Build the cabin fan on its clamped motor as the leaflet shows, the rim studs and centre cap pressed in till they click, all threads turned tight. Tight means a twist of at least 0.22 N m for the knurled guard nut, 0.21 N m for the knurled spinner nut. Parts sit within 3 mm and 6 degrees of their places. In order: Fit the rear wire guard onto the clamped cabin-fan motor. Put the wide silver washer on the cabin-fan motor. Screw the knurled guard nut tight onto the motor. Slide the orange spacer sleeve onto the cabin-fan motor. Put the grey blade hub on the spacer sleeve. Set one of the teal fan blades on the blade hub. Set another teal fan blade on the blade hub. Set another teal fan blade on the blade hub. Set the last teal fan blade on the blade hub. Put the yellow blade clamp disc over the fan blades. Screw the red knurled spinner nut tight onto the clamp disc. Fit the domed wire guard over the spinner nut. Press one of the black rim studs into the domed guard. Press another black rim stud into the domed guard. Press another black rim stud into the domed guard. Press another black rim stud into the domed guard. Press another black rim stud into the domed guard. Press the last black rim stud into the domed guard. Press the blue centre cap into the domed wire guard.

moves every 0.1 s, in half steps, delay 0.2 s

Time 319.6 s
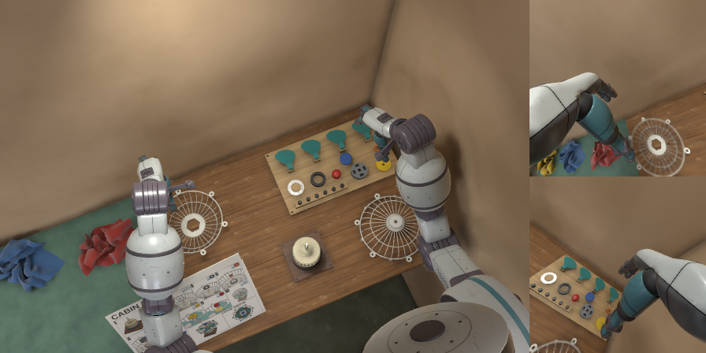C569 R557868419499600500454499589119t521486652i530630654m506630655e607905342 L404854379500600499547500412119t521513652i530370654m506370654e415863260

hold
Le489486491
Le472464475
Le461446465
Le460440463
Le463440464
Le466438468
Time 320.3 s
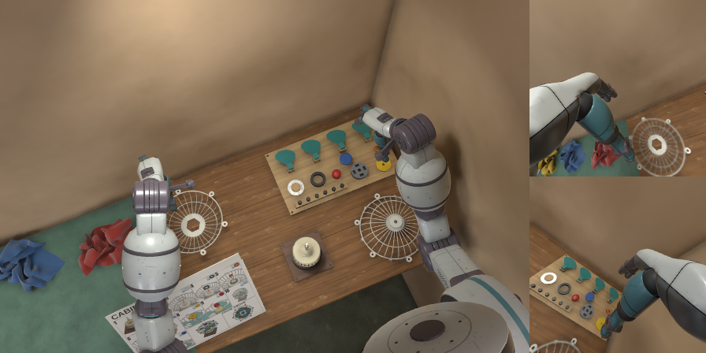C569 R557868419499600500454499589119t521486652i530630654m506630655e607905342 L404854379499600499547499412119t521513652i530370654m506370654e411857257

Le470438469
Le471438472
Le474438474
Le477440477
Le481440479
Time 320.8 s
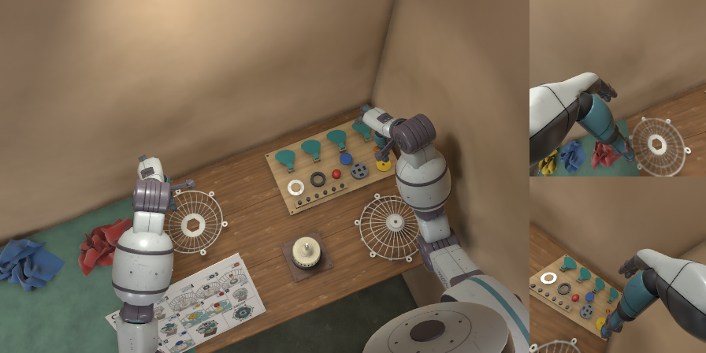C569 R557868420499600500454499589119t521486652i530630654m506630655e607905342 L404854379499600499547500412119t521514652i530370654m506370654e403841249

Le484442482
L502500501e486444483
Le487444485
Le489446486
Le490446487
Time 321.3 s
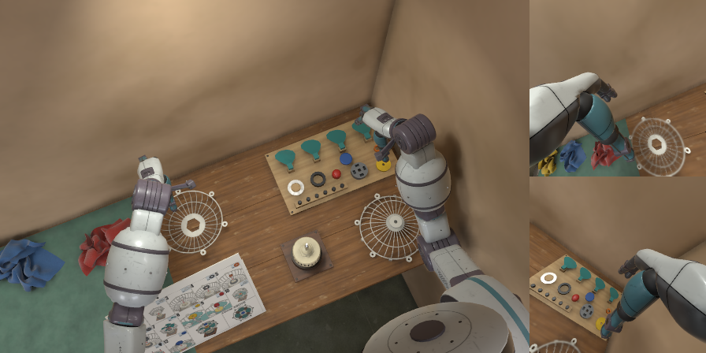C569 R557868419499600500454499589119t521486652i530630654m506630655e607905342 L404854379499600499547500411119t521514652i530370654m506370654e398827244

Le493446491
Le495448491
Le495448491
L500500500501500498500e497448492
Le498450495
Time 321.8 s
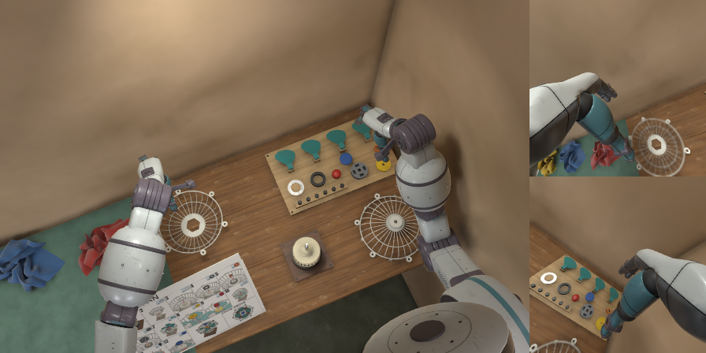C569 R557868419499600500454499589119t521486652i530630654m506630655e607905342 L404854379499600499547500411119t521514652i530370654m506370654e396813242

Le500450496
Le501450498
Le501450498
Le503450499
Le504450502
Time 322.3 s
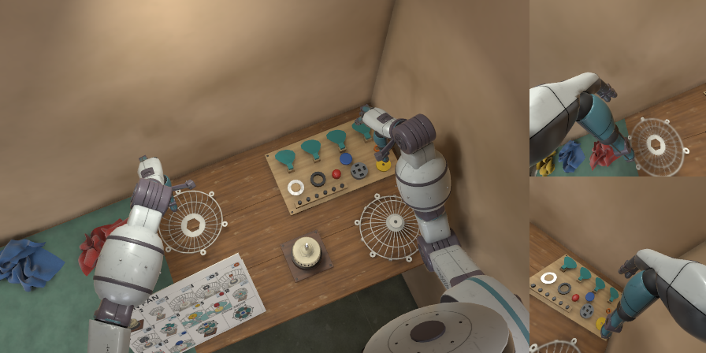C569 R557868419499600500454499589119t521486652i530630654m506630655e607905341 L404854379500600500546500411119t521514652i530370654m506370654e396801241

Le505448502
L503500499e507448505
Le507450503
Le510446507
L500500500e512444507
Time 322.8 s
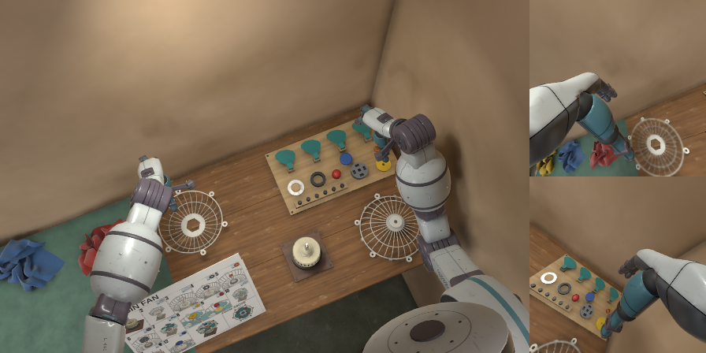C569 R557868419499600500454499589119t521486652i530630654m506630655e607905342 L404854379500600499546500411119t521514652i530370654m506370654e397788241

Le514440508
Le515444511
Le517444512
hold
Le507476503
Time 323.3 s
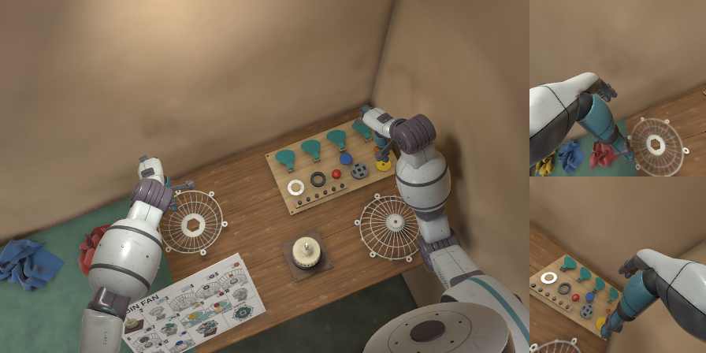C569 R557868419499600500454499589119t521486652i530630654m506630655e607905342 L404854378500600500546500411119t521514652i530370654m506370654e400774243

hold
hold
hold
hold
Li500499500
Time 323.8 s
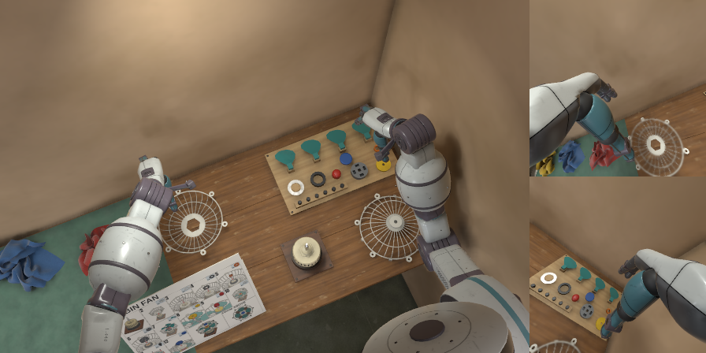C569 R557868420499600500454499589119t521486652i530630654m506630655e607905342 L404854378500600500546500411119t521514652i530370654m506370654e401768244

Lt500505498i500493497m500497498
Lt497515493i500484491m500488493
Lt501524485i500476484m500481487
Lt501525482i500475479m500479485
Lt501517485m500481484
hold
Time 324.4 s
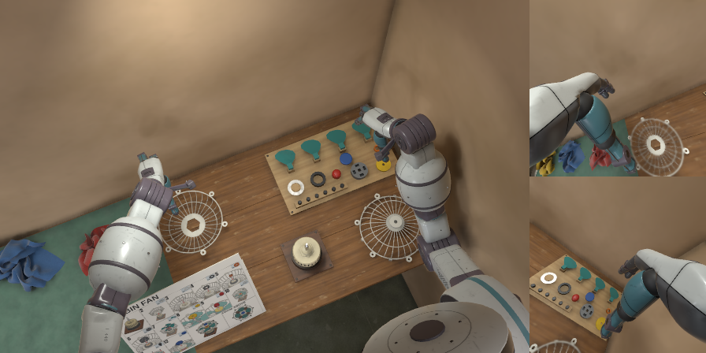C569 R557868419499600500454499589119t521486652i530630654m506630655e607905342 L404854378500600500546500411119t521532643i530353643m506356645e401768244

Lt499503496m500493493
hold
Lm500499499
R484490506505500504500 L500502500t500498501i500503503m500502503
R423448527525496517500e491486520 L500508500500504500500t500494504i500506506m500506506e494514498
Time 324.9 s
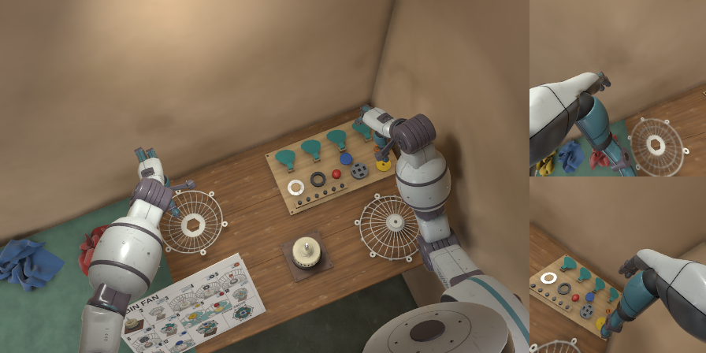C569 R557868419499600500454499589119t521486652i530630654m506630655e607905342 L404854378500600500546500411119t521544631i530340631m506340631e401768244

R359402548543492532500e476476535 L500518500500510500500t500492509i500510509m500509509e492528494
R329376543545488537500e468462549 L498530499500518500500t500489509i500511509m500511509e487542490
R328374525536486538500e447460547 L498536499500524500500t500493507i500506505m500505505e484552487
R346376509527484534500e457452553 L497540497501528498500t500497502i500505504m500505504e485556485
R367382501521482531500e455450553 L500542496503532499500e488546488
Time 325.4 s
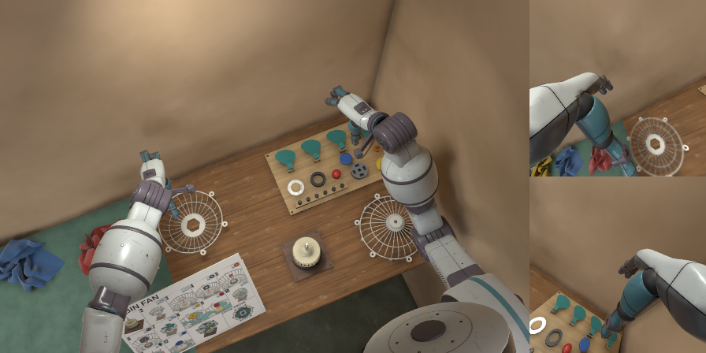C569 R530848428480595524452469582119t521486652i530630654m506630654e602900348 L404858378499600499538499408119t521535639i530351641m506350641e400773243

R397384496517482527500e479442558 L502540496503532499500t500499500m500503502
R417390496514482523500e474446550 L505540498502534501500
R431388494512482523500e464446543 L503538499500532500500
R430392489510480522500e477442547 L501538498500534500500t500499501
R433390484511482520500e482438547 L499540497501534498500t500502499i500501500m500501500
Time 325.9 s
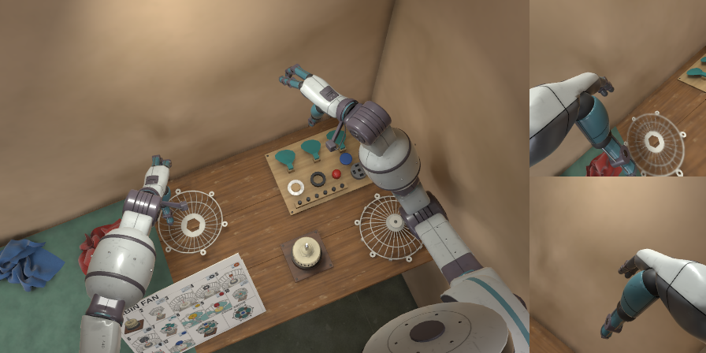C569 R503821429458585533451449570119t521486652i530630654m506630654e593886363 L404867378499600499514500401119t521532641i530354643m506354644e397783241

R440388483512482518500 L498536499503532499500t500497502i500504502m500502501
R445386476510482517500e463440534 L501536498501532498500t500499500i500499500m500499500
R448388473510482517500e483434543 L502538496500534500500i500499500m500499500
R451386468511482516500e481432538 L501534498500534500500i500498499
R452390464511482516500e474436530 L503534499500532500500
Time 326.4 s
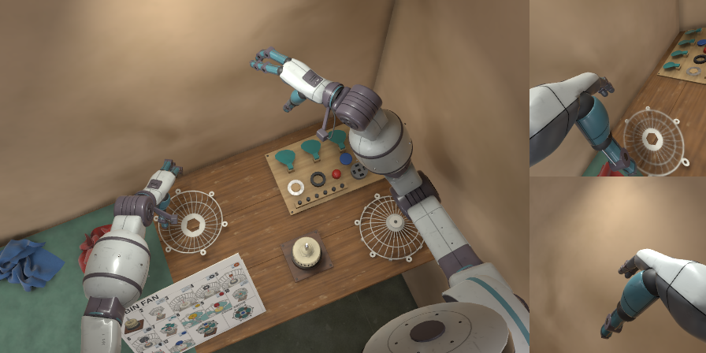C569 R485791424440573531450435557119t521486652i530630654m506630654e585870373 L405878377500600499482499402119t521530642i530355644m506354645e397790243

R456388457511480516500e486428533 L501532498501532498500
R457392453511480516500e486430531 L500538496500534500500
R461390450511482514500e474432524 L501536498500534500500
R462390446511482514500e486424527 L502534501500534500500
R466392444511482514500e489422526 L501536498500532500500
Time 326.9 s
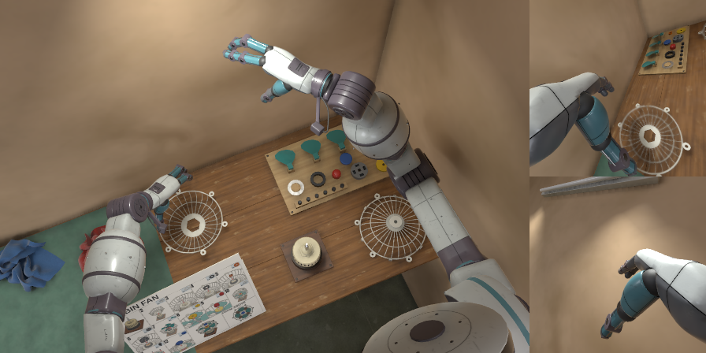C569 R473762413427563527450424542119t521486652i530630654m506630654e581852383 L405886377499600500454500411119t521530642i530354643m506354644e396800246

R473394442511482514500 L501534498500532500500
R485390445512484512500e480428515 L503534499500534500500
R497382453512486512500e507412523 L501534498500534500500
R511378459514488513500e513408521 L501536498500532500500
R519380460514488513500 L503536499500532500500
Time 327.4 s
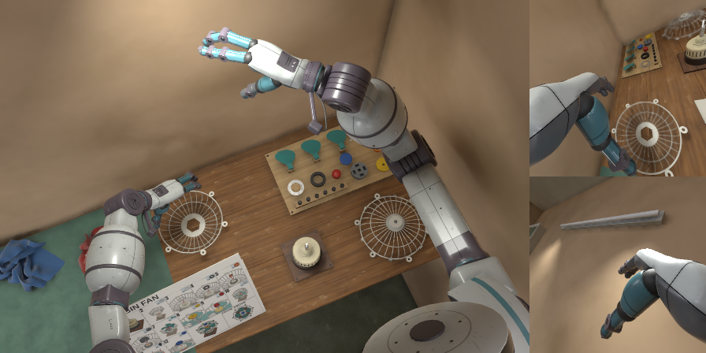C569 R466734399418553522453416527119t521486652i530630654m506630654e575833388 L405895376500600500430500428119t521530642i530354643m506354644e397808253

R522380455514488513500 L503536499500532500500
R522380451514490513500 L501538498499534502500
R523382447514490513500 L499538497499534502500
R525384443514490513500e492422499 L501538498497534501500e518520545
R528386440515490511500e520410504 L503538497498532499500e518518545
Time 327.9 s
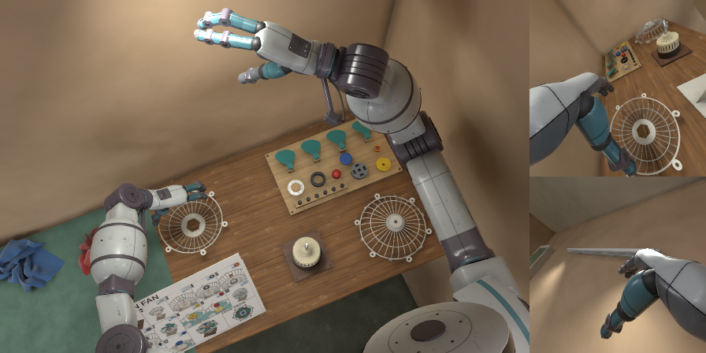C569 R470704387411542519460409512119t521486652i530630654m506630654e575811391 L406904376500600501413500451119t521530642i530354643m506354644e400815261

R533388438515490511500e523408501 L504538500500532500500
R539392436513490510500e511418496 L503544497499532502500
R536396433512488512500e494428489 L503544499499534502500
R531406433513490510500e490434487 L501544498499530502500
R531412435511490509500 L500538500499526502500
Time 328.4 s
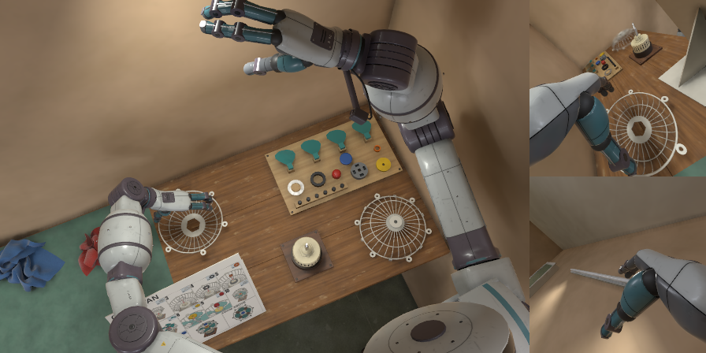C569 R477678373407533516467406498119t521486652i530630654m506630654e576790391 L406912375500600501403501475119t521530642i530354643m506354644e405821272

R530422437510492507500 L501532498499520502500
R526426435510492507500e510436487 L503524499499516502500
R525432437510492507500e529432489 L500510500
R525436437510492507500e523440486
R525438437509492508500e505448483 L500500500500500500500
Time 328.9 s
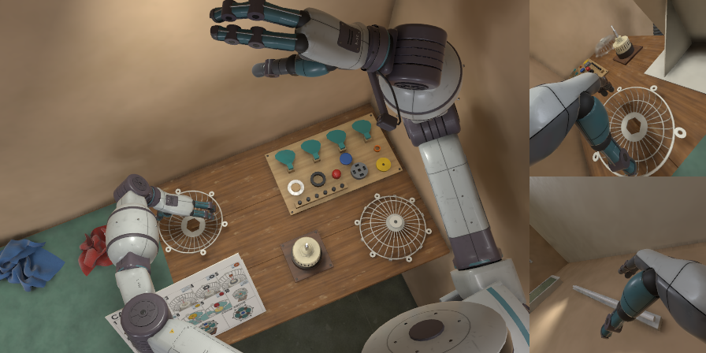C569 R485656357404525512473405487119t521486652i530630654m506630654e575773387 L406921375500600500400500496119t521530642i530354643m506354644e409827280

R523438438509492508500e491456481
R519448447508494508500e490462483
R517452451508494508500e495460482
R517458455506494507500e515462487
R517470466504496506500e529468493
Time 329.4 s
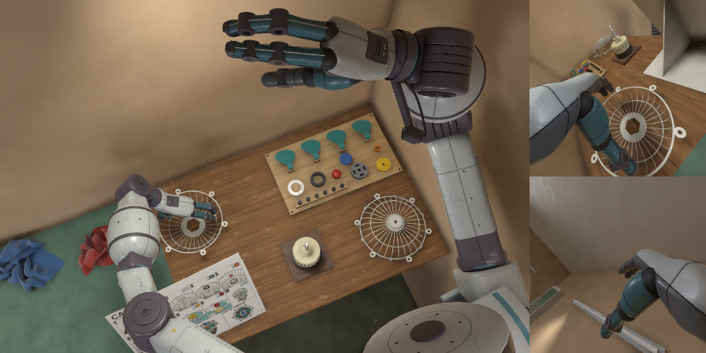C569 R491641341402519507480405477119t521486652i530630654m506630654e577759383 L407923374500600500400500498119t521530642i530354643m506354644e410828281

R514482482e523480497
R505494493e509494500
R497500501500498500500e502500501
hold
R497500501
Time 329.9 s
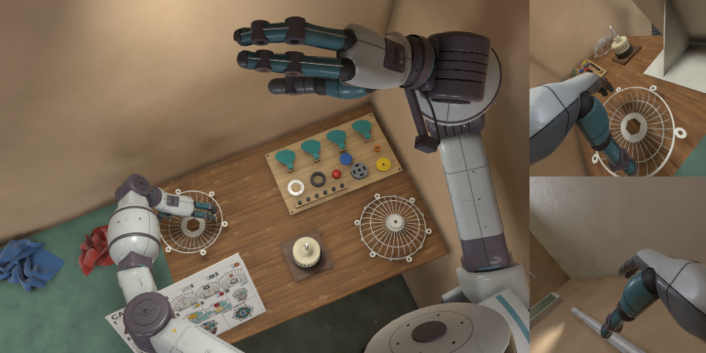C569 R494634334401515505484405474119t521486652i530630654m506630654e581753381 L407922375500600500400500498119t521530642i530354643m506354644e410827281

hold
hold
hold
R502500501 L502500501
R502500501 L500500500
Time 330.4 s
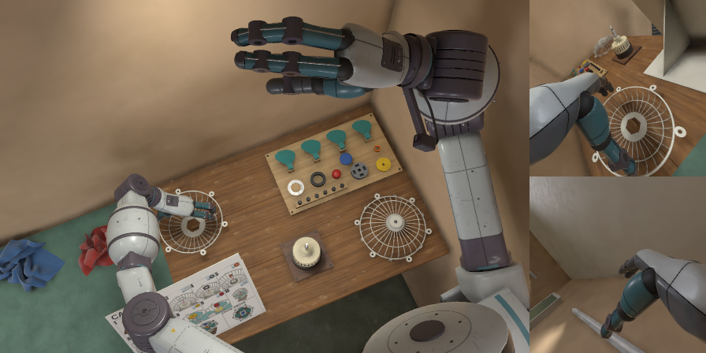C569 R494634334401515505484405474119t521486652i530630654m506630654e582753381 L407922375500600500400500498119t521530642i530354643m506354644e410827281

hold
hold
hold
R500500500 L503518497498502499500
L504538495498504499500
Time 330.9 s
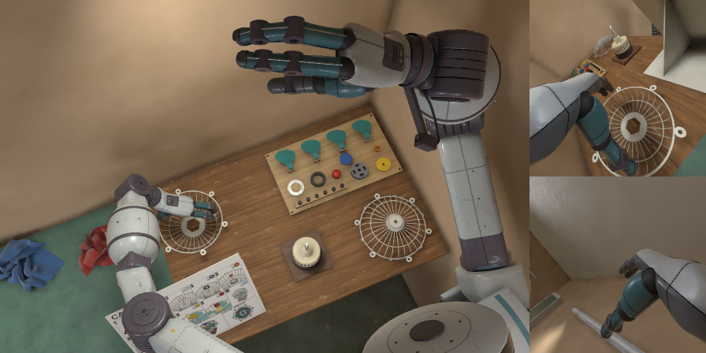C569 R494634334401515505484405474119t521486652i530630654m506630654e582753381 L407922375500600500400500498119t521530642i530354643m506354644e410827280

L505560493497504501500
L502564496499504502500e520530520
L503556499e519526521
L501542498
L501522498500500500500
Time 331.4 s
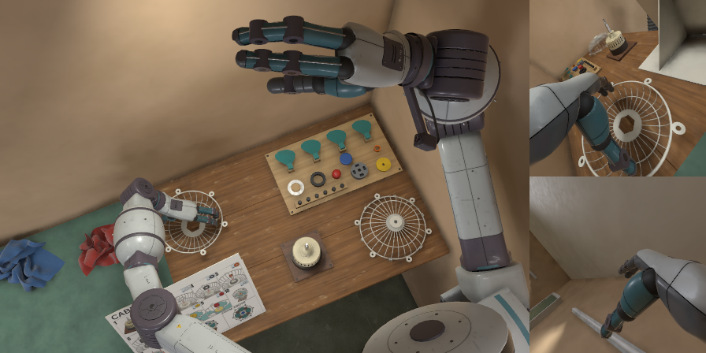C569 R494634334401515505484405474119t521486652i530630654m506630654e582753381 L407933374500600499400500501119t521530642i530354643m506354644e413833283

L500508500
hold
hold
hold
L500500500
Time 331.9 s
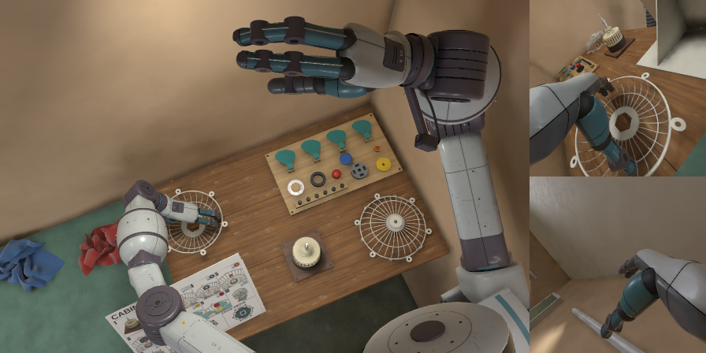C569 R494634334401515505484405474119t521486652i530630654m506630654e582753381 L408937374500600499400500501119t521530642i530354643m506354644e415836286

hold
L498502499
hold
hold
hold
Lt500502499i500498498m500498498
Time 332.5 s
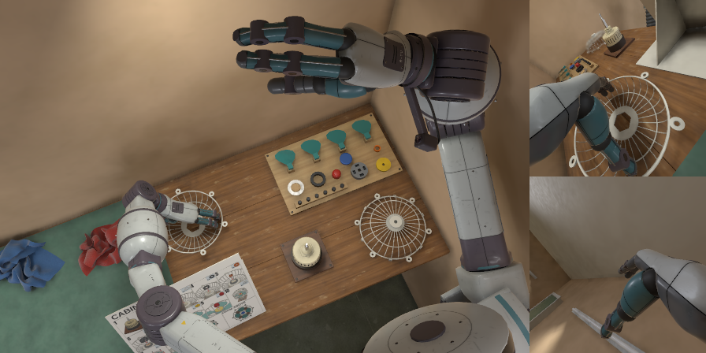C569 R494634334401515505484405474119t521486652i530630654m506630654e582753381 L407938374500600499400500501119t521530642i530354643m506354644e415836286

Lt500506497i500494495m500495495
Lt500508493i500491492m500492492
Lt501507493i500491492m500491492
Lm500494495
Lt500503496m500496497
Lt500504495m500496498
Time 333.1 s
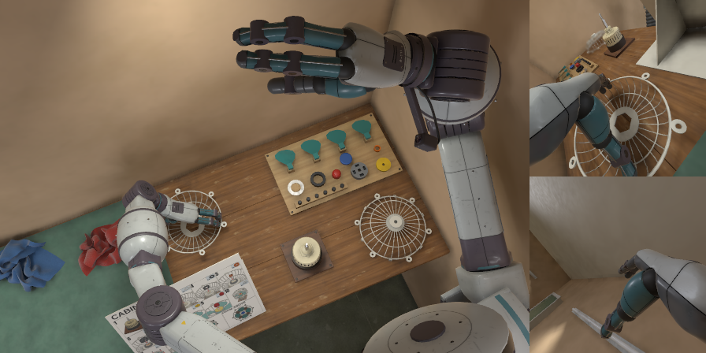C569 R494634334401515505484405474119t521486652i530630654m506630654e582753381 L407938374500600499400500501119t521538636i530345635m506346637e415836286

Lt500505495
Lm500496498
Lt501506495i500498499m500495498
Lt502506495
Lt502507495m500495498
L500490500t502508494m500494497
L500476500t503508494i500497499
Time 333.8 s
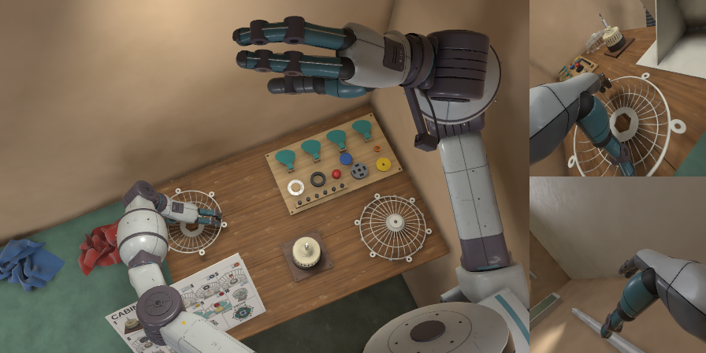C569 R494634334401515505484405474119t521486652i530630654m506630654e582753381 L407938374500600499400500501119t520538634i530345634m506345636e415836286

L507462505500498500500t502508493
L519460512500496500500t502509493m500493497
L542460523500494500500i500496498e489474495
L564458532500490500500t502510492i500496497m500492497e490470498
L583454536499486497500e489470495
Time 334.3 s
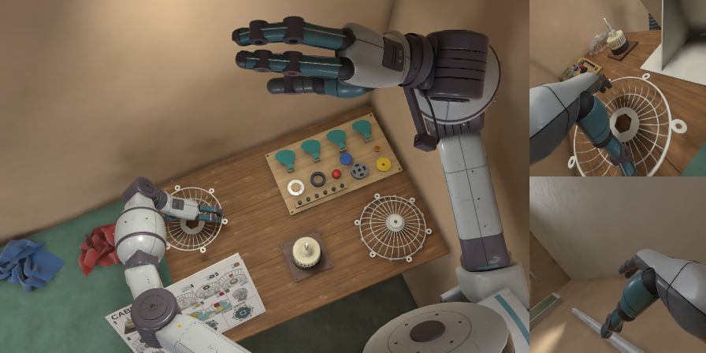C569 R494634334401515505484405474119t521486652i530630654m506630654e582753381 L410931375500600499400500499119t521538634i530345635m506345636e413833284

L591452535501484498500i500496496m500491496e489472491
L598454530501482498500t501511491e486472487
L601452524501480498500i500495497e487470485
L602450516502480496500t501512490i500495497m499490495e487470484
L603450508502480496500e486470481
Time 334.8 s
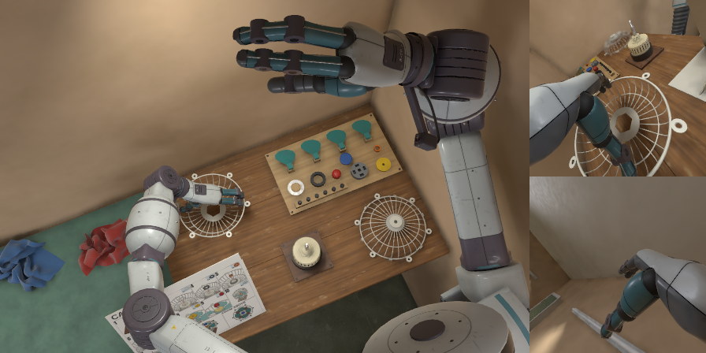C569 R494634334401515505484405474119t521486652i530630654m506630654e582753381 L431920384500600499401499486119t522538634i530345634m506345636e410825282

L605450500502478496500m499489495e485468480
L607454490501478498500t501513489i501494496e485468480
L603452484502480496500m499489494e485462478
L601452474502480496500t501514488m499488494
L598454464502482496500
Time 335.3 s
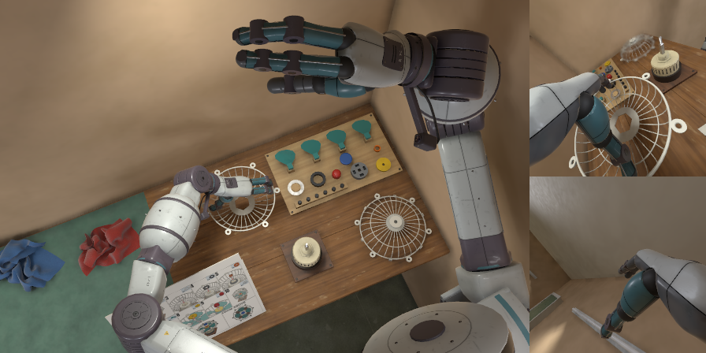C569 R494634334401515505484405474119t521486652i530630654m506630654e582753382 L457908384500600499405500468119t521538634i529345634m506345636e407817278

L598456455501482498500t502515487m499488493e487454479
L592458449501484498500i501493496m499487493e489448480
L590460439499484497500e491446481
L584462432499488497500t502516486m499486493e494448480
L581466424i502493495e495452481
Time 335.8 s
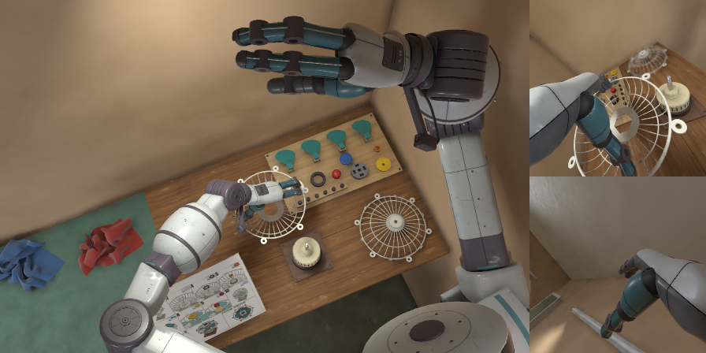C569 R494634334401515505484405474119t521486652i530630654m506630654e582753382 L481897374501600500412501453119t521538634i529345635m506345636e404805274

L575470419e495456481
L571476413t502517485i502492495m499485492e495462481
L559486414i502492495e495470481
L547494422t502518484e495480481
L532512442m499484492e496494489
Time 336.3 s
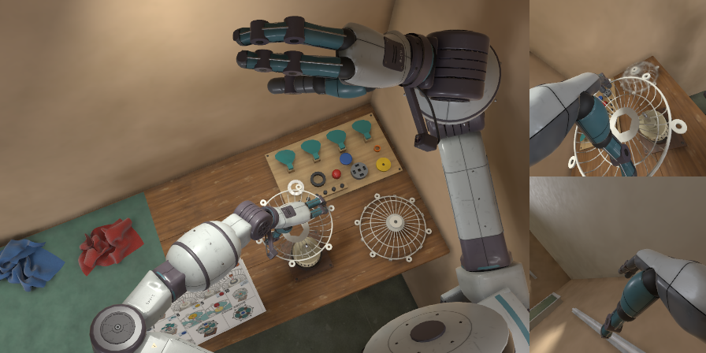C569 R494634334401515505484405474119t521486652i530630654m506630654e582753382 L500890354501600500414501449119t521538634i530345634m506345636e403792269

L518536464t502519483i502492494e497514501
L506558485i502491494m498484491e501528513
L501574498t502519482m498483491e503538519
L500572500t502520481e505540519
L501560498e504534515
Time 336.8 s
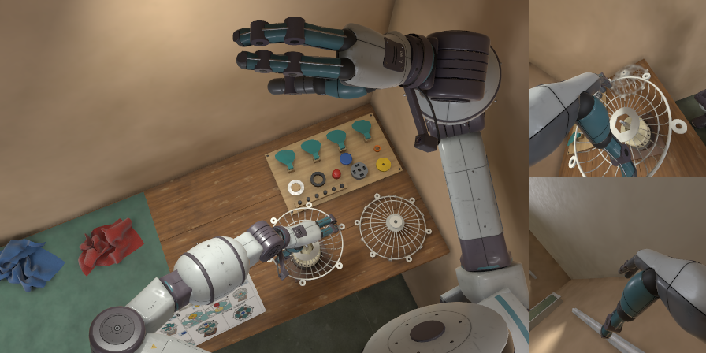C569 R494634334401515505484405474119t521486652i530630654m506630654e582753381 L506898344502600500414501450119t521538635i530345634m506345636e402792268

L500536500m498482490e502522510
L500518500t503521480e500510504
L501508498i501490494e500506500
Lt503522479m497482490e500498500
Li501490493m497481489
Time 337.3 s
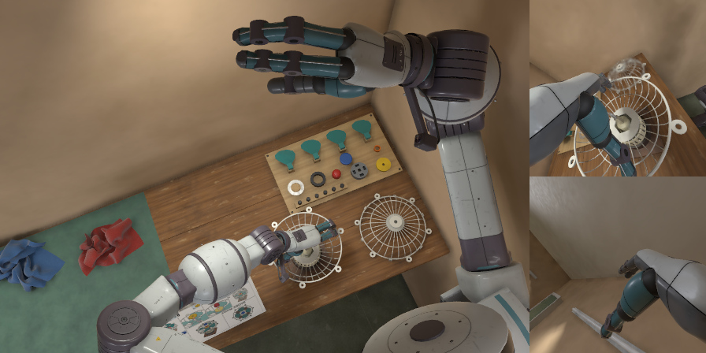C569 R494634334401515505484405474119t521486652i530630654m506630654e582753382 L506909344502600500414501450119t521538635i530345634m506345636e403799272

Lt504522478
Lt504523477i502490492
Lm498480489
Lt504523476i503489492
L500500500m498479488
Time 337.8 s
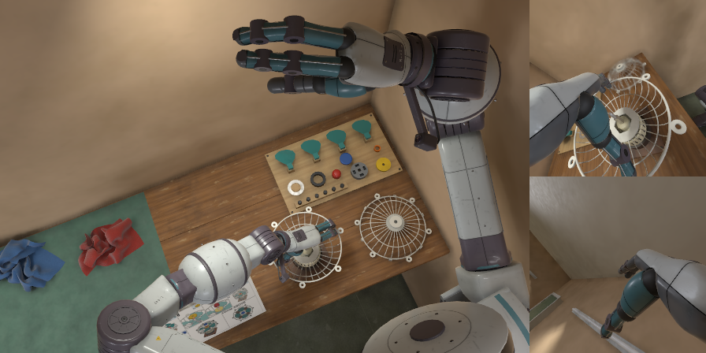C569 R494634334401515505484405474119t521486652i530630654m506630654e582753381 L506909344502600500414501450119t520538634i529345634m506345636e403799272

Lt505524476
L501500503501500498500
L502500505501502498500t507524475i503488492
L502502505501504498500m498478487
L503502508501506498500t507525474
L504504506501504498500
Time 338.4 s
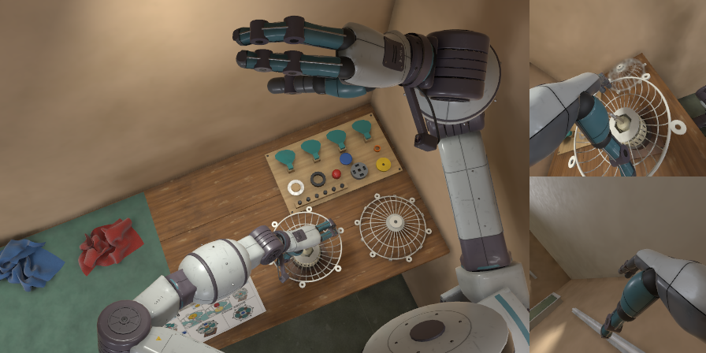C569 R494634334401515505484405474119t521486652i530630654m506630654e582753381 L506909344503600500413502450119t520538634i529345634m506345636e403800272

L503506503t508525474i503487492m497477487
L500508500t508525473m497477486
L500510500
L500512500t508526473
L501512498t508526472m497476485
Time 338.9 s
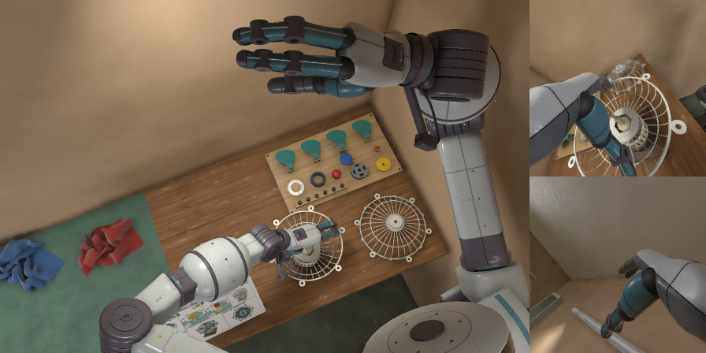C569 R494634334401515505484405474119t521486652i530630654m506630654e582753381 L507910345504600501412503452119t520538635i529345635m506345636e404801273

L500512500i504487490
L500510500t508526471i504486490e499514497
L500510500m497475485e497522492
L498510499t508527471i504486490e495528487
L498510499t508527470m497475484e497524492
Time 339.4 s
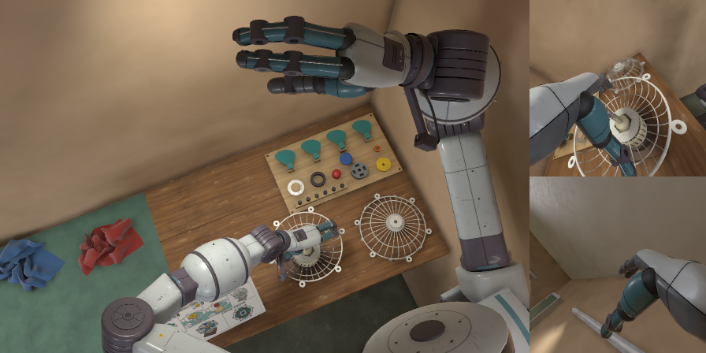C569 R494634334401515505484405474119t521486652i530630654m506630654e582753381 L507913345504600501412503453119t521538635i530345635m506345636e404803274

L500510500m497474484
L500500500t509527469i504486489
Li504485489m497474483
Lt509528469
Lt509528468i504485489m496473483
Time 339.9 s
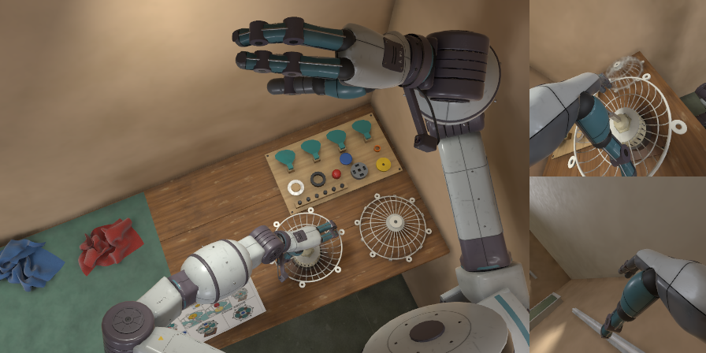C569 R494634333401515505484405474119t521486652i530630654m506630654e582753381 L507915345503600501412503452119t521538635i530345635m506345636e403807272

hold
Lt509528468m496473482
Lt508522478i503488492m497479488
Lt503505500i501500502m499497501
L500502500t501499504i500503504m499502504
Lt499496505i500505505m499503504
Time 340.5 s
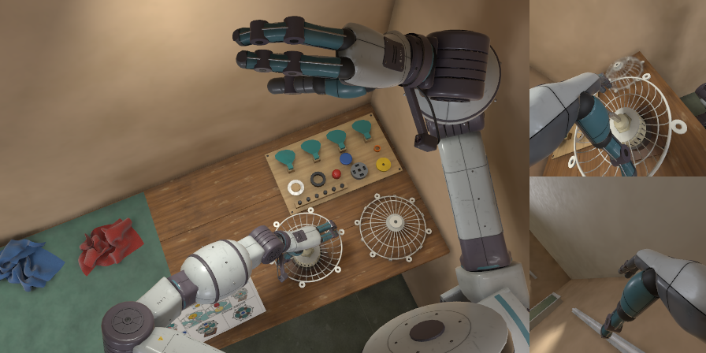C569 R494634334401515505484405474119t521486652i530630654m506630654e582753381 L507915345503600501412503452119t522538635i530345635m506345636e403807272

Lt499494504i500507505m500505505
L500500500m500505503
L500496500t500494503i500506503m500503501
L500488500t500504497i500501500m500501500
L500476500t499501499m500501501
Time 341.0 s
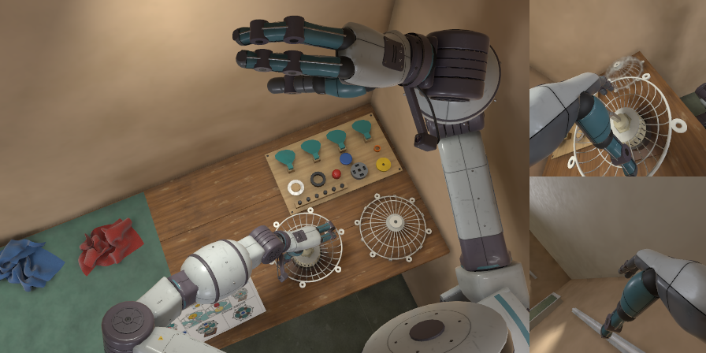C569 R494634334401515505484405474119t521486652i530630654m506630654e582753381 L507915345503600501412503452119t522533641i530352641m506351642e403808272

L500460500t499499501i500502501m500502501
L500448500t500487507i500509505m500505502e497468488
L500442500t501478510i500516506m500509502e497464488
L502444501t500504498i500496499m500498500e496466489
L503464499t500510495i500491496e497480492
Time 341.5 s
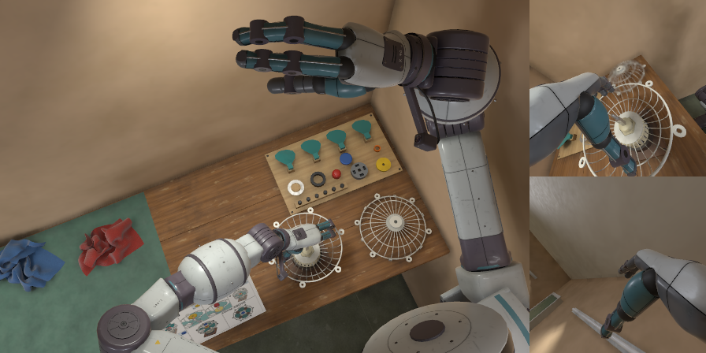C569 R494634334401515505484405474119t521486652i530630654m506630654e582753382 L507906345503600501412504452119t521527644i530359645m506355643e402804270

L500482500t500513493
hold
hold
hold
B499499501
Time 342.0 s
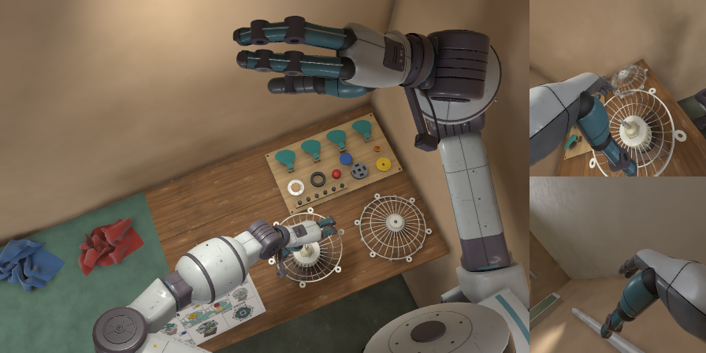C569 R494634334401515505484405474119t521486652i530630654m506630654e582753381 L507900345504600501412503452119t522531641i530353642m506352643e402799268

B495493507
B488485515
B482477522
B480475524
B483478521
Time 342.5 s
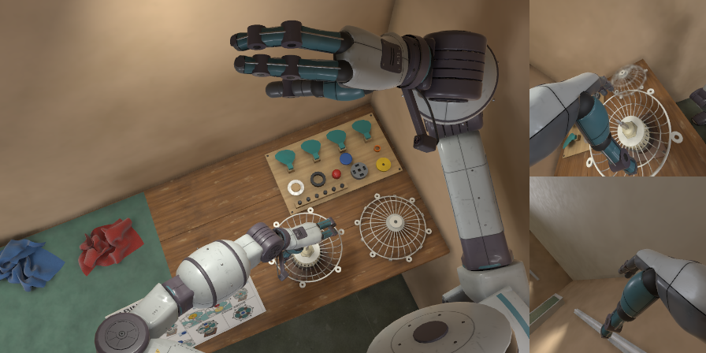C569 R494634333401515503484405474119t521486652i530630654m506630654e583753381 L507901344504600501413504451119t522530642i530353642m506352643e405799265

B489487513
hold
L488506505
hold
hold
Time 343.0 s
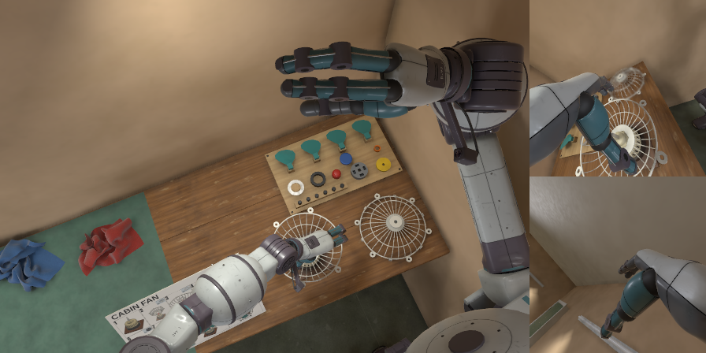C569 R504633325401514497487405473119t521486652i530630654m506630654e586753380 L515900338503600501416503446119t522530642i530353642m506352643e415799253

hold
hold
hold
hold
hold
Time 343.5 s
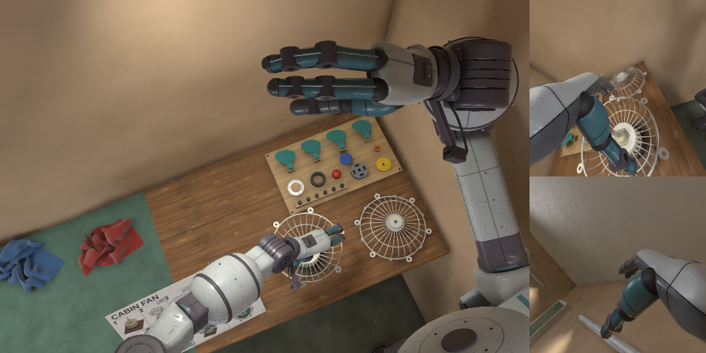C569 R503633325401515497487405472119t521486652i530630654m506630654e585752380 L514900338503600501416503446119t522530642i530353642m506352643e414799254

hold
hold
Lt499501501i498502503m500511502
Lt503495505i495508507m500546501
Lt499488508i493515509m501581476
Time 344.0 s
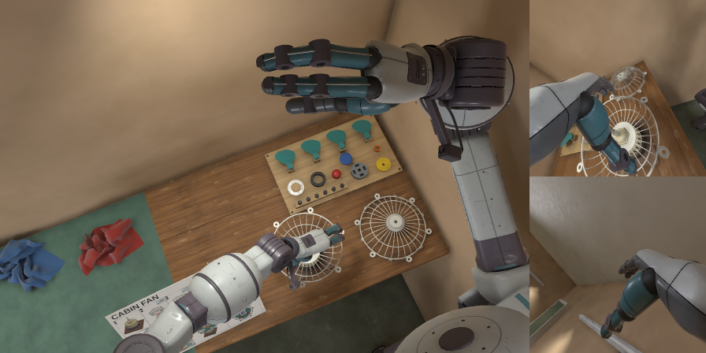C569 R501634326401515497486405473119t521486652i530630654m506630654e585753380 L513900338504600501416503446119t522530642i530353642m506352643e414799254

Lt500485508i494516508m503578452
Lt501489506m504546456
Lt500494503
Lm500503492
Lm500502494
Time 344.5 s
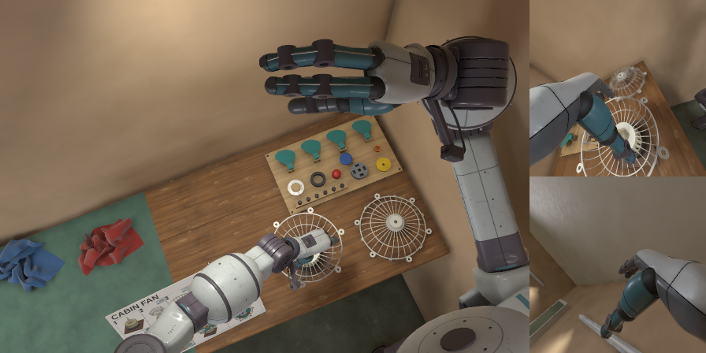C569 R501634326401515497486405473119t521486652i530630654m506630654e585753380 L513900338503600501416503446090t523516651i522369652m508443601e415799254

Lm500501495
hold
hold
hold
hold
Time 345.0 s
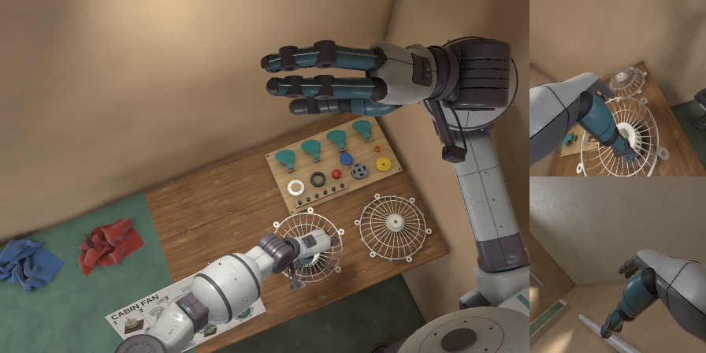C569 R502634326401515497486405473119t521486652i530630654m506630654e585753380 L513900338503600501416503446086t522514652i522370653m508445593e415799254

hold
hold
hold
L498498517500498500500t500493501i500509502
L496496538500494500500t500489501i500513502
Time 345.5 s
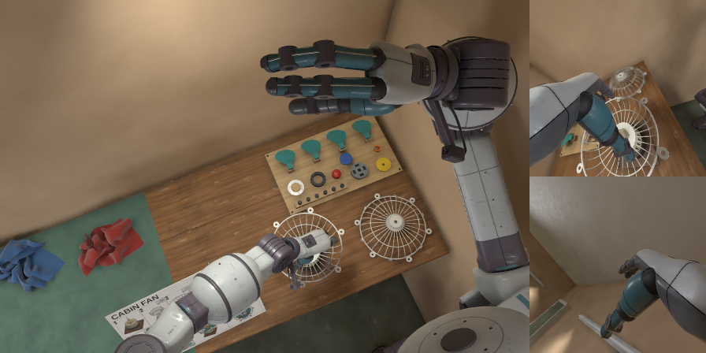C569 R502634326401515497486405473119t521486652i530630654m506630654e585753380 L513900338503600501416503446086t522514652i522370653m508445593e415799254

L491492565499490502500t499487501i499515501
L485492585499488502500t499488500i499512500e517492550
L481494601501486503500t500489500i500510500e521492559
L479500609502482501500t500489500i500510498e525496560
L478504610502480501500t500491499i501511493e527502564
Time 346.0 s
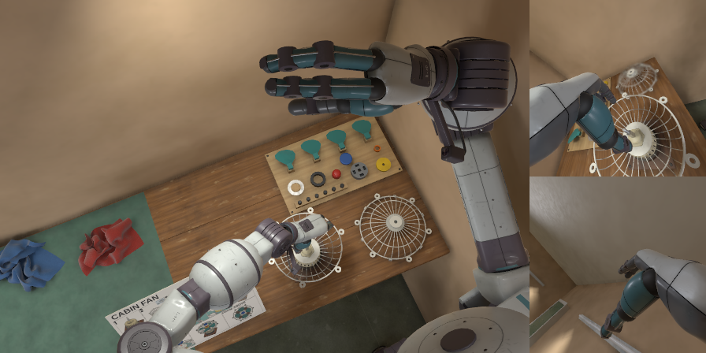C569 R501634326401515497486405473119t521486652i530630654m506630654e585753380 L511899352503600500420502440061t521498653i521388654m508445593e417799260

L477508612502478501500t500491495i500506496e530502563
L478518610503478504500t500495497i501504494e533510567
L477526608503478504500t500496493e535512566
L479540604503478504500e537520567
L479550600501478503500t501498495i500500499e540526566
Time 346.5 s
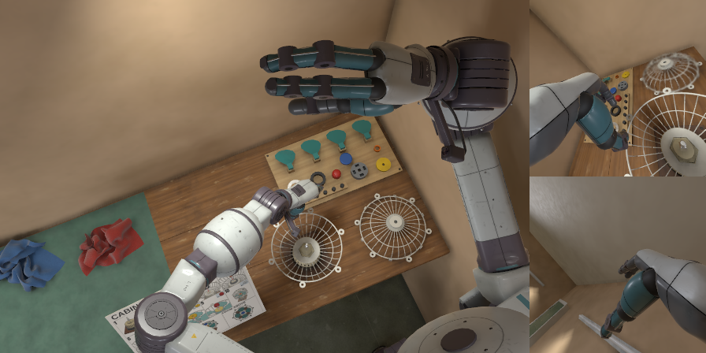C569 R501634326401515497486405473119t521486652i530630654m506630654e585753380 L505901380501600501431501427042t522485649i522401648m508445593e424799276

L480566589503480504500t500499498e542536563
R500500500 L482580577503480504500e541542555
L486590556503482504500e538548547
L492590537503484504500e532548537
L494574520504488502500e522538523
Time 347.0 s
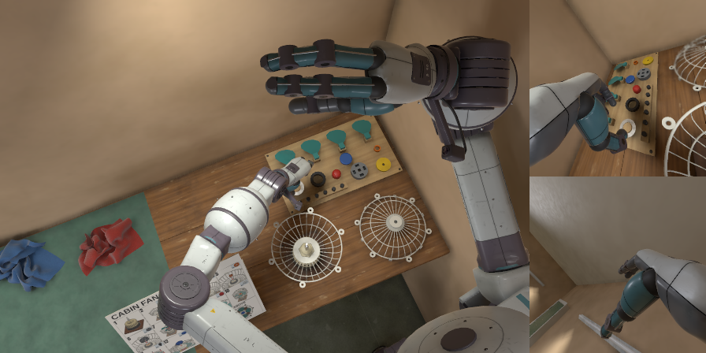C569 R502634326401515497486405473119t521486652i530630654m506630654e586752380 L501916402499600500445500416039t522483644i522402646m508445593e434807292

L498554508
L497532501502496501500
L500516500
hold
hold
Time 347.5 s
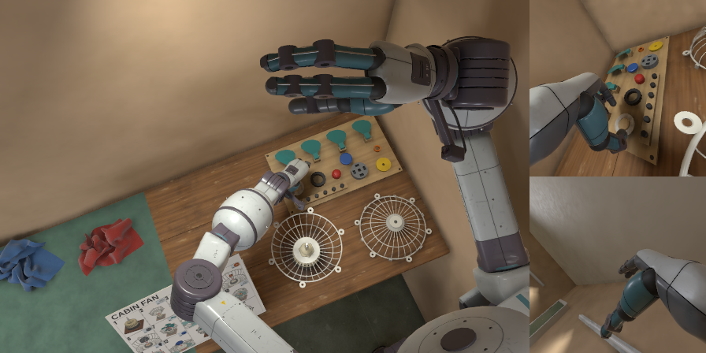C569 R501634326401515497486405473119t521486652i530630654m506630654e585753380 L500930406499600501451500413039t522483644i522402646m508445593e439816298

hold
hold
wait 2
L500512500
L498526499
L497542501499500502500
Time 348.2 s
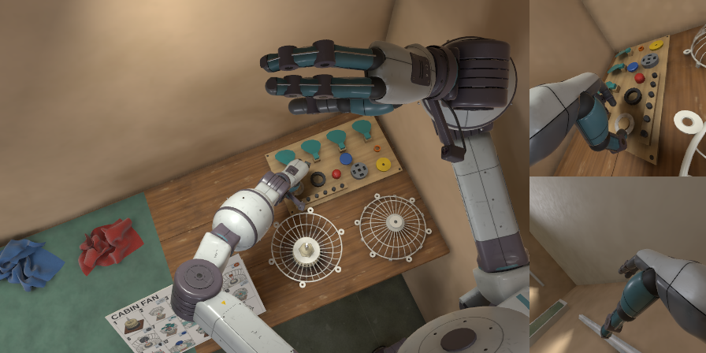C569 R501634326401515497486405473119t521486652i530630654m506630654e585753380 L500931406498600501452500413039t522483644i522402646m508445593e439817298

L496546503
L497542501e511522508
L497532501
L499514502
hold
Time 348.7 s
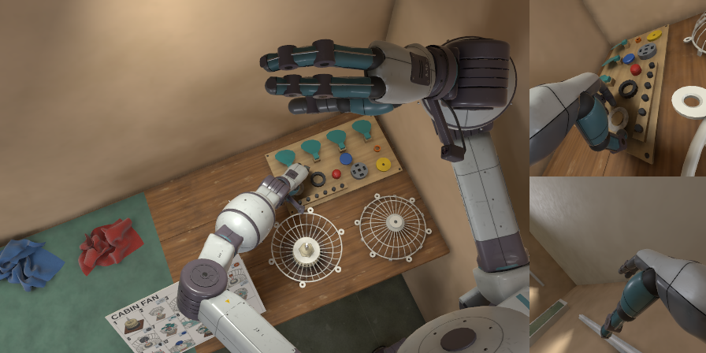C569 R501634326401515497486405473119t521486652i530630654m506630654e585753380 L499940406498600501451499413039t522483644i522402646m508445593e441823299

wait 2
Lt501500500
hold
Lt501498497i500501497
L500506500t502495492i502504492
L500508500t502495492i502504492
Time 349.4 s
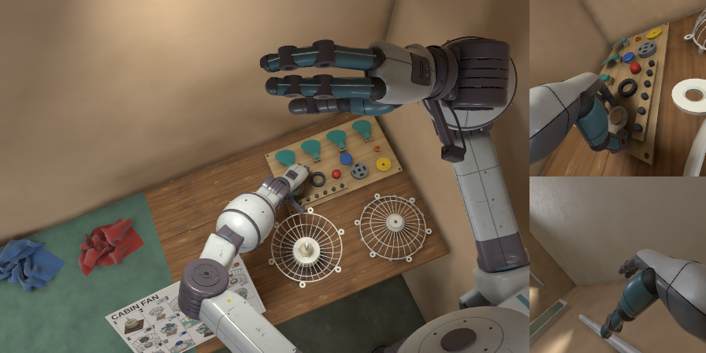C569 R501634326401515497486405473119t521486652i530630654m506630654e585753380 L499941406497600501451500413039t522483644i522402646m508445593e442823300

L500508500t501496492i501504493
L500506500t500500501i500501501
Lt500499503i500502502m500500498
L500504500t500498503i500503502m500501496
Lt500496499i500504498
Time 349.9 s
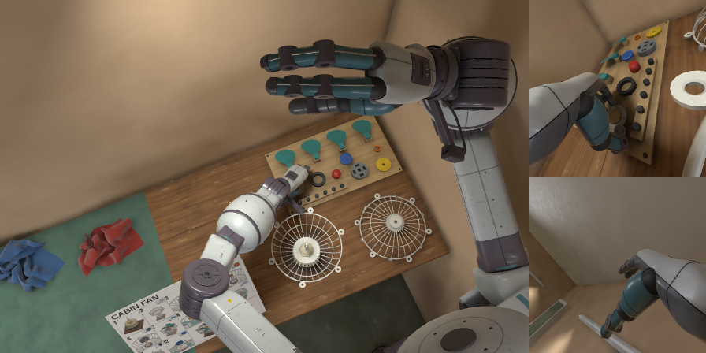C569 R502634326401515497486405473119t521486652i530630654m506630654e585753380 L499943406498600501452500413032t524478636i524406638m508445593e442825300

Lt500495498m500500496
Li501505498m500500496
Lm500500496
Lm500500496
hold
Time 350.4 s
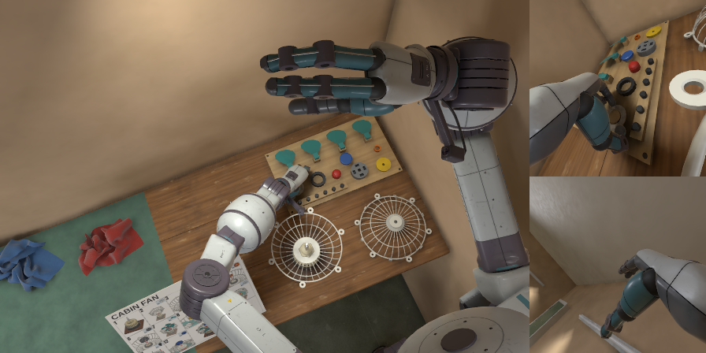C569 R501634326401515497486405473119t521486652i530630654m506630654e585753380 L499943406498600501452500413031t524477637i524407638m508446587e442825300

Lm500500496
hold
L498500499
L498498499m500499498
L499496502t500496500i500503500m500499499
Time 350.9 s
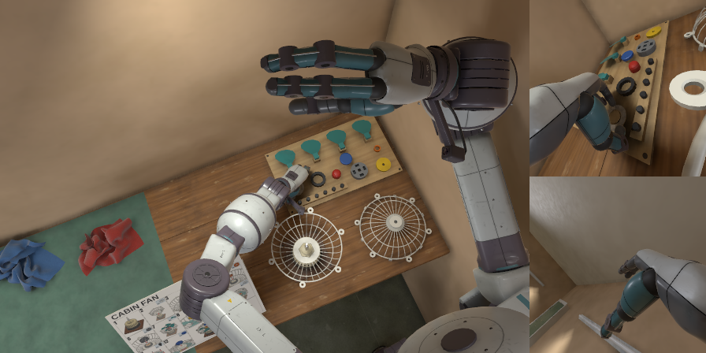C569 R502634326401515497486405473119t521486652i530630654m506630654e585753380 L499943406498600501452500413031t524477637i524407638m508446582e442825300

L499494502t500497500m500499501
L500492500
L500492500t500498499i500502499m500500503
L500490500
L500490500
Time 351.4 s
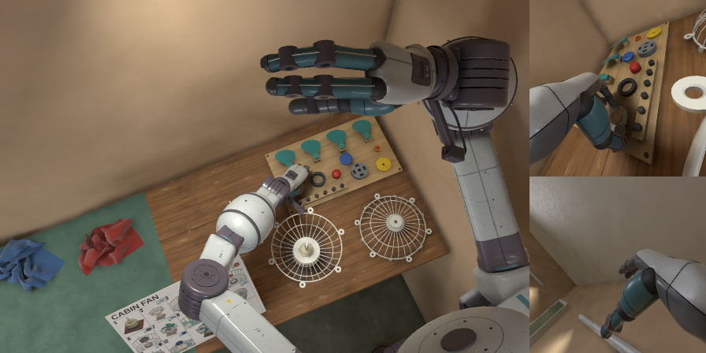C569 R502634326401515497486405473119t521486652i530630654m506630654e585753380 L499942406497600501451500413028t524475637i524409638m508445582e442824300

Lt500498499i500502499
hold
hold
hold
hold
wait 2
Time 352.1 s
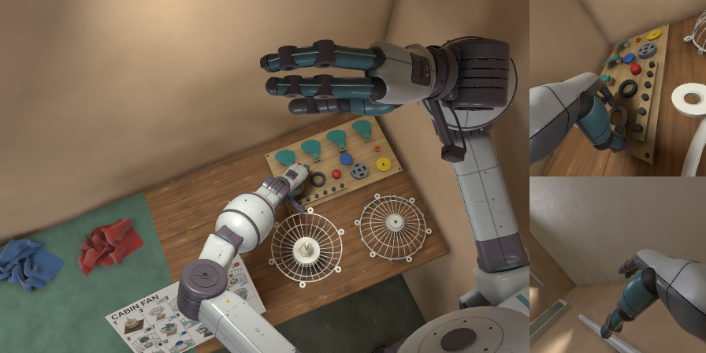C569 R501634326401515497486405473119t521486652i530630654m506630654e585753380 L499940406497600501452500413028t524475636i524409637m508445584e441823299

L502502501
hold
hold
hold
hold
L500488500
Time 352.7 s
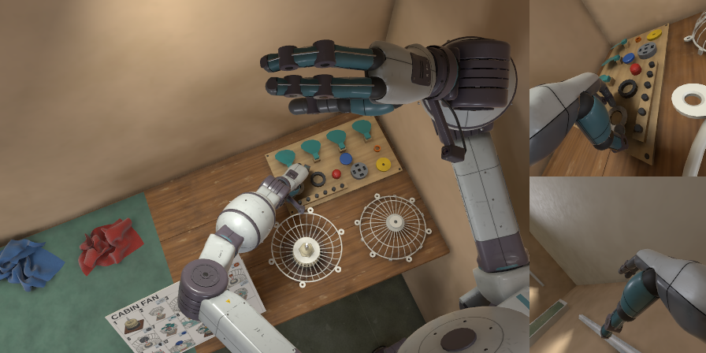C569 R501634326401515497486405473119t521486652i530630654m506630654e585753380 L499941406498600501452500413028t524475636i524409637m508445584e441823300

L501474498
L499454497e489464494
L501440494e486454493
L500420487e477442483
L504408471e470438471
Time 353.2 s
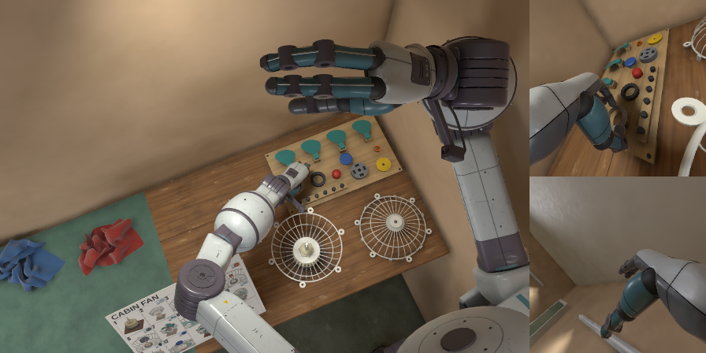C569 R501634326401515497486405473119t521486652i530630654m506630654e585753380 L499934406497600501451500413028t524475636i524409637m508445584e440820299

L506400454499492497500e460436456
L508400438497482496500
L512416422495472493500
L511426415494466490500
L509440410495462488500
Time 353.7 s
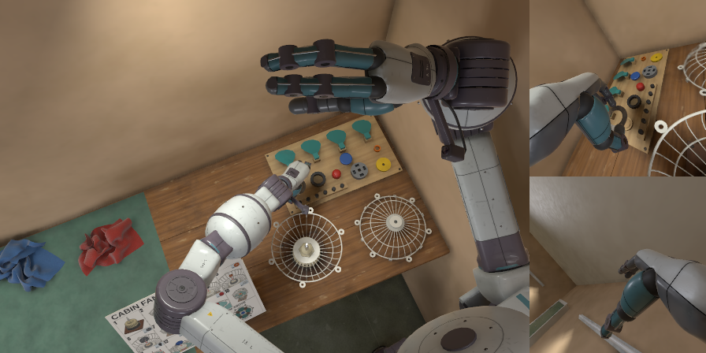C569 R501634326401515497486405473119t521486652i530630654m506630654e585753380 L501912395499600501459500409028t524475636i524409637m508445584e432806290

L510454408497460489500
L511466406497460489500e465518425
L512474405497460489500e469520430
L511482402498460490500e474526430
L514494397498462490500e477536432
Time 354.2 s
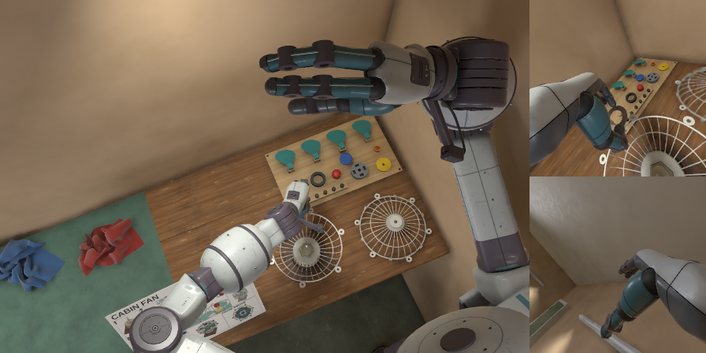C569 R501634326401515497486405473119t521486652i530630654m506630654e585753380 L503898373508600500491501400028t524475636i524409637m508445584e420807270

L513506398498464490500e483540434
L512522405499468493500e487546443
L507544431498476495500e495550463
L504558462499484497500e501550480
L501574485498492499500e506550497
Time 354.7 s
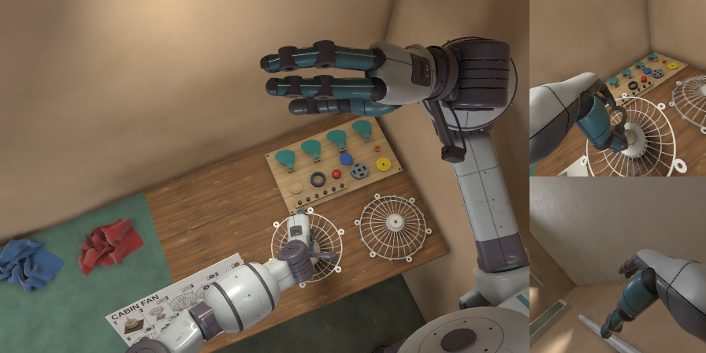C569 R502634326401515497486405473119t521486652i530630654m506630654e585753380 L506898351516599504520501402028t524475636i524409637m508445584e415816252

L502576496e510546503
L501570498e509540505
L500546500e506526501
L498528499
L501514498
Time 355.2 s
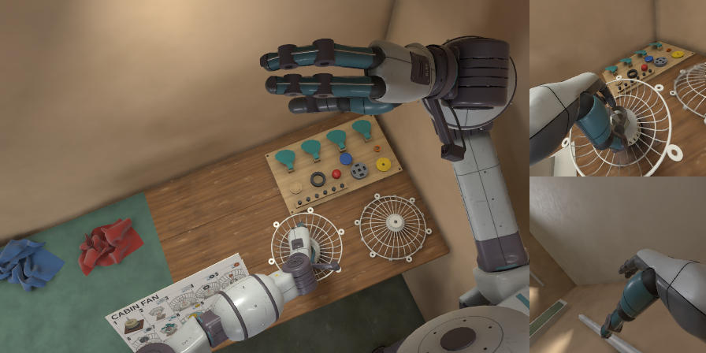C569 R502634326401515497486405473119t521486652i530630654m506630654e585753380 L507915346516599505527500404028t524475636i524409637m508445584e416828250

hold
hold
hold
L499502502
L499504502501498503500
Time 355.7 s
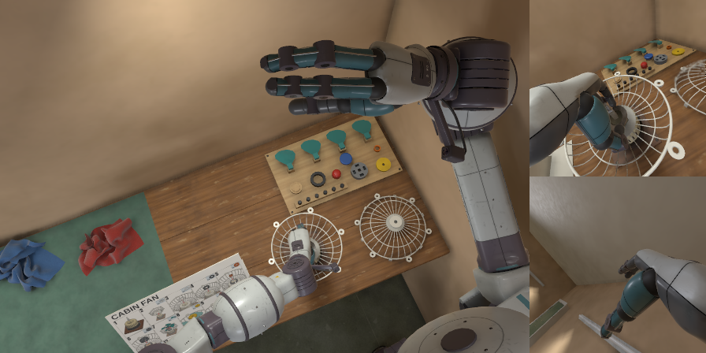C569 R502634326401515497486405473119t521486652i530630654m506630654e585753380 L507918346517599505527500404028t524475636i524409637m508445584e417830250

L499506502500498504500
L502506501
hold
L500504500
L500504500t501499500
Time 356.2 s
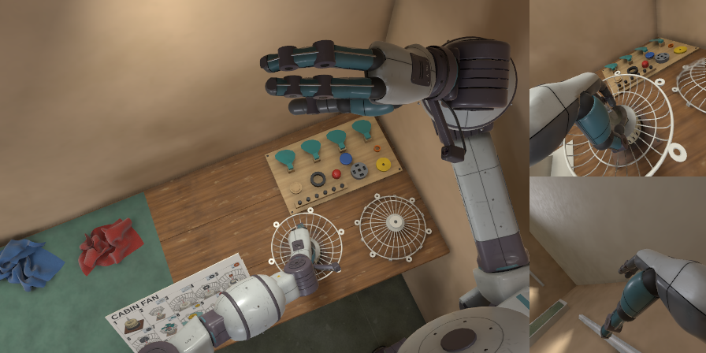C569 R501634326401515497486405473119t521486652i530630654m506630654e585753380 L507919346515599505528501404028t523475636i524408637m508445584e417831251

hold
L501504498
L501504498
L501506498i500502499
L501508498
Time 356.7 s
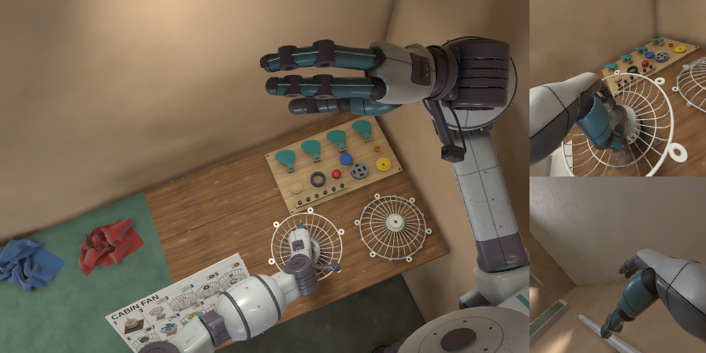C569 R501634326401515497486405473119t521486652i530630654m506630654e585753380 L507920346514599505528501404028t524475636i524408637m508445584e417831252

L501510498
L500510500t500499499
L500510500
L500508500
L501508498
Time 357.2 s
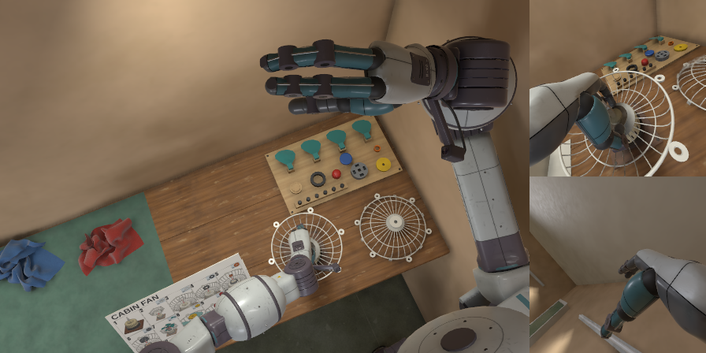C569 R501634326401515497486405473119t521486652i530630654m506630654e585753380 L507922346515599505528500404028t524475636i524408637m508445584e418833251

L501508498
L500508500
L500504500t500498500i501504499
hold
L500500500t500496499i501505498m500500498
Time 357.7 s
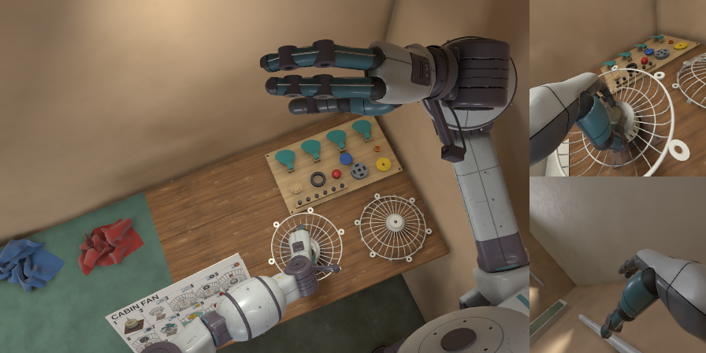C569 R501634326401515497486405473119t521486652i530630654m506630654e585753380 L507924346515599505528501404029t524475635i524408637m508445584e418834251

Lm500500497
Lm500500497
Lm500499497
hold
hold
Lt500497500i500503499
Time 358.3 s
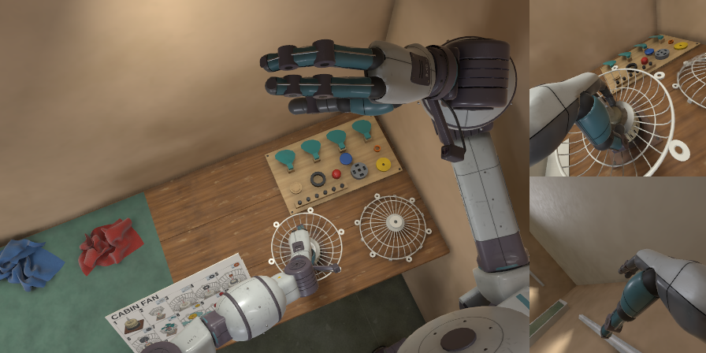C569 R501634326401515497486405473119t521486652i530630654m506630654e585753380 L507924346515599505528500404029t524476635i525408636m508445581e418834251

L500502500t500499500i500501500m500500501
L500500500t500500501i500500501
L500498500t499501502i500499502
L500496500i500499503
L500494500t497502502i499498503
L500492500t500504506i499497505
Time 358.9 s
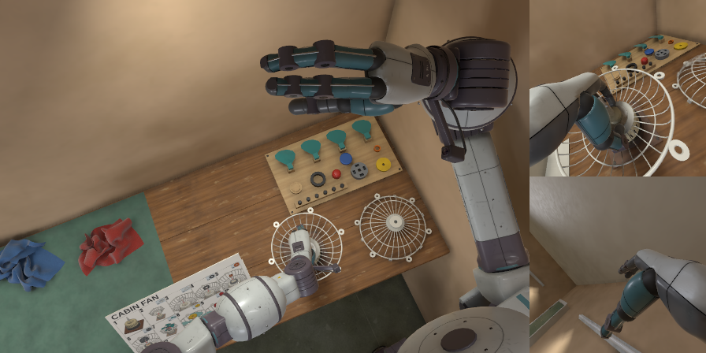C569 R501634326401515497486405473119t521486652i530630654m506630654e585753380 L507924346515599505528500404029t524475635i524408637m508444580e418834251

L500488500t498503505
L500474500
L500458500m500501501
L500434500t500501500m500501506e489460499
L500418500t502501500i500499500m500502509e489448499
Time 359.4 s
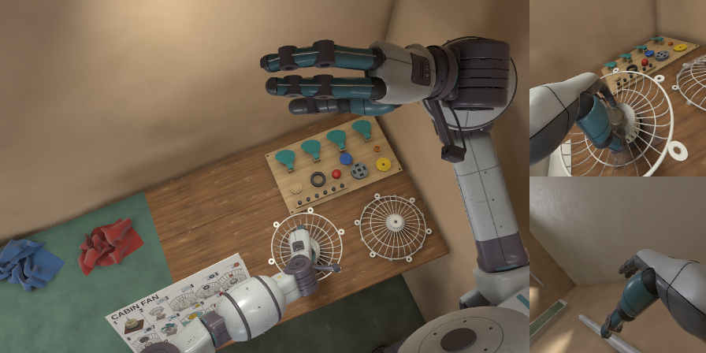C569 R501634326401515497486405473119t521486652i530630654m506630654e585753380 L507921346515599505528501404035t521479642i523404643m508444580e417833251

L502414501m500501509e489446499
L502426501t501501500m500500507e491454500
L503456499
hold
Lm500500501
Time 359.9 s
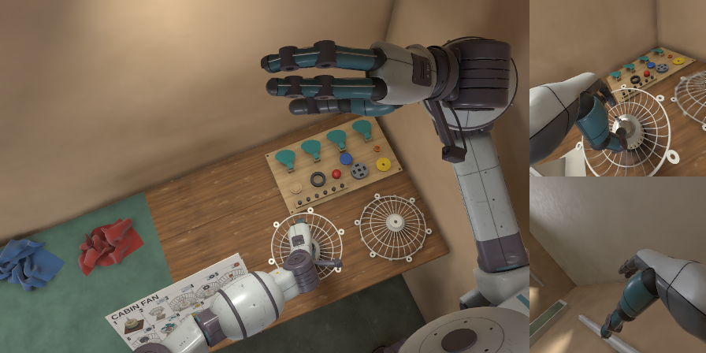C569 R502634326401515497487405473119t521486652i530630654m506630654e586753380 L507902346515599505528501404036t523480642i523403643m508446590e415822250

hold
hold
Lt500501500i500498501m500500501
L500500500t501507506i501491507m499499514
Lt503518510i504479511m498488538
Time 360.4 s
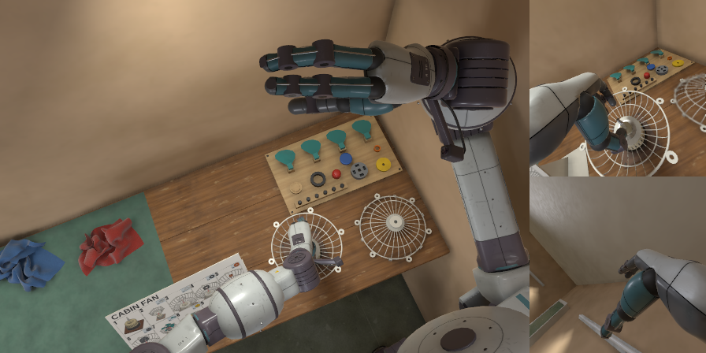C569 R501634326401515497486405473119t521486652i530630654m506630654e585753380 L507900346515599505528501404036t523481642i523403643m508446593e415820251

Lt498526510i509473509m499453556
Lt497525504i508482504m501428546
Lt499516500i506493500m502446524
Lt499507499i503496499m502469503
Lm501487499
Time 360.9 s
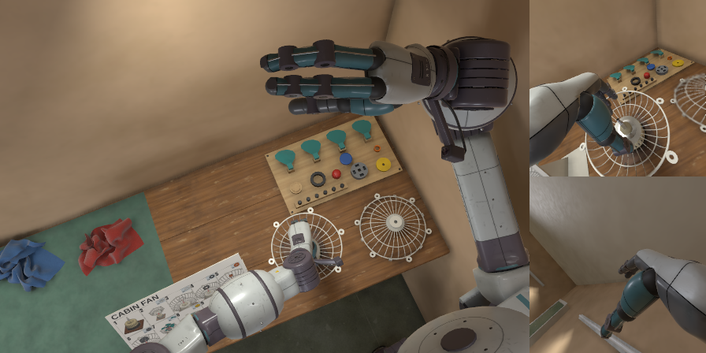C569 R501634326401515497486405473119t521486652i530630654m506630654e585753380 L507900346514599505528501404097t522507653i531374655m507406651e415820251

hold
hold
hold
hold
hold
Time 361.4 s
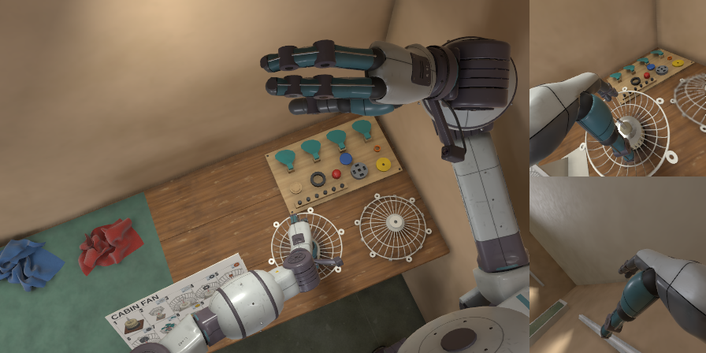C569 R501634326401515497486405473119t521486652i530630654m506630654e585753380 L507900346515599505528501404119t521514652i534370654m509370654e415820251

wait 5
L504496518t500495501i500503501m500502500
L506492540t500491501i500507501m500505500
L512490567t500489501i500510501m500509500
L516490585500502500500t500489500i500510500m500510500e522490570
L519492601502506501500t500489500i500510499m500511500e529486583
L519494610501512503500t500489500i500510500m500511500e532484585
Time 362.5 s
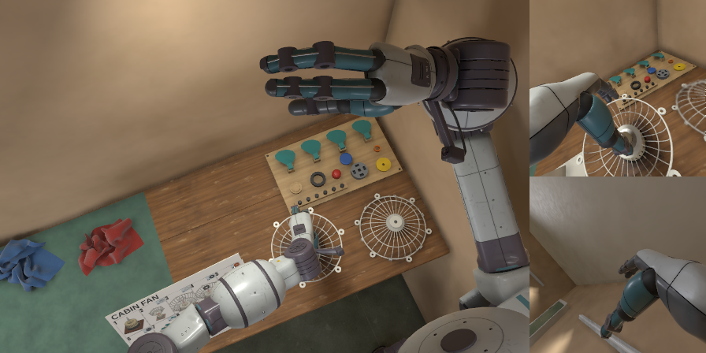C569 R501634326401515497486405473119t521486652i530630654m506630654e585753380 L509899355515599505528500404105t521504653i533379655m509377654e417820256

L520500608500522504500t500489500i500510500m500511500e533484579
L519502605500532504500i500511500m500511500e534478572
L517508597502538505500t500495500i500505500m500505500e533476565
L516516590502538505500t500496500i500505500m500505500e534482563
L515522583503538506500t500499500i500501500m500501500e535486562
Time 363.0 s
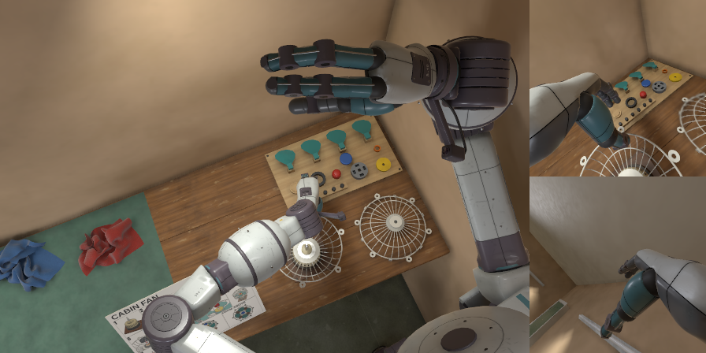C569 R502634326401515497486405473119t521486652i530630654m506630654e586752380 L513898381512599501510500401074t521489653i533395655m509394654e425816277

L514526580503538506500t500496500i500503500m500503500e539486559
L514534575503538506500t500499500e543490559
L514542573504538505500t500498500m500501500e546494558
L512558563504538505500t500495500i500503500m500503500
L510570555504538505500t500501500i501500500m500501500
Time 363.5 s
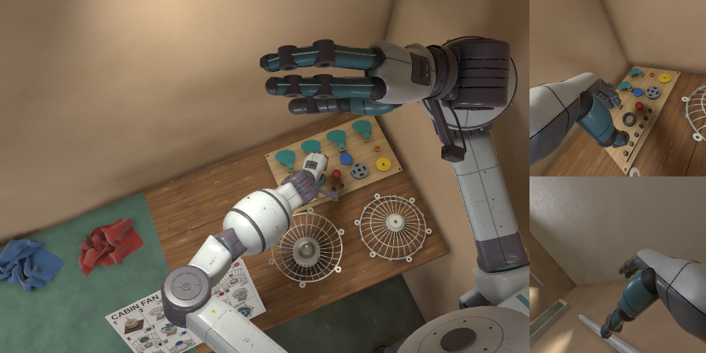C569 R501634326401515497486405473119t521486652i530630654m506630654e586752380 L517905402506600499477500403067t521485653i533399655m509397654e435811293

L507576542504536505500t500501500
L505580530504532505500t500503500i500499500
L501568516504524505500e526542520
L501552507504516502500e517532511
L499528502504510502500e509518505
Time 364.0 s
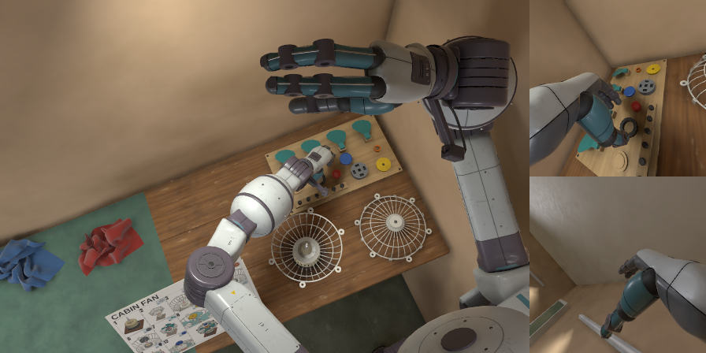C569 R501634326401515497486405473119t521486652i530630654m506630654e586753380 L519921412502600499451500413065t521485653i534399655m509399654e446816306

L498516499
hold
L500502500
hold
hold
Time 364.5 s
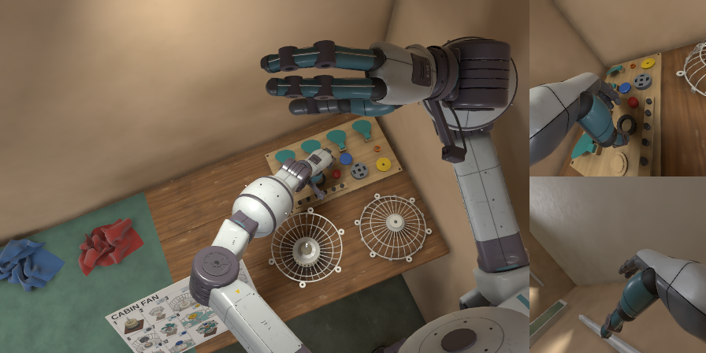C569 R502634326401515497486405473119t521486652i530630654m506630654e586753380 L519928413500600501443501418066t521485653i534399655m509398654e448821307

hold
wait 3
L497512501
L496526500497500501500
L496542500
L497544501497498501500
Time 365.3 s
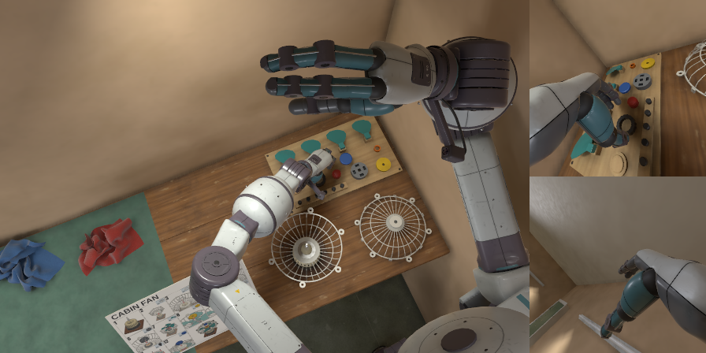C569 R502634326401515497486405473119t521486652i530630654m506630654e586753380 L519929413500600501444501417066t521485653i534399655m509398654e448822307

L497540501
L500530500
hold
hold
L500500500
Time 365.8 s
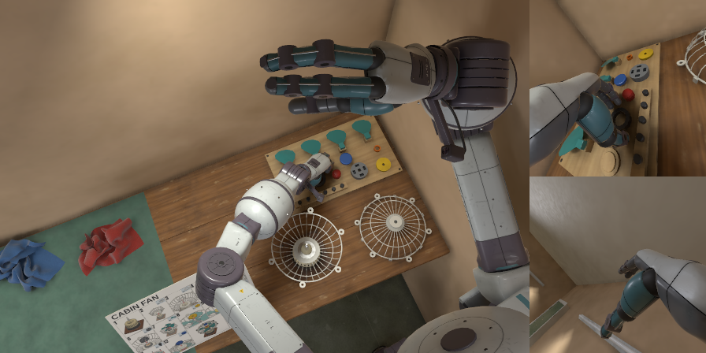C569 R501634326401515497486405473119t521486652i530630654m506630654e585753380 L518939413500600499444499417066t521485653i534399655m509398654e451829308

hold
hold
hold
hold
L497498501
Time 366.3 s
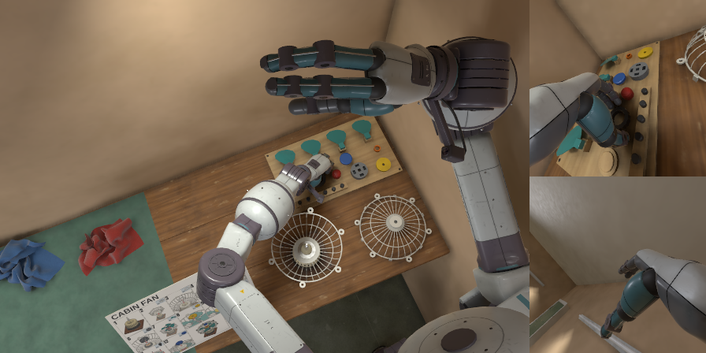C569 R501634326401515497486405473119t521486652i530630654m506630654e585753380 L518939413500600499444499417066t521485653i534399655m509398654e451829308

Le501494503
hold
hold
hold
Lt500498500i500502500m500501500
Lt500494500i500505500m500505500
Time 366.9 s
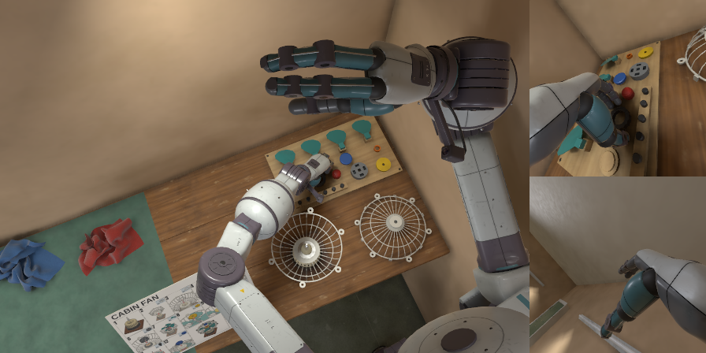C569 R501634326401515497486405473119t521486652i530630654m506630654e585753380 L518939413500600499444499417066t521485653i534399655m509398654e451828308

Lt500491500i500508500m500508500
Lt500489500i500510500m500511500
Lt500489500i500511500m500511500
Lt500490500i500510500m500511500
Lt500498499i500500499m500500499
Lt501493499i499501499m500500499
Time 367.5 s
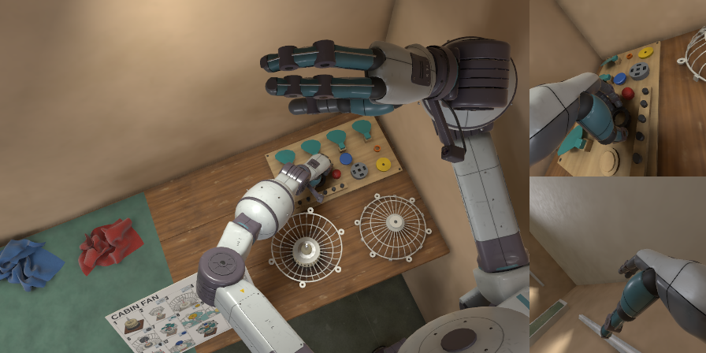C569 R501634326401515497486405473119t521486652i530630654m506630654e585753380 L518939413500600499444499417047t521476653i534409655m509408655e451828308

Lt501488498i499502499m500501498
Lt501489498i499504499m500503499
Lt501488498i499507499m500507499
Lt501489498i499508499
hold
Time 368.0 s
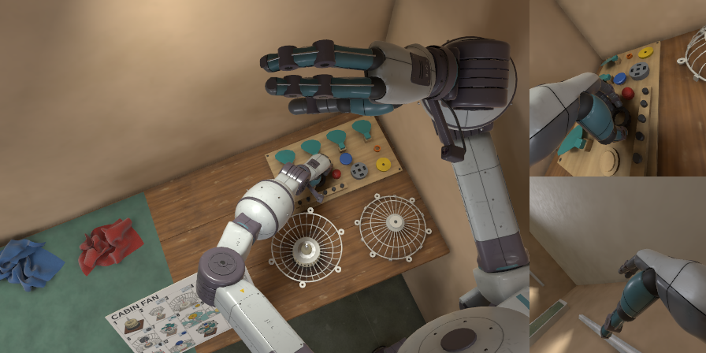C569 R501634326401515497486405473119t521486652i530630654m506630654e585753380 L518939413500600499444499417047t521475653i534408654m509408654e451828308

hold
L500484500
L501464498500498500500
L500438496500488500500
L500424487500476500500
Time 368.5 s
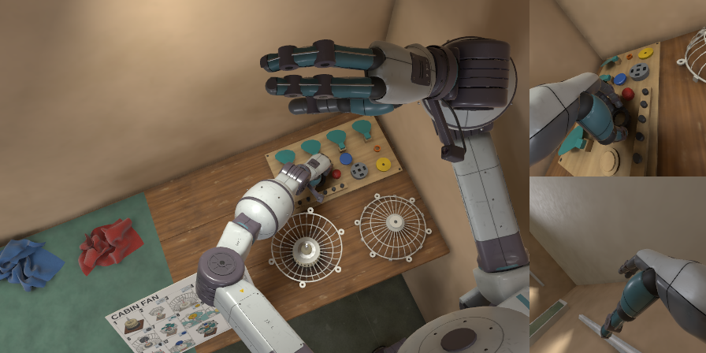C569 R501634326401515497486405473119t521486652i530630654m506630654e585753380 L518937413500600499444499417046t521476653i533409655m509409655e451828308

L499410472498466499500e457460466
L494402456498458499500e444480448
L490408438498452499500
L486412427500448500500
L486426416499446502500
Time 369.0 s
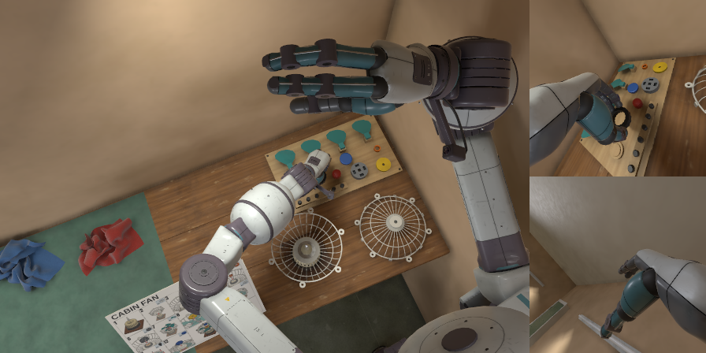C569 R502634326401515497486405473119t521486652i530630654m506630654e586753380 L517917407500600499468500405046t521476653i533409655m509409655e442818302

L486438407499446502500e462490448
L485450399497444501500e468492454
L484458394497444501500e472494458
L484470390496444503500e478502466
L483478387496446503500e482506470
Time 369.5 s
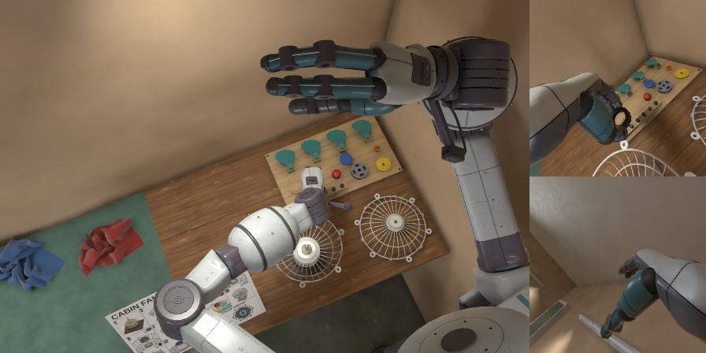C569 R502634326401515497487405473119t521486652i530630654m506630654e585753380 L513899385501600501515501401046t521476653i533409655m509409655e430816287

L482484389495448502500e484508474
L480492388495452502500e486512475
L484502394495458502500e489516478
L485512408495466502500e492520480
L491526436495478502500e499522488
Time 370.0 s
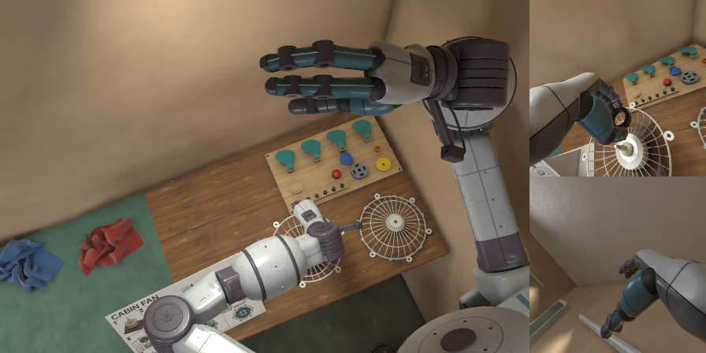C569 R501634326401515497486405473119t521486652i530630654m506630654e585753380 L509894358501600502556501417046t521476653i533409655m509409655e425818277

L495544461495486502500
L499564484
L501576494e511542506
L498568499e509532505
L500548500499500502500
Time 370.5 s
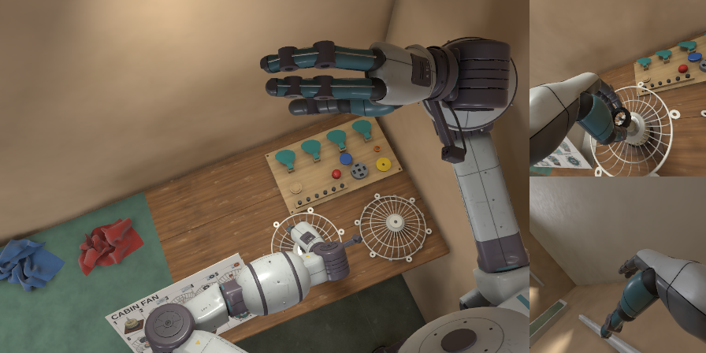C569 R501634326401515497486405473119t521486652i530630654m506630654e585753380 L507903346501600500568500427046t521476653i533409655m509409655e424825274

L501528498
L501514498
hold
hold
hold
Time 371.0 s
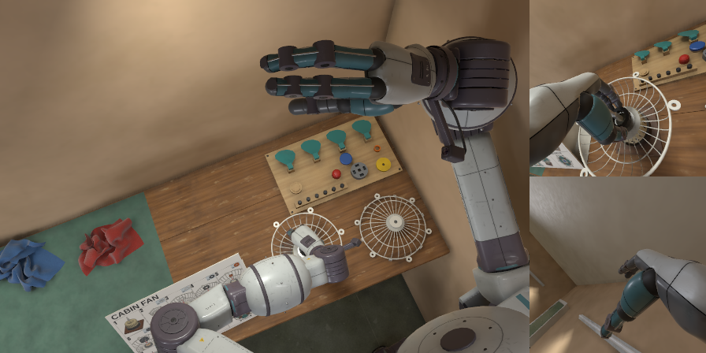C569 R502634326401515497486405473119t521486652i530630654m506630654e585753380 L507912346500600500568500427046t521476653i533409655m509409655e426831274

hold
L498502499503500499500
L495504497504500497500
L495508497504500497500
L498508499
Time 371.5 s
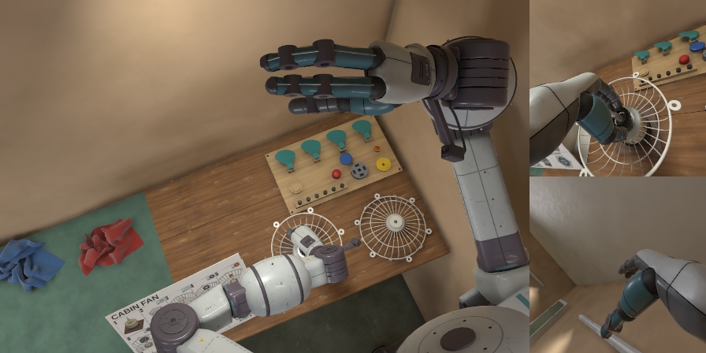C569 R501634326401515497486405473119t521486652i530630654m506630654e585753380 L507913346500600500568500427046t521476653i533409655m509409655e426831274

L500510500
L500510500
L499512502
L500512500
L500510500
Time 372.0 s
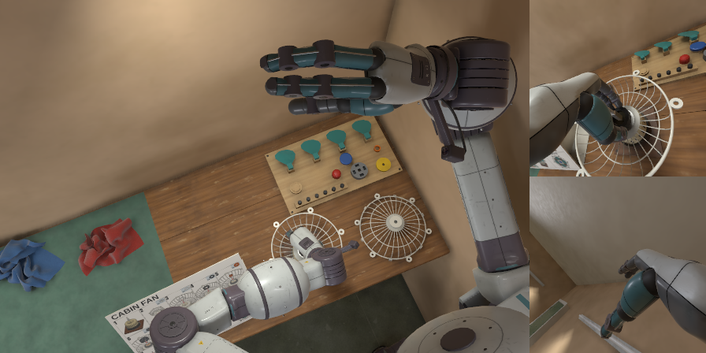C569 R501634326401515497486405473119t521486652i530630654m506630654e585753380 L506915346501600502568501427046t521476653i533409655m509409655e425832272

L500510500
hold
L500500500
hold
L500500500
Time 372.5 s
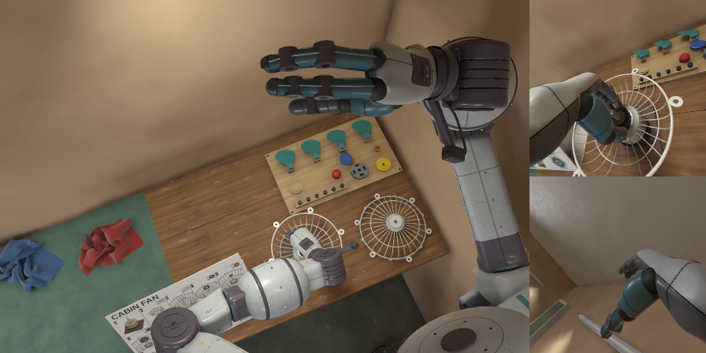C569 R502634326401515497486405473119t521486652i530630654m506630654e585753380 L506917346501600502568501427046t522476653i534409655m509409654e425834272

hold
hold
hold
L499500497500542500500
L498502499500584500500e456438434
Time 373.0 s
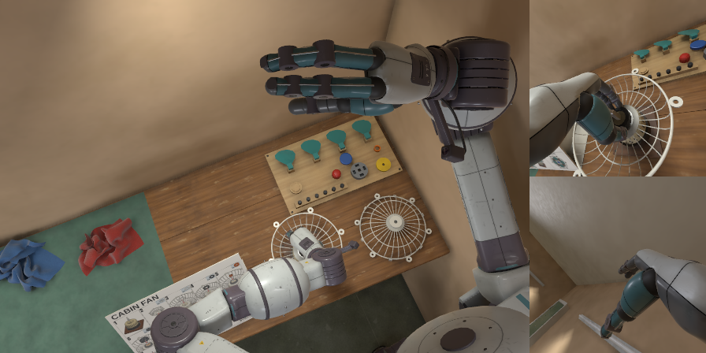C569 R501634326401515497486405473119t521486652i530630654m506630654e585753380 L506916346501600502568501427046t522476653i534409655m509409655e425834272

L499502497501610498500e449416421
L499502497500612496500
L499502497500608496500e472408454
L500502500500602496500
L500500500500570496500
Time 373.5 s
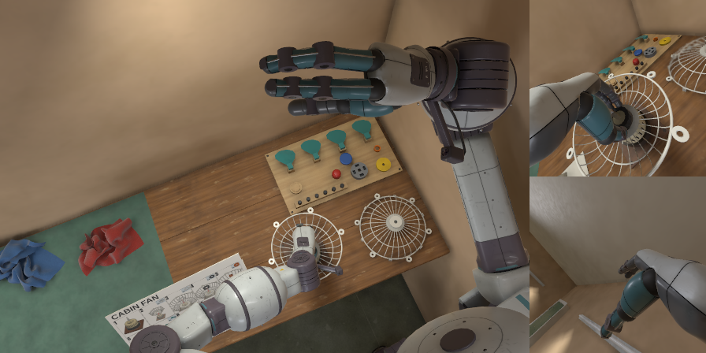C569 R501634326401515497486405473119t521486652i530630654m506630654e585753380 L506917346501600500500500400046t522475653i533409655m509409655e417820260

L500500500500532496500
L501500498499508497500
hold
hold
L501500494503498499500t500493499i500504499m500504498
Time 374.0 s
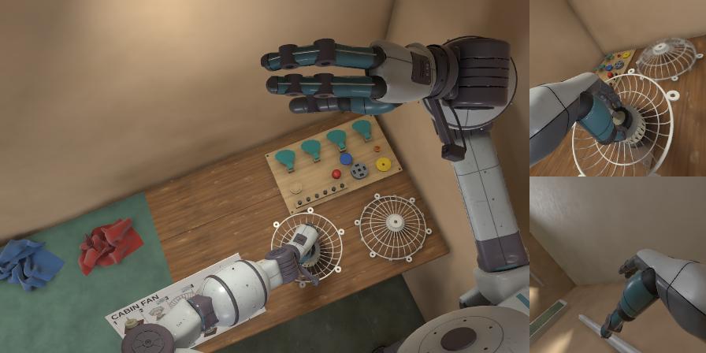C569 R502634326401515497486405473119t521486652i530630654m506630654e585753380 L506917346502600500461501408046t521475653i533409655m509409655e416805259

L499500488507496499500t500499500i500501500m500501500
L499498488519494494500t500501500i500499500m500499500
L498494490531494489500
L498492495535494485500t501502500
L499488502536496487500i500499500m500500499e494588404
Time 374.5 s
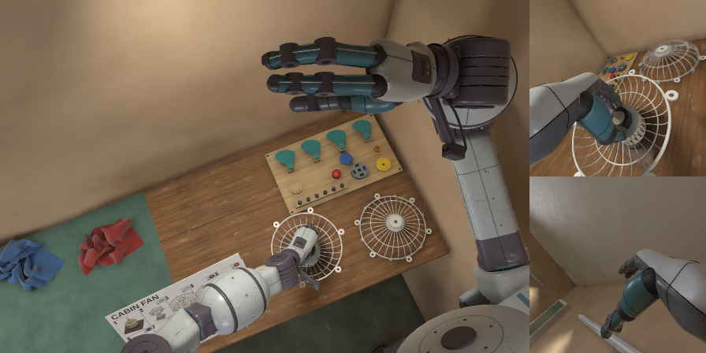C569 R502634327401515497486405473119t521486652i530630654m506630654e585753380 L506917346503600505463506407048t521475653i534408655m509407655e415810254

L502490510533496488500t500504500i500496500m500496500e504582420
L504490514531494489500t500508500i500492500m500492500e508578429
L503490515525494491500t500510500i500490500m500490500e512570443
L505490516522494493500t500512500i500489500m500489500
L503492515516494495500t500512500i500489500m500489500
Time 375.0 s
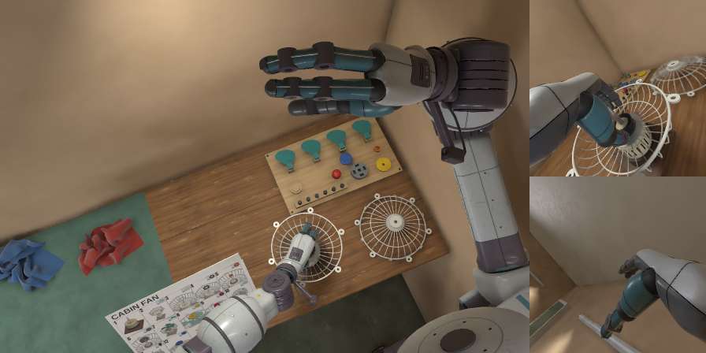C569 R501634326401515497486405473119t521486652i530630654m506630654e585753380 L507913347513593534470537412064t521487653i534402655m509402655e413830232

L501494519511494497500t500512499i500489500m500489500
L490494536505496498500t501512499i500489500m500489500
L479494552500496500500t500513499i500489500m500489500
L479496566495494502500t499512498i500490500m500489500
L490502570492494503500t499508498i500489500m500489500e502478578
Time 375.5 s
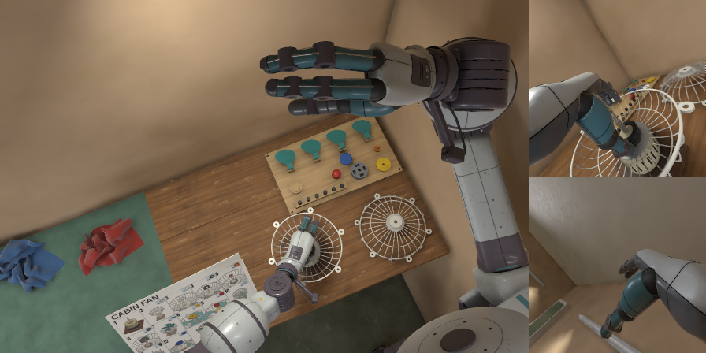C569 R501634325401515497486405473119t521486652i530630654m506630654e585753380 L506911353514590542474544414105t522509652i534385655m509385655e415839228

L510506562489496503500t501503498i500491499m500490500e506478587
L525506552489494503500t504497501e512486583
L541504533492494503500t507493503e518502568
L552502516496492500500t510492504e518516552
L554498492498492499500t514493504
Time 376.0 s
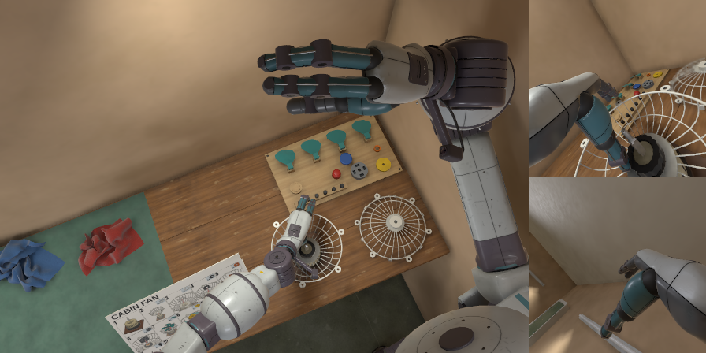C569 R501634326401515497486405473119t521486652i530630654m506630654e585753380 L505912366510593535476537410119t512523647i534370654m509370655e416833245

L551498472502490496500t518499502
L536494453506490497500t520507500
L516496440509490496500t516511498
L491496441513492498500
L473496448513492498500t503505499e492520421
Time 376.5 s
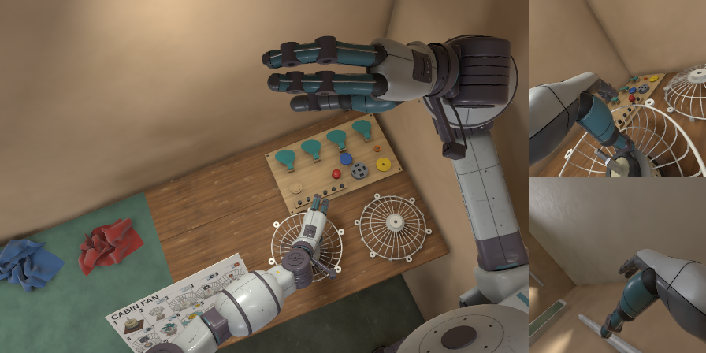C569 R502634327401515497486405473119t521486652i530630654m506630654e586753380 L516912364509593537480538410114t529504654i534370654m509370655e419838251

L461498463510494498500t499501500
L453498482507494499500t497499500
L450502505502496501500t494498500
L451502524497496501500t490497501
L461504545493496501500t487495501
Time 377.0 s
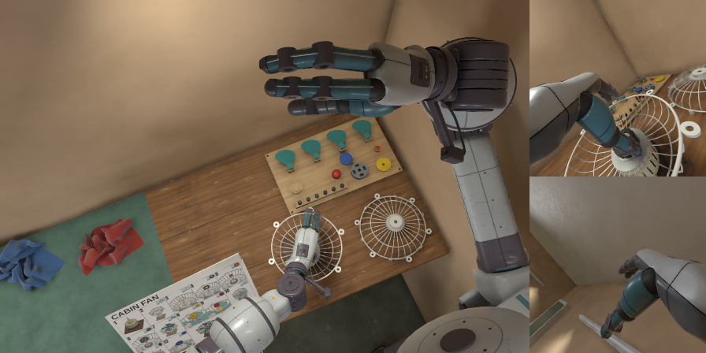C569 R501634326401515497486405473119t521486652i530630654m506630654e585753380 L509910354508589545486545412119t537513651i534370654m509370655e417843233

L473506560492494503500t483491502e500478556
L493508569491494504500t483487503
L519508567492494502500t494488502
L539506546493494501500t501494501
L545502522495494502500t503498501
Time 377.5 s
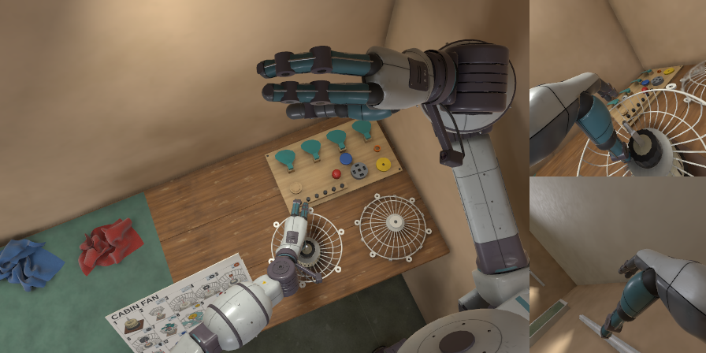C569 R500634325401515497486405472119t521486652i530630654m506630654e585753380 L502912364506593537489537408119t514512651i534370654m509370655e416837240

L547498497500494500500t507499501
L543494478504492500500t510502501e512528511
L532496460507492499500t510506500e507530486
L519498451510494498500t509509499e501530464
L502498445512494499500e496528444
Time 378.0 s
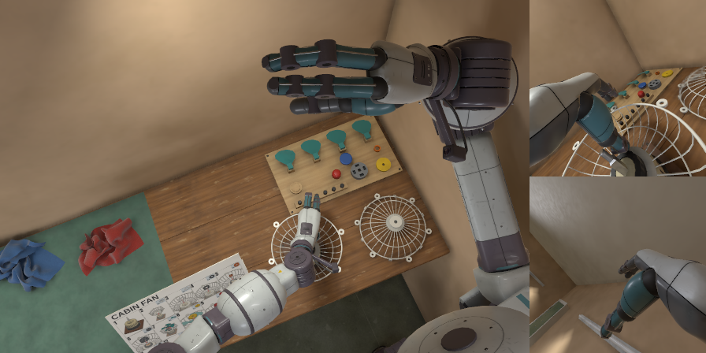C569 R502634326401515497486405473119t521486652i530630654m506630654e586753380 L512912367503593537493537407107t519497654i534370654m509370655e420841251

L484498444512494499500e493520433
L463496455509494500500t495508499e489504431
L451498472506496501500t492505499e489492440
L444502495502496501500t487502500e488482462
L444506520498496504500t486498500
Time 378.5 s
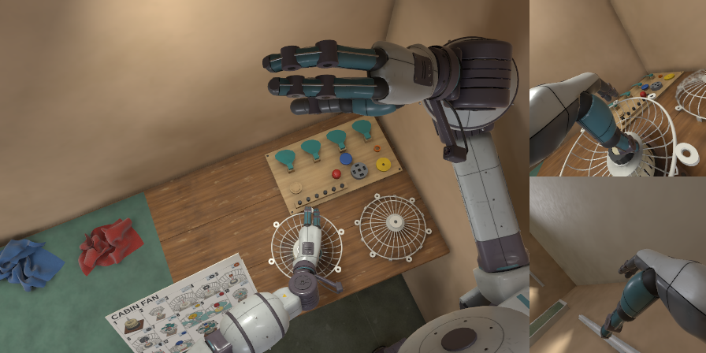C569 R502634325401515497487405473119t521486652i530630654m506630654e585753380 L510910355503589545499545410118t535508652i534370654m509370655e419847239

L453508541494496503500t486495500
L467510557492496503500t487491501
L491510563491496500500
L513508557491496500500t501495501e513496570
L529504543493494501500t504497501e516502567
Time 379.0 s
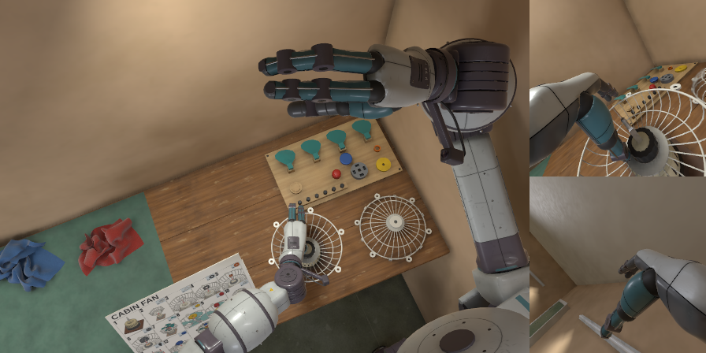C569 R501634325401515497486405473119t521486652i530630654m506630654e585753380 L499911361500592539502539408119t514511651i534370654m509370655e417841237

L539502525496494500500t507498501e519510558
L546500504500494500500t509501501
L545500488503494499500t511504501
L539498469507492499500t511507500
L529498454511492501500t509509499e505534478
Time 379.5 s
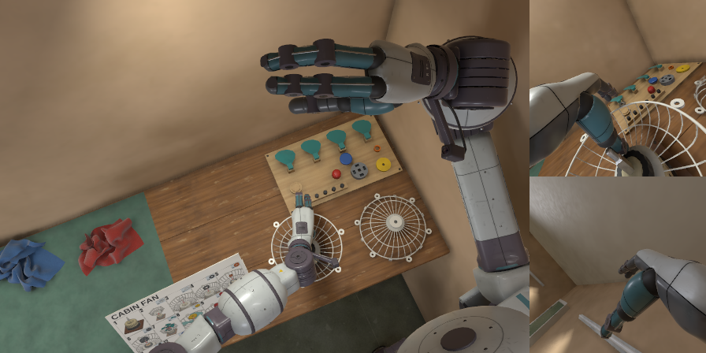C569 R501634326401515497486405473119t521486652i530630654m506630654e586753380 L507912368499593536505536407109t516500653i534370654m509370655e420842251

L512496443512494502500t505511499
L492498442511496501500
L471500448509494500500t496509499
L461502459t493507498e485492442
L468510472490498502500t490507498e486476475
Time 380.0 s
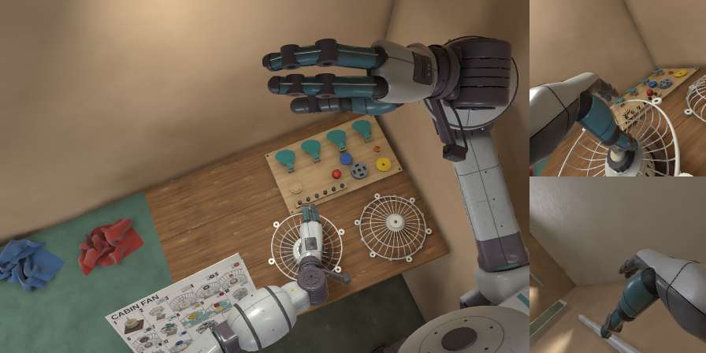C569 R502634326401515497487405473119t521486652i530630654m506630654e585753380 L510910358497590543510544411112t534502654i534370654m509370655e421849245

L482518479473500499500t488508498e487464507
L495522484462502498500t486505499e490460531
L502520483461502497500t488502499e493458539
L504516484461502497500t494504500e495460543
L504514484462500496500t499505500e498462542
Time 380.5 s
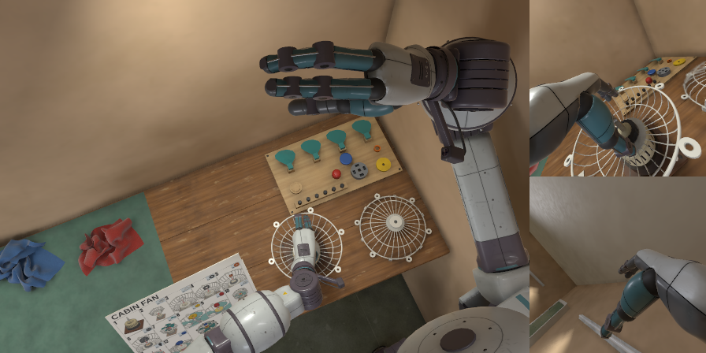C569 R501634326401515497486405473119t521486652i530630654m506630654e585753380 L506914350498596528512528405118t524508652i534370654m509369655e419844241

L504514484466500496500e498470538
L502508488474500498500
hold
hold
L500500500
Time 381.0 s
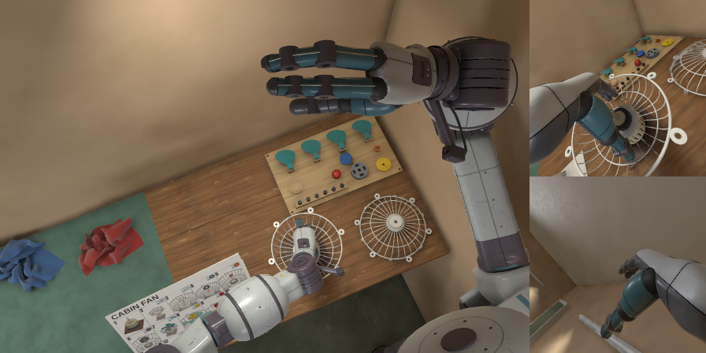C569 R502634326401515497486405473119t521486652i530630654m506630654e585753380 L507917346501600501513501401119t521513652i534370654m509369655e418837250

hold
hold
hold
hold
hold
hold
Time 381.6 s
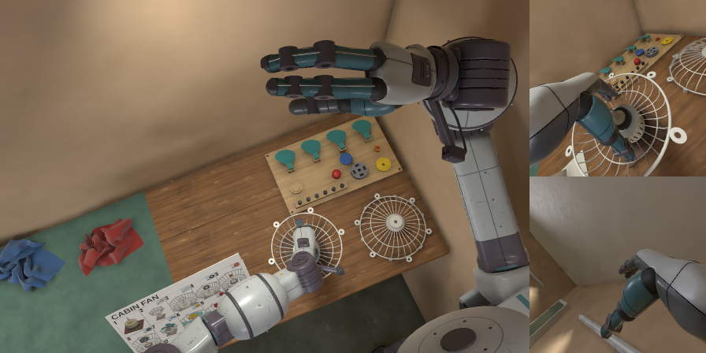C569 R502634326401515497486405473119t521486652i530630654m506630654e585753380 L507917346501600501513501401119t521513652i534370654m509369655e418836251

L502500501498500499500t500493501i500504501m500503500
L501500503t500490501i500508501m500506500
L501502503t500488501i500511501m500509500
Lt500489500i500511500m500510500
L500504500t500489500i500510500m500511500
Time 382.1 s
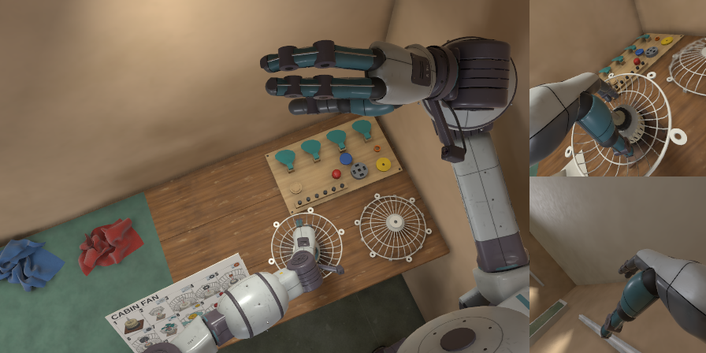C569 R502634326401515497486405473119t521486652i530630654m506630654e585753380 L507917346501600500513500401110t522506653i534377655m509374655e418836251

L500504500t500489500i500510500m500511500
Lt500489500i500510500m500511500
L500504500t500489500i500510500m500511500
Lt500489500i500510500m500511500
Lt500490500i500510500m500512500
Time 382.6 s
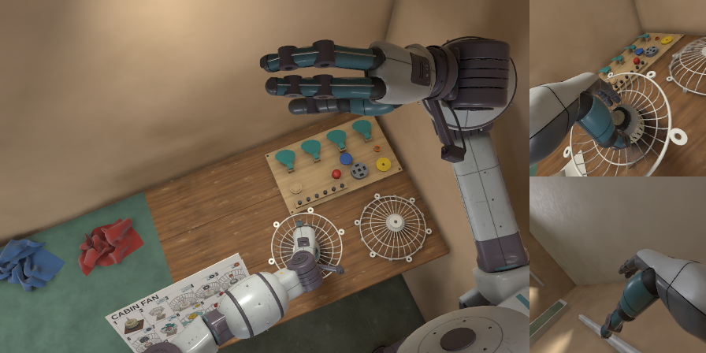C569 R501634326401515497486405473119t521486652i530630654m506630654e585753380 L507918346501600500512500401077t522489653i534394655m509390655e418836251

Lt500491500i500511500m500512500
Lt500492500i500511500m500511500
Lt500492500i500511500m500511500
Lt500503500i500502500m500503500
Lt500497499i499503499m500502499
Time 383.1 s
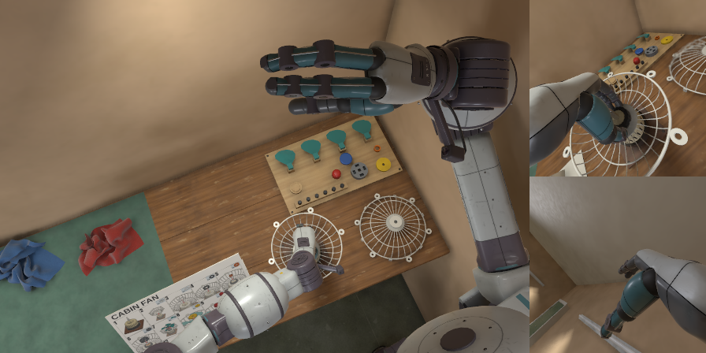C569 R501634326401515497486405473119t521486652i530630654m506630654e585753380 L507918346501600500512500401049t522477653i534408655m509407655e418837251

L501502498t500489498i499506498m500504498
Lt501483497i499508498m500506497
hold
Lt501484497i499510498m500509498
hold
L500500500500504500500
L500500500500516500500
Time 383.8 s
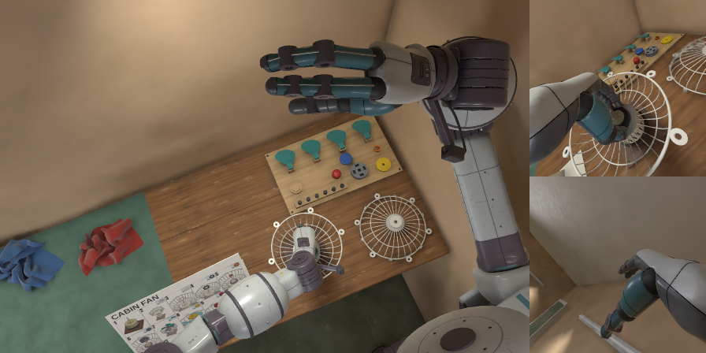C569 R501634326401515497486405473119t521486652i530630654m506630654e585753380 L507918346501600500513500401045t522475653i534410655m509409654e418837251

L499500497500528500500
L501498498500538500500e488464489
L501498498500538500500
L501498498501530498500t497484497
L501500498501522498500
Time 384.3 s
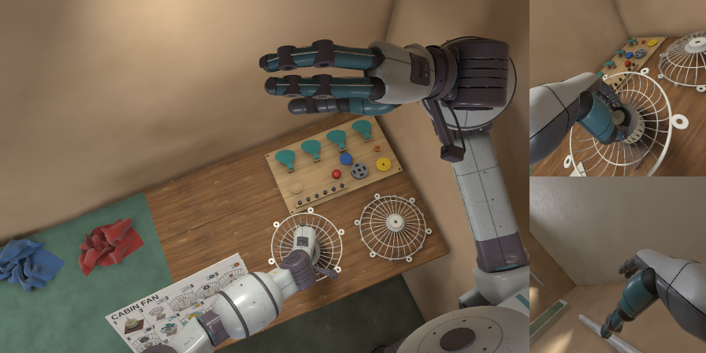C569 R501634326401515497486405473119t521486652i530630654m506630654e585753380 L506918346500600500493500400045t525475653i533410655m508410654e417833250

L500500500500498500500
Lt494485497m501507498
hold
hold
hold
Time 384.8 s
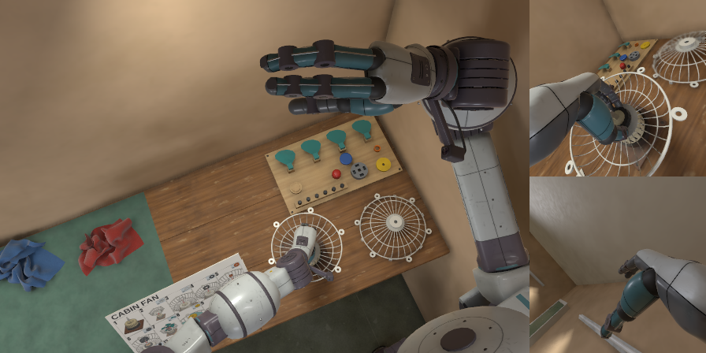C569 R501634326401515497486405473119t521486652i530630654m506630654e585753380 L506918346500600500488500401045t524475653i533410655m509410654e416831249

Lt496488498i500508499m500505499
Lt499496500i500503500m500502500
Lt500501500i500499500m500499500
hold
Lt499501500i500499500m500499500
L501496498i500499500m500499500
L501482498500500500500t499503500i500497500m500497500
L500462500t499506500i500493500m500492500
L500438500t498508500i500491500m500490500e492460503
L502424501t498505500i500494500m500493500e492450503
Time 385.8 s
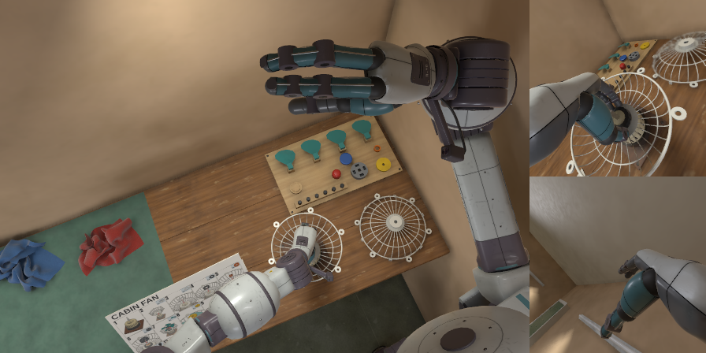C569 R501634326401515497486405473119t521486652i530630654m506630654e585753380 L506917346500600500487500401051t524478653i534407655m509407655e416830249

L502422501m500498500e493450501
L500432500e494458499
L500460500
L500484500
hold
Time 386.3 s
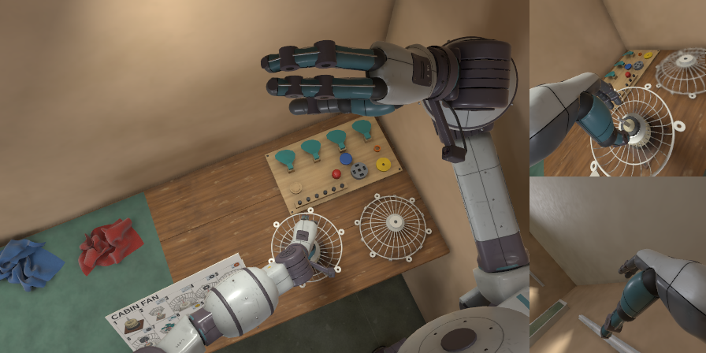C569 R502634326401515497487405473119t521486652i530630654m506630654e585753380 L506900346500600500487500401066t522485653i534399655m509398655e414820249

hold
hold
Lt499501500i499498500m500501499
Lt499507501i497491501m499514494
R500500500 Lt500517501i494481501m498536475
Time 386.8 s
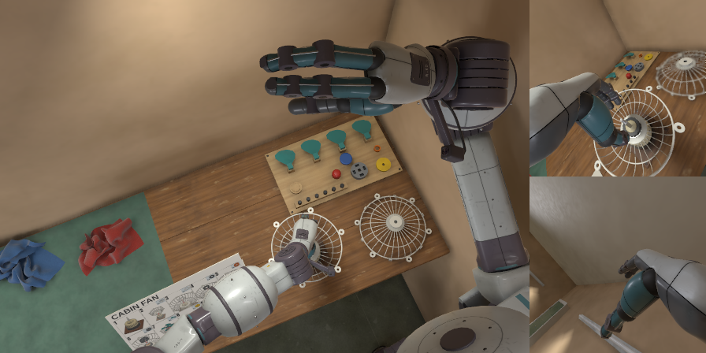C569 R501634326401515497486405473119t521486652i530630654m506630654e585753380 L506898346500600500487500401066t522485653i534399655m509399655e414819249

Lt500522500i492480500m499543452
Lt501521498i493484498m501531448
Lt500513497i493490497m501512468
Lm501503488
Li498497499m500500494
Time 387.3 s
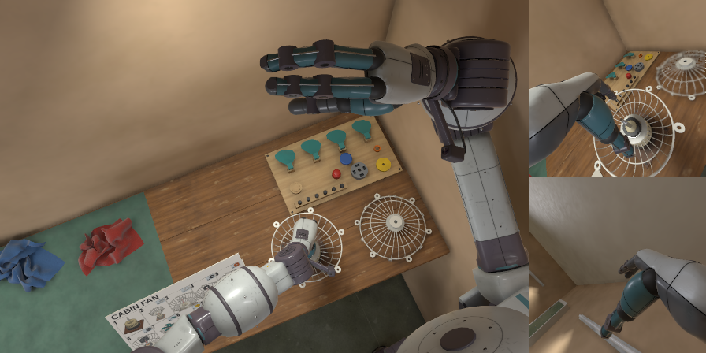C569 R501634326401515497486405473119t521486652i530630654m506630654e585753380 L506898346500600500487500401080t522510653i525374654m508445602e414819249

hold
hold
hold
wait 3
L510496515t500491502i500503501
L523494534t500488501i500507501
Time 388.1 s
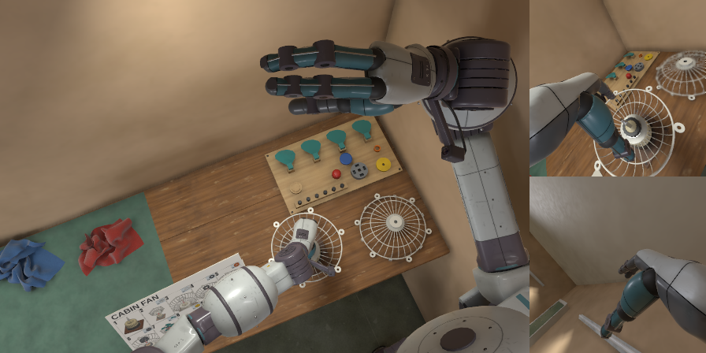C569 R501634326401515497486405473119t521486652i530630654m506630654e585753380 L506898346500600500487500401085t521514652i522372653m508446593e414819249

L537498558500502500500t500485501i500510501
L548506575t500487500i500510500e533508592
L558514587500502500500t500489500i500509500e541512606
L563518594t500490500i499510500e550516608
L565522595502502501500t500490495i499511500e554522603
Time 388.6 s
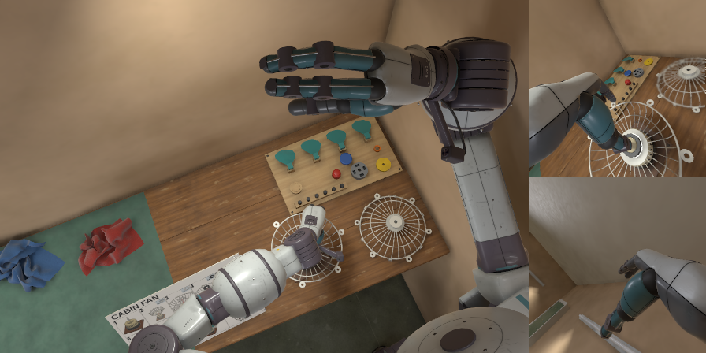C569 R501634326401515497486405473119t521486652i530630654m506630654e585753380 L514898358500600499486499401061t521496653i522384655m508446593e418820261

L562520596502504501500t502489488i500511494e560522597
L563524594t502490484i501511488e562522592
L563526594503502499500i503510484e565522586
L563526594503502499500t501494491i503509486e567522583
L561528595t500493495i502509492e570524578
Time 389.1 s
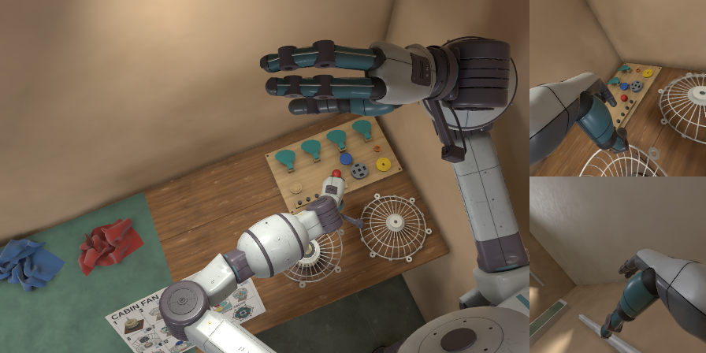C569 R501634326401515497486405473119t521486652i530630654m506630654e585753380 L530904382500600499484499401035t524479640i522403646m508446593e432824287

L562528596503504499500t500494497i501503497e574524573
L562528596t500498499i500503500e578522571
L561530594i500503500e583524566
L561534591503502499500e585526563
L560534593t500497500e589526558
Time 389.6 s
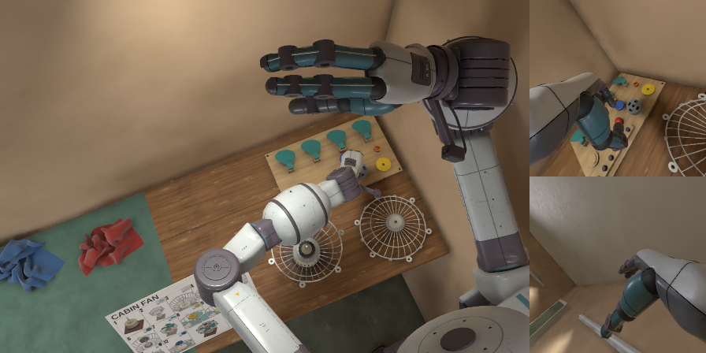C569 R501634326401515497486405473119t521486652i530630654m506630654e585752380 L544910404500600499482499402024t524472633i525411635m508446593e450829307

L559536594504504500500t500497499i500502499e594526557
L560540593t500499500i500500499e599528552
L558542592i500501500e605548542
L556544586504502500500t500499500i500499500e607578525
L548548575e606596509
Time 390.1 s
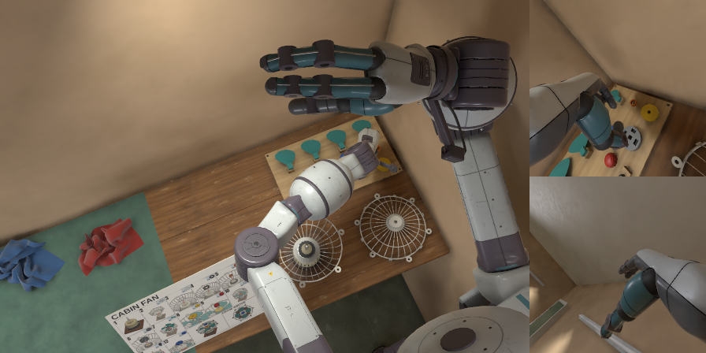C569 R501634326401515497486405473119t521486652i530630654m506630654e585753380 L559919427500600499480499402020t524470633i525415635m508446593e474834323

L533546554e586584500
L517538532e557552499
L506526514504500502500e528524499
L502514505
hold
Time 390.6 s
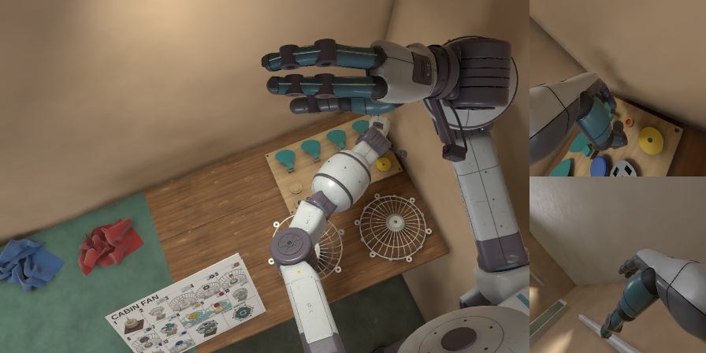C569 R502634326401515497486405473119t521486652i530630654m506630654e585753380 L570930443500600499478500402019t524469633i525414635m508446593e497851326

L497502501
hold
hold
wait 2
L502514496
L505528496
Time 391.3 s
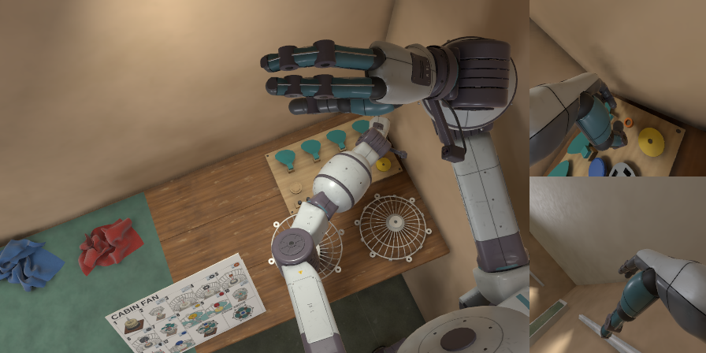C569 R502634326401515497486405473119t521486652i530630654m506630654e585753380 L570931444500600500478500402019t524469633i525414635m508446593e498852326

L506544494
L505548496
L502546496
L503534499
L500518500
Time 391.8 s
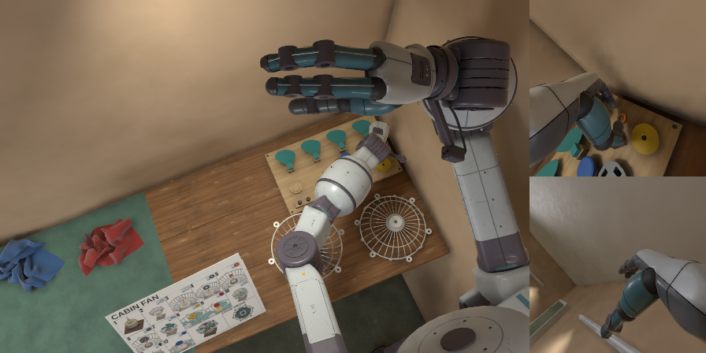C569 R502634326401515497486405473119t521486652i530630654m506630654e585753380 L571939443500600500478500402019t524469633i525414635m508446593e501856325

hold
hold
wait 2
Lt500497500i500503500
Lt500493500i501507500
Lt500490500i501510500
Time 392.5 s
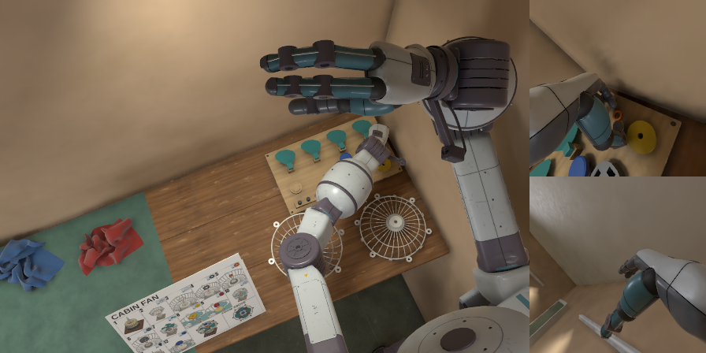C569 R501634326401515497486405473119t521486652i530630654m506630654e585753380 L571943443500600500478500402019t524469633i525414635m508446593e503859324

Lt500490500i501511500
Li501505500
Lt500505500i500500499
Lt500504498i500502498m500500499
Lt501501497i501505497m500501496
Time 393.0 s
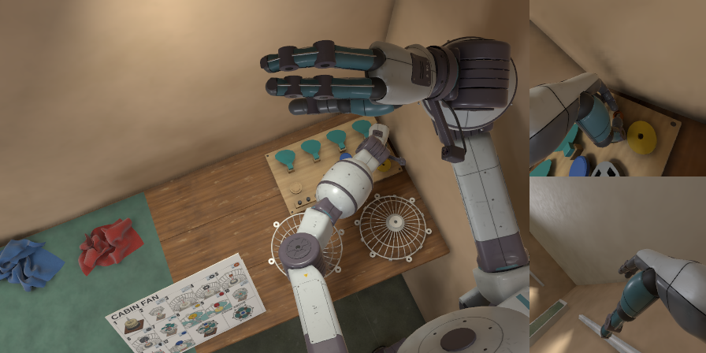C569 R502634326401515497486405473119t521486652i530630654m506630654e585753380 L571942443500600501478501402006t524460634i526423636m508446593e503858325

Lt500495498i501508498
Lm500500496
Lt500494498m501500496
Lm501500496
Lt501496499i501504499m500500496
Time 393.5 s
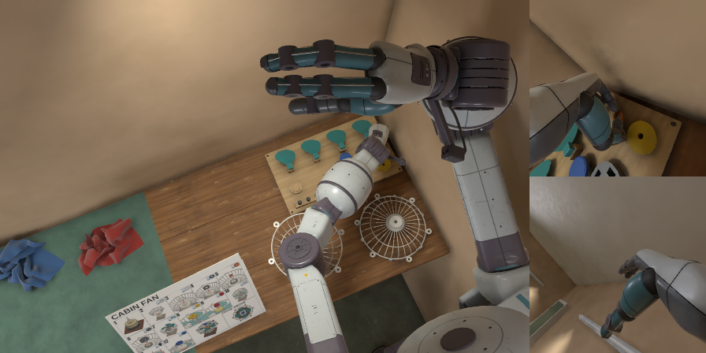C569 R502634326401515497486405473119t521486652i530630654m506630654e585753380 L571943443500600501478500402007t524464633i527426635m508446588e503858324

Lt500497499i500503499m500500496
hold
Li500504498m500499497
hold
L500500500t501496498i501505498
L500492500t501495498m500499498
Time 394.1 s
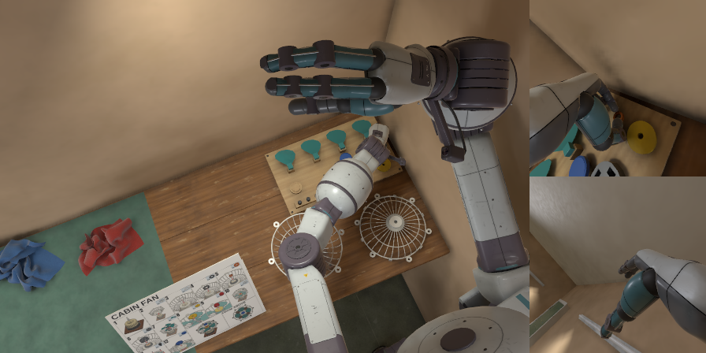C569 R501634326401515497486405473119t521486652i530630654m506630654e585753380 L571942443500600500478500402007t524464633i527426635m509446581e503858324

L500480500
L496462495t500497499i501503499e476480503
L491450486m500500501e459474501
L477442467
L464440449i500504498
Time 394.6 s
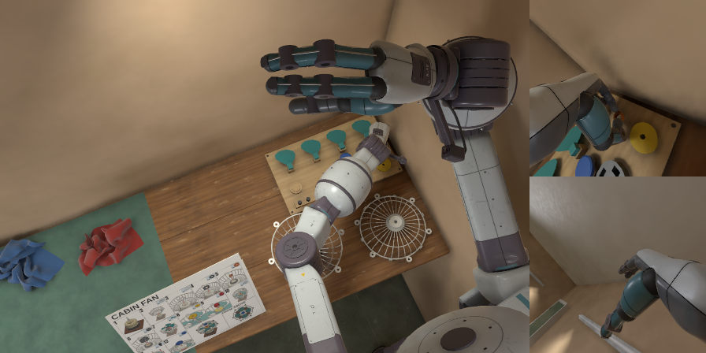C569 R502634326401515497486405473119t521486652i530630654m506630654e585753380 L571938442500600501478501402008t525464633i527426635m509444579e501857325

L451442434t500496498
L445446424t500495498i500505497m500500499e395482458
L441452415t500494498i501506497e395480451
L439454414e398480449
L440460412t500493497i501507497m500500499e404484442
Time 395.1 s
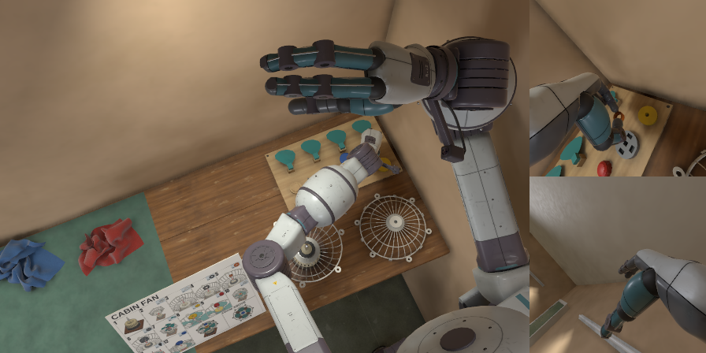C569 R501634326401515497486405473119t521486652i530630654m506630654e585753380 L561923427500600502479502402008t524464633i527426635m509444580e479852318

L438464411t501492497i502508497e409484441
L438464411e414482436
L436464412e417482434
L437468410496502498500e421482431
L437470410e423480428
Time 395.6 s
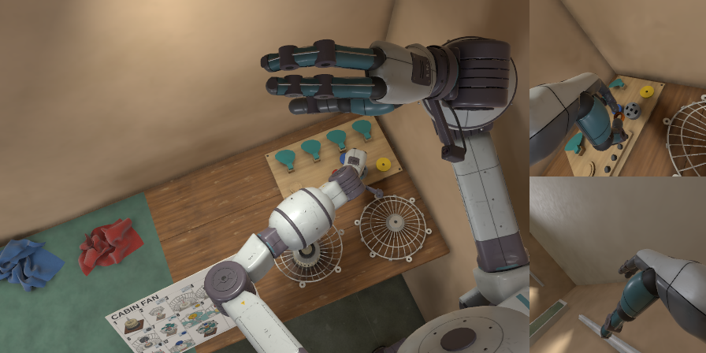C569 R502634326401515497487405473119t521486652i530630654m506630654e585753380 L546914405500600502479502402008t524464634i528427636m509444579e455848304

L438472408e427478423
L438472408e432478419
L435474409e434476415
L435476409e438476413
L436480407e442476408
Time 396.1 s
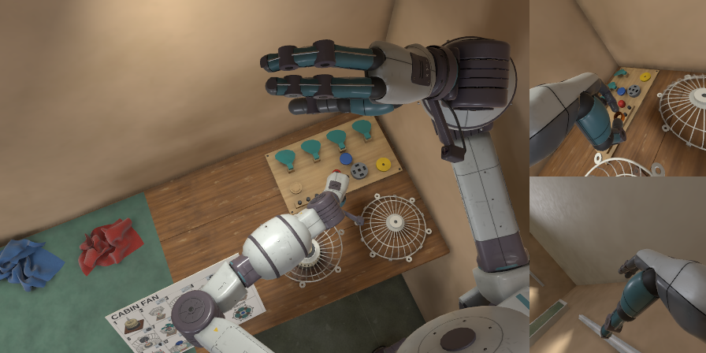C569 R501634326401515497487405473119t521486652i530630654m506630654e585753380 L530906383501600502478502402008t524464634i528427636m509444579e436844284

L436480407e447474404
L437482410e451472400
L439484414e456472400
L446490422e465474407
L454498433
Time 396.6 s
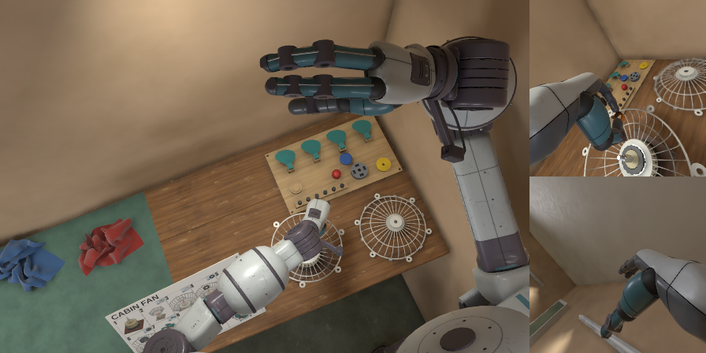C569 R501634326401515497486405473119t521486652i530630654m506630654e585753380 L515901360501600501478501402008t524464634i528427636m509444579e422838260

L467514455
L480528474
L492538489
L496536498
L499524502
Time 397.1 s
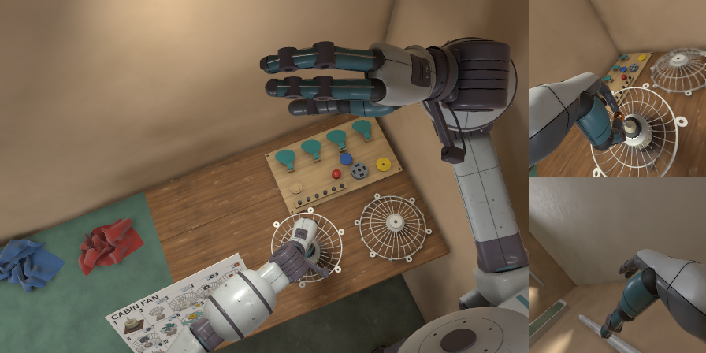C569 R501634326401515497486405473119t521486652i530630654m506630654e585753380 L506903347501600501478501403008t524464634i528427636m509444579e416836242

L500512500
hold
hold
hold
hold
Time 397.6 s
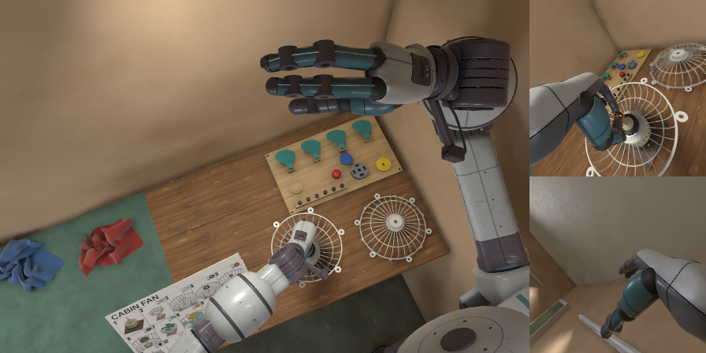C569 R502634326401515497486405473119t521486652i530630654m506630654e585753380 L506908347501600500478500402008t524464634i528427636m509444579e417838241

hold
L497504501
L497508501501502503500
L497512501
L500512500
L500512500i501508495
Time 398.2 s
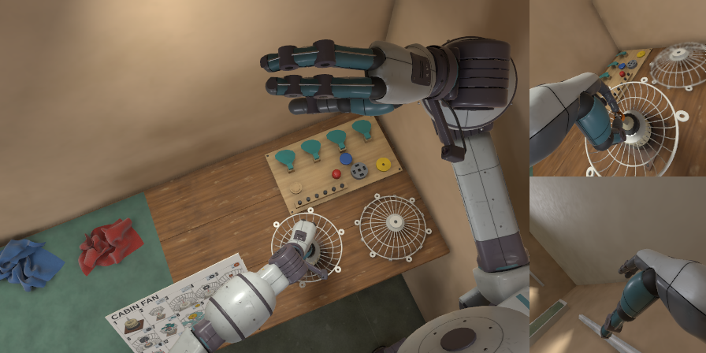C569 R501634326401515497486405473119t521486652i530630654m506630654e585753380 L505908347501600500478500403008t524464634i528427636m509444579e417838241

L500512500
L500512500
L500512500
L500512500
L500512500e499498502
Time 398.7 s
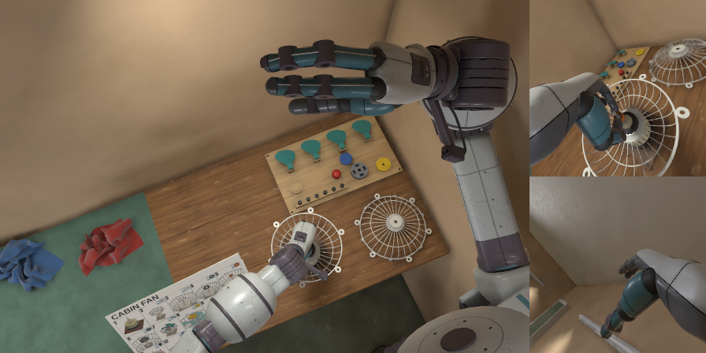C569 R501634326401515497486405473119t521486652i530630654m506630654e585753380 L505911347500600501477500403008t524464634i527427635m509444579e417840241

L500512500
L500512500
L500512500
L500512500
L500512500
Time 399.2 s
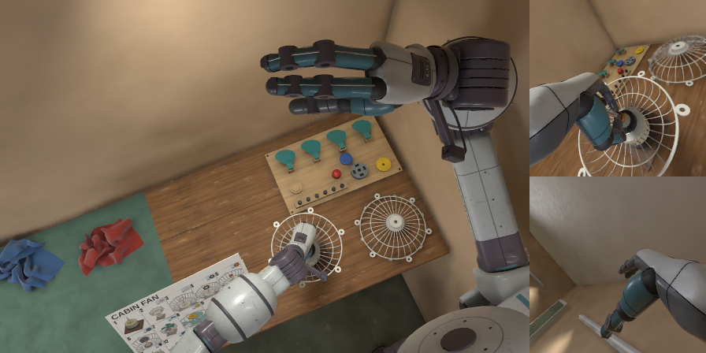C569 R502634326401515497486405473119t521486652i530630654m506630654e585753380 L505914347500600501477500403008t524464634i527427635m509444579e418841241

L500512500
L500512500
L500512500
hold
hold
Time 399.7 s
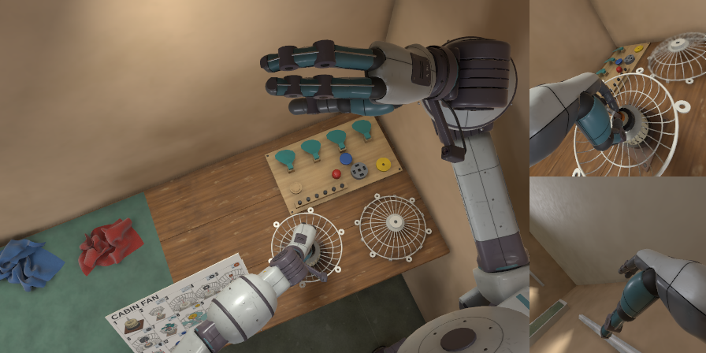C569 R502634326401515497486405473119t521486652i530630654m506630654e585753380 L505917347500600501477500403008t525464634i527427635m509444579e418842241

hold
L500506500t501494498i500506497
Lt500498499i500502499
Lt500501500i500499500
hold
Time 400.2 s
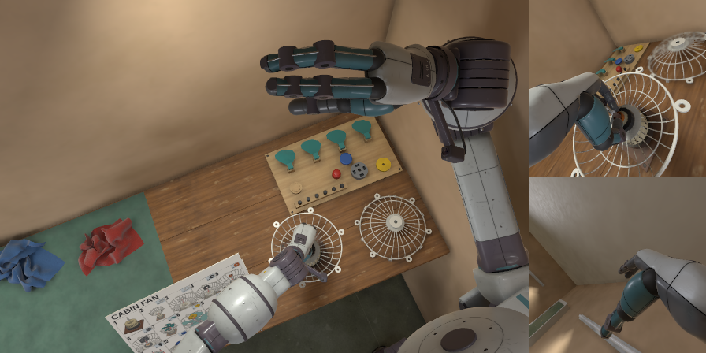C569 R501634326401515497486405473119t521486652i530630654m506630654e585753380 L505918347500600501477501403008t524464634i527427635m509444579e418843241

L498502499t500502500i500499500
L500496500i500498500
L500480500t500504500i500496500
L500460500t500504500i499492500m500501504
L500436500t500502500m500500507
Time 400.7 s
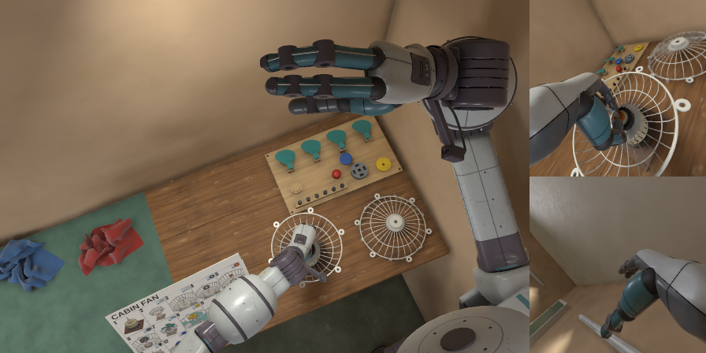C569 R501634326401515497486405473119t521486652i530630654m506630654e585753380 L505918347500600501477500403011t524466633i527425635m509444579e418843241

L500420500t500499500m500500507e487456507
L500418500t500498500m500500508e487452507
L500428500t500498500m500500507
L502458501m500501506
L500484500
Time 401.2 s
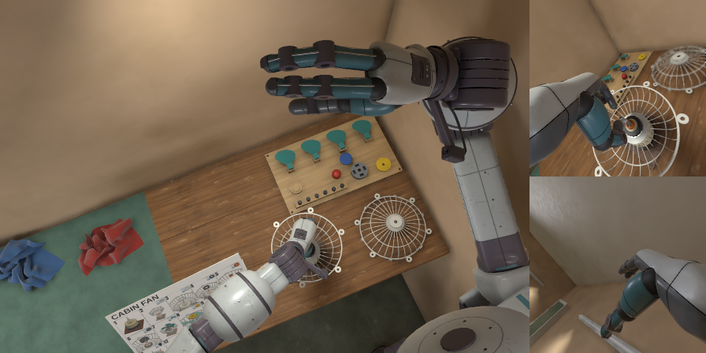C569 R502634326401515497486405473119t521486652i530630654m506630654e585753380 L505901347500600501477501403016t524467633i526417635m509445588e416835242

hold
hold
hold
Lt500500501i499498503m500500501
Lt500507509i499489512m499498514
Lt501521518i501472519m498488538
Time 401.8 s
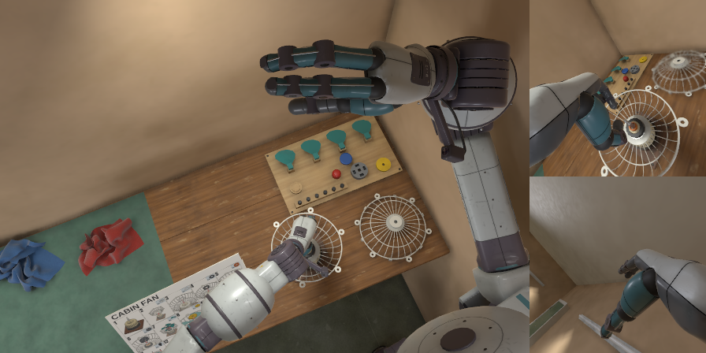C569 R501634326401515497486405473119t521486652i530630654m506630654e585753380 L505897347500600501477500403015t524467633i526417635m509446593e415832242

Lt501539518i503461515m499453556
Lt498536510i506469506m501429546
Lt498525501i507485500m502446524
Lt497510499i506493499m502468503
Lt498506499m501486499
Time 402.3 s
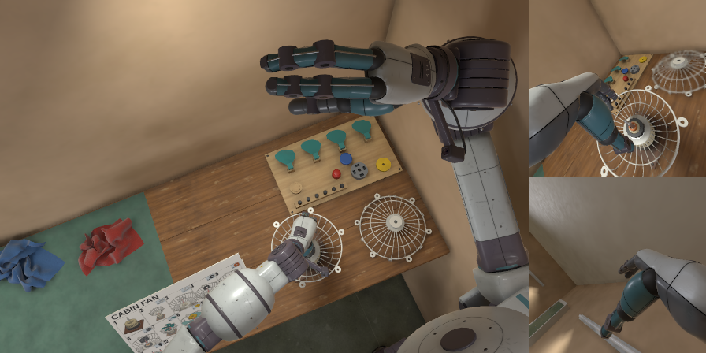C569 R501634326401515497486405473119t521486652i530630654m506630654e585753380 L505897347500600501477500403102t524506654i529375655m508392654e415832242

hold
hold
hold
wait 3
L508488511t500493501i500505501m500503500
L518478525t500489501i500509501m500507500
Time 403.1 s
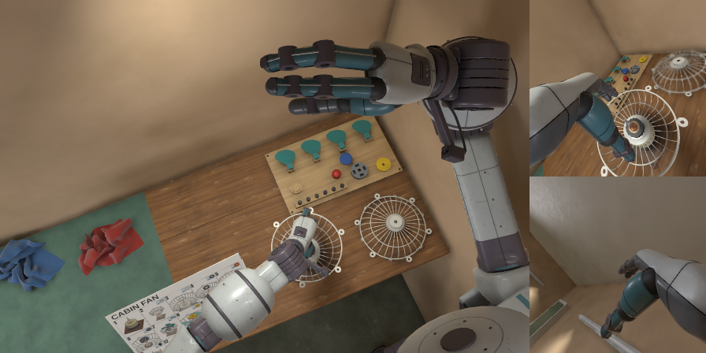C569 R501634326401515497486405473119t521486652i530630654m506630654e585753380 L505897347500600501477500403119t522514652i534370654m509370654e415832242

L536480551500502500500t500487501i500511500m500510500
L549492574t500488500i500510500m500511500e526506593
L562504589500504500500t500489500i500510500m500511500e537512610
L565510595t500489500i500510500m500511500e545516612
L566520594500504500500i500511500m500511500e552524607
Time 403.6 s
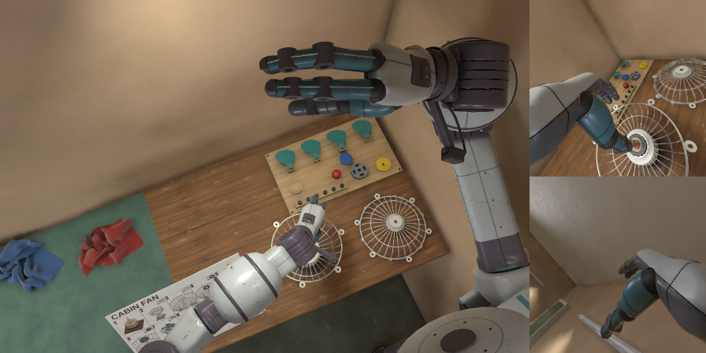C569 R501634326401515497486405473119t521486652i530630654m506630654e585753380 L513894358500600500476500403095t522498653i534384654m509381654e418833254

L564524593t500494500i500505500m500505500e556524600
L562528592502504501500i500505500m500505500e560524593
L564532593503504499500t500499500i500501500m500501500e562524587
L564536593t500495500i500503500m500503500e567526583
L563540590503502499500t500499500i500501500e570528578
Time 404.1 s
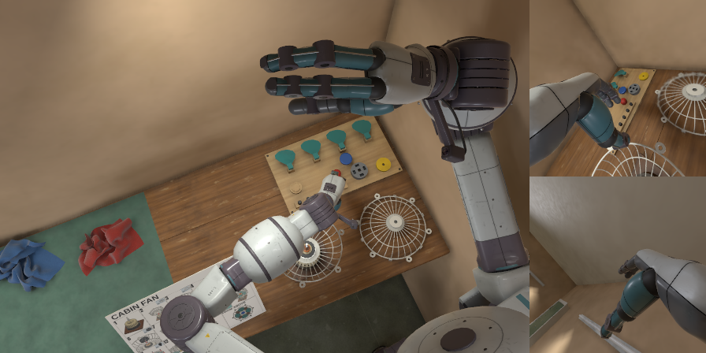C569 R501634326401515497486405473119t521486652i530630654m506630654e585753380 L529899382499600499473499404073t522488653i534395655m509393654e431837280

L562544589502504501500t500497500i500502500e572528574
L560548588t500502500i501500500m500502500e575528569
L558554587503504499500i500499500e577528563
L555556584i500499500e579528555
L549564574503502499500e577532547
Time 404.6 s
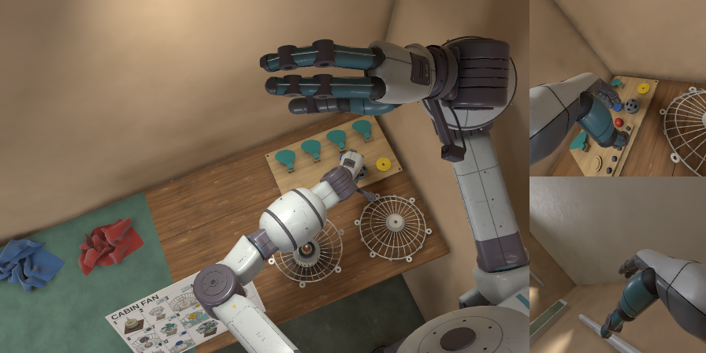C569 R501634326401515497486405473119t521486652i530630654m506630654e585753380 L543909402500600499470499405069t522486653i534397655m509395654e449843301

L542568561503502499500e571534537
L528562542
L513548523
L503530506
L499516502
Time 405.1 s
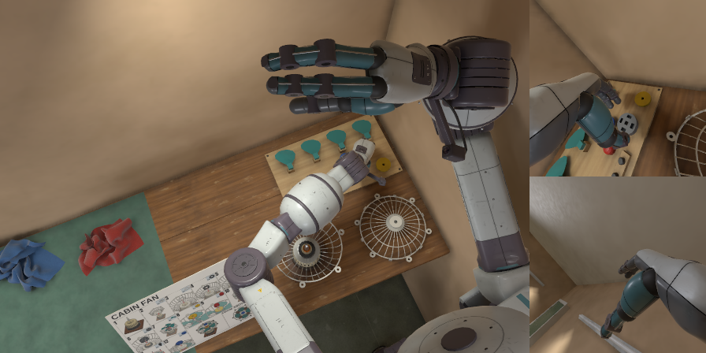C569 R502634326401515497486405473119t521486652i530630654m506630654e585753380 L555925420500600499468499405071t522487653i534396655m509397654e467850312

hold
hold
hold
hold
hold
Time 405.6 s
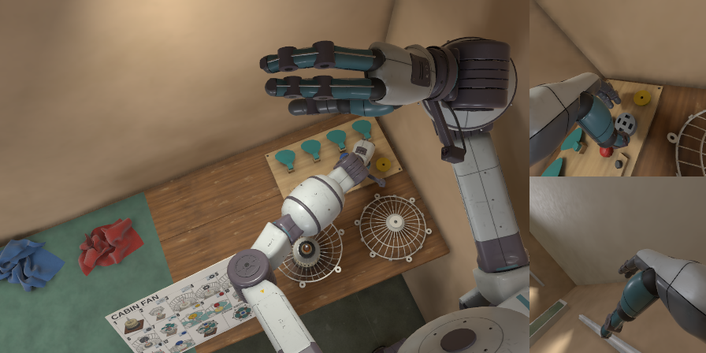C569 R501634326401515497486405473119t521486652i530630654m506630654e585753380 L556928420500600500468500405071t522487653i534396655m509397654e469852312

L498514499
L498528499
L498544499
L499546502501502503500
L499542502e512514499
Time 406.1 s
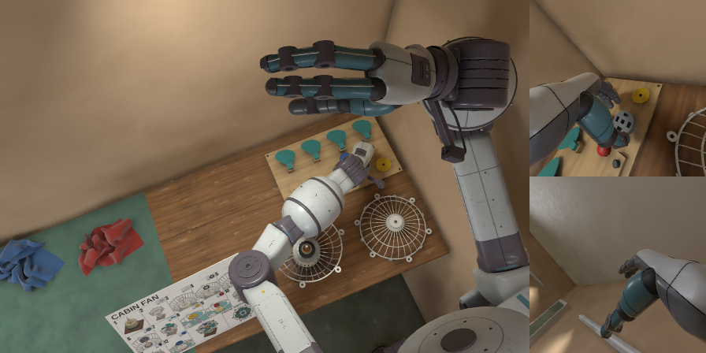C569 R501634326401515497486405473119t521486652i530630654m506630654e585753380 L555931420500600500468500405071t522487653i534396655m509397654e470854312

L499532502e507510499
L497516501e503506499
L498506499e501504498
Le498500499
hold
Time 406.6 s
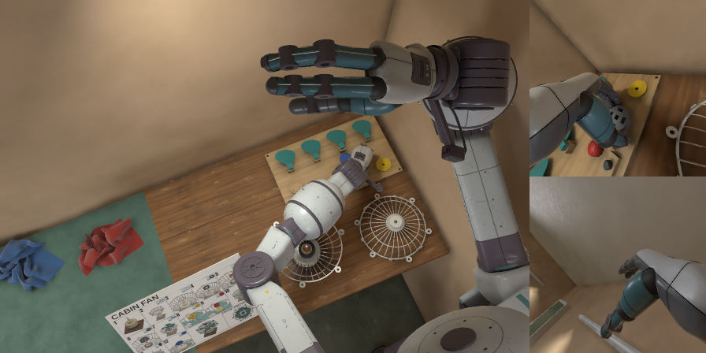C569 R502634326401515497486405473119t521486652i530630654m506630654e585753380 L555939421499600500467500406071t522487653i534396655m509397654e472857312

hold
Lt500496500i500504500m500503500
Lt500492500i500507500m500507500
Lt500489500i500510500m500510500
Lt500489500i500511500m500511500
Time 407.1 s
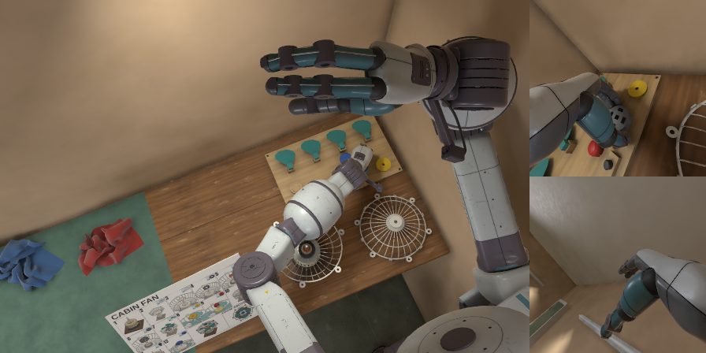C569 R502634326401515497486405473119t521486652i530630654m506630654e585753380 L555939421499600500467500405067t522486653i534398655m509398654e472857312

Lt500490500i500511500m500511500
Lt500499500i499500500m500500499
Lt500492499i499501499m500501499
L500502500t501486498i499502499m500503498
Lt501486498i500505499
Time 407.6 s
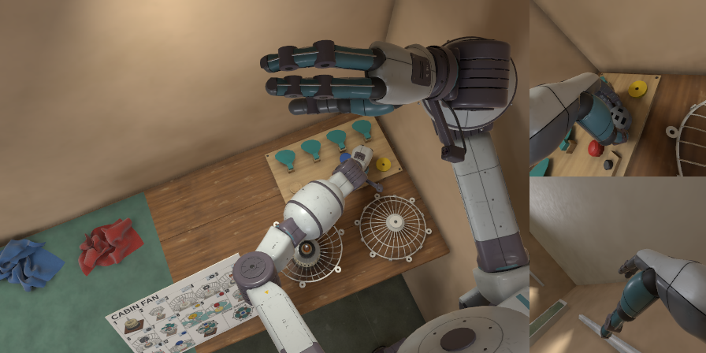C569 R501634326401515497486405473119t521486652i530630654m506630654e585753380 L555939421499600500467500405054t522481654i534407655m509407655e472857312

Lt501485498i499508499m500508498
hold
Li499508499
hold
L500498500
L500484500
L498464499
L493438492
L489424478e461460493
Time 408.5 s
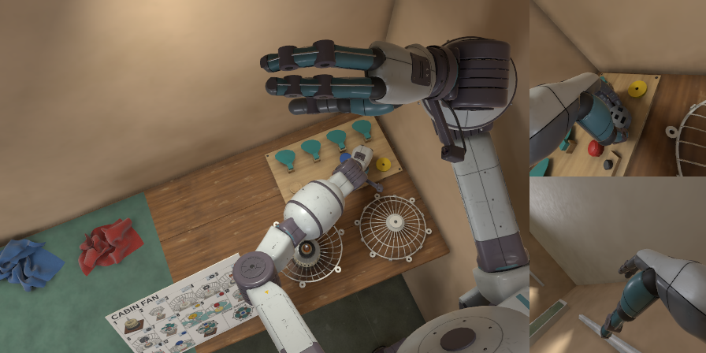C569 R501634326401515497486405473119t521486652i530630654m506630654e585753380 L555938421499600500467500405053t522478653i534406654m509405654e472857312

L476414460e442456481
L464412445500498500500e428456469
L454422428e420462455
L449430421e419464448
L443438416e421466440
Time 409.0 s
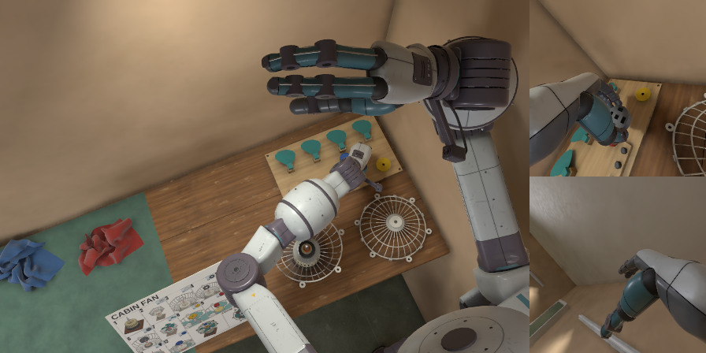C569 R502634326401515497487405473119t521486652i530630654m506630654e585753380 L551920414499600501468501405053t522478653i534406654m509405654e460849308

L442444413e424468435
L441452410e425470429
L442454408496500498500e429470424
L440460407e432472419
L439464406e435472414
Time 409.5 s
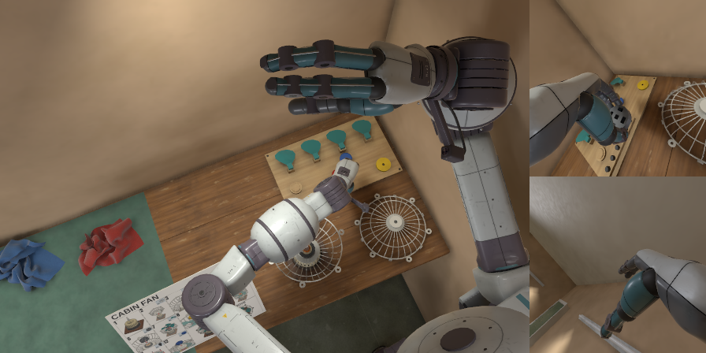C569 R501634326401515497487405473119t521486652i530630654m506630654e585753380 L537905393499600502468501405053t522478653i534406654m509405654e441841292

L438470404e438474408
L437474401497498501500e442474404
L437478401e446474397
L436484403e450474392
L439492409e459478393
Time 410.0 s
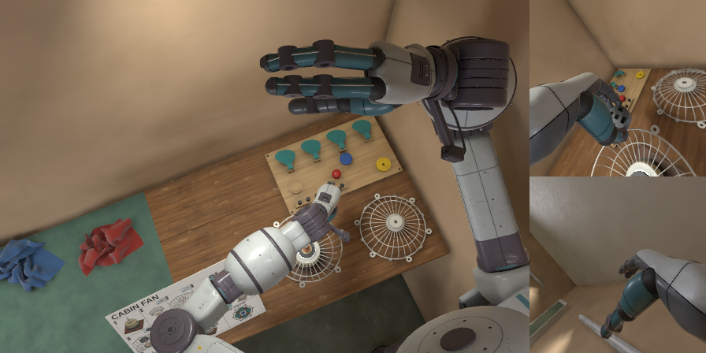C569 R501634326401515497486405473119t521486652i530630654m506630654e585753380 L524896372500600501469501405053t522478653i534406654m509405654e425835270

L446502417e468482402
L461514441
L477524463
L489520483
hold
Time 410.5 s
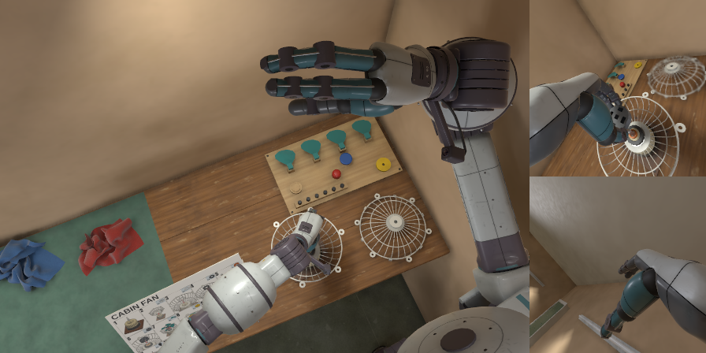C569 R501634326401515497487405473119t521486652i530630654m506630654e585753380 L509894350500600501470501405053t522478653i534406654m509405654e415830245

L498502499
hold
hold
hold
hold
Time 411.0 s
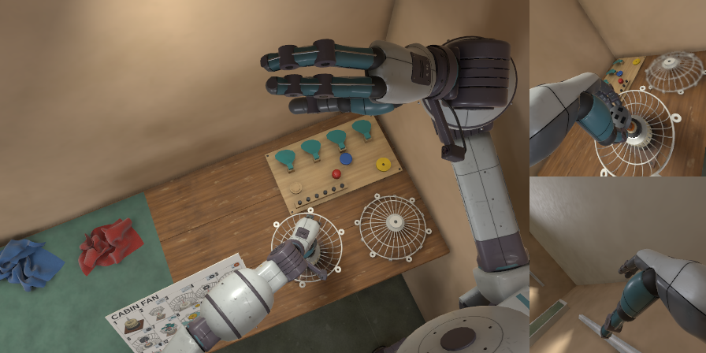C569 R502634326401515497486405473119t521486652i530630654m506630654e585753380 L507897346500600500469500405053t522478653i534406654m509405654e415831242

hold
hold
L498502499499500497500
L497504496
L497508496
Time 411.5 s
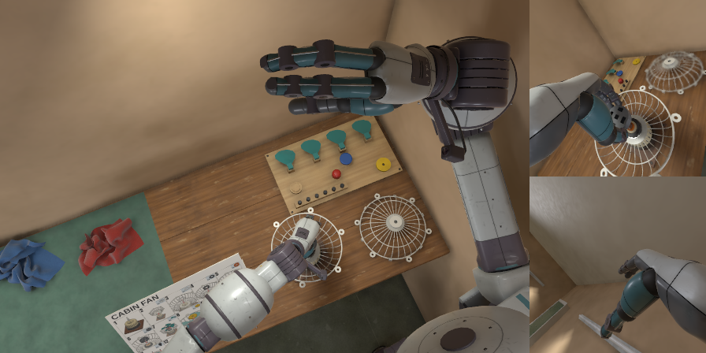C569 R501634326401515497486405473119t521486652i530630654m506630654e585753380 L507897346500600500469500405053t522478653i534406654m509405654e415831242

L499510497
L500512500
L500512500
L500512500
L500512500
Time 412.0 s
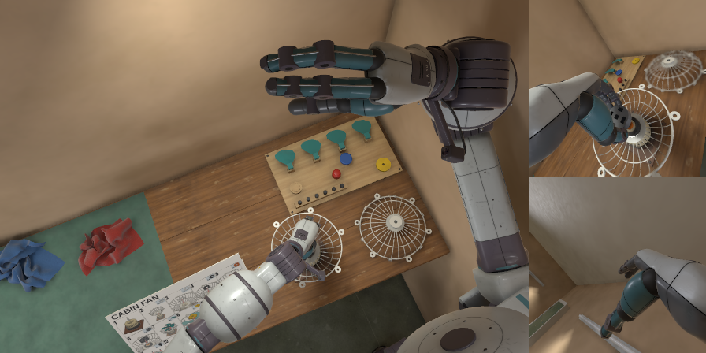C569 R501634326401515497486405473119t521486652i530630654m506630654e585753380 L507899345501600500469500405053t522478653i534406654m509405654e415832241

L500512500
L500512500
L501510498
L501512498
L500512500
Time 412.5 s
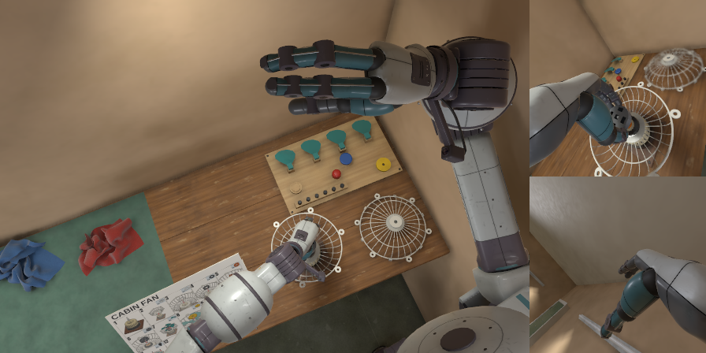C569 R501634326401515497486405473119t521486652i530630654m506630654e585753380 L506902346501600500469500405053t522478653i534406654m509405654e415834240

L500514500
L500512500
L500512500
L500512500
L501512498
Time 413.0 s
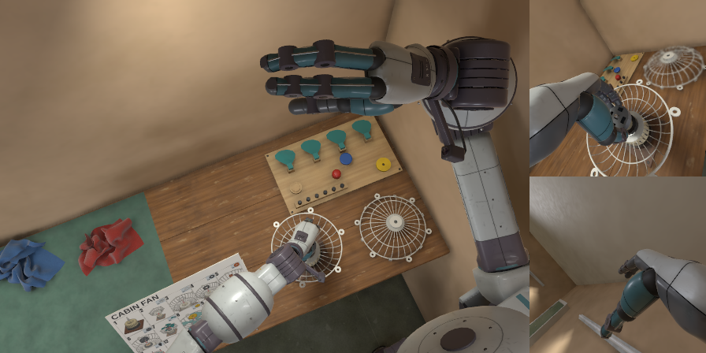C569 R501634326401515497486405473119t521486652i530630654m506630654e585753380 L506905346501600500469500405053t521478653i534406654m509405654e416835240

L501514498
L499514497
L499512497t503486498m500508499
L499512497e500500500
L501514498
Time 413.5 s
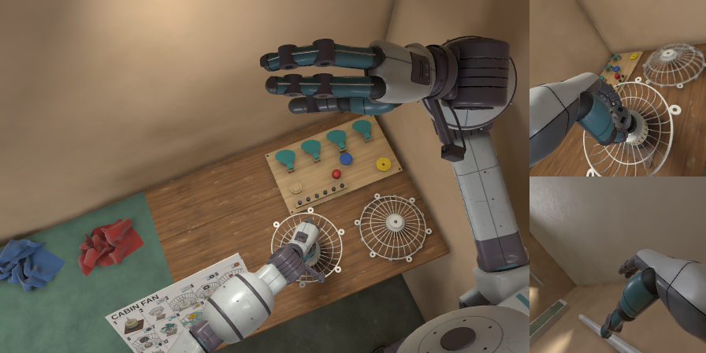C569 R501634326401515497486405473119t521486652i530630654m506630654e585753380 L507908346501600500469500405052t521478653i534406655m509405654e416837240

L501514498
L501512498
L499510497
hold
L501504498
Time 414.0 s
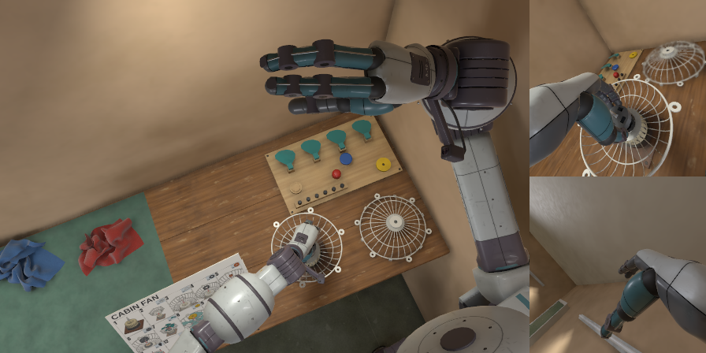C569 R501634326401515497486405473119t521486652i530630654m506630654e585753380 L506911346501600500469500405052t522478653i534405655m509405655e416838240

L501502498
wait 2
Lt501493499i500504499m500504499
L499504497t499500500i500501500m500501500
Lt500501500i500499500m500499500
hold
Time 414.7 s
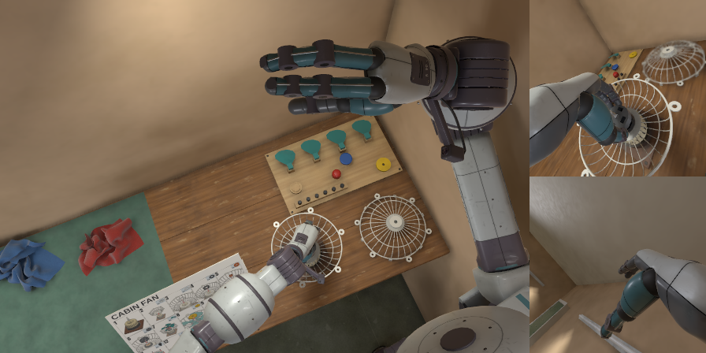C569 R501634326401515497486405473119t521486652i530630654m506630654e585753380 L507912346501600500469500405053t522478653i534405655m509405655e417838240

L501500498t501501500i500499500m500499500
L500496500i500499500m500499500
L500486500t500505500i500495500m500496500
L500474500t500506500i499494500m500495500
L500458500i499496500
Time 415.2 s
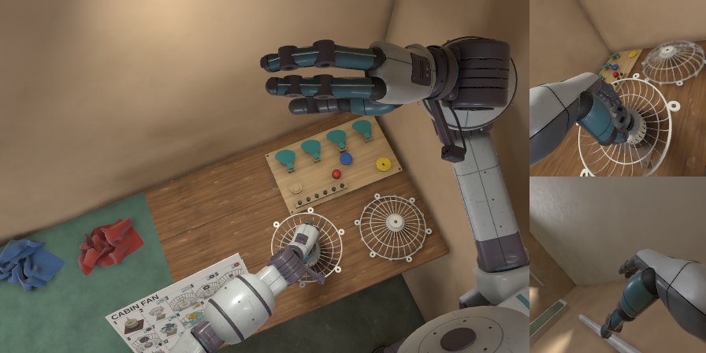C569 R501634326401515497486405473119t521486652i530630654m506630654e585753380 L507912346501600500469500405057t522480653i534403655m509402655e417839240

L501450498t500502500i500499500m500499500
L500446500e492468503
L500454500e494470503
L500470500e496480503
hold
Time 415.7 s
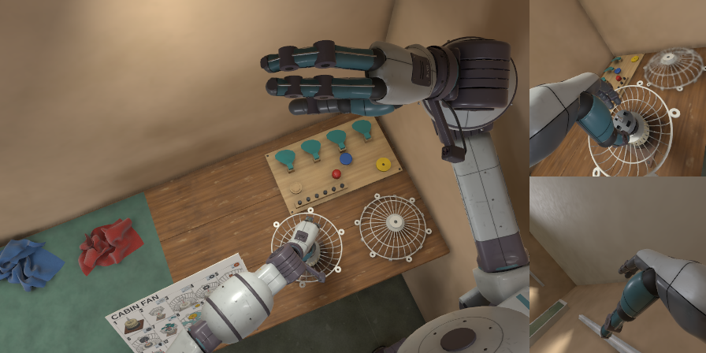C569 R502634326401515497486405473119t521486652i530630654m506630654e585753380 L507902345501600500469500405067t522485653i534398655m509398655e415834240

L500500500
hold
hold
Lt499501500i499499500m500501500
Lt499507501i497492501m499514494
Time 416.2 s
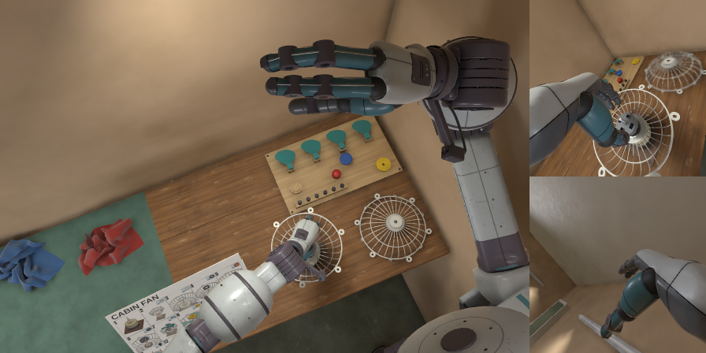C569 R501634326401515497486405473119t521486652i530630654m506630654e585753380 L507898345501600500469500405067t522485653i534398655m509398655e415831241

Lt500517501i494485501m498536475
Lt500524499i493478499m499543453
Lt501521498i493481498m501530448
Lt500513498i493487497m501513465
Lm501503485
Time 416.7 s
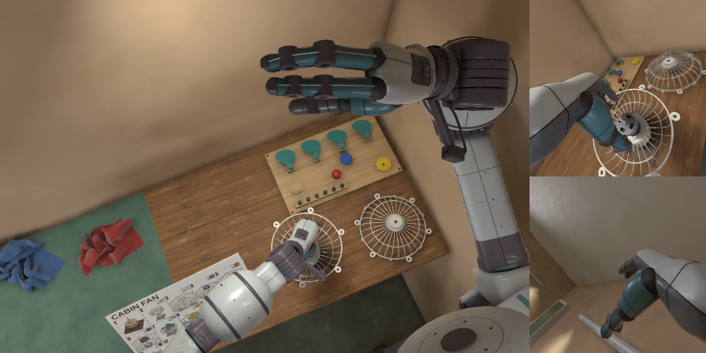C569 R502634326401515497486405473119t521486652i530630654m506630654e585753380 L507898345501600500469500405075t521505654i527379655m507440619e415831241

Lm500501495
hold
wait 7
L504488514500504500500t500493501i500509502
L511478531502508501500t500489501i500513502
L521478559501512503500t500487501i500515501
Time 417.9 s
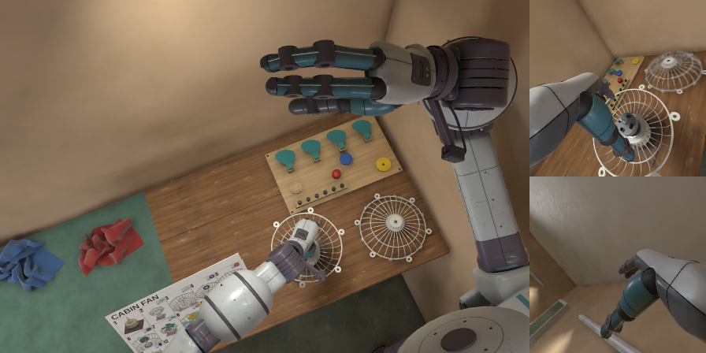C569 R501634326401515497486405473119t521486652i530630654m506630654e585753380 L507898345501600500469500405085t521514652i522370653m508446593e415831241

L532492580501516503500t500488500i500512500
L537502601502522505500t500489500i500510500e528496605
L538508608503524506500t500489500i500510500e533494608
L538514608503526506500t500489500i500511500e539494606
L539518606506528506500t500488500i500511500e544498600
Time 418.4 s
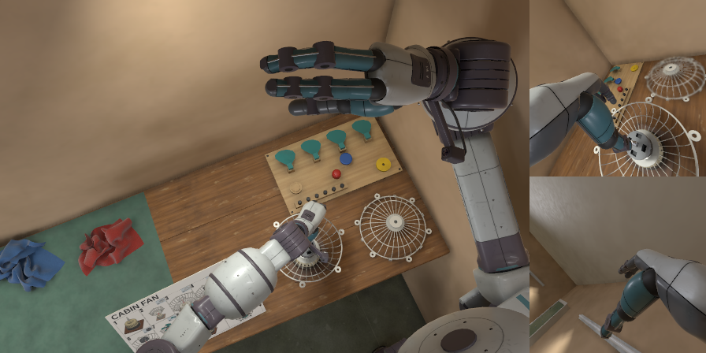C569 R501634326401515497486405473119t521486652i530630654m506630654e585753380 L512895361499600500458500409058t522496653i522390655m508446593e419830257

L539520606506530506500t500489500i500511500e549500596
L539520606506530506500t500490500i501511500e555500592
L539524606506528506500t500491500i501511500e560504588
L537528605509528505500t500491500i501510500e562508585
L538532604507530504500t500491500i500505500
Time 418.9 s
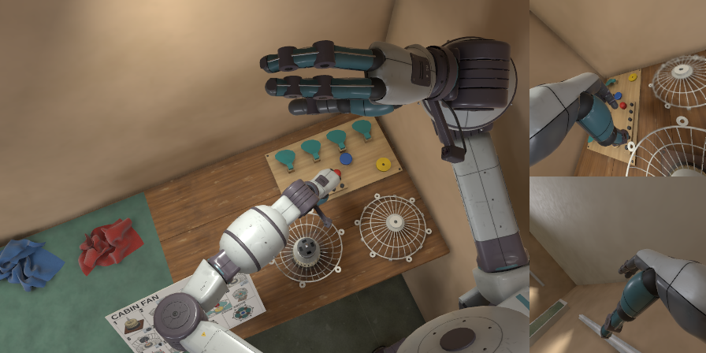C569 R501634326401515497486405473119t521486652i530630654m506630654e585753380 L521900388494600504437499422033t522480653i522407655m508446593e430829283

L535534605507530504500t500501500i500501500
L535532605509528505500t500498499i500505499m500500498
L536536603509528505500t500501500i500501500m500500499
L537542601509528505500t500496500i500501500
L535544600507526504500t500496501m500500501e605536567
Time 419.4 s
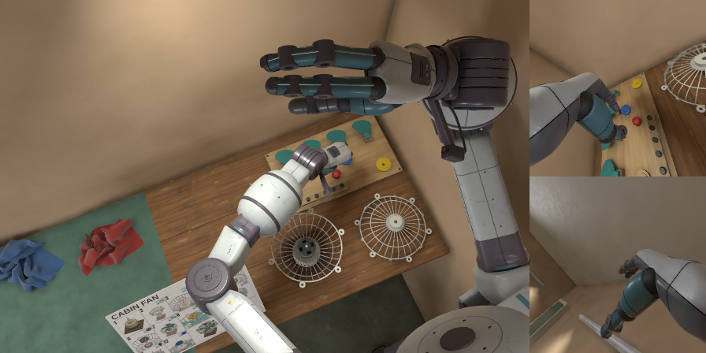C569 R501634326401515497486405473119t521486652i530630654m506630654e585752380 L531907415492599511420500441022t521473653i523415655m508446593e448833304

L533548592507522504500t500499500i500501500e609536560
L529548583508518502500t500494499i501507499m500500498e606534552
L519548558505514503500t500499500i499500500m500500501
L511540535504510502500t500494499i500504499m500500499
L503524515t500501501i500496501m500500502
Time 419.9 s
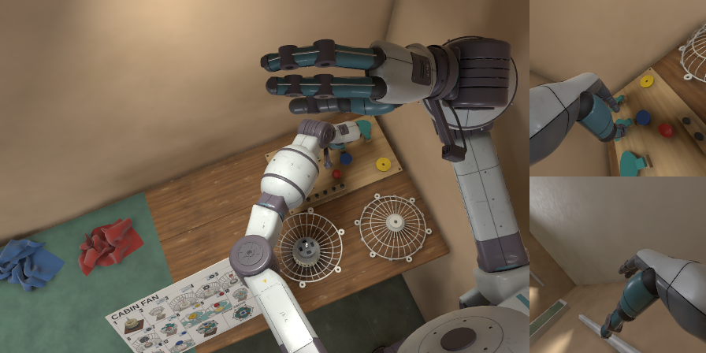C569 R502634326401515497486405473119t521486652i530630654m506630654e585753380 L540917439493598517409500459016t522468653i523418654m508446592e475842320

L501512507t500501500i500498500
hold
L500502500502500501500
hold
hold
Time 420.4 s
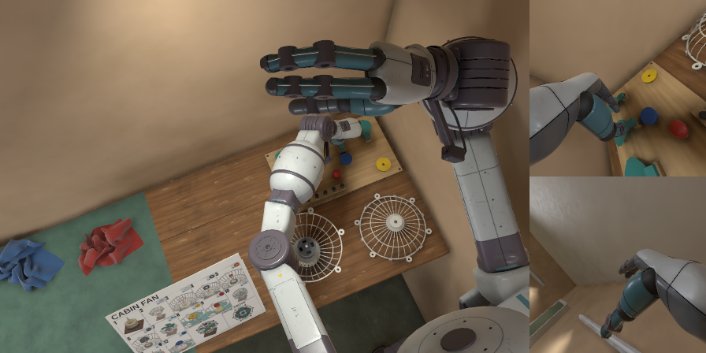C569 R501634326401515497486405473119t521486652i530630654m506630654e585753380 L541923444493598519407500464015t522467653i523417654m508446593e484845324

hold
hold
hold
L496512500
L494528499
L496544500499500502500
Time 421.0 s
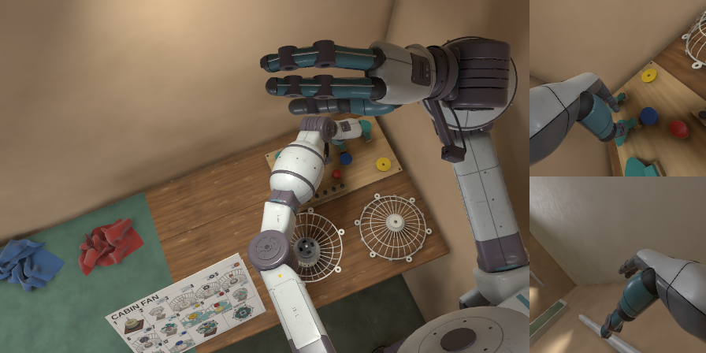C569 R501634326401515497486405473119t521486652i530630654m506630654e585753380 L541923444493598519407500464015t521467653i523417654m508446593e483845324

L498546499
L500540500
L498532499
L500516500
hold
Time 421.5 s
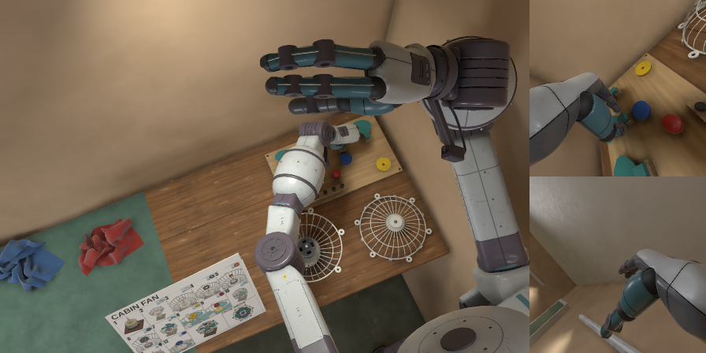C569 R501634326401515497486405473119t521486652i530630654m506630654e585753380 L540933443492598519407500464015t521467653i523417654m508446593e487850323

hold
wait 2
Lt500497500i500501500
Lt500495500i500503500
hold
Lt500496500i500503500
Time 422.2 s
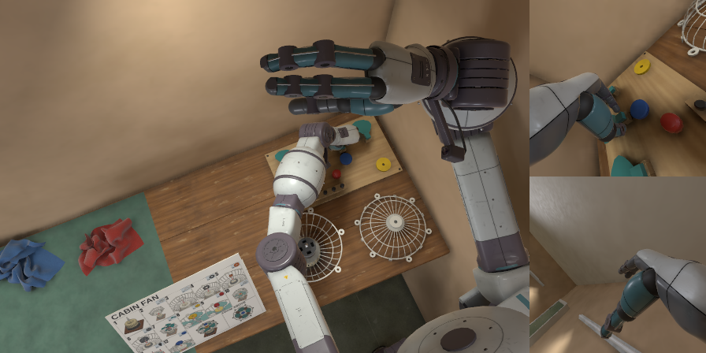C569 R501634326401515497486405473119t521486652i530630654m506630654e585753380 L540934443492598519407499464014t522466653i523418654m508446593e488851323

Lt500497500i500503500
Lt500497500
Lt499497500i500503500
Lt499497500i500503500
Lt499496500
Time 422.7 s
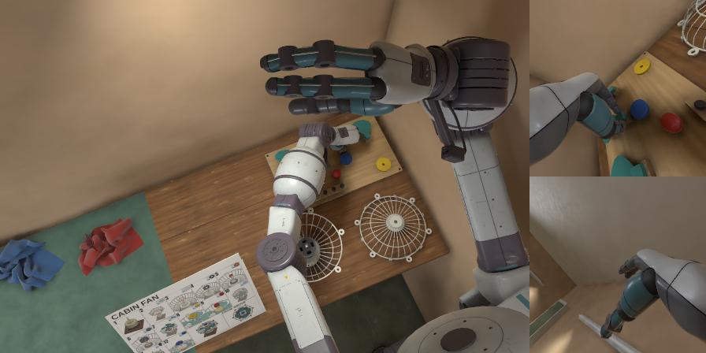C569 R501634326401515497486405473119t521486652i530630654m506630654e585753380 L540934443492598519407499464007t522461653i523422654m508446593e488851323

Lt501500500i500499500
Lt501495499i501504499m500500498
Lt501490497i501510497m500501496
Lt501487496i502513496
Lm500500496
Lt501488496i502513496m500500496
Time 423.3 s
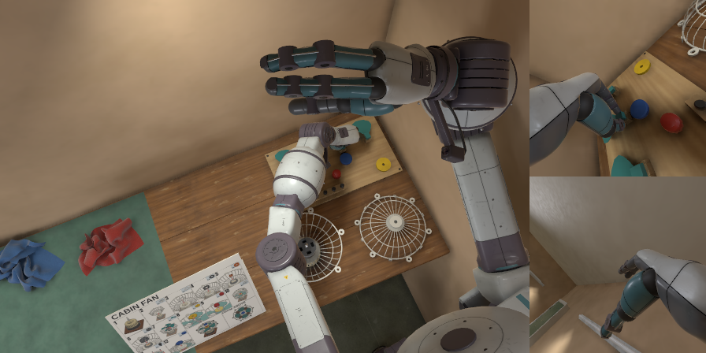C569 R501634326401515497486405473119t521486652i530630654m506630654e585753380 L540934443492598519407499464002t522458653i524424654m508446591e488851323

Lm500500496
Lm500500496
Lm500500496
hold
Lm500500496
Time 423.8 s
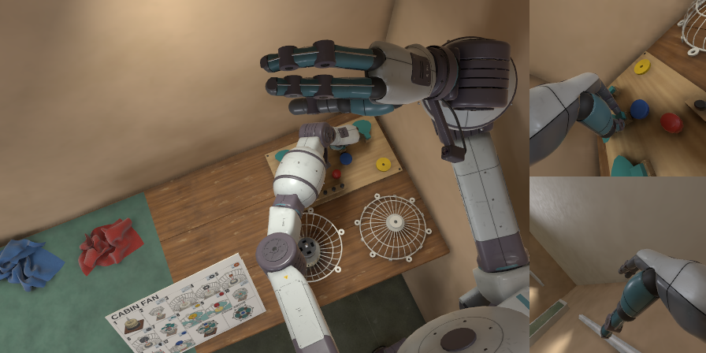C569 R502634326401515497486405473119t521486652i530630654m506630654e585753380 L540934443492598519407499464002t522457653i524424654m509446585e488851323

L500490500
L500478500500498500500e483482502
L497460496500490500500m500499498
L495448488500480500500
L492442473500468500500
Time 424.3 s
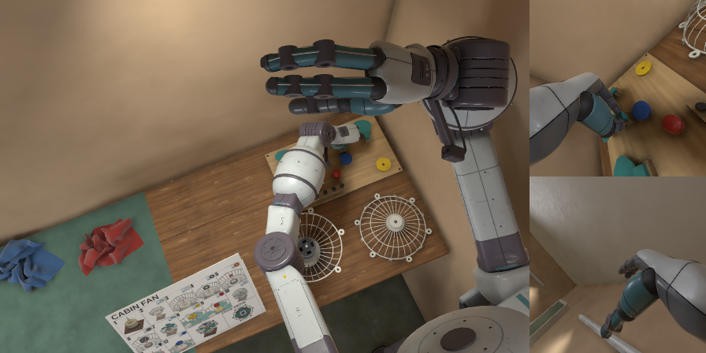C569 R502634326401515497486405473119t521486652i530630654m506630654e585753380 L540932443492598519407499463002t521457653i524424654m509446580e487850323

L488444458500460500500
L488452446501456498500e412470460
L488458442501452498500e425496454
L486464441501450498500e437506456
L483462439500446500500
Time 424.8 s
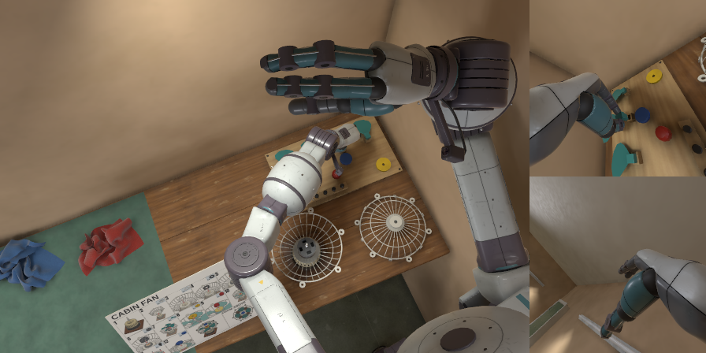C569 R501634326401515497487405473119t521486652i530630654m506630654e585753380 L537919434486598516423500436002t521457653i524424654m509445579e468839318

L482462436500440500500
L484466433499436502500
L482470432499434502500
L481472433501434503500
L479476432498434504500e496512491
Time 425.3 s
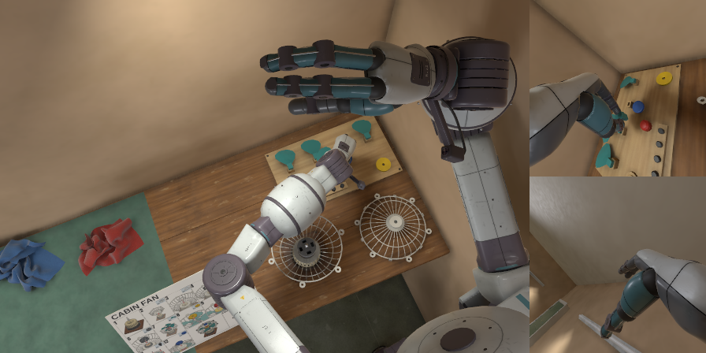C569 R501634326401515497486405473119t521486652i530630654m506630654e585753380 L533910420480598510458501409002t521457653i524424654m509445579e455841307

L481476433497434505500e504508500
L480476435497434505500e512510504
L481480433497434505500e517516507
L481482433495434504500e519518510
L481482433495434504500e524520510
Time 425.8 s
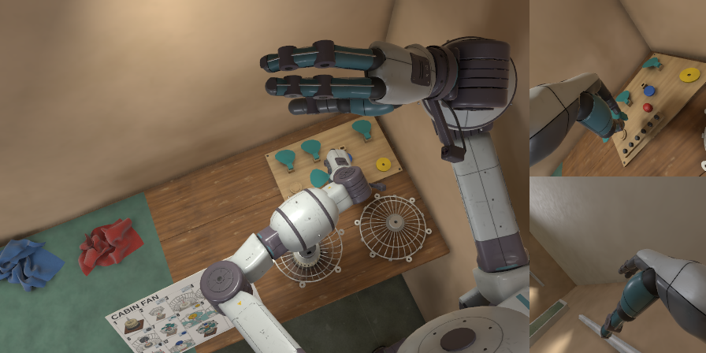C569 R501634326401515497486405473119t521486652i530630654m506630654e585753380 L527902401477597498519502402002t521457652i524424654m509445579e453845304

L481484433495434504500e522508514
L482484436494440503500e514480521
L483488441494444503500e505450530
L484488444494446503500e496400541
L482488443494444503500e495360547
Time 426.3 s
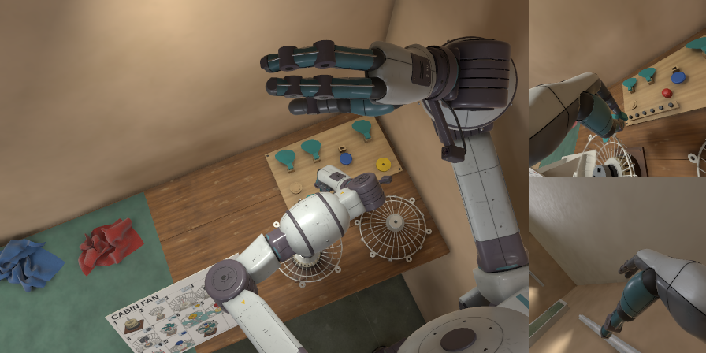C569 R501634326401515497486405473119t521486652i530630654m506630654e585753380 L522898384482597486567502426002t521457652i524424654m509445579e456848305

L479484437492442503500e498350542
L477486429492436503500e502374530
L475486423493434501500e499400515
L472488420493432501500e494422503
L470492419491434500500e488430493
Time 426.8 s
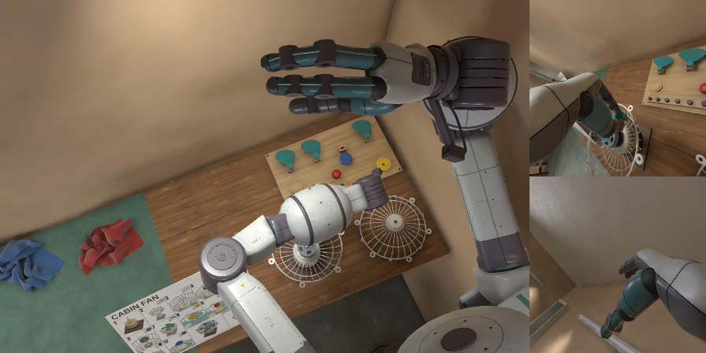C569 R502634326401515497486405473119t521486652i530630654m506630654e585753380 L518895368489597478594503467002t521457652i524424654m509445579e454819313

L471498414491434500500e485430490
L472506415491436500500e484426487
L475518423494442499500e489434487
L481528438494452499500e496448491
L490534463494468499500t503488497m500499499e508462502
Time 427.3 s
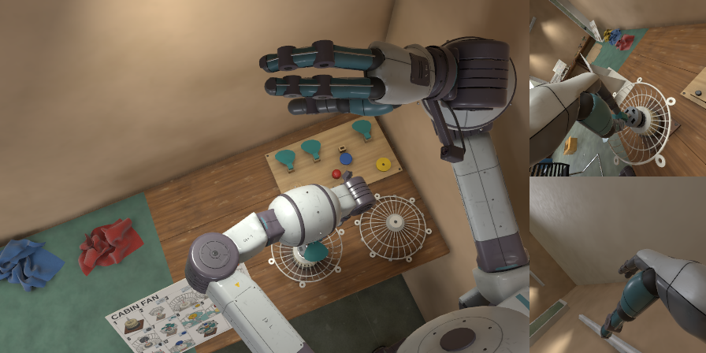C569 R501634326401515497486405473119t521486652i530630654m506630654e585753380 L511895347503596474598502521002t521457652i524424654m509445579e450801311

L497534485494482499500e518474514
L501524498496490498500e514486512
L500512500
hold
hold
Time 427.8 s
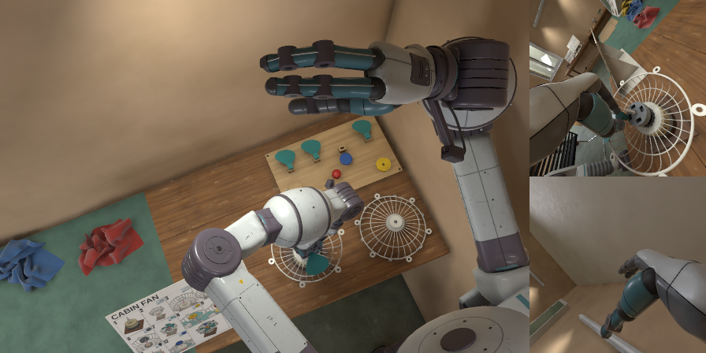C569 R501634326401515497486405473119t521486652i530630654m506630654e585753380 L509902340509596473591503541003t522457653i524424654m509444578e451792311

hold
hold
hold
hold
L499502502
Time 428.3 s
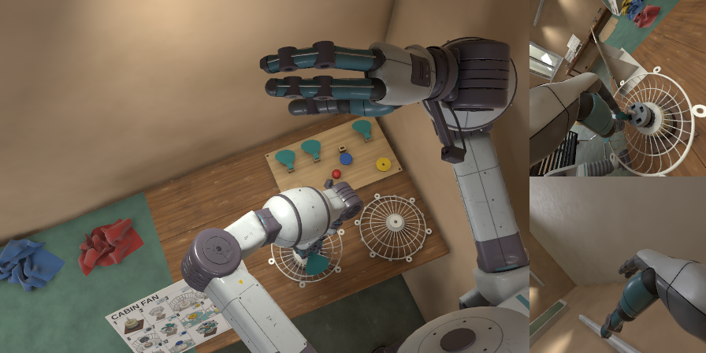C569 R501634326401515497486405473119t521486652i530630654m506630654e585753380 L509902340510596473591502541003t522457653i524424654m509444578e451792311

L496506503498502499500
L496510503
L497510501
L500510500
L500510500
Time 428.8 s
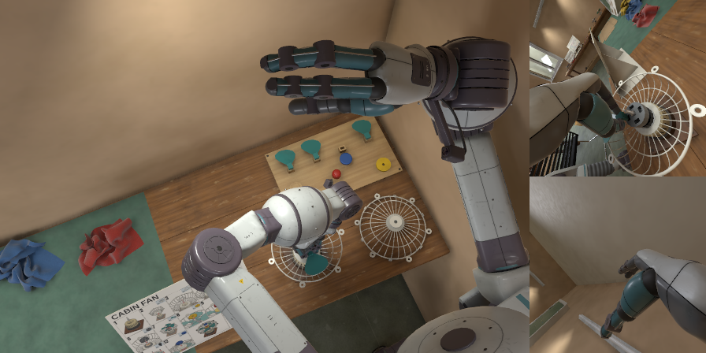C569 R501634326401515497486405473119t521486652i530630654m506630654e585753380 L508903341510595472592502540003t522457653i524424654m509444578e451793311

L501510498
L500510500
L500510500
L500510500
L500510500
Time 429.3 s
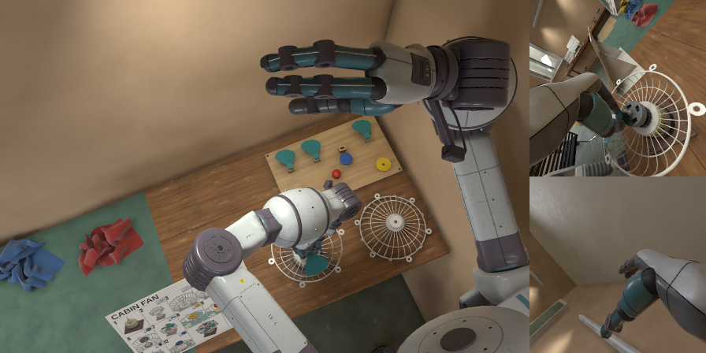C569 R502634326401515497486405473119t521486652i530630654m506630654e585753380 L508906341510595472592502540003t522457653i524424654m509444578e452794311

L500510500
L500508500
hold
hold
hold
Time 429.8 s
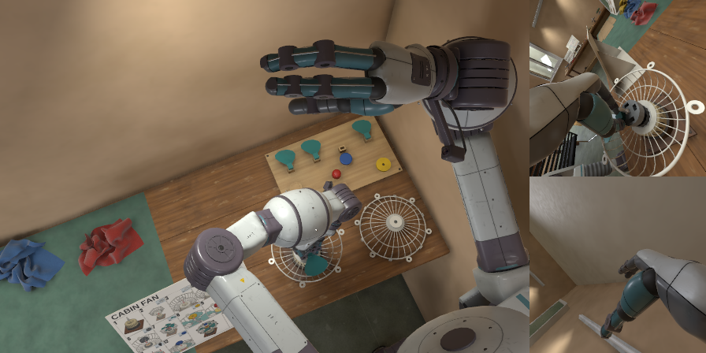C569 R502634326401515497486405473119t521486652i530630654m506630654e585753380 L509908341510595472592502540003t522457653i524424654m509444578e452796312

Li502511497
L500504500t501494499i501506499
Lt500501500i499500500
Li500499500
Lt500501500
L500500500t500501500i500499500
L500496500t501502500i500499500
L500480500500502500500t500507500i499494500m500500502
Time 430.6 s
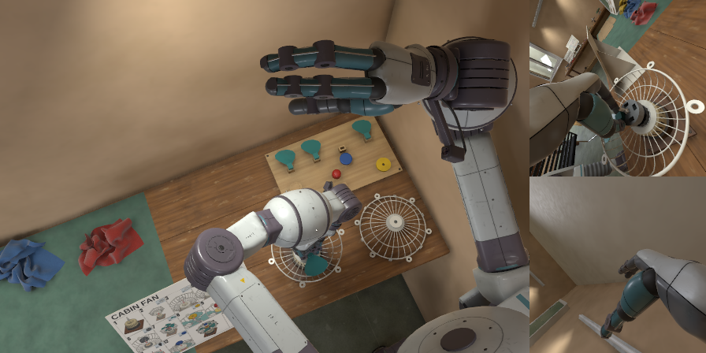C569 R501634326401515497486405473119t521486652i530630654m506630654e585753380 L509908341510595472592502540005t521459653i524423654m509444578e452796312

L501460503500508500500t500508500i499493500m500501506
L508440515500524500500t500506500i499495500m500501505
L519430528501542498500t500503500m500501509e526440511
L528432549503556499500i500501500m500499506e539436521
L532444564502562501500m500499505e544442523
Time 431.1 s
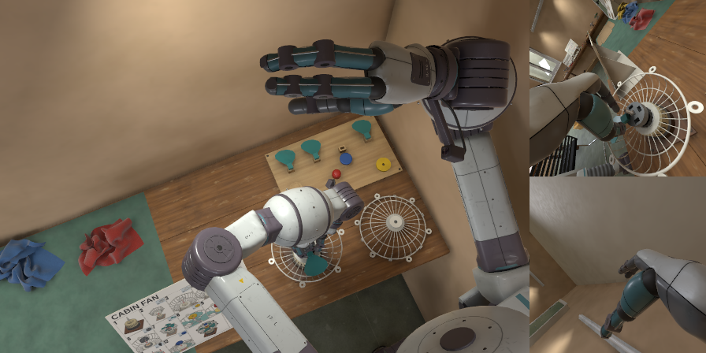C569 R501634326401515497486405473119t521486652i530630654m506630654e585753380 L509901342508595471594502534016t521466653i523416655m509445583e452791312

L530460572502564501500m500500503e544458523
L525470577503566499500m500500503e536462517
L521478576504566497500e527466510
L514486575505564498500m500500502e518472505
L510488575505564498500e505480496
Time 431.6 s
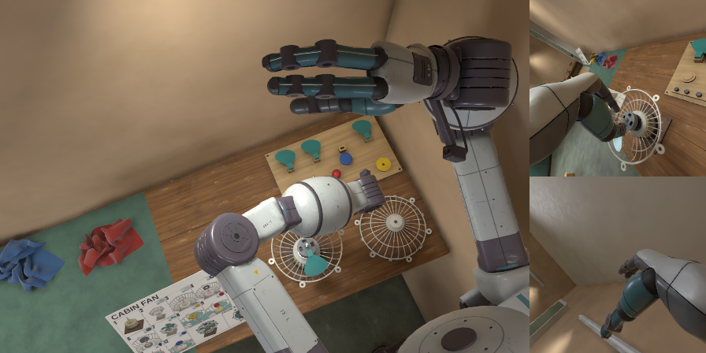C569 R502634326401515497487405473119t521486652i530630654m506630654e585753380 L515888357493596472598502482016t521467653i523417655m509445590e462778317

L506496574504564497500m500501502e479514489
L502500573504566497500e454542480
L497508571505564496500e445552476
L490508570505564496500
L486508569505564496500e451528465
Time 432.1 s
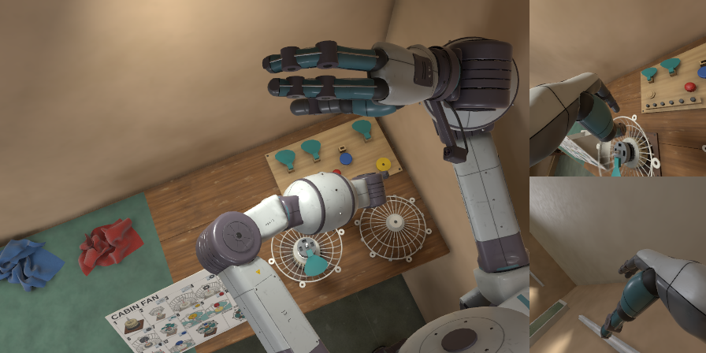C569 R502634325401515497487405472119t521486652i530630654m506630654e585753380 L518885374481596479578501437016t521467653i523417655m509446593e461778316

L485514567505566496500e444542461
L482518565505566496500e446540460
L475522564503566495500e453524464
L471524564503564495500e461514466
L470530561503564495500e466516471
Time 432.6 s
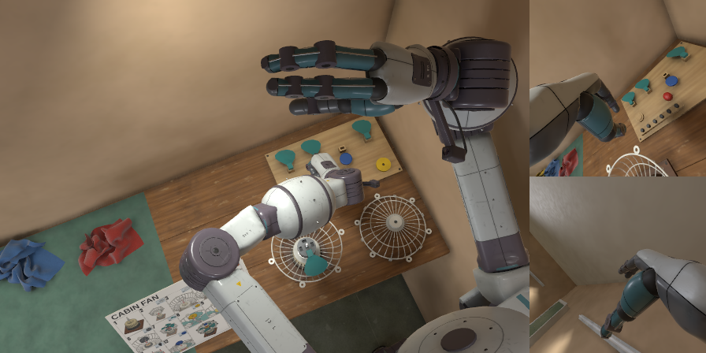C569 R502634326401515497486405473119t521486652i530630654m506630654e585753380 L515888394475596493527500404016t521467653i523417655m509446593e450786309

L466532559503564495500e473514474
L466536556501566494500e483508484
L463540553501562494500e499498497
L469534542501550494500
L474526532501536494500
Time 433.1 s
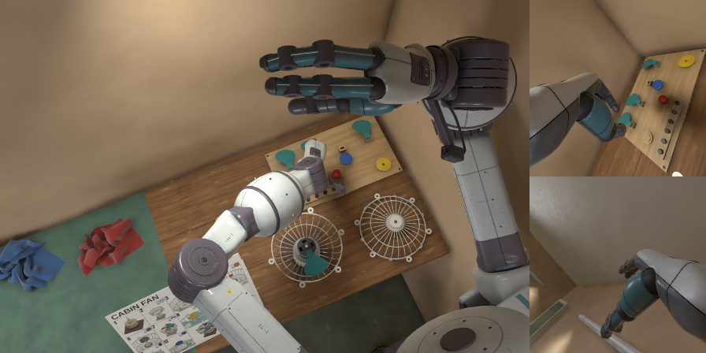C569 R501634326401515497486405473119t521486652i530630654m506630654e585753380 L509894408476597505477500403016t521467653i523417655m509446593e445788304

L482524522500528496500
L481522519501524498500
L480518521501524498500e500524504
L482524522501526498500e476574490
L481532519500528500500e462616478
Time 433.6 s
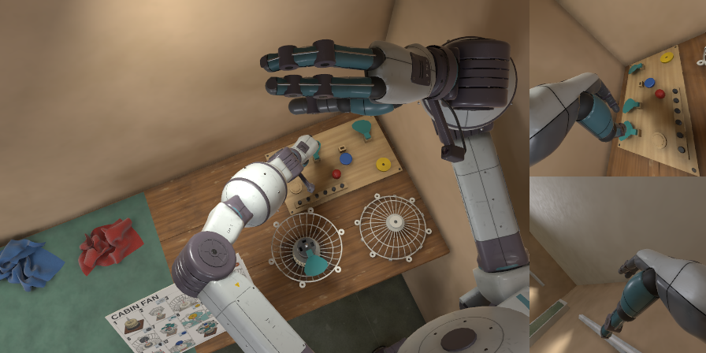C569 R501634326401515497486405473119t521486652i530630654m506630654e585753380 L503902417482598513443500418016t521467653i523417655m509446593e449785307

L477536517500530500500e466632475
L475532521500530500500
L475542521500536500500
L479558518500542500500
L482568513501542498500
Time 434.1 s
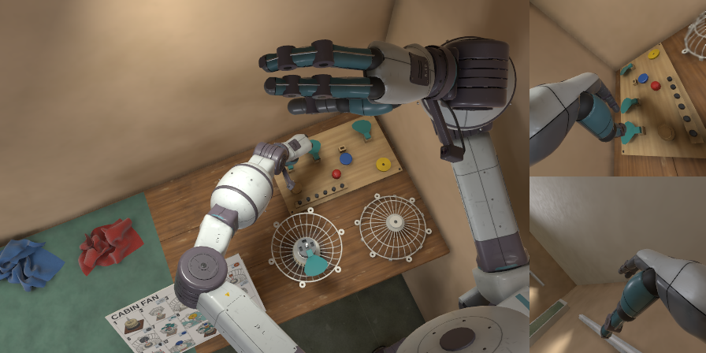C569 R501634326401515497486405473119t521486652i530630654m506630654e585753380 L497909422486598516424500435016t521467653i523417655m509446593e443810304

L488558510501536498500
L494540506500524500500
L498520504499512502500
L502508501
Le501492503
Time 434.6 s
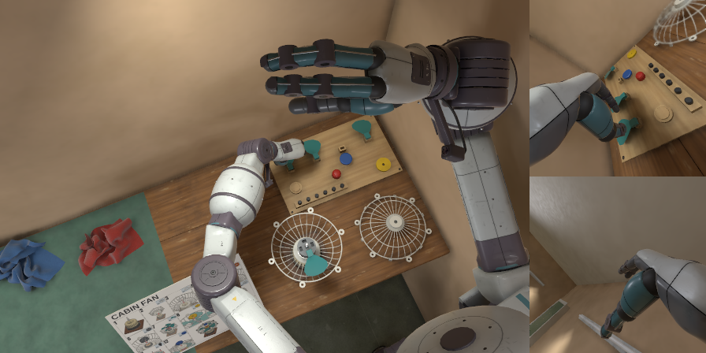C569 R502634326401515497486405473119t521486652i530630654m506630654e585753380 L494922426493598519408501461016t521467653i523417655m509446593e449833305

hold
hold
hold
L498500499
hold
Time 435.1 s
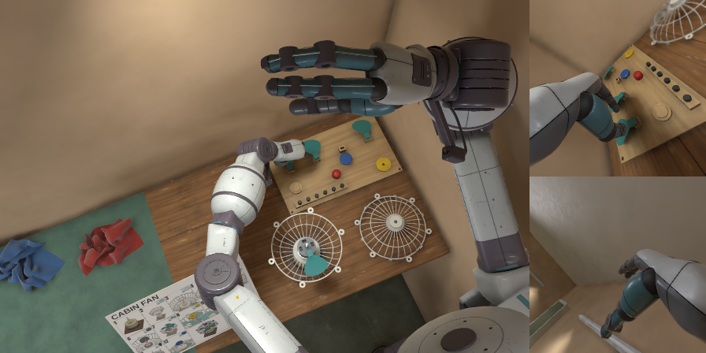C569 R502634326401515497486405473119t521486652i530630654m506630654e585753380 L494923426493598519407501463016t521467653i523417655m509446593e450833306

hold
hold
L499514497500502500500
L498528495
L498544495501502503500
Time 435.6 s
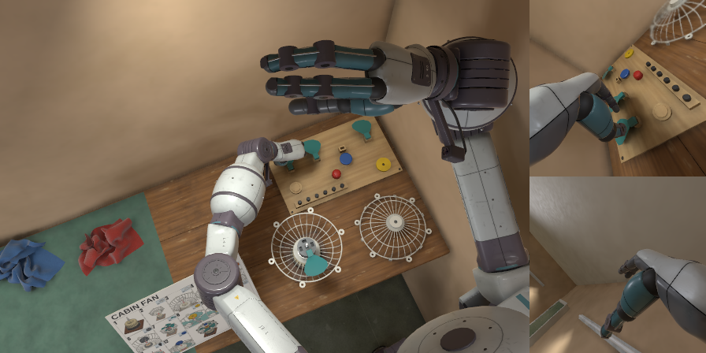C569 R502634326401515497486405473119t521486652i530630654m506630654e585753380 L494923426493598519407500463016t521467653i523417655m509446593e450833306

L499546497
L499542497
L501532498e512514504
L502516501
hold
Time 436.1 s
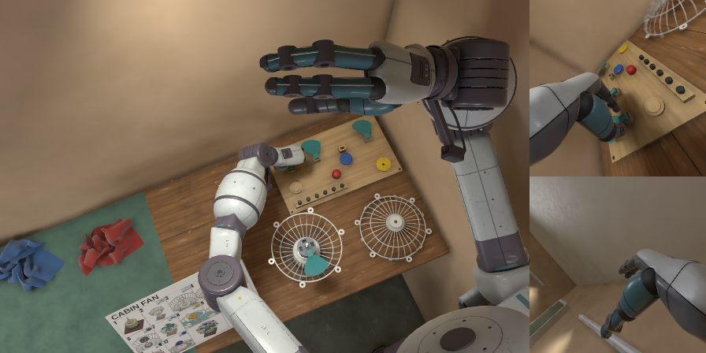C569 R501634326401515497486405473119t521486652i530630654m506630654e585753380 L494933425492598519406500465016t521467653i523417655m509446593e452839305

hold
hold
L498500499
hold
hold
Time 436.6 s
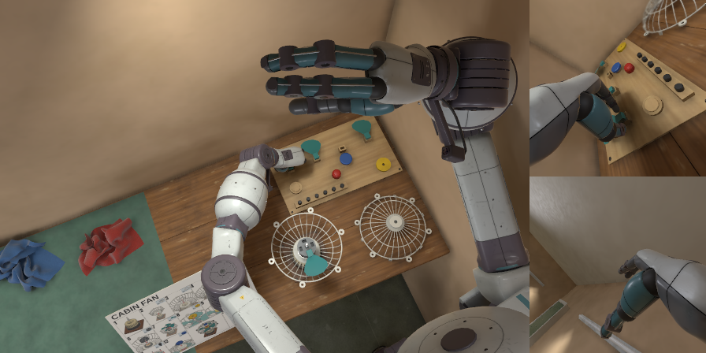C569 R502634326401515497486405473119t521486652i530630654m506630654e585753380 L494935425492598519406500465016t521467653i523417655m509446593e453840306

hold
L498500499
hold
hold
hold
Lt500499500i500501500
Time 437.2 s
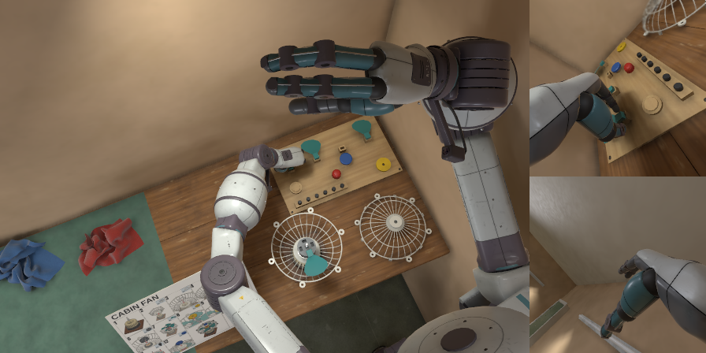C569 R502634326401515497486405473119t521486652i530630654m506630654e585753380 L493935424492598519406499465016t521467653i523417655m509446593e453840306

Lt500495500i500504500
hold
Li501504500
Lt500496500i501504500
Li501504500
Lt500496500i500504500
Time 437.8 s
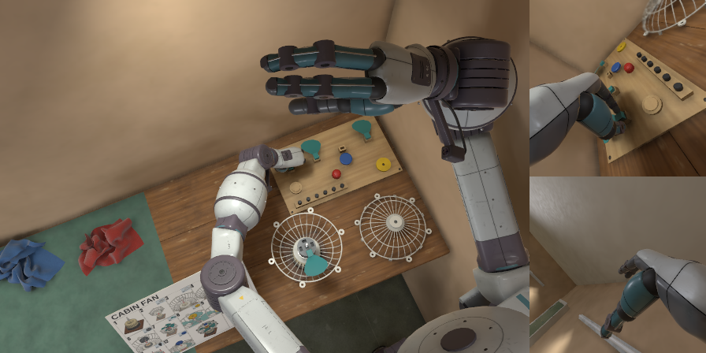C569 R502634326401515497486405473119t521486652i530630654m506630654e585753380 L493935424492598519406500465009t522463653i523421655m509446593e453840306

Lt500496500i500499500
Lt500496500
Lt500499499i500504499m500500499
Lt500495498i501510498m500500497
Lt501490497i502516496m500501496
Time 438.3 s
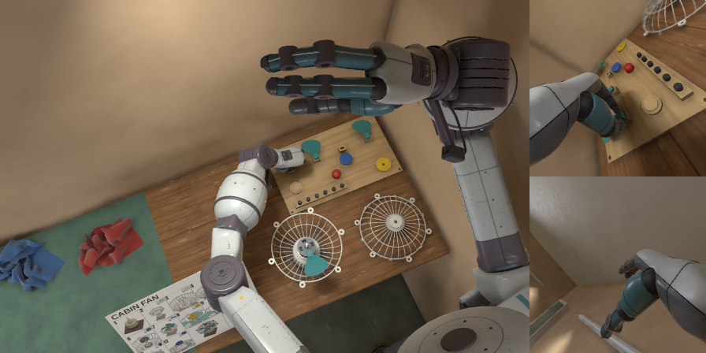C569 R502634326401515497486405473119t521486652i530630654m506630654e585753380 L493935424492598519406499465004t522458653i524421655m509446593e453840306

Lt501488496m500501496
L500500500i502514496m500500496
Lt501487496m500500496
Lm500500496
Lm500500496
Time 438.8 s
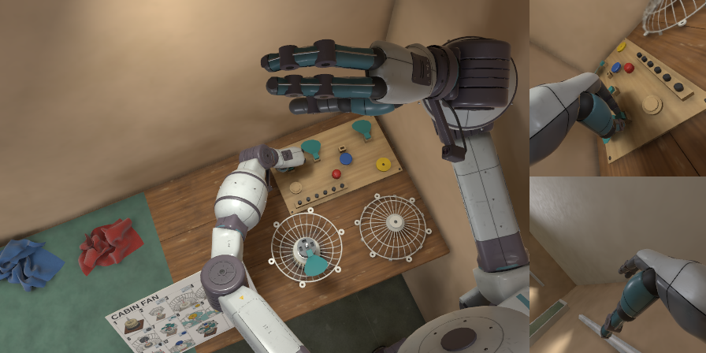C569 R502634326401515497486405473119t521486652i530630654m506630654e585753380 L494935425492598519406500465002t522458652i524425655m509446588e453840306

hold
L500496500m500500496
L498486499
L499472497
L500456496m500499498
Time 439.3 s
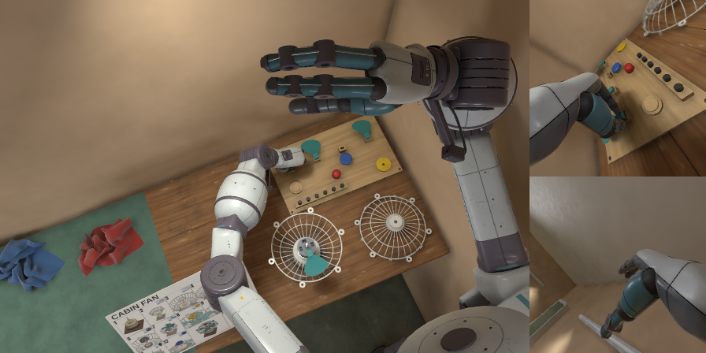C569 R502634326401515497486405473119t521486652i530630654m506630654e585753380 L494935424492598519406500465002t522458653i524425655m509446583e453840306

L503444481
L505432464501498498500e451446469
L508430443503498499500m500499499e436438455
L510430426e431436443
L513438412503500499500e431442434
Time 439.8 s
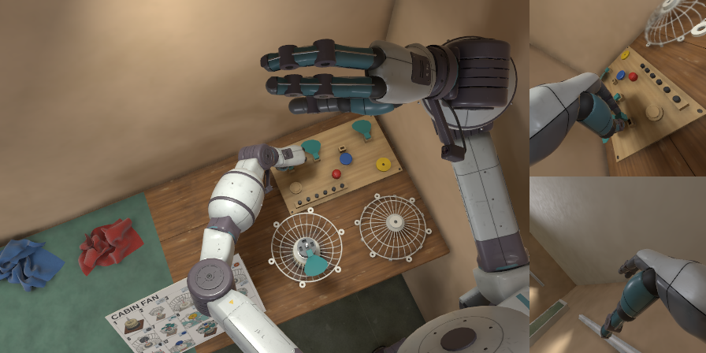C569 R502634326401515497486405473119t521486652i530630654m506630654e585753380 L494922420492598520407500464002t521458652i524425655m509445580e446832302

L512444405e435442430
L513448403502498496500e443442429
L515454399501498498500
L516458397501500498500
L517462396503500499500e457454427
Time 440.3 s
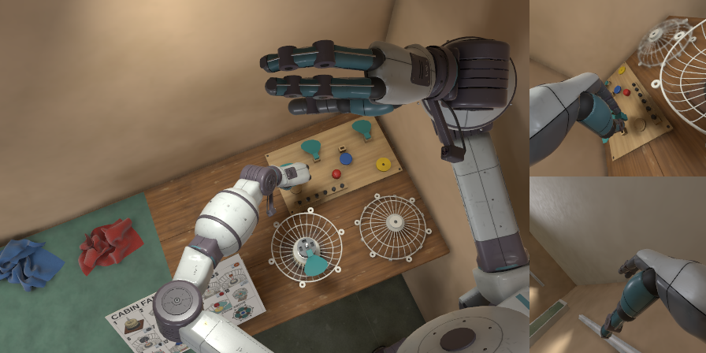C569 R501634326401515497486405473119t521486652i530630654m506630654e585753380 L497908400491597523407501463003t521458652i524425655m509444579e430816286

L515468395e462456426
L515470395501498498500e467456426
L515476395501498498500e469466425
L515486395501500498500e471476426
L514498405501500498500e476488433
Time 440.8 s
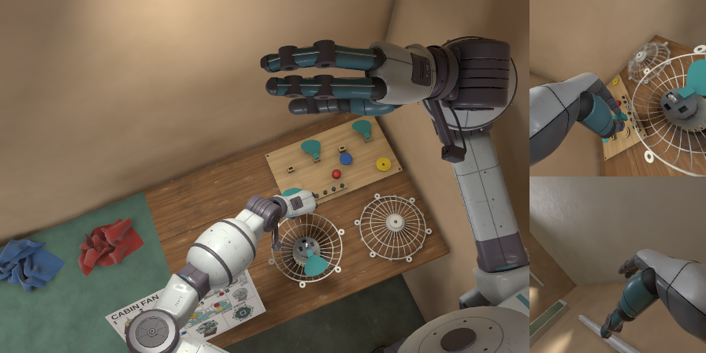C569 R502634326401515497487405472119t521486652i530630654m506630654e585752380 L501898372491596526408502461003t521458652i524425655m509444579e419803268

L509506423
L508518446
L505530469500500500500
L503526490
L500516500
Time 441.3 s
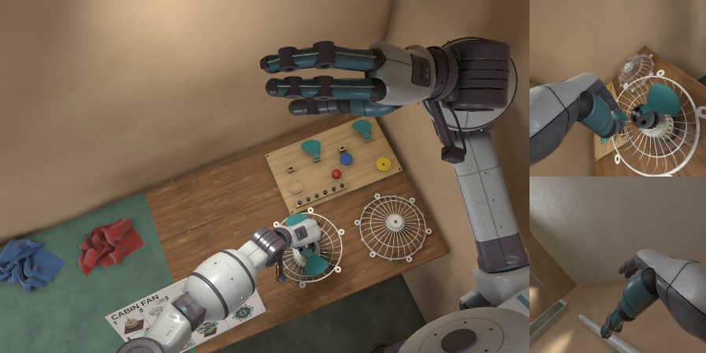C569 R501634326401515497486405473119t521486652i530630654m506630654e585753380 L504899352492596527408503461003t521458652i524425655m509444579e414801252

L499506502t503488497
hold
hold
hold
L500500500
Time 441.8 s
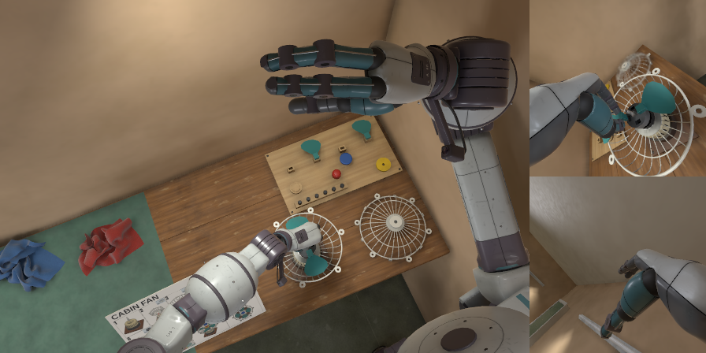C569 R502634326401515497486405473119t521486652i530630654m506630654e585753380 L504902352492596528408504461003t522458653i524425655m509444579e414804252

hold
hold
hold
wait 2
L502498501
hold
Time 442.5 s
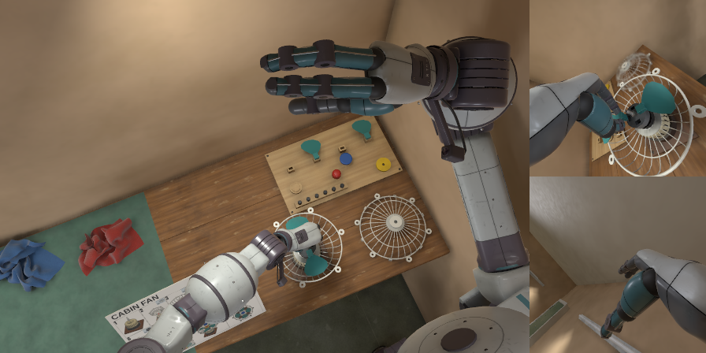C569 R501634326401515497486405473119t521486652i530630654m506630654e585753380 L504902352492596528408504461003t522458653i524425655m509445579e414804252

hold
hold
L500502500
L501506498501504503500
L499510497
L501510498
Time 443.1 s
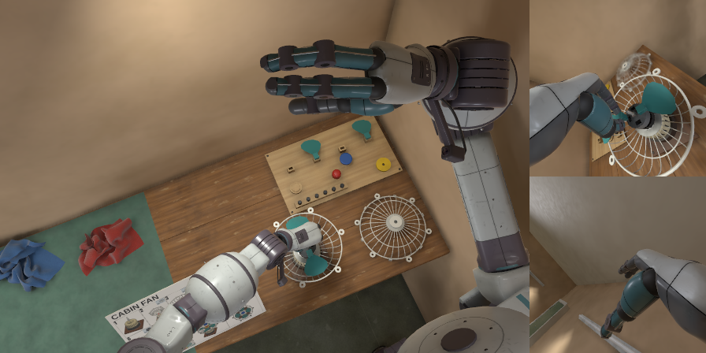C569 R502634326401515497486405473119t521486652i530630654m506630654e585753380 L504902352492596528408503461003t522458653i524425655m509445579e414804252

L500510500
L500510500
L500510500
L501510498
L501510498
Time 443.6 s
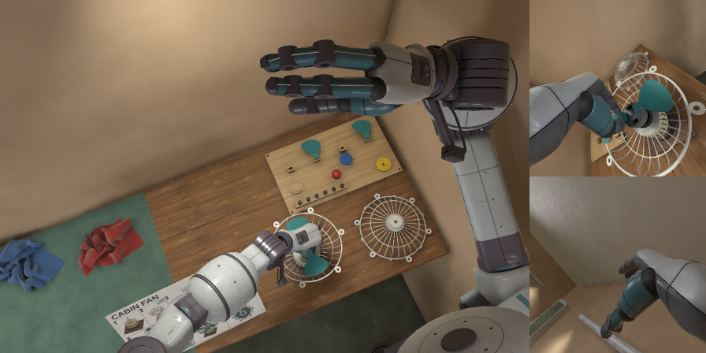C569 R501634326401515497486405473119t521486652i530630654m506630654e585753380 L504905351491596528407503462003t522458653i524425655m509445579e414805253

L500510500
L500510500
L500510500
L498508499e502500505
hold
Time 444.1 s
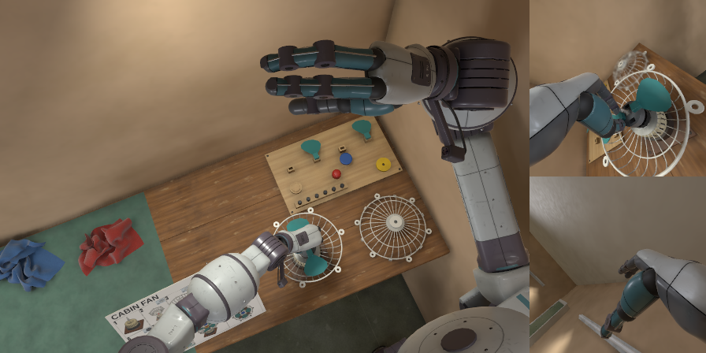C569 R501634326401515497486405473119t521486652i530630654m506630654e586753380 L504907351491596528407503462003t522458653i524425655m509445579e414806253

hold
hold
L500502500t502491498i502510497
L500504500t500497499i500503499
Lt500501500i500499500
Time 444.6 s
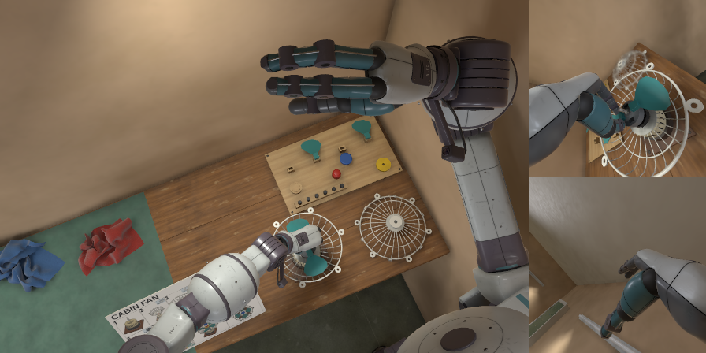C569 R502634326401515497486405473119t521486652i530630654m506630654e585753380 L504908351491596528407503462003t522458653i524425655m509445579e414806254

L500502500
Lt501501500i500499500
L500496500t501501500i500499500
L500480500t501503500i500497500
L500462504t500507500i499493500m500501503
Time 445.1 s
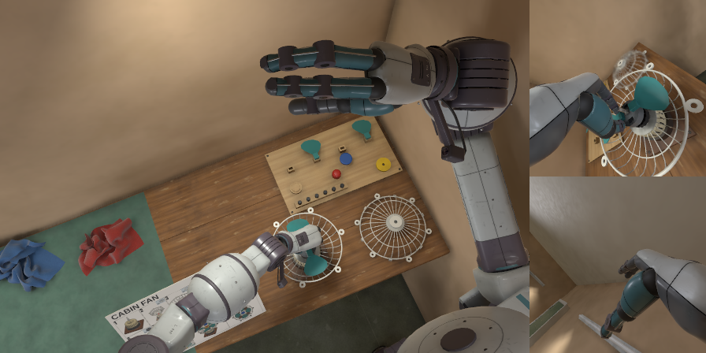C569 R501634326401515497486405473119t521486652i530630654m506630654e585753380 L504908351491596528407503462006t521460653i524423655m509445579e414806254

L504452522499500502500m500503505
L509454548i499496500m500502509
L514470580497502501500m500501509e523478571
L517490601m500499506e534490590
L519508614496502500500m499498505e539508597
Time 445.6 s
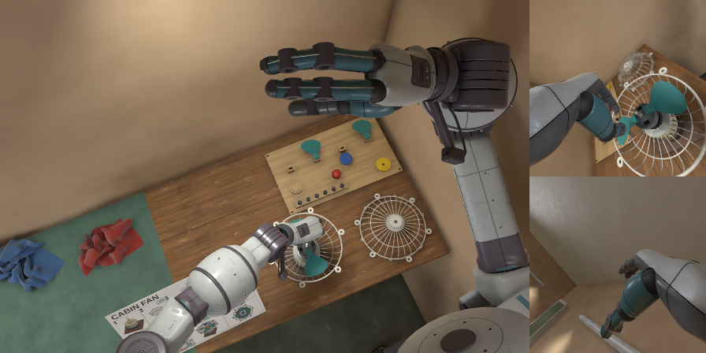C569 R501634325401515497486405472119t521486652i530630654m506630654e585753380 L505900355491596528407502462014t521467653i523417655m509447584e415802256

L519516614m500499502e543522595
L519524610498500499500m500499503e545534590
L517528609498500499500e548538584
L517530609497500501500
L517536609497500501500
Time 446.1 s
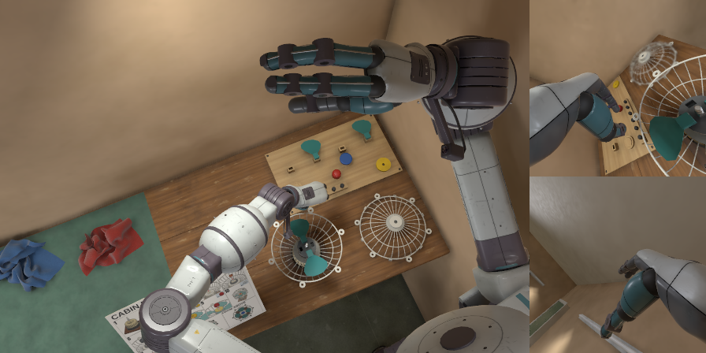C569 R501634327401515497486405473119t521486652i530630654m506630654e585753380 L509901382491597524407501464016t521467653i523416655m509446592e425805279

L518540607
L515542608500500500500e567554574
L516544606499500502500e574552573
L517544604499500502500e582554572
L518550595499500502500e583558566
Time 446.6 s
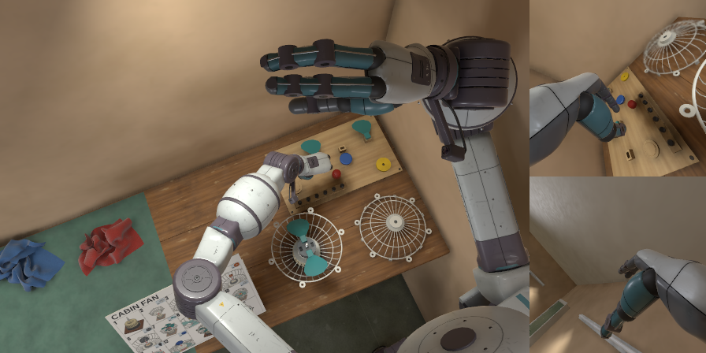C569 R501634326401515497486405473119t521486652i530630654m506630654e585753380 L514911411492598521407500464016t521467653i523416655m509445593e440818299

L513548586499500502500e583552557
L508542565e568542543
L504534543e550530526
L500522521
L498510508
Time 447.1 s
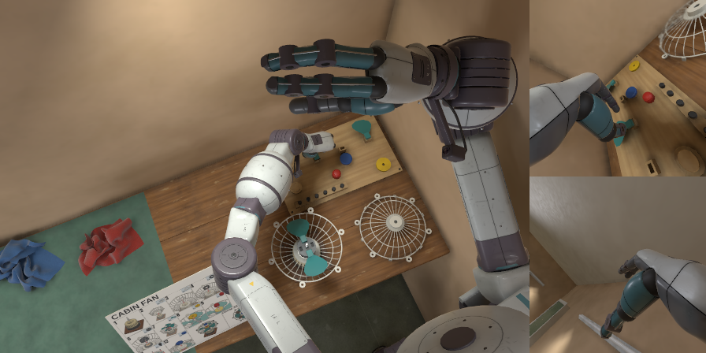C569 R502634326401515497486405473119t521486652i530630654m506630654e585752380 L518922432492598518406499465016t521467653i523416655m509445593e460831315

hold
hold
L500502500
hold
hold
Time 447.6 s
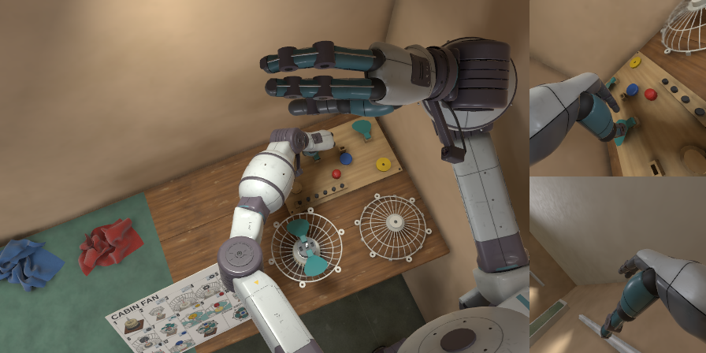C569 R501634326401515497486405473119t521486652i530630654m506630654e585753380 L518924434492598519407499464016t521467653i523416655m509445593e464834317

hold
hold
L498514499
L497528501
L497544501498500499500
L496544503
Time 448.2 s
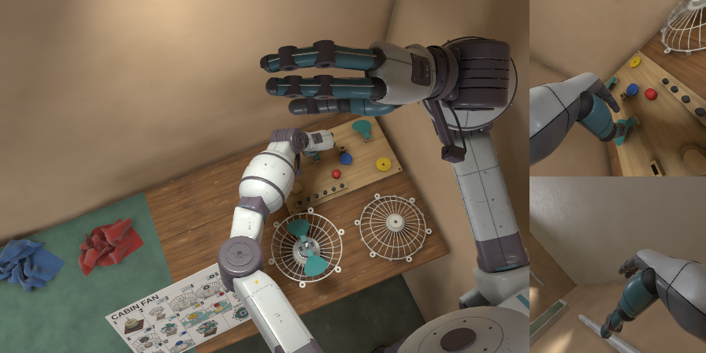C569 R502634326401515497486405473119t521486652i530630654m506630654e585753380 L518924434491598519407499464016t521467653i523416655m509445593e464834317

L497542501
L497530501500498500500e509514500
L498516499e504504500
Le500498500
hold
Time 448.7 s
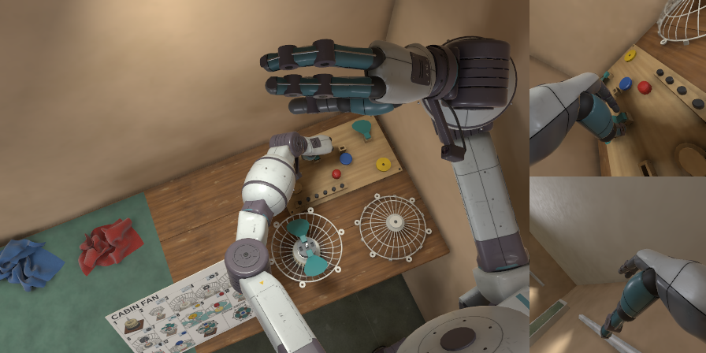C569 R501634326401515497486405473119t521486652i530630654m506630654e585753380 L517934434492598518407499464016t521467653i523416655m509445593e468841317

hold
hold
hold
Lt500499500i500503500
Lt500496500i501506500
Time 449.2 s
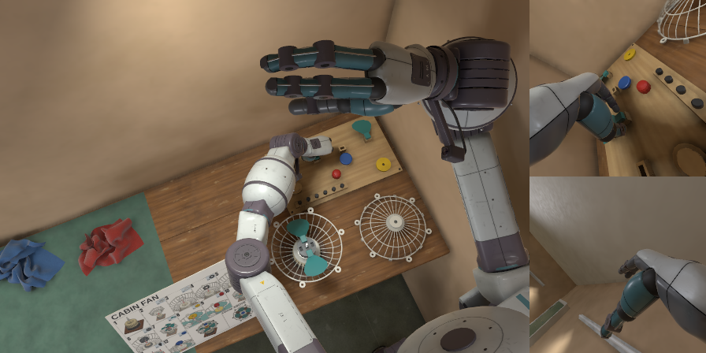C569 R501634326401515497486405473119t521486652i530630654m506630654e585753380 L517935434492598518407499464016t521467653i523416655m509445593e468841317

hold
Lt500496500i501506500
Lt500497500i501506500
Lt500497500i501506500
Lt500497500i500501499
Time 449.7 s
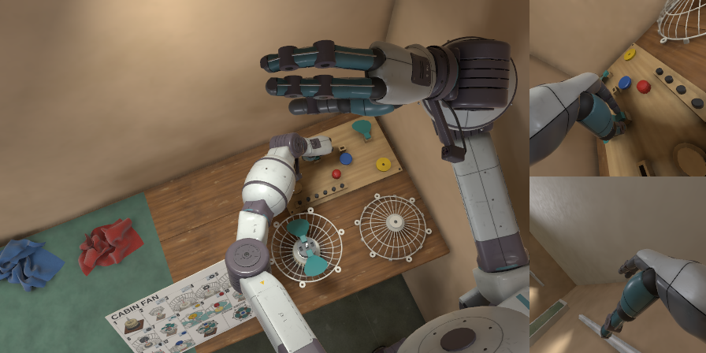C569 R502634326401515497486405473119t521486652i530630654m506630654e585753380 L517935434492598518407499464010t521464653i524422655m509445593e468841317

Lt500496500i500500499
Lt500499500i500505499
Lt500494499i501511498m500500497
Lt501490497i503517496m500501496
Lt501488496i503517495
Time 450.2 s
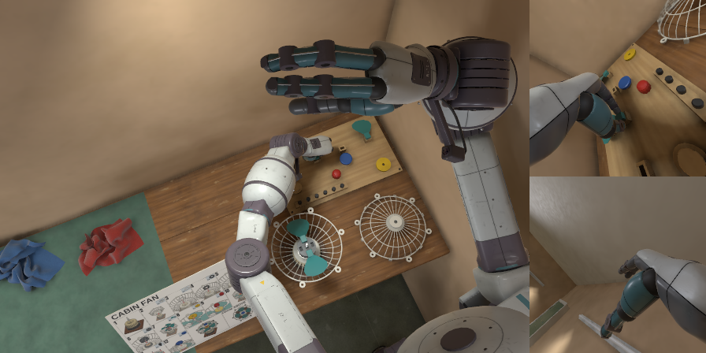C569 R502634326401515497486405473119t521486652i530630654m506630654e585753380 L517935434492598518407499464005t522460653i524424655m509445593e468841317

Lt501486496i503517495m500500496
Lm500500496
Lm500500496
Lm500500496
hold
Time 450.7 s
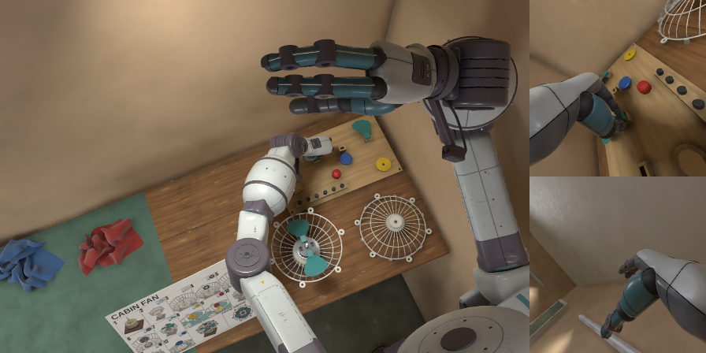C569 R502634326401515497486405473119t521486652i530630654m506630654e585753380 L517935434492598518407499464003t522460653i524427656m509446587e468841317

Lm500500496
L498496499
L498486499m500500496
L497470496500498500500
L496454491502492501500
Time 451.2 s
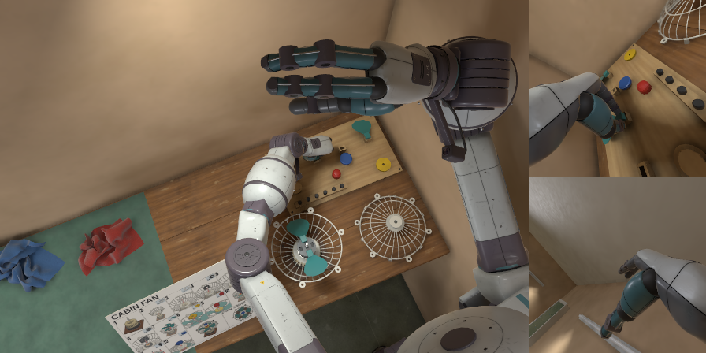C569 R502634326401515497486405473119t521486652i530630654m506630654e585753380 L517935434492598518407499464003t522460653i524427656m509446582e468841317

L493444471502484501500m500498499e441438478
L491438448503474499500e420408467
L489444435501468498500
L490456434501468498500
L492464439501470498500
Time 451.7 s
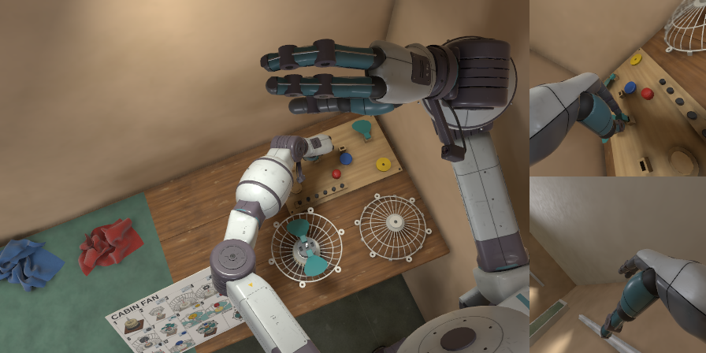C569 R502634326401515497487405473119t521486652i530630654m506630654e585753380 L516924429489598519411499454004t521460653i525427656m509444579e457828313

L491466443500472500500e471404482
L493470444498472499500e470436475
L493476444498472499500e460484461
L490474445500472500500e451516447
L489470440500468500500t503486496e448530441
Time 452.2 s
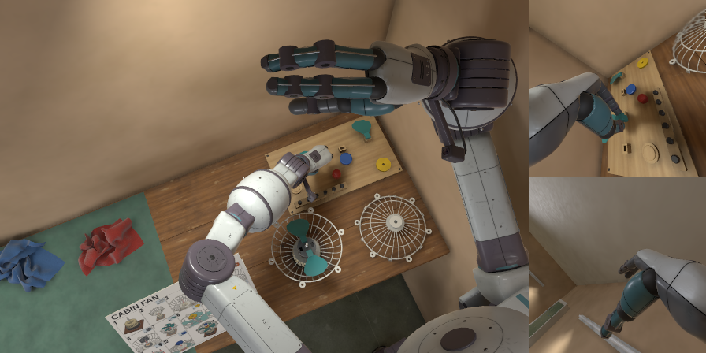C569 R502634326401515497487405473119t521486652i530630654m506630654e585753380 L513914414485597517426500433004t521460653i525427656m509444579e446804307

L486466423502458501500
L485462408501448503500
L483456400503442504500
L483456399503442504500e466516444
L484464394501442503500e473510456
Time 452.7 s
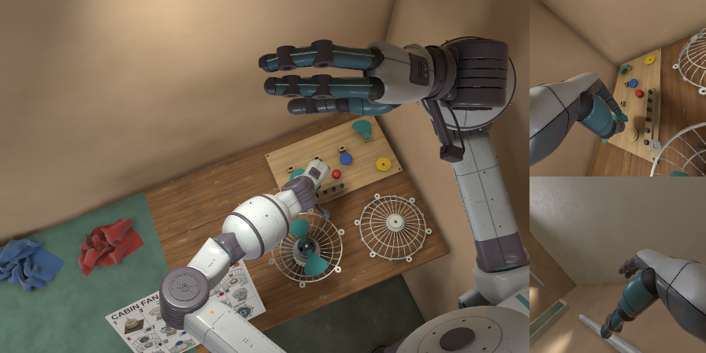C569 R501634326401515497486405473119t521486652i530630654m506630654e585753380 L510906396480597512452501412004t521460653i525427656m509444579e432811291

L482468393500442504500e481506467
L481476390497444505500e485510476
L480478392497446505500e491508482
L480486392497450505500e494510486
L482496398497454505500e497516489
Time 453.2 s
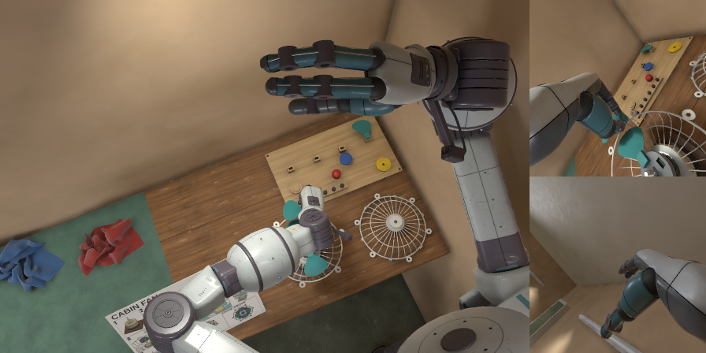C569 R502634326401515497486405473119t521486652i530630654m506630654e585753380 L505897370475597504500504400004t521460653i525427656m509444579e425815278

L486514411497462505500e501510498
L488530433495470504500t504486496i502515495e505510507
L493540462495480504500e510514512
L497538485
L499524497496496503500
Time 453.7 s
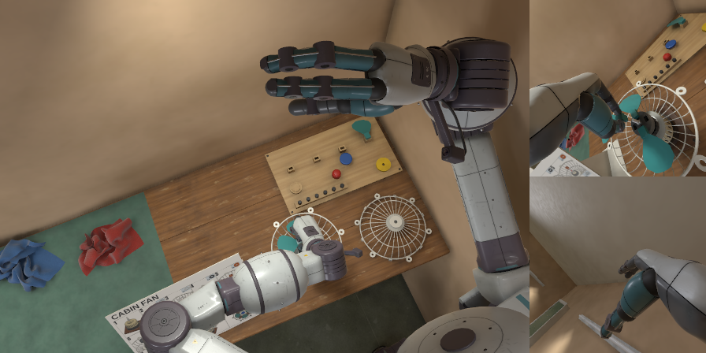C569 R502634325401515497487405472119t521486652i530630654m506630654e585753380 L501896346474596495535505407004t521460653i525427656m509444579e423817274

L501512498
hold
hold
hold
L500502500
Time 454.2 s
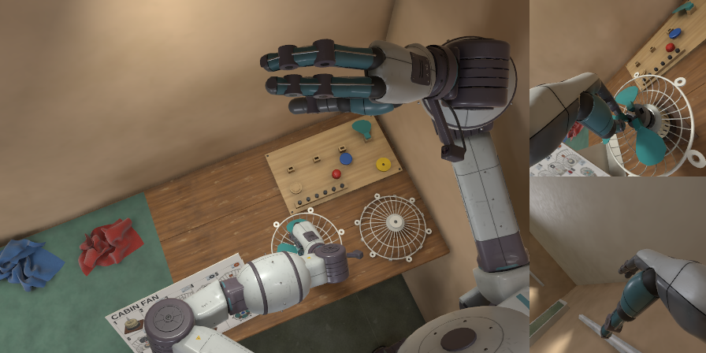C569 R501634326401515497486405473119t521486652i530630654m506630654e585753380 L501902344473596492540504408004t522460653i524427656m509444579e424820276

hold
hold
hold
L502502501
L504506502497500501500
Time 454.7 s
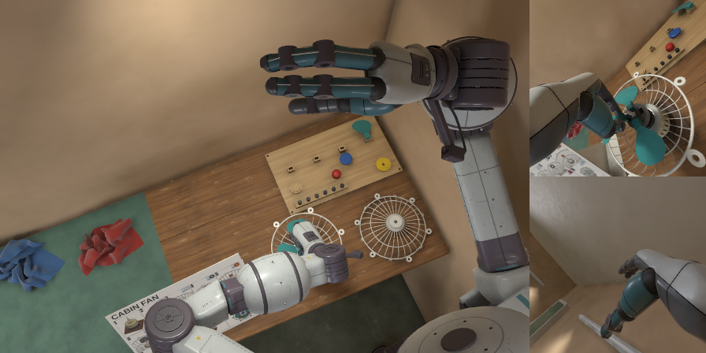C569 R501634326401515497486405473119t521486652i530630654m506630654e585753380 L501902344473596492540503408004t522460653i524427656m509444579e424821276

L504510502
L502510501
L500510500
L500510500
L500510500
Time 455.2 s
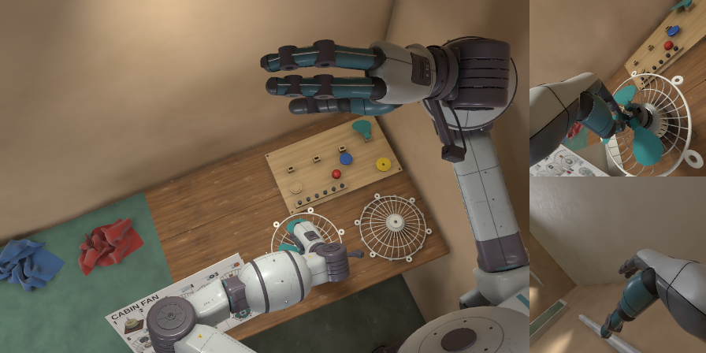C569 R502634326401515497486405473119t521486652i530630654m506630654e585753380 L501904344472596491540502408004t522460653i524427656m509444579e425822277

L500510500
L500510500
L500510500
L500510500
L500510500
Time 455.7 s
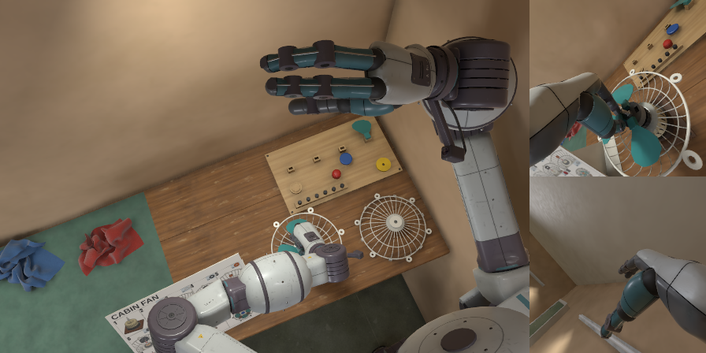C569 R501634326401515497486405473119t521486652i530630654m506630654e585753380 L501906344472596491540503408004t522460653i524427656m509444579e425823277

L500500500
hold
hold
hold
hold
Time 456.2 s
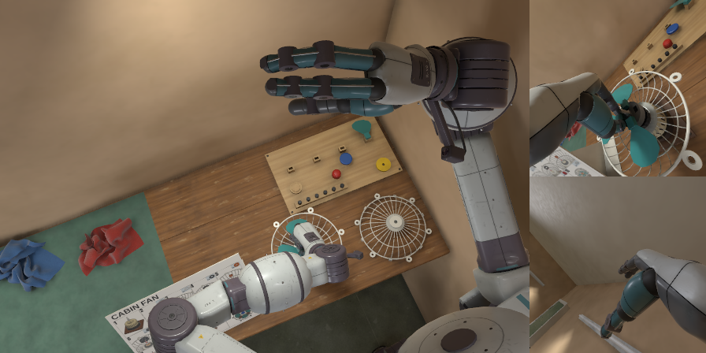C569 R501634326401515497486405473119t521486652i530630654m506630654e585753380 L501907345472596491540503408004t522460653i524427656m509444579e426824277

hold
Lt503487496i502514495
L500502500t501494498i501506498
Lt500501500i500499500
hold
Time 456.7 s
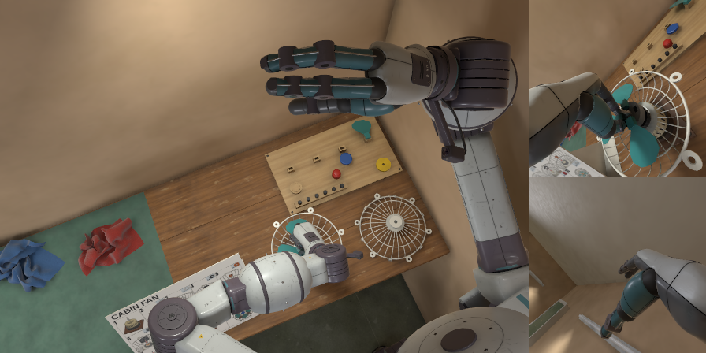C569 R502634326401515497486405473119t521486652i530630654m506630654e585753380 L501907345472596491540503408004t522460653i524427655m509444579e426824277

L501500498
L500494500t500501500i500499500
L500478500500502500500t501502500i500498500
L503460504500504500500t500506500i499494499m500501502
L512444520501512498500t500508500i499490499m500499505e498462508
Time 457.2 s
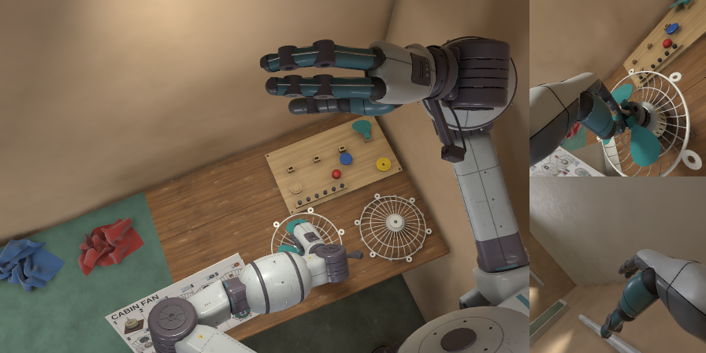C569 R501634326401515497486405473119t521486652i530630654m506630654e585753380 L501907344472596491540503408007t522462653i524425656m509444579e425824276

L526440541501520498500t500505500i499492499m500500506e505454521
L540452566500528500500t500501500i499496500m500501509e516458538
L552472586500532500500t500498500m500502509e528472551
L560492597498536499500m500502506e532484555
L559504599499538497500m499500504e533492554
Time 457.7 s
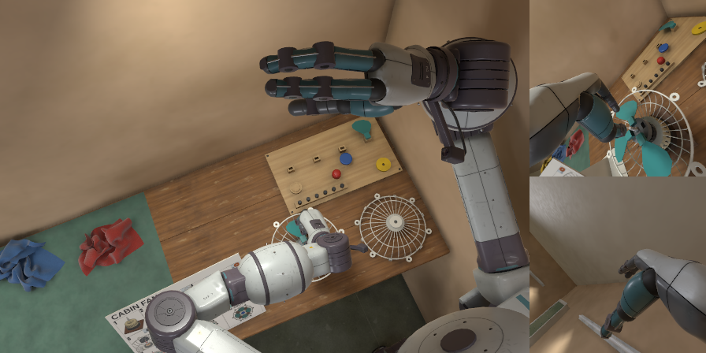C569 R501634325401515497486405472119t521486652i530630654m506630654e585752380 L507894354471596495525503403018t522469653i523416655m509445587e426815280

L555512597501540498500e532496546
L553518592501540498500e531500544
L553518589502542496500m500500501e531500539
L552522586502542496500e531502539
L550526585502542496500e532506537
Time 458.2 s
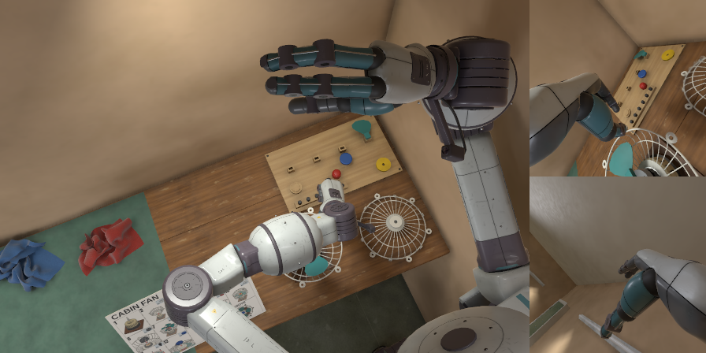C569 R501634326401515497486405473119t521486652i530630654m506630654e585753380 L521896378471596503492501400016t522467653i523416655m508445592e435813294

L549526587502540496500e536506539
L547526586502540496500e540504539
L548526584501540498500e543502543
L548528584501540498500e548500546
L549532582502540496500e555498550
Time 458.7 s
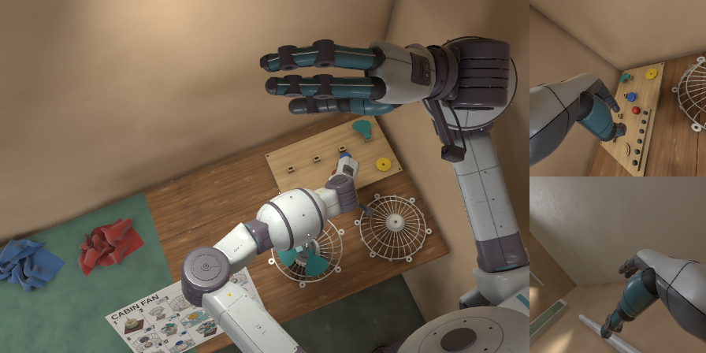C569 R501634326401515497486405473119t521486652i530630654m506630654e585753380 L533902400474596512458500409016t522467653i523416655m508446593e445812305

L549532587502542496500
L549534587501542498500
L548534584501538498500
L546532581501534498500
L542530579503532499500
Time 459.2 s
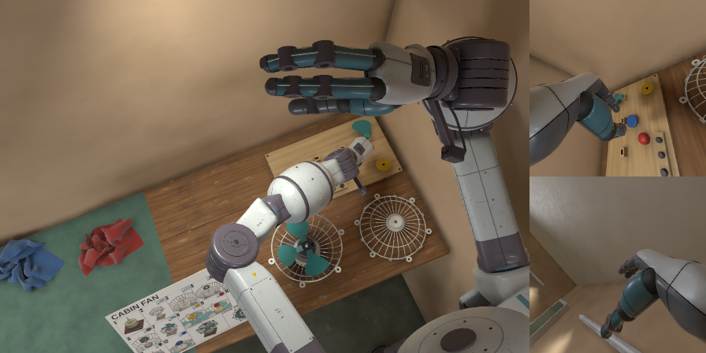C569 R501634326401515497486405473119t521486652i530630654m506630654e585753380 L546910421480596519429500429016t522467653i523416655m508446593e461810319

L541530576503530499500
L540532573503528499500e568610518
L541532576501528498500e583638510
L541536576500528500500e610636510
L534534563502522501500e611590513
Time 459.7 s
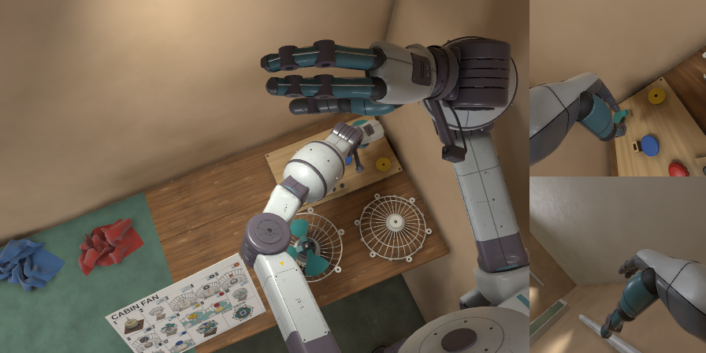C569 R502634326401515497486405473119t521486652i530630654m506630654e586753380 L556916439486596524414500448016t522467653i523416655m508446593e479822328

L527526544502514501500
L514510525504506502500
L506506510
L499504502502500501500
hold
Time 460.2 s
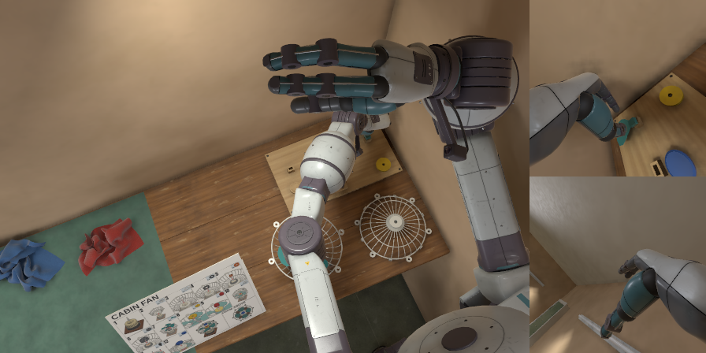C569 R502634326401515497486405473119t521486652i530630654m506630654e586752380 L564923453491596525407501463016t522467653i523416655m508446593e503842331

hold
hold
hold
hold
hold
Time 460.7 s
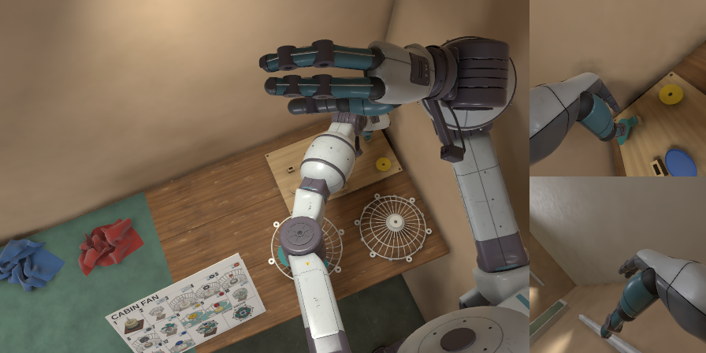C569 R501634326401515497486405473119t521486652i530630654m506630654e585753380 L564923453491596526407501463016t522467653i523416655m508446593e503842332

L500514500
L498528499499502502500
L498544499
L500548500
L501544498
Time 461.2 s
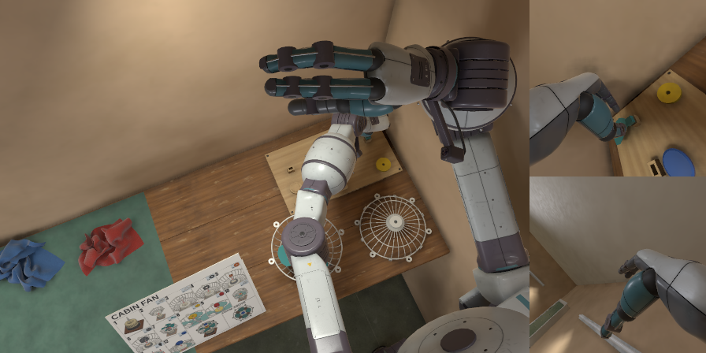C569 R501634326401515497486405473119t521486652i530630654m506630654e585753380 L564926453490596525407500464016t522467653i523416655m508446593e505844331

L501532498501500503500
L497516501
L500506500
hold
hold
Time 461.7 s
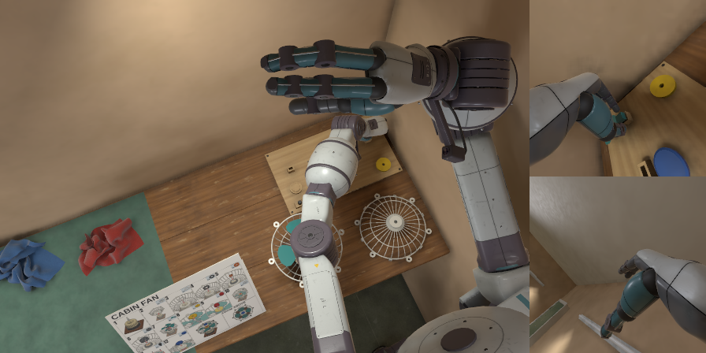C569 R502634326401515497486405473119t521486652i530630654m506630654e585753380 L564934453489596525407499464016t522467653i523416655m508446593e511848331

hold
Lt500496500i501504500
Lt500495500i501506500
hold
Lt499495500i500506500
Lt499496500i500505500
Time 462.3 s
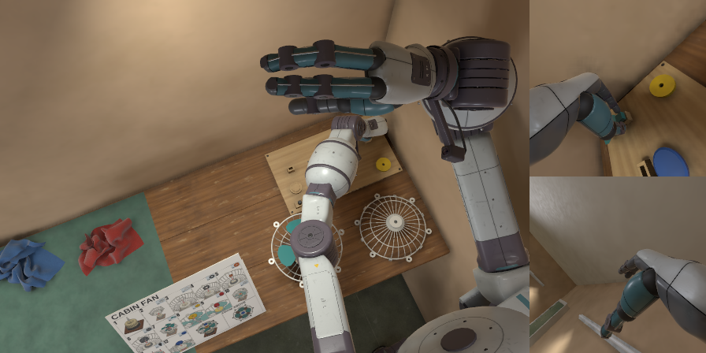C569 R502634326401515497486405473119t521486652i530630654m506630654e585753380 L564935452489596525407499464010t522464653i524420655m508446593e511848331

Lt500496500i501505500
Lt500499500i500501500
Lt501495498i501506498m500500499
Lt501489497i501511497m500501496
Lt501486495i502514495
Lm500500496
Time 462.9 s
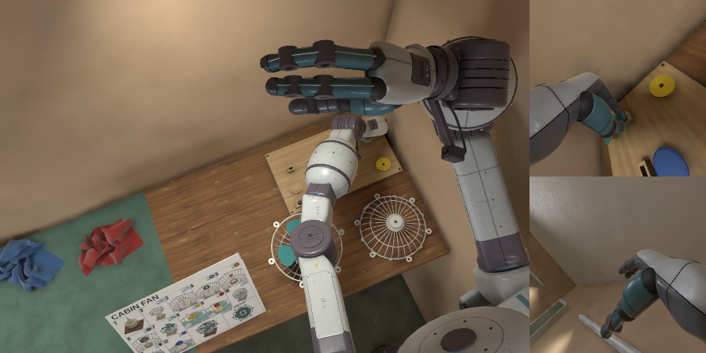C569 R501634326401515497486405473119t521486652i530630654m506630654e585753380 L564935452489596525407499464005t521460653i524425655m508446593e511848331

Lt501486496i502514495m500500496
Lm500500496
Lm500500496
Lm500500496
L500498500
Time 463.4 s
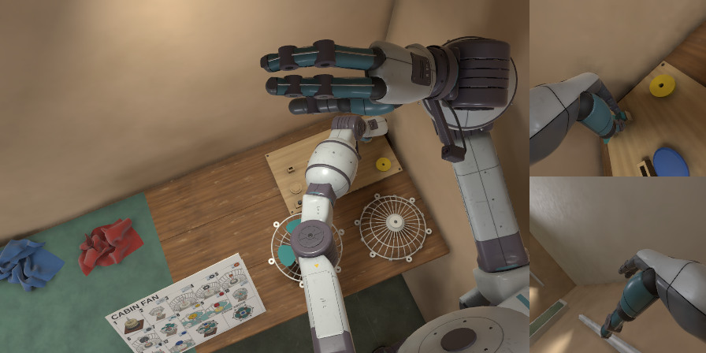C569 R502634326401515497486405473119t521486652i530630654m506630654e585753380 L564935453489596525407499464003t521459653i524426655m508446587e511848331

L500490500m500500496
L498480499500502500500
L496468491500504500500
L490460481500508500500t502486496m500499498e444478495
L478460461501514498500e416480487
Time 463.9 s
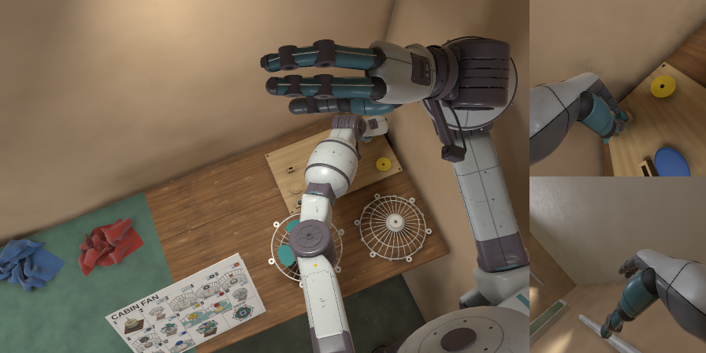C569 R502634326401515497486405473119t521486652i530630654m506630654e585753380 L564933453489596526407499464003t521459653i524426655m509446581e509848331

L470462441501522498500
L458464421501528498500
L455460410501534498500
L450460406499538497500e394494453
L452462407499540497500e409492454
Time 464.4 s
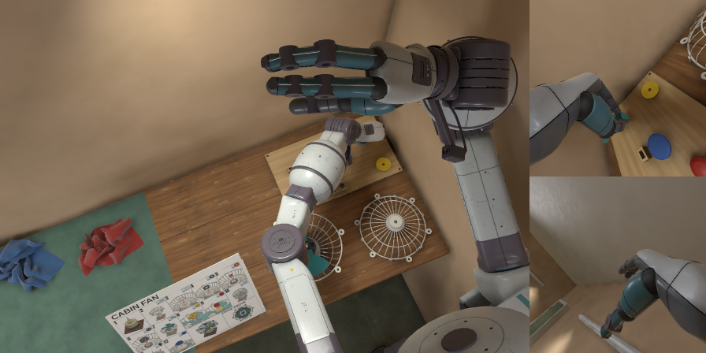C569 R502634326401515497486405473119t521486652i530630654m506630654e585753380 L559923442493596528402499478003t521459653i524426655m509445579e488844326

L453464409498540499500e420494455
L455468413498540499500e429498455
L457472414498540499500e437498457
L456472416499540497500e443496458
L455470418499540497500e449492460
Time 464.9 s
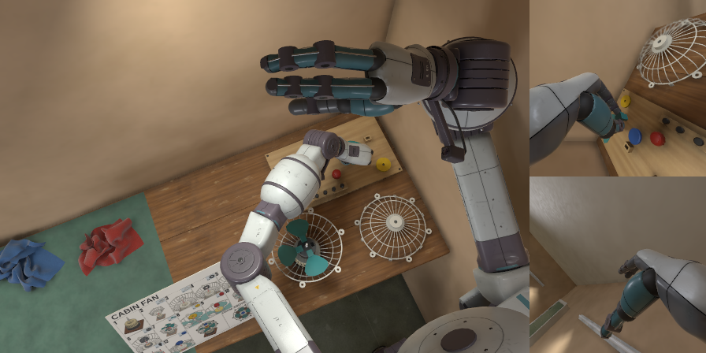C569 R501634326401515497486405473119t521486652i530630654m506630654e585753380 L547914419503595531401499510003t521459653i524426655m509445579e464842314

L456474416499540497500e453494461
L458474417498540499500e456494463
L455474418498540499500e458492464
L455474418498540499500e461488463
L454478415498542499500e461488462
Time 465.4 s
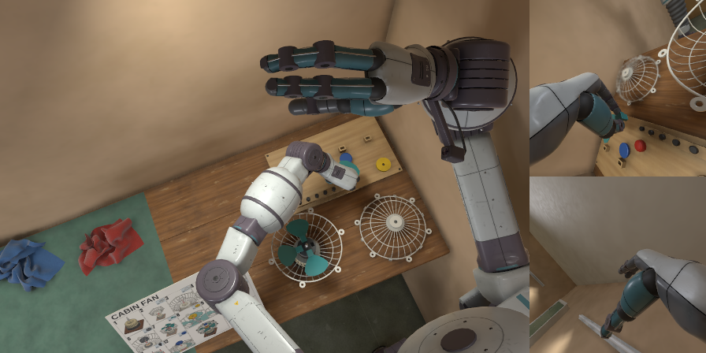C569 R501634326401515497486405473119t521486652i530630654m506630654e585753380 L538908400513595530408500540003t521459653i524426655m509445579e450841303

L455478413499542497500t503486496m500499499e461488462
L455478410497540496500e462488460
L453478409496540498500e462486457
L452480407498540499500e461484454
L452486407498538499500e460488452
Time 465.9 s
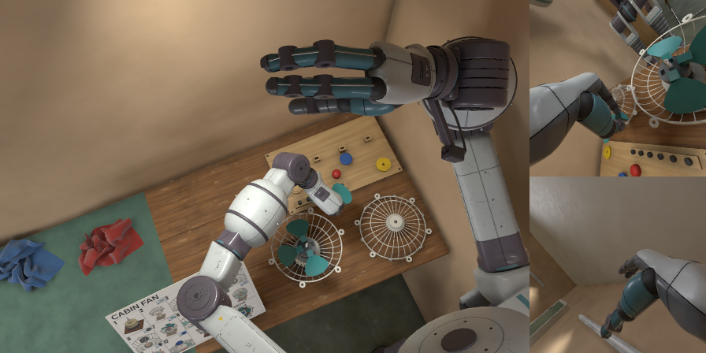C569 R501634326401515497486405473119t521486652i530630654m506630654e585753380 L526901376525594524429501571003t521459653i524426655m509444578e439838292

L453490409498534499500e463490451
L459496419498530499500e470492455
L466506432496524498500e477496463
L479518457496516500500
L490526481497508501500
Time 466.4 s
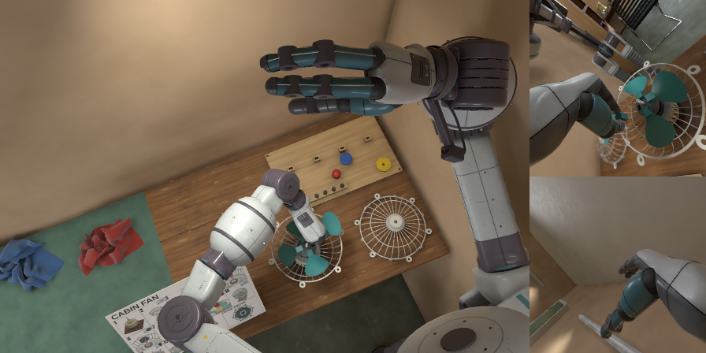C569 R501634326401515497486405473119t521486652i530630654m506630654e585753380 L515898354531594516453501588004t521459653i524426655m509444578e430835279

L497520496
L498512499500502500500
hold
hold
hold
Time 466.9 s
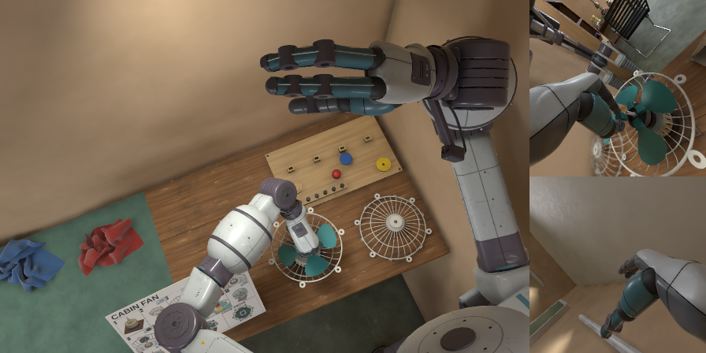C569 R502634326401515497486405473119t521486652i530630654m506630654e585753380 L512902348533594512460502592004t521459653i524426655m509444578e428836276

hold
hold
hold
L499502502498498499500
L498504504499496497500
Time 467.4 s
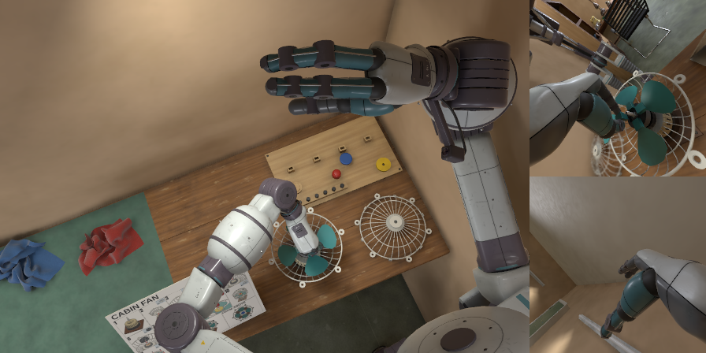C569 R501634326401515497486405473119t521486652i530630654m506630654e585753380 L512902348533594512461502592004t521459653i524426655m509444578e428836276

L499508502
L498510499t504486496
L500512500
L499512502
L500512500
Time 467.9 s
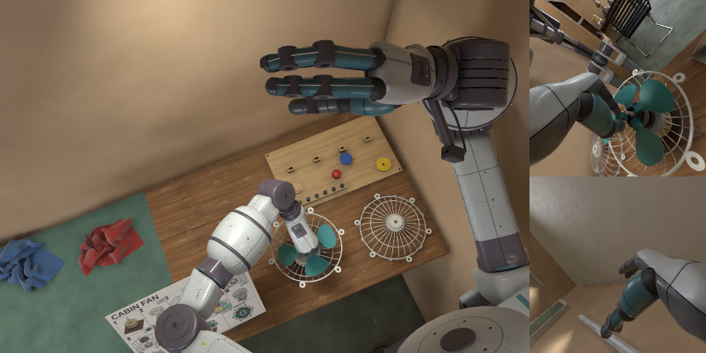C569 R501634326401515497486405473119t521486652i530630654m506630654e585753380 L512904348534593512459503591004t522459653i524426655m509444578e428838275

L500512500
L500512500
L500512500
L500512500
L501512498
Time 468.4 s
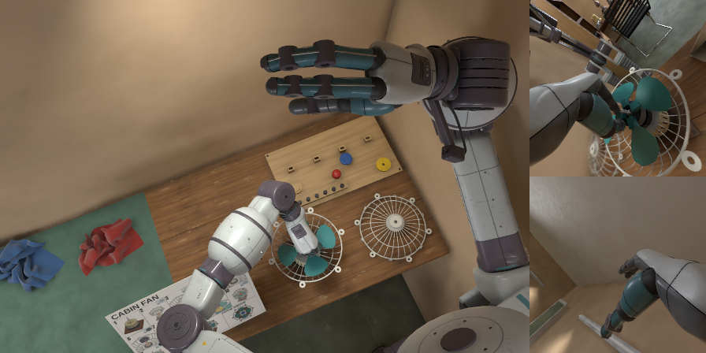C569 R502634326401515497486405473119t521486652i530630654m506630654e585753380 L512907348534593512459503591004t522459653i524426655m509444578e429839275

hold
L500500500
hold
hold
hold
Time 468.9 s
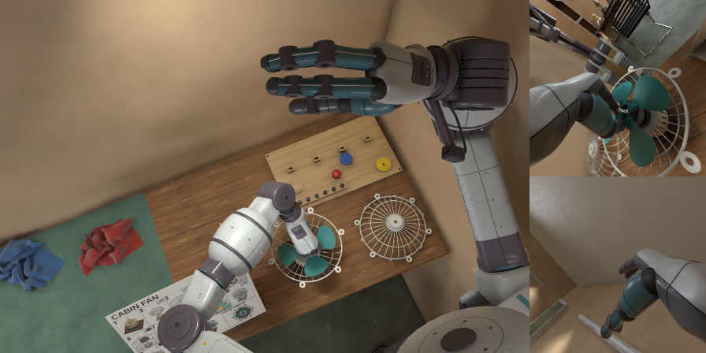C569 R502634326401515497486405473119t521486652i530630654m506630654e585753380 L512908348534593512459503591004t522459653i524426655m509444578e429840275

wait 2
Lt502487496i502513496
L498502499t501494498i501506498
Lt500501500i500499500
hold
L500502500i500499500
L500500500t501501500i500499500
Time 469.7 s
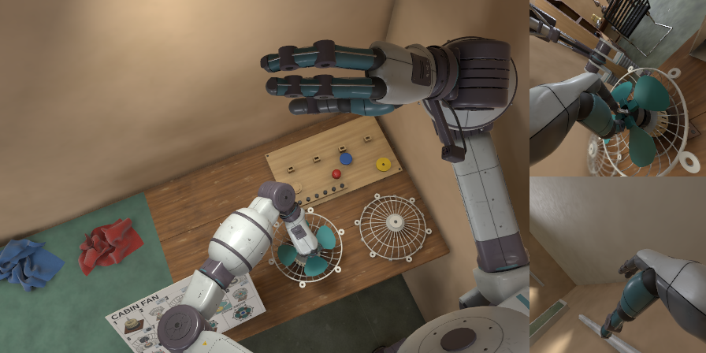C569 R502634326401515497486405473119t521486652i530630654m506630654e585753380 L512908348534593512459503591006t521460653i524425655m509444578e429840275

L500498500i500498500
L500488500t501506500i499494500m500500502
L500476500t500508500i498491500m500501506
L500464500t500505500i499494500m500504507
L500462500m500501505
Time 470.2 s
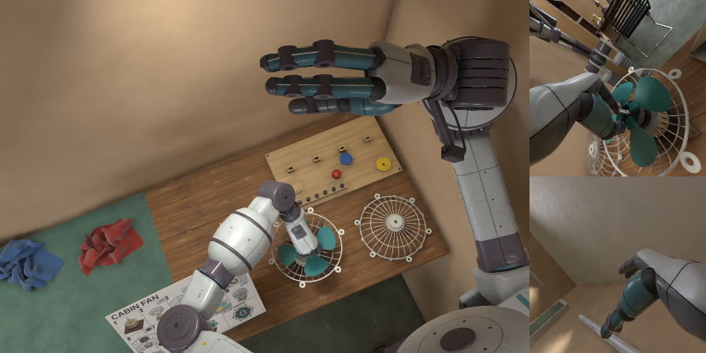C569 R501634326401515497486405473119t521486652i530630654m506630654e585753380 L512907348534593512459503591009t522462653i524423655m509444578e429840275

L500474500m500503506
L500488500
L500500500m500501504
Lm500499502
Lm500499502
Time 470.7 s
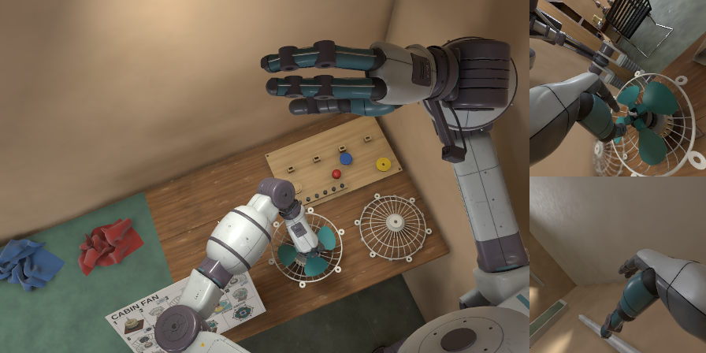C569 R502634326401515497486405473119t521486652i530630654m506630654e585753380 L512900348534593512459503591015t522467653i523416655m509448589e428837275

Lm500499502
hold
Lt499505501i499493501
Lt499519503i498479503m500499501
Lt500533502i499466501m500499501
Lt501536499i500466498m500499501
Lt501529496i501475495m500499501
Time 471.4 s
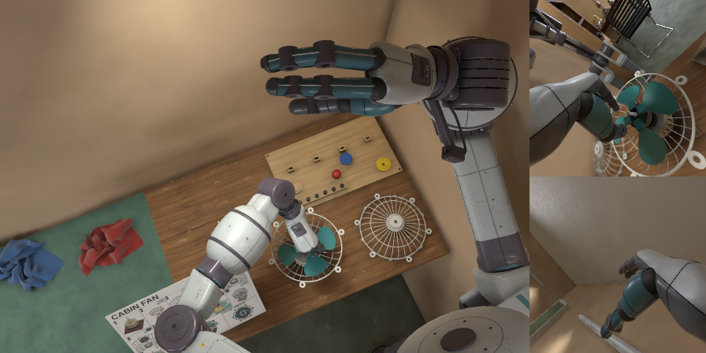C569 R502634326401515497486405473119t521486652i530630654m506630654e585753380 L512901348534593512459503591025t521473654i522408656m509447592e428838275

hold
Li500494498
hold
hold
hold
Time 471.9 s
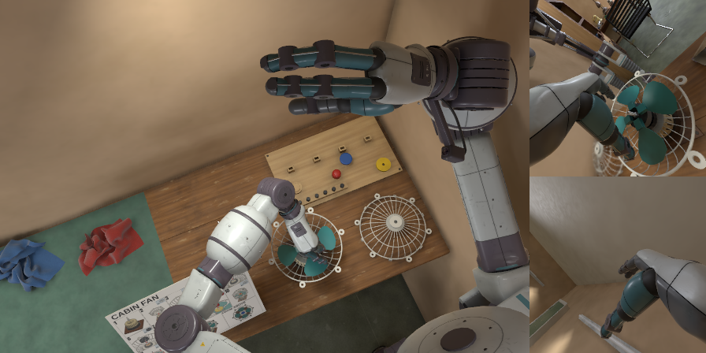C569 R502634326401515497486405473119t521486652i530630654m506630654e585753380 L512901348534593512459503591084t522513652i522371653m509446593e428838275

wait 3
L510490512499490502500t500495501i500508502
L523482526498478504500t500491501i500511502e504490514
L543486547497464505500t500489501i500513502e513492527
L559500565496454507500t499489500i499512500e522502536
L569514575494442506500t499489500i499511500e529512540
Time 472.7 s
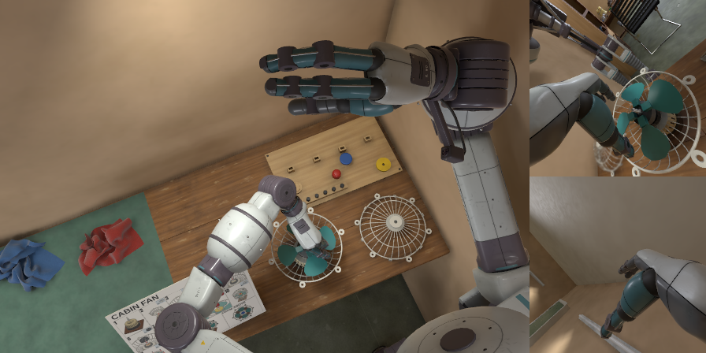C569 R501634326401515497486405473119t521486652i530630654m506630654e585753380 L514898351531594515450503587074t522507653i522379655m509446593e428837276

L572518579494436506500t500489500i500511500e528514537
L568522577493434505500t500490500i500510495e527512535
L565524573493434505500t501490495i502511488e527510535
L562524571494434503500t501489489i500504494e528508533
L560524570494434503500t501494492i501502493e528504533
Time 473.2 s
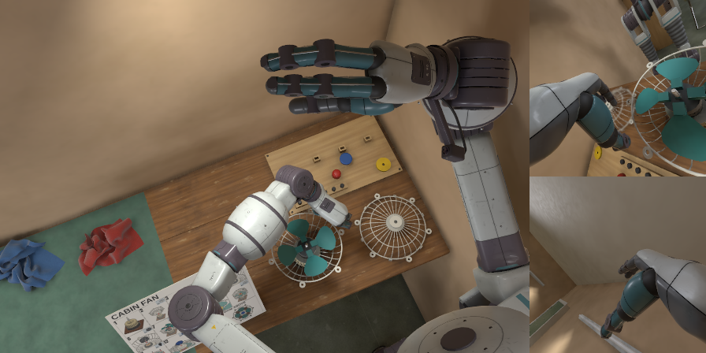C569 R501634326401515497486405473119t521486652i530630654m506630654e585753380 L530903370515597520414502551048t522490653i521398652m509446593e435838287

L559528568493434501500t499501500e529504536
L561528568493432501500t500500497
L558528569493432501500t498499497
L558526569494434499500t499497495
L558530567493434496500t500499498
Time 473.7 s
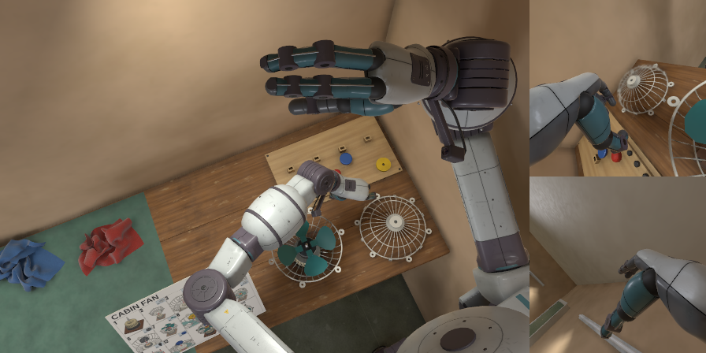C569 R501634326401515497486405473119t521486652i530630654m506630654e585753380 L544909388500599516400501496039t522483645i523403643m509446593e444839297

L558534567493434496500
L558534569493434496500
L559536572493434496500t501500500
L560540575494434494500
L562542576497434494500e586544539
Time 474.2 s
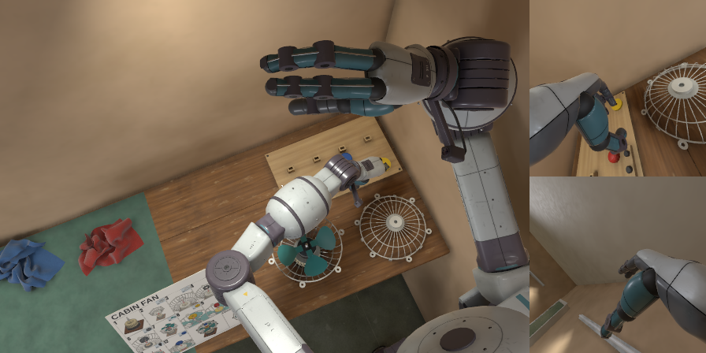C569 R501634326401515497486405473119t521486652i530630654m506630654e585753380 L558917404496600506418500443037t522481642i523402643m509446593e456840309

L560544575498438495500
L556544570498444495500
L544542553500456496500
L529534536501470498500
L515520519503484499500
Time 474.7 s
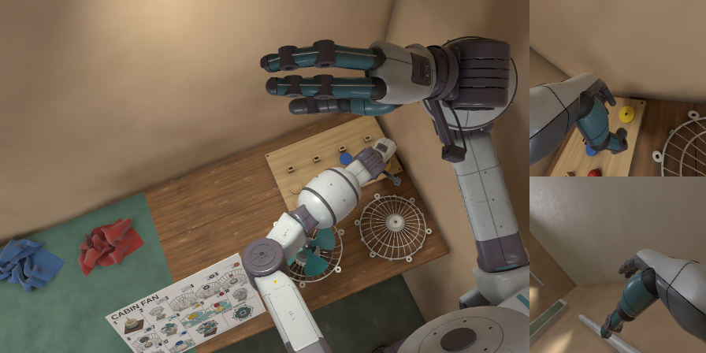C569 R502634326401515497486405473119t521486652i530630654m506630654e585753380 L572926421500600499454499411037t523481642i523402643m509446593e478850319

L505510507502492501500
hold
L500502500
hold
hold
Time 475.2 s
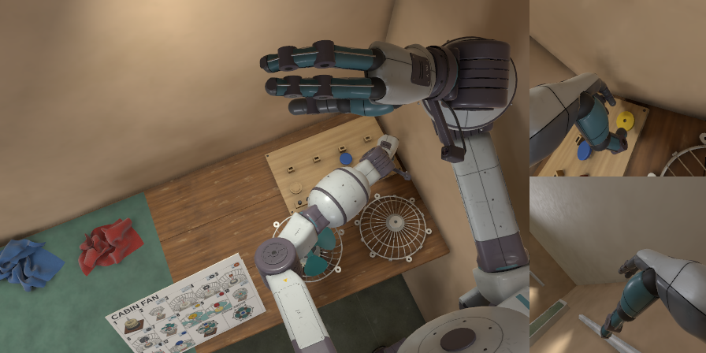C569 R501634326401515497486405473119t521486652i530630654m506630654e585753380 L576931426501600499468499405037t523481642i523402643m509446593e487855321

hold
hold
hold
L501512503
L501526507502500501500
L503542508
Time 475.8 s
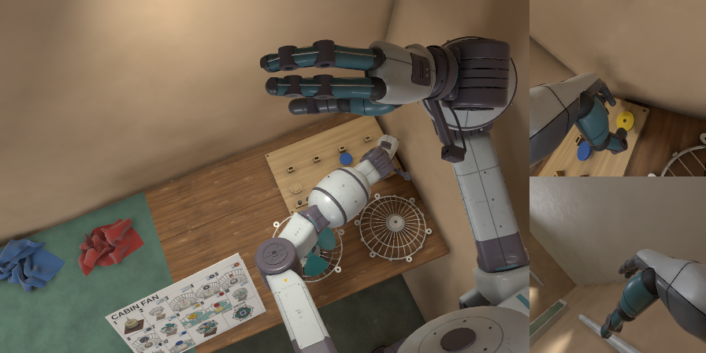C569 R501634326401515497486405473119t521486652i530630654m506630654e585753380 L576931426501600499468499405037t523481642i523402643m509446593e487855321

L502546505504500502500
L501542503e518536487
L498534499e515536485
L498518499500500500500e510524489
hold
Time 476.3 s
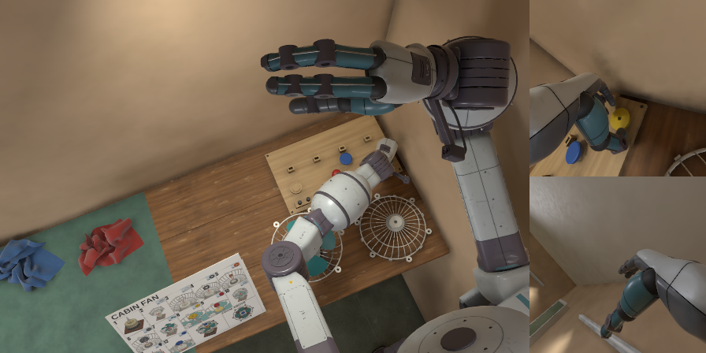C569 R502634326401515497486405473119t521486652i530630654m506630654e585753380 L576941427500600500468500405037t523481642i523402643m509446593e491861319

hold
hold
hold
L500508500t501497494i501504494
L500516500t502495492i502505493
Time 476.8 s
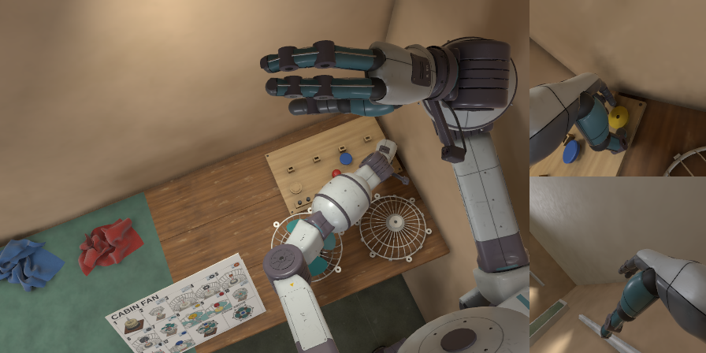C569 R501634326401515497486405473119t521486652i530630654m506630654e585753380 L576942427500600500468500405037t523481641i523402643m509446593e492863318

L500518500i501505494
L502514501t501496497i501504498
L502512501t500497499i501505499
L501514498t499498502i500503499
Lt500490500i501511497m500500497
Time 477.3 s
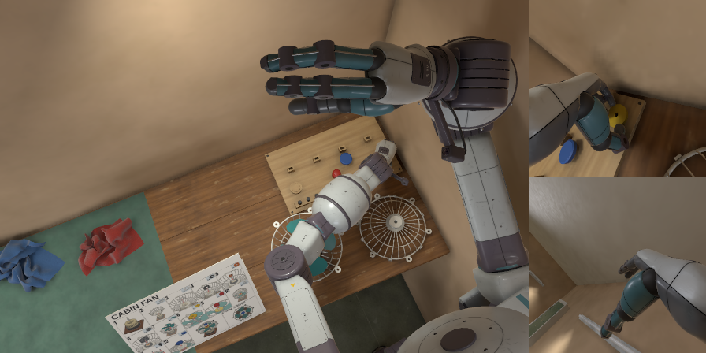C569 R501634326401515497486405473119t521486652i530630654m506630654e585753380 L576944427500600500468500405028t524476634i525408635m509446593e493865318

Lt502481498i503518494m500501496
Lt502480496i503520493
Lt502480494i503520493m500500496
Lt502481493i503519493m500500496
Lt503482494i503518494m500500496
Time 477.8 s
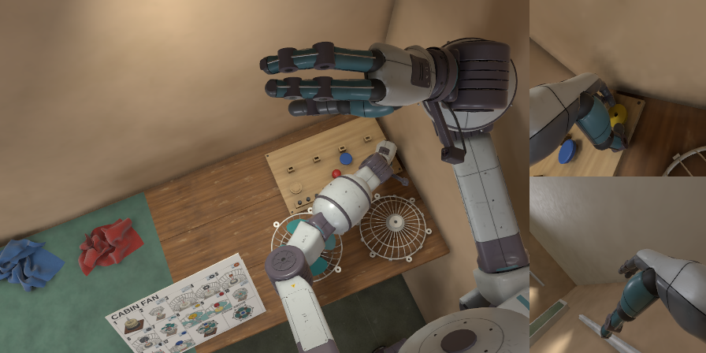C569 R501634325401515497486405473119t521486652i530630654m506630654e585753380 L576944427500600500468500405026t523474634i525410634m509446589e493865318

Lt503483495m500500496
L499504502t502484495i502516495m500500496
L500488500m500500496
L498470499i502515496m500500496
L496454495t501485496m500499497
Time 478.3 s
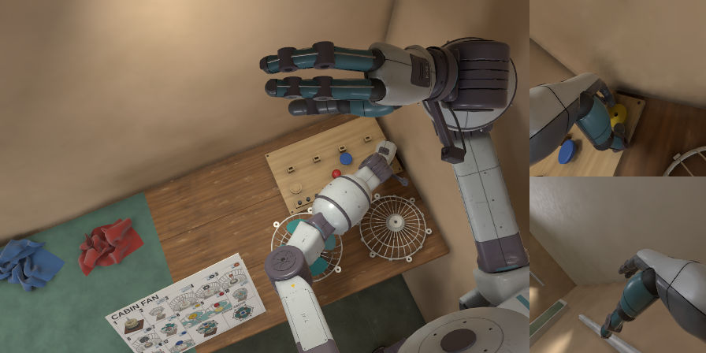C569 R501634326401515497486405473119t521486652i530630654m506630654e585753380 L576944427500600500467500405026t524474633i525410634m509446583e493865318

L484448483t501486496e461478497
L469450465t501487496i502514495m500498499e439480486
L453450448500500500500i502513496m500499499e420484471
L441450435501500498500t501488496i502512496e407486458
L433448426t501489497e401484448
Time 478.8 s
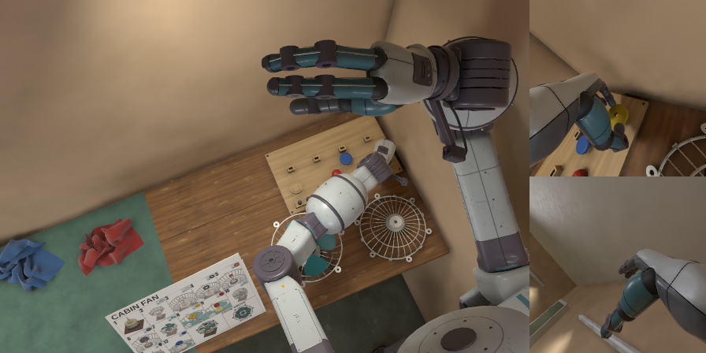C569 R502634326401515497487405473119t521486652i530630654m506630654e585753380 L573934424500600501468501405026t524474634i525410635m509445579e485861317

L429446420501500498500i502511497e399482442
L428448417e402480437
L429450415499500497500t501490497e406478434
L427452416
L427452416499500497500
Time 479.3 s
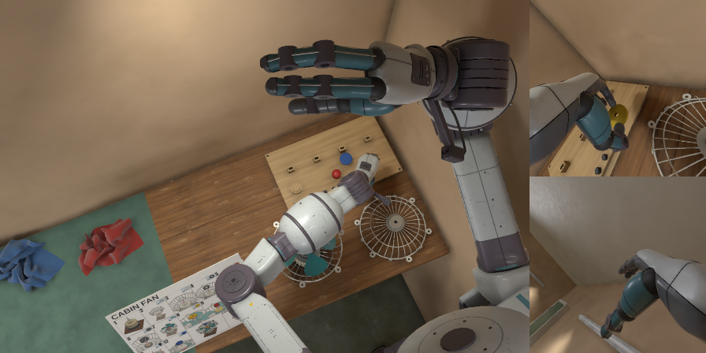C569 R501634326401515497487405473119t521486652i530630654m506630654e585753380 L556920404501600504468504405027t525474634i525410635m509444578e461858303

L425454415
L425454415501502498500t500491497i501510497e419468419
L425456415e422462416
L426458413e428462410
L426462413498500499500e431464403
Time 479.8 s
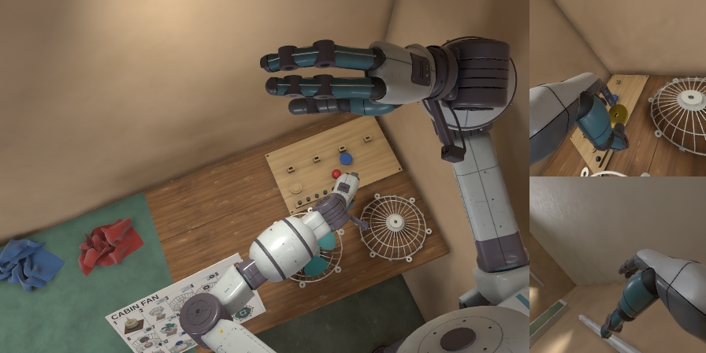C569 R501634326401515497487405473119t521486652i530630654m506630654e585753380 L539909385503600505468506405027t525474634i525410635m509444578e440853284

L424464412501500498500e435462396
L422470412
L422474412
L426484418499500497500
L435496425e466468394
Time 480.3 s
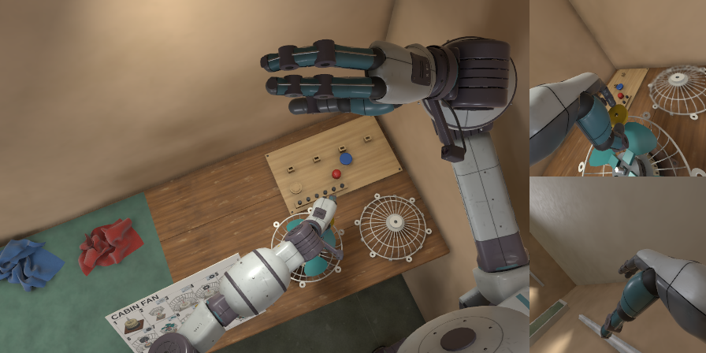C569 R502634326401515497486405473119t521486652i530630654m506630654e585753380 L521900364503600507468508406027t525474634i525410635m509444578e423844258

L450512444e478478418
L469522465e490492450
L486526484e498504474
L494518494e499504488
Le499500497
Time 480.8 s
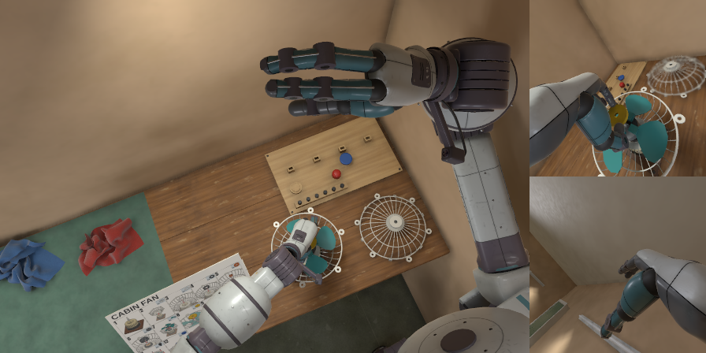C569 R501634325401515497486405473119t521486652i530630654m506630654e585753380 L506900347505600507468508406027t525474634i525410635m509444578e416838235

hold
hold
hold
hold
L500502500
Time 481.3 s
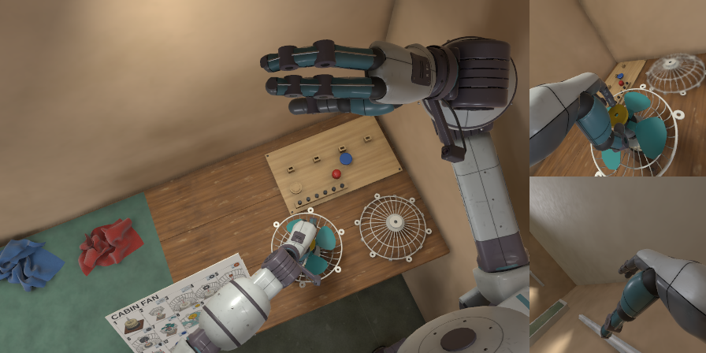C569 R502634326401515497486405473119t521486652i530630654m506630654e585753380 L506902347505600507468508406027t525474634i525410635m509444578e416839234

hold
hold
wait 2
L498500499497500501500
L498502499495500502500
L497502501492500503500
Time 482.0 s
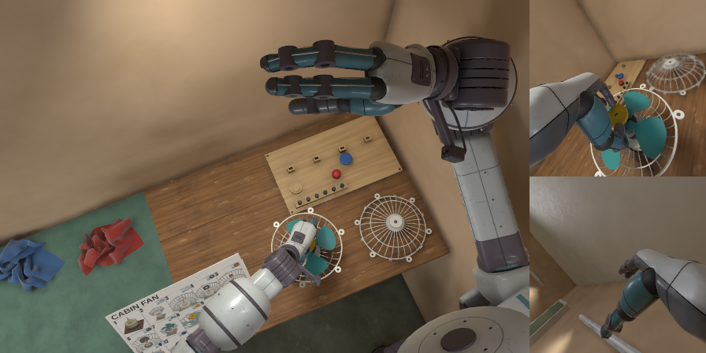C569 R501634326401515497486405473119t521486652i530630654m506630654e585753380 L506902347505600507468508406027t525474634i525410635m509444578e416839234

L499504502
L499508502
L501512498497500501500
L499512497
L500510500500500500500
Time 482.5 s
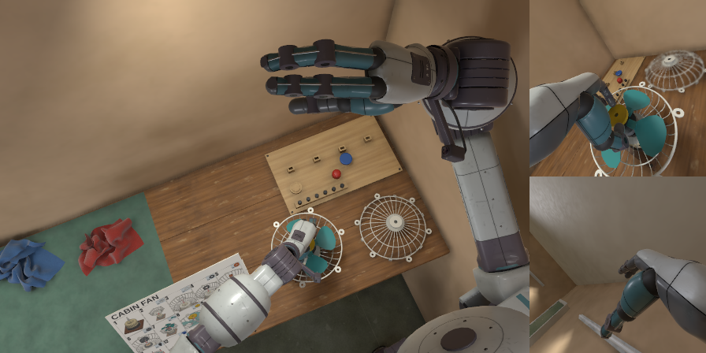C569 R502634326401515497486405473119t521486652i530630654m506630654e585753380 L505903347503600503468503405027t525474634i525410635m509444578e416838236

L500512500
L500512500
L498512499
L498510499
L498512499
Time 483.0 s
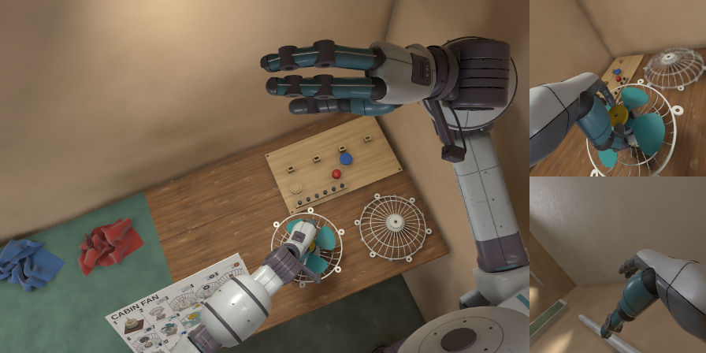C569 R502634326401515497486405473119t521486652i530630654m506630654e585753380 L505906346503600502468503405027t525474633i525410635m509444578e416840236

L500512500
L500512500
L498510499
hold
hold
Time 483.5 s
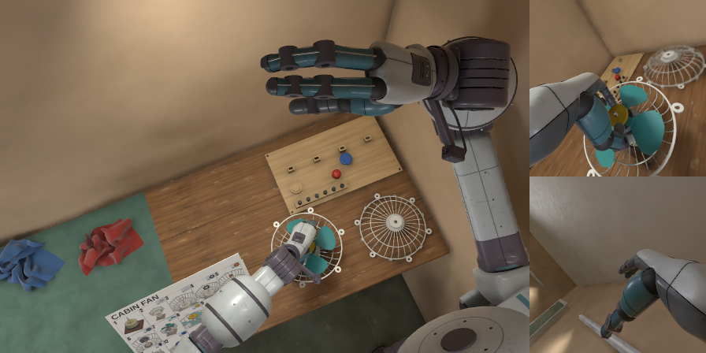C569 R502634326401515497486405473119t521486652i530630654m506630654e585753380 L505909346503600502468503405027t525474633i525410635m509444578e417841236

hold
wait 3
Lt500493498i501508497
L500502500t500498499i500503499
Lt500501500i500499500
L500498500
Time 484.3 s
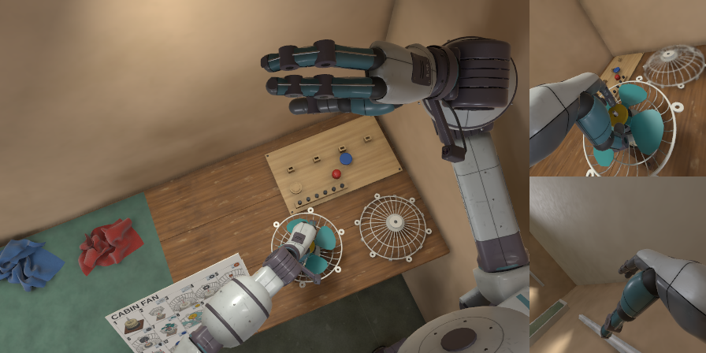C569 R502634326401515497486405473119t521486652i530630654m506630654e585753380 L505909346503600502468503405027t525474633i525410635m509444578e417841236

L498494499t500502500
L499492502i500499500
L500492500t499503503i499497502
L500488500t498505507i498494508m500501504
L500478500t496504507m500502508
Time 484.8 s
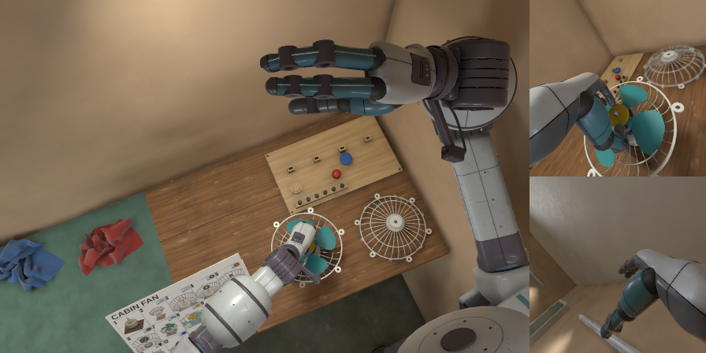C569 R501634326401515497486405473119t521486652i530630654m506630654e585753380 L505908346503600502468503405030t525476633i524408636m509444578e417841236

L500468500t497502504i499498505m500501510e493478505
L500458500t498501502m500501509
L500454500m500500506
L502466501t501501501m500500504
hold
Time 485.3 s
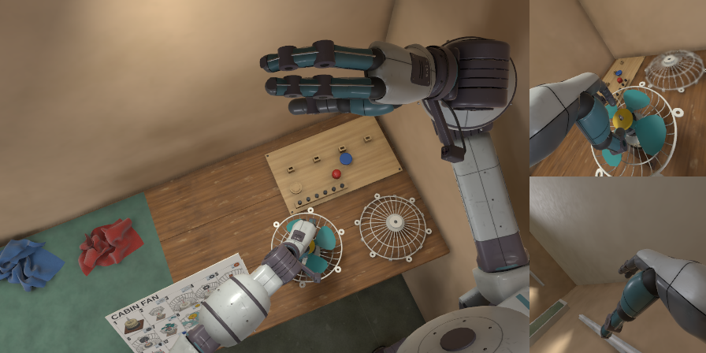C569 R501634326401515497486405473119t521486652i530630654m506630654e585753380 L505901346503600502468503405036t521481641i523402643m509446590e416838237

L501500498
Lt501500500
hold
Lt501501501i500499501m500500501
Lt501507506i501491507m499498514
Lt503517511i503479511m498488539
Lt498527509i508473508m499453556
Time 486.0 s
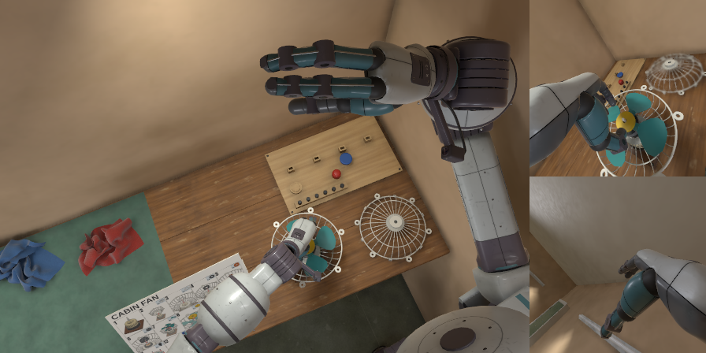C569 R501634326401515497486405473119t521486652i530630654m506630654e585753380 L505898346503600502468503405037t523481642i523402644m509446593e415836237

Lt495523504i507482504m501428546
Lt499514500i507493501m502446524
Lt500507499i505496499m502469503
Li503497499m501487499
hold
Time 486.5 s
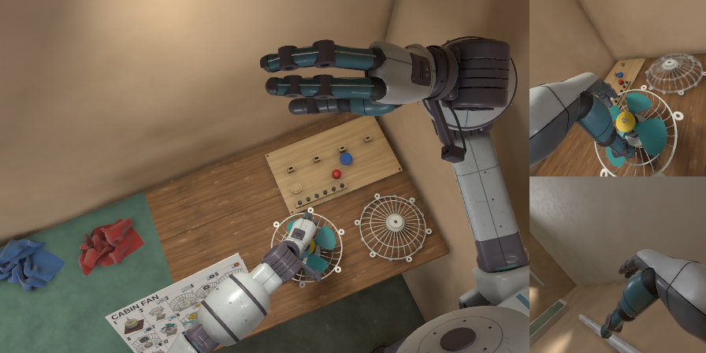C569 R501634326401515497486405473119t521486652i530630654m506630654e585753380 L505898346503600502468503405112t521510652i530373654m508383655e415836237

hold
Lm500498500
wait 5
L505488512500504500500t500491501i500502500m500504500
L512478524500510500500t500488501i500505500m500507500
L521476550500520500500t500486501i501508499m500510500
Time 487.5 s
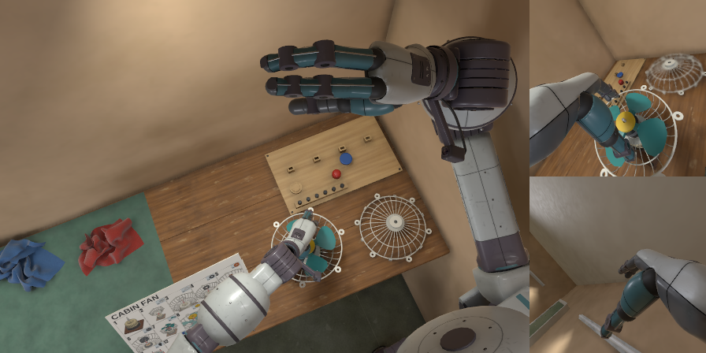C569 R501634326401515497486405473119t521486652i530630654m506630654e585753380 L505898346503600502468503405119t522514652i533373655m509370654e415836237

L528488571500528500500t499488500i501505498m500511500
L536500587500532500500t499489500m500511500
L536508589500534500500t500489500i500503499m500511500e526490600
L536514587500536500500t500489500i500506500m500511500e532490598
L533516583502538501500t500488500i500510500m500511500
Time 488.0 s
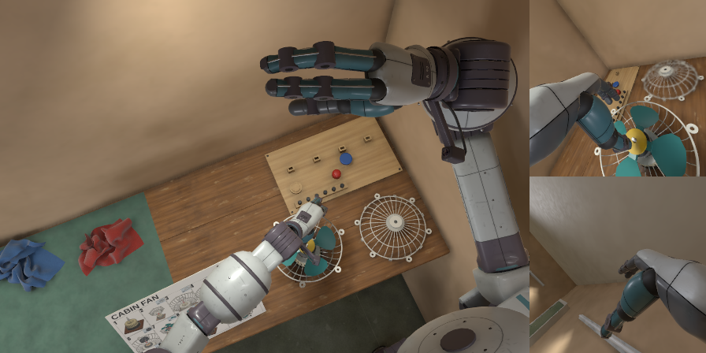C569 R501634326401515497486405473119t521486652i530630654m506630654e585753380 L510894357503600501454503411093t522497653i534384655m509382654e418834252

L533520579502538501500t500489500i500511500m500511500
L531522575502536501500t500491500i500511500m500511500
L531524575502536501500t500494500i500511500m500511500
L531526575502536501500t500499500i500511500m500505500
L531530575502538501500t500499500i500505500m500505500
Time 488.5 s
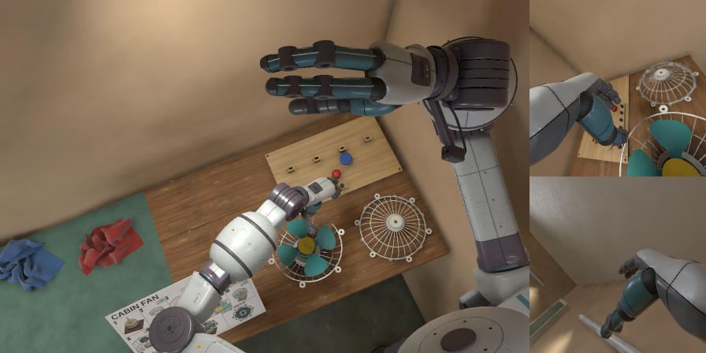C569 R501634326401515497486405473119t521486652i530630654m506630654e585753380 L519899378502600500428502431063t521480653i534396655m509399654e427833275

L529532574502538501500t500499500i500505500m500502500e566522580
L529534574502536501500t500493499m500505499
L531538575501536503500t500501500i500501500m500501500
L531546573501536503500t500498500i500502500m500502500
L531552573504536502500t500502501i500501500m500498501
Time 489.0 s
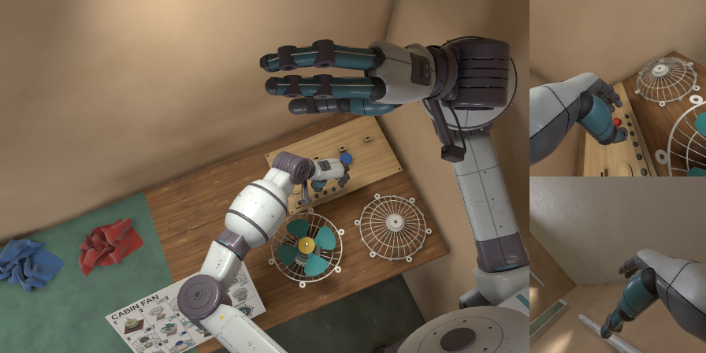C569 R501634326401515497486405473119t521486652i530630654m506630654e585753380 L527907398502600499408502460046t521475653i534408655m509409654e443839295

L527558569504534502500i500501500m500499500
L524562558503530504500t500501500i500499500e601518567
L517556536501524503500e579512548
L508542520501516503500
L501526507
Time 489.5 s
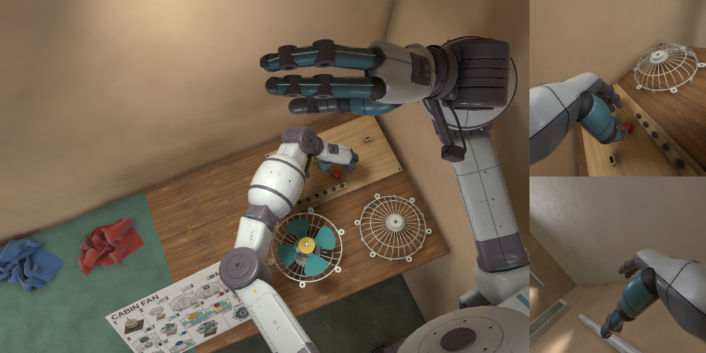C569 R501634326401515497486405473119t521486652i530630654m506630654e585753380 L533918414502600499401502487046t521475653i534410655m509409654e468847314

L499512502504502502500
hold
hold
hold
hold
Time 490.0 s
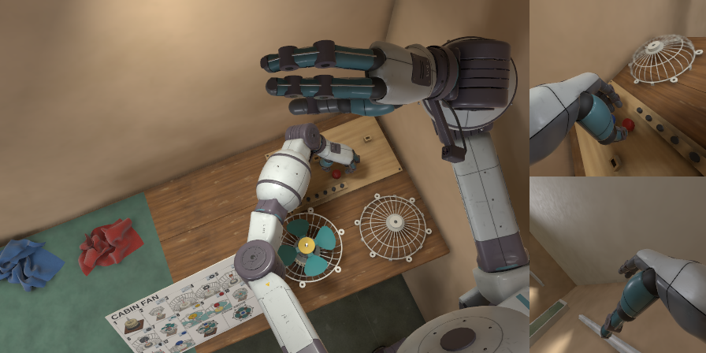C569 R501634326401515497486405473119t521486652i530630654m506630654e585753380 L535926418501600500400501497046t521475653i534409655m509409654e475849318

L499516502
L498532499499502502500
L498548499
L498552499
L496548500499500502500
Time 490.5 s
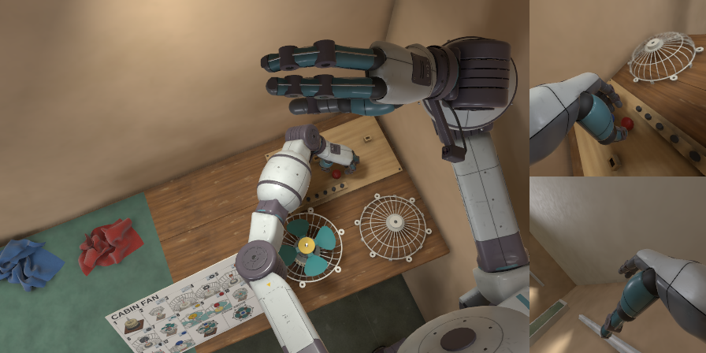C569 R502634326401515497486405473119t521486652i530630654m506630654e585753380 L535929418500600500400500497046t521475653i534409655m509409654e476850318

L498538499
L500516500
hold
hold
L500500500
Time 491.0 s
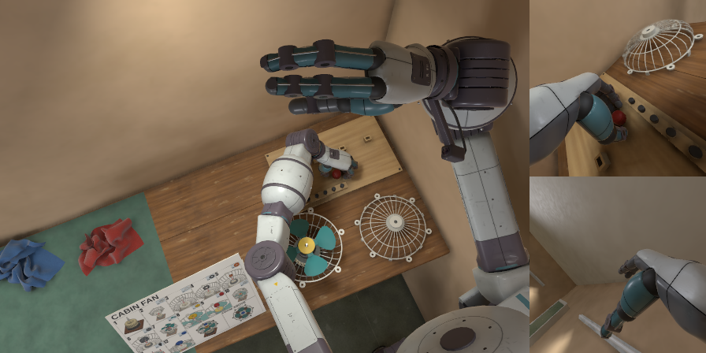C569 R502634326401515497486405473119t521486652i530630654m506630654e585753380 L534939418500600499400500498046t521475653i534409655m509409654e481854318

hold
Lt500497500i500503500m500503500
Lt500493500i500507500m500506500
Lt500490500i500510500m500509500
Lt500489500i500511500m500511500
Lt500490500i500511500m500511500
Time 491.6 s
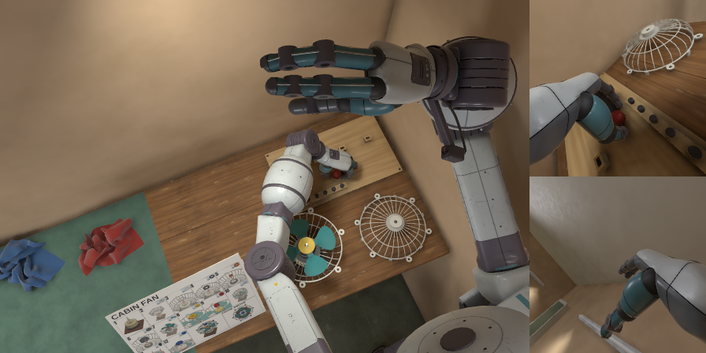C569 R501634326401515497486405473119t521486652i530630654m506630654e585753380 L534939418499600499400499498041t521473653i534411655m509412654e481854318

Lt500491500i500505500m500505500
Lt500499499i500501499m500501499
Lt501491497i499503498m500503498
Lt501485495i499507497m499507496
Lt502483495i499508498m499508497
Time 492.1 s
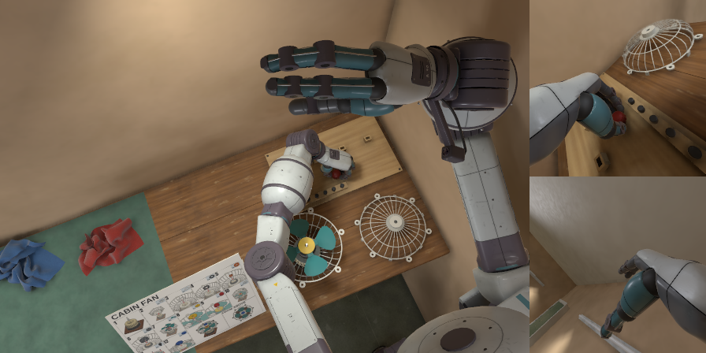C569 R502634326401515497486405473119t521486652i530630654m506630654e585753380 L534939418499600500400499498024t521465654i534421655m509420655e481854318

Lt501483495i499509498m500509497
L500500500
Lt501484496m500509497
hold
Lt500490498i498506499m499506498
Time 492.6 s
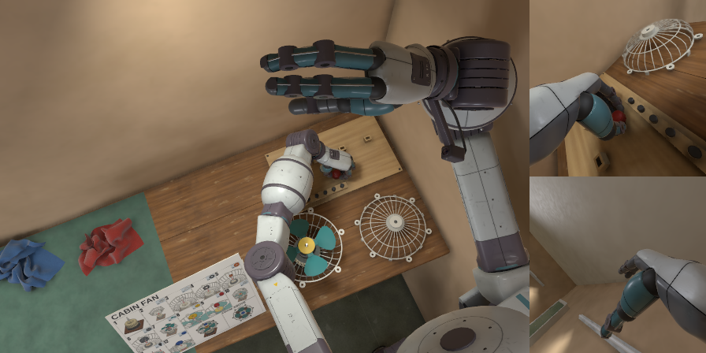C569 R502634326401515497486405473119t521486652i530630654m506630654e585753380 L534939418499600499400499498022t522463653i534422655m509420654e481854318

L500498500t500489497
L500482500i499506498m500506498e490486502
L498464499500496500500e474478498
L495438493500484500500e442470481
L491422479500470500500
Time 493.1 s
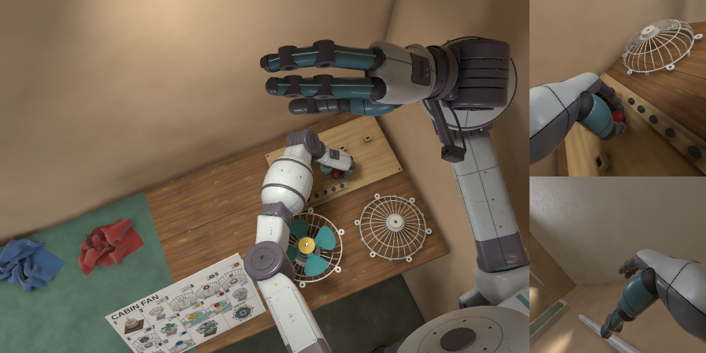C569 R501634326401515497486405473119t521486652i530630654m506630654e585753380 L534938417499600499400499498023t522464653i534422655m509421654e480854318

L481410458500458500500t501487497
L475408440501448498500t501486496i498507498m500507497
L469416422499442497500t501484496m499508497e366446411
L467422412499438497500t501483495i498508498
L465432407499438497500
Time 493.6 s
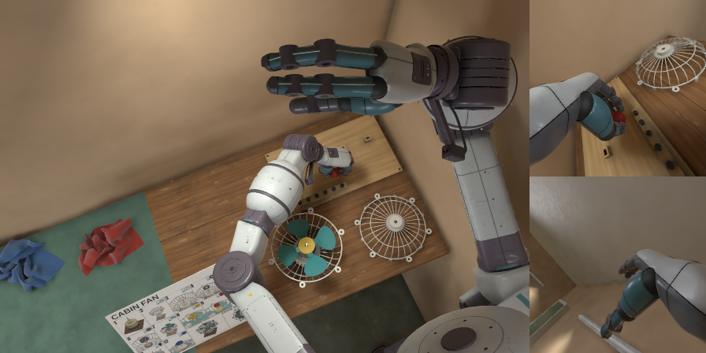C569 R502634326401515497487405473119t521486652i530630654m506630654e585753380 L531920411498600500404498471023t522464653i534422654m509421654e458845308

L469442404499438497500m500508497e411484394
L465448403499436497500e432534385
L462454401499434497500e444544387
L458458399498432499500e450524394
L459460397498434499500
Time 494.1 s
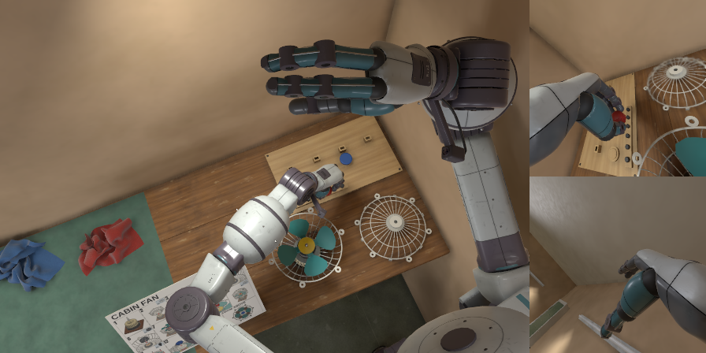C569 R502634326401515497487405473119t521486652i530630654m506630654e585753380 L523903388499600500433499426022t522464653i533422655m509421654e432838283

L458468394497436501500
L459476393497440501500
L461488398497446501500
L463498408497454501500
L471514430496466503500e489508451
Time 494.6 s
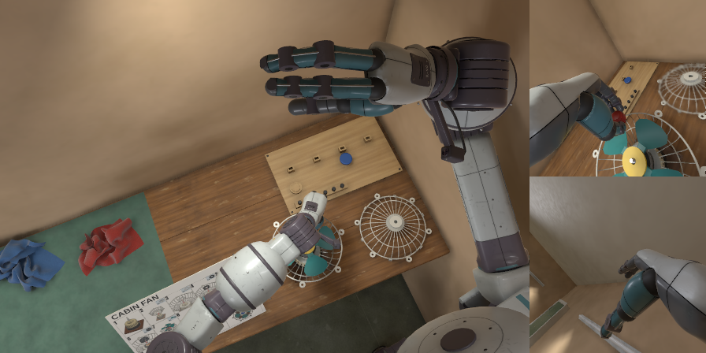C569 R502634326401515497486405473119t521486652i530630654m506630654e585753380 L513894362501600500483500401022t522464653i533422655m509421654e422842257

L480522456496478503500
L491522479496488503500
L497514492t500486497i499508498m500507498
L500504500499498502500t500490497i499506498m500506498
L500502500
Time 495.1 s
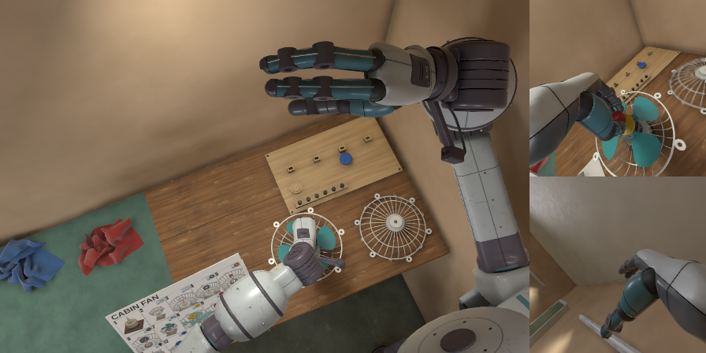C569 R501634325401515497486405473119t521486652i530630654m506630654e585753380 L507895347501600500510500400022t522464653i533422655m509421654e420845245

Lt500489497
hold
hold
hold
hold
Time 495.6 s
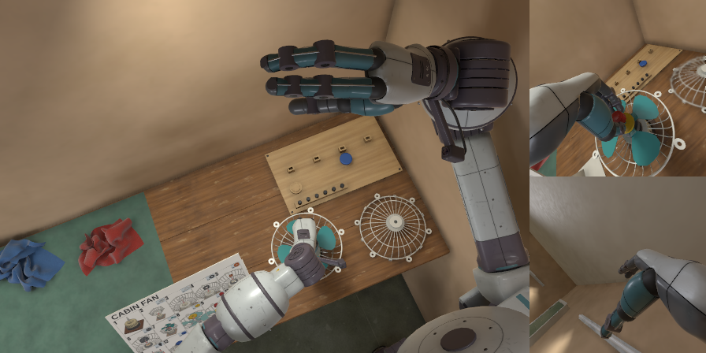C569 R501634326401515497486405473119t521486652i530630654m506630654e585753380 L507896346500600500511500401023t521465653i533422654m509421654e420845245

L502504501
L503506499
L504510497
L501512498
L500514500
L500512500
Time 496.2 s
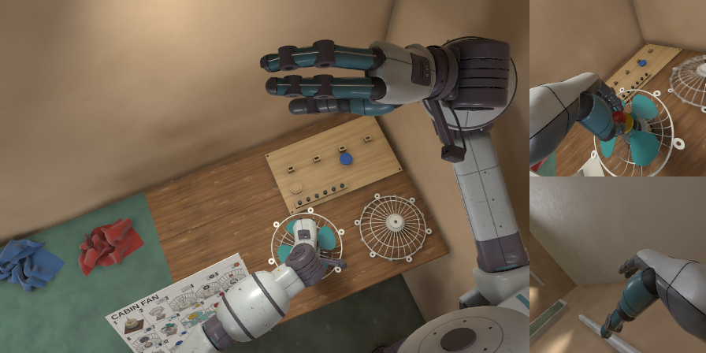C569 R501634326401515497486405473119t521486652i530630654m506630654e585753380 L507898346500600499511499401023t521465653i533422654m509421654e420846245

L500512500
L500512500
Lt501487497m500506498
Lt501486497i499507499m500507498
Lt501484496i499507498m500508497
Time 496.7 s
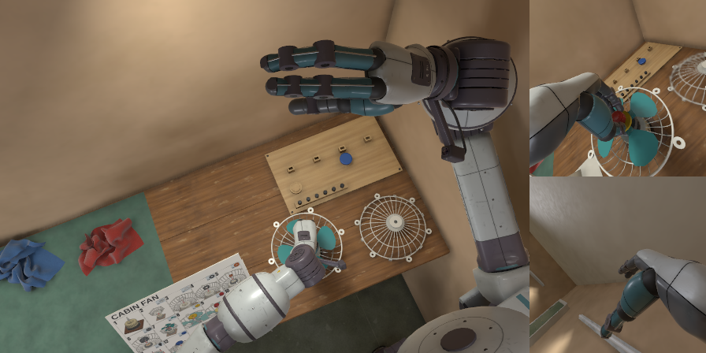C569 R501634326401515497486405473119t521486652i530630654m506630654e585753380 L507901346500600499511499401023t521465653i533422654m509421654e421848244

Lt501483496i499508498
hold
L501500498500516500500
L501502498500552500500e480460474
L501502498500580500500
L501500498501586498500
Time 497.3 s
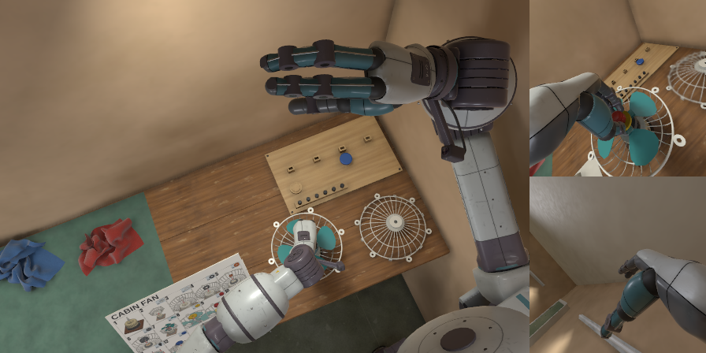C569 R501634326401515497486405473119t521486652i530630654m506630654e585753380 L507901346500600500508500400022t521464653i533422655m509421654e420847244

L501502498499582497500
L501502498499578497500
L500500500499574497500e490446524
L500502500499572497500e494452533
L500502500499572497500
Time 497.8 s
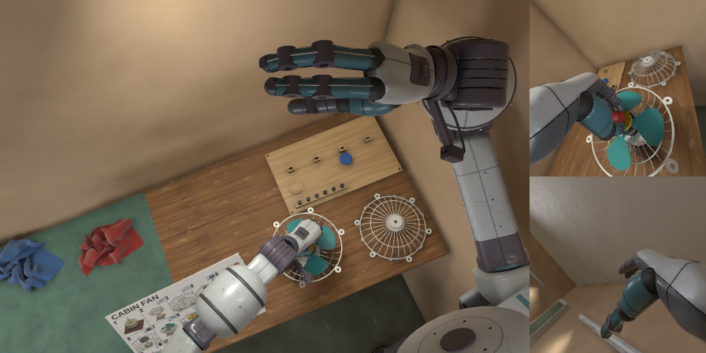C569 R501634326401515497486405473119t521486652i530630654m506630654e585753380 L507901346499600500438499422022t520464653i533423655m509420654e415834241

L500502500498576499500
L501502498498580499500t503483496e520532549
L503502499500568500500e523550542
L503502499498538499500
hold
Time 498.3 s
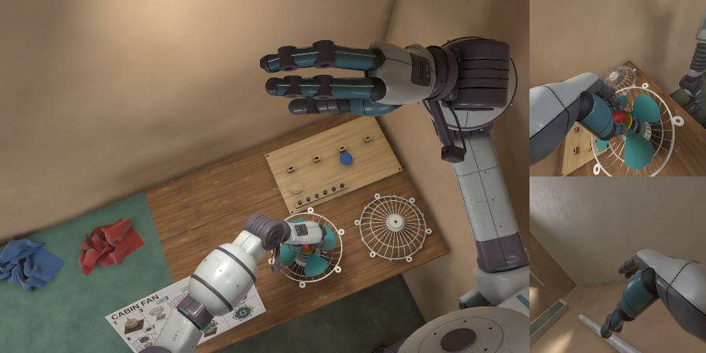C569 R501634326401515497486405473119t521486652i530630654m506630654e585753380 L506901346500600501403500475022t521464653i533423655m509421654e416830250

hold
hold
hold
L502500496
L500500496
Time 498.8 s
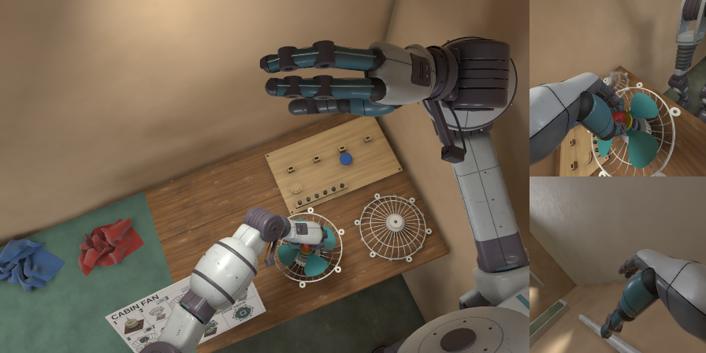C569 R501634326401515497486405473119t521486652i530630654m506630654e585753380 L506901346500600500401500485022t522465653i533423655m509422654e418834253

L500498496
hold
hold
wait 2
L488500496500496500500t500491498i500504499m500504499
L478502495500490500500t500501500i500501500m500501500
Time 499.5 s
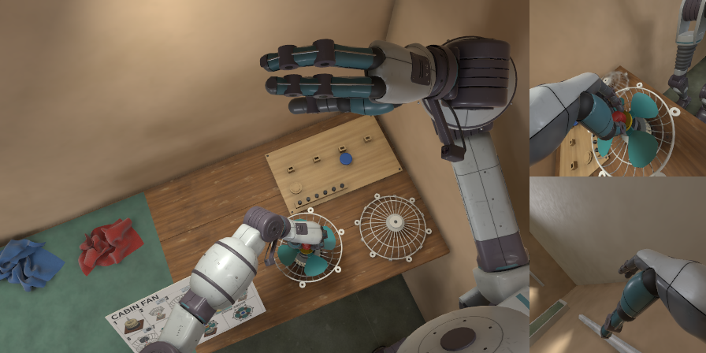C569 R501634326401515497486405473119t521486652i530630654m506630654e585753380 L506901346500600500401500485022t522464653i533423655m509421654e418834253

L480502496500486496500i499500500m500500499
L487502495501484494500i499502499
L496502498501484494500t500503500i499503499m500503498
L508500502501486494500t500503500i500502499m500503499
L515498506501486494500t500506500i499498499m500500499
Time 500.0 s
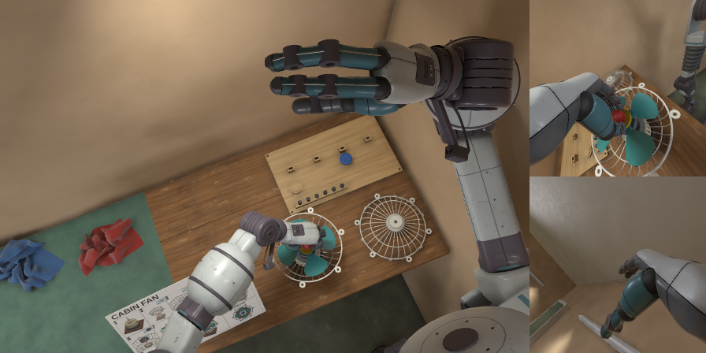C569 R503634326401515497487405473119t521486652i530630654m506630654e586753380 L505901345503600501403503478028t521465653i534418656m509415656e417835249

L519498508503486495500t500507500i499492499m500495499
L520498506502486496500t500509500i500488500m500490500
L521498511501486498500t500511500i500488500m500489500
L523498533501486498500t500513499i501489500m500489500
L532500555500486500500t501514499i500489500m500489500
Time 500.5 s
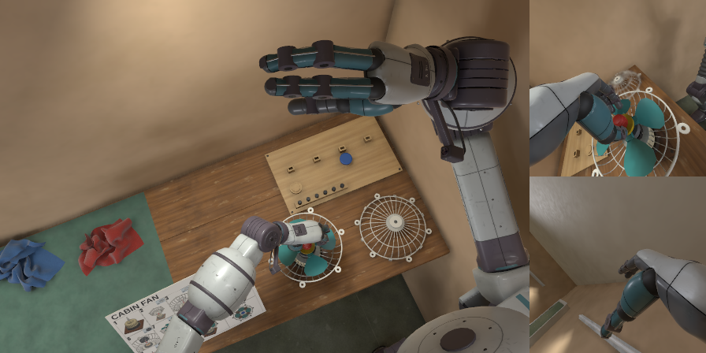C569 R501634326401515497486405473119t521486652i530630654m506630654e585753380 L509901347508600503407508465046t521477653i533410655m509410654e417836246

L545500560500486500500t499512499i500489500m500489500
L561500548500486500500t500509499i500489500m500489500e519504558
L568500518501486498500t502509499i500489500m500489500e513504539
L562496490503486499500t504510499i500489500m500489500
L541496465503486499500t505512499i500489500m500488500
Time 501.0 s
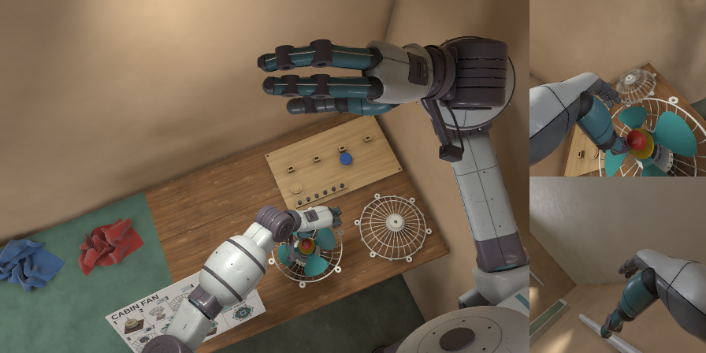C569 R501634327401515497486405473119t521486652i530630654m506630654e585753380 L519901358507600503411508454087t518500652i534393655m509393654e421838257

L517496455500484500500t510514500i500489500m500488500
L482498461500482500500t511519497i500491500m500489500
L458502478500484500500t507522494i500493500m500490500
L443502506500486500500t503515494i500496500
L448500529500486500500t499500500i500496499
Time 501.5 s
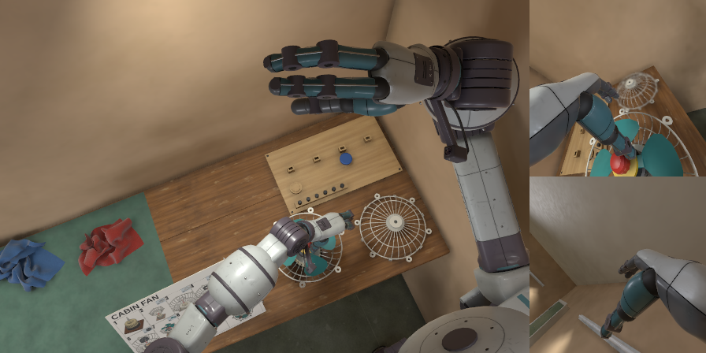C569 R502634326401515497487405473119t521486652i530630654m506630654e585753380 L524900351507600505418509444119t525516651i534375655m509375655e420838255

L469500549500486500500t498493503e501494514
L491500556499486502500t498490504
L517500550499486502500t498494503
L535498537500486500500t498491503
L546500511501486498500t499489504
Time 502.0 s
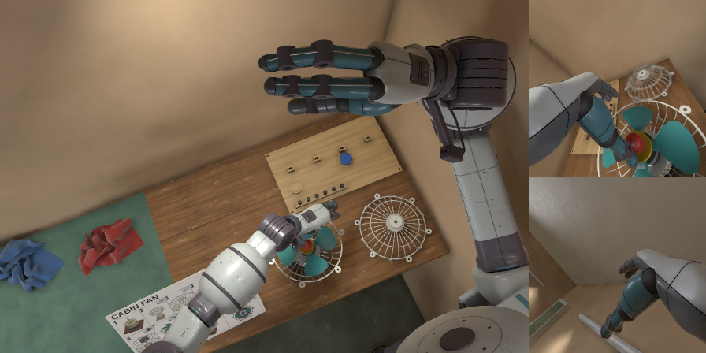C569 R501634326401515497486405473119t521486652i530630654m506630654e585753380 L515900360506600505425508435119t524522649i534372654m509370655e419837253

L545500488500486500500t504487505
L529502463502484501500t509490504
L508502450500482500500t515495503
L477502454501482498500t511502501
L455500470501484498500t507508499
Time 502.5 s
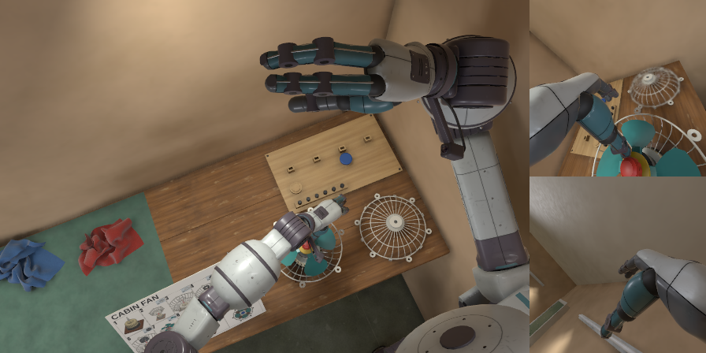C569 R502634327401515497486405473119t521486652i530630654m506630654e585753380 L523900360505600506432508427113t519504654i534372654m509370655e422840259

L443502497500486500500t499508498e486488459
L445502523500486500500t495507498e491486482
L462500546500486500500t493506498
L484502555500488500500t490501499
L510500553500488500500t491497501
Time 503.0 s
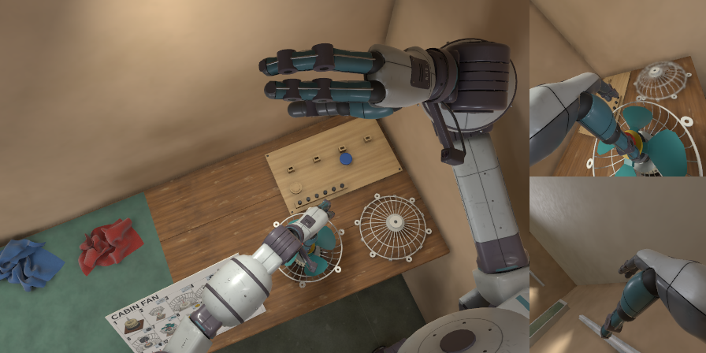C569 R501634325401515497486405472119t521486652i530630654m506630654e585753380 L512900357505600507443509418119t529517651i534372654m509370655e418839248

L530500541502488501500t495492503
L544500514502486501500t499491503
L544500489502486501500t504491503
L529500466502486501500t509494503
L512502452500484500500t514498503
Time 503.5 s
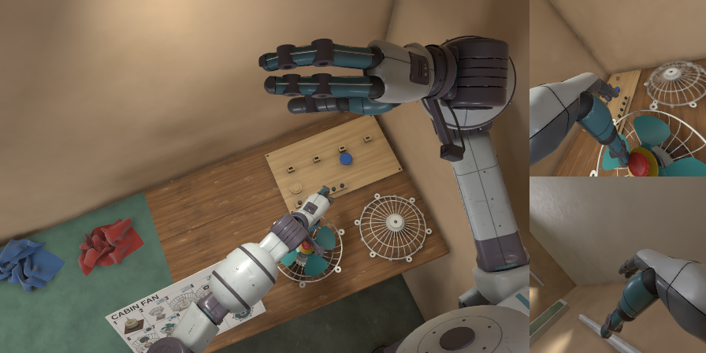C569 R501634326401515497486405473119t521486652i530630654m506630654e585753380 L515900367505600507451508413119t512516650i534372654m509370655e422843256

L484504449500482500500t518507501
L459502462500482500500t511515497
L442502485500484500500t505520495e485488456
L439502513500486500500t497516495e490484477
L454500539500488500500t494511497
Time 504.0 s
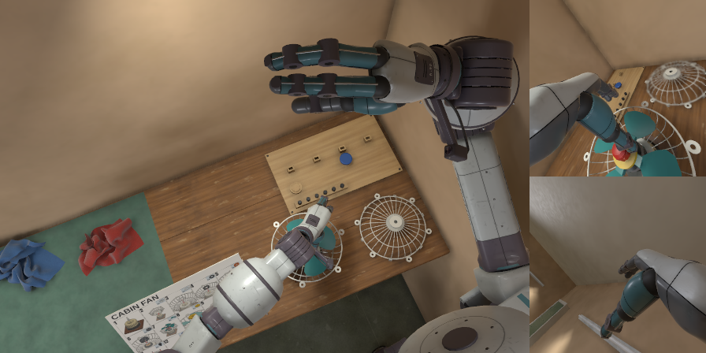C569 R502634326401515497487405473119t521486652i530630654m506630654e585753380 L514900358503600508463508407115t531507654i534372654m509370655e421846249

L476502553500488500500t493504498
L509500552500488500500t494500500
L529500540500486500500t495494502
L544500514502486501500t500491503
L546500490502484501500t507489505
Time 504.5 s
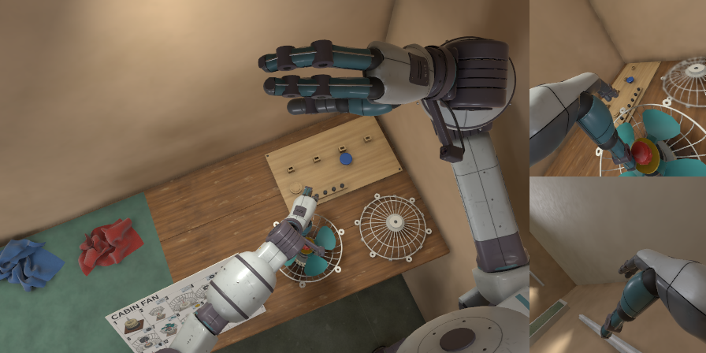C569 R501634326401515497486405473119t521486652i530630654m506630654e585753380 L507900366503600508473508404119t520524648i534372654m509370655e421846250

L535500464500484500500t514491505
L517502450500482500500t519497504e500518479
L493506444501480498500e490510459
L472510451501480498500t522518498
L447508472500482500500t518530494
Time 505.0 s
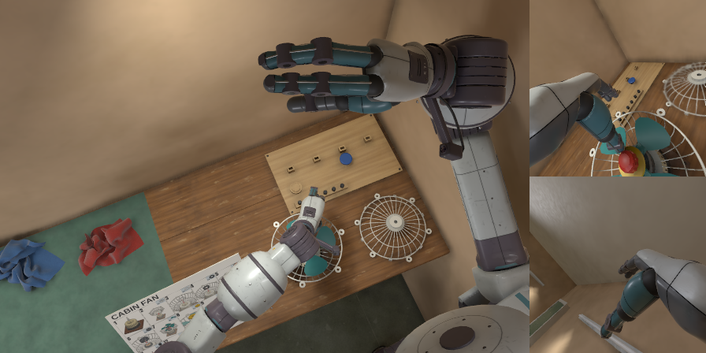C569 R501634327401515497486405473119t521486652i530630654m506630654e585753380 L513898364501600508483508402101t512492655i534372654m509370655e424849254

L440512493500484500500t509539491
L445508523502484501500t499534490
L465504545502486501500t492520493
L498502551500488500500t491506498
L524502544500488500500t490495503
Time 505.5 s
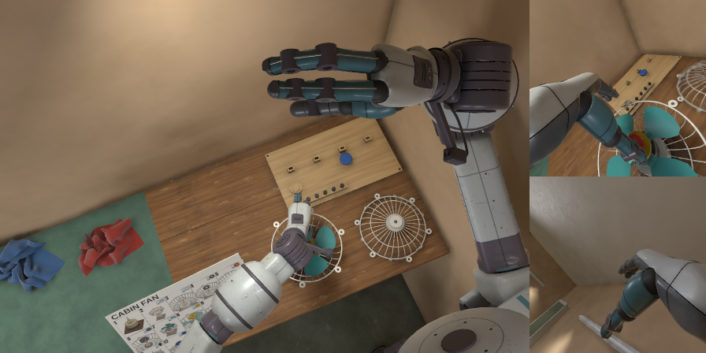C569 R501634324401515497486405472119t521486652i530630654m506630654e585753380 L502899362501600508499508400119t540527646i534372654m509370655e422850246

L540500523502488501500t490485507e524518544
L542502502504486502500t491477511e522520532
L530504482504484502500t495473512
L512512464504484502500t496473510
L484508453504484502500t496477507
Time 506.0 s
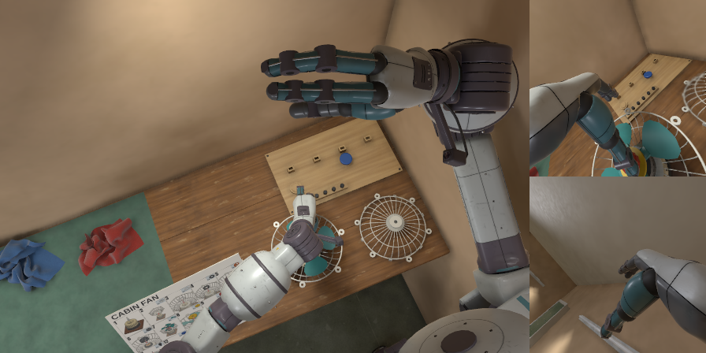C569 R502633324401515497487405472119t521486652i530630654m506630654e585752380 L508898366500600507509507401119t523530645i534372654m509370655e426852255

L463502454504486502500t496482505
L458502460
L464504470502498501500t490492501
L482504482t489493501e488488471
L499504488t493497500
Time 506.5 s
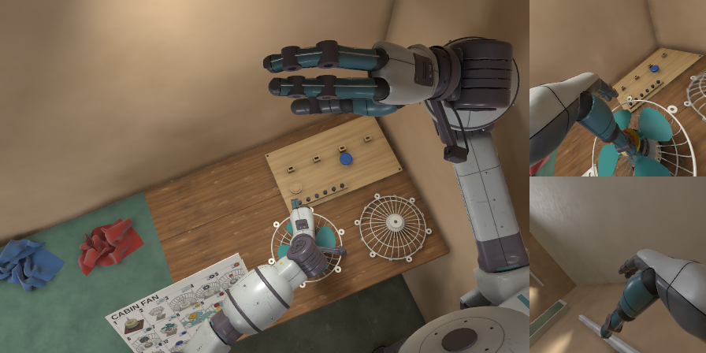C569 R502634325401515497487405472119t521486652i530630654m506630654e585753380 L504899356499600508520508402115t525507654i534372654m509370655e425855248

L509502496t500507498
Lt504511498
Lt505511498
hold
hold
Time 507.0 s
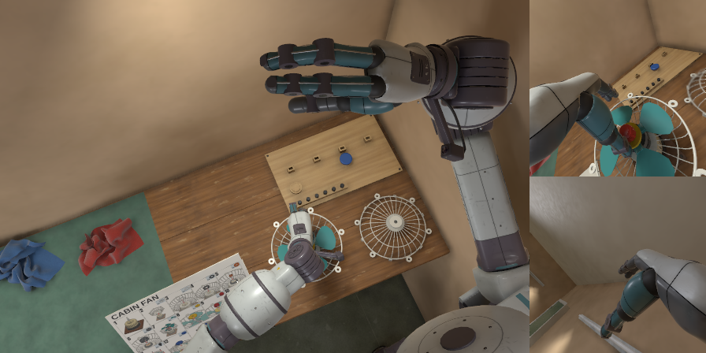C569 R502634326401515497486405473119t521486652i530630654m506630654e585753380 L503900354499600508519508402117t519509653i534372654m509370655e423854244

hold
hold
L499502502
hold
hold
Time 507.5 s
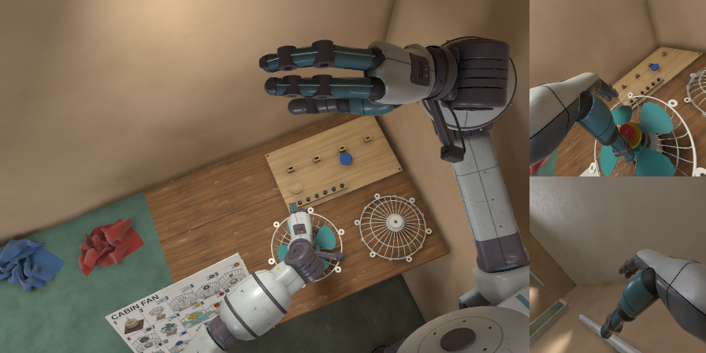C569 R501634326401515497486405473119t521486652i530630654m506630654e585753380 L503900354499600508519508402119t521514652i534372654m509370655e423854244

hold
hold
hold
L503502495497500501500t500493501i500503500m500503500
L507502488t500489501i500507500m500507500
L509502482496500500500t500487501i500509500m500510500
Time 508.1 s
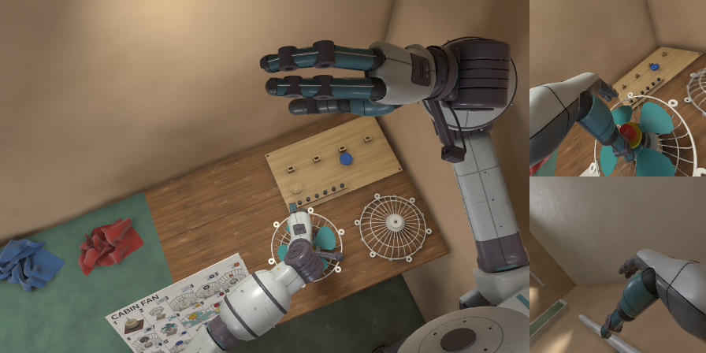C569 R501634326401515497486405473119t521486652i530630654m506630654e585753380 L503900354499600508519508402119t521514652i534372654m509370655e423854244

L509504480494500499500t500488500i500507499m500511500
L508502481494500499500t500489500i500507499m500511500
L508504481494500499500t500489500i500508500m500511500
L508502484t500489500i500510500m500511500
L507502486496500500500t500489500i500511500m500511500
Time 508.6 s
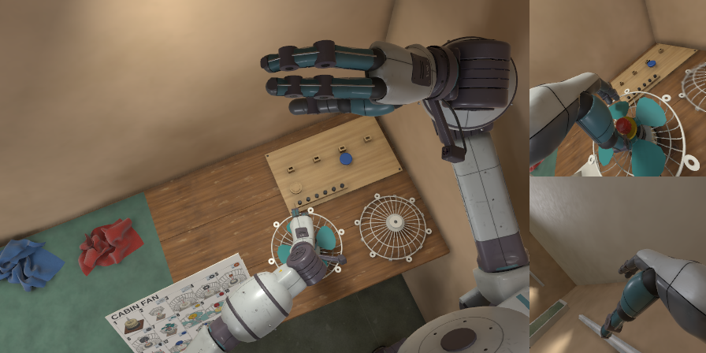C569 R502634326401515497486405473119t521486652i530630654m506630654e585753380 L505900350499600504519505402092t521496653i533384655m509383655e424854244

L506502489t500489500i500511500m500511500
L505502491496500498500t500490500i500511500m500511500
Lt500491500i500511500m500511500
L502500496t500492500i500511500m500511500
Lt500492500i500511500m500511500
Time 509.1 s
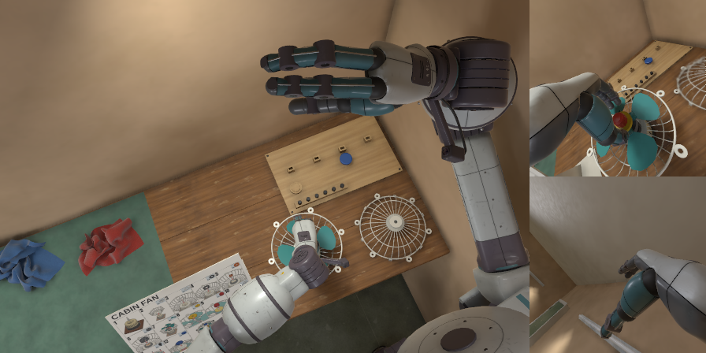C569 R502634326401515497486405473119t521486652i530630654m506630654e585753380 L507901347500600501519501402059t521480653i533401655m509401655e424855244

L501500498t500491500i500511500m500511500
Lt500491500i500511500m500511500
Lt500490500i500511500m500511500
Lt500490500i500506500m500502500
Lt500501500i500501500m500502499
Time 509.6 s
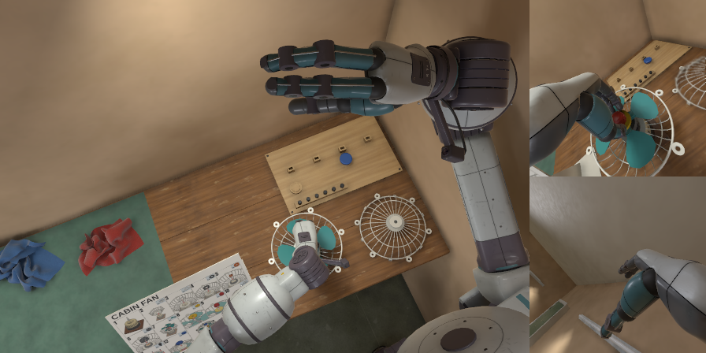C569 R501634326401515497486405473119t521486652i530630654m506630654e585753380 L507901346500600501519501402029t521467653i533418655m509418655e424855243

Lt501492497i499505498m499506497
Lt502483494i499510496m499512495
Lt502478493i498512496m499513495
Lt502480494i498510497m500511496
Lt501484496i499508498m500509497
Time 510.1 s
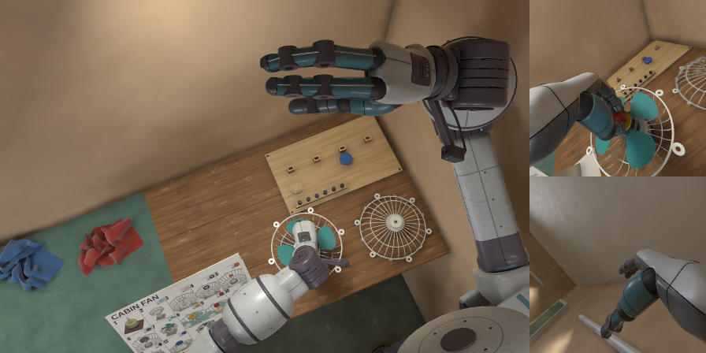C569 R501634326401515497486405473119t521486652i530630654m506630654e585753380 L507901346500600501519501402022t522464653i534423654m509421655e424855244

hold
L500500500500504500500
L500500500500520500500i498508497e488478489
L499500497500540500500
L499500497500550500500
L499500497500554500500t502482494i499509497m499510496
L498500499501554498500t502480493i498511496m499511495
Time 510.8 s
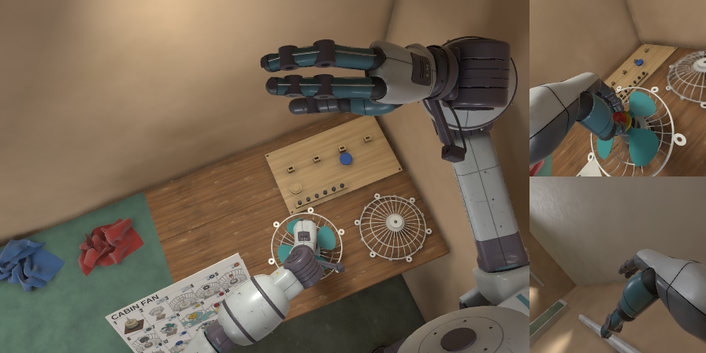C569 R502634326401515497486405473119t521486652i530630654m506630654e585753380 L507901346500600501502501400022t522464653i534422654m509420655e422851242

L498498499501554498500t502477492i498512496m499513494
L500498500501554498500m500512495e483456493
L500498500501554498500
L500498500499554497500
L500498500499552497500
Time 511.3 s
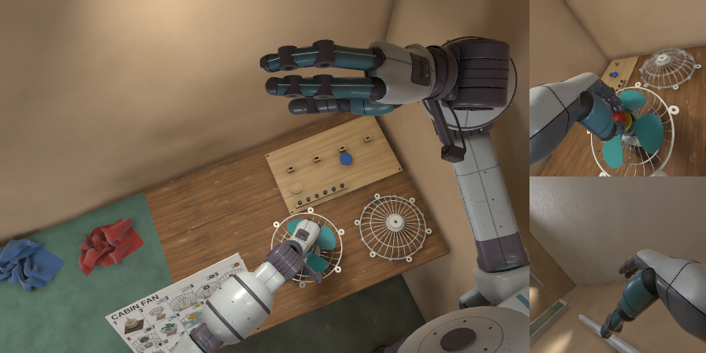C569 R501634326401515497486405473119t521486652i530630654m506630654e585753380 L507901346499600501457500410021t522463653i534423654m509421654e417842238

L500498500499552497500
L500498500500552500500
L500498500500554500500
L500498500500554500500
L500498500498554499500e505494537
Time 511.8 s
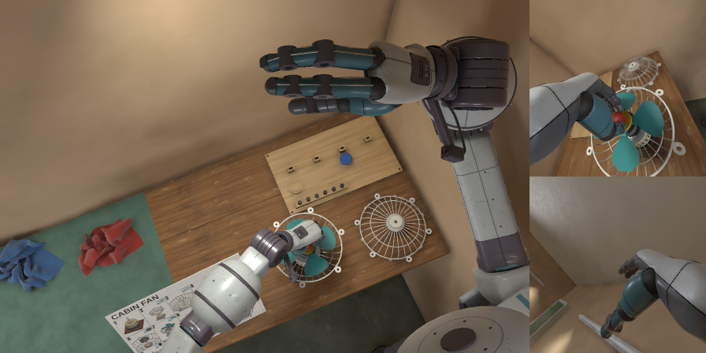C569 R501634326401515497486405473119t521486652i530630654m506630654e585753380 L507901346500600501421500438021t522463653i534423654m509421654e416835241

L500498500498554499500
L500498500500554500500
L500498500500552500500
L500498500499552502500
L502498501499554502500e516500556
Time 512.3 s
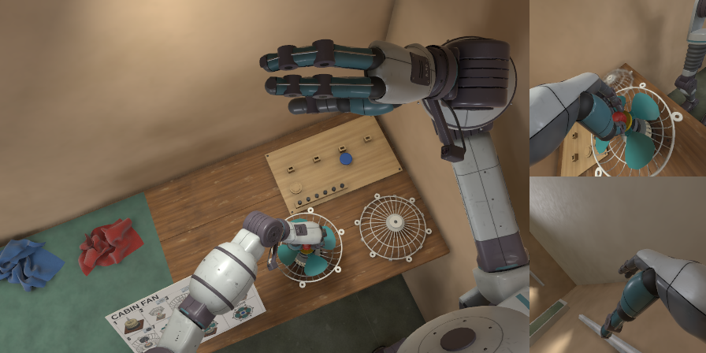C569 R501634326401515497486405473119t521486652i530630654m506630654e585753380 L506901346501600501402501481021t522464653i534423654m509421654e418835250

L502498501499554502500t500477493
L500498500499554502500
L500498500499554502500
L500498500499554502500e523494555
L502498501499554502500
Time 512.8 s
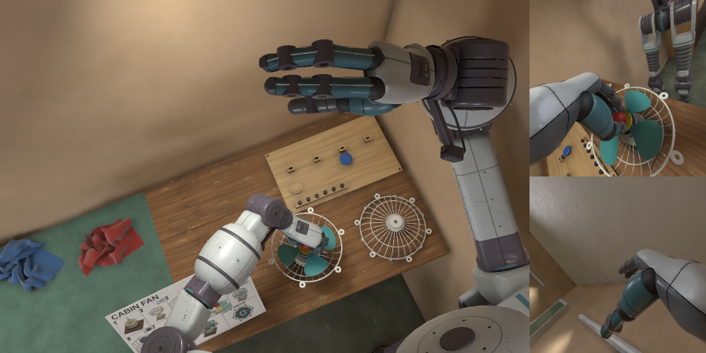C569 R501634326401515497486405473119t521486652i530630654m506630654e585753380 L506901346501600501404501526021t522464653i534423654m509421654e422836262

L502498501499554502500
L502500501499554502500
L502498501499554502500e524490553
L502498501499554502500
L502500501499554502500
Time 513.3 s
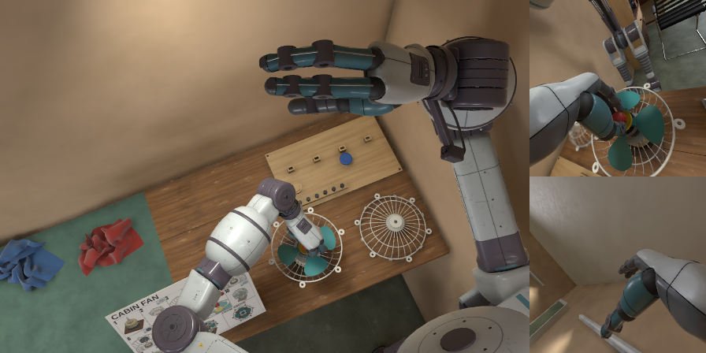C569 R501634326401515497486405473119t521486652i530630654m506630654e585753380 L506901346502600500423501563021t522464653i534423654m509422654e427836274

L500500500501554503500
L501500498501550503500e523486542
L501500498501534503500
Lt496476492m500510496
hold
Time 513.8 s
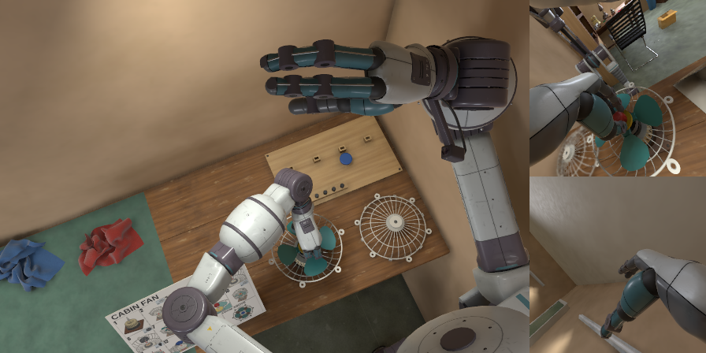C569 R501634326401515497486405473119t521486652i530630654m506630654e585753380 L506901346502600500458501591021t525464653i534423654m509422654e433833285

hold
hold
L500500500499512502500t494475491
L500500500499522502500e509478521
L500500500499528502500e510460528
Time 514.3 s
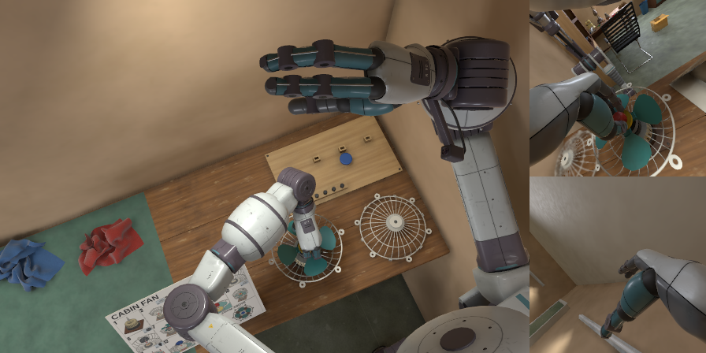C569 R501634326401515497486405473119t521486652i530630654m506630654e585753380 L506901346501600500464501593021t525464653i534423654m509422654e434832287

L501500498500530500500e510460528
L501500498500530500500e511462526
L501500498500528500500t493475491e511458526
L501500498501518503500
hold
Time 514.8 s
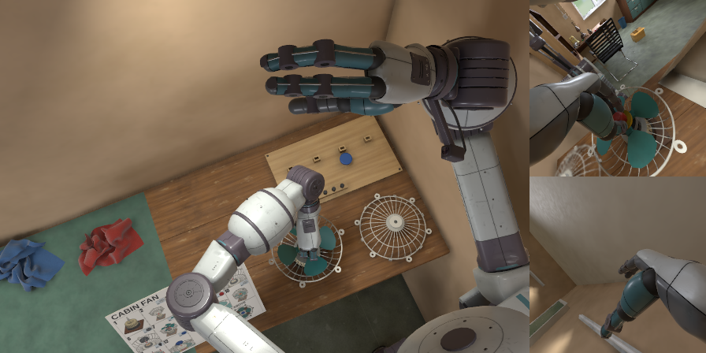C569 R501634326401515497486405473119t521486652i530630654m506630654e585753380 L506901346501600499486501599021t526464653i533423654m509422654e436825292

L501500498500504500500t492475491
hold
L501500498500502500500
Lt495487496i499506498m500505498
L503502499t501500500i500499500m500501500
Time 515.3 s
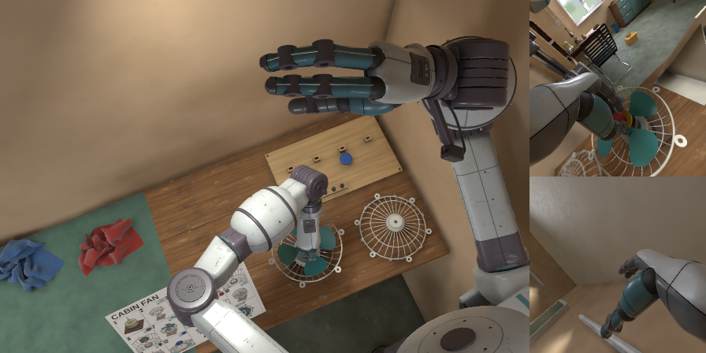C569 R501634326401515497486405473119t521486652i530630654m506630654e585753380 L506901346501600499492501600020t525464653i533423654m509422654e437821295

Lt500501500m500499500
Li500499500
L500502500t498500500i500499500m500498500
L500500500t498500500i500498500
L500494500t498504500i500494500m500494500
L500484500t496509500i500490500m500490500
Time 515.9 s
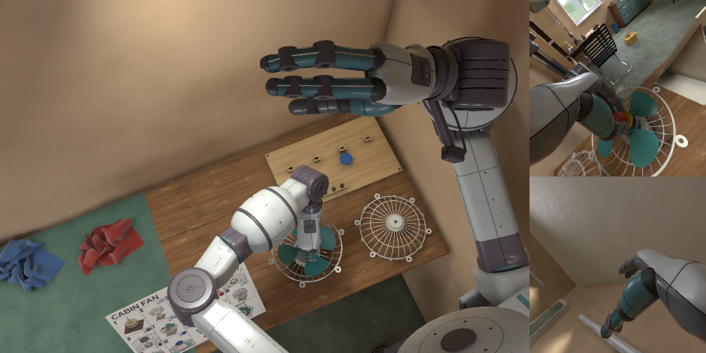C569 R501634326401515497486405473119t521486652i530630654m506630654e585753380 L506901346500600499492501600025t527466653i534422654m509421654e437821295

L500474500t494513499i500488500m500488500
L500468500t496512500i500488501m500488501
L500474500t498511500i500488500m500489500e497480501
L500486500t500510500i500489500m500489500
Lt500506500i500492500
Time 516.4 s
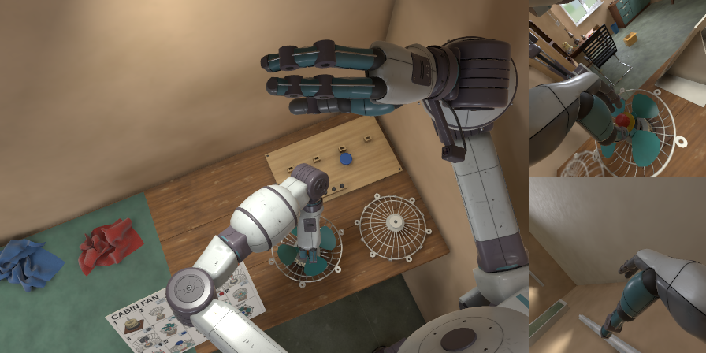C569 R502634326401515497486405473119t521486652i530630654m506630654e585753380 L506897346500600499492501600050t522478653i534408654m509408654e436820294

hold
hold
hold
hold
hold
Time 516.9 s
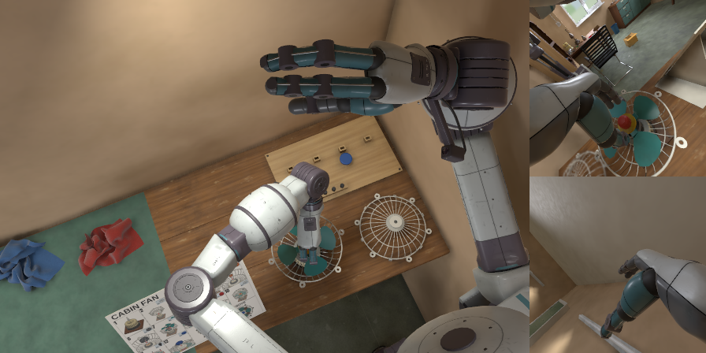C569 R501634326401515497486405473119t521486652i530630654m506630654e585753380 L506895346500600499492501600070t521487653i534397655m509397654e436818295

L500498500
hold
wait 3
Lt500503501i499496501m499505498
Lt500511501i495487501m498522487
Lt500520500i492483500m498540467
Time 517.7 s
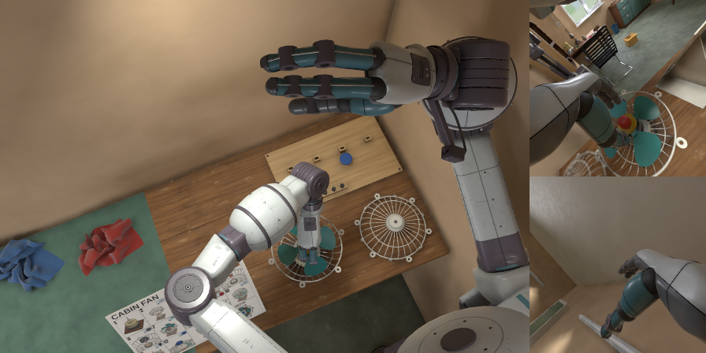C569 R501634326401515497486405473119t521486652i530630654m506630654e585753380 L506895346500600499492501600070t521487653i534397655m509397654e436818295

Lt500521499i490479498m500541452
Lt500516498i492486497m502525454
hold
hold
Li500499500m500501496
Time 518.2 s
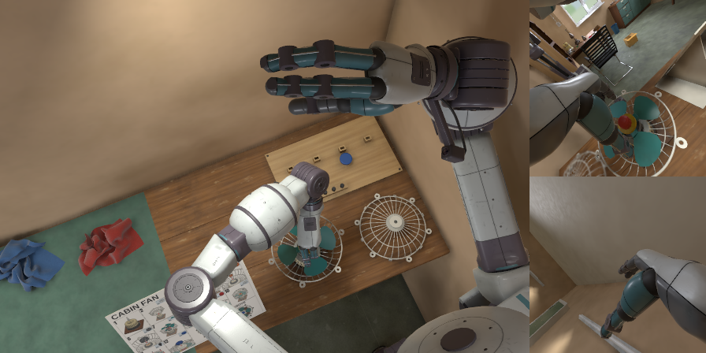C569 R501634326401515497486405473119t521486652i530630654m506630654e585753380 L506895346500600499492501600082t521511653i523373653m508444606e436818295

hold
hold
L518498505500490500500t500494502i500502501
L537496511500476500500t500491502i500505502
L558500519500460500500t500488501i500508502
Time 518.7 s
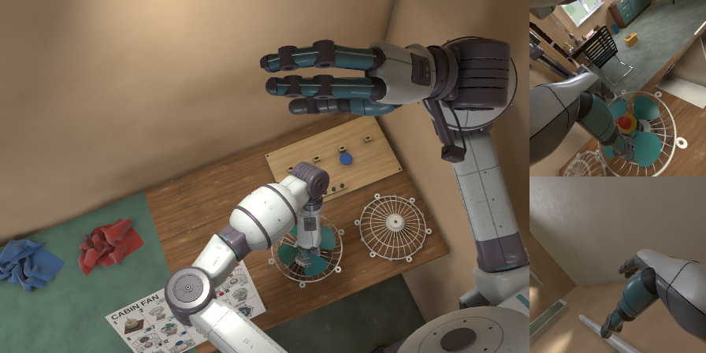C569 R501634326401515497486405473119t521486652i530630654m506630654e585753380 L506895346500600499492501600085t521514652i522370653m509446593e436818295

L571508524500450500500t500488500i500510501e517520516
L579516526500440500500t500491499i500510500e516524513
L579520526500436500500t500491500i500508499e511528508
L576522524501434498500t500491500i500508499e506530501
L574524523501434498500t500491498i499509500e503530495
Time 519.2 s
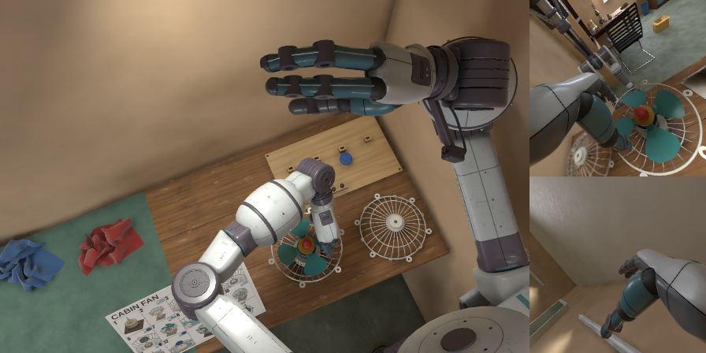C569 R502634326401515497486405473119t521486652i530630654m506630654e585753380 L520896351499600499459500591063t521498653i522383655m509446593e440821298

L569522523501432498500t501490491i500510496e498526490
L569522523501432498500t502489485i501510491e497524489
L568524520502432496500t502490482i502510485e495522488
L568524520502434496500t501495490i502509485e497518489
L568524522502432496500t500496494i501503492e499514493
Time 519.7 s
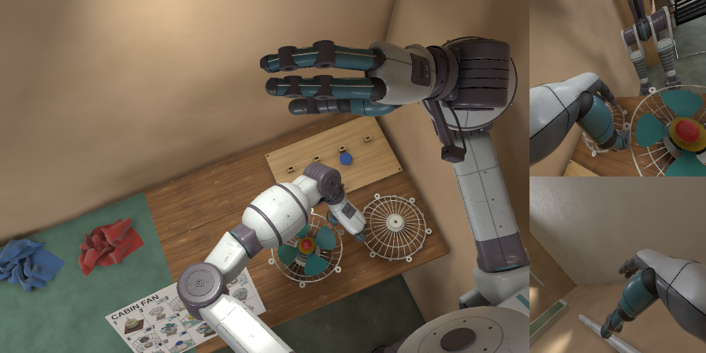C569 R501634326401515497486405473119t521486652i530630654m506630654e585753380 L539902356498600498416499554039t523482646i522399651m509446593e442828299

L568526522502432496500t500498498i500502497e503508499
L570528521502434496500t501495498i500502501m500500499
L570526521501434498500t500501500i500501498m500499500
L573530520503436499500t500500501i500502499e520538509
L573532520503436499500t500494500i501508497m500500497e527586496
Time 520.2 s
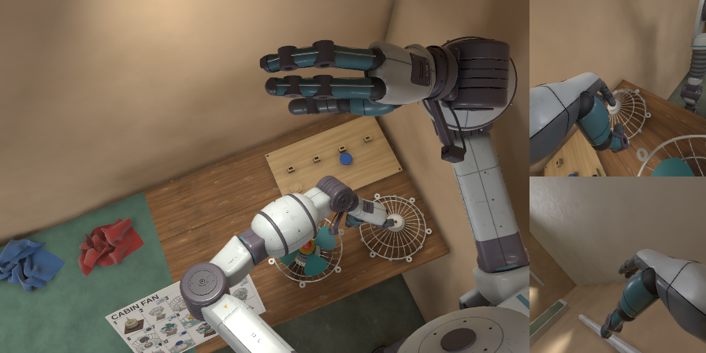C569 R501634326401515497486405473119t521486652i530630654m506630654e585753380 L554907361500600498400500505028t524475634i524407637m509446593e443830299

L573536520503438499500t500501499i500499499m500501500e537606495
L569536523503442499500t500501499i500499499e546590504
L558532519504452500500m500500502e543568505
L544532512504466500500i500499500e536558501
L523520508504480500500e520538497
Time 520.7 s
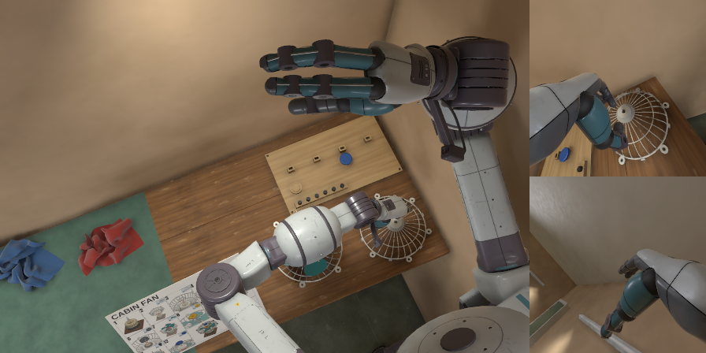C569 R501634326401515497486405473119t521486652i530630654m506630654e585753380 L573916368501600497415499448025t524473633i525410635m509446592e451846302

L510512503503490499500
L502504501
hold
hold
hold
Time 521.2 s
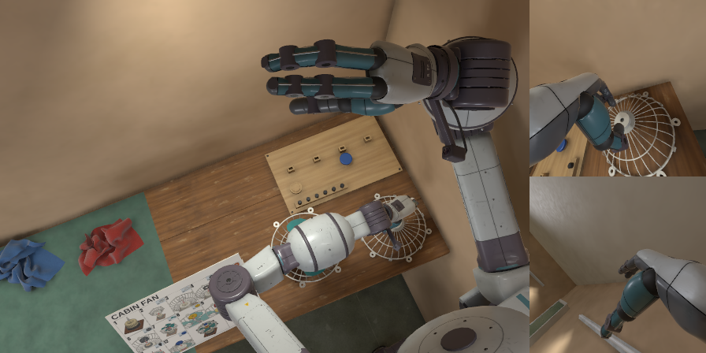C569 R502634326401515497486405473119t521486652i530630654m506630654e585753380 L580920369502600499425500434027t524474633i525409635m509446593e457854302

L501512503502500501500
L502524505501500503500
L502538505501500503500
L500542504503500504500
L500540500
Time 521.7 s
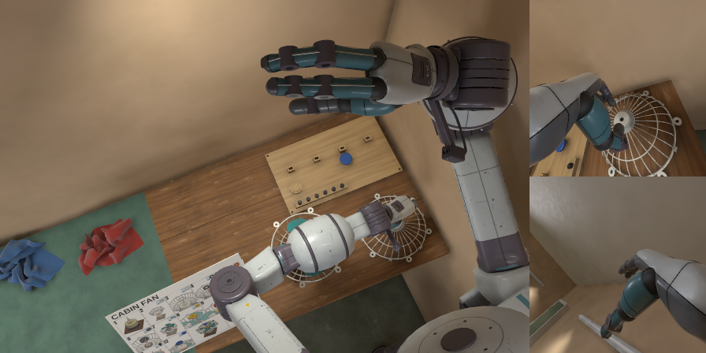C569 R502634326401515497486405473119t521486652i530630654m506630654e585753380 L580923370501600500425500434027t524474633i525409635m509446593e457855302

L500528500
L500514500
hold
hold
hold
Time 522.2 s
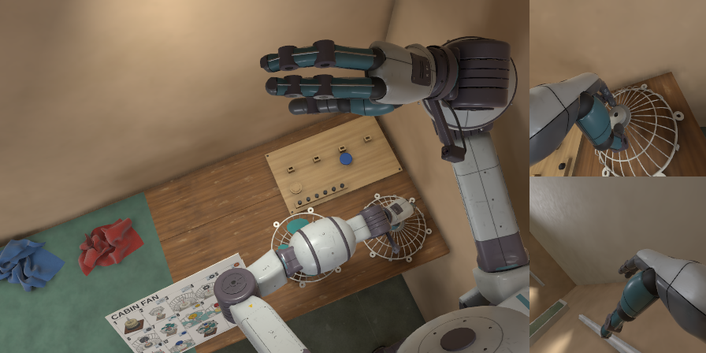C569 R502634326401515497486405473119t521486652i530630654m506630654e585753380 L580931371499600501425500434027t524474633i525409635m509446593e459859301

L502502501t500498500i500502500
Lt500495500i500505500
L500504500t500492500i501508500
Lt500492500i500503500
Lt500499499i500501499m500500499
Lt501497498i501503498m500500496
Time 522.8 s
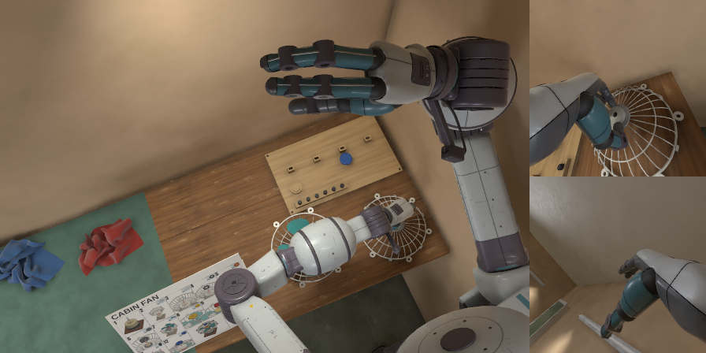C569 R501634326401515497486405473119t521486652i530630654m506630654e585753380 L580931371499600501425500434021t524471633i525413635m509446593e459860301

Lt501494497i501508497
Lt501494498m500500496
Lt501492498i501509498m500500496
L500500500m500500496
Lt501491498i501509498m500500496
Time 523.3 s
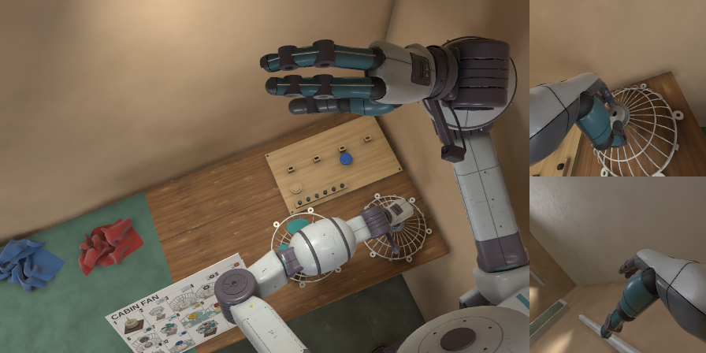C569 R501634326401515497486405473119t521486652i530630654m506630654e585753380 L580931371499600501425500434018t524468632i525415634m509446589e459860300

Lm500500496
hold
Lm500500496
hold
L500492500
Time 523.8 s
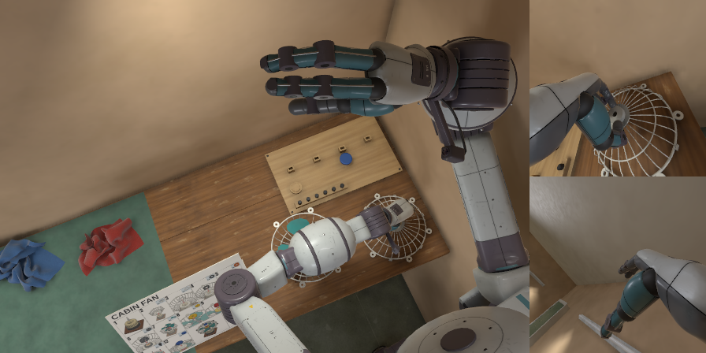C569 R501634326401515497486405473119t521486652i530630654m506630654e585753380 L580931371499600501425500434018t524468633i525415635m509446583e459860300

L500476500m500499498e495482509
L500452500e490468511
L497430496e485460512
L491410486e476454508
L484402474e468450501
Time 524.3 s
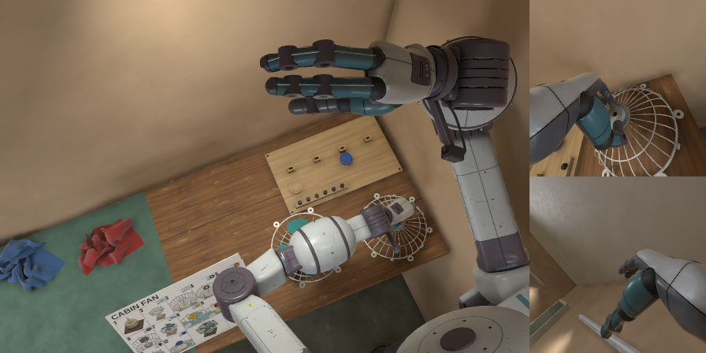C569 R501634326401515497486405473119t521486652i530630654m506630654e585753380 L580927370499600501425500434018t524468633i525415635m509445579e458857302

L477396467e460442495
L471396460
L465400454498502499500
L459404453498504499500
L450406453497508501500
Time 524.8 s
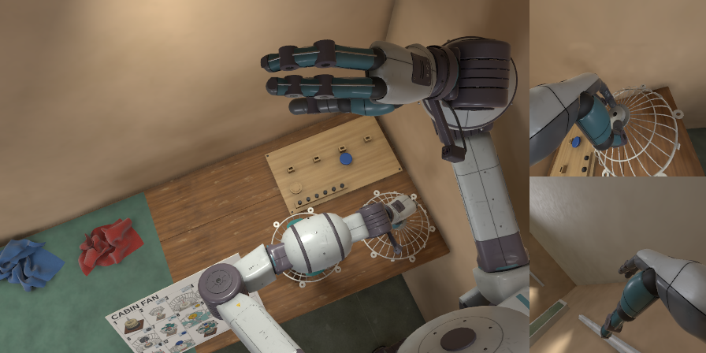C569 R502634326401515497486405473119t521486652i530630654m506630654e585753380 L576903364499600502425501434018t524468633i525415635m509445579e450845301

L446410453497512501500i502510496e444426464
L440410455497514501500e442424456
L436416455498514499500e442428447
L429418458498516499500
L423424462497516501500
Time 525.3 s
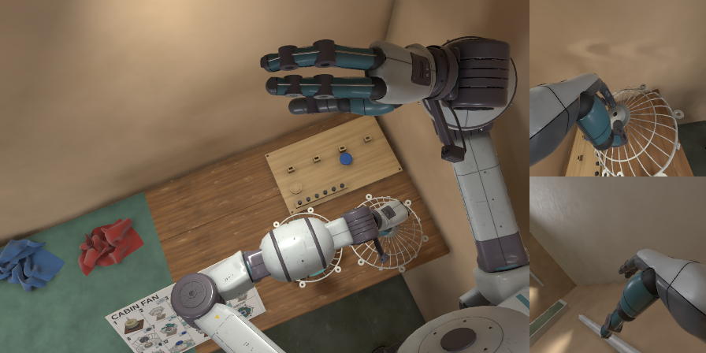C569 R502634326401515497487405473119t521486652i530630654m506630654e585753380 L564880353499600501420500439018t524468633i526415635m509445579e437829292

L415428469497518501500
L408436472497518501500
L402448480498518499500
L396462488497518501500
L391484497497518501500e468492420
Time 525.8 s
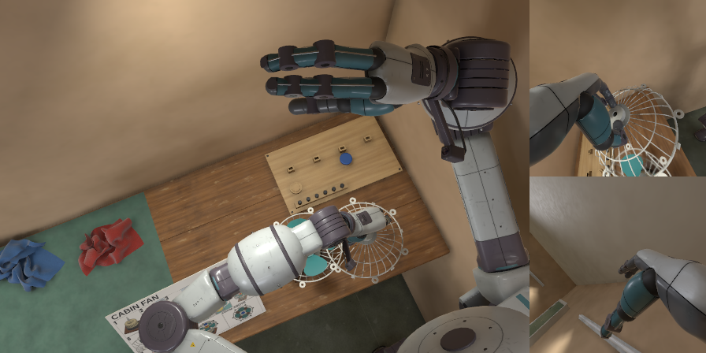C569 R502634326401515497486405473119t521486652i530630654m506630654e585753380 L544862343499600501413500451018t525468633i526415635m509445579e423816274

L390506507497518501500e476502431
L397536516497518501500e484520444
L410564520497516501500e493536462
L431586520499516502500e498542478
L450600517499514502500e503546490
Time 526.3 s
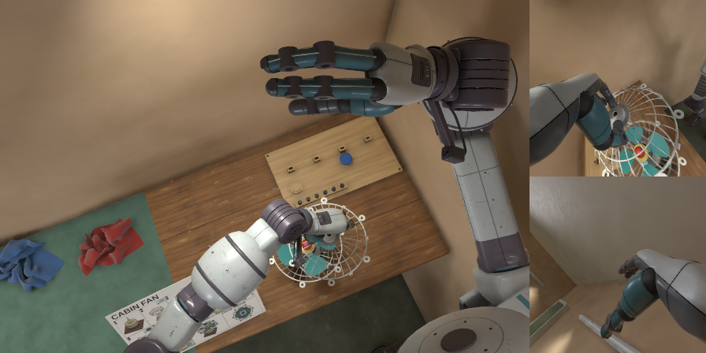C569 R501634326401515497486405473119t521486652i530630654m506630654e585753380 L518860343500600501406500466018t525468633i526415635m509445579e416816255

L470602514499514502500e507546499
L482596509499512502500e508540502
L491580504502508501500e508534502
L497564501502504501500e504528500
L499538502
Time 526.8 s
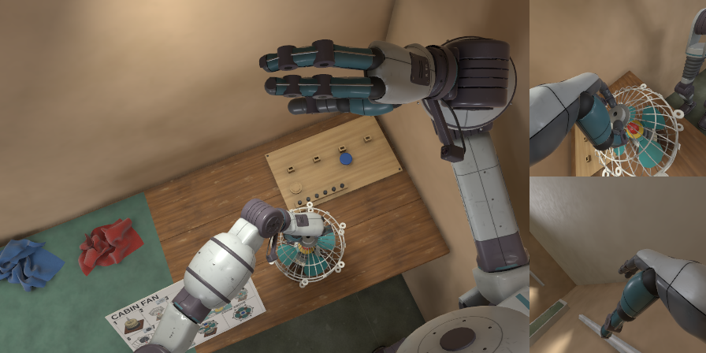C569 R501634326401515497486405473119t521486652i530630654m506630654e585752380 L506883346500600500402500478018t525468633i526415635m509445579e416827252

L500520500
hold
hold
hold
hold
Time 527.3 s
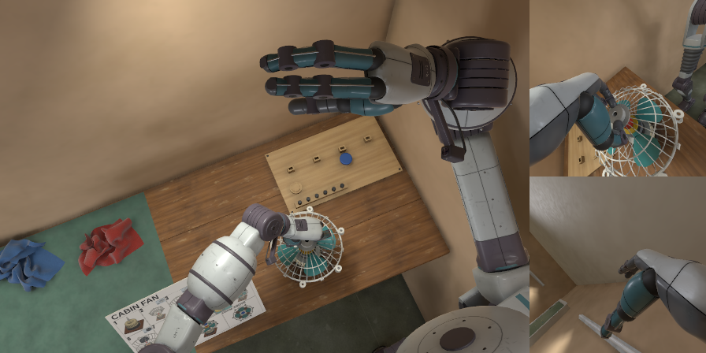C569 R501634326401515497486405473119t521486652i530630654m506630654e585753380 L506893346500600500402500480018t525468633i526415635m509445579e417831252

L499500502500502500500
L499502502502504496500
L499506502503504495500
L500510500
L500510500
L500510500
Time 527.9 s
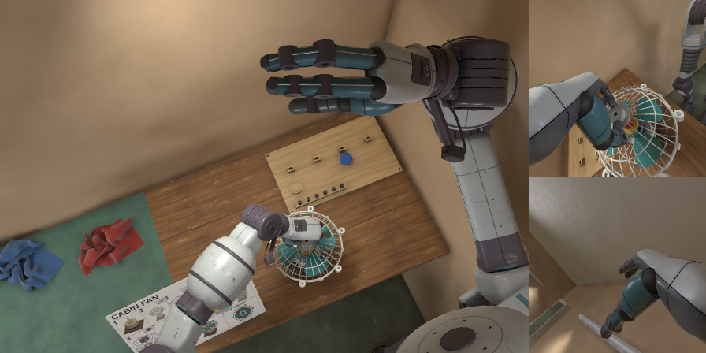C569 R501634326401515497486405473119t521486652i530630654m506630654e585753380 L506894347502600502402502482018t525468633i526415635m509445579e417832252

L500510500
L500512500
L500512500
L500512500
L500508500
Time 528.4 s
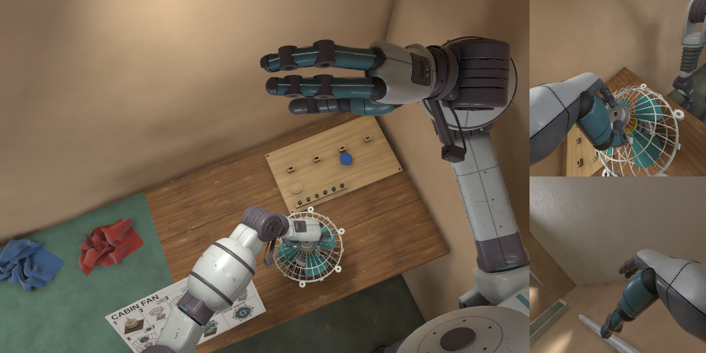C569 R502634326401515497486405473119t521486652i530630654m506630654e585753380 L506897347502600502402502482018t525468633i526415635m509445579e418834251

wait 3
L500504500t500494499i501508497
L500506500t500498500i500503499
Lt500501500i500499500
hold
L500504500t500501500i500499500
L500500500t500501500i500499500
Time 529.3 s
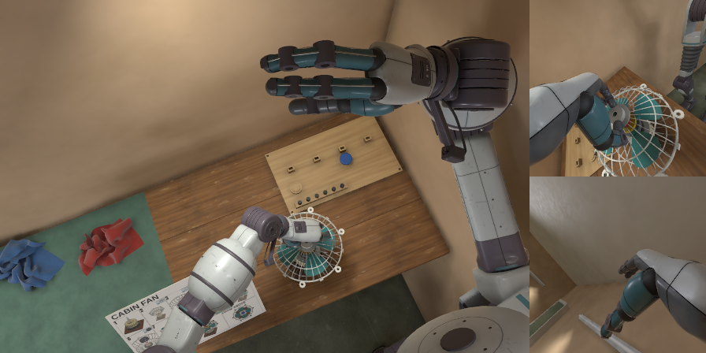C569 R502634326401515497486405473119t521486652i530630654m506630654e585753380 L506898347502600502402502482019t524469633i526414635m509445579e418835251

L500492500t500504501i499496501
L500482500t500506501i499495501
L500470500t500505500
L501468498t500502500i500498500m500501506
L501476498m500502509e497484501
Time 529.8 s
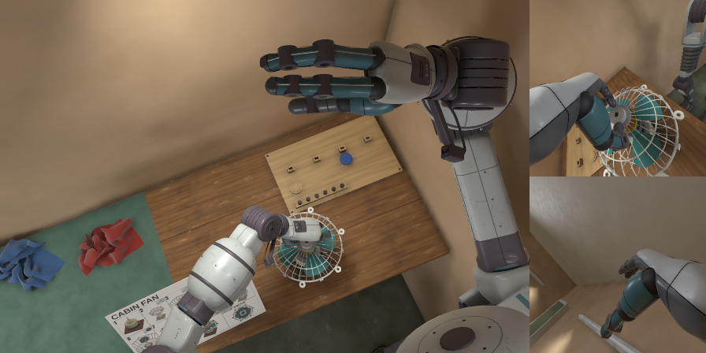C569 R501634326401515497486405473119t521486652i530630654m506630654e585753380 L506896347502600502402502482026t524474634i525410635m509445579e418834251

L500490500m500502509
Lm500500508
hold
Lm500499504
Le498488504
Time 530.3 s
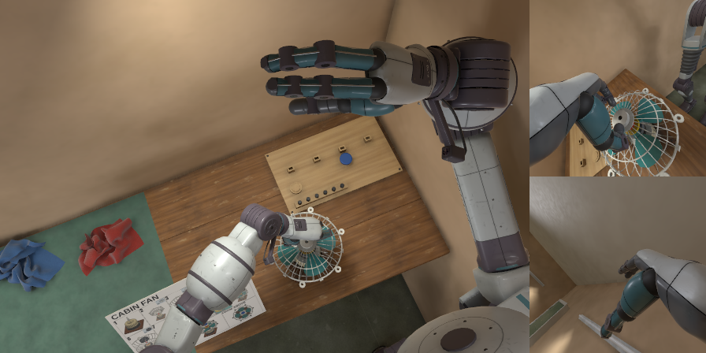C569 R502634326401515497486405473119t521486652i530630654m506630654e585753380 L506892347502600502402502482027t524475633i525409635m509447590e417832251

Le494468506
Le493450510
Le493444512
Le495444513
Le497446514
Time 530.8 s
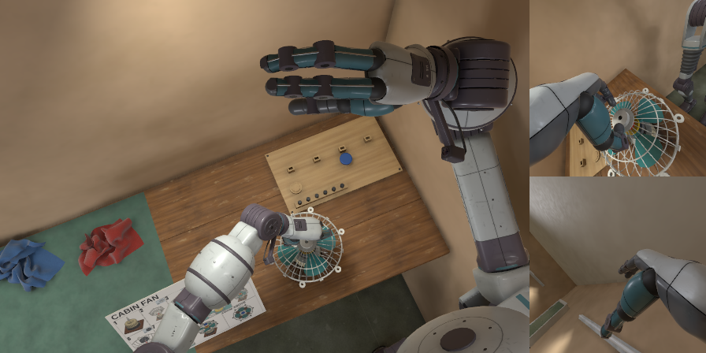C569 R502634326401515497486405473119t521486652i530630654m506630654e585753380 L506892347502600502402502482027t524475633i525409635m509446593e416826253

Le498446512
L500500500e499446515
Le501446516
Le503450515
hold
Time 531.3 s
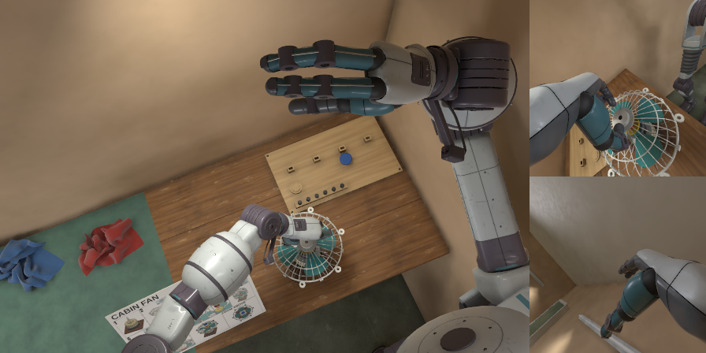C569 R501634326401515497486405473119t521486652i530630654m506630654e585753380 L506892347502600502402502482027t524475633i525409635m509446593e415812256

hold
hold
hold
hold
hold
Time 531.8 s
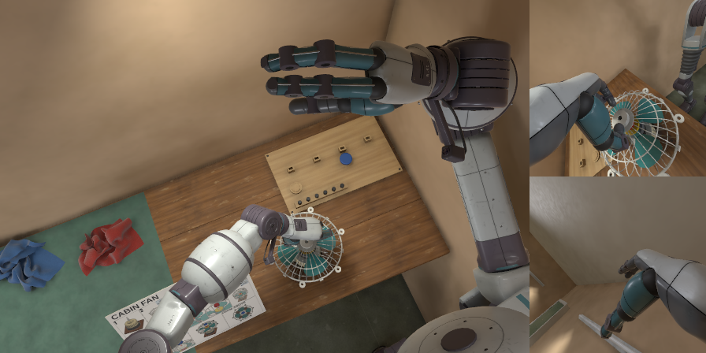C569 R502634326401515497486405473119t521486652i530630654m506630654e585753380 L506892347502600502402502482027t524475633i525409635m509446593e416806258

L500498518t500498500i500502500
L498496538t500494500i500506500e509496530
L497498562t500491500i501509500e518498548
L494502580500502500500t500489500i501510500e523506560
L493508596500508500500t500500499i500501499m500500499e532518576
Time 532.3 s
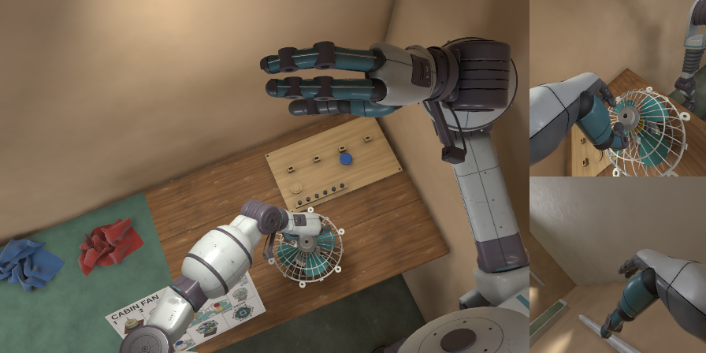C569 R501634325401515497486405473119t521486652i530630654m506630654e585753380 L506891351502600502402502482022t524471633i525413635m509446593e416806260

L492518600499516502500t500505500i500501500m500499500e542528588
L492530600501526503500t500503500i500502500m500500501e552536595
L493538596501532503500t500498500m500500501e560538597
L496556581501536503500t500496500e564546593
L498564569501536503500t500495500e567548587
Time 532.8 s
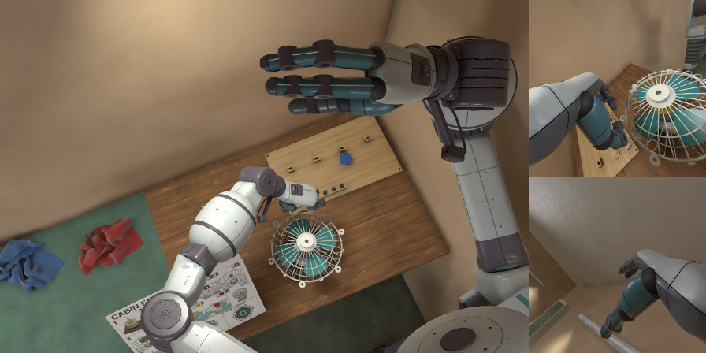C569 R501634326401515497486405473119t521486652i530630654m506630654e585752380 L504895375502600501400502496016t524469633i526419635m509446593e425811279

L495574556501538503500t500496500i500501500e567548578
L496582546500536504500t500499499i500502499m500500499e569548570
L498588530502534505500t500497498i501506498m500500496e564550559
L499582520502530505500t500499500i500500501m500500499e557544546
L498570508501522503500t500499500i500501500e542534531
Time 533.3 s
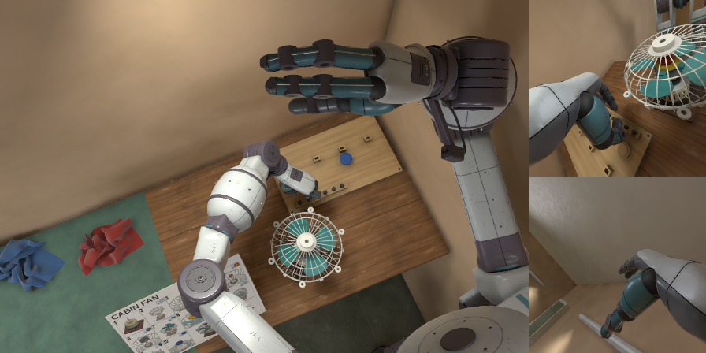C569 R501634326401515497486405473119t521486652i530630654m506630654e585753380 L503913390501600499404501527010t524464633i526422635m509446593e442824300

L500552504501514503500t500500501i500497501m500500502
L499528502501508503500i500498500
L500512500501504503500m500500501
hold
L498502499
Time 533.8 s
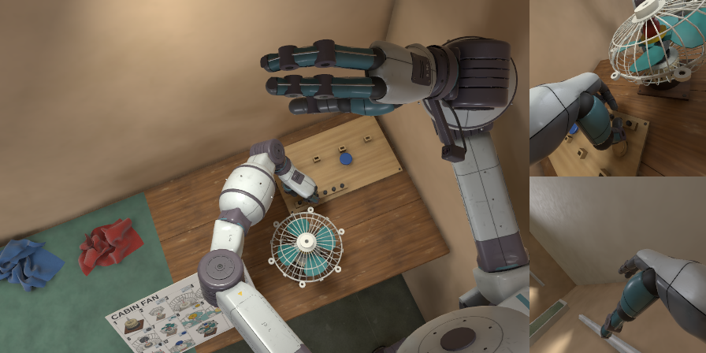C569 R502634326401515497486405473119t521486652i530630654m506630654e585753380 L503926392500600500409500541008t524462633i526422635m509446592e452832308

hold
hold
hold
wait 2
L500516500
L500532500
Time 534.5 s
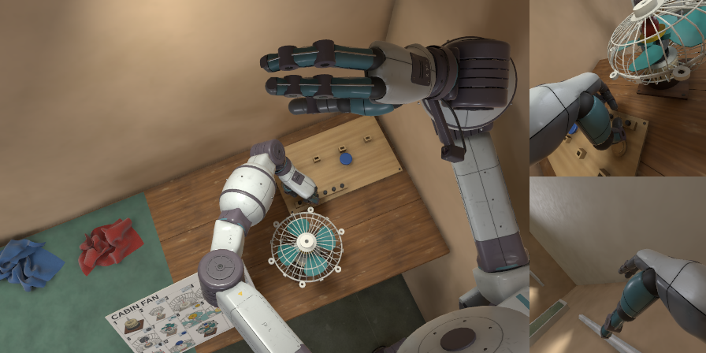C569 R501634326401515497486405473119t521486652i530630654m506630654e585753380 L502926392499600500409499541009t524462633i526421635m509446593e452832308

L501550498
L497554501
L497548501e518524505
L500536500e515514506
L500516500499498502500e507504504
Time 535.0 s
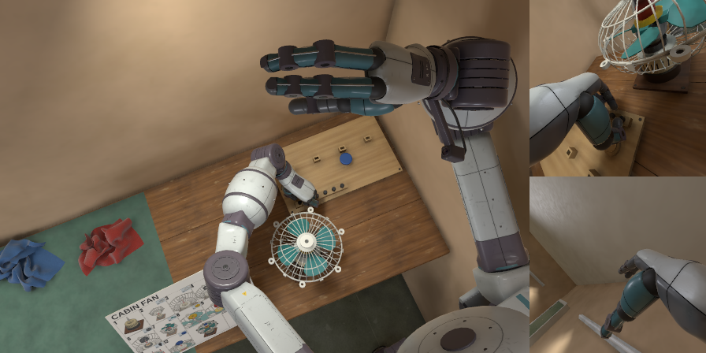C569 R501634326401515497486405473119t521486652i530630654m506630654e585753380 L502936392500600500409500541009t524462633i526421635m509446593e455838308

L501508498
L500502500500500500500
L499500502
hold
hold
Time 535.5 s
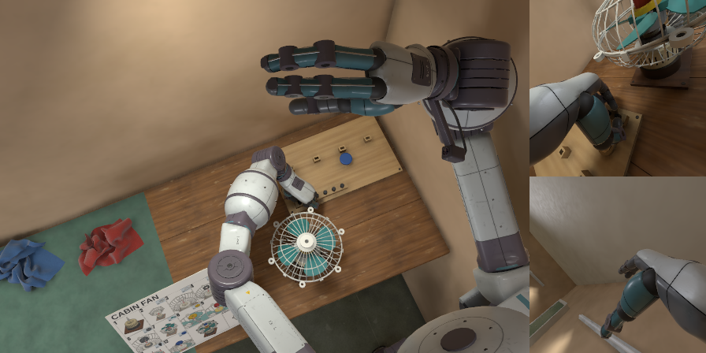C569 R502634326401515497486405473119t521486652i530630654m506630654e585753380 L502939392499600499409500541009t524462633i526421635m509446593e457840309

hold
Lt500498500i500502500
Lt500495500i500505500
hold
Li501505500
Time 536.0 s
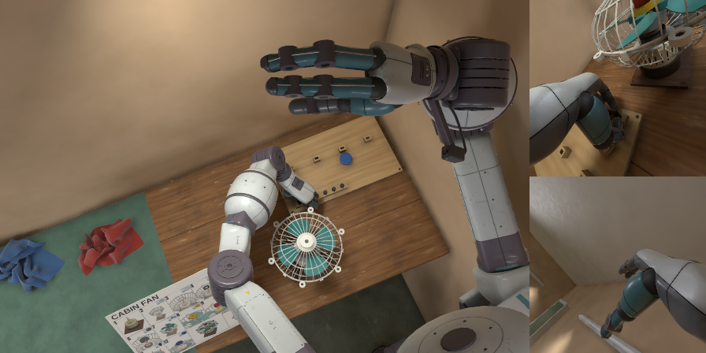C569 R502634326401515497486405473119t521486652i530630654m506630654e585753380 L502939392499600499409500541007t524461633i526422635m509446593e457840309

Lt500498500i501505500
Lt500498500i501505500
Lt499497500i500505500
Lt500500499i500501499
Lt501496497i501504497m500500497
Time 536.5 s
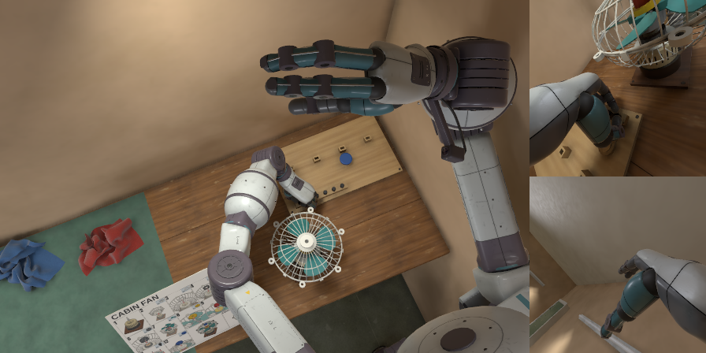C569 R501634326401515497486405473119t521486652i530630654m506630654e585753380 L502939392499600499409500541000t524457633i527429636m509446593e457840309

Lt502492495i502508495m500501496
L500500500t501491496
Lt501490496i501509496m500500496
Lm500500496
Li501510495m500500496
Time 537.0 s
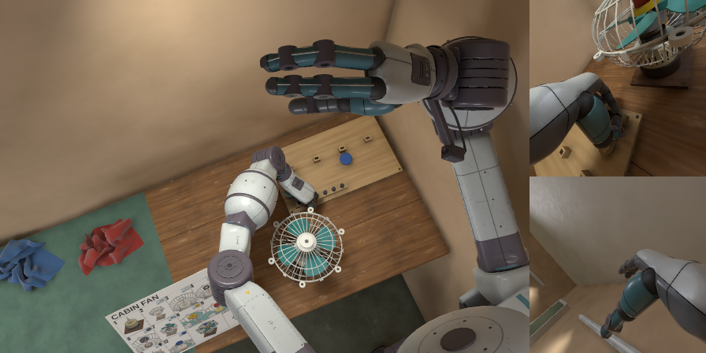C569 R501634326401515497486405473119t521486652i530630654m506630654e585753380 L502940392499600499409500541000t524457633i528429635m509447589e457840309

Lm500500496
hold
L500496500m500500496
L500486500
L502472501m500499497
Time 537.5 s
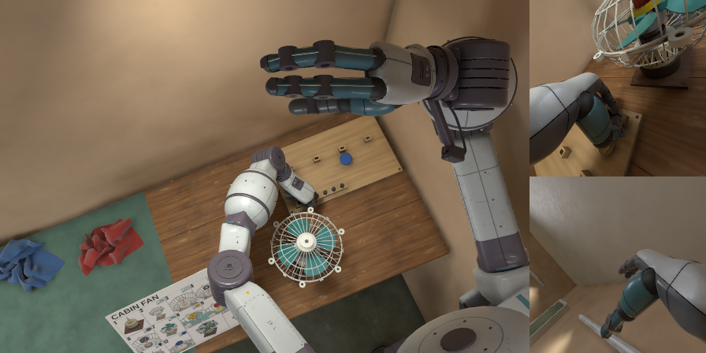C569 R502634326401515497486405473119t521486652i530630654m506630654e585753380 L502939392499600499409500541000t524457633i527430636m509446583e457840309

L504458500500502500500
L517450502500508500500e495468509
L537444503500516500500m500499498e508464520
L561442500500524500500e521466529
L576438497500530500500e527468530
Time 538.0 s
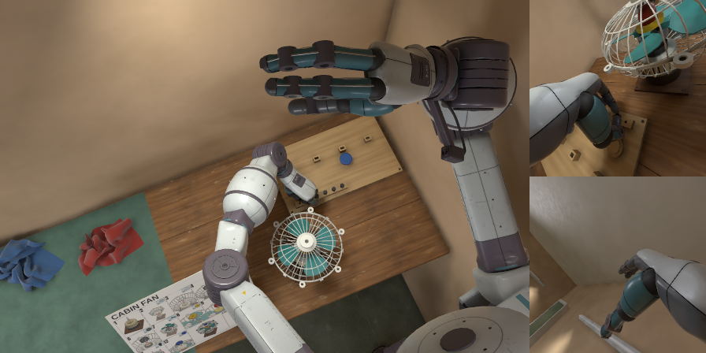C569 R501634326401515497486405473119t521486652i530630654m506630654e585753380 L503932392499600500409499542000t524457633i527430636m509445580e454836309

L583438488500534500500e529466531
L585440477500536500500e525466529
L576442463497538501500e517464523
L567442450497538501500e509466516
L556444437498538499500e499464506
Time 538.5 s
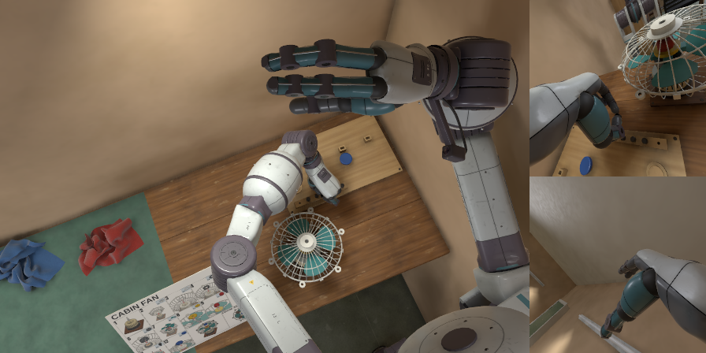C569 R502634326401515497486405473119t521486652i530630654m506630654e586753380 L523915389499600501425499566000t524457633i527430636m509444578e460827315

L546446425500536500500e488464496
L533454416498536499500e481468490
L519462408498534499500e473472483
L505472414498528499500e470478480
L495484423498522499500e471484478
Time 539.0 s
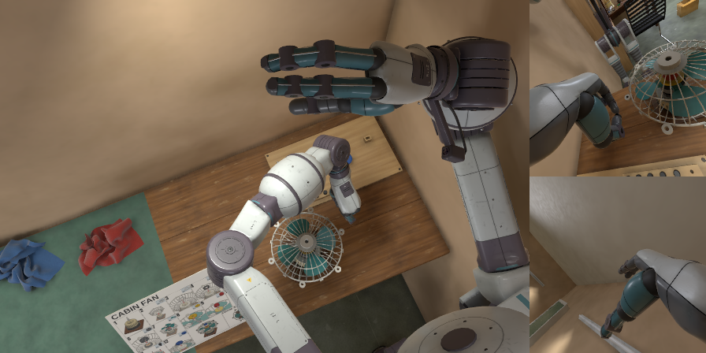C569 R502634326401515497486405473119t521486652i530630654m506630654e585753380 L535902372499600501450498587000t524457633i527430636m509444578e458818316

L493500444496514500500
L494516468496508500500
L498522487
L497516496
L500506500500500500500
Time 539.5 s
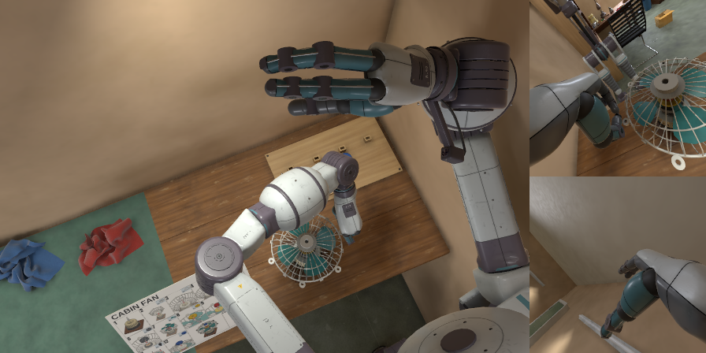C569 R501634326401515497486405473119t521486652i530630654m506630654e585753380 L535901357499600501464499593000t524457633i527430636m509444578e452814312

hold
hold
hold
hold
hold
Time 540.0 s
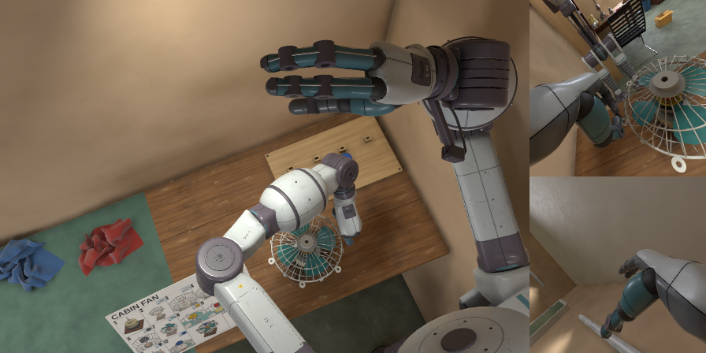C569 R502634326401515497486405473119t521486652i530630654m506630654e585753380 L535903357499600501464499593000t524457633i527430636m509444578e452816312

L499502502
L497504501498500499500
L496508503
L496510503498502499500
L499510502
L500512500
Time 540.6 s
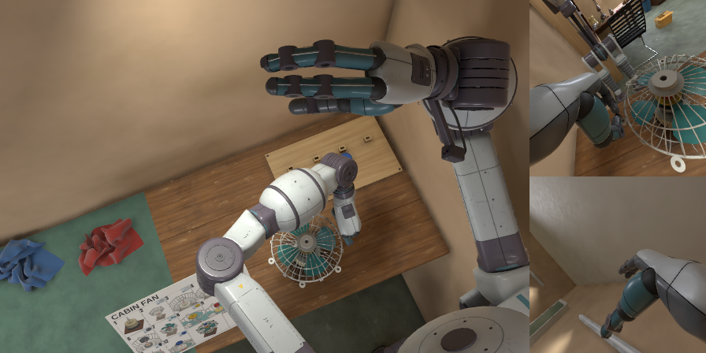C569 R502634326401515497486405473119t521486652i530630654m506630654e585753380 L535903357500600500464500593000t524457633i527430636m509444578e453817312

L502512501
L500512500
L500510500
L500512500
L500512500e503500504
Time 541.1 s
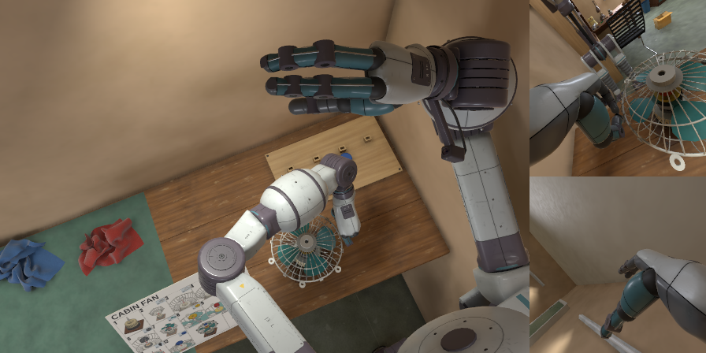C569 R501634326401515497486405473119t521486652i530630654m506630654e585753380 L534906357500600499464501593000t524457633i527430636m509444578e453819312

L500510500
L500510500
L498512499
L498514499
L498518499
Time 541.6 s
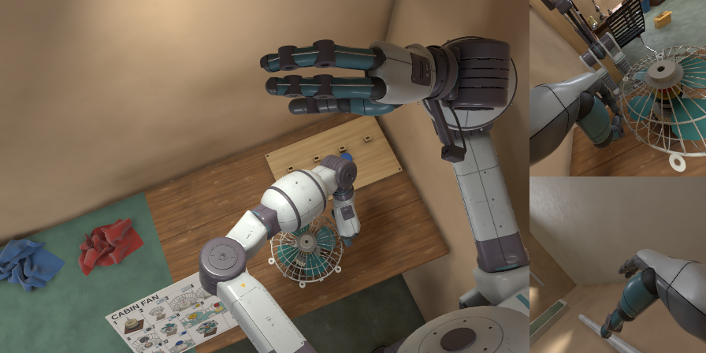C569 R502634326401515497486405473119t521486652i530630654m506630654e585753380 L535909357500600500465500594000t524457633i527430636m509444578e454819313

L497522501
L499502502
R498500504
L497500501
hold
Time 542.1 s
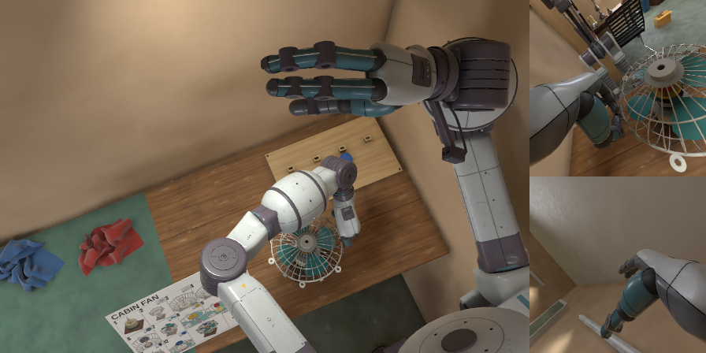C569 R502634326401515497486405473119t521486652i530630654m506630654e585753380 L535909357500600500465500594000t524458633i527430635m509444578e454820312

hold
hold
Li502509495
L497502501t501495498i501505498
L497504501t500501500i500501500
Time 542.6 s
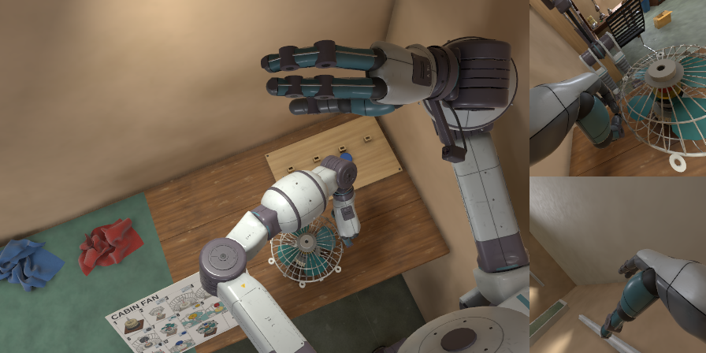C569 R502634326401515497486405473119t521486652i530630654m506630654e585753380 L535909357500600500465500593000t524457633i527430636m509444578e454820312

Li500499500
hold
L498502499t500502500i500498500
L500496500t500503500i499498500
L500482500t500506500i499493500m500500502
L502470505500498500500t501505500i499493500m500501507
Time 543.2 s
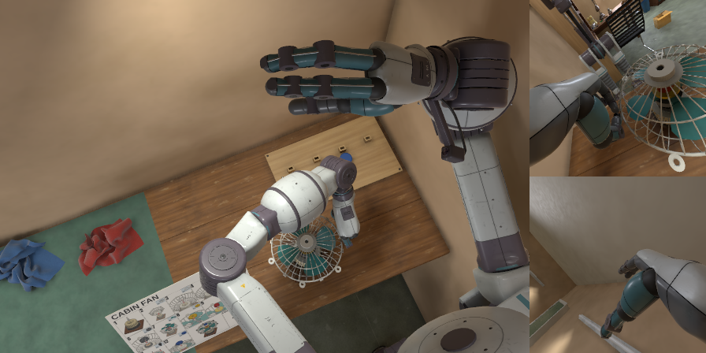C569 R501634326401515497486405473119t521486652i530630654m506630654e585753380 L534909357500600500465500593002t523458633i527428636m509444578e454820312

L508474523500496500500t501502500m500502509e512484511
L515490544500494500500i500498500m500502509e530494525
L518510568499490502500m500500507e546508533
L516524585499486502500m500499505e553522537
L501534596500482500500m500499504e553528532
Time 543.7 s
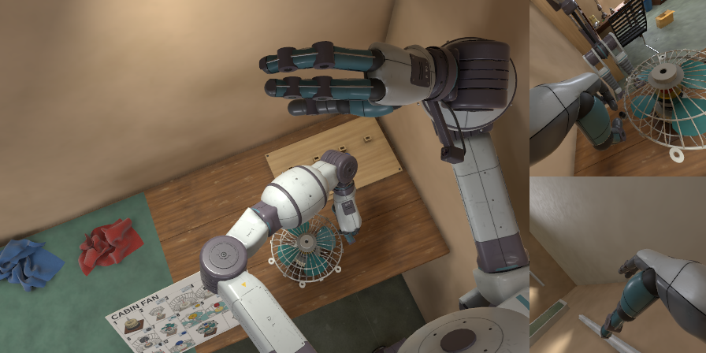C569 R501634325401515497486405472119t521486652i530630654m506630654e585753380 L535905361500600500462500593009t524463633i526421636m509446587e456818314

L486540595502480501500e550530526
L464546585502480501500e540530519
L449548575502480501500e530530511
L431550563502480501500e514530503
L419548550504480502500e505526496
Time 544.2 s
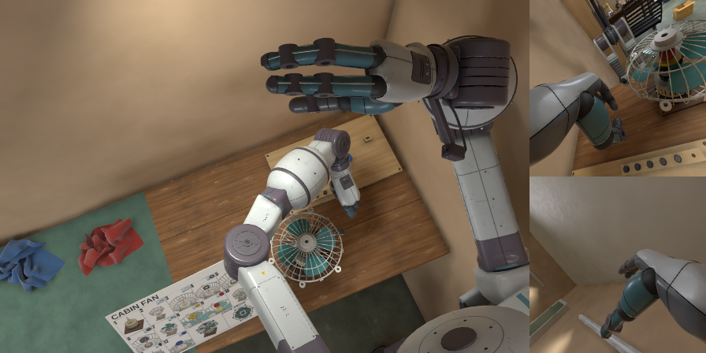C569 R502634326401515497486405473119t521486652i530630654m506630654e585753380 L535913383499600498449501586009t524463633i526421636m509446593e469825322

L414544534504484502500e492522489
L419536521504486502500e487518486
L436528509502490501500e484514487
R501500498 L452516504502492501500e485506490
L475508500
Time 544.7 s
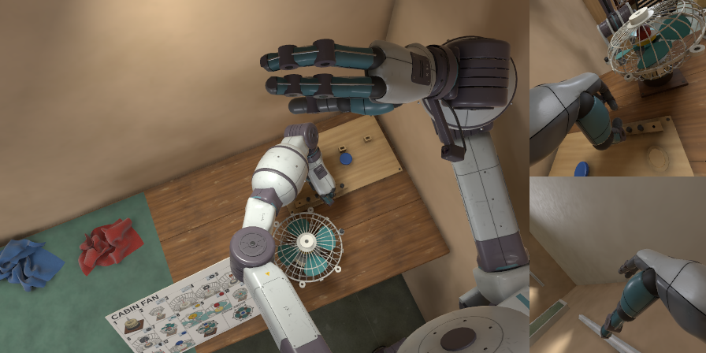C569 R501634326401515497486405473119t521486652i530630654m506630654e585753380 L516924394500600498437501577009t524463633i526421636m509446593e471832322

L487504500
hold
hold
hold
hold
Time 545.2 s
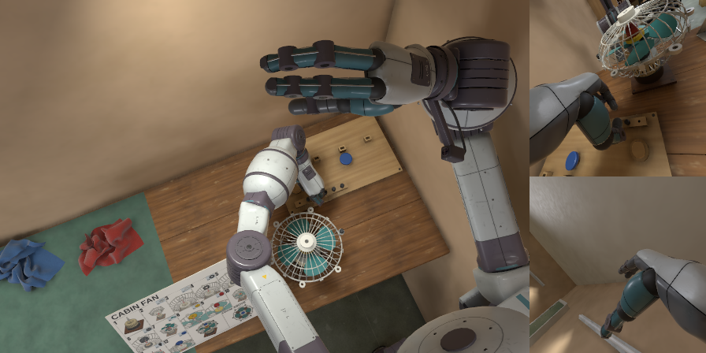C569 R501634326401515497486405473119t521486652i530630654m506630654e585753380 L509926395499600499434501575009t524463633i526421636m509446593e469833320

L501516498
L501532498
L502550496
L501554498502500501500
L501550498e515522501
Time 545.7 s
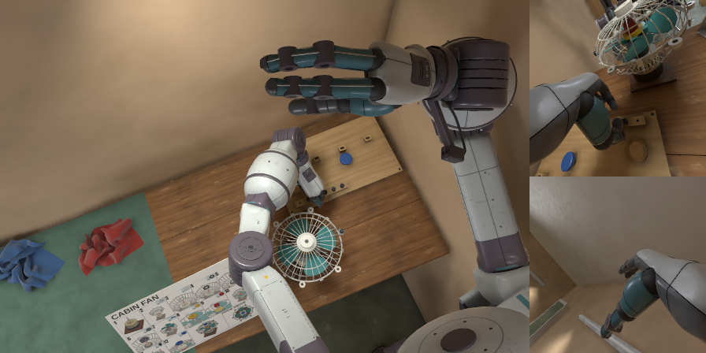C569 R501634326401515497486405473119t521486652i530630654m506630654e585753380 L510930394499600498434501575009t524463633i526421636m509446593e470835320

L501538498502500501500
L500518500
hold
L500500500
hold
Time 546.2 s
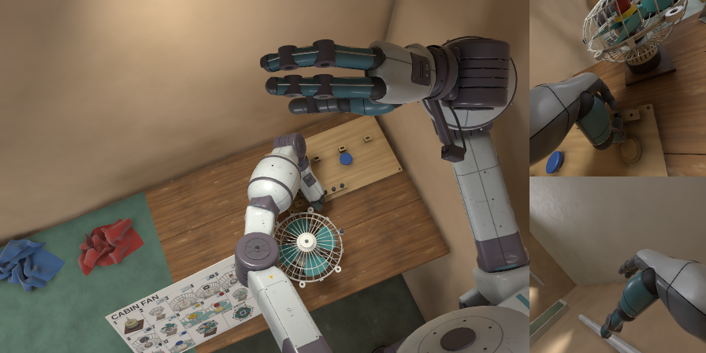C569 R501634326401515497486405473119t521486652i530630654m506630654e585753380 L510940394499600499434500575009t524463633i526421636m509446593e473840320

hold
Lt500497500i500504500
Lt500495500i501505500
Li501505500
Li501505500
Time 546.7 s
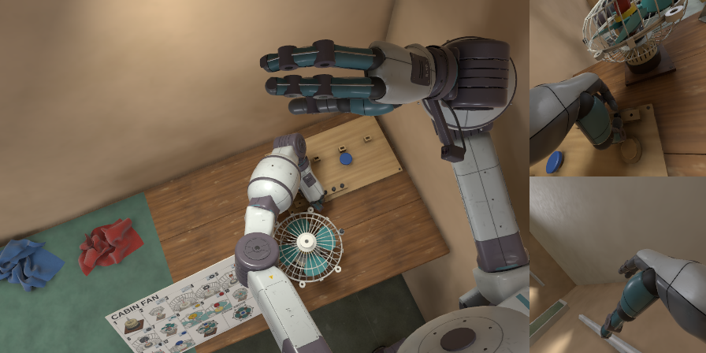C569 R501634326401515497486405473119t521486652i530630654m506630654e585753380 L510939394499600500434500575009t524462633i526421636m509446593e473840320

Lt500498500i500505500
Lt500498500i500505500
Lt500497500i500505500
Lt500500499i500502499
Lt500496497i501505496m500500497
Lt501492496i502508495m500501496
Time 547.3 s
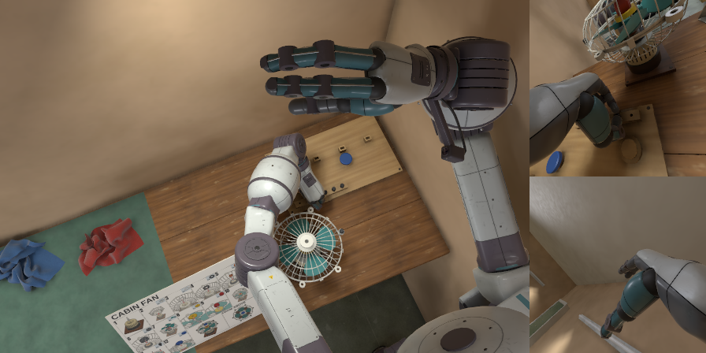C569 R501634326401515497486405473119t521486652i530630654m506630654e585753380 L510939394499600500434500575000t524457633i527429636m509446593e473840320

Lt501491496i502509495
Lt501490496i502510495m500500496
Lm500500496
Lm500500496
Lm500500496
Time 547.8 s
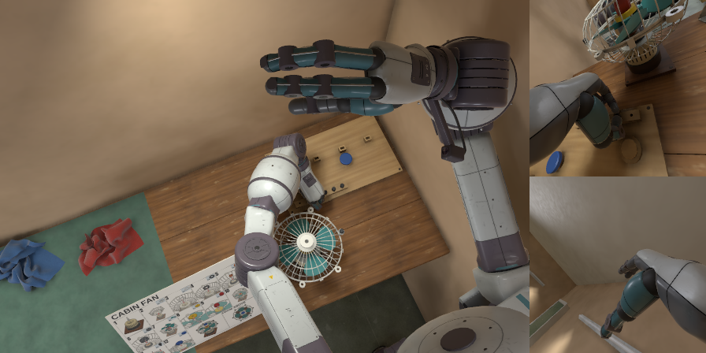C569 R501634326401515497486405473119t521486652i530630654m506630654e585753380 L510939394499600500434500575000t524458633i528430636m509446589e473840320

L500500500
L500492500m500500496
L500482500
L502464501500498500500m500499497
L507452499500494500500
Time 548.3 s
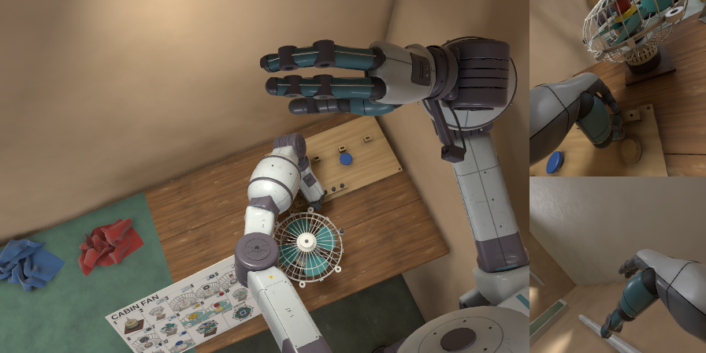C569 R501634326401515497486405473119t521486652i530630654m506630654e585753380 L510939394499600500434500575000t524458633i527430636m509446583e473840320

L522442496500486500500e467466489
L541440490500478500500m500499498e462464487
L554438483498470499500e456464481
L556434480499466497500e450468474
L550432474499464497500e444466468
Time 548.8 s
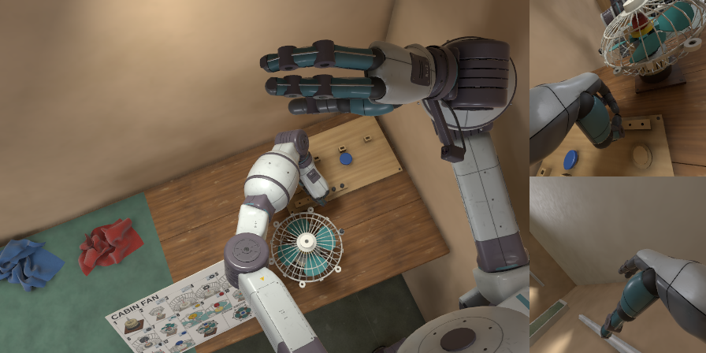C569 R501634326401515497486405473119t521486652i530630654m506630654e585753380 L514927394498600500428499569000t524458633i527430636m509445580e466833318

L539428469499464497500e439464461
L519430460499462497500e430462452
L496430457500462496500e423460439
L469438456500464496500e422462429
L450452458500466496500e424470426
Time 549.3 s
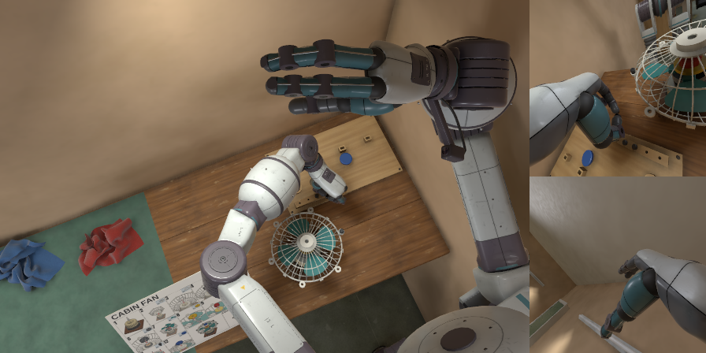C569 R502634326401515497486405473119t521486652i530630654m506630654e585753380 L525911387498600500410498544000t524458633i527430636m509444578e452824310

L440470464499472497500e435480430
L441486471499478497500e448490441
L459504483498486499500
L481520492
L496520498500498500500
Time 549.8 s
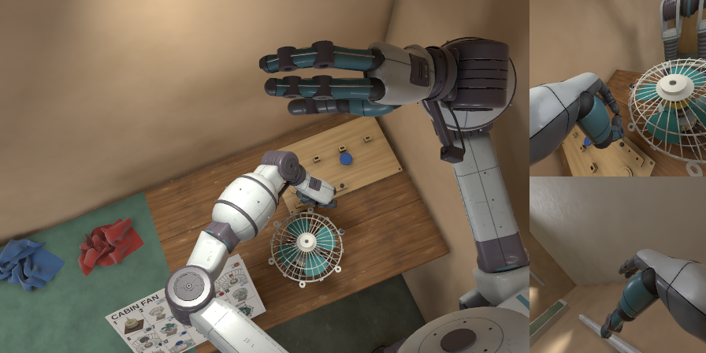C569 R501634326401515497487405473119t521486652i530630654m506630654e585753380 L514900377499600500402499519000t524458633i527430636m509444578e435816294

hold
L500504500
hold
hold
hold
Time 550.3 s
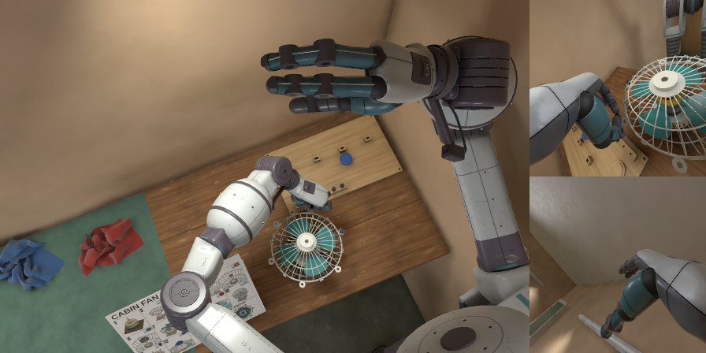C569 R502634326401515497486405473119t521486652i530630654m506630654e585753380 L512903376500600500401500516000t524458633i527430636m509444578e434818291

hold
L500500500
hold
L498502499
L496506500498500499500
L496510500
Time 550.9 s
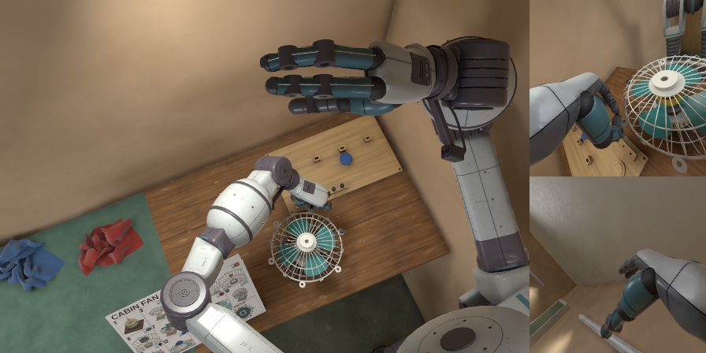C569 R501634326401515497486405473119t521486652i530630654m506630654e585753380 L511903376500600500401500516000t524458633i527430636m509444578e434818291

L497510501
L500510500
L500510500
L500512500
L500510500
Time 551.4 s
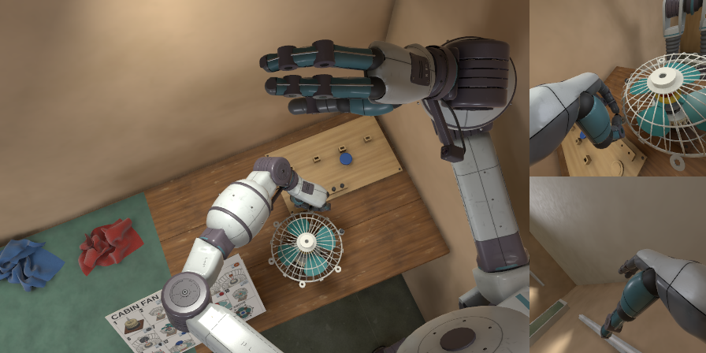C569 R501634326401515497486405473119t521486652i530630654m506630654e585753380 L511905376500600499401500516000t524458633i527430636m509444578e434819291

L500510500
L500512500
L500512500
L500512500e503498504
L500510500e503496504
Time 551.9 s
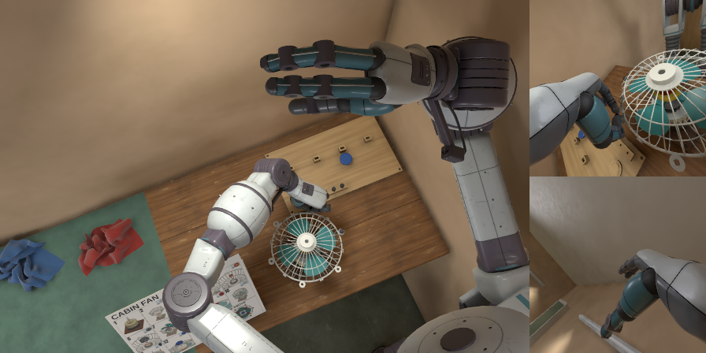C569 R501634326401515497486405473119t521486652i530630654m506630654e585753380 L511908376500600499401500516000t524458633i527430636m509444578e434821292

L500512500e504500502
L500516500e502510501
L500520500
L500520500
L499500502
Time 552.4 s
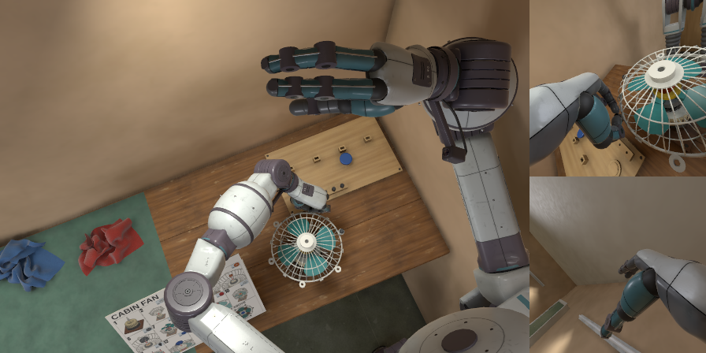C569 R502634326401515497486405473119t521486652i530630654m506630654e585753380 L511909376500600499401500516000t524458633i527430636m509444578e435821292

hold
hold
hold
hold
hold
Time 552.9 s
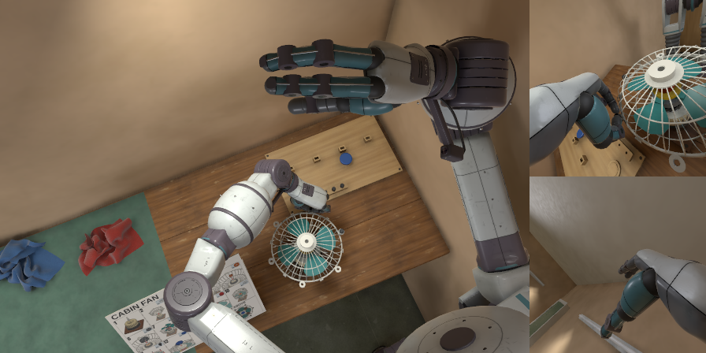C569 R501634326401515497486405473119t521486652i530630654m506630654e585753380 L511909376500600499401500516000t524458633i527430636m509444578e435821292

L500502500t501493497i501507496
Lt500498499i500502499
Lt500501500i500499500
hold
Lt500502500i500499500
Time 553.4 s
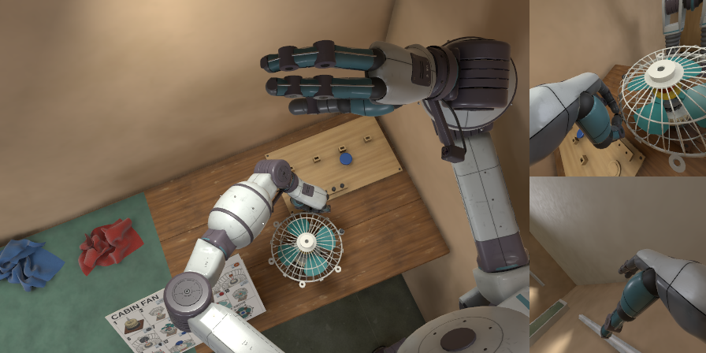C569 R501634326401515497486405473119t521486652i530630654m506630654e585753380 L511909376500600499401500516000t524458633i527430636m509444578e435821292

L500498500i500498500
L500484500t500504500i499496500
L501470503500502500500t500505500i499492500m500501505
L505476516504510500500t500503500i499494500m500501507
L511498531507520499500m500500507e526502532
L515524544511534497500m500500508e543520547
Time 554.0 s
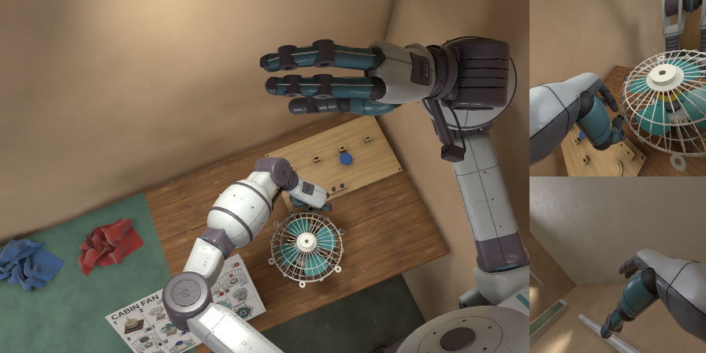C569 R501634326401515497486405473119t521486652i530630654m506630654e585753380 L511906377500600500401500517008t524463633i526423636m509445581e434820292

L517540554514544496500m500500507e555532554
L516552556516552495500m500501506e563546556
L515556553519554494500e566546555
L513560548518552491500m500500502e568544552
L512558542515546492500
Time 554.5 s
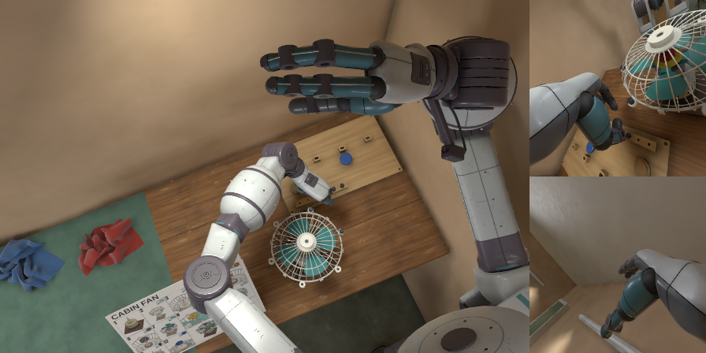C569 R502634326401515497486405473119t521486652i530630654m506630654e586753380 L515913389506599510413501549009t524463633i526421636m509446592e445826303

L508550531510534494500
L505540521506524497500
L502526510505514498500
L500512504
hold
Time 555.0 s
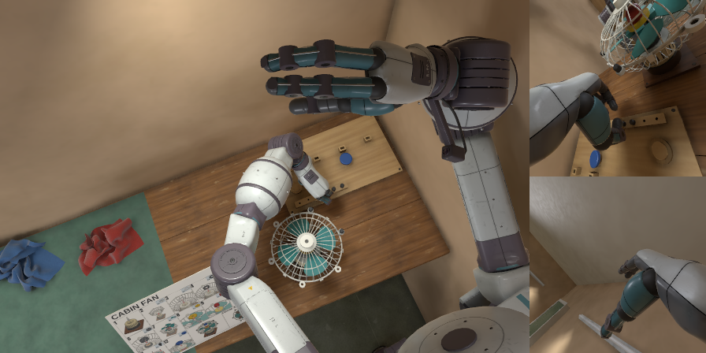C569 R502634326401515497486405473119t521486652i530630654m506630654e585753380 L517925397517597515433501574009t524463633i526421636m509446593e459836313

hold
hold
hold
hold
L498516499
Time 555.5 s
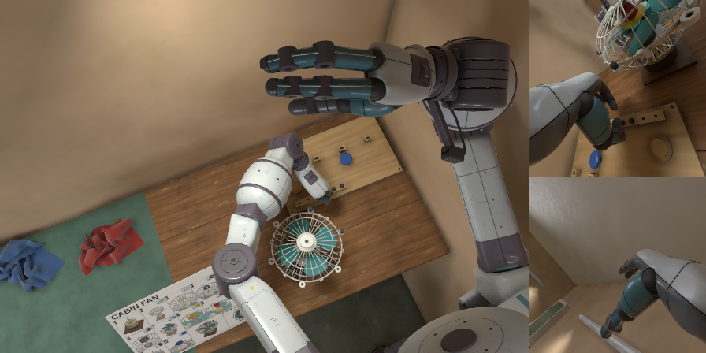C569 R501634326401515497486405473119t521486652i530630654m506630654e585753380 L517926397517597516434499575009t524463633i526421636m509446593e460837313

L498532499
L499550497500502500500e518522505
L500554500e521522507
L499548502
L500536500
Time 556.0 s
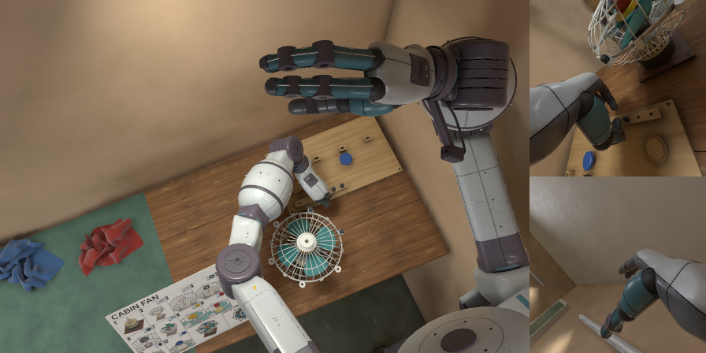C569 R501634326401515497486405473119t521486652i530630654m506630654e585753380 L517933397517597516434500575009t524463633i526421636m509446593e462840313

L500518500
hold
hold
L500500500499500502500
hold
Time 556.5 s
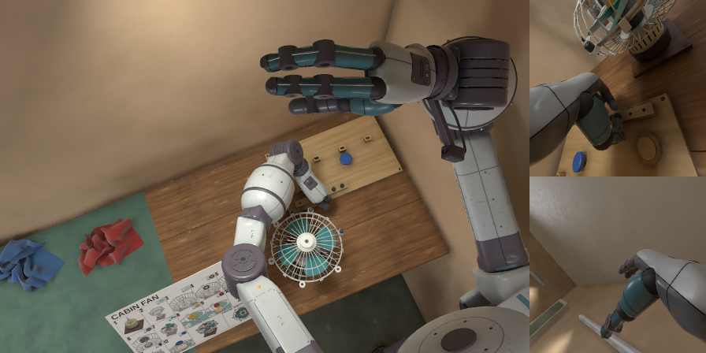C569 R501634326401515497486405473119t521486652i530630654m506630654e586753380 L517939397517597516434500575009t524463633i526421636m509446593e465844314

hold
Lt500497501i500504500
Lt500495501i500505500
Lt500495500i500505500
Lt500496500i501505500
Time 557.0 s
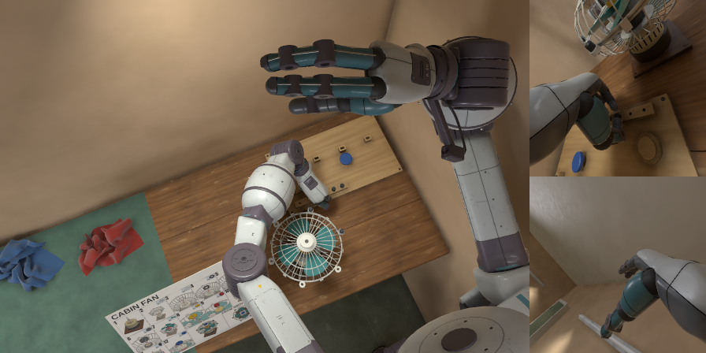C569 R501634326401515497486405473119t521486652i530630654m506630654e586753380 L517939397517597515434499575007t524462633i526423636m509446593e466843314

Lt500497500i501505500
Li501505500
Lt500497500i500505500
Lt500498498i500503498m500500499
Lt501494496i501506496m500501496
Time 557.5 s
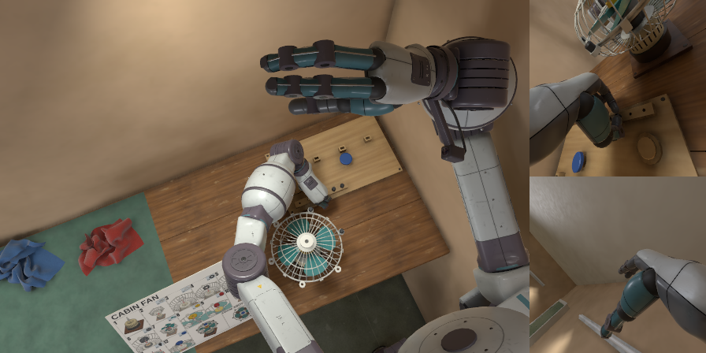C569 R501634326401515497486405473119t521486652i530630654m506630654e585753380 L517939397517597515434499575000t524457634i527429636m509446593e466843314

L500502500t502491494i502509493
Li502509495m500500496
Lt501489495i502510495m500500496
Lt501489495m500500496
Lm500500496
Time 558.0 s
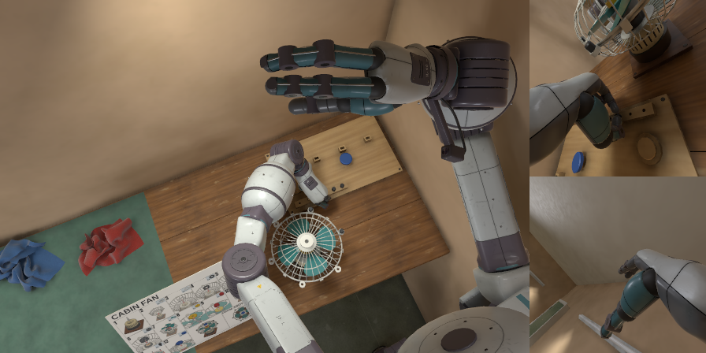C569 R501634326401515497486405473119t521486652i530630654m506630654e586753380 L517939397517597515434499575000t524458633i527430635m509446588e466843314

hold
L500498500m500500496
L500490500
L500478500m500500496
L500462500
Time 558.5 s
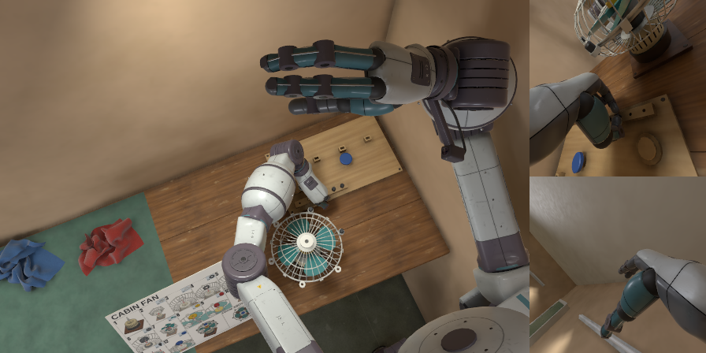C569 R501634326401515497486405473119t521486652i530630654m506630654e585753380 L517939397517597515434499575000t524457633i527430636m509446583e466843314

L500446500500498500500e475468496
L499426497500494500500m500498499e464456490
L499412493500492500500e457450484
L499400486499490497500e450448476
L497396476499490497500e445446471
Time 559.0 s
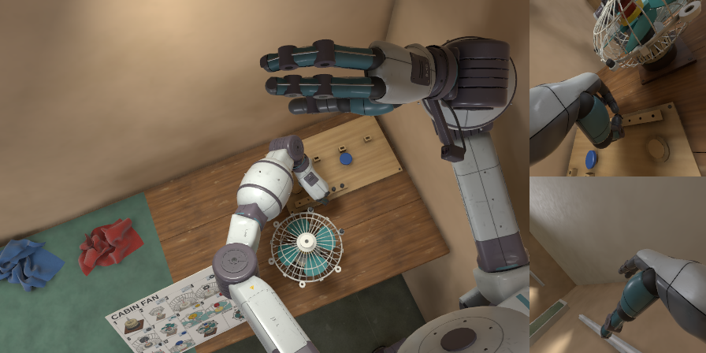C569 R501634326401515497486405473119t521486652i530630654m506630654e585753380 L517926397515597516432498574000t524457634i527430636m509445579e460837313

L494396465499488497500e439446461
L491396457498486499500e437446453
L489404444498486499500e434450445
L488412433499486497500e433454435
L486424420499484497500e431458425
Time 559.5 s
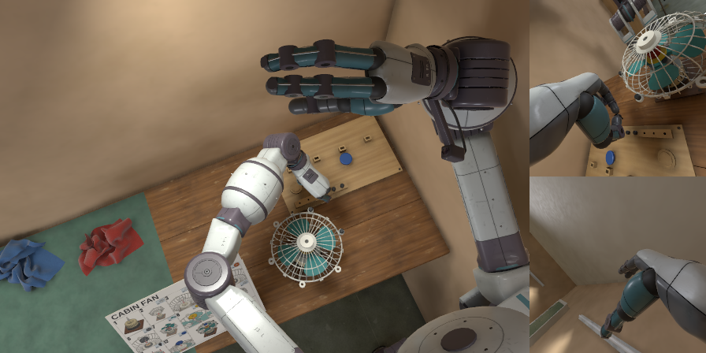C569 R501634326401515497487405473119t521486652i530630654m506630654e585753380 L516900389514597518425498566000t524457634i527430636m509444579e446823304

L481432411497484496500e431462416
L481450399496484498500e434472411
L481462395496486498500e438478404
L480476392499486497500e441484397
L478488391499486497500e446490392
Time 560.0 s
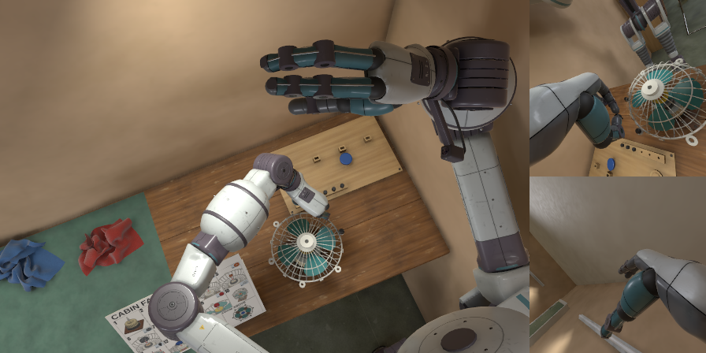C569 R501634326401515497486405473119t521486652i530630654m506630654e585753380 L512884368511597520416498555000t524457634i527430636m509444579e429812285

L477504389496484498500e451498391
L479512389496486498500e459500390
L478524391498486499500e466504389
L481534395499486497500e470510389
L483546400498488499500e477516398
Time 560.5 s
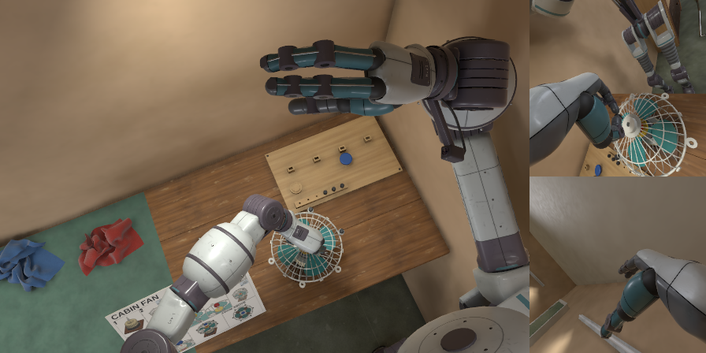C569 R501634326401515497487405473119t521486652i530630654m506630654e585753380 L507883341509597521410499544000t524457634i527430636m509444579e416810259

L484556410498490499500e483520407
L486560432498490499500e491522427
L489562451498492499500t502491496i502509495e495524450
L495552475t502492497e499520477
L497540492500498500500t502493497i501507496m500500499
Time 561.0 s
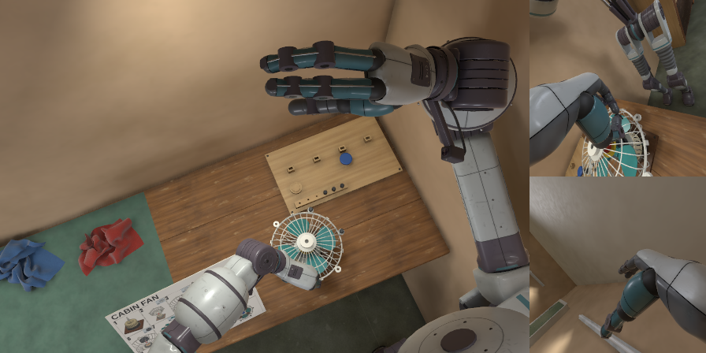C569 R501634326401515497486405473119t521486652i530630654m506630654e585753380 L503896319508597522406500534000t524457634i527430636m509444579e411813234

L500524500t501493497
L500514500
hold
hold
hold
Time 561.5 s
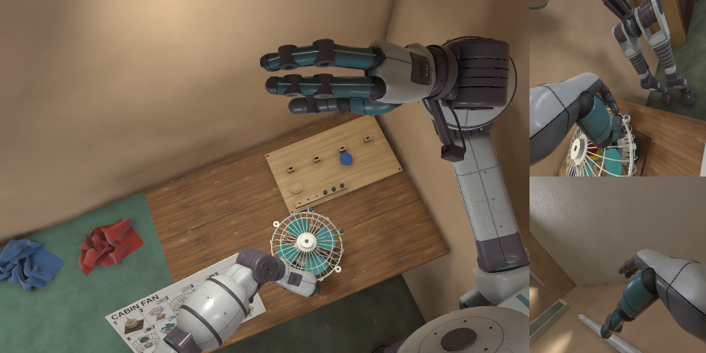C569 R502634326401515497486405473119t521486652i530630654m506630654e585753380 L502903317508597522405500533000t524458634i527430636m509444578e411817231

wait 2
L501500498
L505502496499500502500
L505506496
L504510497
L500512500
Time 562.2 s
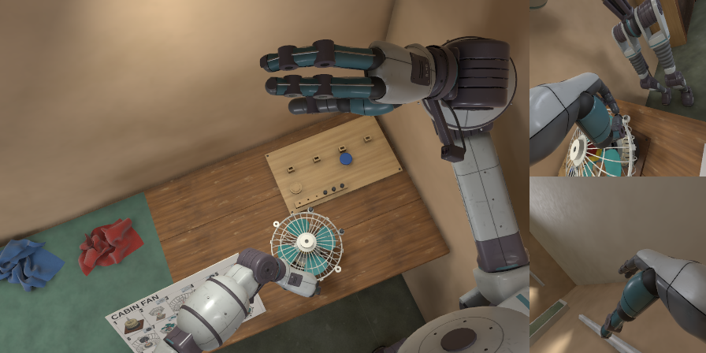C569 R501634326401515497486405473119t521486652i530630654m506630654e585753380 L503903317507597522406499533000t524458634i527430636m509444578e411817231

L500512500
L500512500
L500512500
L500512500
L500510500
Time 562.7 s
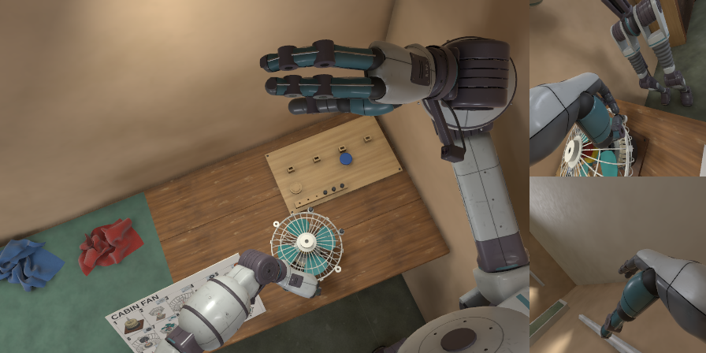C569 R501634326401515497486405473119t521486652i530630654m506630654e585753380 L503906316507597522406500533000t524458634i527430636m509444578e411819232

L500510500
L500512500
L500512500
L500514500t501492496i501508496
L498516499t501491496i501509496
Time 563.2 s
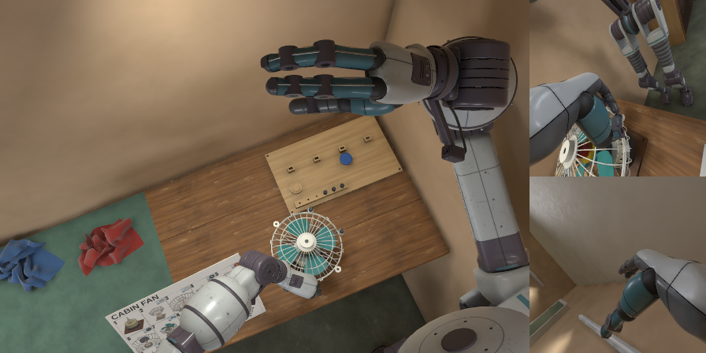C569 R502634326401515497486405473119t521486652i530630654m506630654e585753380 L503909316507597522406499533000t524457634i527430636m509444578e412820232

L498520499t502490495i502510495
L498518499t502489496e500502504
L500500500
Li502511495
hold
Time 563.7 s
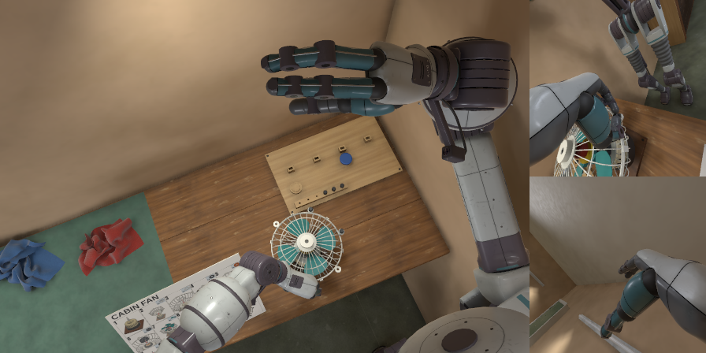C569 R502634326401515497486405473119t521486652i530630654m506630654e585753380 L503910316507597522405499533000t523457632i527429636m509444578e412820233

hold
R501500498
hold
L500502500t502492497i502509496
Lt501497499i501503499
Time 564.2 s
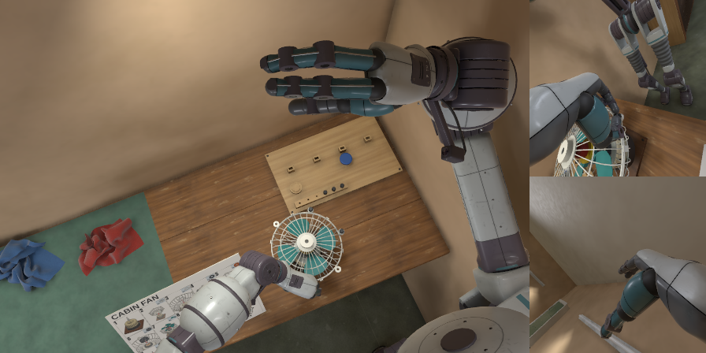C569 R501634326401515497486405473119t521486652i530630654m506630654e585753380 L503909316507597522406499533000t523457633i527429636m509444578e412820233

L500504500t500501500i500499500
hold
Lt500502500i499498500
L500500500
L500496500t500504500i499496500
L500480500t500507501i499493499m500501504
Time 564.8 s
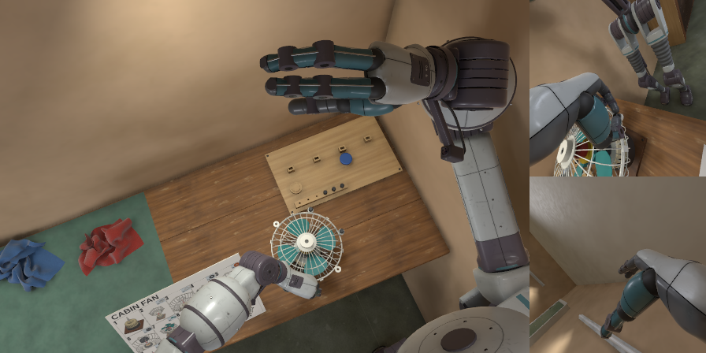C569 R501634326401515497486405473119t521486652i530630654m506630654e585753380 L503910316507597522406499533002t523458633i527428637m509444578e412820233

L504462502t500505500m500502509
L514440512497500501500t501502500m500501510
L530430525495502502500t501498500m500501509
L551436545495504502500m500500506
L564450563495504502500m500500504e518482607
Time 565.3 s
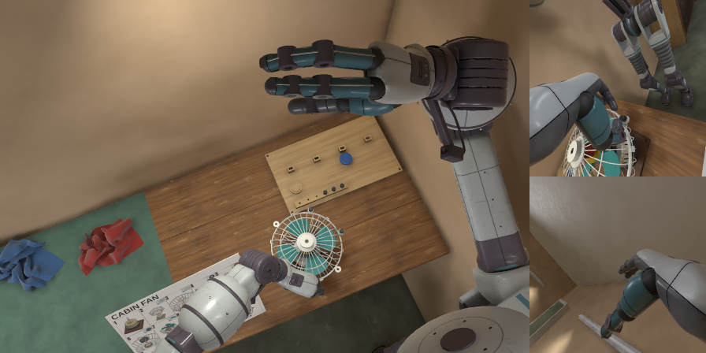C569 R501634326401515497486405473119t521486652i530630654m506630654e585753380 L504903317507597521405499533010t523464633i526421636m509446586e411818233

L569468579493504501500i500501500e529488626
L566480589493504501500e537492631
L561494593495506502500e546502626
L555504597494506503500m500500501e552508620
L546512601494504503500e557512614
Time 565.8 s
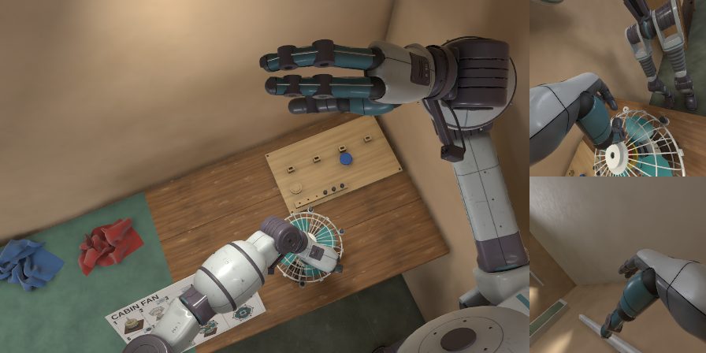C569 R501634326401515497486405473119t521486652i530630654m506630654e585753380 L518891333506599516407500536008t524462633i526421636m509446592e416814259

L538520604494504503500e559516606
L528528605495506502500e560518597
L521530606496506503500e563520590
L512536606495504504500e567524583
L504542604495504504500e570526578
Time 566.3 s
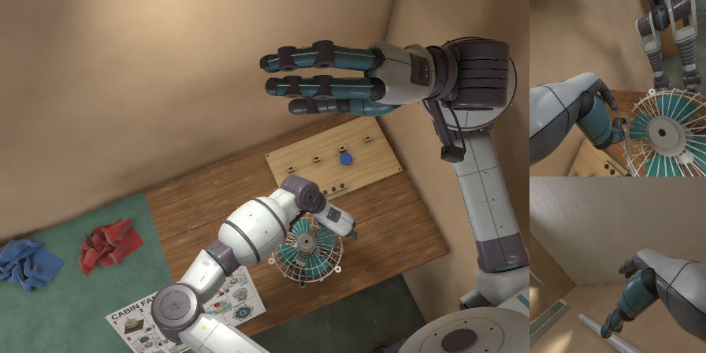C569 R501634326401515497486405473119t521486652i530630654m506630654e585753380 L529895358504600509409500541008t524462633i526421636m509446593e431817287

L497550600495504504500e573528572
L492556597495506504500e574532566
L485562594495504504500e576534563
L479570586497504505500e577536556
L476576571497504505500e573538545
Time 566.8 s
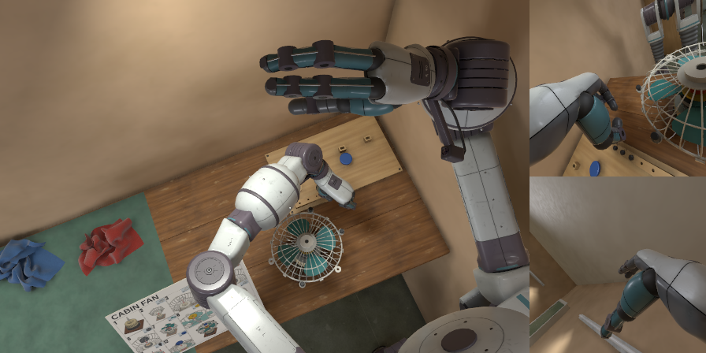C569 R501634326401515497486405473119t521486652i530630654m506630654e585753380 L530905383502600503411501545008t524462633i526421636m509446593e449824307

L480574555e567538535
L485564533500502504500e551532523
L492548516e532524512
L494528506e513512505
L496518500
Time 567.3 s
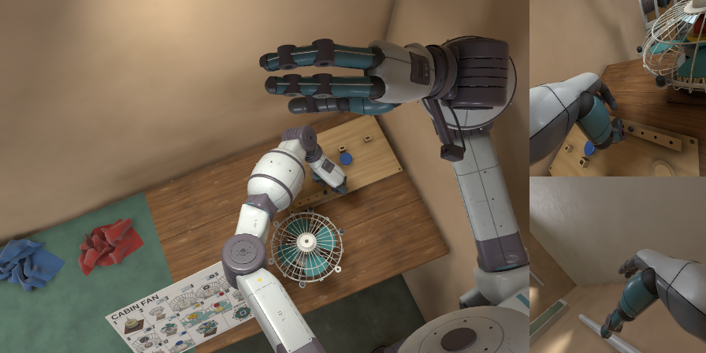C569 R501634326401515497486405473119t521486652i530630654m506630654e585753380 L526922399500600499412501547008t524462633i526421636m509446593e467834318

hold
hold
hold
hold
L497516501500502500500
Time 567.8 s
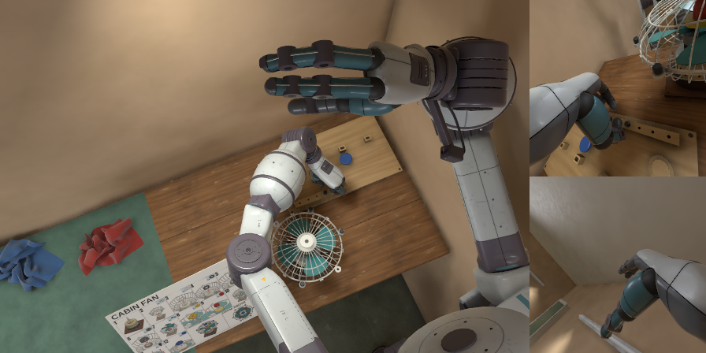C569 R501634326401515497486405473119t521486652i530630654m506630654e585753380 L525926400499600500412499548008t524462633i526421636m509446593e469836319

L496532503
L496550503
L495554504
L497550501e522522505
L500536500e516514504
L502516501e510506503
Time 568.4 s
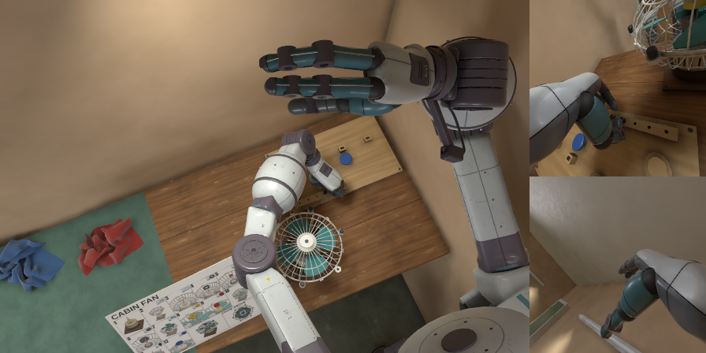C569 R501634326401515497486405473119t521486652i530630654m506630654e585753380 L524935401499600499412500548008t524462633i526421636m509446593e473841319

L501508498500502500500e504506502
R500500500
hold
hold
hold
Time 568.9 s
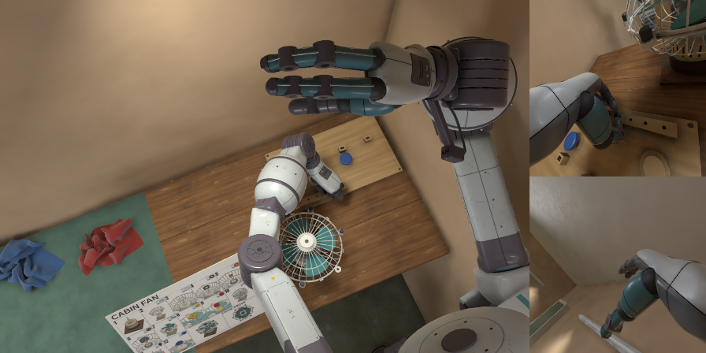C569 R501634326401515497486405473119t521486652i530630654m506630654e585753380 L524940400499600499413500549008t524462633i526421636m509446593e475843320

Lt500499500i500502500
Lt500496500i501505500
Li501506500
Lt500496500i501506500
Lt500497500i500505500
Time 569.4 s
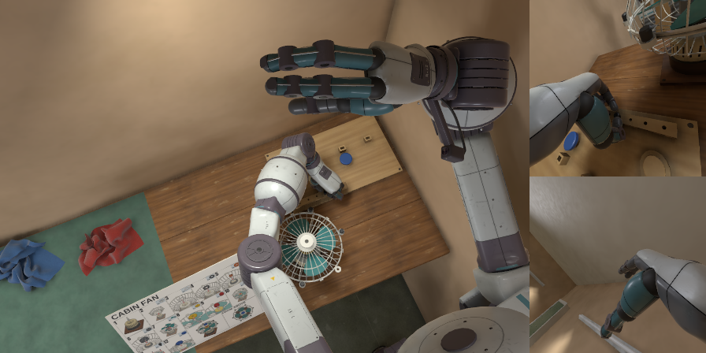C569 R501634326401515497486405473119t521486652i530630654m506630654e585753380 L524940400499600499413500549006t524461633i526423636m509446593e475843320

Lt500497500i500505500
Lt500497500i500500499
Lt500499499i500503498m500500499
Lt501497498i501505497m500500497
Lt501496497i501507497m500501496
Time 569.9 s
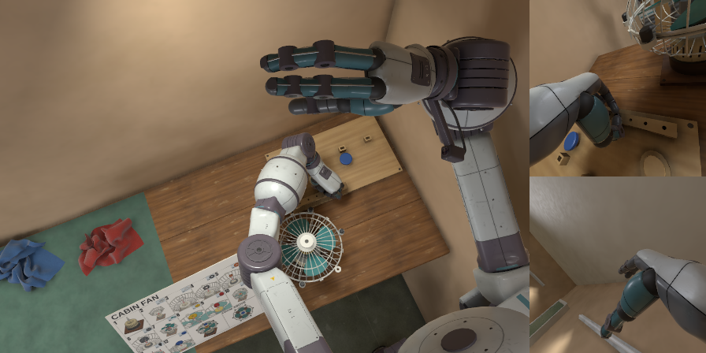C569 R501634326401515497486405473119t521486652i530630654m506630654e585753380 L524939400499600499413500549000t524457634i527429636m509446593e475843320

Lm500500496
Li501506498m500500496
Li501506497m500500496
Lt501494497i502507497m500500496
L499494502t501493497i502508496m500500496
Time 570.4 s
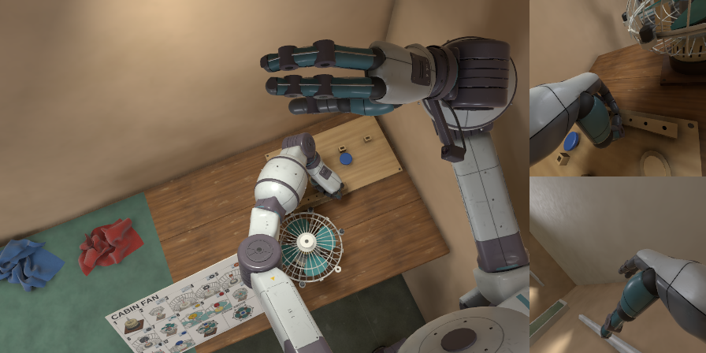C569 R502634326401515497486405473119t521486652i530630654m506630654e585753380 L524939400499600499413500549000t524457633i527429636m509446587e475843320

L499484502t501492496i502509495m500500496
L495472502500498500500t501491496i501510495m500500496
L490460502500494500500m500499497
L476454503500486500500t501490495
L454452505500474500500t501492496i501508496m500499498e445470476
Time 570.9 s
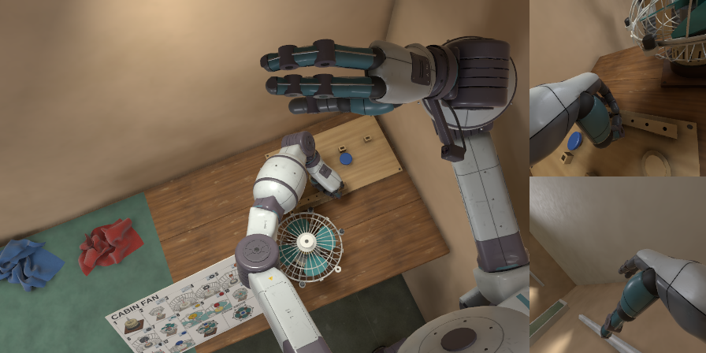C569 R502634326401515497486405473119t521486652i530630654m506630654e585753380 L524936401499600499412500548000t524457634i527430636m509446581e474842320

L430452504501460498500t501493497i501507497m500499498e424468460
L415446498501448498500t501495497i501506497e405466441
L407442487501440498500t501493497i501507497e390464422
L409440475499436497500i501508496e385460410
L415440464501434498500t502491496i502509495e387456397
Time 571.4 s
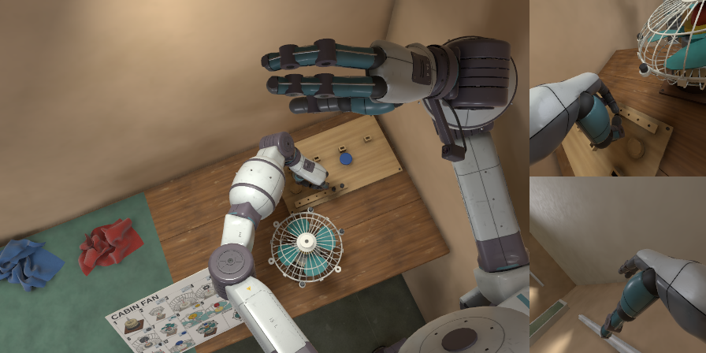C569 R502634326401515497487405473119t521486652i530630654m506630654e586753380 L509923401499600499402499519000t524458634i527430636m509444578e458834312

L423442453501434498500t502490495e392450388
L432442441501434498500t502489495i502510494e398440381
L439446427501432498500e407434376
L449450417501434498500e420426374
L460452409501438498500e434418377
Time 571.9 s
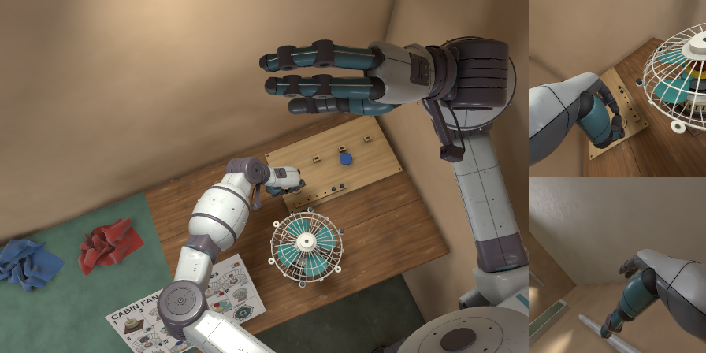C569 R501634326401515497486405473119t521486652i530630654m506630654e585753380 L490909390499600499407499463000t524458634i527430636m509444578e431822287

L476464408501448498500e450424392
L488476415501458498500e464438413
L497492437499472497500e479460441
L499510463499484497500
L500518487498492499500
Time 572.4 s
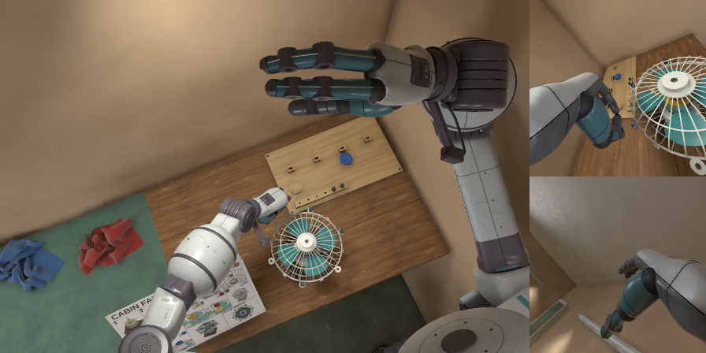C569 R501634326401515497487405473119t521486652i530630654m506630654e585753380 L482900369499600501434500425000t524458634i527430636m509444578e416803259

L500516496
L500508500t501492496i501507496
L500502500t501495497i501505497
hold
hold
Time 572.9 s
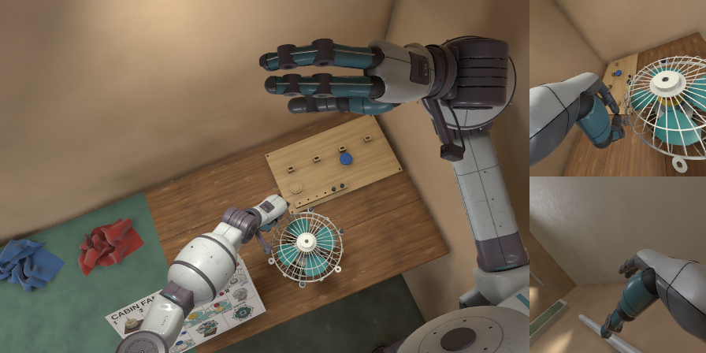C569 R501634326401515497486405473119t521486652i530630654m506630654e585753380 L482903366500600500438500422000t524458634i527430636m509444578e415802255

hold
hold
hold
L501504498
L500508496
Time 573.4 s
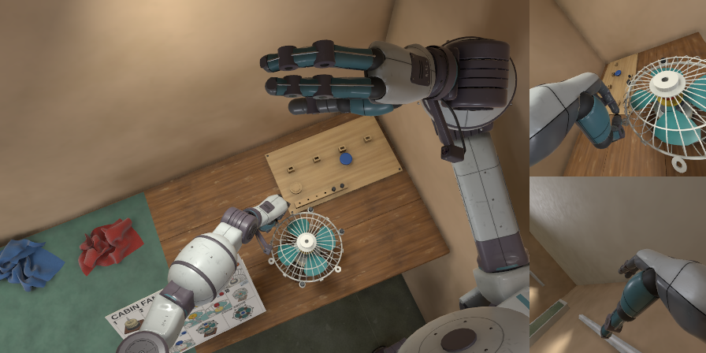C569 R501634326401515497486405473119t521486652i530630654m506630654e585753380 L482903366500600500438500422000t524458633i527430636m509444578e415802256

L500510496
L501512498
L500512500
L500512500
L499510502
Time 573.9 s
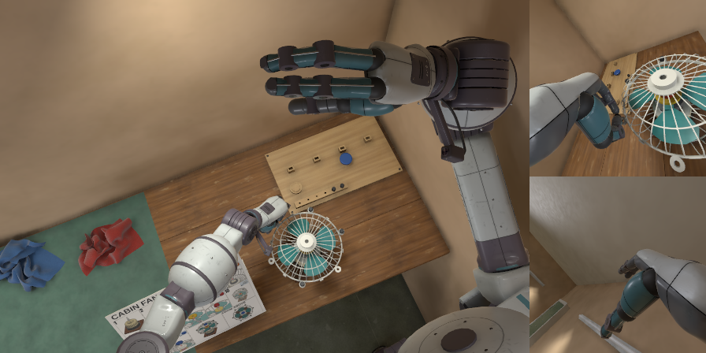C569 R501634326401515497486405473119t521486652i530630654m506630654e585753380 L483905365500600500438500422000t524458633i527430636m509444578e415803256

L500512500
L500512500
L500512500
L500512500
L500512500
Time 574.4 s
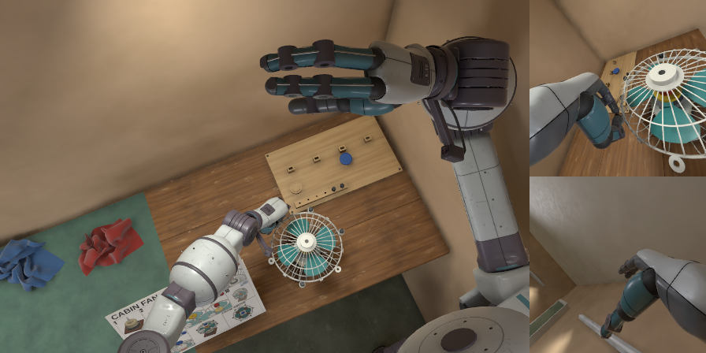C569 R501634326401515497486405473119t521486652i530630654m506630654e585753380 L482908365500600500438500422000t524458633i527430636m509444578e415804256

L500512500
L500514500t501494498
L500518500t501492497i501506497e502502505
L498520499t501491497
Li501507498
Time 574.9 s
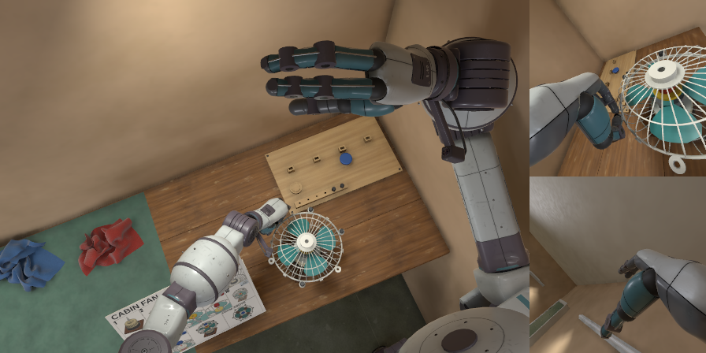C569 R502634326401515497486405473119t521486652i530630654m506630654e585753380 L483909365500600500438500422001t524459633i527430635m509444578e415806257

L499502502t501489496i501508497
Li502510496
L499502502
hold
hold
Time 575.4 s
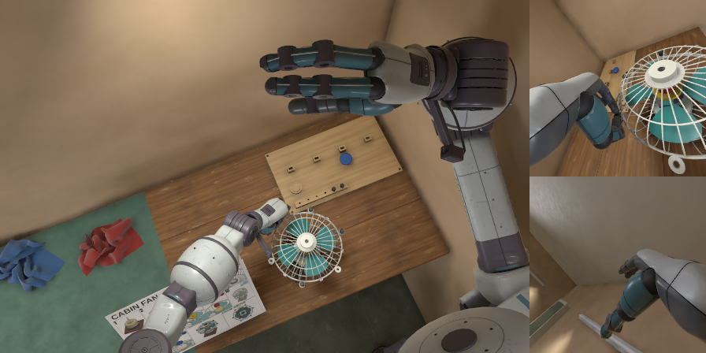C569 R501634326401515497486405473119t521486652i530630654m506630654e585753380 L483910365500600500438500422001t524459633i527431635m509444578e416805257

hold
L500504500t501492497i501507497
Lt500497499i500502499
Lt500501500i500499500
hold
Lt500502500i500498500
L500500500
L500484500500498500500t500504500i500496500
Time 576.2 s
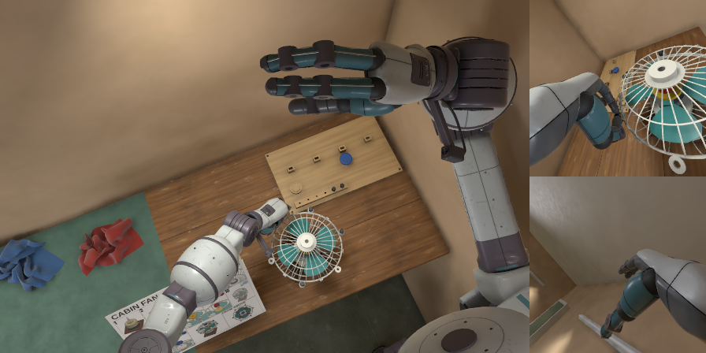C569 R501634326401515497486405473119t521486652i530630654m506630654e585753380 L482910365500600500438500422002t525459633i528430635m509444578e416805257

L500470504t500507501i499492500m500501504
L504474527500490500500t500504500m500502508
L509490552498482499500t500501500m500502509
L517508575498474499500t500497500m500501509
L525518586500468500500m500499507
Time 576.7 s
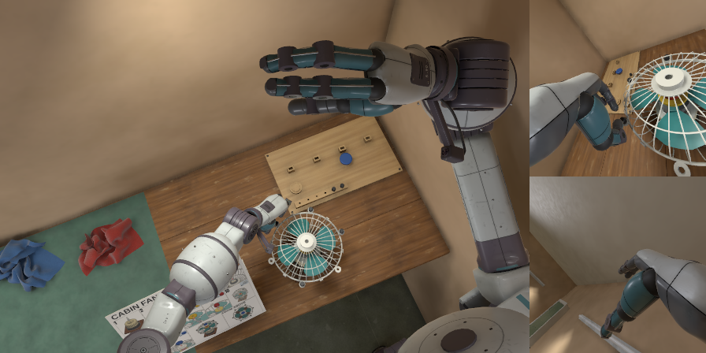C569 R501634325401515497486405472119t521486652i530630654m506630654e585753380 L483905368500600500441500419011t524465634i527422635m509446584e416803257

L535524584502462501500t500498500
L541524576502460501500e533532570
L547526565502462501500
L550528560502462501500
L556532552502460501500
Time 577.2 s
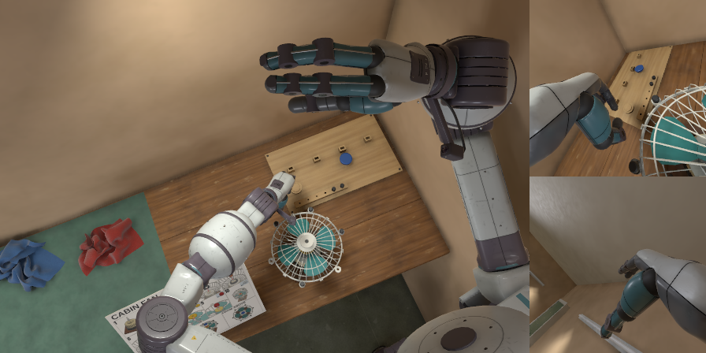C569 R501634327401515497486405473119t521486652i530630654m506630654e585753380 L490910388501600499468499405009t524462634i527421635m509445592e423807275

L563532547501460503500
L570532539501462503500e549562557
L573532534501462503500e553556558
L577532525502460501500e558556558
L584532517502462501500e563558556
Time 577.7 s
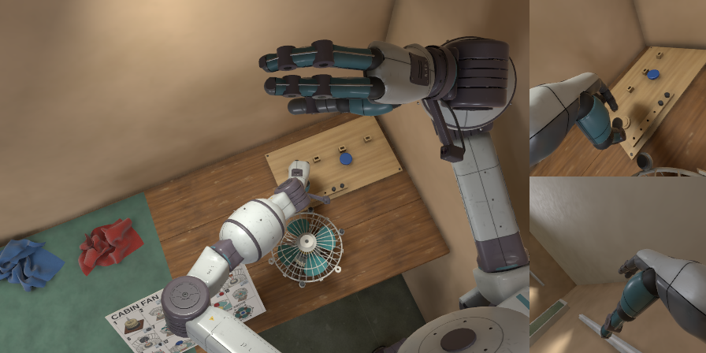C569 R501634326401515497486405473119t521486652i530630654m506630654e585753380 L505918400501600498500498400009t524462634i527421635m509445592e433822289

L587534507501464503500e566556555
L583530501501466503500e566550551
L570524496501474503500
L550516495501482503500
L528510494
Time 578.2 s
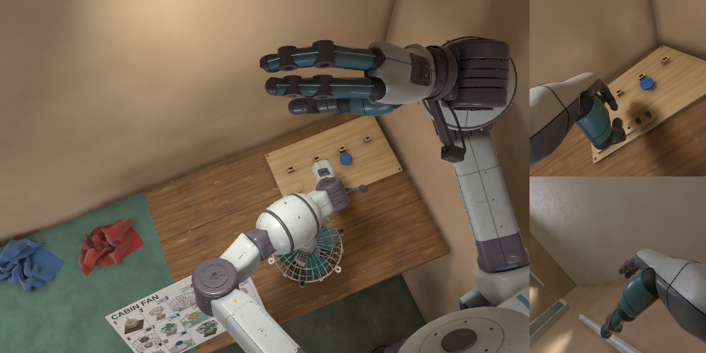C569 R501634326401515497486405473119t521486652i530630654m506630654e586753380 L525925403501600499531499405009t524462634i527421635m509445592e448835303

L514506494500496500500
L504502497
hold
hold
hold
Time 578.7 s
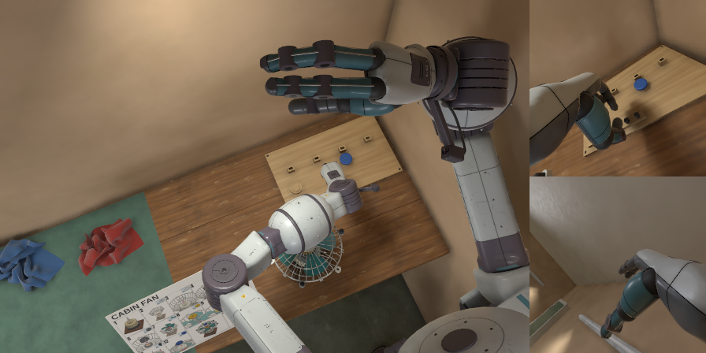C569 R501634326401515497486405473119t521486652i530630654m506630654e586753380 L531927402501600500537499407009t524462634i527421635m509445592e454839306

hold
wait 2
L501514503500500504500
L502530505498500508500
L503546506496502512500e528514519
L503550506499502511500e529516518
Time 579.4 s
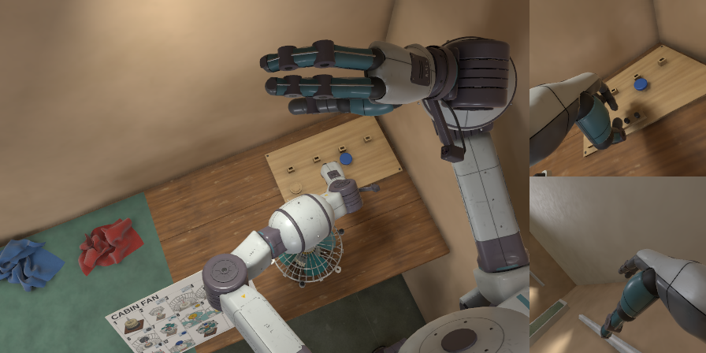C569 R501634326401515497486405473119t521486652i530630654m506630654e586753380 L531927402500600500537499407009t524462634i527421635m509445592e454839307

L503544504501500507500e524516510
L502534501
L500518500
L499510497500500500500
hold
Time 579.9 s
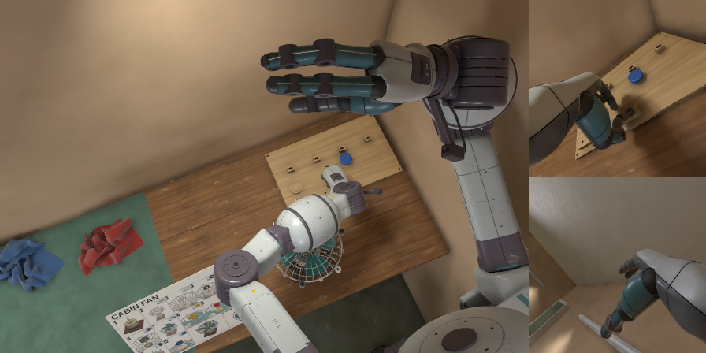C569 R502634326401515497486405473119t521486652i530630654m506630654e586753380 L531938404493600498536501407009t524462634i527421635m509445592e460843310

hold
hold
Lt500497500i500504500
Lt500496500i500505500
Li500505500
Lt500496500i501505500
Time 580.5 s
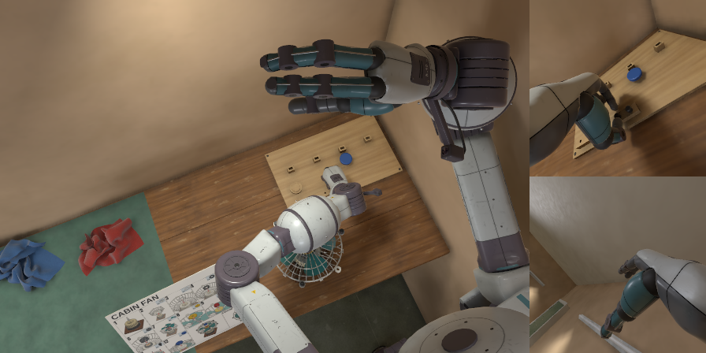C569 R501634326401515497486405473119t521486652i530630654m506630654e586753380 L531939403493600498536501407008t524462634i527422635m509445592e460844309

Li501505500
Lt500497500i501505500
Lt500496499i500505500
Lt500499498i500502498
Lt501495496i501505496m500500498
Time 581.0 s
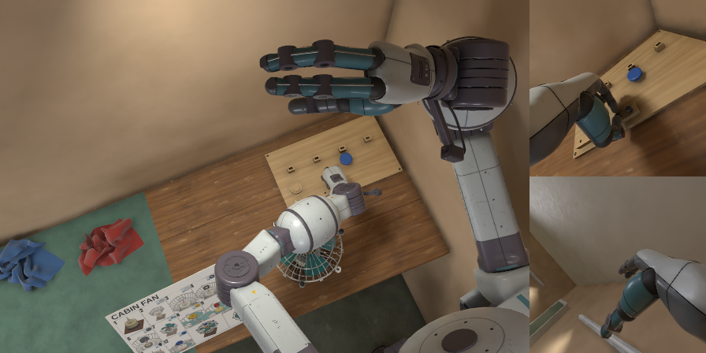C569 R501634326401515497486405473119t521486652i530630654m506630654e586753380 L531939403493600498536501407000t524457634i527429636m509445592e460844309

Lt501491495i502509494m500501496
R500500500
Lt501490495i502510495m500500496
Lm500500496
Lm500500496
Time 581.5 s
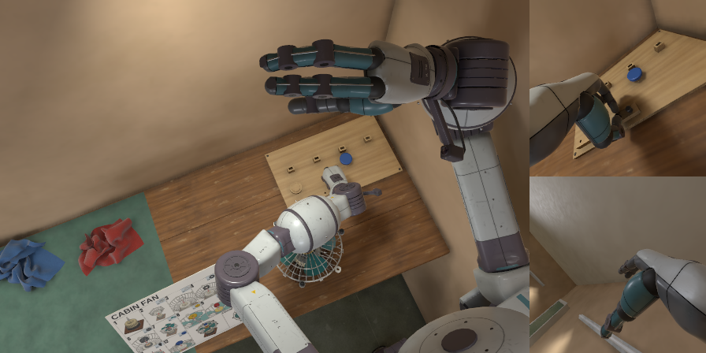C569 R501634326401515497486405473119t521486652i530630654m506630654e586753380 L531939403493600498536501407000t524457633i527429635m509446589e460844309

Lm500500496
L500498500
L500490500m500500496
L500478500
L498460499
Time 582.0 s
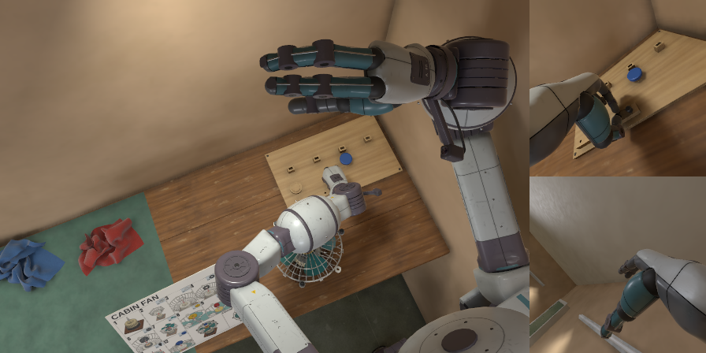C569 R501634326401515497486405473119t521486652i530630654m506630654e586753380 L531939403493600498536501407000t524457633i528429636m509446583e460844309

L490446497m500499498e479466500
L472434492e466456491
L453428486e450450478
L433426476e438448463
L424428469e430448452
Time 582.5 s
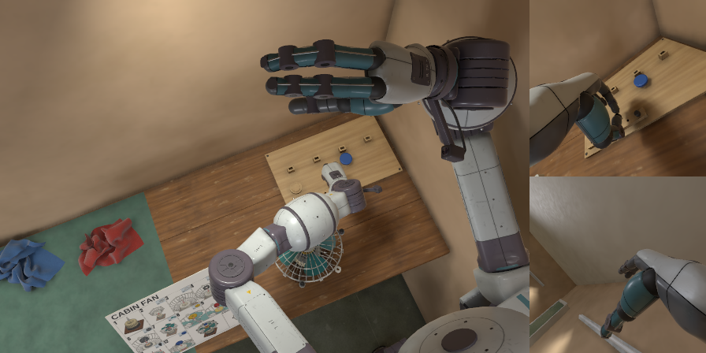C569 R501634326401515497486405473119t521486652i530630654m506630654e585753380 L529929403493600499536501407000t524457633i528429636m509445579e456838309

L417432461e429450442
L418436454e430450436
L420438446e432452428
L423442441e435456423
L425446433e437458417
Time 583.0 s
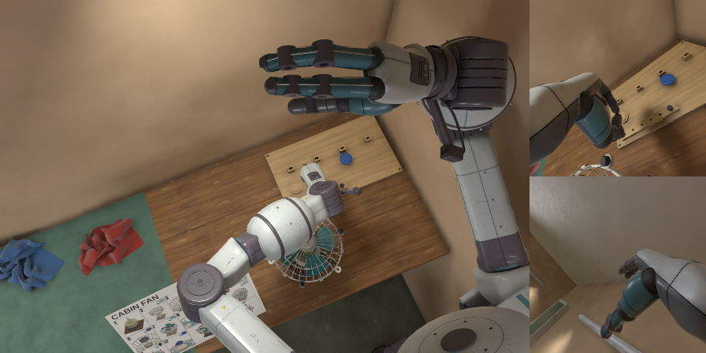C569 R501634326401515497486405473119t521486652i530630654m506630654e585753380 L510911395493600499536502407000t524457633i528429636m509445579e439826296

L427450428e439460414
L433452422e442464408
L437456417e448466402
L444460409e454470399
L449466403e459474394
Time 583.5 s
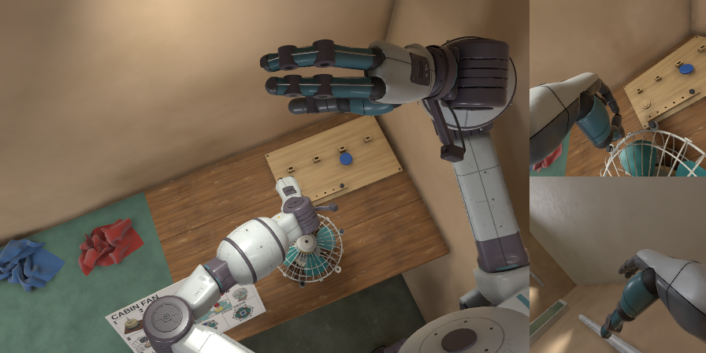C569 R501634326401515497487405473119t521486652i530630654m506630654e585753380 L494899380493600499536502407000t524457633i528429636m509445579e423816275

L459478397e463482395
L465486395e469488391
L473502393e476496395
L480518397e482506402
L492542417e490520429
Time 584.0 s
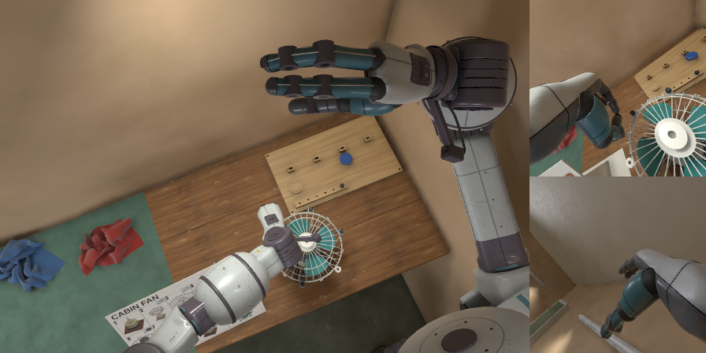C569 R501634326401515497486405473119t521486652i530630654m506630654e586753380 L480890353493600499536502407000t524457633i528429636m509445579e413810248

L495552445e497526455
L498552474e500522482
L500542491
L500526500
L500512500
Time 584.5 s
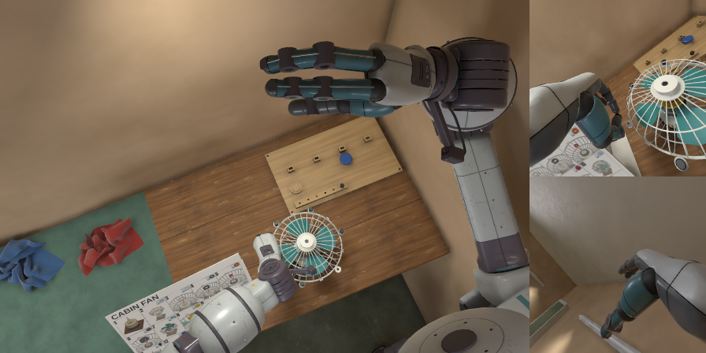C569 R501634326401515497486405472119t521486652i530630654m506630654e586753380 L477899335493600498537501407000t524457633i528429636m509445579e411814232

hold
hold
L500500500
Lt502490496m500499499
hold
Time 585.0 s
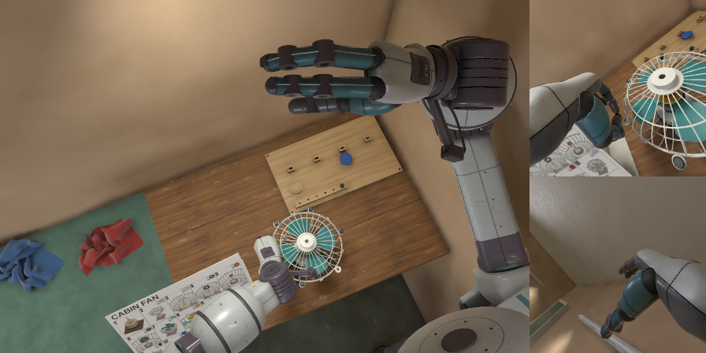C569 R501634326401515497486405473119t521486652i530630654m506630654e586753380 L477902335493600498537501407000t524457633i528429636m509445579e411816232

hold
hold
L500502500
L500506500
L499510502
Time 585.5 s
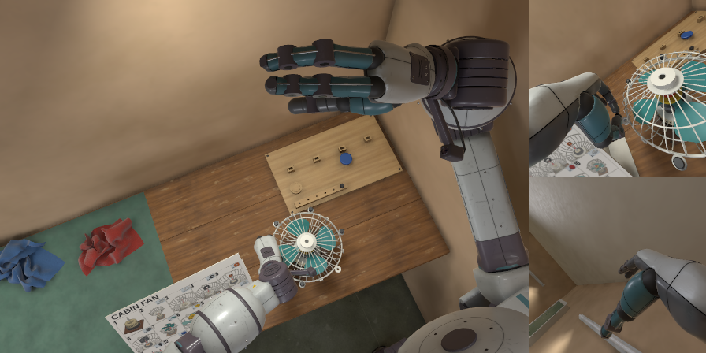C569 R501634326401515497486405473119t521486652i530630654m506630654e586753380 L477902335493600498537501407000t524457634i528430636m509444578e411816232

L499510502
L500512500
L500512500
L500512500
L500512500
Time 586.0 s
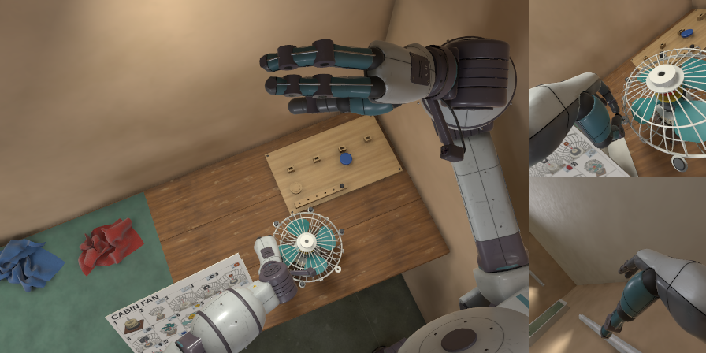C569 R501634326401515497486405473119t521486652i530630654m506630654e586753380 L477904335493600498537501407000t524457634i528430636m509444578e411817232

L501512498
L500512500
L500512500
L499512502
L499512502
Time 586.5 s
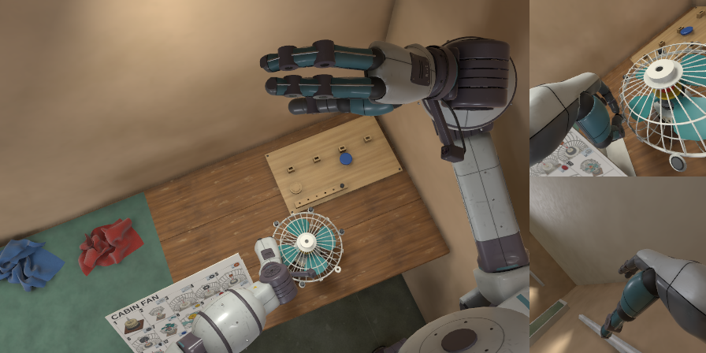C569 R501634326401515497486405473119t521486652i530630654m506630654e586753380 L477908335493600498536501407000t524457634i528430636m509444578e412819232

L500514500
L500518500
L500522500
L499500502500500500500
hold
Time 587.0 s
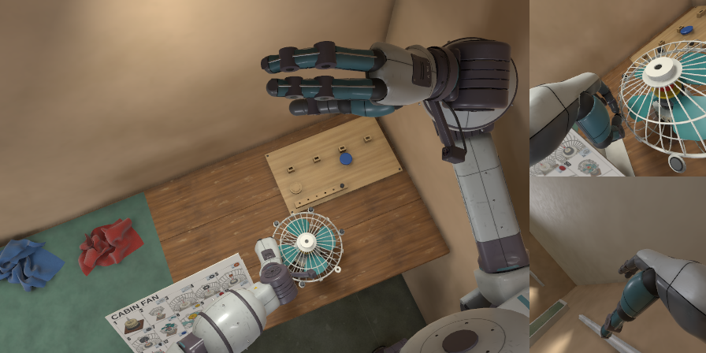C569 R502634326401515497486405473119t521486652i530630654m506630654e586753380 L478909335493600499536501407000t524458633i528430635m509444578e412820233

hold
hold
hold
hold
L500502500t501491496i501508496
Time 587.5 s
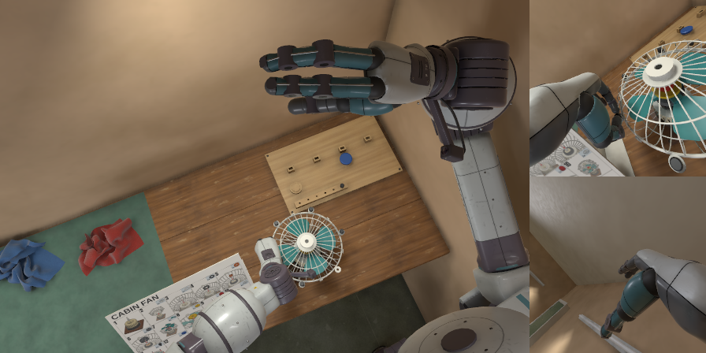C569 R501634326401515497486405473119t521486652i530630654m506630654e585753380 L478909335493600499536501407000t524457634i528430636m509444578e412820232

Lt500496498i500503498
Lt500501500i500499500
hold
L497500501i500499500
L497496501t500502500i500498500
L500480500t500503500i500497500
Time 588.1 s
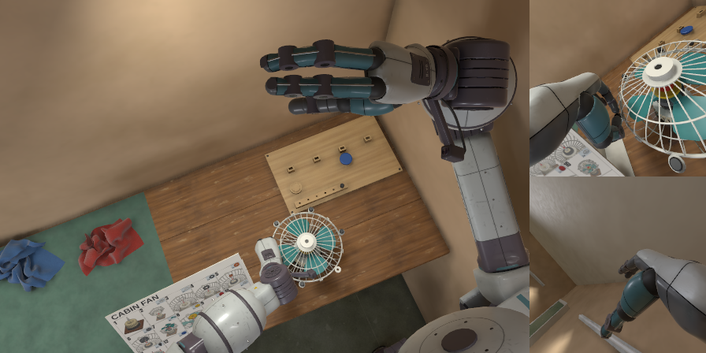C569 R501634326401515497486405473119t521486652i530630654m506630654e586753380 L478909335493600499536501407001t524458634i528429636m509444578e412821232

L501462503500502500500t500507500i499493500m500501503
L503444520499506502500t501504500i499493500m500502508e498466512
L505436541498512504500t500501500m500502509e499458531
L515444571498518504500i499498500m500501509e505462559
L522464591498522504500m500500507e510474580
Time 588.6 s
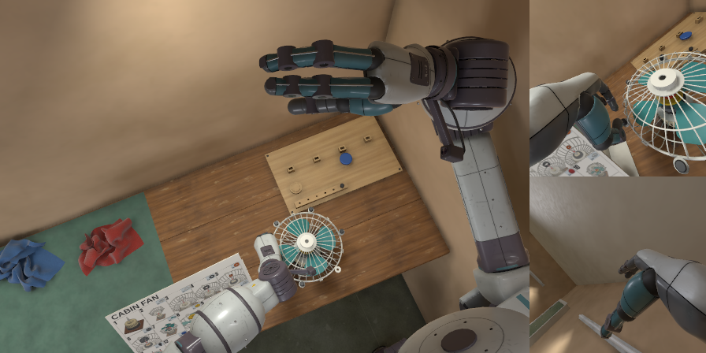C569 R501634326401515497486405473119t521486652i530630654m506630654e585753380 L477901338492600499534502406010t524464634i527422636m509446583e411817232

L528484605498524504500e518484595
L534498606498524504500m499499503e522492600
L543508602500526504500e529498599
L552516595500526504500e533504596
L558520592502528505500e538508595
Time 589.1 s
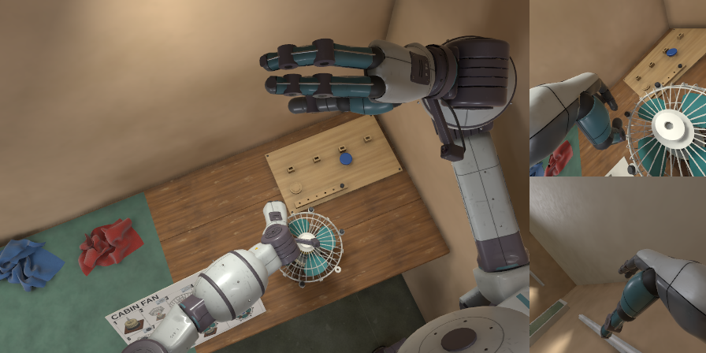C569 R501634326401515497486405473119t521486652i530630654m506630654e586753380 L484894361488599498515500401009t524462634i526421636m509446592e414811252

L562526587502528505500e542512592
L568536581502528505500e544516589
L571536580503528504500e547518586
L577540572503528504500e552522582
L580542567503528504500e554524578
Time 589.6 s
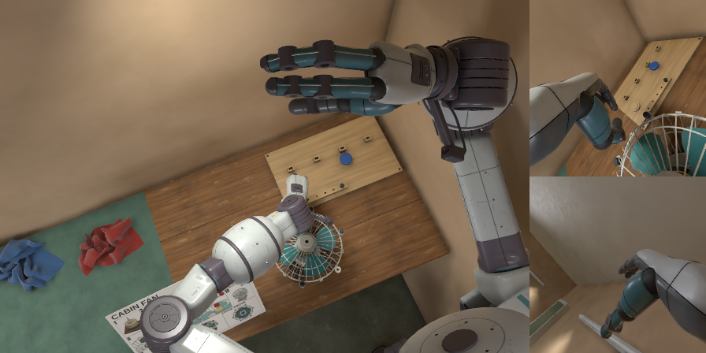C569 R501634326401515497486405473119t521486652i530630654m506630654e586753380 L499901383483599501491499400009t524462634i526421636m508445593e424812277

L582544559504528505500e557524573
L585548554504526505500e558528569
L588552547504524505500e560532566
L589554542503524504500
L584556533503522504500
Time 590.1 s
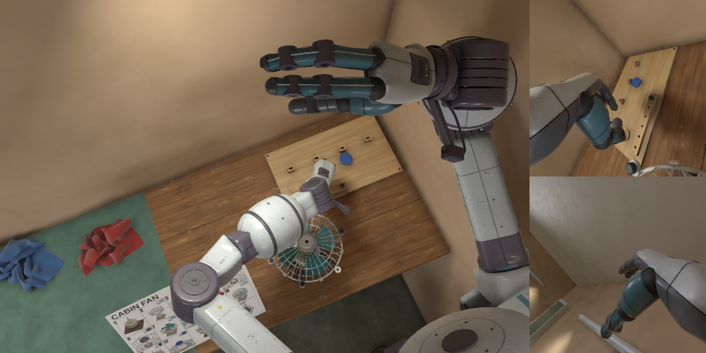C569 R501634326401515497486405473119t521486652i530630654m506630654e586753380 L519911399480598507469500405009t524462634i526421636m508445593e438817297

L575552526503518504500
L554548513504514502500
L533538506502510501500e524524515
L513524500e512512507
L506510501e505504503
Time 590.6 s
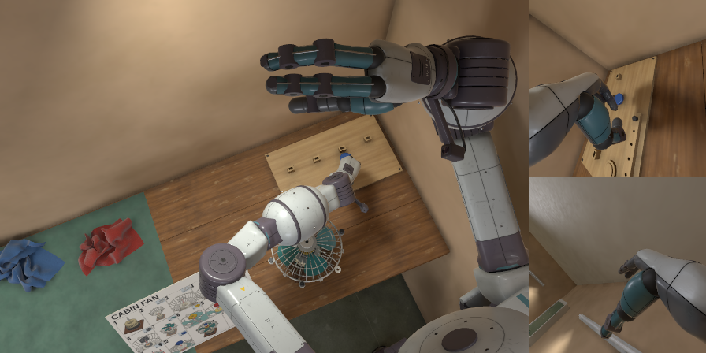C569 R502634326401515497486405473119t521486652i530630654m506630654e586753380 L537924407478597511454500411009t524462634i526421636m508445593e452826310

L500504500e498504499
Le498502499
hold
hold
hold
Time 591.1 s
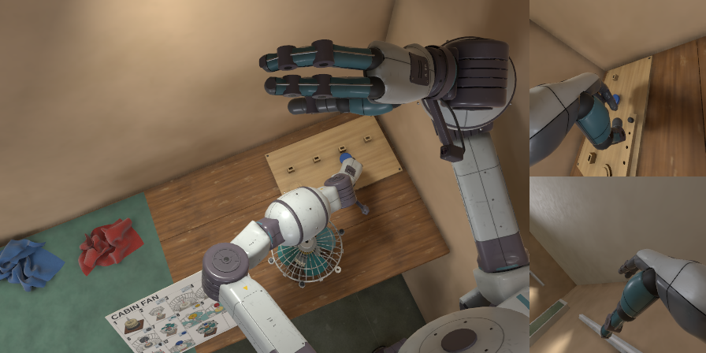C569 R501634326401515497486405473119t521486652i530630654m506630654e585753380 L538926407478597511453500412009t524462634i526421636m508445593e454828311

L501502498
hold
L500508500
L500522500
L500540500
L502552501
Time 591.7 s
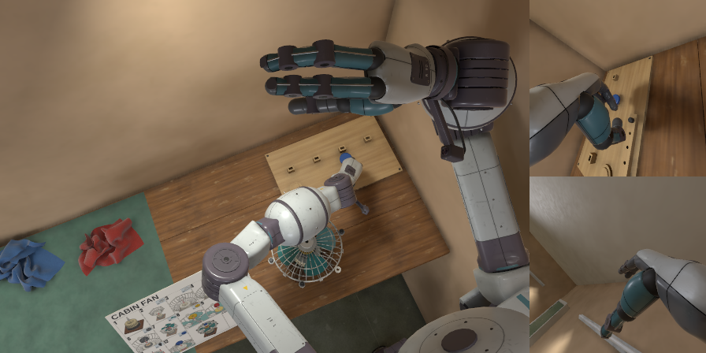C569 R501634326401515497486405473119t521486652i530630654m506630654e586753380 L538926407478597511453500412009t524462634i526421636m508445593e454828311

L503552499502502501500e512532499
L503542499
L500526500
hold
hold
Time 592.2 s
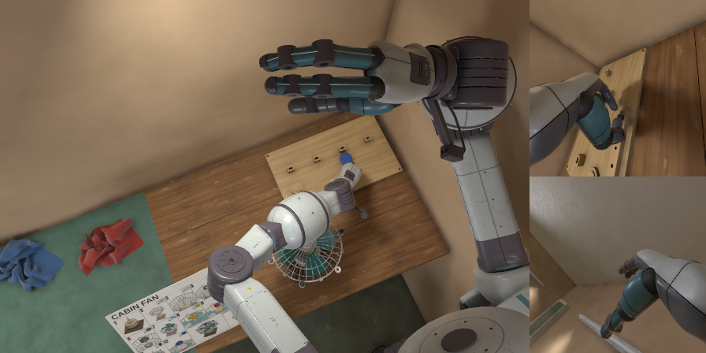C569 R501634326401515497486405473119t521486652i530630654m506630654e586753380 L538937407478597512452500412009t524462634i526421636m508445593e457835311

L500500500
hold
hold
hold
Lt500497500i500504500
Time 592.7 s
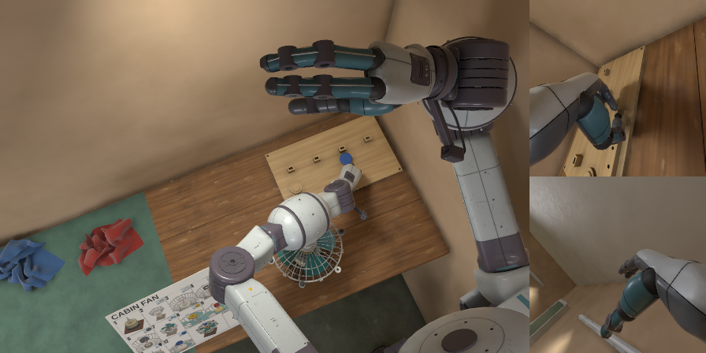C569 R501634326401515497486405473119t521486652i530630654m506630654e586753380 L538939407478597512452500412009t524462634i526421636m508445593e457836310

Lt500495500i500505500
Li500505500
Lt500497500i501506500
Lt500497500i501506500
Li501506500
Lt500497500i500506500
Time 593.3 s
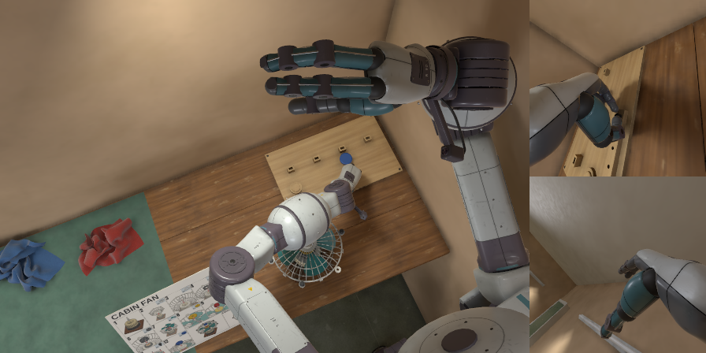C569 R501634326401515497486405473119t521486652i530630654m506630654e586753380 L538939407478597512452500412002t524458634i527426636m508445593e457836310

Lt500499498i500503498
Lt501495496i501506496m501500497
Lt502491494i502509493m501501496
Lt502490495
Lt501489495i502510494m500500496
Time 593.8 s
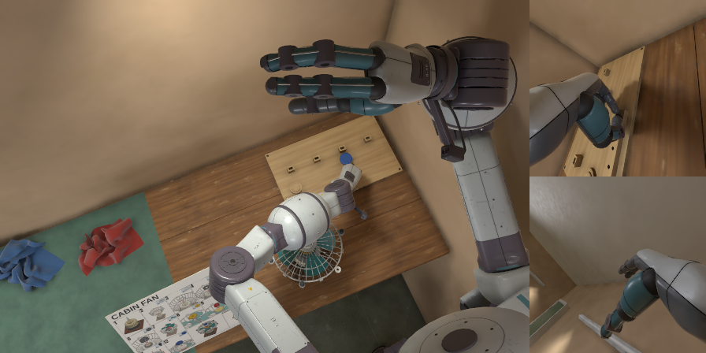C569 R501634326401515497486405473119t521486652i530630654m506630654e586753380 L539939407478597512452500412000t524457634i527430637m508445593e457836310

Lm500500496
Lm500500496
Lm500500496
hold
L500490500m500500496
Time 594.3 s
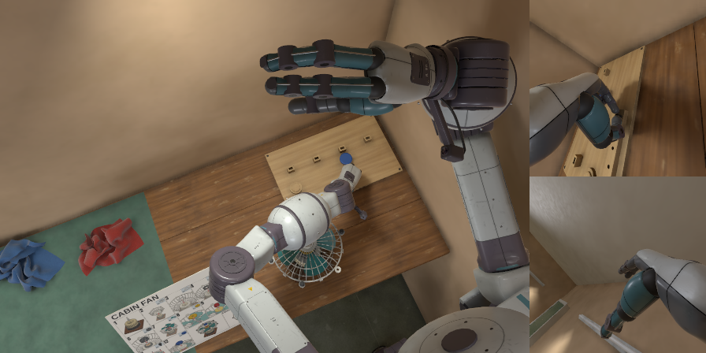C569 R501634326401515497486405473119t521486652i530630654m506630654e586753380 L538939407478597512452500412000t524457634i527430636m509446585e457836310

L501480498
L503464495m500499497
L507458488
L517456473e486472497
L527458453498500499500e485476494
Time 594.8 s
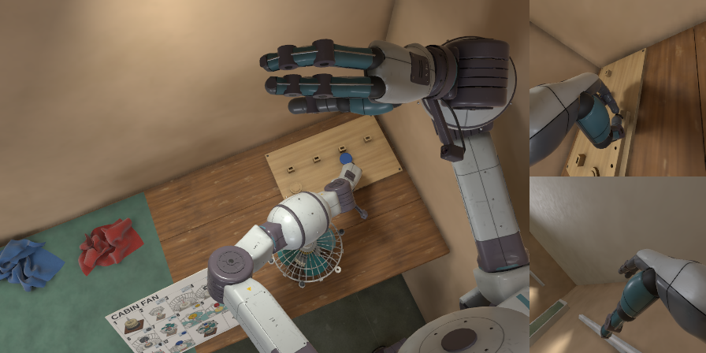C569 R501634326401515497486405473119t521486652i530630654m506630654e586753380 L539935406478597512452500412000t524457634i527430636m509446580e456834310

L535456433e480482487
L536450419e475484482
L531448408500504500500e470478480
L525448402499510502500e465472477
L517450398497516501500e461466471
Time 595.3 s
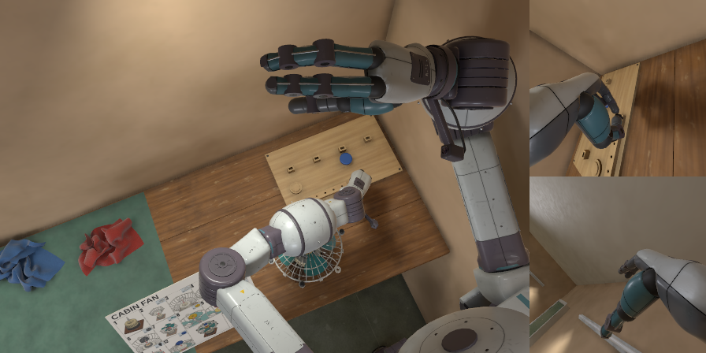C569 R501634326401515497486405473119t521486652i530630654m506630654e586753380 L545924394479597512452501412000t524457634i527430636m509445580e451829308

L509450398497520501500e459462467
L498452397498522499500e452456459
L493454394498522499500e450456453
L480454397497524501500e446450444
L471456396497524501500e446446435
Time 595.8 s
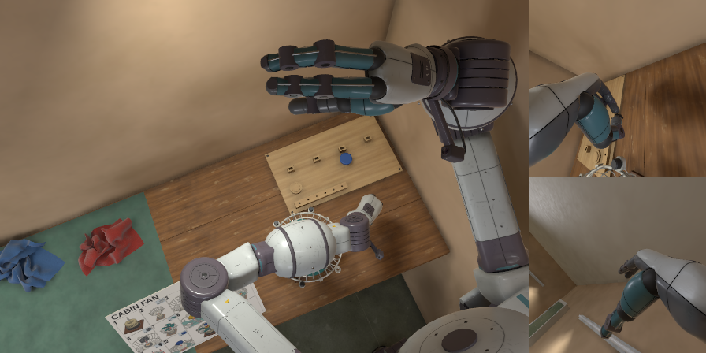C569 R501634326401515497486405473119t521486652i530630654m506630654e586753380 L549911369480597516441501420000t524458634i527430636m509445580e441822299

L461462398497524501500e443446424
L455464401498524499500e443444416
L447472408498522499500e444444409
L444480418497520501500
L444492434497516501500
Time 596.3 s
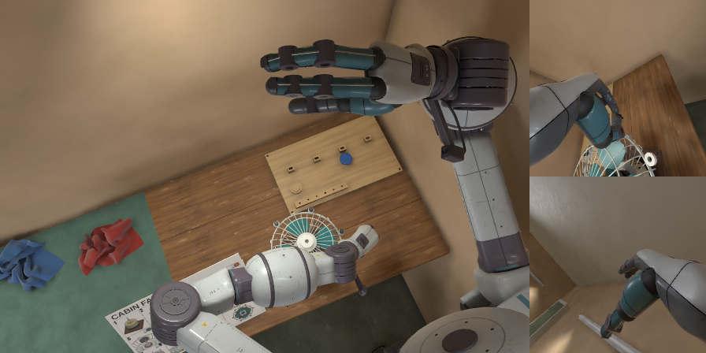C569 R502634326401515497487405473119t521486652i530630654m506630654e586753380 L542900344483597520426501433000t524457634i527430636m509445580e427810282

L452504450497512501500
L468520470
L486528488
L496524498498502499500
L499514502
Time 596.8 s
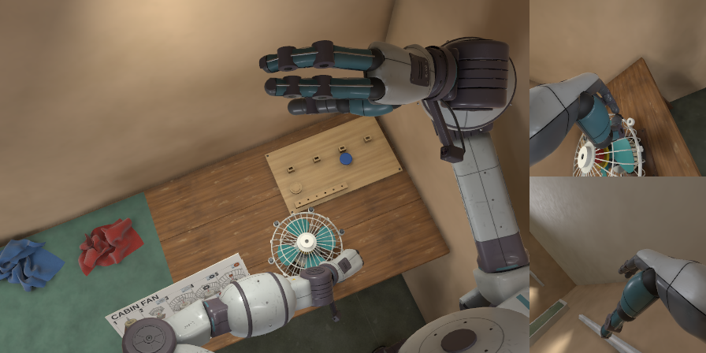C569 R501634326401515497486405473119t521486652i530630654m506630654e585753380 L530899329486597521418500443000t524458634i527430636m509445579e417803262

hold
hold
hold
hold
L500500500
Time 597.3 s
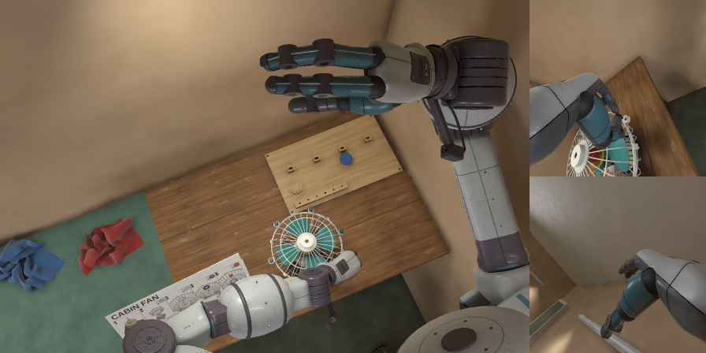C569 R501634326401515497486405473119t521486652i530630654m506630654e586753380 L530903328486597521417500444000t524458634i527430636m509445579e417805262

hold
hold
hold
L503502504499500502500
L503506504
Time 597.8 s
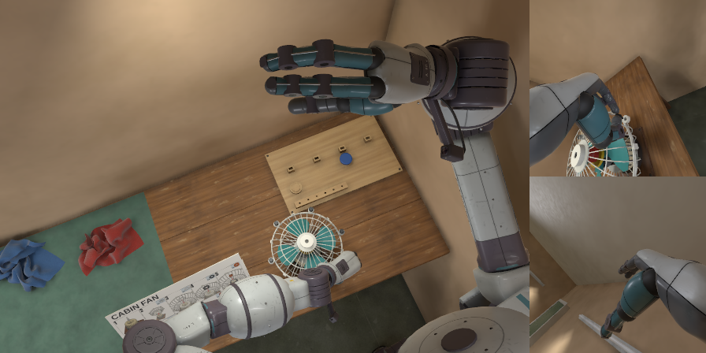C569 R501634326401515497486405473119t521486652i530630654m506630654e585753380 L530902328486597521417500444000t524458634i527430636m509445579e417805262

L503510504
L502512501
L500512500
L500512500
L500512500e501504503
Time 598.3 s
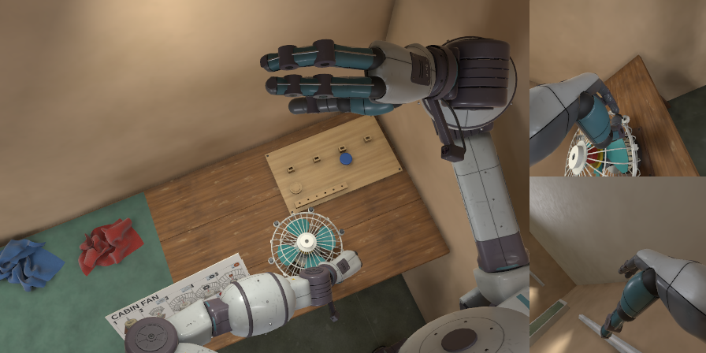C569 R501634326401515497486405473119t521486652i530630654m506630654e586753380 L530904328485597520417499444000t524458634i527430636m509445579e418806263

L500512500
L500510500
L500512500
L500512500
L500512500
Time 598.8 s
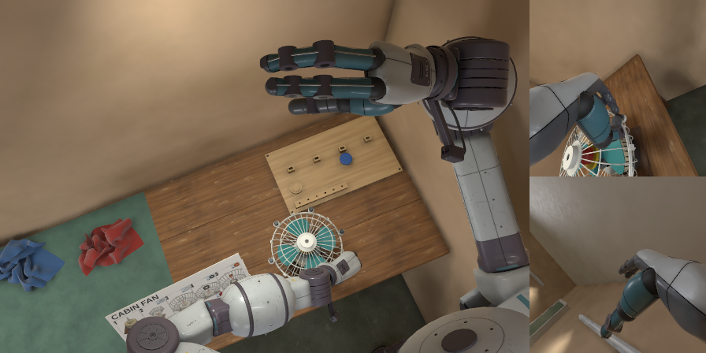C569 R501634326401515497486405473119t521486652i530630654m506630654e586753380 L530907328486597520417499444000t524458634i527430636m509445579e418808264

L500512500
L498516499
L498520499
L498520499
L500498500
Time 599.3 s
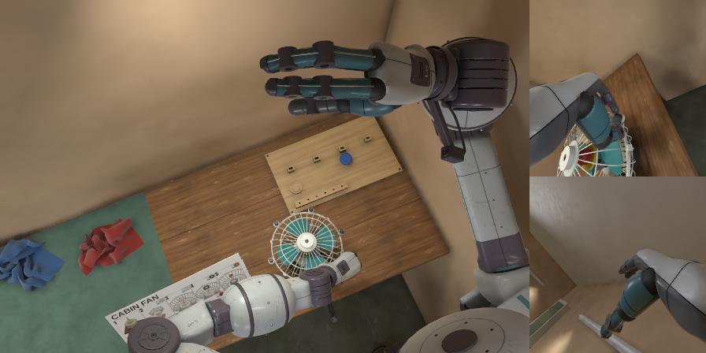C569 R501634326401515497486405473119t521486652i530630654m506630654e586753380 L530909328485597520417500444000t523458633i527430635m509445579e418810264

R499500502
hold
hold
hold
hold
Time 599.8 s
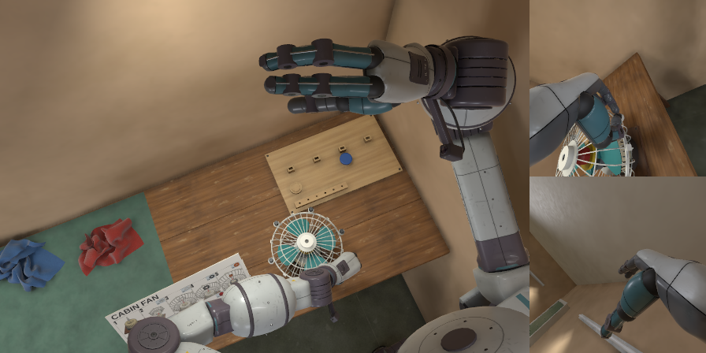C569 R501634327401515497486405473119t521486652i530630654m506630654e585753380 L530909328485597520418499443000t523457633i527430636m509445579e418810264

L500500500t501494497i501507497
Lt500499500i500501500
Lt500501500i500499500
hold
Lt500502500i500498500
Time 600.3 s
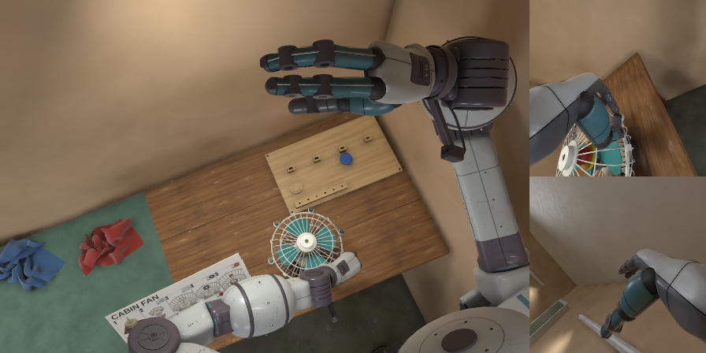C569 R501634326401515497486405473119t521486652i530630654m506630654e586753380 L530909328485597520418499443000t523458634i527430636m509445579e418810263

L499498502i500498500
L499488502t500505500i500496500
L500476500t500508500i499493499m500501505
L500466500t500506500m500501509
L501462498t500501500m500502509
L501474498t501497500m499500507
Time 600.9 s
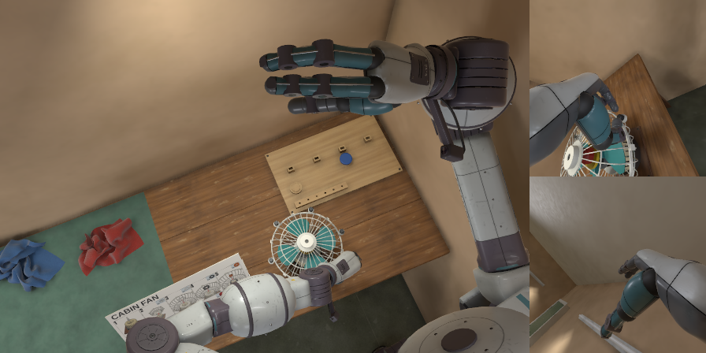C569 R501634326401515497486405473119t521486652i530630654m506630654e586753380 L530906329486597520417499444007t523463633i527425636m509445580e418808263

L501490498m499500505
hold
hold
Lm500499501
Lt500501501i500499502m500499501
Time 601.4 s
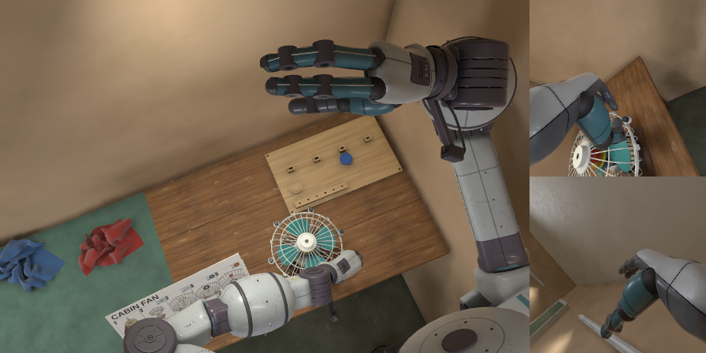C569 R501634326401515497486405473119t521486652i530630654m506630654e586753380 L530901328486597520417499444008t524462633i526421635m508446592e418804263

Lt500508509i498489512m500498511
Lt500523519i501471520m499484541
Lt498542518i505457516m498447558
Lt500542510i508466507m501430548
Lt497529500m502447521
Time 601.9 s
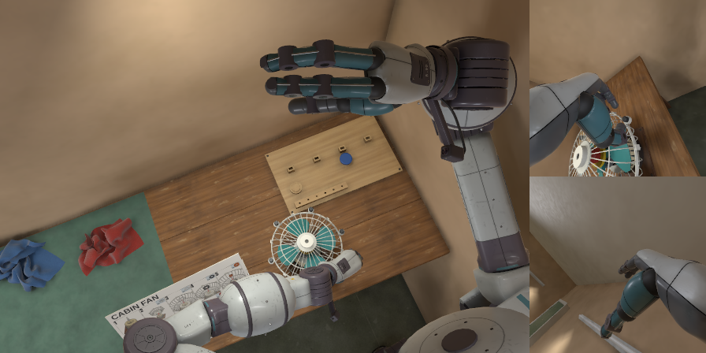C569 R501634326401515497486405473119t521486652i530630654m506630654e586753380 L530901328486597520417499444024t524471643i524408648m508445607e418804263

Lt497516497i504492498m502469503
Lm501488499
hold
hold
L501480503498500499500t500495501i500506501m500504500
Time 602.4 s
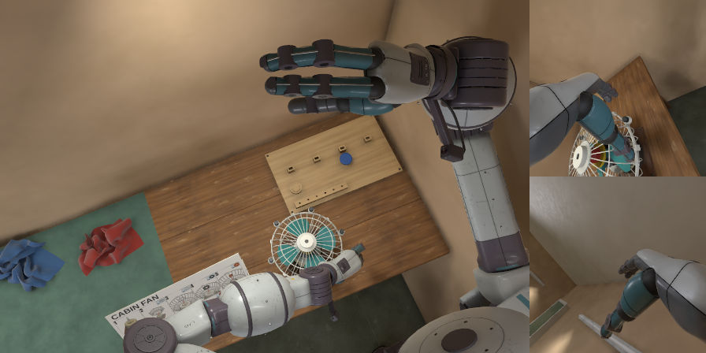C569 R501634326401515497486405473119t521486652i530630654m506630654e586753380 L530901328486597520417499444119t521514652i533370654m509371655e418804263

L501460507t500491501i500510501m500508500e504454505
L504438527497500496500t500489501i500511500m500511500e509426516
L507432547t500489500i500510500m500511500
L512446576495500497500t500489500i500510500m500511500
L515464601495502497500t500489500i500511500m500511500
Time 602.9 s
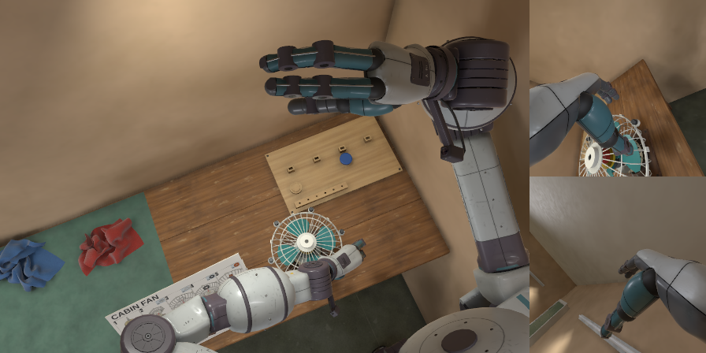C569 R501634326401515497486405472119t521486652i530630654m506630654e586753380 L530893331487597519417500444103t522504653i533382655m509380654e418796264

L515490617493502496500t500489500i500511500m500511500
L515506617494502494500t500489500i500511500m500511500e556458586
L514520616494500494500t500489500i500511500m500511500e561470586
L514526611496500495500t500499500i500501500m500501500e564478584
L513534609496502495500t500495500i500502500m500502500e569486584
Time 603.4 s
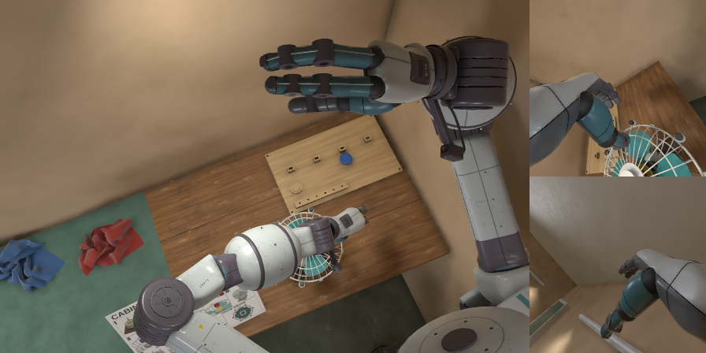C569 R501634327401515497486405473119t521486652i530630654m506630654e586753380 L534888357490599514417499445069t522487653i533398655m509397654e429780282

L513538609496502495500t499500500i500502500m500502500e556520575
L513544609496502495500t500496500i500505500m500505500e537566563
L511548608495500497500t500496500m500505500e528592553
L509550607496500495500t501494500m500502500e531598548
L510550605496502495500t500499500e537602546
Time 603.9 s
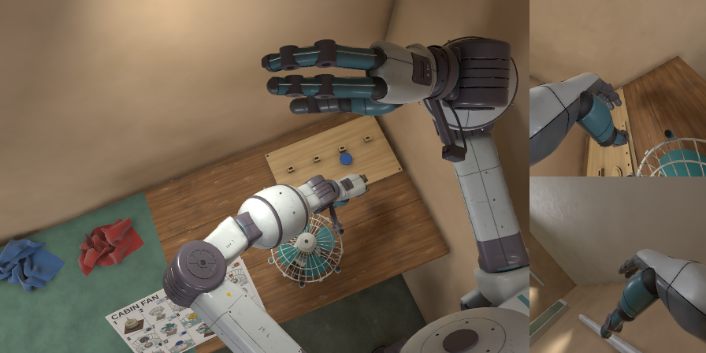C569 R502634326401515497486405473119t521486652i530630654m506630654e586753380 L538897384494599508416499446059t521482653i533404655m509402654e444782301

L512556601496502495500t500499500i500501500m500501500e542606545
L513558600495502497500e551606545
L510560600496500498500e561602543
L509562598496500498500e571596542
L509564591497500496500i500499500e579590539
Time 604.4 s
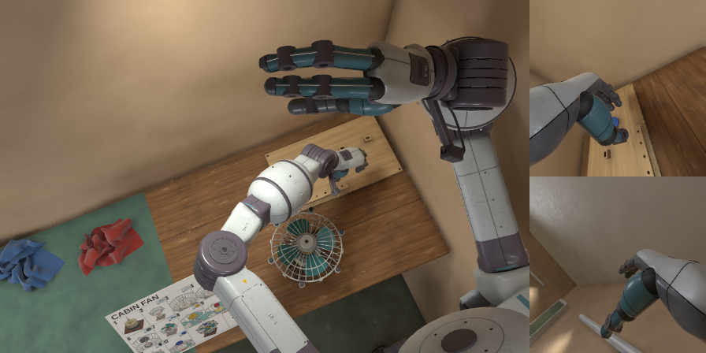C569 R501634326401515497486405473119t521486652i530630654m506630654e586753380 L541910410497600502415499447054t522479653i533405655m509405654e454808314

L509562582
L507552560500500500500
L505542537
L500526518
L498512508502500501500
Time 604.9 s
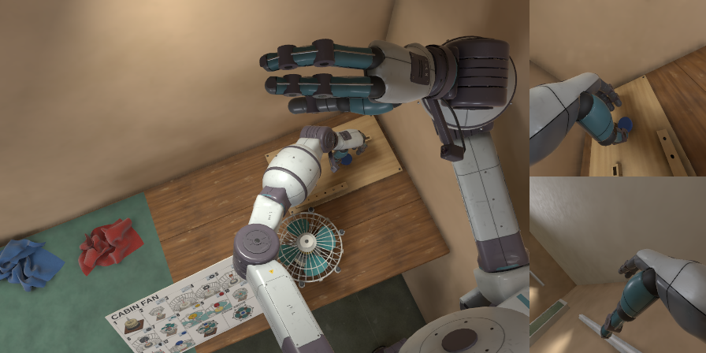C569 R501634326401515497486405473119t521486652i530630654m506630654e586753380 L544924429500600499415499448054t521479653i533405655m509405654e473829323

hold
L500502500
hold
hold
hold
hold
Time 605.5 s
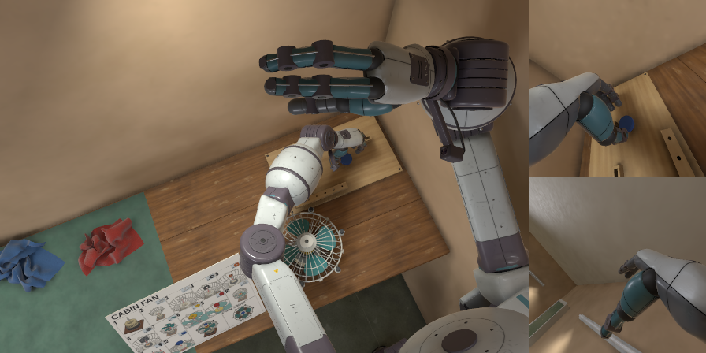C569 R501634326401515497486405473119t521486652i530630654m506630654e586753380 L544926431500600499415499448054t521479653i533405655m509405654e477833324

hold
L498514499
L498530499
L498546499
L497548501
L497542501
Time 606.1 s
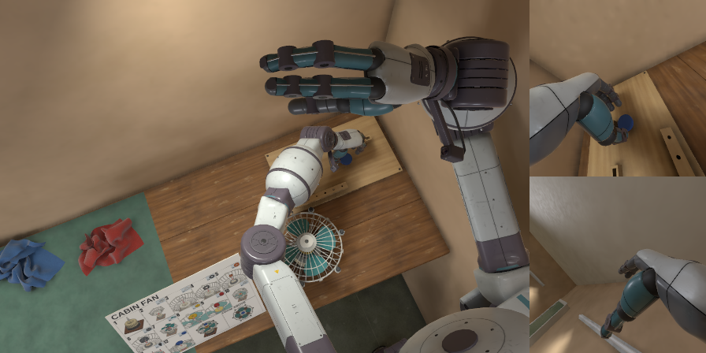C569 R501634326401515497486405473119t521486652i530630654m506630654e586753380 L544929431500600499415499448054t521479653i533405655m509405654e478835324

L498532499500500500500
L500516500
L500506500
hold
hold
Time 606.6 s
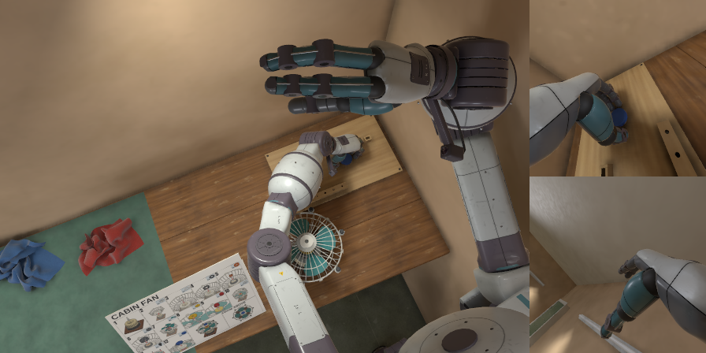C569 R501634326401515497486405473119t521486652i530630654m506630654e586753380 L543937431500600499415499448054t521479653i533405655m509405654e481842323

hold
Lt500497500i500504500m500503500
Lt500495500i500505500m500505500
Li500505500
Lt500496500i500505500m500504500
Lt500496500i500505500m500504500
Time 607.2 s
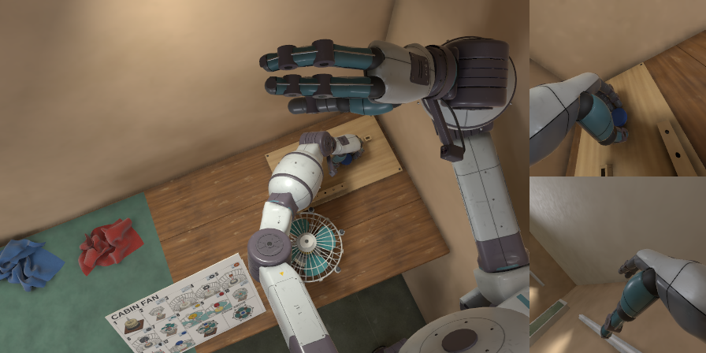C569 R501634326401515497486405473119t521486652i530630654m506630654e586753380 L543938431500600499415499448049t522477653i533408655m509407654e481842323

Li500505500m500504500
Lt500496500i500501500m500504500
Lt500496500m500499500
Lt500498500i500502500m500501500
Lt500492499i500506499m500504499
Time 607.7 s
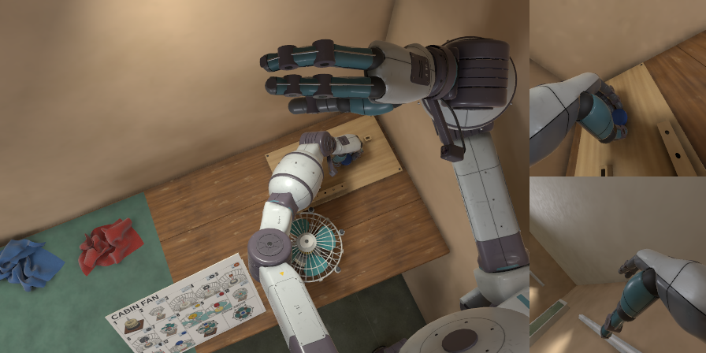C569 R501634326401515497486405473119t521486652i530630654m506630654e586753380 L543938431500600499415499448039t522472653i533413655m509413654e481842323

Lt501486497i499510498m500509498
Lt501484496i499510497m500509497
Lt501483496i499511498m500510497
Li499511498
hold
hold
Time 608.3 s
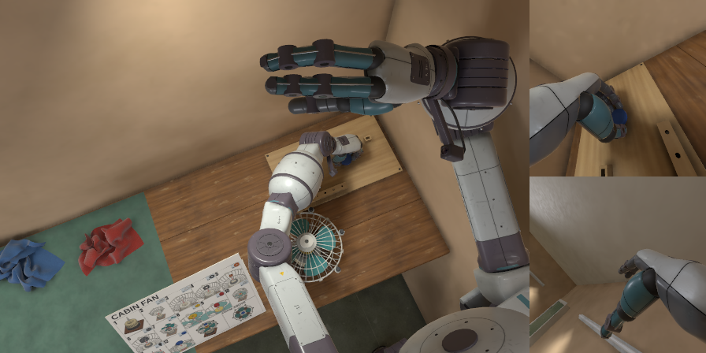C569 R501634326401515497486405473119t521486652i530630654m506630654e586753380 L543938431500600499415499448035t522470653i534414654m509413654e481842323

L498484499
L497466496
L493446487
L487436473
L479428450500498500500e420432476
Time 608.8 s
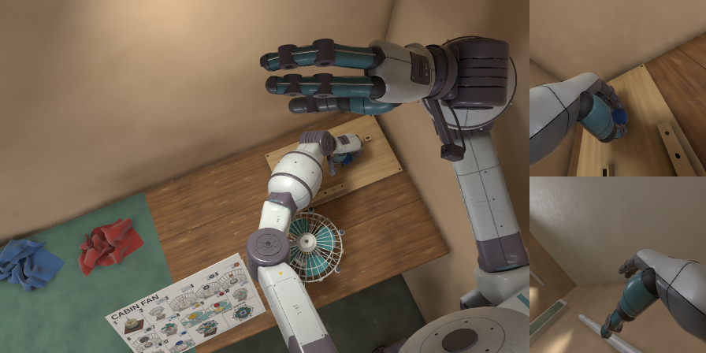C569 R501634327401515497486405473119t521486652i530630654m506630654e586753380 L543935431500600499415499448035t521470653i534415655m509414654e480840323

L472424433498496499500e408420465
L465426420498494499500e403418456
L463432415e410426448
L462434414498496499500t503482496e416428444
L462434414496494498500e424428442
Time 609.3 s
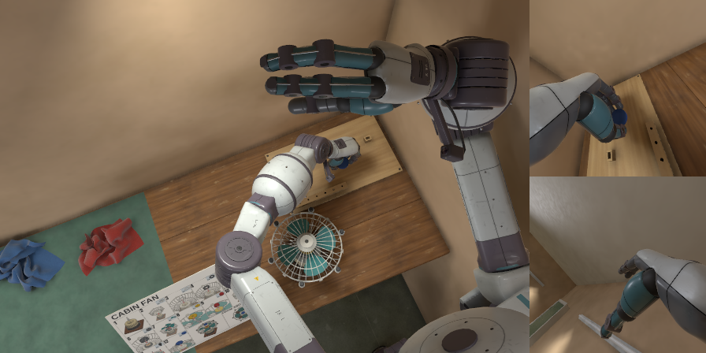C569 R501634326401515497487405473119t521486652i530630654m506630654e586753380 L538918418499600500416499445035t521470653i534415655m509414654e460823316

L464438411496494498500e429430438
L462440410496496498500e433432435
L460442409498496499500
L460442409498494499500
L461444407496494500500
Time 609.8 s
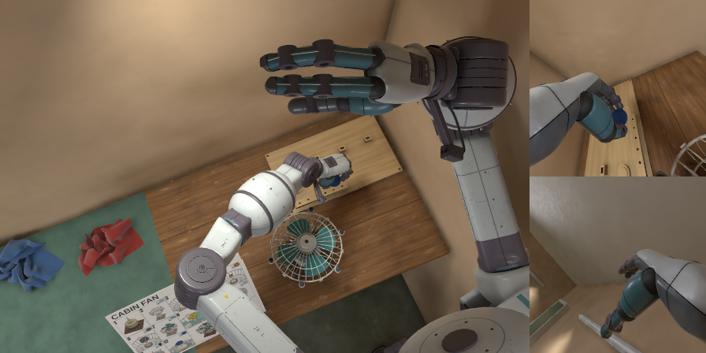C569 R501634326401515497487405473119t521486652i530630654m506630654e586753380 L529904399500600500419500442035t522470653i534415655m509414654e441804301

L461446407496494500500e450444419
L460452404e453448414
L458454403498496499500e454454408
L457460402498494499500
L457466401
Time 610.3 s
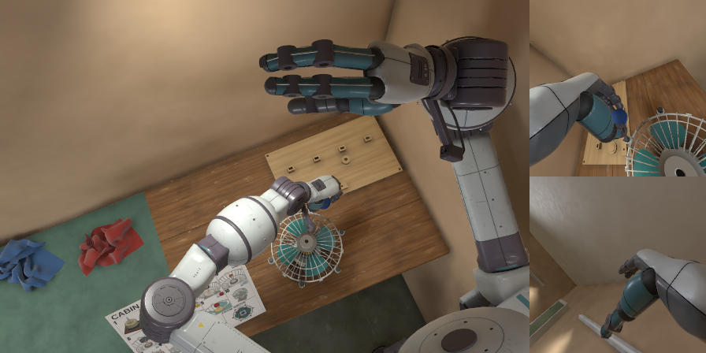C569 R501634326401515497487405473119t521486652i530630654m506630654e586753380 L518888374500600500422500438035t522470653i534415655m509414654e427789281

L458478408497496501500e463484403
L462492417496496500500e471490414
L474512441
L486522467
L493524487
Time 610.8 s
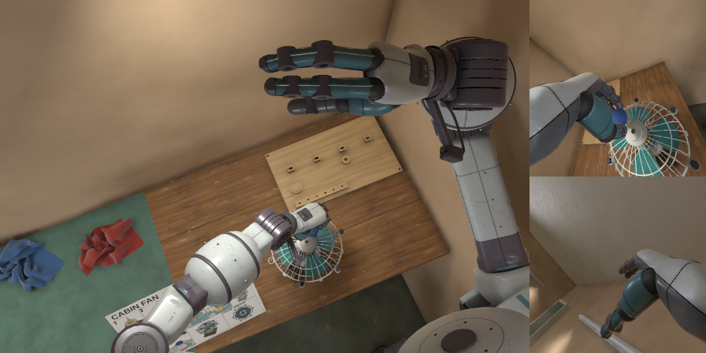C569 R501634326401515497487405473119t521486652i530630654m506630654e585753380 L509881352500600500424500435035t522470653i534415655m509414654e417784257

L497514496
hold
hold
hold
hold
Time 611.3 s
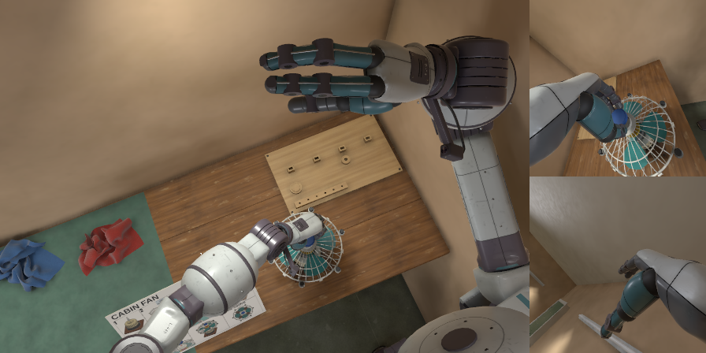C569 R501634327401515497486405473119t521486652i530630654m506630654e586753380 L507885346500600498425499434035t522470653i534415655m509414654e416786253

hold
hold
hold
hold
L497502501
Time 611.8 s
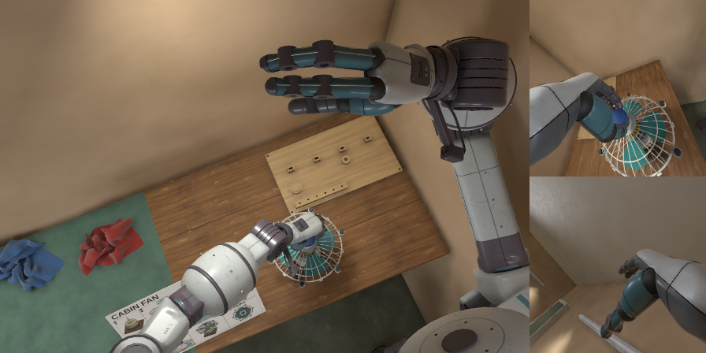C569 R501634326401515497486405473119t521486652i530630654m506630654e586753380 L507885345500600498425499434035t522470653i534415655m509414654e416786253

L497506501501498498500
L497510501
L497510501
L497510501
L499510502
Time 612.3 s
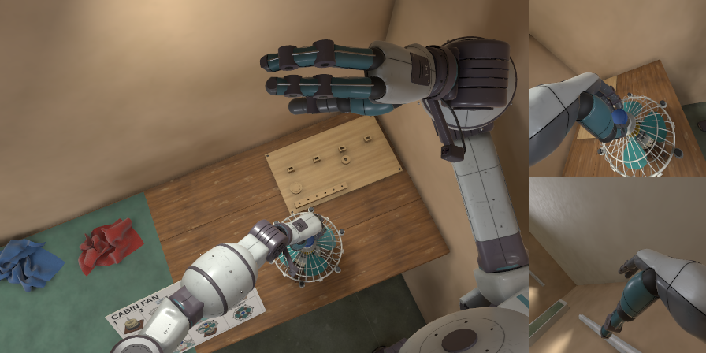C569 R501634326401515497486405473119t521486652i530630654m506630654e586753380 L506886346501600498425500434035t522470653i534415655m509414654e416787253

L500512500
L500510500
L500512500
L500510500
L500512500e502498505
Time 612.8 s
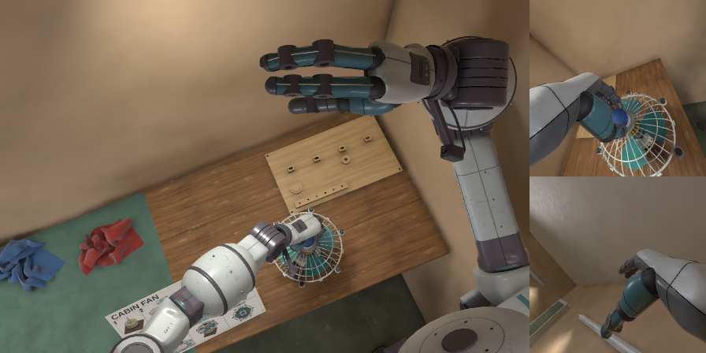C569 R501634326401515497486405473119t521486652i530630654m506630654e586753380 L506889346501600498425500434035t522470653i534415655m509414654e416788253

L500510500
L500512500
L501514498
L501516498
L500520500
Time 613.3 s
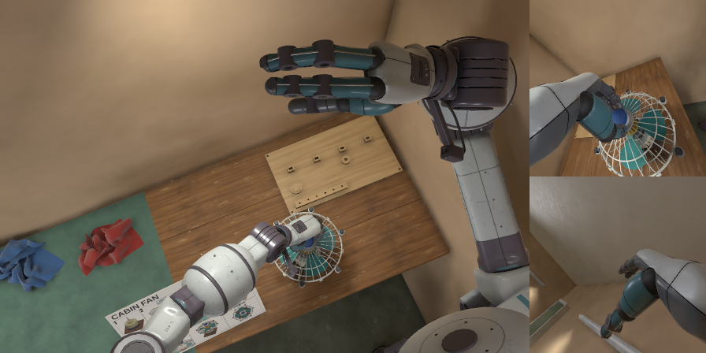C569 R501634326401515497486405473119t521486652i530630654m506630654e586753380 L506891346501600498425500434035t523470653i534415655m509415654e416788254

L498520499
L500500500t500482496
hold
hold
hold
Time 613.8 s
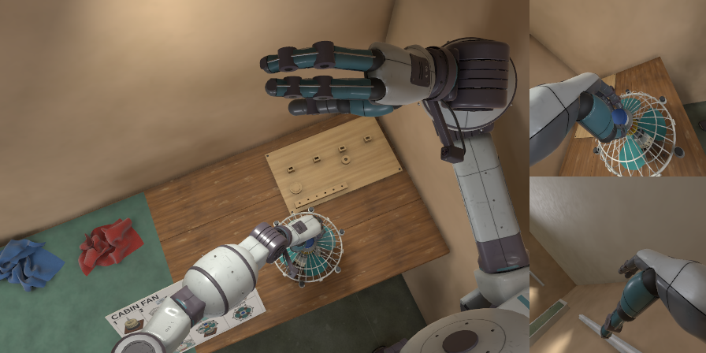C569 R501634326401515497486405473119t521486652i530630654m506630654e586753380 L506891346501600498425500434035t522470653i534415655m509415654e416789254

hold
R500500500
L498502499t500489498i499506499m500505499
L498504499t500498500i500501500m500501500
Lt500501500i500499500m500499500
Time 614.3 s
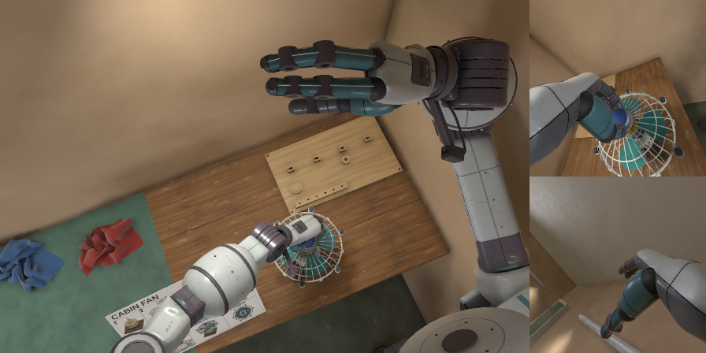C569 R501634326401515497486405473119t521486652i530630654m506630654e586753380 L506891346501600498425500434035t522471653i534416655m509415654e416789254

hold
Lt500501500i500499500m500499500
L500500500t500501500i500499500m500499500
L500492500t500504500i500496500m500496500
L500474500t500507500i499491500m500491500
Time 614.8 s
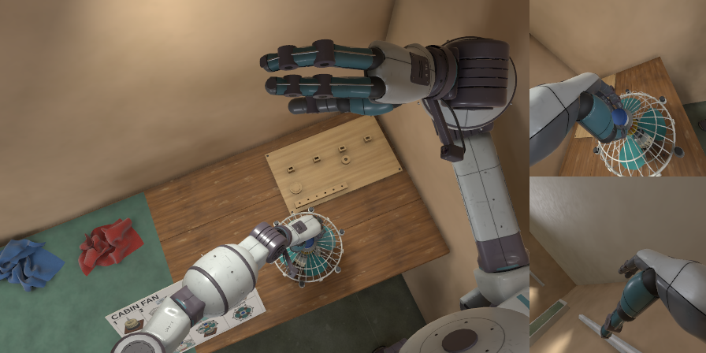C569 R501634326401515497486405473119t521486652i530630654m506630654e586753380 L506891346501600498425500434039t522472653i534413655m509413654e416789254

L493458496500498500500t499509500i499489500m500489500
L479448489502494501500t499510500i500489500m500489500e495470461
L457446479502488501500t500509500i500491500m500492500
L434444470500480500500t500506500
L415446460499476502500e485484391
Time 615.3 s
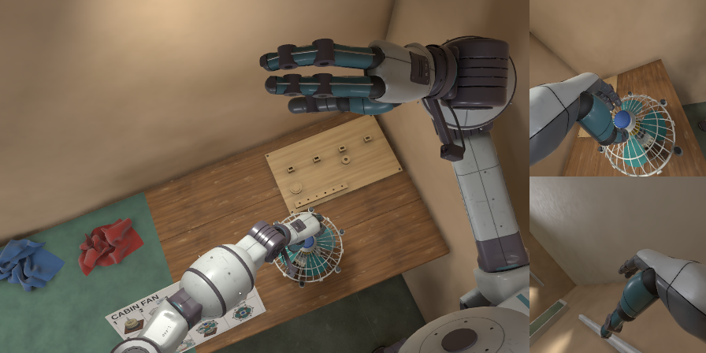C569 R501634327401515497486405473119t521486652i530630654m506630654e586753380 L504884345501600499426500432059t521481654i533402655m509401654e415786250

L404448454499472502500e489486379
L404450454499472502500e493494376
L408454456499474502500e498506384
L420460462499478502500e502510402
L436468471499484502500e505506426
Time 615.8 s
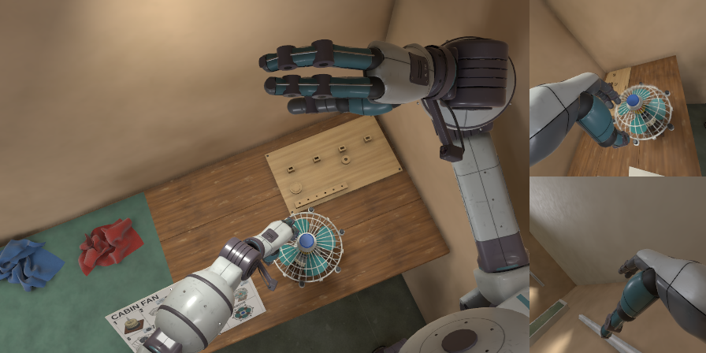C569 R501634326401515497487405473119t521486652i530630654m506630654e586753380 L484871336500600500442500419070t521487654i534397655m509397654e412782222

L456480481499490502500
L477492492
hold
hold
hold
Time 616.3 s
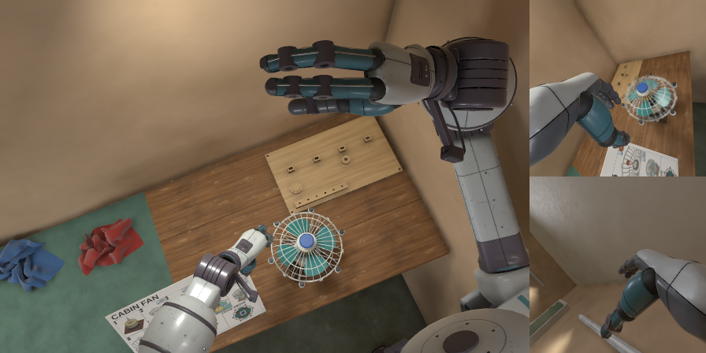C569 R501634326401515497486405473119t521486652i530630654m506630654e586753380 L470864329500600500452500412070t521487654i534397655m509397654e413784205

hold
hold
hold
L500500500
hold
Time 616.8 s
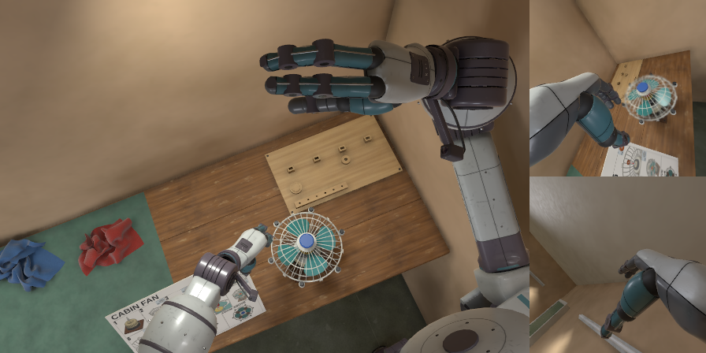C569 R501634326401515497486405473119t521486652i530630654m506630654e586753380 L470864329499600499452499412070t521487654i534397655m509397654e413784205

hold
hold
hold
hold
hold
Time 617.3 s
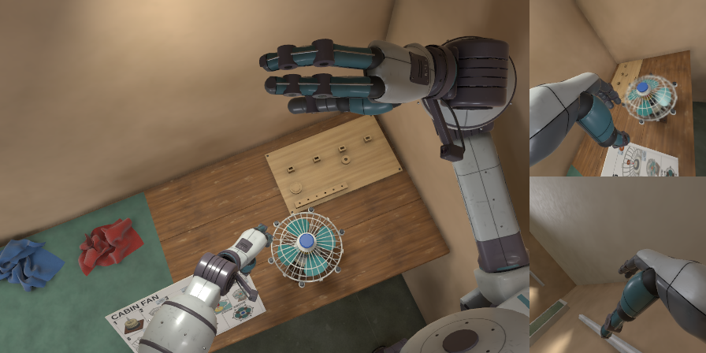C569 R501634326401515497486405473119t521486652i530630654m506630654e586753380 L470864329499600499452499412070t521487654i534397655m509397654e413784205

hold
hold
hold
hold
hold
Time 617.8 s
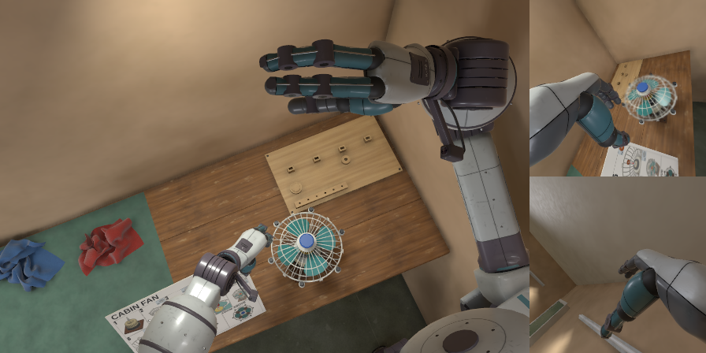C569 R501634326401515497486405473119t521486652i530630654m506630654e586753380 L470864329499600499452499412070t521487654i534397655m509397654e413784205

done
